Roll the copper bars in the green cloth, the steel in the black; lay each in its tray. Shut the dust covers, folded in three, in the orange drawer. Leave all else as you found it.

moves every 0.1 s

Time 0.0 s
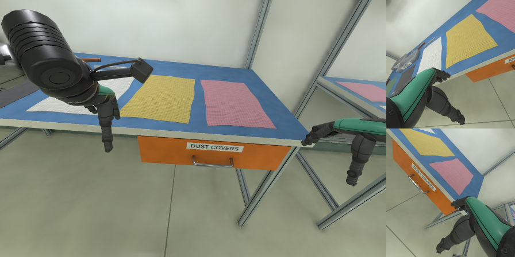C537 R583559312500600500474500597096t515488623i521606624m504606625r487607622l472604602e622562230 L456559325499600500525500403096t515512623i521394624m504394625r488393622l472396602e396538253 E485519

hold
E490498
E465494
E432488
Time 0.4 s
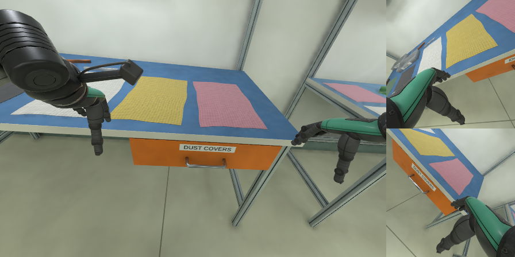C536 R577559317500600500468500595096t515488623i521606624m504606625r487607622l472604602e621562238 L449560321499600500532500405096t515512623i521394624m504394625r488393622l472396602e395538246 E481518

E400483
E382480
E380480
E398483
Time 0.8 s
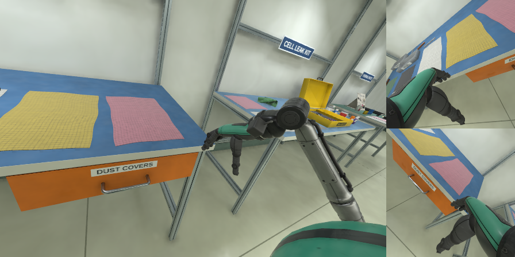C526 R527563341500600500428500570096t515488623i521606624m504606625r487607622l472604602e602566291 L411564287499600500571500430096t515512623i521394624m504394625r488393622l472396602e397543195 E453513

E431488
hold
hold
hold
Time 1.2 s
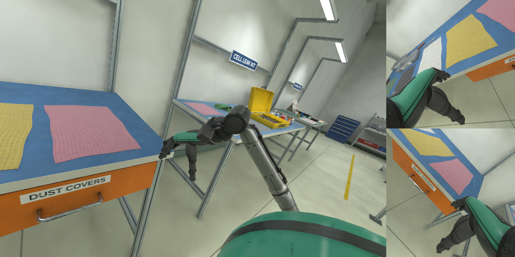C521 R506565344500600500417500556096t515488623i521606624m504606625r487607622l472604602e589568308 L402566270500600499583500444096t515512623i521394624m504394625r488393622l472396602e405544177 E443511

hold
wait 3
E508500
E527500
E554499
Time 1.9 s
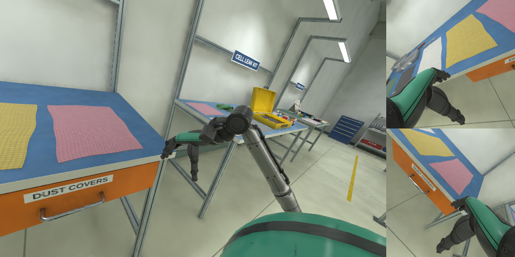C522 R510565344500600500419500558096t515488623i521606624m504606625r487607622l472604602e592568305 L404566273499600499581500441096t515512623i521394624m504394625r488393622l472396602e403544180 E445511

E585498
E613497
E637496
E654495
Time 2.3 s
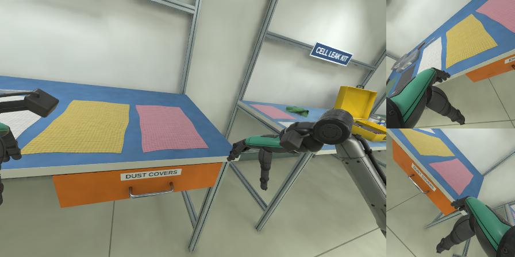C527 R558563329500600500450500586096t515488623i521606624m504606625r487607622l472604602e616566260 L432563308499600500550500413096t515512623i521394624m504394625r488393622l472396602e393542223 E469511

E665495
E668495
E663495
E651496
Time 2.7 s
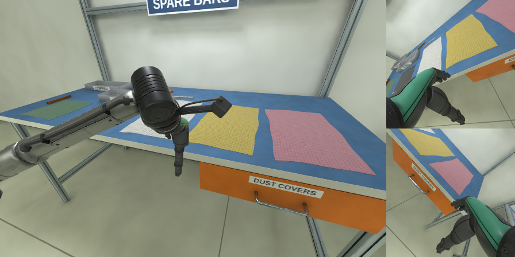C529 R611562270500600500514500599096t515488623i521606624m504606625r487607622l472604602e614565180 L499563332499600500485500401096t515512623i521394624m504394625r488393622l472396602e416541290 E510510

E632496
E608497
E578498
E546499
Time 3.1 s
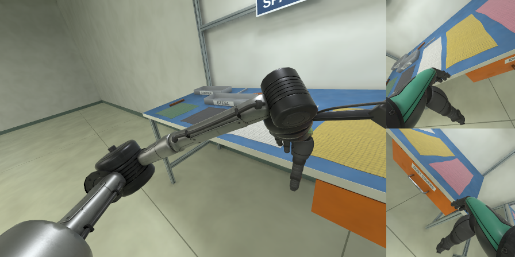C524 R619564213500600500559500581096t515488623i521606624m504606625r487607622l472604602e580567131 L550565320499600501440500420096t515512623i521394624m504394625r488393622l472396602e457543321 E539509

hold
hold
hold
hold
hold
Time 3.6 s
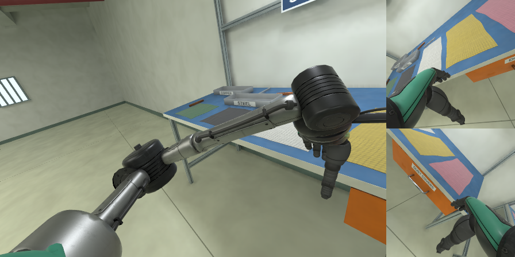C523 R618565204500600500565500576096t515488623i521606624m504606625r487607622l472604602e573568125 L557565316500600501435500424096t515512623i521394624m504394625r488393622l472396602e464544324 E543509

hold
R500499500 L500499500
R500496500 L499495500
R499490499e500496503 L499489499e501499495
R499483499501500499500e499490503 L499483499501500499500e501496491
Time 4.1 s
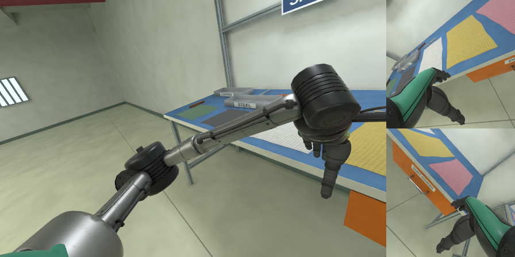C522 R619565204500600500565500576096t515488623i521606624m504606625r487607622l472604602e574570127 L557565316500600501434500425096t515512623i521394624m504394625r488393622l472396602e465547324 E543509

R499478499e498482501 L499477499e499488489
R498477499e499478500 L499476499e500485490
R499472499e502475501 L500471500e501481489
R500474500e501475500 L500474500e500481490
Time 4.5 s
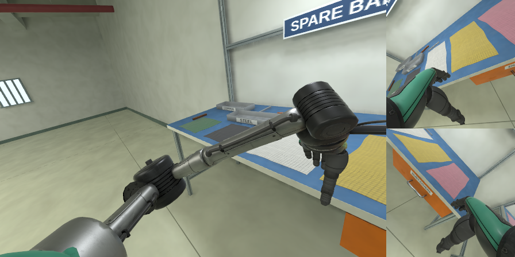C519 R623567208501600501566499575096t515488623i521606624m504606625r487607622l472604602e577574132 L562566321500600501434501425096t515512623i521394624m504394625r488393622l472396602e471553325 E543509

R500477500e499476499 L500478500e498481490
R500479500e498476498 L499480500e497480491
R500479500e498477498 L499479500e497480491
R500479500e498477498 L500479500e498480491
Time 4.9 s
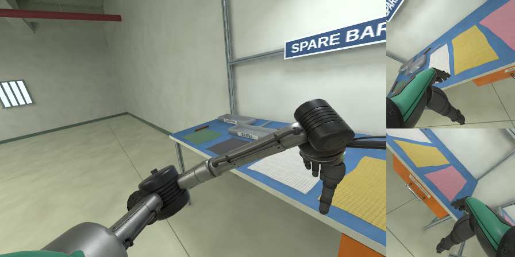C517 R627570212501600501566499575096t515488623i521606624m504606625r487607622l472604602e581576135 L567569325500600502433501426096t515512623i521394624m504394625r488393622l472396602e475557326 E543509

R500478500e498477498 L501479500e499480491
R500478500e499476498 L500479500e499481491
R500479500e499477499 L500479500e499481492
R500481500e498479499 L500481500e498481492
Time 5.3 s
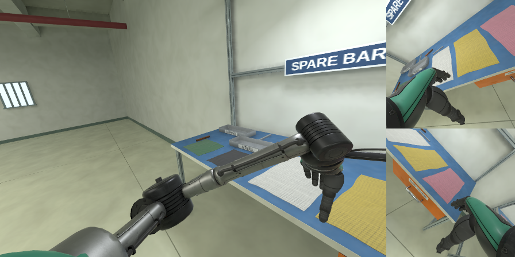C515 R630572216501600501567499575096t515488623i521606624m504606625r487607622l472604602e583577138 L571572329500600502433501426096t515512623i521394624m504394625r488393622l472396602e478560327 E543509

R500481500e498479499 L500482500e498482492
R500479500e499478499 L500480500e499482492
R500480500500500500500e499478499 L500480500e500482492
R500480501e499478500 L500480500499500500500e500483492
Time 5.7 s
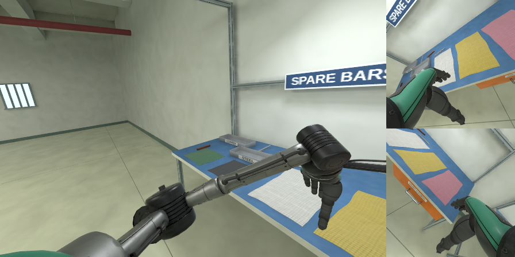C513 R633574219500600501567499574096t515488623i521606624m504606625r487607622l472604602e586579141 L575574332500600501433501426096t515512623i521394624m504394625r488393622l472396602e481563327 E543509

R500480501e499479500 L500481501e500483492
R500481500e499480501 L500482501e500484492
R500483500e498482501 L500484500e501486491
R500486500500500500500e497483501 L500487500e500488491
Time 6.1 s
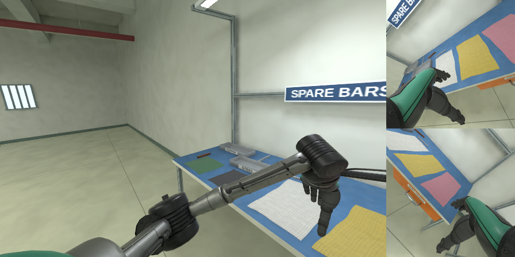C512 R636577222500600501567499574096t515488623i521606624m504606625r487607622l472604602e588580144 L578577335500600501433501426096t515512623i521394624m504394625r488393622l472396602e484566326 E543509

R500492500e497489502 L500493501500500501500e501494492
R500498500499500500500e499497502 Le503501494
hold
hold
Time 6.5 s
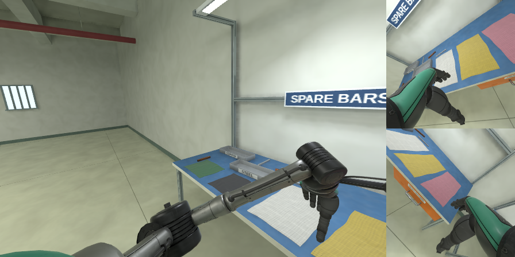C511 R637579223500600500567500574096t515488623i521606624m504606625r487607622l472604602e588581146 L578579336499600501432500426096t515512623i521394624m504394625r488393622l472396602e486569325 E543509

hold
hold
hold
B501503500
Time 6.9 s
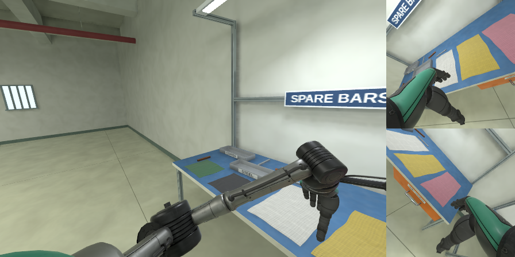C511 R637579223500600500567500574096t515488623i521606624m504606625r487607622l472604602e588581146 L578579336499600501432500426096t515512623i521394624m504394625r488393622l472396602e486568325 E543509

B502507499
B504512498
R498498502500500500500 B505517497
B507522497
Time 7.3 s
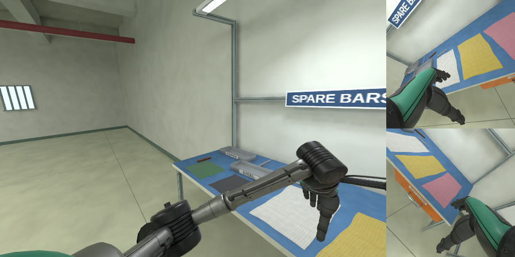C511 R637579223500600500567500574096t515488623i521606624m504606625r487607622l472604602e588581145 L578579336499600501432500426096t515512623i521394624m504394625r488393622l472396602e486568324 E543509

B508526496
B510531495
B511535494
B513540494
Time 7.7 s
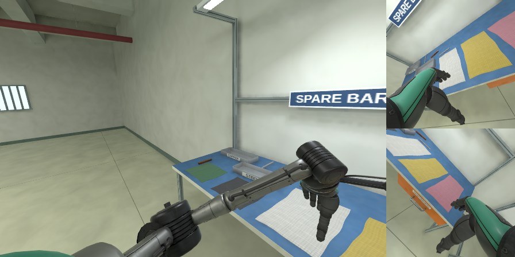C511 R637579223500600500567500574096t515488623i521606624m504606625r487607622l472604602e589581144 L578579336499600501432500426096t515512623i521394624m504394625r488393622l472396602e486568323 E543509

B514544494
R499499502 B515548493
B517551492
B518554492
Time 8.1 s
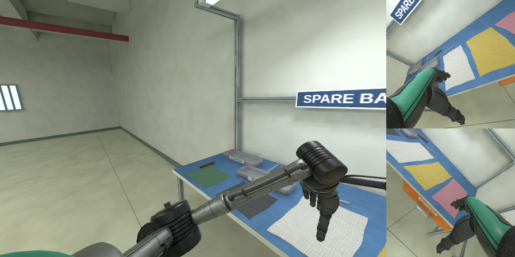C511 R637579223500600500567500574096t515488623i521606624m504606625r487607622l472604602e590581144 L579579336499600501432500426096t515512623i521394624m504394625r488393622l472396602e487568322 E543509

B519557491
B519561491
B520564490
B521565490
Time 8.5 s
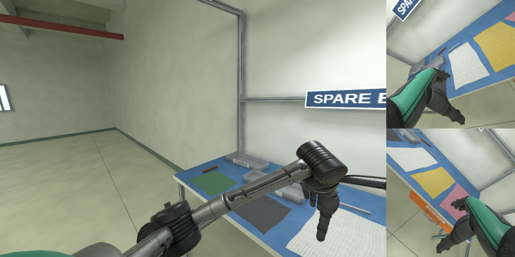C511 R637579223500600500567500574096t515488623i521606624m504606625r487607622l472604602e590581143 L579579336499600501432500426096t515512623i521394624m504394625r488393622l472396602e487568322 E543509

B522567490
B522569490
B523571489
B524572489
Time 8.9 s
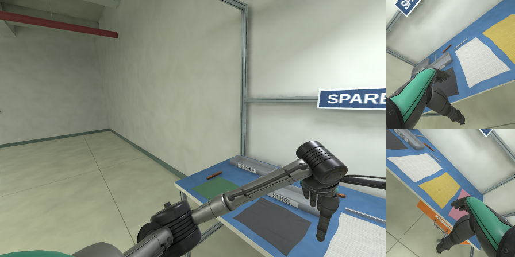C511 R637579223500600500567500574096t515488623i521606624m504606625r487607622l472604602e590581143 L578579336499600501432500426096t515512623i521394624m504394625r488393622l472396602e487568321 E543509

B524572489
B523572489
B523573489
B524573489
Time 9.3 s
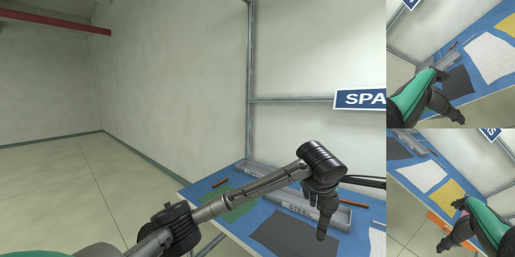C511 R637579223500600500567500574096t515488623i521606624m504606625r487607622l472604602e590581143 L578579336499600501432500426096t515512623i521394624m504394625r488393622l472396602e487568321 E543509

B524572489
B523571489
B522569489
B522568490
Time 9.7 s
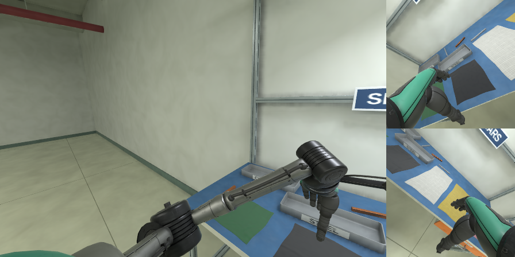C511 R637578223500600500567500574096t515488623i521606624m504606625r487607622l472604602e590581143 L579579336499600501432500426096t515512623i521394624m504394625r488393622l472396602e487568321 E543509

B521566490
B521564490
B520561491
B519559491
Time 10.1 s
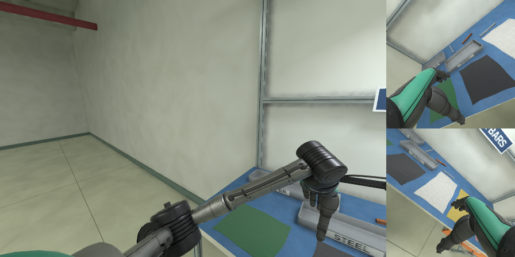C511 R637578223500600500567500574096t515488623i521606624m504606625r487607622l472604602e590581143 L579579336499600501432500426096t515512623i521394624m504394625r488393622l472396602e487568322 E543509

R501500499 B518555491
B517552492
B515548493
B514545493
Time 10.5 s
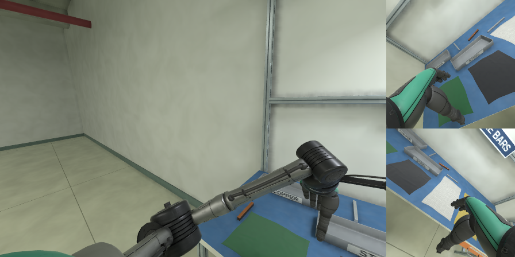C511 R637578223500600500567500574096t515488623i521606624m504606625r487607622l472604602e590581144 L579579336499600501432500426096t515512623i521394624m504394625r488393622l472396602e487568322 E543509

B513541494
B512537495
B510532495
B509528496
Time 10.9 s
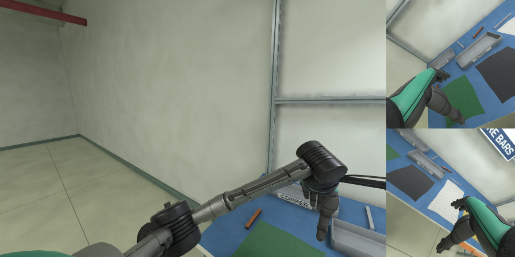C511 R637578223500600500567500574096t515488623i521606624m504606625r487607622l472604602e589581144 L579579336499600501432500426096t515512623i521394624m504394625r488393622l472396602e487568323 E543509

B507523497
B506518497
B504513498
B503509499
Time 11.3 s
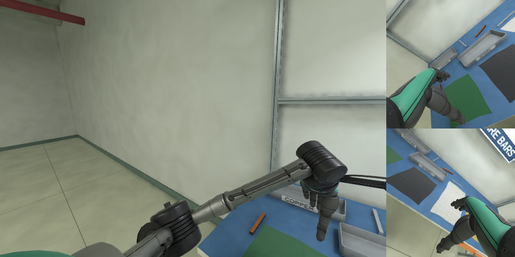C511 R637578223500600500567500574096t515488623i521606624m504606625r487607622l472604602e588580145 L579579336499600501432500426096t515512623i521394624m504394625r487393622l472396602e486568324 E543509

hold
hold
hold
hold
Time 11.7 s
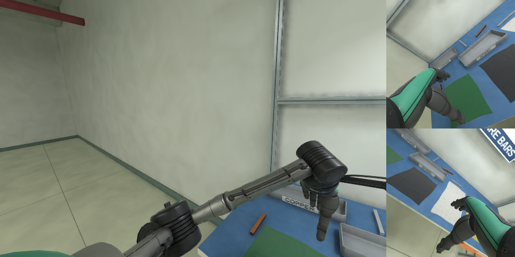C511 R637579223500600500567500574096t515488623i521606624m504606625r487607622l472604602e588581146 L578579336499600501432500426096t515512623i521394624m504394625r488393622l472396602e486568325 E543509

hold
hold
E493503
E471511
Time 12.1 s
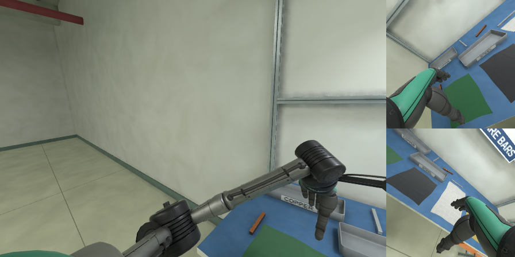C512 R637578225500600500566500575096t515488623i521606624m504606625r487607622l472604602e589580147 L577579337499600501433500425096t515512623i521394624m504394625r488393622l472396602e484568324 E542509

E439524
E406538
E383547
E377549
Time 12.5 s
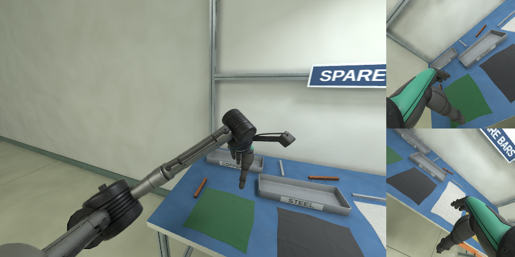C521 R627574277500600500533500594096t515488623i521606624m504606625r487607622l472604602e612576187 L529575359499600500466500406096t515512623i521394624m504394625r488393622l472396602e448564312 E520518

E390544
E420532
hold
hold
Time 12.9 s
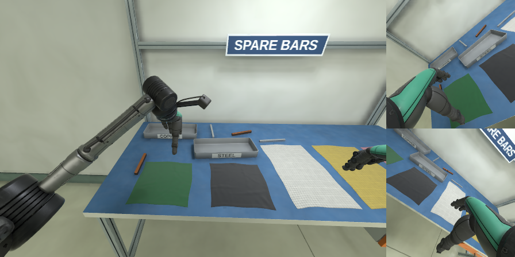C529 R603571317500600500500500600096t515488623i521606624m504606625r487607622l472604602e618573227 L484571362499600500499500400096t515512623i521394624m504394625r488393622l472396602e422561292 E501525

hold
hold
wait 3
B501500500
B504500501
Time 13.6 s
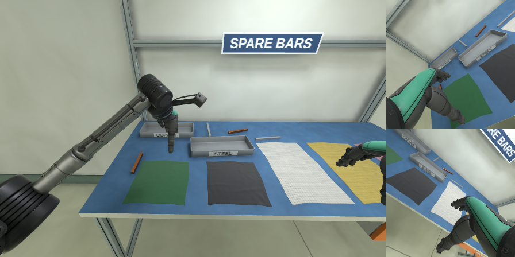C529 R602571318500600500499500600096t515488623i521606624m504606625r487607622l472604602e618573228 L482571362499600500500500400096t515512623i521394624m504394625r488393622l472396602e422561291 E500526

B510499502
B516498504
B521497505
B525497506
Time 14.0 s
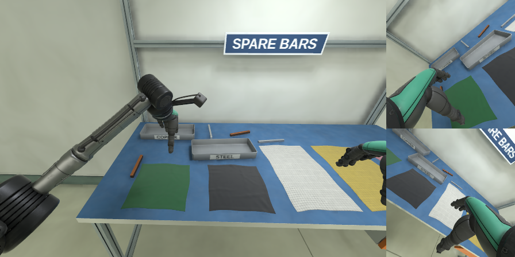C530 R602571318500600500499500600096t515488623i521606624m504606625r487607622l472604602e618573227 L482571362499600500500500400096t515512623i521394624m504394625r488393622l472396602e422561290 E500526

B530496507
B534496508
B537496508
B539496509
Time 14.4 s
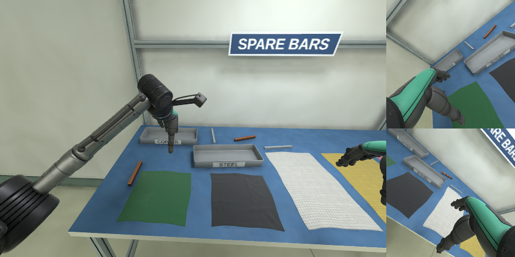C529 R602571318500600500499500600096t515488623i521606624m504606625r487607622l472604602e618573226 L482571362499600500500500400096t515512623i521394624m504394625r488393622l472396602e422561289 E500526

B541495510
B542495510
B543495509
B543495509
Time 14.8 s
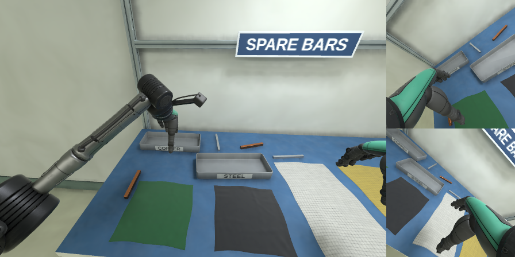C530 R602571318500600500499500600096t515488623i521606624m504606625r487607622l472604602e618573226 L482571362499600500500500400096t515512623i521394624m504394625r488393622l472396602e422561289 E500526

B541495510
B539496509
B536496508
B533496508
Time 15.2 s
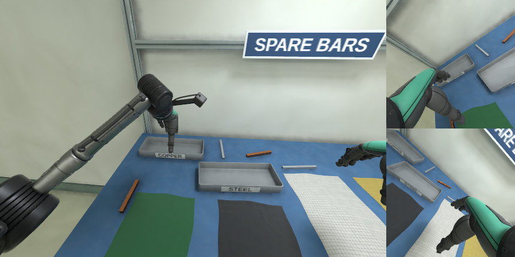C530 R602571318500600500499500600096t515488623i521606624m504606625r487607622l472604602e618573226 L482571362499600500500500400096t515512623i521394624m504394625r488393622l472396602e422561289 E500526

B528496507
B524497505
B519498504
B514499504
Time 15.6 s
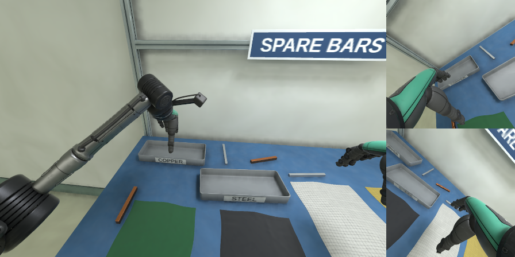C530 R602571318500600500499500600096t515488623i521606624m504606625r487607622l472604602e618573227 L482571362499600500500500400096t515512623i521394624m504394625r488393622l472396602e422561290 E500526

B508499502
hold
hold
hold
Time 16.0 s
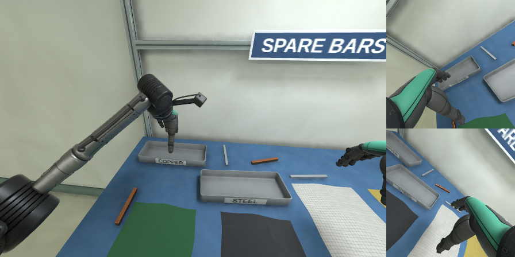C530 R602571318500600500499500600096t515488623i521606624m504606625r487607622l472604602e618573228 L482571362499600500500500400096t515512623i521394624m504394625r488393622l472396602e422561291 E500526

hold
hold
hold
R500502500 L500502500
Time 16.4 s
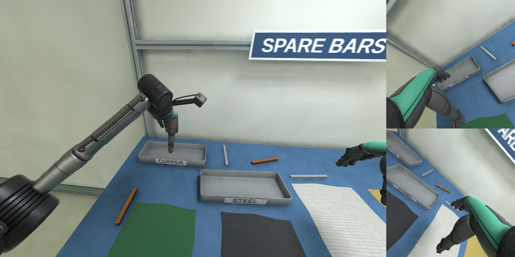C530 R602571318500600500499500600096t515488623i521606624m504606625r487607622l472604602e618573228 L482571362499600500500500400096t515512623i521394624m504394625r488393622l472396602e422561291 E500526

R500507500e498510502 L500507500e504513501
R500514500e498519504 L500515500e506524502
R500521501499500500500e498526505 L500522500499500500500e506532503
R500524501e497528504 L500524501e506533503
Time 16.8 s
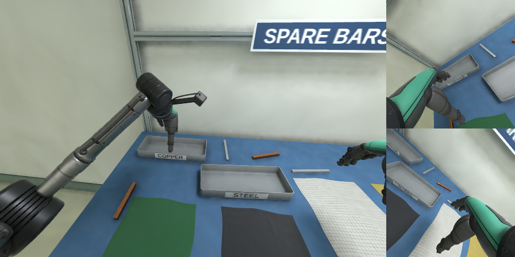C531 R602571316500600499499501600096t515488623i521606624m504606625r487607622l472604602e617573227 L482572360499600499500499400096t515512623i521394624m504394625r487393622l472396602e423562289 E500526

R500526501e496529503 L500527501e505534502
R500525500e496528502 L500526500e503532503
R500522499e498526503 L500523499e503530504
R500521499e498526504 L500521500e503529505
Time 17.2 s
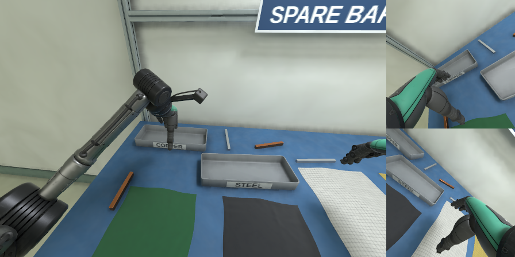C533 R602571312500600499499501600096t515488623i521606624m504606625r487607622l472604602e615574224 L482572356499600500500500400096t515512623i521394624m504394625r488393622l472396602e425566286 E500526

R500521500e498526505 L500521501499500500500e503529505
R500521501e498525505 L499521500e503529505
R499520500e499524506 L499519500e503528506
R500520500e499525505 L500521500e503529506
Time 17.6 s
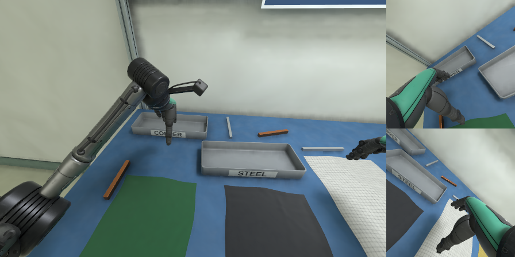C536 R602569307500600499499501600096t515488623i521606624m504606625r487607622l472604602e614574220 L482570351499600499500499400096t515512623i521394624m504394625r488393622l472396602e426567283 E500526

R500521500e499526506 L501521500e503529506
R500521500e498527506 L500521500e503530506
R500520499e499526506 L499520499e504530506
R500519499e499526506 L500519499e504530507
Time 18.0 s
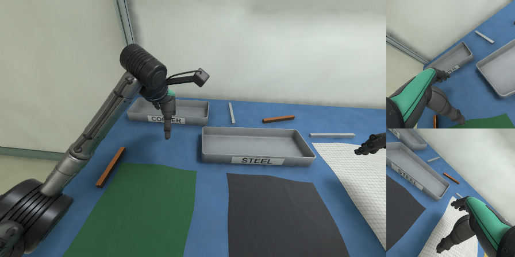C539 R602566301500600499499501600096t515488623i521606624m504606625r487607622l472604602e614573217 L482567346499600499500499400096t515512623i521394624m504394625r488393622l472396602e428568281 E500526

R500519499e499527507 L500518500e505530508
R500517499e500526509 L500516500501500500500e507529509
R500512499e502522510 L500511499e508526510
Re501513508 Le507516507
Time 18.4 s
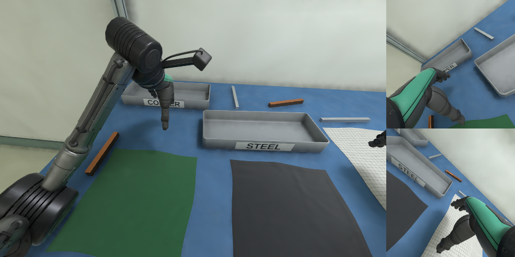C542 R602560295500600499499501600096t515488623i521606624m504606625r487607622l472604602e613572215 L483561340499600500500500400096t515512623i521394624m504394625r488393622l472396602e430568279 E500526

R500500499501500500500 L500499499
L500498498
hold
hold
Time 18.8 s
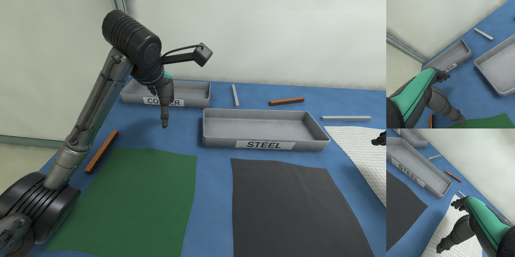C542 R602560295500600501499499600096t515488623i521606624m504606625r487607622l472604602e613573216 L483560340499600500500500400096t515512623i521394624m504394625r488393622l472396602e431569280 E500526

R500501501
L500501501e493496502
L500499500e480484505
L500499500501500500500e470474506
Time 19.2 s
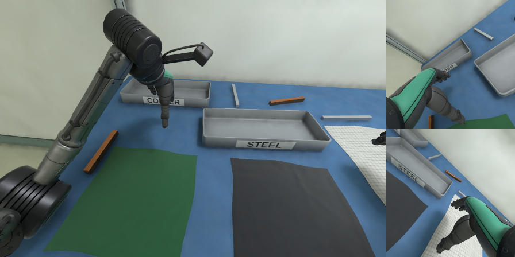C542 R602559295500600500499500600096t515488623i521606624m504606625r487607622l472604602e613573216 L483560340499600500500500400096t515512623i521394624m504394625r488393622l472396602e428566280 E500526

L500499500e468469505
L500500499e471467504
L501499499e474465503
Le476463502
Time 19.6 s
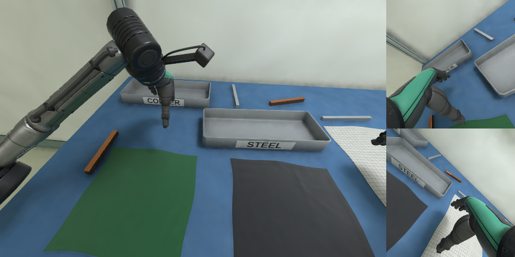C542 R602560295500600500499500600096t515488623i521606624m504606625r487607622l472604602e613573216 L483560340499600501500501400096t515512623i521394624m504394625r488393622l472396602e415552282 E500526

Le479462500
Le485470499
hold
hold
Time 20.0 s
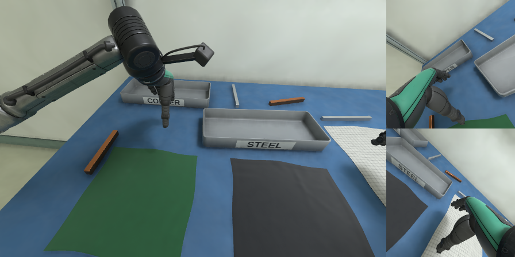C542 R602560295500600500499500600096t515488623i521606624m504606625r487607622l472604602e613573216 L482560340499600500500500400096t515512623i521394624m504394625r488393622l472396602e409540282 E500526

hold
hold
Re506492492
Re511482483
Re512477480
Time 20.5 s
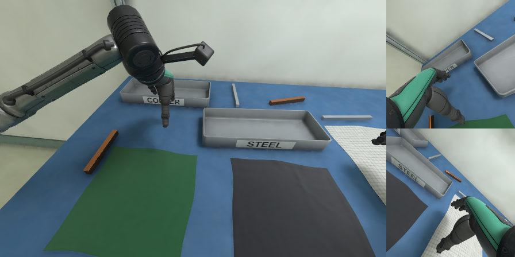C542 R602559295500600500499500600096t515488623i521606624m504606625r487607622l472604602e616570212 L483560340499600500500500400096t515512623i521394624m504394625r488393622l472396602e409540282 E500526

Re511477480
Re509478482
R500500500e508477483
Re507477484
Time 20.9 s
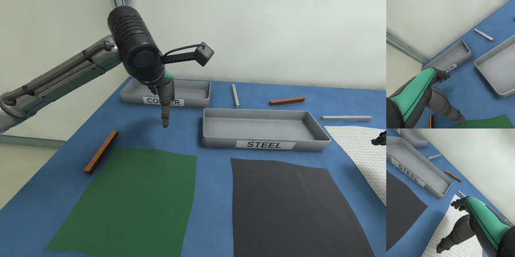C542 R602560295500600500499500600096t515488623i521606624m504606625r487607622l472604602e620560204 L483560340500600500500500400096t515512623i521394624m504394625r488393622l472396602e409540282 E500526

Re506478486
Re505478487
Re504478488
Re503479489
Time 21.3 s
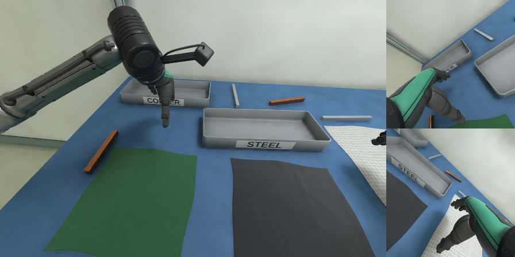C542 R602560295500600500499500600096t515488623i521606624m504606625r487607622l472604602e622550199 L483560340499600500500500400096t515512623i521394624m504394625r488393622l472396602e409540282 E500526

Re502479491
Re502479490
hold
R500500500
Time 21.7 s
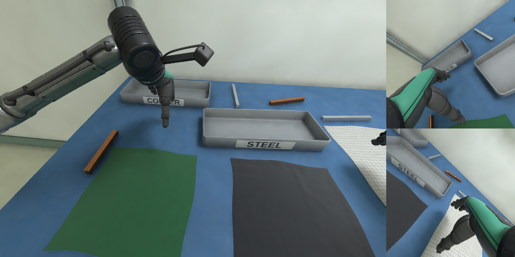C542 R602560295500600500499500600096t515488623i521606624m504606625r487607622l472604602e623543195 L482560340499600500500500400096t515512623i521394624m504394625r488393622l472396602e409540282 E500526

hold
hold
hold
R499499503t500505501i500495501m500494500r500495500l500496502 L498500499500502501500t500495501i500505501m500506500r500506500l500504502
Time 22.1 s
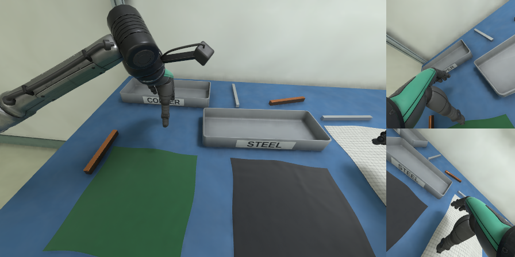C542 R602559295500600500499500600096t515488623i521606624m504606625r487607622l472604602e623543195 L483560340499600500500500400096t515512623i521394624m504394625r488393622l472396602e409540282 E500526

R498498508t500511501i500489501m500489500r500489500l500492504 L496501499500505501500t500489501i500511501m500511500r500511500l500508504
R496497513500499500500t500511501i500488501m500488500r500488500l500492504 L492501498500508500500t500489501i500512501m500512500r500512500l500508504
R495496518500498500500t500512500i500488500m500488500r500488500 L489500496500510499500t500488500i500512500m500512500r500512500
R494495523500498500500t500512500i500489500m500488500r500488500l501494503 L487500495500512500500t500488500i500511500m500512500r500512500l501506503
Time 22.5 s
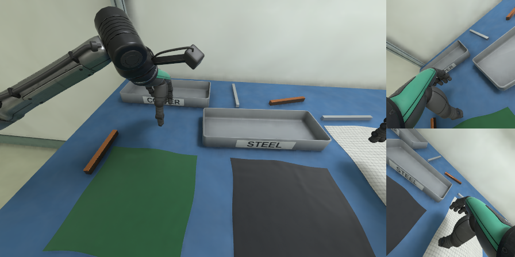C542 R601558300500600500498500600078t515500624i521592626m504593625r488594622l472596606e625540200 L480560338499600500489500401078t515500624i521408626m504407625r488406622l472404606e405541280 E500526

R493495526500498499500t500512500i500489500m500488500r500488500l501490503 L485501495500514500500t500488500i500511500m500512500r500512500l501509503
R493496527500498499500t500513500i500489500m500488500r500488500l500486502 L485501495500515500500t500487500i500511500m500512500r500512500l500514502
R494497527501498500500t500506500i500493500l500489501 L485501495500515500500t500488500i500512500m500512500r500512500l500515501e480499483
R494497527501498500500t500509499m500498499r500495500l500493500 L485501495500515500500t500490500i500511500m500511500r500510500l500511500
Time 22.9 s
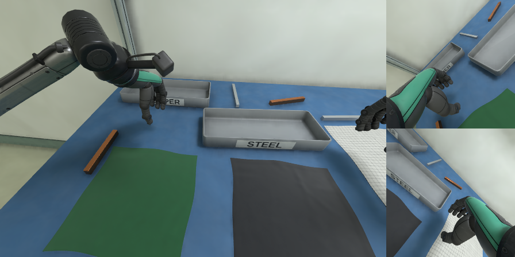C542 R598557312500600499495501600050t515514624i521579626m504579625r488579622l472582609e628534212 L473561336499600500468500405048t515485624i521422626m504422625r488422622l473419609e397542273 E500526

R494497526501498500500t500499500i500498500m500498500l500499500 L484500495500515499500t500497500i500505500m500505500r500505500l500504500
R494498526500498500500t500503500i500496500m500496500r500497500l500496500 L484501495500515499500t500498500i500503500m500503500r500503500l500504500
R495498527501498500500t500505499i500496499m500498500r500497500 L485501495500515500500t500501500
R495499527501498500500t502522496i500488498m500495499 L485501495500515500500t500494499i500505499m500502499
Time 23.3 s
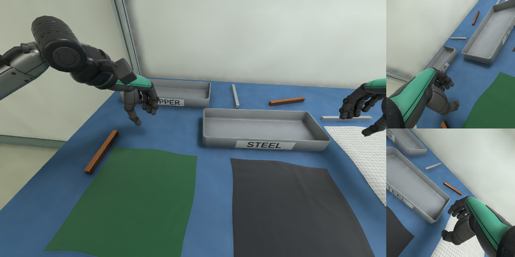C542 R596556323500600499492501600043t515518624i521575625m504576625r488576622l472578609e628529223 L467561334499600501448500415037t515480624i521428626m504428625r488428622l473425609e390542267 E500526

R496499527501498500500t500501500i500499500m500499500 L485501495499515500500t500498500i500501500m500501500
R496499527500498500500t500509499i500494500m500495500 L485501494499515500500t500495500i500502500m500502500
R496499526500498500500t499490502i500505501m500500501 L485501495500515500500t499500500i500498500m500500501
R496499526501498500500 L485502495500515500500
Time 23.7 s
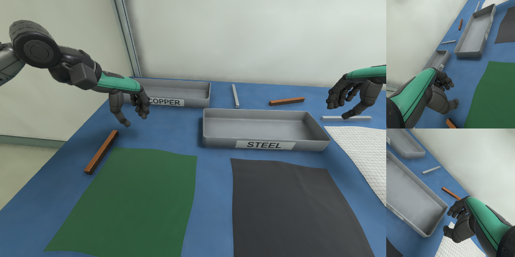C542 R594556335500600499489501599029t515527623i521570625m504572625r488575622l472577609e627523233 L461562332499600500430500428031t515476624i521431625m504430625r488428622l473426609e386542261 E500526

R496499526501498500500 L485501495500515500500t500501500m500499500
R497500527501498500500m500501500 L484501494500515500500
R497500527 L485501494500516500500
R497501527500499499500 L485501495500516500500
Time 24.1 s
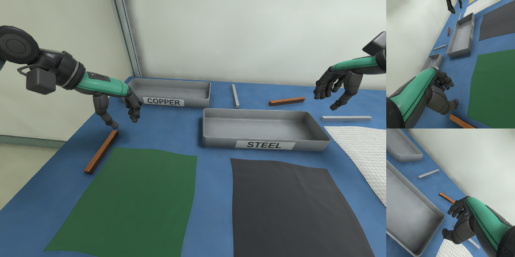C542 R593556347500600500486500599039t515520624i521574625m504574625r488575622l472577609e623519243 L454563330499600501416500446033t515477624i521429625m504429625r488428622l473426609e383542257 E500526

R497502527500498499500 L485501495499515500500
R498503526 L485501495499515500500e497497496
R498504526501499500500 L485501495500515500500
R498504526501499500500 L485501495500515500500
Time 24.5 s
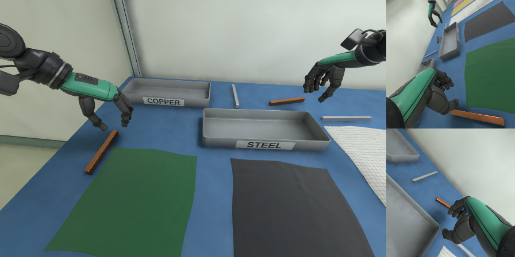C542 R592558358500600499484501599040t515520624i521574625m504574625r488575622l472577609e618516253 L448563328499600501406500466033t515477624i521429625m504429625r488428622l473426609e382541256 E500526

R498505527501499500500 L485501494500515500500
R499505527501499500500 L485501495500515500500
R499506527500498500500 L485501495499515500500
R499506527e479495524 L485501495499515500500
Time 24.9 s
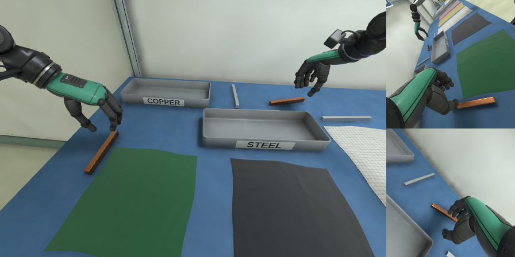C542 R591560370500600499482501598040t515520624i521574625m504574625r488575622l472577609e611515264 L441564326500600500401500488033t515477624i521429625m504429625r488428622l473426609e382542256 E500526

R499507526501499500500e479497523 L485501495500515500500
R500505524e480501521 L486501495500514501500
R500505520501499500500 L489500495500512501500
R500504515 L492500497500508500500
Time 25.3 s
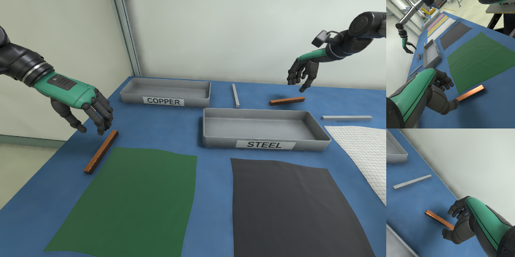C542 R591563380500600500480500598040t515520624i521574625m504574625r488575622l472577609e602515273 L435564323499600500400499508033t515477624i521429625m504429625r488428622l473426609e383542256 E500526

R500503509 L494501498500505500500
R500501504
R500500501
hold
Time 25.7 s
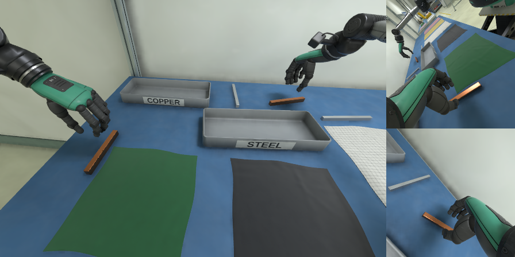C542 R591564383500600500480500598040t515520624i521574625m504574625r488575622l472577609e599516276 L434564323500600500401500513033t515477624i521429625m504429625r488428622l473426609e383542257 E500526

hold
R501509501 L500508500
R501519503 L501517499499500500500
R501524504 L501522499
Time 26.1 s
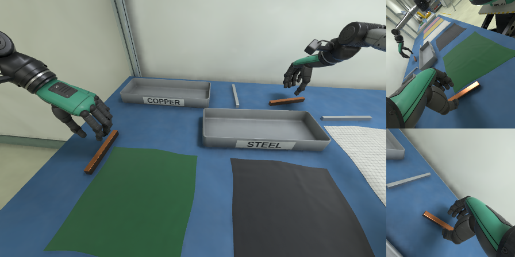C542 R591569384500600500480500598040t515520624i521574625m504574625r488575622l472577609e599518276 L434569323500600499401500513033t515477624i521429625m504429625r488428622l473426609e383543256 E500526

R501523505 L501522500
R501522504500500499500 L501522500
R500521503 L501520499
R500514502 L501512499
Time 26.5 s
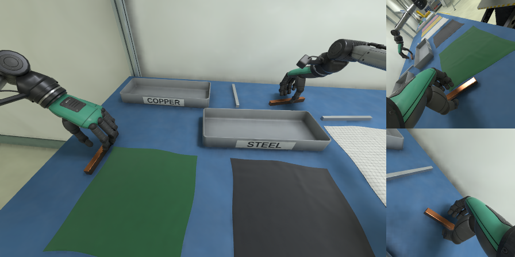C542 R591578385501600500480501598040t515520624i521574625m504574625r488575622l472577609e597522278 L434578323499600499401500513033t515477624i521429625m504429625r488428622l473426609e382546254 E500526

hold
hold
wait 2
L500500500
L500501500
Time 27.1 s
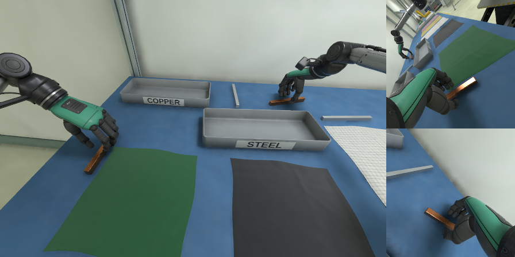C542 R591579385501600500480500598040t515520624i521574625m504574625r488575622l472577609e597523279 L435579323499600499401500513033t515477624i521429625m504429625r488428622l473426609e382546254 E500526

L500502500
L500502500
L500502500
L500502500
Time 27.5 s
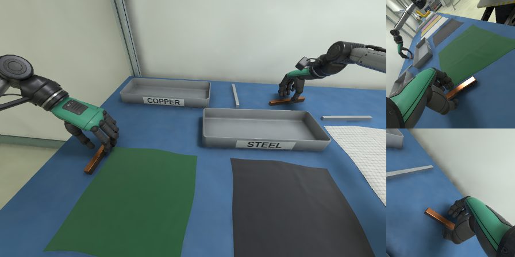C542 R591579385501600500480500598040t515520624i521574625m504574625r488575622l472577609e597523279 L435580323499600499401500513033t515477624i521429625m504429625r488428622l473426609e382546254 E500526

L500502500e498497498
L500502500
L500502500
L500503499500500499500
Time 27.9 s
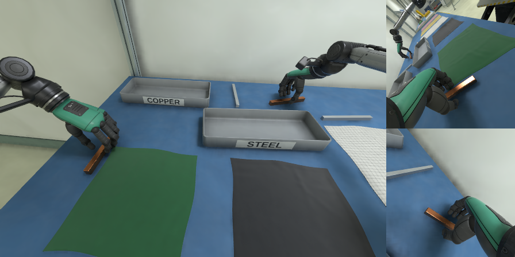C542 R591579385501600500480500598040t515520624i521574625m504574625r488575622l472577609e597523279 L435581323500600499401500513033t515477624i521429625m504429625r488428622l473426609e382545254 E500526

L500502499
L500502500
L500502500
L500502500
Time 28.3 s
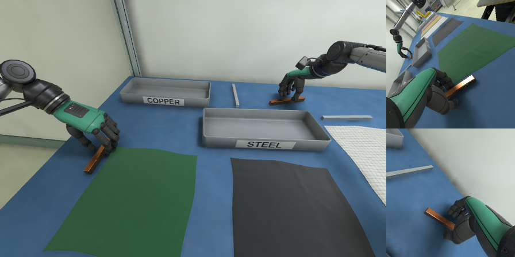C542 R591579385501600500480500598040t515520624i521574625m504574625r488575622l472577609e597523279 L434582323500600499401500513033t515477624i521429625m504429625r488428622l473426609e382546254 E500526

L500502500
L500502500
L500502500
L500502500
L500502500
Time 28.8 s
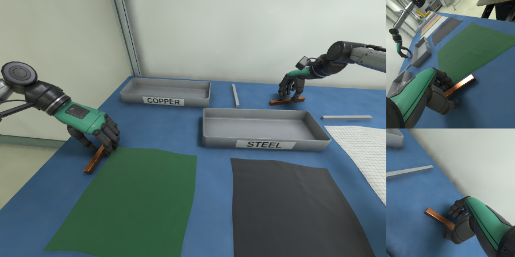C542 R591578385501600500480500598040t515520624i521574625m504574625r488575622l472577609e597523279 L434583323500600500401500513033t515477624i521429625m504429625r488428622l473426609e382546254 E500526

L500500500
hold
Lt500501500
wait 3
Lt499501500
R500501500
R500502500
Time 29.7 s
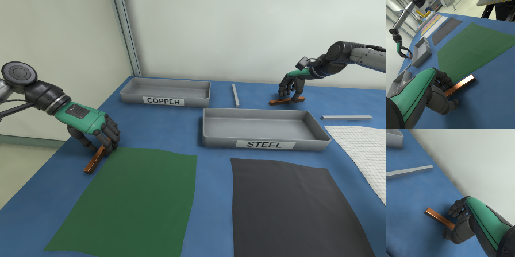C542 R591579385501600500480500598040t515520624i521574625m504574625r488575622l472577609e597523279 L434583323500600500401500513034t515478624i521429625m504429625r488428622l473426609e382546254 E500526

R500502500 Lt499500501
R500502500
R500502500
R500502500
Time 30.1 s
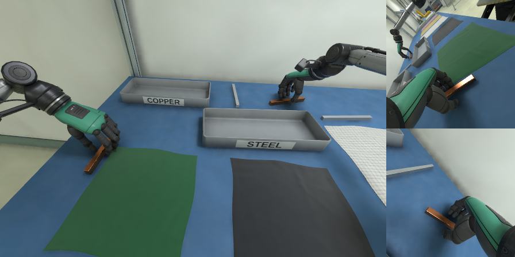C542 R591580385501600500480500598040t515520624i521574625m504574625r488575622l472577609e597523279 L434582323500600500401500513033t515477625i521429625m504429625r488428622l473426609e382546254 E500526

R500502500
R500502500
R500502499 Lt500501499
R500502500
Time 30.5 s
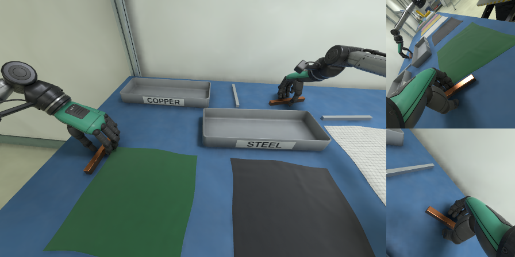C542 R592581385501600500480500598040t515520624i521574625m504574625r488575622l472577609e597524279 L434582323500600500401500513033t515477625i521429625m504429625r488428622l473426609e382546254 E500526

R500502500
R499502500500500501500
hold
R500502499
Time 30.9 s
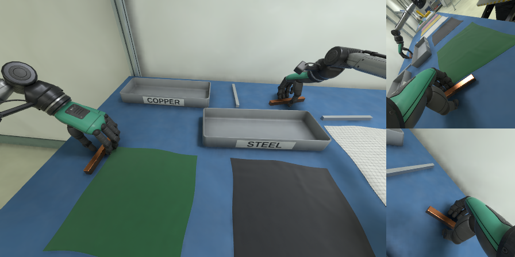C542 R591582385500600500480500598040t515520624i521574625m504574625r488575622l472577609e597524279 L434583323500600500401500513034t515478624i521429625m504429625r488428622l473426609e382546254 E500526

R500502499
R500500500
hold
hold
Lt500500501
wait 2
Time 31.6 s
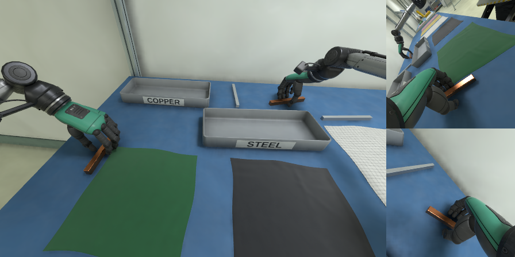C542 R591582386500600500480500598039t515520624i521574625m504574625r488575622l472577609e597524279 L434582323500600500401500513034t515478625i521429625m504429625r488428622l473426609e382546254 E500526

Rm500499500r500499500 L500500500t500499500m500501500r500501500
R500499499t500505500i500495500m500495500r500495500l500495500 L501499500t500494500i500504500m500505500r500505500l500505500
hold
Ri500495500m500495500r500495500l500495500 Lt500494500i500504500m500505500r500505500l500505500
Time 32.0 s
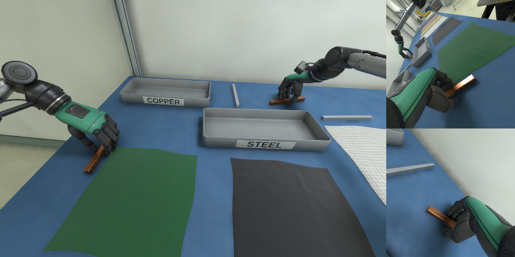C542 R591582385500600500480500598031t515524624i521570625m504570625r488571622l472572609e597524278 L435582323500600499401500513025t515473625i521432625m504433625r488432622l472430609e382546254 E500526

R500499500t500504500i500495500m500495500r500495500l500495500 Lt500494500i500504500m500505500r500505500l500505500
Rt500504500i500495500m500495500r500495500l500495500 Li500504500m500505500r500505500l500505500
Ri500495500m500495500r500495500l500495500 Lt500495500i500504501m500505500r500505500l500505500
Rt500504500i500495500m500495500r500495500l500495500 Lt500494499i500504500m500500499r500505500l500505500
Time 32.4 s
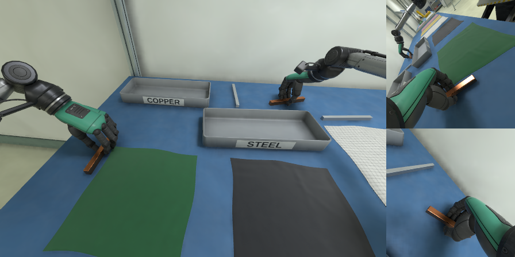C542 R591582385500600500480500598022t515528624i521564625m504564625r488565622l472567609e597524279 L435582323500600500401500513015t515467625i521437626m504438626r488438622l472436609e382546254 E500526

Rt500504500i500495500m500495500r500495500l500495500 Li500505500r500505500l500505500
Rt500504500i500495500m500495500r500495500l500495500 Lt500495500i500506500m500498500r500501500l500505500
Rt500504500i500495500m500495500r500495500l500495500 Lt500493498i500505499m500503500r500502499
Rt500504500i500495500m500495500r500495500l500495500 Lt502478491i499511495m500507498r500504498
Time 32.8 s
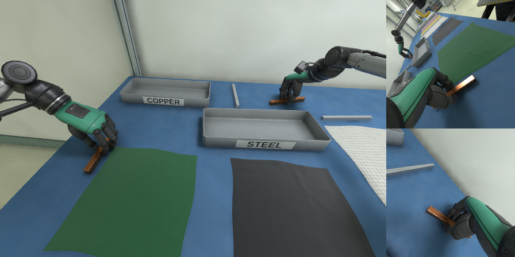C542 R591582385500600500480500598013t515531625i521559626m504559626r488559622l472560609e597524279 L435582323500600500401500513012t515465625i521439626m504438625r487439622l472441609e382546254 E500526

Rt500501499i500499499m500499499r500494500l501494500 Lt504466482i499518491m500511496r501506498
Rt501515495i500493497m500496498r500497499 Lt505464480i499520491m500510496
Rt503530488i499486494m500493496r500495498 Lt505465481i499521491r501506498
Rt505539481i499481492m500490495r501494497l500499500 Lt504466482i499522491m501510496
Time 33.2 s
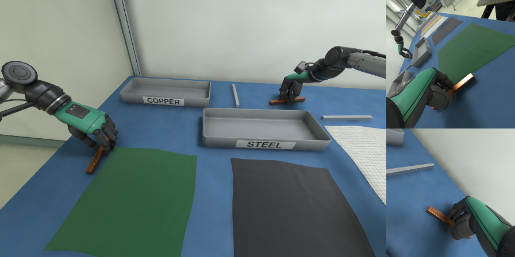C542 R591582385500600500480500598010t515533624i521558625m504558625r487557622l473555609e597524279 L435582323500600500401500513008t516462623i519438625m503439625r488441622l472442609e382546254 E500526

Rt504537482
Rt504537482i498480491m501489495l500499500 Li501523491
Rt504536482i497479491
Rl500499500
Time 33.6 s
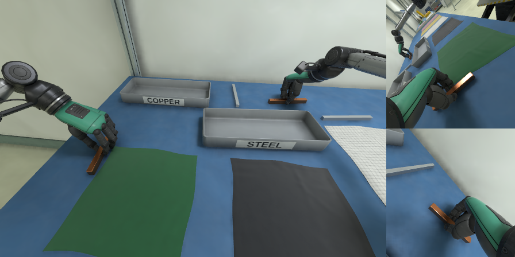C542 R591582385500600500480500598008t517535624i519559625m504557625r488555621l473555609e597524279 L435582323500600499401500513008t518462624i523438626m504440625r488441621l472442609e382546254 E500526

Ri503477490r500497499
L500499499t501466482
L500498499
Rt500535482
hold
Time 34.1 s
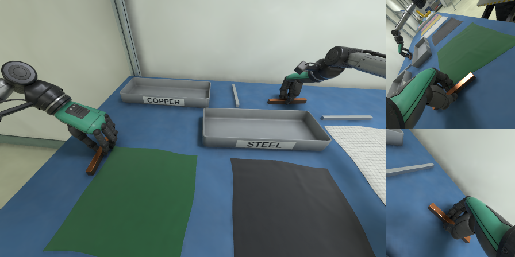C542 R591582385500600500480500598008t518535624i521559626m504557625r487555621l472554609e597524279 L435582323500600499401500513008t518463624i523438626m504440625r488441621l472442609e382546254 E500526

hold
R500496500 L501496499
R500492499 L501493499
R500484499 L500489499
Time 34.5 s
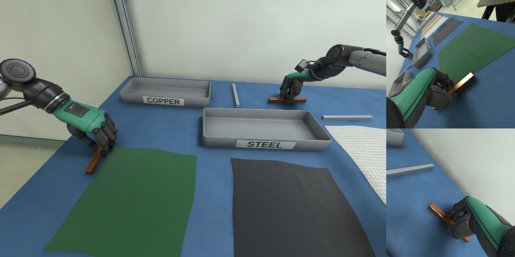C542 R591580385500600499480501598008t518535624i521559626m504557625r487555621l472554609e597523278 L435581323500600499401500513008t518463624i523438626m504440625r488441621l472442609e382546253 E500526

R500479497 L499486499t500466482i497523490
R499477496t499535482r501496498 L500483498
R499480494 L500484499
R498482491 L501485499
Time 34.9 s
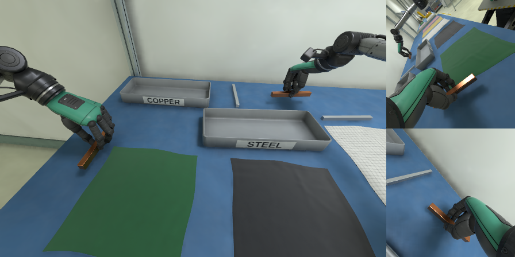C542 R591572383500600500480500598008t518535624i521559626m504557625r488555621l472554609e599520277 L435575323500600499401500513009t517463624i526439626m504439625r488440622l472442609e382545254 E500526

R497483488 L502485499
R496484485 L504485498
R496486483 L505486498
R496489485 L505489498
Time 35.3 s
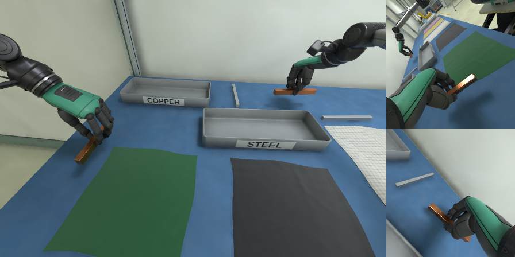C542 R589566377500600500480500598008t518535624i521559626m504557625r488555621l472554609e604515271 L437569322500600500401500513009t517463624i526439625m504439625r488440622l472442609e383544256 E500526

R497492489t498535482r500497499 L503492499
hold
Li493523490r501506498
Rr501495498 L501498499
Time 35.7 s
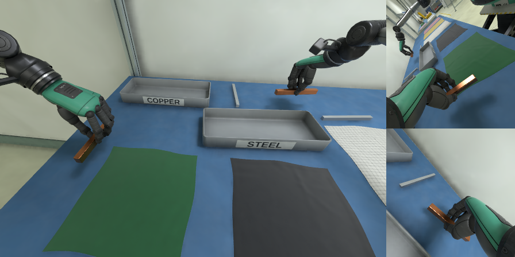C542 R589565375500600500480500598009t517535624i521559626m504557625r487556622l472554609e606514269 L437568322500600499401500513009t516464624i529441625m504440625r488439622l472442609e383543256 E500526

L501498499
hold
hold
Lt505462481i490520490r500508497
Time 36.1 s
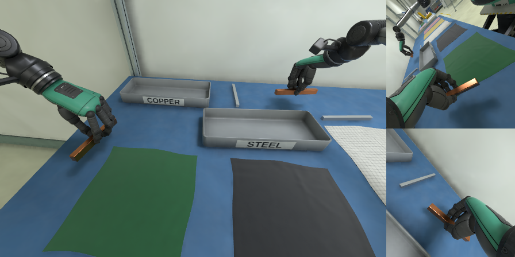C542 R589565376500600500480500598009t517535624i521559626m504557625r488556622l472554609e606514269 L437568322500600499401500513009t514466624i530444624m504440625r488438622l472442609e383543256 E500526

hold
R500497498t498535482
Lt507463481i497520491
hold
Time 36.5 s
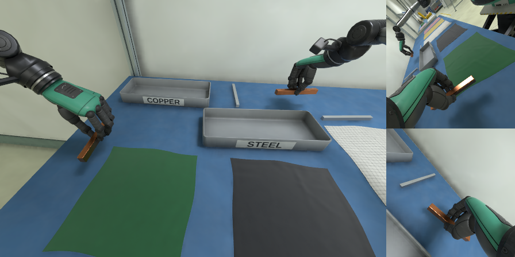C542 R589565375500600500480500598009t517535624i521559626m504557625r488556622l472554609e606514268 L437568322500600499401500513009t513465624i519440625m504441624r488442621l472442609e383543256 E500526

Lt508463480i500519491
hold
R500497499
R500491499501500500500e499492499 L500492499t505465482i498523490r500503499e502499500
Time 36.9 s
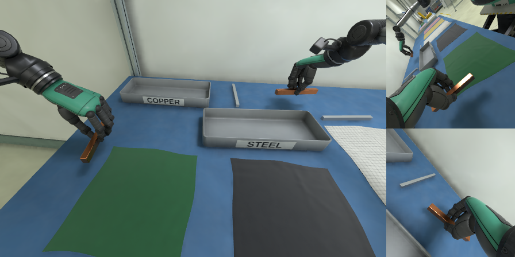C542 R589565375500600500480500598009t517535624i521559626m504557625r488556622l472554609e606514268 L437568322500600499401500513009t516463624i522439625m504440624r488443621l472442609e383543256 E500526

R500482498t497534482e496481498 L499484498501500500500e506496500
R499472498e492472497 L499476498e509490499
R499469497e490469498 L499471497501500500500t502466482i504521492e510486500
R500470498e491472498 L500471497e511485502
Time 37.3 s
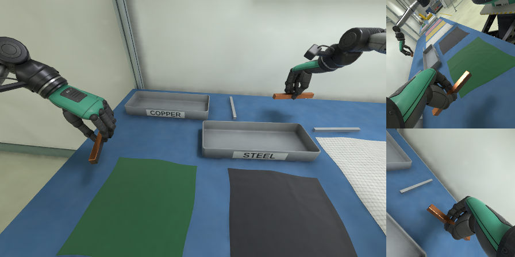C539 R589564380500600501480499598009t516534624i521558626m504557625r488556622l472554609e604515273 L437568327500600501401500513008t517462624i516438625m504441624r488445620l472442609e386551261 E500526

R501476499501500499500e492476499 L500476499e510485501
R500478500e492477499 L500478500t501467482i504522491r500502500e509483500
R500480499500500500500e491479500 L500479500e508482499
R499478499e490480501 L500479499e509482500
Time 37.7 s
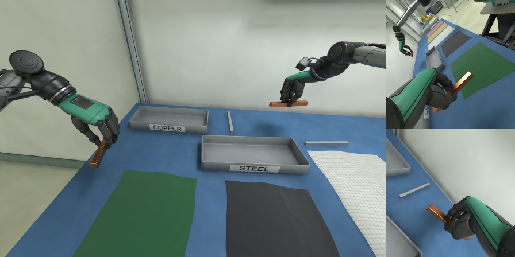C536 R589567385500600501480499598009t516534624i521558626m504557625r488556622l472554609e600517277 L437571332500600501401500513008t517462624i520438626m504440625r488443621l472442609e390556266 E500526

R500479499e490481501 L500479499t500467483i500524490r500505498e509482500
R500480500e490482501 L500479499500500500500e510483500
R501484500e489483502 L500483500e510484499
R500490500499500500500e489484502 L500489500499500500500e509487499
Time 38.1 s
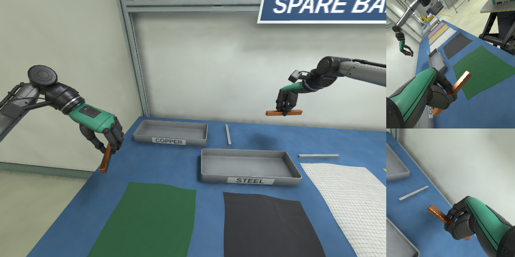C534 R589572391500600501480499598009t516534624i521558626m504557625r488556622l472554609e596521283 L437575337500600500401500513008t517462624i515438625m504441624r487446620l472442609e394560271 E500526

R500497500e492492503 Le507496500
L500499500
Lt499467483i504523491
hold
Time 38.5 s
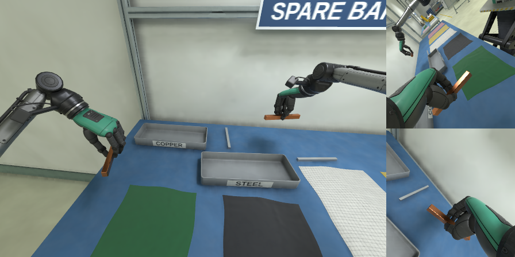C533 R589574391500600500480500598009t516534624i521558626m504557625r488556622l472554609e594521284 L437577338500600499401500513008t517462624i517438625m504441624r487445620l472442609e396561271 E500526

hold
Lt498467483i503524490m501507497
B497505498
B493513495
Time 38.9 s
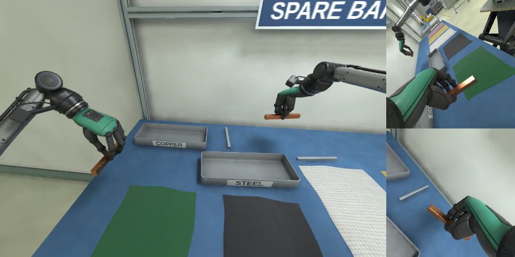C533 R588574391499600500480500598009t516534624i521558626m504557625r488556622l472554609e593520284 L437577338500600499401500513009t513466625i530444624m505441625r487440622l472442609e395561271 E500526

Lt500464481i490519491r502509496 B488522491
Lt504462481i490515493r502511495 B483529488
B479536485
Lt509463481i499517492m500506497r501508496 B477541483
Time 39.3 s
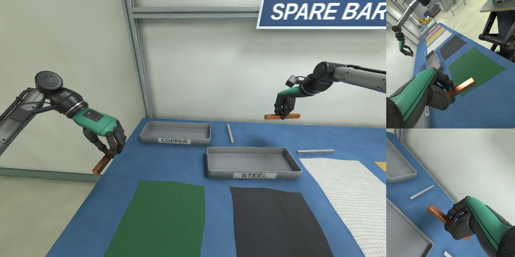C533 R588574392500600500480500598009t516534624i521558626m504557625r488556622l472554609e595520286 L437577338500600500401500513009t510465624i523442625m505441625r488441621l472442609e398561272 E500526

L499498498 B476545482
B475545481
Lt508464482i497519492r501507497 B476544482
B477540484
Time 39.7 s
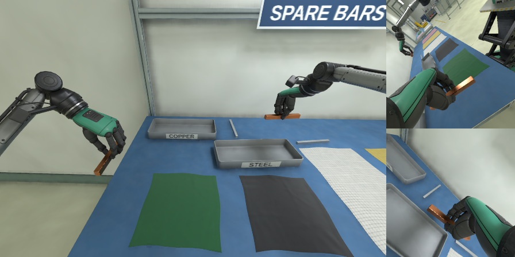C533 R589574392500600500480500598009t516534624i521558626m504557625r488556622l472554609e596520286 L437577338500600500401500513009t511464624i522440625m505440624r488441621l472442609e398561272 E500526

R501498499 B480535486
Lt509464482i498521491 B484528488
B489520492
B494510496
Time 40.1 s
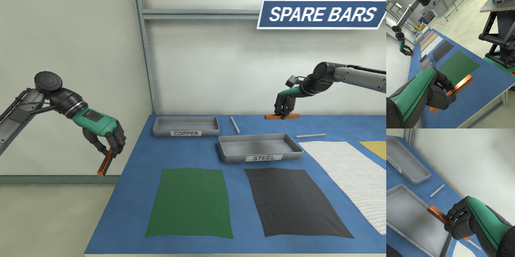C533 R589573392500600500480500598009t516534624i521558625m504557625r488556622l472554609e595520285 L437577338500600500401500513009t514464624i518439625m505440624r488444620l472442609e397561272 E500526

hold
hold
hold
hold
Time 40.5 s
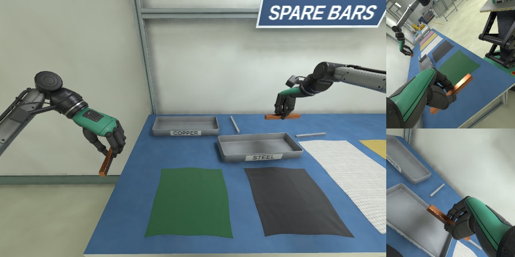C533 R588574391500600500480500598009t516534624i521558625m504557625r488556622l472554609e594520284 L437577338500600499401500513009t514464624i518439625m505440624r488444620l472442609e395561271 E500526

hold
hold
hold
hold
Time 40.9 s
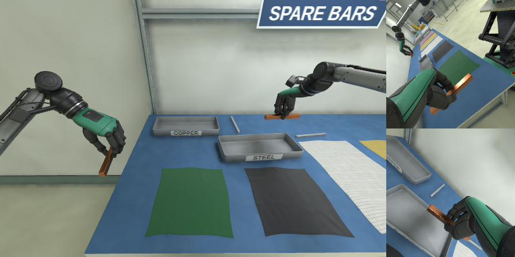C533 R588574391500600500480500598009t516534624i521558625m504557625r488556622l472554609e594520284 L437577338500600500401500513009t514464624i518439625m505440624r488444620l472442609e396561271 E500526

E500508
E500525
Rt498534483r501493497 E500540
E500540
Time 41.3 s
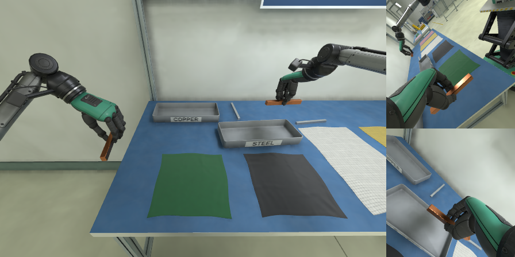C539 R589571393500600500480500598009t516534624i521558625m504557625r488556622l472554609e594518286 L437575340500600500401500513009t514464624i518439625m505440624r488444620l472442609e396559273 E500532

hold
hold
hold
hold
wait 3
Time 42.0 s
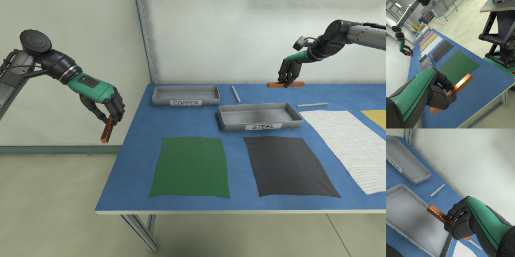C543 R589570394500600500480500598009t516534624i521558625m504557625r488556622l472554609e594517286 L437573341500600500401500513009t514464624i518439625m505440624r488444620l472442609e396557274 E500536

R499498497 L502498500500498500500
R498499495 L505498500500496500500e496497498
R497500492 L510498500500493500500e493495496
R496500488500501500500 L513498501500489500500e495498496
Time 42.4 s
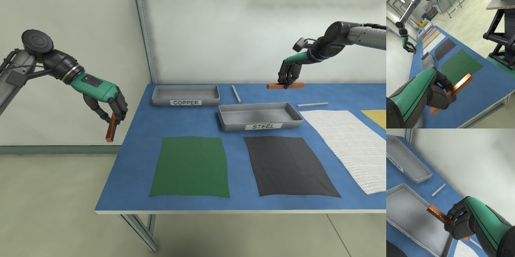C543 R588571391500600500480500598009t516534624i521558625m504557625r488556622l472554609e596515285 L440573341500600499400500505009t514464624i518439625m505440624r488444620l472442609e395556273 E500536

R495500486 L516499502500487500500e498502496
R494502484500502500500 L518500502500486499500
R493503484 L519501502500485499500
R493502484500501499500 L519501502500484500500
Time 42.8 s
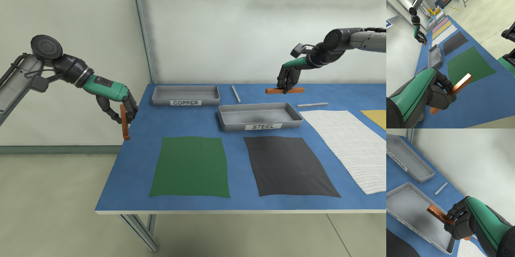C543 R585573385500600500482500598009t516534624i521558625m504557625r488556622l472554609e602512279 L448574342500600499401500484009t514464624i518439625m505440624r488444620l472442609e394558272 E500536

R494502484500501499500 L518502502500484500500
R494502483500501500500 L518502502500485500500m499506498r500503498e504509498
R494502484500501500500 L519503502500485500500
R494502484500501500500 L519503502501485499500
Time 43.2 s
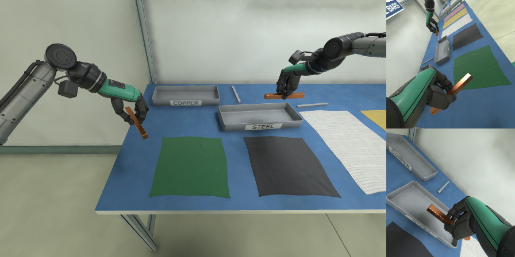C543 R583574378501600500484500599009t516534624i521558625m504557625r488556622l472554609e606509274 L456576344500600499408500462009t514463624i518438625m504441624r488444619l472442609e395561271 E500536

R493502484500501500500 L519504502501485500500
R494502484500501500500 L518505501500485500500
R493502484500501499500 L519505501500485500500t507465482i502523490r500502499
R494503484500502499500 L518506501500484500500
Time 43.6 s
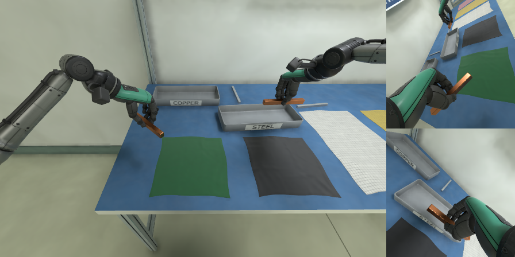C543 R580576372502600500486500599009t516534624i521558625m504557625r488556622l472554609e609507270 L464579345501600499418500442009t515463624i516438625m503441625r488444619l472442609e397563271 E500536

R493502484 L519507501500484499500
R493502483499501500500 L519508501500485500500t505466482i504525489m501505498
R494502483499501500500 L518508501500485500500
R494502484500501500500 L518508501500485500500
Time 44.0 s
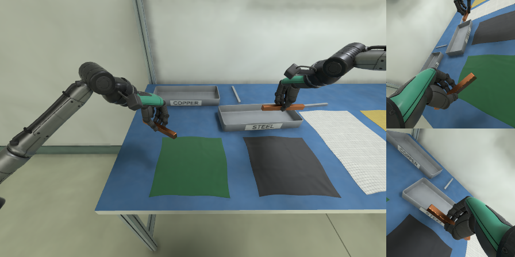C543 R577578365502600500488500599009t516534624i521558625m504557625r488556622l472554609e611505266 L472583346501600499434500425009t519464624i528440625m504440625r488441620l472442609e400566272 E500536

R494503484500501499500 L518509500500485500500t501466482i494518493
R493503484500501499500 L518509500500484500500t501464481i492514494
R493503484500502500500 L518511500500484500500
R493502484 L519511500500485500500t500466482i495520491
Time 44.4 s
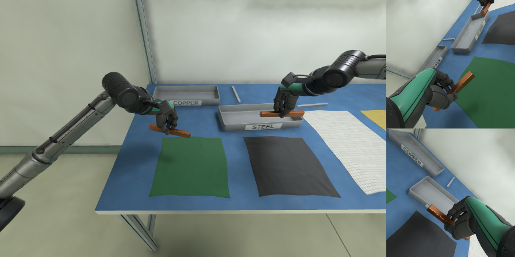C543 R575580359502600500490500600009t516534624i521558625m504557625r488556622l472554609e613504263 L480588346502600499453500412008t519462623i523437626m504439625r488442620l472442609e405570274 E500536

R494502484500501500500 L519511500500485500500t500468483i496523490m500507497
R494503484500501499500 L519512500500485500500
R494503484 L518513499500485500500t500469484i500525489
R494503484500501500500 L518514499500486500500i502526489
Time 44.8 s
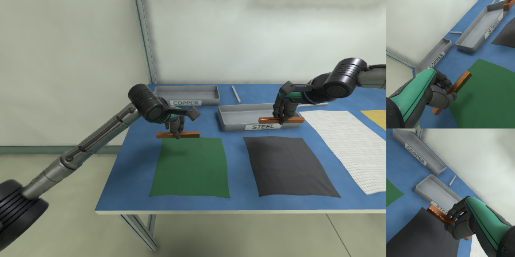C543 R572582352503600500491500600009t516534624i521558625m504557625r488556622l472554609e615505259 L488594346502600499473500404008t517462623i520437626m503440625r488444619l472442609e413573276 E500536

R493502484500502500500 L518518499500490500500
R493502484 L518523499500495500500i497523490
R494503485 L516527500t501464482i491515494
R495502488500501499500 L514528500
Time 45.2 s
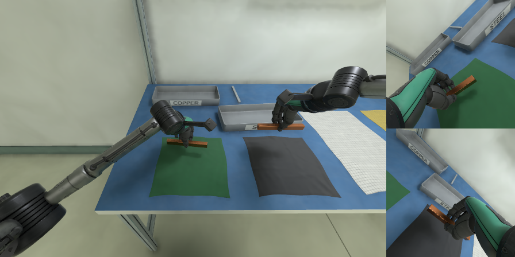C543 R570584346503600500493500600009t516534624i521558625m504557625r488556622l472554609e617505256 L495605346502600499480500402009t514464624i522440625m503440625r488441620l472442609e420578276 E500536

R496501491 L510522499i497518493
R497500493 L507513499501500500500t504466483i498521491
L503505499
hold
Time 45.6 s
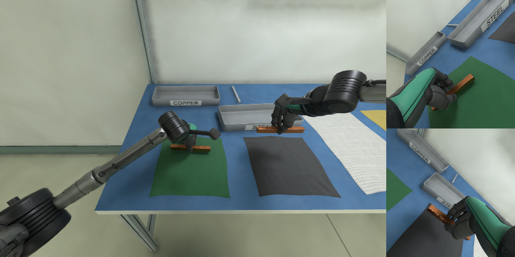C543 R569584344504600500494500600009t516534624i521558625m504557625r488556622l472554609e617506255 L498611346502600500480500402009t515463624i522439626m503440625r488441620l472442609e422580275 E500536

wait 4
L499498500
hold
hold
hold
L500499499
L500500499
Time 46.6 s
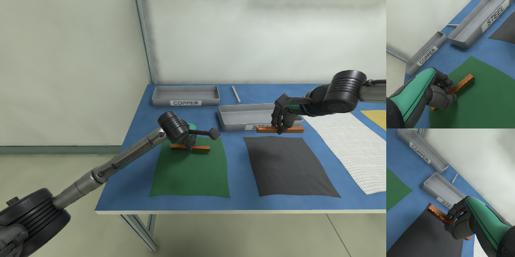C543 R569584344504600500494500600009t516534624i521558625m504557625r488556622l472554609e617506256 L498611346502600500480500402009t515463624i521438626m503440625r488441620l472442609e422580275 E500536

L500501499
L500501500
Rt497534484i498477489m501490496r500493496 L500501500
L500501499
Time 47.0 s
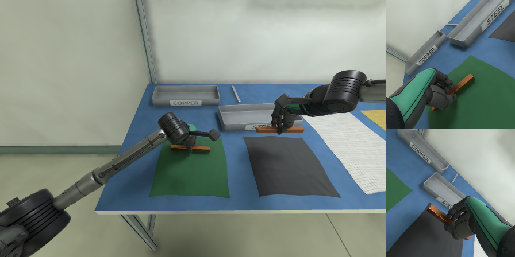C543 R569584344504600500494500600009t516534624i522558625m504557625r488556622l472554609e617506256 L498612346502600500480500402009t515463624i521438626m503440625r488441620l472442609e422580275 E500536

L500501499
L500501499
L500501500t504467483i498522490m501507497r501506498
Rt499536483m500492496r501493497 L500501500
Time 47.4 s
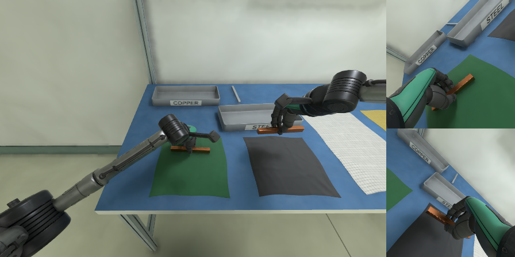C543 R569584344504600500494500600009t514532624i523556625m504557626r487557621l472554609e617506256 L498613346502600500480500402009t515463624i520438626m503440625r488442620l472442609e422581274 E500536

L500501499
L500501499
L500502499
L499503499t503467483i504523490
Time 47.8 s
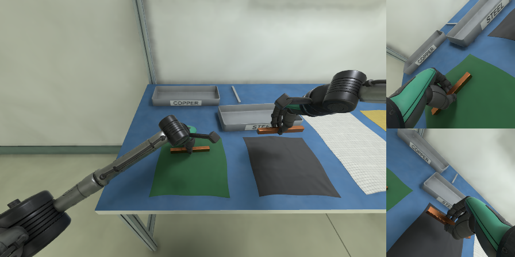C543 R569584344504600500494500600009t514533624i523556625m504557626r487557621l472554609e617506256 L498614346502600500480501402008t515463624i516438625m504441624r488444619l472442609e422581274 E500536

L499498499
hold
hold
Rt500536483m501491496
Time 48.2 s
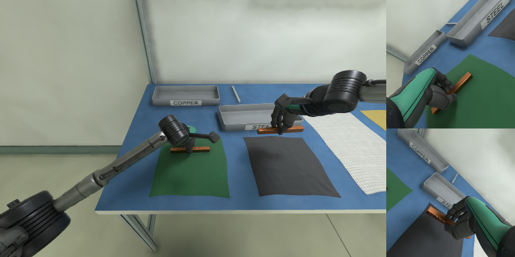C543 R569584344504600500494500600009t514533624i523556625m504557626r487557621l472554609e617506255 L498614346502600500480500402008t516463624i518438625m504441624r488444619l472442609e422581274 E500536

hold
hold
L500500500t500479492i501515495m500504499r500502499
Lt500496499i500503500m500501500r500501500
Lt500501500i500499500m500499500r500499500l500499500
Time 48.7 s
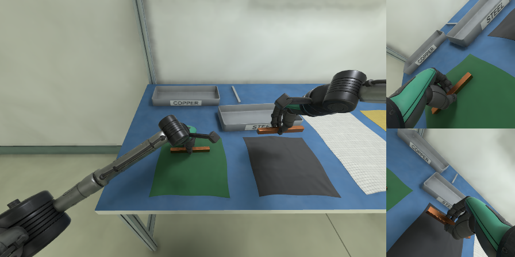C543 R569584344504600500494500600009t514533624i523556625m505557626r487557621l472554609e617506256 L498614346502600500480501402010t515464624i518438625m504440625r488444619l472442609e422581274 E500536

Rt501536482m500492496 Lt500501500i500498500m500498500r500498500l500498500
Lt500501499i500498499m500497499r500497500l500497500
Lt500501500i500498500m500497500r500497500l500497500
Lt500509499i501494500m500493500r500492501l500492500
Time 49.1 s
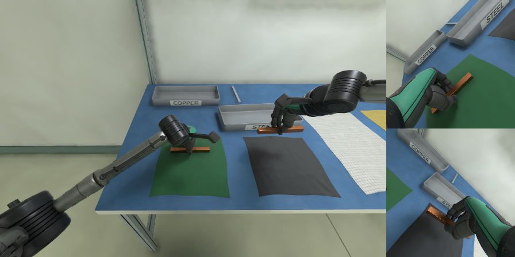C543 R569584344504600500494500600009t514533624i523556625m505557626r487557621l472554609e617506256 L498614346502600500480500402015t516466624i518436625m504438624r488441620l472439609e422581274 E500536

Li502495500m500495501l500492500
Lt499506500i502498500r499494502l500493500
Li502501500r499497501
Lr500498501
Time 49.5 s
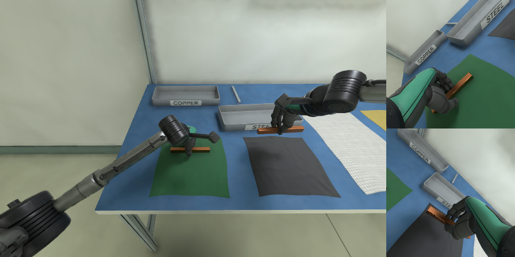C543 R569584344504600500494500600009t514533624i523556625m505557625r487557621l472554609e617506256 L498614346502600500480500402027t515474624i520432625m504433625r487433621l472431609e422581274 E500536

Rt502536483i497478489m500491496 Li501501500
Lr500499500
hold
hold
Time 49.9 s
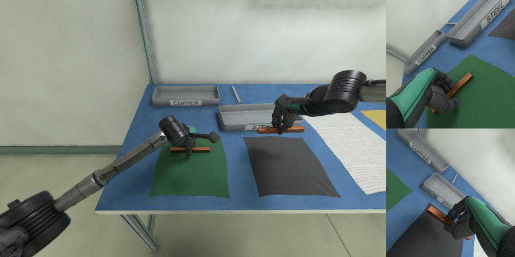C543 R569584344504600500494500600009t514533624i520557625m504557625r487556621l472554609e617506256 L498614346502600500480500402026t515474624i521433625m504433625r488432621l472430609e422581274 E500536

hold
Ri499479490r502494497 L500493499
L499485499
L499478499
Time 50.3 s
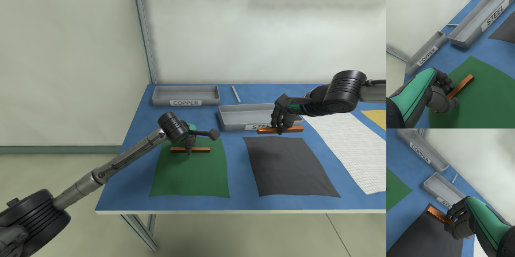C543 R569584344504600500494500600009t515533624i524556625m504557626r488557621l472554609e617506256 L498610346502600500480500402026t515474624i521433625m504433625r487432621l472430609e422580275 E500536

Ri496478489r501494497 L497474500500501500500
L488474502500505501500
L475477504500508501500
Rt503536482r500495498 L461482507500509501500
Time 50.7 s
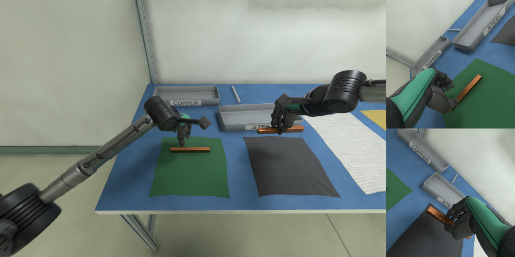C543 R569584344504600500494500600009t515533624i523556625m504557626r488557621l472554609e617506256 L490600347501600500472500404026t515474624i521433625m504433625r487432621l472430609e418577276 E500536

L452486508500509501500
L450491508500509500500
L452495507500509500500e466486485
L455497506500509500500
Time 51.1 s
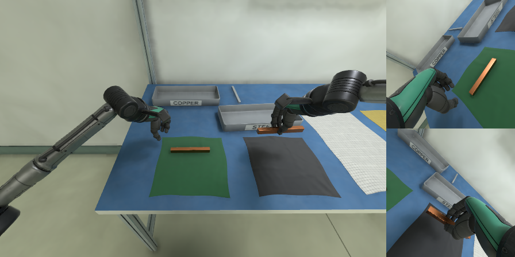C543 R569584344504600500494500600009t515533624i523556625m504557626r488557621l472554609e618506256 L470597351500600500460500408026t515474624i521433625m504433625r487432621l472430609e404572271 E500536

L456498505500509500500
L456499505500509500500
L456500504500509500500
L460500504500508500500
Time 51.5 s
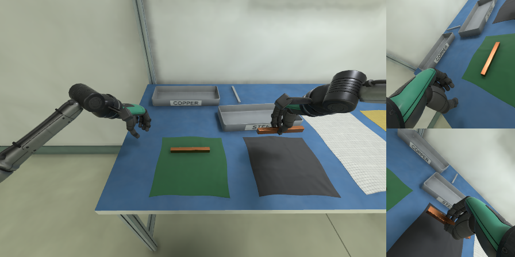C543 R569584344504600500494500600009t515533624i523556625m504557626r488557621l472554609e618506256 L451597353500600500448500415026t515474624i521433625m504433625r487432621l472430609e394567265 E500536

L466500503500507500500
L475499502500505500500
L483499501500503500500
Rt504536482i497477488
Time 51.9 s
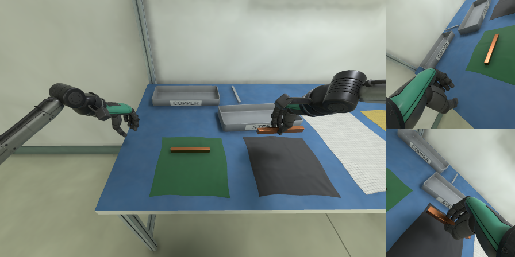C543 R569584344504600500494500600009t515533624i523556625m504557626r488557621l472554609e618506256 L441597354500600500443500418026t515474624i521433625m504433625r487432621l472430609e390564262 E500536

L498500500
hold
Ri499478489m501491495
hold
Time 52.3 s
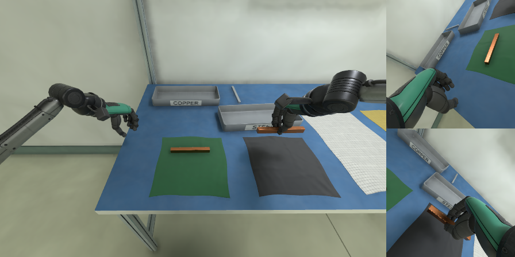C543 R569584344504600500494500600009t515533624i520557625m505557625r488556621l472554609e617506256 L441597354500600500443500418026t515474624i521433625m504433625r487432621l472430609e390564262 E500536

hold
hold
Ri501478490m500492496
hold
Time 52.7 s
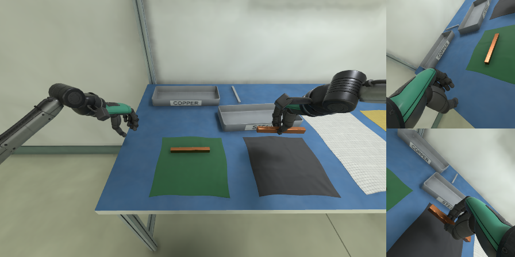C543 R569584344504600500494500600009t515534624i519558625m505557625r488555620l472554609e617506256 L441597354500600500443500418026t515474624i521433625m504433625r487432621l472430609e390564262 E500536

L500500499
hold
hold
Re503507499
Re507515497
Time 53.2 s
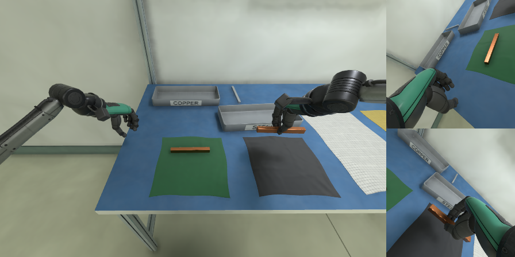C543 R569584344504600500494500600009t515534624i519558625m505557625r488555620l472554609e618507256 L441597354500600500443500418026t515474624i521433625m504433625r487432621l472430609e390564262 E500536

Re509522496
Re508524497
Re506521498
Re505518498 L500499500
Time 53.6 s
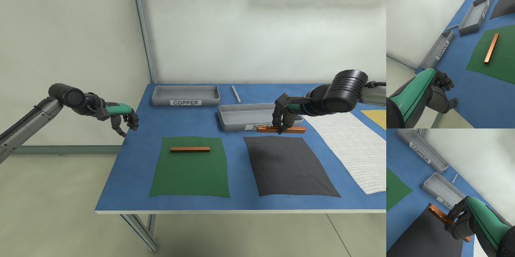C543 R569584344504600500494500600009t515534624i519558625m505557625r488555620l472554609e621516254 L441597354500600500443500418026t515474624i521433625m504433625r487432621l472430609e390564261 E500536

Re505518498
R500499499e503518498 Le500500500
Re502515498
Re501510499
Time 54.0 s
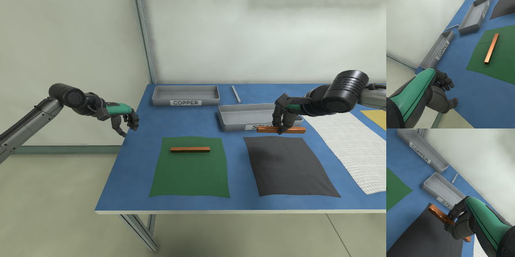C543 R569584344504600500494500600009t515534624i519558625m505557625r488555620l472554609e622523253 L441597354500600500443500418026t515474624i521433625m504433625r487432621l472430609e390564262 E500536

Rt503535483i501477489m499491496r500498499
R500498500
hold
hold
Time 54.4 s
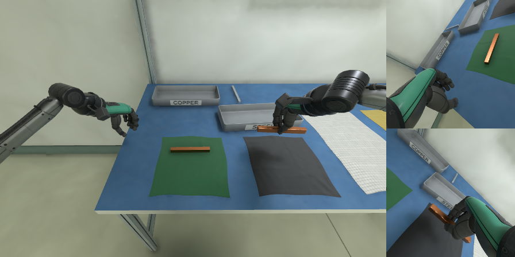C543 R569584344504600500494500600009t515534624i518558625m504557625r488555620l472554609e623524253 L441597354500600500443500418026t515474624i521433625m504433625r487432621l472430609e390564262 E500536

hold
R501498499
R503498499500501500500
R508497499500502500500
R513497498500504500500
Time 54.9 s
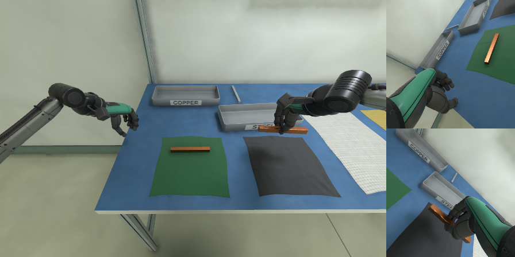C543 R570584344504600500495500600009t515534624i518558625m504557625r488555620l472554609e623524252 L441597354500600500443500418026t515474624i521433625m504433625r487432621l472430609e390564262 E500536

R517497498500505500500
R521496497500506500500
R524496496500506500500e505497488
R527496494500507499500t503535483m501490495r500499500e505498485
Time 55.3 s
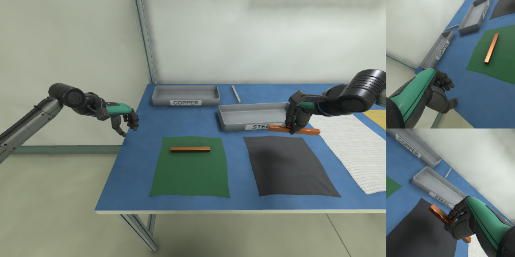C543 R579583342503600500503500600009t515534624i518558625m504557625r488555620l472554609e625525248 L441597354500600500443500418026t515474624i521433625m504433625r487432621l472430609e390564261 E500536

R530496493500509499500e506501483
R532498491500510500500e506504482
R533498490500510500500e505505481
R532499489500511500500e505507481
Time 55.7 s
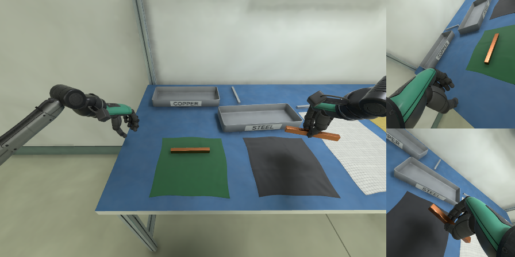C543 R592583339504600500517500599009t515534624i518558625m504557625r488555621l472554609e627527240 L441598354500600500443500418026t515474624i521433625m504433625r487432621l472430609e390564262 E500536

R531501487500511500500
R529503485499511499500
R526505485500511499500e502517482
R522507485500511499500e501524483 Le499500501
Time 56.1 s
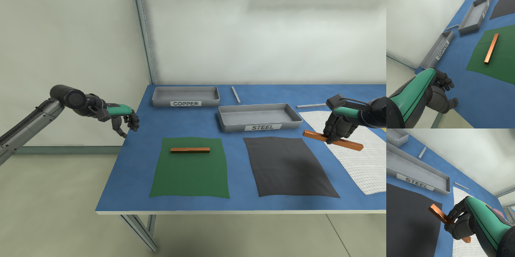C543 R605584334504600499533500594009t515534624i518558625m504557625r488555621l472554609e628531231 L441597354500600500443500418026t515474624i521433625m504433625r487432621l472430609e390564262 E500536

R517511485499511500500e499529485
R510514486500511500500e496535489
R498523487499509500500e495538493
R485517496500505500500e495526503
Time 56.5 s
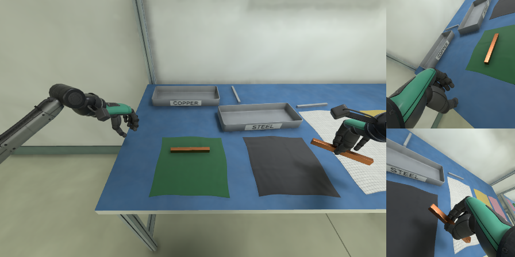C543 R609591328503600498546500589009t515534624i518558625m504557625r488555621l472554609e627545227 L441597354500600500443500418026t515474624i521433625m504433625r487432621l472430609e389564262 E500536

R478511502500501500500t502535483i502476488e496514511
R476506506500498500500e497510512
R476503507500497500500e495514514
R473501509500496500500e493520516
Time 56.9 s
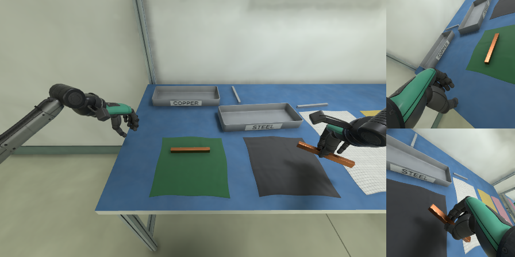C543 R600595330503600498545500589009t515534624i519558625m504557625r488556621l472554609e625551231 L441597354500600500443500418026t515474624i521433625m504433625r487432621l472430609e390564262 E500536

R467499511500495500500
R461496513501493500500
R455493515501491500500e484522529
R449489516500490501500e482518534
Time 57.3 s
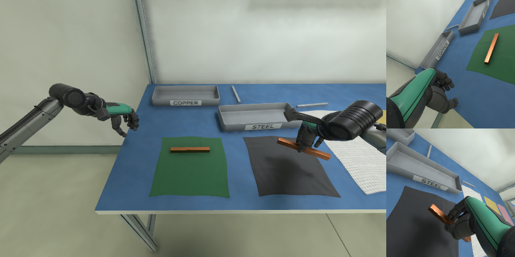C543 R584594335504600499536500593009t515534624i519558625m504557625r488556621l472554609e619561242 L441597354500600500443500418026t515474624i521433625m504433625r487432621l472430609e390564262 E500536

R445485516500488501500e479514538
R442481515500486500500e478509540
R439477513500485500500e476503542
R437473511501484501500e475498542
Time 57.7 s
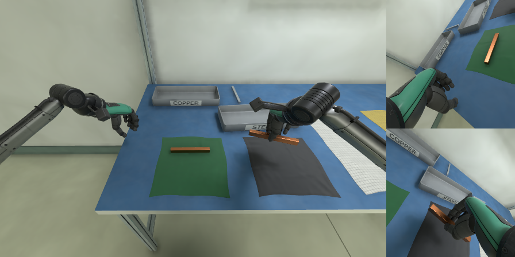C543 R559587342504600499517500598009t515534624i519558625m504557625r488556621l472554609e610566259 L441597354500600500443500418026t515474624i521433625m504433625r487432621l472430609e390564262 E500536

R436470508501484501500e474493542
R436468504500483500500e472488541
R437465501500482500500e472482539
R439464497500482501500e472479535
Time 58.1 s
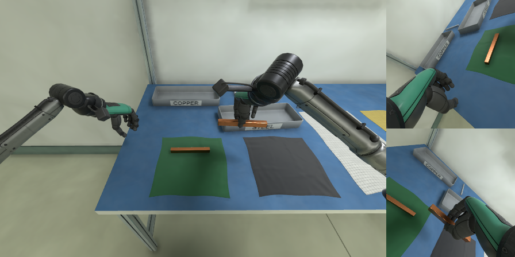C543 R532575344504600500492500600009t515534624i519558625m504557625r487556621l472554609e598561277 L441597354500600500443500418026t515474624i521433625m504433625r487432621l472430609e390564262 E500536

R441465492500482501500e473477532
R443466489501483501500e473474528
R447469486501484501500e475473524
R454479483500488501500e479475518
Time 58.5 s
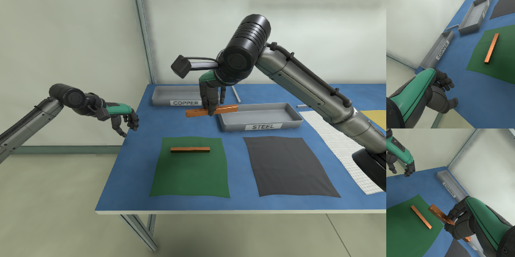C543 R508561340504600502468500595009t515534624i519558625m504557625r487556621l472554609e586550289 L441597354500600500443500418026t515474624i521433625m504433625r487432621l472430609e390564262 E500536

R472502486500499500500e490484509
R494522492500509501500e503495500
R510531497500514501500e511503494
R515531499500515501500e511506493
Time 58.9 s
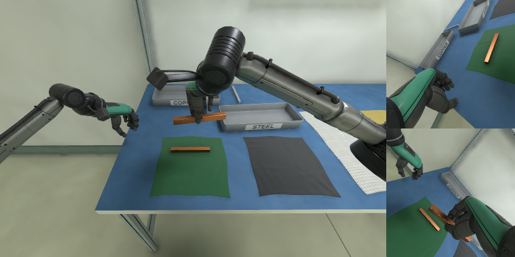C543 R503568336504600501475500597009t515534624i519558625m504557625r487556621l472554609e586547290 L442597354500600500443500418026t515474624i521433625m504433625r487432621l472430609e390564262 E500536

R514525499500513500500t502535483i501476488r500499500e509505494
R512521499500510500500e508504495
R509515499500508500500e505503497
R507510499500506500500e503502498
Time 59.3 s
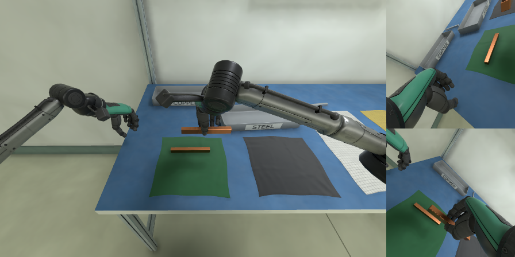C543 R508577336503600501491500600009t514534624i520557625m504557625r487557622l472554609e589549288 L442597354500600500443500418026t515474624i521433625m504433625r487432621l472430609e390564262 E500536

R505505499500504499500e501501499
Re500500499
hold
hold
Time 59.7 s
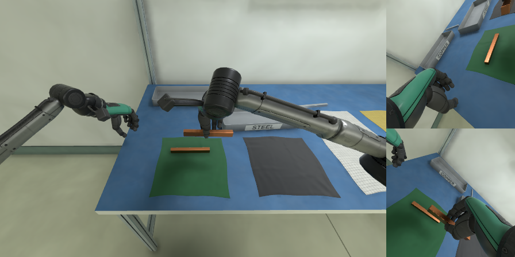C543 R509579336504600500494500600009t514534624i521557625m504557625r487557622l472554609e589549288 L441597354500600500443500418026t515474624i521433625m504433625r487432621l472430609e390564262 E500536

hold
R496503500
R491509500
R484517499
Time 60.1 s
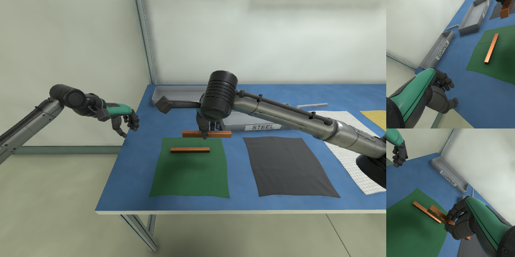C543 R507582336504600500494500600009t514534624i521557625m504557625r487557622l472554609e588550288 L441597354500600500443500418026t515474624i521433625m504433625r487432621l472430609e390564262 E500536

R480522499
R480526499
R483527500500501500500e486510503
R486529500e488510502
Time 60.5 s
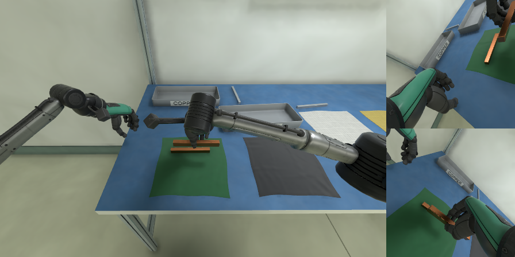C543 R499593336504600500495500600009t514534624i521557625m504557625r487557622l472554609e581555290 L442597354500600500443500418026t515474624i521433625m504433625r487432621l472430609e390564262 E500536

R488529500e490511500
R491530499t504535483i499477489r500496499e492512497
R493529499e494512496
R496523499e496509497
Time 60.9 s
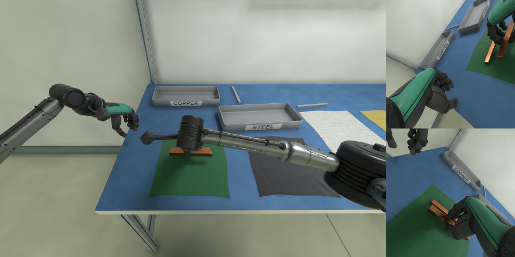C543 R495606336504600500495500600009t514534624i521557625m504557625r487557622l472554609e578560289 L441597354500600500443500418026t515474624i521433625m504433625r487432621l472430609e390564262 E500536

R497515499e498506498
R499507500e499503499
Re500501500
hold
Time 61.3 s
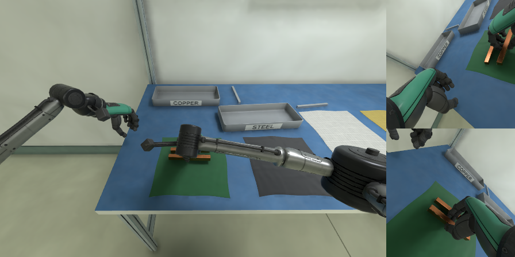C543 R494610336504600500495500600009t515534624i521557625m504557625r487557622l472554609e577562288 L442597354500600500443500418026t515474624i521433625m504433625r487432621l472430609e390564262 E500536

hold
hold
R500499499
R500501499
hold
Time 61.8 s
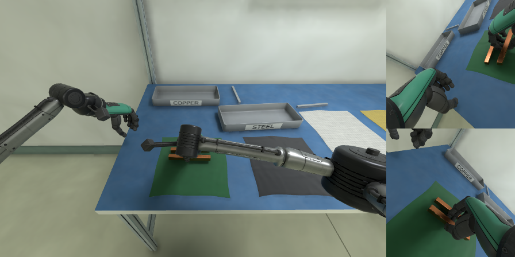C543 R494611336504600500495500600009t515534624i521557625m504557625r487557622l472554609e577562288 L441597354500600500443500418026t515474624i521433625m504433625r487432621l472430609e390564262 E500536

R500501500
R500501500
R500502500
R500502499
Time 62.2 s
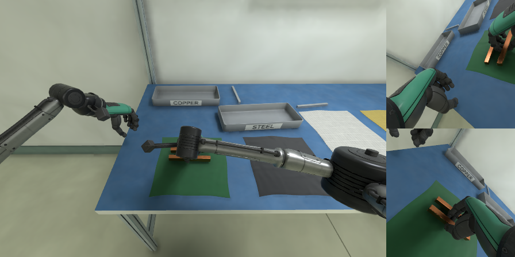C543 R494612336504600500495500600009t515534624i521557625m504557625r487557622l472554609e577562288 L441597354500600500443500418026t515474624i521433625m504433625r487432621l472430609e390564262 E500536

R500502499
R501501500
R501501500
R500501500
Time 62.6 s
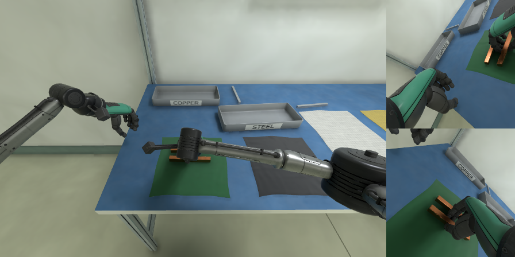C543 R495613336504600500495500600009t515534624i521557625m504557625r487557622l472554609e577563288 L441597354500600500443500418026t515474624i521433625m504433625r487432621l472430609e390564262 E500536

R500501500t504535483m500490495r501495498
R500501499
R500502499
R500499500
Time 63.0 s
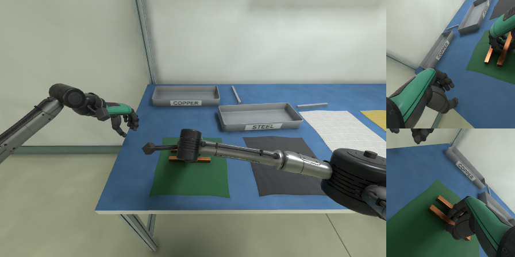C543 R494614336504600500495500600009t515534624i521557625m503557625r487556622l472554609e577563288 L441597354500600500443500418026t515474624i521433625m504433625r487432621l472430609e390564262 E500536

hold
R500499500
hold
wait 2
R500499499t503532486i499479490m501492496r501497499
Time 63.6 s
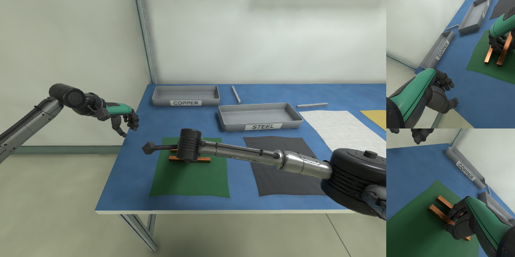C543 R494614336504600500495500600009t515534624i521557625m503557625r487556622l472554609e577563288 L442597354500600500443500418026t515474624i521433625m504433625r487432621l472430609e390564262 E500536

R500500499t501515495i500490496m501496498r500499500
R500500498t500499500i499500500m500501500r500501500
Ri499501500l500501500
Rt500499500i499502500m499502500r500502500l500502500
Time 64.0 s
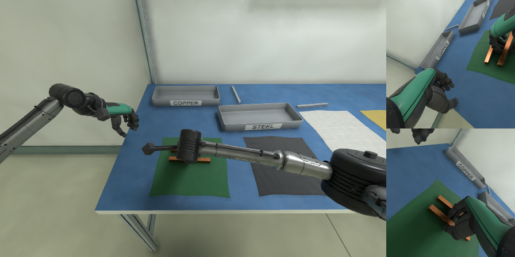C543 R494614335504600500495500600013t515531624i520559626m503558625r487557622l472554609e577563288 L441597354500600500443500418026t515474624i521433625m504433625r487432621l472430609e390564262 E500536

Rt500499500i500502500m500502500r500503500l500503500
Rt500497500i500504500m500504500r500504500l500505500
Rt499494500i500506500m500507500r500509500l500508500
R500499500t500496500m501506500l499511500
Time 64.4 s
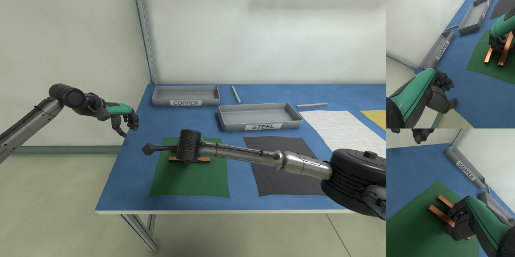C543 R494614335504600500495500600019t515528624i520563625m503562625r487561622l472560609e577563288 L441597354500600500443500418026t515474624i521433625m504433625r487432621l472430609e390564262 E500536

Rt500499500m501505500l500508500
Ri501501500m501504500l500506500
R500499500501500501500
R501499499505500501500m500503501
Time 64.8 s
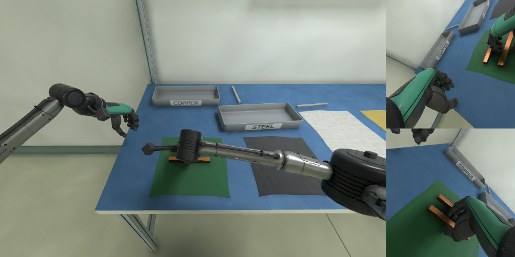C543 R494613335504600501495500600024t515527624i521566625m504566625r487567622l472569609e577563288 L441597354500600500443500418026t515474624i521433625m504433625r487432621l472430609e390564262 E500536

R502498498509501501500
R501497497512501501500
R501497497512501501500m500499500
R502498497512501501500
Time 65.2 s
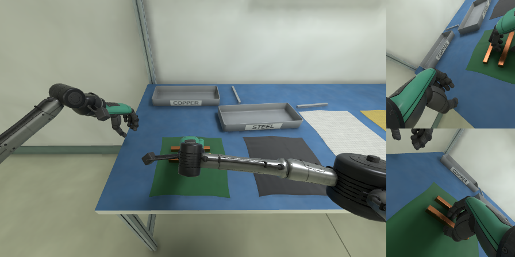C543 R495612335502599516497484599025t515527624i521566625m504568626r487567622l472569609e579565286 L441597354500600500443500418026t515474624i521433625m504433625r487432621l472430609e390564262 E500536

R502498497512501502500
R501498497512501502500
R501498497512501501500
R501498497512501501500e501502498
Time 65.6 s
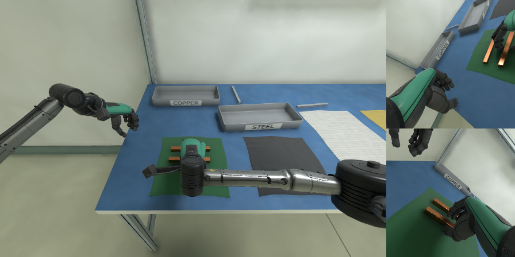C543 R495611334500594533499467594024t515527624i521566625m504567626r487567622l472569609e581567284 L441597354500600500443500418026t515474624i521433625m504433625r487432621l472430609e390564262 E500536

R502499497511501501500
R501499499507501501500
R500500499
hold
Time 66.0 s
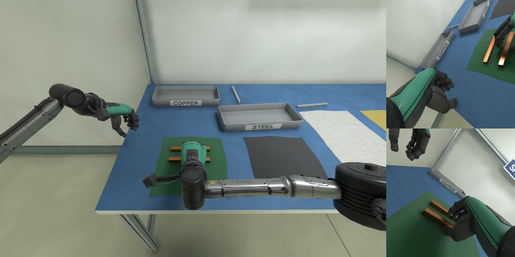C543 R496611334499590543500457590024t515527624i521566625m504567626r487567622l472569609e581568283 L441597354500600500443500418026t515474624i521433625m504433625r487432621l472430609e390564262 E500536

hold
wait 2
R501500500
R501501501
hold
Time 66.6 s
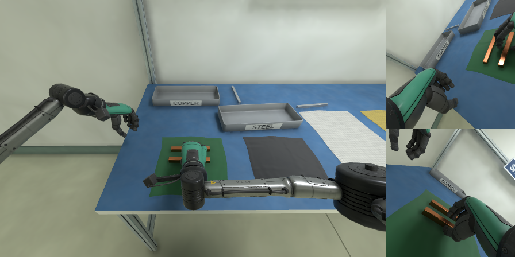C543 R496611334500590543500457590024t515527624i521566625m504567626r487567622l472569609e581568283 L441597354500600500443500418026t515474624i521433625m504433625r487432621l472430609e390564262 E500536

R500500500
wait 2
R500499501
R500500503
R500500505
R500500505
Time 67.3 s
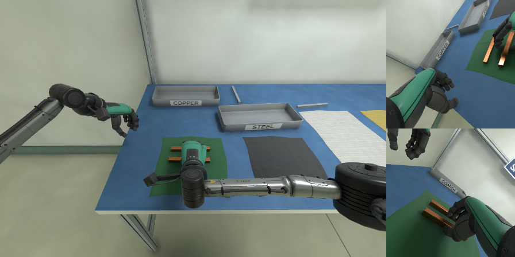C543 R496611335500590543500457590025t515527624i521566625m504567626r487567622l472569609e581568283 L441597354500600500443500418026t515474624i521433625m504433625r487432621l472430609e390564262 E500536

R500499506
R500499506
R501499505t500501500
R501500505
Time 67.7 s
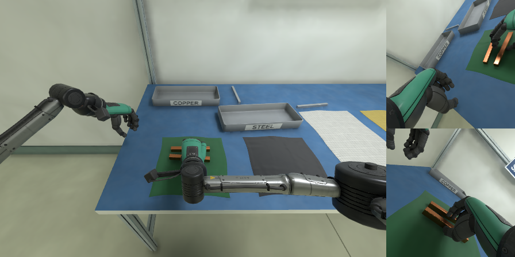C543 R496611338499590543500457590025t515526624i521566625m504567626r487567622l472569609e581567284 L441597354500600500443500418026t515474624i521433625m504433625r487432621l472430609e390564262 E500536

R500500505
Rt500502500
hold
hold
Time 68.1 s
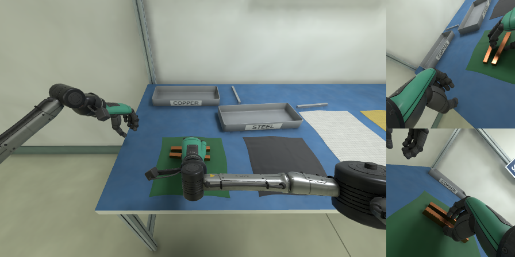C543 R496611339500590543500457590025t515527625i521566625m504567626r487567622l472569609e581567284 L441597354500600500443500418026t515474624i521433625m504433625r487432621l472430609e390564262 E500536

R500499501
R500499503
R501500505t500502499
R500500505
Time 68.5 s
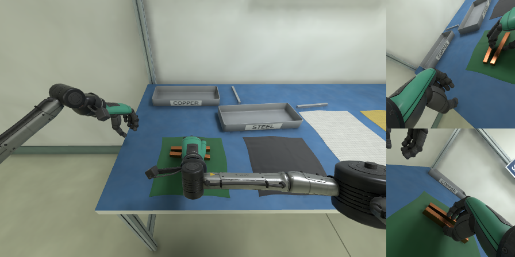C543 R496611340499590543500457590025t515527625i521566625m504567626r487567622l472569609e580567284 L441597354500600500443500418026t515474624i521433625m504433625r487432621l472430609e390564262 E500536

R500500505
R500499505
R501499505
R500500505e499496503
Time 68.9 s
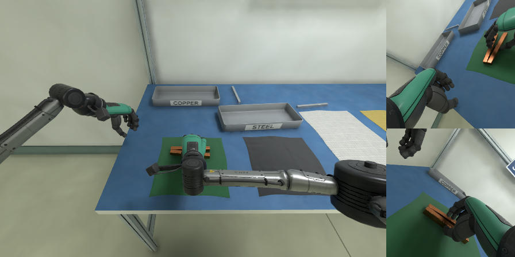C543 R496611342500590543500457590024t515527624i521566625m504567626r487567622l472569609e580567284 L441597354500600500443500418026t515474624i521433625m504433625r487432621l472430609e390564262 E500536

R500500505
R500500505
R500500504
Rt500501500
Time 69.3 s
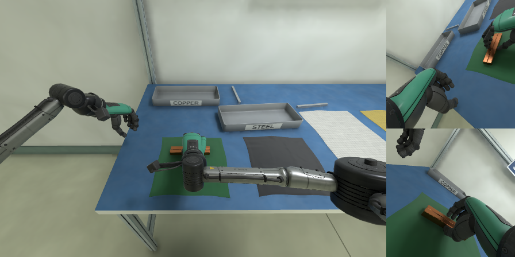C543 R496611344500590543500457590024t515527624i521566625m504567626r487567622l472569609e580566285 L441597354500600500443500418026t515474624i521433625m504433625r487432621l472430609e390564262 E500536

R500499501
hold
hold
hold
R500496499499500500500t501501500i500501500r500501500l500501500 L503500500
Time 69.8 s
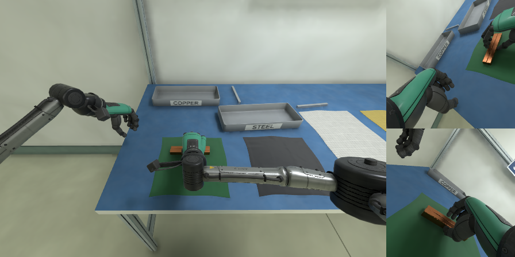C543 R496611344500591543500457591025t515527624i521566625m504567626r487567622l472569609e580566285 L442597354500600500443500418026t515474624i521433625m504433625r487432621l472430609e390564262 E500536

R500490498497499499500 L506501501
R501484499495497499500 L510501501500499500500
R503481499494496500500t500499500 L514502502500498500500
R505484500493495499500 L518503503
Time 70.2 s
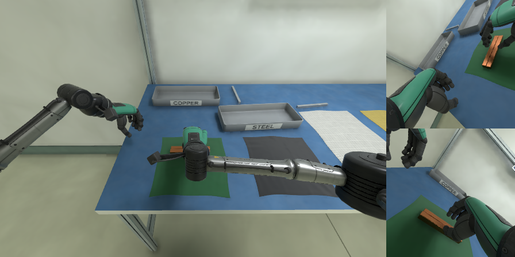C543 R497605343499593536496464593025t515527624i521567625m504567626r487568622l472570609e582563286 L447598355500600500444500417026t515474624i521433625m504433625r487432621l472430609e392565263 E500536

R506490502492493499500 L520504503500498500500
R510495507492492499500 L520504503
R513497509493492499500 L520504503500498500500
R516497511493492498500e516485498 L521505503500498500500
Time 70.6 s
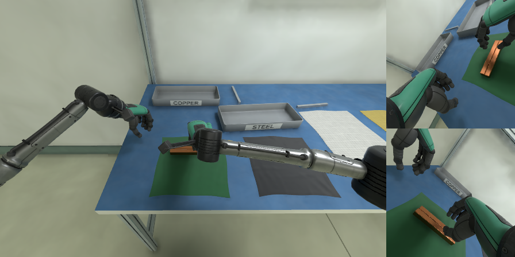C543 R501603346497597525484475596025t515527624i521567625m504567626r487568622l472570609e588558285 L455600356500600500446500416026t515474624i521433625m504433625r487432621l472430609e396567267 E500536

R517497513493491498500e516484498 L520505503500498500500
R518498515493491499500e515485497 L520505503500498500500
R518498515493492499500 L520506504500498500500
R518498515493492499500 L520505504501498500500
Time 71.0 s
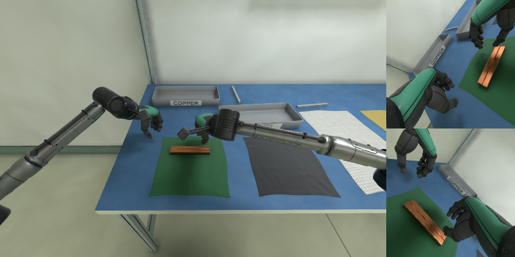C543 R508602352497599514472485595025t515527624i521567625m504567626r487568622l472570609e594552284 L464602358500600499449500414026t515474624i521433625m504433625r487432621l472430609e401570270 E500536

R517500514493492499500 L520506503501498500500
R515502514493491498500 L520506503500498500500
R513504513494491498500 L520506504500498500500
R511507512495492498500 L518506504500498500500
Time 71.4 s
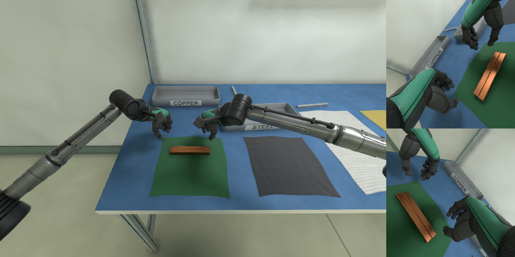C543 R515604357498600504459495591025t515527624i521567625m504567626r487568622l472570609e596548284 L472605359500600500451500413026t515474624i521433625m504433625r487432621l472430609e407572274 E500536

R510509511496494498500 L515505503500498500500
R507507508497495499500 L511503502
R505504505498497499500 L507502501
L503501500
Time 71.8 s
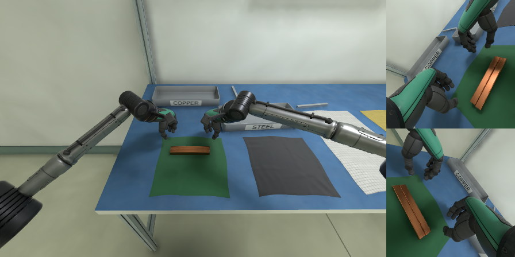C543 R518606360500600500454500589025t515527624i521567625m504567626r487568622l472570609e595548285 L476606360500600500452500412026t515474624i521433625m504433625r487432621l472430609e411573276 E500536

hold
R500500499500500500500
R500500500 L500499500
R500500500
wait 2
R500504498 L500504499
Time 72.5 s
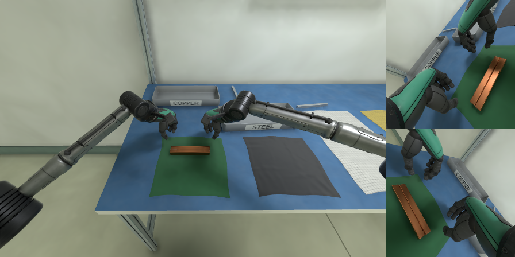C543 R518606360500600500454500589025t515527624i521567625m504567626r487568622l472570609e594548285 L477606360500600500452500412026t515474624i521433625m504433625r487432621l472430609e411573276 E500536

R499508497 L500508499
R499510497500499500500 L501510499500499500500
R499510497 L501510499
R499510497 L501510498
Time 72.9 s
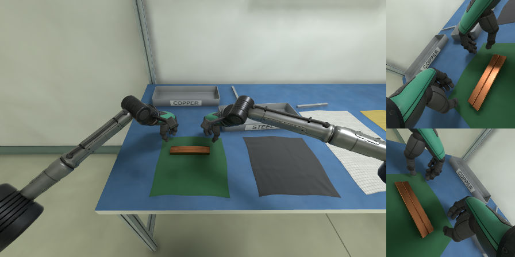C543 R517610359500600500453500588025t515527624i521567625m504567626r487568622l472570609e594550285 L477610360500600500453500412026t515474624i521433625m504433625r487432621l472430609e411574275 E500536

R499509497 L500509498
R499505498 L500505499
L500502500
hold
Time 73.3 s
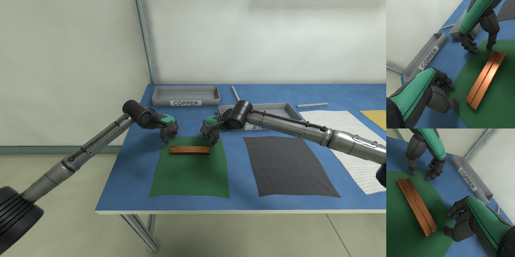C543 R517613358500600500453500588025t515527624i521567625m504567626r487568622l472570609e594551284 L477613360500600500453500412026t515474624i521433625m504433625r487432621l472430609e412575274 E500536

hold
R500500500
R500501500 L500500500
R500502500 L500502500
R500503499 L500503499
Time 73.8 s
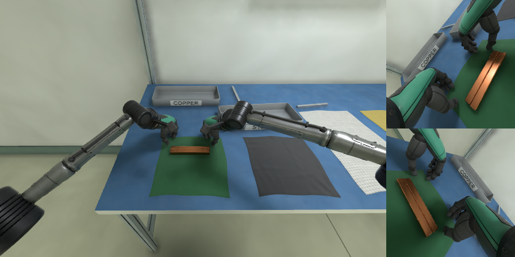C543 R517614358500600500453500588025t515527624i521567625m504567626r487568622l472570609e594551284 L477614360500600500453500412026t515474624i521433625m504433625r487432621l472430609e412575274 E500536

R500503499 L500503499
R501502500 L500502500
R501503500i500501500m500501500 L500503500
L500503500
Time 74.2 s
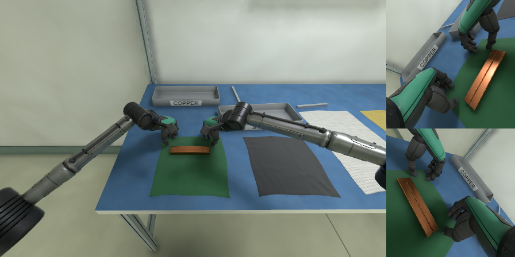C543 R517614359500600500453499588026t515526624i521567625m504567625r487568622l472570609e594552284 L477615360500600500453500412026t515474624i521433625m504433625r487432621l472430609e412576274 E500536

L500503500
Ri499501500 L500504500
hold
Rt500499500 Lm501500500
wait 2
R501503500t500504500i500496500m500495500r500494500l500495500 Lt500495500i500504500m500504500r500505500l500505500
R501504499 L499503499
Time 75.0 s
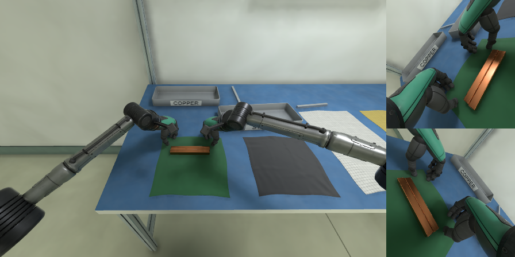C543 R517614359500600501453499588025t515527624i520567625m504567625r487567622l472569609e594552284 L477615360500600500453500412025t515474624i521433625m505433625r487433621l472431609e412576274 E500536

R502503498m500495500r500494500l500494500 L499503498i500504500m499504500r500505500l500506500
R502504497t500504500i500495500m500495500r500494500l501494500 L498504497t501496500i500505500m500504500r500505500l501506500
R502503498m500495500r500494500l500494500 L498504497500500501500t501496500i500505500m500504500r500505500l500506500
R503503498t500503500i500495500m500495500r500494500l500494500 L497503497t501496500i500506500m500504500r500505500l500506500
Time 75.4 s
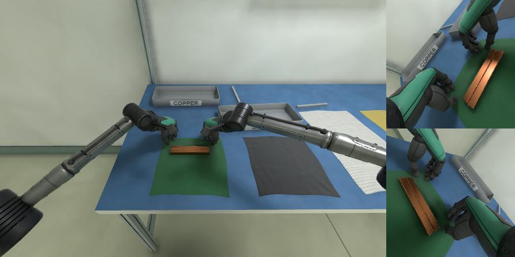C543 R517614358500600501453499588015t515532624i521562626m504560625r487559622l472561609e595552284 L477615359500600501453501412015t515468624i521437626m504439625r487440622l472439609e411576273 E500536

R504504498t500503500i500495500m500495500r500494500l500494500 Lt500496500i500507499m500505500r500505500l500506500
R504504497t500504501i500494500m500495500r500494500l500494500 L496504498t500496500i500508499m500505500r500505500l500506500
R504504497i500493500m500495500r500494500l500494500 L496504497t500496500i499502499m500505500r500505500l500506500
R504504497t500504500i500497499m500494500r500494499l500494500 L496504497t500496500i499501499m500505500r500505500l500506500
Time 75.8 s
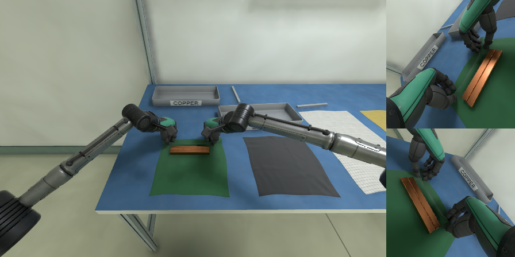C543 R517614357499600501453499588007t515536625i521561627m504555626r487551622l472554610e596552283 L477615358501600501453501412006t515464624i522440626m504445625r487446622l472446609e410576272 E500536

Rt500506500m500494500l501495500 Lt500496500m500505500r500505500
Rt500507499m500494499 Lt500496500m500505500r500505500
Rt500506500m500495499 Lt500495500m500505500r500504500
Rt500507500m500499500 Lt500495500m500505500
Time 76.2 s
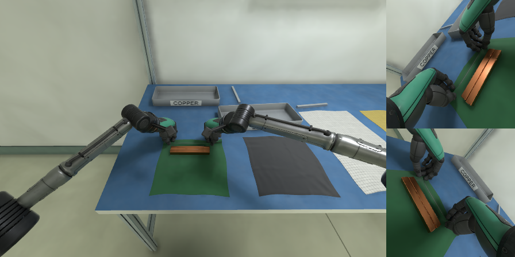C543 R517614356499600501453499588000t515540625i521558626m504551626r487547621l473549610e596552283 L476615358501600501453501412001t515459625i521438626m504450626r487452622l472450609e410576272 E500536

Rm500499499 Lt500494500
Rt501509497i500496499m500496498 L497504500m500501500
Rt502525490i499486496m501489496 Lt500491496i500504499m500504498r500499500
Rt505538480i499479491m501485493 Lt502476489i499514496m501509496r500501500
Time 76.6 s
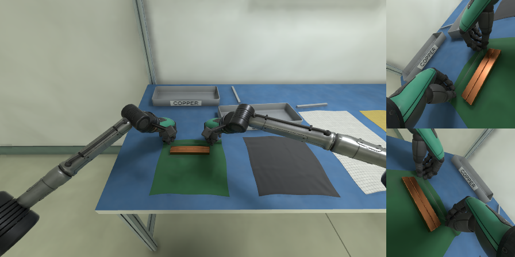C543 R517614356499600501453499588000t515543625i521557625m504552626r487547621l473549610e596552283 L476615358500600501453501412000t516456625i521441625m504451626r487453622l472451609e410576272 E500536

Rt505541477i498478490m501484492 Lt504463480i499520492m501512493
Lt504465480i499520491m501511494r500501500
Ri494488494 Lt504467481
hold
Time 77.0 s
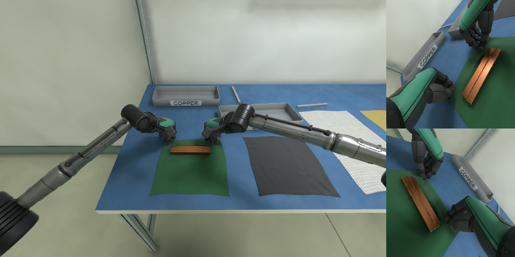C543 R518614356500600501453499588000t517546625i524550624m505551626r487547621l473549610e596552283 L476615357500600500453500412000t516447622i521441626m505455624r487454622l472451609e410576272 E500536

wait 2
R502503500 L499502500
R501502500 L500500500
R500499500 L501497500
R500495499 L502494500
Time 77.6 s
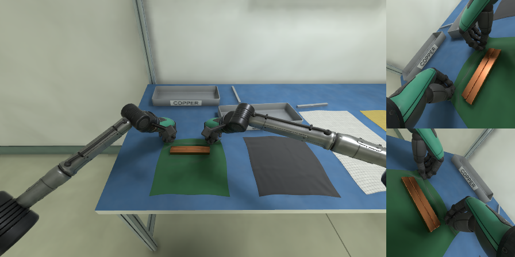C543 R518613356500600500453500588000t516546625i524550624m505551626r487547621l473549610e596552283 L476614357500600500453500412000t516446622i521440626m505455624r487454622l472451609e410576272 E500536

R499493498 L502491499
R498492498i495486493 L502491498
R498492497 L501492496
R499493497 L501493495
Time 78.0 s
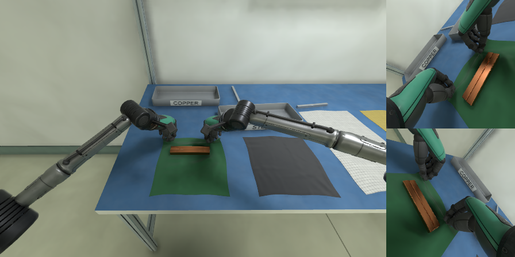C543 R517610355500600500453500588000t517548624i526549624m505552627r487547621l473549610e596551283 L477611356500600500453500412000t516446622i521440626m505455624r487454622l472451609e410575272 E500536

R499493496m500484492 L501494494
R499494495i493488494 L501494494t504474484i498522491m500506496r500497500
R500495495 L500495495t504476483m500504496r500495500l500497500
R500497497t504533480i495485492 L499497496t503479485i500520492m500503496r500496500
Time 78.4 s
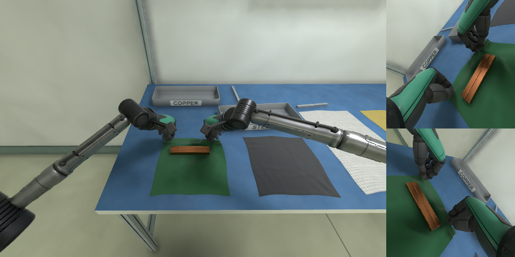C543 R517608353500600500453500588000t515550623i518557626m503551627r487547621l473549610e597550282 L477608354500600500453500412000t516446622i516439626m505456623r487450622l472449609e409575272 E500536

R500498499i500479490 Lt502484489i504517494m499501498
Lt501493494i504512496m499499500
Lt500502499i501507498m499497502
Lt499508502i501502500m500495503
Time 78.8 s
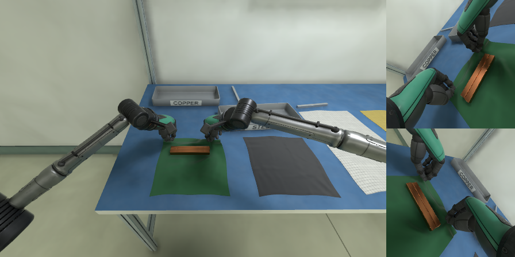C543 R517608353500600500453500588000t515551623i522554625m503551627r487547621l473549610e598550282 L477608353500600500453500412000t516449620i521441626m504455623r487449622l472448609e408575271 E500536

hold
Lt499505501
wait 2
R500499498 L501500498
R500499497 L501500497i499501500
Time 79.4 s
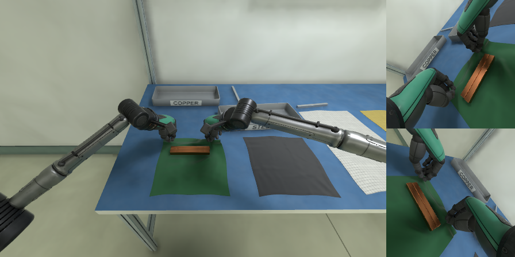C543 R517608353500600500453500588000t515551623i522554625m503551627r487547621l473549610e598550282 L477608353500600500453500412000t516453621i522441626m504452624r487449622l472448609e408575271 E500536

R500499495 L500499495
R499499494 L500499493t498502501i499502500m500499501
R499500492 L500499492m500499500
R499500491 L500499491t498501501i500502499
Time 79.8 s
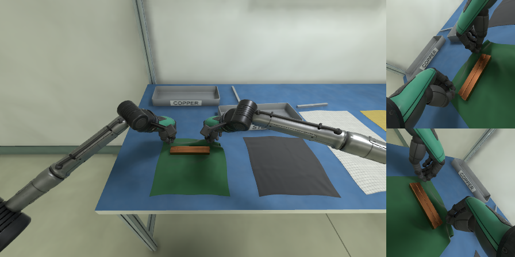C543 R516607350500600500453500588000t515551623i522554625m503551627r487547621l473549610e599550281 L477608351500600500453500412000t516454621i521442626m504452625r487449622l472448609e407576270 E500536

R500500490 L501499490
R500499490 L501500490
R500499491 L501500490
R499500491 L500500490
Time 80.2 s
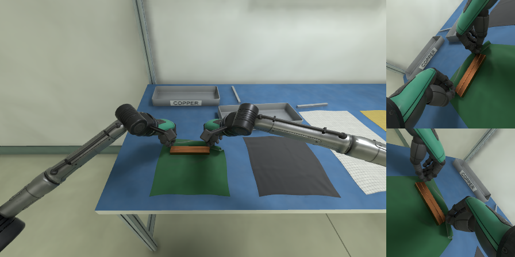C543 R516607346500600500453500588000t515551623i522554625m503551627r487547621l473549610e600550280 L478608346500600500453500412000t516453622i521442626m504452624r487449622l472448609e405576268 E500536

R499500491 L500500491
R500500490 L500500491
R500500490 L500500490i500502499
R500501490 L500501490
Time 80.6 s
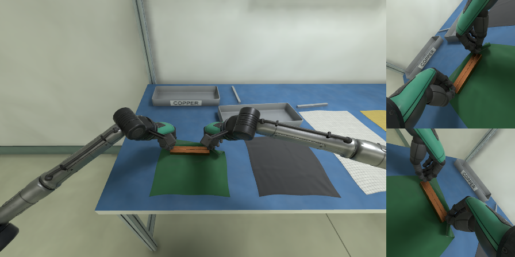C543 R516607342500600500453500588000t515551623i522554625m503551627r487547621l473549610e602550278 L478608342500600500453500412000t516453622i521442626m504452624r487449622l472448609e404576266 E500536

R500501491 L501501491
R500500493 L500500493
R500500495 L500500494
R499500496e501496501 L500500496
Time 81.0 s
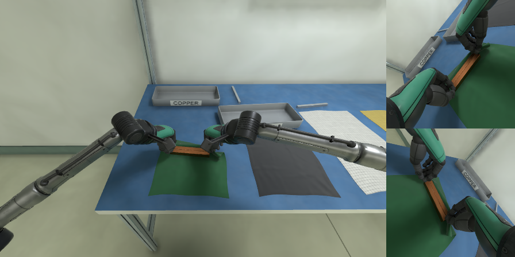C543 R516608339500600500453500588000t515551623i522554625m503551627r487547621l473549610e603551277 L478608339500600500453500412000t516453622i521442625m504452624r487449622l472448609e402577264 E500536

Re500496501
hold
hold
hold
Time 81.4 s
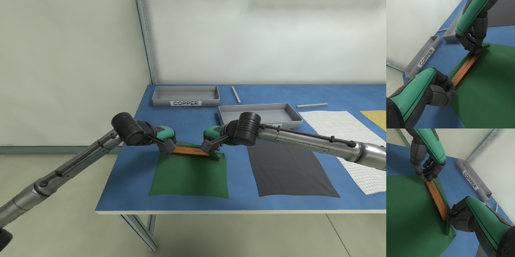C543 R516608339500600500453500588000t515551623i522554625m503551627r487547621l473549610e603550278 L478609339500600500453500412000t516453622i521442625m504452624r487449622l472448609e402577264 E500536

hold
R500499502 Lr500499500l500499500
R501499504 L499498500500499500500t498510502i500496501m499491502r500492501l499492501
R501498507 L499497501t498526503i500484501m499478503r500482501l498480502
R501498510 L498495501500499500500t498533502i499480501m499470502r500471500l498473500
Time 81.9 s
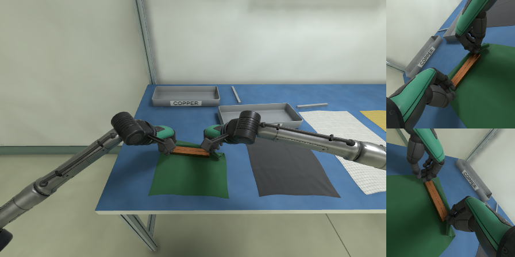C543 R516608340500600500453500588000t515551623i522554625m503551627r487547621l473549610e603550278 L477608339500600500454500411007t515462624i521438626m503443626r487442622l471439611e402577264 E500536

R501499513 L498494502500498500500t500528500i500480499m501479499r500479499l501479499
R501499514 L497494502m501487498
R501499514 L497494502500498500500m501493499r500494499l502493499
R502499514 L497494502500498500500t500502500
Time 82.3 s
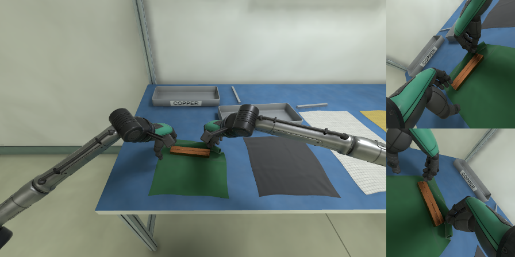C543 R517608346500600500453500588000t515551623i522554625m503551627r487547621l473549610e600550280 L476606340500600500456500410055t514489624i521418625m504420625r487420622l472418610e402576265 E500536

R502500514 L498493502500498500500
R501502514 L498493501500498500500
R501504514 L498494501500498500500t501499501
R501505513 L497494502500498500500
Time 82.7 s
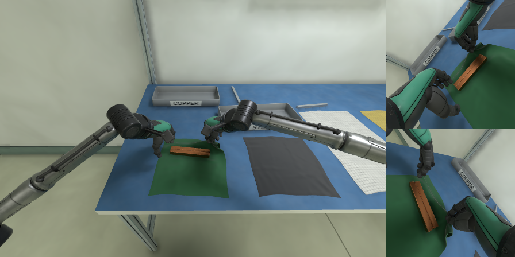C543 R517609352500600500453500588000t515551623i522554625m503551627r487547621l473549610e598550282 L475603341500600500459500409057t514490624i521418625m504418625r487417621l472415609e402576265 E500536

R501506513 L497494502500498500500
R501507513 L497494502500498500500
R502506511 L498495502500498500500
R502505509 L498495501
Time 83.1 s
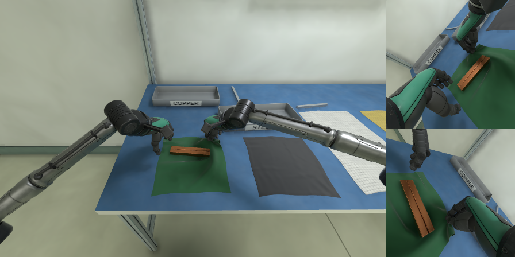C543 R518611358500600500453500588000t515551623i522554625m503551627r487547621l473549610e595551284 L474601342500600500461500408056t515489625i521418625m504418625r487417621l472415609e402575266 E500536

R502504507 L499496501500499500500
R501503505 L499497501
hold
hold
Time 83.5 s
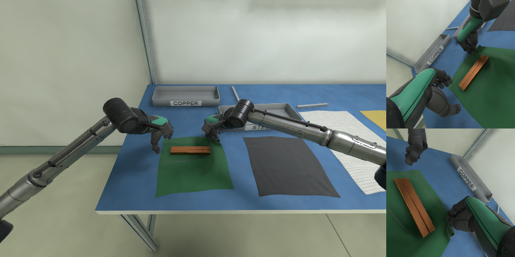C543 R518613360500600500453500588000t515551623i522554625m503551627r487547621l473549610e594552284 L474600342500600500462500407056t515489625i521418625m504418625r487417621l472415609e402575266 E500536

hold
hold
R500500501t505528484i498484492m502487493r500501501l499502500
R500500502t502508494i498495496m501499496r500509501l498509501
R499499502t500486501i498508500m501510499r500513501l498516501
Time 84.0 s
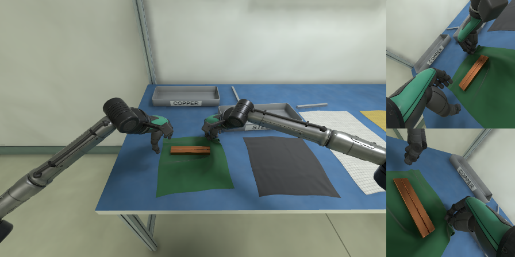C543 R518613360500600500453500588000t515551622i524555624m503553626r487552622l471554610e594552284 L474600342500600500462500407056t515489625i521418625m504418625r487417621l472415609e402575267 E500536

R499498502t500479502i497514501m501515498r500514500l500516500
R500498503t500472503i499513501m501514499r501508499
R500499503i499509500m501510499r501509499l501506499
Rt499492500i499502500m500503500l501504499
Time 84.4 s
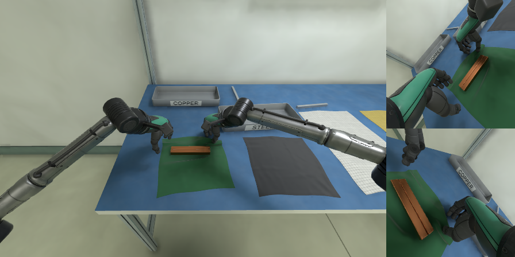C543 R518612361500600500453500588028t515525624i521569625m504568625r488565621l472568610e593552285 L474600342500600500462500407056t515489625i521418625m504418625r487417621l472415609e402575266 E500536

R499499502
R499499502t500501500
R500499502t500501500m500499500
R500499501
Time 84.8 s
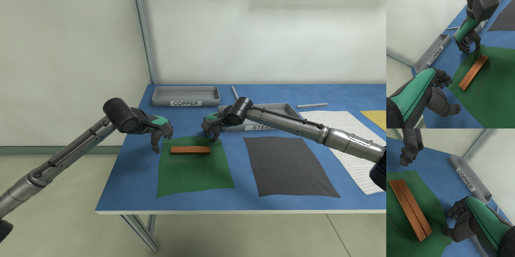C543 R518612362500600500453500588027t515526624i520568625m504568625r488568621l473570609e593552285 L474600342500600500462500407056t515489625i521418625m504418625r487417621l472415609e402575266 E500536

hold
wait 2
R500496499 L502500500500499500500
R500492499 L505500501500498500500
R500486499e502491502 L509500502500496500500
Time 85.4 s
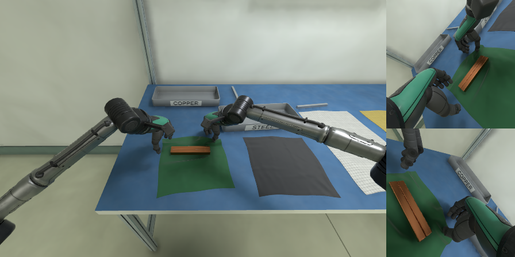C543 R517611362500600500453500588027t515526624i520568625m504567625r488568621l473570609e593551285 L475600342500600500463500407056t515489625i521418625m504418625r487417621l472415609e403575267 E500536

R500483498 L512500502500495500500
R501482497499499500500 L516500502500494500500
R503483496499498500500 L518500503500493500500
R506484495500497500500 L518501503500493500500
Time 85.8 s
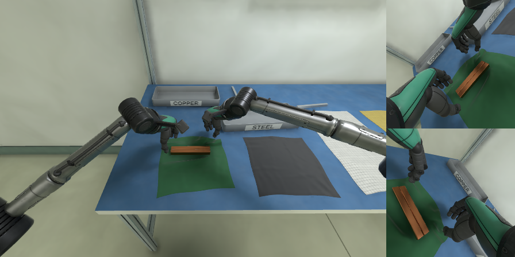C543 R518603361500600500452500588027t515526624i520568625m504567625r488568621l473570609e595547285 L481600343500600500472500404056t515489625i521418625m504418625r487417621l472415609e409577271 E500536

R511487494500497500500 L518501503500493500500
R516489492500497500500 L517501503500492500500
R520489491500496500500 L517503502500492501500
R524490489499496500500 L518503502500493501500
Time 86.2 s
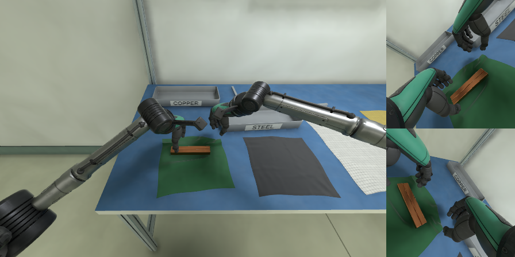C543 R524598358500600500448500585027t515526624i520568625m504567625r488568621l473570609e601545281 L489601345500600500483500401056t515489625i521418625m504418625r487417621l472415609e417579274 E500536

R526492489499497500500 L518504502500493500500
R527495489500497500500 L515504502501494500500
R525497489500497500500 L513504502501495500500
R520498491 L509502501500496500500
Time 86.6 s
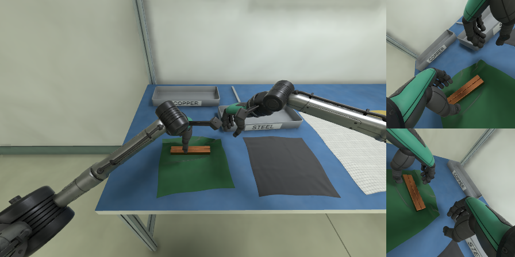C543 R535596353500600500444500583027t515526624i520568625m504567625r488568621l473570609e609543274 L495603346500600500492500400056t515489625i521418625m504418625r487417621l472415609e424580276 E500536

R513499495499499500500 L506502500500497500500
R506500498
R502500499
hold
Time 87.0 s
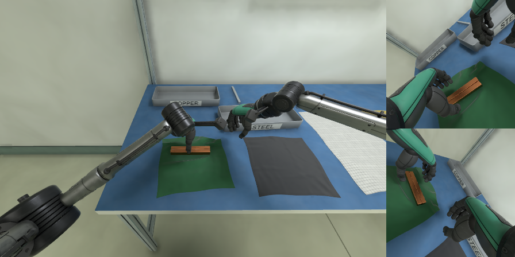C543 R539596352500600499443501582027t515526624i520568625m504567625r488568621l473570609e611543271 L497603346500600500494500400056t515489625i521418625m504418625r487417621l472415609e426580277 E500536

hold
L500501500t500498500i500503500m500503500r500503500l500502500
L501503501500499500500t500496500i500505500m500505500r500505500l500504500
L501507501499498500500i500505500m500505500
L501509501499497500500t500496500i500505500m500505500r500504500l500504500
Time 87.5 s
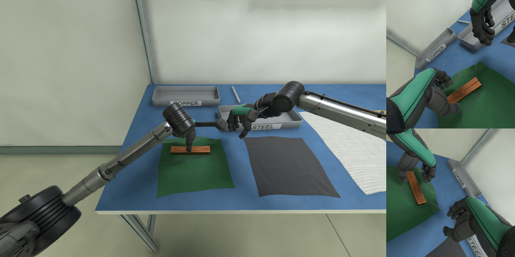C543 R539596352500600499443501582027t515526624i520568625m504567625r488568621l473570609e611543271 L497605346500600500496500400049t515486625i521422625m504422626r487421621l472419609e427580277 E500536

L501510500500497500500t500496500i500503500m500503500l500503500
L501510500500497500500t500492499i500504500m500502499
L500510500t500499500i500501500m499500500
L500509500t499500500e498501500
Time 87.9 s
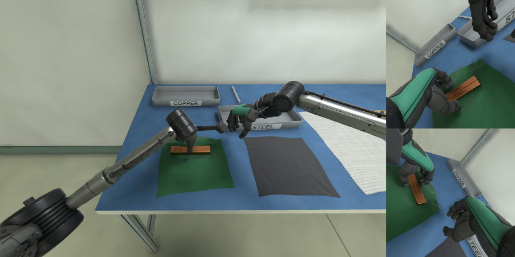C543 R539596352500600499443501582027t515526624i520568625m504567625r488568621l473570609e611543271 L497609346500600499500499400039t515480624i521426625m504425625r487424621l472421609e428582276 E500536

Re500497501 L500509500t500502500i500499500
L500509500i500499500
L500507500m501500500
L500505500
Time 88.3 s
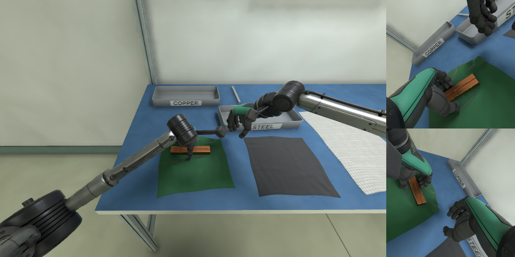C543 R539596352500600499443501582027t515526624i520568625m504567625r488568621l473570609e611542271 L497613346500600499500499400042t515482624i521425625m504424625r487424621l472422609e427582275 E500536

L500502500
hold
hold
hold
Lt500495500i500505500m500506500r500505500l500505500
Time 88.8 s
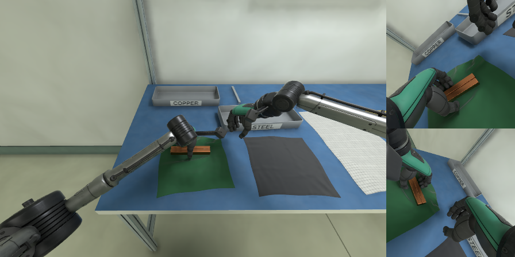C543 R539596352500600499443501582027t515526624i520568625m504567625r488568621l473570609e611542271 L497613346500600499500499400042t515482624i521425625m504424625r487424621l472422609e427582275 E500536

Lt500489500i500511500m500512500r500511500l500510500
Lt500488500i500512500m500512500r500512500l500511500
Lt500497500i500501500m500501500r500507500l501507500
Lt501491497i500503498m500500498r500501500
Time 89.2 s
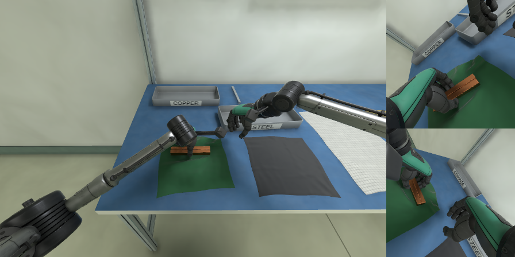C543 R539596352500600499443501582027t515526624i520568625m504567625r488568621l473570609e611542271 L497613346500600499500499400028t515476625i521432626m504433626r487434622l472433610e427582275 E500536

Lt502478493i499508497m500503497r501503499
Lt503471489i499513496m500506497r501504499
Lt502474491i499514496m500507498
Lt502473490i500517495m500509497l500502500
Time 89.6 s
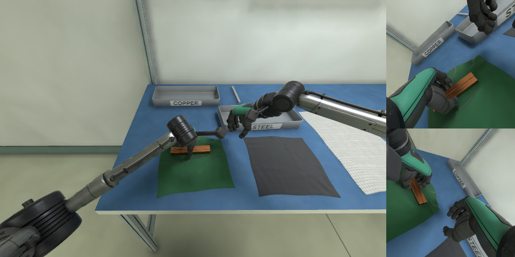C543 R539596352500600499443501582027t515526624i520568625m504567625r488568621l473570609e611542271 L497614346500600499500499400024t516472624i521432625m504432625r488433622l473433610e427582275 E500536

hold
hold
Lt501473490m500508498
Lr500504499
hold
hold
Lr500505499
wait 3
Lr501505498
Lm501508497
hold
hold
Lt500473490r500504499
hold
Li499516496
hold
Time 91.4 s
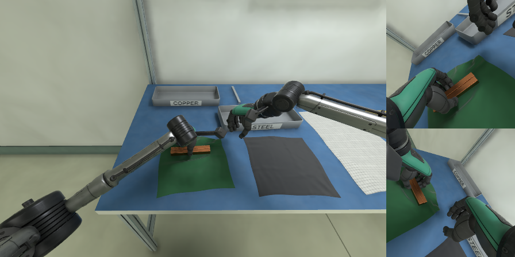C543 R539596352500600499443501582027t515526624i520568625m504567625r488568621l473570609e611542271 L497614346500600499500499400024t516472624i521433625m504433625r487434622l473435610e427582275 E500536

hold
Li499516495
Lr501505498
hold
hold
Lr500504499
hold
hold
Lt500473490
hold
hold
hold
Lt499473490
hold
hold
hold
hold
hold
Lr501505498
hold
hold
Lr501504499
Lm500507498
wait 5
Lm500508497
hold
hold
hold
Lt499473490
Lr500504498
hold
hold
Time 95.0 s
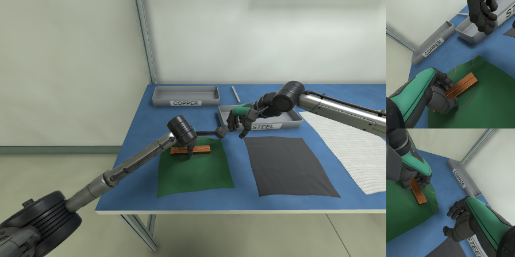C543 R539596352500600499443501582027t515526624i520568625m504567625r488568621l473570609e611542271 L497613346500600500500500400024t515472624i521433625m504433625r487434621l473435610e427582275 E500536

hold
Lr500503499
hold
hold
hold
hold
hold
hold
hold
hold
Lt499473490
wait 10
Li500516495
hold
hold
L500498499
R501500500 L500496499
R503500500 L500494498t499473490m501508497
R505499499 L501492497r500503499
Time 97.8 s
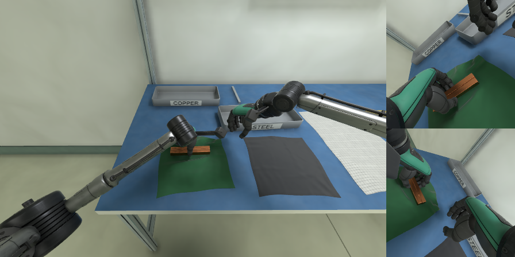C543 R539596352500600499443501582027t515526624i520568625m504567625r488568621l473570609e612542271 L497613346500600499500499400024t514472624i521433625m504433625r487433621l473435610e427582275 E500536

R505499499 L502492495500499500500i500515495
R504499499 L503494493501498500500
R505499499 L503497492
R505499499 L503497491500498500500i499515495
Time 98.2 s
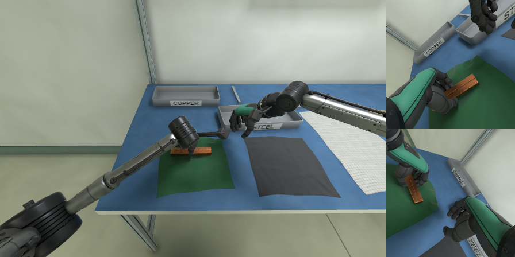C543 R541596352500600499443501582027t515526624i520568625m504567625r488568621l473570609e613542270 L498612343500600500501500400024t514472624i522433625m505433625r487433621l473435610e427583274 E500536

R504500499 L503497491
R504500499 L504497490500498500500t501473490
R504499499 L504498491
R504499500 L503499493500499500500
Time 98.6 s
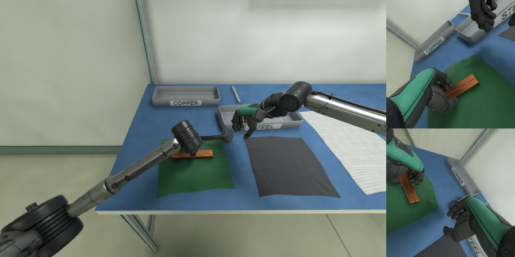C543 R543596351500600499443501582027t515526624i520568625m504567625r488568621l473570609e613542269 L500612339500600500504500400024t514472624i521433625m505433625r487433621l473435610e428584273 E500536

R503499500 L502501495
R503499499 L501501497
hold
Lt502473490
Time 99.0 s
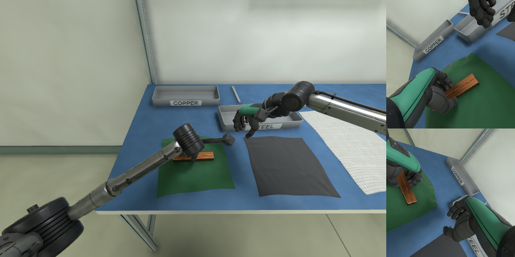C543 R544596351500600499443501582027t515526624i520568625m504567625r488568621l473570609e614542268 L500613338500600500505500400024t514472624i521433625m505433625r487433621l473435610e429585272 E500536

L500497499
hold
hold
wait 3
R499499499
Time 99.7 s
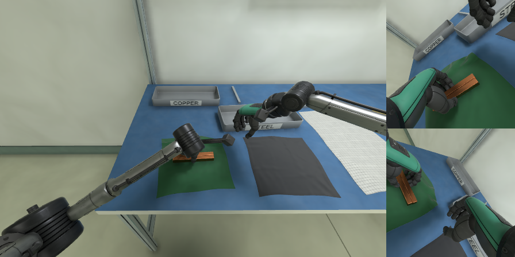C543 R544596351500600499443501582027t515526624i520568625m504567625r488568621l473570609e614542268 L500613338500600500505500400024t514472624i521433625m505433625r487433621l473435610e429585272 E500536

Lt502473490
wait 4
Lt502473490
hold
hold
L500498499
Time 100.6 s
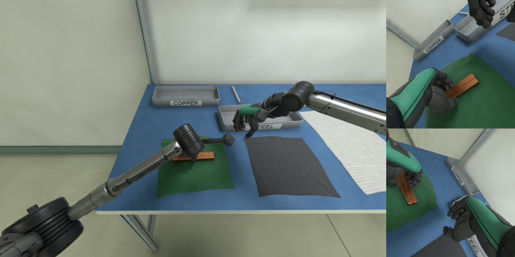C543 R544596351500600499443501582027t515526624i520568625m504567625r488568621l473570609e614542268 L500613338500600500505500400024t515472624i521433625m505433625r487433621l473435610e429585273 E500536

L500499499t502473490
L500499500
L500499500
L500500500
L500500499
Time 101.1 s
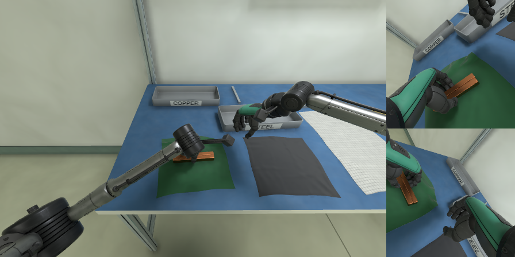C543 R544596351500600499443501582027t515526624i520568625m504567625r488568621l473570609e614542268 L500613338500600500505500400024t515472624i521433625m505433625r487433621l473435610e429585272 E500536

L500501499
hold
L500502499
hold
hold
L500502500t503473490
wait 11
Lr500503500
hold
hold
Lr500504499
hold
hold
hold
Lr501504499
hold
hold
hold
hold
L500501499t501485496i500509498m500505499r500502499
L500499499t500499500i500501500m500501500r500501500
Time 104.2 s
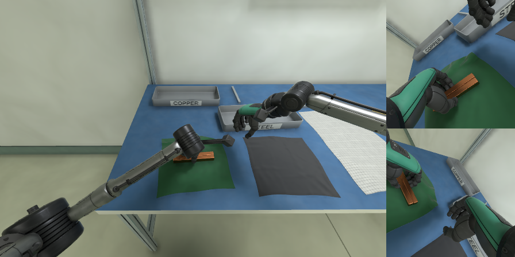C543 R544595351500600499443501582027t515526624i520568625m504567625r488568621l473570609e614542269 L500613338500600500504500400024t515472624i521433625m505433625r487433621l473435610e429585273 E500536

Lt500501500i500499500m500499500r500499500l500499500
Lt500501500i500498500m500498500r500498500l500498500
Lt500501500i500498500m500498500r500497500l500497500
Lt500502500i500497500m500497500r500497500l500496500
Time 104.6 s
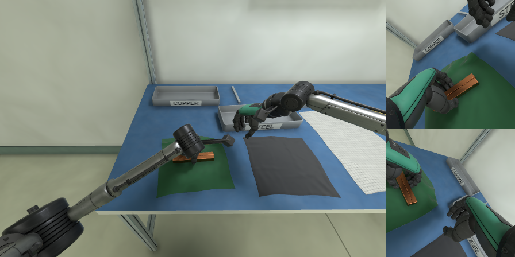C543 R544595351500600499443501582027t515526624i520568625m504567625r488568621l473570609e614542268 L500613338500600500505500400030t515475624i522431625m504431625r487431621l473433610e429585273 E500536

Lt500506500i500495500m500495500r500495500l500491500
Lt500505500i500496500m500496500
Lt500503500i500498500
hold
Rt500497500i501503500m500503500r500503500l500503500 L500499500t500497500i499503500m500503500r500503500l500502500
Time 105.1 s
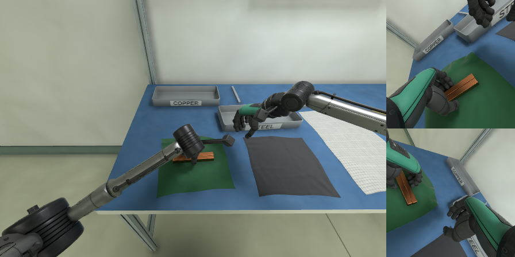C543 R544595351500600499443501582027t515526624i520568625m504567625r488568621l473570609e614542268 L500613338500600500505500400038t515480624i522426625m504426625r487426621l473425610e429585272 E500536

R498500500 L500495500t500495500i499502500m500501500
R495501501t500498500 L500490500t501486498i499506499m500503499
R492503502500501500500 L500485500t500497500i500502500m500501500
R489504502501502500500 L499482500t500502500
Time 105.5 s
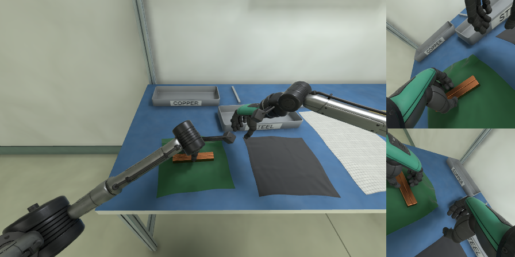C543 R542596352500600499444501583032t515523624i521570625m504570625r488571621l472573609e613542270 L500610338500600500505500400025t516470623i521431625m504429625r487429621l473427610e429584274 E500536

R485504502501502500500 L497485502500504500500
R483505503501502500500 L493491504500508500500i500499500
R483506503500502499500 L487494508500510500500e482493502
R483506503500503499500 L482495511501510500500
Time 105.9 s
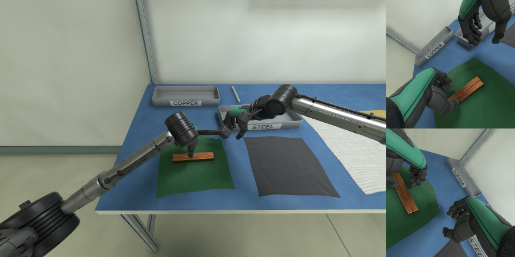C543 R536598353500600500446500584032t515523624i521570625m504570625r488571621l472573609e609544273 L497605340500600500495500400032t515476624i521430625m504429625r487430621l473427610e425582275 E500536

R483506503501503500500 L477496515501510500500
R484507503501503500500 L475497516500511500500
R484507503500503500500e489502510 L475498517500511500500
R484508502500503500500e489502510 L477499517500510499500
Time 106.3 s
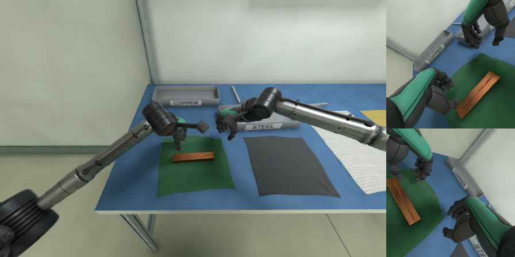C543 R529601354501600500450500587032t515523624i521570625m504570625r488571621l472573609e605546278 L487604347499600500480500402032t515476624i521430625m504429625r487430621l473427610e416578274 E500536

R484507503500503500500 L480500516500510499500
R485508503500503500500 L483502515500510500500
R486507503500503500500 L486503514501510500500
R488507501501503500500 L489505513501508500500
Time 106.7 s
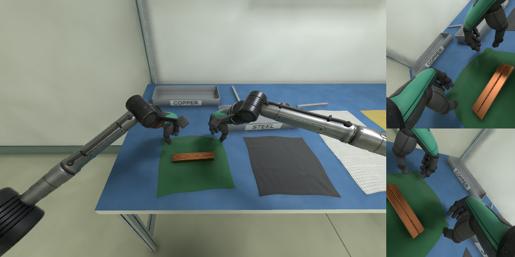C543 R522605356501600500454501589032t515523624i521570625m504570625r488571621l472573609e600548281 L480605353500600500465500406032t515476624i521430625m504429625r487430621l473427610e411575273 E500536

R491505501 L492504509500506500500
R494503501500501500500 L494503506500504500500
R497501501 L497501503
hold
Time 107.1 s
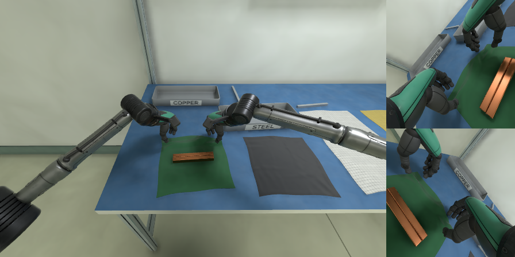C543 R520606356501600500456500590032t515523624i521570625m504570625r488571621l472573609e597549283 L477606356500600500459500409032t515476624i521430625m504429625r487430621l473427610e410575274 E500536

hold
hold
R500504499 L501505500
R499508499500500501500 L502509499500501500500
R499510500 L502511499
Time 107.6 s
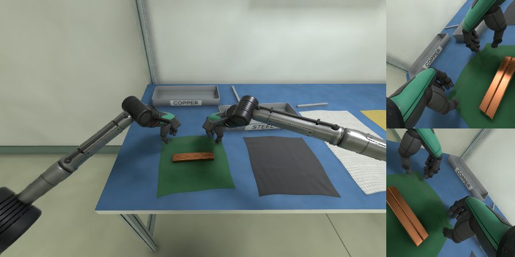C543 R519608356500600500456500590032t515523624i521570625m504570625r488571621l472573609e597550282 L478608356500600500459500409032t515476624i521430625m504429625r487430621l473427610e411575273 E500536

R499510500 L502511499500501499500
R499510500500499500500 L502511499
R499509500 L502510499500501500500
R499505500 L501506500
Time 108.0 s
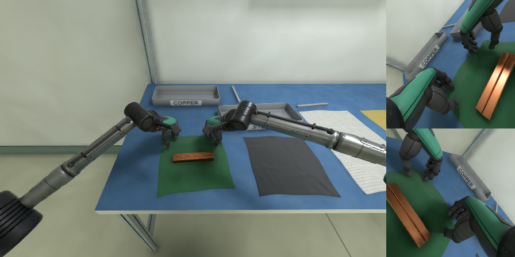C543 R519612356500600500455500589032t515523624i521570625m504570625r488571621l472573609e597552282 L479613356500600500458500409032t515476624i521430625m504429625r487430621l473427610e411577272 E500536

hold
hold
hold
R500500499 L500501499
R500502499 L500502500
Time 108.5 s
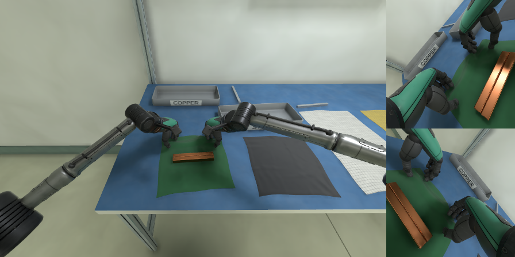C543 R519613356500600500455500589032t515523624i521570625m504570625r488571621l472573609e596552282 L479614356500600500457500410032t515476624i521430625m504429625r487430621l473427610e411577272 E500536

R500503500 L500503500
R500503500 L500503500
R500503500 L500503499
R500504499 L500503500
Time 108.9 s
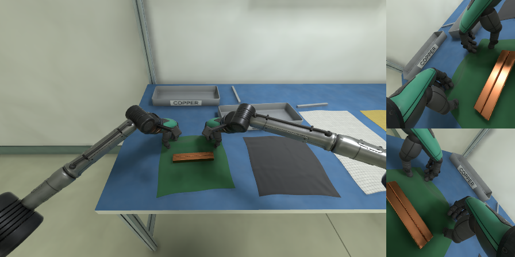C543 R519614356500600500455499589032t515523624i521570625m504570625r488571621l472573609e596552283 L479615356500600500457500410032t515476624i521430625m504429625r487430621l473427610e411577272 E500536

Ri499500500 L500504500m499501500
L500505500
R500504500
hold
R501505500i500500501
Lt500500501
Rt501500500 Lm500499501
R501505500 Li501500501
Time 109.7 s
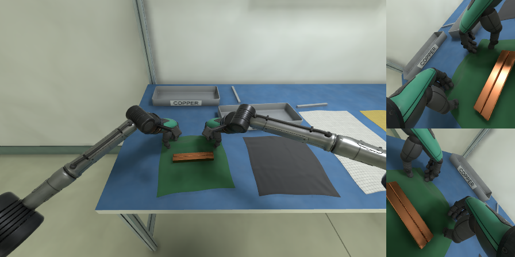C543 R518614357499600501455499589032t515523624i521570626m504570625r488571621l472573609e596553283 L479615357500600501457501410031t515476625i521430626m504430625r487430621l473427610e412577272 E500536

Ri501500500 Li501500500
Rt500504500i500494500m500495500r500496500l500495500 L500505499t500494500i500505500m500505500r500504500l500504500
R500505499 L500504498i500506500
R500504497t500504500i500494500r500496500l500495500 L501504498t501494500m500505500r500504500l500504500
R499505497t500504500i500494500m500495500r500496500l500495500 L501504498t501494500i500506500m500505500r500504500l500505500
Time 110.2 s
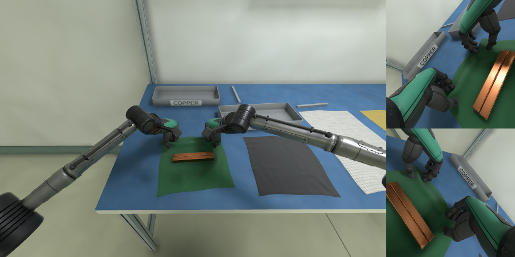C543 R518614356499600501455499589023t515527624i521565626m504565625r488567621l472568609e597553282 L479614356500600500457500410021t514472625i521436626m504435625r487434621l473431610e411577272 E500536

R500504497t500504500i500494500m500495500r500496500l500495500 L501504498t501494500i500506500m500505500r500504500l500505500
R499504497t500504500i500494500m500495500r500496500l500495500 L501504497t501494500i500506500m500505500r500504500l500506500
R499505497t500504500i500494500m500495500r500496500l500495500 L501504497t501494500i500506500m500505500r500504500l500506500
R499505497t500504500i500494500m500495500r500496500l500495500 L501505498t501494500i500507500m500505500r500504500l500506500
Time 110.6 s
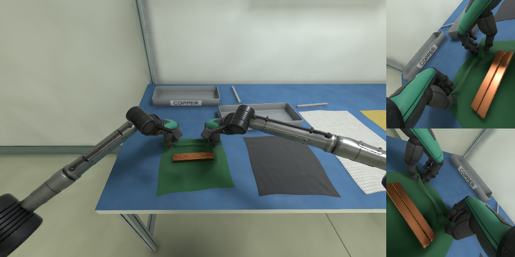C543 R518614355499600501455499589012t515532624i520558626m504559625r488562621l472561609e597553282 L479614355500600501457501410009t514466625i521442626m504441625r487439621l472438610e411578272 E500536

R500504496t500504500i500494500m500495500r500496500l500495500 L501504498t501494500i500507500m500505500r500504500l500506500
R500504496t500504500i501494500m500495500r500496500l500495500 L502505497t501493499i500507499m500505500r500505500l500506500
R500505497t500504500i501494499m500495500r500496500l500495500 L501504497t501493499i500507498m500505500r500505500l500506500
R500505498t500504500i500494499m500495500r500496500l500495500 L501504497t501493500m500506500r500505500l500506499
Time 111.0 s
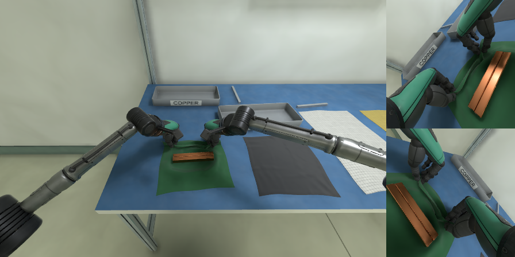C543 R517614354499600501455499589001t515536624i521550625m504553625r488557621l472555609e597553282 L480614354500600501457501410000t513461625i522448626m504447626r487444621l472446610e411578271 E500536

R500504498t500505500i500496499m500495500r500496500l501495500 L501504498t502496500i499505499m500506500r500505500l500506499
R500504498t500505500i500499500m500495500r500496500l501495500 Lt502499499i499502499m500506499r500505500
Rt500507500m500495500r500496500 Lt503483493i498510496m501505497r500507500
Rt501510497i499493498m500497499r500493500 Lt505468485i498517493m501508495
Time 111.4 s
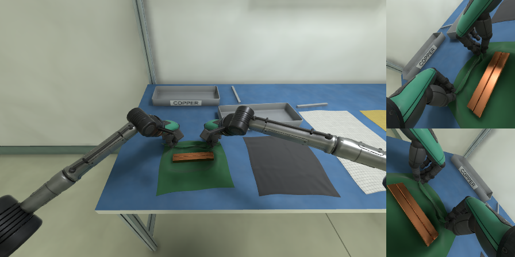C543 R517614354500600501455499589000t515537626i522551626m504550626r488552621l473549609e597553282 L480614353500600501457501410000t513461625i521449625m503450626r487451622l472451609e411578271 E500536

Rt503525490i498485494m501492496 Lt507457477i498522489m502511494
Rt505538480i497477489m502488493
Rt506541477i496475487
Rm502488493
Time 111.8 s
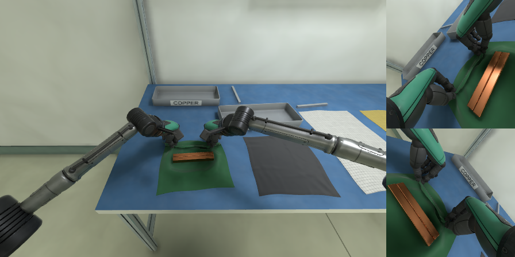C543 R517614353500600500455499589000t514539625i522550626m502548625r488547621l473549609e597553282 L480614353500600501457501410000t514459625i521449626m507449626r487453621l472451609e411578271 E500536

Rm503489494
hold
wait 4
R501502500 L500503500
R501500500 L500501500
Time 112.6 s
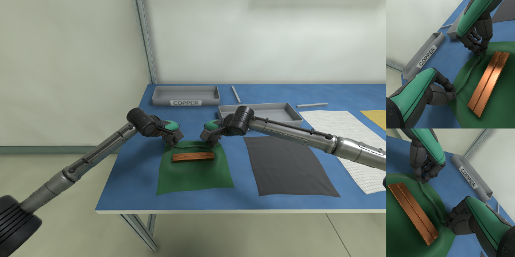C543 R517614353500600500455500589000t515540625i522550626m505549626r488547621l473549609e597553282 L480614353500600501457501410000t514459625i521449626m508449626r487453621l472451609e411578271 E500536

R500497500 L500497499
R500493499 L499493499
R500490498 L499490499
R500490498 L500490497
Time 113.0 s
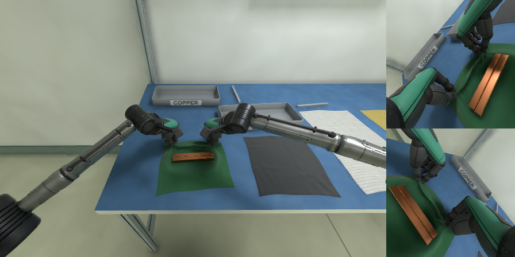C543 R517611353500600500455500589000t515540625i522550626m505549626r488547621l473549609e597552282 L480611352500600500457500410000t514459625i521449626m508449626r487453621l472451609e411577271 E500536

R500491497 L500491496
R500491496 L500491496
R500492495 L500491495
R500492495 L500492493
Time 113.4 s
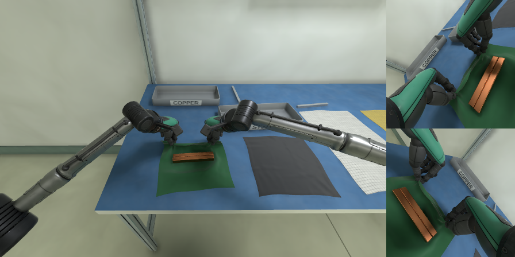C543 R517607351500600500455500589000t515540625i522550626m505549626r488547621l473549609e599551281 L480608350500600500457500410000t514459625i521449626m508449626r487453621l472451609e410577271 E500536

R500493496 L500495494
R500495497 L500496496
hold
hold
hold
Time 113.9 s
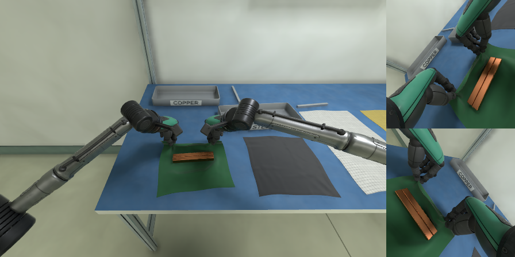C543 R517606350500600500455500589000t515540625i522550626m505549626r488547621l473549609e599550281 L480607349500600500457500410000t514459625i521449626m508449626r487453621l472451609e409576270 E500536

hold
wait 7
R500499499 L500499498
R500499497 L500499497
R501498495 L500498495
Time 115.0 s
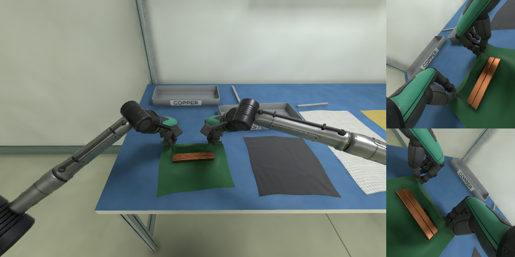C543 R517606349500600500455500589000t515540625i522550626m505549626r488547621l473549609e600550281 L480606348500600500457500410000t514459625i521449626m508449626r487453621l472451609e409577270 E500536

R501497493 L500497493
R502497492 L500497491
R502497491 L500497489
R501498490 L500498489
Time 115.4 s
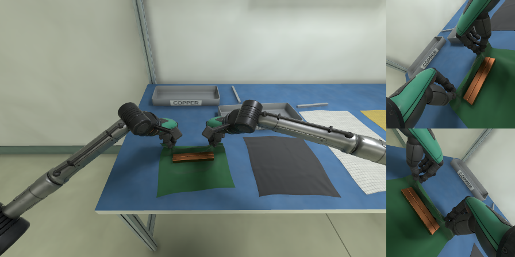C543 R518604346500600500455500589000t515540625i522550626m505549626r488547621l473549609e602550279 L480605344500600500457500410000t514459625i521449626m508449626r487453621l472451609e407577269 E500536

R500499490 L500498489
R501500490 L500499489
R501500490 L500500489
R501501490 L500501489
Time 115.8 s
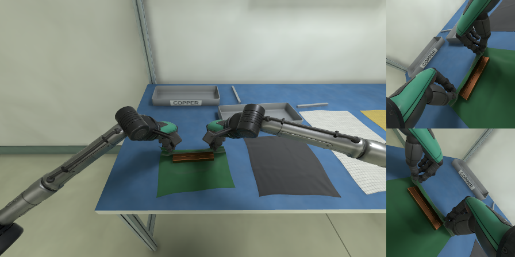C543 R518604341500600500455500589000t515540625i522550626m505549626r488547621l473549609e603550277 L480605340500600500457500410000t514459625i521449626m508449626r487453621l472451609e405577266 E500536

R501502490 L500502490
R501503489 L500503490
R501503490e504498496 L500503489
R501503491e504498497 L500503489
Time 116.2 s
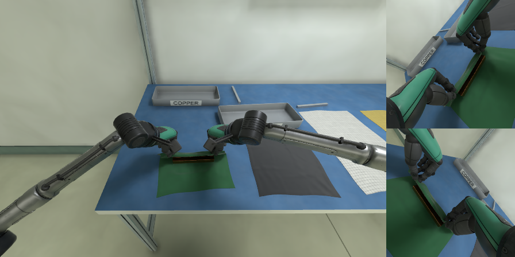C543 R519606337500600500455500589000t515540625i522550626m505549626r488547621l473549609e605550276 L480606335500600500457500410000t514459625i521449626m508449626r487453621l472451609e403578264 E500536

R500503491e504500496 L500503490
R501505490e504502496 L500505490
R501504491 L500504491
R501505492 L500505491
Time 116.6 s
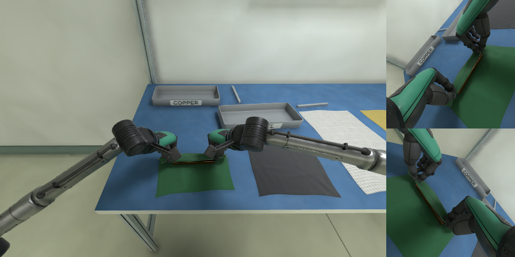C543 R519608333500600500455500589000t515540625i522550626m505549626r488547621l473549609e606550274 L480608331501600500457500410000t515459625i521449626m508449626r487453621l472451609e402578261 E500536

R500503493 L500503492
R501503494 L500503494
R501502496 L500502496
hold
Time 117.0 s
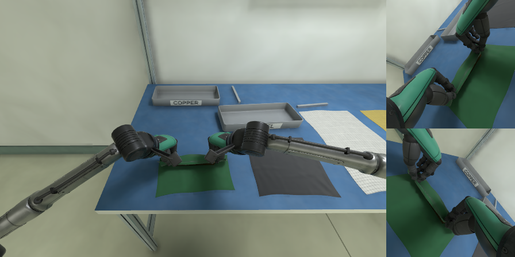C543 R519609331500600500455500589000t515540625i522550626m505549626r488547621l473549609e607551273 L481609329501600500457500410000t515459625i521449626m508449626r487453621l472451609e401579260 E500536

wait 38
R500500499i496476488 L500500499
R501500498t504532484i497483492m500493495r499504501l499503501 L499500498t505468483i498517492m497508494r500496501l499497501
R502500497t502510495i499502499m499507499r499511501l498511501 L499500497t502491494i499497499m497495498r500489501l500492501
R502501495t500490500i499514500m499516500r500516501l499517500 L498500496t501512499i500486499m498487499r498477502l500481501
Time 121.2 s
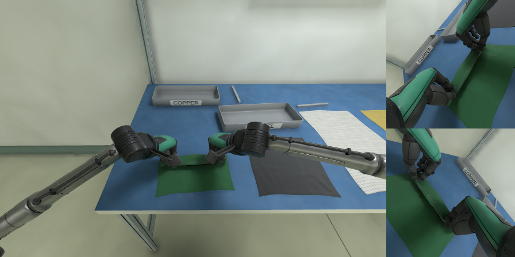C543 R519609331500600500455500589000t515540624i522552626m504551625r487551622l472553610e608551273 L480609328501600500457500410000t514458624i521447626m505447625r487450622l472448609e401579259 E500536

R502501494t500484500i499516500m500514500r500519501l500518499 L498500495t501517500i500484500m499487499r500485500
R502501494t500480501i499517499m500515500r501511499l501512499 L498501494t501521502i500485499m499485501r501492499l500491499
R501501494t500490500i499513498m500507499r500507499 L499501494t500510501i500493500m499493501r501496498l501494499
R500502493t500498500i499509498m500504500r500502499l501502500 L499501494
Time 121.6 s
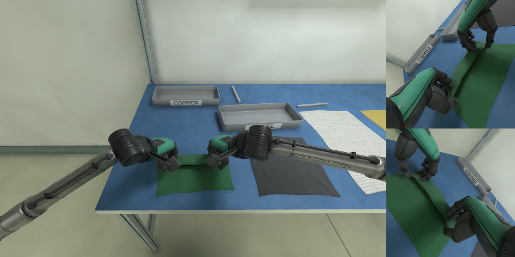C543 R520609328500600500455500589030t515524624i521570625m504568625r488568622l472570609e609551271 L479610326501600500457500410030t515476624i521430625m504431625r487434622l472432609e399579258 E500536

R500502494 L500501494t500499500r500497500
R501502494i500501500 L500502493i500501500
R500502493i500499501 L500503493
R500502492i501498501m500499500 L500503494i500501500
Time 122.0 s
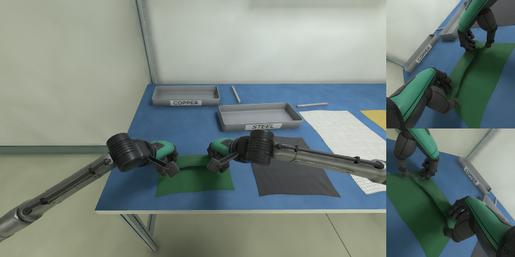C543 R520610326500600500455499589032t515525624i520574624m504569625r488569622l473571609e610551270 L479610323501600500457500410029t515475624i521431625m504431626r487431622l473429609e398579256 E500536

R500503493500500500500i501496501 L500502494i500501500
R500504493i501495501 L500501494
R500505492i501494501 L500501494
R500505492i501493501 L499500495
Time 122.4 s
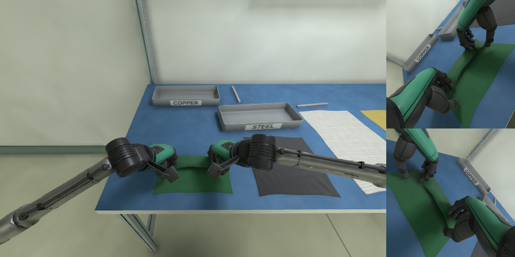C543 R520609324499600502455498590031t515525624i521573625m504568625r488569622l473571609e611552269 L479611321501600500457500410028t515475624i521432625m504431626r487431622l473429609e397579254 E500536

R501505492i501493500 L499499495
R501505492i501493500 L500498495
R501504492i500493499 L500497495
R501502492i500493499 L500496495
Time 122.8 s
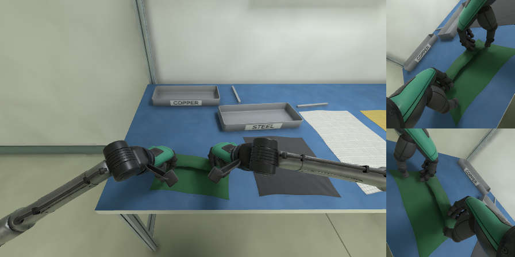C543 R520609321499600502455498589029t515525624i522570626m504568625r488569622l473571609e611552268 L479611319501600500457500410028t515475624i521432625m504431626r487431622l473429609e396579253 E500536

R501500493 L500495496
R501498494 L500494496
R501496496 L500494496
R501494497i500501500 L500495496
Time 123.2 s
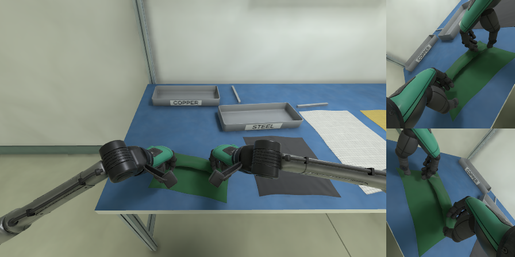C543 R520608318499600501455499589026t515525624i521564625m504568625r488569622l473571609e612551267 L479608317501600500457500410028t515475624i521432625m504431626r487431622l473429609e396578253 E500536

R501494497i500504500 L500495497
R501494498 L499495498
R501493498 L500494498e498496502
R501493498 L500494498e498496503
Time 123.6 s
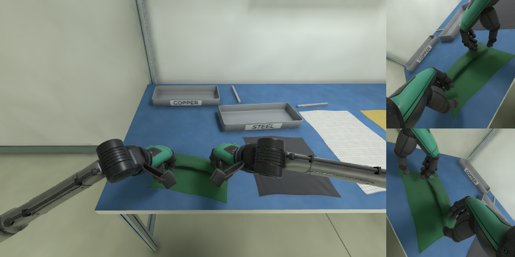C543 R521606317500600500455500589028t515525624i521568625m504568625r488569622l473571609e613550266 L479606316501600500457500410028t515475624i521432625m504431626r487431622l473429609e395577253 E500536

R501494498 L500494498
R501495499 L500495498
R501496500 L500496499
R501497500 L500498499
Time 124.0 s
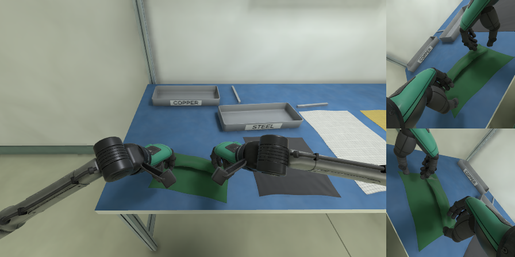C543 R521604317500600500455499589028t515525624i521568625m504568625r488569622l473571609e613549266 L479604315501600500457500410028t515475624i521432625m504431626r487431622l473429609e395576254 E500536

hold
L500499500
hold
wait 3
R499500499500498500500t500498500i500502500m500502500r500502500l500502500 L500500500500502500500t500502500i500498500m500499500r500498500l500498500
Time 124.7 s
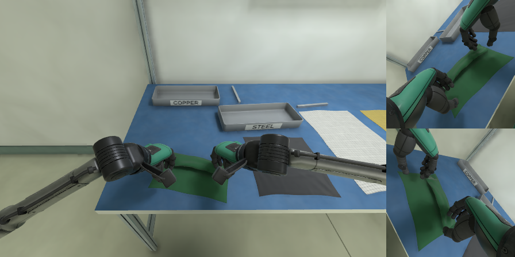C543 R522603317500600500455500589028t515525624i521568625m504568625r488569622l473571609e613549266 L479604315501600500457500410028t515475624i521432625m504431626r487431622l473429609e395576254 E500536

R499500498500497500500 L499500500500504500500
R499501497500495500500 L498500499500507500500
R499501495500493500500 L498501499500511500500
R498501494500492500500e503494498 L498501499501514500500
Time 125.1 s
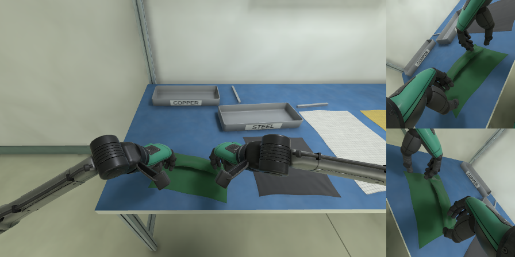C543 R521604316500600500449500586032t515523624i521570625m504570625r487571622l473573609e614549265 L478604315500600500448500415032t515477624i521430625m504430626r487429622l473427609e393574254 E500536

R498501493500491500500 L498501498501515500500
R498502493500490500500 L497501498500516500500
R498502493500489500500 L497501499500516500500
R498502494500490500500 L497501499500516500500
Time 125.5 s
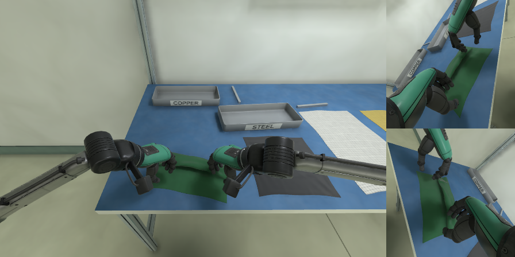C543 R520605313500600500437500578032t515523624i521570625m504570625r487571622l473573609e615547264 L477605314500600500430500429032t515477624i521430625m504430626r487429622l473427609e389571253 E500536

R498501494500490500500 L498501498500516500500
R498502493499490500500 L498501498500516500500
R498502493499490500500 L498501498500516500500
R498502493500490500500 L497501499500515500500
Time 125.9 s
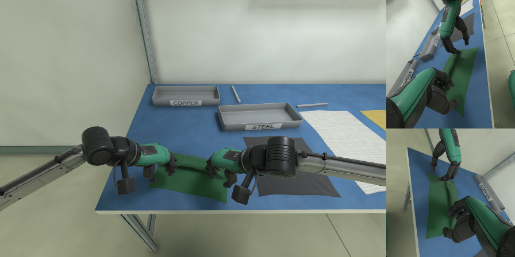C543 R519605310500600500426500567032t515523624i521570625m504570625r487571622l473573609e616546263 L476605314500600500415500447032t515477624i521430625m504430626r487429622l473427609e388568253 E500536

R498502494500490500500 L497502498500515500500
R498501494500490500500 L497502498500516500500
R498501493500490500500 L497501499500516500500
R498502493500490500500 L498501499500516500500
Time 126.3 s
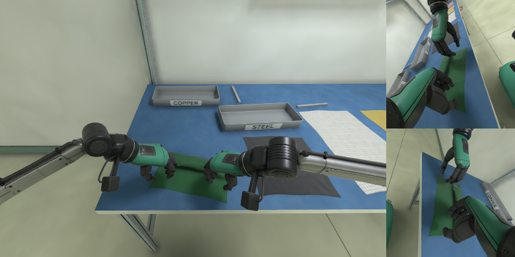C543 R518606307500600500417500556032t515523624i521570625m504570625r487571622l473573609e617546263 L475606313500600501405500468032t515477624i521430625m504430626r487429622l473427609e387567254 E500536

R498502494500490500500 L498501498500516500500
R498502494499490500500 L497501498500516500500
R498501493499490500500 L497501498500516500500
R498501494500491500500 L498501499500514500500
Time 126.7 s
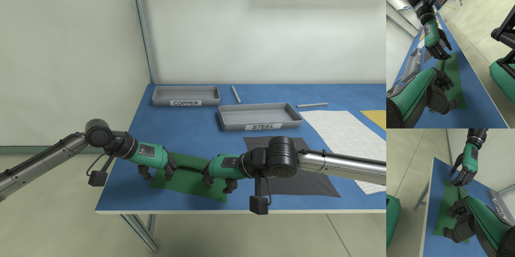C543 R518607304500600500410500543032t515523624i521570625m504570625r487571622l473573609e617545263 L474607312500600501400500492032t515477624i521430625m504430626r487429622l473427609e389567257 E500536

R498501495500492500500 L498501499500512500500
R498501496500494500500 L498501499499509500500
R499500497500496500500 L499500499499506500500
L500500500
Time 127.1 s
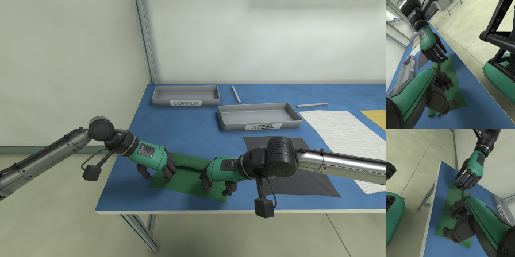C543 R517607303500600500406500534032t515523624i521570625m504570625r487571622l473573609e616545263 L473607312500600500400500506032t515477624i521430625m504430626r487429622l473427609e390567259 E500536

hold
R500500500
hold
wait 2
R500503500 L500504500
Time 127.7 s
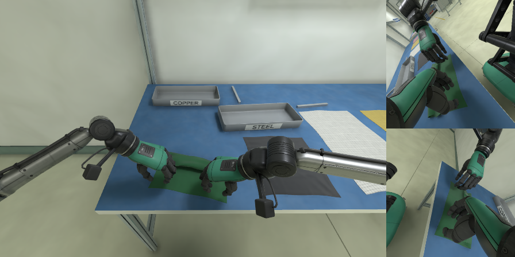C543 R517608303500600500406500534032t515523624i521570625m504570625r487571622l473573609e616545263 L473607312500600500400500506032t515477624i521430625m504430626r487429622l473427609e390568259 E500536

R500507500 L500508500
R500509500 L500509500
R500508500 L500509500
R500508500 L500509500
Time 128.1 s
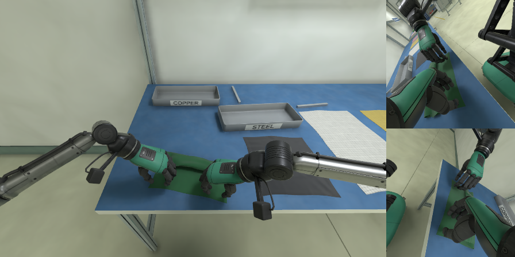C543 R517611303500600500406500534032t515523624i521570625m504570625r487571622l473573609e616546263 L473612312500600500400500506032t515477624i521430625m504430626r487429622l473427609e391569258 E500536

R500508500 L500508500
L500505500
R500501500
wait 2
R500500500 L500500500
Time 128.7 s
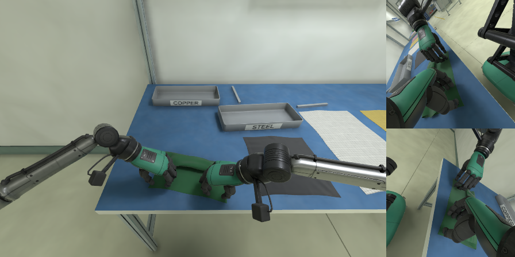C543 R517613303500600500406500534032t515523624i521570625m504570625r487571622l473573609e616547263 L473613312500600500400500506032t515477624i521430625m504430626r487429622l473427609e391569258 E500536

R500502500 L499502500
R500503500 L500503500
R500503500 L500503500
R500503500 L500503500
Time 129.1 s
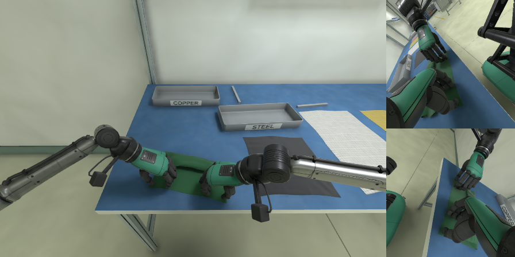C543 R517614303500600500406500534032t515523624i521570625m504570625r487571622l473573609e616548264 L473615312500600500400500506032t515477624i521430625m504430626r487429622l473427609e391570258 E500536

R500504500 L500503500
Ri499501500 L500504500
R501503500
Rt500501500
Ri500501501 Lm501499500
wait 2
R500503500t500505500i500496500m500495500r500495500l500495500 L500503500t500495500i500504500m500505500r500505500l500505500
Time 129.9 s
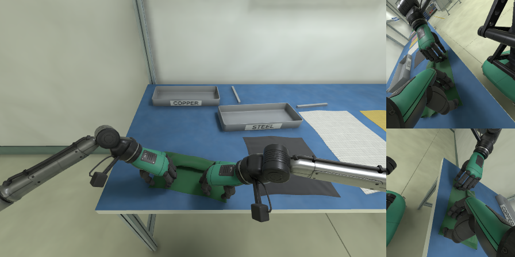C543 R517614303500600500406500534032t515523624i521570626m504570625r487571622l473573609e615548264 L473615312500600500400500506032t515477624i521430625m504430625r487429622l473427609e391570258 E500536

R499503501i500494500 L502503500
R498503501m500495500r500495500l500495500 L503503500i500504500r500505500l500505500
R498503501t500504500i500494500m500495500r500495500l500495500 L503503500t500496500i500505500m500505500r500505500l500505500
R498503501t500504500i500493500m500495500r500495500l500495500 L503503499t500496500m500505500r500505500l500505500
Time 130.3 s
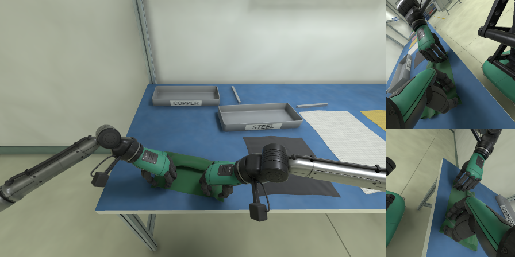C543 R516614304499600500406499534022t515528624i521565626m504564625r487565622l472567609e615548264 L474615312500600500400500506023t515473624i521434625m504435625r487435622l473433609e392570258 E500536

R498503501t500504500i500494500m500495500r500495500l500495500 L503503499t500496500i500505500m500505500r500505500l500505500
R498503501t500504500i500493499m500495500r500495500l500495500 L503503500t500496500i500505500m500505500r500506500l500505500
R499504501t500504500i500492499m500495500r500495500l500495500 L503503500t500496500i500505500m500505500r500505500l500505500
R499503501t500504500m500495500r500495500l500495500 L503503500t500496500i500505500m500505500r500506500l500505500
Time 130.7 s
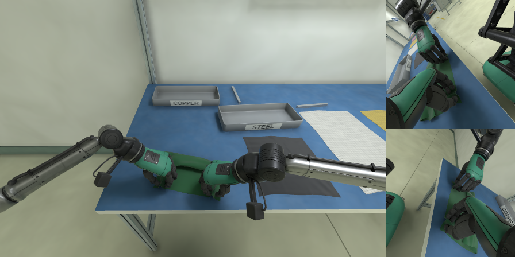C543 R514614304499600500406499534011t515532624i521558626m504558625r487559622l472560609e614549266 L475615312500600500400500506013t515469624i521439625m504441626r487442622l472440609e392571259 E500536

R499503500t500505500i500494500m500495500r500495500l500495500 L503503500t500496500i500505500m500505500r500506500l500505500
R498504501t500505500i500493500m500495500r500495500l500495500 L502503500t500495500i500505500m500505500r500506500l500505500
R498504501t500505500i500493499m500495500r500494500l500495500 L502503500t500495500i500505500m500505500r500506500l500505500
R499503500t500506500i500493499m500495500r500494500l500495500 L502503500t500495500i500506500m500506500r500506500l500505500
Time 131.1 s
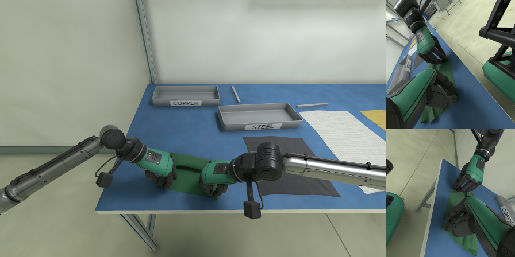C543 R513614305499600500406499534002t515535625i521553626m504552626r487552622l472554609e613549267 L477615312500600500400500506003t515464624i521445626m504447626r487449622l472446609e393571259 E500536

Rt500502499i500497499m500495500r500494500l500495500 Lt500495500i500506500m500506500l500505500
Rt502518494i499488496m500496498 Lt500495500i500506499
Rt504533485i498480491m501492495 Lt500493499i500506498
Rt507542478i497476488m501490494 Lt501489497i499507498m500504498
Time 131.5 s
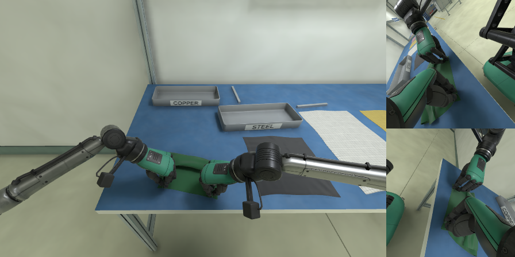C543 R513614304500600500406500534000t513538624i521550626m504549625r487547622l472549609e613549267 L477615312500600500400500506000t514463625i521449626m504451627r487453622l472451609e393571259 E500536

Rm501489494 Lt503474489i498515493m501508495
Lt505462480i497523489m501512493
Lt506459477i498524488m501513493
hold
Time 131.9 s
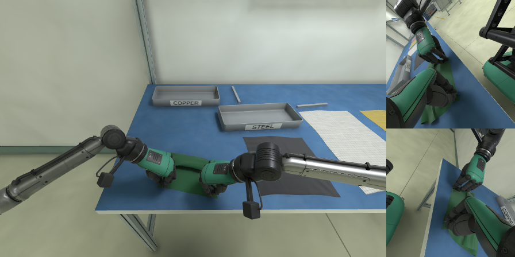C543 R513614304500600500406500534000t514540624i522551626m503549625r487546622l472549609e613549267 L477615312500600500400500506000t514462625i521450625m504451626r487453622l472451609e393571259 E500536

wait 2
Lt507459478
hold
R500502500 L499502501
R500499501 L499500501
R501496501 L499496501
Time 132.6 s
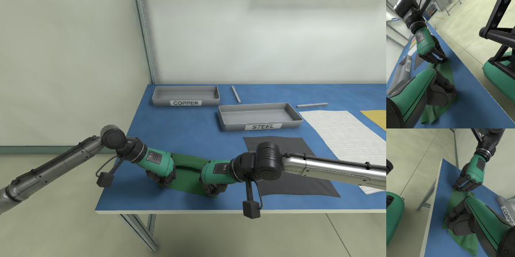C543 R513613304500600500406500534000t514540624i522551626m503549625r487546622l472549609e613549267 L477614312500600500400500506000t514461625i522451625m504451626r487453622l472451609e393571259 E500536

R501491502 L500491502
R501488503 L501488503
R501487503 L501487503
R501488504 L501488504
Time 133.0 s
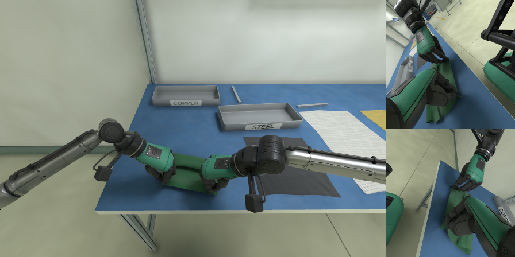C543 R514609306500600500406500534000t514540624i522551626m503549625r487546622l472549609e614547267 L477610313500600500400500506000t514460625i522451625m504451626r487453622l472451609e393570261 E500536

R501489506 L501489505
R501489507 L501490507
R501489508 L502490508
R502491508 L502491508
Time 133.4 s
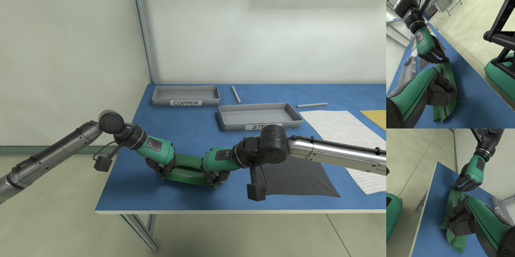C543 R514604309500600500406500534000t514540624i522551626m503549625r487546622l472549609e613546267 L478605316500600500400500506000t514460625i522451625m504451626r487453622l472451609e395569263 E500536

R502495506 L501494506
R501497504 L501496504
hold
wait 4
R500501500
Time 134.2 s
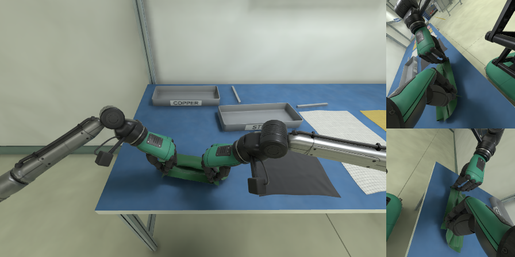C543 R515603310500600500406500534000t514540624i522551626m503549625r487546622l472549609e613545268 L478604318500600500400500506000t514460625i522451625m504451626r487453622l472451609e396569265 E500536

hold
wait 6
Li496523488
R500499500
R501498502 L500498502
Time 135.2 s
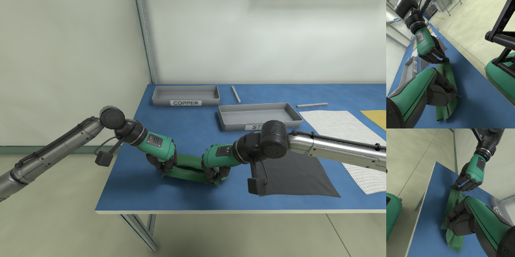C543 R515603310500600500406500534000t514540624i522551626m503549625r487546622l472549609e613545268 L478604318500600500400500506000t514460625i522451625m504451626r487453622l472451609e396569265 E500536

R501496504 L501496504
R501494507 L502494507
R502493509 L502493509
R502493511 L502493511
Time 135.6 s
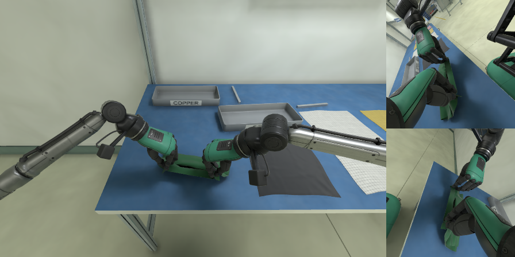C543 R515601314500600500406500534000t514540624i522551626m503549625r487546622l472549609e613545268 L479602321500600500400500506000t514460625i522451625m504451626r487453622l472451609e397569267 E500536

R502493512 L503493512
R503494512 L503494512
R503496512 L503496512
R503499514 L503499513
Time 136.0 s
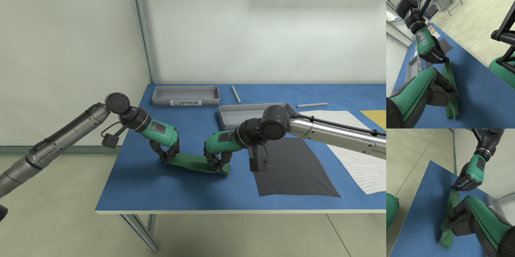C543 R516599319500600500406500534000t514540624i522551626m503549625r487546622l472549609e612544270 L480600326500600500400500506000t514460625i522451625m504451626r487453622l472451609e401568271 E500536

R503500514 L503500514
R503501514 L503501514
R503501514 L503501514
R503502514e497498505 L503502514501501500500
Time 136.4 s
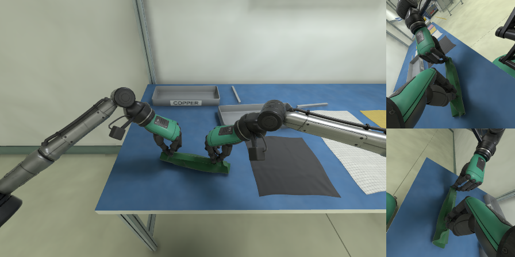C543 R518599325500600500406500534000t514540624i522551626m503549625r487546622l472549609e610545272 L481600333500600500400500506000t514460625i522451625m504451626r487453622l472451609e405568275 E500536

R503503512 L503503513
R503505511 L502504512
R503506511 L502506511
R502509510 L502509510
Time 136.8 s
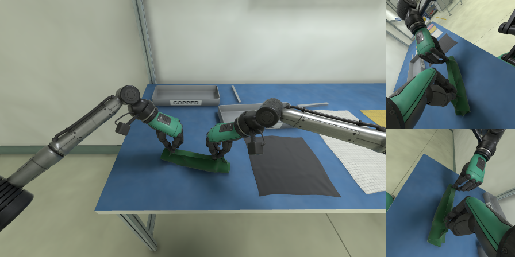C543 R519602330500600500406500534000t514540624i522551626m503549625r487546622l472549609e609545273 L482602338500600500400500507000t514460625i522451625m504451626r487453622l472451609e408568278 E500536

R502511510 L502511510
R502512509 L501512509
R502511508 L502511508
R502509507 L501510507
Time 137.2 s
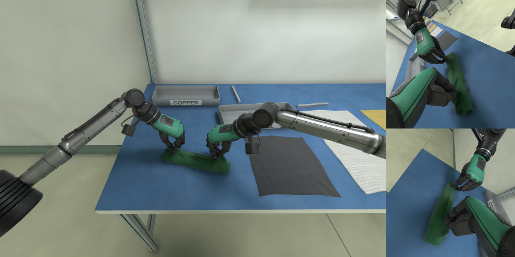C543 R520606334500600500406500534000t514540624i522551626m503549625r487546622l472549609e607547275 L483607341500600500400499507000t514460625i522451625m504451627r487453622l472451609e411569279 E500536

R502508506 L501508506
R501506504 L501505504
R501504502 L501503503
hold
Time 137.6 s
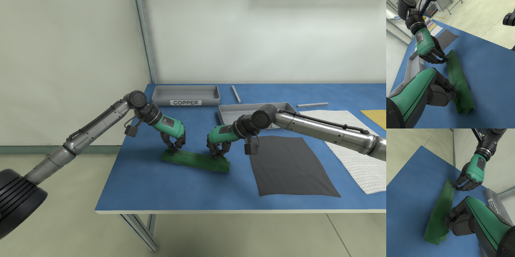C543 R520609335500600500406500534000t514540624i522551626m503549625r487546622l472549609e606548275 L483609343500600501400500507000t514460625i522451625m504451627r487453622l472451609e413569280 E500536

hold
hold
Li496522489m500492500r501492500l499493500
Ll498491502
Lm500492500r501492500l496486503
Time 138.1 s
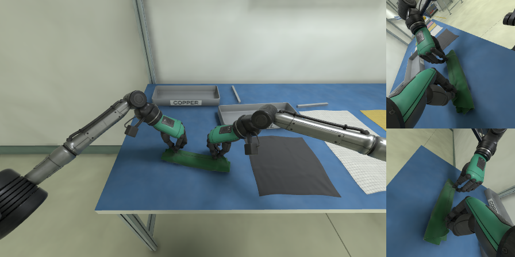C543 R520609335500600500406500534000t514540624i522551626m503549625r487546622l472549609e606548275 L483609343499600501400499507000t512456624i522450626m504443627r488447622l471444610e413569280 E500536

Lm501492500r501492500l497486502
Li496522489m500492499r501492500l498485501
Lm500492499r500491500l499485500
Lt510479485m500492498r500490500l500485499
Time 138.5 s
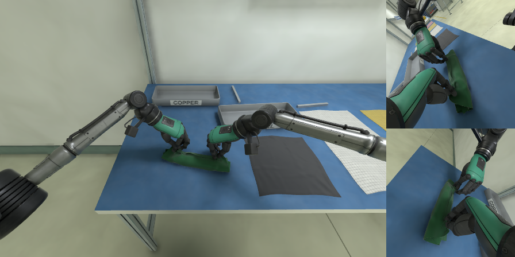C543 R520609335500600500406500534000t514540624i522551626m503549625r487546622l472549609e606548275 L483610343499600501400499507000t511439616i521458622m504430627r489437622l468425612e413569280 E500536

Lm500492498r499489501l502486498
Lm500493498r500489501l503489497
Lr499488500l504493498
Lr499489500
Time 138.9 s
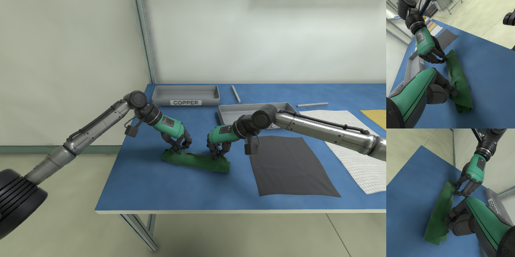C543 R520609335500600500406500534000t514540624i522551626m503549625r487546622l472549609e606548275 L483610343499600501400499507000t511437614i521458622m504422625r488423623l472413610e413569280 E500536

Lr499489499l501496499
Lr500492499l500497499
Rm501505500r501508500l499507500
Rm502508500
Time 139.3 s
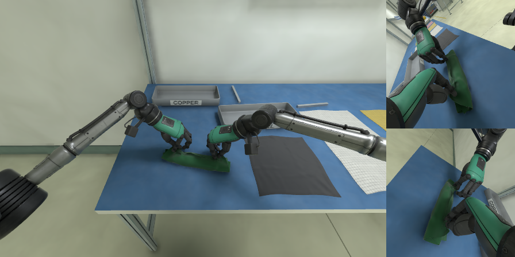C543 R520609335500600500406500534000t514541624i522551626m503552626r488550622l472552609e606548275 L483610343499600501400499507000t511436613i521458622m504422625r488413622l472410609e413569280 E500536

Rm501508500r501508500l496514503
Rm501508499r501508500l497514502
Rm500508499r501508500l498515502
Rm500508499r500509500l499515500
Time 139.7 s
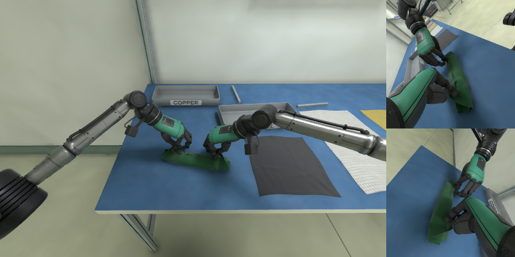C543 R520609335500600500406500534000t510560616i521543623m504566626r489560622l468569612e606548275 L483610343499600501400499507000t511436613i521458622m504422625r488413621l472410609e413569280 E500536

Rm500508499r500510501l500515499
Ri498486492m500509499r499511501l502514498
Rm500508499r499511501l503511498
Rm500505500r499511500l504507499
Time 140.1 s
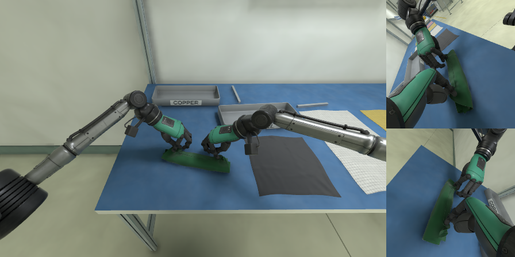C543 R520609335500600500406500534000t511563613i520541622m504576625r488573623l470586610e606548275 L483610343499600501400499507000t511435613i521458622m504422625r488413621l472410609e413569280 E500536

Rr500511499l503505499
Rr500511499
Rr500509499
hold
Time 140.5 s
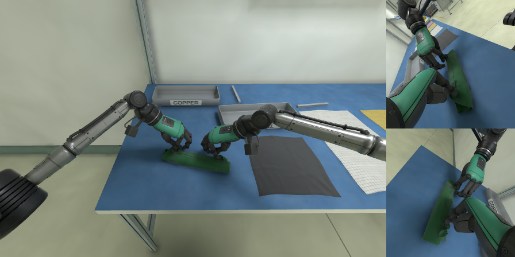C543 R520609335500600500406500534000t511564612i520541622m504578625r488586622l472590609e606548275 L483610343499600501400499507000t511435613i521458622m504422625r488413621l472410609e413569280 E500536

R500499501
R500499502 L500499502
R501498504 L501499504
R501498506 L501498506
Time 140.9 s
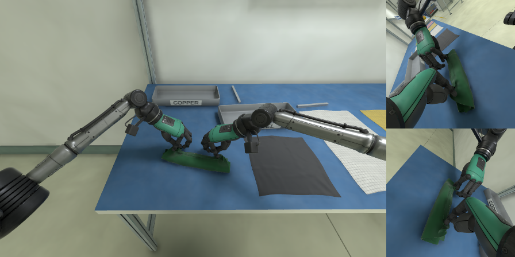C543 R520608337500600500406500534000t511565612i520541622m504578625r488587622l472590609e606548276 L483609344499600501400499507000t511435613i521458622m504422625r488413621l472410609e414569280 E500536

R501499506 L501499506
R501500506 L502500506
R502500506 L502500506
R501501506 L501500506
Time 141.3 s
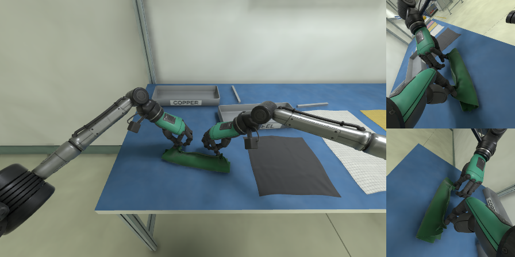C543 R521608339500600500406500534000t511565612i520541622m504578625r488587622l472590609e605548276 L484609347499600501400499507000t511435613i521458622m504422625r488413621l472410609e416568282 E500536

R501502506 L501501506
R501502505 L501502505
R501502504 L501502504
R501501503 L501502503l500501500
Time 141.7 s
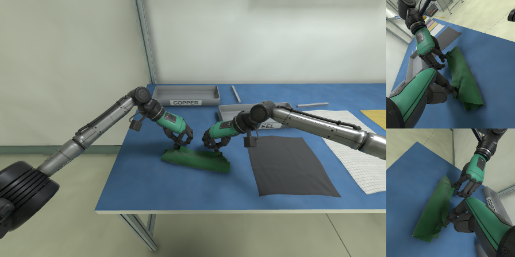C543 R521609341500600500406500534000t511565612i520541622m504578625r488587622l472590609e604549277 L484610349499600501400499507000t511435613i521458622m504422625r488413621l472410609e418568283 E500536

hold
R500500500
hold
L500500500499500499500
hold
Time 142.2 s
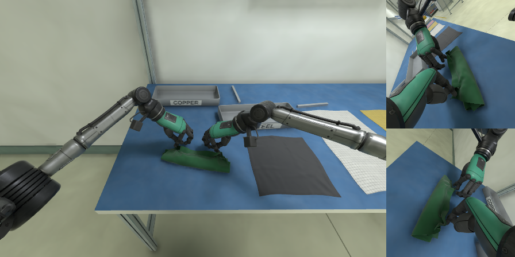C543 R521610342500600500406500534000t511565612i520541622m504578625r488587622l472590609e604549277 L484610350500600500400500507000t511435613i521458622m504422625r488413621l472411609e418568284 E500536

L500499499500500500500
L500499499
hold
Rt508507496i499491495m500494500r499494501l499493502 Lt508491495i498509495m500506501r499506501l500507502
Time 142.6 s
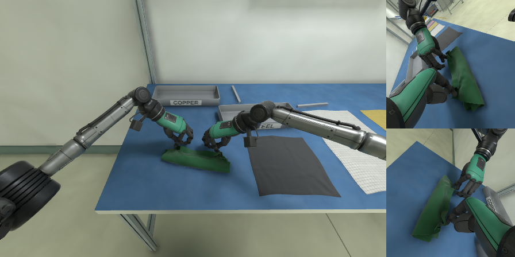C543 R521610342500600500406500534000t511565612i520541622m504578625r488587622l472590609e604549277 L484610349500600500400500507000t511436613i521458622m504422625r488413621l472411609e418568283 E500536

R500498500t500469512i502515502m500489500r499486500l501479500 L500495501t501528509i501484503m500513500r500520500l501521500
R500496501t500463513i502530503m500495500r500486500l500486500 L501489503t501542510i502470504m500507500r500513500l500515500
R500493502t498459511i504532502m500502500r500493499l500496498 L501484504500499500500t500539509i503463505m500497500r500504499l500502498
R500490503t503472505i503522501 L502483504500497500500t502536505i502469503m500487500r500490500l500488499
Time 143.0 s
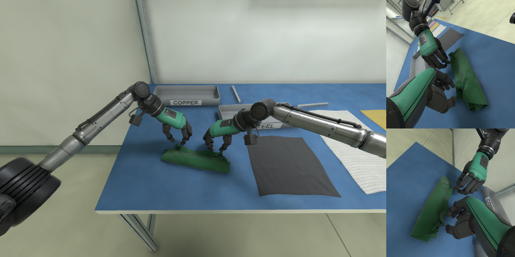C543 R521608342500600500406500534028t510528625i523569624m504572625r487574621l472575609e604548278 L485606351500600500400500506030t512473623i523428627m504428625r487426622l472425609e419567284 E500536

R501488503t503487501i500509500 L502485502500492500500t502523501i499481499m500486500r500488500l500487500
R501488503t504495500r500501500 L503488500500488500500i498491499
R502489503i498502501 L504492497500485500500t502507500l500496500
R503492502 L504493496500484500500
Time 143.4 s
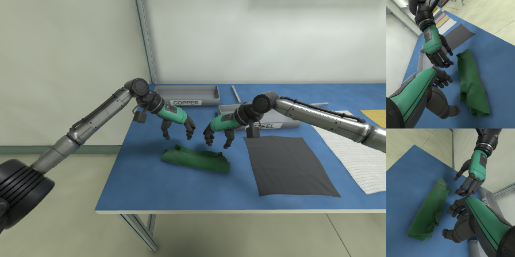C543 R522603344500600500406500534040t514520625i522574625m504574625r487575621l472577609e604547278 L486601350500600500401500487061t514492624i522415626m504416625r487416622l472414609e416567283 E500536

R506494500 L505494495500484500500t501500500i499501499
R508494500t501500499i499500501 L505495495500485500500
R511494500 L506496494499485500500t501499500
R513495500 L506496494499484500500
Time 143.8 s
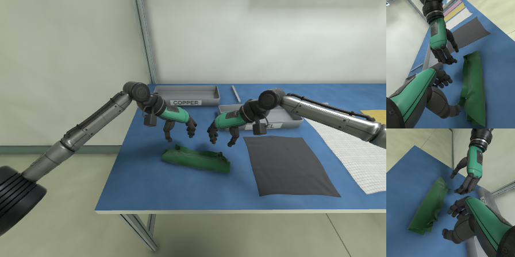C543 R526601344500600500406500534040t515520624i521575626m504574625r487575621l472577609e605546277 L489599348500600500406500465060t515491624i521416625m504416625r487415622l472413609e413568281 E500536

R515496500 L505497494500484500500
R517497500 L506499493500485500500
R517497500500501500500 L506499493500485500500
R518497500 L506499494500485500500
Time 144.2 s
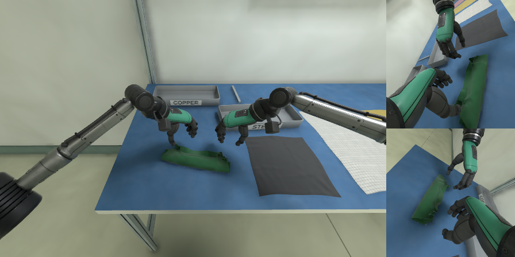C543 R533599344500600500406500535040t515520624i521574626m504574625r487575621l472577609e609545274 L491598346500600500417500444060t515491624i521416625m504416625r487415622l472413609e411570278 E500536

R517497500 L506500494500485500500
R517498500 L506500493500484500500
R516499500 L506500493500484500500
R516499500 L507500492500485500500
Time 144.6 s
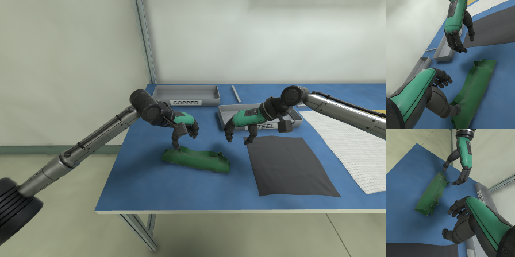C543 R540599344500600500406500535040t515520624i521574626m504574625r487575621l472577609e611545270 L494599343500600500432500427060t515491624i521416625m504416625r487415622l472413609e411572277 E500536

R515499499 L507501492500485500500
R514500498e505495495 L507501492499484500500
R513501498 L507501492499484500500
R514500498 L508501492500485501500
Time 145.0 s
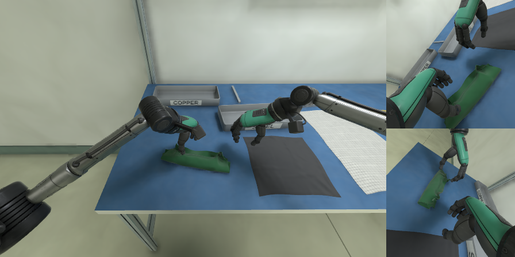C543 R546599343500600501406500535040t515520624i521574626m504574625r487575621l472577609e614543268 L497599339501600500451500413060t515491624i521416625m504416625r487415622l472413609e414575276 E500536

R514501497 L508503491500485501500
R513502496 L508503490500485500500
R513503496 L507503491500486500500
R511502497 L506503492500487501500e510503503
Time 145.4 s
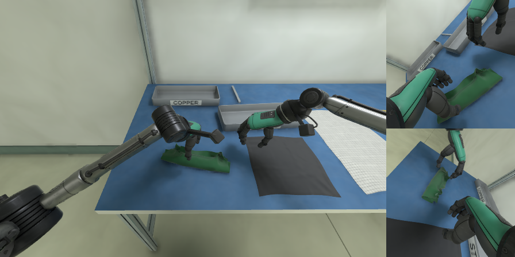C543 R552600342500600501406500535040t515520624i521574626m504574625r487575621l472577609e616543264 L500600336501600500470500404060t515491624i521416625m504416625r487415622l472413609e419578276 E500536

R508501498 L505502494500490501500
R506501498 L503501496500493500500
L502501498
R501500499
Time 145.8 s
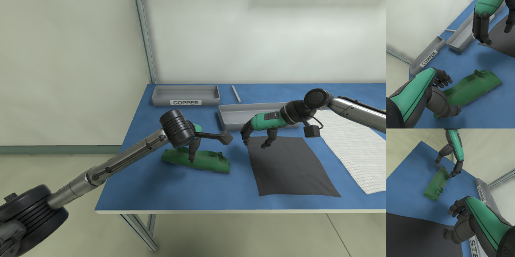C543 R554600341500600500406500535040t515520624i521574626m504574625r487575621l472577609e617543263 L501601334500600500479500402060t515491624i521416625m504416625r487415622l472413609e421579276 E500536

hold
hold
L500500502499500501500t500498500i500502500m500501500r500501500l500501500
L501500504497500501500i500501500r500505500l500505500
L501501508495500501500t500488499i500506500m500503499
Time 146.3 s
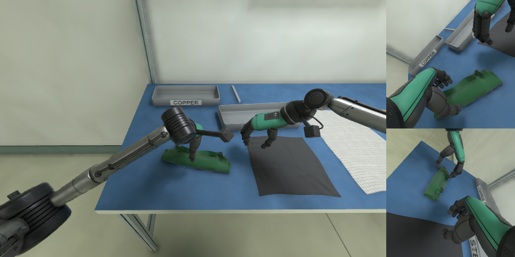C543 R554600341500600500406500535040t515520624i521574626m504574625r487575621l472577609e617543263 L502601335499600497479497402057t515489624i521417625m504417625r488418622l472417609e422578277 E500536

L501502511494500501500t500497500i500503500m500502500r500502500l500501500
L502503510493500501500t500494500i500504500m500502500r500501500l500501500
L501504508492500502500t500502501i500500501m500502501
L501505506493500502500m500502500l500501500
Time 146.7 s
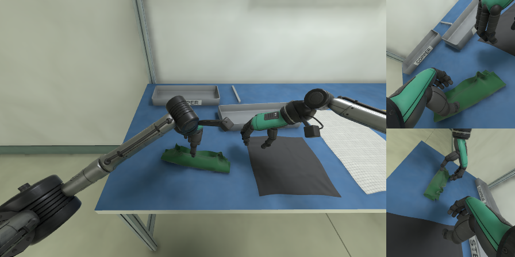C543 R554600341500600500406500535040t515520624i521574626m504574625r487575621l472577609e617543263 L502603339497599486479486403049t515484624i521421626m504419625r488420622l472418609e427576280 E500536

L501505504493500501500
R500500500 L501509502493500501500t500501500
L500512501493500501500i500500499
L500512501495500501500
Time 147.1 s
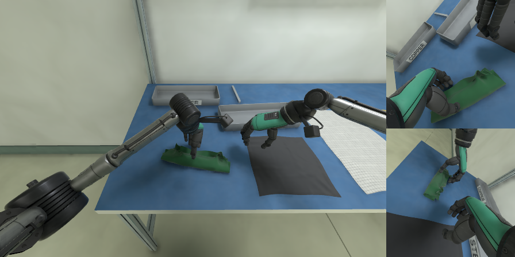C543 R554600341500600500406500535040t515520624i521574626m504574625r487575621l472577609e617543263 L502607340495597476480476405050t515485624i521421625m504420625r488420622l472418609e430576282 E500536

L500508501497500501500
L500504500
hold
L500500499500500500500
hold
Lt500497500i500502500m500503500r500503500l500502500
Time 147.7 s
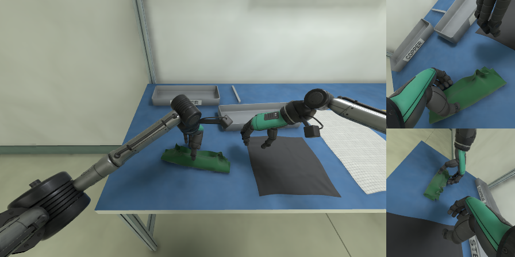C543 R554600341500600500406500535040t515520624i521574626m504574625r487575621l472577609e617543263 L502609340494597475480474406050t515486624i521421625m504420625r488420622l472418609e431576282 E500536

Lt500495500i500505500m500505500r500505500l500504500
Lr500505500l500504500
Lt500495500i500504500m500505500r500505500l500505500
Lt500496500i500504500m500505500r500505500l500505500
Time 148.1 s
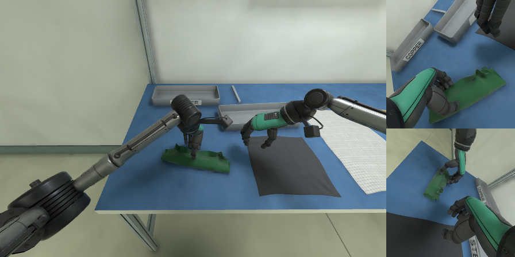C543 R554600341500600500406500535040t515520624i521574626m504574625r487575621l472577609e617543263 L502609340494597475480474406040t515481625i521425625m504426625r488425622l472423609e431576282 E500536

Lt500496500i500504500m500505500r500505500l500505500
Lt500496500i500504500m500505500r500505500l500505500
Lt500496500i500504500m500505500r500505500l500505500
Lt500495500i500504500m500505500r500505500l500505500
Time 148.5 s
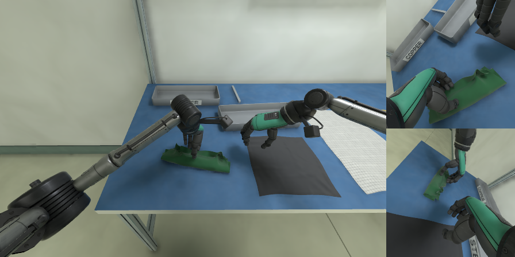C543 R554600341500600500406500535040t515520624i521574626m504574625r487575621l472577609e617543263 L502609340494597475480474406030t515476625i521430625m504432625r488432622l472429609e431576282 E500536

Lt500495500i500504500m500505500r500505500l500505500
Lt500495500i500504500m500505500r500505500l500505500
Lt500495500i500504500m500505500r500505500l500506500
Lt500495500i500504500m500505500r500505500l500506500
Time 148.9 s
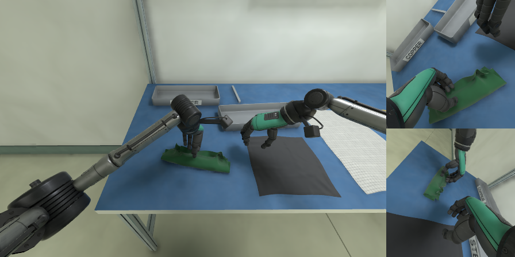C543 R554600341500600500406500535040t515520624i521574626m504574625r487575621l472577609e617543263 L502609340494597475480474406019t515470625i521435625m504438625r488438622l472435609e431576282 E500536

Lt500495500i500504500m500505500r500505500l501506500
Lt500495500i500504500m500505500r500505500l501506500
Lt500495500i500504500m500505500r500505500l500506500
Lt499495500i500504500m500505500r500505500l500506500
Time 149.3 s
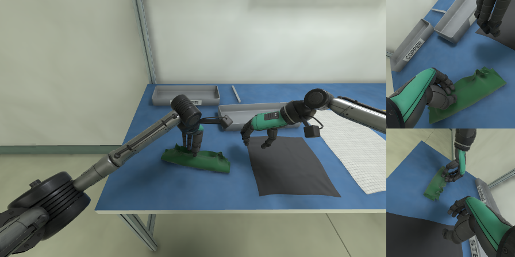C543 R554600341500600500406500535040t515520624i521574626m504574625r487575621l472577609e617543263 L502609340494597475480474406007t516464625i521440625m504444625r488444622l473443609e431576282 E500536

Lt499495500i500504500m500505500r500505500
Lt500495500i500504500m500504500
Lt500495500i500504500
Li500504500
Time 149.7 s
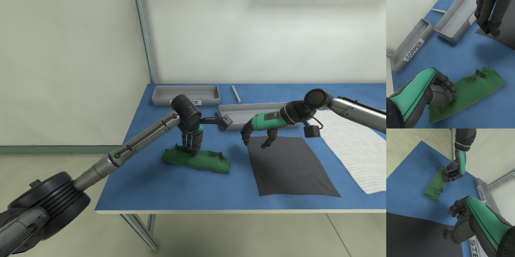C543 R554600341500600500406500535040t515520624i521574626m504574625r487575621l472577609e617543263 L502609340494597475480474406000t515459625i521445625m504449625r488449622l473447609e431576282 E500536

Li500505500
Lt500495498i500502499m500502499
Lt502484494i500507497m500504498
Lt501491497i500503498m500502499
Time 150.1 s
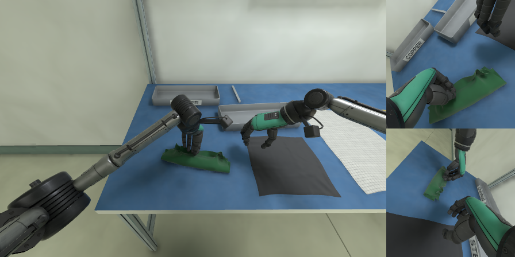C543 R554600341500600500406500535040t515520624i521574626m504574625r487575621l472577609e617543263 L502609340494597475480474406000t515456624i521446625m504450625r488449622l473447609e431576282 E500536

Lt500496498i500502499
Lt500497499
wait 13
L499497499
L499493498
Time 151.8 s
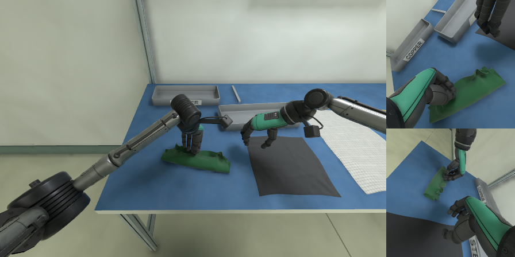C543 R554600341500600500406500535040t515520624i521574626m504574625r487575621l472577609e617543263 L502608339494597475480474406000t515456624i521446625m504450625r488449622l473447609e431576282 E500536

L499490496501500500500
L499488494502500500500
L498488492503500499500
L498489492505500499500
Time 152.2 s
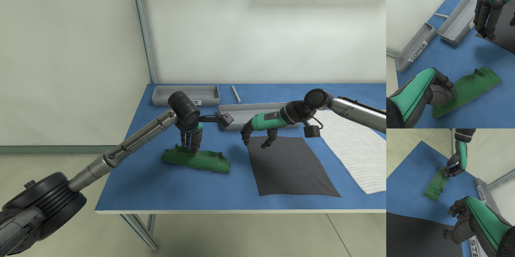C543 R554600341500600500406500535040t515520624i521574626m504574625r487575621l472577609e617543263 L501603337495597478479478405000t515456624i521446625m504450625r488449622l473447609e429576282 E500536

L498491491506500499500
L498493491506500499500
L498496492504500499500
L499498495503500499500
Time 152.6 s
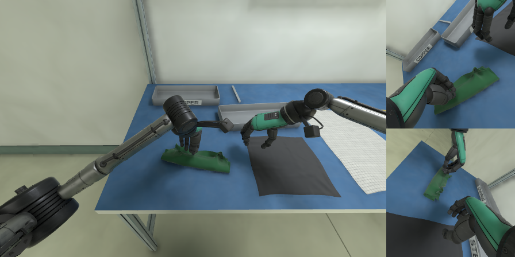C543 R554600341500600500406500535040t515520624i521574626m504574625r487575621l472577609e617543263 L501601334497599486479485403000t515456624i521446625m504450625r488449622l473447609e426577280 E500536

hold
L500500499
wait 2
R499499500t500501500i500498500m500499500r500497500l500497500 L499499501500502500500t501498499i500501500m500499500r500499500l500498500
R497498499t501508499i500494499m500497499 L498498502500504500500t500507500i500494500m500491500r500491500l499491501
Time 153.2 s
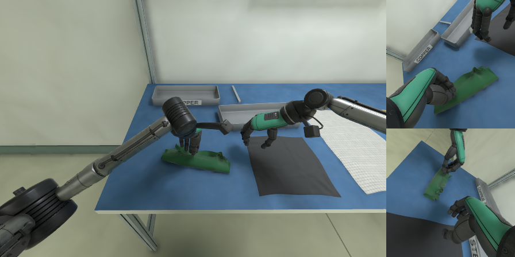C543 R554600341500600500406500535040t515520624i521574626m504574625r487574621l472577609e617543263 L501601334497599487478486403000t515456624i521446625m504450625r488449622l473447609e425577279 E500536

R494498499t500502500i500497500m500497500r500498500 L497497502501507499500t500517500i500487500m500486501r500487500l499487500
R492498499t500505499i500496499 L496497503502510499500t500520500i500487500m500483500r500483500l500485500
R490498498499499500500t500498500i500501500 L495497504502512499500t500515500i500489500m500487500
R489497498 L494496505502514498500t500507500r500493500l501492499
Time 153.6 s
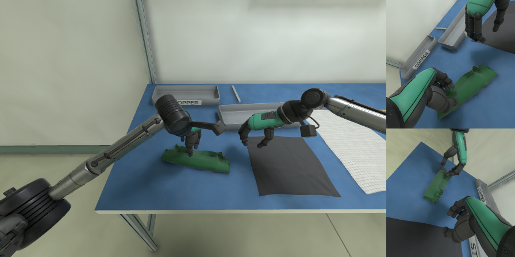C543 R551600341500600500406500534031t515525624i521569625m504572625r487572621l472574609e616543264 L499600335496599489465488407027t515474624i521433625m504433625r488432622l472431610e422576279 E500536

R489497498t500498501 L494497505503515498500e485494498
R489498498 L494498505503515498500
R489499498500499500500 L494498505502515498500
R489499499 L494498505502514498500
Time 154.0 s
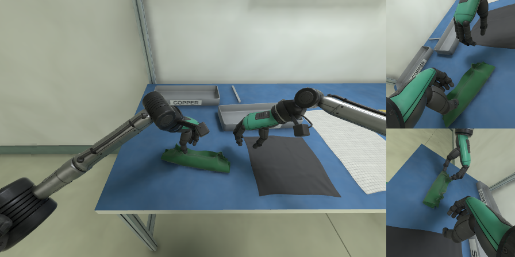C543 R546599340500600499406500533034t515523624i521571625m504571625r487572621l472574609e615543266 L497599337497600493445492417032t515477624i521430625m504429625r488430622l473427609e416574278 E500536

R489499499 L495498506503514498500
R489499498500499500500 L494499506503515498500
R489499498 L494499505502515498500
R489499498 L494499505502514498500
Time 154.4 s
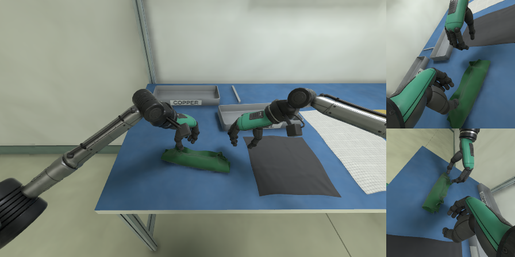C543 R541599339500600499405500532034t515523625i521571625m504571625r487572621l472574609e614544267 L494598340498600497428497431032t515477624i521430625m504429625r488430622l473427609e412573277 E500536

R489499498 L495499505502514498500
R489500498500499500500 L495500505502515499500
R489500498e497497505 L494501505501515499500
R489500498 L494501505500515499500
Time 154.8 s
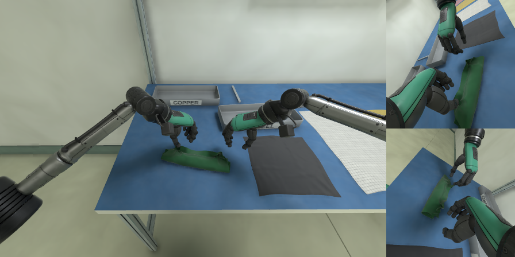C543 R537599339500600499405500531034t515523625i521571625m504571625r487572621l472574609e612544269 L492599342500600499415499448032t515477624i521430625m504429625r488430622l473427609e411571277 E500536

R489500498 L495502506500515499500
R489501498 L495502506500515500500
R490502498 L495503505500515500500
R490502498 L496504505500515500500
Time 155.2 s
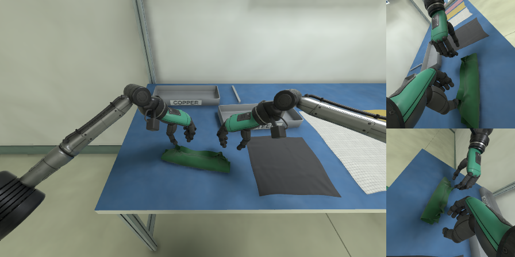C543 R532599338500600499405500531034t515523625i521571625m504571625r487572621l472574609e611544271 L490600345500600499405499468032t515477624i521430625m504429625r488430622l473427609e412570279 E500536

R489503497 L496505505501515500500
R489503498 L495506506501515500500
R489503498 L495506506500515499500
R490503498 L495507505500514499500
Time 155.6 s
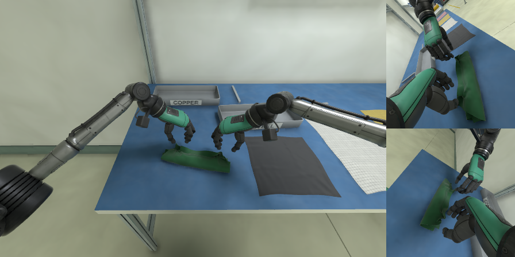C543 R527600337500600499405500531034t515523625i521571625m504571625r487572621l472574609e609545273 L488602347500600500400500490032t515477624i521430625m504429625r488430622l473427609e416568282 E500536

R491503498 L496506505500513500500
R492503499 L497506504500512501500
R494502499 L497504503500508500500
R496502499 L498502502500505500500
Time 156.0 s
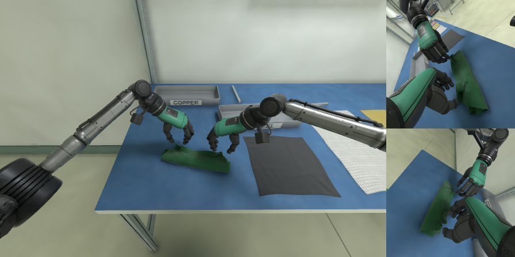C543 R524602336500600499405500531034t515523625i521571625m504571625r487572621l472574609e608546274 L486605349500600499400500507032t515477624i521430625m504429625r488430622l473427609e419567284 E500536

hold
L500500500500501500500
hold
hold
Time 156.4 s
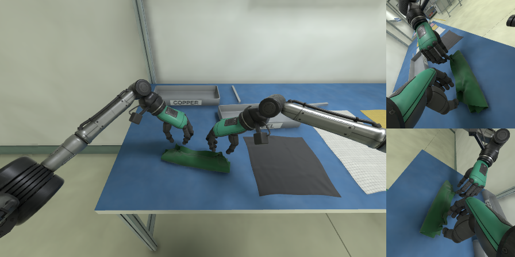C543 R524602336500600499405500531034t515523625i521571625m504571625r487572621l472574609e608546274 L486605350500600499400500509032t515477624i521430625m504429625r488430622l473427609e420567285 E500536

R500501500 L500502499
R500502499 L500503498
R500504498 L500506498
R499506498501500500500 L501508497
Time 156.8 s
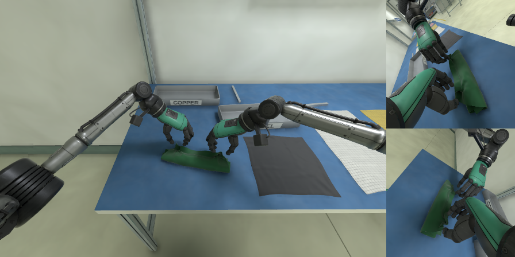C543 R524603336500600499405500531034t515523625i521571625m504571625r487572621l472574609e608546274 L486607349500600499400500509032t515477624i521430625m504429625r488430622l473427609e420567284 E500536

R499508498 L501509496
R499508498 L501509497
R500508498 L500509497501500500500
R500507498 L501508497
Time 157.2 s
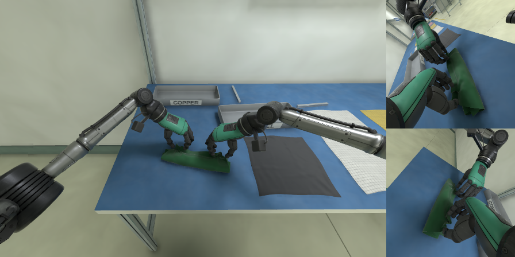C543 R523607335500600500405500531034t515523625i521571625m504571625r487572621l472574609e608548274 L486611347500600500400500509032t515477624i521430625m504429625r488430622l473427609e419569283 E500536

R500505499 L501506497
R499503499 L501504498
R500502499 L500502499
hold
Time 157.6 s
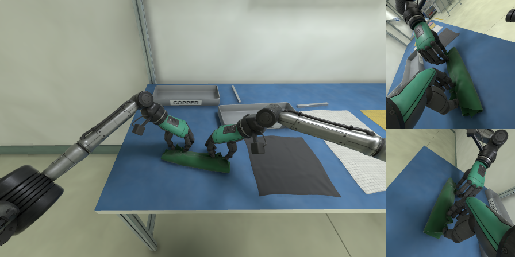C543 R523608335500600500405500531034t515523625i521571625m504571625r487572621l472574609e608548274 L487613347500600500400500509032t515477624i521430625m504429625r488430622l473427609e419570282 E500536

R500500500
hold
Rt500503500i500498500m500497500r500498500l500497500 Lt500496500i500502500m500503500r500503500l500503500
Rt500505500i500495500m500495500r500496500l500494500 Lt500494500i500504500m500505500r500506500l500505500
Rt500505500m500495500r500496500 Lm500505500
Rt500505500i500495500m500495500r500496500l501495500 Lt500495500i500504500m500505500r500506500l500505500
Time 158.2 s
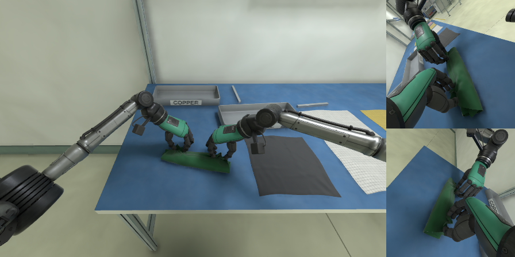C543 R523608335500600500405500531026t515527625i521567625m504567625r487569621l472569609e608549274 L486613347500600500400500509023t515472624i521433625m504434625r488434622l473431609e419570282 E500536

Rt500505500i500495500m500495500r500496500l501495500 Lt500496500i500504500m500505500r500506500l500505500
Ri500495500m500495500r500496500l500495500 Lt500496500i500504500m500505500r500506500
Rt500504500i500495500m500494500r500496500l500495500 Lt500496500i500504500m500505500r500506500l500504500
Rt500505500i500495500m500494500r500496500l500495500 Lt500496500i500504500m500505500r500506500l500504500
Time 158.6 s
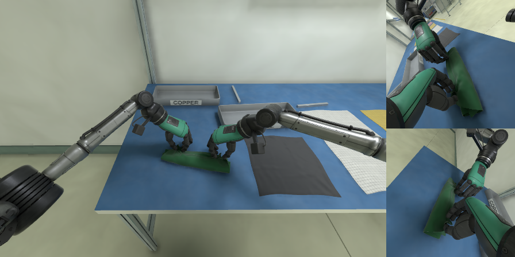C543 R523608335500600500405500531015t515532625i521561625m504561626r487564621l472564609e608549274 L486613347500600500400500509013t515467624i521438625m504440625r487441622l472436609e419570282 E500536

Ri500495500m500494500r500496500l500495500 Lt500496500i500504500m500505500r500506500l500504500
Rt500505500i500495500m500494500r500496500l500495500 Lt500495500i500505500m500505500r500506500l500504500
Rt500505500i500495500m500494500r500496500l500495500 Lt500495500i500505500m500506500r500506500l500504500
Rt500505500i500494500m500494500r500495500l500495500 Lt500495500i500505500m500506500r500506499l500504500
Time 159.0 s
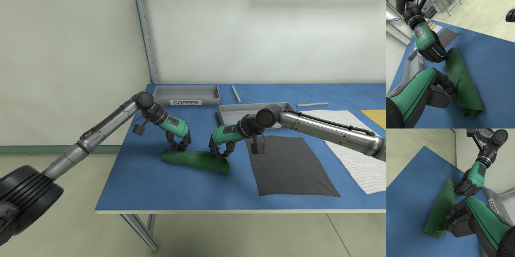C543 R523608335500600500405500531003t515537625i521556626m504554626r487559621l472557609e608549274 L486613347500600500400500509002t515462625i521443625m504446626r487449622l472441609e419570282 E500536

Rt500505500i500494500m500494500r500495500l500495500 Lt500495500i500505500m500506500l500504500
Rt500505500i500494499m500494499r500495500l500495500 Lt500495500i500505500m500506500l500504500
Rt500507499i500494498r500495500l500495500 Lt500494500i500506500r500501500l500504500
Rt500508499r500495500 Li500507498l500505500
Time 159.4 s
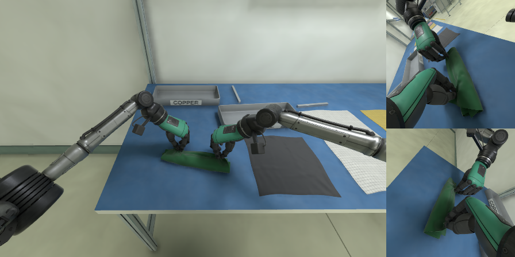C543 R523608335500600500405500531000t515539626i521551626m504549627r487553621l472551609e608549274 L486613347500600500400500509000t515458625i521447626m504452626r487453621l472446609e419570282 E500536

Rt501517494i499491497m500494497r500494500 Lt500492497i499506498m501503498l500505500
Rt503531485i498483493m501490494 Lt502474490i498514494m501507496
Rt505541475i497477488m501486492 Lt505460480i497520490m501511493
Rt506541476i497477488 Lt506457477i498522489m501511493
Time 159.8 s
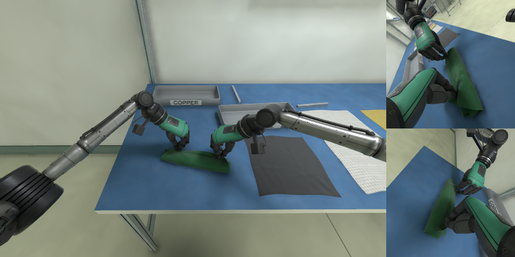C543 R523608335500600500405500531000t514541625i520550626m504549626r487548622l472549609e608549274 L486613347500600500400500509000t513456625i521451625m504453626r487453621l472451609e419570282 E500536

Rt506540477
hold
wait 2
Ri496477489
hold
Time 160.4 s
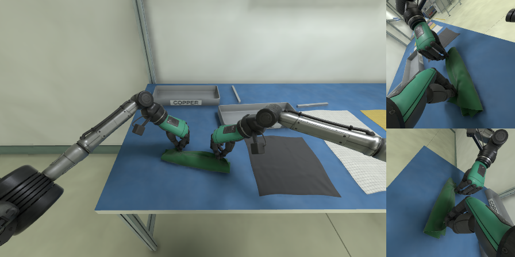C543 R523608335500600500405500531000t516543625i522550626m506549626r487547621l472549609e608549274 L486613347500600500400500509000t514453624i521450626m505452626r487453621l472451609e419570282 E500536

hold
hold
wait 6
R500498499 L500498499
R500496499 L499495499
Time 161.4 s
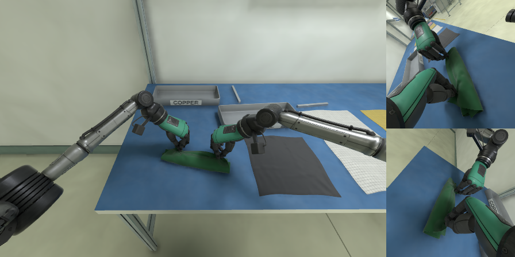C543 R523608335500600500405500531000t516542625i522551626m506549626r487547621l472549609e608548274 L486612347500600500400500509000t514453624i521450626m505452626r487453621l472451609e419570282 E500536

R500493499 L499491498
R499491498 L499488497
R499491497 L499487495
R499492497 L499487494
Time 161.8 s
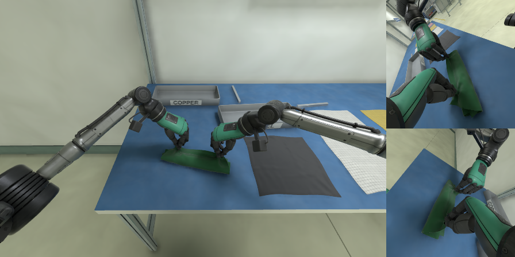C543 R523605334500600500405500531000t516542625i522551626m506549626r487547621l472549609e608547273 L486607345500600500400500509000t514453624i522450626m505452626r487453621l472451609e418569282 E500536

R499492496 L499488493e492495499
R499492495 L498489492
R499492494 L498490491t501504500i500499500m499497500r500496500l500496500
R499493494 L498491489t500505500m498497500
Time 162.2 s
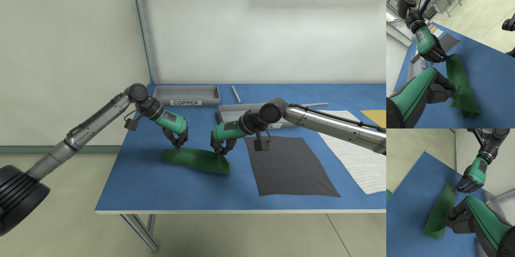C543 R523602332500600500405500531000t516542625i522551626m506549626r487547621l472549609e609546273 L485603342500600500400500509000t514455625i522448626m504451626r487451621l472449609e414568281 E500536

R499495495 L499493491m498497500
R499497496 L499496494t500499498i500502499m499499500
L499498497
R500499499 Lt501496498i500502499m500501499
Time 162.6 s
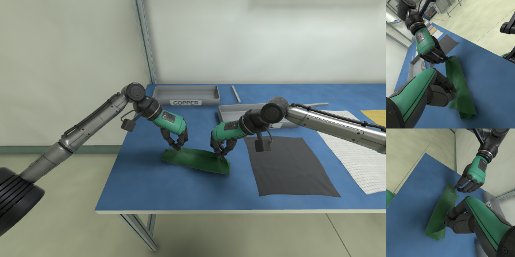C543 R522601331500600500405500531000t516542625i522551626m506549626r487547621l472549609e610546272 L485602340500600500400500509000t514458623i522448626m503449626r487449621l472447609e412568280 E500536

Lt501496499i500502500
Lm501501499
Lt501496499i500503499m501501500
hold
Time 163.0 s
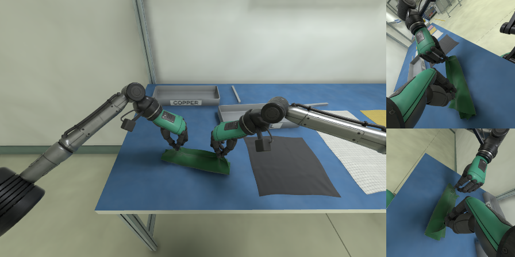C543 R522601331500600500405500531000t516542625i522551626m506549626r487547621l472549609e610546272 L485602340500600500400500509000t514457624i522449626m504449626r487449621l472447609e412568280 E500536

Lm500502500
Lm500502499
L500500500t501498499i499501500m500500499r500499500l500499500
L500501501t501506500i500494501m500493500r500492501l499493501
L501502503500501500500t501515501i500486501m500483502r500489500l500486501
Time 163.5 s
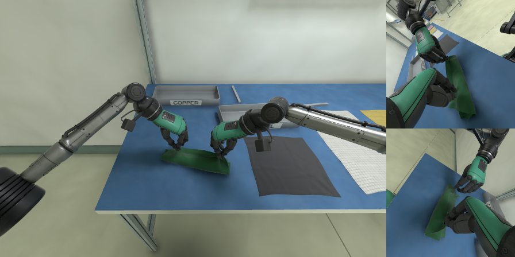C543 R522601331500600500405500531000t516542625i522551626m506549626r487547621l472549609e610546272 L485602340500600500400500509000t514459623i522447626m503446625r487445622l471443609e412568280 E500536

L501503506500502500500t501519501i500484500m500482501r500486500l501484500
L501503508500502500500i499486499m500488499
L501504508500502501500t500507500i499493499r500491500l501493499
L501504508500503501500l500497500
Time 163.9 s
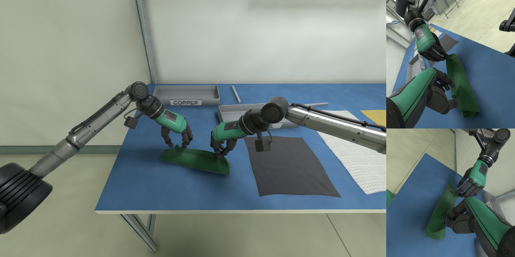C543 R522601331500600500405500531000t516542625i522551626m506549626r487547621l472549609e610546272 L485604343499600500401499513030t515476624i521431626m503431625r487432622l473429609e415568282 E500536

L501504508500503500500
L501503507
L501503507500502500500
L501503507501502500500
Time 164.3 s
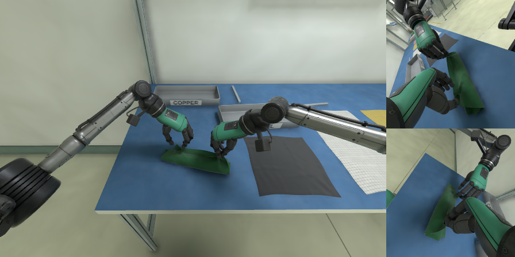C543 R522601331500600500405500531000t516542625i522551626m506549626r487547621l472549609e610546272 L486605347500600499401500516030t515476624i521431626m503431625r487430622l472428609e419567284 E500536

L501503505501502500500
L500502503
hold
hold
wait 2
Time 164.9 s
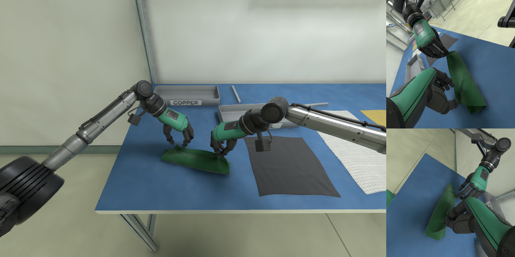C543 R522601331500600500405500531000t516542625i522551626m506549626r487547621l472549609e610546272 L486606348500600500402500517030t515476624i521431626m503431625r487430622l472428609e420566285 E500536

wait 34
L501504500
L502508500
L502510500
L502510500
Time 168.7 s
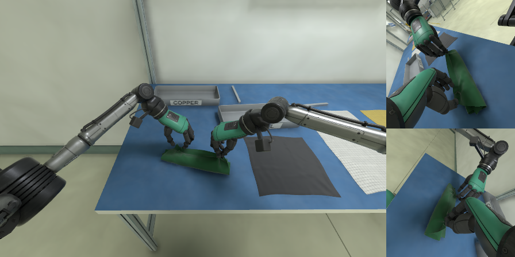C543 R522601331500600500405500531000t516542625i522551626m506549626r487547621l472549609e610546272 L486609348499600500402499517030t515476624i521431626m503431625r487430622l472428609e421567285 E500536

L502510500
L502509500
L501505500
hold
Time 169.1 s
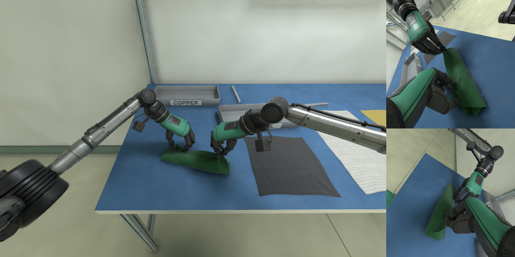C543 R522601331500600500405500531000t516542625i522551626m506549626r487547621l472549609e610546272 L487613348500600500402500517030t515476624i521431626m503431625r487430622l472428609e422568285 E500536

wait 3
L500501500
L500502500
L500502500
L500502500
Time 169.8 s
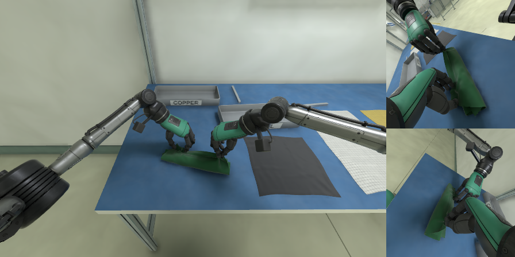C543 R522601331500600500405500531000t516542625i522551626m506549626r487547621l472549609e610546272 L487613348500600500402499517030t515476624i521431626m503431625r487430622l472428609e422569285 E500536

L500503500
L500503500
L500503500
L500503499
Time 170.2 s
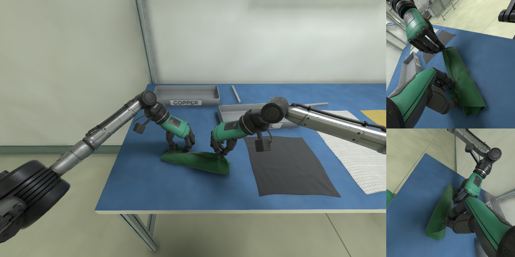C543 R522601331500600500405500531000t516542625i522551626m506549626r487547621l472549609e610546272 L487614348500600500402499517030t515476624i521431626m503431625r487430622l472428609e422569284 E500536

L500503499
L500504500499500500500
Lt501500500
hold
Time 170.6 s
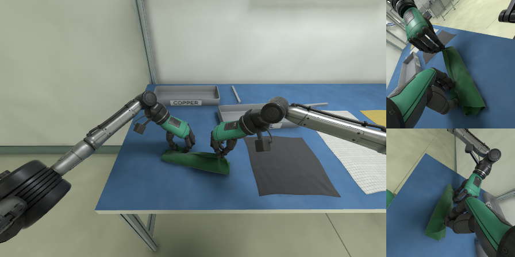C543 R522601331500600500405500531000t516542625i522551626m506549626r487547621l472549609e610546272 L487615348500600500402500517030t515476624i521431625m503431625r487430622l472428609e423569285 E500536

Li499499500
hold
Lt501499500
hold
L500503499i500501500m501501500r500502500l500502500
Lt500496500i500504500m501504500r500505500l500505500
hold
Lt500496500i501505500m500504500r500505500l500505500
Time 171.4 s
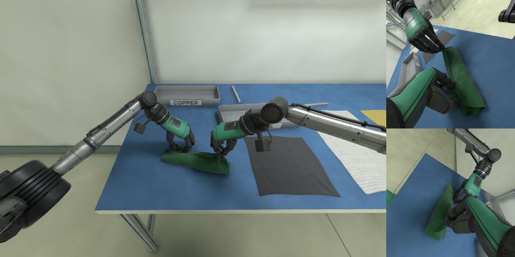C543 R522601331500600500405500531000t516542625i522551626m506549626r487547621l472549609e610546272 L487615348500600500402500517025t515474624i520433625m504434625r487434622l472432609e423569285 E500536

Lt500496500i501505500m500504500r500505500l500505500
Lt500496500i500505500m500504500r500505500l500505500
L499503500t500496500i500505500m500504500r500505500l500506500
L499503500t500496500i500506500m500504500r500505500l500506500
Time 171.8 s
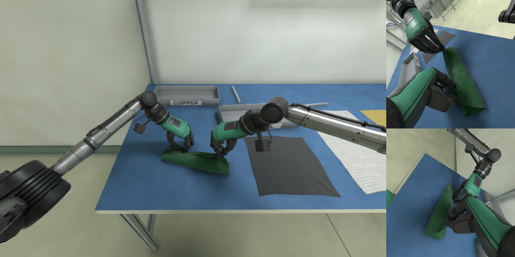C543 R522601331500600500405500531000t516543625i522551626m506549626r487547621l472549609e610546272 L487615348500600500402500517017t515470624i521436626m504438625r487440622l472438609e423569285 E500536

Lt500496500i500507499m500504500r500505500l500506500
Lt500496500i500503499m500504500r500505500l500506500
Lt500496500m500504500r500505500l500506500
Lt500496500m500505500r500505500l500506500
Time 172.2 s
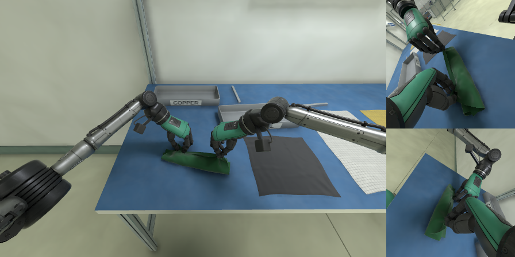C543 R522601331500600500405500531000t516543624i522551626m506549626r487547621l472549609e610546272 L487615348500600500402500518009t515465624i521439626m504443625r487446622l472446610e423569285 E500536

Lt500496500m500505500r500506500l501506500
Lt500496500i500501500m500505500r500506500
Lt500495500m500505500
Lt500495500m500505500
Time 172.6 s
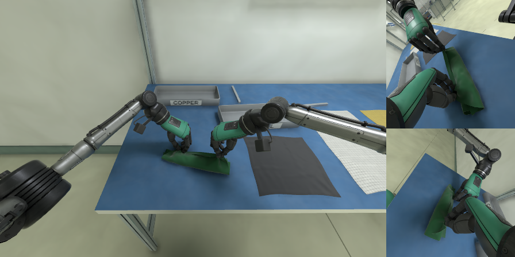C543 R522601331500600500405500531000t516543624i522551626m506549626r487547621l472549609e610546272 L487615348500600500402500517003t515461625i521438626m504449626r487452622l473451610e423569285 E500536

Lt500495500m500505500
Lt500493499
L499503500t501487496i499508498m500504498r500498500l500498500
L499503500t503472488i499515495m501509495r500499500
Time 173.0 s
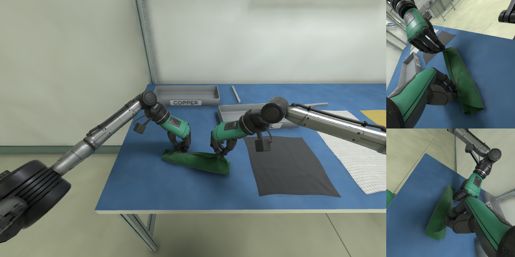C543 R522601331500600500405500531000t516543624i522551626m506549627r487547621l472549609e610546272 L487614348500600500402500518001t515460625i521439626m504450627r487453622l473451610e423569285 E500536

L499503500500500500500t505460477i498522491m501512492
Lm501513492
hold
hold
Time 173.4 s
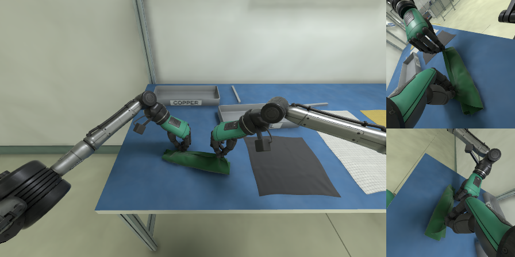C543 R522601331500600500405500531000t516543624i522551626m506549627r487547621l472549609e610546272 L487615348500600500402500518000t515454624i518441625m504450626r487452622l473450610e423569285 E500536

Lm501513493
L499503500
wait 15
L500499500
L499497500
L499493499
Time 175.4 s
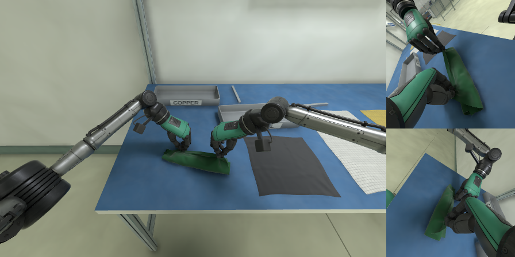C543 R522601331500600500405500531000t516543624i522551626m506549627r487547621l472549609e610546272 L487614348500600500402500518000t515454623i517441625m503450626r487452622l473450610e422569284 E500536

L499488497
L498486495
L498487495
L499488493
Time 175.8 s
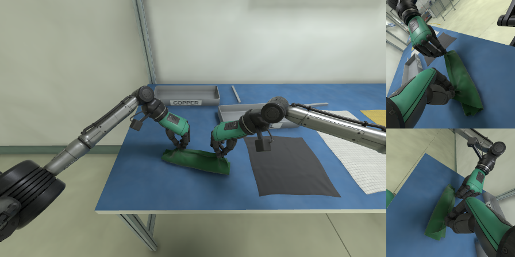C543 R522601331500600500405500531000t516543624i522551626m506549627r487547621l472549609e610546272 L487609346500600500402500517000t515454623i517441625m503450626r487452622l473450610e420568284 E500536

L499489492
L498490490
L498490489
L498492491
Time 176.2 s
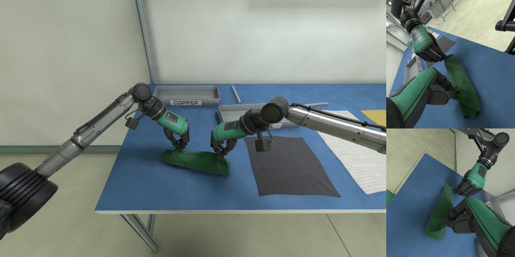C543 R522601331500600500405500531000t516543624i522551626m506549627r487547621l472549609e610546272 L486605342500600500402500518000t515454623i517441625m503450626r487452622l473450610e417568282 E500536

L498495494
hold
L500499499
hold
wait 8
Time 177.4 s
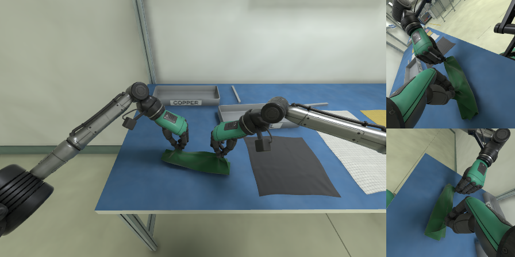C543 R522601331500600500405500531000t516543624i522551626m506549627r487547621l472549609e610546272 L486603341500600500402500517000t515454623i517441625m503450626r487452622l473450610e416568282 E500536

R499499498 L499498498
R499497496 L499496496
R499496493 L498494492
R499496491 L497492489
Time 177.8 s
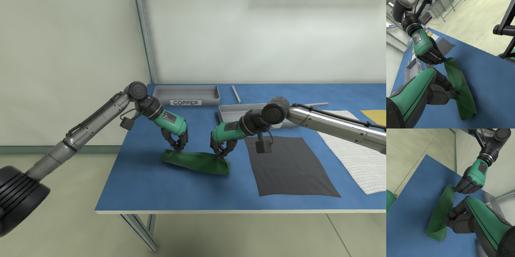C543 R522600329500600500405500531000t516543624i522551626m506549627r487547621l472549609e610545271 L485602338500600500402500517000t515454623i517441625m503450626r487452622l473450610e414569281 E500536

R498496488 L496491487
R498497487 L496492486
R497499486 L496495485
R497501485 L496498484
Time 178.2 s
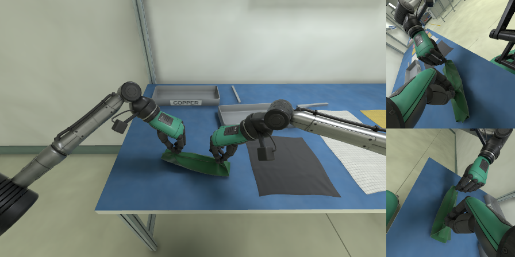C543 R521599323500600500405500531000t516543624i522551626m506549627r487547621l472549609e612545269 L483599332500600500402500517000t515454623i517441625m503450626r487452622l473450610e410569278 E500536

R497503485 L496500483
R497504486 L497502483
R498506486 L497505483
R498507487 L497506484
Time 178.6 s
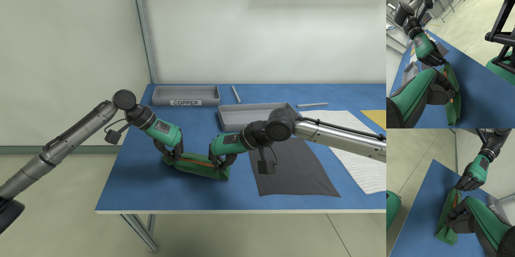C543 R520601317500600500405500531000t516543624i522551626m506549627r487547621l472549609e614545267 L482600325500600500402500517000t515454623i517441625m503450626r487452622l473450610e405570273 E500536

R498507488 L497507484
R498507488 L497507485
R498508489 L498508486
R498509489 L498510488
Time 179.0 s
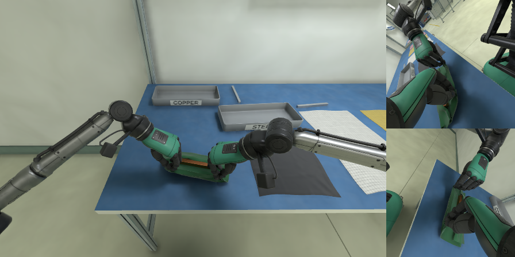C543 R519604312500600500405500531000t516543624i522551626m506549627r487547621l472549609e615546265 L481604319500600500402501517000t515454623i517441625m503450626r487452622l473450610e402572269 E500536

R498511490 L498512489
R498512491 L497513490500500501500
R499511492 L497513491e493500493
R499510493 L498512492
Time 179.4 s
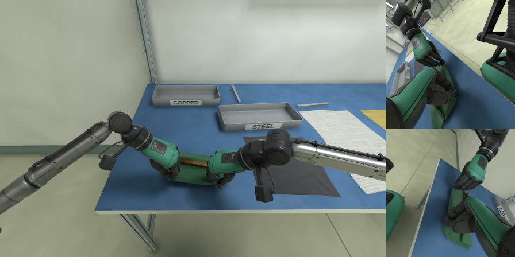C543 R518609308500600500405500531000t516543624i522551626m506549627r487547621l472549609e615548264 L480609315500600500402500518000t515454623i517441625m503450626r487452622l473450610e399573265 E500536

R499507496 L499509495
R499505498 L500506497
L500504498
hold
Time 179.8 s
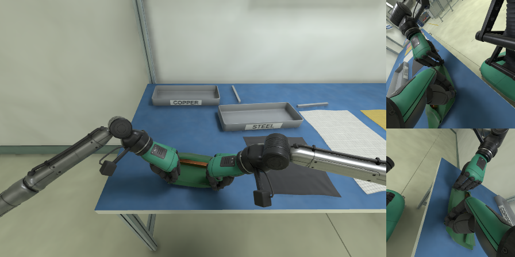C543 R518611308500600500405500531000t516543624i522551626m506549627r487547621l472549609e615549264 L480612314500600500402500518000t515454623i517441625m503450626r487452622l473450610e398573263 E500536

hold
L500499500
hold
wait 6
R501500498 L499500499
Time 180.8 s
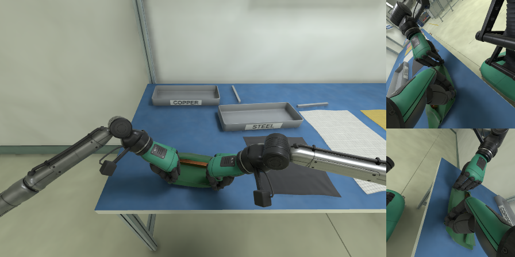C543 R518611308500600500405500531000t516543624i522551626m506549627r487547621l472549609e615549264 L480611314500600500402500518000t515454623i517441625m503450626r487452622l473450610e398573264 E500536

R501501497t503529484i497483492m499492494r500504501l499503501 L498501498t504474486i503515494m501507495r500496500l499497500
R501501495t501505496i499500498m498508499r500511501l499512501 L497501496t502498496i503503498m501493499r500489501l498490501
R502501494t499484500i500516500m498520501r499519500l500519500e503496497 L495501495t500519501i503491500m501483499r500480500l499483500
R502501492t499479501i498514499m500516500r500521501l501520499 L494501494t499526502i501490500m501485500r500484500l500481500
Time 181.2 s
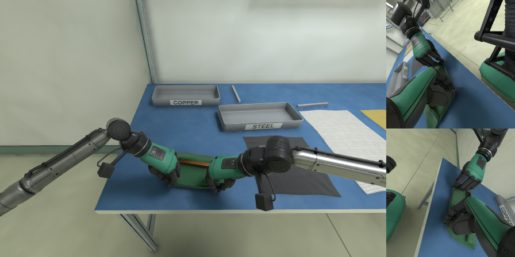C543 R519612306500600500405500531000t515543623i522555626m504557626r487557622l471560610e616548263 L478612312500600499402500518000t517454621i520440624m504444625r487442622l471441610e397573262 E500536

R502500491t500475501i498519499m500515499r501513499l501512499 L494500493t498526503i501489501m501484500r501491499l501487499
R503500490t500488500i499509499m500506498r501506499l501506499 L494500492t499512501m500492500r500494500l501493499
R503500490t500497500i499504500 L493500492t500503500m500496500r500496500
R502500492t500502500 L495500493t500499500
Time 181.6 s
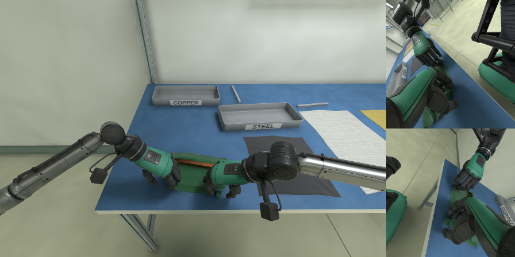C543 R520612302500600500405500531035t515521624i521571625m504570625r488570621l472572609e617548260 L476612309500600500402500518033t515478624i521430625m504429625r488430622l472427609e394572259 E500536

R502500494i500499501 L496500495
R501498495 L497498497
R500497496 L498496498
R500494498m500500501 L499494498
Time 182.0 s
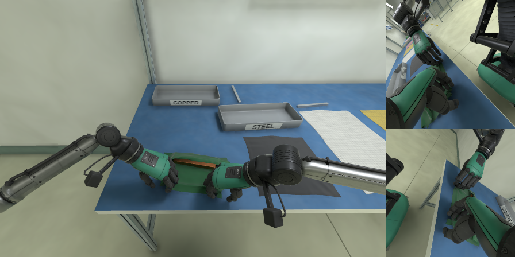C543 R520611300500600500405500531032t515523624i521570626m504571625r488571621l472572609e618547259 L475612308500600499402500518032t515477624i521429625m504430625r487429622l472427609e392571258 E500536

R500492498 L499492498
R500490498 L499490498
R501489499 L499489498
R500488499 L499489499
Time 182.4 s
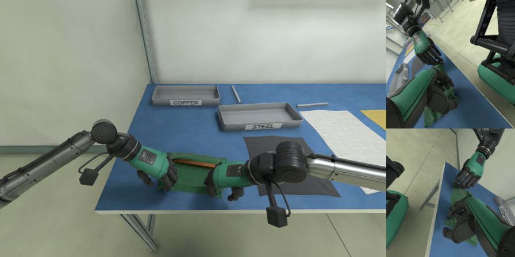C543 R520607299500600500405500531032t515523624i521570626m504571626r488571621l472572609e619546258 L474608307500600500402500517032t515477624i521429625m504430625r487429622l472427609e391570258 E500536

R500489499 L500490499
R500492499 L500492499
R500495500 L500494500
R500497500
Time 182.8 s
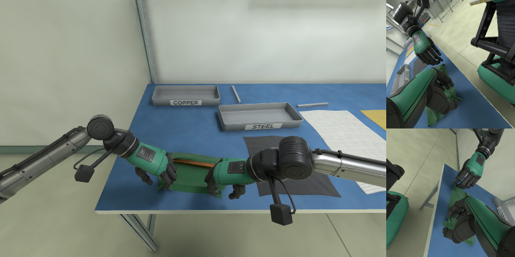C543 R520604299500600500405500531032t515523624i521570626m504571626r488571621l472572609e619545258 L474604307500600499402500517032t515477624i521429625m504430625r487429622l472427609e391569258 E500536

hold
hold
hold
R500498504 L500498503
R501496508 L500496508
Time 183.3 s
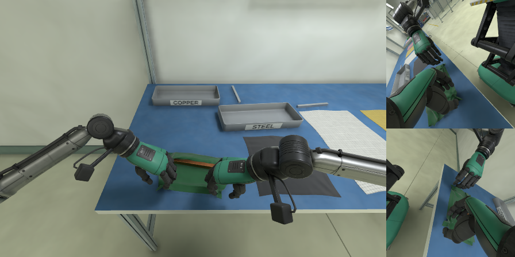C543 R520603299500600500405500531032t515523624i521570626m504571626r488571621l472572609e619545258 L474604307500600499402500517032t515477624i521429625m504430625r487429622l472427609e391569259 E500536

R503493515501499500500 L500493515501498500500
R504491521 L501491520501497500500
R504490526500499500500 L501490525500497500500
R505490530500499500500 L501491528500497500500
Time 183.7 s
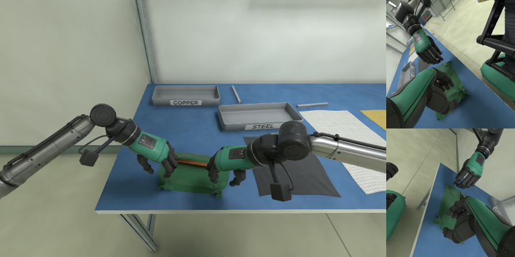C543 R522600308500600501405500530032t515523624i521570626m504571626r488571621l472572609e618544261 L474601316500600500401500514032t515477624i521429625m504430625r487429622l472427609e395569264 E500536

R506493531500498500500 L500493531500496500500
R506495532e492497513 L500495531501496500500
R505497531500499500500 L501497530501496499500
R505499531500499500500 L501499530500496499500
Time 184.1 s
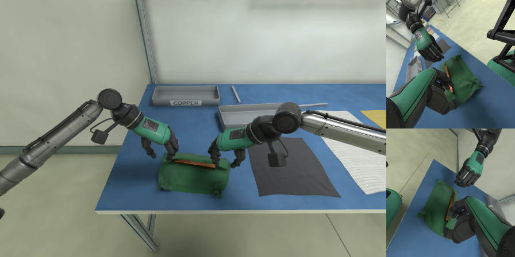C543 R524598321500600500404500528032t515523624i521570626m504571626r488571621l472572609e615544267 L474599329500600500400500509032t515477624i521429625m504430625r487429622l472427609e400569271 E500536

R506501531500498500500 L501501531500496500500
R506501532 L502501531501496500500
R506502529501499500500 L502502528501497500500
R505503524501499500500 L501503524501497500500
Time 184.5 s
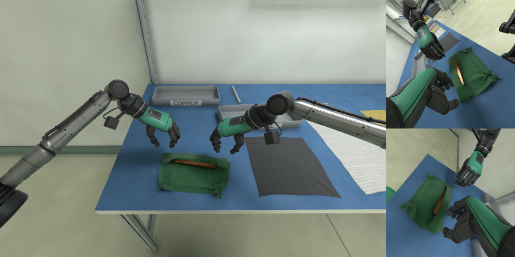C543 R527599335500600500403500526032t515523624i521570626m504571626r488571621l472572609e610546272 L475600342500600500400500503032t515477624i521429625m504430625r487429622l472427609e407567277 E500536

R503503517 L501502517
R502502512 L501501511500498500500
L500501505500499500500
hold
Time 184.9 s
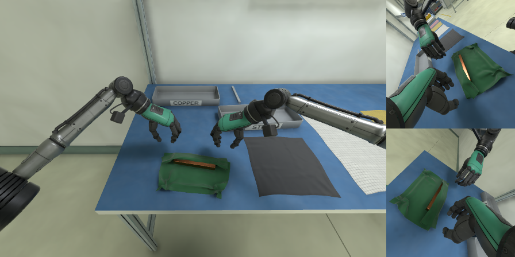C543 R528600340500600500403500525032t515523624i521570626m504571626r488571621l472572609e607547275 L475600347500600500400500501032t515477624i521429625m504430625r487429622l472427609e411567280 E500536

R500499500
hold
R500500500500499500500 L501500500
R498501499 L504500499500499500500
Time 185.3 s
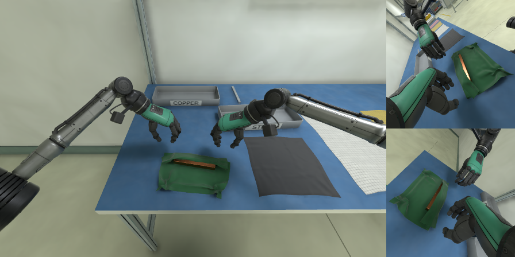C543 R528600341500600501403500525032t515523624i521570626m504571626r488571621l472572609e607547275 L475601347500600500400500501032t515477624i521429625m504430625r487429622l472427609e411567280 E500536

R496502497500498500500 L508500498500498500500
R494505496500497500500 L514501496500497500500
R492507495500496500500 L519503494500496500500
R492508495500495500500 L520505494500496500500
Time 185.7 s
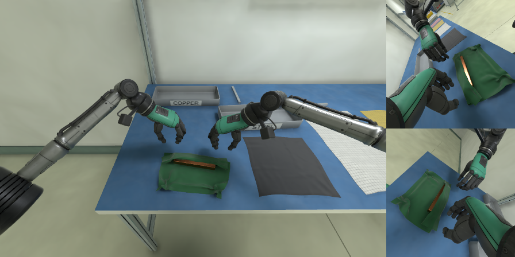C543 R525602339500600501402500521032t515523624i521570626m504571626r488571621l472572609e606548276 L481601346500600500400500496032t515477624i521429625m504430625r487429622l472427609e412568280 E500536

R493508496499495500500 L517506494500496500500
R495509496499496499500 L514507495500495500500
R496510497500497499500 L511508496500495500500
R497511497500498500500e499501501 L509510497500497500500
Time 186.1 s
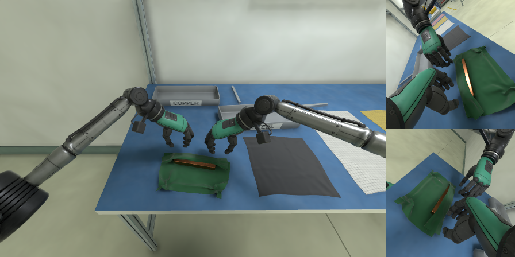C543 R523606338501600500401501515032t515523624i521570626m504571626r488571621l472572609e604550277 L487604344500600500401500490032t515477624i521429625m504430625r487429622l472427609e414570279 E500536

R498511498 L506511497500498500500
R499511499 L504514498
R499512499 L503516499
R499510499 L502515499
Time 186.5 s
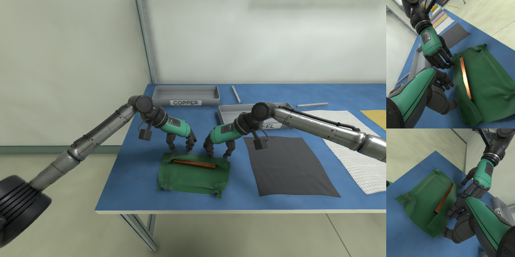C543 R522611337500600499401500514032t515523624i521570626m504571626r488571621l472572609e604551277 L489610343500600500401500488032t515477624i521429625m504430625r487429622l472427609e415573278 E500536

R499506499 L501510499
R500503500 L500504499
hold
hold
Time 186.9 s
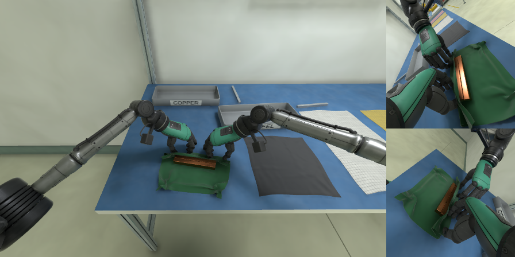C543 R522612337500600500401500514032t515523624i521570626m504571626r488571621l472572609e603551277 L489613343500600500401500488032t514477624i521429625m504430625r487429622l472427609e415574277 E500536

Lt501500500
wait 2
R500500499 L500501500
R500501499 L500502500t502500500
R500502500 L500502499
R500502500 L500502499
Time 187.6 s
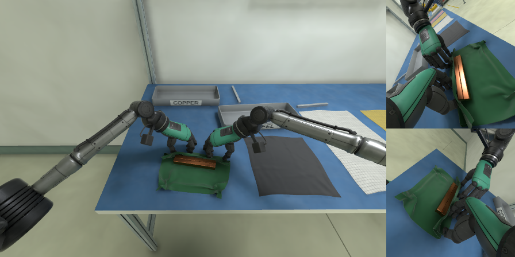C543 R522613337500600500401500514032t515523624i521570626m504571626r488571621l472572609e603552277 L489614343500600500401500488032t515477624i521429625m504430625r487429622l472427609e415574277 E500536

hold
R500501500 L500502500
R500502500 L500502500
L500502500
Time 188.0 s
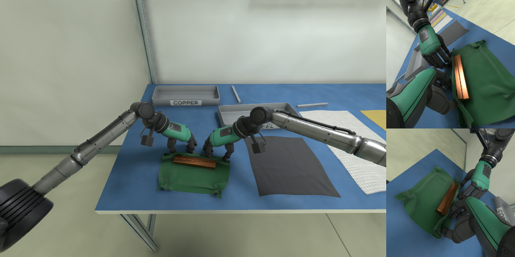C543 R522613337500600500401500514032t515523624i521570626m504571626r488571621l472572609e603552277 L489614343500600500401500488032t515477624i521429625m504430625r487429622l472427609e415574277 E500536

L500502500t501500501
Ri500501500 L500502500i500501500
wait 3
R501501501 L500503501
R502501505 L501502505
R502502508 L501502507t500500499
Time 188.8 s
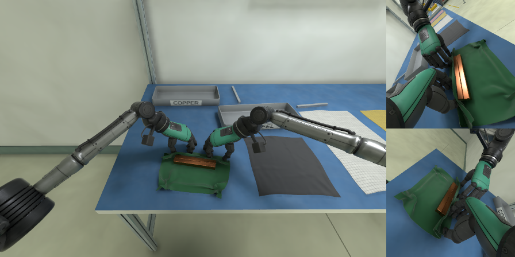C543 R522613338500600500401500514032t515523624i521570625m504571626r488571621l472572609e603552277 L490614344500600500401500488032t517477625i521430625m504430625r487429622l472427609e416574278 E500536

R502502509 L501502508
R503501509 L501501509t498499499
R503501509 L502501509t497500500
R502501508 L502501509
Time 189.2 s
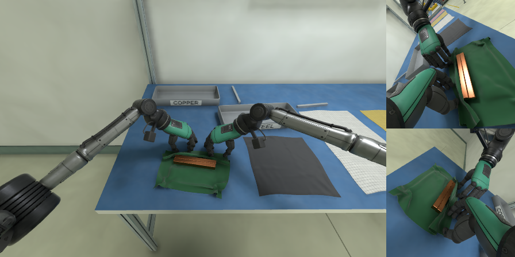C543 R523614341500600500401500514032t515523624i521571625m504570625r488571621l472572609e601552279 L490615347500600500401500488031t516476624i521430625m504430625r487429622l472427609e418573280 E500536

R502501508m501500500 L502501508t497500500
R502501508 L501500508
R502502508 L501501508
R502502508 L502501508
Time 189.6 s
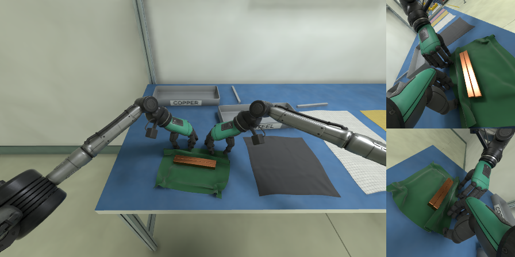C543 R524614344500600500401500514032t515523624i521570625m505570625r488571621l472572609e599553280 L491615350500600500401500488031t514476624i521430625m504430625r487429622l472427609e421572282 E500536

R503502508 L502501508t500501500
R503501509 L501502509
R503502509t500500501m499501500 L501502509
R502502508 L501502508t500501501
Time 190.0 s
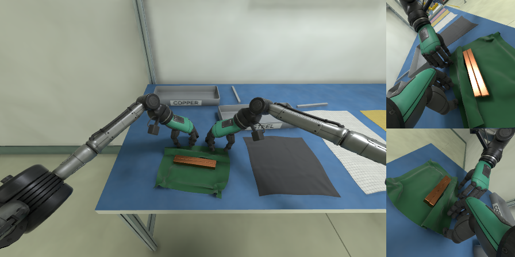C543 R525614348500600500401500514032t515523624i521570625m505570625r488571621l472572609e597553281 L491615354500600500401500488031t514476624i521430625m504430625r487429622l472427609e424571284 E500536

R502502508 L501502508i500499500
R502502508 L501502508
R503502509t499500500i500499500 L502502509
R502502507m500499500 L501502507
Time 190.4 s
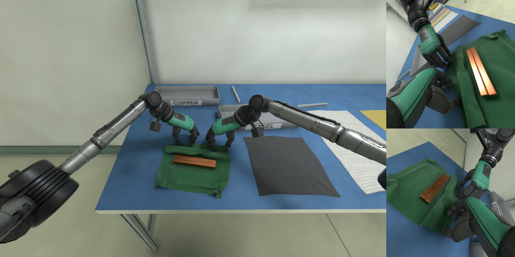C543 R525614351500600500401500514032t516524625i521570625m504571625r488571621l472572609e596553283 L492615357500600500401500488032t515477625i521429625m504430625r487429622l472427609e427570286 E500536

hold
R501502501 Li500501500
Rt499499499
Lt499501500
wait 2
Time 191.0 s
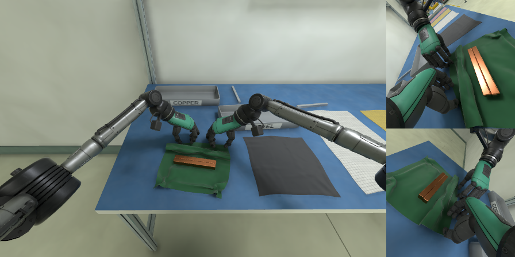C543 R525614352500600500401500514032t515523624i521570625m504570625r488571621l472572609e595553283 L492615358500600500401500488031t515476625i521430625m504430625r487429622l472427609e427569286 E500536

R501502501 L500502502
R501502503t500500501i500501500m501499500 L500502504
R501502504 L501502506
R502502504 L501502508
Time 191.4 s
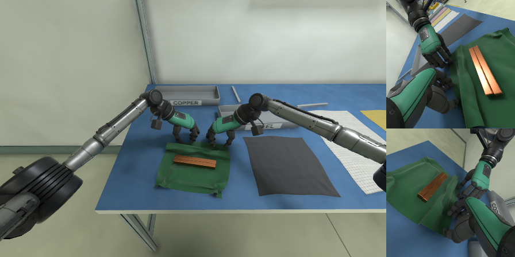C543 R526614353500600500401500514032t515523624i521570625m505570625r488571621l472572609e594553284 L492615359500600500401500488031t515476625i521430625m504430625r487429622l472427609e428569287 E500536

R502502504 L501502508
R501502505 L501502507t498501499
R501502505m499500500 L500502507
R501502504 L500502507
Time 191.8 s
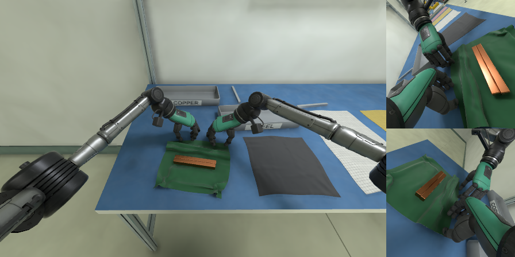C543 R526614355500600500401500514032t515524625i521570625m505570625r488571621l472572609e593553284 L493615362500600500401500488031t515476624i521430625m504430625r487429622l472427609e431567289 E500536

R502502504 L501501507
R502502504 L501502507t500499500i500501500r500504500l500504500
R501502504 L501502508t501494500i500503500m500502500r500506500l500506500
R501502505 L500502508t502490498i499505499m500503499
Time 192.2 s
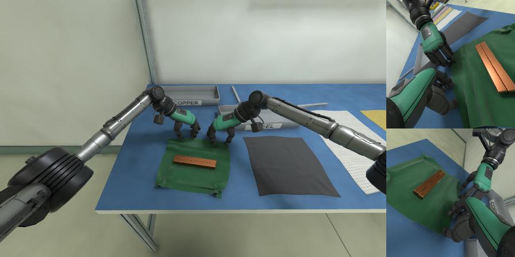C543 R526614356500600500401500514032t515524625i521571625m504570625r488571621l472572609e592553285 L493615365500600500401500488030t514475624i521431625m504430625r487432622l472430609e434565290 E500536

R501502505t499499499 L501502507t501490498i499505499
R501502504 L500502507t501496499m500502499r500503500l500502500
R502502504 L500501506t500502501i500501500m500501500l500502500
Ri500499500 Lt500504502l500502500
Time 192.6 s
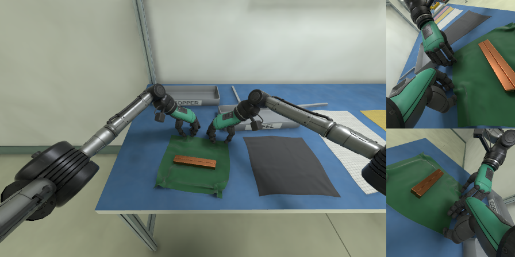C543 R527614358500600500401500514033t515523624i521571625m504571625r488571621l472572609e591553286 L493615368500600500401500488019t516468622i521434624m504433624r487436622l472434609e437563292 E500536

Rt500502500i500498500m500499500r500496500l500496500 Lt500504502m500500501
Rt501507499i500496499m500498499r500495500l500495500 L499501501500500500500t500503501r500501500l500501500
Rt501511498i500493498m500497499 Lm500501501r500502500l500502500
Rt501510498m500497499r500497500l500497500
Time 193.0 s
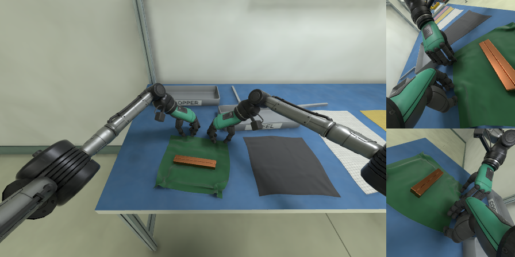C543 R527614358500600500401500514025t515528623i521568625m504569624r488566621l472568609e591554286 L493615368500600500401500488021t516470623i521434625m504433625r487438622l472436609e438563292 E500536

Rt500504500i500497500m500498500 Li500500501
R500500500t500499501r500498500l500498500
Rt500496502r500498500l500498500
Rm500499501r500497500l500497500 Li500501500m500501500r500501500l500501500
hold
Rm500498500r500498500
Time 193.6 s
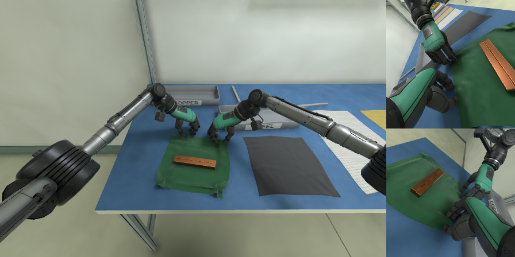C543 R527614358500600500401500514021t516530624i521565625m504567625r488562621l472564609e591553286 L493615368500600500401500488021t516471624i521435625m504435625r487440622l472438609e438563292 E500536

R500499500t500498500r500498500l500498500 L499500500
R500496500 L499496500
R500490499 L500491499
R500484498t500496501i500504501m500504501r500509500l500509500 L500484498
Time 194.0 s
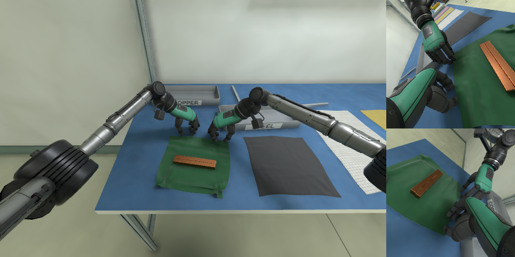C543 R527611357500600500401500514022t515528624i521565625m504565625r488560621l472562609e591553285 L493612367500600500401500488022t516472624i521435625m504435625r487440622l472438609e437562292 E500536

R500484496t500495501i500505501m500505501r500510500l500511500 L499483496500501500500t499505501i500495500m500495500r500491500l500490500
R499488494r500509500 L499487493500502500500
R498492490m500502500 L497491489500504500500r500491500l500491500
R496494485500501500500 L495494484500504500500
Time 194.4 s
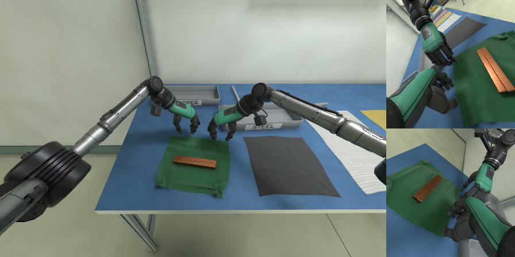C543 R526606354500600500401500514031t515524625i521570626m504570626r488571621l472573609e594551284 L492607364500600501400500492031t515476625i521430625m504430625r487431622l472428609e433563291 E500536

R495495479 L493495479500504500500
R494496475 L491496475500505500500
R493497473 L491496472499505500500
R494498472500501500500e515496489 L491497472499505500500
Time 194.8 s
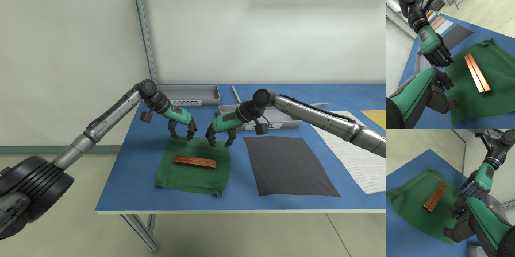C543 R524605344501600500401501515032t515524625i521570626m504570626r488571621l472573609e600551280 L489605353500600500400500499031t515477625i521430625m504430625r487429622l472427609e424567286 E500536

R494499473e514495489 L491498473500505500500
R494499474e512497490 L491499473500505500500
R494500474e511499490 L492500473499504500500
R495501474e511499490 L493501473499504500500
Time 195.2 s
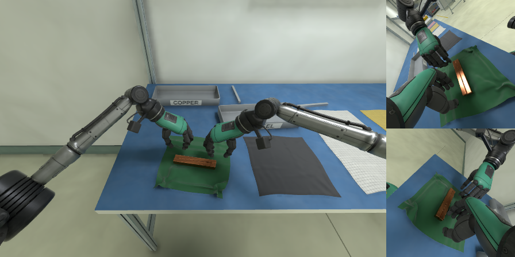C543 R521605332501600500401501516032t515524625i521570626m504570626r488571621l472573609e606549275 L486605342500600501400500505032t515477625i521430625m504430625r487429622l472427609e416571280 E500536

R495500474 L493500473499504500500
R495501472 L493501472499504500500e482502485
R496502473 L493502473500504500500
R496502476 L494503474500504500500
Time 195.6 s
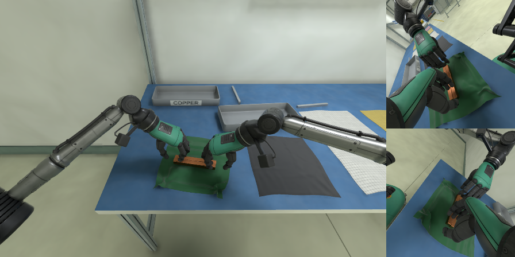C543 R520605321501600500401501516032t515524625i521570626m504570626r488571621l472573609e610548271 L483606330500600501401500511032t515477625i521430625m504430625r487429622l472427609e408573274 E500536

R496503480 L495504479499504500500
R497504486 L497504485499504500500
R499508491 L498508490500503500500
R499514494 L498514494
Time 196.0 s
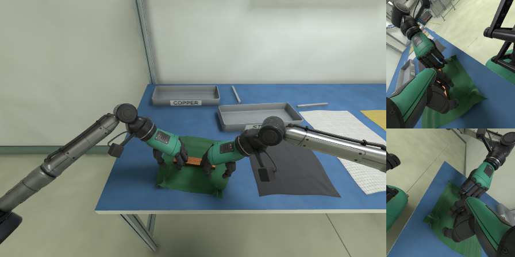C543 R518608315501600500401500516032t515524625i521570626m504570626r488571621l472573609e612549268 L481609324500600501401500516032t515477625i521430625m504430625r487429622l472427609e405574270 E500536

R499515496 L499515497
R499512499 L500512499
R500507500 L500508499
hold
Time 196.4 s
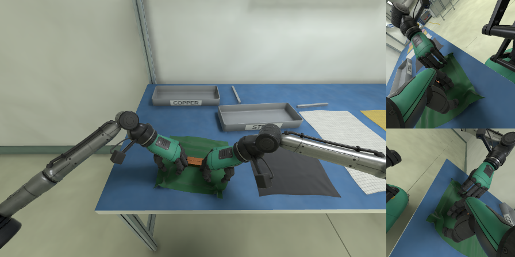C543 R518613315501600500401501516032t515524625i521570626m504570626r488571621l472573609e611551268 L481614323500600500401500516032t515477625i521430625m504430625r487429622l472427609e404575268 E500536

hold
R500500500
hold
R500500501 L500500502
R500499503 L501500504
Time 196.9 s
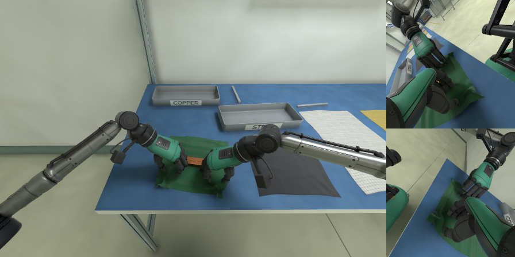C543 R518613315500600500401500516032t515524625i521570626m504570626r488571621l472573609e611551268 L481614324500600500401500516032t515477625i521430625m504430625r487429622l472427609e404575268 E500536

R501499505 L501499505
R501500506 L501499505
R501500506 L501499506
R501500506 L501500506
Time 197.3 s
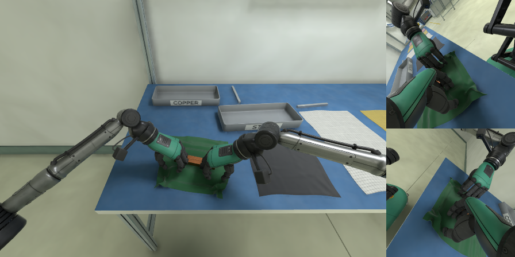C543 R519613317500600500401500516032t515524625i521570626m504570626r488571621l472573609e610551269 L482613326500600500401500516032t515477625i521430625m504430625r488430622l472427609e406575269 E500536

R501500506 L500500506
R500500506 L500500506r500499500
R500499506 L500500506
R501499506 L501500506
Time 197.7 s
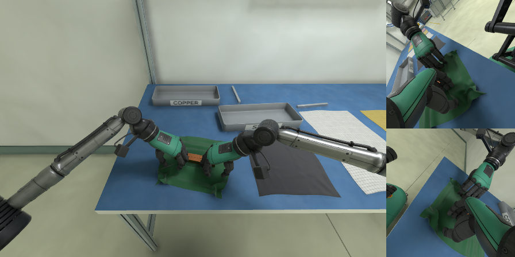C543 R519613320500600500401500516032t515524625i521570626m504570626r488571621l472573609e610552270 L482614329500600500401500516032t515477625i521430625m504430625r488429622l472427609e407575271 E500536

R501500506r500500501 L501499506
R501500506 L501499506
R500500506 L501500506r499500499
R500500506 L501500506
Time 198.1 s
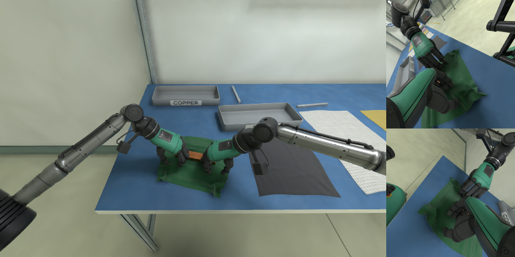C543 R519613323500600500401500516032t515523625i521570626m504570626r488570622l472573609e609552271 L482614331500600500401500516032t515477625i521430625m504430625r487429621l472427609e409575273 E500536

R501500506r499501500 L500500506
R501499506 L500499506
R501499506 L501499506
R500500506 L501500506r500500501
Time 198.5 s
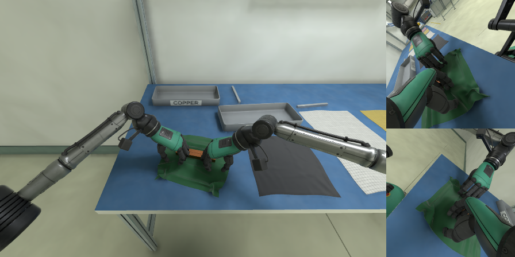C543 R519613325500600500401500516032t515523625i521570626m504570626r487571622l472573609e608552272 L482613334500600500401500516032t515477625i521430625m504430625r487429621l472427609e410574274 E500536

R500500506r500500499 L501500506
R501500506 L500500506
R501499506 L500500505
R500499506 L501500505
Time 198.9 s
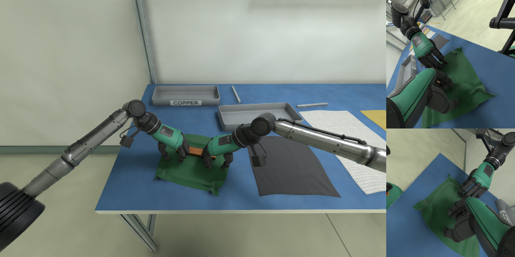C543 R519613328500600500401500516032t515523625i521570626m504570626r487571621l472573609e607552273 L482614336500600500401500516032t515477625i521430625m504430625r487429622l472427609e412574275 E500536

R500500506 L501500506r501500500
R501500505 L501500506
R501500503
hold
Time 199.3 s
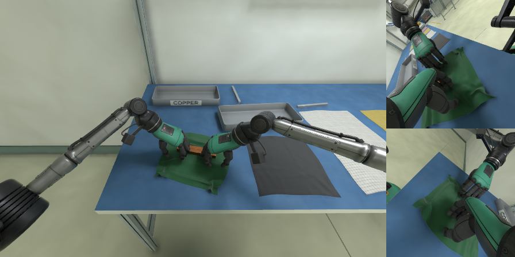C543 R520613329500600500401500516032t515523625i521570626m504570626r487571621l472573609e606553274 L483614338500600500401500516032t515477625i521430625m504430625r488429622l472427609e413573277 E500536

Rr500500501 Lr499500500
hold
R500499500 L500499500
R500495499 L500495499
R500490498e503493500 L500490498
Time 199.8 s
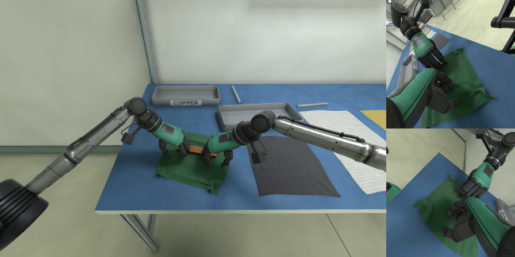C543 R520611329500600500401500516032t515523625i521570626m504570626r487571622l472573609e606552273 L483612337500600501401500516032t515477625i521430625m504430625r487429622l472427609e413573277 E500536

R500484497e504490500 L499484498
R500482498 L499482498
R500487501500501500500 L500487500499499500500
R500495504500503500500 L501495504499497500500
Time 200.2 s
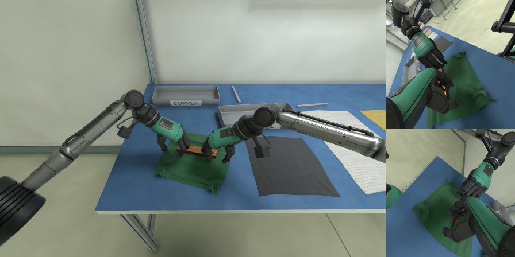C543 R520606329500600500401500517032t515523625i521570626m504570626r487571622l472573609e607549274 L483607337500600500401500515032t515477625i521430625m504430625r487429622l472427609e412572278 E500536

R501499510500504500500 L501499510500496500500
R502499516500503500500 L500499514500496500500
R503499521500503500500 L500499519499496500500
R503499526500503500500 L501500525500496500500
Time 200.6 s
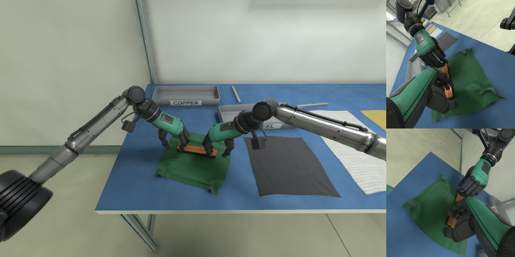C543 R521606336501600500402501522032t515523625i521570626m504570626r487571622l472573609e605550276 L483606344500600499400500509032t515477625i521430625m504430625r487429622l472427609e415571280 E500536

R504499532500504500500 L502500531500496500500
R505499536500504500500 L502500534500496500500
R505500537500503500500 L501500534500496500500
R504500534501502500500 L501500532501496500500
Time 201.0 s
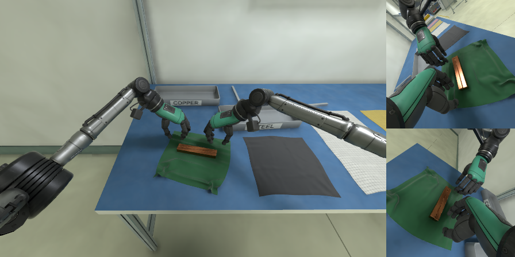C543 R523605351500600499404500527032t515523625i521570626m504570626r487571622l472573609e598551281 L483607358500600498400500503032t515477625i521430625m504430625r487429622l472427609e424566287 E500536

R503500526501502500500e486498511 L501500525
R502499517 L501499517501498500500
R501499508 L500499508
L500499502
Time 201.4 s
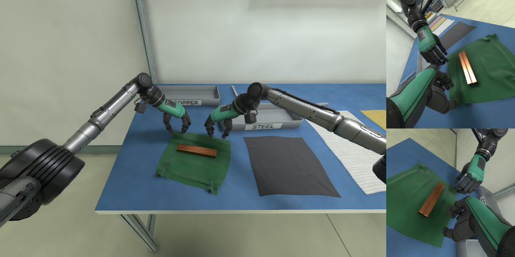C543 R523605358500600500404500528032t515523625i521570626m504570626r487571622l472573609e593550285 L483606365500600499400500500032t515477625i521430625m504430625r487429622l472427609e430561291 E500536

hold
hold
hold
R499500498 L499500498 B502499500
R498499495 L498500495 B505499500
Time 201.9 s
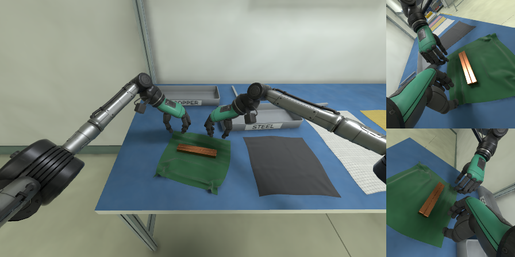C543 R523605358500600500404500528032t515523625i521570626m504570626r487571622l472573609e594550285 L483606365500600500400500500032t515477625i521430625m504430625r487429622l472427609e430562291 E500536

R498500493 L498500493 B507498500
R497501491 L497500491 B509497500
R496500488 L496500488 B512496500
R496499486 L496499487 B514496500
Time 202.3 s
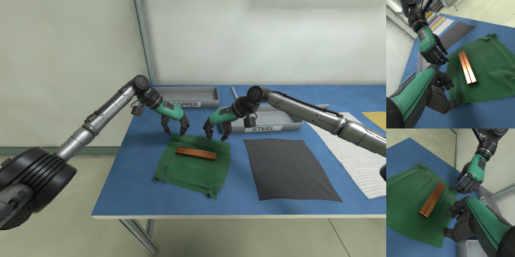C543 R522605354500600500404500528032t515523625i521570626m504570626r487571622l472573609e596550284 L482606361500600500400500500032t515477625i521430625m504430625r487429622l472427609e426564289 E500536

R496500487 L495500487 B514496500
R496500487 L495500487 B513496500
R496499487 L495500487e486503493 B513496500
R496499488 L497499488 B512496500
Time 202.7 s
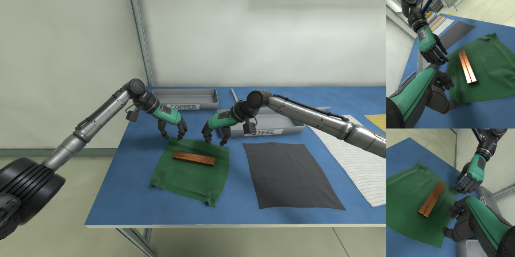C543 R520605348500600500404500528032t515523625i521570626m504570626r487571622l472573609e599550281 L480606355500600500400500500032t515477625i521430625m504430625r487429622l472427609e420567285 E500536

R497500491 L498499491 B509497500
R498500494 L498500494 B506498500
R498499495 L498499495 B504499500
hold
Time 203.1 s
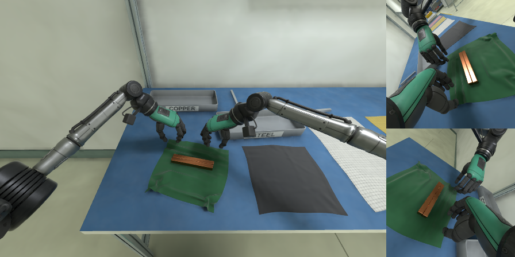C543 R519605345500600500404500528032t515523625i521570626m504570626r487571622l472573609e600550280 L479606352500600499400500500032t515477625i521430625m504430625r487429622l472427609e417568283 E500536

R500500499
hold
hold
R501501501500501500500 L502500501500501500500
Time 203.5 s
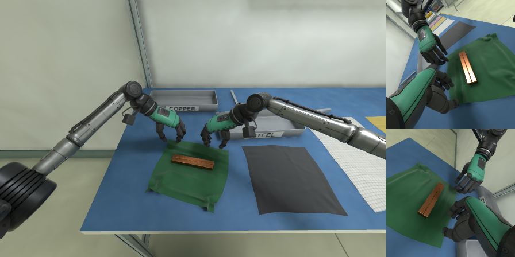C543 R519605345500600500404500528032t515523625i521570626m504570626r487571622l472573609e600550280 L479606352500600499400500500032t515477625i521430625m504430625r487429622l472427609e417568283 E500536

R502502502500502500500 L505501503500502500500
R503503503500503500500 L508503506500503500500
R504504504500504500500 L511504508501504500500
R505505505500504500500 L513504509501504500500
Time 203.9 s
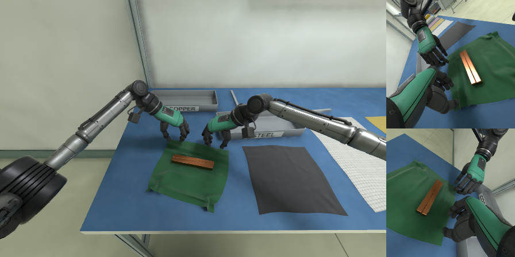C543 R521607346500600500406500533032t515523625i521570626m504570626r487571622l472573609e600551280 L483608355500600500400500505032t515477625i521430625m504430625r487429622l472427609e421567285 E500536

R505505504500504500500 L513504509501505500500
R503504503500504500500 L510503507500504500500
R502502502 L506502504500502500500
R501500501500501500500 L503501502
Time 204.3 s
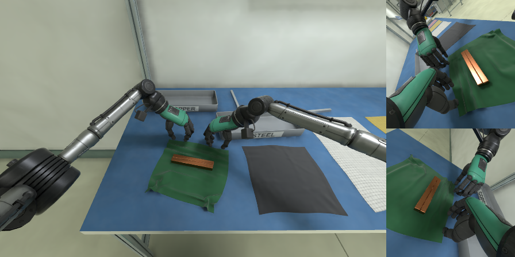C543 R522609348500600500407500537032t515523625i521570626m504570626r487571622l472573609e600551279 L486609357500600500400500510032t515477625i521430625m504430625r487429622l472427609e427565289 E500536

hold
hold
R500500500
hold
R500504500 L500503500
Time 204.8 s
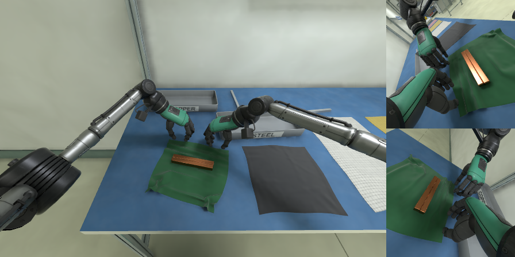C543 R522609348500600500407500537032t515523625i521570626m504570626r487571622l472573609e600551279 L487609358500600500400500510032t515477625i521430625m504430625r487429622l472427609e428565289 E500536

R500507499 L500507500
R500509499501500501500 L500509500
R500509499 L500508500
L500505500
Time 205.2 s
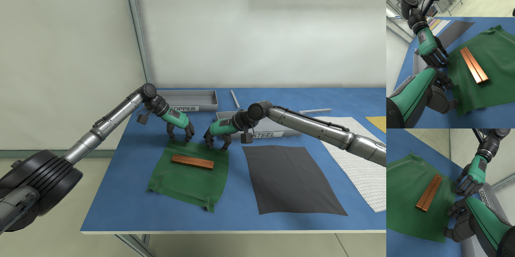C543 R522613348499600500407499537032t515523625i521570626m504570626r487571622l472573609e600553279 L487613358500600500400500510032t515477625i521430625m504430625r487429622l472427609e428566288 E500536

hold
R499500500
hold
L500500500
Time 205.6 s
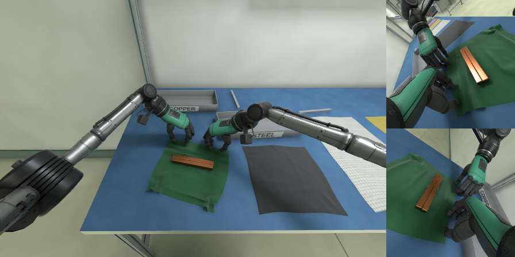C543 R522613348499600500407499537032t515523625i521570626m504570626r487571622l472573609e600553279 L487613358500600500400500510032t515477625i521430625m504430625r487429622l472427609e429566288 E500536

R500501500 L500501500
R500502500 L500503499
R500503500 L500504499
R500503499 L500503500
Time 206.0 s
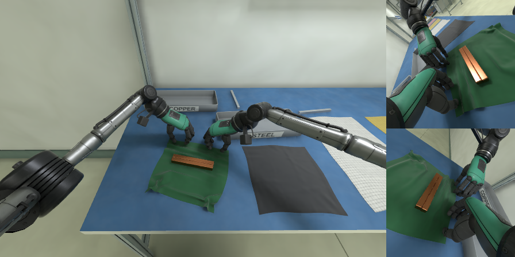C543 R522613348499600501407499537032t515523625i521570626m504570626r487571622l472573609e600553279 L487614358500600500400500510032t515477625i521430625m504430625r487429622l472427609e429566288 E500536

R500504499 L500503500
L500504500
Lt500500499
hold
L500504500500500500500
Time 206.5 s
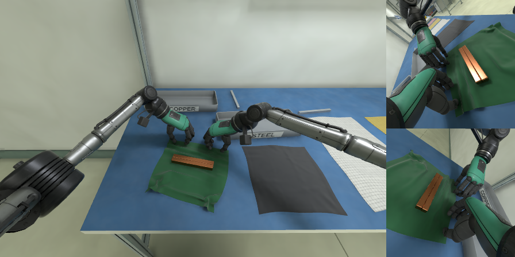C543 R522614348500600501407499537032t515523625i521570626m504570626r487571622l472573609e600554279 L487615358500600500400500510032t515477624i521430625m504430625r487429622l472427609e429566289 E500536

Rt500500499 Lt501499500
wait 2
Li500499500
hold
Rt500501501i500497500m500497500r500496500l500497500 L500504500t501498500i500502500m500503500r500503500l500503500
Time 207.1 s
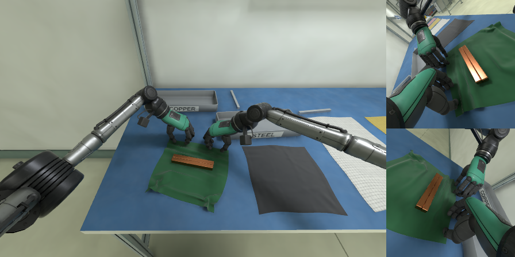C543 R522614348499600501407499537032t515523624i521570625m504570625r487571622l472573609e600554279 L487615358500600501400500510032t515477624i521430625m504430625r487429622l472427609e429567288 E500536

R500504500t500503501i500495500m500495500r500494500l500495500 L501504500t500496500i500504500m500505500r500505500l500505500
R499504500i500495500m500495500r500494500l500494500 L502504500r500505500l500505500
R498504501t500505500i500495500m500495500r500494500l501495500 L502503500i500505500m500505500r500505500l501505500
Rt500506500i500495500m500495500r500494500l501495500 L502504500t500496500i500505500m500505500r500505500l501505500
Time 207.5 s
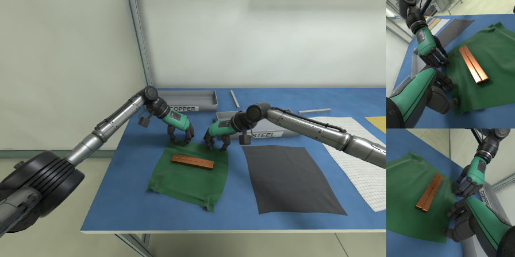C543 R521614348499600501407499537026t515524625i521565626m504565625r487564622l472567609e599554280 L487615358500600501400500510025t514475624i521434625m504435625r487434622l472433609e429567289 E500536

R498504501t500506500i500494500m500495500r500494500l500495500 L503504500m500505500r500505500l500505500
R498504501t500506500i500494500m500494500r500494499 Lt500496500i500505500m500505500r500505500l500505500
R498504501t501506500i500494500m500494500r500494499l500496500 L502504500t501496500i500505500m500505500r500505500l500505500
R498504501t501507500i500493500m500494500r500494500l500496500 L502504500t501495500i500505500m500505500r500505500l500505500
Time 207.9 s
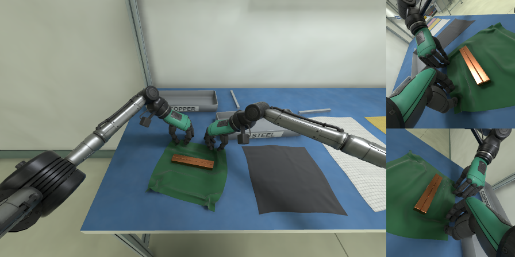C543 R520613349499600501407499537013t514530625i521559626m504558626r487557621l472562609e599554280 L488615358500600501400500510017t514472624i521439626m504441626r487441622l472439609e430567289 E500536

R498504501t501507500i500493500m500494500r500495500l500496500 L502504500t501495500i500506500m500505500r500506500l500505500
Rt500507499i500492499m500494499r500495500l500496500 L502504500t500495500i500506500m500505500r500506500l500505500
R499504501t500507499i500492498m500494499r500494500l500496500 L501504500t500495500i500506500m500506500r500506500l500505500
R499504501t500506500i500493498m500494500l500496500 L501504500t500495500i500506499m500506499r500506500l500505500
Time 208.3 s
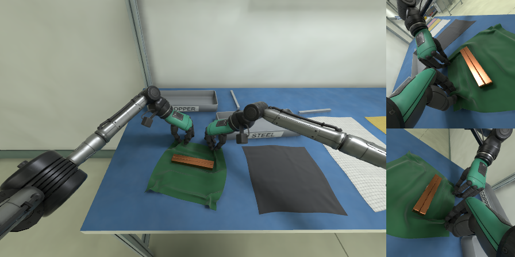C543 R519614349499600501407499537000t515538624i521553626m504551625r487550622l472557609e598554281 L490615358500600501400500510005t515466624i521444626m504447626r487448622l472445609e430567289 E500536

R499504500i500496499l500496500 Lt500495500i500507499m500506499r500505500l500505500
Rt500502499m501500500l500494500 Lt500495500i500507499l500504500
R500505500t502518493i498488495m501496497 Lt500494500m500503500
Rt504531485i497481491m501492495l501496500 Lt501492498i499506498m500502499
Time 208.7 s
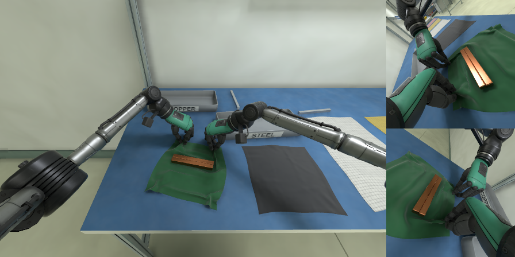C543 R519614349499600501407499537000t514539625i521551626m504548625r487547622l472551609e598554281 L490614358500600501400500510000t514464625i522449626m504452626r487453622l472450609e431567289 E500536

Rt506540478i497476488m501489494 Lt503476490i498514494m501507496
Lt505463481i497521490m501511494
Rt505531481 L499505500t506459477i497523488m501512493
R501503500 Lt506459478
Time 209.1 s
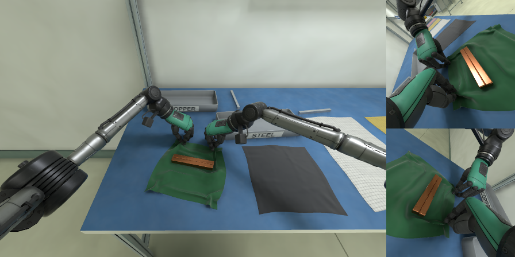C543 R519614349499600501407499537000t513549621i521547625m503546624r487547622l473549609e598554281 L490615358500600501400500510000t514462625i522450626m505452626r487453622l472451609e431567289 E500536

hold
hold
hold
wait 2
R501501500 L499502500
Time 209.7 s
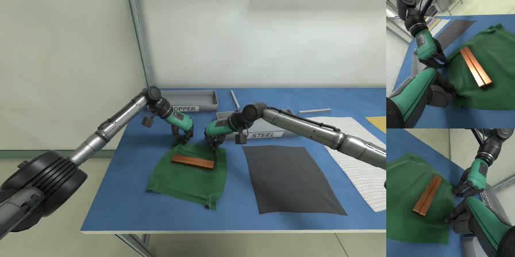C543 R519614349499600501407499537000t513550621i521547625m503546624r487547622l473549609e598554281 L490615358500600501400500510000t515461624i522449626m504452626r487453622l472451609e431567289 E500536

R501498500 L499500500
R501494499 L499496499
R500490498 L499491497
R499488497 L499489496
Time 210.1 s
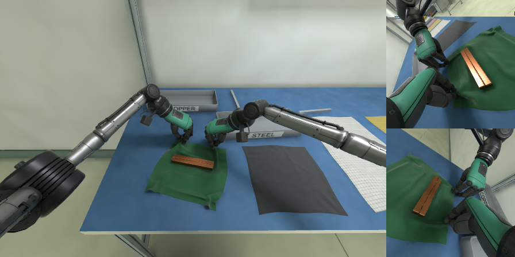C543 R519611348499600500407499537000t513550621i521547625m503546624r487547622l473549609e599553280 L489612357500600500400500510000t515461624i522449626m504452626r487453622l472451609e429566288 E500536

R499489496 L499489496
R499491495 L499490495
R498491494 L498490494
R498491493t502492503i500503501m501504501r500503500l500504500 L498491493
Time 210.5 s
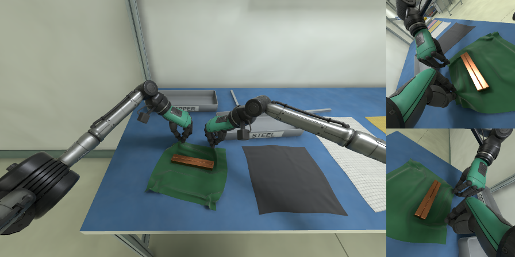C543 R518607346499600501407499537000t513550621i521547625m503546624r487547622l473549609e600552280 L489608354500600501400500510000t515461624i522449626m504452626r487453622l472451609e427567287 E500536

R498491492 L498492492
R498494493 L498494493
R499496495t503509497i498491496m501499499 L499496495
Rt502507497i499492497m500499499 L500498498
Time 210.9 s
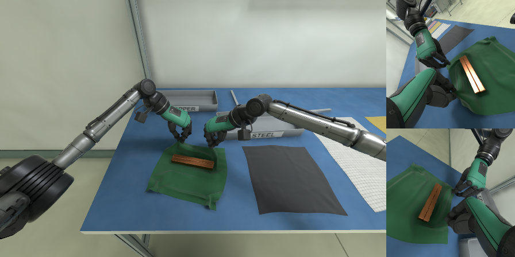C543 R518605343499600501407499537000t514549622i522551626m504548625r487550622l473553609e601551279 L489606352500600500400500510000t515461624i522449626m504452626r487453622l472451609e424567286 E500536

Rt501502498i499495498m500501500
Rt501496500i500498499m500502500
Rt500495501i500499500m500502501
Rt500496501
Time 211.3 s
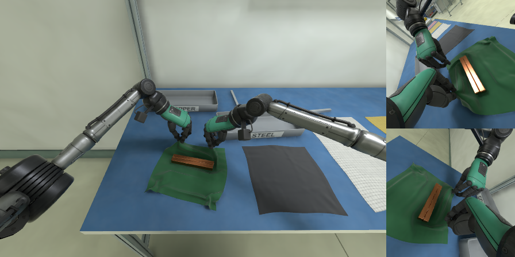C543 R518605343499600500407499537000t514548621i523552626m504549624r487550622l473553609e602551279 L488606352500600500400500510000t515461624i522449626m504452626r487453622l472451609e424567286 E500536

hold
Rt499496500m499503501r500501500
Rt499490501i501505501m498508502r500505500l499505501
R500501500t499480502i501514502m498515502r500514501l499512501
R501502501t499475502i502517501m499520502r500517500l500515500
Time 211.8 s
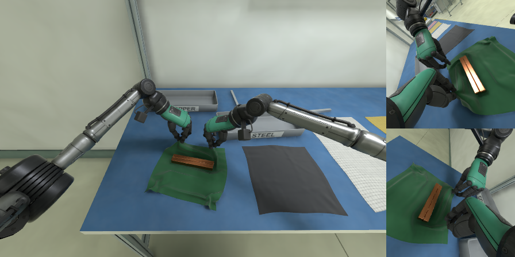C543 R518605344499600500407499537001t513539622i523554627m502555626r487556622l472557610e601551279 L488606352500600500400500510000t515461624i522449626m504452626r487453622l472451609e424567286 E500536

R502502501i501519501m500516500r501512499
R502502501i499511500m501510500r500509499l501508499
R503503502500501499500t501497501i498506499l500506500
R503503502t501500501i498501498m501501500
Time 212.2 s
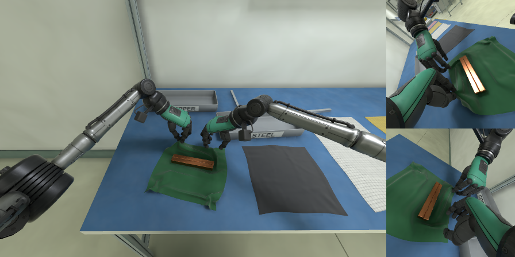C543 R519606344500600500407500537035t513521623i523571628m502571626r487570621l473570609e601551279 L488606352500600500400500510000t515461624i522449626m504452626r487453622l472451609e424567286 E500536

R502503501t501501501
R501502501i499500499
R501501501t501501500
Rm501499499
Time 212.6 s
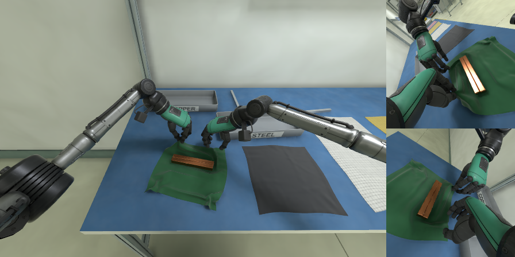C543 R519607345500600500407500538034t514522624i521571626m503571626r487571621l472573609e601551279 L488606352500600500400500510000t515461624i522449626m504452626r487453622l472451609e424567286 E500536

Ri499499499
hold
Rt501501501i500499500
R500501499499499500500
R500504499499497500500
R500507500500495500500
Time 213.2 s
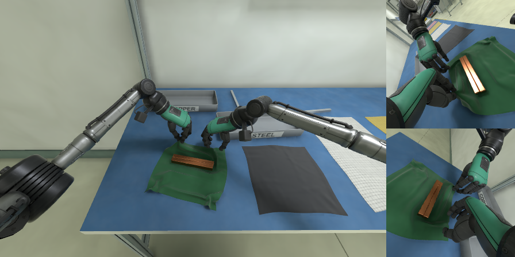C543 R519608345500600500407500536032t515523625i521570626m504570625r487571621l472573609e601552279 L488606352500600500400500510000t515461624i522449626m504452626r487453622l472451609e424567286 E500536

R500508500500494500500
R500508499500494500500
R499508499500494500500
R500508500500494500500
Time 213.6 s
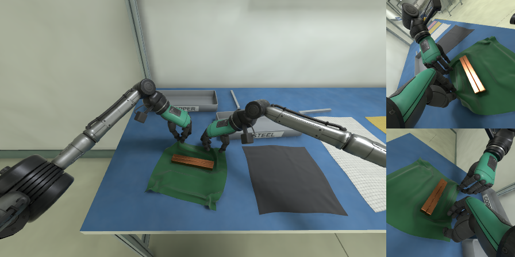C543 R519611345500600500404500528032t515524625i521570626m504570625r487571621l472573609e599554279 L488606352500600500400500510000t515461624i522449626m504452626r487453622l472451609e424567286 E500536

R500505500
hold
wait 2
R500501499
R500503500
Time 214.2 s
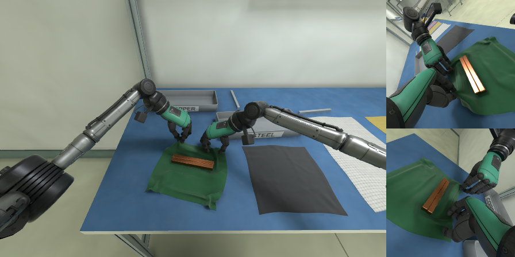C543 R519613345500600500403500525032t515524625i521570626m504570625r487571621l472573609e598554280 L488606352500600500400500510000t515461624i522449626m504452626r487453622l472451609e424567286 E500536

R500503500
R500503500
R500504499
Ri500501500
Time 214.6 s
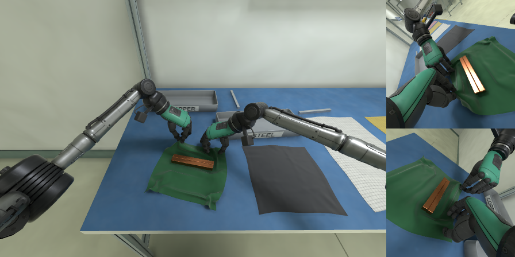C543 R519614345500600500403500525032t515523625i521569626m504570625r487571621l472573609e598555280 L488606352500600500400500510000t515461624i522449626m504452626r487453622l472451609e424567287 E500536

hold
R500503500
hold
Rt500500499
hold
Rm500501501
Ri499502500
hold
Rt500501501i500498500m500498501r500498500l500497500
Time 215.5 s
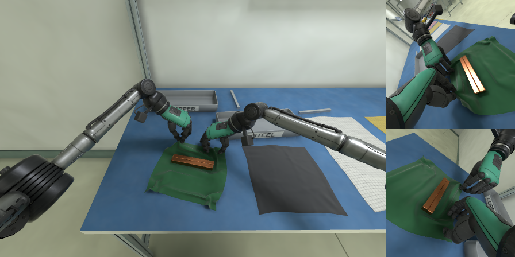C543 R519614345500600500403500525032t515523624i520570625m504569625r487571621l472573609e598555280 L488606352500600500400500510000t515461624i522449626m504452626r487453622l472451609e424567286 E500536

R500503500t500503500i500496500m500496500r500495500l500495500
R499504500t500504500m500495500
Rt500505500i500496500m500495500r500495500l500495500
R499503500i500496500m500496500r500495500l500494500
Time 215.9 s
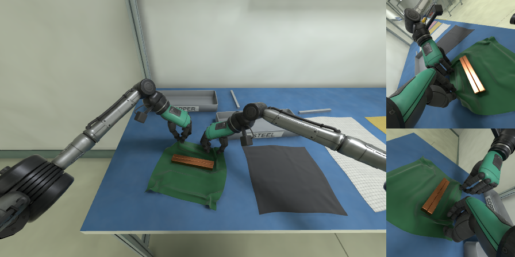C543 R519614345500600500403500525023t515527624i521566625m504564625r487565621l472567609e598555280 L488606352500600500400500510000t515461624i522449626m504452626r487453622l472451609e424567286 E500536

Rt500504500i500496500m500496500r500495500l500494500
R499504500t500504500i500496500m500496500r500495500l501494500
Rt500505500i500496500m500496500r500495500l501494500
R499504500i500496500m500496500r500495500l500494500
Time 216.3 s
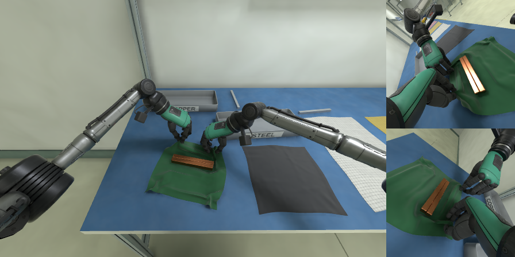C543 R518614345500600500403500525015t515531624i521561625m504560625r487559621l473559609e597555281 L488606352500600500400500510000t515461624i522449626m504452626r487453622l472451609e424567287 E500536

R499504500t500505500i500495500m500496500r500495500l500494500
Rt500505500i500495500m500495500r500495500l500494500
R500503500t500505500i500495500m500495500r500495500l500494500
R499504500t500505500i500495500m500495500r500495500l500495500
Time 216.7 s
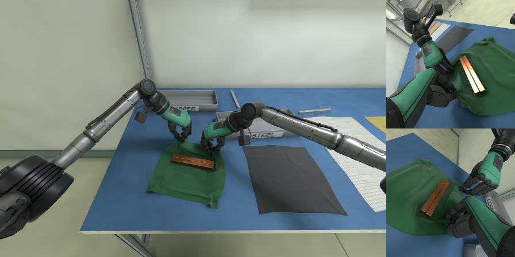C543 R517614345500600500403500525005t515535625i521556626m504555625r487553622l472551610e597555281 L488606352500600500400500510000t515461624i522449626m504452626r487453622l472451609e424567286 E500536

Rt500505500i500494500m500495500r500495500
Rt500506500i500494500m500495500r500495500
Rt500506500i500493499m500495500
R502504499t500507499m500494499
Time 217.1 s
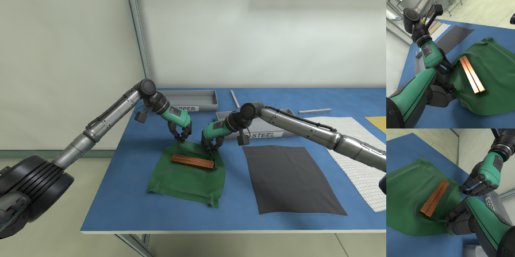C543 R517613345500600500403500525000t515538626i521552626m504551626r487548622l472549610e597555281 L489606352500600500400500510000t515461624i522448626m504452626r487453622l472451609e424567287 E500536

Rt501510497i500493498m500497499
Rt503525490i499486494m501493496
Rt505538481i498478490m501489494
Rt506542476i497476488m501488493
Rt505541477i496476488
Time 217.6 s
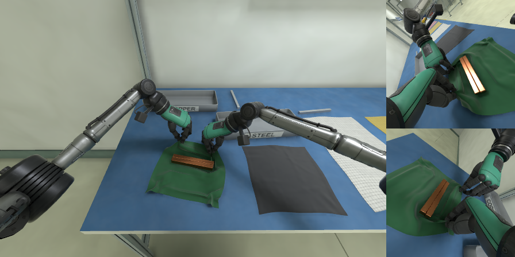C543 R517614345500600500403500524000t514541625i521551626m502550625r487547622l472549610e597555281 L489606352500600500400500510000t515460624i522448626m504452626r487453622l472451609e424567286 E500536

R500500500500500500500 Li496525488
R501500500
R502500500
R502496499499500499500 Lt506461478
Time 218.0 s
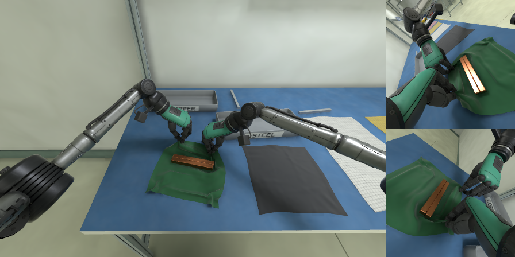C543 R517613345500600500403500524000t514541625i522551626m502550625r487547622l472549610e597555281 L489606352500600500400500510000t515460624i522448626m504452626r487453622l472451609e424567286 E500536

R501492499
R500491498
R500491497
R499491496
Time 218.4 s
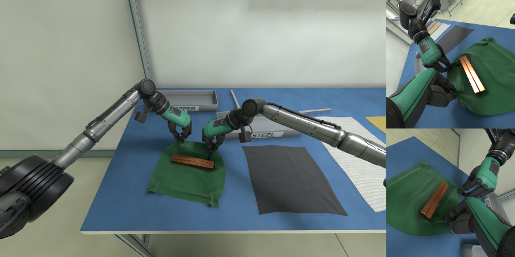C543 R517610344501600499403501524000t514541625i522551626m502550625r487547622l472549610e598554281 L488606352500600500400500510000t515460624i522449626m504452626r487453622l472451609e424567286 E500536

R499491496
R498492495
R498492494
R498494495
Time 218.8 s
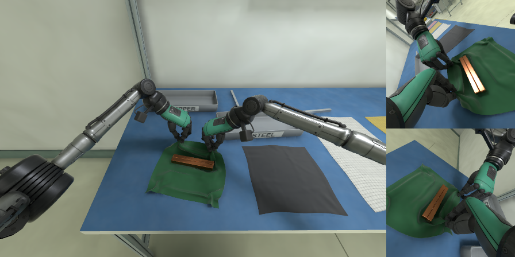C543 R516606342501600499403501524000t515541625i522551626m502549625r487547622l472549610e599553280 L488606352500600500400500510000t515460624i522449626m504452626r487453622l472451609e424567286 E500536

R499496496
R500498498
hold
hold
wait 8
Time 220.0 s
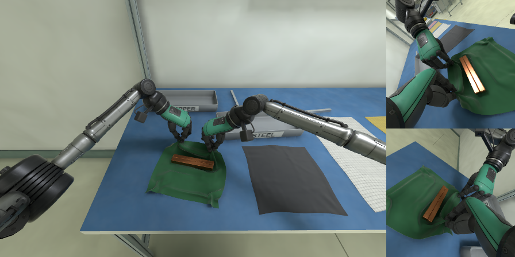C543 R516606341501600499403501524000t515541625i522551626m502549625r487547622l472549610e599552280 L488606352500600500400500510000t514460624i522449626m504452626r487453622l472451609e424567286 E500536

hold
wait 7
R500499498502500500500 L499498498502500500500
R500498497503500500500 L498497496503500500500
R499498495505500499500 L497495494505500499500
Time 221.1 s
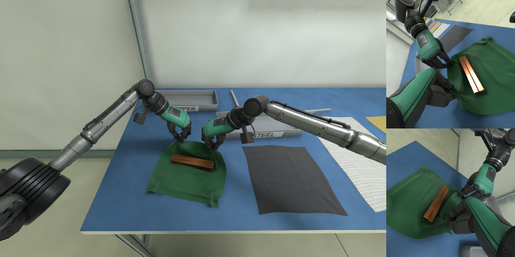C543 R516605340501600502403500524000t515541625i522551626m502549625r487547622l472549610e600552279 L488605351500600503400500510000t514460624i522449626m504452626r487453622l472451609e423568285 E500536

R499498493508500498500 L497494491508500498500
R500498491510501497500 L496494489510500497500
R499497490511500497500 L496494488511500497500
R499498490511500497500 L495495487511500498500
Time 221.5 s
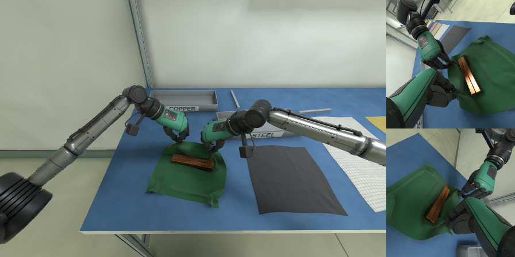C543 R516604337505598517403500524000t515541625i522551626m502550625r487547622l472549610e604551276 L487602347504598518401503510000t514460624i522449626m504452625r487453622l472451609e415571279 E500536

R499499490511500497500 L495496487511500498500
R499500490511500498500 L496498487511500497500
R500500490511500498500 L496500487511500497500
R500501490511500497500 L495501487511500497500
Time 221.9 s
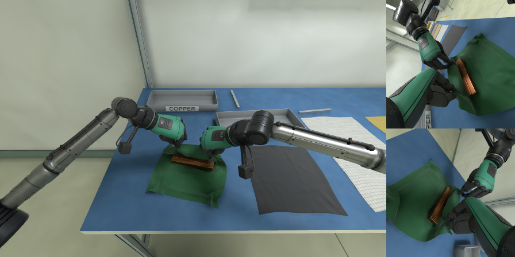C543 R515604334508594533403500524000t515541625i522551626m502550625r487547622l472549610e607551272 L486602342509594534401505511000t514460624i522448626m504452625r487453622l472451609e406575271 E500536

R499502490511500497500e505501494 L495502487511500498500
R499503491511501497500 L496504487511500498500
R499503491511501497500 L496505488511500498500
R500504491511500497500 L496506488511500497500
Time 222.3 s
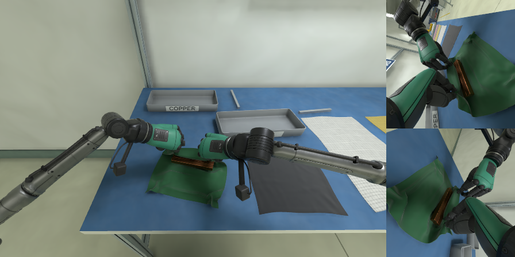C543 R514605330512587548403499524000t515541625i522552626m502550625r487547622l472549610e609553270 L485603337512586549401507512000t514460624i522448626m504452625r487453622l472451609e400576261 E500536

R500504491512500497500 L496506488512499497500i496525487
R499505491512501496500 L495507488512499498500
R499505491511501496500 L495507489511500498500
R500505492511500497500 L496509490511500498500
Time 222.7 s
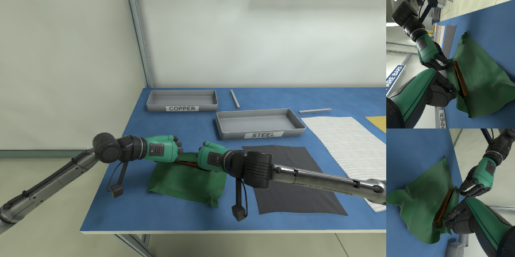C543 R514606327515577562403500524000t515541625i522552626m502550625r487547622l472549610e610557267 L484605332516576563401509513000t514459624i522447626m504452626r487453622l472451609e394577251 E500536

R500506492511500497500 L496510490511500498500
R500506493510501497500 L496511491510500498500
R499505494509501497500 L497510493509500498500t506463479
R500504495507501498500 L498507495507499499500
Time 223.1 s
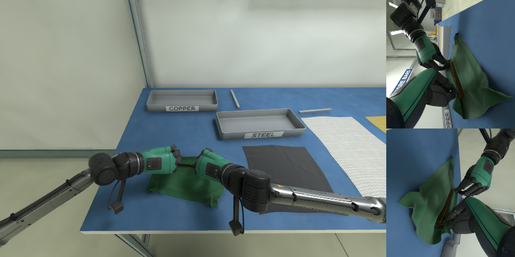C543 R513608325518567572403500525000t515541625i522552626m502550625r487547622l472549610e609562263 L483608329518566573402511515000t514459624i522447626m504452626r487453622l472451609e390577242 E500536

R500503497504500499500 L498505497505499499500
R501502498502500499500 L498503499
hold
R501501500
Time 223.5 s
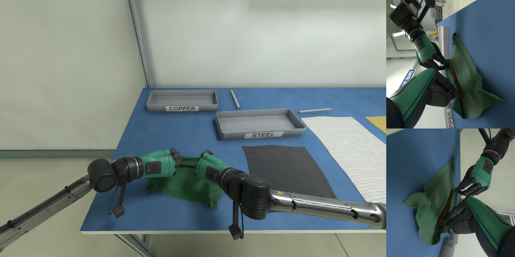C543 R513608324518564574403499524000t515542625i522552626m502550625r487547622l472549610e609563262 L483609328519564575402511515000t514459624i522447626m504452626r487453622l472451609e390577240 E500536

L499502500i496527487
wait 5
R500501500
R500500498 L498501500
R499500496 L498502499
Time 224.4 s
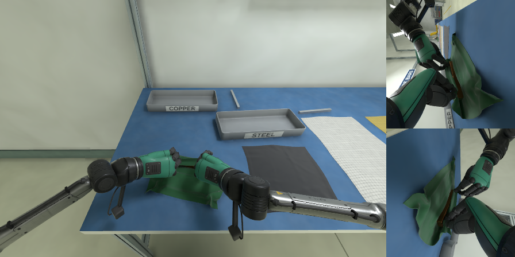C543 R513608323518565574403500524000t515542625i522552626m502550625r487547622l472549610e609563262 L483609328519564575402511515000t514459624i522447626m504452625r487453622l472451609e390577240 E500536

R498500495 L499502498
R498500495 L499502497
R499500494t505537480i497477489m503490495 L499501497
R499501494t504529486i497481491m503492496 L499501497
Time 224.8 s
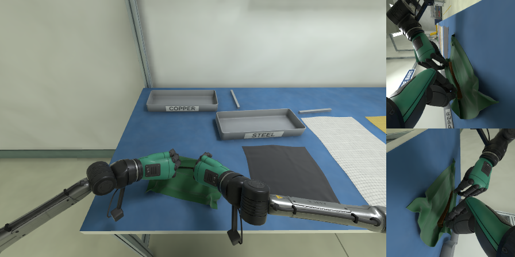C543 R512608321519565574403500525000t514541625i522552626m502550625r487547622l472549610e609564262 L482610327519564575402511515000t514459624i522447626m504452625r487453622l472451609e389577239 E500536

R499502494t503521491i498485494m503494497 L500501497
R499503495t503522491 L500501497
R499504496t503526489i497483493m502492497
Rt503530486i497481492m501491496
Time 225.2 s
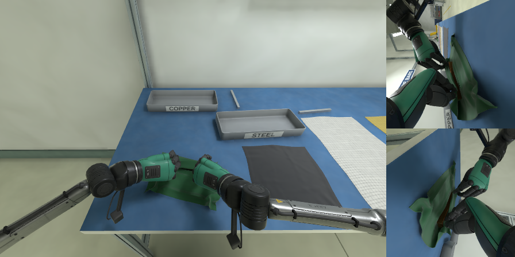C543 R512608320519564574403499525000t514541625i521552626m504551626r487547622l472549610e609565262 L482610326518564575402511515000t514459624i522448626m504452625r487453622l472451609e389576238 E500536

Rt504534483i497479490m501490495
Rt505537480i498477489m501489494
Rt506540477i497475488m501488493
hold
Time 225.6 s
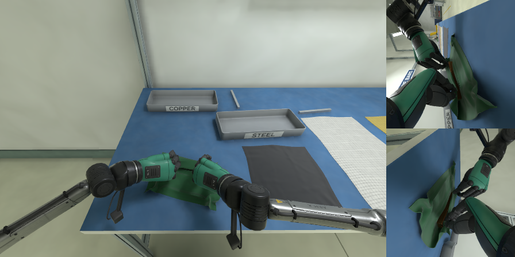C543 R512608320518564574403499525000t515541625i522551626m507551626r487547622l472549610e609565262 L482610326518564575402511515000t514459624i522448626m504452625r487453622l472451609e389576238 E500536

hold
hold
hold
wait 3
R500500500500500500500
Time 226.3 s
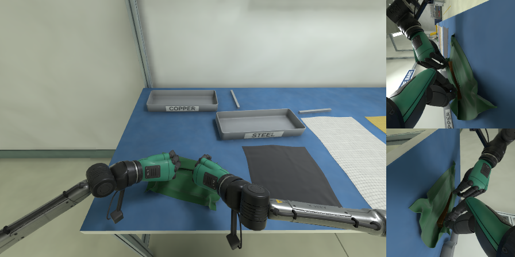C543 R512608320518564574403499525000t515541625i522551626m507551626r487547622l472549610e609565262 L482610326518564575402511515000t514459624i522448626m504452625r487453622l472451609e389576238 E500536

hold
hold
hold
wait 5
Rt504537479i496478489m498488493 Lt505465480i496524488m501510494
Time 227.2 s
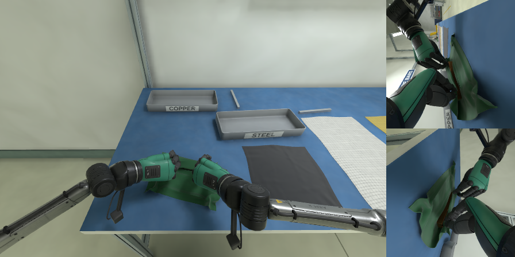C543 R512608320518564574403499525000t516541625i522551626m507551626r487547622l472549610e609565262 L482610326518564575402511515000t514459624i522448626m504452625r487453622l472451609e389576238 E500536

Rt502522489i498491496m498496496r500507501l499505500 Lt503479490i498513494m500501497r500493500l499494501
Rt500499497i499505499m498508499r500513500l499512501 Lt501501498i499494499m499488500r499483502l499486501
Rt500487500i500512500m499512500r500516500l500517500 Lt500513501i499488500m498487500r500483500l500483500
Rt500485500i500510498m499514500r501509499 Lt500516501i498485500m500486500
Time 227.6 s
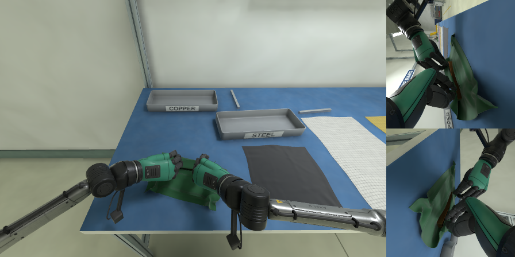C543 R512608320518564574403499525002t515539623i522556625m505558625r487559622l471560610e609565262 L482610326518564575402511515002t515460623i522443626m504443625r487439623l471439610e389576238 E500536

Rt500485501i499513499r500507500l501507499 Lt500515502i498490499m500490500
Rt500495500i499506500m499504500r500504500l501503499 Lt500505500i499497499m500495500l501497500
Ri499503501 Li500502499m500499500r500499500
Rt500502500i500499501m500499500l500501500
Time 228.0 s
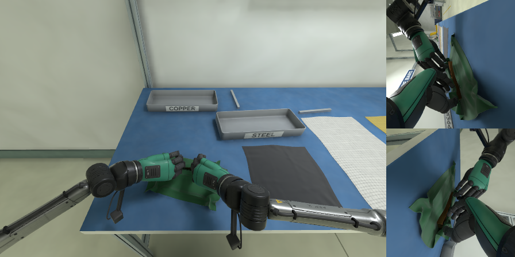C543 R512608320518564574403499525025t515527624i521567625m504566625r487566622l473567609e609565262 L482610326518564575402511515024t515473624i521434625m504434625r487435622l472432610e389576238 E500536

Rt500504500i499500500r500497500l500497500
Rt501509498i500498499m500498499r500496500
Rt501514497i500495498m500497499 Lt500498500r500503500l500504500
Rt501510498i500496499 Lt500494499i500502500m500501500r500505500l500505500
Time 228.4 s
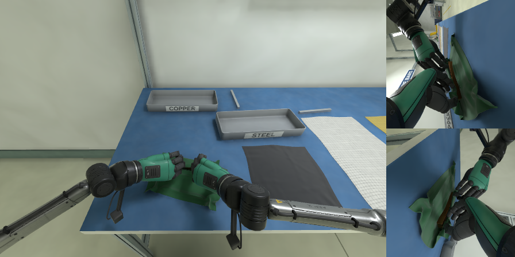C543 R512608320518564574403499525014t516535623i521564624m504565624r487562622l473565609e609565262 L482610326518564575402511515022t515472624i521435625m504435625r487435622l473433610e389576238 E500536

Rt499493502i500501501m500501501r500503500l500503500 Lt501490498i500504499m500503499
Lt500501500i500499500m500500501r500498500l500498500
Lm500499500l500496500
Li500497501
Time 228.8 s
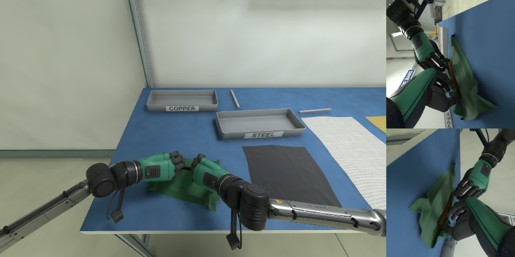C543 R512608320518564574403499525021t515529624i521565625m504565625r487565622l472567609e609565262 L482610326518564575402511515018t515469623i521435625m504435625r487436622l473434610e389576238 E500536

hold
R500499499t500498500i500502500m500502500r500503500l500503500 L500499499t500504500i500497500m500497500r500496500l500496500
R499500494t500495500i500505500m500505500r500505500l500505500 L499498494t500506500i500496500m500495500r500495500l500495500
R498500489499500500500l500505500 L497497489i500496500
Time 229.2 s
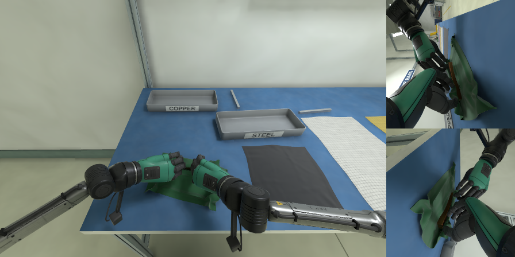C543 R512608318518564574403499525028t515526624i521568625m504568625r487569622l472571609e609565261 L482610324518564575402511515028t515475624i521431625m504431625r487431622l472429610e388576238 E500536

R498498485497500500500 L496495486498500501500
R498494484495500501500 L495493485496500501500
R499491487492500502500 L494491487492500502500
R500488491489500503500 L494490490488500503500t500500501
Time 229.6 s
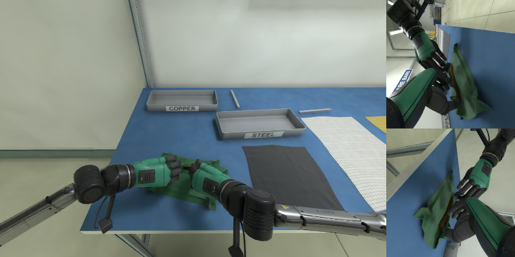C543 R511606312517571568403500524032t515524624i521570625m504570625r487570622l472573609e609565261 L480607318517571569401510514032t515477624i521430625m504430625r487430622l472428610e385572236 E500536

R501488494486501503500 L495489494486500503500
R502490495485501503500 L496490496486501503500
R502492495486500504500 L495491497486501504500
R501493495486500504500 L495493498486500504500
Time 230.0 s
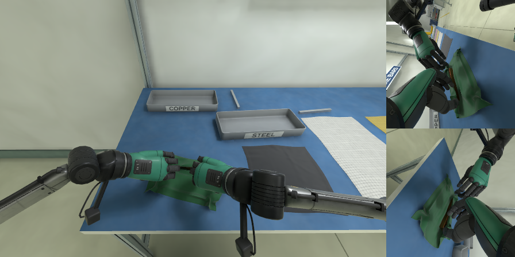C543 R511602309513584552403500525032t515524624i521570625m504570625r487570622l472573609e611559263 L477603316513584553401507513032t515477625i521430625m504430625r487430622l472428610e384569241 E500536

R500495495486502504500 L496494498486500503500
R500497496487503504500 L496495499486500503500
R500498495487503504500 L496496499486500503500
R501498496487503505500 L496496499486500503500
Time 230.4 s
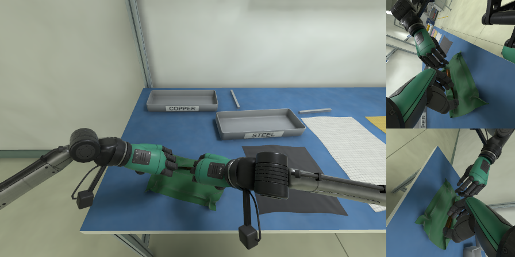C543 R511601306510594534404499529032t515524624i521570625m504570625r487570622l472573609e612557264 L475602315509593535401505511032t515477625i521430625m504430625r487430622l472428610e386569247 E500536

R501498496486504505500 L496496500486500503500
R501498496486504504500 L496497500486500504500
R500499497487503504500e501494503 L497498500487500504500
R500499497487503504500 L497498501487500503500
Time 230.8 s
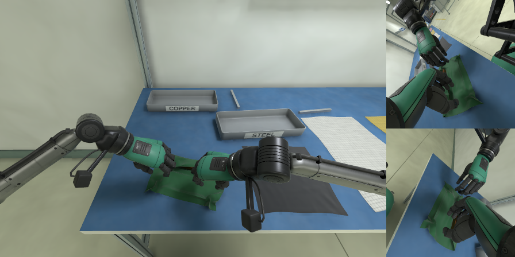C543 R511601304505599514406499534032t515524624i521570625m504570625r487570622l472573609e612555264 L473601314503599516401502510032t515477625i521430625m504430625r487430622l472428610e390570254 E500536

R501499497488503504500 L498498501487500503500
R501500497490503504500 L498498501489500503500
R501500499493502503500 L498499501492500502500
R500500499495501501500 L499500500495500501500
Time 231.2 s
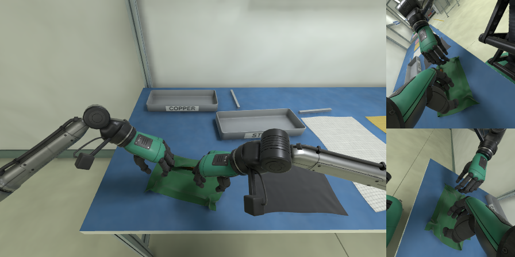C543 R511601303500600501407500537032t515524624i521570625m504570625r487570622l472573609e613554264 L472601314500600501401500510032t515477625i521430625m504430625r487430622l472428610e393570260 E500536

hold
hold
hold
R499501498 L499501498
R498503496 L499503496
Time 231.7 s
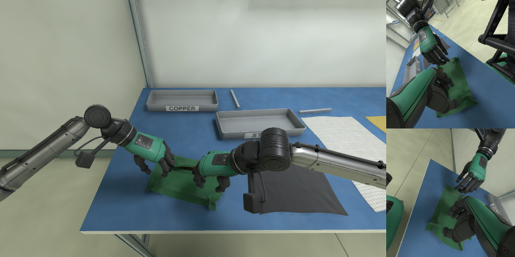C543 R511601302500600500407501537032t515524624i521570625m504570625r487570622l472573609e613554264 L472601313500600500401500510032t515477625i521430625m504430625r487430622l472428610e393571260 E500536

R496505493 L498506493
R495507491500500501500 L497509491
R495509491 L497510491
R496510492 L498511493
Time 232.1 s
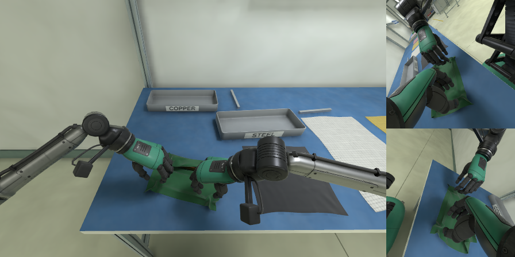C543 R509604299500600500407500537032t515524624i521570625m504570625r487570622l472573609e612556264 L471604310500600500401500510032t515477625i521430625m504430625r487430622l472428610e392571257 E500536

R497511494 L499512494
R498511497 L499512496
R499512498 L500512498
R499512498 L500512499
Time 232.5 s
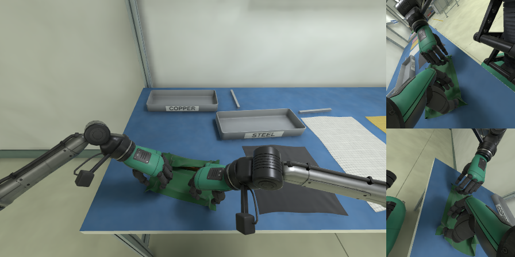C543 R508609297500600499407500537032t515524624i521570625m504570625r487570622l472573609e612558263 L471610309500600500401500510032t515477625i521430625m504430625r487430622l472428610e391572254 E500536

R499510499 L500510499
R500507500 L500507499
hold
hold
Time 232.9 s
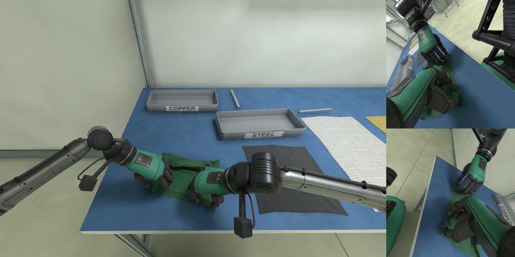C543 R508612297500600499407500537032t515524624i521570625m504570625r487570622l472573609e611559263 L471613308500600500401500510032t515477625i521430625m504430625r487430622l472428610e391572253 E500536

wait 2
R500500500 L500500500
R500501500 L500501500
R500503500 L500502500
R500503499 L500503500
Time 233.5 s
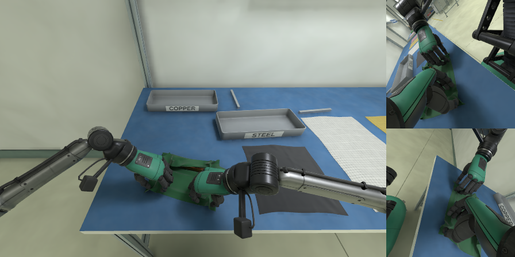C543 R508613297500600500407500537032t515524624i521570625m504570625r487570622l472573609e611560263 L471614308500600500401500510032t515477625i521430625m504430625r487430622l472428610e391572253 E500536

R500503499 L500503500
R500503500 L500503500
R500503500t501500500 L500503500
L500504500
Rt501500500i500501500
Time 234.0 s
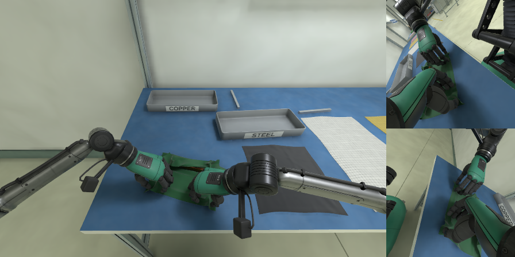C543 R508613297500600500407500537032t514523624i521570625m504570625r487570622l472573609e611560263 L471614309500600500401500510032t515477625i521430625m504430625r487430622l472428610e391573254 E500536

Lt500500499
hold
Ri501501500
Rt502500500 Li499499500
Lr500501500l500501500
Rm501500500 Lt501495500i500502500m500501500r500505500l500505500
Rt501502500i500499500m500497500r500497500l500497500 Lt501489498i500505499m500503499
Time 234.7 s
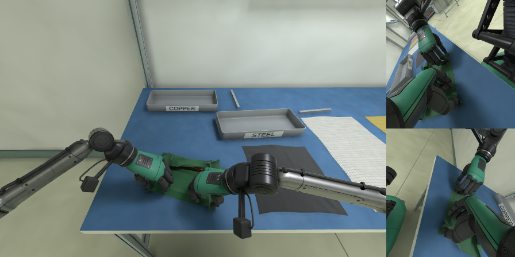C543 R508613297500600500407500537032t515523624i522570625m504570625r487570622l472573609e611560263 L471614308500600500401500510029t515475624i521431625m504430625r487432622l472430610e391573253 E500536

Rt500504500i500497500m500495500r500495500l500495500 L500503500t502477494i500512497m500506498
R499502500r500495500l500495500 L501503500t503467487i499518495m501510497r500502499l500503500
R498503500t500504500i499496500m500495500r500495500l500495500 L501502500t503472487i499518494m501509497r500503500
R498503501t500504500i499496500m500495500r500495500l500495500 L501502500t502482491i500514495m500508498r500504500l500504500
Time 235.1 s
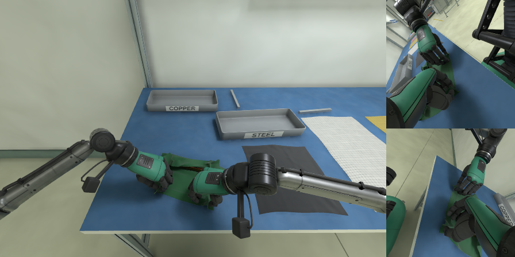C543 R507613297499600500407500537025t514526624i521568625m504565625r487564622l472567609e611560263 L471615308500600500401500510000t516452617i520440623m505440622r487436622l472434610e392573253 E500536

R499502501i500496500m500495500r500495500l500495500 L502502500t503485493i500515495m500506499r500505500l500504500
R499503501t501504500i500496500m500495500r500495500l500495500 L502503500i500516495l500504500
R499503501t500504500i500495500m500494500r500495500l500495500 Lt502484492i499517495m500506499r500504500l500504500
R499503501t500504500i500496500m500494500r500495500l500495500 L502503499t502482491i499518494m500507498r500503500l500504500
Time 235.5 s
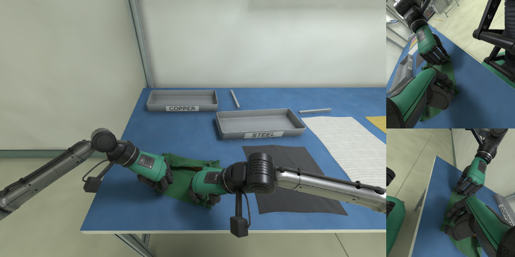C543 R507613298499600500407499537016t515531624i521563625m504559626r487558622l472560609e610561264 L472615309500600500401500510000t517453618i522441624m504442623r487441622l472439610e392573254 E500536

R499503501t500504500i500495500m500494499r500494500l500495500 Lr500503500
R499503501t500504500i500495500m500494499r500494500l500495500 L502504499t502480490i498519493m500507498r500503500l500503499
R499503501t500504500i500495500m500494499r500494500l500495500 L502503499r500503500
Rt500504500i500495500m500495500r500494500l501495500 L502503499t502479489m501507498l500502500
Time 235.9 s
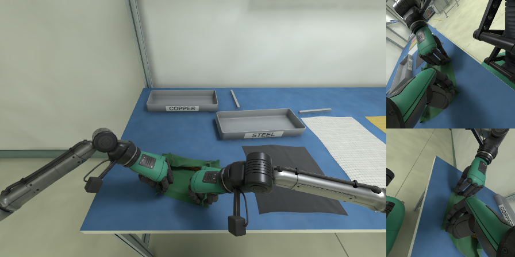C543 R506613298499600500407499537005t514535624i521557625m504552625r487551622l472554609e609561265 L473614308500600500401500510000t516453619i521441625m504445623r487445622l472443609e392574254 E500536

R500503500t501505500i500495500m500495500l501495500 Lt503478488i499521491r500503500l500502500
Rt501505500i500495500m500495500l501496500 Lm501507497l500502500
Rt501505500i500495500l500497500 L500503500t502477488l500502500
Rt501506500i500494499 Li490516493m500508497r500502500l500502500
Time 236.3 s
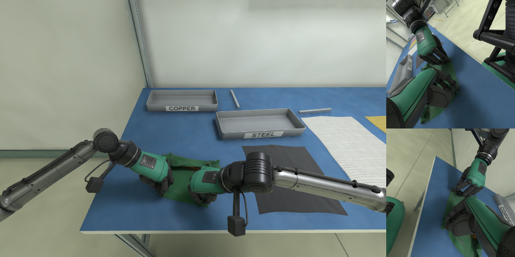C543 R506613298499600500407499537000t515537625i521553626m503549626r487548622l473549609e609561265 L473615308500600500401500510000t518450619i530446624m505445624r487447622l472445609e392574254 E500536

Rt500507499i500493498
Rt501511496i499493497m501496498 Lt503479488i492518493l501502500
Rt503526489i498486494m501491496 Lt506479488i498521491m501511495
Rt505538480i497479490m502488493 Li498522491r500501500
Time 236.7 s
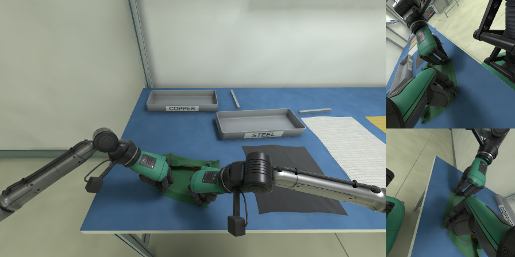C543 R506613298499600500407499537000t514539625i521552626m503549626r487548622l472549609e609561265 L473614308500600500401500510000t512450619i521443625m503443626r487449622l473447609e392574254 E500536

Rt506541478i498477489m502487493 Lt506478487m501512494l500501500
Lr500501500
Li496522490r500501500l500501500
Ri497476488
R500502501t506539478 L499502500
R500501501 L499500500i495520491
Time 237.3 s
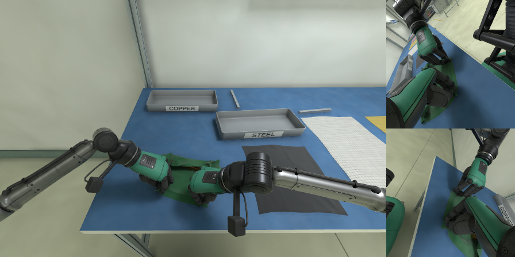C543 R506613298499600500407499537000t515540625i522552626m503548626r487548622l472549609e609561265 L473614308500600500401500510000t513450619i525445625m504443626r487450622l473448609e392574254 E500536

R501497501 L499497500m501512494
R501493501 L500493501t506477487
R501490502 L501489502i498521490r500501500
R501489502 L501488502i498522490m502513494l500501500
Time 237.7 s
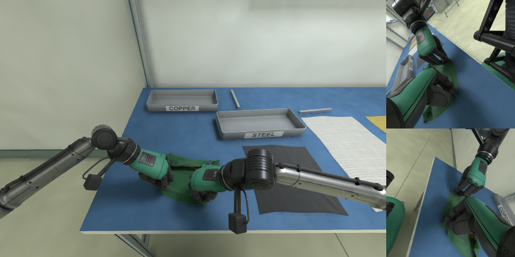C543 R506611298500600500407500537000t515541625i522552626m503548626r487548622l472549609e609560265 L473612308500600500401500510000t511449619i521444626m502443626r487450622l473448609e393573255 E500536

R501489503 L501489503
R501490504 L501490504
R501491505 L501491505t507476486m502514493r501501499l500501500
R501491506 L501491506
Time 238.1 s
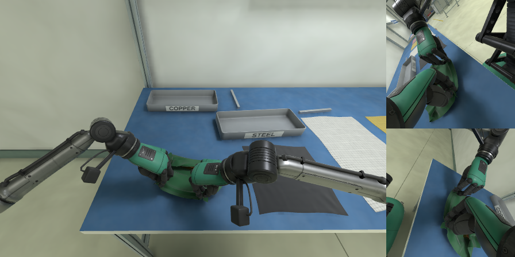C543 R507606300500600500407500537000t515541625i522552626m503548626r487548622l472549609e610558266 L474607310500600500401500510000t512449619i524445626m503443626r487451622l473449609e393573257 E500536

R501491507 L502491507
R502492508 L502492508r500501500
R502493508 L502493507i495522490
R502495506 L502495506
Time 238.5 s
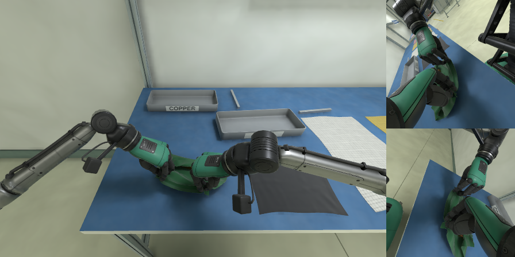C543 R507603303500600500407500537000t515541625i522552626m503548626r487548622l472549609e609557267 L475604313500600500401500510000t513449620i524445626m503443627r488452621l473450609e395572260 E500536

R501497503 L501497503
L500499501
hold
hold
R500499501 L500499501
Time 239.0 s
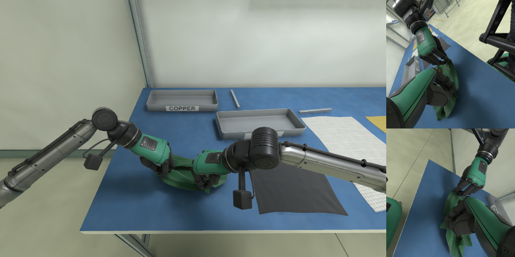C543 R507602304500600500407500537000t515541625i522552626m503548626r487548622l472549609e609557267 L475603314500600500401500510000t513449620i524445626m503443627r488452621l473450609e396572261 E500536

R500497503 L501497503
R501495506 L502494506
R502493508 L502493508
R503492510 L503493510
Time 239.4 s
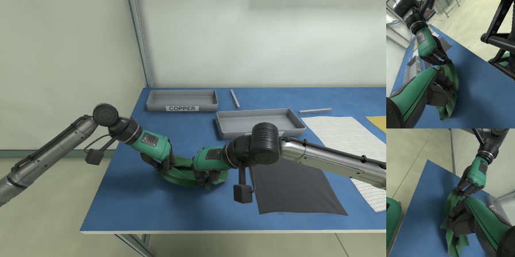C543 R508600306500600500407500537000t515541625i522552626m503548626r487548622l472549609e609556268 L475601317500600500401500510000t513449620i524445626m503443627r488452621l473450609e397572263 E500536

R503492511501500500500 L503493511
R503494512 L503494512
R503496513 L503496512
R503498513 L503498513
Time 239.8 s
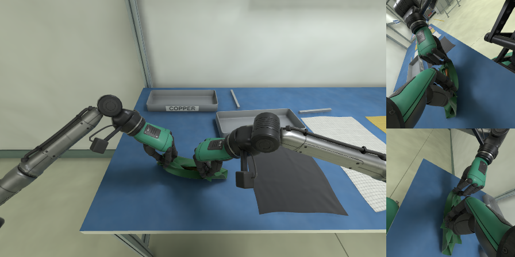C543 R509598312500600500407500537000t515541625i522552626m503548626r487548622l472549609e609555269 L477599322500600500401500510000t513449620i524445626m503443627r488452621l473450609e400572267 E500536

R503499513 L504498514
R504499514 L503499514501500499500
R504499514 L503499514
R503499514 L503499514
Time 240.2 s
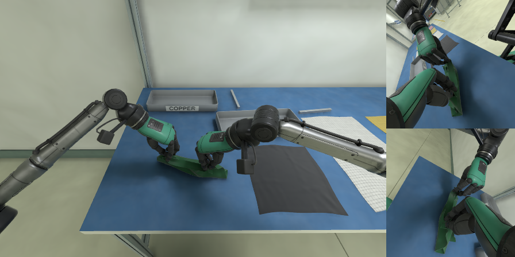C543 R511597318500600500407499537000t515541625i522552626m503548626r487548622l472549609e608555270 L478599328500600501401500510000t513449620i524445626m503443627r488452621l473450609e404571271 E500536

R503500513 L504500513
R504503513 L504502513
R504505513 L504504513
R503506513 L503506513
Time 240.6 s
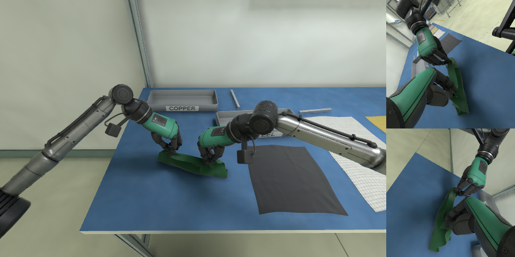C543 R512599323500600500407500537000t515541625i522552626m503548626r487548622l472549609e606555272 L480599334500600501401500510000t513449620i524445626m503443627r488452621l473450609e408571275 E500536

R503506512 L503507512
R503507511 L503507512
R503508511 L503507511
R502508510e498499503 L502508509500500500500
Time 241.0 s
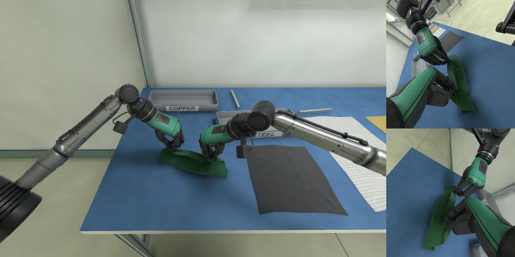C543 R513602328500600500407499537000t515541625i522552626m503548626r487548622l472549609e605556273 L481603339500600501401500510000t513449620i524445626m503443627r488452621l473450609e411571277 E500536

R502507508 L502507507
R502505505 L502505505
R501504503 L501503504
L500502502
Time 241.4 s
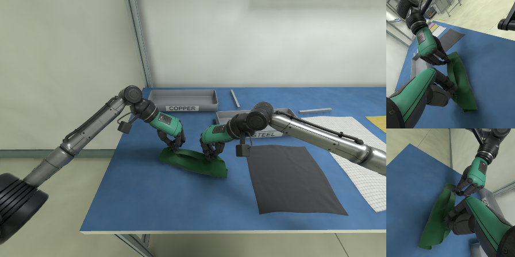C543 R514604331500600500407499537000t515541625i522552626m503548626r487548622l472549609e604556273 L482605341500600500401500510000t513449620i524445626m503443627r488452621l473450609e413571279 E500536

hold
hold
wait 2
R501501501 L500500501
R501502502 L501502502
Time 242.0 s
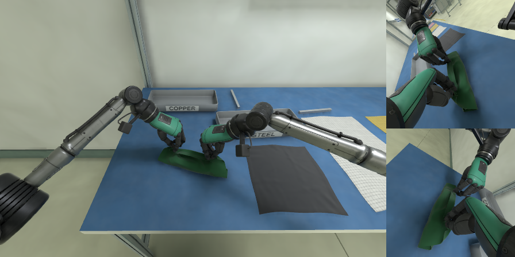C543 R514604331500600501407499537000t515541625i522552626m503548626r487548622l472549609e604556274 L482606342500600501401500510000t513449620i524445626m503443627r488452621l473450609e414571279 E500536

R501504504 L502504504
R501506505499500500500 L502506505
R501508505 L501507505
R501508505 L501507505
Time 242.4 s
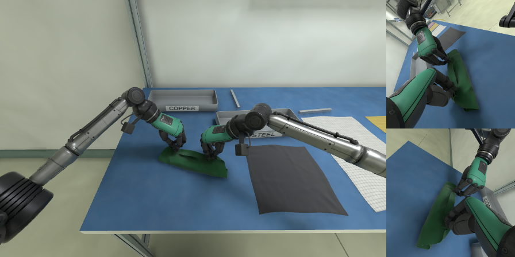C543 R515607333499600500407500537000t515541625i522552626m503548626r487548622l472549609e603557274 L482608343500600500401500510000t513449620i524445626m503443627r488452621l473450609e415571279 E500536

R501508504 L501508504
R501508503 L501508503
R501506502 L501507502
R501504501 L501504501
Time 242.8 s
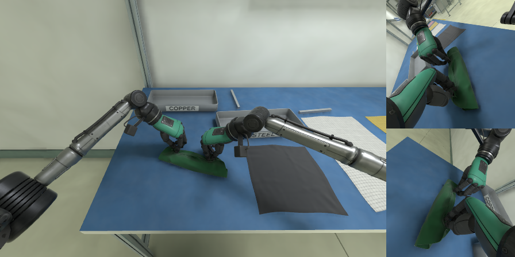C543 R515610335500600500407500537000t515541625i522552626m503548626r487548622l472549609e602558274 L483611345500600501401500510000t513449620i524445626m503443627r488452621l473450609e417572280 E500536

L500502500
R500501500
hold
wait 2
Rt505535481i497479490m502490494r500501500l500502500 Lt506479489i496520491m501513494r500499500l500499500
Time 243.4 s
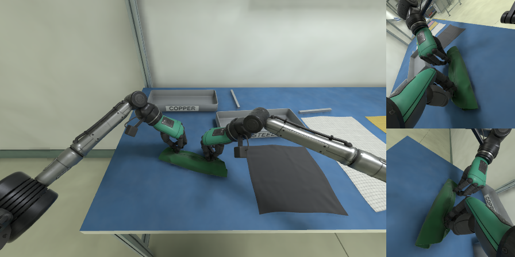C543 R515611335500600500407500537000t515541625i522552626m503548626r487548622l472549609e602558274 L483612345500600501401500510000t513449620i524445626m503443627r488452621l473450609e417572280 E500536

Rt503518491i498493496m501500497r500508500l498507501 Lt504495497i497508495m501505496r499492501l499494500
Rt501497498i499509500m500512500r500512500l499514501 Lt503514504i498496499m501496498r499484501l499487501
Rt501488500i500512500m501513500r500514500l500517500 Lt504521504i500492499m501493498r500488500l500485500
Rt500485501i500512499m501515500r500511500l501512500 Lt505525506i499491500m501494499r501492499l501490500
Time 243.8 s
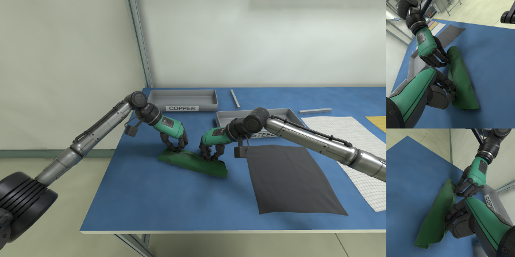C543 R515611335500600500407500537009t515536623i521561626m503559626r487560622l472564610e602558274 L483612345500600501401500510009t514463623i521439625m504438625r487439622l472437610e417572280 E500536

Ri500507500m501508500l501505499 L500500500r501496500l501494499
Rt500496501i500502500m501503500 Lt500505501i500498500m500499500r500497500l500498500
Ri500499500 Lt499499500
Rt500501500 Li500501500
R500500500t500501500 L500500500
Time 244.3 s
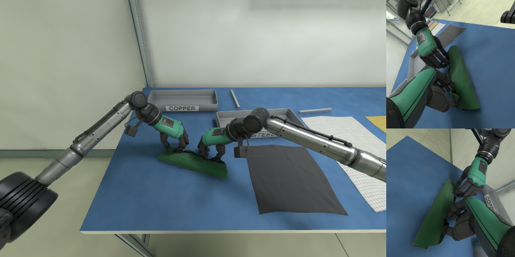C543 R515611335500600500407500537021t515529624i521564626m504564625r487565622l472566609e602558274 L483612345500600501401500510021t515471625i521436625m504436625r488436622l472433609e417572280 E500536

R500501500 L500501500
hold
R500501500 L500501500
R500501500 L500501500
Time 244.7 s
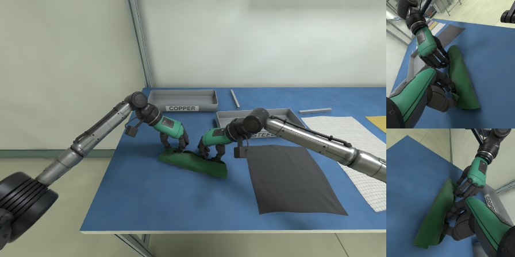C543 R515611335499600500407500537020t515529624i521564625m504564625r487565622l472566609e602559274 L483612345500600501401500510020t515471625i521436625m504436625r487436622l472433609e417572280 E500536

R500501500 L500501500
R501501502 L501501502
R501501504 L501501504
R501501505 L501501505
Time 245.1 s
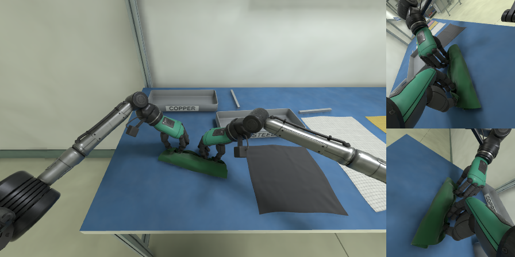C543 R515612336499600500407500537020t515529624i521564625m504564625r487565622l472566609e602559274 L483613346500600501401500510020t515471625i521436625m504436625r487436622l472433609e418572280 E500536

R501501505 L501501505
R501501504 L502500504
R501501504 L502501504
R501500504 L501501504
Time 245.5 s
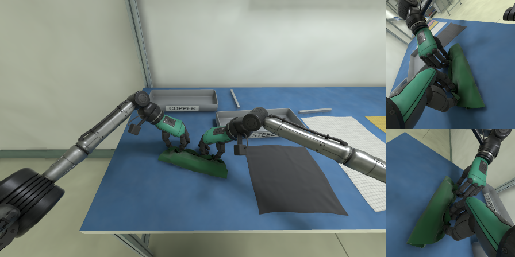C543 R516613338499600500407500537020t515529625i521564625m504564625r487565622l472566609e601559275 L483613348500600501401500510020t515471625i521436625m504436625r487436622l472433609e420571282 E500536

R501500505 L501501504
R501501505 L501501505
R501501504 L502501505
R501501504 L501501504
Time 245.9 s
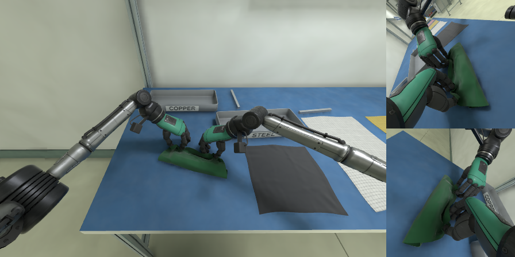C543 R516613340499600500407500537020t515529625i521564625m504564625r487565622l472566609e600559276 L484614350500600501401500510020t515471625i521436625m504436625r487436622l472433609e421571283 E500536

R501501505 L501501504
R501501505 L501501505
R501501503 L501501504499500500500
R501501502 Lt500500499
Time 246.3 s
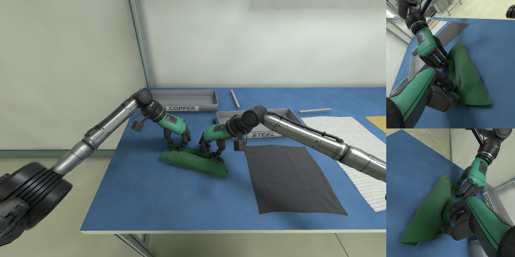C543 R517613342500600500407500537020t516529624i521564625m504564625r487565622l472566609e599559277 L484614352500600500401500510020t515471625i521436625m504436625r487436622l472433609e423570284 E500536

hold
Rt499500500
Lt499500500
R501501501t498500500 L500500501t500498500i500502500r500505500l500505500
R501501503 L501501503t500493499i500504499m500502500
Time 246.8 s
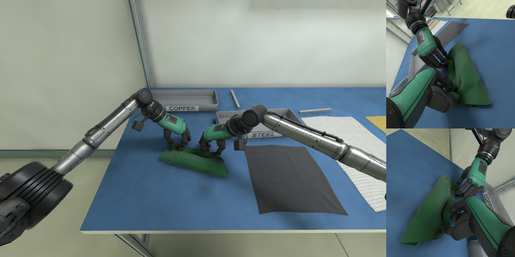C543 R517613342500600500407500537020t515530624i521564625m504564625r487565622l472566609e599559277 L484614352500600500401500510018t516470624i521437625m504436625r487438622l472436609e423570284 E500536

R501501505 L502501505t501488497i500506498m500503499
R502501506 L502501506t500491498r500502500l500503500
R502501506 L501500506t500497500i500502500r500502500
R502501506 L501500505t499503501i500499501
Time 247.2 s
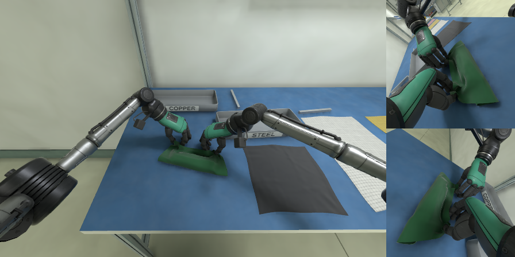C543 R517613344500600500407500537020t515530624i521564625m504564625r487565622l472566609e598559277 L485615354500600500401500510006t516461622i521441624m504438624r487441622l472440609e426569286 E500536

R502501505t498499500 L501500505t499505502m500500501r500502500l500501500
R502500505 L502501505t499509502i500495501m500497501r500493500l500493500
R501500505 L501501504t499508502i500494501r500493500
Lt499509502i500496501
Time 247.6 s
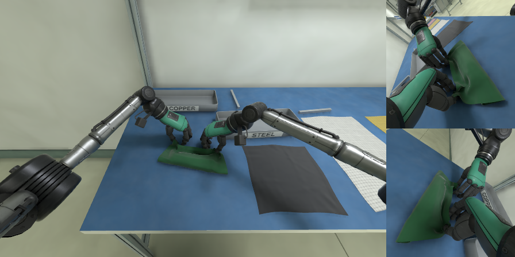C543 R518613346500600500407500537020t515529624i521564625m504564625r487565622l472566609e597559278 L485614356500600500401500510015t516467624i521436625m504436625r487436622l472434609e427568287 E500536

Rt499499500 Lt499508501
Lt499508501
Lt499507501
Lt499506501
hold
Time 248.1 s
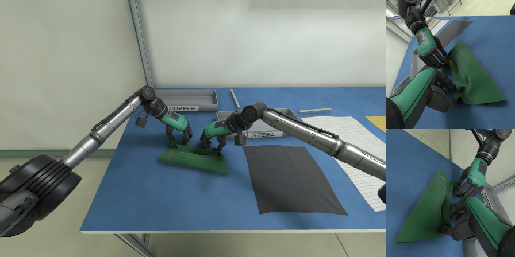C543 R518613346500600500407500537020t515529624i521564625m504564625r487565622l472566609e597559278 L485614356500600500401500510021t515471624i521436626m504435625r487435622l472433609e427568287 E500536

R500499500t499493500i500506500m500506500r500506500l500506500 L499499501t499511500i500494499m500494500r500494500l500494500
R500495501t499488500i500509500m500509500r500509500l500510500 L499493502t499518500i500488500m500489500r500489500l500489500
R500489502t500487500 L500483502t500521499i500484500m500484500r500485500l501487500
R500482502t501495500 L501473503t501512499i500485500m500485500r500485500l501488500
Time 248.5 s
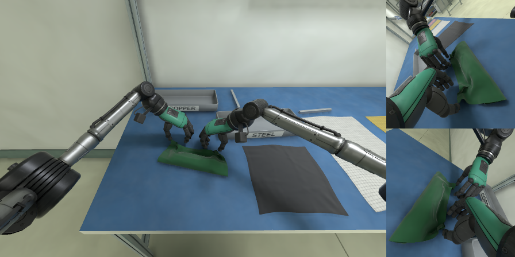C543 R518610346500600500407500537040t514518624i521573625m504573625r487573622l472576609e598559278 L485610357500600500401500510053t514490624i521423626m504422625r487423622l472421610e427566287 E500536

R500478501t501501500 L501472502500497500500t501504500
R501476501 L502478499500493500500l500495500
R502477501500501500500 L501484497500489500500l500497500
R503481499500503500500 L501488494500486500500
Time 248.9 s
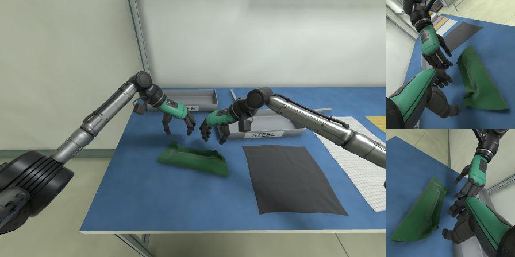C543 R518600347499600500408500538038t515520624i521573626m504573625r487574622l472576609e599556279 L486601357500600500400500498061t515491624i521416625m504416625r487415622l473414610e425565287 E500536

R506484497500504500500 L501490491500485500500
R512485495500505500500 L502491488500484500500
R518486494500505500500 L502492486500484500500
R522488492500505500500 L503493486500485500500
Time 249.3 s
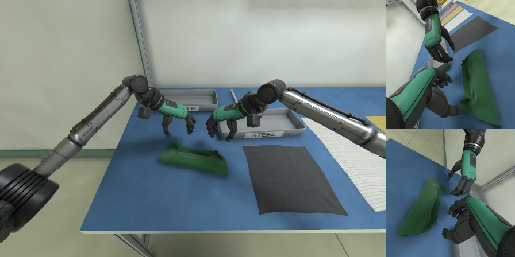C543 R524594345499600500411499545038t515520624i521573626m504573625r487574622l472576609e603553276 L487597351500600501403500475060t515491624i521416625m504415625r487415622l473413610e418569283 E500536

R525489490499505500500 L503494486499485500500
R527489490499506500500e520488482 L503496486499484500500
R528490489500506500500 L503498487500484500500
R528490488500505500500 L503499489500485500500
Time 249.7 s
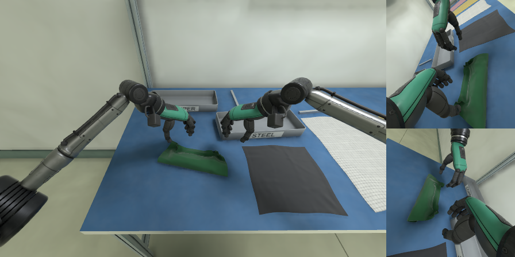C543 R536590340499600500415499552038t515520624i521573626m504573625r487574622l472576609e612549268 L488596346500600501412500453060t515491624i521416625m504415625r487415622l473413610e413572278 E500536

R527491488500505499500 L504500490499485500500
R525491489500505499500 L504499491499485500500
R523491488499506500500 L504500492500485500500
R521491488499508500500 L504500492500484500500
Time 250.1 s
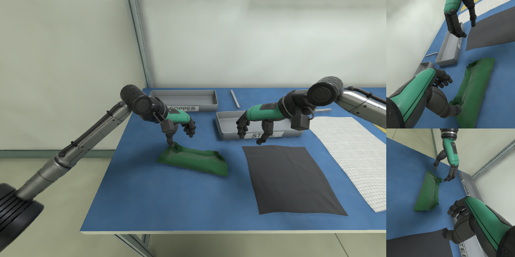C543 R546586335500600500420500559038t515520624i521573626m504573625r487574622l472576609e619545259 L490596342500600500424501435060t515491624i521416625m504415625r487415622l473413610e411574275 E500536

R521491488500509500500 L504501491500484500500
R520491487500510500500 L505500491500485500500
R520491486499510500500 L506500492500485501500
R520491485500510500500 L506500493500485501500e505503501
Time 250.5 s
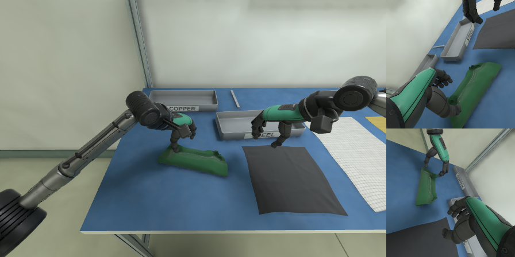C543 R555583330500600500429500571038t515520624i521573626m504573625r487574622l472576609e624540249 L492596339500600501441500419060t515491624i521416625m504415625r487415622l473413610e412577273 E500536

R520492485500509500500 L506501493500485500500
R519492484500509500500 L506501493500484500500
R518492483499510500500 L507501492499484500500
R519492483499510500500 L507501493499485500500
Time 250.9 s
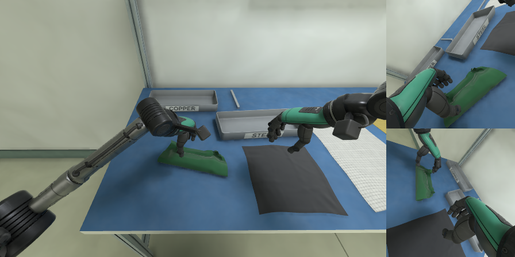C543 R563579323500600500440500580038t515520624i521573626m504573625r487574622l472576609e627533237 L495596336501600500462500408060t515491624i521416625m504415625r487415622l473413610e416579273 E500536

R518493484500509500500 L507502494500486500500
R516494485500508500500 L506502494500487501500
R512496487500506500500 L505501495500490501500
R508497491500504500500 L504501497500493500500
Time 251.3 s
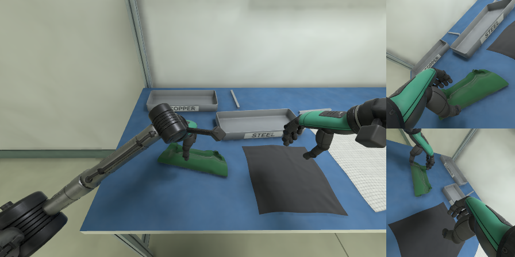C543 R569577317500600500449499586038t515520624i521573626m504573625r487574622l472576609e628526227 L497597334500600501478501402060t515491624i521416625m504415625r487415622l473413610e421581274 E500536

R505498495499503500500 L502501499500496500500
L500500500
hold
hold
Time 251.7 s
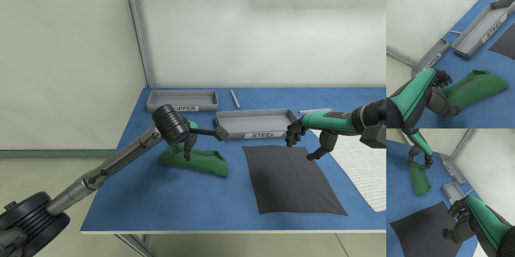C543 R570577316500600500451500587038t515520624i521573626m504573625r487574622l472576609e628524225 L498597333500600501481501402060t515491624i521416625m504415625r487415622l473413610e422581274 E500536

L501502499t500505500i500495500m500495500r500495500l500497499
L503504498
L504508498t500504500
L505510497500501500500
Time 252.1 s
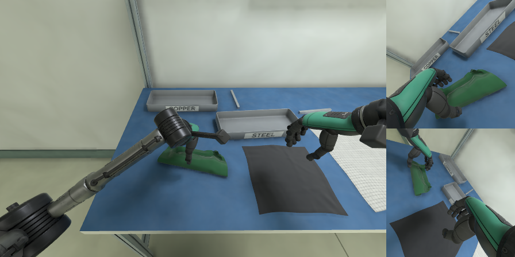C543 R570577316500600500451500587038t515520624i521573626m504573625r487574622l472576609e628525225 L499600333500600501480501402069t515496624i521411625m504411625r487410622l473410609e422582273 E500536

L505512497499502500500
L504512497
L503512498500501500500
L502512499
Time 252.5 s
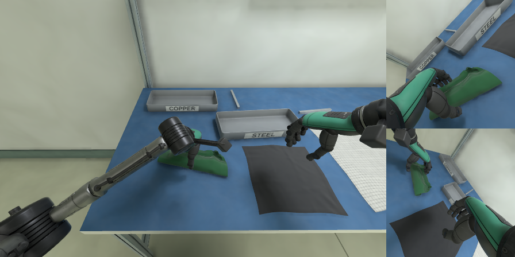C543 R570577316500600500451500587038t515520624i521573626m504573625r487574622l472576609e628525225 L501605332500600500478500402070t515496624i521411625m504411625r487410622l473410609e423583272 E500536

L500513500
L500513500
L500513500
L500512500
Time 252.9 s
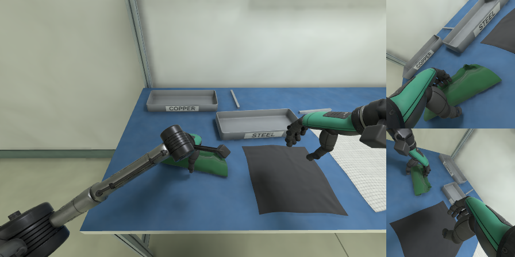C543 R570577316500600500451500587038t515520624i521573626m504573625r487574622l472576609e628525225 L501611332500600500478500402070t515496624i521411625m504411625r487410622l473410609e422585270 E500536

L499510500
L500506500
L500503500
hold
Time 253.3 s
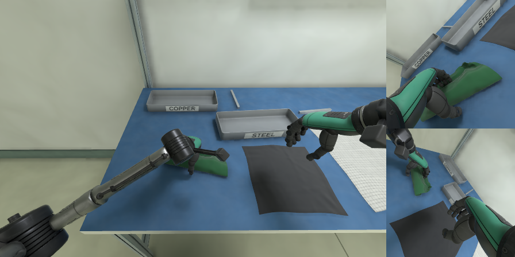C543 R570577316500600500451500587038t515520624i521573626m504573625r487574622l472576609e628525225 L501613332500600500478500402070t515496624i521411625m504411625r487410622l473410609e422586269 E500536

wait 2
L500500500t500494500i500506500m500506500r500505500l500507501
L500501500t500488500i500512500m500511500r500511500l500513501
Lt500488500i500513500m500512500r500512500l500513500
Lt500489500i500512500m500512500r500512500l500510500
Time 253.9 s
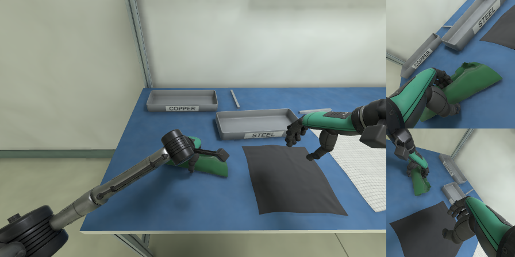C543 R570577316500600500451500587038t515520624i521573626m504573625r487574622l472576609e628525225 L501613332500600500478500402050t515486624i521421625m504420625r487420622l473422610e422586269 E500536

Lt500490500i500512500m500512500r500512500l500510500
Lt500491500i500512500m500512500r500512500l500511500
Lt500490500i500510500m500511500r500511500l500504500
Lt500489500i500505500m500505500r500506500l500504500
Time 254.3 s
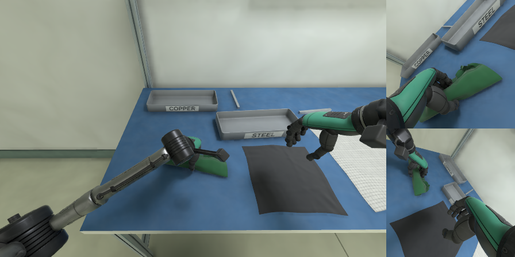C543 R570577316500600500451500587038t515520624i521573626m504573625r487574622l472576609e628525225 L501613332500600500478500402031t515480625i521433626m504433626r487433622l472433609e422586269 E500536

Lt500492498i500505499r500506500l500504500
Lt502474493i499514496m501508497r500508499l500508500
Lt504460485i499522492m501513495r500509499
Lt504457483i499524492m501513495r501508497
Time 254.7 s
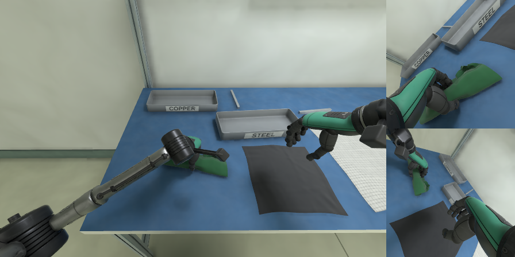C543 R570577316500600500451500587038t515520624i521573626m504573625r487574622l472576609e628525225 L501613332500600500478500402029t516480625i521435626m504435625r487436623l472439610e422586269 E500536

Lt504456482i499524491r501509497
Lt503457483i499523492
Lt502459485m500512496r501507498l500502500
Lt501464487i500521493m500511496r501506498
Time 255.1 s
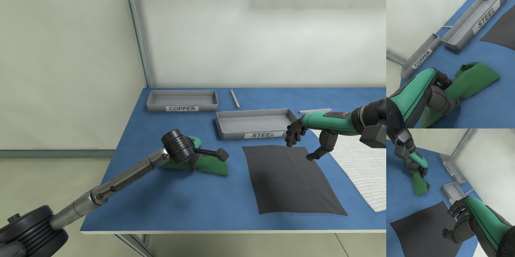C543 R570577316500600500451500587038t515520624i521573626m504573625r487574622l472576609e628525225 L501613332500600500478500402028t518479625i520434626m504436625r487438622l472441610e422586269 E500536

Lt500467490i500520494m500510497r501505498
Lt500471492i500518495m501509497l500501500
Lt499474493i500516496r500504498
Lt499476494i500515496m501508498r500503499l500501500
Lt498478495i500513496m500507498
Lt498480496i500512497r500502499
Lt498481496m500506498
Lt498481496
hold
Lt498482496
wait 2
Lt499472493i500516495m500509497r501503499
Lt501460486i499523492m501512495r501504499
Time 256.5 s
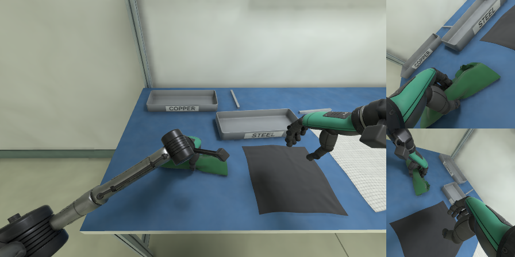C543 R570577316500600500451500587038t515520624i521573626m504573625r487574622l472576609e628525225 L501613332500600500478500402029t518480625i521435627m504437626r487439622l472443610e422586269 E500536

Lt502454481i499527489m501514494r501505498
hold
Lt502454481
hold
Lm500515494l500501500
Lt502453480
Li499528489
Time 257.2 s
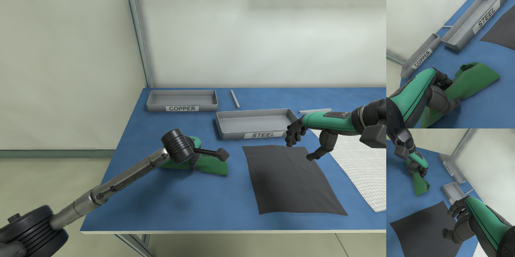C543 R570577316500600500451500587038t515520624i521573626m504573625r487574622l472576609e628525225 L501613332500600500478500402028t518479625i521435627m503437626r488439622l472444610e422586269 E500536

hold
hold
hold
hold
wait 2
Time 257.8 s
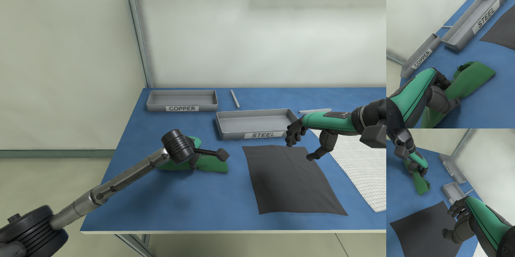C543 R570577316500600500451500587038t515520624i521573626m504573625r487574622l472576609e628525225 L501613332500600500478500403027t518478625i515434626m502437626r488440621l472444610e422586269 E500536

L499498500
L499496500
L500494501
L501492501l500501500
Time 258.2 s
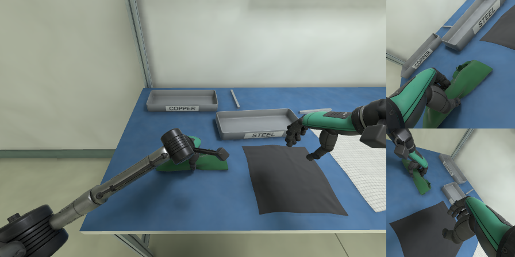C543 R570577316500600499451500587038t515520624i521573626m504573625r487574622l472576609e628525224 L501612332500600500478500402026t521477625i515434626m503437626r488442620l472444610e422585269 E500536

L501491501m502515494
L500491501
L500491501e499495505
L500489501t499455481
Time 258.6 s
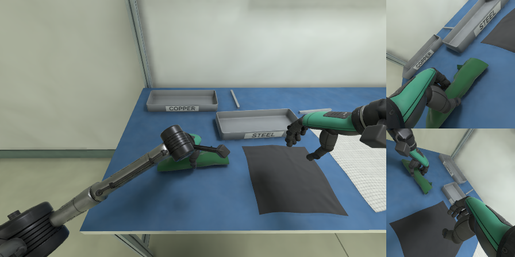C543 R570577316500600500451500587038t515520624i521573626m504573625r487574622l472576609e628525225 L501610332500600500478500402026t522477625i515434626m503438626r488442620l472445610e422585270 E500536

L500490500t499456482i505529490
L500492500
L500494500t498457482r500501500l500501500
Lt497459483i503529490m501515494
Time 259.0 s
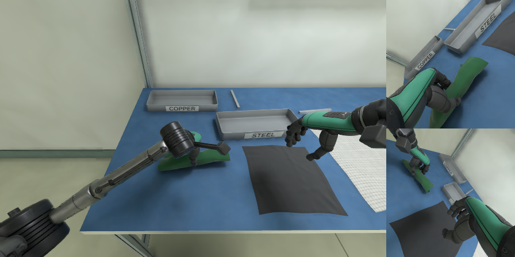C543 R570577316500600499451500587038t515520624i521573626m504573625r487574622l472576609e628525225 L501608332500600500478500402026t523476625i517433627m503437627r488443620l472446610e422584271 E500536

Lt497460485i503528491
Lt497462486i504527491m502514495
hold
Lt496464488i503526492l501501500
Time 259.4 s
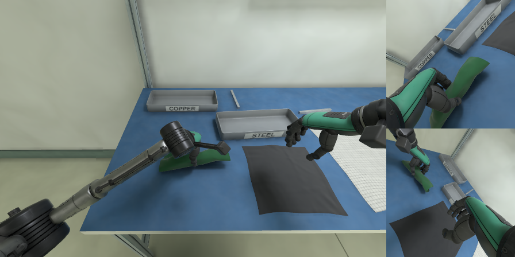C543 R570577316500600499451500587038t515520624i521573626m504573625r487574622l472576609e628525225 L501608333500600500478500402027t523477625i518433628m504437627r488443620l472446610e422584271 E500536

Lt496466489i502525492m500513495
Lt495467490i501524493
Lt496467490i500522493
Lt497468491i500521493r500499501l500501500
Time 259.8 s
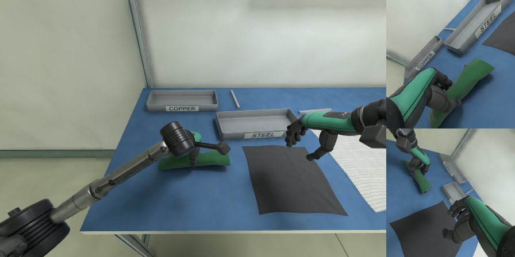C543 R570577316500600499451500587038t515520624i521573626m504573625r487574622l472576609e628525225 L501608333500600500478500402028t520479626i521435628m503438627r488443620l473447610e422584271 E500536

Lt497470492i500520494m501511496
Lt497471493i499518494
Lt497472493i499517495m501510496
Lt499482495
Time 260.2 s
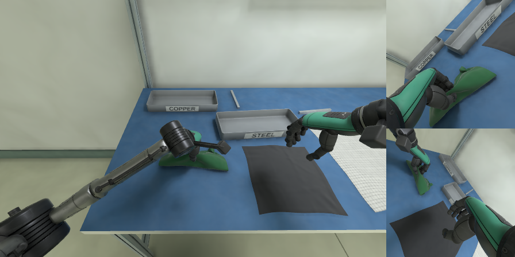C543 R570577316500600500451500587038t515520624i521573626m504573625r487574622l472576609e628525225 L501607333500600500478500402000t516462623i520447625m504448624r488442621l473448610e422584271 E500536

Lt499493498i500505499l500501500
Lt499495499i500504499m500500501
Lt499496499
Lt499497499i500503499l500501500
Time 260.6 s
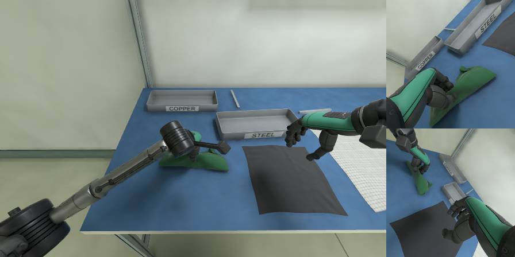C543 R570577316500600500451500587038t515520624i521573626m504573625r487574622l472576609e628525225 L501607333500600500478500402000t516463624i521447625m504447625r488442621l473449610e422584271 E500536

Lt499498500l500502500
Lt499499500i500502500
Lt499500500r499499500
Lt500499500
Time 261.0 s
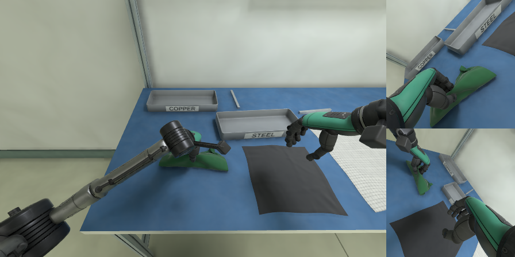C543 R570577316500600500451500587038t515520624i521573626m504573625r487574622l472576609e628525225 L501607333500600500478500402001t515464624i521448625m504447625r488442621l473451610e422584271 E500536

hold
Lt500499500
hold
Lt501493498i500505499m500502500
Lt502480493i499511496m500506498r501502500
Lt504468485i498518492m501509496r501503499
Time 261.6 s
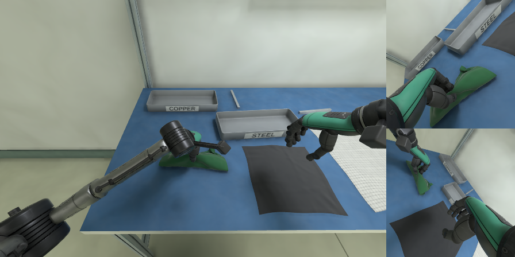C543 R570577316500600500451500587038t515520624i521573626m504573625r487574622l472576609e628525225 L501607333500600500478500402000t515462624i521448626m504450625r488442621l473451610e422584271 E500536

Lt505463480i498522489m501510495r501504499
Lt505463480m501510495r500504499
hold
Li497523489
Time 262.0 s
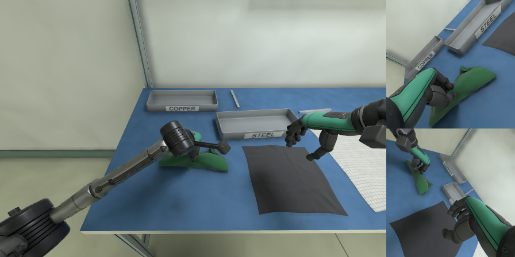C543 R570577316500600500451500587038t515520624i521573626m504573625r487574622l472576609e628525225 L501607333500600500478500402000t515461624i521448626m504451624r488446620l473451610e422584271 E500536

Lt505463480i497524489m501510495r500502500
Li497524488
Li497524488
Lr500502499
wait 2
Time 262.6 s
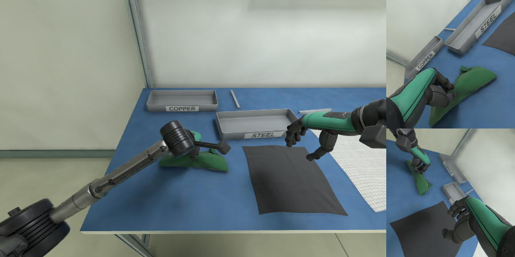C543 R570577316500600500451500587038t515520624i521573626m504573625r487574622l472576609e628525225 L501607333500600500478500402000t516461624i522448626m505451625r488449619l473451610e422584271 E500536

hold
Li497525488
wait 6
L500499499
L500497499
L500497499
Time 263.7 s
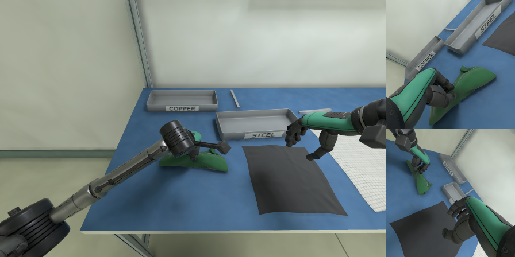C543 R570577316500600500451500587038t515520624i521573626m504573625r487574622l472576609e628525225 L501607332500600500478500402000t516461624i522448626m505451625r488449619l473451610e422584271 E500536

L500496499
L500496499
L500496499
L500498499t504464481i497524489
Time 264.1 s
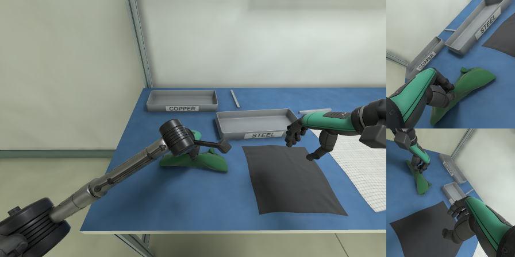C543 R570577316500600500451500587038t515520624i521573626m504573625r487574622l472576609e628525225 L501606332500600500478500402000t516461624i522448626m505451625r488449619l473451610e422583272 E500536

L500498499t503471486i497519491m500508496r500499501
L499497499t502479492i498515494m499506498r500498501
L499496499t501482493i498513495m499505498
L500495499t501480492
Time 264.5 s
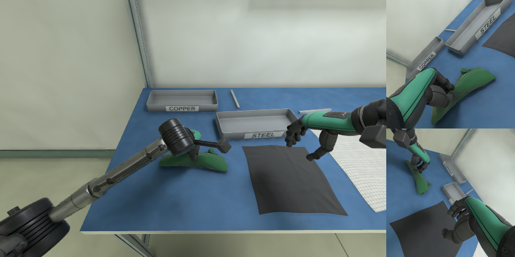C543 R570577316500600499451500587038t515520624i521573626m504573625r487574622l472576609e628525225 L501605332500600500478500402000t516462624i522448626m504451625r488447620l473451610e422583271 E500536

L500495499t502475489i497517493m501507496
Lt503471487i497519492m501508496r500501500
Lt503467484i496520491m501509495
Lt504464481i494521490m501510495r500502499
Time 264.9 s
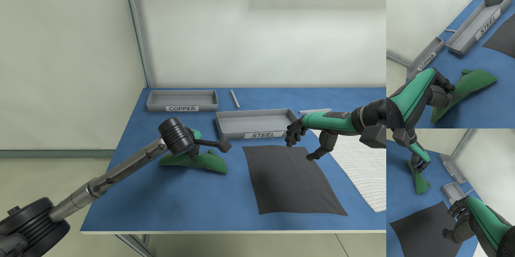C543 R570577316500600500451500587038t515520624i521573626m504573625r487574622l472576609e628525225 L501604331500600500478500402000t515461624i522449626m503452625r488448620l473451610e422583272 E500536

Lt505461478i495524488m502511494r500502499
L500498500
Li496524488
hold
hold
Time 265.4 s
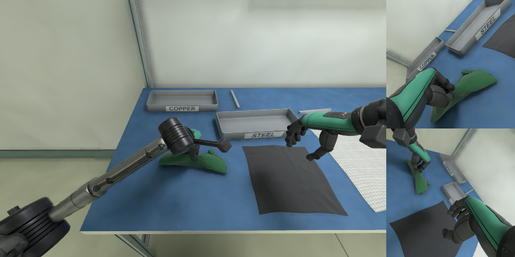C543 R570577316500600499451500587038t515520624i521573626m504573625r487574622l472576609e628525225 L501604331500600500478500402000t514461624i522449626m502452625r488450619l473451610e422583272 E500536

hold
hold
hold
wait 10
L500500499
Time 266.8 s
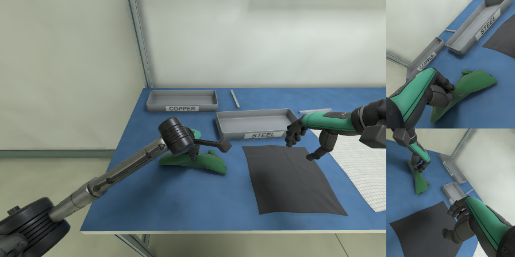C543 R570577316500600499451500587038t515520624i521573626m504573625r487574622l472576609e628525225 L501604331500600500478500402000t514461624i522449626m502452625r488450619l473451610e422583272 E500536

L500502498
L500503497
L500503498
L500504498
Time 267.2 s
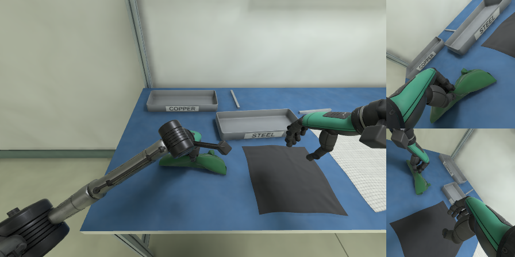C543 R570577316500600500451500587038t515520624i521573626m504573625r487574622l472576609e628525225 L501605331500600500478500402000t514461624i522449626m502452625r488450619l473451610e422584271 E500536

L500505498t505467484i497520490m503508495r500500501
Lt504475490i497516493m503506497r500499501
Lt503481493i498514495m502505498
Lm500507497
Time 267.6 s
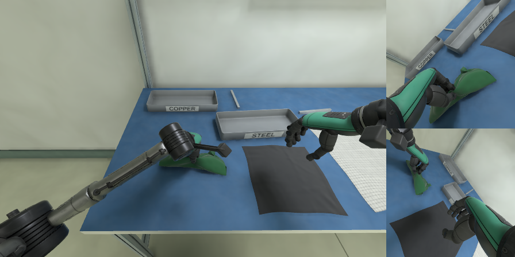C543 R570577316500600500451500587038t515520624i521573626m504573625r487574622l472576609e628525225 L501607330500600500478500402000t515461625i524449626m505450626r488449620l473451610e422584270 E500536

hold
Lt502480492
Li496512495m501506497
Lt501491497i497503499m500496500r499492502l497492502
Lt500513500i499484502m500478501r499480502l497476502
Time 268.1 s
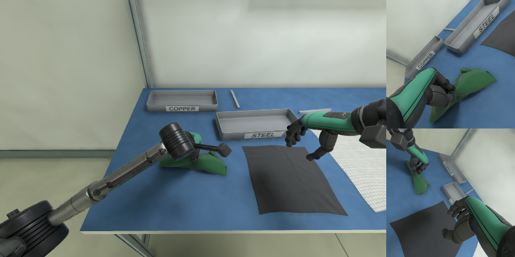C543 R570577316500600500451500587038t515520624i521573626m504573625r487574622l472576609e628525225 L501607330500600500478500402000t514462625i523449626m504449626r487445622l471447611e422584270 E500536

Lt500528500i499469501m500465501r500469501l499468501
Lt501532500i500468500m500473500r501477500l501474499
Lt500521499i498481497m500486498l502485498
Lt500508499i499489497m500494498r500493499l502492498
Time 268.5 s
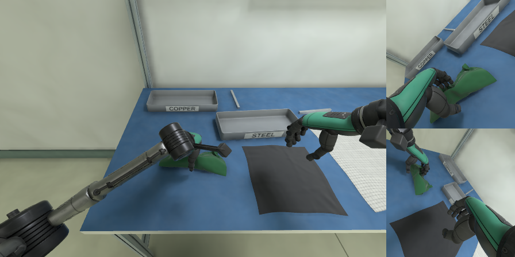C543 R570577316500600500451500587038t515520624i521573626m504573625r487574622l472576609e628525225 L501607330500600500478500402057t515491624i521419626m504419626r488418622l471416611e422584270 E500536

Li499495499m500496499
Ll501497499
hold
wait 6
L499499501
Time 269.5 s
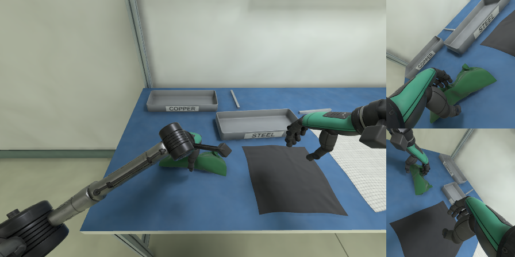C543 R570577316500600500451500587038t515520624i521573626m504573625r487574622l472576609e628525225 L501607330500600500478500402062t515492624i521414625m504415625r487414621l472412609e422584270 E500536

hold
L500498501
L500498501
L500498501
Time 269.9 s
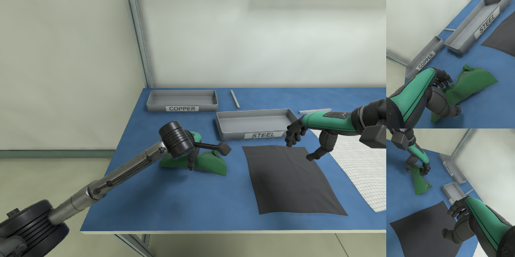C543 R570577316500600500451500587038t515520624i521573626m504573625r487574622l472576609e628525225 L501606331500600500478500402062t515492624i521414625m504415625r487414621l472412609e422584271 E500536

L500499501
L500499501
L500498501
L500498501
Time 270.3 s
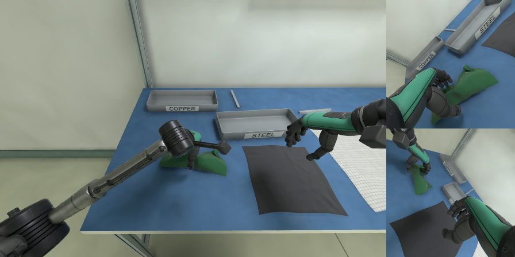C543 R570577316500600500451500587038t515520624i521573626m504573625r487574622l472576609e628525225 L501606331500600500478500402062t515492624i521414625m504415625r487414621l472412609e422584271 E500536

L500498501
L500498501
L500498501
L500499501
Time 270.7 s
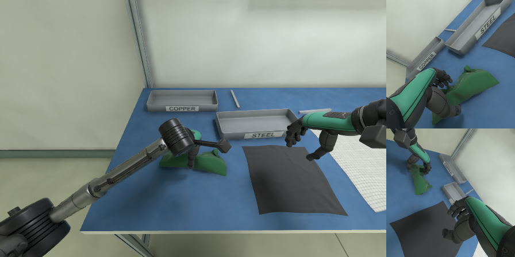C543 R570577316500600500451500587038t515520624i521573626m504573625r487574622l472576609e628525225 L501605332500600500478500402062t515492624i521414625m504415625r487414621l472412609e422583272 E500536

L500499501
L500498501
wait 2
L500500500
hold
Lt500502500i500498500m500497500r500498500l500498500
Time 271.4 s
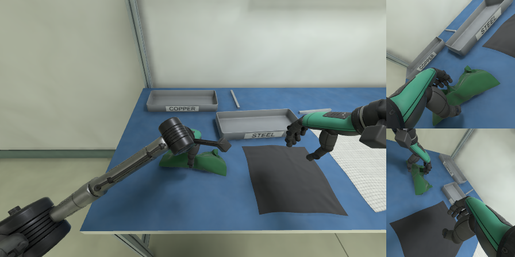C543 R570577316500600500451500587038t515520624i521573626m504573625r487574622l472576609e628525225 L501605332500600500478500402062t515492624i521414625m504415625r487414621l472412609e423583272 E500536

L500500498t500508500i500492500m500492500r500492500l500495499
L499500496t500513500i500487500m500487500r500488500l500490496
L498500494t500517499i500487500m500483500r500485500l500487494
L498500492t500513498i500490499m500486500r500486500
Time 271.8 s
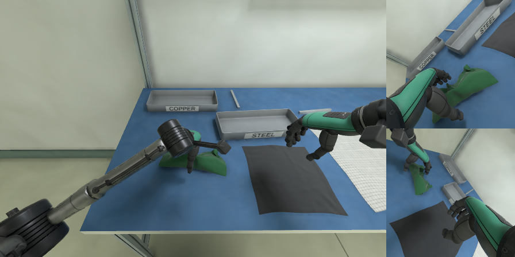C543 R570577316500600500451500587038t515520624i521573626m504573625r487574622l472576609e628525225 L500605330500600500478500402093t515507624i521400626m504399625r487400622l472401605e422584271 E500536

L498500490t500508499i500493499l499491496
L497501490i500495499
L497502491l500498499
L498501493
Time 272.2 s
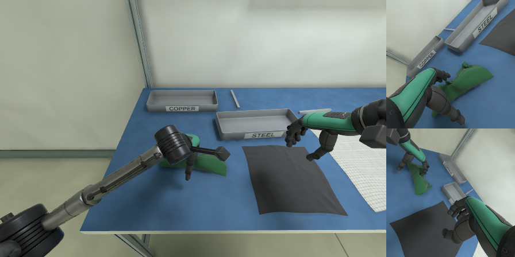C543 R570577316500600500451500587038t515520624i521573626m504573625r487574622l472576609e628525225 L499605327500600500478500402096t515513623i521395624m504394625r487393622l472397603e420584269 E500536

L499502495
L499503497
L499505498
L500507498
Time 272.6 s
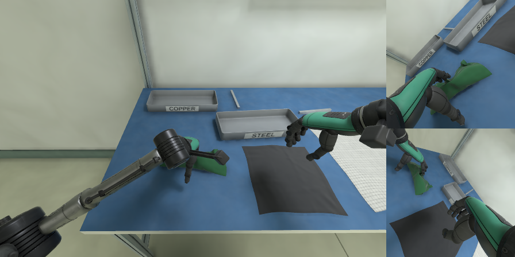C543 R570577316500600500451500587038t515520624i521573626m504573625r487574622l472576609e628525225 L499607325500600500478500402096t515513623i521396625m504394625r487393622l472395602e419585268 E500536

L500509498
L500509499
L500510499
L500510499
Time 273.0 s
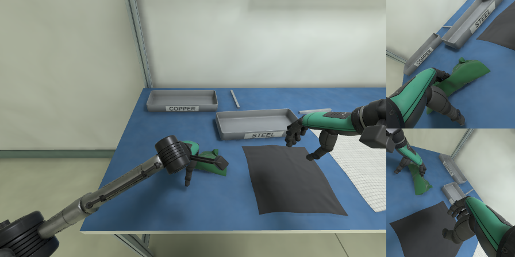C543 R570577316500600500451500587038t515520624i521573626m504573625r487574622l472576609e628525225 L499611325500600500478500402096t515513623i521396625m504394625r487393622l472395602e419586266 E500536

L500507500
L499504500
L499502500
hold
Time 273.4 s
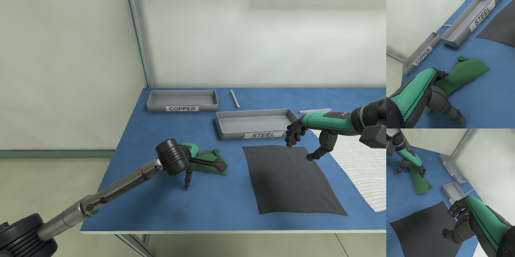C543 R570577316500600500451500587038t515520624i521573626m504573625r487574622l472576609e628525225 L499613325500600500478500402096t515513623i521395625m504394625r487393622l472395602e418586265 E500536

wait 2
L500500500i500498499
L500501500
L500502500
L500503499i500497499
hold
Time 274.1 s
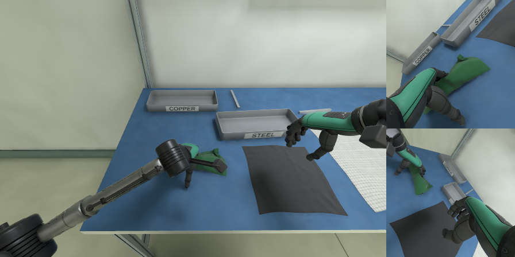C543 R570577316500600500451500587038t515520624i521573626m504573625r487574622l472576609e628525225 L499614325500600500478500402096t515513623i521394624m504394625r487393622l472395602e418587265 E500536

L500502499
hold
L500501500i500501500
L500501501
L500501503
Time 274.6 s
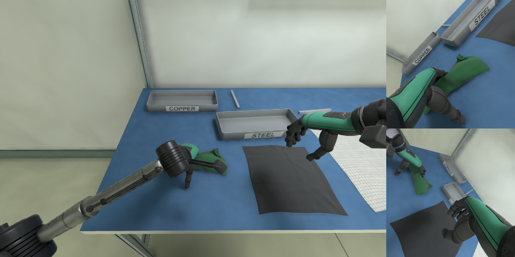C543 R570577316500600500451500587038t515520624i521573626m504573625r487574622l472576609e628525225 L499614325500600500478500402096t515512623i521394624m504393625r487393622l472395602e418587265 E500536

L501502504
L501502505
R500500500 L501501505
L501501505
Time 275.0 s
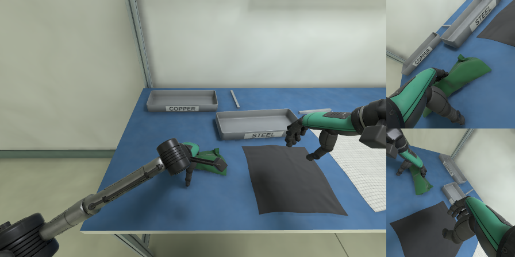C543 R570577316500600500451500587038t515520624i521573626m504573625r487574622l472576609e628525225 L499614327500600501478501402096t515512623i521394624m504394625r487393622l472395602e419587266 E500536

L501502505
L500502505
L500501505
L500501505m501500501
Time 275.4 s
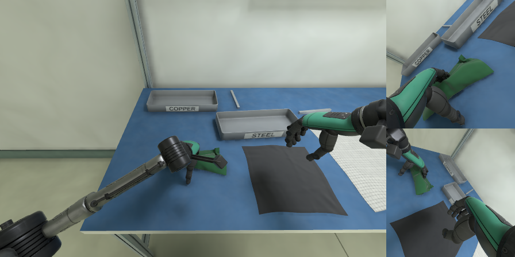C543 R570577316500600500451500587038t515520624i521573626m504573625r487574622l472576609e628525225 L499614329500600501478501402096t515512623i521394624m504394625r487393622l472395602e420586267 E500536

L501502505
L501502505
L501502505
L500502505
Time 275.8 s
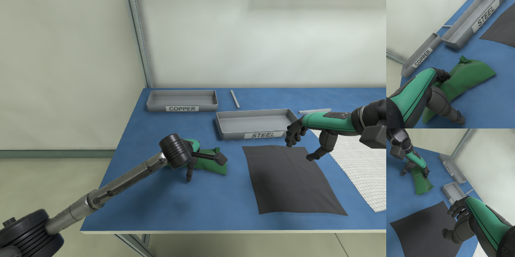C543 R570577316500600500451500587038t515520624i521573626m504573625r487574622l472576609e628525225 L500614331500600501478501402096t515512623i521394624m505394625r487393622l472395602e421586267 E500536

L500502505m499500500
L500502505
L501502505
L501501506
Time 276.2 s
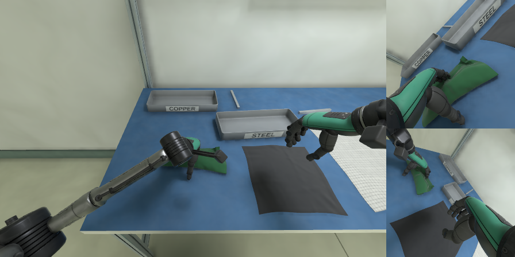C543 R570577316500600500451500587038t515520624i521573626m504573625r487574622l472576609e628525225 L500614333500600501478501402096t515512623i521394624m504394625r487393622l472395602e421586268 E500536

L500501505
hold
hold
hold
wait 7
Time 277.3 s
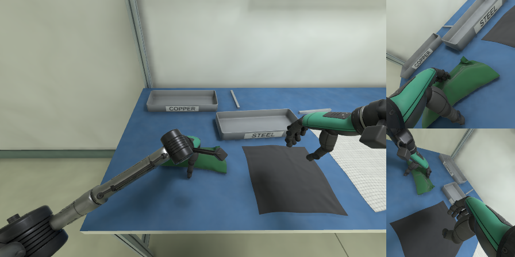C543 R570577316500600500451500587038t515520624i521573626m504573625r487574622l472576609e628525225 L500614334500600501478501402096t515512623i521394624m504394625r487393622l472395602e422586269 E500536

L500498500
L500496500499498500500
L500493501499497500500
L500489500499497500500
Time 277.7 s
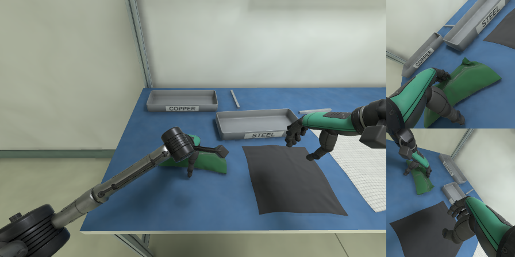C543 R570577316500600500451500587038t515520624i521573626m504573625r487574622l472576609e628525225 L500612334500600500481500402096t515512623i521394624m504394625r487393622l472395602e423585269 E500536

L500487497499497500500
L500488495499496500500
L499492495
L500494496500498500500
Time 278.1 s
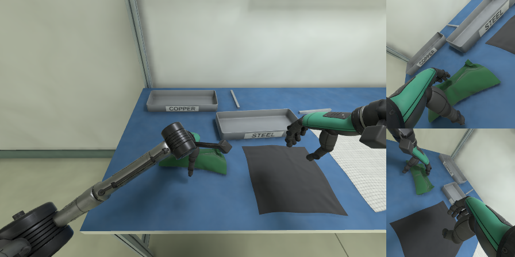C543 R570577316500600500451500587038t515520624i521573626m504573625r487574622l472576609e628525225 L500608332500600499485499401096t515512623i521394624m504394625r487393622l472395602e424585270 E500536

hold
L500499499
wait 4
Li501500501m501500500r500511501l500502501
Li502500501r501543494l502524507
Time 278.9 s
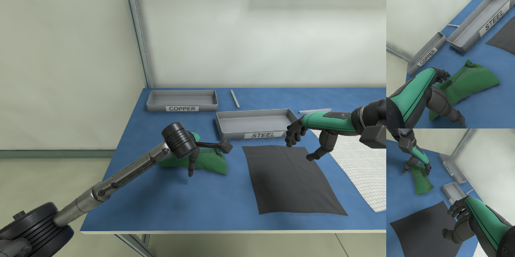C543 R570577316500600500451500587038t515520624i521573626m504573625r487574622l472576609e628525225 L500607331500600499486499401096t515512623i522393624m504394625r487399622l472397603e424585270 E500536

Lm502500500r502564467l506554496
Li502501500r502552447l507562469
Ll504540452
Lr501504478
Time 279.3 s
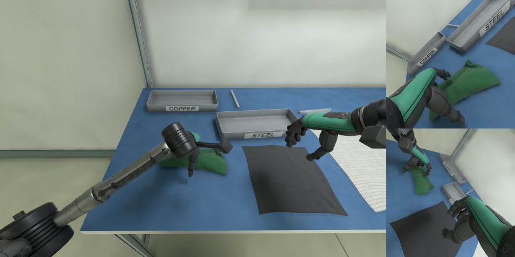C543 R570577316500600500451500587038t515520624i521573626m504573625r487574622l472576609e628525225 L500607331500600499486499401096t515512623i524395624m506394625r489460572l478463569e424585270 E500536

Ll501500485
Lr501500498l501500498
Lr500500498l501500498
Lr500500498
Lr500500498l500499498
Lr500500498
hold
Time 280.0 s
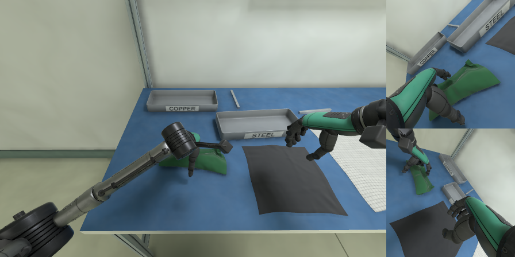C543 R570577316500600500451500587038t515520624i521573626m504573625r487574622l472576609e628525225 L500607331500600499486499401096t515512623i524395624m506394625r490460567l479461560e424585270 E500536

Lr500499499
Lt500495501i500503501m500501500
Lt500488502i500511502m500507500
L501499500t500484501i500516501m500512500
L502499500501500500500t500487500i500513500m500512500
L503499500t500490500i500510500m500512500
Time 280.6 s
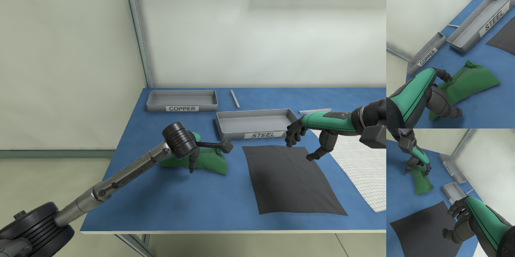C543 R570577316500600500451500587038t515520624i521573626m504573625r487574622l472576609e628525225 L501607331500600499486499401075t515497624i524410625m506404625r490460566l479461560e424585270 E500536

L502499499t500489500i500511500m500512500
Lt500492500i500511500m500512500
Lt500494500i500505500m501511500
Lt500496500i500503500m501505500
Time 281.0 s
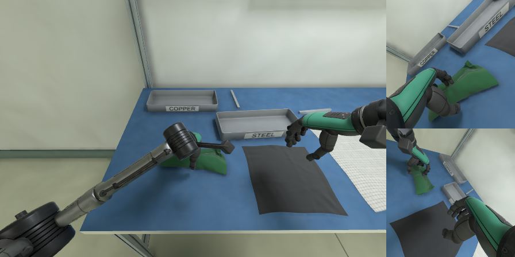C543 R570577316500600500451500587038t515520624i521573626m504573625r487574622l472576609e628525225 L501607331500600500486500401052t515487624i524421625m506419625r490460566l479461560e425585270 E500536

Lm500504500
Lt500496500i500504500r500500499l500500499
Lt500501500i500501500m500501500r500501500l500500499
Lt500499500l500501500
Ll500500501
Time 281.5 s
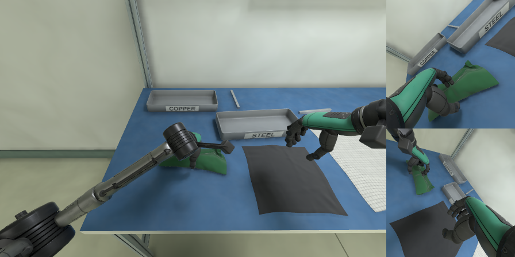C543 R570577316500600500451500587038t515520624i521573626m504573625r487574622l472576609e628525225 L501607331500600500486500401046t515484624i524423626m507422625r490460566l479461560e425585270 E500536

Lt500499500
Lm500501500r500499500
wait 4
L500500500
L500501500
L500502500
L500504500
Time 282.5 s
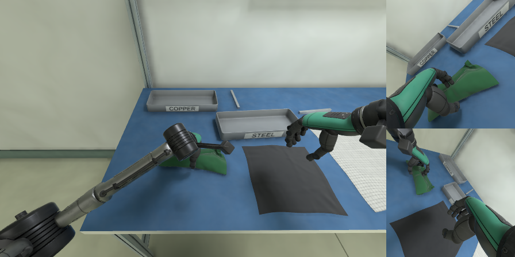C543 R570577316500600500451500587038t515520624i521573626m504573625r487574622l472576609e628525225 L501608331500600500486500401046t515484624i524423626m506423625r490460566l479461560e425585270 E500536

L500506500
L500506500
L500505500
L500505500
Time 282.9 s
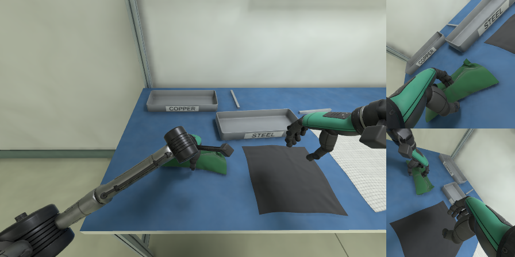C543 R570577316500600500451500587038t515520624i521573626m504573625r487574622l472576609e628525225 L501610331500600500486500401046t515484624i524423626m507423625r490460566l479461560e425586269 E500536

L500506500
L500506500
L500505500
L500503500
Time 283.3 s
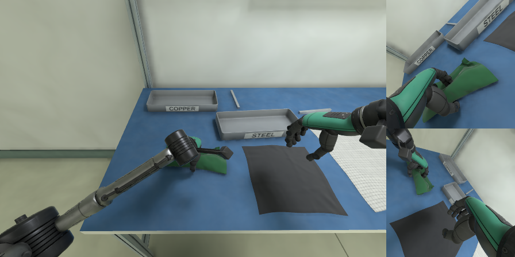C543 R570577316500600500451500587038t515520624i521573626m504573625r487574622l472576609e628525225 L501613331500600500486500401046t515484624i524423626m506423625r490460566l479461560e424587269 E500536

hold
L500500500500500501500
hold
L500500500
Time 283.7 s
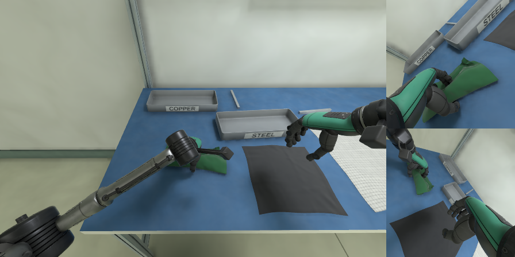C543 R570577316500600500451500587038t515520624i521573626m504573625r487574622l472576609e628525225 L501613331499600500486500401046t515484624i524423626m506423625r490460566l479461560e425587269 E500536

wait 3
L500501500
L500502500
hold
L500501499
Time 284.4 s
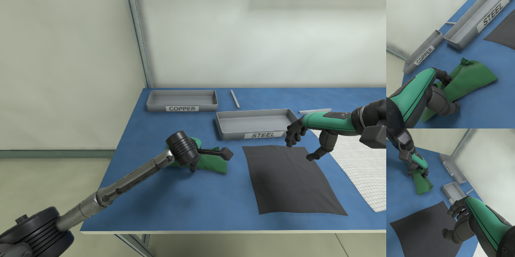C543 R570577316500600500451500587038t515520624i521573626m504573625r487574622l472576609e628525225 L501614332499600500486500401046t515484624i524423626m506423625r490460566l479461560e425587268 E500536

L500502499
L500502500
L499502500
Lm500499500
L500501500500500500500
hold
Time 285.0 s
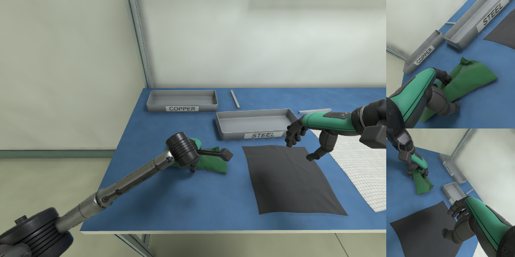C543 R570577316500600500451500587038t515520624i521573626m504573625r487574622l472576609e628525225 L501614332499600500486500401046t515484624i524423625m506423625r490460566l479461560e424587268 E500536

hold
Lt500496500i500504500m500503500
L499502500t500495500i500505500m500504500
Lt500495500i500505500m500504500
Lt500496500i500505500m500504501
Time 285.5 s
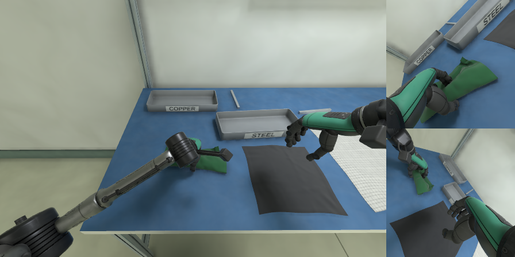C543 R570577316500600500451500587038t515520624i521573626m504573625r487574622l472576609e628525225 L501614332500600501486501401038t515480625i524426626m506426625r490460566l479461560e424587268 E500536

L500502499t500496500i500506500m500504501
Lt500496500m500505500
Lt500496500i500506500m500506500
Lt500495500i500507500
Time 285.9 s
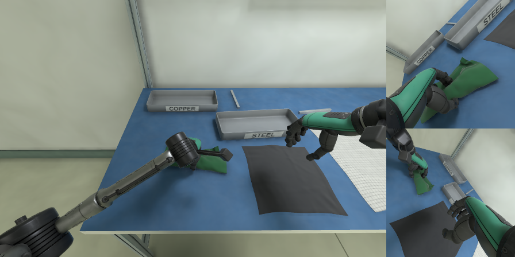C543 R570577316500600500451500587038t515520624i521573626m504573625r487574622l472576609e628525225 L501614332500600501486501401031t515476625i524430626m507429625r490460566l479461560e424587268 E500536

Lt500495500m500501500
Lt500494499
Lt501487497i498509498m499507498r500500499l500500499
Lt502472491i497517495m499514495r500500497l501500497
Lt504460483i497524492m499521492
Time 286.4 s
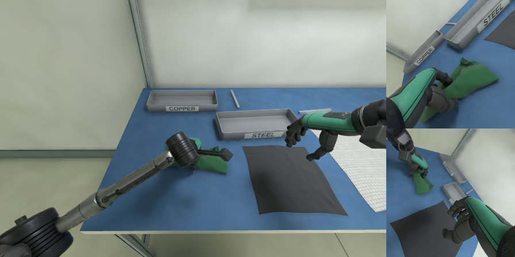C543 R570577316500600500451500587038t515520624i521573626m504573625r487574622l472576609e628525225 L501614332500600501486501401029t515475625i524431626m506430626r490460565l479461558e424587268 E500536

Lt505459482i497524491m499521491r500500497
Lr500500497l501500497
Lt505459482
Li496525492r500500497
Lt505458482m499521492r500500497l500500498
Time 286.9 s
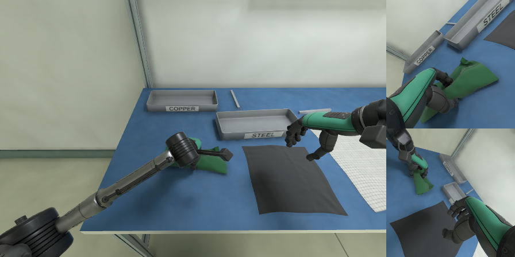C543 R570577316500600500451500587038t515520624i521573626m504573625r487574622l472576609e628525225 L501614332500600501486501401029t515475625i524432626m506431625r491460561l480461555e424587268 E500536

Ll500500498
Lt505458481i497525491m499522491r500499497l500500498
Li497526491l500499498
Lr499499498
Lr499499499
Lr499499499l500499499
hold
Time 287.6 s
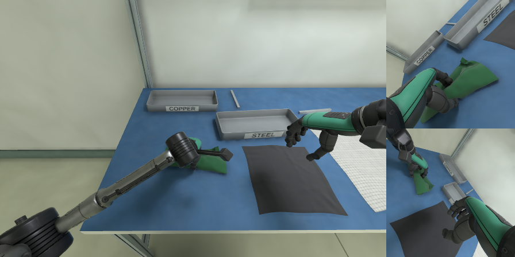C543 R570577316500600500451500587038t515520624i521573626m504573625r487574622l472576609e628525225 L501614332500600501485501401029t515475625i524432626m506431626r490458556l478459551e424587268 E500536

Lr500499499l500499499
Lr500498499
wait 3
L499501499
L499499499
L499498500
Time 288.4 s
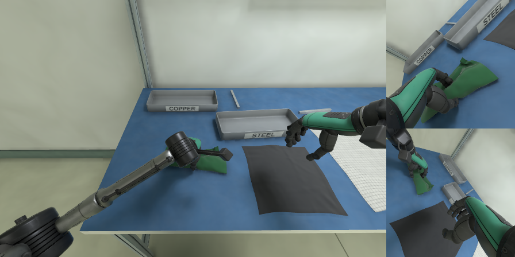C543 R570577316500600499451500587038t515520624i521573626m504573625r487574622l472576609e628525225 L501614332499600500485500401029t515475625i524432626m506431626r490457556l478458551e424587268 E500536

L500496500
L500494500t505457481
L500493501
L500492501
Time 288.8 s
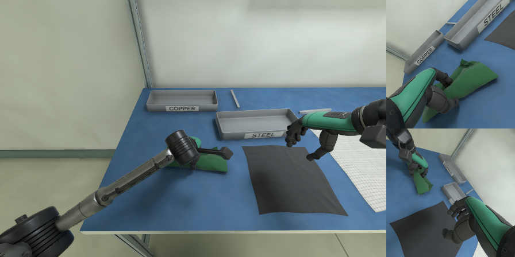C543 R570577316500600499451500587038t515520624i521573626m504573625r487574622l472576609e628525224 L501613332499600500486500401029t516476625i524432626m506432626r490457556l478458551e425587268 E500536

L501492501m500522491
L501492501
L500493500
Li496526491
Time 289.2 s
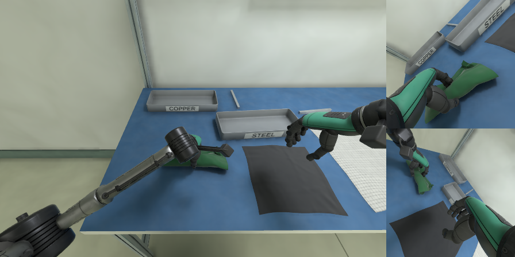C543 R570577316500600500451500587038t515520624i521573626m504573625r487574622l472576609e628525224 L501611332499600500486500401029t517476625i524432626m508432626r490457556l478458551e425586269 E500536

L500495500
L500495500t503456480
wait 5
Lt504455480
hold
hold
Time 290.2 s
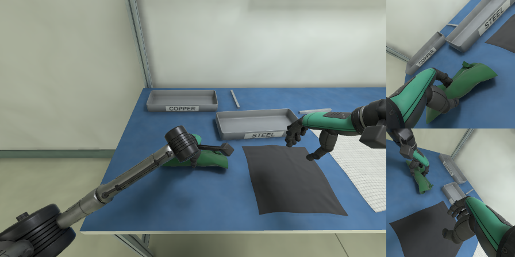C543 R570577316500600499451500587038t515520624i521573626m504573625r487574622l472576609e628525225 L501610332499600500486500401029t517476625i524432627m508432626r490457556l478458551e425586269 E500536

Li497527490m497522490
L500497500
L499496502
L498495505
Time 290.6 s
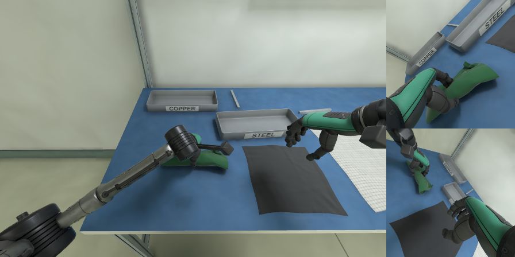C543 R570577316500600499451500587038t515520624i521573626m504573625r487574622l472576609e628525225 L501610333499600500486500401028t517476625i526433627m507433626r490457556l478458551e425586270 E500536

L498494508
L497492509
L496489508500500499500
L495488508
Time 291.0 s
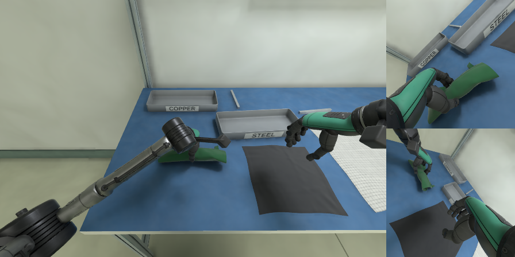C543 R570577316500600499451500587038t515520624i521573626m504573625r487574622l472576609e628525224 L500607337500600500486500401028t516476625i526433627m507433626r490457556l478458551e425585271 E500536

L495487507
L495487506500499500500
L494486507
L494485506
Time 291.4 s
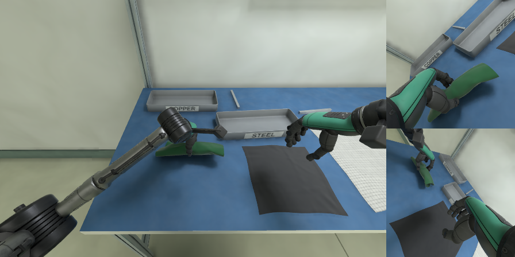C543 R570577316500600499451500587038t515520624i521573626m504573625r487574622l472576609e628525224 L497603340500600500487500401028t516476625i526433627m507433626r490457556l478458551e425583273 E500536

L494485505
L494484504
L493483504
L493484503
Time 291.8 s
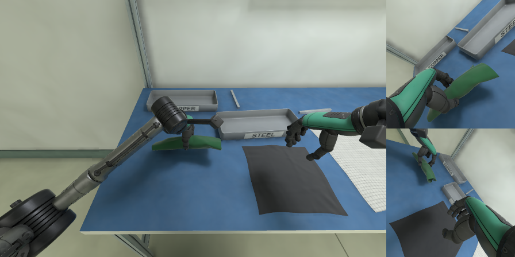C543 R570577316500600499451500587038t515520624i521573626m504573625r487574622l472576609e628525224 L495597342500600500487500401028t516476625i526433627m507433626r490457556l478458551e424581275 E500536

L493485502500499500500
L495487500
L497489499
L498493499
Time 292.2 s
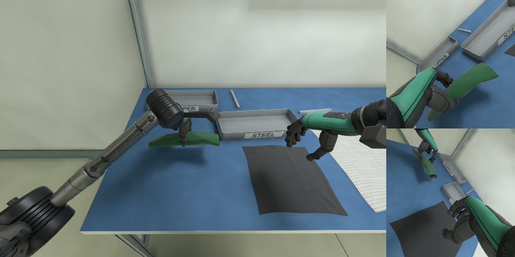C543 R570577316500600499451500587038t515520624i521573626m504573625r487574622l472576609e628525225 L493593342500600500488500401028t516476625i526433627m507433626r490457556l478458551e424580276 E500536

hold
L499497500
hold
hold
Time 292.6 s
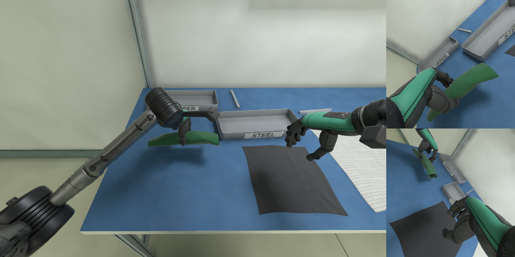C543 R570577316500600499451500587038t515520624i521573626m504573625r487574622l472576609e628525224 L492593342500600500488500401028t516476625i526433627m507433626r490457556l478458551e424580276 E500536

hold
hold
hold
hold
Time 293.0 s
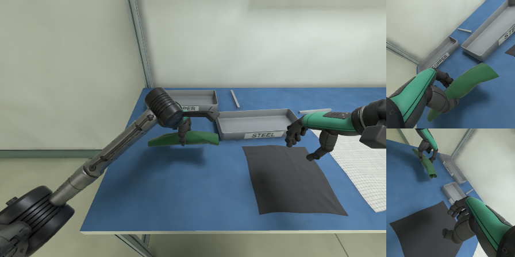C543 R570577316500600499451500587038t515520624i521573626m504573625r487574622l472576609e628525224 L492593342500600500488500401028t516476625i526433627m507433626r490457556l478458551e424580276 E500536

hold
hold
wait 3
B502499500
B504499500
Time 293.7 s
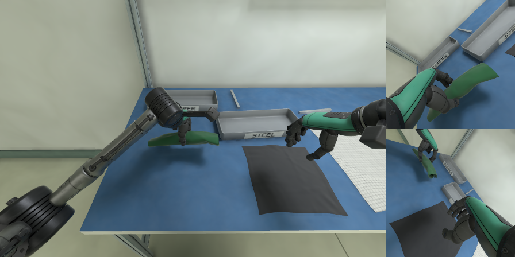C543 R570577316500600500451500587038t515520624i521573626m504573625r487574622l472576609e628525225 L492593343500600500488500401028t516476625i526433627m507433626r490457556l478458551e424580276 E500536

B505499500
B506499500
B508498500
B509497500
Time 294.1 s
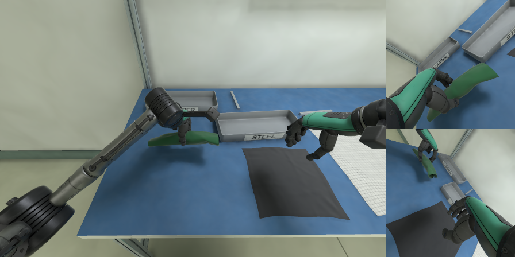C543 R570577316500600500451500587038t515520624i521573626m504573625r487574622l472576609e628525225 L492593342500600500488500401028t516476625i526433627m507433626r490457556l478458551e424580276 E500536

B509497500
B510498500
B510498500
B510497501
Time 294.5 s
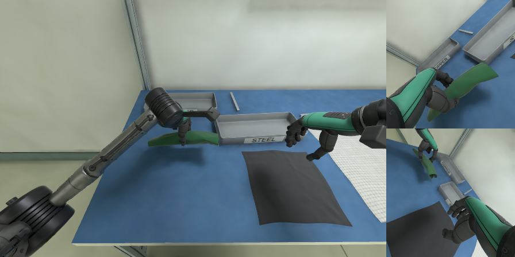C543 R570577316500600499451500587038t515520624i521573626m504573625r487574622l472576609e628525224 L492593342500600500488500401028t516476625i526433627m507433626r490457556l478458551e423580276 E500536

B510497501
L501497499 B509498500
B508498500
B507498500
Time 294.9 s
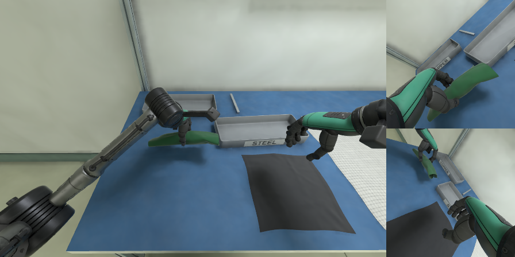C543 R570577316500600499451500587038t515520624i521573626m504573625r487574622l472576609e628525224 L492593342500600500488500401028t516476625i526433627m507433626r490457556l478458551e423580276 E500536

B506498500
B504499500
B503499500
hold
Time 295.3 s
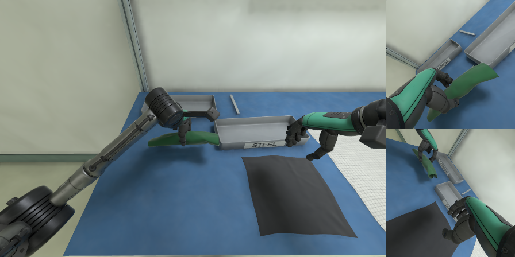C543 R570577316500600499451500587038t515520624i521573626m504573625r487574622l472576609e628525224 L492593342500600500488500401028t516476625i526433627m507433626r490457556l478458551e423580276 E500536

B501500500
B502500500
B505499500
B507498500
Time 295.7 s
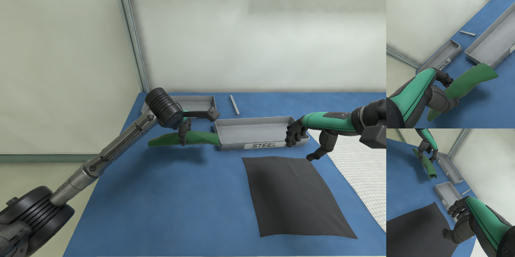C543 R570577316500600500451500587038t515520624i521573626m504573625r487574622l472576609e628525225 L493593343500600500488500401028t516476625i526433627m507433626r490457556l478458551e424580276 E500536

B508498500
B508497500
B509497501
B510498501
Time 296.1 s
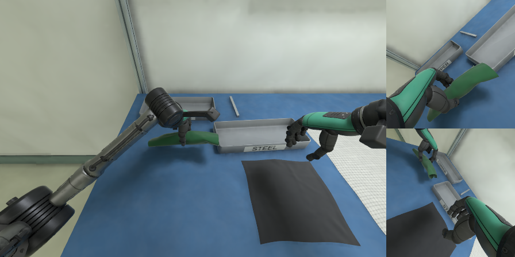C543 R570577316500600499451500587038t515520624i521573626m504573625r487574622l472576609e628525225 L492593342500600500488500401028t516476625i526433627m507433626r490457556l478458551e424580276 E500536

B510498500
B509497500
B508498500
B506498500
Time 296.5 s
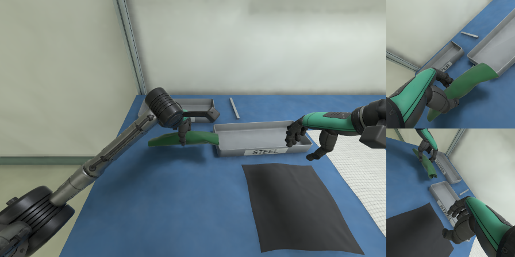C543 R570577316500600499451500587038t515520624i521573626m504573625r487574622l472576609e628525224 L492593342500600500488500401028t516476625i526433627m507433626r490457556l478458551e423580276 E500536

B505499500
hold
hold
hold
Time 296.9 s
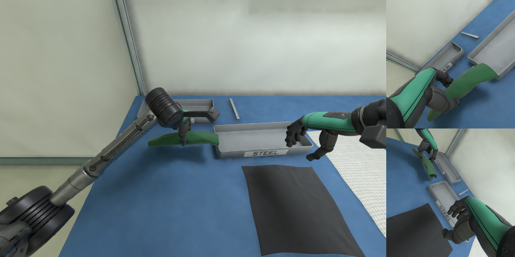C543 R570577316500600499451500587038t515520624i521573626m504573625r487574622l472576609e628525224 L493593342500600500488500401028t516476625i526433627m507433626r490457556l478458551e424580276 E500536

hold
hold
hold
hold
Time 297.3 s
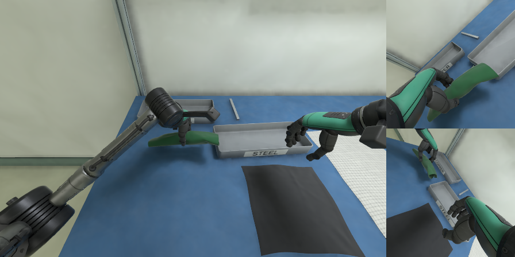C543 R570577316500600499451500587038t515520624i521573626m504573625r487574622l472576609e628525224 L493593342500600500488500401028t516476625i526433627m507433626r490457556l478458551e424580276 E500536

hold
hold
R500498499 L500496499
Re500503499 Le501503504
Re500507499 Le502507507
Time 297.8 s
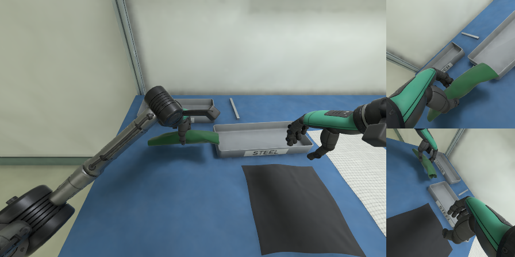C543 R570575316500600500451500587038t515520624i521573626m504573625r487574622l472576609e628523224 L492591342500600500488500401028t516476625i526433627m507433626r490457556l478458551e424579276 E500536

Re500511499 L500497499e503511509
R500498500e499513499 Le503512512
Re499516500 Le504515514
Re499518500 Le505516515
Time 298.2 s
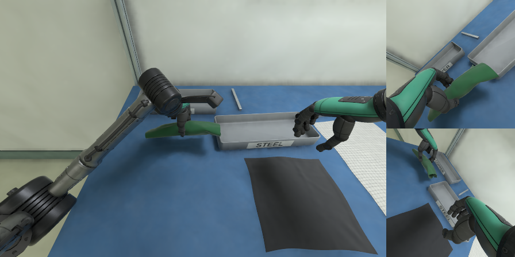C545 R570567312500600500451500587038t515520624i521573626m504573625r487574622l472576609e628520220 L492583338500600500488500401028t516476625i526433627m507433626r490457556l478458551e425576276 E500536

Re499518500 Le506516516
R500498499e499518501 Le506516516
Re499518501 L500497499e506515515
R500499499e499517502 Le506512514
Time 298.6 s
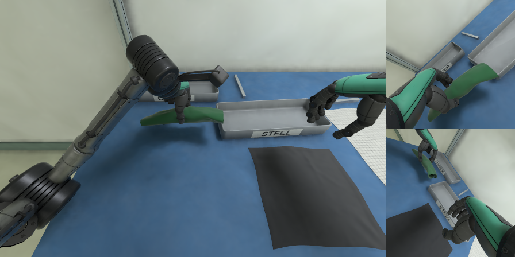C548 R570556307500600500451500587038t515520624i521573626m504573625r487574622l472576609e627517216 L493572334500600500488500401028t516476625i526433627m507433626r490457556l478458551e427573278 E500536

R500500499e499514502 L500497499e505510512
Re500510502 L500498499e503508508
Le502505504
hold
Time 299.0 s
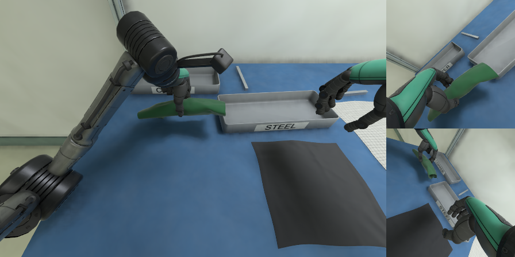C549 R570551305500600500451500587038t515520624i521573626m504573625r487574622l472576609e627517214 L493567331500600500488500401028t516476625i526433627m507433626r490457556l478458551e428571279 E500536

hold
hold
hold
hold
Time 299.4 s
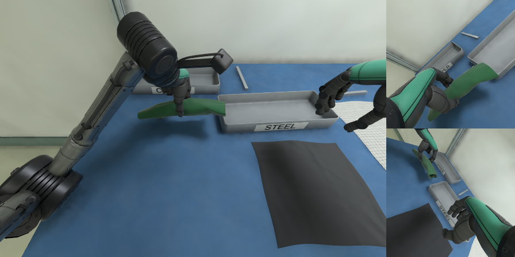C549 R570552305500600499451500587038t515520624i521573626m504573625r487574622l472576609e627517214 L493568332500600500488500401028t516476625i526433627m507433626r490457556l478458551e428572279 E500536

hold
hold
L499497502
L498497506
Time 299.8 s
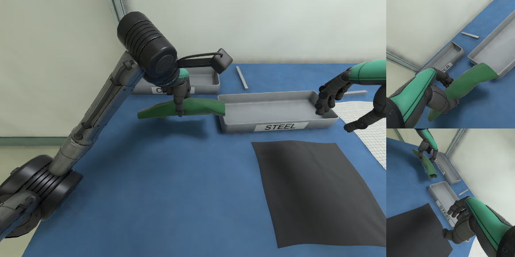C549 R570552305500600499451500587038t515520624i521573626m504573625r487574622l472576609e627517214 L492567332500600500488500401028t516476625i526433627m507433626r490457556l478458551e428572279 E500536

L496496510
L494496514
L493496518
L492496520
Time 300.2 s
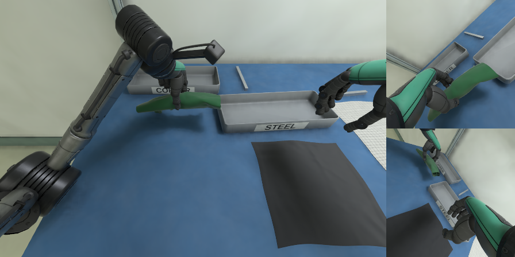C549 R570552305500600499451500587038t515520624i521573626m504573625r487574622l472576609e627517214 L490567339500600500488500401028t516476625i526433627m507433626r490457556l478458551e428570280 E500536

L493496521
L493496521500501500500
L494496522
L494496522
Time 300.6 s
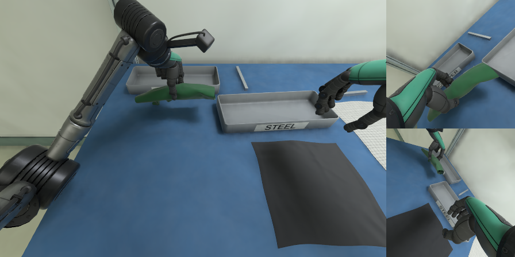C549 R570552305500600499451500587038t515520624i521573626m504573625r487574622l472576609e627517214 L487567349500600499487499401028t516476625i526433627m507433626r490457556l478458551e428567282 E500536

L495497521
L495497521
L495497522
L496497523
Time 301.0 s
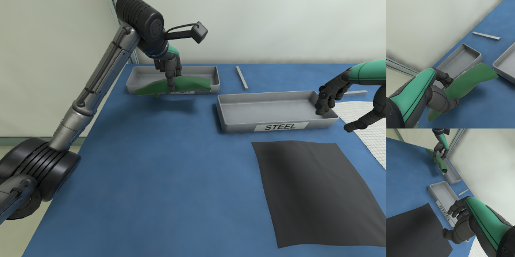C549 R570552305500600499451500587038t515520624i521573626m504573625r487574622l472576609e627517214 L485567359500600499487499401028t516476625i526433627m507433626r490457556l478458551e429564285 E500536

L497497525
L497498526
L497498527
L496499527
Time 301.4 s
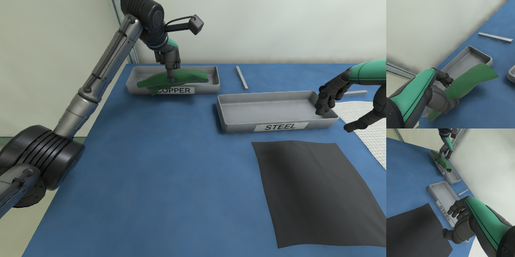C549 R570552305500600499451500587038t515520624i521573626m504573625r487574622l472576609e627517214 L483567370500600499487499401028t516476625i526433627m507433626r490457556l478458551e433559288 E500536

L497499526
L498499523
L499499519
L499501515
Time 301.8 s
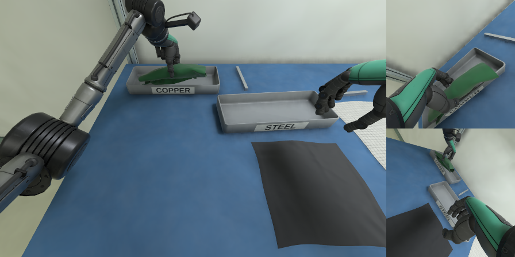C549 R570552305500600499451501587038t515520624i521573626m504573625r487574622l472576609e627517214 L482568380500600499487499401028t516476625i526433627m507433626r490457556l478458551e437554291 E500536

L499503510
L500507505
L500512502
L500515500
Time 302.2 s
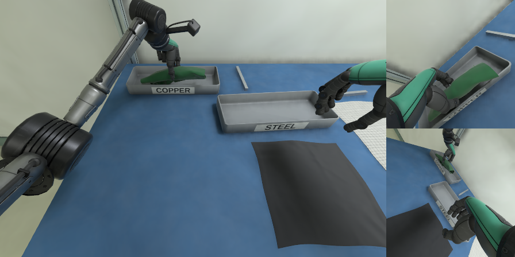C549 R570552305500600499451500587038t515520624i521573626m504573625r487574622l472576609e627517214 L482573383500600499487499401028t516476625i526433627m507433626r490457556l478458551e438554291 E500536

L500513500
L500507500
hold
L500498499
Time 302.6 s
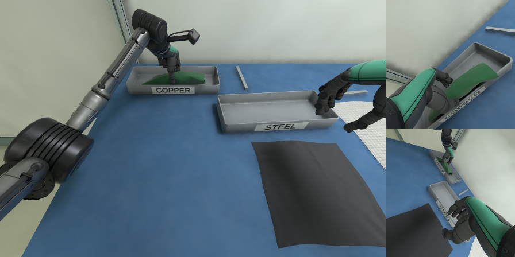C549 R570552305500600499451501587038t515520624i521573626m504573625r487574622l472576609e627517214 L482577383500600500487500401028t516476625i526433627m507433626r490457556l478458551e438557290 E500536

hold
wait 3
L500496498
hold
L500496499
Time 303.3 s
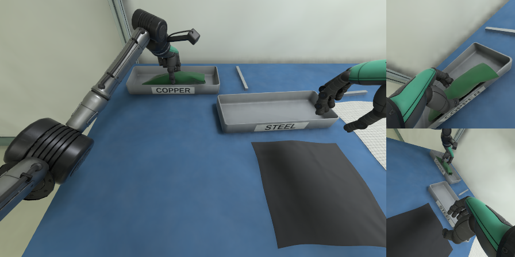C549 R570552305500600499451500587038t515520624i521573626m504573625r487574622l472576609e627517214 L482577383500600500487500401028t516476625i526433627m507433626r490457556l478458551e438557290 E500536

hold
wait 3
L500497500
L500497502
L499497504
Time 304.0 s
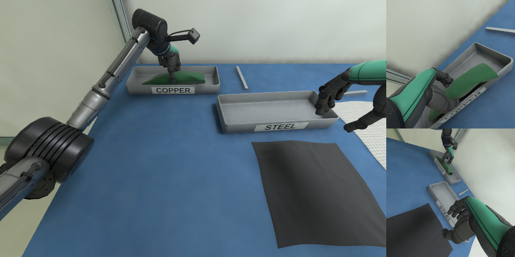C549 R570552305500600499451501587038t515520624i521573626m504573625r487574622l472576609e627517214 L482577383500600500487500401028t516476625i526433627m507433626r490457556l478458551e438556290 E500536

L499497505
L499499504
L499501503
L499504503
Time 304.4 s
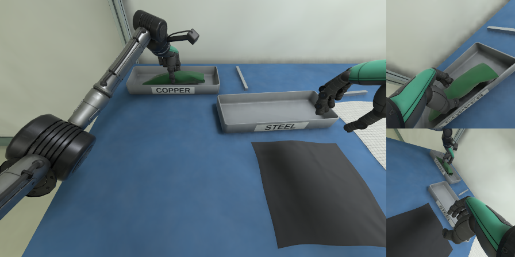C549 R570552305500600499451500587038t515520624i521573626m504573625r487574622l472576609e627517214 L482578385500600500487500401028t516476625i526433627m507433626r490457556l478458551e439555291 E500536

L499505502
L500506502
L500505503
L500504504
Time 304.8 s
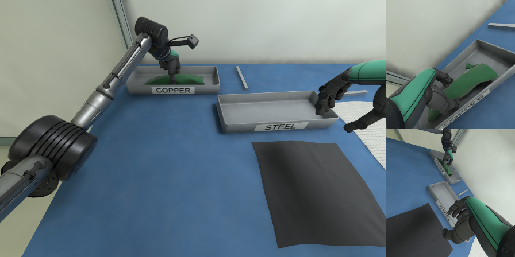C549 R570552305500600499451500587038t515520624i521573626m504573625r487574622l472576609e627517214 L481582387499600500487500401028t516476625i526433627m507433626r490457556l478458551e440556291 E500536

L500503505
L500502506501501499500
L500502507
L499502507
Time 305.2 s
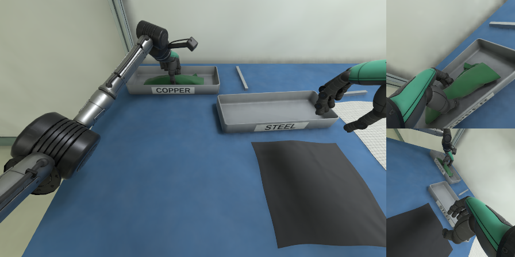C549 R570552305500600499451500587038t515520624i521573626m504573625r487574622l472576609e627517214 L482584390500600500486500401028t517476625i526433627m507433626r490457556l478458551e441555291 E500536

L500501507
L500501507
L501500506
L500499504
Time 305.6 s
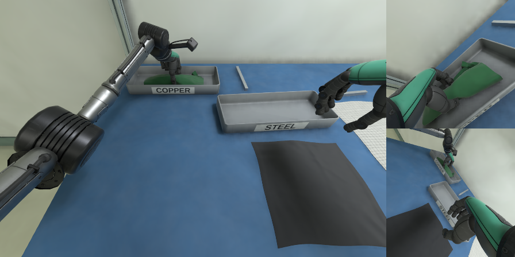C549 R570552305500600499451500587038t515520624i521573626m504573625r487574622l472576609e627517214 L481586393500600500486500401028t517477625i526433627m507433625r490457556l478458551e444552292 E500536

L500498502
hold
hold
hold
hold
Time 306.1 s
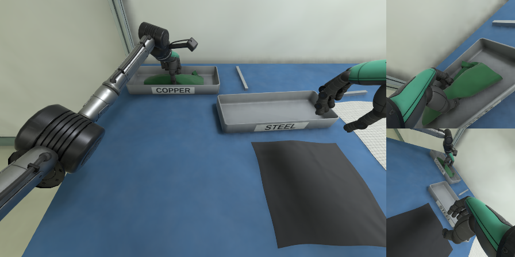C549 R570552305500600499451500587038t515520624i521573626m504573625r487574622l472576609e627517214 L481586394500600500486500401028t517477625i526433627m507433625r490457556l478458551e444551292 E500536

L500498500
L500499500
L500500500
L500501500
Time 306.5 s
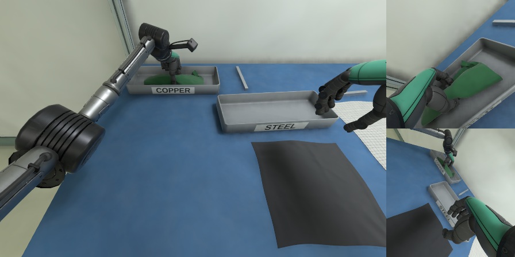C549 R570552305500600499451500587038t515520624i521573626m504573625r487574622l472576609e627517214 L481586394500600501486501401028t517477625i526433627m507433625r490457556l478458551e445551292 E500536

L500502500
L500503500
L500504500499500500500
L500498500500500500500
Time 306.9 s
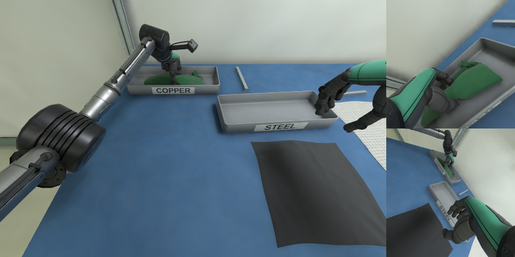C549 R570552305500600500451500587038t515520624i521573626m504573625r487574622l472576609e627517215 L482586394500600501486501401028t516477626i526434626m507434625r490457556l478458551e445551293 E500536

hold
hold
L500498499499500500500
hold
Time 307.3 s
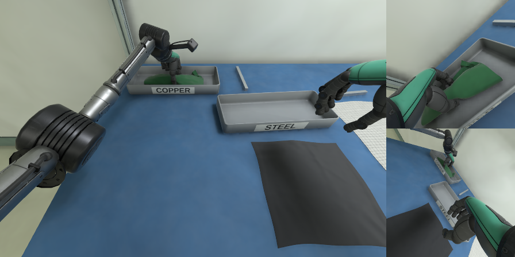C549 R570552305500600499451500587038t515520624i521573626m504573625r487574622l472576609e627517215 L482586394500600500486500401028t516477626i526434626m507434625r490457556l478458551e445551293 E500536

hold
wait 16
L499497498
L499495497
L500491496
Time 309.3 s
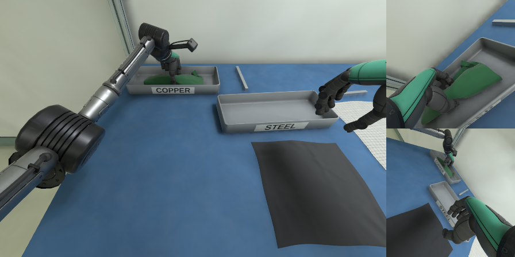C549 R570552305500600499451501587038t515520624i521573626m504573625r487574622l472576609e627517214 L481586393500600500486500401028t516477626i526434626m507434625r490457556l478458551e444552292 E500536

L501486495
L500484494499499500500
L500482494
L500481494
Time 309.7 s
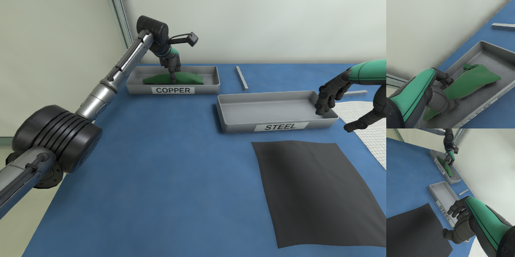C549 R570552305500600499451500587038t515520624i521573626m504573625r487574622l472576609e627517214 L481581391500600499487499401028t516477626i526434626m507433626r490457556l478458551e443551292 E500536

L500480494
L500480494
L500478494
L500478494
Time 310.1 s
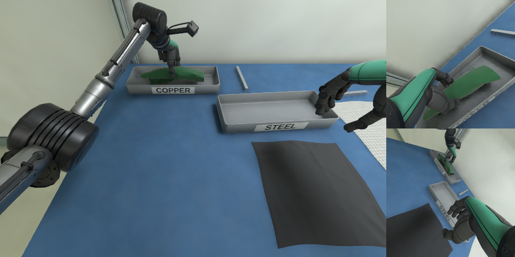C549 R570552305500600499451501587038t515520624i521573626m504573625r487574622l472576609e627517214 L482574389500600499487499401028t516477626i526434626m507433626r490457556l478458551e442550293 E500536

L500480494
L501484493
L500488492
L500492490499500500500
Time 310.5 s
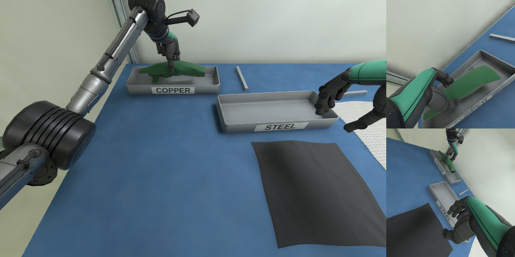C549 R570552305500600499451501587038t515520624i521573626m504573625r487574622l472576609e627517214 L482568387500600500487500401028t516477626i526434626m507433626r490457556l478458551e441550293 E500536

L500495488497500501500
L500495485496501501500
L500495483496501500500
L500495481496500500500
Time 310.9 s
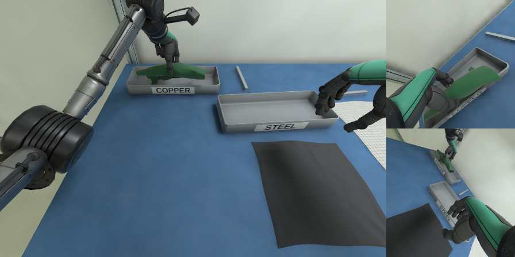C549 R570552305500600499451501587038t515520624i521573626m504573625r487574622l472576609e627517214 L482567381500600495487495401028t516477626i526434626m507433626r490457556l478458551e439552292 E500536

L500496480496500501500e489502497
L500496480496500501500e486500498
L500496482496500501500e489500498
L500496485496500501500e495501498
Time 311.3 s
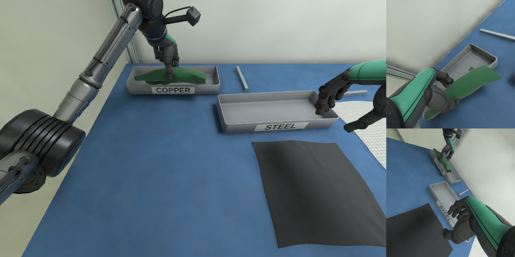C549 R570552305500600499451501587038t515520624i521573626m504573625r487574622l472576609e627517214 L482567373499599490487490401028t515477626i526434626m507433626r490457556l478458551e435553291 E500536

L500497488496500501500e498500499
L501498491495500500500e499497500
L501500495494500500500e499493501
L500503497494500501500e499492502
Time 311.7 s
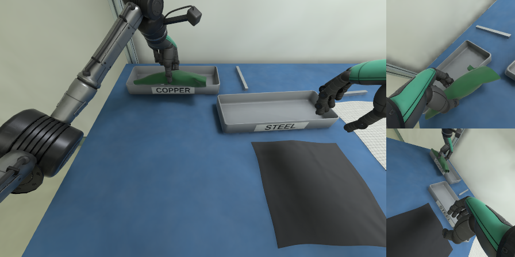C549 R570552305500600499451500587038t515520624i521573626m504573625r487574622l472576609e627517214 L482568369498599483487483402028t515477626i526434626m507433626r490457556l478458551e434552291 E500536

L500507498494500501500
L501509498495501501500e500496501
L501507499496501501500e498494500
L500505499497500501500e499495500
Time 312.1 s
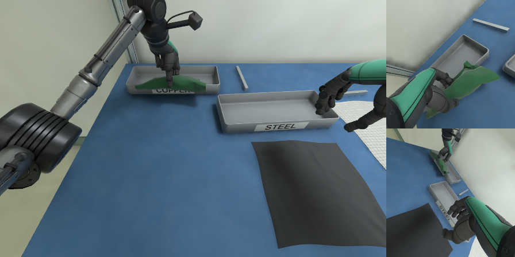C549 R570552305500600499451500587038t515520624i521573626m504573625r487574622l472576609e627517214 L482572368497597476487476404028t515477625i526434626m507433626r490457556l478458551e434550292 E500536

L500503499498500500500e498496501
L501500500499500500500e498496500
L500498500
hold
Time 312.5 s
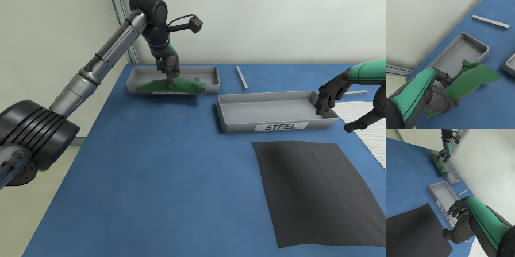C549 R570552305500600499451500587038t515520624i521573626m504573625r487574622l472576609e627517214 L482574368497596474487474404028t515477625i526434626m507433626r490457556l478458551e433549292 E500536

hold
hold
hold
hold
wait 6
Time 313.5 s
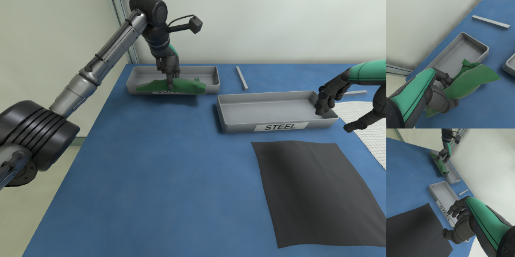C549 R570552305500600499451500587038t515520624i521573626m504573625r487574622l472576609e627517214 L482574368497596474487474404028t515477625i526434626m507433626r490457556l478458551e433549292 E500536

L500496495
L499495490
L499494488
L499495488
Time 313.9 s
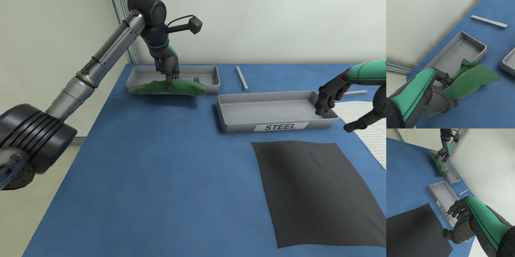C549 R570552305500600499451500587038t515520624i521573626m504573625r487574622l472576609e627517214 L482573365497597474487474404028t515477625i526434626m507433626r490457556l478458551e431551291 E500536

L500495489
L500495490500500500500
L500495493
hold
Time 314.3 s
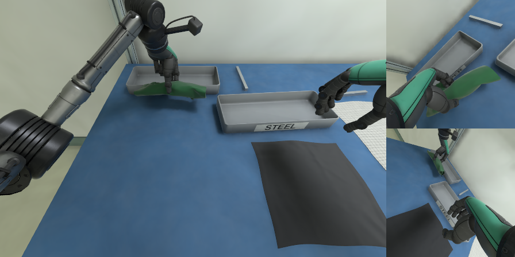C549 R570552305500600499451500587038t515520624i521573626m504573625r487574622l472576609e627517214 L482573361497597474487474404028t515477625i526434626m507433626r490457556l478458551e429552290 E500536

hold
hold
hold
hold
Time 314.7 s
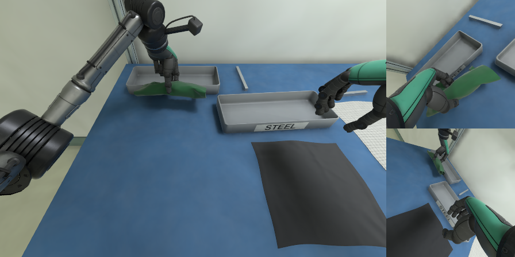C549 R570552305500600499451501587038t515520624i521573626m504573625r487574622l472576609e627517214 L482572361497597474487474404028t515477625i526434626m507433626r490457556l478458551e429552290 E500536

hold
hold
hold
hold
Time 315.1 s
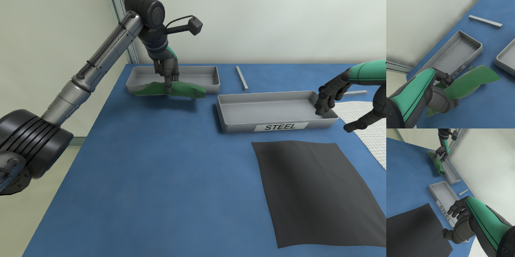C549 R570552305500600499451501587038t515520624i521573626m504573625r487574622l472576609e627517214 L482572361497597474487474404028t515477625i526434626m507433626r490457556l478458551e429552290 E500536

hold
L500497495
L500497490
L500498488
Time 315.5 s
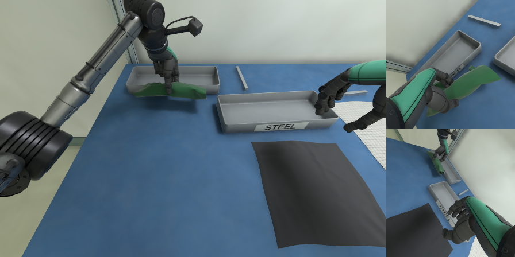C549 R570552305500600499451501587038t515520624i521573626m504573625r487574622l472576609e627517214 L482573359497597474487474404028t515477625i526434626m507433626r490457556l478458551e428553290 E500536

L500497488
hold
L499497497
hold
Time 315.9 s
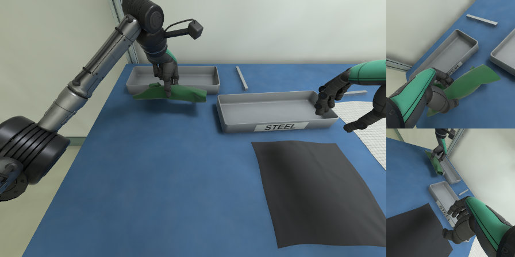C549 R570552305500600499451500587038t515520624i521573626m504573625r487574622l472576609e627517214 L482573356497597474487474404028t515477625i526434626m507433626r490457556l478458551e427555289 E500536

hold
hold
hold
hold
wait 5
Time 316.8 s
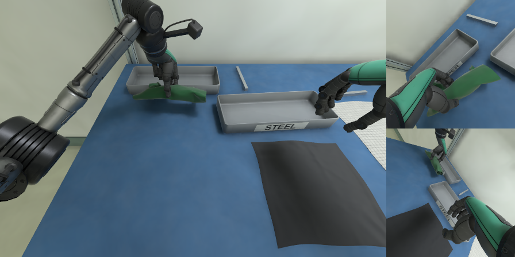C549 R570552305500600499451500587038t515520624i521573626m504573625r487574622l472576609e627517214 L482573356497597474487474404028t515477625i526434626m507433626r490457556l478458551e427555289 E500536

L501497496501500501500
L501497492
L500497489
L499497490
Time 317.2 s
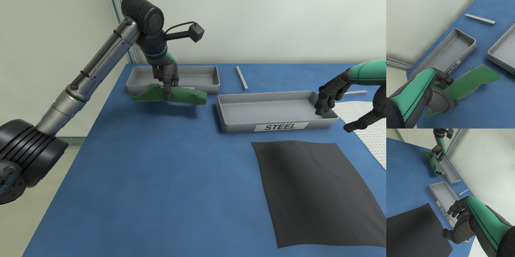C549 R570552305500600499451500587038t515520624i521573626m504573625r487574622l472576609e627517214 L482573353496597475487475404028t515477625i526434626m507433626r490457556l478458551e426556288 E500536

L500497494
L500497498
hold
hold
hold
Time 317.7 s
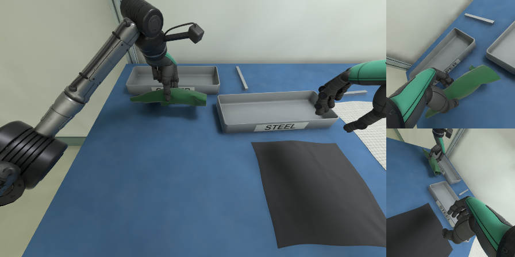C549 R570552305500600499451500587038t515520624i521573626m504573625r487574622l472576609e627517214 L482573352496597475487475404028t515477625i526434626m507433626r490457556l478458551e425556288 E500536

L500497501
L500497504
L500497507
L500497510
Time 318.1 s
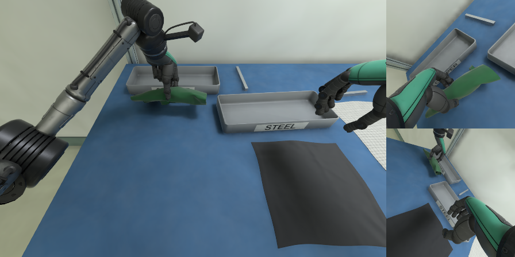C549 R570552305500600499451500587038t515520624i521573626m504573625r487574622l472576609e627517214 L482573354496597475487474404028t515477625i526434626m507433626r490457556l478458551e426556288 E500536

L500497513
L500497515
L501497516
L500498516
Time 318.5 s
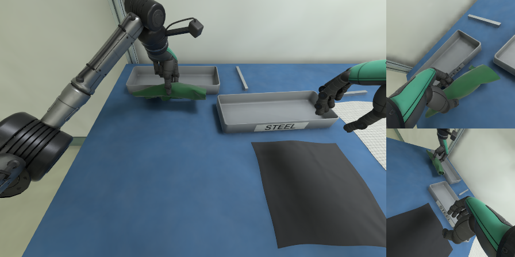C549 R570552305500600499451500587038t515520624i521573626m504573625r487574622l472576609e627517214 L482573360496597474487474404028t515477625i526434626m507433626r490457556l478458551e429553290 E500536

L500497515
L500497515
L501497515500500500500
L501497515
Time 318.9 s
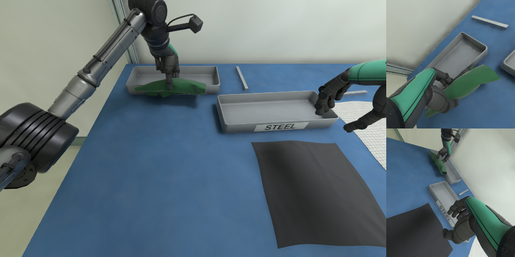C549 R570552305500600499451500587038t515520624i521573626m504573625r487574622l472576609e627517214 L482573367496597474487474404028t515477625i526434626m507433626r490457556l478458551e433549292 E500536

L500497515
L500497516
L500497516
L501497515
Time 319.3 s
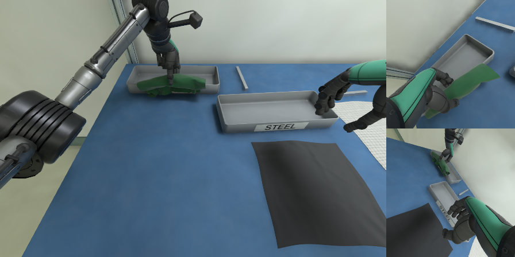C549 R570552305500600499451500587038t515520624i521573626m504573625r487574622l472576609e627517214 L482573374496596474488474404028t516477625i526433626m507433626r490457556l478458551e438545294 E500536

L500497515500500499500
L500497515
L501497514
L501497512
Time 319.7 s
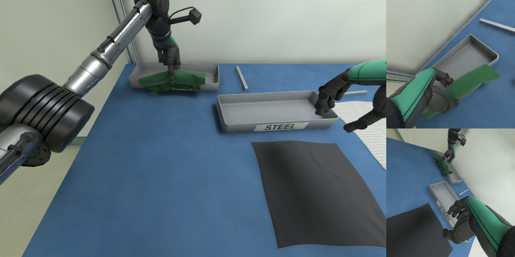C549 R570552305500600499451501587038t515520624i521573626m504573625r487574622l472576609e627517214 L482573381497596474487473404028t515477625i526434626m507433626r490457556l478458551e445539296 E500536

L500497508
L500497505
L500497502
hold
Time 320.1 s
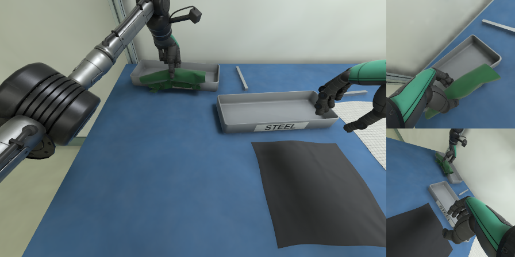C549 R570552305500600499451501587038t515520624i521573626m504573625r487574622l472576609e627517214 L482573383497596474488474404028t515477625i526434626m507433626r490457556l478458551e448535296 E500536

hold
hold
L500495499501501500500
L500493499502501500500
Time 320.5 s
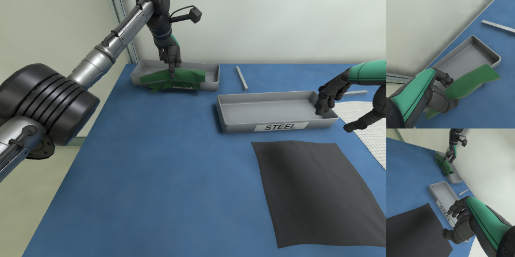C549 R570552305500600499451501587038t515520624i521573626m504573625r487574622l472576609e627517214 L482572383497597475487475404028t515477625i526434626m507433626r490457556l478458551e448536296 E500536

L500491499503501500500
L499489499504501500500
L498489499505501499500
L498490499505501499500
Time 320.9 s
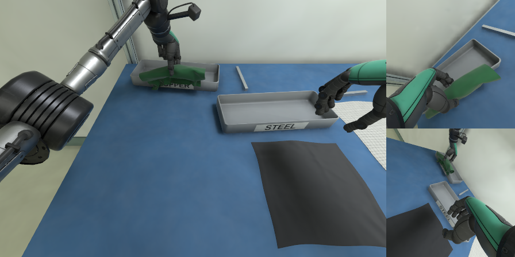C549 R570552305500600499451500587038t515520624i521573626m504573625r487574622l472576609e627517214 L482570384497598481485481403028t515477625i526434626m507433626r490457556l478458551e444538296 E500536

L498493502505502499500
L497495505505502499500
L495497509505502499500
L493497513505503499500
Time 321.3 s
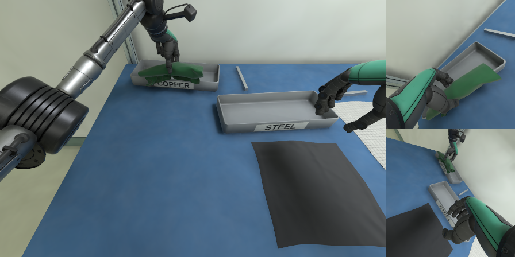C549 R570552305500600499451500587038t515520624i521573626m504573625r487574622l472576609e627517214 L480569387498599488482488402028t515477625i526434626m507433626r490457556l478458551e441540295 E500536

L493497515505503499500
L493498514506503499500
L494500511506502499500
L494502509505502499500
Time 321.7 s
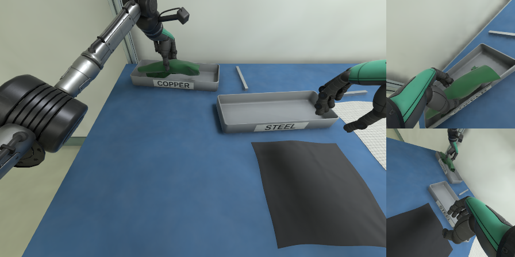C549 R570552305500600499451500587038t515520624i521573626m504573625r487574622l472576609e627517214 L477570393499600496478496403028t515477626i526434626m507433626r490457556l478458551e441540295 E500536

L496505507
L497507504503501500500
L499506502503501500500
L499503501503500500500
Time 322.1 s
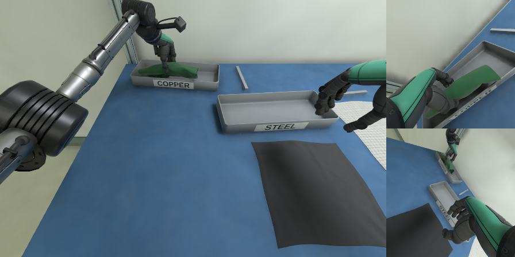C549 R570552305500600499451501587038t515520624i521573626m504573625r487574622l472576609e627517214 L476574395499600500476499403028t515477626i526434626m507433626r490457556l478458551e440542295 E500536

L500499500
hold
hold
hold
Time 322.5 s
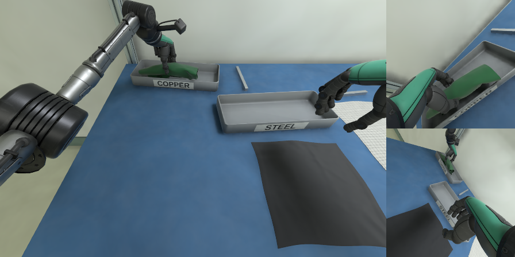C549 R570552305500600499451500587038t515520624i521573626m504573625r487574622l472576609e627517214 L476574396500600501476501403028t515477626i526434626m507433626r490457556l478458551e440543295 E500536

hold
hold
hold
hold
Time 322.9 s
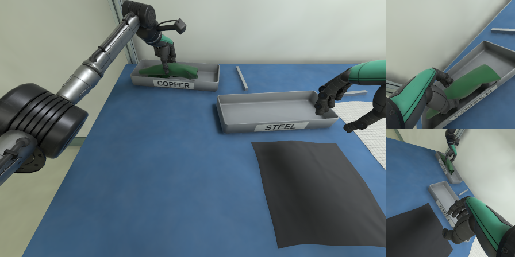C549 R570552305500600499451501587038t515520624i521573626m504573625r487574622l472576609e627517214 L476574396500600501476501403028t515477626i526434626m507433626r490457556l478458551e440543295 E500536

hold
L500497499
L499498498
L499500497499499500500
L498502496
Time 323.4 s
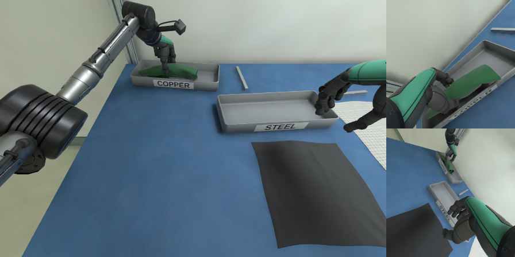C549 R570552305500600499451501587038t515520624i521573626m504573625r487574622l472576609e627517214 L476575395500600500477500403028t515477626i526434626m507433626r490457556l478458551e439543294 E500536

L499503497
L499504497500499499500
L499505498
L499506498
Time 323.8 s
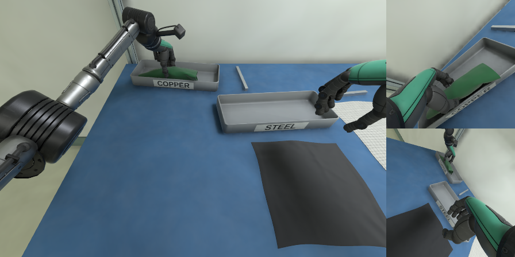C549 R570552305500600499451501587038t515520624i521573626m504573625r487574622l472576609e627517214 L475578394501600500478500402028t515477625i526434626m507433626r490457556l478458551e438546294 E500536

L500503498
L500500498500499501500
L499497497e495499499
L500496495500498500500
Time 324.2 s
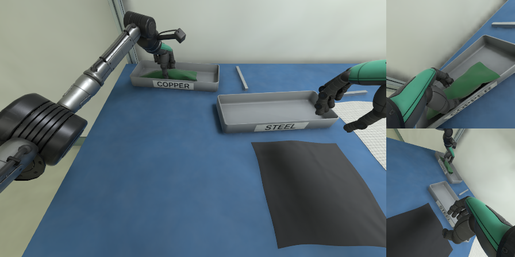C549 R570552305500600499451501587038t515520624i521573626m504573625r487574622l472576609e627517214 L475580394500600499479499402028t515477625i526434626m507433626r490457556l478458551e437547293 E500536

L499496494500498500500
L499496492500498500500
L499496491500498500500
L499497490500498500500
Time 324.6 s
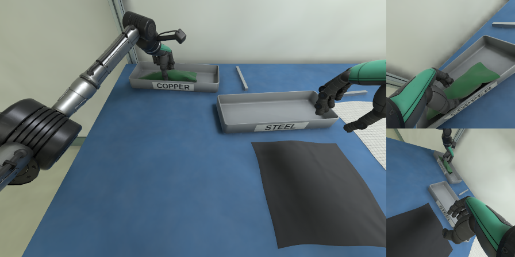C549 R570552305500600499451501587038t515520624i521573626m504573625r487574622l472576609e627517214 L475580391500600500482500402028t515477625i526434626m507433626r490457556l478458551e434549292 E500536

L499497489500498500500
L500496489500498500500
L499496489500498500500
L499496490500498500500
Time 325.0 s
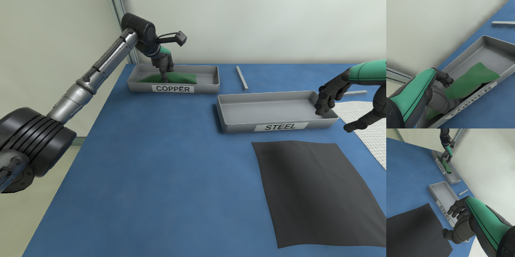C549 R570552305500600499451501587038t515520624i521573626m504573625r487574622l472576609e627517214 L475580387501600500485500401028t515477626i526434626m507433626r490457556l478458551e430552291 E500536

L499497492
L500497494
hold
hold
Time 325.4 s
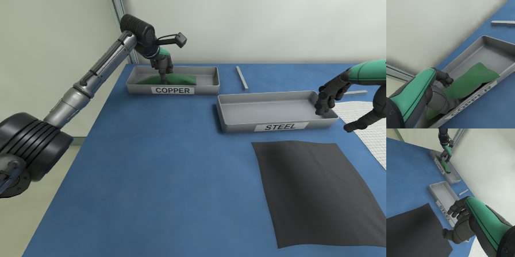C549 R570552305500600499451501587038t515520624i521573626m504573625r487574622l472576609e627517214 L474580385501600500486500401028t515477626i526434626m507433626r490457556l478458551e429554290 E500536

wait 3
L501497500
L502497502
L503498504500500501500
L504499506
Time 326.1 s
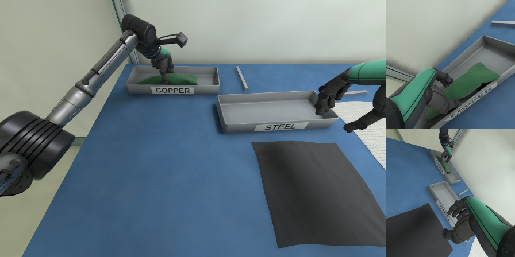C549 R570552305500600499451501587038t515520624i521573626m504573625r487574622l472576609e627517214 L475580386500600499486499401028t515477626i526434626m507433626r490457556l478458551e430553290 E500536

L504500507
L504501507501501500500
L504501506
L504501506
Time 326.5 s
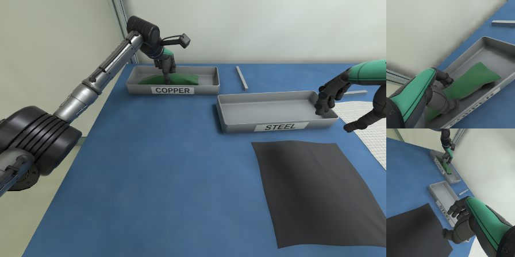C549 R570552305500600499451501587038t515520624i521573626m504573625r487574622l472576609e627517214 L477582389500600500485500401028t515477626i526434626m507433626r490457556l478458551e434551292 E500536

L505500506
L505501506
L505502506
L505503505
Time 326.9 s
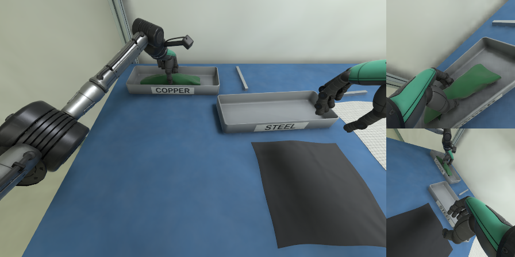C549 R570552305500600499451500587038t515520624i521573626m504573625r487574622l472576609e627517214 L479584392500600500485500401028t516477626i526434626m507433626r490457556l478458551e438549293 E500536

L503501504
L503500502
L501499501
hold
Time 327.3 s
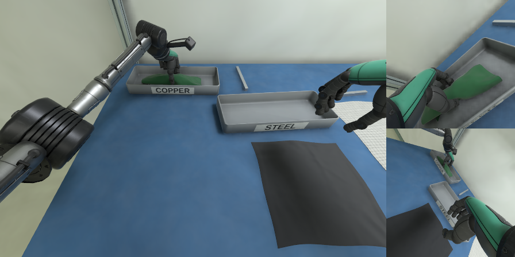C549 R570552305500600499451500587038t515520624i521573626m504573625r487574622l472576609e627517214 L480585393500600500485500401028t516477626i526434626m507434625r490457556l478458551e440549293 E500536

hold
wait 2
L500498499
L500499499
L500500500
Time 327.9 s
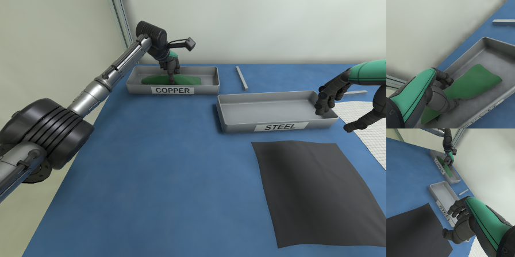C549 R570552305500600499451500587038t515520624i521573626m504573625r487574622l472576609e627517214 L480585393500600500485500401028t516477626i526434626m507434625r490457556l478458551e440549293 E500536

L500500500
L500501500
L500502499
L500502499
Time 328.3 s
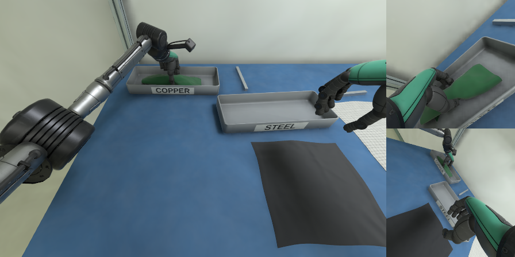C549 R570552305500600500451500587038t515520624i521573626m504573625r487574622l472576609e627517215 L480586394500600501485501401028t516477626i526434626m507434625r490457556l478458551e440549293 E500536

L500503500
L500504500
L500498500
hold
hold
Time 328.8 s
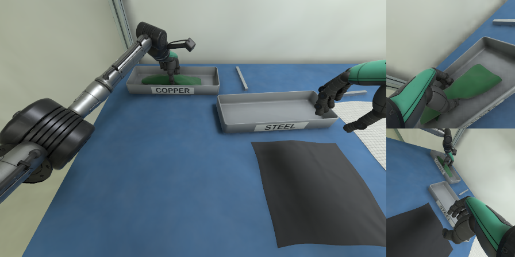C549 R570552305500600499451500587038t515520624i521573626m504573625r487574622l472576609e627517215 L480586394500600500485500401028t516477626i526434626m507434625r490457556l478458551e440549293 E500536

L500498499
hold
hold
hold
L500501499t504457482i495522492m499518492r500501501l500500501
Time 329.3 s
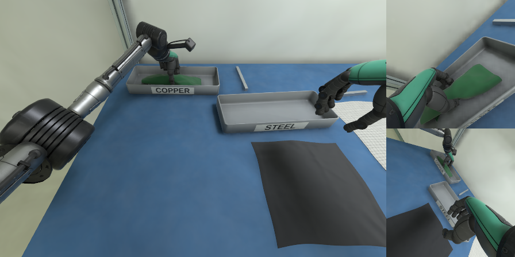C549 R570552305500600499451500587038t515520624i521573626m504573625r487574622l472576609e627517215 L480586394500600500485500401028t516477626i526434626m507434625r490457556l478458551e440549293 E500536

L500502499t501475492i497510496m499507496r500502503l501501503
L500501500499500500500t500497498i498495499m499495500r500503508l501502507
L499501500t500506499i499491499m499490500r500501505l500502504
Lt500507499i499490499m500490500r500501503
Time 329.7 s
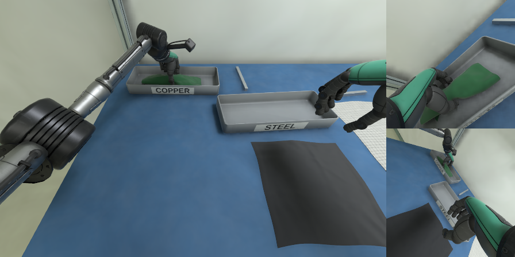C549 R570552305500600499451500587038t515520624i521573626m504573625r487574622l472576609e627517215 L480586394500600500485500401036t515479624i524427625m506427625r490459562l478461556e441549293 E500536

Lt500508500r500500502l500500502
Lt500503500i500498500m500498500
Lr500500502
Lt500499500r500500502l500500502
Lr500500502
Ll501500501
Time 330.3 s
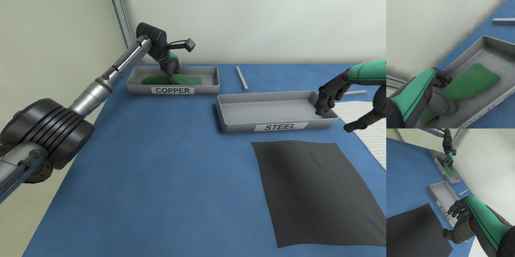C549 R570552305500600499451500587038t515520624i521573626m504573625r487574622l472576609e627517215 L480586394500600500485500401045t515483624i524424625m506423625r490460565l478461559e441549293 E500536

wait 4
L500500500
hold
L500500500
hold
L500500500
L500499500
L500495500
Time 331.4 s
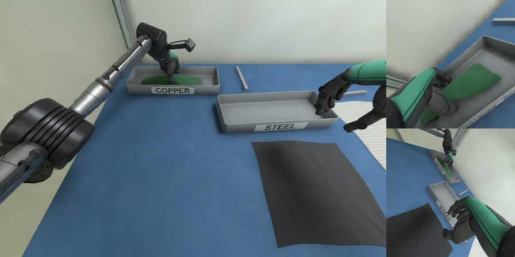C549 R570552305500600499451500587038t515520624i521573626m504573625r487574622l472576609e627517215 L480586394500600500485500401045t515483624i524424625m506423625r490460566l479461559e441549293 E500536

L500489500
L500481500
L500475499
L500472499
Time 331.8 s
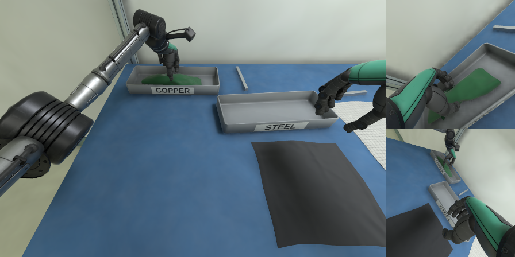C549 R570552305500600499451500587038t515520624i521573626m504573625r487574622l472576609e627517215 L480578394500600500485500401045t515483624i524424625m506423625r490460566l479461559e441546294 E500536

L500473499500501500500
L502475497500502500500
L505476493500503500500
L509477489500504500500
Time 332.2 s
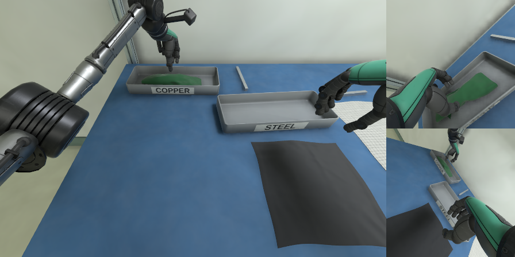C549 R570552305500600499451500587038t515520624i521573626m504573625r487574622l472576609e627517215 L481567392500600500482500402045t515483624i524424625m506423625r490460566l479461559e440542295 E500536

L511479486500504500500
L510485487500503500500
L507490490
L503495495500501500500
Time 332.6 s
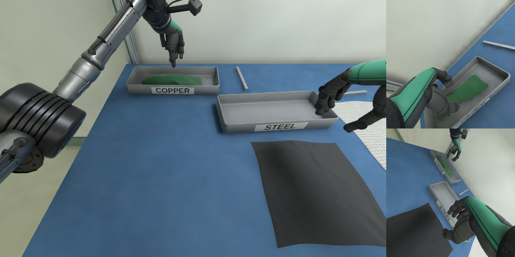C549 R570552305500600499451500587038t515520624i521573626m504573625r487574622l472576609e627517215 L485562387500600500479500402045t515483624i524424625m506423625r490460566l479461559e439543295 E500536

L501498498
hold
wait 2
L499499500
L497499500 B500499499
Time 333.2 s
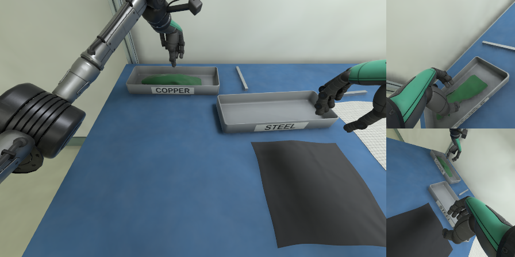C549 R570552305500600499451500587038t515520624i521573626m504573625r487574622l472576609e627517215 L485561387500600500478500402045t515483624i524424625m506423625r490460566l479461559e439543295 E500536

L495500499 B501498498
L494500499500499500500 B501497497
L492500499 B501496497
L489500498 B501495497
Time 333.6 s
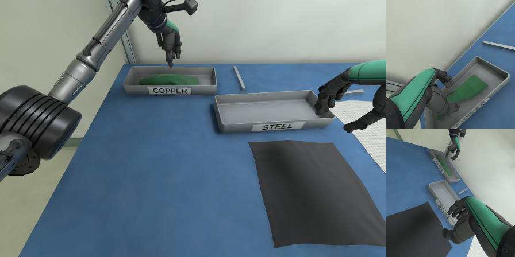C549 R570552305500600499451500587038t515520624i521573626m504573625r487574622l472576609e627517215 L482562386500600500479500402045t515483624i524424625m506423625r490460566l479461559e436543294 E500536

L488499497500499500500 B501494496
L487500498 B501493494
L485499498500499500500 B502492494
L483499497500498500500 B502492494
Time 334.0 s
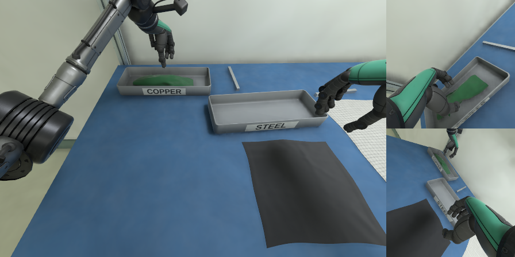C549 R570552305500600500451500587038t515520624i521573626m504573625r487574622l472576609e627517215 L476561385500600501481501402045t515483624i524424625m506423625r490460566l479461559e432545293 E500536

L481500496 B502491493
L479500496500499500500e484502496 B502490492
L479499496500498500500e483501495 B502489491
L478499495 B502489491
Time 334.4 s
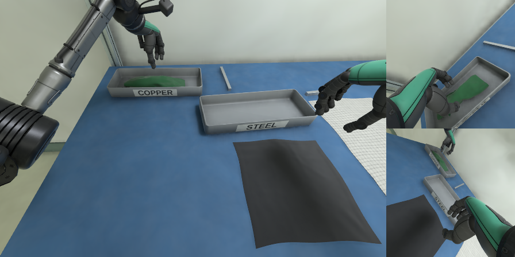C549 R570552305500600500451500587038t515520624i521573626m504573625r487574622l472576609e627517215 L467562384500600501483501401045t515483624i524424625m506423625r490460566l479461559e425547291 E500536

L476500494499498500500 B503488491
L474500495500498500500 B503488490
L473500495500498500500 B503487489
L472499493500498500500 B503486489
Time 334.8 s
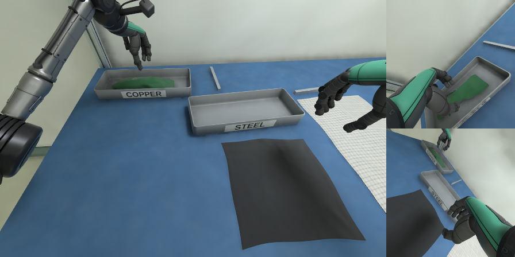C549 R570552305500600499451500587038t515520624i521573626m504573625r487574622l472576609e626517215 L456562381500600501486501401045t515483624i524424625m506423625r490460566l479461559e418549288 E500536

L472499492500498500500 B503485489
L471500492499498500500 B503485488
L470500492499497500500 B503485488
L469499492500497500500 B504485488
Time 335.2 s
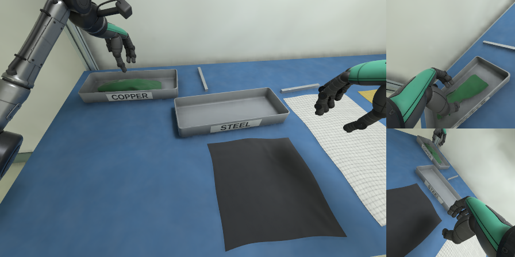C549 R570552305500600499451500587038t515520624i521573626m504573625r487574622l472576609e626517215 L443562378500600500490500401045t515483624i524424625m506423625r490460566l479461559e410550284 E500536

L468499491500497500500 B504484487
L467500491500497500500 B504483487
L468500490 B503483487
L467499489500498501500 B503483486
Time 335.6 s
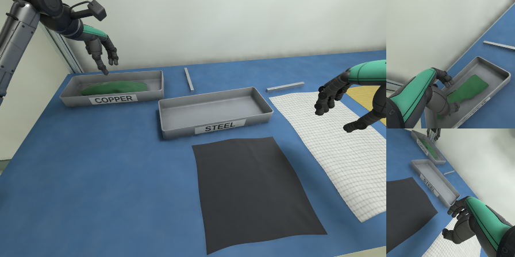C549 R570552305500600499451500587038t515520624i521573626m504573625r487574622l472576609e626517215 L430562374500600501493501400045t515483624i524424625m506423625r490460566l479461559e402552278 E500536

L466499489500497500500 B503483486
L466500488499497500500e481498485 B504483487
L467500488499497500500e481497484 B504483487
L467500488500497500500 B504483486
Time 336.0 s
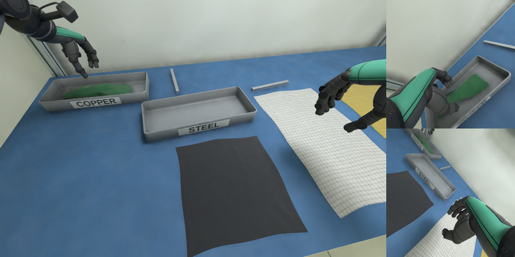C549 R570552305500600499451500587038t515520624i521573626m504573625r487574622l472576609e626517215 L415562369500600500498500400045t515483624i524424625m506423625r490460566l479461559e394551272 E500536

L467499488500497500500 B504483486
L467499487500497500500 B504482486
L467499487 B503482486
L468500487500498500500 B503483486
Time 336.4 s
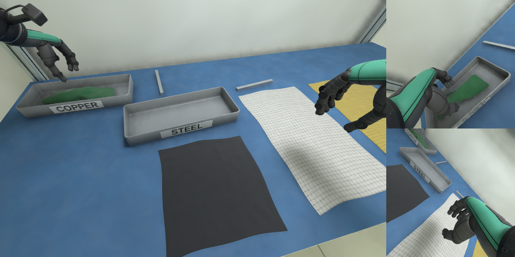C549 R570552305500600499451500587038t515520624i521573626m504573625r487574622l472576609e626517215 L401561364500600500501500400045t515483624i524424625m506423625r490460566l479461559e388551265 E500536

L468499486500497500500 B504484487
L468500486500497500500 B504484487
L469501487500497500500 B504484487
L471500487500497500500 B503484487
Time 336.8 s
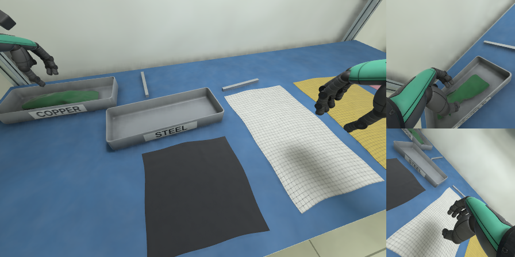C549 R570552305500600499451500587038t515520624i521573626m504573625r487574622l472576609e626517215 L388562358500600501506501400045t515483624i524424625m506423625r490460566l479461559e383549258 E500536

L472498486 B503484488
L473499486499498501500 B503484488
L473499487500497501500 B503485489
L474500488500497500500e491492484 B503486489
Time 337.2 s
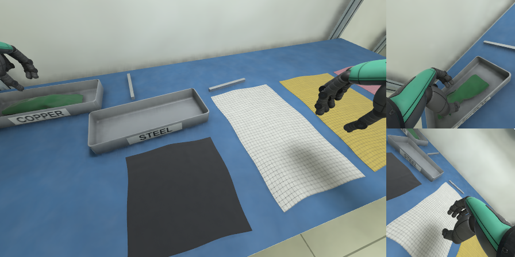C549 R570552305500600499451500587038t515520624i521573626m504573625r487574622l472576609e626517215 L376561353500600501510501400045t515483624i524424625m506423625r490460566l479461559e379547251 E500536

L475500487 B503487489
L476500487500498500500 B503487489
L478500488500498500500 B503488490
L480499489500498500500 B503488491
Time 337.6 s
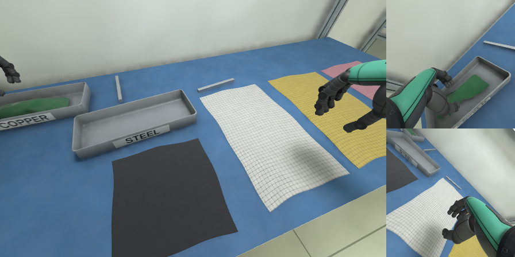C549 R570552305500600499451500587038t515520624i521573626m504573625r487574622l472576609e626517215 L366562347500600500512500401045t515483624i524424625m506423625r490460566l479461559e376544245 E500536

L480500490500498500500 B502489492
L481500490 B502490492
L483499490500499500500 B502491492
L485500491500499500500 B502491493
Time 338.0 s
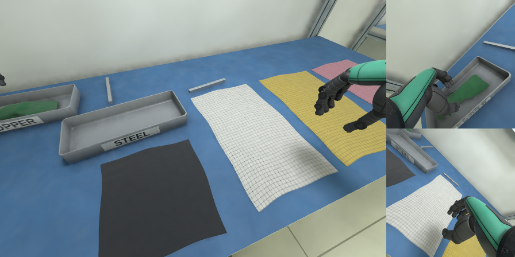C549 R570552305500600500451500587038t515520624i521573626m504573625r487574622l472576609e627517215 L359562343500600500514500401045t515483624i524424625m506423625r490460566l479461559e374542241 E500536

L486500492500498500500 B502492494
L488499492 B502493494
L489500493 B501494495
L490500494500499500500 B501494496
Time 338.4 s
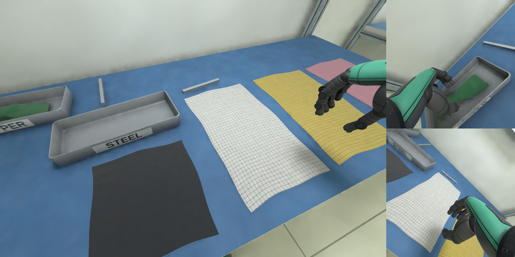C549 R570552305500600499451500587038t515520624i521573626m504573625r487574622l472576609e627517215 L353562340500600500516500401045t515483624i524424625m506423625r490460566l479461559e373540238 E500536

L492499495 B501495497
L494500497e498494497 B501497497
L496500498e499496496 B501498498
L496500498e499497499 B501498498
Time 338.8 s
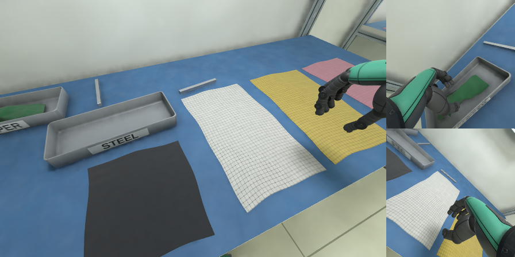C549 R570552305500600500451500587038t515520624i521573626m504573625r487574622l472576609e627517215 L351562339500600501517501401045t515483624i524424625m506423625r490460566l479461559e373538237 E500536

Le500499499
hold
L500499499
hold
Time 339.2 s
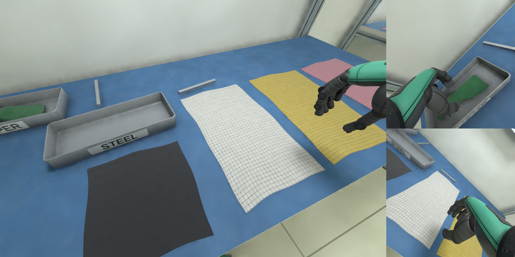C549 R570552305500600500451500587038t515520624i521573626m504573625r487574622l472576609e627517215 L351562339500600500517500401045t515483624i524424625m506423625r490460566l479461559e373538237 E500536

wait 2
Ri500501500
Rt500495501i500507501m500503500r501498499l500499500
Rt500485502i501515502m500512502r501483491l502490498
Rt500474500i502525500m501524501r502470473l505474488
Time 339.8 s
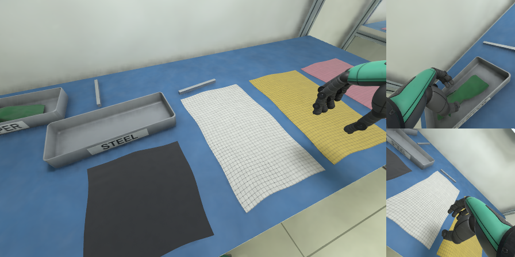C549 R570552305500600499451500587049t515515626i521580627m504577626r488569620l473574609e627517215 L351562339500600500517500401045t515483624i524424625m506423625r490460566l479461559e373538237 E500536

Rt501473498i502524498m502528500r502470455l507464467
Ri501515498m502521498r502484455l504474459
Rt500491498i501508498r501495475l502489467
hold
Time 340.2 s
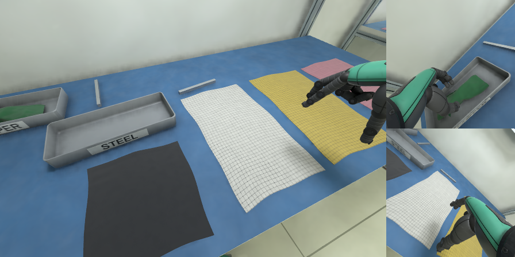C549 R570552305500600500451500587096t515489623i523604625m506605626r490540570l478538568e627517215 L351562339500600500517500401045t515483624i524424625m506423625r490460566l479461559e373538237 E500536

Rr500500498
R499500501t500504501i500495501m500496500r500501496l500501495 L501500500t500497500i500503500m500503500
R496500505t500510502i500489501m500490500 L503500502500502500500t500494500
R491500510t500514501i500488500m500488500 L505499504500504500500t500499500i499500500m501500500
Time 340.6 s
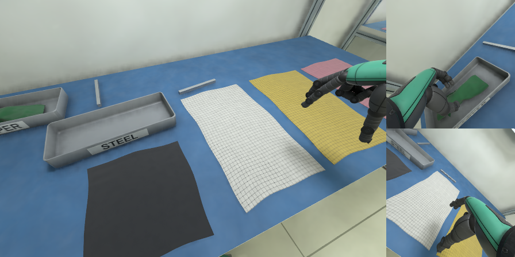C549 R569552306500600500451500587095t515491624i524599626m506602625r490540566l478539560e627518217 L351562339500600501516501401040t515481624i524426625m506425625r490460566l479461559e373539237 E500536

R486500517t500512501i500489500m500488500 L509500507501506501500t500496500i500502500m500502500
R480501523i500489500m500488500 L512500510501508501500t501486497i499508499m500507498r500500498l500500498
R476502527i500487500m500488500 L515501512501510501500t499500500i501500500m500500501r500500501l500501500
R474502530t500502498i500489500m500488500 L517501513501512501500t500503500i500499500m500499500r500500501l500500501
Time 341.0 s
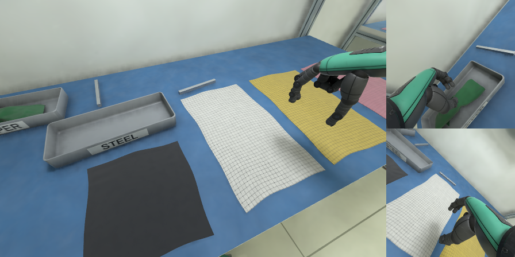C549 R562552315500600499451501587067t515504625i524584626m506586625r490540566l478539559e627527234 L356562343499600502504502400026t516472623i523430625m506430624r490460565l479461558e375541241 E500536

R473503531t500507499i500488500m500488500 L518501514501512501500m500497501r500500501l500500501
R473504531t500509500i500495500m500489500 L518500514501512501500
R473505530t500510500i500495500m500495500 L518501513501512501500
R474505529t500511500i500497500m500496500 L519501513501512501500
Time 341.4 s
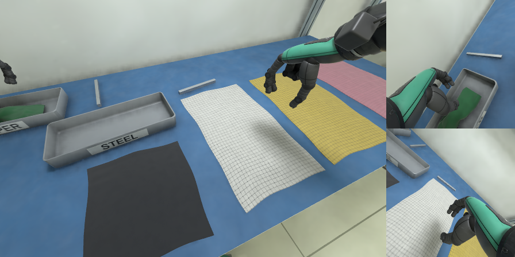C549 R550554328500600499450501587047t515512625i524574625m506573625r490540566l478539559e620537255 L364562349498600503486503401037t515479624i524427625m506427625r490460566l479461560e378545248 E500536

R475505529t500510500 L519502513501511500500
R475506530t500505499i500495499m500495499e478506531 L519501513502511500500
R475507530t500500499i500499500m500499500 L519502513502512501500
R476507529t500502500i500499500m500499500 L519502513501512501500
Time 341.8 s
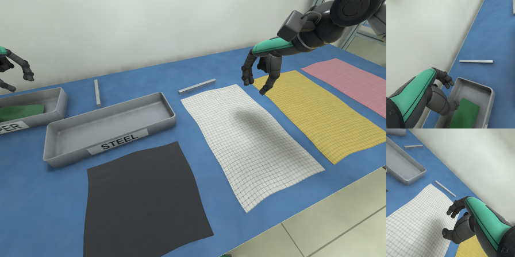C549 R539557341500600499450501587034t515520624i524570625m506570625r490540566l478539559e610541269 L372563355497600505469504405037t515479624i524427625m506427625r490460566l479461560e381547255 E500536

R476508528t501512498i499495499m500496499r500500499l501500499 L519502513501512501500
R477509529t500502500i500501500m500501500r500500501l501500500 L520503513501512501500
R477509529r500500501 L520503513501512501500
R477508529r500500501 L520503514501512501500
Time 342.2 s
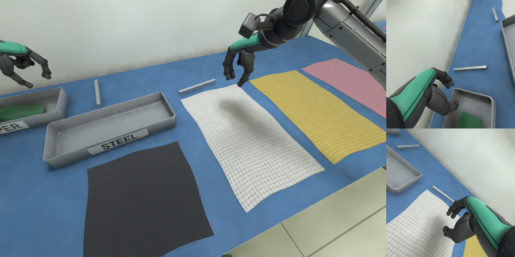C549 R529560354500600499450501587031t515524624i523570625m506570625r490540566l479539559e599543279 L380565360497600507453504412037t515479624i524427625m506427625r490460566l479461560e385547262 E500536

R478509528 L520503514501511501500
R478510528 L520505513501511501500
R478510528 L520507513501512501500
R478511528 L521510513501512501500
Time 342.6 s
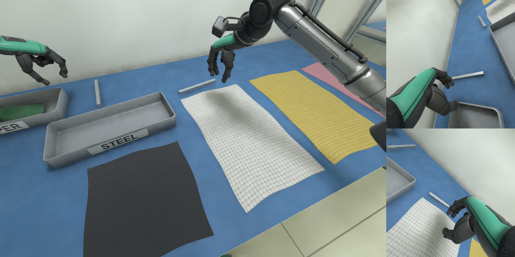C549 R519565366500600499450501587034t515522624i524571625m506571625r490540566l479539559e586543287 L389567366497600508438504422037t515479624i524427625m506427625r490460566l479461560e391547269 E500536

R479513528 L522512514500512501500
R480516527 L522514514500512501500
R480518527 L522516514500511501500
R481520526 L521517513501511501500
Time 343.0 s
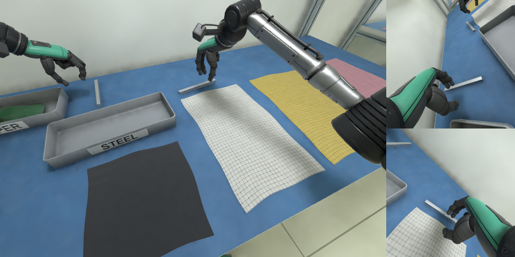C549 R510571378500600499450501587034t515522624i524571625m506571625r490540566l479539559e572542292 L398573372497600508425503433037t515479624i524427625m506427625r490460566l479461560e398546277 E500536

R483520523 L519516512501510501500
R487517520 L517513509500509501500
R491512515 L513509507500506501500
R495507509 L508505504500504501500
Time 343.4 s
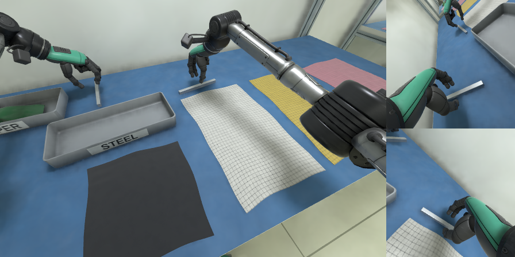C549 R504579386500600499450501587034t515522624i524571625m506571625r490540566l479539559e560541294 L405579377496600509417502444037t515479624i524427625m506427625r490460566l479461560e404545282 E500536

R499503504501500500500 L503502501
hold
hold
R500499500
R500500500t500503500i500497500m500498500 L500500500i500499500
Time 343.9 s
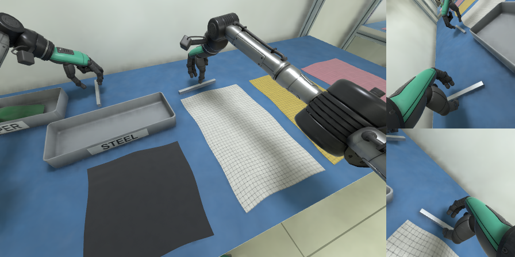C549 R503579387500600500450500587034t515522624i524571625m506571625r490540566l479539559e558541295 L406580377496599509416502445037t515479624i524427625m506427625r490460566l479461560e405544283 E500536

R500501500t501505500r500500499 L500502501t500493499i500502500m500503499r500500499l500500499
R501504500t500500501i500499500m501500500r500500499 L501504502501501500500t500499500m500502500r500501500l501500500
R501507501t500502500i500499500m500499500 L501507502t500492499i500504500m500504499r500500499l500500499
R501510501t501512497i499493498m500493498r500500498l500500498 L501510502500502500500t500503501i500500501m500499501l501500500
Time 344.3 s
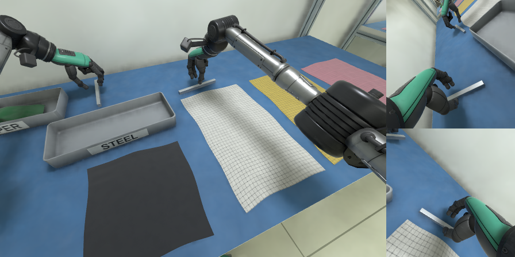C549 R503581388500600500450500587031t515524624i524569625m507570625r490540566l479539559e558542295 L406582378496599510416502446031t515476624i524429625m506429625r490460566l479461559e406545283 E500536

R501510500t500502500i500499500m500499500r500500501l500499500 L501511502500502500500m500499501r500500501l500500501
R501510500t500498500r500500501l500500501 L501510502t500504501i500499500m500499501r500500501l500500501
R501510500 L500510501
R500509500 L500510500500501500500
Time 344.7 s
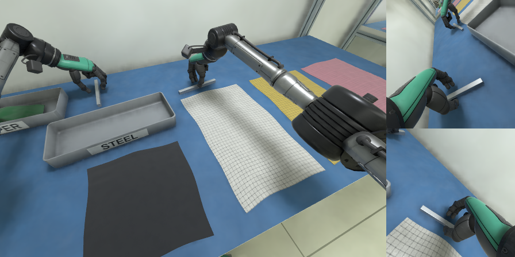C549 R504586388500600500450500587027t515526624i524568625m507568625r490540566l479539560e558543294 L406586379496599510415502447034t515478624i524429625m506428626r490460566l479461560e408544285 E500536

R499507499 L500508500
R499504499 L500504500
R500502500
hold
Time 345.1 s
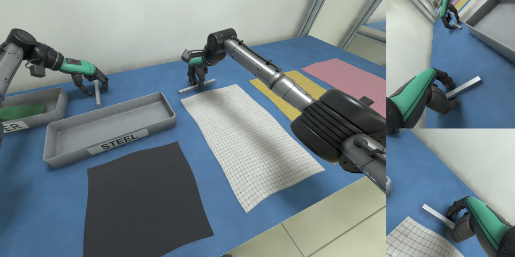C549 R504588388500600500450500587028t515525624i524568625m507569625r490540566l479539560e558544294 L406589379496599510415502448034t515478624i524429625m506429626r490460566l479461560e409544285 E500536

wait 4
L500500500
hold
R501501499 L500501500
hold
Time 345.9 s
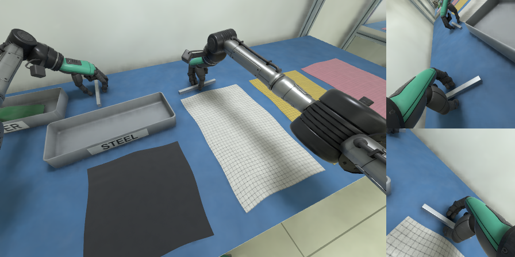C549 R504588388500600500450500587028t515525624i524568625m507569625r490540566l479539560e558545294 L406589379496599510415502448034t515478624i524429625m506429626r490460566l479461560e409544285 E500536

R500501500
R499501500
R499501500 L500501500
R500501500
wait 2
R500502500i500501500
hold
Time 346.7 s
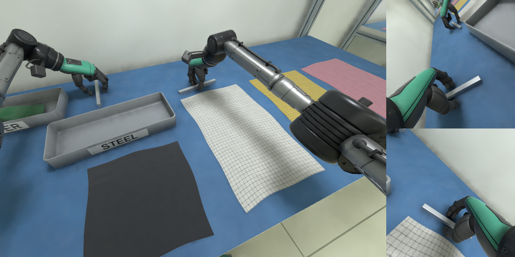C549 R503589388500600500450500587028t515525624i523568625m507569625r490540566l479539560e558545294 L406589379496599510415502448034t515478624i524429625m506429626r490460566l479461560e409544286 E500536

R500501500500500500500t500499500
Rt500503500i500499500m500498500r500500499l500500499
Rt500507499i500497500m500496499r500500497l500500497
Rt501512498i499494499m499494498 L500501500
Rr500500497 Lt500498500i500501500m500502500
Rt502518494i499490497m499491497r500500497l501501498 Lt500494500i500505500m500506500
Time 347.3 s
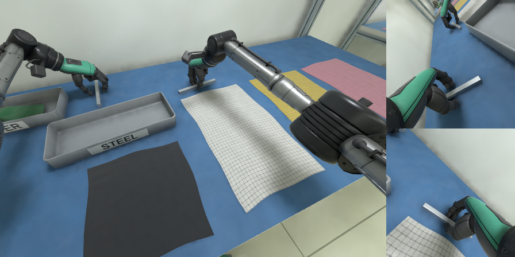C549 R503589388500600500450500587013t516535622i523563624m506563623r490540563l479539557e558545294 L406589379496599510415502448033t515478625i524429625m506430626r490460566l479461560e409544285 E500536

R500499500t503527488i499486495m500487495r500500497l501501498 L500500500
Rt503526487i499485495m500487495r500500497l501501498 Lt500494500i500505500m500506500
Rt503526487i498484494m500486494r500500497l500500498 Lt500495500i500505500m500506500
Ri497484494m499485494l500500498 Lt500495500i500505500m500506500
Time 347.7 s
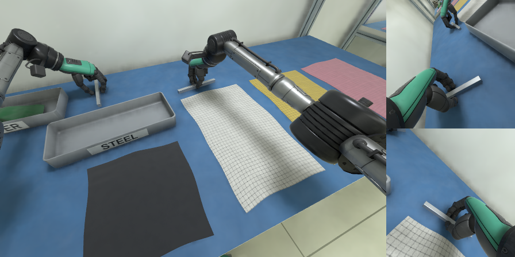C549 R504589388500600500450500587006t517539621i524560624m507560623r490540559l479540554e558545294 L406589379496599510415502448020t515471625i524436625m506437626r490460566l479461560e409544285 E500536

R500500500t503527487i497482494m499484493r500501497l500500498 Lt500495500i500505500m500506500
R500498499l500501498 L500498499t500495500i500505500m500506500
R501494499t503528486i498483494l500501498 L500493499t500495500i500505500m500501500
R500490499 L500489498t500495500i500505500m500500499
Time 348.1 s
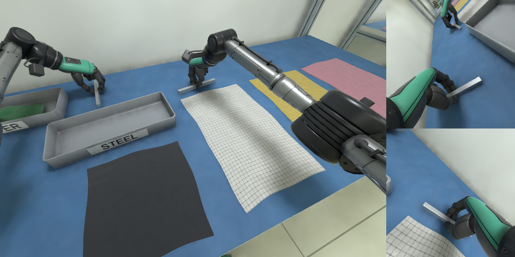C549 R504588387500600500450500587006t517539622i524559625m508559624r490541557l478541552e558545294 L406587378496599510415502448011t515467625i524442626m506441626r490460566l479461560e408544285 E500536

R500487499r499501499l500501499 L501487498t500499500i500505500m500499499
R500487499 L501489497i500506500
R501487499 L500489498i500506500
R500488499r500502499 L500489498t502485495i499505497m500507497r500500499l500500499
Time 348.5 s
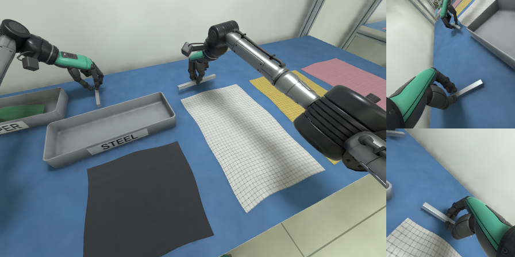C549 R504583387500600500450500587006t517539622i524559625m508559624r490542556l478542551e559543294 L406583378496599510415502448006t515466625i524448626m506441625r490460566l479461560e407544284 E500536

R500488499 L501488498t500496500i500502500m500502500r499500500l501500500
R500490498 L501491498t500495500m500504500r499500500
L500495499m500502501r500500501
R501498500 Lt500497500m500504500
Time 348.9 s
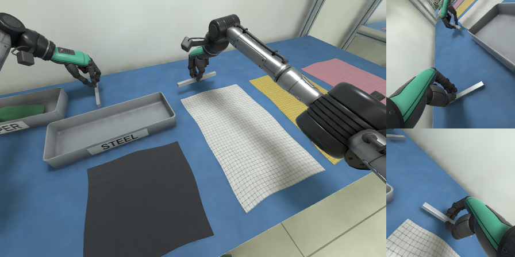C549 R504580387500600500450500587006t517539622i524559625m508560624r490543556l478542551e559542294 L406580377496599510415502448000t515460624i524449626m506446625r490460566l479461560e406544284 E500536

Lt500497500m500505500
Lt501486495i498507497m499505497r500500498l500500499
Lt503473487i496514493m499511493r500500497l500500497
Lt504469484i495516492m499512492r500500497
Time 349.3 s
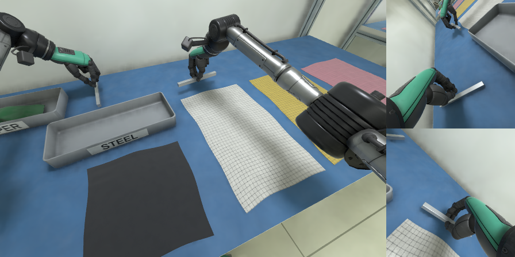C549 R504580387500600500450500587006t517539622i524559625m508560624r490543556l478542551e559542294 L407580377496599510415502448000t515454623i524451625m506449624r490460564l479461558e406544284 E500536

Lt503477489i496512495m499509495r500500497l501500497
Lt502487494i497506497m499505498r500500497l501499497
Rt504528486 L500500499t502491496i498504498m499502499l500500498
L500501500t501503499i501495500m500494501r500500501l500500501
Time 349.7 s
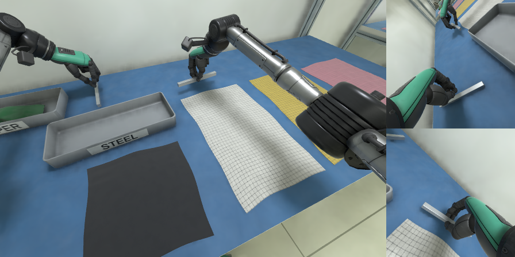C549 R504580387500600500450500587006t517538622i524559625m508559624r490543556l478542551e559542294 L407580377496599510415502448000t515454623i525450625m505448624r490460561l479460555e406544284 E500536

L500502500t500518501i501486502m500484502l500501504
L500502500t500524501i500480500m500484501
L500503500i500484500m501486501r500500502l500500502
L500502501i499491499r500500502l500500501
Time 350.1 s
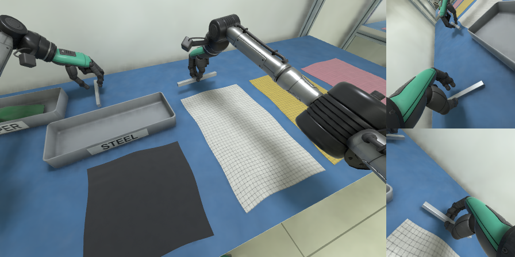C549 R504580387500600500450500587006t518538622i524559625m508559624r490543556l478542551e559542294 L407581378496599510415502448030t515476624i525431626m506431626r490460564l479461559e407544284 E500536

L500501500500500501500t500503500r500500502l500500501
hold
Lt500499501i499500500m500501500
hold
L500500500
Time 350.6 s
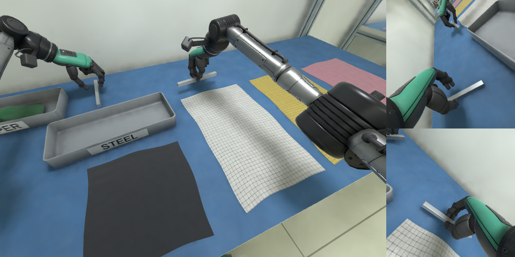C549 R504580387500600500450500587006t518538622i524559625m508559624r490543556l478542551e559542294 L406582378496599510415501448032t515477624i523429625m506430626r490460565l479461560e407544284 E500536

hold
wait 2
L500500499
Ri496483493m497484492 L500502499
L499505500
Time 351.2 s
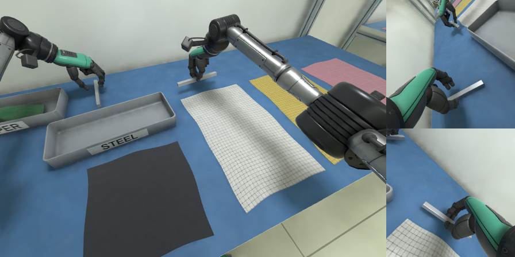C549 R504580387500600500450500587006t518538622i524559625m507559624r490543556l478542551e559542294 L406582378496599510415501448032t515476625i523429625m506430626r490460565l479461560e407544284 E500536

L499507501
Ri498482492m499487493 L500507501500500499500
L500507500
L500507500
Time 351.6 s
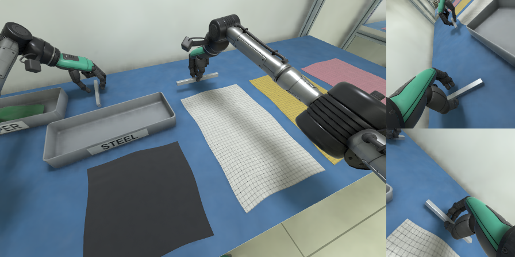C549 R504580387500600500450500587006t518538622i523560625m504557623r490543556l478542551e559542294 L406586378496599510415502448032t515476625i523429625m506430626r490460565l479461560e408544285 E500536

L500508500
L500506500
L500503500
L500501500
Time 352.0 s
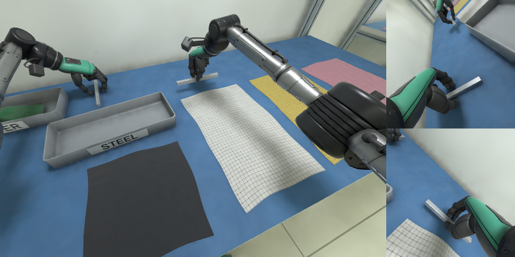C549 R504580387500600500450500587006t518538622i523560625m504557623r490543556l478542551e559542294 L406588378496599510415502448032t515476625i523429625m506430626r490460565l479461560e409544285 E500536

Rt501528486
hold
L500499499
hold
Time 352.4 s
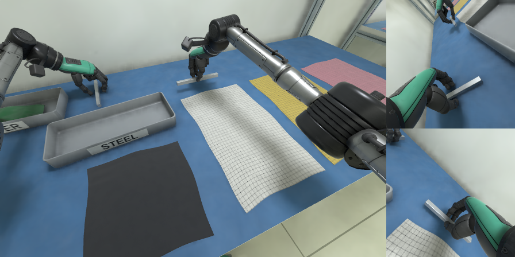C549 R504580387500600500450500587006t518538622i523560625m504557623r490543556l478542551e559542294 L406588378496599510415502448032t515476625i523429625m506430626r490460565l479461560e409544285 E500536

hold
Lt500497500i500503500m500504500
Lt500495500i500505500m500506500
Lt500495500i500505500
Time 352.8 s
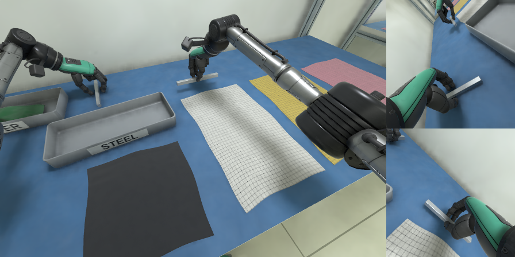C549 R504580387500600500450500587006t518538622i523560625m504557623r490543556l478542551e559542294 L406589378496599510415502448025t515473625i523433626m506434626r490460565l479461560e409545285 E500536

Rt500528486m501488493 Lt500495500i500505500m500506500
Lt500495500i500505500m500506500
Lt500495500i500505500m500506500
Lt500495500i500506500m500506500
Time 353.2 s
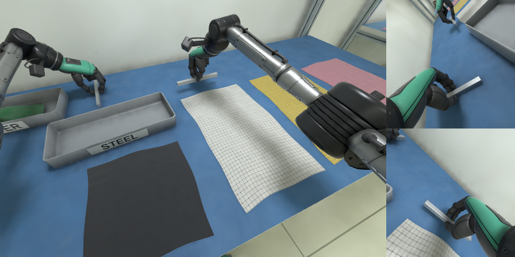C549 R504580387500600500450500587006t518538622i523560625m506558624r490543556l478542551e559542294 L406589378496599510415502448013t515468625i523439626m506441626r490460565l479461560e409545285 E500536

Lt500495500i500506500
Lt500500499i500506500m500501499
Li500506500
Lt500496499i500501499m500504498
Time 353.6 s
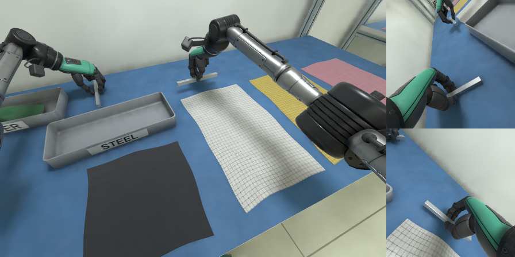C549 R504580387500600500450500587006t518538622i523560625m506558624r490543556l478542551e559542294 L406588378496599510415502448010t515468624i524444626m506442626r490460565l479461560e409545285 E500536

Lt501481495i499507497m500510496r500499499l500500499
Rt500527487 Lt504467487i497513494m499516493r500500497l501500497
Lt505460479i496518491m498520489
Lt505461480r500500497
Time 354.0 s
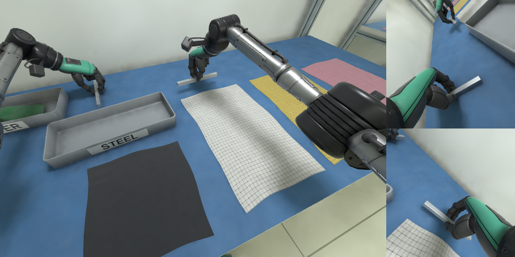C549 R504580387500600500450500587006t517538622i523559625m506558624r490543556l478542551e559542294 L406589378496599510415502448006t515464624i523444625m507443626r490460563l479461557e409545285 E500536

Li496519491r500500497l501499497
hold
Lr500500497
Lm497520489r500500497l500500498
hold
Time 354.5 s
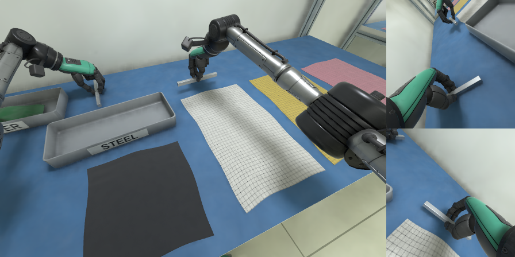C549 R504580387500600500450500587006t517538622i523559625m506558624r490543556l478542551e559542294 L406589378496599510415502448006t515464624i524445625m508443626r491460559l479460554e409545285 E500536

hold
Lt506462480r499499498l500499498
hold
hold
Lr500498499l500499499
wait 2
L500495499
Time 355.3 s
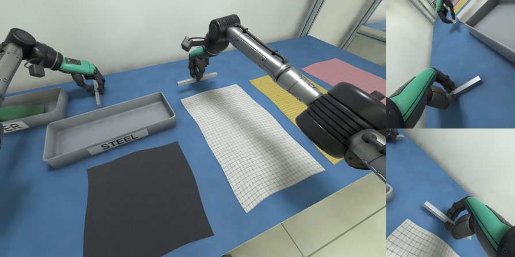C549 R504580387500600500450500587006t517538622i523559625m506558624r490543556l478542551e559542294 L406589378496599510415502448006t515464624i524445625m506443626r490458556l478459551e409545285 E500536

L501490498
L501487498
L501487497
L500487497
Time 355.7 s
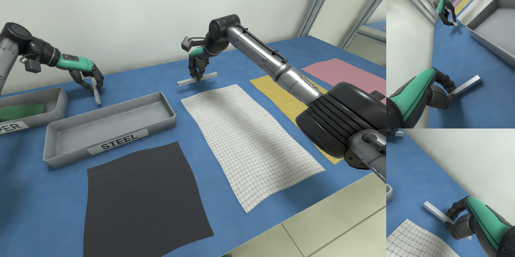C549 R504580387500600500450500587006t517538622i523559625m506558624r490543556l478542551e559542294 L406585378496599510415502448006t516465624i524444625m506443626r490458556l478459551e407545284 E500536

L500488497
Rt499528486 L501488498
L501489498
L501492498
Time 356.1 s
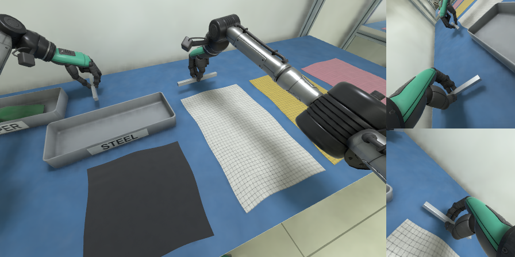C549 R504580387500600500450500587006t516538622i523559624m506559624r490543556l478542551e559542294 L407580377496599510415502448006t516465624i524444625m506443626r490458556l478459551e406544283 E500536

hold
L500498499
hold
hold
Rt502527487m499485492
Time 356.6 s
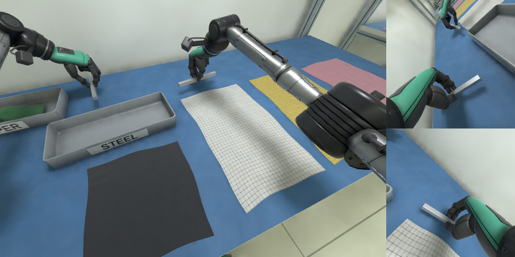C549 R504580387500600500450500587006t515538622i523559624m506559624r490543556l478542551e559542294 L407580377497599510415502448006t516465624i524444625m506443626r490458556l478459551e406544283 E500536

Lm498521488r500499500
hold
R500498499
R501494496500501500500 L501494497500499500500
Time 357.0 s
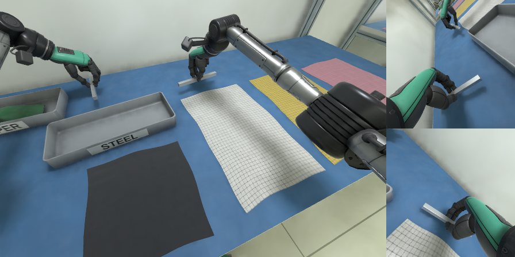C549 R504580387500600500450500587006t515538622i523559624m505559624r490543556l478542551e559542294 L407580377497599510415502448005t516465624i524445625m507443626r490457556l478459551e406544283 E500536

R502488492 L502488494500498500500
R503480487500502500500 L504479489500497500500
R503475482500503500500 L506474485500495500500
R504479477500505500500 L508477481500493500500
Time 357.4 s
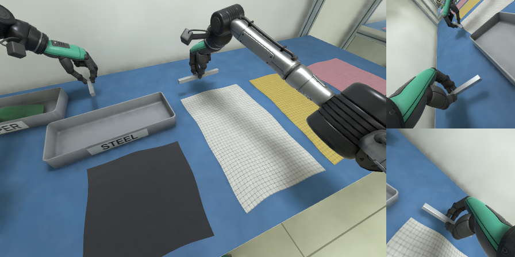C549 R505573382500600500453500588006t515538622i523559624m505559624r490543556l478542551e565542294 L408572373496599510417502444005t516465624i524445625m507444626r490457556l478459551e402547279 E500536

R504488472500506500500 L510485478500491500500
R504495470500508500500 L511492476500489500500e479515474
R503498468499509500500e523506493 L512496474499487500500
R502499466499509500500e521505492 L514498472499486500500
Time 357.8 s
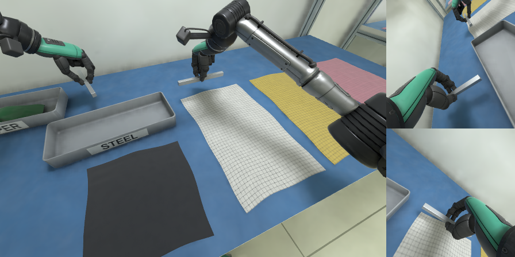C549 R506570370500600501463499593006t515538622i523559624m505559624r490543556l478542551e575545291 L413568363494599509427502431005t516465624i524445625m507444625r490457556l478459551e393554268 E500536

R501499465499508500500t503528487e518506492 L515498472500486500500
R501499464500508500500e515506492 L516498471500486500500
R500499463499509500500e513506493 L516499470499486499500
R499499461499509500500e510505494 L517498469499486499500
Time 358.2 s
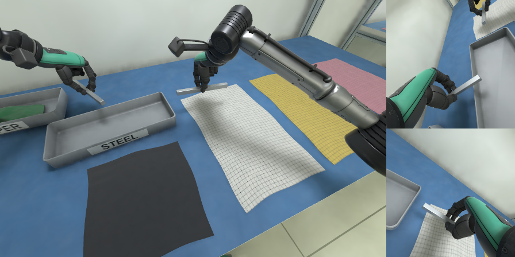C549 R507570355499600501475499597006t515538623i523559624m505559624r490543556l478542551e583548287 L420569351493599508443502418005t516465624i524445625m507444625r490457556l478459551e386557257 E500536

R498500460499509500500e508505495 L517499468500485500500
R498500458499509500500 L518499467500485500500
R497499457499508499500 L519499465499486500500
R496499455499508499500 L520499464499486500500
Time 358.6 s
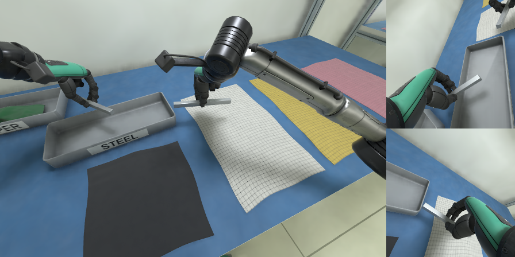C549 R506570337500600501488499599006t515538623i523559624m505559624r490543556l478542551e586550285 L427569337491599506462503408005t516465624i524445625m507444625r490457556l478459551e381556247 E500536

R496499455499509500500 L520499464499486500500
R496499458499508500500 L519499466499487500500
R496499462500507500500e496496503 L517499470500489500500
R496500471499505499500e499488505 L512499477500492500500
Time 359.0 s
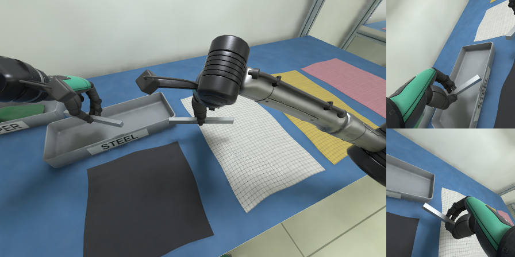C549 R504570320499600501499499600006t515538623i523559624m505559624r490543556l478542551e585552285 L435569323490599505480503402005t516465624i524445625m507444625r490457556l478459551e379554242 E500536

R497499481499503499500e500486505 L508499485499495500500
R498499491e500491503 L504499493499497500500
Re500496502
R500499499t504528486
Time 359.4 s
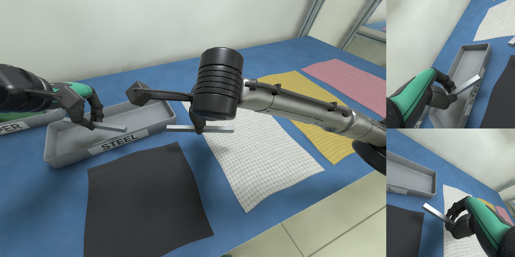C549 R504571315500600500502500600006t515538623i523559624m505559624r490543556l478542551e585548286 L438569319490599504485503401005t516465624i524445625m507444625r490457556l478459551e379554242 E500536

R500499499 L500499499
R500498499 L500498499
R500493499e496504496 L500493499e501495499
R500484499e492505491 L500484499e502487498
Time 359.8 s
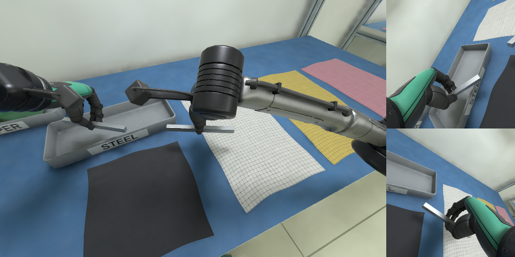C549 R504570315500600500502500600006t516538623i523559624m505559624r490543556l478542551e584549286 L438569319490599504485502401005t516465624i524445625m507444625r490457556l478459551e379555242 E500536

R500475499501500500500e490499487 L500475498501500500500e503479497
R500472498e490495486 L500471498e503477498
R500472498e490493487 L501471499e504478499
R501476500e491492487 L501475500e504479499
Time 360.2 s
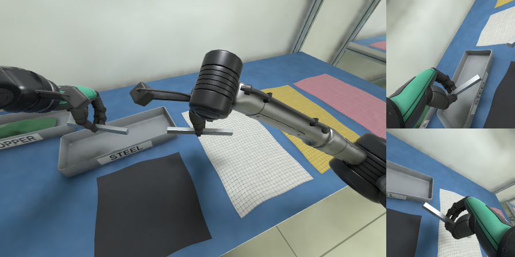C546 R503570320500600501502499600006t516538623i523559624m505559624r490543556l478542551e580559286 L438569324490599505485503401005t516465624i524445625m507444625r490457556l478459551e380557247 E500536

R501480501e492491487 L500479500e504481497
R500482500e492493486 L500482500e504481496
R500486499500500500500e491495484 L500486500e503482495
R500494500499500500500e491504486 L500494500499500500500e503490496
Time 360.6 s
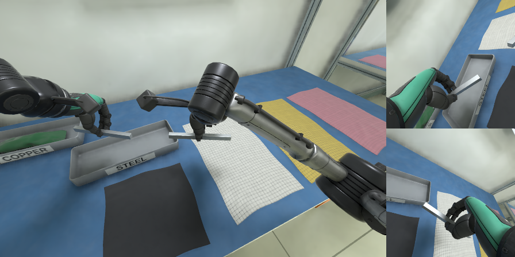C543 R504574325500600501502499600006t516538623i523559624m505559624r490543556l478542551e576568285 L438572329490599504485503401005t516465624i524445625m507444625r490457556l478459551e382560249 E500536

R500500500e493507492
hold
hold
Lt506462480m497521487
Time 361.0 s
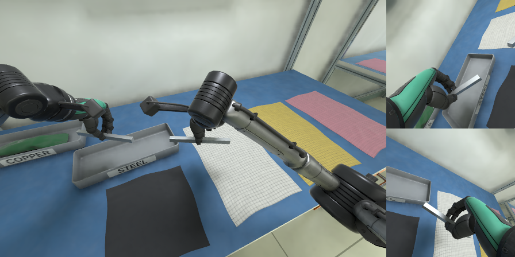C543 R504576326500600500502500600006t516538623i523559624m505559624r490543556l478542551e575571283 L438575329490599503485502401005t516465624i524445625m507444625r490457556l478459551e382561249 E500536

hold
B497499507
B491498521
B483496537
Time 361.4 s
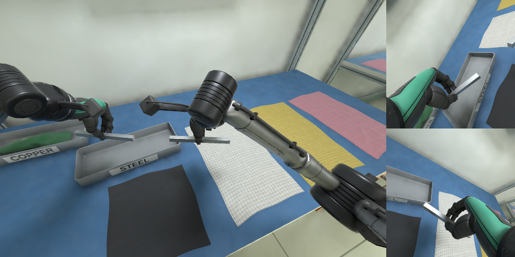C543 R503576325500600499502501600006t516538623i523559624m505559624r490543556l478542551e574571282 L437575329490599503485502401005t517465625i524444625m507445625r490457556l478459551e382561249 E500536

B477495550
B473493561
B471492568
B470492569
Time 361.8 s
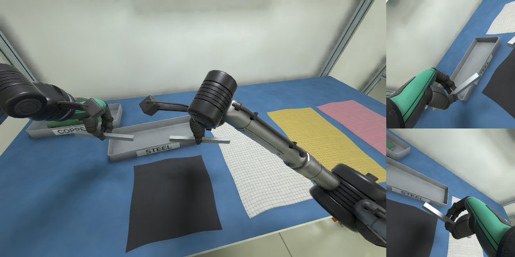C543 R504576326500600500502500600006t516538623i523559624m505559624r490543556l478542551e575571284 L438574329490599503485502401005t517465625i524444625m507445625r490457556l478459551e383561250 E500536

B472493564
B476494555
Lt503462480m498519488 B481495543
B488497527
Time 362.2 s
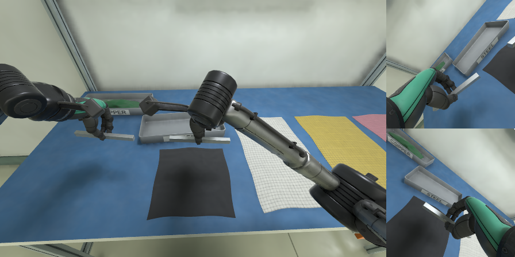C543 R504576326500600500502500600006t516538623i523559624m505559624r490543556l478542551e575571284 L438574329490599504485502401005t517465625i524444625m507445625r490457556l478459551e383561250 E500536

hold
hold
hold
hold
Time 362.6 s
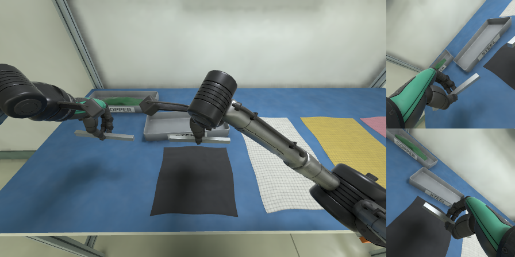C543 R504576325500600500502500600006t516538623i523559624m505559624r490543556l478542551e575571283 L438574329490599503485502401005t517465625i524444625m506445625r490457556l478459551e382561249 E500536

hold
hold
hold
hold
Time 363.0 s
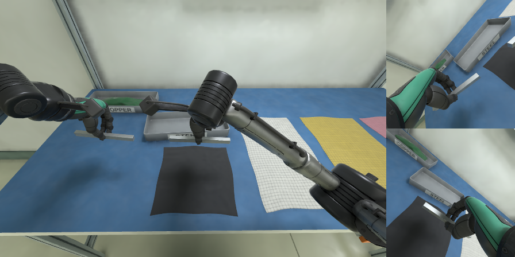C543 R503576326500600500502500600006t516538623i523559624m505559624r490543556l478542551e575571284 L438574329490599504485502401005t517465625i524444625m506445625r490457556l478459551e382561250 E500536

R500504500 L500501500500499500500
R499509499 L499504501
R499518499 L499508502500498500500
R499524499500499500500 L498512502500496500500
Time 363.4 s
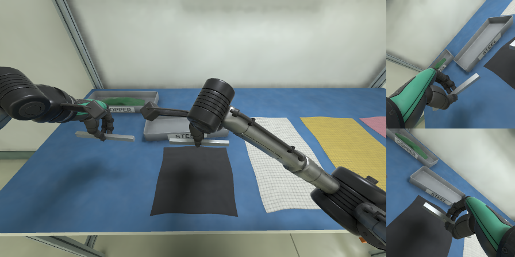C543 R503580326500600500502500600006t516538623i523559624m505559624r490543556l478542551e575573282 L437576330490599503487502401005t517465625i524444625m506445625r490457556l478459551e383562249 E500536

R499528499i497482492 L498514503500496500500
R498528499 L498514503500496500500t502462480
R498528499 L498513503500496500500
R498527499500499500500 L498513503500496500500
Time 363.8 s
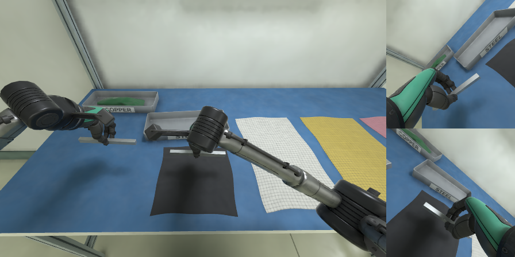C543 R502593325500600500501500600006t516538623i523559624m505559624r490543556l478542551e578577277 L436583331490599503493502400005t516465625i524444625m506445625r490457556l478459551e383564248 E500536

R498527499 L498513503500496500500
R498527499e505506492 L498513503500496500500
R498528499e505505492 L498513503501496500500
R499526499501499500500 L499513503501496500500
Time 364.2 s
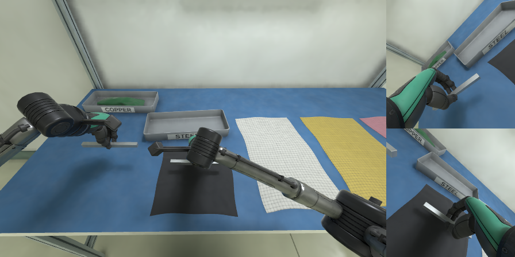C543 R501605325500600499500501600006t516538623i523559624m505558624r490543556l478542551e579580273 L435589333490599502499502400005t516465625i524444625m506445625r490457556l478459551e384566247 E500536

R499521499 L499510502500497500500
R499513499 L499506501
R499506499 L499502501500499500500
hold
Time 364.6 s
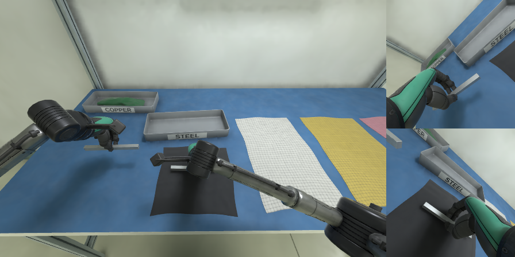C543 R501612325500600500499500600006t516538623i523559624m505558623r490543556l478542551e580582271 L435593334490599502502502400005t516465625i524444625m506445625r490457556l478459551e385567247 E500536

hold
hold
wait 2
R500497500
hold
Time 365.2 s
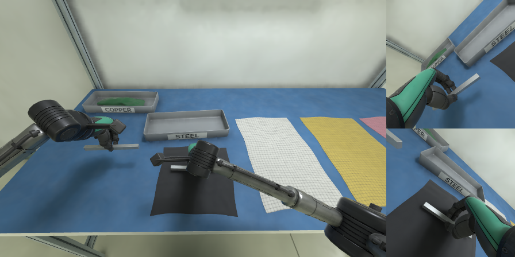C543 R501612325500600500499500600006t516538623i523559624m505558623r490543556l478542551e580582271 L435592334490599502502502400005t516465625i524444625m506445625r490457556l478459551e385567247 E500536

hold
hold
R500500499
R500501499
R501502499
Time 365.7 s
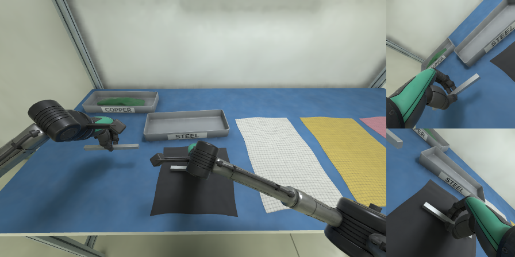C543 R501612325500600500499500600006t516538623i523559624m505558623r490543556l478542551e580582271 L435592334490599502502502400005t516465625i524444625m506445625r490457556l478459551e385567247 E500536

R501502500 Lt501462480m498519489
R500503500
R500503500
R500502499
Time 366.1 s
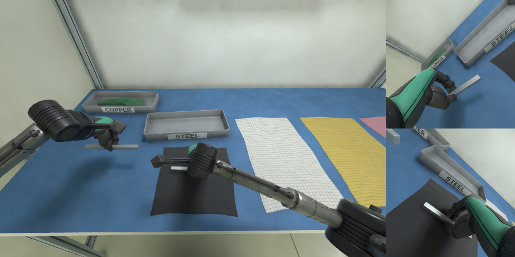C543 R501614325500600500499500600006t516538623i523559624m505558623r490543556l478542551e580582271 L435592334490599502502502400005t516465625i524445625m508444625r490457556l478459551e385567247 E500536

R500502499
R500502499
hold
R500499500
hold
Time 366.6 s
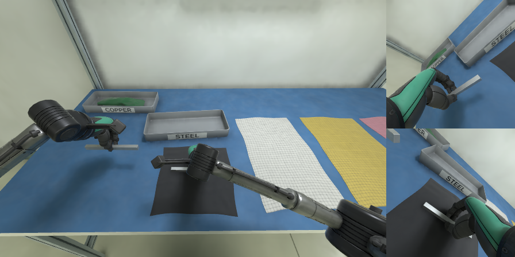C543 R501614325500600500499500600006t516538623i523559624m505558623r490543556l478542551e580583271 L435592334490599502502502400005t516465625i524445625m508444625r490457556l478459551e385567247 E500536

hold
R500499499
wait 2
Rt502525488i498484493m500487493 Lt503462480
Rt501512495i499493497m501494497
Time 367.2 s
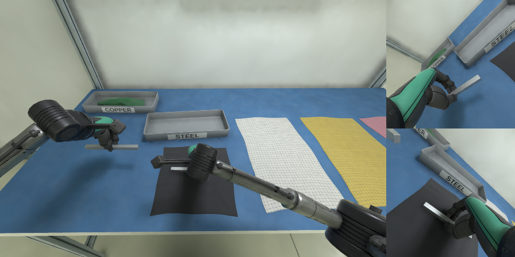C543 R501614325500600500499500600006t516538623i523559624m505558623r490543556l478542551e580583270 L435592334490599502502502400005t516465625i524445625m508444625r490457556l478459551e385567247 E500536

Rt500499500i500501500m501500500
Rm500501500
Rt500499500i500502500m499502500
R500499500t500499500i500502500m499502500
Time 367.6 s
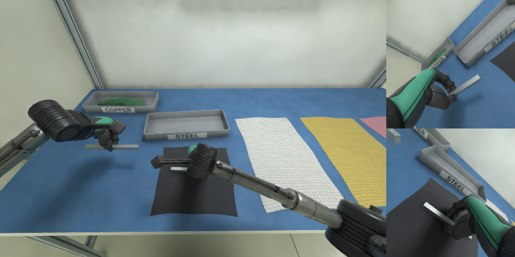C543 R501614325500600500499500600010t516535623i523560625m505560624r490543556l478542551e580583271 L435592334490599502502502400005t516465625i524445625m508444625r490457556l478459551e385567247 E500536

Rt500497500i500504500m500504500
Rt499490501i500508501m500508501r500498504l501498503
Rm501507501l500499503
Rm501505501r500498507l500499504
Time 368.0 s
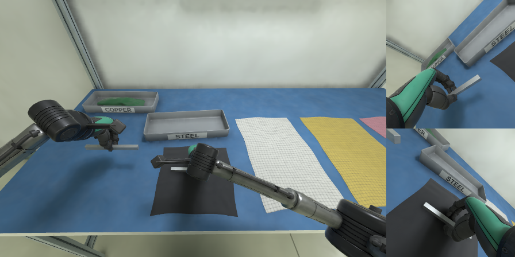C543 R501614325500600500499500600025t515527624i523567625m505567624r490541559l478541553e580583271 L435592334490599502502502400005t516465625i524445625m508444625r490457556l478459551e385567247 E500536

Ri501502500m501502501r500500504l500499502
Rr500500503l501498504
R500498499r500500502
R500494499r500500502l501499504 L504499500
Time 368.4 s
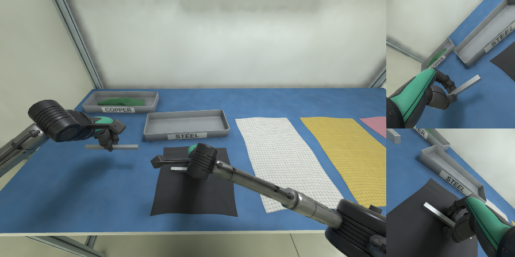C543 R501614325500600500499500600030t515525624i524569625m506569625r490541563l479539557e580583271 L435592334490599502502502400005t516465625i524445625m508444625r490457556l478459551e385567247 E500536

R500487500r500500502l500500502 L508499500
R500478500r500500502 L514499499
R501472500500499500500 L520500499
R502475501500496500500r500499501 L525500500
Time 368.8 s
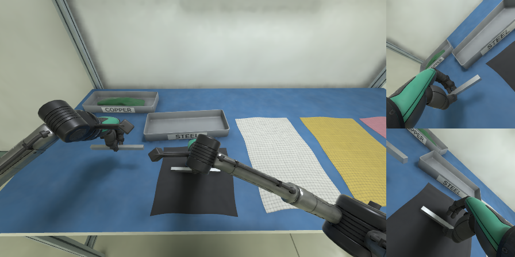C543 R501605325500600500498500600030t515524624i524569625m506569625r490541566l479539559e579581273 L440593334490599502502502400005t516465625i524445625m508444625r490457556l478459551e388570250 E500536

R506480502500492500500 L529501500t504462481i495517492m497520488
R512485504499488500500 L530501500
R520487506499486500500 L530501500
R527488509500485500500 L530502500t503462480i502520491m499518489
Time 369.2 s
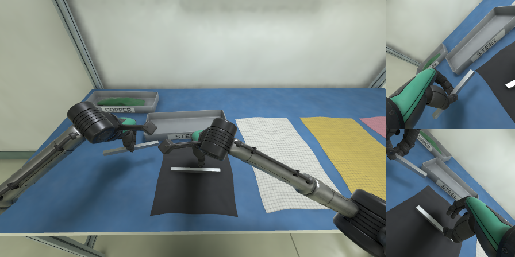C543 R506598327500600500483500598030t515524624i524569625m506569625r490540566l479539559e586577273 L453593334490599502502502400004t518465625i516443625m505447624r490457556l478459551e396575257 E500536

R532490510500485500500e536483489 L530503499
R536492511500485501500 L529503499t499463480i503521490m500515490
R538493512500486501500 L529502500
R538494512500486500500 L529503500
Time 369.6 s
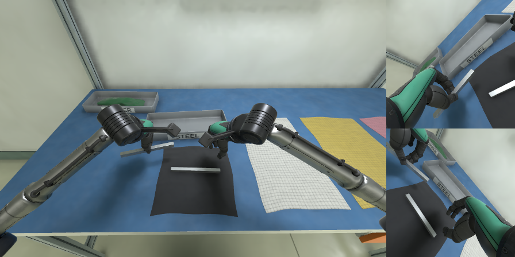C543 R520595331500600500461500592030t515524624i524569625m506569625r490540566l479539559e601570267 L465595334490599502502502400005t519465625i521443625m506447624r490457556l478459551e405579264 E500536

R537496512500485500500 L528504500t497463481i499520491
R535497510500485500500 L528504500
R532498509500486500500 L528504499
R529499508500486500500 L527505499i502522490
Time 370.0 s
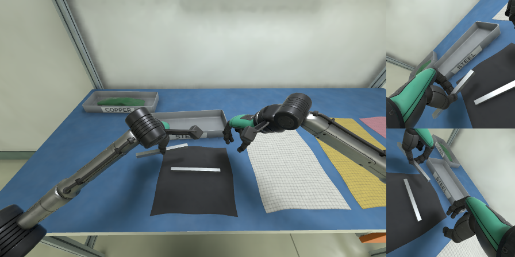C543 R535594336500600500442500582030t515524624i524569625m506569625r490540566l479539559e610563261 L477597334490599502502502400004t517464624i517443625m505447624r490457556l478459551e414582268 E500536

R528500507499485500500 L527508500
R527500507499485500500 L527509500t497463481
R526500507500485500500 L527510499i499520491
R526500506500486500500 L526512499i498518492m499518490
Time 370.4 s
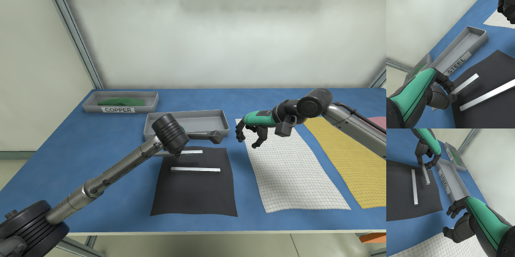C543 R547594339500600500426500567030t515524624i524569625m506569625r490540566l479539559e614559258 L489601334490599502502502400005t515465624i521444625m505444625r490457556l478459551e423584271 E500536

R525499506500486500500 L525514500
R522499505500487500500 L523513500i500519491m499520489
R519499504500488500500 L519511499499500500500e513501504
R514500503500491500500 L513508499
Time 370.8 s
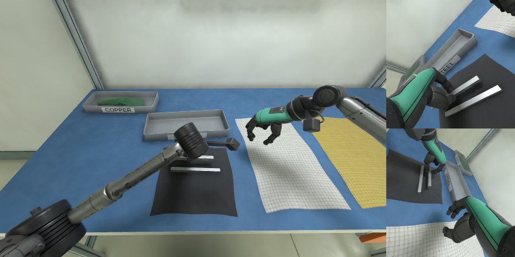C543 R556593341500600500414500552030t515524624i524569625m506569625r490540566l479539559e615558258 L498607334489599502502502400005t512465624i516444625m505444625r490457556l478459551e430585272 E500536

R509500502500495500500 L509505500t503463481i503521490m499520488
R504500500500498500500 L504501500
hold
Li499514494
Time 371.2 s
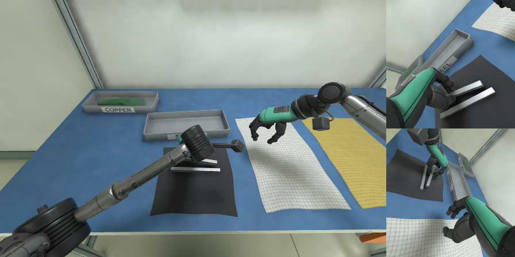C543 R559594342499600500412500548030t515524624i524569625m506569625r490540566l479539559e615558258 L501609334490599502502502400005t510465624i523447624m507443625r490457556l478459551e432586273 E500536

Lt506462481i498511495m498522487
Lt508462481i498509496
hold
hold
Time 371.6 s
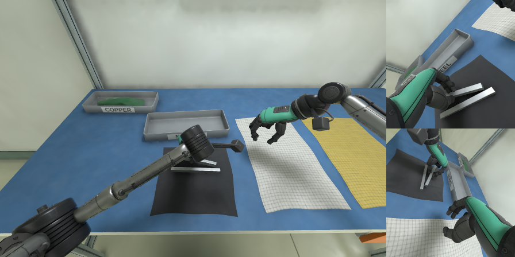C543 R559594342500600500412500548030t515524624i524569625m506569625r490540566l479539559e615558258 L501609334490599502502502400005t509465624i524447624m505443626r490457556l478459551e432586273 E500536

L501499500500497500500t510463481i497511495
L501500500500494500500
L502500500500490500500
L502500500500486500500
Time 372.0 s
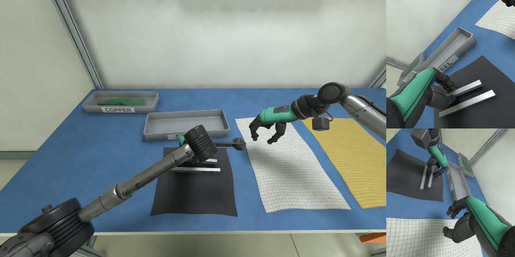C543 R559594342500600500412500548030t515524624i524569625m506569625r490540566l479539559e615558258 L501609334490599501510502401005t511465624i524446625m505443626r490457556l478459551e435586273 E500536

L502500500500484500500t509463481i497514494
L501500500500485501500
L501500500500488501500
L501500500500492500500
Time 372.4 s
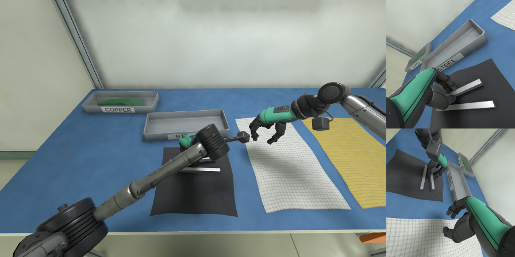C543 R559594342500600500412500548030t515524624i524569625m506569625r490540566l479539559e615558258 L502609334489599499531502405005t512465624i526446625m505443626r490457556l478459551e441586273 E500536

L501499500500496500500
L500499499t509462481i494513494
hold
hold
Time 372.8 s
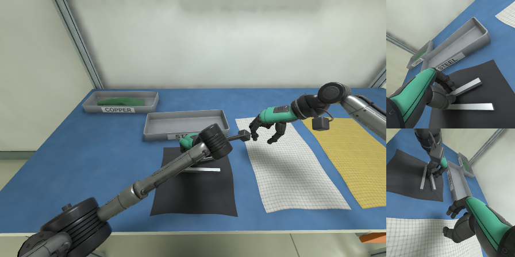C543 R559594342500600500412500548030t515524624i524569625m506569625r490540566l479539559e615558258 L502609334490599498534502406005t512465624i524444625m505444625r490457556l478459551e443586273 E500536

L500499500500504500500t509465483m500520488
L500499501500508500500t507471487i498513494m500517490
L499499501500509500500t506475490i498512496m500514492
L499499500500509500500t504477491i499511496m500512493
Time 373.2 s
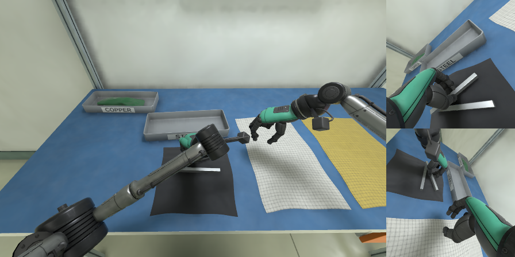C543 R559594342500600500412500548030t515524624i524569625m506569625r490540566l479539559e615558258 L502610334489599499526502403006t516465624i524443626m505445625r490457556l478459551e440586273 E500536

L499499500500510500500t503480492i498510496m501511494
L500500500500509499500t502481493i498511496m501509495
L500499500501505499500t502482494i498510497
Lt501483494i498509497
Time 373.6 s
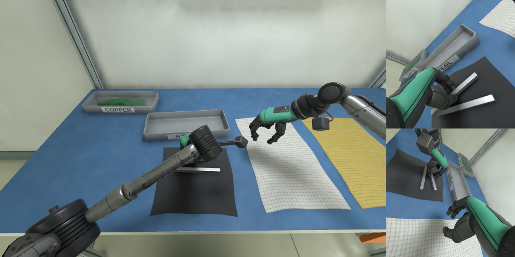C543 R559594342500600500412500548030t515524624i524569625m506569625r490540566l479539559e615558258 L502610334490599501515502401007t516466625i524443626m505445625r490457556l478459551e437586273 E500536

L500499499500501500500t501483495m500508496
Li498508497
L500499500t501483495
hold
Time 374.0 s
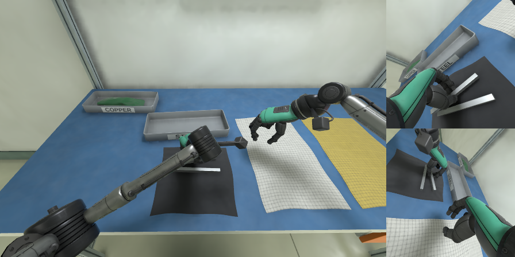C543 R559594342500600500412500548030t515524624i524569625m506569625r490540566l479539559e615558258 L502610334490599501514502401007t516466625i524443626m506445625r490457556l478459551e436587272 E500536

hold
Lm500507496
hold
L500499499500504500500e495497502
L500500499500508500500
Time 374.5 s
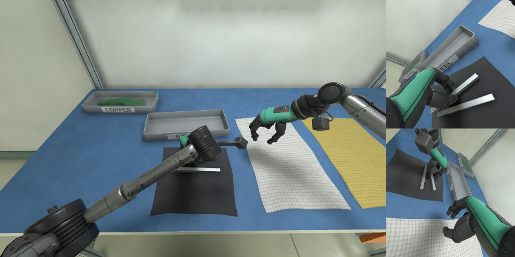C543 R559594342500600500412500548030t515524624i524569625m506569625r490540566l479539559e615558258 L502610334490599501512502401007t516466625i524443626m506445625r490457556l478459551e436586273 E500536

L499500499500510500500
L500500499500510500500
L499500499500510500500
L500500498500510500500
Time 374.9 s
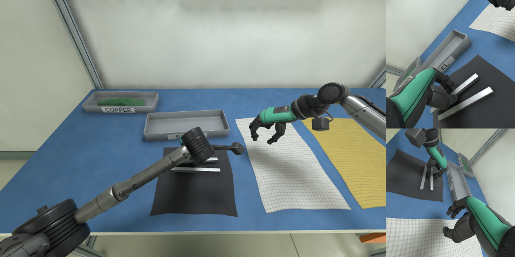C543 R559594342500600500412500548030t515524624i524569625m506569625r490540566l479539559e615558258 L502610334490599502497502400007t516466625i524443626m506445625r490457556l478459551e431586272 E500536

hold
hold
hold
L501501501
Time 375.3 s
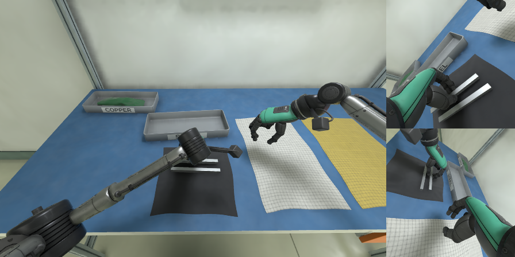C543 R559594342500600500412500548030t515524624i524569625m506569625r490540566l479539559e615558258 L502611334490599503492502400007t516466625i524443626m506445625r490457556l478459551e430586272 E500536

L501503501
L501504501
L501504501
L501502501
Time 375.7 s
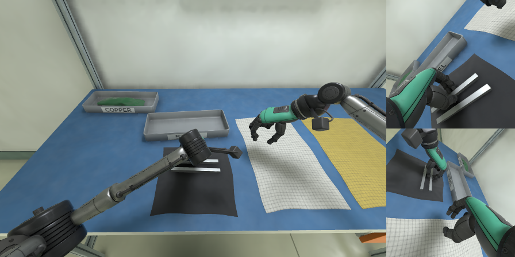C543 R559594342500600500412500548030t515524624i524569625m506569625r490540566l479539559e615558258 L502613334490599503492502400007t516466625i524443626m506445625r490457556l478459551e430586272 E500536

hold
hold
L500499500
L500500500
L500502500m500507497
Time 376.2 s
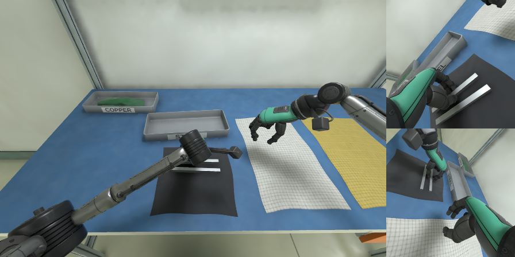C543 R559594342500600500412500548030t515524624i524569625m506569625r490540566l479539559e615558258 L502613334490599503492502400007t516466625i524443626m506445625r490457556l478459551e431586272 E500536

L500502499
L500502499
L500502500
L500502500
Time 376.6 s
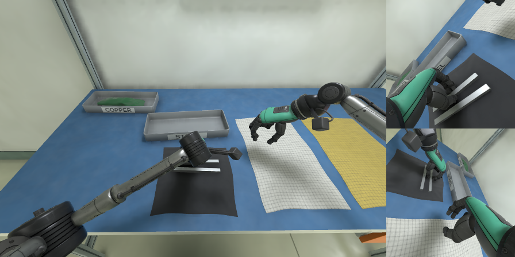C543 R559594342500600500412500548030t515524624i524569625m506569625r490540566l479539559e615558258 L502614335490599503492502400007t516466625i524444626m507445625r490457556l478459551e431586272 E500536

L500499500
hold
hold
hold
hold
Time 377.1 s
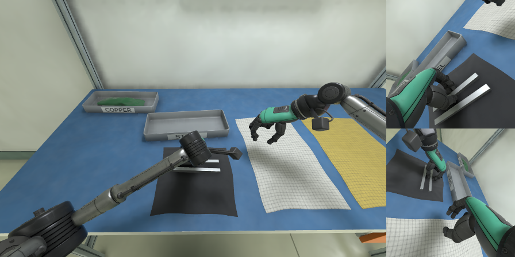C543 R559594342500600500412500548030t515524624i524569625m506569625r490540566l479539559e615558258 L502614334490599503492502400007t516466625i524444626m507445625r490457556l478459551e431586271 E500536

hold
L500499500t501486496i499506498m499506497
L500499501t500494498i499502499m499503499
Lt500501500i500499500m500499500
L500499501t500501500i500499500
Lt500501500i500498500m501498500
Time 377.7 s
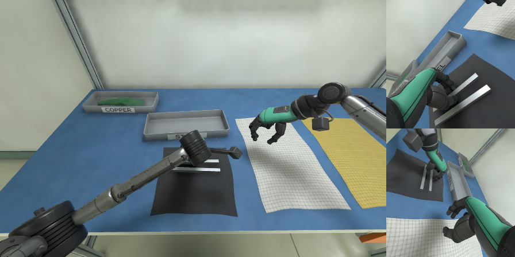C543 R559594342500600500412500548030t515524624i524569625m506569625r490540566l479539559e615558258 L502614335490599503492502400011t515469625i524442626m507443625r490457556l478459551e431586272 E500536

Lt500502500i500498500m500498500
Lt500504500i500495500m500495500
Lt500504499i500494500m500493500r500500503l501502503
Lt500502499r500501504l500502505
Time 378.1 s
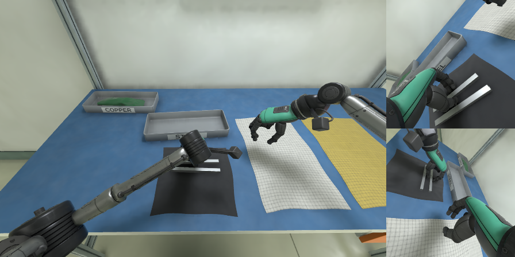C543 R559594342500600500412500548030t515524624i524569625m506569625r490540566l479539559e615558258 L502614335490599503492502400020t515472625i524437626m507437625r490457557l479460552e431586272 E500536

Lt500500499m499497500r500502507l500501504
Lt500499500r500501504l500501502
Lr499500503l500500502
L500499500r500500502
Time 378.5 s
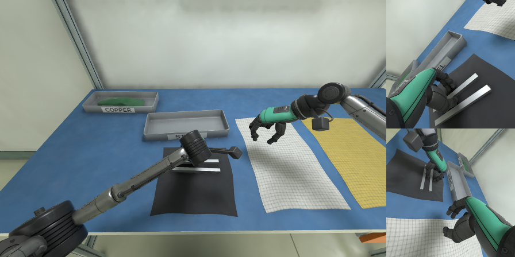C543 R559594342500600500412500548030t515524624i524569625m506569625r490540566l479539559e615558258 L502614335490599503492502400021t515472625i524435626m506436625r490458563l478461556e431586272 E500536

L500495500500501500500t500499500r500500502
L500490500l501500502
L499488500r500501501
L500487500r500501501
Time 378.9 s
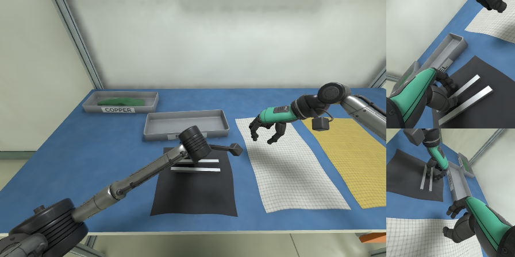C543 R559594342500600500412500548030t515524624i524569625m506569625r490540566l479539559e615558258 L502610335490599503491502400020t515471625i524435626m506436625r490459565l479461558e431585273 E500536

L500487500r500501501l500500502
L500489500
L500493500r500500501
hold
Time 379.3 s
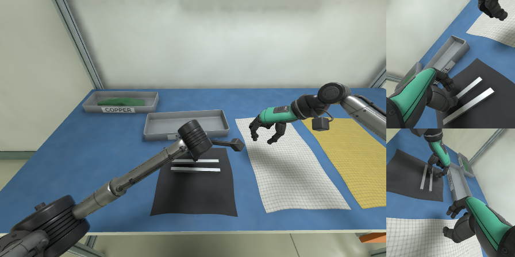C543 R559594342500600500412500548030t515524624i524569625m506569625r490540566l479539559e615558258 L502606335490599503491502400020t515471625i524435626m506436625r490460566l479461560e431585274 E500536

hold
hold
R498500500500499500500t500499500i500501500m500501500 L497499500500502500500t500505500i500495500m500495500
R495500500500498500500 L493497501500504499500t500506500i500494500m500494500
R491501501500497500500 L488495502500508499500
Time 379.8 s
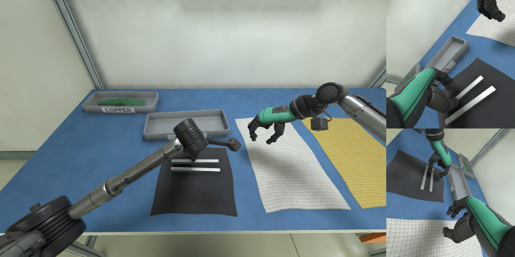C543 R557594342500600500411500546031t515524624i524570625m506570625r490540566l479539559e614558258 L500605335491600503487502401029t515475625i524431626m506431625r490459566l479461560e430584274 E500536

R488502501500496500500 L485494503499511499500
R485502501500494500500 L481493503499514498500
R484502502500493500500 L479493504499516498500
R483503502500493500500 L480493504499517498500
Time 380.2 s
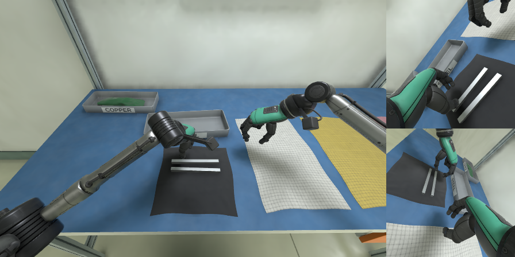C543 R551595343499600500408500538032t515524624i524570625m506570625r490540566l479539559e611560262 L493603337493600503466501406032t515477625i524430626m506430625r490459566l479461560e419582271 E500536

R483504502500494500500 L481493504498517498500
R484504502500494500500 L483494504498516498500
R484504502500494500500 L484496505499516498500e479489497
R483504501501494500500 L486497505499517498500
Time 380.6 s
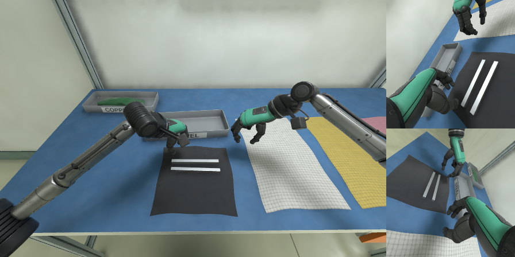C543 R544597344500600500404500529032t515524624i524570625m506570625r490540566l479539559e607562267 L486601339496600502444500417032t515477625i524430626m506430625r490459566l479461560e410578270 E500536

R483504502500494499500 L488497505499517498500
R483504502500494500500 L491497505499516497500
R482504502500495500500 L494498505498516497500
R482504502500496500500 L497499505499516498500
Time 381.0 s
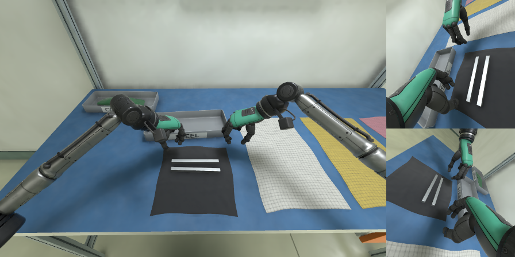C543 R536599344500600500402500522032t515524624i524570625m506570625r490540566l479539559e602564271 L483600341500600500426500433032t515477625i524430626m506430625r490459566l479461560e406575270 E500536

R481504503500496500500 L499499506500517499500
R481505503500496500500 L500501506500517500500
R482506502501496500500 L501502506500517500500
R483506502501496500500 L500503506500517500500
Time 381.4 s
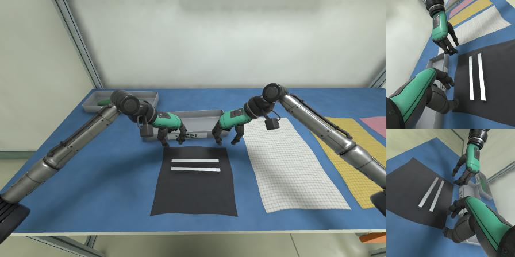C543 R529601346500600500401500516032t515524624i524570625m506570625r490540566l479539559e597566275 L482601343500600500411500454032t515477625i524430626m506430625r490459566l479461560e407573273 E500536

R484506502500495500500 L500503506500516500500
R485507502500495500500 L501504506500516499500
R487508502500496500500 L501506506500517499500
R490509502500497500500 L501508506500517500500
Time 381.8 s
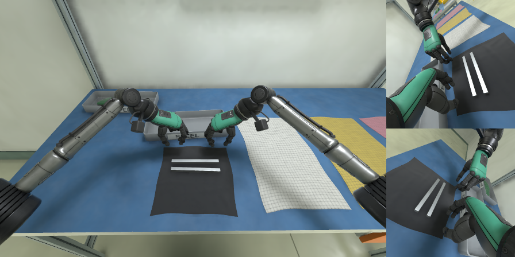C543 R523604347500600500400500509032t515524624i524570625m506570625r490540566l479539559e591567278 L483603346501600500403501477032t515477625i524430626m506430625r490459566l479461560e411572276 E500536

R491511501 L501510505500516500500
R494513501500499500500 L502512504500513500500
R495512501 L502515503501509500500
R497509501 L502515502
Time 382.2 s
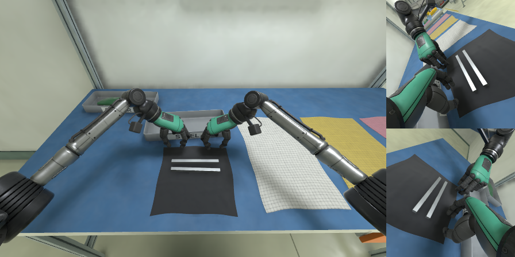C543 R520610347500600499400500508032t515524624i524570625m506570625r490540566l479539559e588568279 L483609348500600500400500494032t515477625i524430626m506430625r490459566l479461560e415571280 E500536

R498506500 L502515501
R500503500 L501509501
R500501500 L500503500500500500500
hold
hold
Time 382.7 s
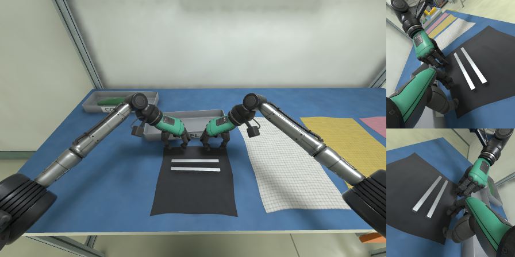C543 R520611348500600500400500508032t515524624i524570625m506570625r490540566l479539559e588569279 L484612348500600500400500494032t515477625i524430626m506430625r490459566l479461560e416572279 E500536

hold
R500502499 L500501499
R501504499 L501503499
R501505499501500500500 L501504499
R501505499 L500504499
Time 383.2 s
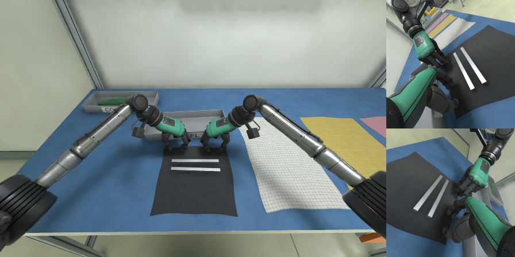C543 R520612347500600500400500508032t515524624i524570625m506570625r490540566l479539559e588570278 L484613348500600500400500494032t515477625i524430626m506430625r490459566l479461560e417573279 E500536

R500503499
hold
hold
R500500499 L500500500
R500502499 L500502500
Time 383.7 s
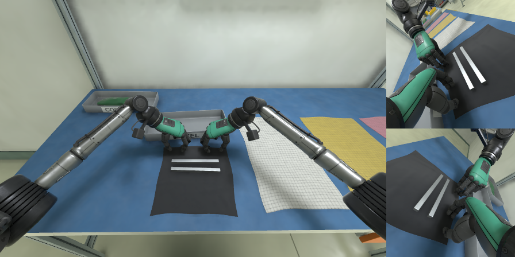C543 R520613347500600501400500508032t515524624i524570625m506570625r490540566l479539559e588570278 L484614348500600500400500494032t515477625i524430626m506430625r490459566l479461560e416573279 E500536

R500503500 L501503500
R500503500 L500503500
R500503500 L500503500
R500504500 L500503500
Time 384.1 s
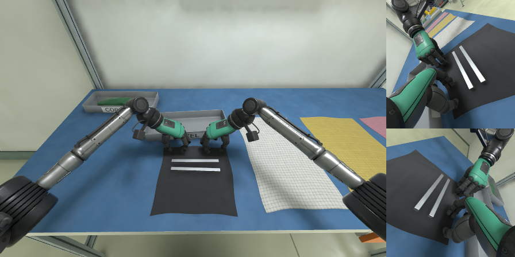C543 R520614347500600501400500508031t515524624i524570625m506570625r490540566l479539559e588570278 L484615348500600500400500494032t515477625i524430626m506430625r490459566l479461560e417573279 E500536

L500503500
Rm501501500 L500504500
hold
Rm501502501
Rt500500501
hold
Rm500502501
Ri499501501
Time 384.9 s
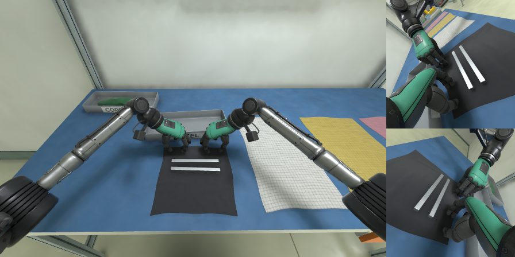C543 R520614347500600501400500508032t515524625i524570625m507570625r490540566l479539559e588570278 L484615348500600501400500494032t515477624i524430626m506430625r490459566l479461560e417574279 E500536

Rm499501500
R500504500t500506500i500495500m499495500 Lt500494500i500506500m500505500
R499504500t500507500i500494500 L501504500499500500500
R498503501i500494500m500495500 L502504500i500506500m500505500
R498504501t500507500i500494500m500495500 L503503501t500494500i500506500m500505500
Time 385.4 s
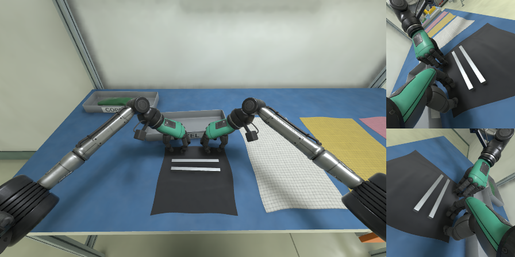C543 R519614347500600501400500508022t515529625i524566626m506566625r490540566l479539559e588570278 L484615348500600500400500494024t515473625i524434626m506435625r490459566l479461560e417573280 E500536

R498504500t500506500i500493500m500495500 L503503500t500495500i500506500m500505500
R499504500t500506500i500493500m500495500 L503504500t500495500i500507500m500505500
R499504500t500507499i500492499m500494499 L503504500t500495500i499507500m500505500
R499504500t500507499i500496499m500495500 L502504500t500495500i499508499m500505500
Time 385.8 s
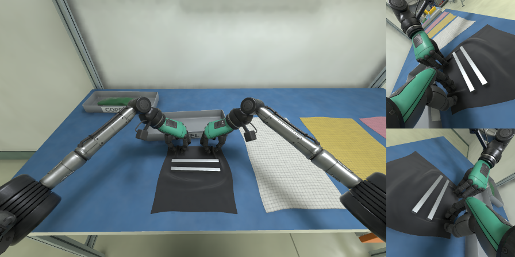C543 R518614347500600501400499508010t515535625i524560626m506560625r490540566l479539559e587571279 L486615348500600500400500494012t515468625i524440626m506440625r490459566l479461560e418573280 E500536

R498504500t500506499i500498499m500495500 L502504500t500495500i500508499m500505500
Rt500504500m500495500 L502503500t500494500i500505499m500505500
R499504500t500504500m500495500 L502503500t500494500i500502499m500506500
R498504501t500505500m500495500 L502504500t500494499m500506499
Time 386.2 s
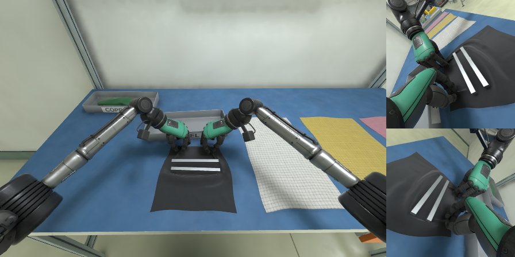C543 R517614347500600501400500508001t515541625i524558625m506554625r490540566l479539559e586571279 L487615348500600500400500494001t515463625i524447625m506445626r490459566l479461560e419574280 E500536

Rt500506500m500495500 Lt500492499m500506499
Rt500502499m500494499 Lt500493499m500502499
R500504500t500509497i499497499m500496498 L500504501t502483494i498507498m499508496r500500499l500500499
R500505500499500500500t502524489i498489496m499489493r500500498l500501498 Lt504469485i496514494m499515491r500500497l501500497
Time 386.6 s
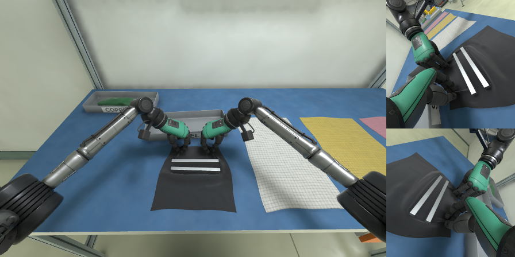C543 R517614348500600501400500508000t515540626i524558625m506552626r490540566l479539559e586571279 L487615348500600500400500494000t515459625i524446625m506447626r490459566l478461560e419574280 E500536

Rt504538480i497483493m498483489r500500497l501500497 Lt505461477i495519491m498520488
Rt505541477i497484493m498480488l501501497 Lr500500497
Rt505539477r500500497l501501498 Lr500500497l501500497
Rr500500497l501500498 Li494517492
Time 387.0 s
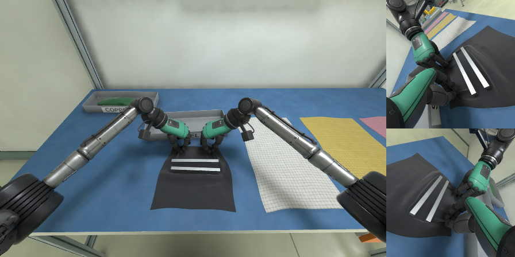C543 R516614348500600501400500508000t515543625i524553624m506552625r490540563l479540556e586571279 L487615348500600500400500494000t516457624i526448625m506448625r490460562l479461557e419574280 E500536

Rl500500498 Lr500500497
Rr500500497l500500498 Lr500500497l500500498
Rl500500498 Li495518491l500500498
Rr500501497l500501498 Lr500499497l500500498
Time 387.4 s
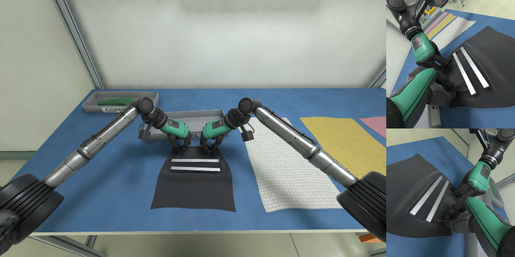C543 R516614348500600501400500508000t516543624i524553624m506552625r490540559l479540553e586571279 L487615348500600500400500494000t516457624i524447625m506448625r491460559l479461553e419574280 E500536

Rl500501498 Ll500499498
Rr500501498 L499503500
Rl500501499 Lr499499499
Rr499501499l500501499 Ll500499499
R501503500 Lr499499499
R501502500r499501499 L499501500r500499499
R501500500r500501499 L499499500r500498499l500499500
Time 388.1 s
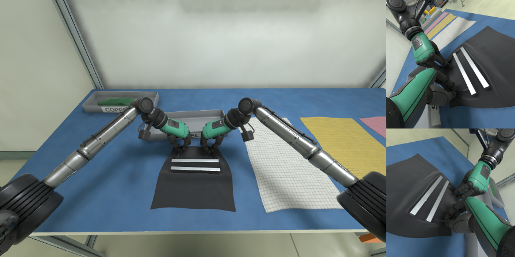C543 R516614347500600501400500508000t516543624i524553624m506552625r490542557l478542551e586571279 L487615348500600500400500494000t516457624i525447625m506448625r490458556l478459551e419574280 E500536

R501497499r500502499 L499496500
R500493498 L499493499r500499500
R500491497 L500490497
R500490496 L500490495
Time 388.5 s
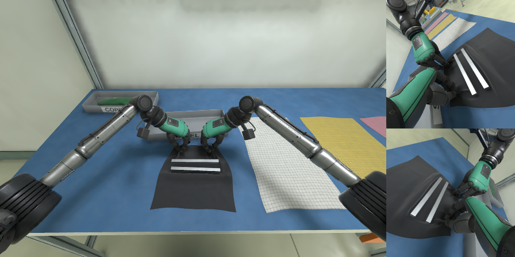C543 R517612346500600500400500508000t516543624i524553624m506552625r490543556l478542551e587570279 L487613347500600500400500494000t516456624i525447625m506448625r490457556l478458551e418573280 E500536

R500491495499500500500 L500491494
R500492493 L499492493
R500493491 L499493491
R501494489 L499494490
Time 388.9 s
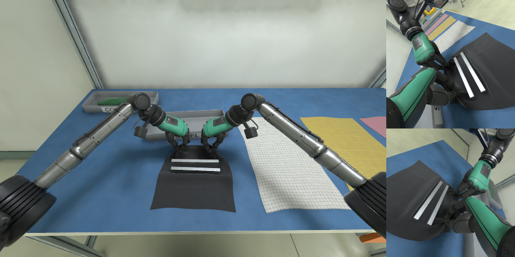C543 R517608344500600500400500508000t516544624i524554624m506552625r490543556l478542551e589570278 L487609344500600500400500494000t516456624i525447625m506448625r490457556l478458551e416573278 E500536

R501495489 L500494490
R500496490 L500495490
R500497490 L499497489
R500497489 L499498489
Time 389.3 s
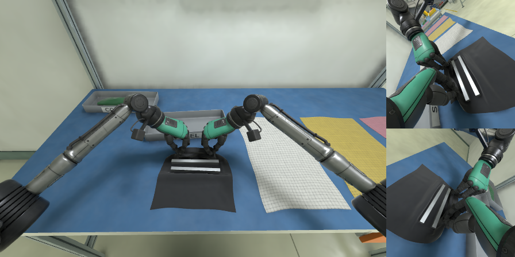C543 R517606339500600500400500508000t516544624i524553624m506552625r490543556l478542551e591570276 L487607340500600500400500494000t516456624i525447625m506448625r490457556l478458551e413574276 E500536

R500498489 L499498489
R500499489 L500498489
R501500489 L500499489
R501501489 L499501489
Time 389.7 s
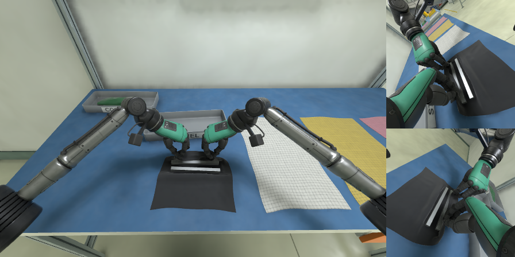C543 R517606334500600500400500508000t517544624i524554624m506552625r490543556l478542551e594571273 L487607335500600500400500494000t516456624i525447625m506448625r490457556l478458551e411575274 E500536

R500502489 L499502489
R500503489 L500503490
R501503491 L500503491
R501503492 L499503492
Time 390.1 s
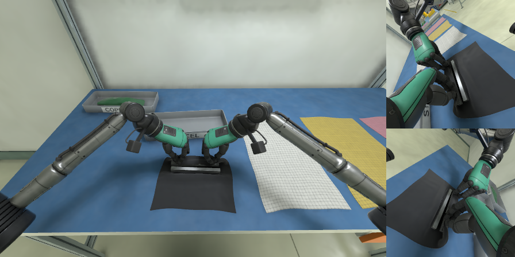C543 R517607330500600499400500508000t517544624i524554624m506551625r490543556l478542551e596571270 L487608331500600500400500494000t516456624i525447625m506448625r490457556l478458551e408576271 E500536

R500502494 L499502494
R500501496 L499502496
L500501498
hold
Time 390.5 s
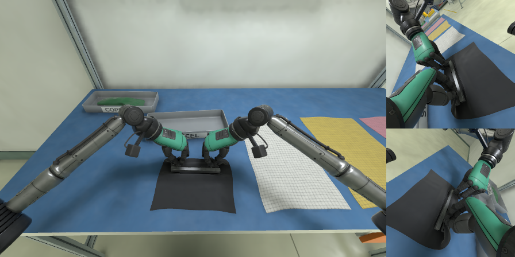C543 R517608328500600499400500508000t517544624i524554624m506551625r490543556l478542551e597572269 L486609329500600499400500494000t516456624i525447625m506448625r490457556l478458551e408576270 E500536

hold
R500500500
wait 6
Rt504537478
R500500499
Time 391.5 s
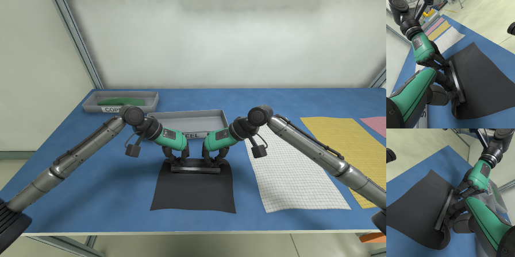C543 R517608328500600499400500508000t517544624i524554624m506551625r490543556l478542551e597572269 L487609329500600499400500494000t516456624i525447625m506448625r490457556l478458551e408576270 E500536

R500500498 L500500498
R501500496 L500500496501500501500
R501500495501500500500 L499499494
R500500493 L499499493
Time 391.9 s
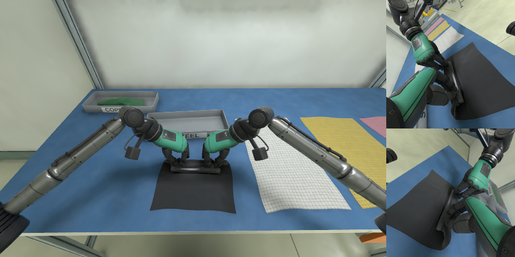C543 R517608327500600500400500507000t517544624i524554624m506551625r490543556l478542551e598572268 L486609327500600500400500494000t516456624i525447625m506448625r490457556l478458551e407576269 E500536

R500500492 L499500492
R500500492 L500501492
R500500492 L500501492
R500501492 L500501492
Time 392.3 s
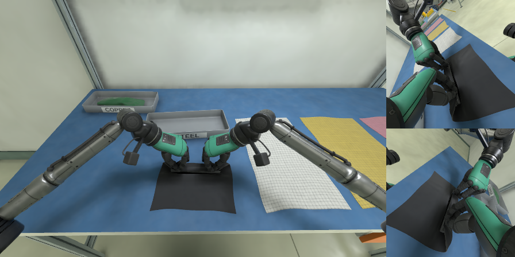C543 R517608323500600500400500507000t517544624i524554624m506551625r490543556l478542551e599572267 L487609324500600500400500494000t516456624i525447625m506448625r490457556l478458551e405577267 E500536

R500502491 L500501492
R500502492500500499500 L500502492
R500503492 L500503492
R500504493 L500504493
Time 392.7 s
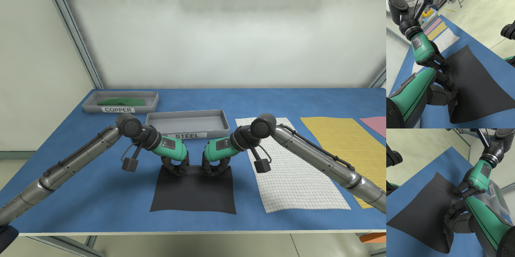C543 R517609320501600500400501508000t517544624i524554624m506551625r490543556l478542551e601572265 L487610321500600500400500494000t516456624i525447625m506448625r490457556l478458551e404577265 E500536

R500504494 L500504494
R500503495 L500504496
R500504496 L500503497
hold
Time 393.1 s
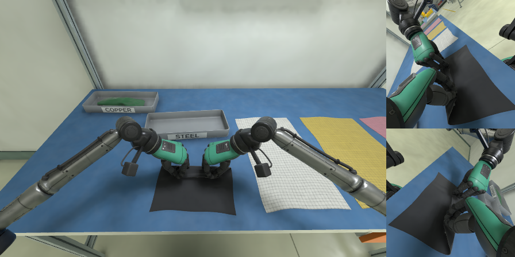C543 R517610318500600501400500507000t517544624i524554624m506551625r490543556l478542551e602573264 L487611319500600500400500494000t516456624i525447625m506448625r490457556l478458551e403578264 E500536

hold
hold
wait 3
R501503499t503533482i496487494m499485491r500500501 L499501499t504468482i495515492m498516490r500501500
R502502499t501514493i498498498m500498496r500499502l500500502 L499500499t501487493i497503497m499504496r500500503l500500502
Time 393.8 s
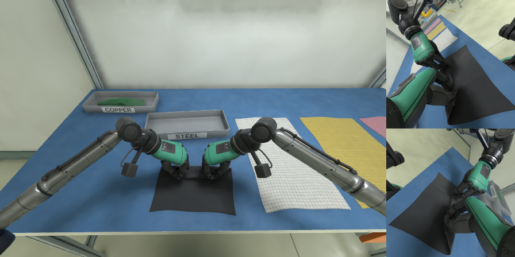C543 R517610318500600501400500507000t517544624i524554624m506551625r490543556l478542551e602573264 L486612319500600500400500494000t516456624i525447625m507447625r490457556l478458551e403578264 E500536

R502502498t499490499i499510500m501512499r500499505l501497505 L499499499t499510500i499490500m500489500r500504506l501503505
R502501498t498481500i500514501m501517500r500498505l501497507 L499499499t499519501i500485500m500485500r500502509l501503508
Rt498477501i500514501m500517501r500499504 L499499499t499522502i499485501m500484501l501502506
Rt499485501i500507501m500514502l500500504 Lt500514501i500491501m500491501r500500504
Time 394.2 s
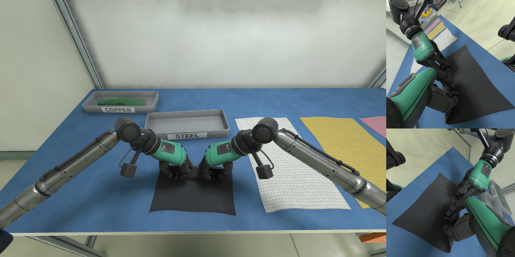C543 R517610317501600500400501507027t515526624i524569625m506568624r490541562l479539558e602572263 L486611318500600500400500494027t515474625i524432625m506432625r490460565l479461559e402577264 E500536

Rt500495500m500509501r500500502l500500502 Lt500504500i499498500m500497500l500500501
Rt500501500i500499500m500506501r500500502
Rm500503501r500500502 Lm500501500
Rm500501501r500500502
Rm500499501
Rm500498501r500499501
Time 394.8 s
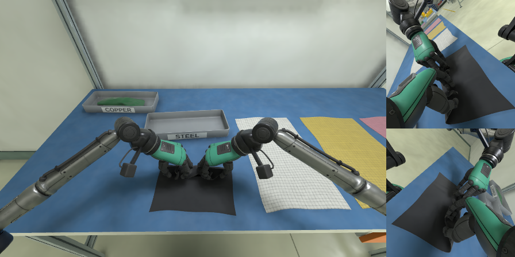C543 R517610317501600500400500507030t515525624i524569625m506572626r490541565l479539559e602572263 L486611318500600500400500494028t515475624i523431625m506432625r490460566l479461559e402577264 E500536

Rm500498501r500499501
R500498500m500498500 L500497499
R501494500500499500500m500498500 L499494499
R501489499 L499489498500501500500
R501485497500499501500m500498500 L499486497500502500500
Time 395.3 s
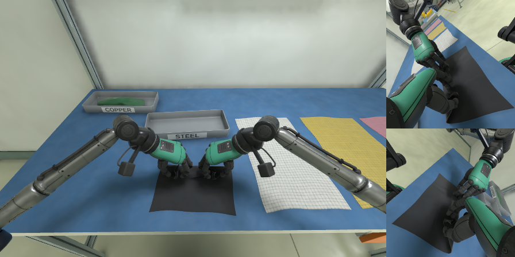C543 R517608317500600500400500506029t515525624i524569625m507570626r490540566l479539559e603572263 L486609318500600500400500494028t515475624i523431625m506432625r490460566l479461559e402577264 E500536

R502486495500498501500 L498486495500502500500
R503490493 L498489493500502500500
R503495490 L497494491
R503498488 L496498489
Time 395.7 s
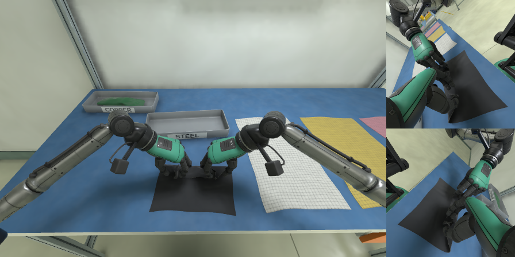C543 R518604314500600500400500505028t515525624i524569625m506568626r490540566l479539559e605570262 L485604315500600501400500497028t515475624i523431625m506432625r490460566l479461559e400575264 E500536

R503500484 L496501485
R503501481 L496501482
R503501479 L496501481
R503501480e511493489 L496501481
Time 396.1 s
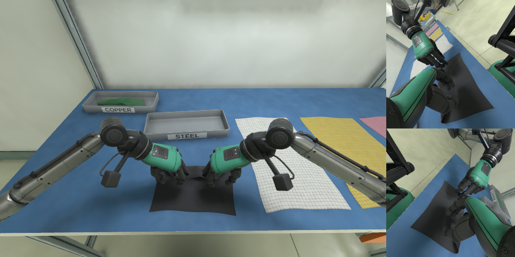C543 R520604307500600501400500505028t515525624i524569625m506568626r490540566l479539559e609569257 L483604308500600501400500497028t515475624i523431625m506432625r490460566l479461559e396575259 E500536

R503502481 L497502482
R502504483 L497503484
R501507485 L498506487
R501509487 L498509489
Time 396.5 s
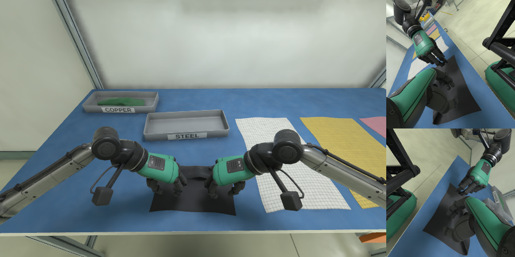C543 R521606300500600500400500505028t515525624i524569625m506568626r490540566l479539559e613567253 L482606301500600500400500497028t515475624i523431625m506432625r490460566l479461559e393574254 E500536

R500511490 L499512491
R500512492 L499513492
R500510494 L499510495
R500507496500499500500 L500506497
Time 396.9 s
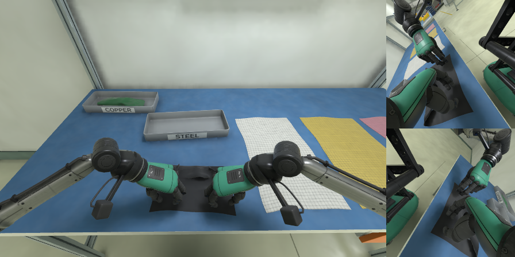C543 R521610296499600500400499505028t515525624i524569625m506568626r490540566l479539559e614567250 L481611298500600500400500497028t515475624i523431625m506432625r490460566l479461559e391574251 E500536

L500503499
hold
hold
hold
R500502499 L500502499
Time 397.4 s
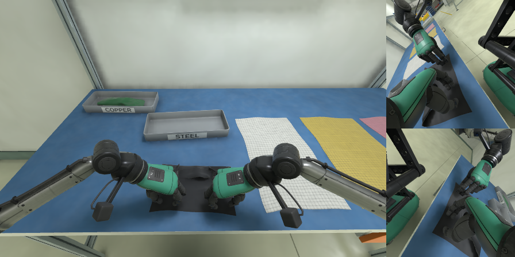C543 R521611295499600500400499504028t515525624i524569625m506568626r490540566l479539559e614567250 L481612298500600500400500497028t515475624i523431625m506432625r490460566l479461559e391574250 E500536

R499504499500500499500 L500503498
R499505499 L499504497
R498504499 L499504497
R499503499
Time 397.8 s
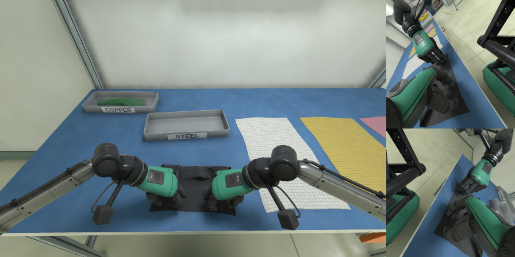C543 R520613295500600500400500504028t515525624i524569625m506568626r490540566l479539559e613568250 L481614297500600500400500497028t515475624i523431625m506432625r490460566l479461559e391574249 E500536

hold
hold
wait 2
R500500500 L500501500
R500501500 L500502500
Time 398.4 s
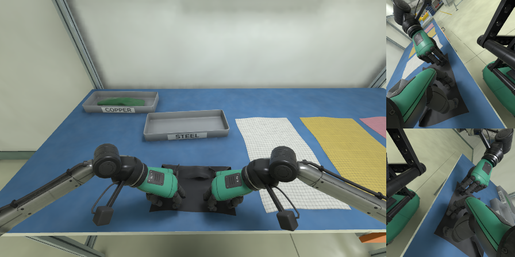C543 R520613295500600500400500504028t515525624i524569625m506568626r490540566l479539559e613568250 L481614297500600500400500497028t515475624i523431625m506432625r490460566l479461559e391574249 E500536

R500503500 L500503500
R500503500 L500503500
R500503499 L500503500
Rm500501500 L500503500
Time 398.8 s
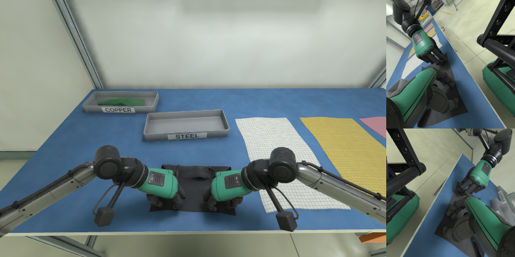C543 R520614295500600500400500504028t515525624i523568625m506568625r490540566l479539559e613569250 L481615297500600500400500497028t515475624i523432625m506432625r490460566l479461559e391575249 E500536

R501503500 L500503500
hold
hold
Lt500499500
Li501500501
Ri501501501
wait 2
Li500499500
Rt500504500i500495500m500495500 Lt500495500i500506500m500505500
R500503499 L500503500
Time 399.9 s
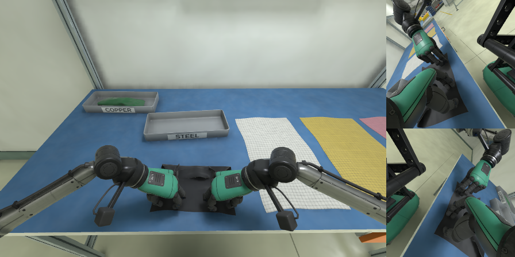C543 R520614295500600500400500504027t515526624i524567626m506568625r490540566l479539559e613568250 L481615297500600500400500497027t515474624i524433626m506433625r490460566l479461559e391575249 E500536

R499503499t500504500i500494500m500495500 L501503500t500495500m500505500
R499503500t500504500i500494500m500495500 L501503500t500496500i499503499m500505500
R499503500i500494500m500495500 L501503500t500496500m500505500
R499504500t500503500i500499499m500495500 L501503500t500496500m500505500
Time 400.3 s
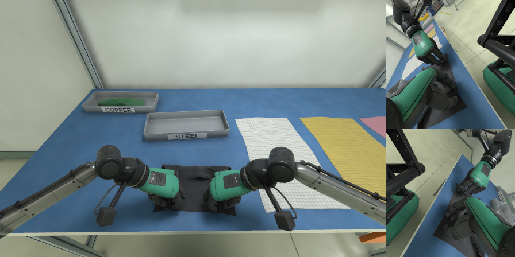C543 R519614295499600500400499504016t515531624i524562626m506561625r490540566l479539559e612569250 L482615297501600500400501497016t515469624i524437625m506439626r490460566l479461559e391575250 E500536

R499504500t500504500m500495500 L502503500t500495500m500506500
R499503500t500504500m500495500 Lt500495500i501500500m500506500
R499502500t500504500m500495500 L502503500t500495500m500506500
R499503500t500504500i500502501m500495500 Lt500495500m500504500
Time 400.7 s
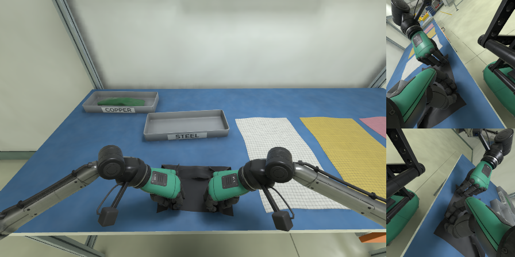C543 R518614295500600500400500504009t515535624i524562625m507556626r490540566l479539559e612570251 L483615297500600501400500497008t515464625i524437625m506445626r490460566l479461559e392576250 E500536

R499503500t500504500m500494500 L501503500t500495500m500500499
R499503500t500504500m499500500 L501503500t500495499i499499500
Rt500504500 L501503500t500494500
Rt500505500m500503500
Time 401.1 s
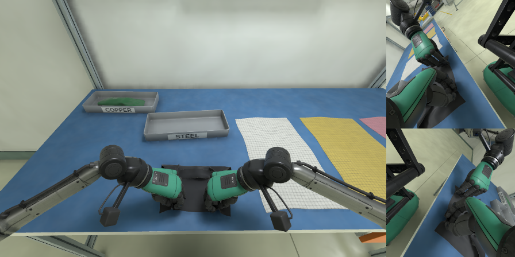C543 R517614295500600500400500504004t515539624i524561625m506553625r490540566l479539559e611570251 L484615297500600500400500497003t515459624i523437625m506445625r490460566l479461559e393576250 E500536

Lt500495500
Rt500505500 Lt500495499
Rt500505500 Lt502485493i500506498m499507497r500500499l500500499
R500502500t500505500 Lt504472485i498513495m499514493r500500497l501500497
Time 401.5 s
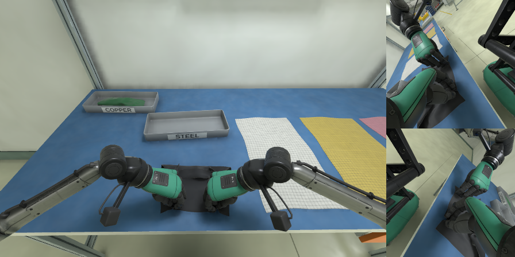C543 R517614295500600500400500504000t515543625i524562625m506555625r490540566l479539559e611570251 L484615297500600500400500497000t515455625i523438625m506444625r490460566l479461559e393576251 E500536

Rt501507497i499497499m500496498 Lt506464477i498518493m499519489
Rt503522490i498488496m499487494r500500498l500501498 Lt505466479m499518490r500500497
Rt505535481i497481493m498481490r500500497l501500497 Lr500500497l501500498
R500502500t505537479i497481493m498479489 Li497514495l500500498
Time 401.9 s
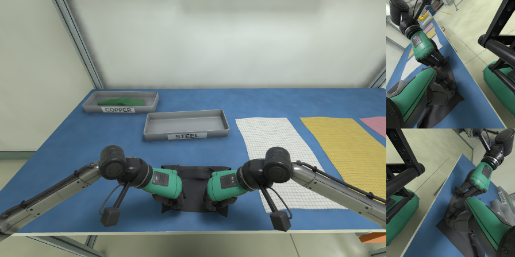C543 R517614295500600500400500504000t515549623i523559624m506550624r490540564l479539558e611570251 L484615297500600500400500497000t515452623i524441624m505446624r490460562l479461556e393576250 E500536

R500501500i497482493m498485491r500500497l501501498 L500500500r500500497l500500498
R501499500r500500497l501501498 L500498500r500500497l500500498
R501496501l500500498 L500495501499501500500l500499498
R500491502r500500497l500500498 L500491501r500499498l500499498
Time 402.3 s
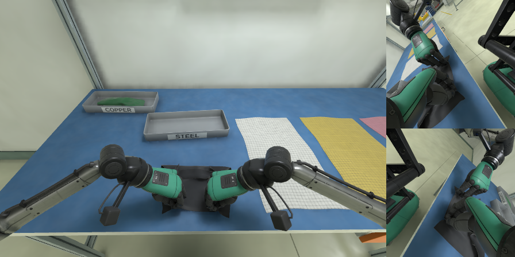C543 R518613295500600500400500504000t516549624i523558625m506549623r490540561l479540555e611570251 L484614297500600500400500497000t515452623i524441624m505446624r490460559l479461553e393576251 E500536

R500489502500501500500l500500498 L500489501
R500490502r500501497l500501498 L500489502r500499498l500499499
R500490503l500501498 L500490503r499499499l500499499
R500490504r500501498 L500490504
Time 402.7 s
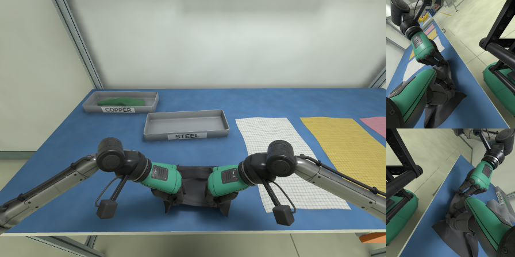C543 R518609296500600500400500505000t516549624i523558625m506549623r490541558l479541553e611569252 L484610298500600499400500498000t515452623i524441624m505446624r490459557l478459552e393575253 E500536

R500491505r500501498l500501499 L500491505r499499499l500499499
R500492507l500501499 L500491507r500498499
R500492508r499501499 L500492508
R500492508r499502499 L500492508
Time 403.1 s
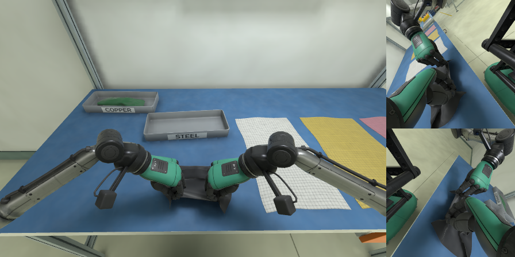C543 R518605299500600500400500505000t516549624i523558625m506549623r490542556l478542551e610569255 L484606301500600499400500498000t515452623i524441624m505446624r490457556l478458551e394575255 E500536

R500494507 L500493507
R500496506 L500496506
R500498503 L500498504
hold
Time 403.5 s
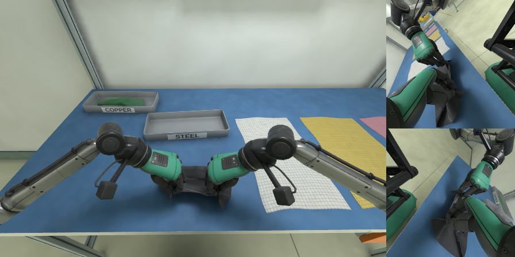C543 R518604301500600500400500505000t516549624i523558625m506549623r490543556l478542551e609569256 L484604303500600499400500498000t515452623i524441624m505446624r490457556l478458551e395575257 E500536

hold
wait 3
R500501500
hold
hold
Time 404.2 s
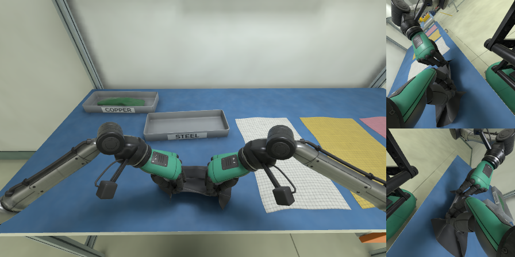C543 R518604301500600500400500505000t516549624i523558625m506549623r490543556l478542551e609569256 L484604303500600499400500498000t515452623i524441624m505446624r490457556l478458551e395575257 E500536

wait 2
R500498501 L500499501
R500497503 L500497502
R499495505 L500495505
R499494507 L500494507
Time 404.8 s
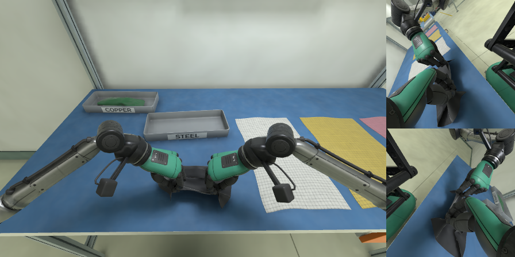C543 R517603303500600500400500505000t516549624i523558625m506549623r490543556l478542551e609569257 L484603304500600499400500498000t515452623i524441624m505446624r490457556l478458551e395575258 E500536

R500493509 L500494509
R501493510499499500500 L500493510
R500493511 L501494511
R500495511500500501500 L501495512501500500500
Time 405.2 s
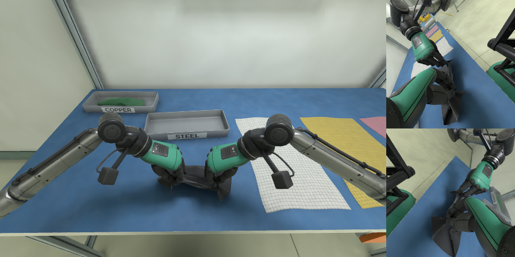C543 R517600307500600499400500504000t516549624i523558625m506549623r490543556l478542551e607569261 L484601309500600499400500498000t515452623i524441624m505446624r490457556l478458551e397574261 E500536

R500497511 L500497512
R500498512 L500498511
R500498512 L500499512
R500499512 L500499512
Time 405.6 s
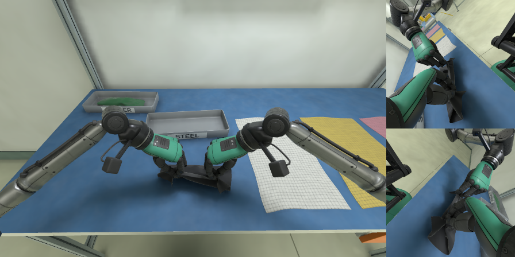C543 R517599312500600499400500504000t516549624i523558625m506549623r490543556l478542551e605569263 L484600314500600500400500498000t515452623i524441624m505446624r490457556l478458551e399574264 E500536

R500499513 L500499512
R500500513 L500499512
R500500512 L500500512
R500501512 L500501512
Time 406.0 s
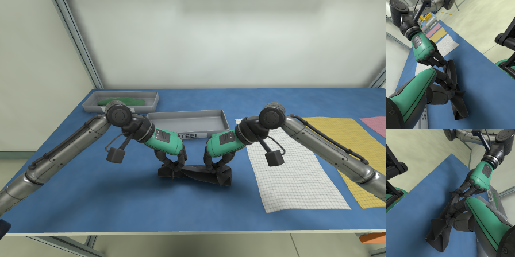C543 R517599317500600499400500504000t516549624i523558625m506549623r490543556l478542551e603569266 L484600319500600500400500498000t515452623i524441624m505446624r490457556l478458551e402574267 E500536

R500502512 L500502512
R500504512 L500504512
R500505511 L500505511
R500506511 L501505511
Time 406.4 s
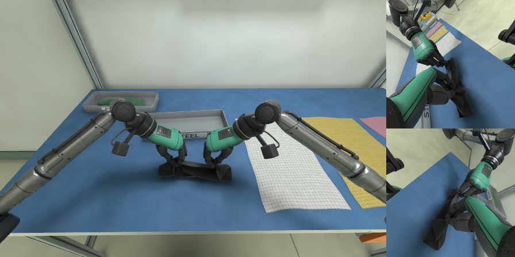C543 R517601322500600499400500504000t516549624i523558625m506549623r490543556l478542551e600570268 L484601324500600500400500498000t515452623i524441624m505446624r490457556l478458551e404574269 E500536

R500506511 L500506511
R500506510 L500506511
R500507509 L500507510
R500508509 L500508509
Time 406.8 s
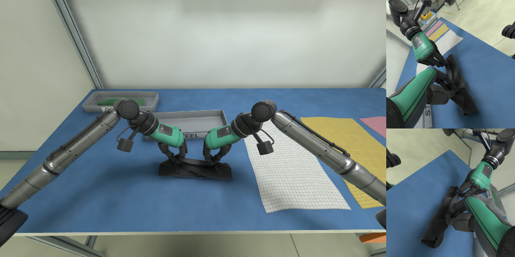C543 R517603327500600499400500504000t516549624i523558625m506549623r490543556l478542551e598570270 L484604329500600500400500498000t515452623i524441624m505446624r490457556l478458551e407574271 E500536

R500509509 L500509509
R500509509 L500508508
R500509508 L500509508
R500509506 L500510507
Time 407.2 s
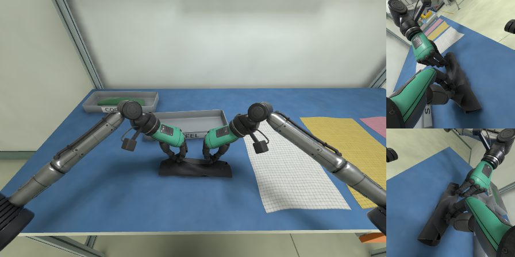C543 R517607331500600499400500504000t516549624i523558625m506549623r490543556l478542551e596571271 L484608333500600500400500498000t515452623i524441624m505446624r490457556l478458551e409575272 E500536

R500509504 L500509505
R500509503 L500508503
R500507502 L501506502
R500505501 L500504501
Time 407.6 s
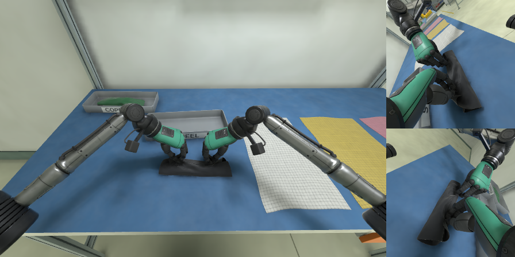C543 R517611332499600499400499504000t516549624i523558625m506549623r490543556l478542551e594572271 L484612334499600500400499498000t515452623i524441624m505446624r490457556l478458551e410576272 E500536

L500502500
hold
hold
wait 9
R500500502 L500500502
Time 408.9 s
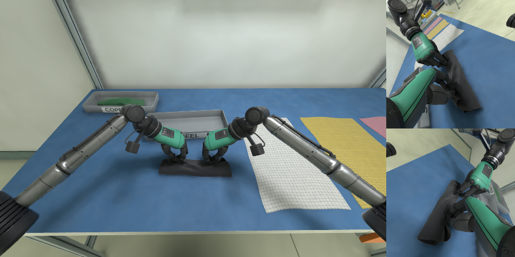C543 R517612332499600500400500504000t516549624i523558625m506549623r490543556l478542551e594573271 L484612334499600500400499498000t515452623i524441624m505446624r490457556l478458551e410576272 E500536

R500501503 L500501503
R500501503 L500501503
R500501503 L500501503
R500501503 L500501504
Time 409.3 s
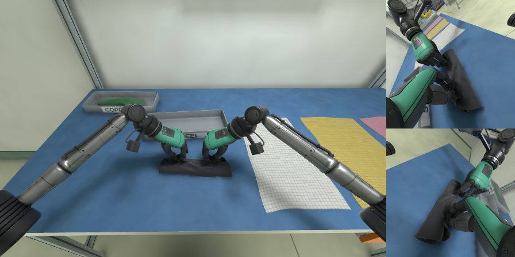C543 R518612334500600500400500504000t516549624i523558625m506549623r490543556l478542551e594573272 L484613336499600500400499498000t515452623i524441624m505446624r490457556l478458551e411576273 E500536

R500502503 L500502504
R500501502 L500501502
hold
hold
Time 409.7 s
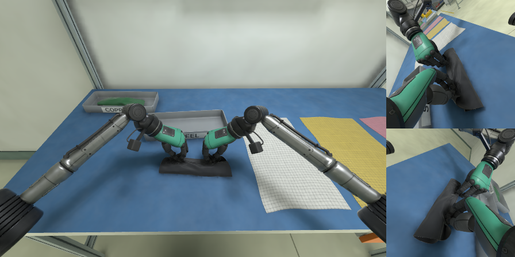C543 R517613335499600500400499504000t516549624i523558625m506549623r490543556l478542551e593573272 L484613337499600500400499498000t515452623i524441624m505446624r490457556l478458551e411576273 E500536

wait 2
Rt504531482i498485494m499488493r500500501 Lt504471483i497513495m500515492l500500501
Rt502514492i499492497m499498497r500498504l501498502 Lt502487492i498506498m501506496r500500503l501502502
Rt500490500i500502500m500510501r500497508l501498506 Lt500508500i499498501m500495500r500504505l500501504
Rt500481503i500507501m501516504r500498505 Lt498518501i500495501m499490500r500503509l500502505
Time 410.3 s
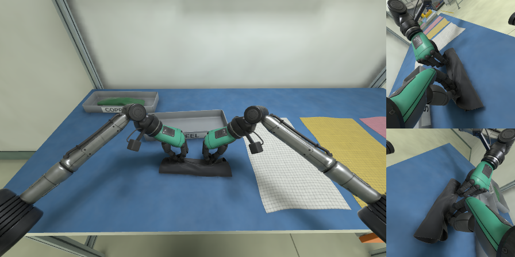C543 R518613335499600500400499504000t517553621i524559625m505547620r490541560l479540553e593573272 L484613337499600500400499498000t517454622i523441624m506445624r490458558l478460553e411576273 E500536

Rt498477504m501517505r500500503l500499504 Lt498520502i500494501m500489501l500501504
Rt498482503m501511503r500500502 Lt499515502i501496501l500500502
Ri500502500l500500502 Lt500505501m500498501l501500502
Rr500500502 Lr500500501
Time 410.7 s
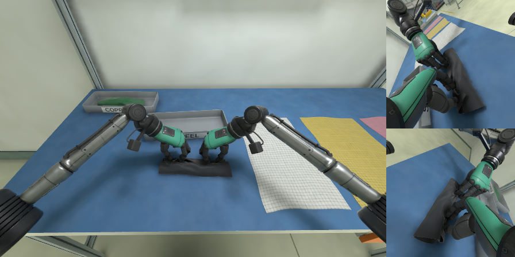C543 R518613335499600500400499504018t515530625i524564625m506564625r490540564l478539558e593573272 L484613337499600500400499498023t515473624i524435626m506434625r490460565l478460557e411576273 E500536

Rr500500502 Lt500498500m500501500
Rl501500501 L500500500m500501500l500500502
L500501500
R500500500r500500501
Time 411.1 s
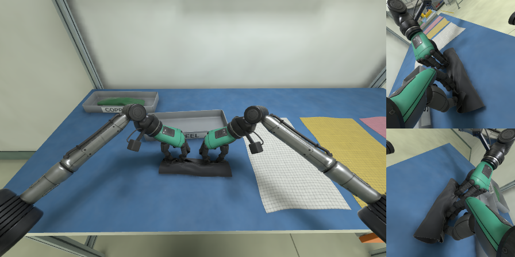C543 R518613335499600500400500504020t515529625i524564625m506564625r490540566l479539559e593573272 L484614337499600501400499498020t515471624i524435626m506436625r490460566l478461559e411576273 E500536

R500501500
L500501500
R500501500
R500501502 L500501502
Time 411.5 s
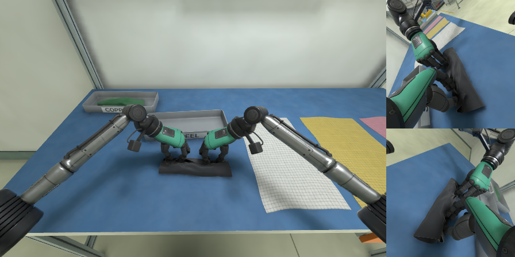C543 R518613335499600500400499504020t515529625i524564625m506564625r490540566l479539559e593573272 L484614337499600500400499498020t515471624i524435626m506436625r490460566l478461559e411576273 E500536

R500501504 L500500504
R500501504 L500500504
R500501504 L500501504
R500500504 L500501504
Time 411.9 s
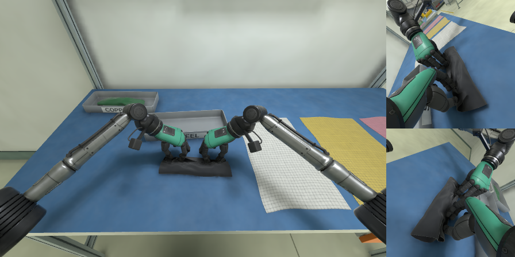C543 R518614337499600500400499504020t515529625i524564625m506564625r490540566l479539559e592573273 L484615339499600500400499498020t515471624i524435626m506436625r490460566l478461559e412576274 E500536

R500500504 L500501504
R500501504 L500501504
R500501505 L500501505
R500500505t500500499 L500500505
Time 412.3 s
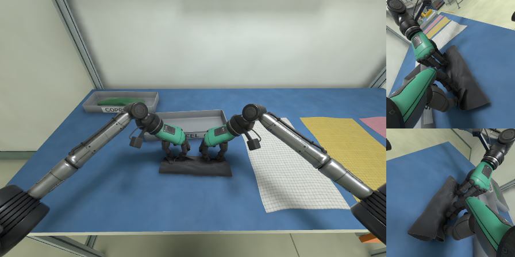C543 R518614339499600500400499504020t515529625i524564625m506564625r490540566l479539559e591573274 L484615341499600500400499498020t515471624i524435626m506436625r490460566l478461559e413575275 E500536

R500501505 L500500504
R500501504 L500501504i499501499
R500500504 L500501504
R500500504 L501501504
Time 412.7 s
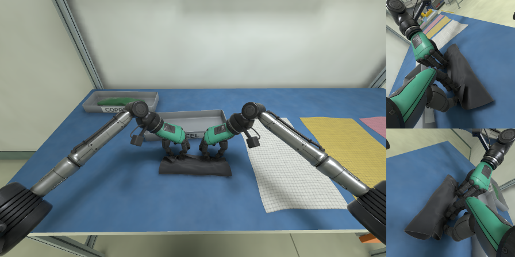C543 R518614341499600500400499504020t515529624i524564625m506564625r490540566l479539559e590572275 L484615343499600500400499498020t515471624i523436625m506436625r490460566l478461559e415575276 E500536

R500501504t500500501 L500500504
hold
L500500501500499499500i500499501
hold
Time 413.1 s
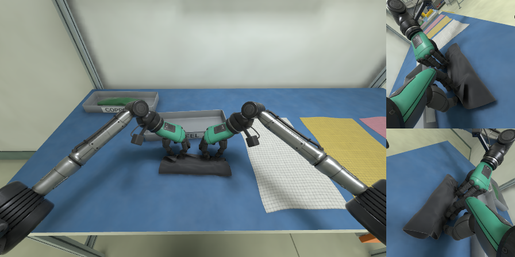C543 R518614341499600500400499504020t515529625i524564625m506564625r490540566l479539559e589572276 L484615343500600500400500497020t515471624i523436625m506436625r490460566l478461559e415575277 E500536

L500500500500500500500
Ri500501501
Li501499500
hold
R500501501 L500501501
R500501503i500502500 L500501503
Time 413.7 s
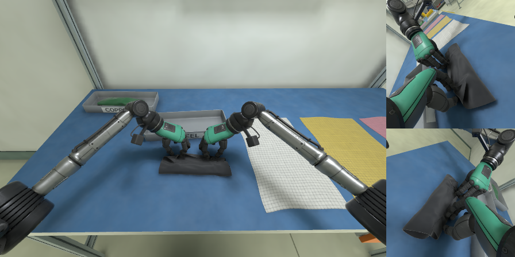C543 R517614341499600500400499504020t515529625i524564626m506564625r490540566l479539559e589572276 L484615344500600500400500497020t515471624i524436625m506436625r490460566l478461559e415575277 E500536

R500501504 L500500504
R500500505 L500501504
R500500505 L500501504
R500501504 L500500504
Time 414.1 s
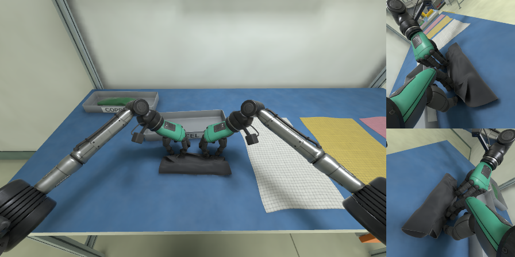C543 R518614343499600500400499504020t515529625i524565626m506564625r490540566l479539559e588572277 L484615345500600500400500497020t515471624i524436625m506436625r490460566l478461559e416575278 E500536

R500501504 L500501505i499499501
R500501504 L500501505
R500501504 L500501504i499500500
R501500504 L500501504
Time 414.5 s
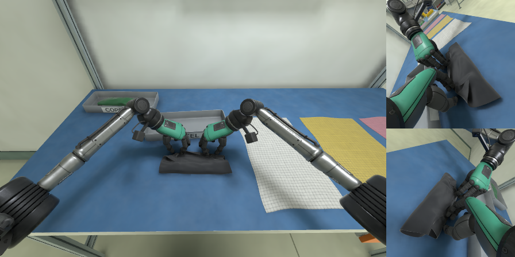C543 R517614345499600500400499504020t515529625i524565625m506564625r490540566l479539559e587572278 L484615347500600500400500497020t515471624i523436626m506436625r490460566l478461559e417574279 E500536

R501500503
R500501502 L500501502
Ri500499500
hold
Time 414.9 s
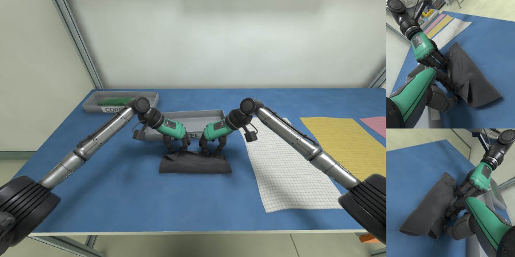C543 R518614346499600500400499504020t515529625i524564625m506564625r490540566l479539559e586571278 L484615348500600500400500497020t515471624i523436625m506436625r490460566l478461559e418574279 E500536

Ri500501500m500501500 Lt500501500i500498500m500499500
R500498500t500494500i500507500m500506500 L500496500t500508500i500492500m500493500
R501495500i500508500m500506500 L500490500t500514500i500486500m500489500
R501490501 L500480500t500511500
R500485500i500501500 L500472500t500505500i500495500
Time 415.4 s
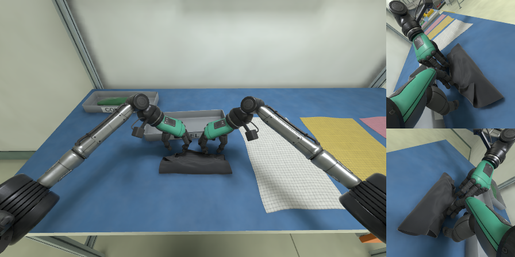C543 R518612345500600500400500504032t515524625i524572625m506570625r490540566l479539559e587571278 L484611347500600500400500497041t515482625i523424625m506426625r490460566l478461559e417573279 E500536

R500481500 L500474499500497500500
R502479500 L500482499499492500500i500502500
R503481500i500499500 L500489497499489500500
R502484500 L502492495500487500500
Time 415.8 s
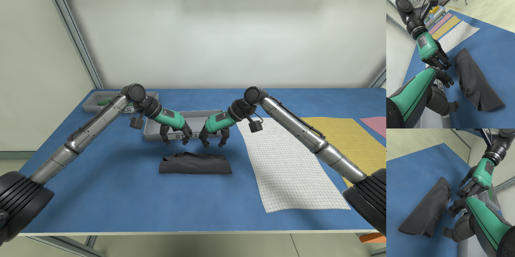C543 R518604346500600500400500504032t515523625i524571625m506570625r490540566l479539559e588568279 L484603347500600500401500487043t515482625i523424625m506425625r490460566l478461559e415571280 E500536

R504487499499502500500 L503494494500485500500
R507488498499505500500 L504495492500485500500
R510490497500506500500 L505496491500485500500
R513492496500506499500 L505496490500485500500
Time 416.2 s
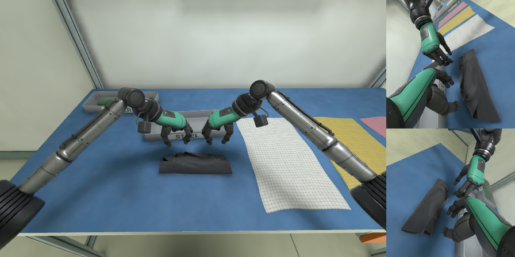C543 R521599345500600499400500510032t515523625i524570625m506570625r490540566l479539559e591567278 L486601344500600500406500466042t515482625i523425625m506425625r490460566l478461559e412573276 E500536

R516492495500506499500 L505497490500485500500
R518492494500507500500 L505498490499485500500
R520493493500507500500 L505499490499485500500
R521494493500506500500 L506499491500485500500
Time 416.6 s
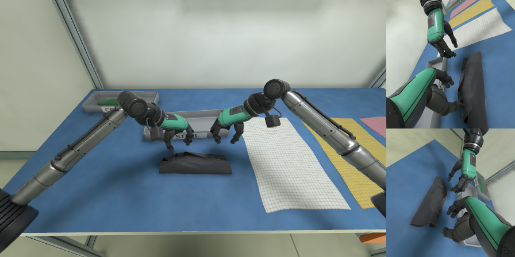C543 R529596343500600500402500520032t515523625i524570625m506570625r490540566l479539559e598566273 L488600340500600500416500446042t515482625i523425625m506425625r490460566l478461559e410575272 E500536

R522494492500506500500 L506499492500485500500
R523494492500506500500 L506500492500485500500
R523495493500506500500 L506501493500485501500
R522496493500506500500 L506501493500485501500
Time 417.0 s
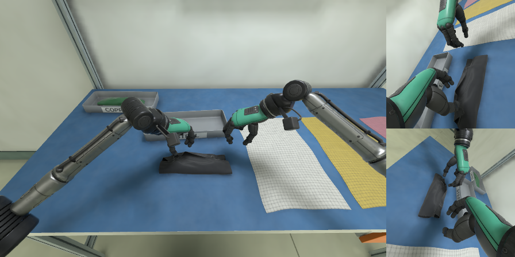C543 R538593339500600500404500528032t515523625i524570625m506570625r490540566l479539559e605565267 L491600336500600500430500428042t515482625i523425625m506425625r490460566l478461559e410578271 E500536

R521496493500506499500 L506501494500485500500
R520496494500506499500 L506502494499485500500
R520496495500507500500 L506502494499485500500
R519497494499507500500e514490485 L507503494500485500500
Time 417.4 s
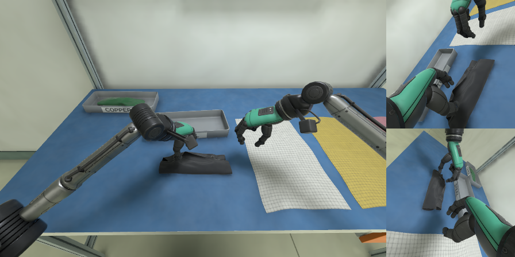C543 R547592337501600500407500537032t515523625i524570625m506570625r490540566l479539559e611562260 L494600334501600499448500415042t515482625i523425625m506425625r490460566l478461559e413581270 E500536

R519497494499506500500e514489486 L507503494500485501500
R519497494500506500500 L507504494500486501500
R519497494500506500500 L507505494500486501500
R519497495500506500500 L507504494500485500500
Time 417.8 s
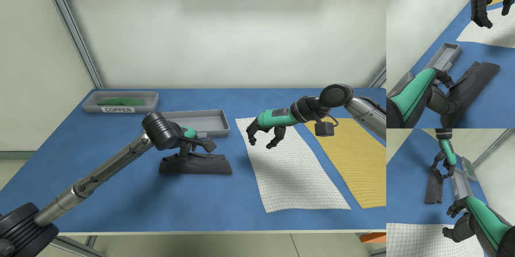C543 R555591334501600500411501546032t515523625i524570625m506570625r490540566l479539559e617558254 L496602331500600500467500405042t515482625i523425625m506425625r490460566l478461559e418584269 E500536

R520497495500507500500 L508505494500485500500
R519498494500507500500 L508506495500485501500
R518498495500506500500 L508506495500486501500
R516499496500505500500 L507506496499488500500
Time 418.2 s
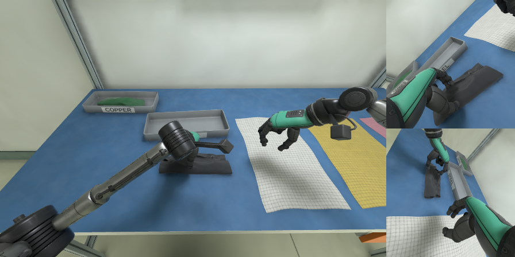C543 R563590332500600500416500554032t515523625i524570625m506570625r490540566l479539559e621553247 L500604329500600500489500401042t515482625i523425625m506425625r490460566l478461559e425587269 E500536

R512499496500504500500 L505505497499491500500
R508499497 L503503498500493500500
R504499499500501500500
R502500500 L500501500
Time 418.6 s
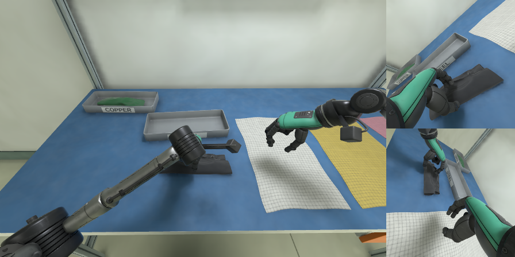C543 R567589331500600500418500558032t515523625i524570625m506570625r490540566l479539559e623550244 L501606328501600500499500400042t515482625i523425625m506425625r490460566l478461559e429588269 E500536

hold
hold
hold
L500501498
L500502497500500501500
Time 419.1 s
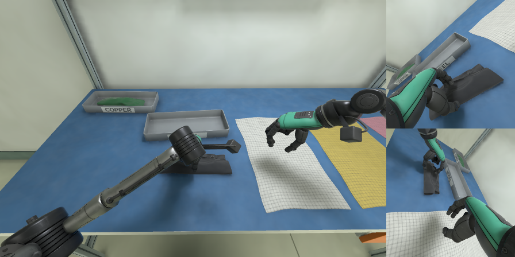C543 R567590331500600500418500558032t515523625i524570625m506570625r490540566l479539559e623550244 L501606328500600500499500400042t515482625i523425625m506425625r490460566l478461559e429588269 E500536

L500504495
L500505495
L500506496
L500507498
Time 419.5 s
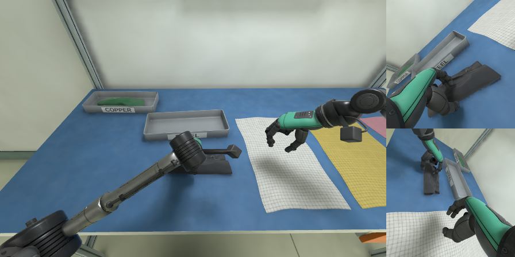C543 R567590331500600500418500558032t515523625i524570625m506570625r490540566l479539559e623550244 L501608326500600500499500400042t515482625i523425625m506425625r490460566l478461559e428589267 E500536

L500507500
L500507500e497499499
L500508500e497499499
L500508500
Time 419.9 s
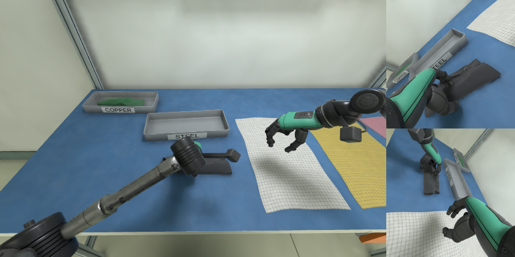C543 R567590331500600500418500558032t515523625i524570625m506570625r490540566l479539559e623550244 L501612326500600500499500400042t515482625i523425625m506425625r490460566l478461559e427589267 E500536

L500507499
L500504500
L500502500
hold
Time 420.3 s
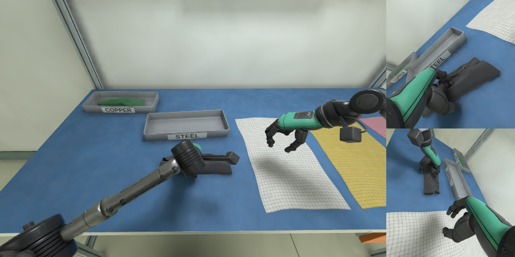C543 R567590331500600500418500558032t515523625i524570625m506570625r490540566l479539559e623550244 L501614326500600500499500400042t515482625i523425625m506425625r490460566l478461559e427589266 E500536

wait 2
L499500500
L499501500
L500502500
hold
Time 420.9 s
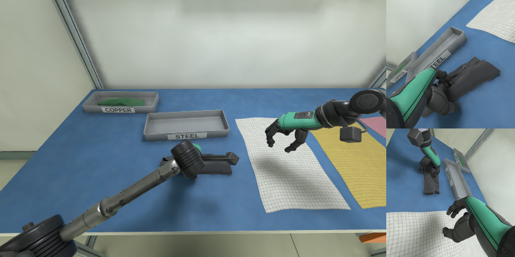C543 R567590331500600500418500558032t515523625i524570625m506570625r490540566l479539559e623550244 L501614326500600500499500400042t515482625i523425625m506425625r490460566l478461559e427589266 E500536

L500502500
hold
Li501500500
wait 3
L500502499t500495500i500504500m500504500
L500503499
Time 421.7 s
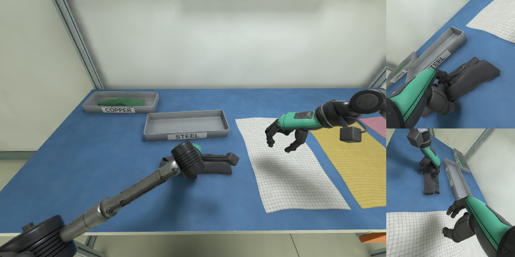C543 R567590331500600500418500558032t515523625i524570625m506570625r490540566l479539559e623550244 L501615326500600500499500400039t515480625i524426625m507427625r490460566l478461559e427590266 E500536

Lt500495500i500504500m500504500
Lt500495500i500504500m500504500
L500503499t500495499i500504500m500504500
Lt500495500i500505500m500504500
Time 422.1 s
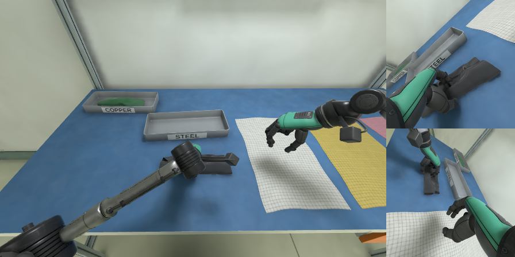C543 R567590331500600500418500558032t515523625i524570625m506570625r490540566l479539559e623550244 L501615327500600501499501400029t515474624i524430625m507430625r490460566l478461559e427590266 E500536

Lt500496500i500505500m500504500
Lt500497500i500505500m500504500
Lt500495500i500505500m500504500
Li500506500m500505500
Lt500494500i500501500
Lt501490498i499506499m499505499
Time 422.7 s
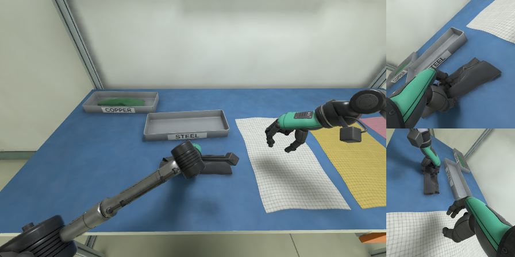C543 R567590331500600500418500558032t515523625i524570625m506570625r490540566l479539559e623550244 L501614327500600501499501400025t515473625i524432626m507432626r490460566l478461559e427590266 E500536

Lt502475492i498514496m499512496r500499498l501500498
L500504499t504462483i497521493m499519492r500500497
Lt505459480i497523492m499521491l501500497
Lr500500497
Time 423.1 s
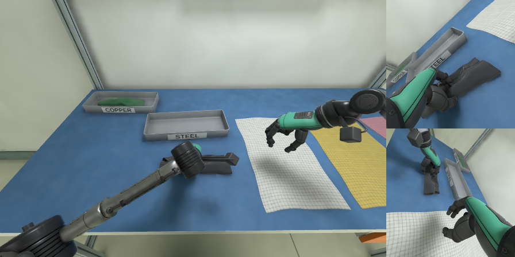C543 R567590331500600500418500558032t515523625i524570625m506570625r490540566l479539559e623550244 L501614327500600501499501400023t515471625i524433626m507432625r490460564l479460557e427590266 E500536

Lr500500497l500500498
Lr500500497l500500498
Lr500500497l500500498
Li496523492r500500497l501499498
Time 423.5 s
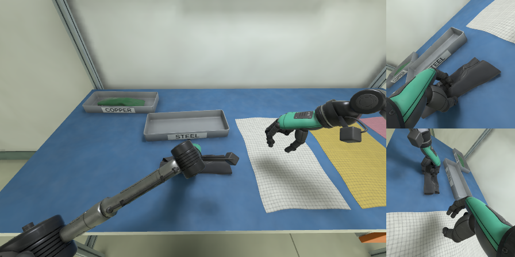C543 R567590331500600500418500558032t515523625i524570625m506570625r490540566l479539559e623550244 L501614327500600500499500400023t515471625i525433626m508432625r490460560l479460555e427590266 E500536

Ll500499498
L500502499r500499498l500499498
L500500500m498521491r500499498l500499498
L500499500
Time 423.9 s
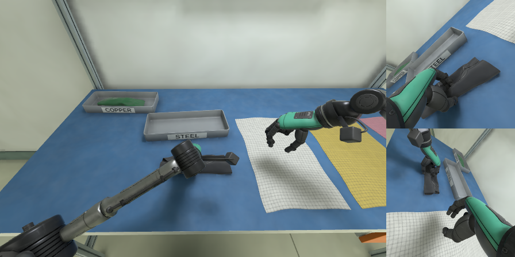C543 R567590331500600500418500558032t515523625i524570625m506570625r490540566l479539559e623550244 L501614327500600500499500400023t515471625i524433626m507433625r490459558l479459552e427589266 E500536

L500497500r500499499
L500495501l500499499
L500493501r499499499
L500493501t504459480r499499499
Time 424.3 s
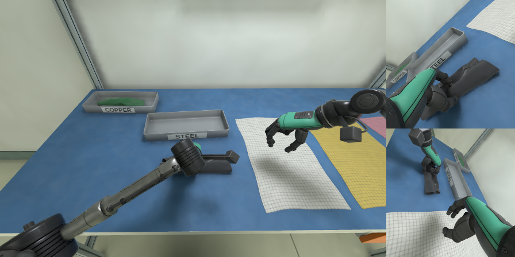C543 R567590331500600500418500558032t515523625i524570625m506570625r490540566l479539559e623550244 L501613327500600500499500400023t516471625i524433626m507433625r490459557l478458551e427589266 E500536

L500493500r499498499
L500492501
L501492501
L501494500
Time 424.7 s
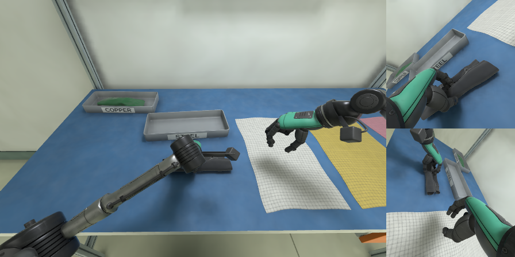C543 R567590331500600500418500558032t515523625i524570625m506570625r490540566l479539559e623550244 L501611327500600500499500400023t516471625i524433626m507433625r490457556l478458551e428589267 E500536

hold
hold
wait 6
L499497500
L499494500
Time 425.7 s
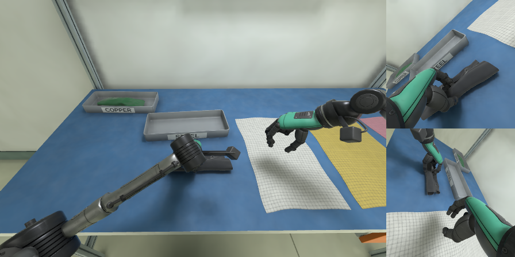C543 R567590331500600500418500558032t515523625i524570625m506570625r490540566l479539559e623550244 L501610327500600500499500400023t516471625i524433626m507433625r490457556l478458551e428589267 E500536

L499490501499500500500
L500488501498500500500
L499487503497500500500
L498486503496500500500
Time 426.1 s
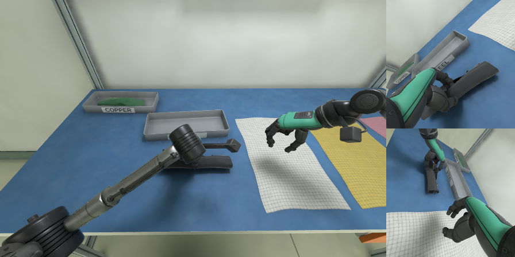C543 R567590331500600500418500558032t515523625i524570625m506570625r490540566l479539559e623550244 L501606328499600496499496400023t516471625i524433626m507433625r490457556l478458551e429588269 E500536

L498485505496499500500
L499485505496499500500
L498486506496500500500
L497486508496500499500
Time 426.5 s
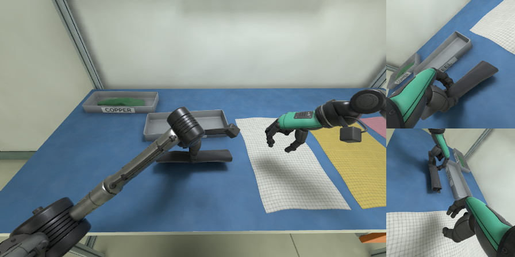C543 R567590331500600500418500558032t515523625i524570625m506570625r490540566l479539559e623550244 L500600330500600490500490400023t516471625i524433626m507433625r490457556l478458551e432585273 E500536

L497486509495499499500
L497487511495499500500
L497490511496500500500e502489512
L497492512496500500500e499488513
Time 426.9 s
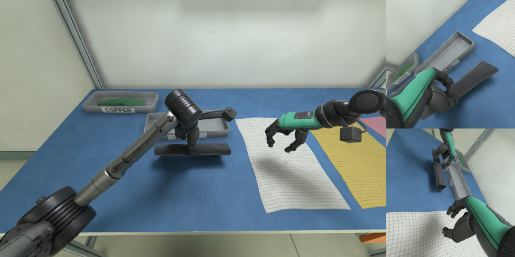C543 R567590331500600500418500558032t515523625i524570625m506570625r490540566l479539559e623550244 L499596335500599483501483401023t516471625i524433626m507433625r490457556l478458551e434582277 E500536

L496495512496499500500e498488512
L496497512496499500500e498489509
L496498513497499500500e500491507
L496498513497499499500e501493506
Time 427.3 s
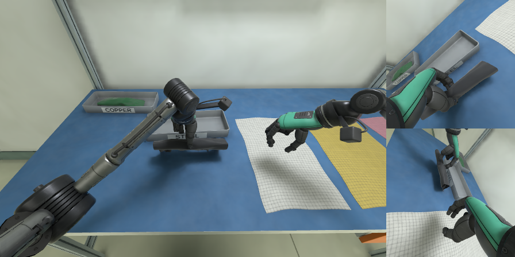C543 R567590331500600500418500558032t515523625i524570625m506570625r490540566l479539559e623550244 L497596340500597478502478403023t516471625i524433626m507433625r490457556l478458551e434577281 E500536

L497499512e500493506
L497499511498500500500e499491507
L498499508e498491506
L499499505499500500500e497493505
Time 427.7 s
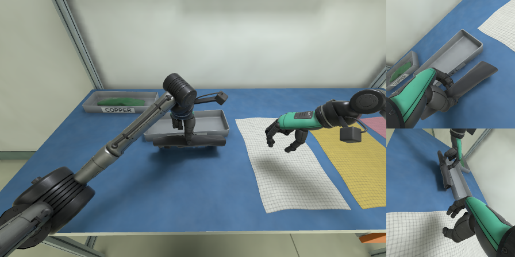C543 R567590331500600500418500558032t515523625i524570625m506570625r490540566l479539559e623550244 L496596345500597475503475403023t516471625i523433626m507433625r490457556l478458551e433574284 E500536

L499498503i497524491e498496503
Le499499501
hold
hold
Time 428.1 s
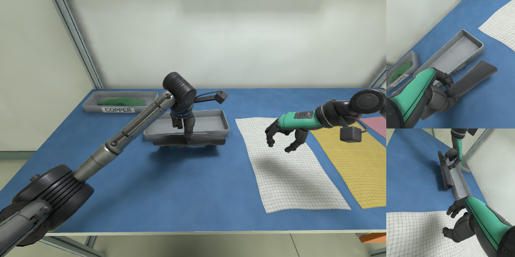C543 R567590331500600500418500558032t515523625i524570625m506570625r490540566l479539559e623550244 L496596345500597475503475403023t516471625i523433626m507433625r490457556l478458551e433573285 E500536

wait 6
L500498501
L499498504
L499497507
L499496510
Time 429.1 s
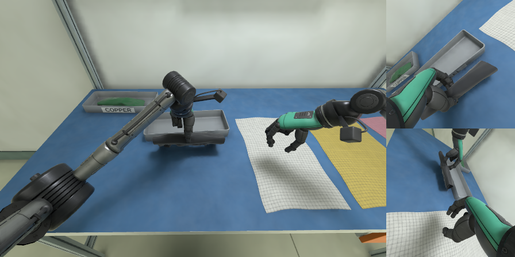C543 R567590331500600500418500558032t515523625i524570625m506570625r490540566l479539559e623550244 L495596347500597474503474403023t516471625i523433626m507433625r490457556l478458551e433572285 E500536

L499496512
L498497514
L498497514e499489507
L498497514500500499500e496485509
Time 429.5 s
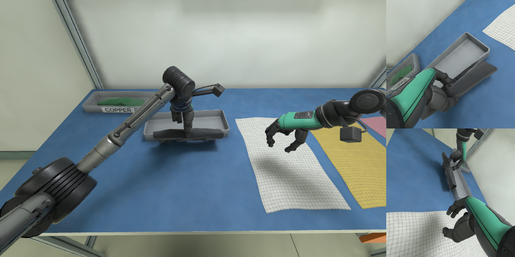C543 R567590331500600500418500558032t515523625i524570625m506570625r490540566l479539559e623550244 L495595353500597474503474403023t516471625i523433626m507433625r490457556l478458551e434569288 E500536

L498497515e499487508
L498497515
L499498516
L499498517
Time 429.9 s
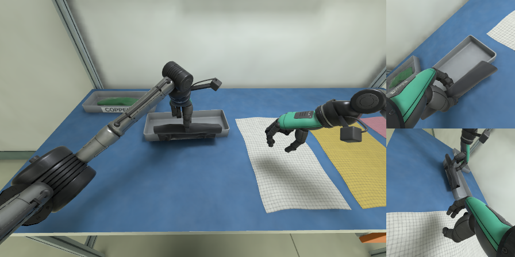C543 R567590331500600500418500558032t515523625i524570625m506570625r490540566l479539559e623550244 L494595359501597474503474403023t516471625i523433626m507433625r490457556l478458551e436565290 E500536

L498498517
L498498517
L498499517
L499498516
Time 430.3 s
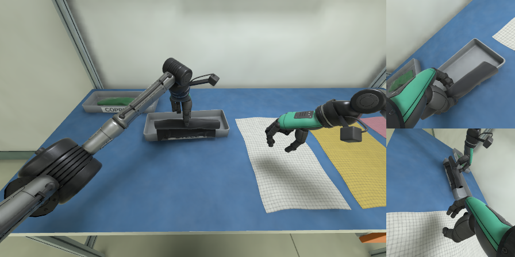C543 R567590331500600500418500558032t515523625i524570625m506570625r490540566l479539559e623550244 L493595367501597474503474404023t516471625i523433626m507433625r490457556l478458551e439561293 E500536

L500498513
L499499511
L500500508
L500502506501500500500
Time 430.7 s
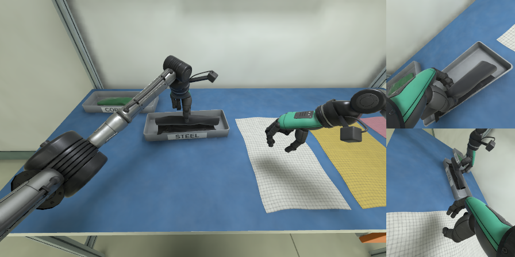C543 R567590331500600500418500558032t515523625i524570625m506570625r490540566l479539559e623550244 L493595372501597474503474403023t516471625i523433626m507433625r490457556l478458551e442558294 E500536

L500506504
L500510503502500500500
L500509501
L500505500
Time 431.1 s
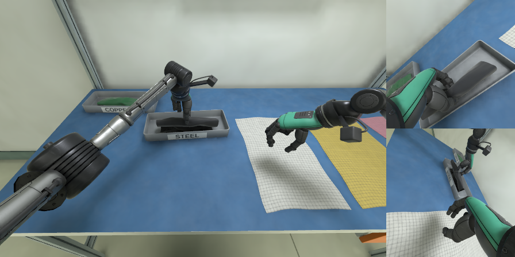C543 R567590331500600500418500558032t515523625i524570625m506570625r490540566l479539559e623550244 L493599374501597476503476403023t516471625i523433626m507433625r490457556l478458551e443559293 E500536

hold
L500499499
hold
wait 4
L500499500
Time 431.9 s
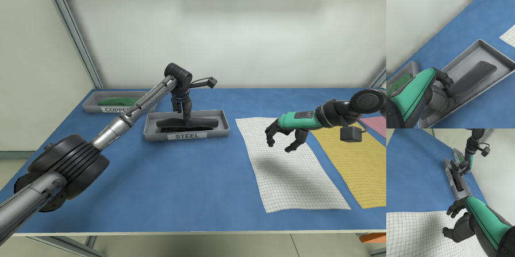C543 R567590331500600500418500558032t515523625i524570625m506570625r490540566l479539559e623550244 L493600374501597476503476403023t516471625i523433626m507433625r490457556l478458551e443560293 E500536

L500501500501499500500
L500504500503499500500
L499506500504500500500
L499507500504500500500
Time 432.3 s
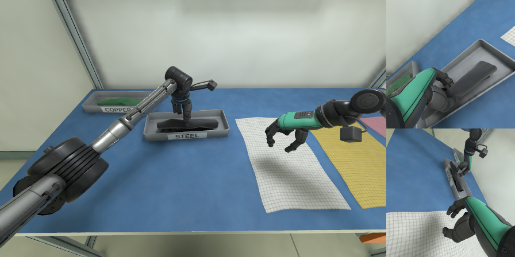C543 R567590331500600500418500558032t515523625i524570625m506570625r490540566l479539559e623550244 L493603374501598479503479402023t516471625i523433626m507433625r490457556l478458551e442562292 E500536

L499507500504500500500
L500506501505500500500
L500505502505500500500
L500504502505500500500
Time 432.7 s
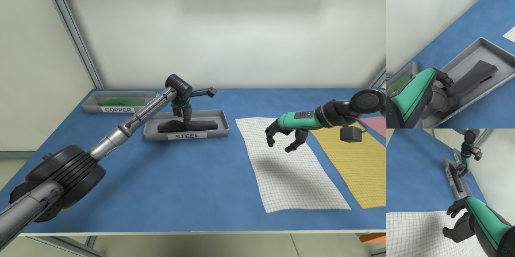C543 R567590331500600500418500558032t515523625i524570625m506570625r490540566l479539559e623550244 L493606375501599486503486401023t516471625i523433626m507433625r490457556l478458551e440565291 E500536

L499504503504500500500
L499504504504500500500
L499504505505500500500
L500503506505500500500
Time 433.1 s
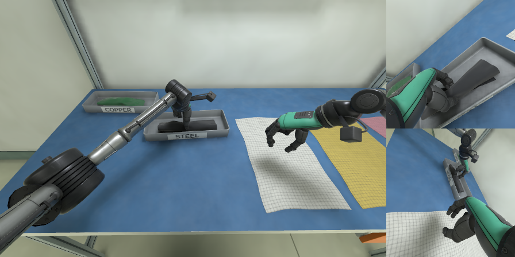C543 R567590331500600500418500558032t515523625i524570625m506570625r490540566l479539559e623550244 L493609377501600492503492400023t516471625i523433626m507433625r490457556l478458551e439567290 E500536

L500503507505500500500
L500503507505500500500
L500503506504499500500
L499501504503499500500
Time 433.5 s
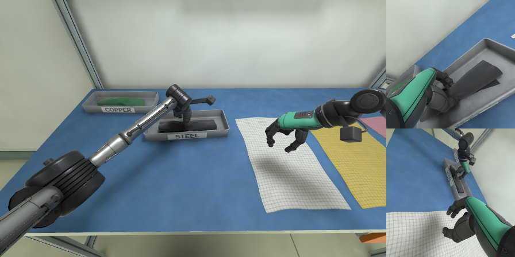C543 R567590331500600500418500558032t515523625i524570625m506570625r490540566l479539559e623550244 L493611380500600498503498400023t516471625i523433626m507433625r490457556l478458551e440567289 E500536

L500500503502500500500
hold
hold
hold
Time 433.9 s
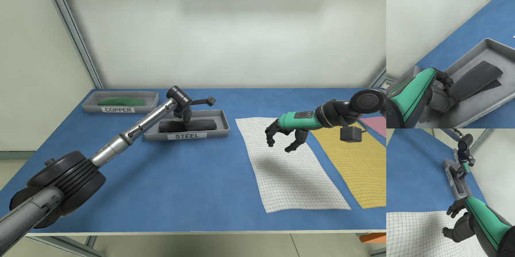C543 R567590331500600500418500558032t515523625i524570625m506570625r490540566l479539559e623550244 L493611381500600500503500400023t516471625i523433626m507434625r490457556l478458551e440567289 E500536

hold
L500499499
L500500499
L500501500
L499502500
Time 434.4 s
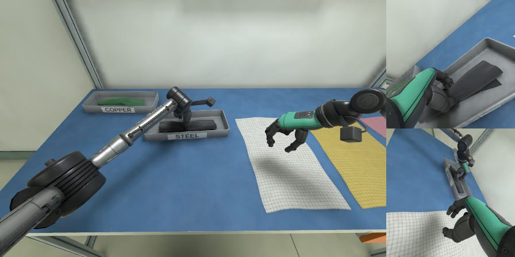C543 R567590331500600500418500558032t515523625i524570625m506570625r490540566l479539559e623550244 L493612381500600500503500400023t516471625i523433626m507434625r490457556l478458551e440568289 E500536

L500502500
L500502500
L500503499
L500498500m498520491
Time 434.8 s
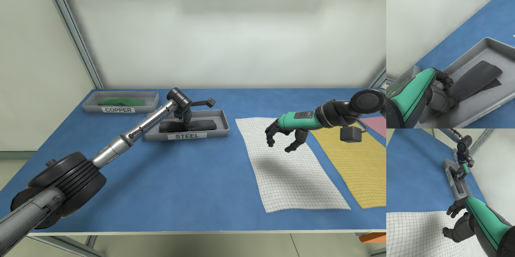C543 R567590331500600500418500558032t515523625i524570625m506570625r490540566l479539559e623550244 L493613381501600501503501400023t516471625i523433626m507434625r490457556l478458551e440568289 E500536

L499498500
hold
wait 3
L500500499
L500501499
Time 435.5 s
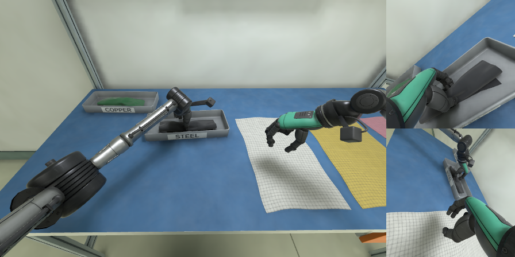C543 R567590331500600500418500558032t515523625i524570625m506570625r490540566l479539559e623550244 L493612381501600500503500400023t516471625i523433626m506434625r490457556l478458551e440568289 E500536

hold
hold
hold
L500498500
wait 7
L500500499t504460481i498523492
Lt502472489i499516495m499513495r500501502l501501502
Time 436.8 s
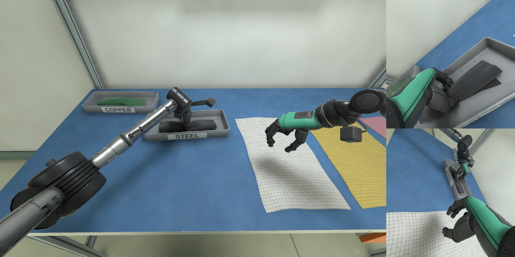C543 R567590331500600500418500558032t515523625i524570625m506570625r490540566l479539559e623550244 L493612381500600500503500400023t516471625i523433626m506434625r490457556l478458551e440568289 E500536

Lt500493497i500503498m500501498r500502506l501503504
L500499500t499507499i500494499m500493500r501504507l501502505
Lt499508499i500493499m500492500r500502507
Lt499509500i500493500m500492501l500501502
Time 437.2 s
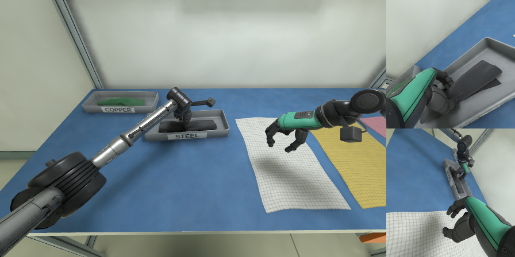C543 R567590331500600500418500558032t515523625i524570625m506570625r490540566l479539559e623550244 L493612381500600500503500400032t515476624i524429625m506429625r490461563l479460556e440568289 E500536

Li500497500m500497500r500499503l500500502
Lt500501500
Li500501500m500501500l500500502
Lt500499500l500500502
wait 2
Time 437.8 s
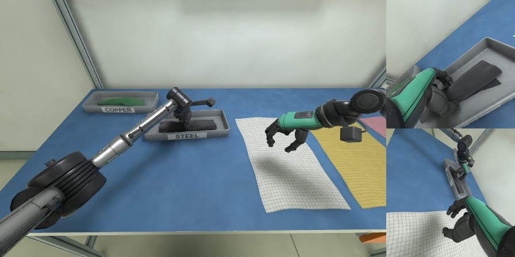C543 R567590331500600500418500558032t515523625i524570625m506570625r490540566l479539559e623550244 L493612381500600500503500400038t515480624i524427625m506426625r490460566l478460559e440568289 E500536

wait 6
L500497500
L499494500
L499487499
L500482499
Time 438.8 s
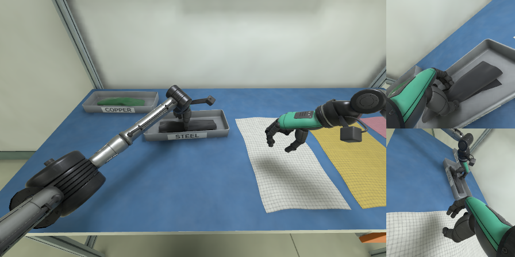C543 R567590331500600500418500558032t515523625i524570625m506570625r490540566l479539559e623550244 L492610381500600500503500400038t515480624i524427625m506426625r490460566l478460559e439567289 E500536

L500478499
L500478498
L500478498
L501479497
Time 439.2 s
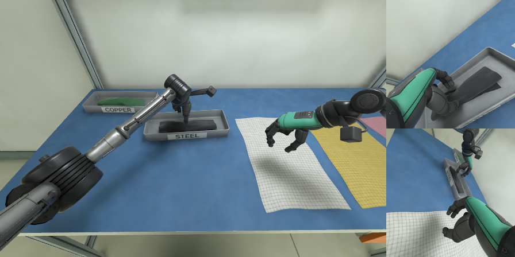C543 R567590331500600500418500558032t515523625i524570625m506570625r490540566l479539559e623550244 L492601380500600500503500400038t515480624i524427625m506426625r490460566l478460559e438565291 E500536

L501480495
L502481493
L503482490
L504484487
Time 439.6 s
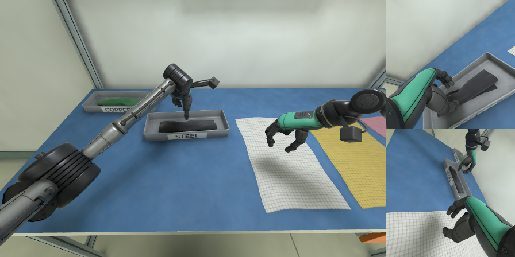C543 R567590331500600500418500558032t515523625i524570625m506570625r490540566l479539559e623550244 L493593377501600500503500400038t515480624i524427625m506426625r490460566l478460559e437564291 E500536

L504488488
L503492492
L502496496
hold
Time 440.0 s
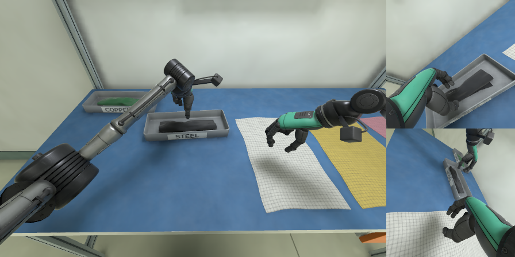C543 R567590331500600500418500558032t515523625i524570625m506570625r490540566l479539559e623550244 L495589374501600500503500400038t515480624i524427625m506426625r490460566l478460559e437564291 E500536

hold
hold
hold
B499498500
B498495500
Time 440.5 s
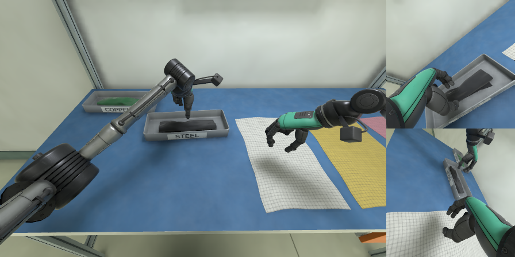C543 R567590331500600500418501558032t515523625i524570625m506570625r490540566l479539559e623550244 L495589374501600500503500400038t515480624i524427625m506426625r490460566l478460559e437564291 E500536

B496492500
B495488500
B493485500
B492481500
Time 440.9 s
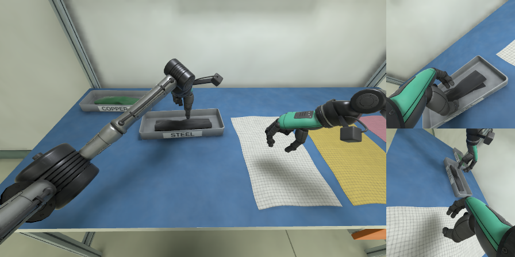C543 R567590331500600500418500558032t515523625i524570625m506570625r490540566l479539559e622550244 L495589374501600500503500400038t515480624i524427625m506426625r490460566l478460559e436564291 E500536

B490478500
B489475500
B487472500
B486468500
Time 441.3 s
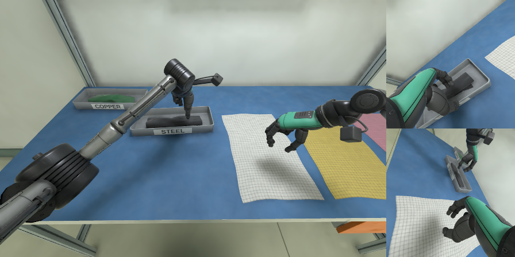C543 R567590331500600500418500558032t515523625i524570625m506570625r490540566l479539559e622550245 L495589374501600500503500400038t515480624i524427625m506426625r490460566l478460559e435564292 E500536

B485466500
B484464500
B483461501
B482458501
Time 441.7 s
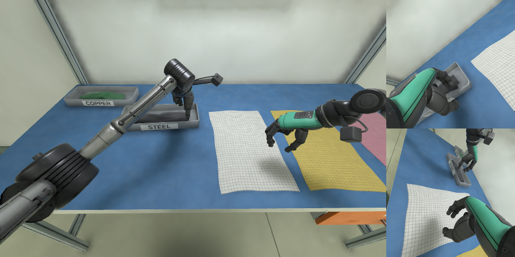C543 R567590331500600500418500558032t515523625i524570625m506570625r490540566l479539559e621550245 L495589374501600500503500400038t515480624i524427625m506426625r490460566l478460559e435564292 E500536

B480457500
B479455500
B479453500
B479452500
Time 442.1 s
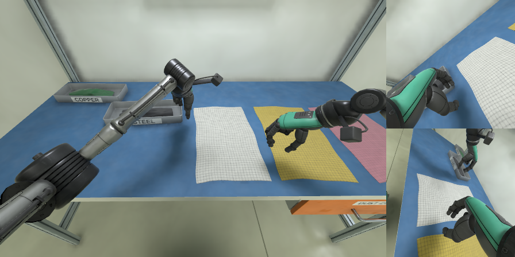C543 R567590331500600500418500558032t515523625i524570625m506570625r490540566l479539559e621550245 L495589374501600500503500400038t515480624i524427625m506426625r490460566l478460559e434564292 E500536

B478451500
B478450500
B477449500
B477449500
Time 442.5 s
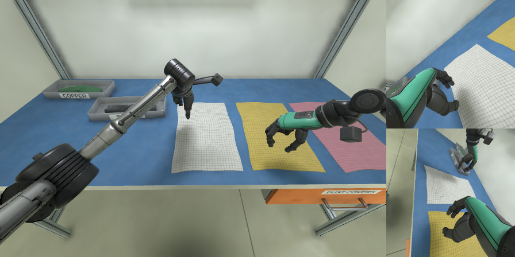C543 R567590331500600500418500558032t515523625i524570625m506570625r490540566l479539559e621550245 L495589374501600500503500400038t515480624i524427625m506426625r490460566l478460559e434564292 E500536

B477449501
B478449500
B477449500
B477449500
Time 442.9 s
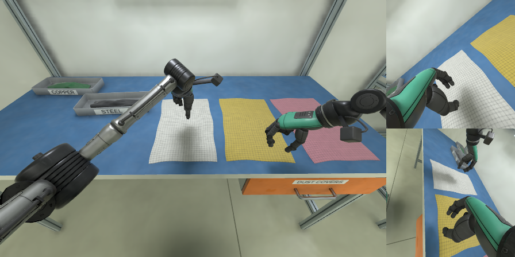C543 R567590331500600500418500558032t515523625i524570625m506570625r490540566l479539559e621550245 L495589374501600500503500400038t515480624i524427625m506426625r490460566l478460559e434564292 E500536

B478450500
B479452500
B479453501
B480454501
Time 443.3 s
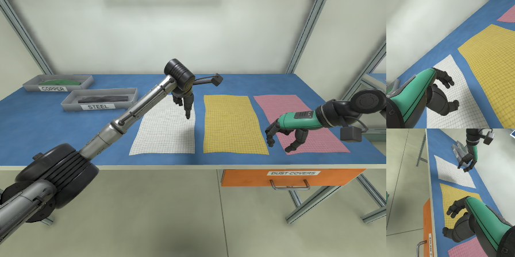C543 R567590331500600500418500558032t515523625i524570625m506570625r490540566l479539559e621550245 L495589374501600500503500400038t515480624i524427625m506426625r490460566l478460559e434564292 E500536

B480456500
B481459500
B482461500
B484463500
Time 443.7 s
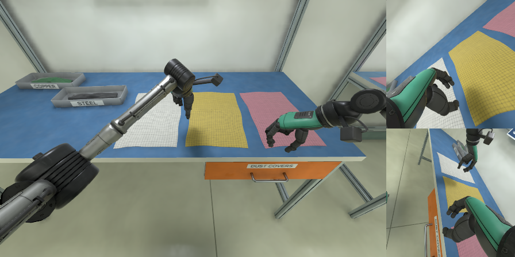C543 R567590331500600500418500558032t515523625i524570625m506570625r490540566l479539559e621550245 L495589374500600500503500400038t515480624i524427625m506426625r490460566l478460559e435564292 E500536

B485465500
B486468500
B487471500
B488474500
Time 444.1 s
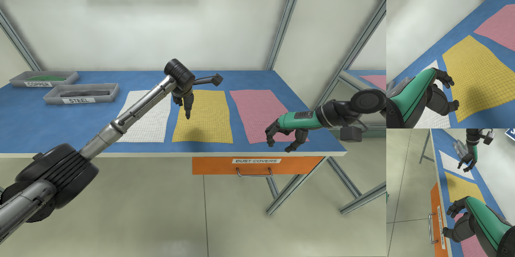C543 R567590331500600500418500558032t515523625i524570625m506570625r490540566l479539559e621550245 L495589374500600500503500400038t515480624i524427625m506426625r490460566l478460559e435564292 E500536

B489477500
B491480500
B493483500
B495487500
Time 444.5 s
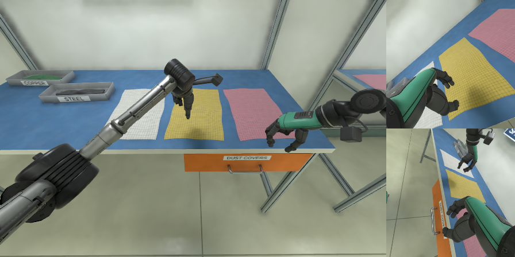C543 R567590331500600500418500558032t515523625i524570625m506570625r490540566l479539559e622550244 L495589374500600500503500400038t515480624i524427625m506426625r490460566l478460559e436564291 E500536

B496491500
B497494500
hold
hold
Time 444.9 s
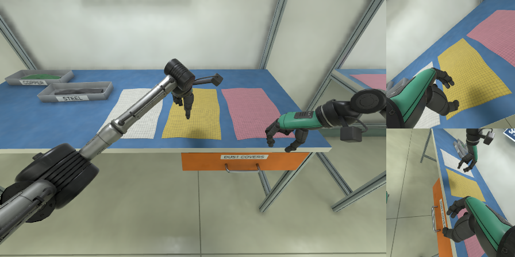C543 R567590331500600500418500558032t515523625i524570625m506570625r490540566l479539559e623550244 L495589374500600500503500400038t515480624i524427625m506426625r490460566l478460559e437564291 E500536

hold
R499502500501502501500t500498500i500502500m500502500
R498505498502503501500t500497500i500503500m500503500
R498510496503506502500m500503500
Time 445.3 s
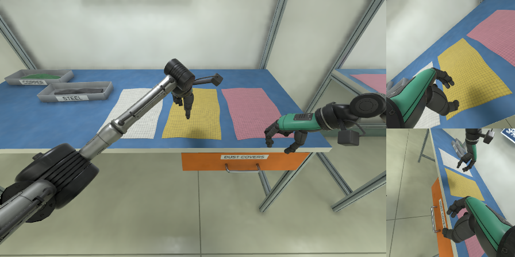C543 R566591331499600502420498560036t515521625i524572625m506572625r490540566l479539559e624549243 L495589374501600500503500400038t515480624i524427625m506426625r490460566l478460559e437564291 E500536

R496513496504509503500
R495517497505511504500
R494519497506512505500
R494520497507512505500
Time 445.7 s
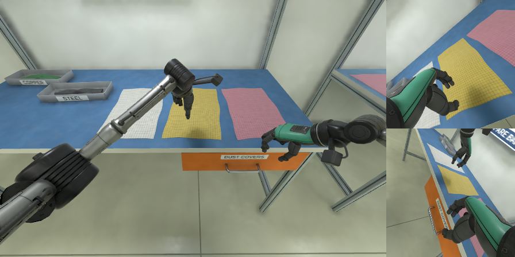C543 R564599330494599510432489572038t515521625i524573625m506573625r490540566l479539559e626545237 L495589374501600500503500400038t515480624i524427625m506426625r490460566l478460559e437564291 E500536

R494520497507513505500
R494521497506513505500
R494521497506512505500
R494521498507512505500
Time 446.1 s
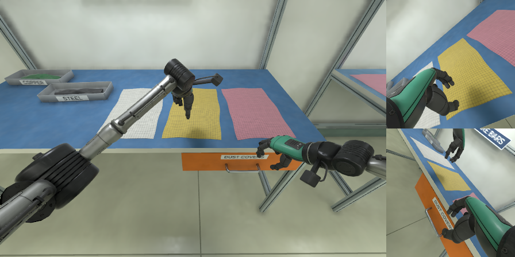C543 R562608329489597520448477582038t515521625i524573625m506573625r490540566l479539559e627543234 L495589374501600500503500400038t515480624i524427625m506426625r490460566l478460559e437564291 E500536

R493521498507513506500
R492521498507513505500
R492521499508512503500
R493522501509513502500
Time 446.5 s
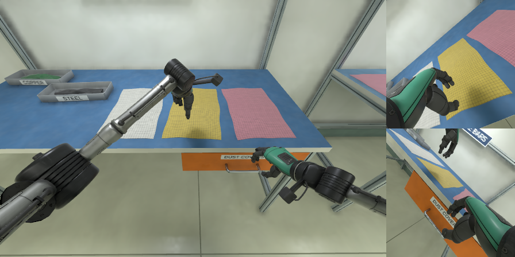C543 R558617329488594532465465587038t515521625i524573625m506573625r490540566l479539559e624555229 L495589374501600500503500400038t515480624i524427625m506426625r490460566l478460559e437564291 E500536

R494522502509513502500
R494523502508513501500
R494523503508513501500e458552473
R493523504509513501500e450549474
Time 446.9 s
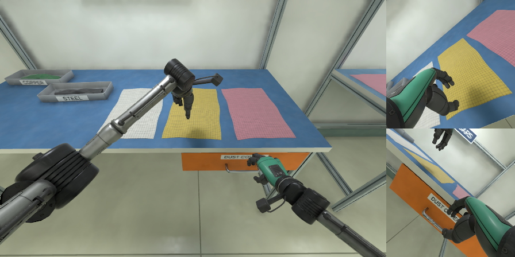C543 R556626331492589545483454587038t515521625i524573625m506573625r490540566l479539559e610578217 L495589374501600500503500400038t515480624i524427625m506426625r490460566l478460559e437564291 E500536

R492523505509512501500
R492521505508511501500
R493519504507510501500
R495513504505508501500
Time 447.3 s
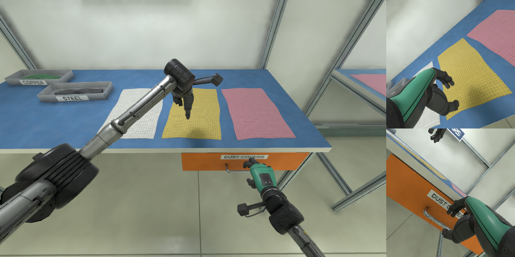C543 R553634333498583555497445583038t515521625i524573625m506573625r490540566l479539559e586594208 L495589374501600500503500400038t515480624i524427625m506426625r490460566l478460559e437564291 E500536

R496509502503505500500
hold
R499501500
R500500500
hold
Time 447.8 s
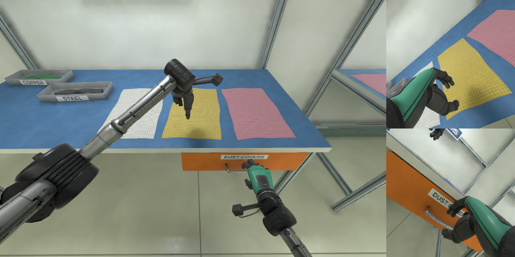C543 R552636334500582557500443582038t515521625i524573625m506573625r490540566l479539559e578597207 L495589374501600500503500400038t515480624i524427625m506426625r490460566l478460559e437564291 E500536

R500500500
R500503502
R500506505
R500510508
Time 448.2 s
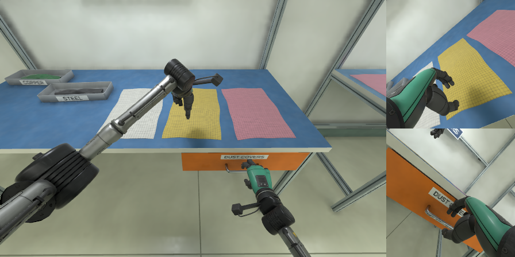C543 R552638335500582557500443582038t515521625i524573625m506573625r490540566l479539559e577597207 L495589374501600500503500400038t515480624i524427625m506426625r490460566l478460559e437564291 E500536

R500514511
R501516512501500501500
R501515512
R501512509
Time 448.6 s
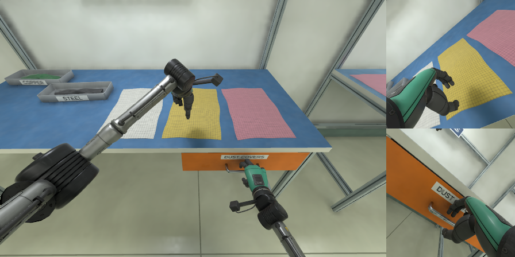C543 R553644340500582558500442582038t515521625i524573625m506573625r490540566l479539559e572600212 L495589374501600500503500400038t515480624i524427625m506426625r490460566l478460559e437564291 E500536

R500508506
R500504502
hold
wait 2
Rt500507500i500495500m500495500
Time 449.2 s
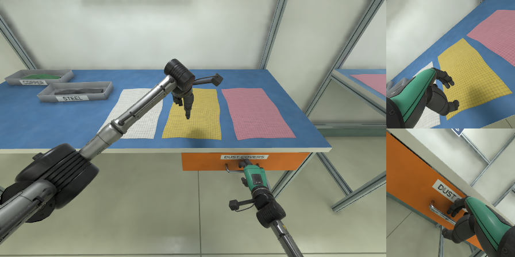C543 R553646341500582558500442582038t515521625i524573625m506573625r490540566l479539559e570601214 L495589374501600500503500400038t515480624i524427625m506426625r490460566l478460559e437564291 E500536

hold
Ri500495500m500495500
Rt500506500i500495500m500495500
Rt500505500i500495500m500495500
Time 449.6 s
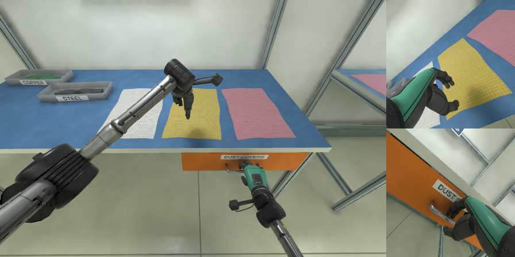C543 R553646341500582558500442582025t515528625i524567625m506567625r490540566l479539559e570601213 L495589374501600500503500400038t515480624i524427625m506426625r490460566l478460559e437564291 E500536

Rt500505500i500495500m500495500
Rt500505500i500494500m500494500
Rt500505500i500499500m500500499
Rt500505499i500501499
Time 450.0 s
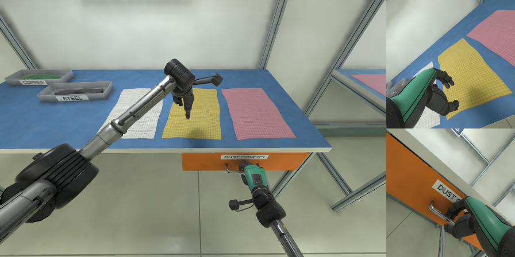C543 R553646342500581558500442581015t515534625i524563626m506564626r490540566l479539559e570601214 L495589374501600500503500400038t515480624i524427625m506426625r490460566l478460559e437564291 E500536

Rt500506499m500501499
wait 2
Rt500502500i500501500
Rt500502500
hold
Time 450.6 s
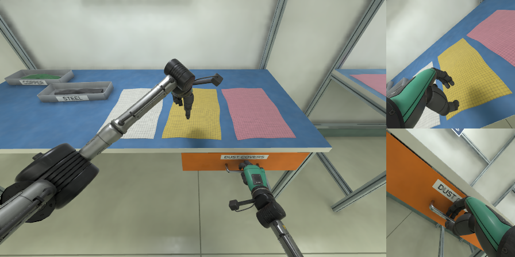C543 R553646341500582558500442582011t515540624i524566625m507566625r490540566l479539559e570601214 L495589374501600500503500400038t515480624i524427625m506426625r490460566l478460559e437564291 E500536

Rt500499500
Rt501512495i499493498m499492497r500500498l500500499
Rt503526487i498486496m499486494r500500497l500500497
Rt505534480i497482494m499481491
Rt505533481r500500497
Rr500500497l501501498
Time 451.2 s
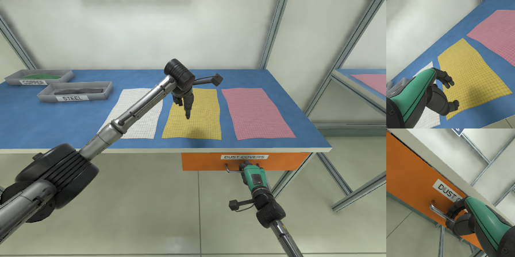C543 R553646341500582558500442582006t516543623i523564625m506564625r490540563l479539556e570601213 L495589374501600500503500400038t515480624i524427625m506426625r490460566l478460559e437564291 E500536

Rt504531482l501501498
Rm499483492r500500497l501501498
Rl500500498
Rr500501497l500500498
hold
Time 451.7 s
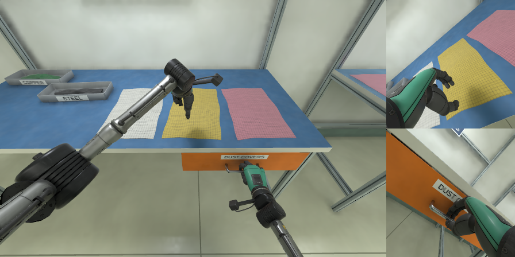C543 R553646341500582558500442582006t515543623i523563625m507564625r490541558l479540553e570601213 L495589374501600500503500400038t515480624i524427625m506426625r490460566l478460559e437564291 E500536

Rr500501498l500501498
hold
hold
R501498500r500501499l500501499
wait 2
R500498498
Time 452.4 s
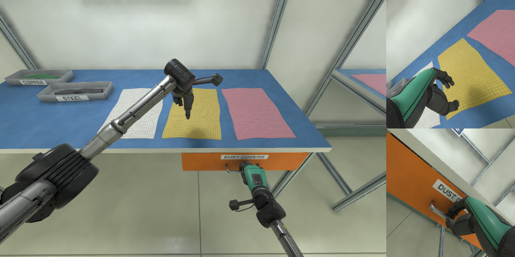C543 R553646341500582558500442582006t515543623i523563625m507563625r490542556l478542551e571601213 L495589374501600500503500400038t515480624i524427625m506426625r490460566l478460559e437564291 E500536

R500498496
R500498494
R501498492
R501498492
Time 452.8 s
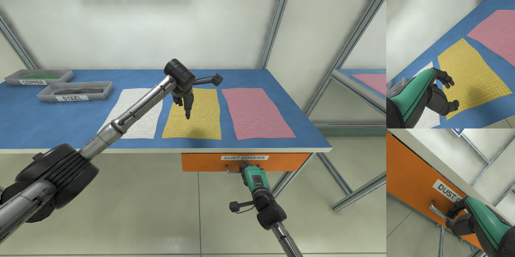C543 R553646340500582558500442582006t515543623i523564625m507564625r490542556l478542551e570600212 L495589374501600500503500400038t515480624i524427625m506426625r490460566l478460559e437564291 E500536

R500498492
R500498493
R500498492
R501498493
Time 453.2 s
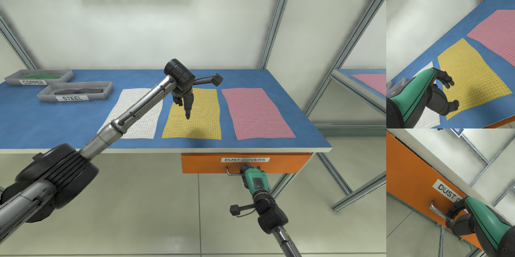C543 R553646337500582558500442582006t515543623i523564625m507564625r490542556l478542551e570600209 L495589374501600500503500400038t515480624i524427625m506426625r490460566l478460559e437564291 E500536

hold
hold
hold
R500498497
R500498494
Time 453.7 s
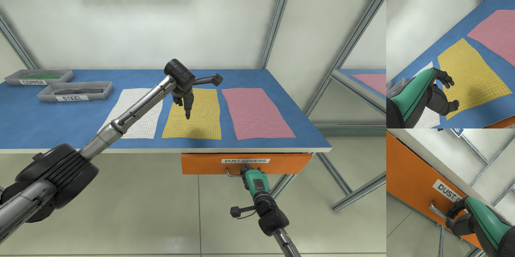C543 R553646336500582558500442582006t515543623i523564625m507564625r490542556l478542551e570600208 L495589374501600500503500400038t515480624i524427625m506426625r490460566l478460559e437564291 E500536

R500498489
R500498484
R500498479
R500498476
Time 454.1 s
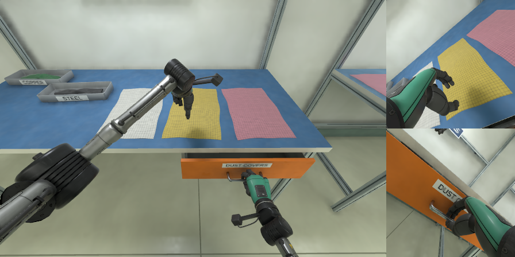C543 R553646330500582558500442582006t515543623i523564625m507564625r490542556l478542551e568598203 L495589374501600500503500400038t515480624i524427625m506426625r490460566l478460559e437564291 E500536

R500498474
R500498473
R500498473
R500498474
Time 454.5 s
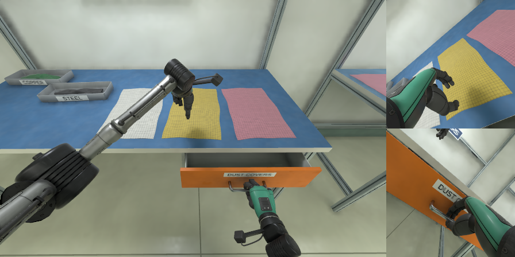C543 R553646319500582558500442582006t515543623i523564625m507564625r490542556l478542551e564595193 L495589374501600500503500400038t515480624i524427625m506426625r490460566l478460559e437564291 E500536

R500498474
R499498474
R499498474
R499498474
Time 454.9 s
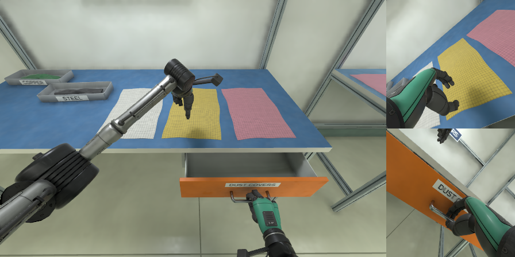C543 R553646309500582558500442582006t515543623i523564625m507564625r490542556l478542551e557590184 L495589374501600500503500400038t515480624i524427625m506426625r490460566l478460559e437564291 E500536

R499498474
R499498474
R499498475
R499498475
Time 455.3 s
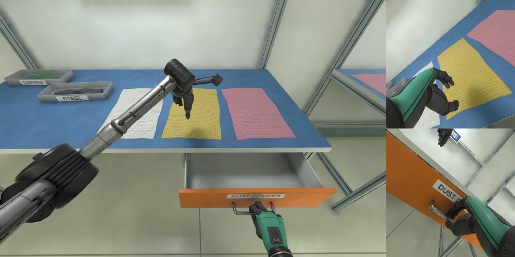C543 R553646298500582558500442582006t515543623i523563625m507564625r490542556l478542551e550584177 L495589374500600500503500400038t515480624i524427625m506426625r490460566l478460559e437564291 E500536

R499498474
R499498474
R499498475
R498498478
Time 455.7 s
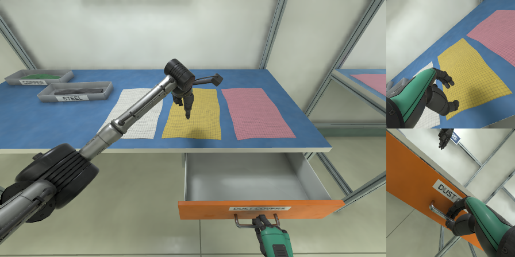C543 R553646288500582558500442582006t515543623i523563625m507564625r490542556l478542551e544578171 L495589374500600500503500400038t515480624i524427625m506426625r490460566l478460559e437564291 E500536

R498498482
R499498488
R499498493
hold
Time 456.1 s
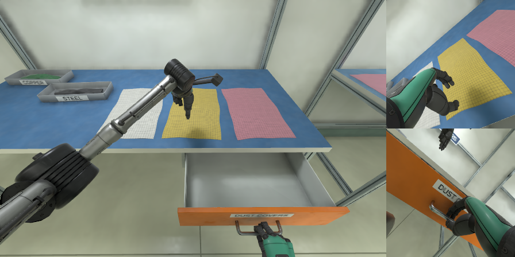C543 R553646284500581558500442581006t515543623i523563625m507564625r490542556l478542551e541574169 L495589374500600500503500400038t515480624i524427625m506426625r490460566l478460559e437564291 E500536

R498498498
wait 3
E500510
E500535
E500563
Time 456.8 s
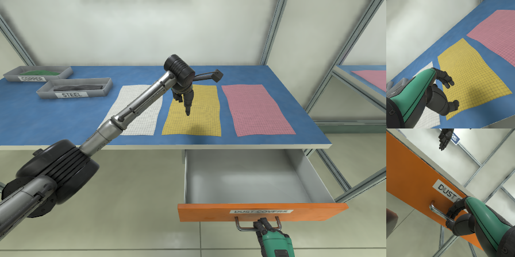C545 R553645285500581558501442581006t515543623i523563625m507564625r490542556l478542551e540573170 L495588374500600500503500400038t515480624i524427625m506426625r490460566l478460559e437563292 E500538

E500580
E500575
E500550
hold
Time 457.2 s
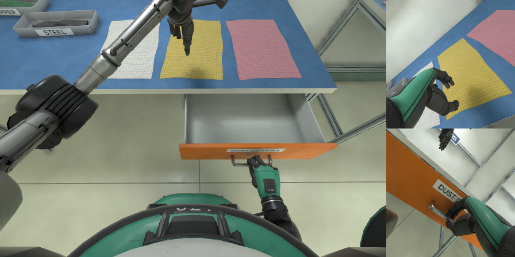C563 R553640290501581558501442581006t515543623i523563625m507564625r490542556l478542551e540568175 L495583380500600500503500400038t515480624i524427625m506426625r490460566l478460559e437558298 E500555

hold
hold
hold
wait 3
R498498497
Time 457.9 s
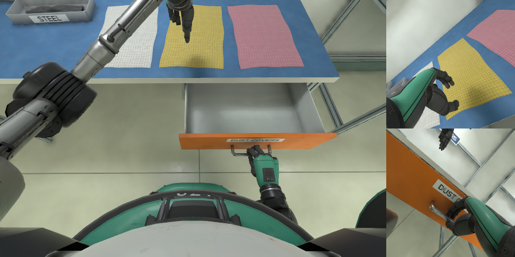C565 R553640291501581558501442581006t515543623i523563625m507564625r490542556l478542551e540568176 L496583381500600500503500400038t515480624i524427625m506426625r490460566l478460559e437558298 E500557

R498498494
R498498493e505495495
R498498493e507495495
R498498494e505495495
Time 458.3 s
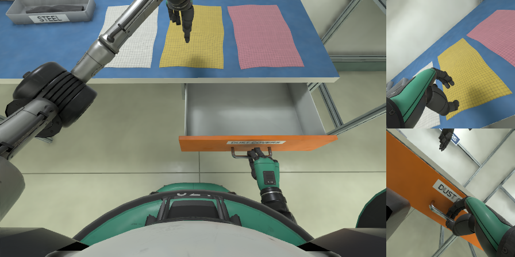C565 R553640288501581558501442581006t515543623i523563625m507564625r490542556l478542551e541566174 L496583381500600500503500400038t515480624i524427625m506426625r490460566l478460559e437558298 E500557

R498498493e501495496
R498498493e501495496
R498498493e500495497
R498498494
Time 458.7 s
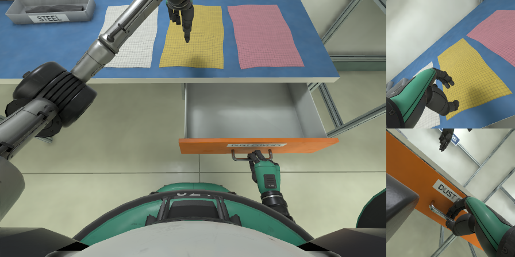C565 R553640286501581558501442581006t515543623i523563625m507564625r490542556l478542551e542565173 L496583381500600500503500400038t515480624i524427625m506426625r490460566l478460559e437558298 E500557

R498498493
R498498493
R498498493e505495496
R498498494e507495495
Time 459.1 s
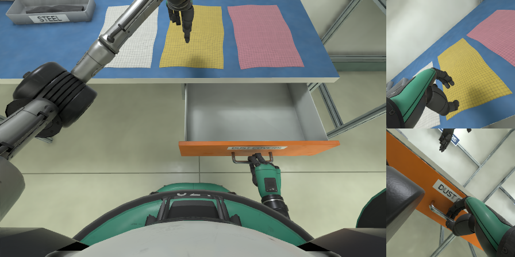C565 R553640283501581558501442581006t515543623i523563625m507564625r490542556l478542551e542563172 L496583381500600500503500400038t515480624i524427625m506426625r490460566l478460559e437558298 E500557

R498498493e505495496
R498498493499499500500e502495497
R498498493e502495497
R498498493e502495497
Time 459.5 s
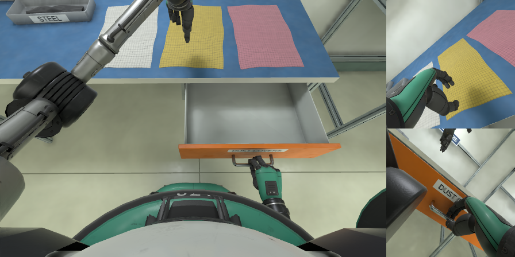C565 R553640281500582557500443582006t515543623i523563625m507564625r490542556l478542551e543561171 L496583381500600500503500400038t515480624i524427625m506426625r490460566l478460559e437558298 E500557

R498498493e502495497
R498498494e502495497
R498498496t505532481r499501499e502497498
Re502498498
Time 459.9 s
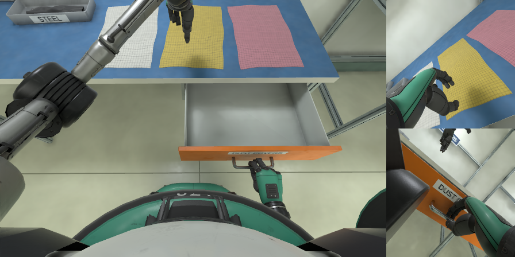C565 R553640279500582557501443582006t515543623i523563625m507564625r490543556l478542551e544560170 L496583381500600500503500400038t515480624i524427625m506426625r490460566l478460559e437558298 E500557

hold
hold
R500500500500500500500
hold
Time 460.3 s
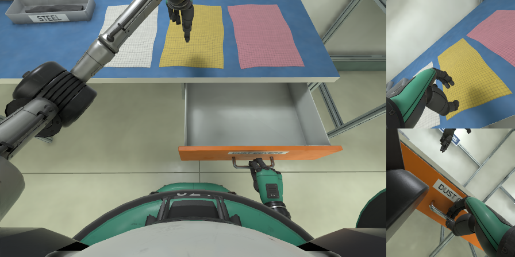C565 R553640279500582557500443582006t515543623i523563625m507564625r489543556l478542551e544560170 L496583381501600500503500400038t515480624i524427625m506426625r490460566l478460559e437558299 E500557

hold
R499499500
Rt503525487i499488495m499487494
Rt501509497i500496499m500495499
Rt500499500i500501500m500501500
Rt500499500i500501500
Rt500499499i500502500m500502499
Rt500499500i500502500m500502500
Rt500493500i500506500m500506500r500499501l500499501
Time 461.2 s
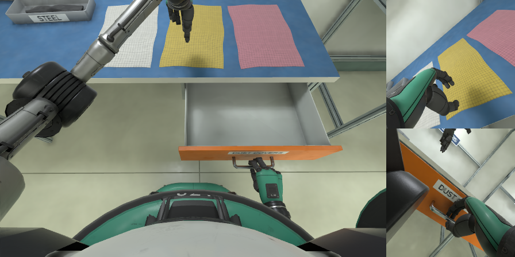C565 R553639279500582557500443582012t515539623i523566625m507566625r489543556l478542551e545560170 L496583381501600500503500400038t515480624i524427625m506426625r490460566l478460559e437558299 E500557

Rt500484500i500508500m500507500r500499502l500500503
Rt500485500i500505500m500504500r500498506l500499504
Rt500490501i500501501m500500501r500499504l501498506
Ri500498501r501498504
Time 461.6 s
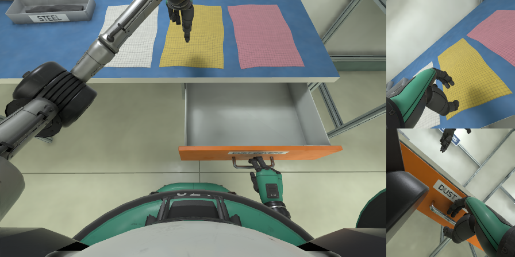C565 R553639279500582557500443582033t515525624i523572625m507572625r490541561l478541555e545560170 L496583381501600500503500400038t515480624i524427625m506426625r490460566l478460559e437558299 E500557

Ri500497500m500498500r501498503l500499502
Rr500499503l500500502
hold
Rr500501503l501499502
Rr500500502l501500501
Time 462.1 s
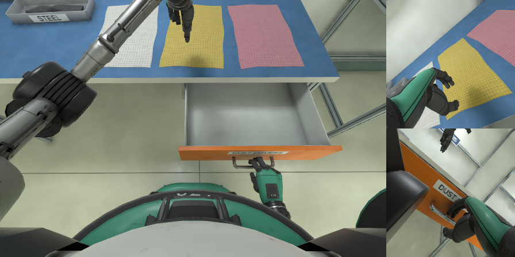C565 R553639279500582557500443582031t515524624i523570625m507570625r490540565l478540559e545560170 L496583381501600500503500400038t515480624i524427625m506426625r490460566l478460559e437558299 E500557

Rr500501501l501499501
R500500500
R500501500
hold
hold
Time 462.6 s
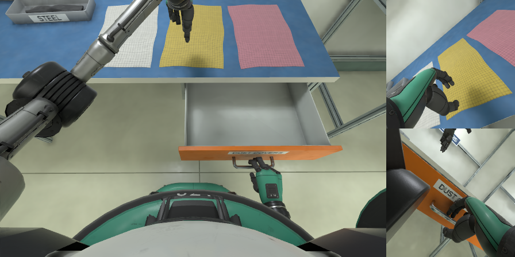C565 R553640279500582557500443582031t515524624i523569625m507570625r490540566l479539560e545560170 L496583381501600500503500400038t515480624i524427625m506426625r490460566l478460559e437558299 E500557

hold
R503495498 L500500500t500496500i500504500m500504500
R507491495 L499501501t501491499m500504499r500500499
R514488491e517488492 L498501502500501500500t500499500i500501500m500502500r500500501
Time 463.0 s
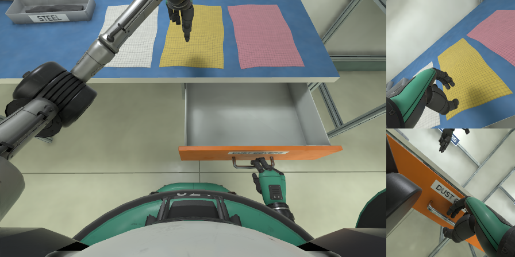C565 R555637278500582557501443582031t515524624i523569625m507570625r490540566l479539560e546558169 L495583381501600500503500400030t515475624i524430625m506430625r490460565l478460559e437558299 E500557

R521486490500501500500e525485490 L498502503t500496500i500501500m500502500r499500500
R528486491498504501500e521485492 L498502504500501500500t501486497i499508499m500508498r500500498l501500498
R534488494496508501500e511487494 L497503505500501500500t500498500i500501500m500501500r500500499l501501500
R538489496495511501500e505490496 L496503505500501500500t500504501r500500501
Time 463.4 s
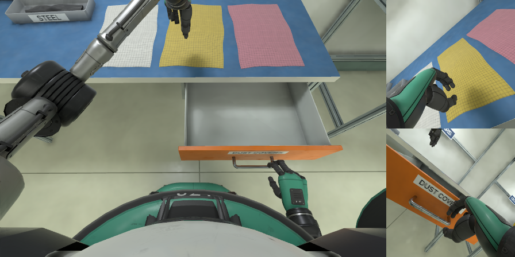C565 R568632274503584554508446584031t515524624i523569625m507570625r490540566l479539560e554552165 L494584383500600500501500400020t516468623i523433625m506433624r490460565l479461558e437557299 E500557

R541491497494512501500e503494498 L496504504500501500500t499509502
R542493498494512501500e500498499 L497504504500502500500r500500501l500500501
R543493498494512501500e502500500 L497503505
R541493498493512501500 L496503505500501500500
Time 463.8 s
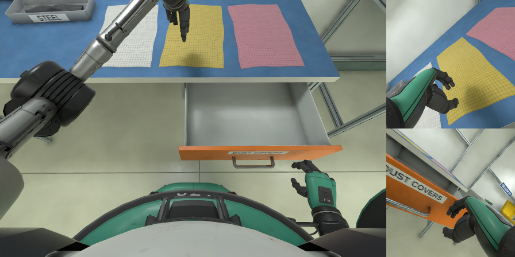C565 R586629273509589544523455586031t515524624i523569625m507570625r490540566l479539560e556550164 L493585385500600500499500400030t515475625i524431625m506431625r490460566l479461560e436557299 E500557

R537491500493511500500 L496502505501501500500
R530490501495509500500 L497503504
R522490500496506500500e505500501 L498503503500501500500
R518489501495503500500e503501501 L498502503
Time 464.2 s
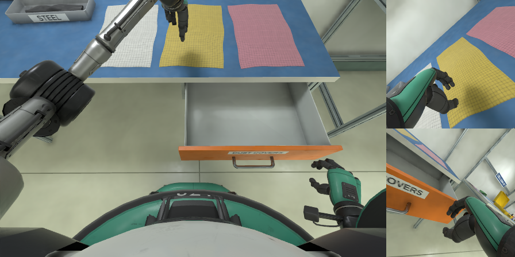C565 R598625273513592536533462586031t515524624i523569625m507570625r490540566l479539560e561549164 L492587387500600500497500400030t515476625i524431625m506431625r490460566l479461560e436557299 E500557

R518484504495500501500e504502501 L498501503500501500500
R517479506496498501500e510499501 L498503503500501500500
R517475509496497501500e515498501 L498502503
R519468513495496502500e526496503 L497503504500501500500
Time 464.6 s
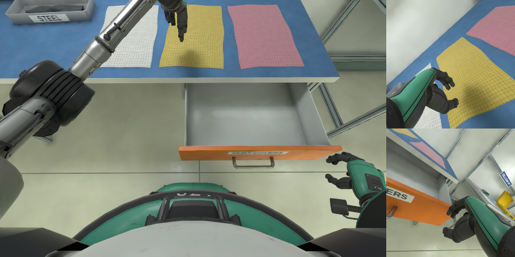C565 R605616275510595530531469590031t515524624i523569625m507570625r490540566l479539560e565549165 L491588388500600500496500400030t515476625i524431625m506431625r490460566l479461560e436557299 E500557

R519462518494495502500e533498507 L496503505500501500500
R516463521494495502500e529507510 L497503505500501500500
R511469523495495501500e524518516 L497502504500502500500
R505479524498494501500e519524518 L496504504
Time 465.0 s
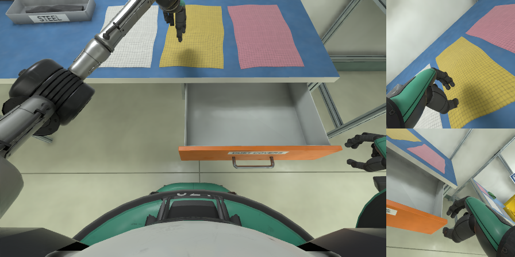C565 R611602284505597523524477594031t515524624i523569625m507570625r490540566l479539560e578552169 L489590390500600500494500400030t515476625i524431625m506431625r490460566l479461560e436557299 E500557

R500486526500494500500e515527520 L496503505500501500500
R496491529502494500500e510532523 L497504505500501500500
R492492533503493500500e512530526 L497503505501501500500
R488492537503493499500 L497503504501502500500
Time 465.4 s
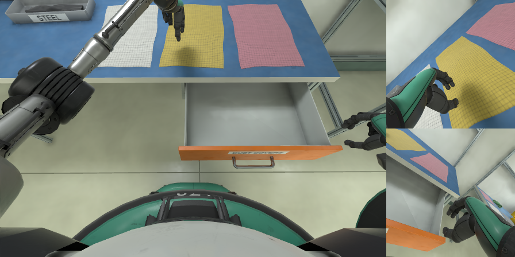C565 R609598297503597526514474596031t515524624i523569625m507570625r490540566l479539560e584564179 L488591392500600500492500400030t515476625i524431625m506431625r490460566l479461560e436556299 E500557

R486493539503493499500 L496503504
R484494541504493500500 L496503505500501500500
R482495541504493500500 L497503505500501500500
R481496540504494499500 L497503505
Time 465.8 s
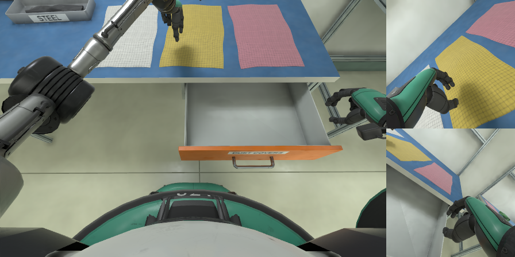C565 R602596315501595530504470595031t515524624i523569625m507570625r490540566l479539560e594571192 L486593394500600500490500400030t515476625i524431625m506431625r490460566l479461560e437556299 E500557

R482497538503494499500 L497503505500501499500
R482497536502494500500 L497503504500502499500
R482498535501496500500 L496503504
R481499534499498500500 L496503505500501500500
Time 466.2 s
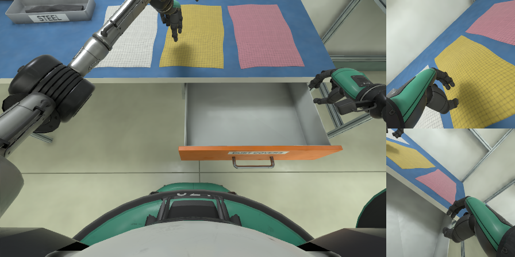C565 R594595330499595532497468595031t515524624i523569625m507570625r490540566l479539560e602574208 L485594396501600500488500401030t515476625i524431625m506431625r490460566l479461560e437555300 E500557

R480499533498499500500 L496503505500501500500
R480499533497499500500 L497504504500501500500
R479499532497499500500 L497503504501502500500
R478499532497499500500 L497503505
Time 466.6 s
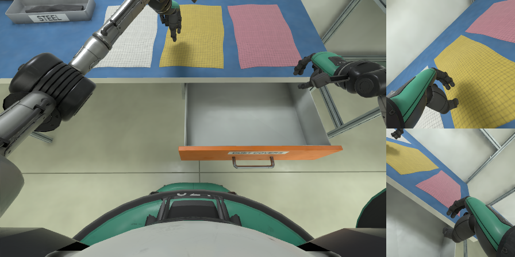C565 R585595344499596527496473596031t515524624i523569625m507570625r490540566l479539560e605576226 L483595398500600501486501401030t515476625i524431625m506431625r490460566l479461560e438555300 E500557

R477499532497499500500 L496503505500501500500
R476499532497499500500 L496503504
R475500531497499500500 L496503504500501500500
R475500531497499500500 L497503505500502500500
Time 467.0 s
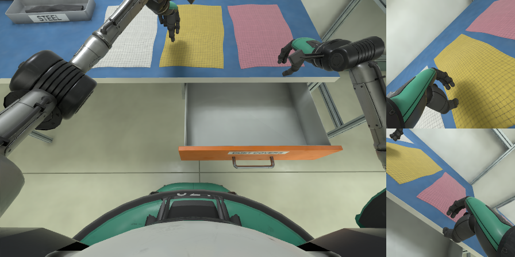C565 R576595358499598521494479598031t515524624i523569625m507570625r490540566l479539560e603578244 L482597400500600500485500401030t515476625i524431625m506431625r490460566l479461560e439554301 E500557

R474500530497499500500 L497503505
R473501530497499500500 L497503504500501500500
R472501530497499500500 L497504504500501500500
R472501529497499500500 L497503505
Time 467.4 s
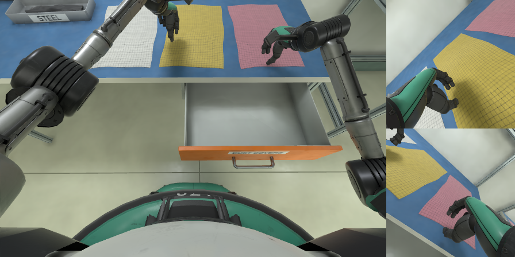C565 R565596371499599516493484598031t515524624i523569625m507570625r490540566l479539560e595578261 L480598403500600500483500401030t515476625i524431625m506431625r490460566l479461560e440552301 E500557

R472501529497499500500 L496503504500501500500
R471502528497499500500 L497503504500502500500
R469502528497499500500 L497503505
R469503527497499500500 L497503505501501500500
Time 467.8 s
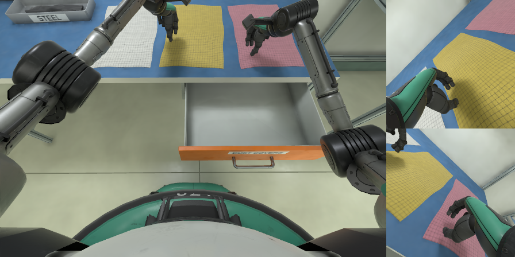C565 R552597383499599510491490599031t515524624i523569625m507570625r490540566l479539560e584576275 L479600405500600500481500402030t515476625i524431625m506431625r490460566l479461560e442551302 E500557

R468503527497499500500 L496503504501501500500
R468504526497499500500 L497503504500502500500
R467504526497499500500 L497503504
R466505526497499500500e471478526 L497503504500501500500
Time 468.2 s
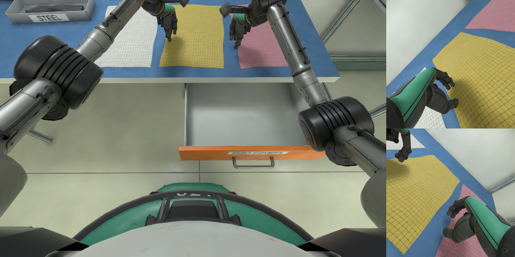C565 R539599394499600505490495599031t515524624i523569625m507570625r490540566l479539560e571569288 L478601406500600500479500402030t515476625i524431625m506431625r490460566l479461560e444549303 E500557

R466505525498499500500e469475524 L496503504500501500500
R469505522498499500500e469475521 L497503504
R473505518498499500500e469475517 L499502503500501500500
R480504513 L499502502
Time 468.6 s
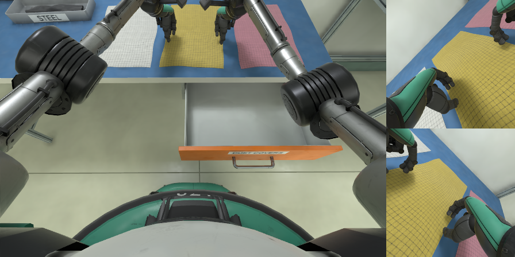C565 R527601403500600500488500599031t515524624i523569625m507570625r490540566l479539560e558558298 L476603408500600500478500403030t515476625i524431625m506431625r490460566l479461560e447546304 E500557

R487502508500500500500 L499500502501501500500
R494502503
hold
hold
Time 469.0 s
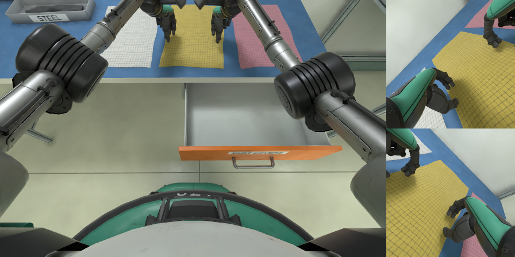C565 R524601405500600501488499599031t515524624i523569625m507570625r490540566l479539560e554554300 L476603409500600500477501403030t515476625i524431625m506431625r490460566l479461560e448545304 E500557

hold
R500499500 L500499500
R500498500e502504501 L500498500e496504501
Re504511502 L500497500e490513502
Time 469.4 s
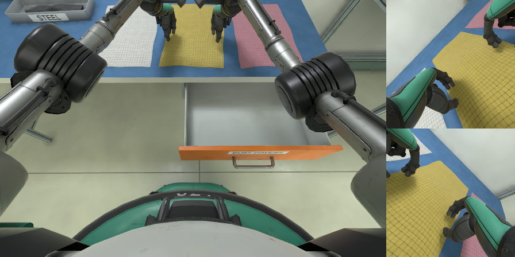C565 R524600404500600501488499599031t515524624i523569625m507570625r490540566l479539560e554554299 L476602408500600501477501403030t515476625i524431625m506431625r490460566l479461560e447545304 E500557

R500499500e506518503 Le486521503
Re507521504 Le484524504
Re507522505 Le485524504
R500499500e506521505 L499499500e488521505
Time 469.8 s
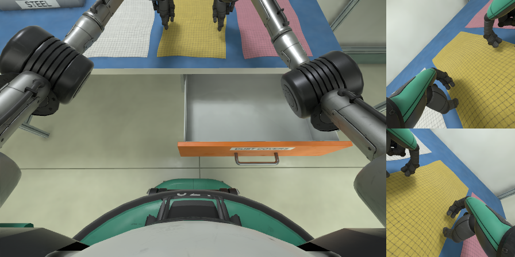C567 R524592401500600501488499599031t515524624i523569625m507570625r490540566l479539560e557554297 L476594405500600501477501403030t515476625i524431625m506431625r490460566l479461560e441546302 E500557

Re505517505 Le491517504
R500500500e503512504 L500499500e494512504
Re501506502 Le498506502
R500499499
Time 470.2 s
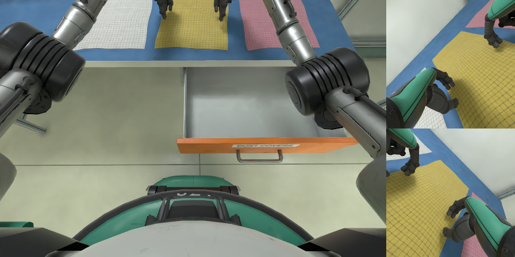C568 R524588399500600501488499599031t515524624i523569625m507570625r490540566l479539560e558555297 L476589403500600501477501403030t515476625i524431625m506431625r490460566l479461560e438548301 E500557

L500499499
hold
hold
R501504501 L500503500
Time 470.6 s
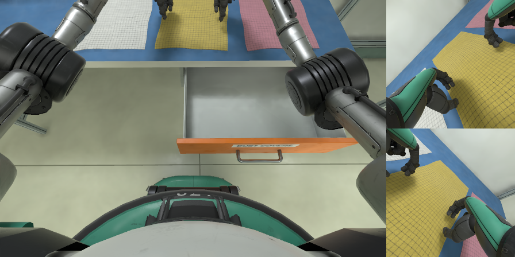C568 R524588399500600501488499599031t515524624i523569625m507570625r490540566l479539560e558555297 L476590403501600500477501403030t515476625i524431625m506431625r490460566l479461560e438548301 E500557

R503507501 L500506500500500501500
R503509501499500500500 L500507500
R503508501 L500506499
R503507501 L500507499499500500500
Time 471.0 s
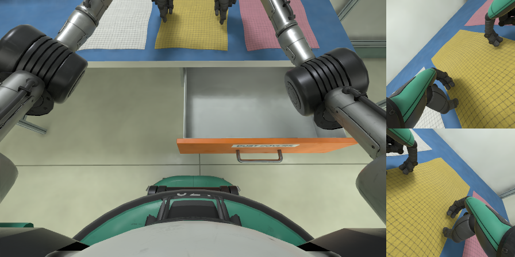C568 R525591400500600500488500599031t515524624i523569625m507570625r490540566l479539560e558555297 L476592403500600500477500403030t515476625i524431625m506431625r490460566l479461560e439548301 E500557

R504508501 L500507500
hold
hold
hold
L499500499
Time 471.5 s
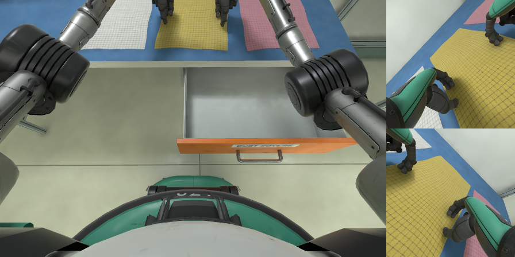C568 R526593400500600500488500599031t515524624i523569625m507570625r490540566l479539560e558556297 L476594403500600500477499403030t515476625i524431625m506431625r490460566l479461560e440548301 E500557

hold
hold
hold
R500501499 L500501500
R500503499 L500502500
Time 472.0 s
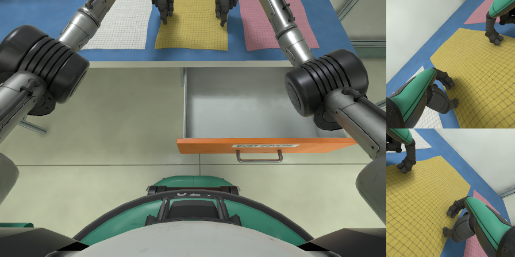C568 R526593400500600500488500599031t515524624i523569625m507570625r490540566l479539560e558556297 L476594403500600500477499403030t515476625i524431625m506431625r490460566l479461560e440548301 E500557

R500504500 L500503500
R500504500 L500504499
L500505500
Rm499501500 L500505500
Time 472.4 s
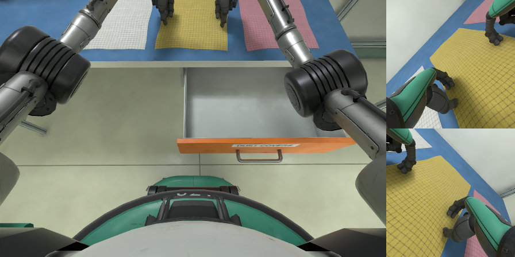C568 R526594400500600500488500599031t514524624i523569625m507569625r490540566l479539560e558556297 L476595404500600500477500403029t515475624i524431625m506431625r490460566l479461560e440549302 E500557

R500505500t501500500
Lt501501500
Lm500499501
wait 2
Rt501502500i500499500m500498500 Lt501498501i500501501m500502501
R500505501t501505500i500496500m500496500 L500505501t501496500i500504500m500504500
R500505502 L500506502t501495500i500504500m500504500
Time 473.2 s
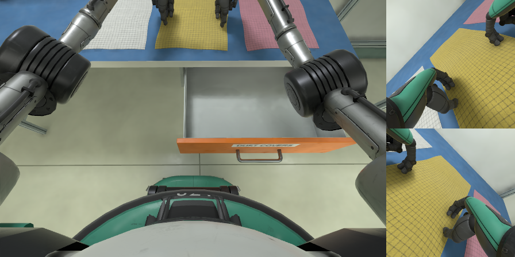C568 R526594400500600500488500599029t514524624i523568625m506568625r490540566l479539560e558556297 L476595404500600500477500403028t514475625i524432625m506432625r490460566l479461560e440549302 E500557

R500505503i500496500m500496500 L500506503t501494500i500505500m500505500
R500505504t500504500i500496500m500496500 L500505503i500504500m500504500
R500505504t500504500m500496500 L500505503t500495500i500505500m500504500
R500505503t500504500i500496500m500496500 L501505503t500494500i500505500m500505500
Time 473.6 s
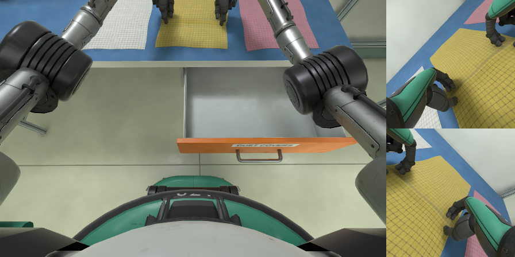C568 R526594401500600500488500599020t515528624i523563625m506563625r490540566l479539560e557555298 L476595405500600500477500403018t515471625i524437625m506438625r490460566l479461560e442547302 E500557

R500505503t500504500i500496500m500496500 L501505503i500505500
R500505503t501505500m500496500 L500505503t501494499i500505500m500505500
R500505503i500496500m500496500 L500505503t501493499i500505500m500505500
R500505503t500505500i500496500m500496500 L500505503i500505500m500505500
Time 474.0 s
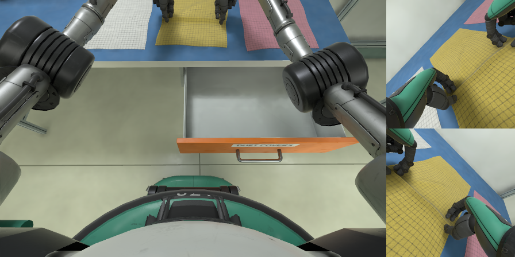C568 R526594402500600500488500599012t515532624i523559625m506559625r490540566l479539560e556554299 L477595406500600500477500403007t515465624i524443626m506443625r490460566l479461560e443546303 E500557

R500505503t500505500i500496500m500496500 L500505503i500506500m500505500
R500505503t500505500i500496500m500495500 L500505503t500496500i500505500m500505500
Rt501506500i500496500m500495500 Li500506499m500505500
Rt501506500i500495500m500495500 Lt500495500i500505499m500505500
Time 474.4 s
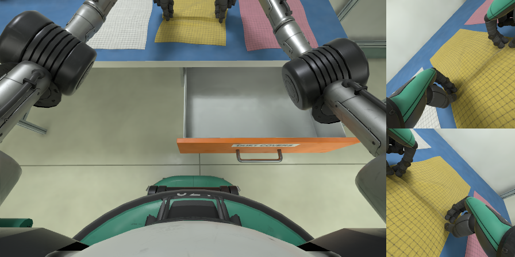C568 R526594403500600500488500599004t515536625i523554625m506555626r490540566l479539560e555552299 L477594407500600500477500403000t515463625i524449626m506448625r490460566l479461560e445545303 E500557

Rt500506500i500495500m500494500 Lt500499500m500505500
Rt500501499i500495499m500494499 Lt501483494i497508497m499507496r500500499l500500499
Rt499503499i500495499m500498499 Lt503468485i494515493m498514491r500500497l500500497
Rt501520493i498492497m500492495r500500499l500501499 Lt505457477i493520490m497519487l501500497
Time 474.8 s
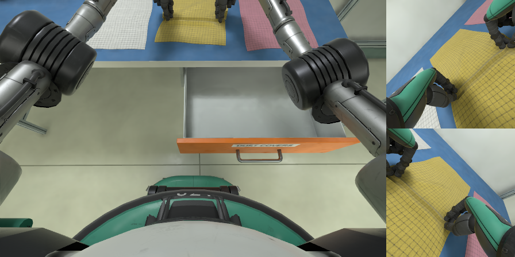C568 R526594403500600501488499599000t516536625i524550626m506551626r490540566l479539560e555552299 L477594407500600500477500403000t516462625i525451625m506450625r490460565l479461559e445545303 E500557

Rt503534486i496487494m499486492r500500497l500500497 Lr500500497
Rt505543477i494482490m498482488l501500497 Li491518491r500500497l501499497
Rr500500497l501500497 Li492520490m498517490
Ri493480490r500500497l501501497 Lr500500497
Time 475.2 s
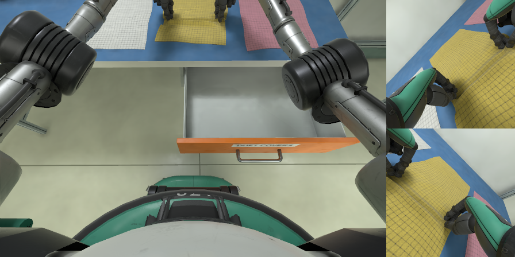C568 R526594403500600501488499599000t516539625i524552626m506551625r490540563l479539557e555552299 L477595406500600500477500403000t516460625i525450626m506452624r490460561l479460555e445545303 E500557

Lr500500497l500500498
Rr500500497l500500498 Lm498517489l500500498
Rr500501497l500500498 Lr500499497l500500498
Rl500500498 Ll500499498
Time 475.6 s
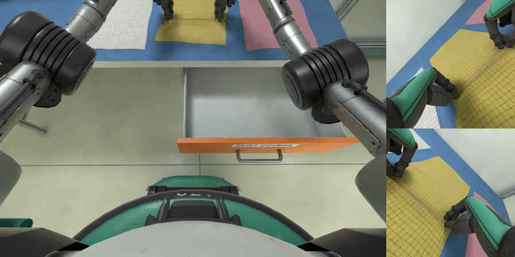C568 R526594403500600501488499599000t516539625i525552626m506551625r490540559l479540554e555552299 L477595407500600500477500403000t516460625i525451625m506453624r490460558l479460553e445545303 E500557

R501505500r500501498l500501498 Lt505460477i492521489
R501503500r499501498 L499502500r499499499
R502499500l500501499 L499499500l500499499
R502494499m498482488r500501499l500501499 L498493499r499499499
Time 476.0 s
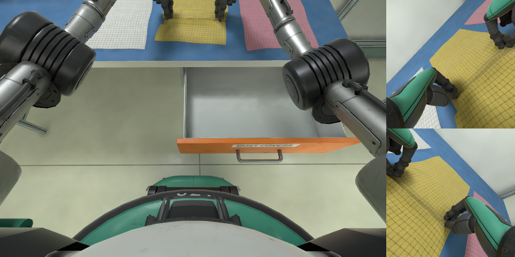C568 R526593403500600500488500599000t516539625i525552626m506551625r490542557l478541552e555552299 L477594406500600499477499403000t516460625i524450626m506453624r490459557l478459551e444545303 E500557

R502488498t504541477r500501499 L498487498i492521489r500498499
R501484497l500501499 L498484497
R501484496r500501499 L499483496
R501485496 L499484496
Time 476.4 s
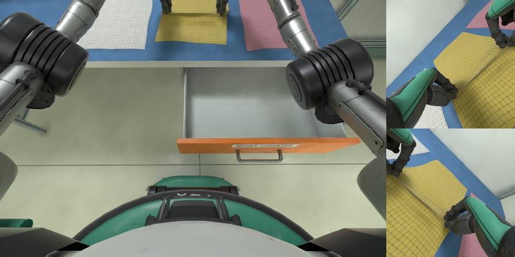C568 R526587402500600500488500599000t516539625i526552626m506551625r490543556l478542551e557552299 L476587405500600500477500403000t516460625i525451625m506453624r490457556l478458551e441545303 E500557

R501486497 L499485496
R501485497 L499485496
R501485497 L498486496
R500488497 L499489496
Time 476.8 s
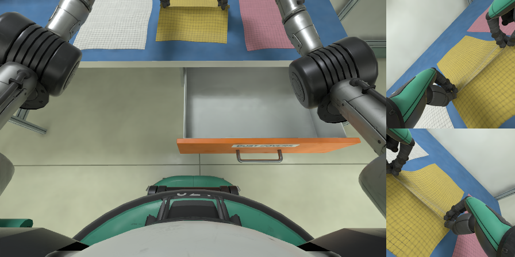C568 R526581400500600500488500599000t516540625i526553626m506551625r490543556l478542551e558552299 L476581403500600500477500403000t516460625i525451625m506453624r490457556l478458551e438545302 E500557

R500492498 L499493497
hold
hold
L500500500
hold
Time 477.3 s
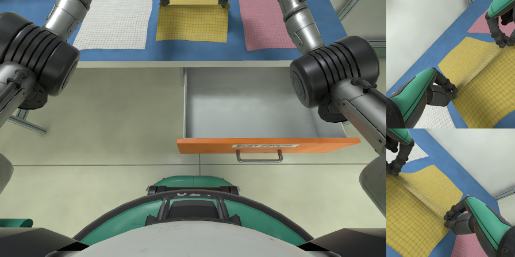C568 R526580400500600500488500599000t516540625i526553626m506551625r490543556l478542551e558551299 L476580403500600500477500403000t516460625i525451625m506453624r490457556l478458551e438545302 E500557

R500499499 L499499499
R500496499 L499496498
R500492498500499500500 L500492497
R500485497 L500486494500499500500
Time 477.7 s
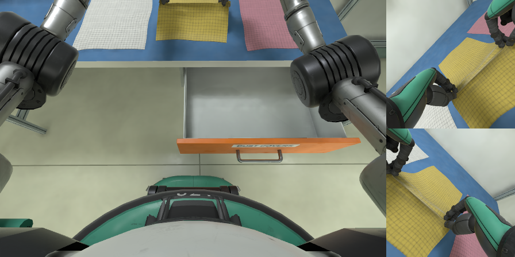C568 R526577399500600500488500599000t516540625i526553626m506551625r490543556l478542551e558551299 L476578402500600500477500403000t516460625i525451625m506453624r490457556l478458551e437545302 E500557

R500480495500498500500 L500481492500498500500
R499475493 L500476490500498501500
R499473492500498500500 L500473489500498501500
R500472492500497500500 L500472489500498500500
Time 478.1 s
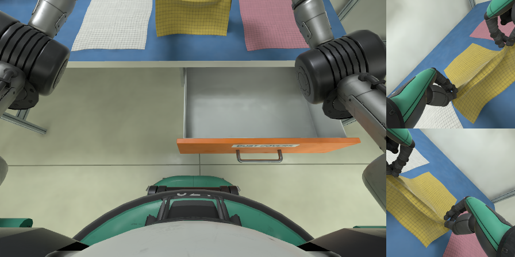C568 R526567397500600500485500599000t517540625i526553626m506551625r490543556l478542551e560549300 L476568398499600500480500402000t516460625i525451625m506453624r490457556l478458551e434544302 E500557

R500472492 L500473489500498500500
R500472491 L500473489
R500472490 L500472489
R500472490e508488503 L500472489
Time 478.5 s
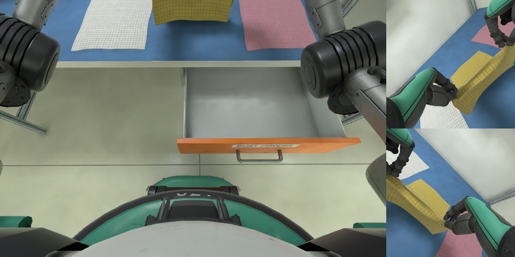C568 R526555393500600500484500599000t517540625i526553626m506551625r490543556l478542551e561547301 L476556393500600500482500402000t516460625i525451625m506453624r490457556l478458551e432542302 E500557

R500472489e512485504 L500473488
R501473488e513485503 L500473488e494489502
R500474488e511485503 L500472488
R500473489 L500472489
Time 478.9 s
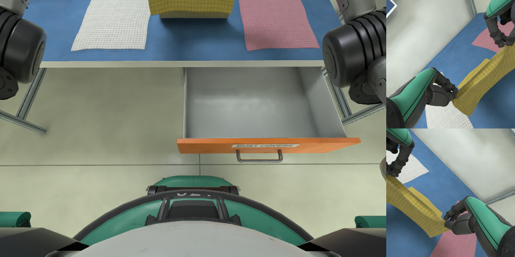C568 R526544388500600500484500599000t517540625i526553626m506551625r490543556l478542551e566541302 L476544388499600500482500402000t516460625i525451625m506453624r490457556l478458551e430537303 E500557

R500473489 L500473489
R501473489e505485502 L500473488
R500472489e508482502 L500473489
R500472489e505483502 L500472489
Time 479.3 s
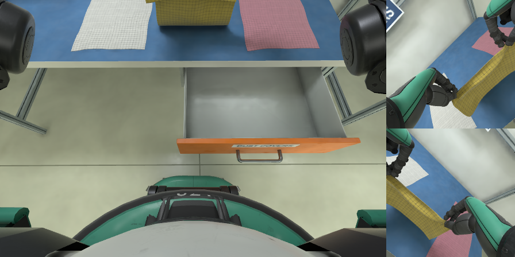C568 R526532383500600500483500599000t517540625i526553626m506551625r490543556l478542551e568534303 L476533384500600500482500402000t516460625i525451625m506453624r490457556l478458551e429533304 E500557

R500474489 L500473489
R500475491 L500475490
R500479492 L500479492
R500485494 L500485494
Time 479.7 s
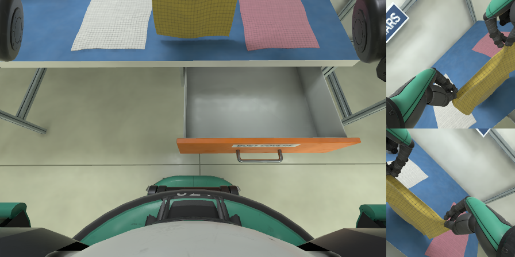C568 R526522380500600500484500599000t517540625i526553626m506551625r490543556l478542551e568529303 L476523380500600500482500402000t516460625i525451625m506453624r490457556l478458551e430528304 E500557

R500490496 L500491497
L500495498
hold
hold
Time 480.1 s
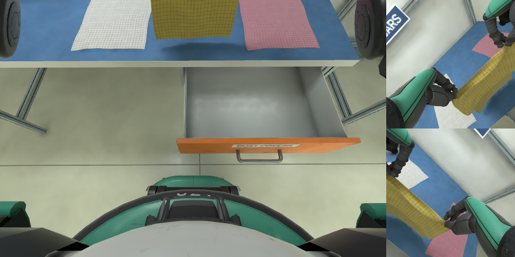C568 R526521379500600500483500599000t517540625i526553626m506551625r490543556l478542551e568527303 L477521379500600500482500402000t516460625i525451625m506453624r490457556l478458551e430526305 E500557

hold
hold
hold
hold
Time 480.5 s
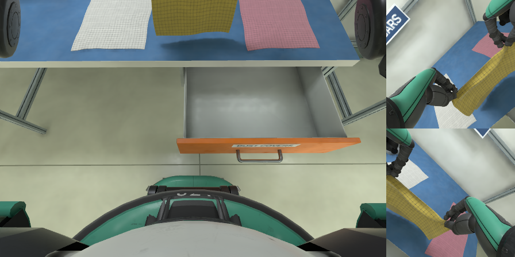C568 R526521379500600500483500599000t517540625i526553626m506551625r490543556l478542551e568527304 L477521379500600500482500402000t516460625i525451625m506453624r490457556l478458551e430526305 E500557

hold
hold
hold
hold
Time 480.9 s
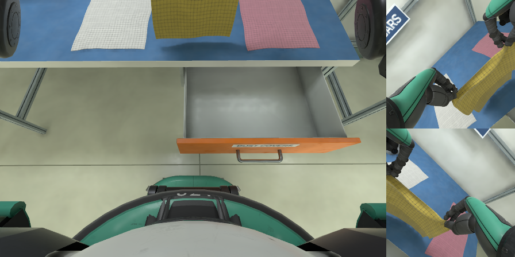C568 R526521379500600500483500599000t517540625i526553626m506551625r490543556l478542551e568527304 L476522379500600500482500402000t516460625i525451625m506453624r490457556l478458551e430526305 E500557

hold
hold
hold
hold
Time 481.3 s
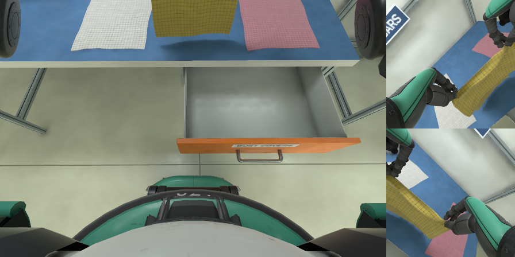C568 R526521379500600500483500599000t517540625i526553626m506551625r490543556l478542551e568527304 L477522379500600500482500402000t516460625i525451625m506453624r490457556l478458551e430526305 E500557

hold
hold
hold
hold
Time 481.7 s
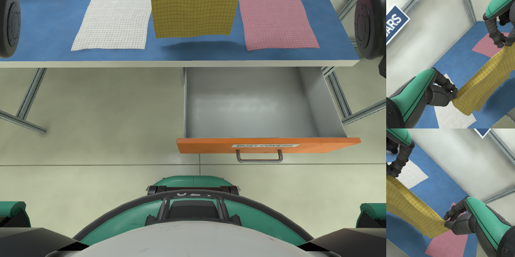C568 R526521379500600500483500599000t517540625i526553626m506551625r490543556l478542551e568527304 L477522379500600500482500402000t516460625i525451625m506453624r490457556l478458551e430526305 E500557

hold
hold
hold
hold
hold
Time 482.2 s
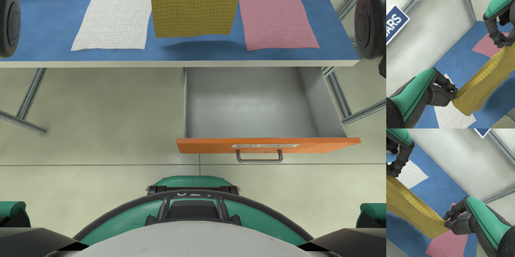C568 R526521379500600500483500599000t517540625i526553626m506551625r490543556l478542551e568527304 L477522379500600500482500402000t516460625i525451625m506453624r490457556l478458551e430526305 E500557

hold
hold
B497496500
B493488500
B488480501
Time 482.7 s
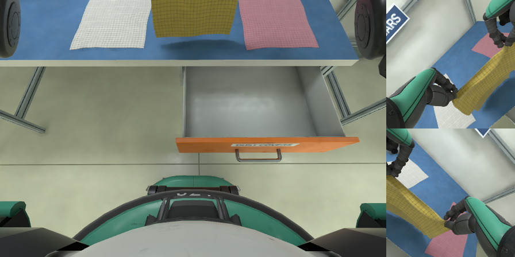C568 R526521379501600500483500599000t517540625i526553626m506551625r490543556l478542551e569527303 L477522379500600500482500402000t516460625i525451625m506453624r490457556l478458551e432526304 E500557

R505497497 B484473501
L503498498 B479466500
B476460500
B474456501
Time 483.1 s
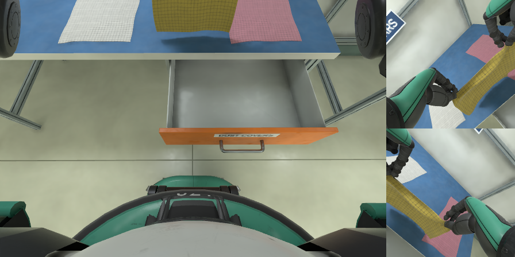C568 R526521379500600500483500599000t517540625i526553626m506551625r490543556l478542551e568527303 L476522379500600500482500402000t516460625i525451625m506453624r490457556l478458551e431526304 E500557

B472454501
B471453501
B472454501
B474456501
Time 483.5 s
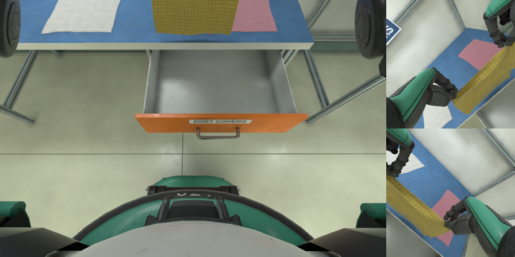C568 R526521379500600500483500599000t517540625i526553626m506551625r490543556l478542551e567527304 L476521379500600500482500402000t516460625i525451625m506453624r490457556l478458551e430526305 E500557

B476460500
B479466500
B483473500
B488480500
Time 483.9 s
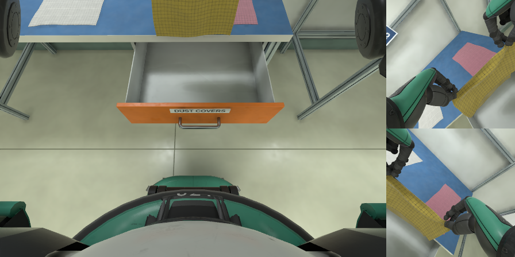C568 R526521379500600500483500599000t517540625i526553626m506551625r490543556l478542551e567527304 L476521379499600500482500402000t516460625i525451625m506453624r490457556l478458551e430526305 E500557

B493488500
hold
hold
hold
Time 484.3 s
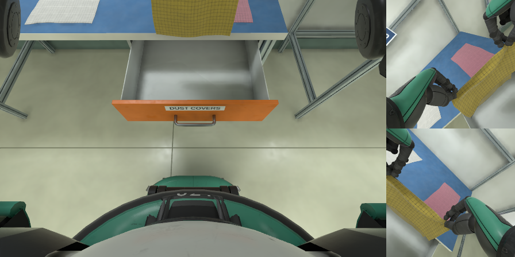C568 R526521379500600500483500599000t517540625i526553626m506551625r490543556l478542551e568527303 L476522379500600500482500402000t516460625i525451625m506453624r490457556l478458551e430526305 E500557

hold
hold
hold
R500500500
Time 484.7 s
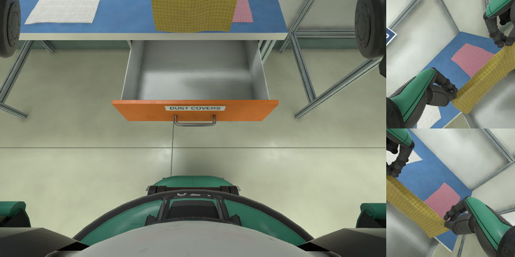C568 R526521379500600500483500599000t517540625i526553626m506551625r490543556l478542551e567527304 L476521379500600500482500402000t516460625i525451625m506453624r490457556l478458551e430526305 E500557

hold
hold
hold
hold
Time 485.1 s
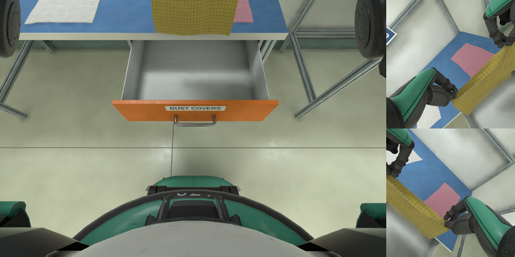C568 R526521379500600500483500599000t517540625i526553626m506551625r490543556l478542551e568527304 L476522379500600500482500402000t516460625i525451625m506453624r490457556l478458551e430526305 E500557

hold
hold
hold
hold
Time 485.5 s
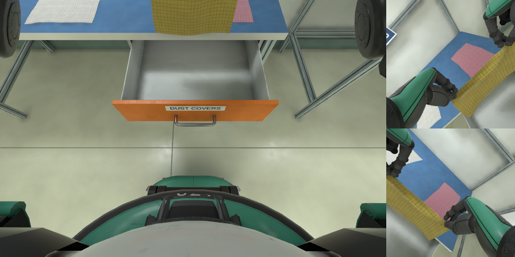C568 R526521379500600500483500599000t517540625i526553626m506551625r490543556l478542551e568527303 L476522379500600500482500402000t516460625i525451625m506453624r490457556l478458551e430526305 E500557

hold
hold
hold
hold
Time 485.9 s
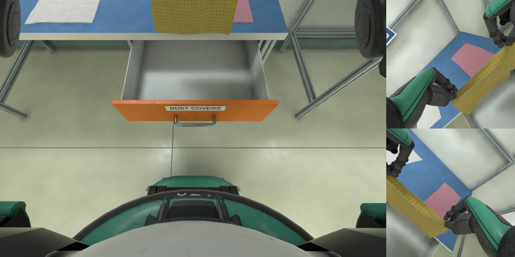C568 R526521379500600500483500599000t517540625i526553626m506551625r490543556l478542551e568527304 L476522379500600500482500402000t516460625i525451625m506453624r490457556l478458551e430526305 E500557

hold
hold
hold
hold
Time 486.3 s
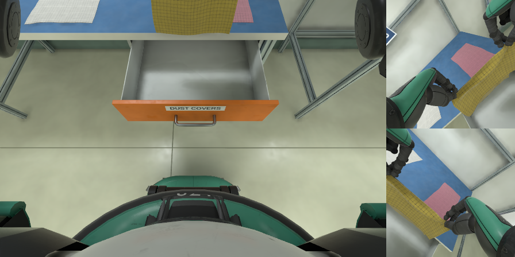C568 R526521379500600500483500599000t517540625i526553626m506551625r490543556l478542551e568527304 L476522379500600500482500402000t516460625i525451625m506453624r490457556l478458551e430526305 E500557

hold
hold
hold
R500503499 L500503499
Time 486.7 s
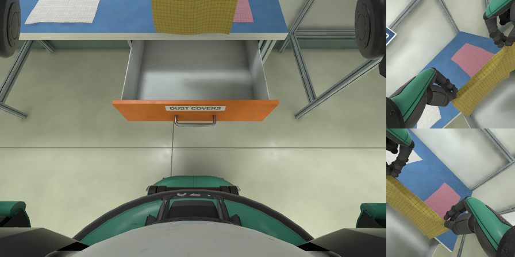C568 R526521379500600500483500599000t517540625i526553626m506551625r490543556l478542551e568527304 L476522379500600500482500402000t516460625i525451625m506453624r490457556l478458551e430526305 E500557

R501507498 L501507498
R502512497 L502512498
R503516496 L503516497
R504521495 L503521496
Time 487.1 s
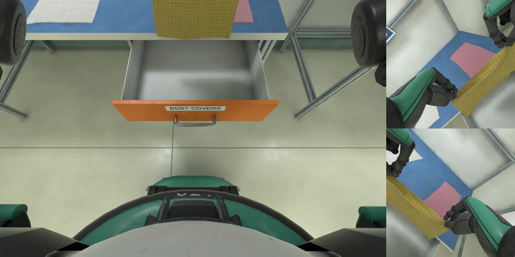C568 R526526378500600500484500599000t517540625i526553626m506551625r490543556l478542551e570532303 L477527378500600500482500402000t516460625i525451625m506453624r490457556l478458551e429530304 E500557

R504524495 L503524496
R503525496500501500500 L502525497500501500500
R502525497 L501525498
R501525498 L500525499
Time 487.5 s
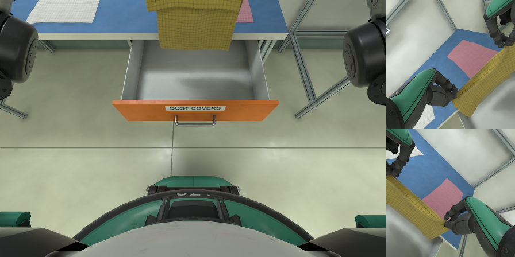C568 R527536376500600500484500599000t517540625i526553626m506551625r490543556l478542551e573540300 L478537377500600500481500402000t516460625i525451625m506453624r490457556l478458551e427538302 E500557

R501525500 L500525499
R500525500 L500525500
R500526500 L500525500
R500526500 L500525501
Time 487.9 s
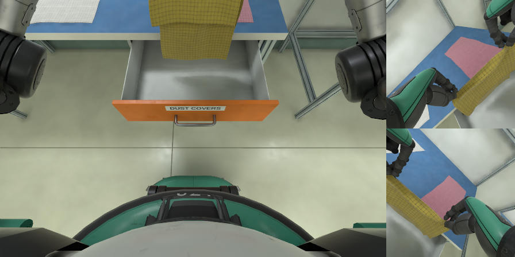C568 R527547376500600500484500599000t517540625i526553626m506551625r490543556l478542551e575547298 L478548377500600500481500402000t516460625i525451625m506453624r490457556l478458551e425544300 E500557

R501525500 L500525500
R501523501 L500523500
R500520501 L500519501
R500514500 L499514501
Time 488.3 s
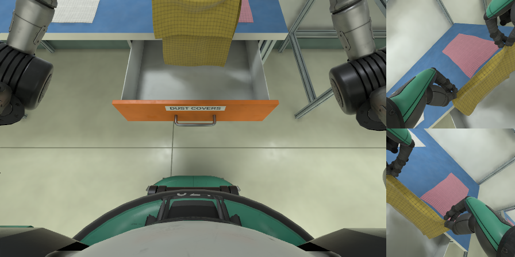C568 R528557377500600500484500599000t517540625i526553626m506551625r490543556l478542551e576552295 L479558377500600500481500402000t516460625i525451625m506453624r490457556l478458551e424550298 E500557

R500509500 L499510500
R500504500
hold
hold
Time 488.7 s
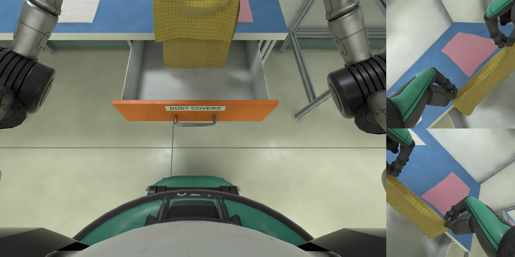C568 R527560377500600500484500599000t517540625i526553626m506551625r490543556l478542551e576554294 L479561378500600500481500402000t516460625i525451625m506453624r490457556l478458551e424551297 E500557

hold
hold
hold
hold
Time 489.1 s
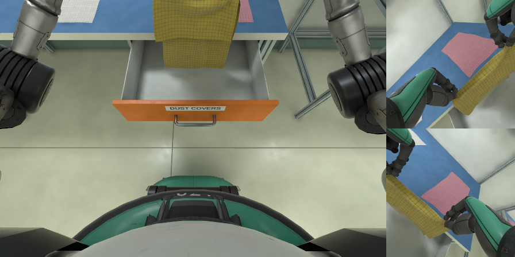C568 R528560377500600500484500599000t517540625i526553626m506551625r490543556l478542551e576554294 L478561378500600500481500402000t516460625i525451625m506453624r490457556l478458551e424551297 E500557

R500501499 L500502500
R501504499 L499504500
R501508498 L499508498500500499500
R501509497 L499510497
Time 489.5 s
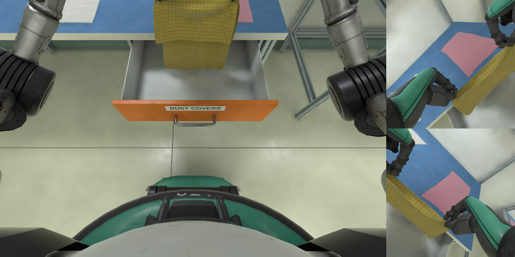C568 R528562376500600500484500599000t517540625i526553626m506551625r490543556l478542551e577555294 L478563377501600500481500402000t516460625i525451625m506453624r490457556l478458551e423552296 E500557

R500510494 L499510495
R500510492 L500509492e493504495
R500509489 L500509488
R500507486 L499508486
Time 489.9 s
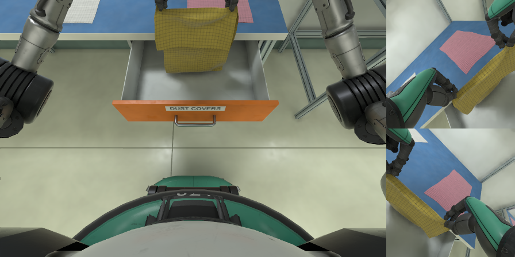C568 R527567373500600500484500599000t517540625i526553626m506551625r490543556l478542551e579558291 L478567373501600500481500402000t516460625i525451625m506453624r490457556l478458551e420555294 E500557

R500507486 L499508486
R501508487 L500507487
R501508487 L500508487
R500508487e509505493 L500508487
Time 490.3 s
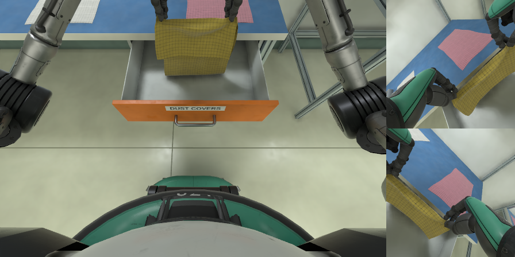C568 R527570367500600500484500599000t517540625i526553626m506551625r490543556l478542551e581562287 L478571368501600500481500402000t516460625i525451625m506453624r490457556l478458551e417558291 E500557

R500508487 L499508487
R500508487 L499508488500499501500
R500508488 L499508488
R501509488 L500509488
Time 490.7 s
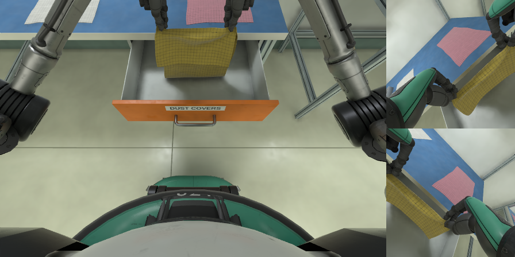C568 R527574362500600500484500599000t517540625i526553626m506551625r490543556l478542551e585564284 L478574363500600501481501402000t516460625i525451625m506453624r490457556l478458551e415561288 E500557

R501509488 L500509488
R500509488 L499509488
R500509488 L499509488
R500510488 L499510489
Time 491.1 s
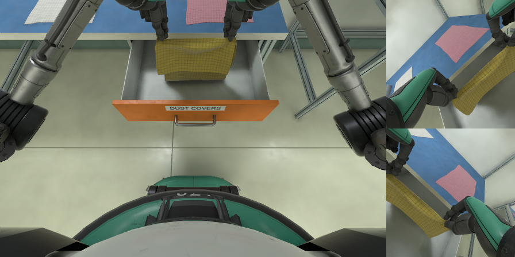C568 R527578356500600500484500599000t517540625i526553626m506551625r490543556l478542551e587567280 L478579357500600500481500402000t516460625i525451625m506453624r490457556l478458551e412564284 E500557

R500510489 L500510489
R501510489 L500510489
R501510489 L500510489
R500510489 L499510489
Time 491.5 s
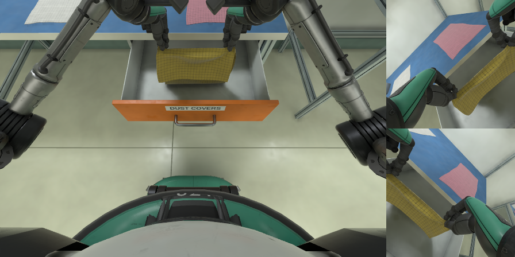C568 R527582352500600500484500599000t517540625i526553626m506551625r490543556l478542551e589569277 L478583353500600500481500402000t516460625i525451625m506453624r490457556l478458551e410566281 E500557

R500510490 L499510490
R500508492 L500508492
R500506494 L500506494
R500504496 L500504496
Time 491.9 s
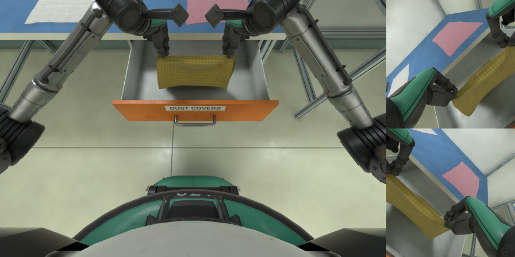C568 R527586349500600500484500599000t517540625i526553626m506551625r490543556l478542551e590571274 L478586350500600500481500402000t516460625i525451625m506453624r490457556l478458551e409568278 E500557

hold
hold
hold
hold
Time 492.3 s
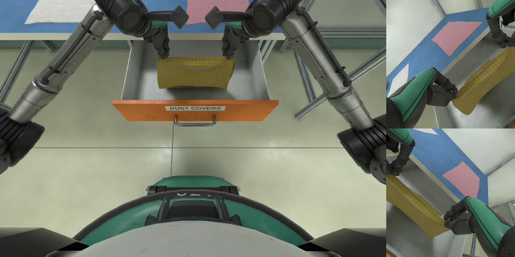C568 R527586348500600500484500599000t517540625i526553626m506551625r490543556l478542551e591571273 L478587349500600500481500402000t516460625i525451625m506453624r490457556l478458551e409568278 E500557

hold
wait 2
R501501498 L499501498
R501502497 L499502497
R500503495 L499503495
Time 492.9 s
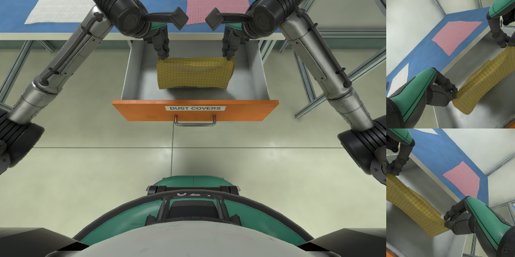C568 R527586348500600500484500599000t517540625i526553626m506551625r490543556l478542551e591572273 L478587349500600500481500402000t516460625i525451625m506453624r490457556l478458551e408568277 E500557

R500505494 L500505494
R501507493 L500506492
R501508492 L499507492
R500508492 L499508492
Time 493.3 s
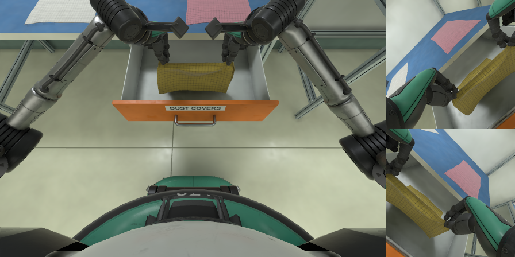C568 R527589345500600500484500599000t517540625i526553626m506551625r490543556l478542551e592573270 L478590346500600500481500402000t516460625i525451625m506453624r490457556l478458551e407570275 E500557

R500508492 L499508492
R500508492 L499509492e494500495
R501509492 L499509492
R501510492 L499508493
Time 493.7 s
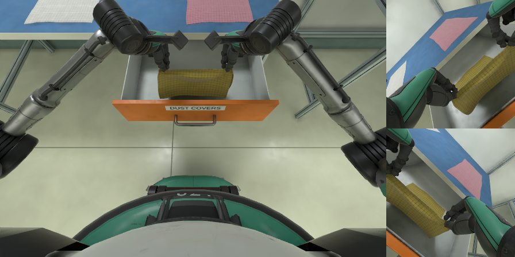C568 R527593341500600500484500599000t517540625i526553626m506551625r490543556l478542551e593574267 L478594342501600500481500402000t516460625i525451625m506453624r490457556l478458551e405570272 E500557

R501509492 L500509493
R500509493 L500510492
R500510494 L499510493
R500510498 L499509498
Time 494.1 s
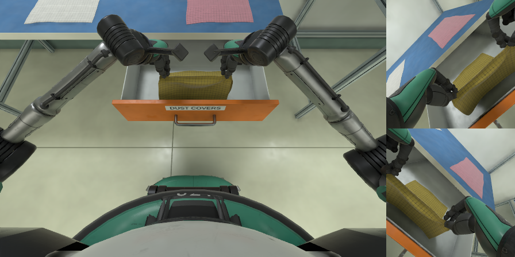C568 R527597339500600500484500599000t517540625i526553626m506551625r490543556l478542551e595575264 L478598339501600500481500402000t516460625i525451625m506453624r490457556l478458551e403571269 E500557

R501509502 L499509502
R501508506 L500508506
R501507509 L500507509
R501504511 L500505511
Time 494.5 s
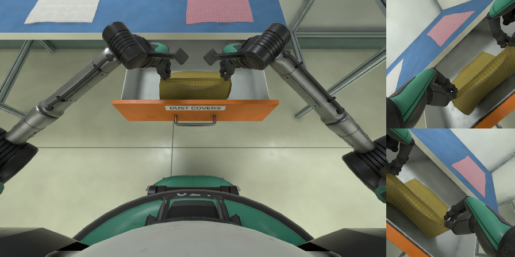C568 R527601340500600500484500599000t517540625i526553626m506551625r490543556l478542551e594576263 L478601341501600500481500402000t516460625i525451625m506453624r490457556l478458551e404572269 E500557

R500502512 L500503512
R500503512 L499502512
R501503512 L499503512
R501503512 L500504511
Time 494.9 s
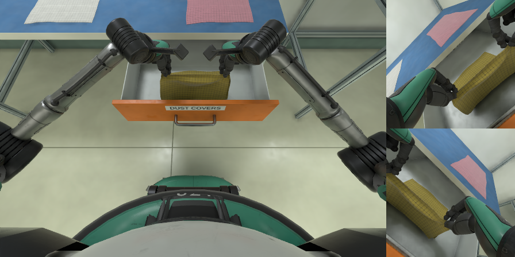C568 R527602345500600499484501599000t517540625i526553626m506551625r490543556l478542551e592576266 L478603346501600500481500402000t516460625i525451625m506453624r490457556l478458551e406572271 E500557

R501504511501500500500 L500504511
R501505510 L499505511
R501505510 L500505510
R500505511 L500506510
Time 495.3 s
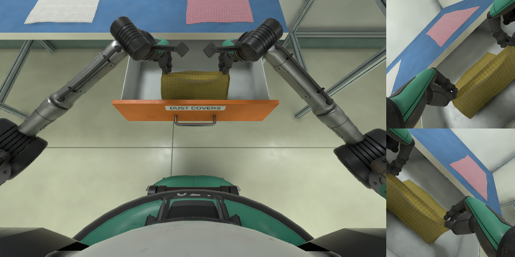C568 R527604350500600500484500599000t517540625i526553626m506551625r490543556l478542551e591576267 L478605351500600500481500402000t516460625i525451625m506453624r490457556l478458551e408572273 E500557

R501506510 L500506510
R501506509 L500506509
R500505508 L499505508
R500504506 L499504506
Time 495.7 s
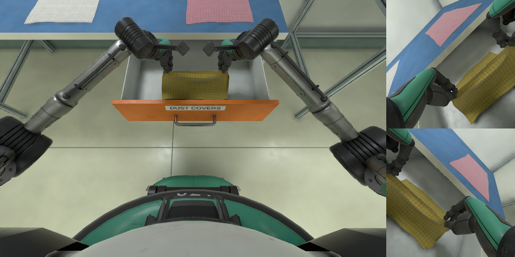C568 R527607354500600500484500599000t517540625i526553626m506551625r490543556l478542551e589576268 L478608354500600500481500402000t516460625i525451625m506453624r490457556l478458551e410573274 E500557

R500502504 L500502504
R501501502
hold
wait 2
R500500500 L499500500
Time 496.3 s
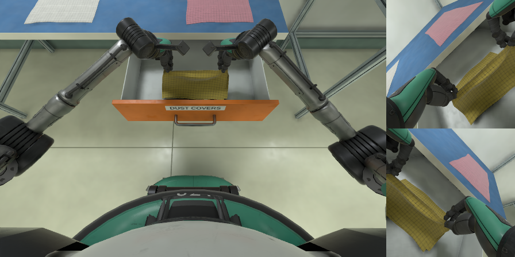C568 R527608355500600500484500599000t517540625i526553626m506551625r490543556l478542551e588576269 L478609355500600500481500402000t516460625i525451625m506453624r490457556l478458551e410573274 E500557

R500501501 L499501502
R500503503 L499503504
R500506506500500499500 L500505507
R500508509 L500508509
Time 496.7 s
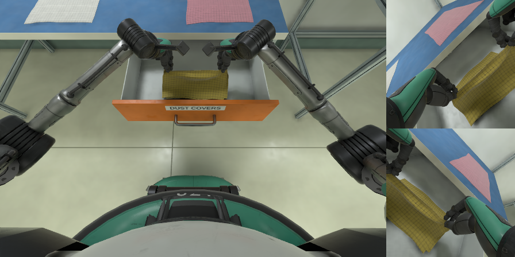C568 R527609356500600500484500599000t517540625i526553626m506551625r490543556l478542551e588576269 L478610357500600500481500402000t516460625i525451625m506453624r490457556l478458551e411573275 E500557

R500510511 L500510511
R500512512 L500511512
R500513513 L500512512
R500512513500500500500 L500513512
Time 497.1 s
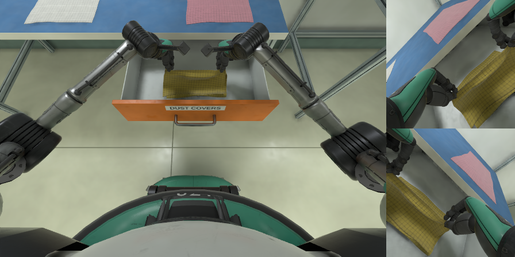C568 R527614361500600500484500599000t517540625i526553626m506551625r490543556l478542551e585577271 L478615362500600500481500402000t516460625i525451625m506453624r490457556l478458551e414573276 E500557

R501513512 L500513512
R500513511 L500513512
R500513511e495497506 L500514512
R501513512 L501514511
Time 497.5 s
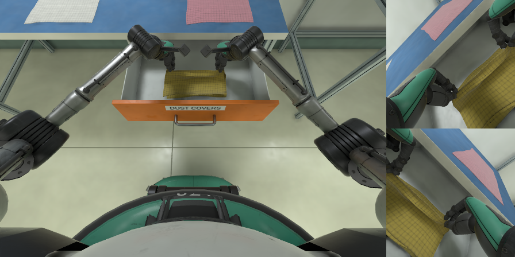C568 R527620366500600500484500599000t517539625i526553626m506551625r490543556l478542551e582576273 L478621367500600500481500402000t516460625i525451625m506453624r490457556l478458551e418574278 E500557

R501514512 L500514511
R500514511 L500514511
R500512510 L500512510
R500510508 L500510509
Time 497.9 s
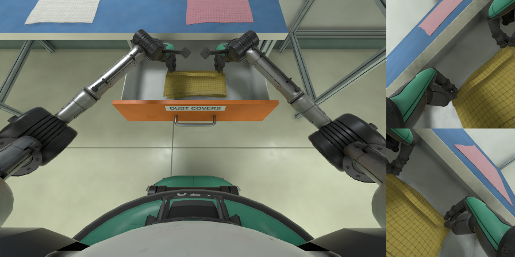C568 R527626371500600500484500599000t517539625i526553626m506551625r490543556l478542551e579576276 L478627371500600500481500402000t516460625i525451625m506453624r490457556l478458551e422574280 E500557

R500508506 L500507507500500500500
R500505504 L500505504
R500502502
hold
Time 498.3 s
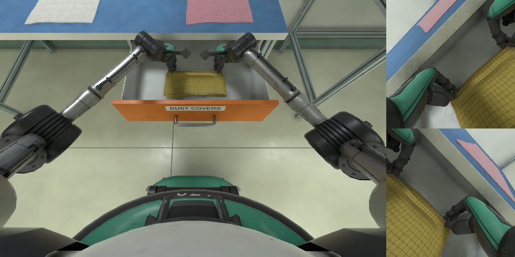C568 R527629372500600500484500599000t517539625i526553626m506551625r490543556l478542551e577576277 L478629373500600500481500402000t516460625i525451625m506453624r490457556l478458551e424574281 E500557

hold
hold
R500501502 L500502501500499500500
R500502503 L500504502
R500502502 L500503502
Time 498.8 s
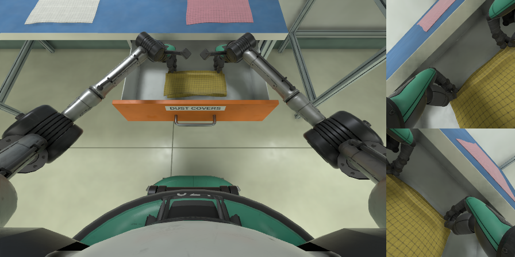C568 R527629373500600500484500599000t517539625i526553626m506551625r490543556l478542551e576576277 L478630374500600500482500402000t516460625i525451625m506453624r490457556l478458551e424574281 E500557

hold
hold
L500500499
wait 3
Rt503537480i493482491m498484490r500500501l500500501 Lt504464481i493517492m498513491r500500501l500500501
Rt501519491i496494496m499497495r500499504l501498502 Lt501482492i498501499m500501497r500501502l501502502
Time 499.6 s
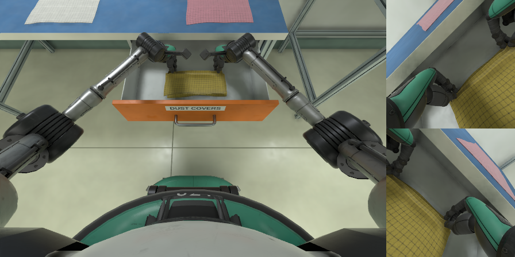C568 R527629373500600500484500599000t517539625i526552626m506551625r490543556l478542551e576576277 L478630374500600500482500402000t516460625i525451625m506453624r490457556l478458551e424574281 E500557

Rt499496498i498511500m500510499r500498508l501499505 Lt499504498i499489500m500486500r500501505l501502505
Rt498488500i498514501m500515500r500498505l500498504 Lt499513500i501485500m500482501r500502505l501502507
Rt499483501i499514500m500515502l500499503 Lt497517501i499486499m500481502r500501504l500501506
Rt499488501i500507499m500509501r500500502 Li499489499m500489501
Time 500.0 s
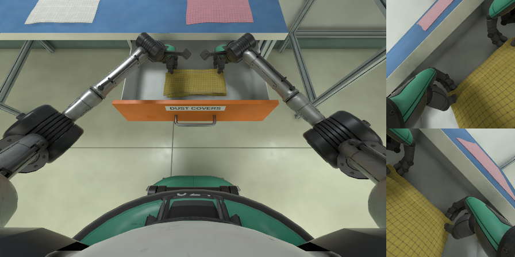C568 R527630373500600500484500599019t515531624i524565626m506565625r490541562l478540556e576576277 L478630374500600500482500402017t515469624i525437625m506436625r490459562l479461557e424574281 E500557

Rt500496500i500502499m500502500l500500502 Lt499505500i499496500m500497500r500500502l500500502
Ri500499500r500500502 Lt500501500m500501500r500500502
Rr500500502 Lm500502500r500500502
Rl501500502 Li500501500r500500502
Rr500500502 Lt500499500
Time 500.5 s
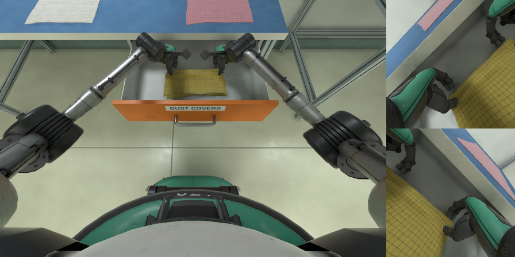C568 R527629373500600500484500599025t515527624i524566625m506567625r490541565l478540558e576576277 L478630374500600500482500402025t515474624i524433625m506434625r490459565l479461559e424574281 E500557

Lr500501501
Rl500499501 Lr500501501
hold
R500497499t500497500i500503500m500503500 L500497500t500503500i500497500m500497500
R500493499 L500493499
R501488497 L499487497
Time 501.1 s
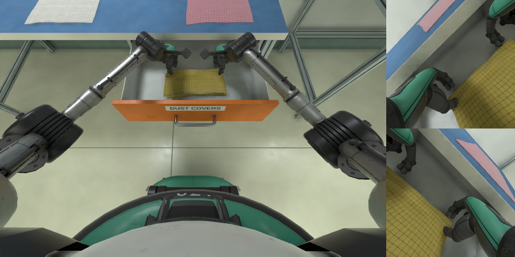C568 R527628373500600500484500599029t515525624i524568625m506569625r490541566l478539560e577576277 L478629374500600500482500402028t515475624i524431625m506432625r490460566l479461559e424574281 E500557

R501482494 L499481494500501500500e490495500
R500479490 L500478491e488495499
R500478488 L500478488
R500479487 L500479486500500500500
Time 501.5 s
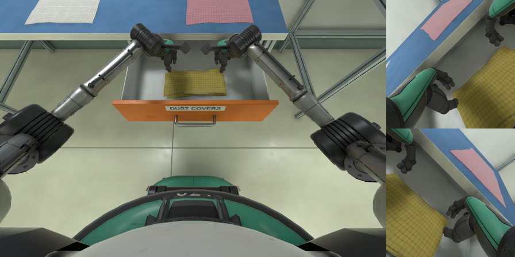C568 R527620370500600500484500599030t515524624i524569625m506570625r490541566l478539560e580575276 L478621370500600500481500402030t515476624i524430625m506431625r490460566l479461559e419573280 E500557

R500478487 L499478488
R500478489 L500478489
R500477491 L500477490
R500480493 L500480492
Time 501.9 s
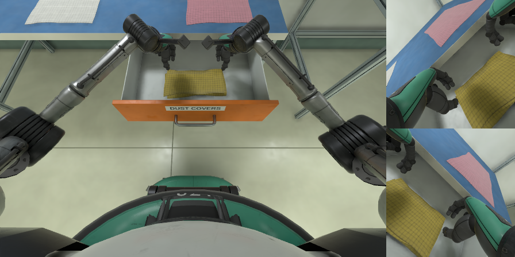C568 R528611365500600500484500599030t515524624i524569625m506570625r490541566l478539560e584575274 L478612365500600500481501402030t515476624i524430625m506431625r490460566l479461559e415572279 E500557

R500485496 L500485496
R500491498 L500491498
hold
hold
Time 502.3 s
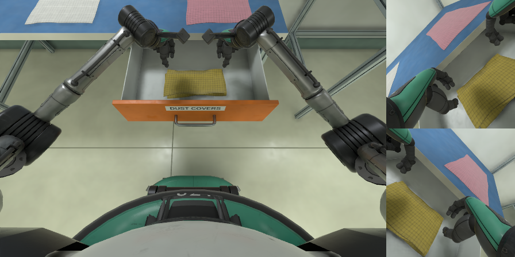C568 R528607363500600500484500599030t515524624i524569625m506570625r490541566l478539560e585574275 L478607364500600500481500402030t515476624i524430625m506431625r490460566l479461559e415571279 E500557

hold
R499493500500499501500 L500493500
R499486500 L500485500500499500500
R500477503500499500500 L500476501
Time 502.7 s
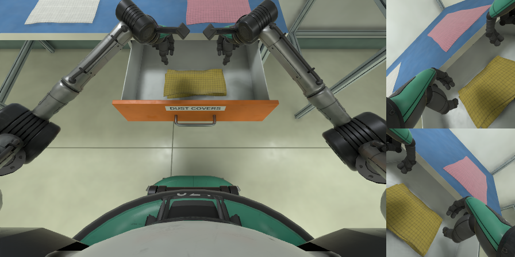C568 R527603364500600500483500599030t515524624i524569625m506570625r490541566l478539560e585573275 L478603364500600500482500402030t515476624i524430625m506431625r490460566l479461559e414570280 E500557

R500471505500498500500 L500470501500498500500
R499466509500497500500 L500467504500497500500
R499467513500497500500 L500467507
R500469522e492481522 L500469518499499500500
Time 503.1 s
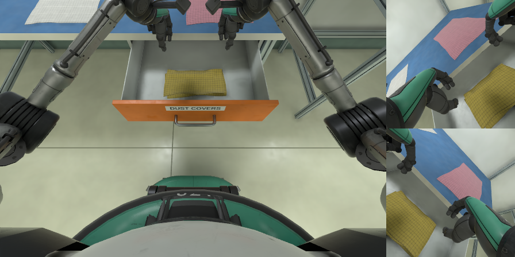C568 R527589368500600500480500598030t515524624i524569625m506570625r490541566l478539560e584569281 L478590367500600500485500401030t515476624i524430625m506431625r490460566l479461559e416567284 E500557

R500473531 L500474530
R500482537 L501483537
R500492538 L501491539
R500498539500500500500 L501497540
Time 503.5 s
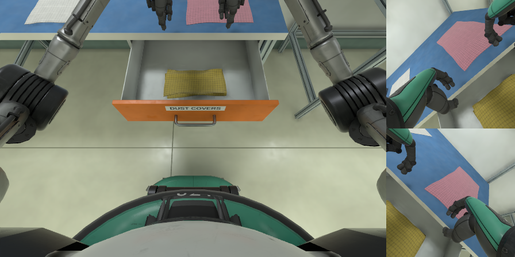C568 R527583384500600499479501598030t515524624i524569625m506570625r490541566l478539560e577560290 L478583383500600499485499401030t515476624i524430625m506431625r490460566l479461559e424559293 E500557

R500500539 L501501539
R500503536 L501504536
R500504532 L501505532
R500504524 L501504524
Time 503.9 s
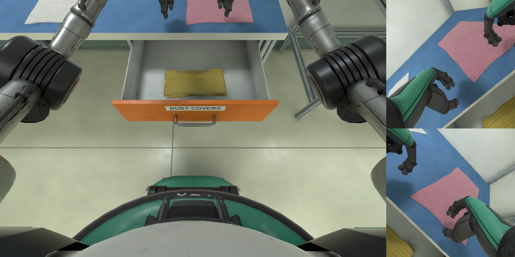C568 R527584399500600499480501598031t515524624i524569625m506570625r490541566l478539560e566551298 L479585397500600499485499401030t515476624i524430625m506431625r490460566l479461559e435551299 E500557

R500503516 L501503516
R501502508 L500502508
hold
R500500500
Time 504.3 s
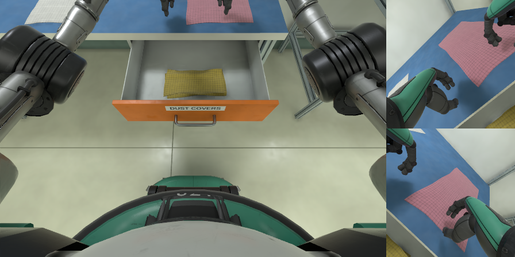C568 R528584402500600500480500598031t515524624i524569625m506570625r490541566l478539560e562548300 L479585401500600500485500401030t515476624i524430625m506431625r490460566l479461559e438549301 E500557

hold
hold
B503498500
B509494500
B516489500
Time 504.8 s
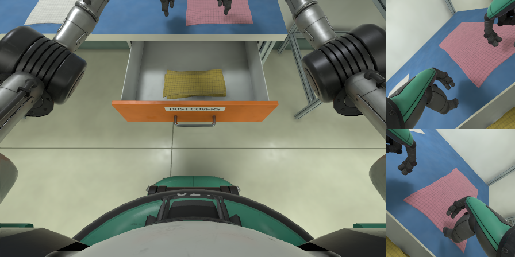C568 R528584402500600500480500598031t515524624i524569625m506570625r490541566l478539560e563548301 L479585401500600500485500401030t515476624i524430625m506431625r490460566l479461559e439549302 E500557

B521485500
B526482500
B530480500
B531479501
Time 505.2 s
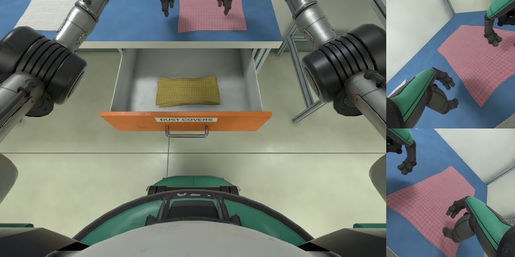C568 R528585402500600500480500598031t515524624i524569625m506570625r490541566l478539560e562548300 L479585401500600500485500401030t515476624i524430625m506431625r490460566l479461559e438549301 E500557

B531479501
B531479500
B529480500
B525483500
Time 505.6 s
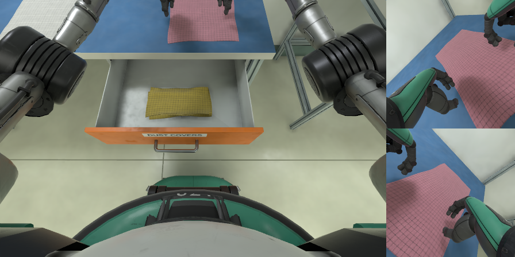C568 R528585402500600500480500598031t515524624i524569625m506570625r490541566l478539560e562548300 L479585401500600500485500401030t515476624i524430625m506431625r490460566l479461559e438549301 E500557

B520487500
B514491500
B507495500
hold
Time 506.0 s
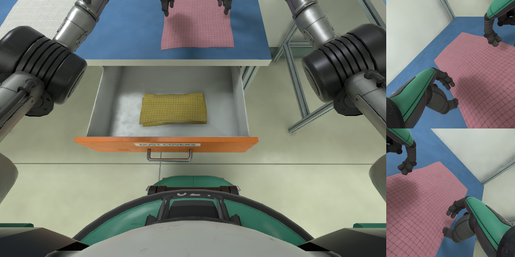C568 R528585402500600500480500598031t515524624i524569625m506570625r490541566l478539560e562548299 L479586400500600500485500401030t515476624i524430625m506431625r490460566l479461559e438549300 E500557

hold
hold
hold
hold
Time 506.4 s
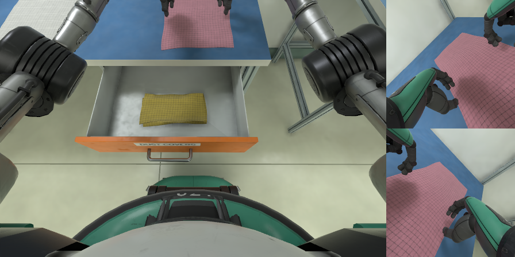C568 R528585402500600500480500598031t515524624i524569625m506570625r490541566l478539560e562548300 L479585401500600500485500401030t515476624i524430625m506431625r490460566l479461559e438549301 E500557

R500502500 L500502500
R501504500 L500504500
R501508501 L501509501
R501512502 L501512503
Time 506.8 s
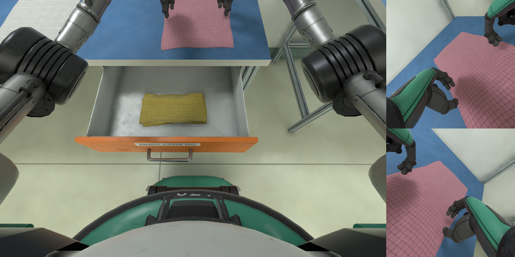C568 R528587402500600500480500598031t515524624i524569625m506570625r490541566l478539560e562548300 L479587401500600500485500401030t515476624i524430625m506431625r490460566l479461559e439549301 E500557

R501514503 L501514503
R502514502 L500513503
R502510501 L500510502
R501507500 L501506501
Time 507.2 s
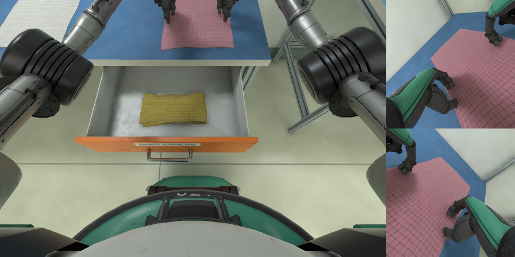C568 R529592403500600500480500598031t515524624i524569625m506570625r490541566l478539560e561549300 L479593402500600500485500401030t515476624i524430625m506431625r490460566l479461559e441550301 E500557

hold
R500501500 L500500500
hold
hold
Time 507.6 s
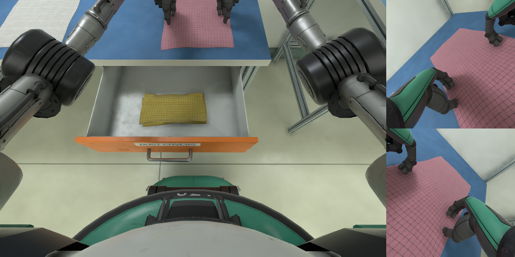C568 R529593403500600500480500598031t515524624i524569625m506570625r490541566l478539560e560549300 L479594402500600500485500401030t515476624i524430625m506431625r490460566l479461559e441550301 E500557

L500500500
R500500500 L500501500
R500502500 L500502500
R500503500 L500503500
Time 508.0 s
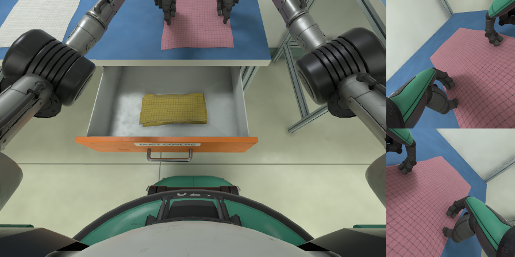C568 R529594404500600500480500598030t515524624i524569625m506570625r490541566l478539560e560549300 L479594403500600500485500401030t515476624i524431625m506431625r490460566l479461559e442550301 E500557

R500503499 L500503500
R500504499 L500504499
hold
L500505500
Lt501501500
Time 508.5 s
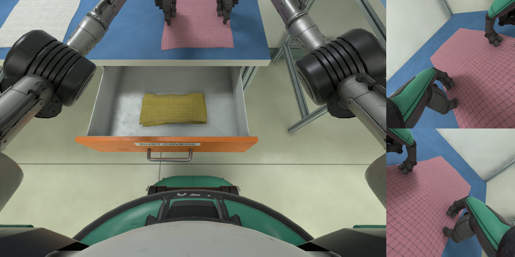C568 R529594404500600500480499598030t515524624i524569625m506570625r490541566l478539560e560549300 L479595403500600501485501401030t514476624i524431625m506431625r490460566l479461559e442550301 E500557

hold
R500505501 Lm500499501
hold
Ri500501500 Lt502500501
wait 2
Rt500502500i500498500m500498500 Lt501498500i500502500m500502500
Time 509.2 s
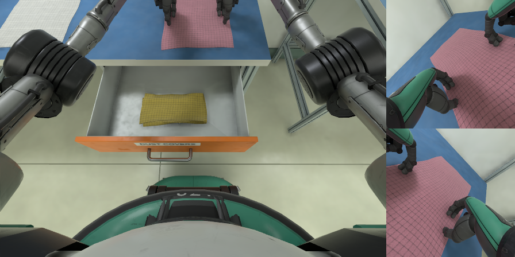C568 R529594404500600500480500598030t515524624i524569625m506569625r490541566l478539560e560549300 L479594403500600501485501401029t514475625i524431625m506431625r490460566l479461559e442550301 E500557

Rt500504500i500496500m500495500 L500505501t501494500i500505500m500505500
R500504502 L500505502
R500505503t500504500i500496500m500495500 L500505503i500505500m500505500
R500505503t500504500i500496500m500495500 L500505503t500495500i500505500m500505500
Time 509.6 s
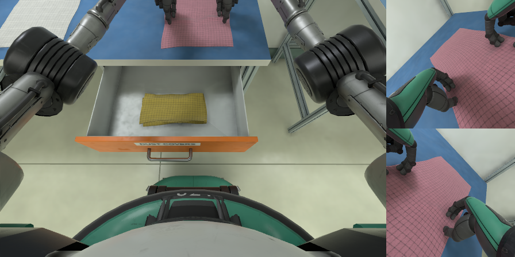C568 R528594405500600500480500598022t515527624i524564625m506564625r490541566l478539560e559548301 L479594404500600500485500401019t515471625i524436625m506437625r490460566l479461559e443549302 E500557

R500504503i500496500 L500505503t500495500i500505500m500505500
R500505503t501504500i500496500m500495500 L500505503t500494500i500505500m500505500
R500505503t501504500i500496500m500495500 L500505503t500493499i500505500m500505500
R500504503t500504500i500496500m500495500 L500505503t501493499i500505500m500505500
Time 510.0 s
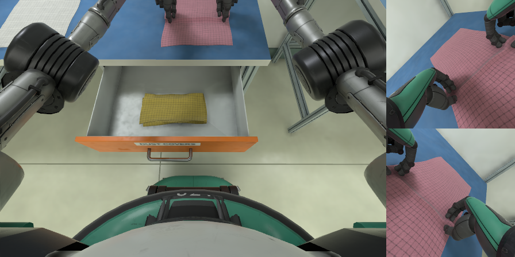C568 R528594406500600500480500598014t515530624i524559625m506558625r490541566l478539560e558547301 L479594405500600500485500401009t514466625i524442626m506442625r490460566l479461559e444548302 E500557

R500505503t500505500i500496500m500495500 L500506503t501493500i500506500m500505500
R500505503t500505500i500496500m500495500 L499505503t500495500i500506500m500505500
R500505503t500505500i500496500m500495500 L499505503t500495500i500506500m500505500
R500505503t501506500i500495500m500495500 L500506503t500493500i500506499m500505500
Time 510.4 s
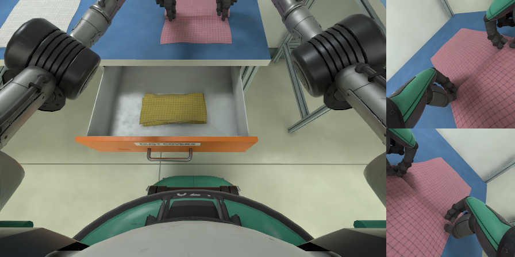C568 R528594407500600500480500598007t514533625i524556626m507553626r490541566l478539560e556545302 L480594406500600501485501401000t515461625i524448626m506448625r490460566l479461559e445547303 E500557

R501505503t501501500i500494500m500494500 Li500506499m500505500
R501505502i500493499m500494499 L499506501t500496498i499502499m500501499
Ri499492498 L499506501t501481493i497508497m499509496r500500499l500500499
Rt501514496m499495497r500500499 Lt503466484i495514493m498516491r500500497l501500497
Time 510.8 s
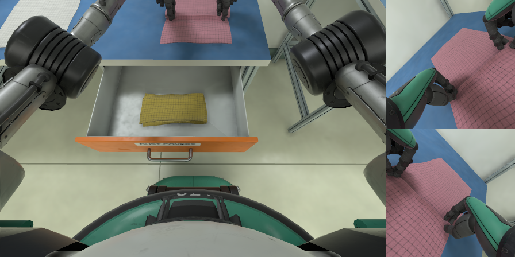C568 R528594407500600500480499598006t514530625i525552626m507549626r490541566l478539560e555544302 L480594406500600501485501401000t515460625i523454624m506449626r490460565l478461559e446546303 E500557

Rt503529490i496488495m498490494r500500497l501501498 Lt505457477i494518491m498520488
Rt505542481i494482491m497484489 Lr500500497
Rt507542479i493479490m498482488r500500497l501500497 Lr500500497l501500498
Ri495483491r500500497l500500497 Ll501500498
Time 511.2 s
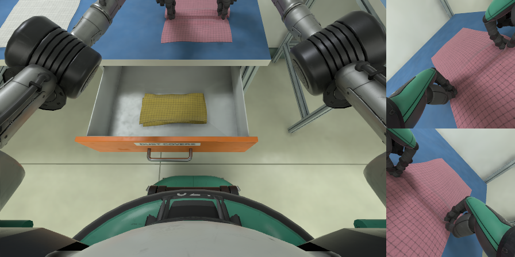C568 R528594407500600500480500598000t513537624i523549625m506550625r490541563l479539557e555545302 L480594406500600501485501401000t514457625i523455624m506450625r490460562l479461556e446546303 E500557

Li494516491r500500497l500500498
R501504500i495482491r500500497l500500498 Lr500500497l500500498
R501502500r500500497l501501498 L498502500l500500498
R501499499l501501498 L498499499r500499498l500499498
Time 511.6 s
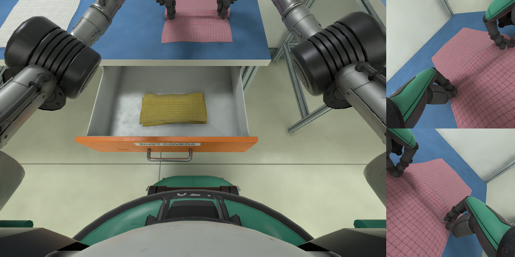C568 R528594407500600500480500598000t513537624i523549625m506550626r491540559l479540554e556545302 L480594406500600500485500401000t514455624i524455624m506450625r490460559l479461553e446546302 E500557

R501493499t507539479r499501497l500501498 L499494499t506462478r500499498
R501487498m497480488l500500498 L499488498l500499499
R501483497l500501498 L500483497r499499499l500499499
R501484496r500501499 L499484496t505466479i493517491
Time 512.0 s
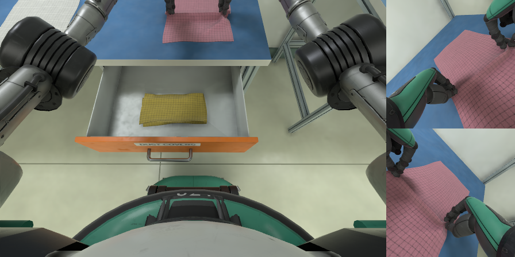C568 R528588406500600500480500598000t513537624i523548625m507550626r490541557l479541552e558545301 L480589404500600500485500401000t515452623i524453624m505450626r490459557l479459552e444546302 E500557

R500485496l500501499 L499485497r499499499l500499499
R500485497r500501499 L499486497r500498499l500499499
R501485496t507540479r500501499 L499485497
R501485496 L499486497m499520487
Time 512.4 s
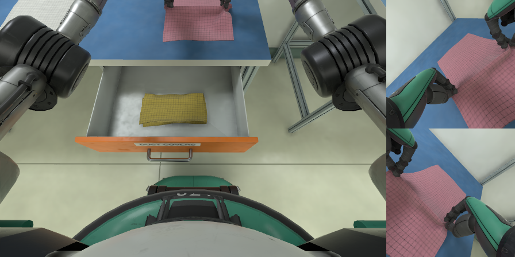C568 R528582404500600500480500598000t513537624i523548625m507550626r490542556l478542551e560545301 L479583403500600500486500401000t516450622i524453625m505449626r490457556l478458551e442546302 E500557

R500488496 L499488497
R500492497 L499492498
L500496499
R501499500
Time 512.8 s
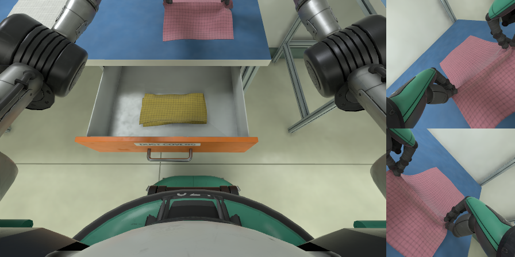C568 R528579403500600500480500598000t513537624i524548625m507550626r490542556l478542551e562545301 L479580403500600500486500401000t516450622i524453625m505449626r490457556l478458551e441545302 E500557

hold
hold
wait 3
R500497498500501500500 L499496498500501500500
R500492496 L499492497
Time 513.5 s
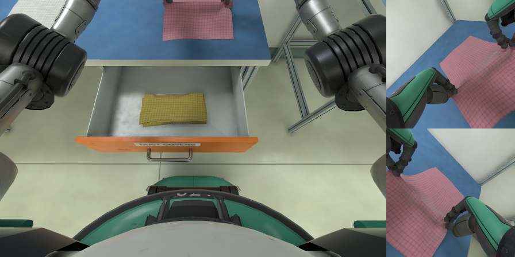C568 R528578403500600500481500598000t513537624i524548625m507550626r490542556l478542551e562545301 L479579402500600500485500401000t516450622i524453625m505449626r490457556l478458551e440545302 E500557

R500486494500501500500 L499486495500501500500
R499481492500501500500 L500481493500501500500
R499477490500502500500 L500476492500502500500
R500474489 L499474490500503500500
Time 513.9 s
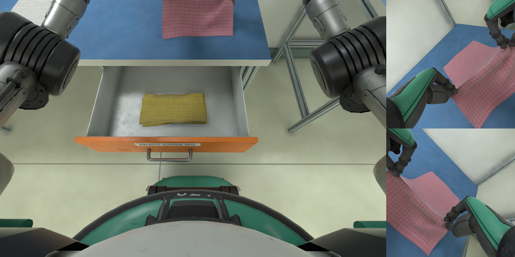C568 R528570399500600500483500599000t513537624i524548625m507550626r490542556l478542551e564546300 L479571399500600500483500402000t516450622i524453625m505449626r490457556l478458551e438545302 E500557

R500473488499502500500 L499472489
R499473488499502500500 L499473489500502500500
R499473488 L500473490
R500473488 L500473489
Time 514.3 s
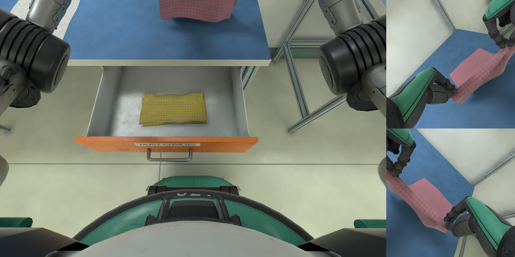C568 R528559394500600500485500599000t513537624i524548625m507550626r490542556l478542551e567544301 L479559395500600501480501402000t516450622i524453625m505449626r490457556l478458551e435543303 E500557

R500473488 L499472488
R500472488 L499473488
R500472488e505489502 L499473488e494489502
R500473488 L500473488
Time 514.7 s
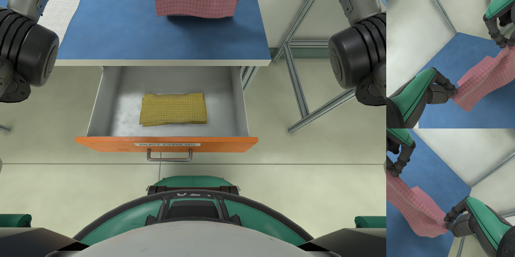C568 R528547389500600500485500599000t513537624i524548625m507550626r490542556l478542551e569541301 L479548390500600501481501402000t516450622i524453625m505449626r490457556l478458551e433540303 E500557

R500473488 L500473487
R500473488 L499474487
R500473487 L499473487
R499473487 L500474487
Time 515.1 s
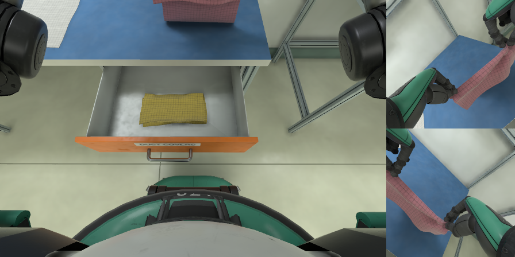C568 R527536384500600500485500599000t513537624i524548625m507550626r490542556l478542551e569537302 L479537385500600501481501402000t516450622i524453625m505449626r490457556l478458551e432536304 E500557

R499473487 L500474487
R500474487 L499474487
R500477488 L499476488
R500479489 L500480489499501500500
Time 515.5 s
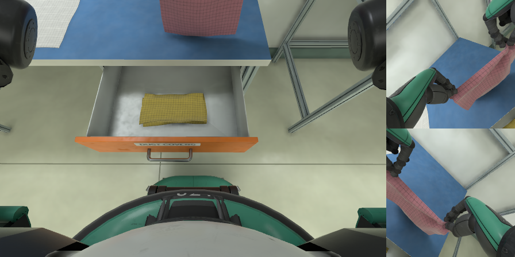C568 R527526379500600500485500599000t513537624i524548625m507550626r490542556l478542551e569532303 L478526379500600501481501402000t516450622i524453625m505449626r490457556l478458551e431531304 E500557

R500485492 L500485492
R500490495 L500490495
R500495497
L500498499
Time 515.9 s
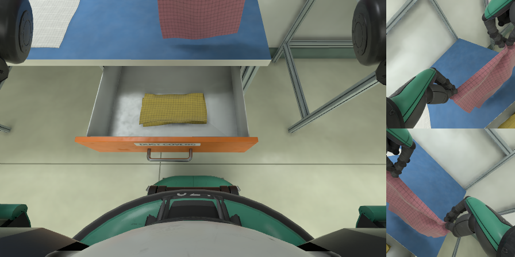C568 R527522377500600500484500599000t513537624i524548625m507550626r490542556l478542551e569530303 L479523378500600500480500402000t516450622i524453625m505449626r490457556l478458551e432529305 E500557

hold
hold
hold
B499501500
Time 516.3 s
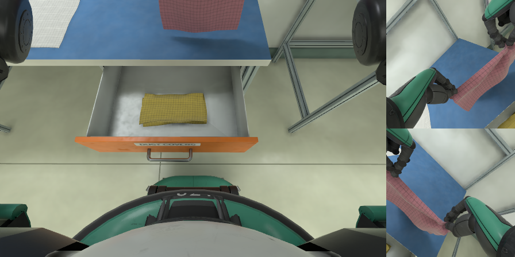C568 R527522377500600500485500599000t513537624i524548625m507550626r490542556l478542551e569530303 L479523378500600500480500402000t516450622i524453625m505449626r490457556l478458551e432529305 E500557

B493505500
L499500499 B482512500
B471519499
B463525499
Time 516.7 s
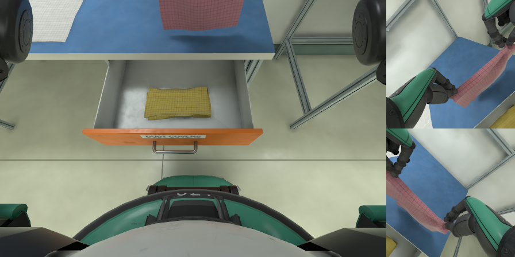C568 R527522377500600499484501599000t513537624i524548625m507550626r490542556l478542551e570530304 L479523377500600499480499402000t516450622i524453625m505449626r490457556l478458551e433529306 E500557

B458529500
B457530500
B459528499
B465523499
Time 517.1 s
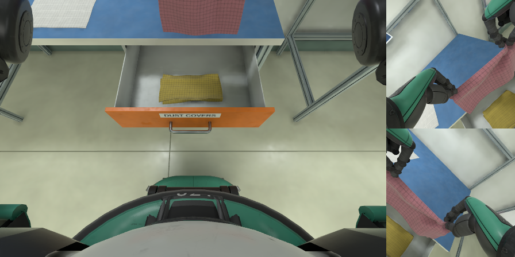C568 R527522377500600500484500599000t513537624i524548625m507550626r490542556l478542551e571530305 L479523378501600500480500402000t516450622i524453625m505449626r490457556l478458551e433529307 E500557

B475517499
B487510500
hold
R502503505 Lt504469481
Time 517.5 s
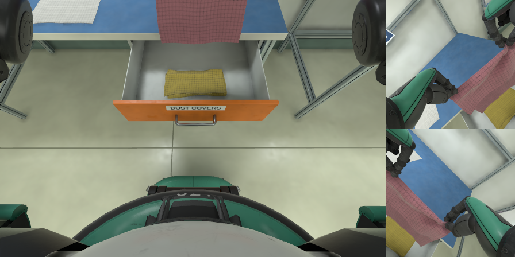C568 R527522377500600500485500599000t513537624i524548625m507550626r490542556l478542551e569530303 L479523378500600500480500402000t516450622i524453625m505449626r490457556l478458551e432529305 E500557

hold
hold
hold
hold
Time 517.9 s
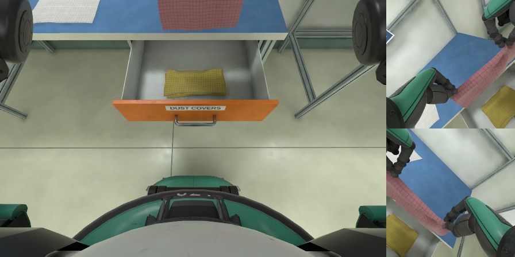C568 R527522377500600500484500599000t513537624i524548625m507550626r490542556l478542551e569530303 L479523378500600500480500402000t516450622i524453625m505449626r490457556l478458551e432529305 E500557

hold
hold
hold
hold
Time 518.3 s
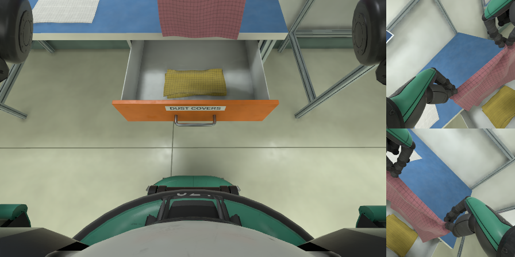C568 R527522377500600500484500599000t513537624i524548625m507550626r490542556l478542551e569530303 L478523377500600500480500402000t516450622i524453625m505449626r490457556l478458551e432529305 E500557

hold
hold
R500500500
hold
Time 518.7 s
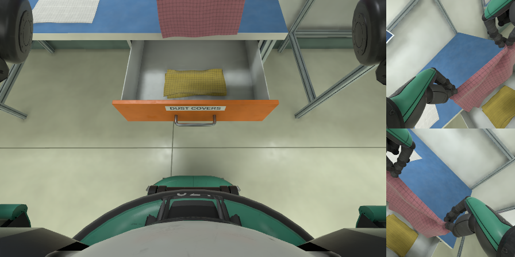C568 R527522377500600500485500599000t513537624i524548625m507550626r490542556l478542551e569530303 L479523377500600500480500402000t516450622i524453625m505449626r490457556l478458551e432529305 E500557

hold
hold
R500502499 L500503499
R501506499 L500506499
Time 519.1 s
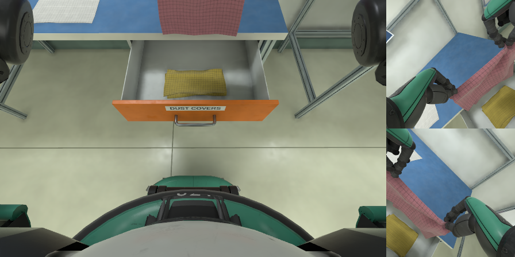C568 R527523377500600500484500599000t513537624i524548625m507550626r490542556l478542551e569530303 L479524377500600500480500402000t516450622i524453625m505449626r490457556l478458551e432530305 E500557

R501511499 L501511500
R501515499 L501515499
R501519499 L501520499
R501522499 L501522499500499500500
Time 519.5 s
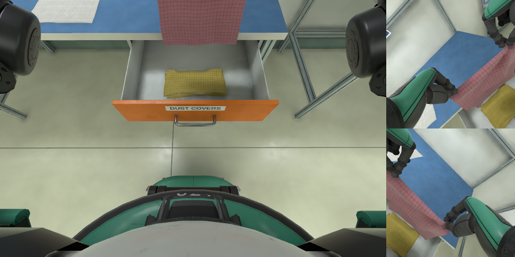C568 R527530376500600500484500599000t513537624i524548625m507550626r490542556l478542551e571535302 L479531377500600500480500402000t516450622i524453625m505449626r490457556l478458551e430534304 E500557

R501523499 L501522499
R502523499 L501523499
R501522499501500500500 L500523500
R500523500 L500523500501500500500
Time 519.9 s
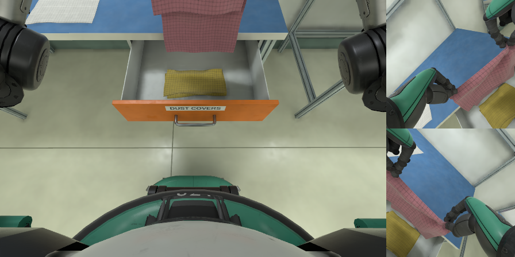C568 R528540376500600500485500599000t513537624i524548625m507550626r490542556l478542551e573542300 L479541377500600500481500402000t516450622i524453625m505449626r490457556l478458551e429541302 E500557

R500523500 L499523500
R500523500 L500523500
R500523500 L499522500
R500522500 L500522500
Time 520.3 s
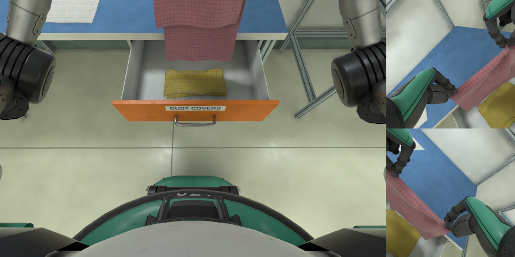C568 R528550376500600500485500599000t513537624i524548625m507550626r490542556l478542551e575549297 L479551377500600501481501402000t516450622i524453625m505449626r490457556l478458551e427547300 E500557

R500520500 L500520500
R500518500 L500518500
R501513500 L500513500
R501508500 L500508500
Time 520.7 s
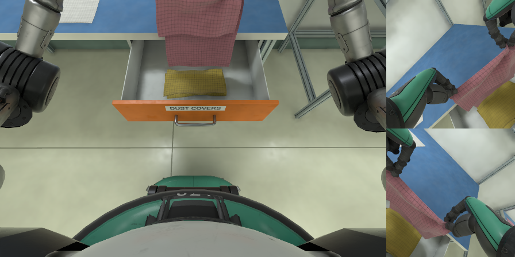C568 R528557376500600500485500599000t513537624i524548625m507550626r490542556l478542551e576553295 L479558377500600500480501402000t516450622i524453625m505449626r490457556l478458551e426551298 E500557

R500503500 L500503500
R500501499
hold
hold
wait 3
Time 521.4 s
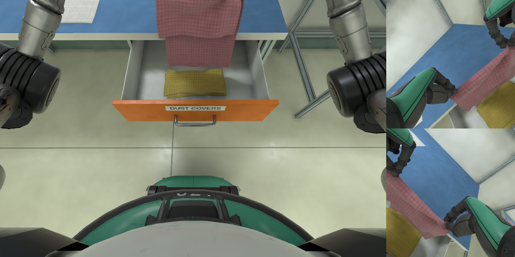C568 R528558376500600500485500599000t513537624i524548625m507550626r490542556l478542551e576553295 L479558377500600500481501402000t516450622i524453625m505449626r490457556l478458551e426552297 E500557

hold
hold
R499501501 L498501500
R497503502 L497503501
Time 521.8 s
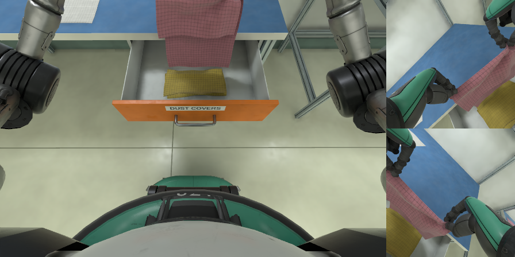C568 R527558377500600500485500599000t513537624i524548625m507550626r490542556l478542551e576553295 L479559377500600501480501402000t516450622i524453625m505449626r490457556l478458551e425552297 E500557

R496506502 L495506502
R496508501 L495508502499500501500
R498511498 L497511499
R500512495 L499512495
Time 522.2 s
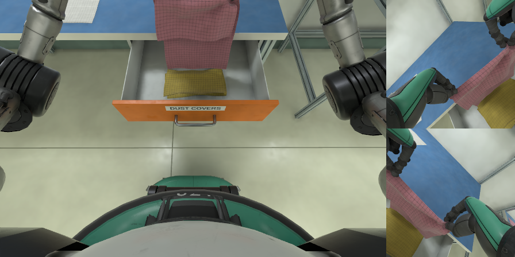C568 R526562376500600500485500599000t513537624i524548625m507550626r490542556l478542551e575555294 L478563377500600499480499402000t516450622i524453625m505449626r490457556l478458551e425553296 E500557

R501511492 L499511492
R500510490 L499509490
R500509489 L499509489
R500508488 L499509488500499500500e491506493
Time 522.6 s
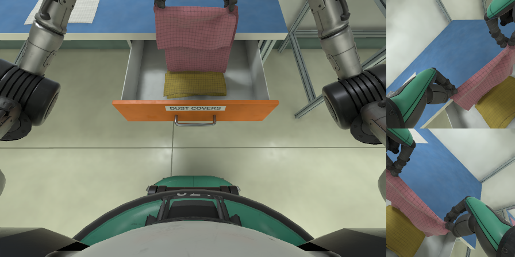C568 R526566372500600501485499599000t513537624i524548625m507550626r490542556l478542551e577559291 L477567373500600500481500402000t516450622i524453625m505449626r490457556l478458551e422557294 E500557

R500507487 L500508487
R500508487 L500507487
R500508487 L500507487
R500508487 L499508487
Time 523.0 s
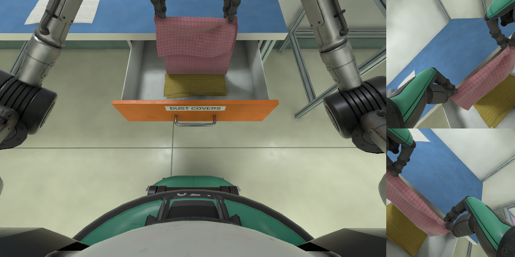C568 R526570367500600501485499599000t513537624i524548625m507550626r490542556l478542551e580562288 L477571368500600500481500402000t516450622i524453625m505449626r490457556l478458551e419560291 E500557

R500508488 L499508488
R500507488e508504494 L499508488
R501508488 L499508488
R501509488 L499509488
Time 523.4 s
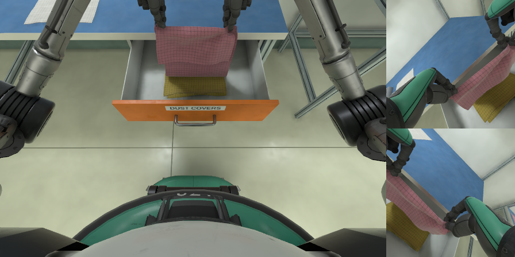C568 R526573362500600500485500599000t513537624i524548625m507550626r490542556l478542551e583565285 L477574363500600500481500402000t516450622i524453625m505449626r490457556l478458551e416563287 E500557

R500508488 L499509489
R500509488 L500509489
R500509489 L500509488
R500509489 L499509488
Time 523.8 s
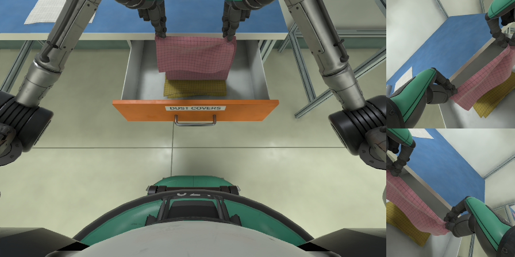C568 R526577357500600500485500599000t513537624i524548625m507550626r490542556l478542551e585568281 L477578358500600500481500402000t516450622i524453625m505449626r490457556l478458551e414566284 E500557

R500509489 L499510489
R501510489 L500510490
R501510489 L500510490
R500510489 L500509489
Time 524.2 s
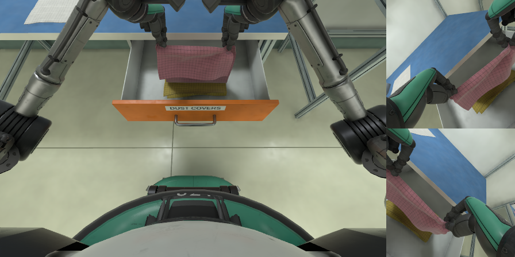C568 R526582352500600500485500599000t513537624i524548625m507550626r490542556l478542551e587570277 L477583353500600500481500402000t516450622i524453625m505449626r490457556l478458551e412568280 E500557

R500509490 L499509490500500501500
R500508492 L499508492
R500506494 L499506494
R500504496 L499504496
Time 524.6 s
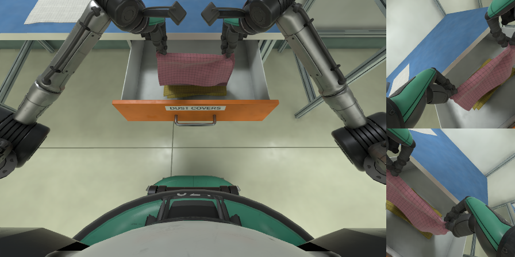C568 R525585349500600500485500599000t513537624i524548625m507550626r490542556l478542551e588572274 L477586350499600500481500402000t516450622i524453625m505449626r490457556l478458551e410570277 E500557

hold
hold
L500500500
R501500500
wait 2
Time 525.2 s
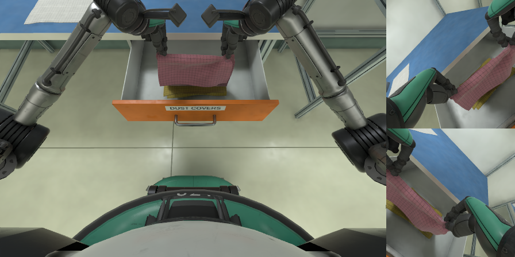C568 R526585349500600500485500599000t513537624i524548625m507550626r490542556l478542551e589572274 L477586350499600500481500402000t516450622i524453625m505449626r490457556l478458551e410570277 E500557

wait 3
R500500498 L500500498
R500501497 L500501497
R500502494 L500502494
R500503492 L500503492
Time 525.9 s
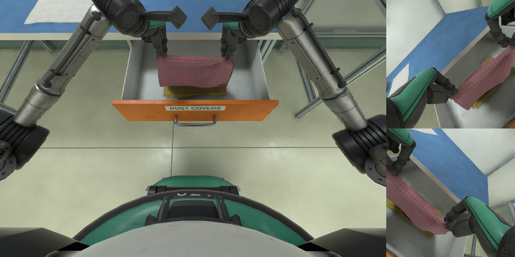C568 R525586347500600500485500599000t513537624i524548625m507550626r490542556l478542551e589573273 L477587348499600500481500402000t516450622i524453625m505449626r490457556l478458551e410570276 E500557

R500504490 L500504490
R500505489 L500505489
R500506489 L500507489
R500506490 L500507490
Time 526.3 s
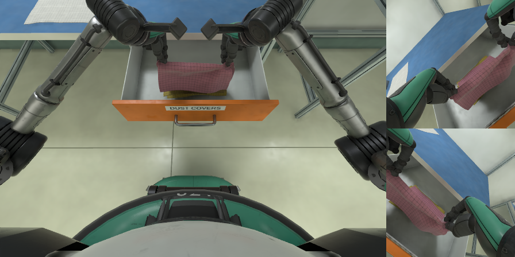C568 R525588343500600500485500599000t513537624i524548625m507550626r490542556l478542551e591574270 L477589344500600500481500402000t516450622i524453625m505449626r490457556l478458551e408572273 E500557

R500507490 L500507491
R500507491 L501507491500500499500
R501508491 L500508491
R501508491 L500508490
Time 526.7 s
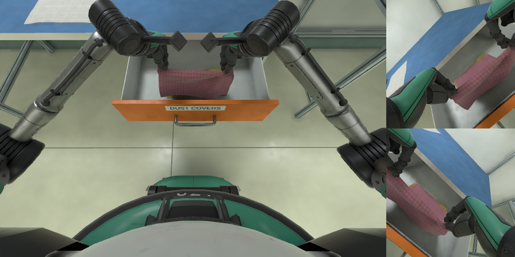C568 R525592339500600500485500599000t513537624i524548625m507550626r490542556l478542551e592575267 L477592340501600500481500402000t516450622i524453625m505449626r490457556l478458551e406573270 E500557

R500508490 L500508491e494499494
R500509491 L500509491
R500510493 L500509493
R500510496 L499510496
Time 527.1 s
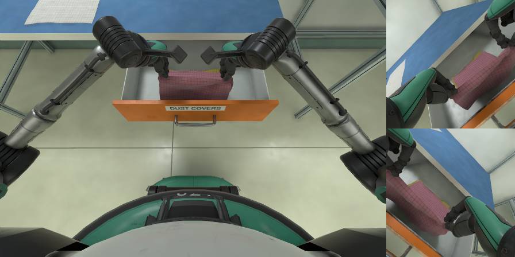C568 R525596336500600500485500599000t513537624i524548625m507550626r490542556l478542551e594576263 L477596337501600500481500402000t516450622i524453625m505449626r490457556l478458551e404574267 E500557

R500509501 L499510501
R500509506 L500510506
R500507509 L501507509
R501504511 L500504511
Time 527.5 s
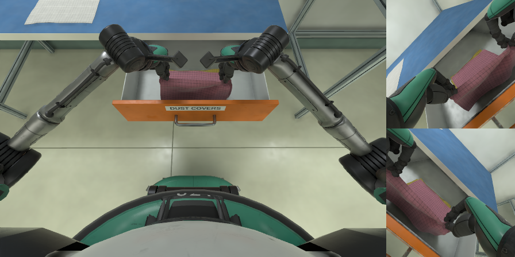C568 R525599338500600500485500599000t513537624i524548625m507550626r490542556l478542551e593577263 L477600338500600500481500402000t516450622i524453625m505449626r490457556l478458551e405574267 E500557

R501503512 L500502512
R500502513 L500502512
R500503512 L500503512
R500504511 L500504512
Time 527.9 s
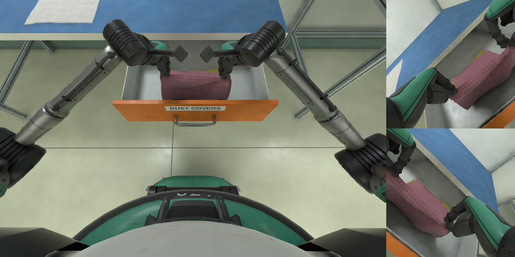C568 R525601343500600500485500599000t513537624i524548625m507550626r490542556l478542551e591577265 L477602344500600500481500402000t516450622i524453625m505449626r490457556l478458551e407574269 E500557

R501505510 L500505511
R501505510500500499500 L500505510
R500506510 L500506510
R500506510 L499506510
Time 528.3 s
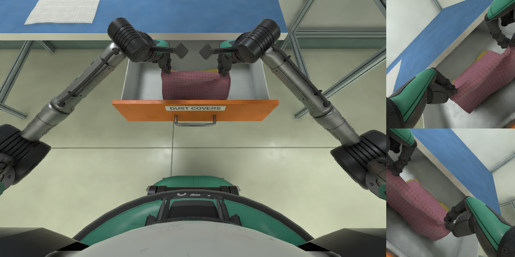C568 R525603347501600500485500599000t513537624i524548625m507550626r490542556l478542551e589577267 L477604348500600500481500402000t516450622i524453625m505449626r490457556l478458551e409575271 E500557

R501507509 L499506509
R501506507 L500506507
R500504505 L500504505
R500502503 L500502503
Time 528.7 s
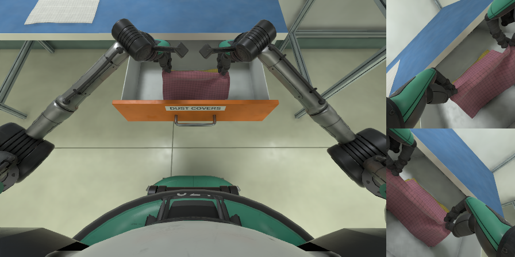C568 R526606351501600500485500599000t513537624i524548625m507550626r490542556l478542551e588577268 L477607352500600500481500402000t516450622i524453625m505449626r490457556l478458551e410575271 E500557

R500501501 L500501501
hold
hold
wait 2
L499500501
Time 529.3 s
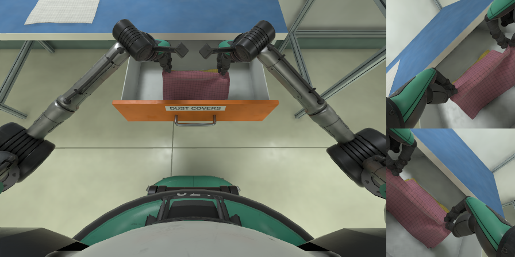C568 R526606351501600500485500599000t513537624i524548625m507550626r490542556l478542551e588577268 L478607352500600500481500402000t516450622i524453625m505449626r490457556l478458551e410575271 E500557

R500501502 L500501502
R501503504 L501503504
R501505506 L501505507
R501508508 L501507509
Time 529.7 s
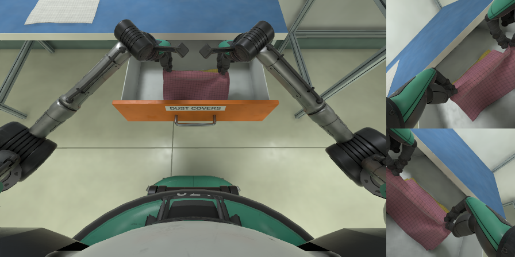C568 R526608353500600500485500599000t513537624i524548625m507550626r490542556l478542551e587577268 L478608354500600500481500402000t516450622i524453625m505449626r490457556l478458551e411575272 E500557

R502510511 L501510511
R502511512500500501500 L501512512
R501512512 L501512513
R501512512 L501512513
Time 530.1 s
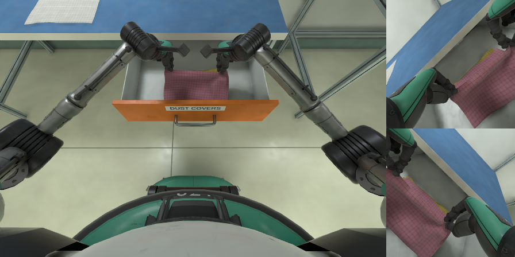C568 R526613358500600499485500599000t513537624i524548625m507550626r490542556l478542551e585577270 L478613359500600500481500402000t516450622i524453625m505449626r490457556l478458551e414575274 E500557

R501513511 L501512513
R501513511 L500513512
R500513511 L500513511
R500513511e496498505 L500514511
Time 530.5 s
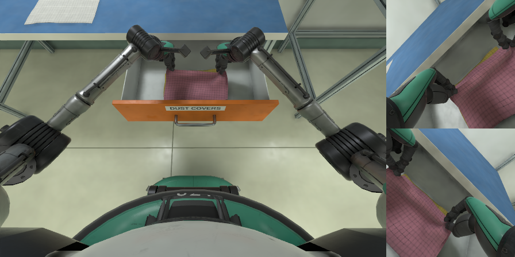C568 R526618362500600499485501599000t513537624i524548625m507550626r490542556l478542551e583578271 L479619364500600500481500402000t516450622i524453625m505449626r490457556l478458551e418576276 E500557

R500513510 L500514511
R500513510 L500514510
R500512509 L500512509
R501510508 L500510508
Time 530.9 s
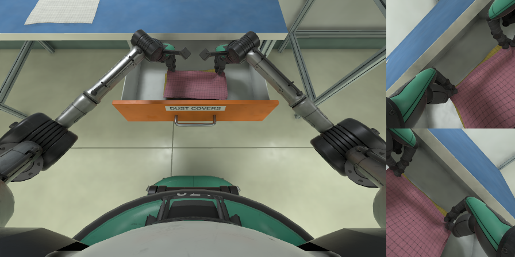C568 R526624367500600499485501599000t513537624i524548625m507550626r490542556l478542551e580577274 L479625369500600500481500402000t516450622i524453625m505449626r490457556l478458551e421576278 E500557

R501507506 L500508506
R500505503 L500505504
R500502501 L500502502
hold
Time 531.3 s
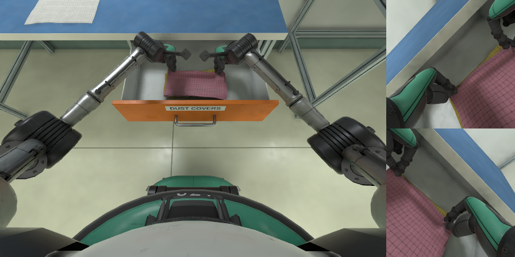C568 R526626369500600500485500599000t513537624i524548625m507550626r490542556l478542551e579577274 L479627371500600500481500402000t516450622i524453625m505449626r490457556l478458551e423576278 E500557

hold
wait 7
R500501502 L500500500
R501502504501499499500 L500501501
hold
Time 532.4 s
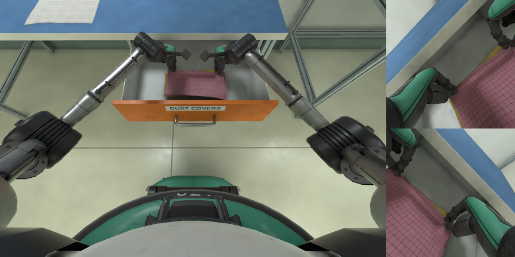C568 R527627370500600500484500599000t513537624i524548625m507550626r490542556l478542551e578577275 L479628371500600500481500402000t516450622i524453625m505449626r490457556l478458551e423576279 E500557

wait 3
Rt507537481i495484492m497481488 Lt504472483i493516492m499518488
Rt505523490i498495497m498492494r500500503l501499502 Lt502487492i497504497m500507493r500502502l500500502
Rt503501498i501512501m499508498r500499504l501498506 Lt500511501i499490501m501492498r500502507l501503504
Rt502490500i501516501m500515499r500498508l500498505 Lt499520502i500483501m501485499r500502506l500502506
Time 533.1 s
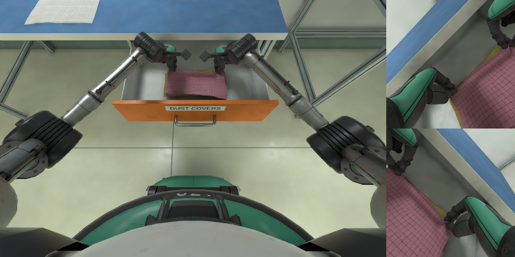C568 R527627370500600501484499599000t513539623i524552625m506553625r490542558l479540553e578577275 L479628371500600500481500402000t516449621i524450625m505447625r490459558l478459553e423576279 E500557

Rt502487501i500518501m500516500r500499504l500499503 Lt499527503m501485500l500501504
Ri499511500m500511501l500500502 Lt500525502i500489500m501488500r500500502l500500502
Rt500495501i499503500m500503501r500500502 Lt500509501m500497501r500500502l501500502
Rt500499500i500499499l500500502 Lt500501500m500501500r500500502
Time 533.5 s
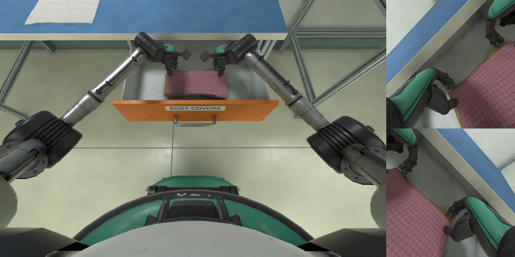C568 R527627370500600501484499599026t515527624i523568626m506568625r490541563l479540557e579577275 L479628371500600500481500402028t515476624i524435625m507431625r490460563l478460557e423576279 E500557

Rl500500502 Lt500497500r500500502
Rt500501500r500500502 Lr500500502l500500502
hold
hold
R500496500t500497500i500503501m500503500 L500496500t500503500i500497500m500497500
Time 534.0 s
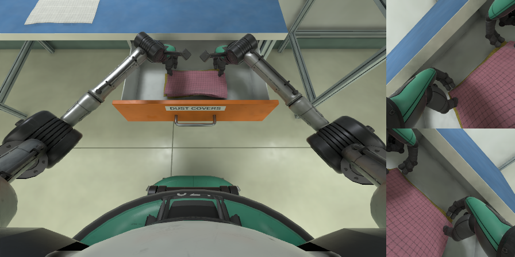C568 R527627370500600501484499599024t515527625i524566625m506566626r490541566l478540559e579577275 L479628371500600500481500402025t515473624i524434625m506433625r490460566l478461560e423576279 E500557

R501491500500501500500 L499491499
R501484500499501501500i500503500 L499484499
R501479499 L499479497
R500477495 L499477494
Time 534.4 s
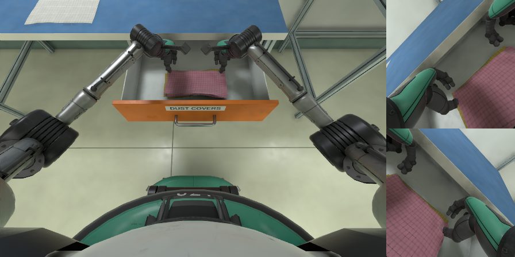C568 R527620369499600500485500599030t515524624i524569625m506569626r490541566l478540559e580576275 L478621370500600500481500402030t515476624i524431625m507431625r490460566l478461560e422575279 E500557

R500478492 L499478492e490495501
R500478490 L500478491
R500478491 L500477491
R499477492 L500478492
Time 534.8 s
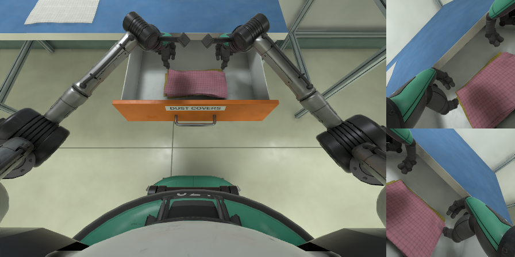C568 R527611365500600500485500599030t515524624i524570625m506569626r490541566l478540559e583575274 L478611366500600500481500402030t515476624i524431625m507431625r490460566l478461560e418573279 E500557

R500478494 L500478493
R500483496 L500483495
R500489497 L500489497
R500494498 L500494499
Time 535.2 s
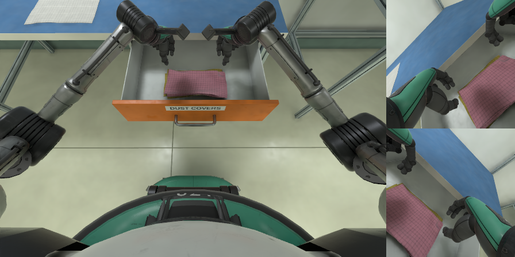C568 R527604364500600500485500599030t515524624i524570625m506569626r490541566l478540559e584574275 L478605365500600500481500402030t515476624i524431625m507431625r490460566l478461560e416572279 E500557

hold
hold
hold
R500494500 L500494500
R500486501 L499487500
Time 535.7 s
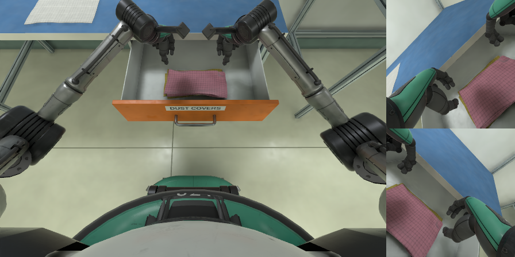C568 R527603364500600500485500599030t515524624i524570625m506569626r490541566l478540559e584574275 L478604365500600500481500402030t515476624i524431625m507431625r490460566l478461560e416572279 E500557

R500477502 L498478501
R499471503 L498472503
R499469506e499487514 L499469506
R500469511 L500469510
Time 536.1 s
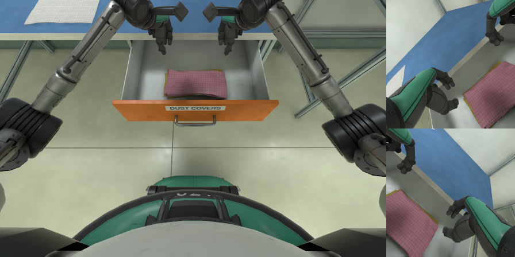C568 R527592365500600500484500599030t515524624i524570625m506569626r490541566l478540559e584570279 L478593366500600500481500402030t515476624i524431625m507431625r490460566l478461560e417569283 E500557

R501472522 L500472521
R501477532 L500477532
R500486537 L501486537
R501493538 L501494538
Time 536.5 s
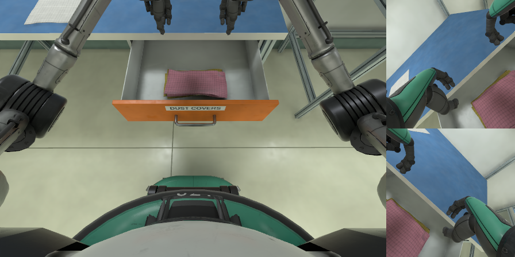C568 R527583377500600499484501599031t515524624i524570625m506569626r490541566l478540559e578563288 L478583378500600500481500402030t515476624i524431625m507431625r490460566l478461560e423562291 E500557

R501498538 L501499538500500500500
R501501538 L501501538
R500503535 L501503535
R500503531 L501504531
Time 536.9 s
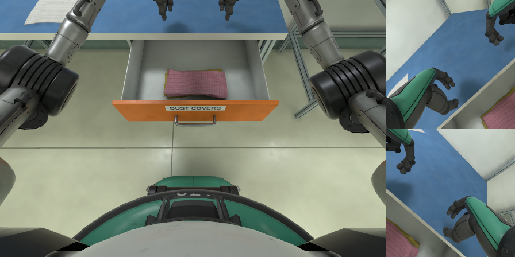C568 R528583393500600499484501599031t515524624i524570625m506569626r490541566l478540559e569555296 L478584394500600499481499402030t515476624i524431625m507431625r490460566l478460560e433553298 E500557

R500503523 L501504523
R501503515 L500503515501500500500
R501502508 L500502507
hold
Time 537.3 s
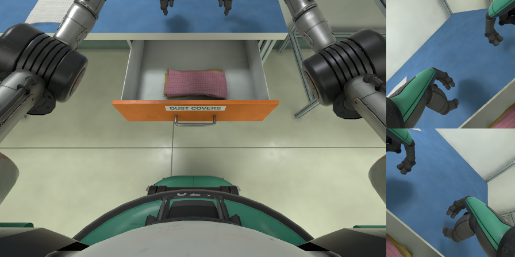C568 R528584401500600499485501599031t515524624i524570625m506569626r490541566l478540559e563549299 L478585401500600499481499402030t515476624i524431625m507431625r490460566l478460560e440548301 E500557

R500499500 L500500500501500500500
hold
hold
B501504500
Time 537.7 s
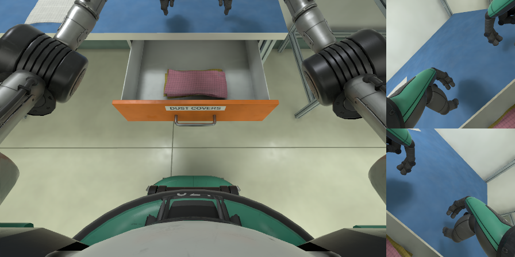C568 R528584401500600500485500599031t515524624i524570625m506569626r490541566l478540559e563550299 L478585402500600500481500402030t515476624i524431625m507431625r490460566l478460560e439548301 E500557

B503511500
B505519500
R497500501500500499500 B507527500
B509534500
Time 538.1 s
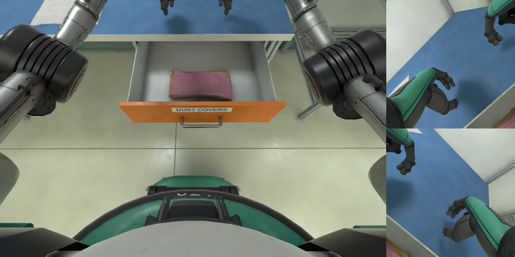C568 R528584401500600500485500599031t515524624i524570625m506569626r490541566l478540559e563550299 L478585402500600500481500402030t515476624i524431625m507431625r490460566l478460560e439548301 E500557

R498499500 B511541500
B512547500
B513553499
L498500500 B515558499
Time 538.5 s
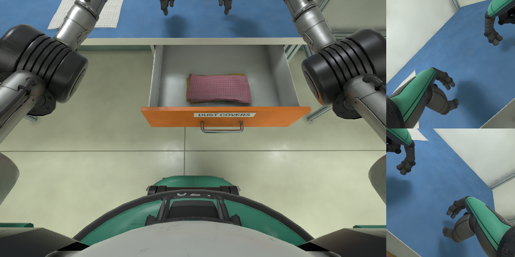C568 R528584401500600500485500599031t515524624i524570625m506569626r490541566l478540559e563549299 L478585402500600500481500402030t515476624i524431625m507431625r490460566l478460560e439548301 E500557

B516562500
B517565500
B518568500
B518570500
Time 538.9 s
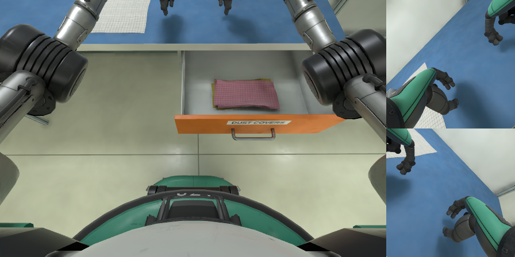C568 R528584401500600500485500599031t515524624i524570625m506569626r490541566l478540559e563549299 L478585402500600500481500402030t515476624i524431625m507431625r490460566l478460560e439548301 E500557

B518570500
B518570499
B518569499
B517567500
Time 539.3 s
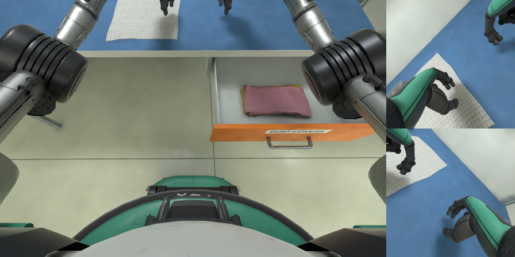C568 R528584401500600500485500599031t515524624i524570625m506569626r490541566l478540559e563549299 L478585402500600500481500402030t515476624i524431625m507431625r490460566l478461560e439548301 E500557

B517563500
B516559500
B514555500
B512549500
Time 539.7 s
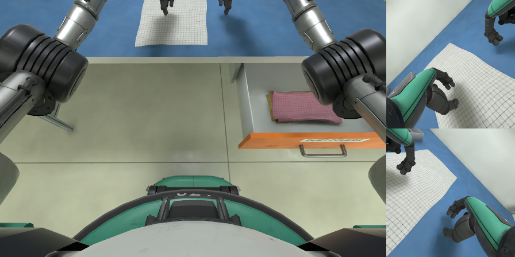C568 R528584401500600500485500599031t515524624i524570625m506569626r490541566l478540559e563549299 L478585402500600500481500402030t515476624i524431625m507431625r490460566l478460560e440548301 E500557

B511543499
B510536500
B508529500
B505521500
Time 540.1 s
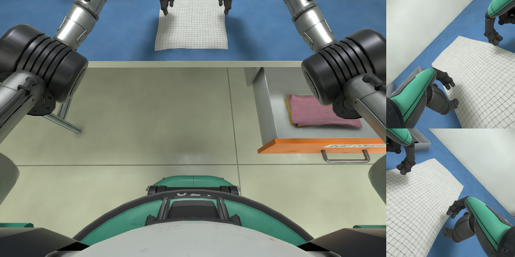C568 R528584401500600500485500599031t515524624i524570625m506569626r490541566l478540559e564549299 L478585402500600500481500402030t515476624i524431625m507431625r490460566l478460560e440548301 E500557

B503513500
B502506500
hold
hold
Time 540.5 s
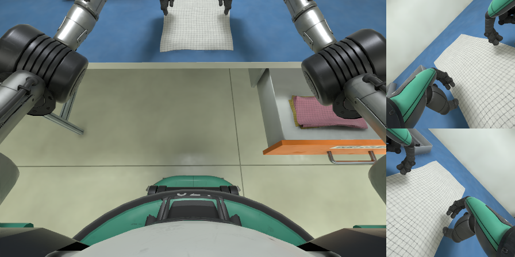C568 R528584401500600500485500599031t515524624i524570625m506569626r490541566l478540559e563549299 L478585402500600500481500402030t515476624i524431625m507431625r490460566l478460560e439548301 E500557

hold
hold
R500502499 L499502499
R500505499 L500505499
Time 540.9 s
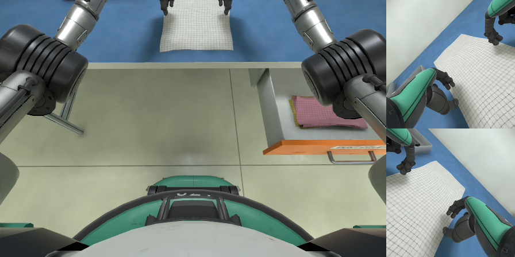C568 R528584401500600500485500599031t515524624i524570625m506569626r490541566l478540559e563550299 L478585402500600500481500402030t515476624i524431625m507431625r490460566l478460560e439548301 E500557

R501510499500499500500 L500509498500499500500
R500513499 L500512497
R500514499500499500500 L500513497500499500500
R500513499500499500500 L500513497500499500500
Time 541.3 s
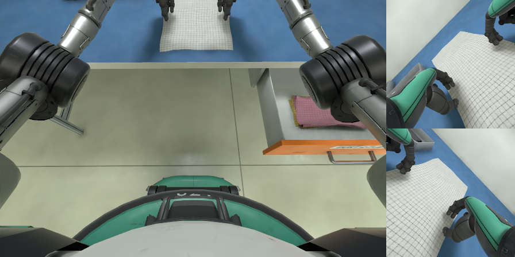C568 R528589400500600500483500599031t515524624i524570625m506569626r490541566l478540559e563552298 L478590401500600500482500402030t515476624i524431625m507431625r490460566l478460560e439551300 E500557

R500511499500499500500 L500510497
R500507499 L500506498
R500503499 L500502499
L500501500
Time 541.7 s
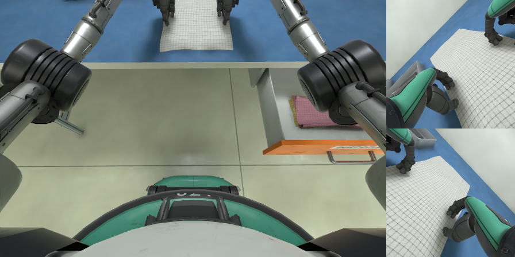C568 R528593400500600500483500598031t515524624i524570625m506569626r490541566l478540559e563553298 L478593400500600500483500402030t515476624i524431625m507431625r490460566l478460560e438553299 E500557

L500500500
hold
hold
R500501500 L500501500
R500502500 L500502500
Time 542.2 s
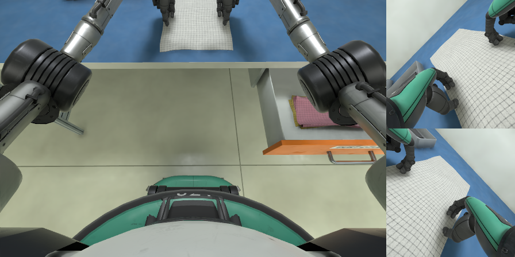C568 R528593400500600500483500598031t515524624i524570625m506569626r490541566l478540559e563553298 L478594400500600500483500402030t515476624i524431625m507431625r490460566l478461560e439553299 E500557

R500503499 L500503499
R500503499 L500503499
R500503500 L500503500500499500500
R500504500 L500504500
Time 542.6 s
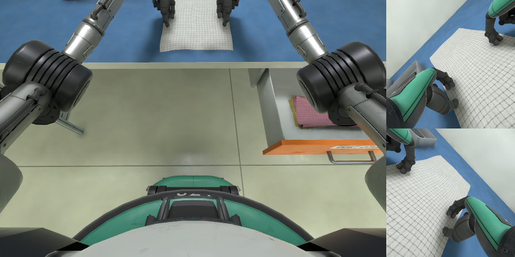C568 R528594400500600500483500598030t515524624i524570625m506569625r490541566l478540559e563553298 L478595400500600500483500401030t515476624i524431625m506431625r490460566l478461560e439553299 E500557

L500504500500500500500
Lt500499500m500500501
Li499499500
R500504500 Lt500499501
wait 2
Lm500499501
hold
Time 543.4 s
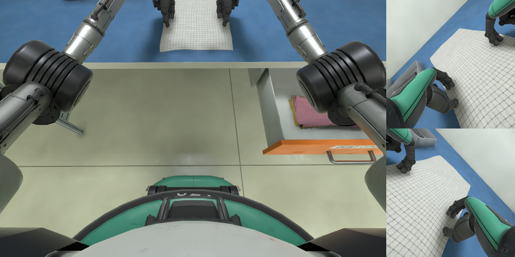C568 R528594400500600500483500598030t515525624i524570625m506569625r490541566l478540559e563553298 L478594400500600501483500401030t515476625i523430625m506431625r490460566l478461560e439553300 E500557

Rt500503500i500498500m500497500 Lt500495499i501502500m500503500
R500504501t500505500i500496500m500495500 L500505501t500493499i501505500m500505500
R500505502i500496500m500495500 L500505502m500505500
R500505503t500505500i500496500m500495500 L500504502i500505500m500505500
R500504503t500505500i500496500m500495500 L500504503t500497500i500505500m500504500
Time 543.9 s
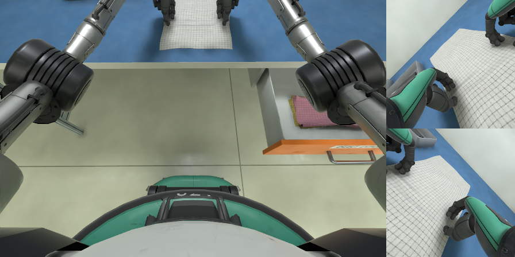C568 R528594401500600500483500598022t515528624i524565625m506564625r490541566l478540559e562553299 L478594401500600501483501401019t515470624i524435625m506436625r490460566l478460560e439553300 E500557

R500504503i500496500m500495500 Li500505500m500504500
R500505503t500505500i500496500m500495500 L500505503t500497500i500505500m500504500
R500505503t501506500i500496500m500495500 L500505503t500496500i500505500m500504500
R500504503i500495500m500494500 L500505503i500505500m500504500
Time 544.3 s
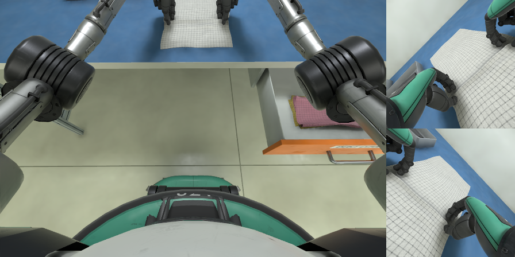C568 R528594402500600500483500598014t515531625i524560625m506560626r490541566l478540559e561552299 L478594402500600500483500401013t515469624i524441626m506441625r490460566l478460560e441552301 E500557

R500505504t500507499i500495500m500494499 L500505503t500496500i500506500m500504500
R500505504t500507499i500495500m500493499 L499505503t500496500i500506500m500505500
Rt500506500i500495500m500494500 L499504503t500496500i500506499m500504500
R500504502t500505500i500495500m500495500 L499505503t500496500i499506499m500504500
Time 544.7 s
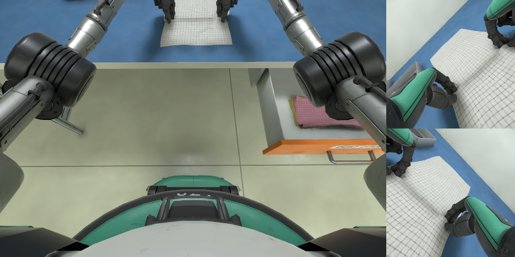C568 R528594403500600500483500598003t515536625i524555626m506553626r490541566l478540559e560551300 L479594403500600500483500401002t515464624i524447626m506446625r490460566l478461560e442551301 E500557

Rt500502500i500494500m500494500 Lt500496500i499506499m500505500
R500505502t500501499i500494499 Lt499500500
Rt500505499i499495499m500498499 L499505501m500505500
Rt502521493i497492496m499492495r500500499l501500499 Lt500491497i498506498m499503498
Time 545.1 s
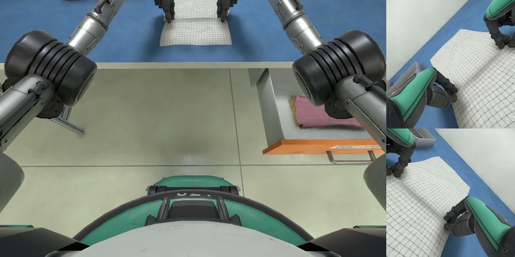C568 R527594404500600501483500598001t515534625i525551626m507549626r490541566l478540559e559550300 L479594403500600501483501401000t515465625i525450626m507450625r490460566l478460560e442550301 E500557

Rt504535485i495486493m498486491r500500497l501500498 Lt502475490i496511495m499509494r500500498l501500498
Rt506544476i494481490m497481487 Lt504463482i494517492m498514490r500500497
Rt506543477r500500497l500500497 L499504501t505461479i493519490m498516490l501500497
Rr500500497 Lm497515490r500500497
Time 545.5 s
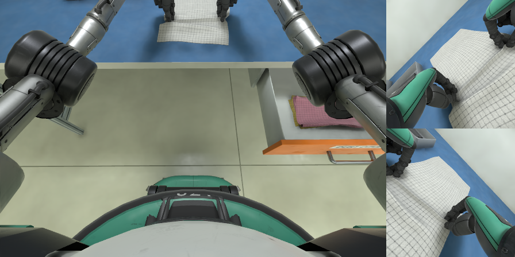C568 R527594403500600500483500598000t515539625i524552626m507549625r490541563l479540557e559550300 L479594403500600500483500401000t515460624i525450625m506452624r490460563l479460557e442550301 E500557

Rl500500498 Lr500500497l500500498
Rr500500497l501501498 Li493518491l500500498
R502503500r500500497l501501498 L499502500t506466481m498515491r500500497l500500498
R502500500t505538478l500501498 L499499500l500499498
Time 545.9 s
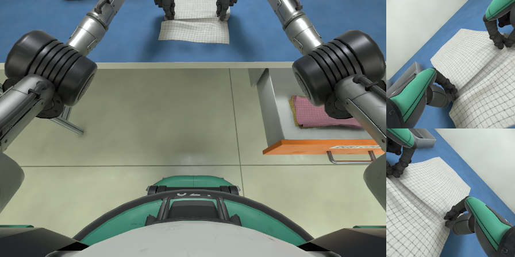C568 R527594403500600500483500598000t515541624i524551626m507549625r490541560l479540554e559550300 L479594403500600500483500401000t514458623i524452625m506452623r490460560l479460555e442550301 E500557

R502494499r500501497l500500498 L498494500r500499497l500499498
R501488498l500500498 L498488499t506466481i494518491l500499498
R501484497l500501498 L499484498r500499498l500499498
R501483497r499501499 L498484497l500499498
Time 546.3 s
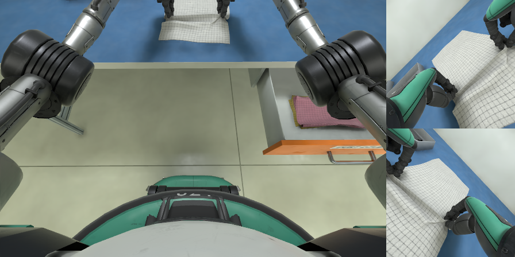C568 R527590402500600500483500598000t515541624i524551626m507549625r491541557l479541551e561550299 L479590402500600500483500401000t514457623i524452625m506451624r490459558l478459552e441550301 E500557

R502484497 L498485497r499499499
R502485497r499501499 L498485497r499499499
R502485497r500501499 L499485497m498516490
R502484496 L498485496r500499499
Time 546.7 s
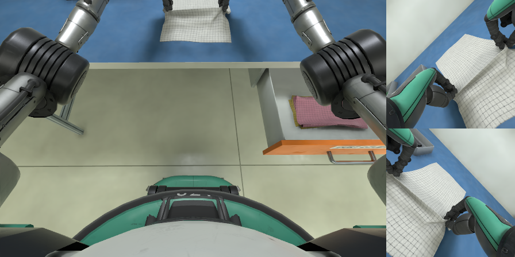C568 R527583401500600500483500598000t515541624i524551626m507549625r490542556l478542551e563549299 L479584401500600500483500401000t514457623i524452625m506451624r490458556l478458551e439549301 E500557

R502487496 L498487497
R502491497 L498491498
R502495499 L499496499
hold
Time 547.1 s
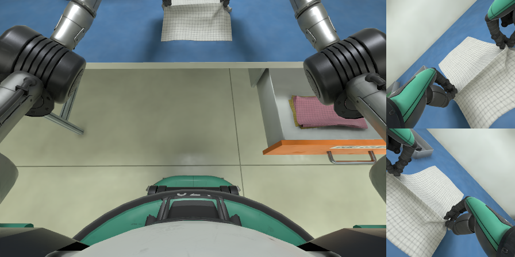C568 R527579400500600500483500598000t515541624i524552626m507549625r490543556l478542551e564549299 L479580400500600500483500401000t515457623i524452625m506451624r490457556l478458551e438549301 E500557

hold
hold
R502496498 L499496498
R502493496 L500492497500501500500
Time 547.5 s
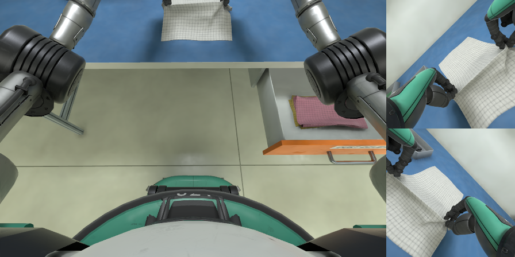C568 R527578399500600500483500598000t515541624i524551626m507549625r490543556l478542551e564549299 L479579399500600500483500401000t515457623i524452625m506451624r490457556l478458551e438548301 E500557

R502487494500501500500 L501487495500502500500
R501482492500502500500 L501482493500503501500
R501476491500502500500 L500477492
R501473490 L499473492
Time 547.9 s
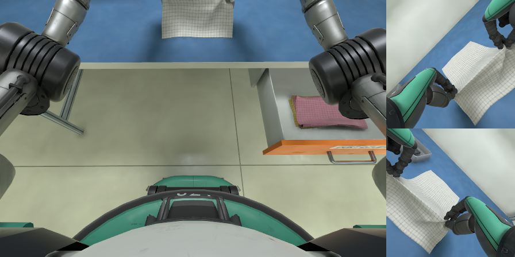C568 R527570396500600500485500599000t515541624i524551626m507549625r490543556l478542551e566549299 L479571397499600500480500402000t514457623i524452625m506451624r490457556l478458551e436548301 E500557

R501471491 L499472492
R501471492 L500471491
R501471492 L500472490
R501471491 L499472490
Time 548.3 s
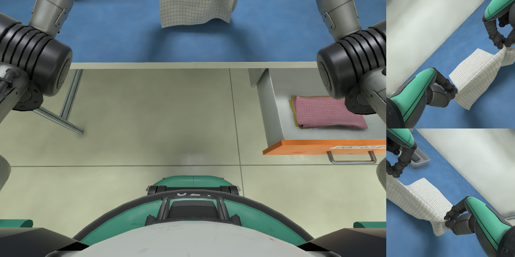C568 R527559392500600500485500599000t515541624i524551626m507549625r490543556l478542551e567546300 L479559393500600500480500402000t514457623i524452625m506451624r490457556l478458551e435545302 E500557

R501472489 L499472490
R501472489 L499472489
R501472489 L499473488
R501472488e505488502 L499473488e495489502
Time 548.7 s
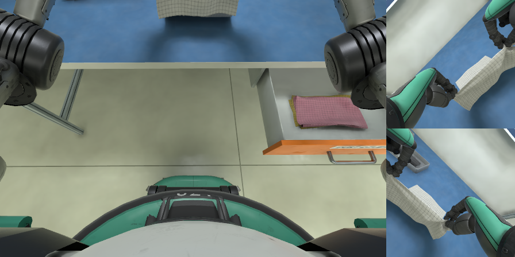C568 R527547388500600500485500599000t515541624i524551626m507549625r490543556l478542551e568543301 L479548389500600500481500402000t514457623i524452625m506451624r490457556l478458551e434541303 E500557

R500472488 L499473488
R501472488 L499472488
R501472488 L499473487
R501472488 L499473487
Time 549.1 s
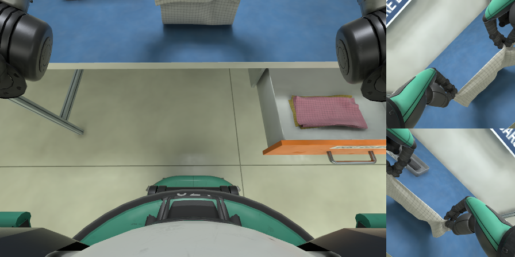C568 R527536383500600500485500599000t515541624i524551626m507549625r490543556l478542551e569538302 L479537383500600500481500402000t514457623i524452625m506451624r490457556l478458551e433537304 E500557

R500472487 L499473487
R500473487 L499473488500501500500
R501475488 L500475489
R501478490 L500479490
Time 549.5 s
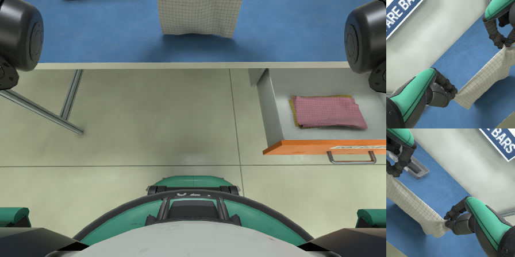C568 R527526378500600500485500599000t515541624i524551626m507549625r490543556l478542551e569534303 L479526379500600501480501402000t514457623i524452625m506451624r490457556l478458551e433533304 E500557

R501484493 L500485492
R500489495 L499490495
L499494497
R501497499
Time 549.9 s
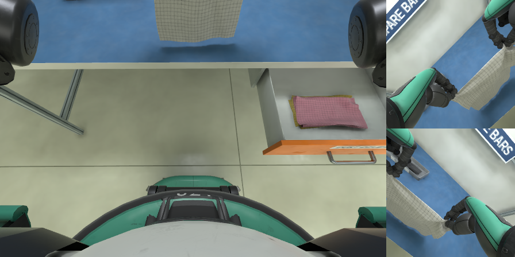C568 R527522376500600500485500599000t515541624i524551626m507549625r490543556l478542551e569531303 L479523377500600500480500402000t514457623i524452625m506451624r490457556l478458551e433530305 E500557

hold
hold
hold
hold
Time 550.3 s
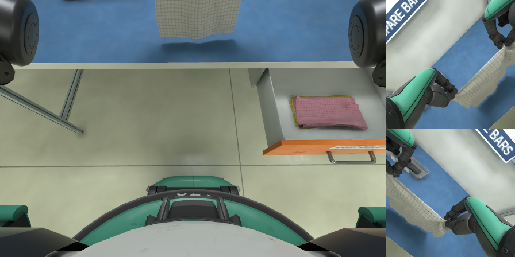C568 R527522376500600500485500599000t515541624i524551626m507549625r490543556l478542551e569531303 L479523377500600500480500402000t514457623i524452625m506451624r490457556l478458551e433530305 E500557

B499498500
B498493500
B497486500
B495480500
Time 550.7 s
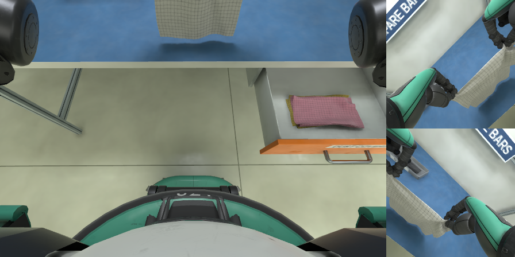C568 R527522376501600500485500599000t515541624i524551626m507549625r490543556l478542551e568531303 L479523377500600500480500402000t514457623i524452625m506451624r490457556l478458551e432530305 E500557

B493475500
B492470500
B491465500
B489460500
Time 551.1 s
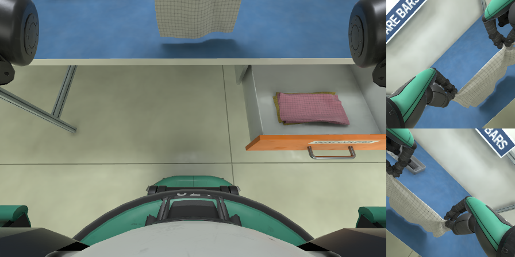C568 R527522376500600500485500599000t515541624i524551626m507549625r490543556l478542551e567531304 L479523377500600500480500402000t514457623i524452625m506451624r490457556l478458551e431530305 E500557

B488456500
B487451500
B487448500
B486445500
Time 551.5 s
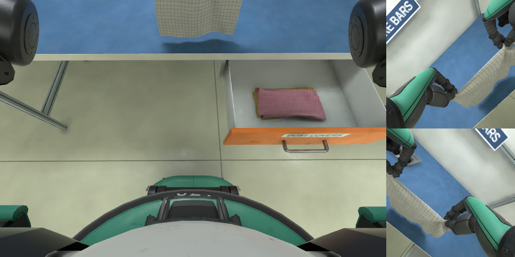C568 R527522376500600500485500599000t515541624i524551626m507549625r490543556l478542551e566531304 L479523377500600500480500402000t514457623i524452625m506451624r490457556l478458551e430530305 E500557

B485443500
B484441500
B484440500
B484440500
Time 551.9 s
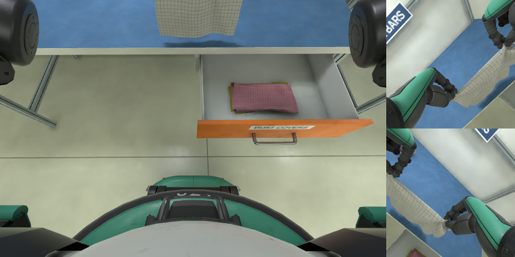C568 R527522376500600500485500599000t515541624i524551626m507549625r490543556l478542551e566531304 L479523377500600500480500402000t514457623i524452625m506451624r490457556l478458551e430530306 E500557

B484440500
B484440500
B485441501
B485443500
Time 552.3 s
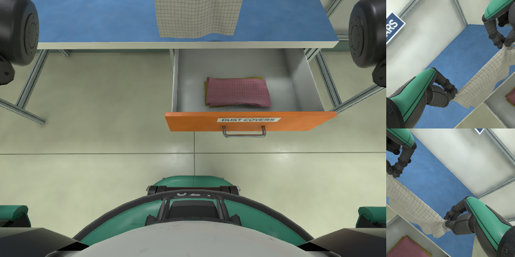C568 R527522376500600500485500599000t515541624i524551626m507549625r490543556l478542551e566531304 L479523377500600500480500402000t514457623i524452625m506451624r490457556l478458551e429530306 E500557

B486446500
L499500500 B486449500
B487452500
B488456500
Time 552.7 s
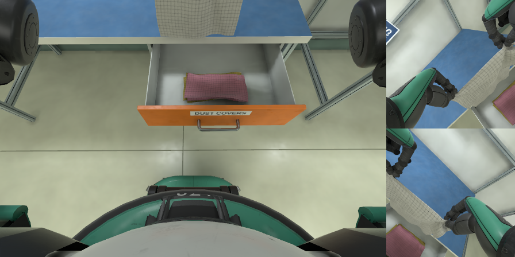C568 R527522376500600500485500599000t515541624i524551626m507549625r490543556l478542551e566531304 L479523377500600500480500402000t514457623i524452625m506451624r490457556l478458551e430530305 E500557

B490460500
B491465500
B492470500
B493476500
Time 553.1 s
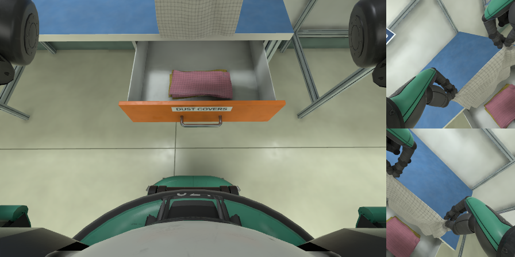C568 R527522376500600500485500599000t515541624i524551626m507549625r490543556l478542551e567531303 L479523377500600500480500402000t514457623i524452625m506451624r490457556l478458551e431530305 E500557

B495481500
B497487500
B498493500
hold
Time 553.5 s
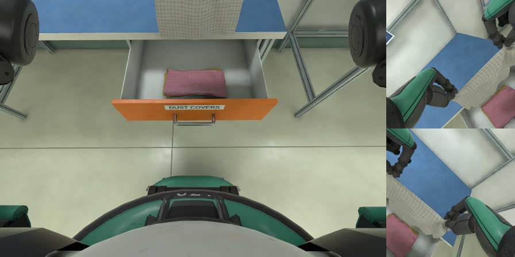C568 R527522376500600500485500599000t515541624i524551626m507549625r490543556l478542551e568531303 L479523377500600500480500402000t514457623i524452625m506451624r490457556l478458551e432530305 E500557

hold
hold
hold
hold
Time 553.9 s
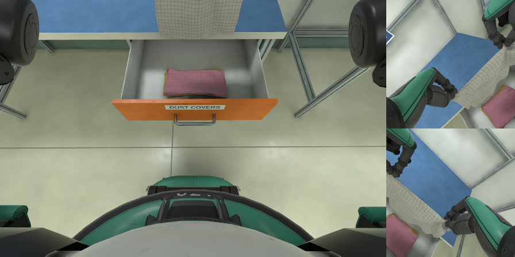C568 R527522376500600500485500599000t515541624i524551626m507549625r490543556l478542551e569531303 L479523377500600500480500402000t514457623i524452625m506451624r490457556l478458551e433530305 E500557

hold
hold
hold
R500499500
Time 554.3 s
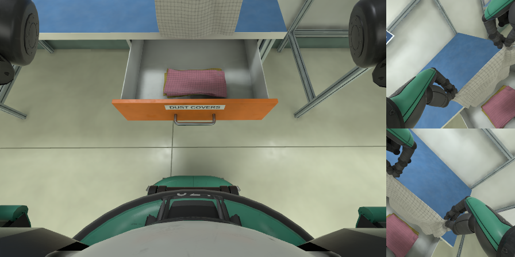C568 R527522376500600500485500599000t515541624i524551626m507549625r490543556l478542551e569531303 L479523377500600500480500402000t514457623i524452625m506451624r490457556l478458551e433530305 E500557

hold
hold
hold
hold
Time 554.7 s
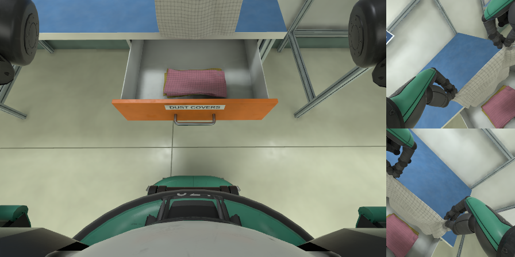C568 R527522376500600500485500599000t515541624i524551626m507549625r490543556l478542551e569531303 L479523377500600500480500402000t514457623i524452625m506451624r490457556l478458551e433530305 E500557

hold
hold
hold
hold
hold
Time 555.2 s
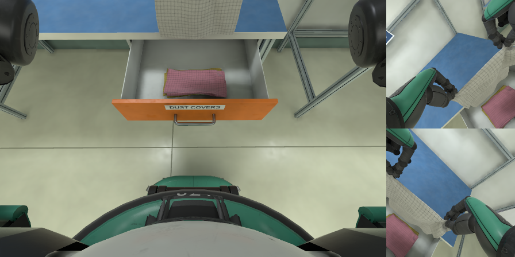C568 R527522376500600500485500599000t515541624i524551626m507549625r490543556l478542551e569531303 L479523377500600500480500402000t514457623i524452625m506451624r490457556l478458551e433530305 E500557

R500503500 L500502500
R500506501 L500506501
R499511503 L499511502
R498514504 L499515503
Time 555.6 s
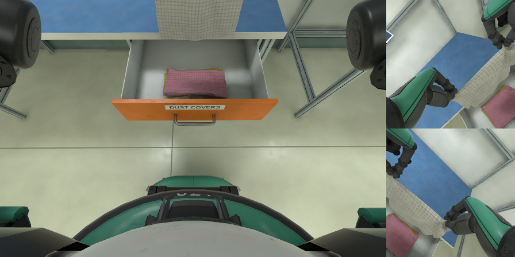C568 R526525377500600500485500599000t515541624i524551626m507549625r490543556l478542551e569533303 L479525378500600500480500402000t514457623i524452625m506451624r490457556l478458551e432532304 E500557

R497519504 L499519504
R497521504 L499521504
R498522504500501500500 L499522503
R499522503 L500522503
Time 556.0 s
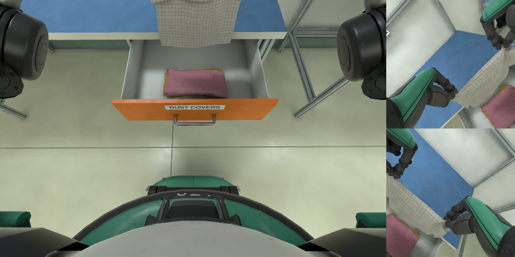C568 R525534378500600500485500599000t515542624i524551626m507549625r490543556l478542551e569538302 L478534379500600500480500402000t514457623i524452625m506451624r490457556l478458551e431537303 E500557

R499522501 L500522502
R499522500 L500522501
R499522500 L500523500
R500523500 L500523500
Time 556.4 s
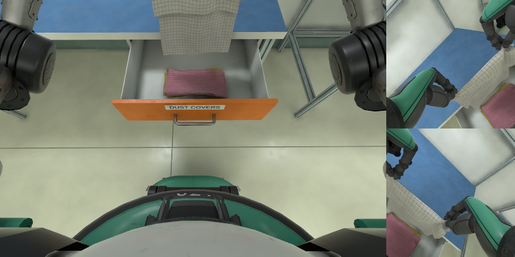C568 R525543379500600500486500599000t515542624i524551626m507549625r490543556l478542551e570544300 L478544380500600500480500402000t514457623i524452625m506451624r490457556l478458551e430544301 E500557

R500523500 L500522500
R501522500 L500521500
R501520500 L500520500
R500517500 L500518500
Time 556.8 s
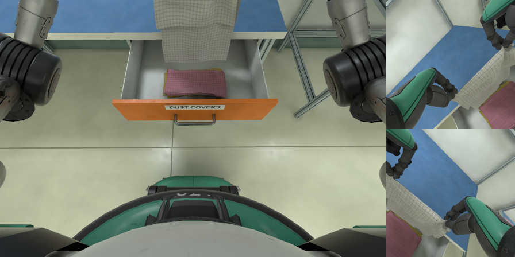C568 R525553379500600500486500599000t515542624i524551626m507549625r490543556l478542551e572549298 L478554380500600500480500402000t514457623i524452625m506451624r490457556l478458551e428549299 E500557

R499513500 L500513500
R500508500 L500508500
R500503499 L500503499
R500501499 L500501499
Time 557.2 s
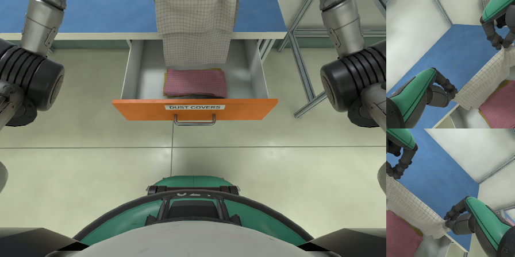C568 R525557379500600500486500599000t515542624i524551626m507549625r490543556l478542551e572552297 L478558380500600500480500402000t514457623i524452625m506451624r490457556l478458551e428551298 E500557

hold
hold
hold
hold
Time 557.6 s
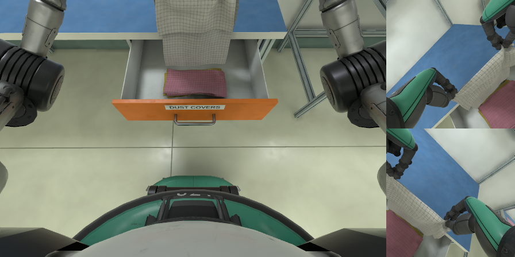C568 R525557379500600500486500599000t515542624i524551626m507549625r490543556l478542551e572552297 L478558380500600500480500402000t514457623i524452625m506451624r490457556l478458551e428551298 E500557

hold
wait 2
R501501500 L500501499
R502503499 L500503498
R502506498 L500506497
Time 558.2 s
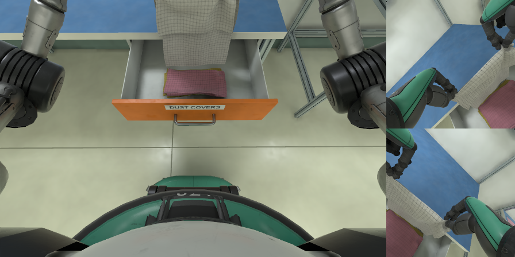C568 R525558379500600500486500599000t515542624i524551626m507549625r490543556l478542551e573552296 L479559379500600500479500402000t514457623i524452625m506451624r490457556l478458551e427552298 E500557

R501508496 L500508496
R500509494 L500509494
R500509491 L500509492
R500509489 L499509490
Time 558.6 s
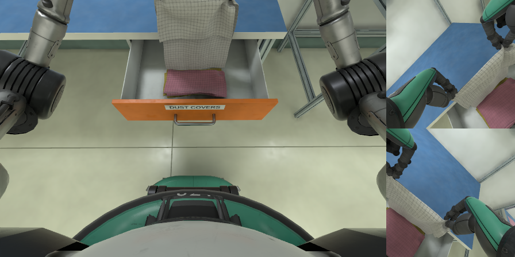C568 R525562376500600500486500599000t515542624i524551626m507549625r490543556l478542551e574555294 L479563377500600500479500402000t514457623i524452625m506451624r490457556l478458551e426555296 E500557

R500507488 L499508488
R500507488 L499507488
R500507488 L499507488
R500508488500500500500 L500507488
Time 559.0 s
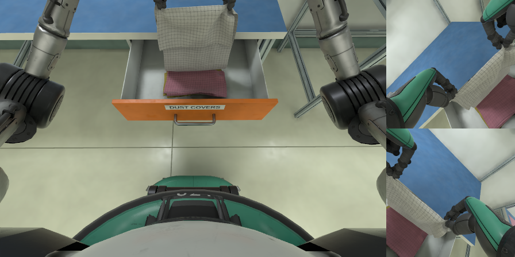C568 R525565371500600500486500599000t515542624i524551626m507549625r490543556l478542551e576559291 L478566372500600500479500402000t514457623i524452625m506451624r490457556l478458551e423559293 E500557

R500508488 L500507488e491505494
R500507489e508505494 L499507488
R500507489 L499507488
R500507488 L499508489
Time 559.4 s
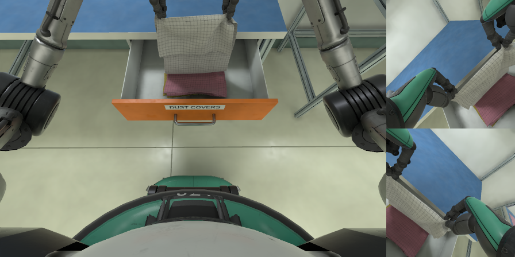C568 R525569366500600500486500599000t515542624i524551626m507549625r490543556l478542551e579562288 L478569366500600500479500402000t514457623i524452625m506451624r490457556l478458551e420561290 E500557

R500508488 L499508489
R500508489 L500508489
R500508489 L499508489
R500508489 L499508489
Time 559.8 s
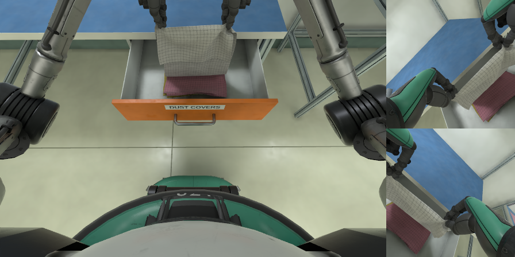C568 R525572361500600500486500599000t515542624i524551626m507549625r490543556l478542551e581565285 L478573362500600500479500402000t514457623i524452625m506451624r490457556l478458551e418564287 E500557

R500508489 L500508489
R500509489 L500509490
R500509490 L499509490
R499509490 L499509489
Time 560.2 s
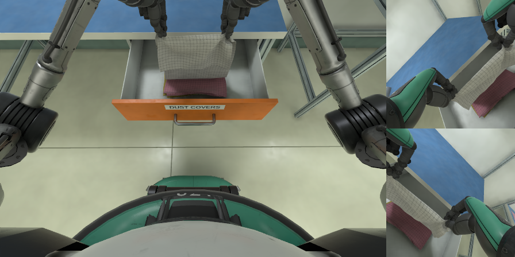C568 R525576357500600500486500599000t515542624i524551626m507549625r490543556l478542551e583568282 L478577357500600500479500402000t514457623i524452625m506451624r490457556l478458551e416567284 E500557

R500509490 L499509489
R500509490 L500509490
R500509490 L500509491
R500509491 L500509491
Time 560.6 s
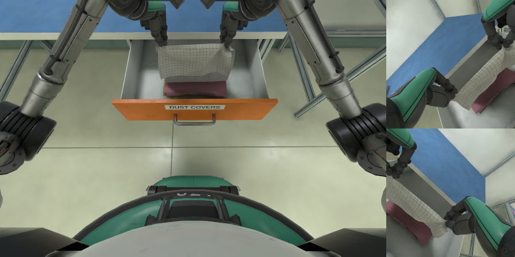C568 R525580353500600500486500599000t515542624i524551626m507549625r490543556l478542551e585570278 L478581353500600500479500402000t514457623i524452625m506451624r490457556l478458551e414569280 E500557

R500508492 L499508492
R500506494 L499506494
R500503497 L500504497
R500501498 L500501499
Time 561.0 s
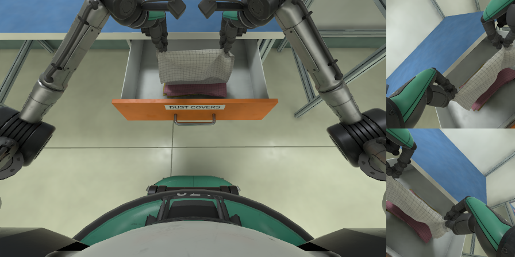C568 R524583351500600500486500599000t515542624i524551626m507549625r490543556l478542551e586572276 L478583351500600500479500402000t514457623i524452625m506451624r490457556l478458551e412571278 E500557

hold
hold
hold
hold
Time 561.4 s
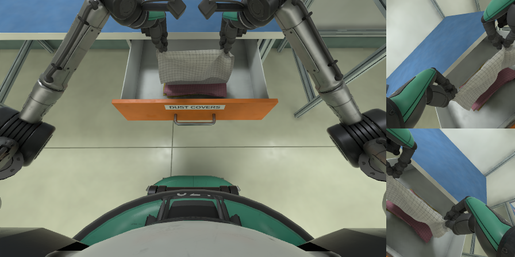C568 R524583350500600500486500599000t515542624i524551626m507549625r490543556l478542551e586572276 L478583351500600500479500402000t514457623i524452625m506451624r490457556l478458551e412571278 E500557

hold
hold
hold
hold
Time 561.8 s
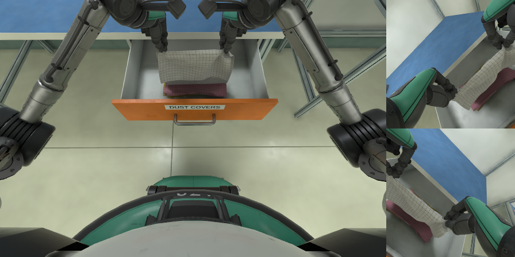C568 R524583350500600500486500599000t515542624i524551626m507549625r490543556l478542551e586572276 L478583351500600500479500402000t514457623i524452625m506451624r490457556l478458551e412571278 E500557

R500501499 L500501498
R500502497 L500502496
R500503495 L499503494
R500504493 L499504492
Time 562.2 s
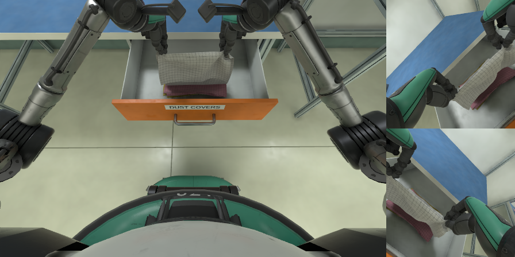C568 R524584349500600500486500599000t515542624i524551626m507549625r490543556l478542551e586572275 L477584349500600500479500402000t514457623i524452625m506451624r490457556l478458551e412571277 E500557

R500506491 L500505491
R500507490 L500506490
R500507491 L500507490
R500507491 L500507490
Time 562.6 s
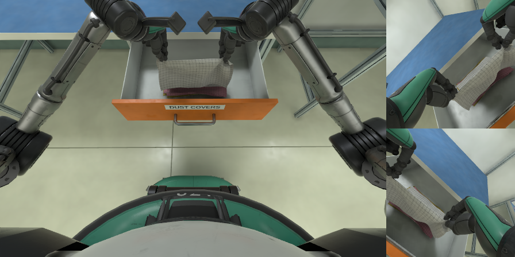C568 R524587345500600500486500599000t515542624i524551626m507549625r490543556l478542551e588574272 L478587345501600500479500402000t514457623i524452625m506451624r490457556l478458551e410573274 E500557

R500508491 L499508491500500501500
R500508491 L499508491
R500508491 L500508491
R500509491 L500508491
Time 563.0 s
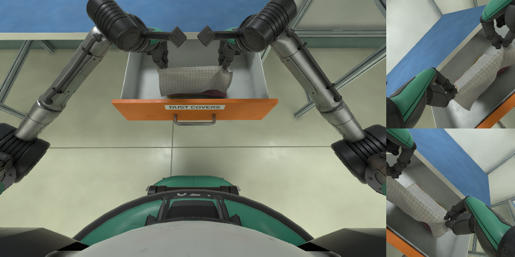C568 R524590341500600500486500599000t515542624i524551626m507549625r490543556l478542551e589575269 L477591341500600500479500402000t514457623i524452625m506451624r490457556l478458551e409574271 E500557

R500509492 L499508491
R500509492 L499509491
R500509494 L500510493
R501510498 L500510496
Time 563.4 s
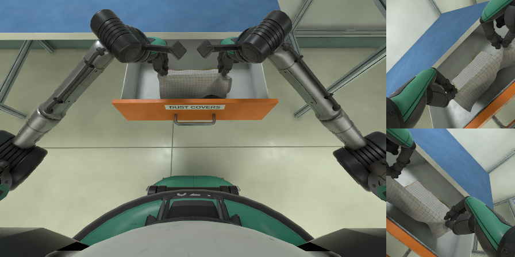C568 R524595339500600500486500599000t515542624i524551626m507549625r490543556l478542551e591577266 L477595338500600500479500402000t514457623i524452625m506451624r490457556l478458551e407575268 E500557

R501509504 L500510502
R501508508 L500509507
R500506510 L500506510
R500504511 L500503511
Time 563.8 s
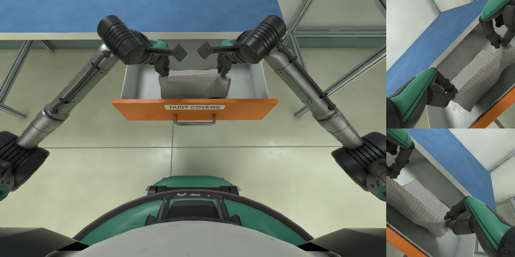C568 R524598342500600500486500599000t515542624i524551626m507549625r490543556l478542551e590577266 L477598341500600500479500402000t514457623i524452625m506451624r490457556l478458551e408576267 E500557

R500502511501500500500 L500503512
R501502512 L500503512
R501503512 L500503512
R501504511 L500504512
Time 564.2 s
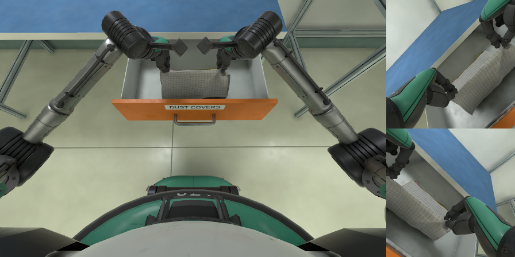C568 R524599347500600500486500599000t515542624i524551626m507549625r490543556l478542551e588577268 L478600346500600500479500402000t514457623i524452625m506451624r490457556l478458551e410576270 E500557

R501505510 L500504511
R500505510 L500505510
R500505510 L500506510
R501506510 L500507510
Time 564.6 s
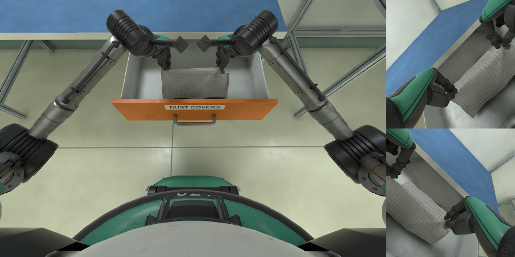C568 R524602351500600500486500599000t515542624i524551626m507549625r490543556l478542551e587577269 L478602351500600500479500402000t514457623i524452625m506451624r490457556l478458551e412576271 E500557

R501506508 L500507508
R501506507 L500506507
R500504505 L500504505
R500502503 L500502503
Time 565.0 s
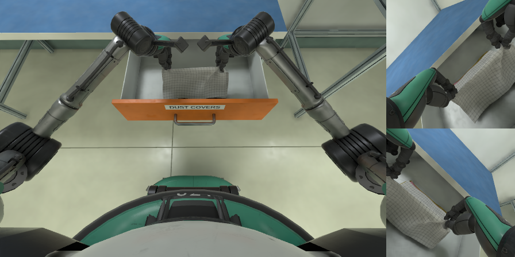C568 R525604354500600500486500599000t515542624i524551626m507549625r490543556l478542551e586577270 L478605354500600500479500402000t514457623i524452625m506451624r490457556l478458551e413576272 E500557

R500501501 L500501502
hold
hold
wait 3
R501501502 L500501501
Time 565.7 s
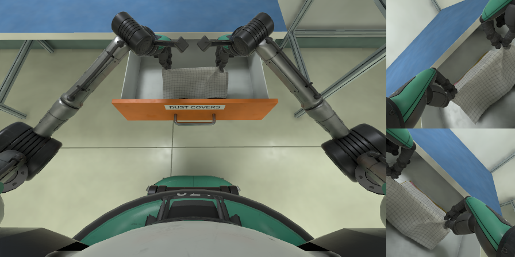C568 R525604354500600500486500599000t515542624i524551626m507549625r490543556l478542551e586577270 L478605354500600500479500402000t514457623i524452625m506451624r490457556l478458551e413576272 E500557

R501503504 L500503503
R501505506 L500505506
R501508508 L500507509
R501510510 L500510511500499499500
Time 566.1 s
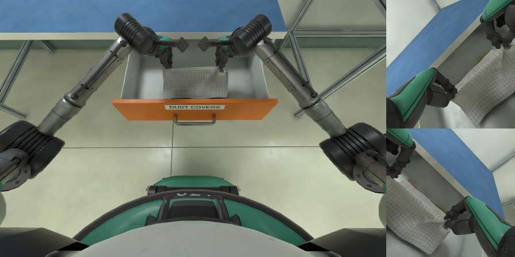C568 R525607357500600500486500599000t515542624i524551626m507549625r490543556l478542551e585577271 L478608357500600500479500402000t514457623i524452625m506451624r490457556l478458551e414576273 E500557

R501511511 L500512512
R500512511500500500500e497498505 L499512512
R500513511 L500512512
R501513511 L500513511
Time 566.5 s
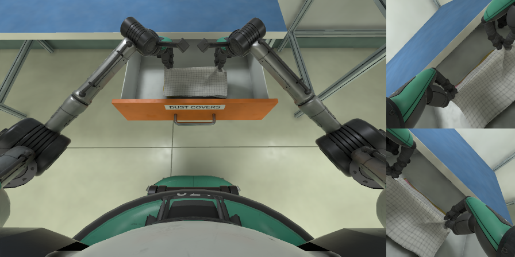C568 R525613362500600500486500599000t515542624i524551626m507549625r490543556l478542551e583577273 L478613362500600500480500402000t514457623i524452625m506451624r490457556l478458551e417576275 E500557

R501513511 L500514511
R501514510 L500514510e504498504
R500514510 L500514510
R500514509 L499514510
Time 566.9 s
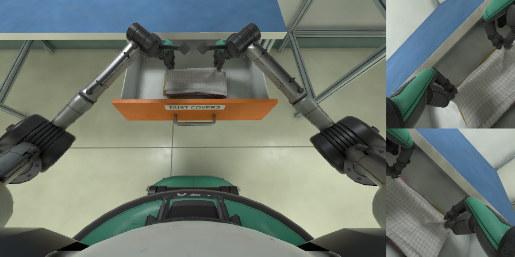C568 R525619367500600500486500599000t515542624i524551626m507549625r490543556l478542551e580577274 L478619367500600500480500402000t514457623i524452625m506451624r490457556l478458551e420576277 E500557

R501514509 L500514510
R501513508 L500512509
R501511507 L500511507
R500507505 L500508505
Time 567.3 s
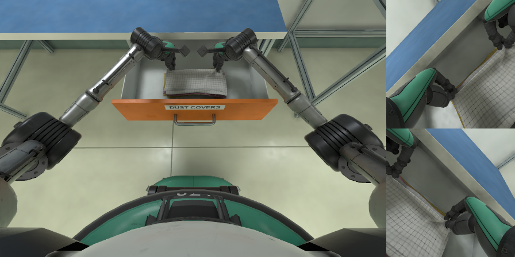C568 R526624370500600500486500599000t515542624i524551626m507549625r490543556l478542551e577577276 L478625371500600500480500402000t514457623i524452625m506451624r490457556l478458551e423576278 E500557

R500504504 L500505503
hold
R501501500 L500501500
hold
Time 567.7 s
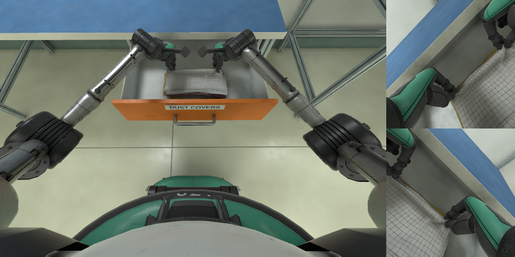C568 R525625371500600500486500599000t515542624i524551626m507549625r490543556l478542551e577577276 L478626371500600500480500402000t514457623i524452625m506451624r490457556l478458551e424576278 E500557

hold
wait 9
R500501501 L499501501
R499502501 L499502502
R499501501 L499502502
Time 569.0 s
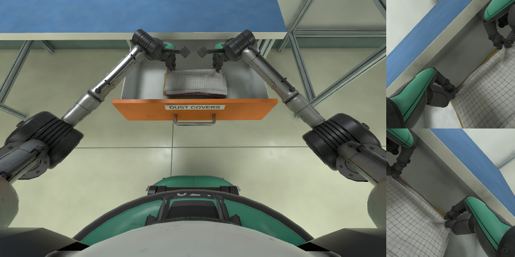C568 R525626371500600500486500599000t515542624i524551626m507549625r490543556l478542551e576577276 L478626372500600500480500402000t514457623i524452625m506451624r490457556l478458551e424576278 E500557

hold
hold
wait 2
Rt504534482i495483492m498485491r500500501l500500501 Lt505471484i495516492m498514491r500500501
Rt502516492i498496497m499498496r500499504l501499503 Lt503488494i498502498m499501497r500501502l501502502
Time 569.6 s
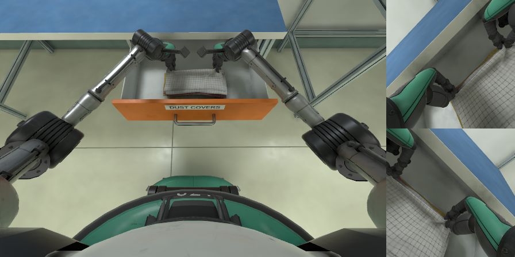C568 R525626372500600500486500599000t515541624i523552626m506549625r490543556l478542551e576577276 L478627372500600500480500402000t514457623i523451625m506451624r490457556l478458551e424576278 E500557

Rt500493499i500510500m500513500r500498508l501498507 Lt501509500i500487500m500486500r500502505l500501505
Rt500485500i501515500m500518500r500499506l500498505 Lt501517502i501483501m500486501r500502509l500502505
Rt499482501i500515499m500518501l500499503 Lt499521503i500484500m501482502r500501507l500501504
R500500500t499487501i500509500m500510501r500500502l500500502 Lt499513502i500490500m500490502l500500502
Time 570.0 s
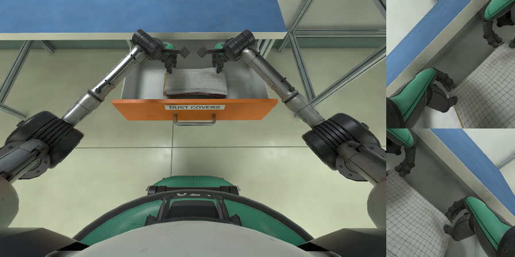C568 R525626372500600500486500599025t515528624i524567625m506567625r490541563l478539557e576577276 L478627372500600500480500402024t515473624i524433626m506434625r490460565l478461557e424576278 E500557

Rt500496501i500502500m500503501r500500502 Lt500504500i500497499m500496500r500500502l501500502
Rm500499500l500500502
Rt500501500r500500502 Lt500499500i500501500m500501500l500500502
Rr500499501 Ll500500502
Rr500499501
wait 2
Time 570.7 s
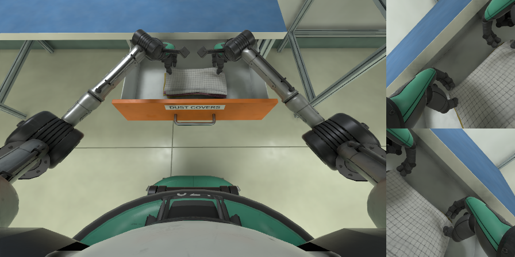C568 R525626372500600500486500599026t515526624i524567626m506568625r490540566l478539559e576577276 L478627372500600500480500402026t515474624i524433625m506432626r490460566l478461560e424576278 E500557

R501495499t500494500i500506500m500506500 L500495499t500506500i500494500m500495500
R502490499 L499490499
R502484498499500500500 L498484499m500495500
R502479497 L498479497
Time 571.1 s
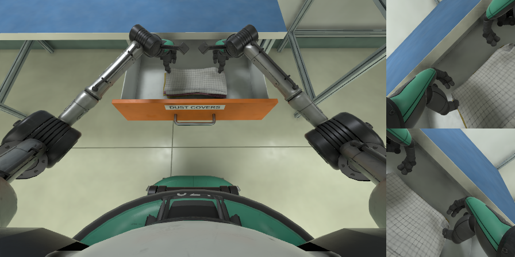C568 R526621371500600500486500599038t515521624i524573626m506574625r490540566l478539559e577576276 L478622372500600500480500402037t515479624i524427625m506427626r490460566l478461560e423576279 E500557

R501477494 L499477494
R500477490 L500477490
R500477489 L499477489
R500477490 L500477489
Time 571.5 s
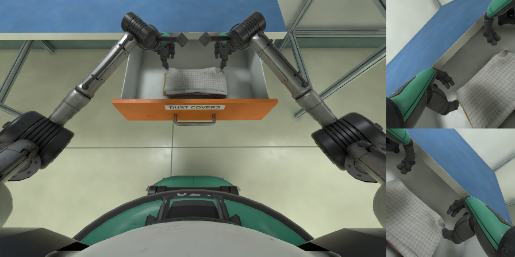C568 R526611367500600500486500599038t515520624i524573626m506574625r490540566l478539559e580575276 L477612368500600500480501402038t515480624i524427625m506426626r490460566l478461560e419575278 E500557

R499477491 L500477491
R499478492 L500478492
R500482495 L500482495
R500488497 L500488496
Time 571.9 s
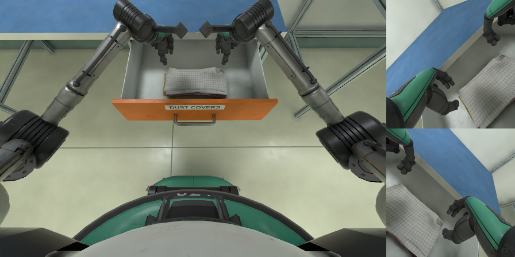C568 R526603364500600500486500599038t515520624i524573626m506574625r490540566l478539559e582574276 L477604365500600500480500402038t515480624i524427625m506426626r490460566l478461560e417574278 E500557

R500494498 L500494498
hold
hold
R500499500 L500498500
R499493500e499495499 L500493500e501495499
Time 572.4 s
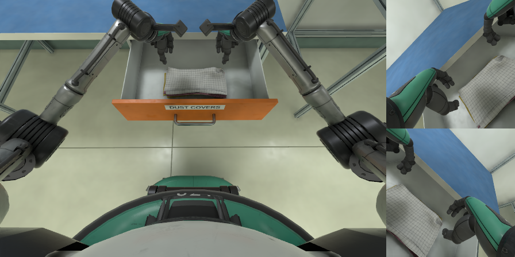C568 R526602364500600499486501599038t515520624i524573626m506574625r490540566l478539559e582574276 L477603364500600500480500402038t515480624i524427625m506426626r490460566l478461560e417573278 E500557

R499485500501500500500e495489496 L500485500501501500500e505489496
R500477500e491483494 L500477500e509483493
R500473499e489480493 L500473499e511480493
R500473499e490478494 L500474499e510479494
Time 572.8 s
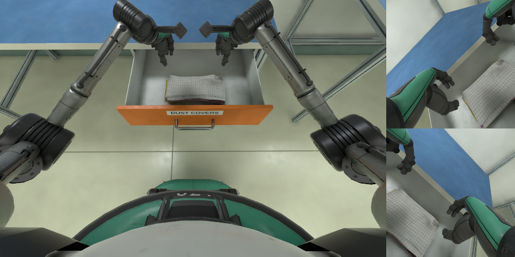C566 R526601368500600500486500599038t515520624i524573626m506574625r490540566l478539559e579576278 L477602368500600501479501402038t515480624i524427625m506426626r490460566l478461560e420575280 E500557

R500476499e492478494 L500477500e508479495
R501481500e493479494 L500481500e507479494
R500480500e493479495 L500480500e507479495
R500481500e493479495 L500481499e507480495
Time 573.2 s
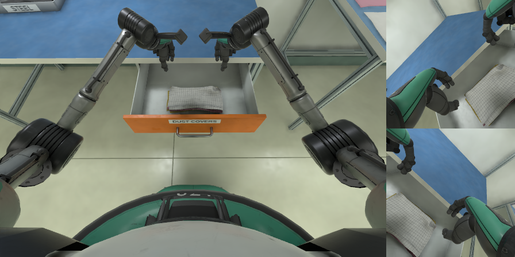C563 R526602372500600500486500599038t515520624i524573626m506574625r490540566l478539559e576577280 L477603372500600501479501402038t515480624i524427625m506426626r490460566l478461560e424576281 E500557

R499482499e492480495 L500482499e508481494
R500485499e492481494 L500484500e508481494
R500490500e491484493 L500490500e508484494
R500498500499500500500e493493495 L500498499499500500500e507493495
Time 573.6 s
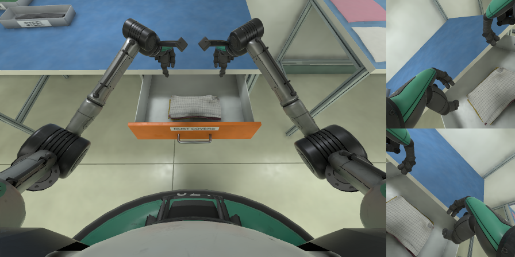C561 R526605375500600500486500599038t515520624i524573626m506574625r490540566l478539559e572579281 L477606375500600501479501402038t515480624i524427625m506426626r490460566l478461560e427578282 E500557

Re497500499
L500502500
hold
hold
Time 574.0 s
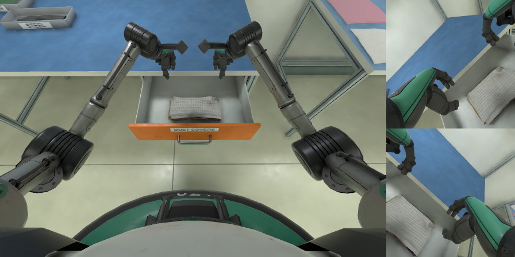C561 R526606375500600499486501599038t515520624i524573626m506574625r490540566l478539559e572579280 L477607375500600500479500402038t515480624i524427625m506426626r490460566l478461560e428579282 E500557

hold
Re507495502
Re513491504
R501499499e514491504
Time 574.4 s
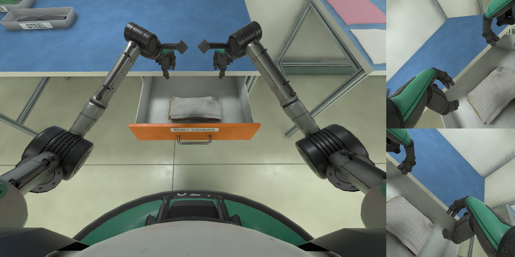C561 R526606375500600499486501599038t515520624i524573626m506574625r490540566l478539559e574577282 L477607375500600500479500402038t515480624i524427625m506426626r490460566l478461560e428579282 E500557

R503500495502500500500e510499496
R506501490504500500500e508508488
R509502483506501501500
R512504477507502501500
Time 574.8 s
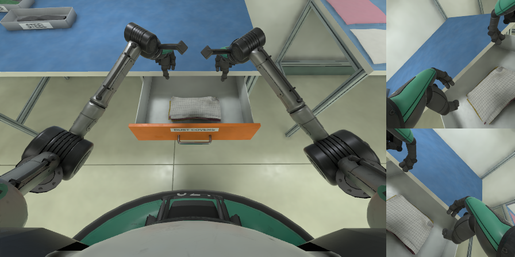C561 R528607371500600504486496599038t515520624i524573626m506574625r490540566l478539559e579579277 L477607375500600500479500402038t515480624i524427625m506426626r490460566l478461560e428579282 E500557

R514505472509502501500
R515507468511502501500
R514508467511502501500
R513508467511502501500
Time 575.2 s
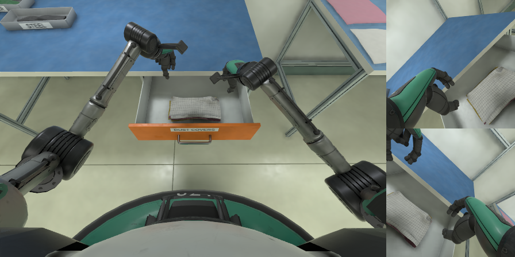C561 R534609359499598520490480598038t515520624i524573626m506574625r490540566l478539559e589584260 L477607375500600500479500402038t515480624i524427625m506426626r490460566l478461560e428579282 E500557

R513509468511502501500
R512510467511502501500
R511511467511502501500
R510511467512501501500
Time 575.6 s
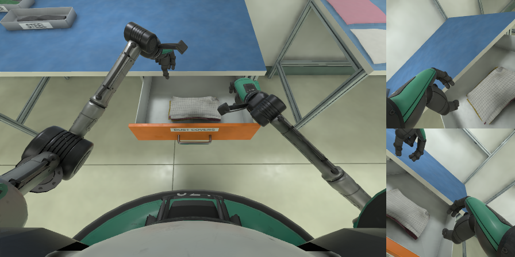C561 R539613345498593536493464593038t515520624i524573626m506574625r490540566l478539559e597585240 L477607375500600500479500402038t515480624i524427625m506426626r490460566l478461560e428579282 E500557

R509512467513501500500
R509513466513501500500
R508515466513502501500e491495445
R507516468513502501500e480497444
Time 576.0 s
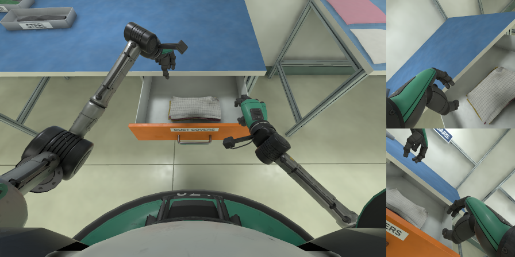C561 R543618332497585553495447585038t515520624i524573626m506574625r490540566l478539559e596583217 L477607375500600500479500402038t515480624i524427625m506426626r490460566l478461560e428579282 E500557

R506518472513501500500e470499448
R504520474512501500500e464499454
R502526476509501500500e468499466
R501532478506500500500e486498484
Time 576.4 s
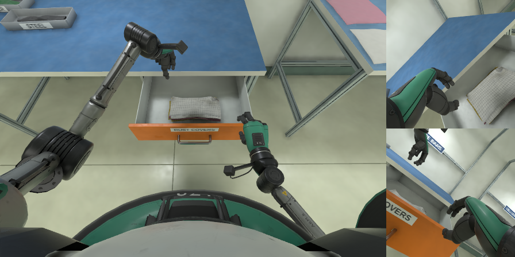C561 R545625321498575566497434575038t515520624i524573626m506574625r490540566l478539559e584582199 L477607375500600500479500402038t515480624i524427625m506426626r490460566l478461560e428579282 E500557

R500535485505500500500e506500504
R500533492505500501500e512503516
R501530497e507506517
R500526499501500500500e502506514
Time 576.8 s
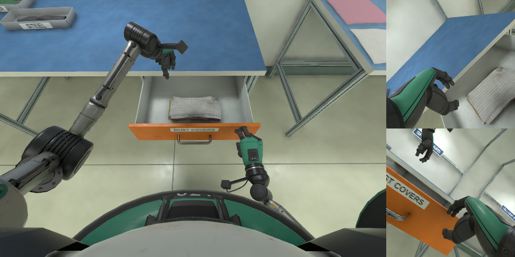C561 R544639317497570571497429570038t515520624i524573626m506574625r490540566l478539559e586583202 L477607375500600500479500402038t515480624i524427625m506426626r490460566l478461560e428579282 E500557

R500520500e499505510
R500513500
R500507500
hold
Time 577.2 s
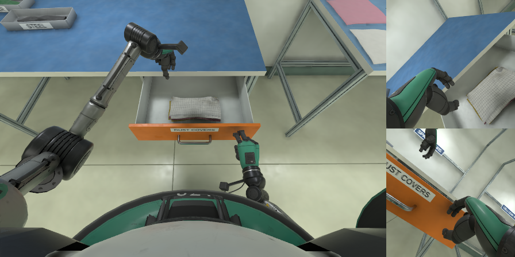C561 R545646317498570571497429570038t515520624i524573626m506574625r490540566l478539559e586585206 L477607375500600500479500402038t515480624i524427625m506426626r490460566l478461560e428579282 E500557

hold
hold
R500499502
R500499505
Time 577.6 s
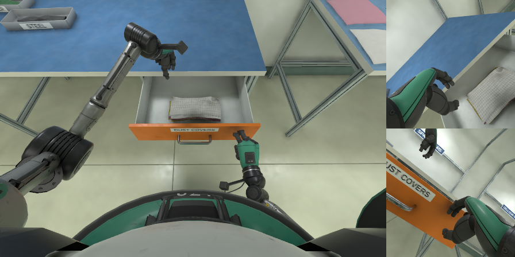C561 R545646318498570571497429570038t515520624i524573626m506574625r490540566l478539559e586585206 L477607375500600500479500402038t515480624i524427625m506426626r490460566l478461560e428579282 E500557

R500500506
R500500506
R500500506
R500500506
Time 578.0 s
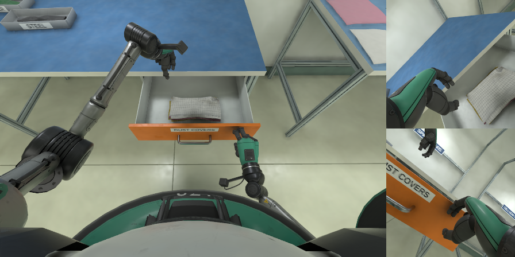C561 R545646320498570571497429570038t515520624i524573626m506574625r490540566l478539559e586586208 L477607375500600500479500402038t515480624i524427625m506426626r490460566l478461560e428579282 E500557

R500500506
R500499506
R500500507
R500500509
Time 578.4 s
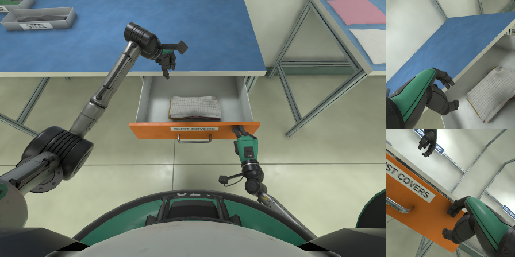C561 R545646323498570571497429570037t515520624i524573626m506572625r490540566l478539559e585587209 L477607375500600500479500402038t515480624i524427625m506426626r490460566l478461560e428579282 E500557

R500500511m501502501
R500500513
R500500515
R500500517m500503501
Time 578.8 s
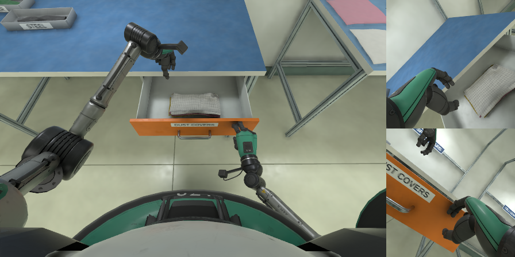C561 R545646328498570571497429570037t515520624i524573626m507572625r490540566l478539559e584588212 L477607375500600500479500402038t515480624i524427625m506426626r490460566l478461560e428579282 E500557

R500500520
R500500522
R500500524m500504501e491508514
R500500526e490508515
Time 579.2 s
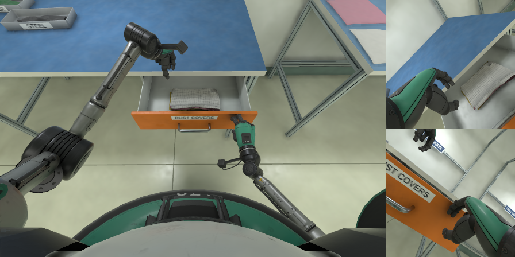C561 R545646337498570571497429570038t515520624i524573626m506573625r490540566l478539559e581591218 L477607375500600500479500402038t515480624i524427625m506426626r490460566l478461560e428579282 E500557

R500500527
R500499528
R500500529
R500500529
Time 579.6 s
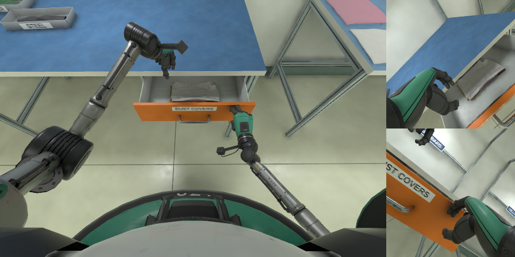C561 R545646349498570571497429570038t515520624i524573626m507573625r490540566l478539559e578594227 L477607375500600500479500402038t515480624i524427625m506426626r490460566l478461560e428579282 E500557

R500500529m500504501
R500500528
R500500528
R500500528
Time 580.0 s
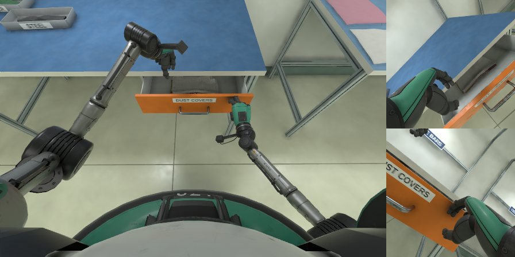C561 R545646361498570571497429570038t515520624i524573626m507573626r490540566l478539559e576595237 L477607375500600500479500402038t515480624i524427625m506426626r490460566l478461560e428579282 E500557

R500499528m499503500
R500499527
R500500524
R500500522
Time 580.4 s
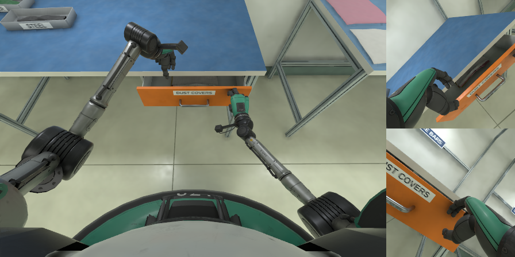C561 R545646372498570571497429570038t515520624i524573626m506574625r490540566l478539559e574594248 L477607375500600500479500402038t515480624i524427625m506426626r490460566l478461560e428579282 E500557

R500500519e492498518
R500500517
R500500514
R500500513
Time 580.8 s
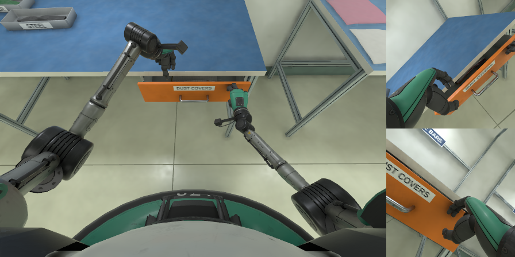C561 R545646378498570571497429570038t515520624i524573626m506574625r490540566l478539559e572593255 L477607375500600500479500402038t515480624i524427625m506426626r490460566l478461560e428579282 E500557

R500500511m500502501
R500500509m501502501
R500500507
R500500506
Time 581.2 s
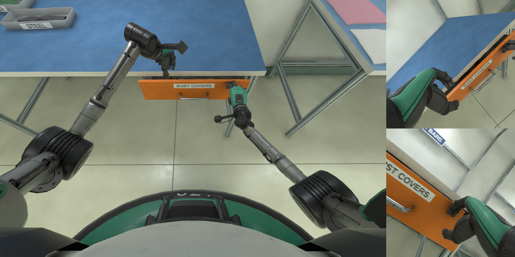C561 R545646382498570571497429570038t515520624i524573626m506574626r490540566l478539559e571592259 L477607375500600500479500402038t515480624i524427625m506426626r490460566l478461560e428579282 E500557

R500500504
Rm500502500
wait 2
R500500502
R500500503
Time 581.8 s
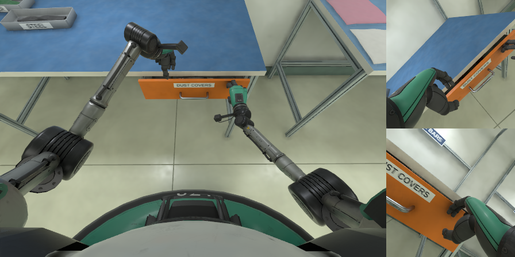C561 R545646383498570571497429570038t515520624i524573626m506574625r490540566l478539559e571591260 L477607375500600500479500402038t515480624i524427625m506426626r490460566l478461560e428579282 E500557

R499500504
R499500505
R500500505m501502500
R500501505
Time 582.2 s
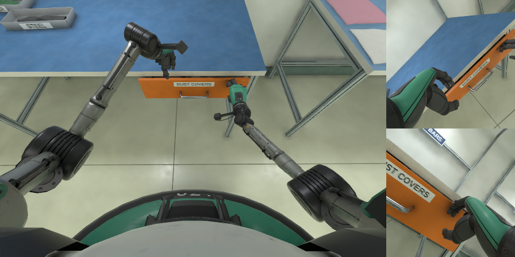C561 R545646385498570571497429570038t515520624i524573626m506573625r490540566l478539559e570591262 L477607375500600500479500402038t515480624i524427625m506426626r490460566l478461560e428579282 E500557

R500500505
R499500505
R499500505
R499500505m500502501
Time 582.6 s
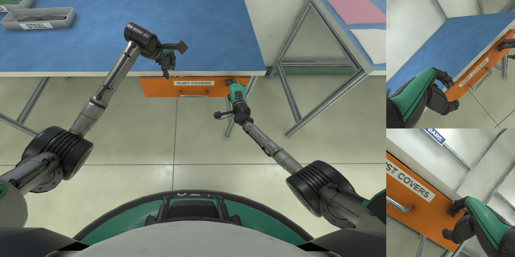C561 R545646386498570571497429570038t515520624i524573626m507573625r490540566l478539559e570590264 L477607375500600500479500402038t515480624i524427625m506426626r490460566l478461560e428579282 E500557

R499500504
R499500504
R499500505
R500501505m500502500
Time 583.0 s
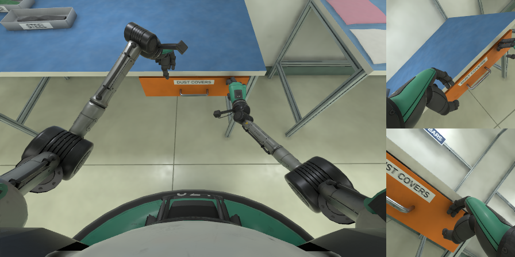C561 R545646388498570571497429570038t515520624i524573626m507573625r490540566l478539559e569589266 L477607375500600500479500402038t515480624i524427625m506426626r490460566l478461560e428579282 E500557

R500501505
R499500505
R499500504m499502501
R500500504
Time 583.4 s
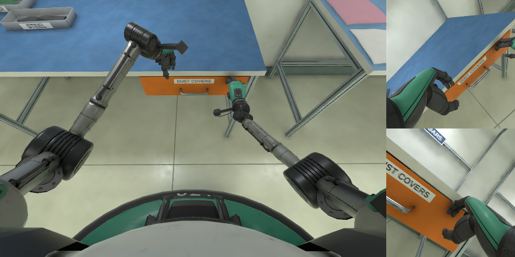C561 R545646390498570571497429570038t515520624i524573626m506573625r490540566l478539559e568588269 L477607375500600500479500402038t515480624i524427625m506426626r490460566l478461560e428579282 E500557

R500500505
R500501505
R500501505m500503500
R501501506
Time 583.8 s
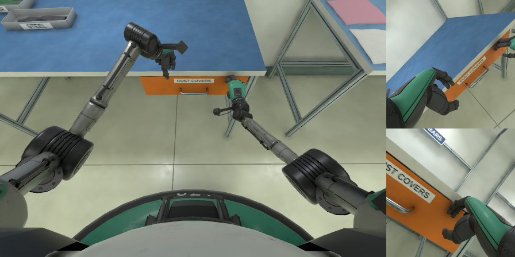C561 R544646391498569572497428569037t515520624i524573626m506570624r490540566l478539559e568587271 L477607376500600500479500402038t515480624i524427625m506426626r490460566l478461560e428579282 E500557

R500501500m501505501
Rm501507502
R500501501m501506502
hold
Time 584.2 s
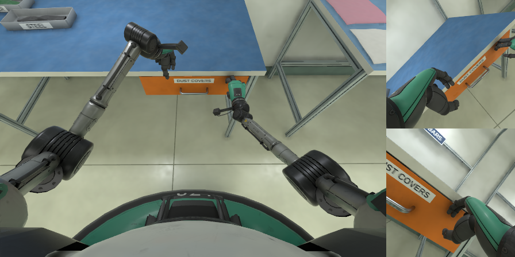C561 R544646390498570572497428570038t515520624i524573626m507573625r490540566l478539559e568588270 L477607375500600500479500402038t515480624i524427625m506426626r490460566l478461560e428579282 E500557

hold
Rm500505501
Rt500497500i500502500m500508500 Lt500502500i500498500m500498500
R501500499t500492500i500508500m500515500 L499500499t500508500i500492500m500492500
R501500496t500487500i500513500m500523499 L497500498t500513500i500487500m500487500
R501499491t500483500i500517500m499529498 L494499496t500517500i500483500m500484500
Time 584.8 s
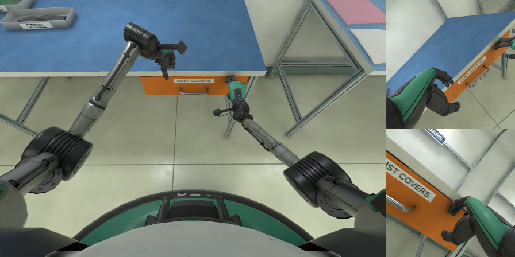C561 R545646389498570571497429570052t515514624i524580626m507581625r490540566l478539559e568588268 L477607375500600500479500402051t515486625i524420626m506419626r490460566l478461560e427579281 E500557

R501498487t500482500i500518500m499532496 L492499494t500518500i500482500m500483500
R500499483t501482500i500516500m499533495 L490499492t500518499i500484500m500482499
R500498480t501485498i500511499m499527494 L489499492t500515498i500486498m500485499
R501498479499500500500i500508498m500517495 L488498492
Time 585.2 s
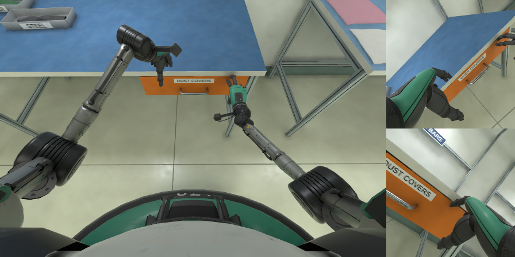C561 R545646382498570571497429570096t515492624i524602625m505619621r490540566l478539559e571591260 L473607372500600500479500402095t515508624i524398625m506398625r490460566l478461560e424580279 E500557

R502497479498500500500t500496499m501494503 L488498491i500496499m500496500
R501496480497500500500m501484506 L489499491
R501495480497500500500m501483506 L488499491
R502493481497500500500 L488498491
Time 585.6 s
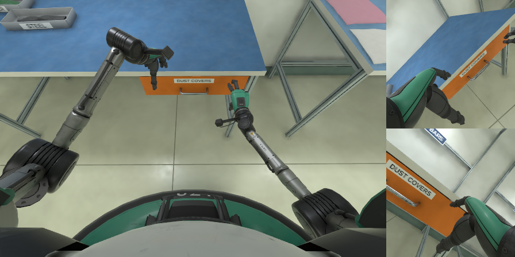C561 R545644374498573568497432573096t515487623i524603625m506610624r490540566l478539559e571595248 L468606368500600500479500402096t515512623i524394624m506394625r490460566l478461560e419581275 E500557

R504492481497500500500i500503499m500496501 L488499491
R504490482497500500500e494504474 L489498491
R505489482497500500500 L489499491
R505487483497500500500 L489499492
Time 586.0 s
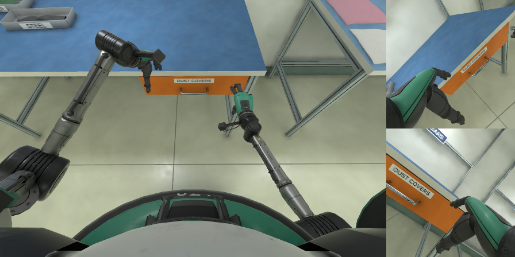C561 R547640366498576565497435576096t515488623i524604625m506607625r490540566l478539559e570596238 L463605364500600500479500402096t515512623i524394624m506394625r490460566l478461560e415582271 E500557

R505487483497500500500 L489499492
R504488485497500500500 L490499492
R504490487497500500500 L491499493
R502492491 L493499495
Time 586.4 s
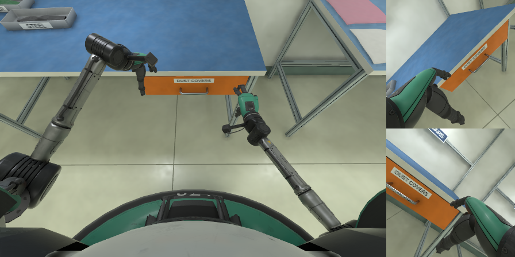C561 R549635359498579562497438579096t515488623i524604625m506607625r490540566l478539559e582593234 L459605361500600500479500402096t515512623i524394624m506394625r490460566l478461560e411582268 E500557

R502495494499500500500 L496499497
R501498497
R500499499
hold
hold
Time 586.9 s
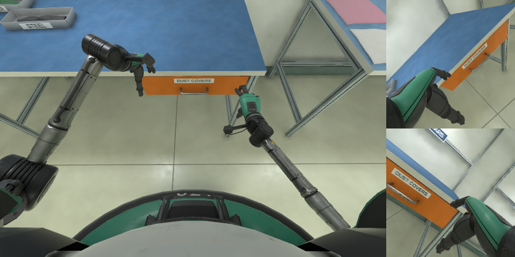C561 R549634357498579561497439579096t515488623i524604625m506607625r490540566l478539559e584592233 L458605360500600500479500402096t515512623i524394624m506394625r490460566l478461560e411582267 E500557

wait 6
E503497
E521481
E549455
E576431
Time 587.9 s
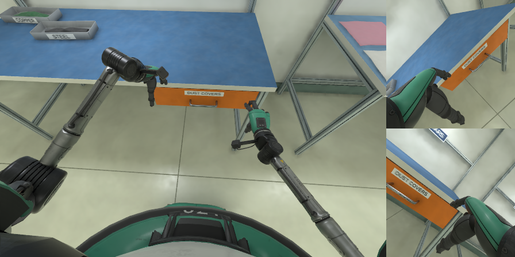C555 R562635349504579561506439579096t515488623i524604625m506607625r490540566l478539559e583594221 L472607362500600500468500405096t515512623i524394624m506394625r490460566l478461560e415583275 E507551

E587421
E574433
hold
hold
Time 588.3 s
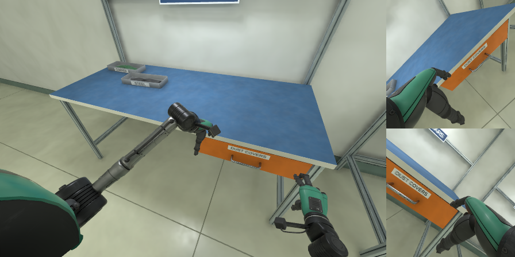C540 R592640322521579557528439574096t515488623i524604625m506607625r490540566l478539559e577599194 L509612360500600500443500418096t515512623i524394624m506394625r490460566l478461560e430588292 E523536

L499500500
hold
hold
hold
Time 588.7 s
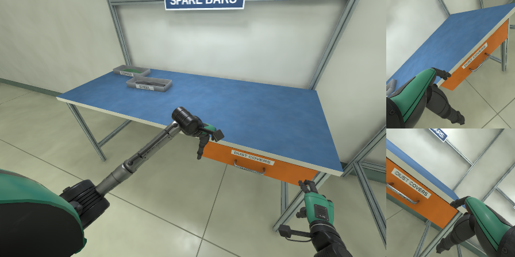C539 R594641321522579557529439574096t515488623i524604625m506607625r490540566l478539559e576599192 L511612360500600500442500419096t515512623i524394624m506394625r490460566l478461560e431588293 E524536

hold
hold
hold
hold
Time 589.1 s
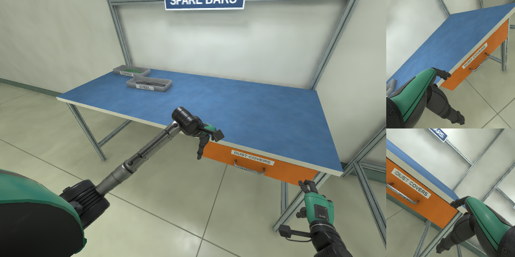C539 R594641321522579557529439574096t515488623i524604625m506607625r490540566l478539559e576599192 L511612360500600500442500419096t515512623i524394624m506394625r490460566l478461560e431588293 E524536

hold
hold
hold
hold
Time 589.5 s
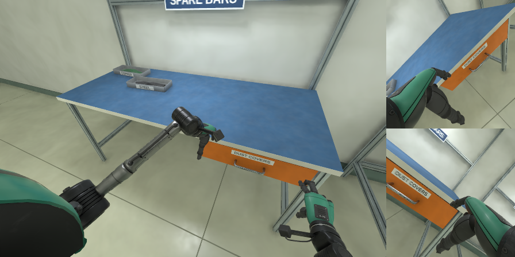C539 R594641321522579557529439574096t515488623i524604625m506607625r490540566l478539559e576599192 L511612360500600500442500419096t515512623i524394624m506394625r490460566l478461560e431588293 E524536

done
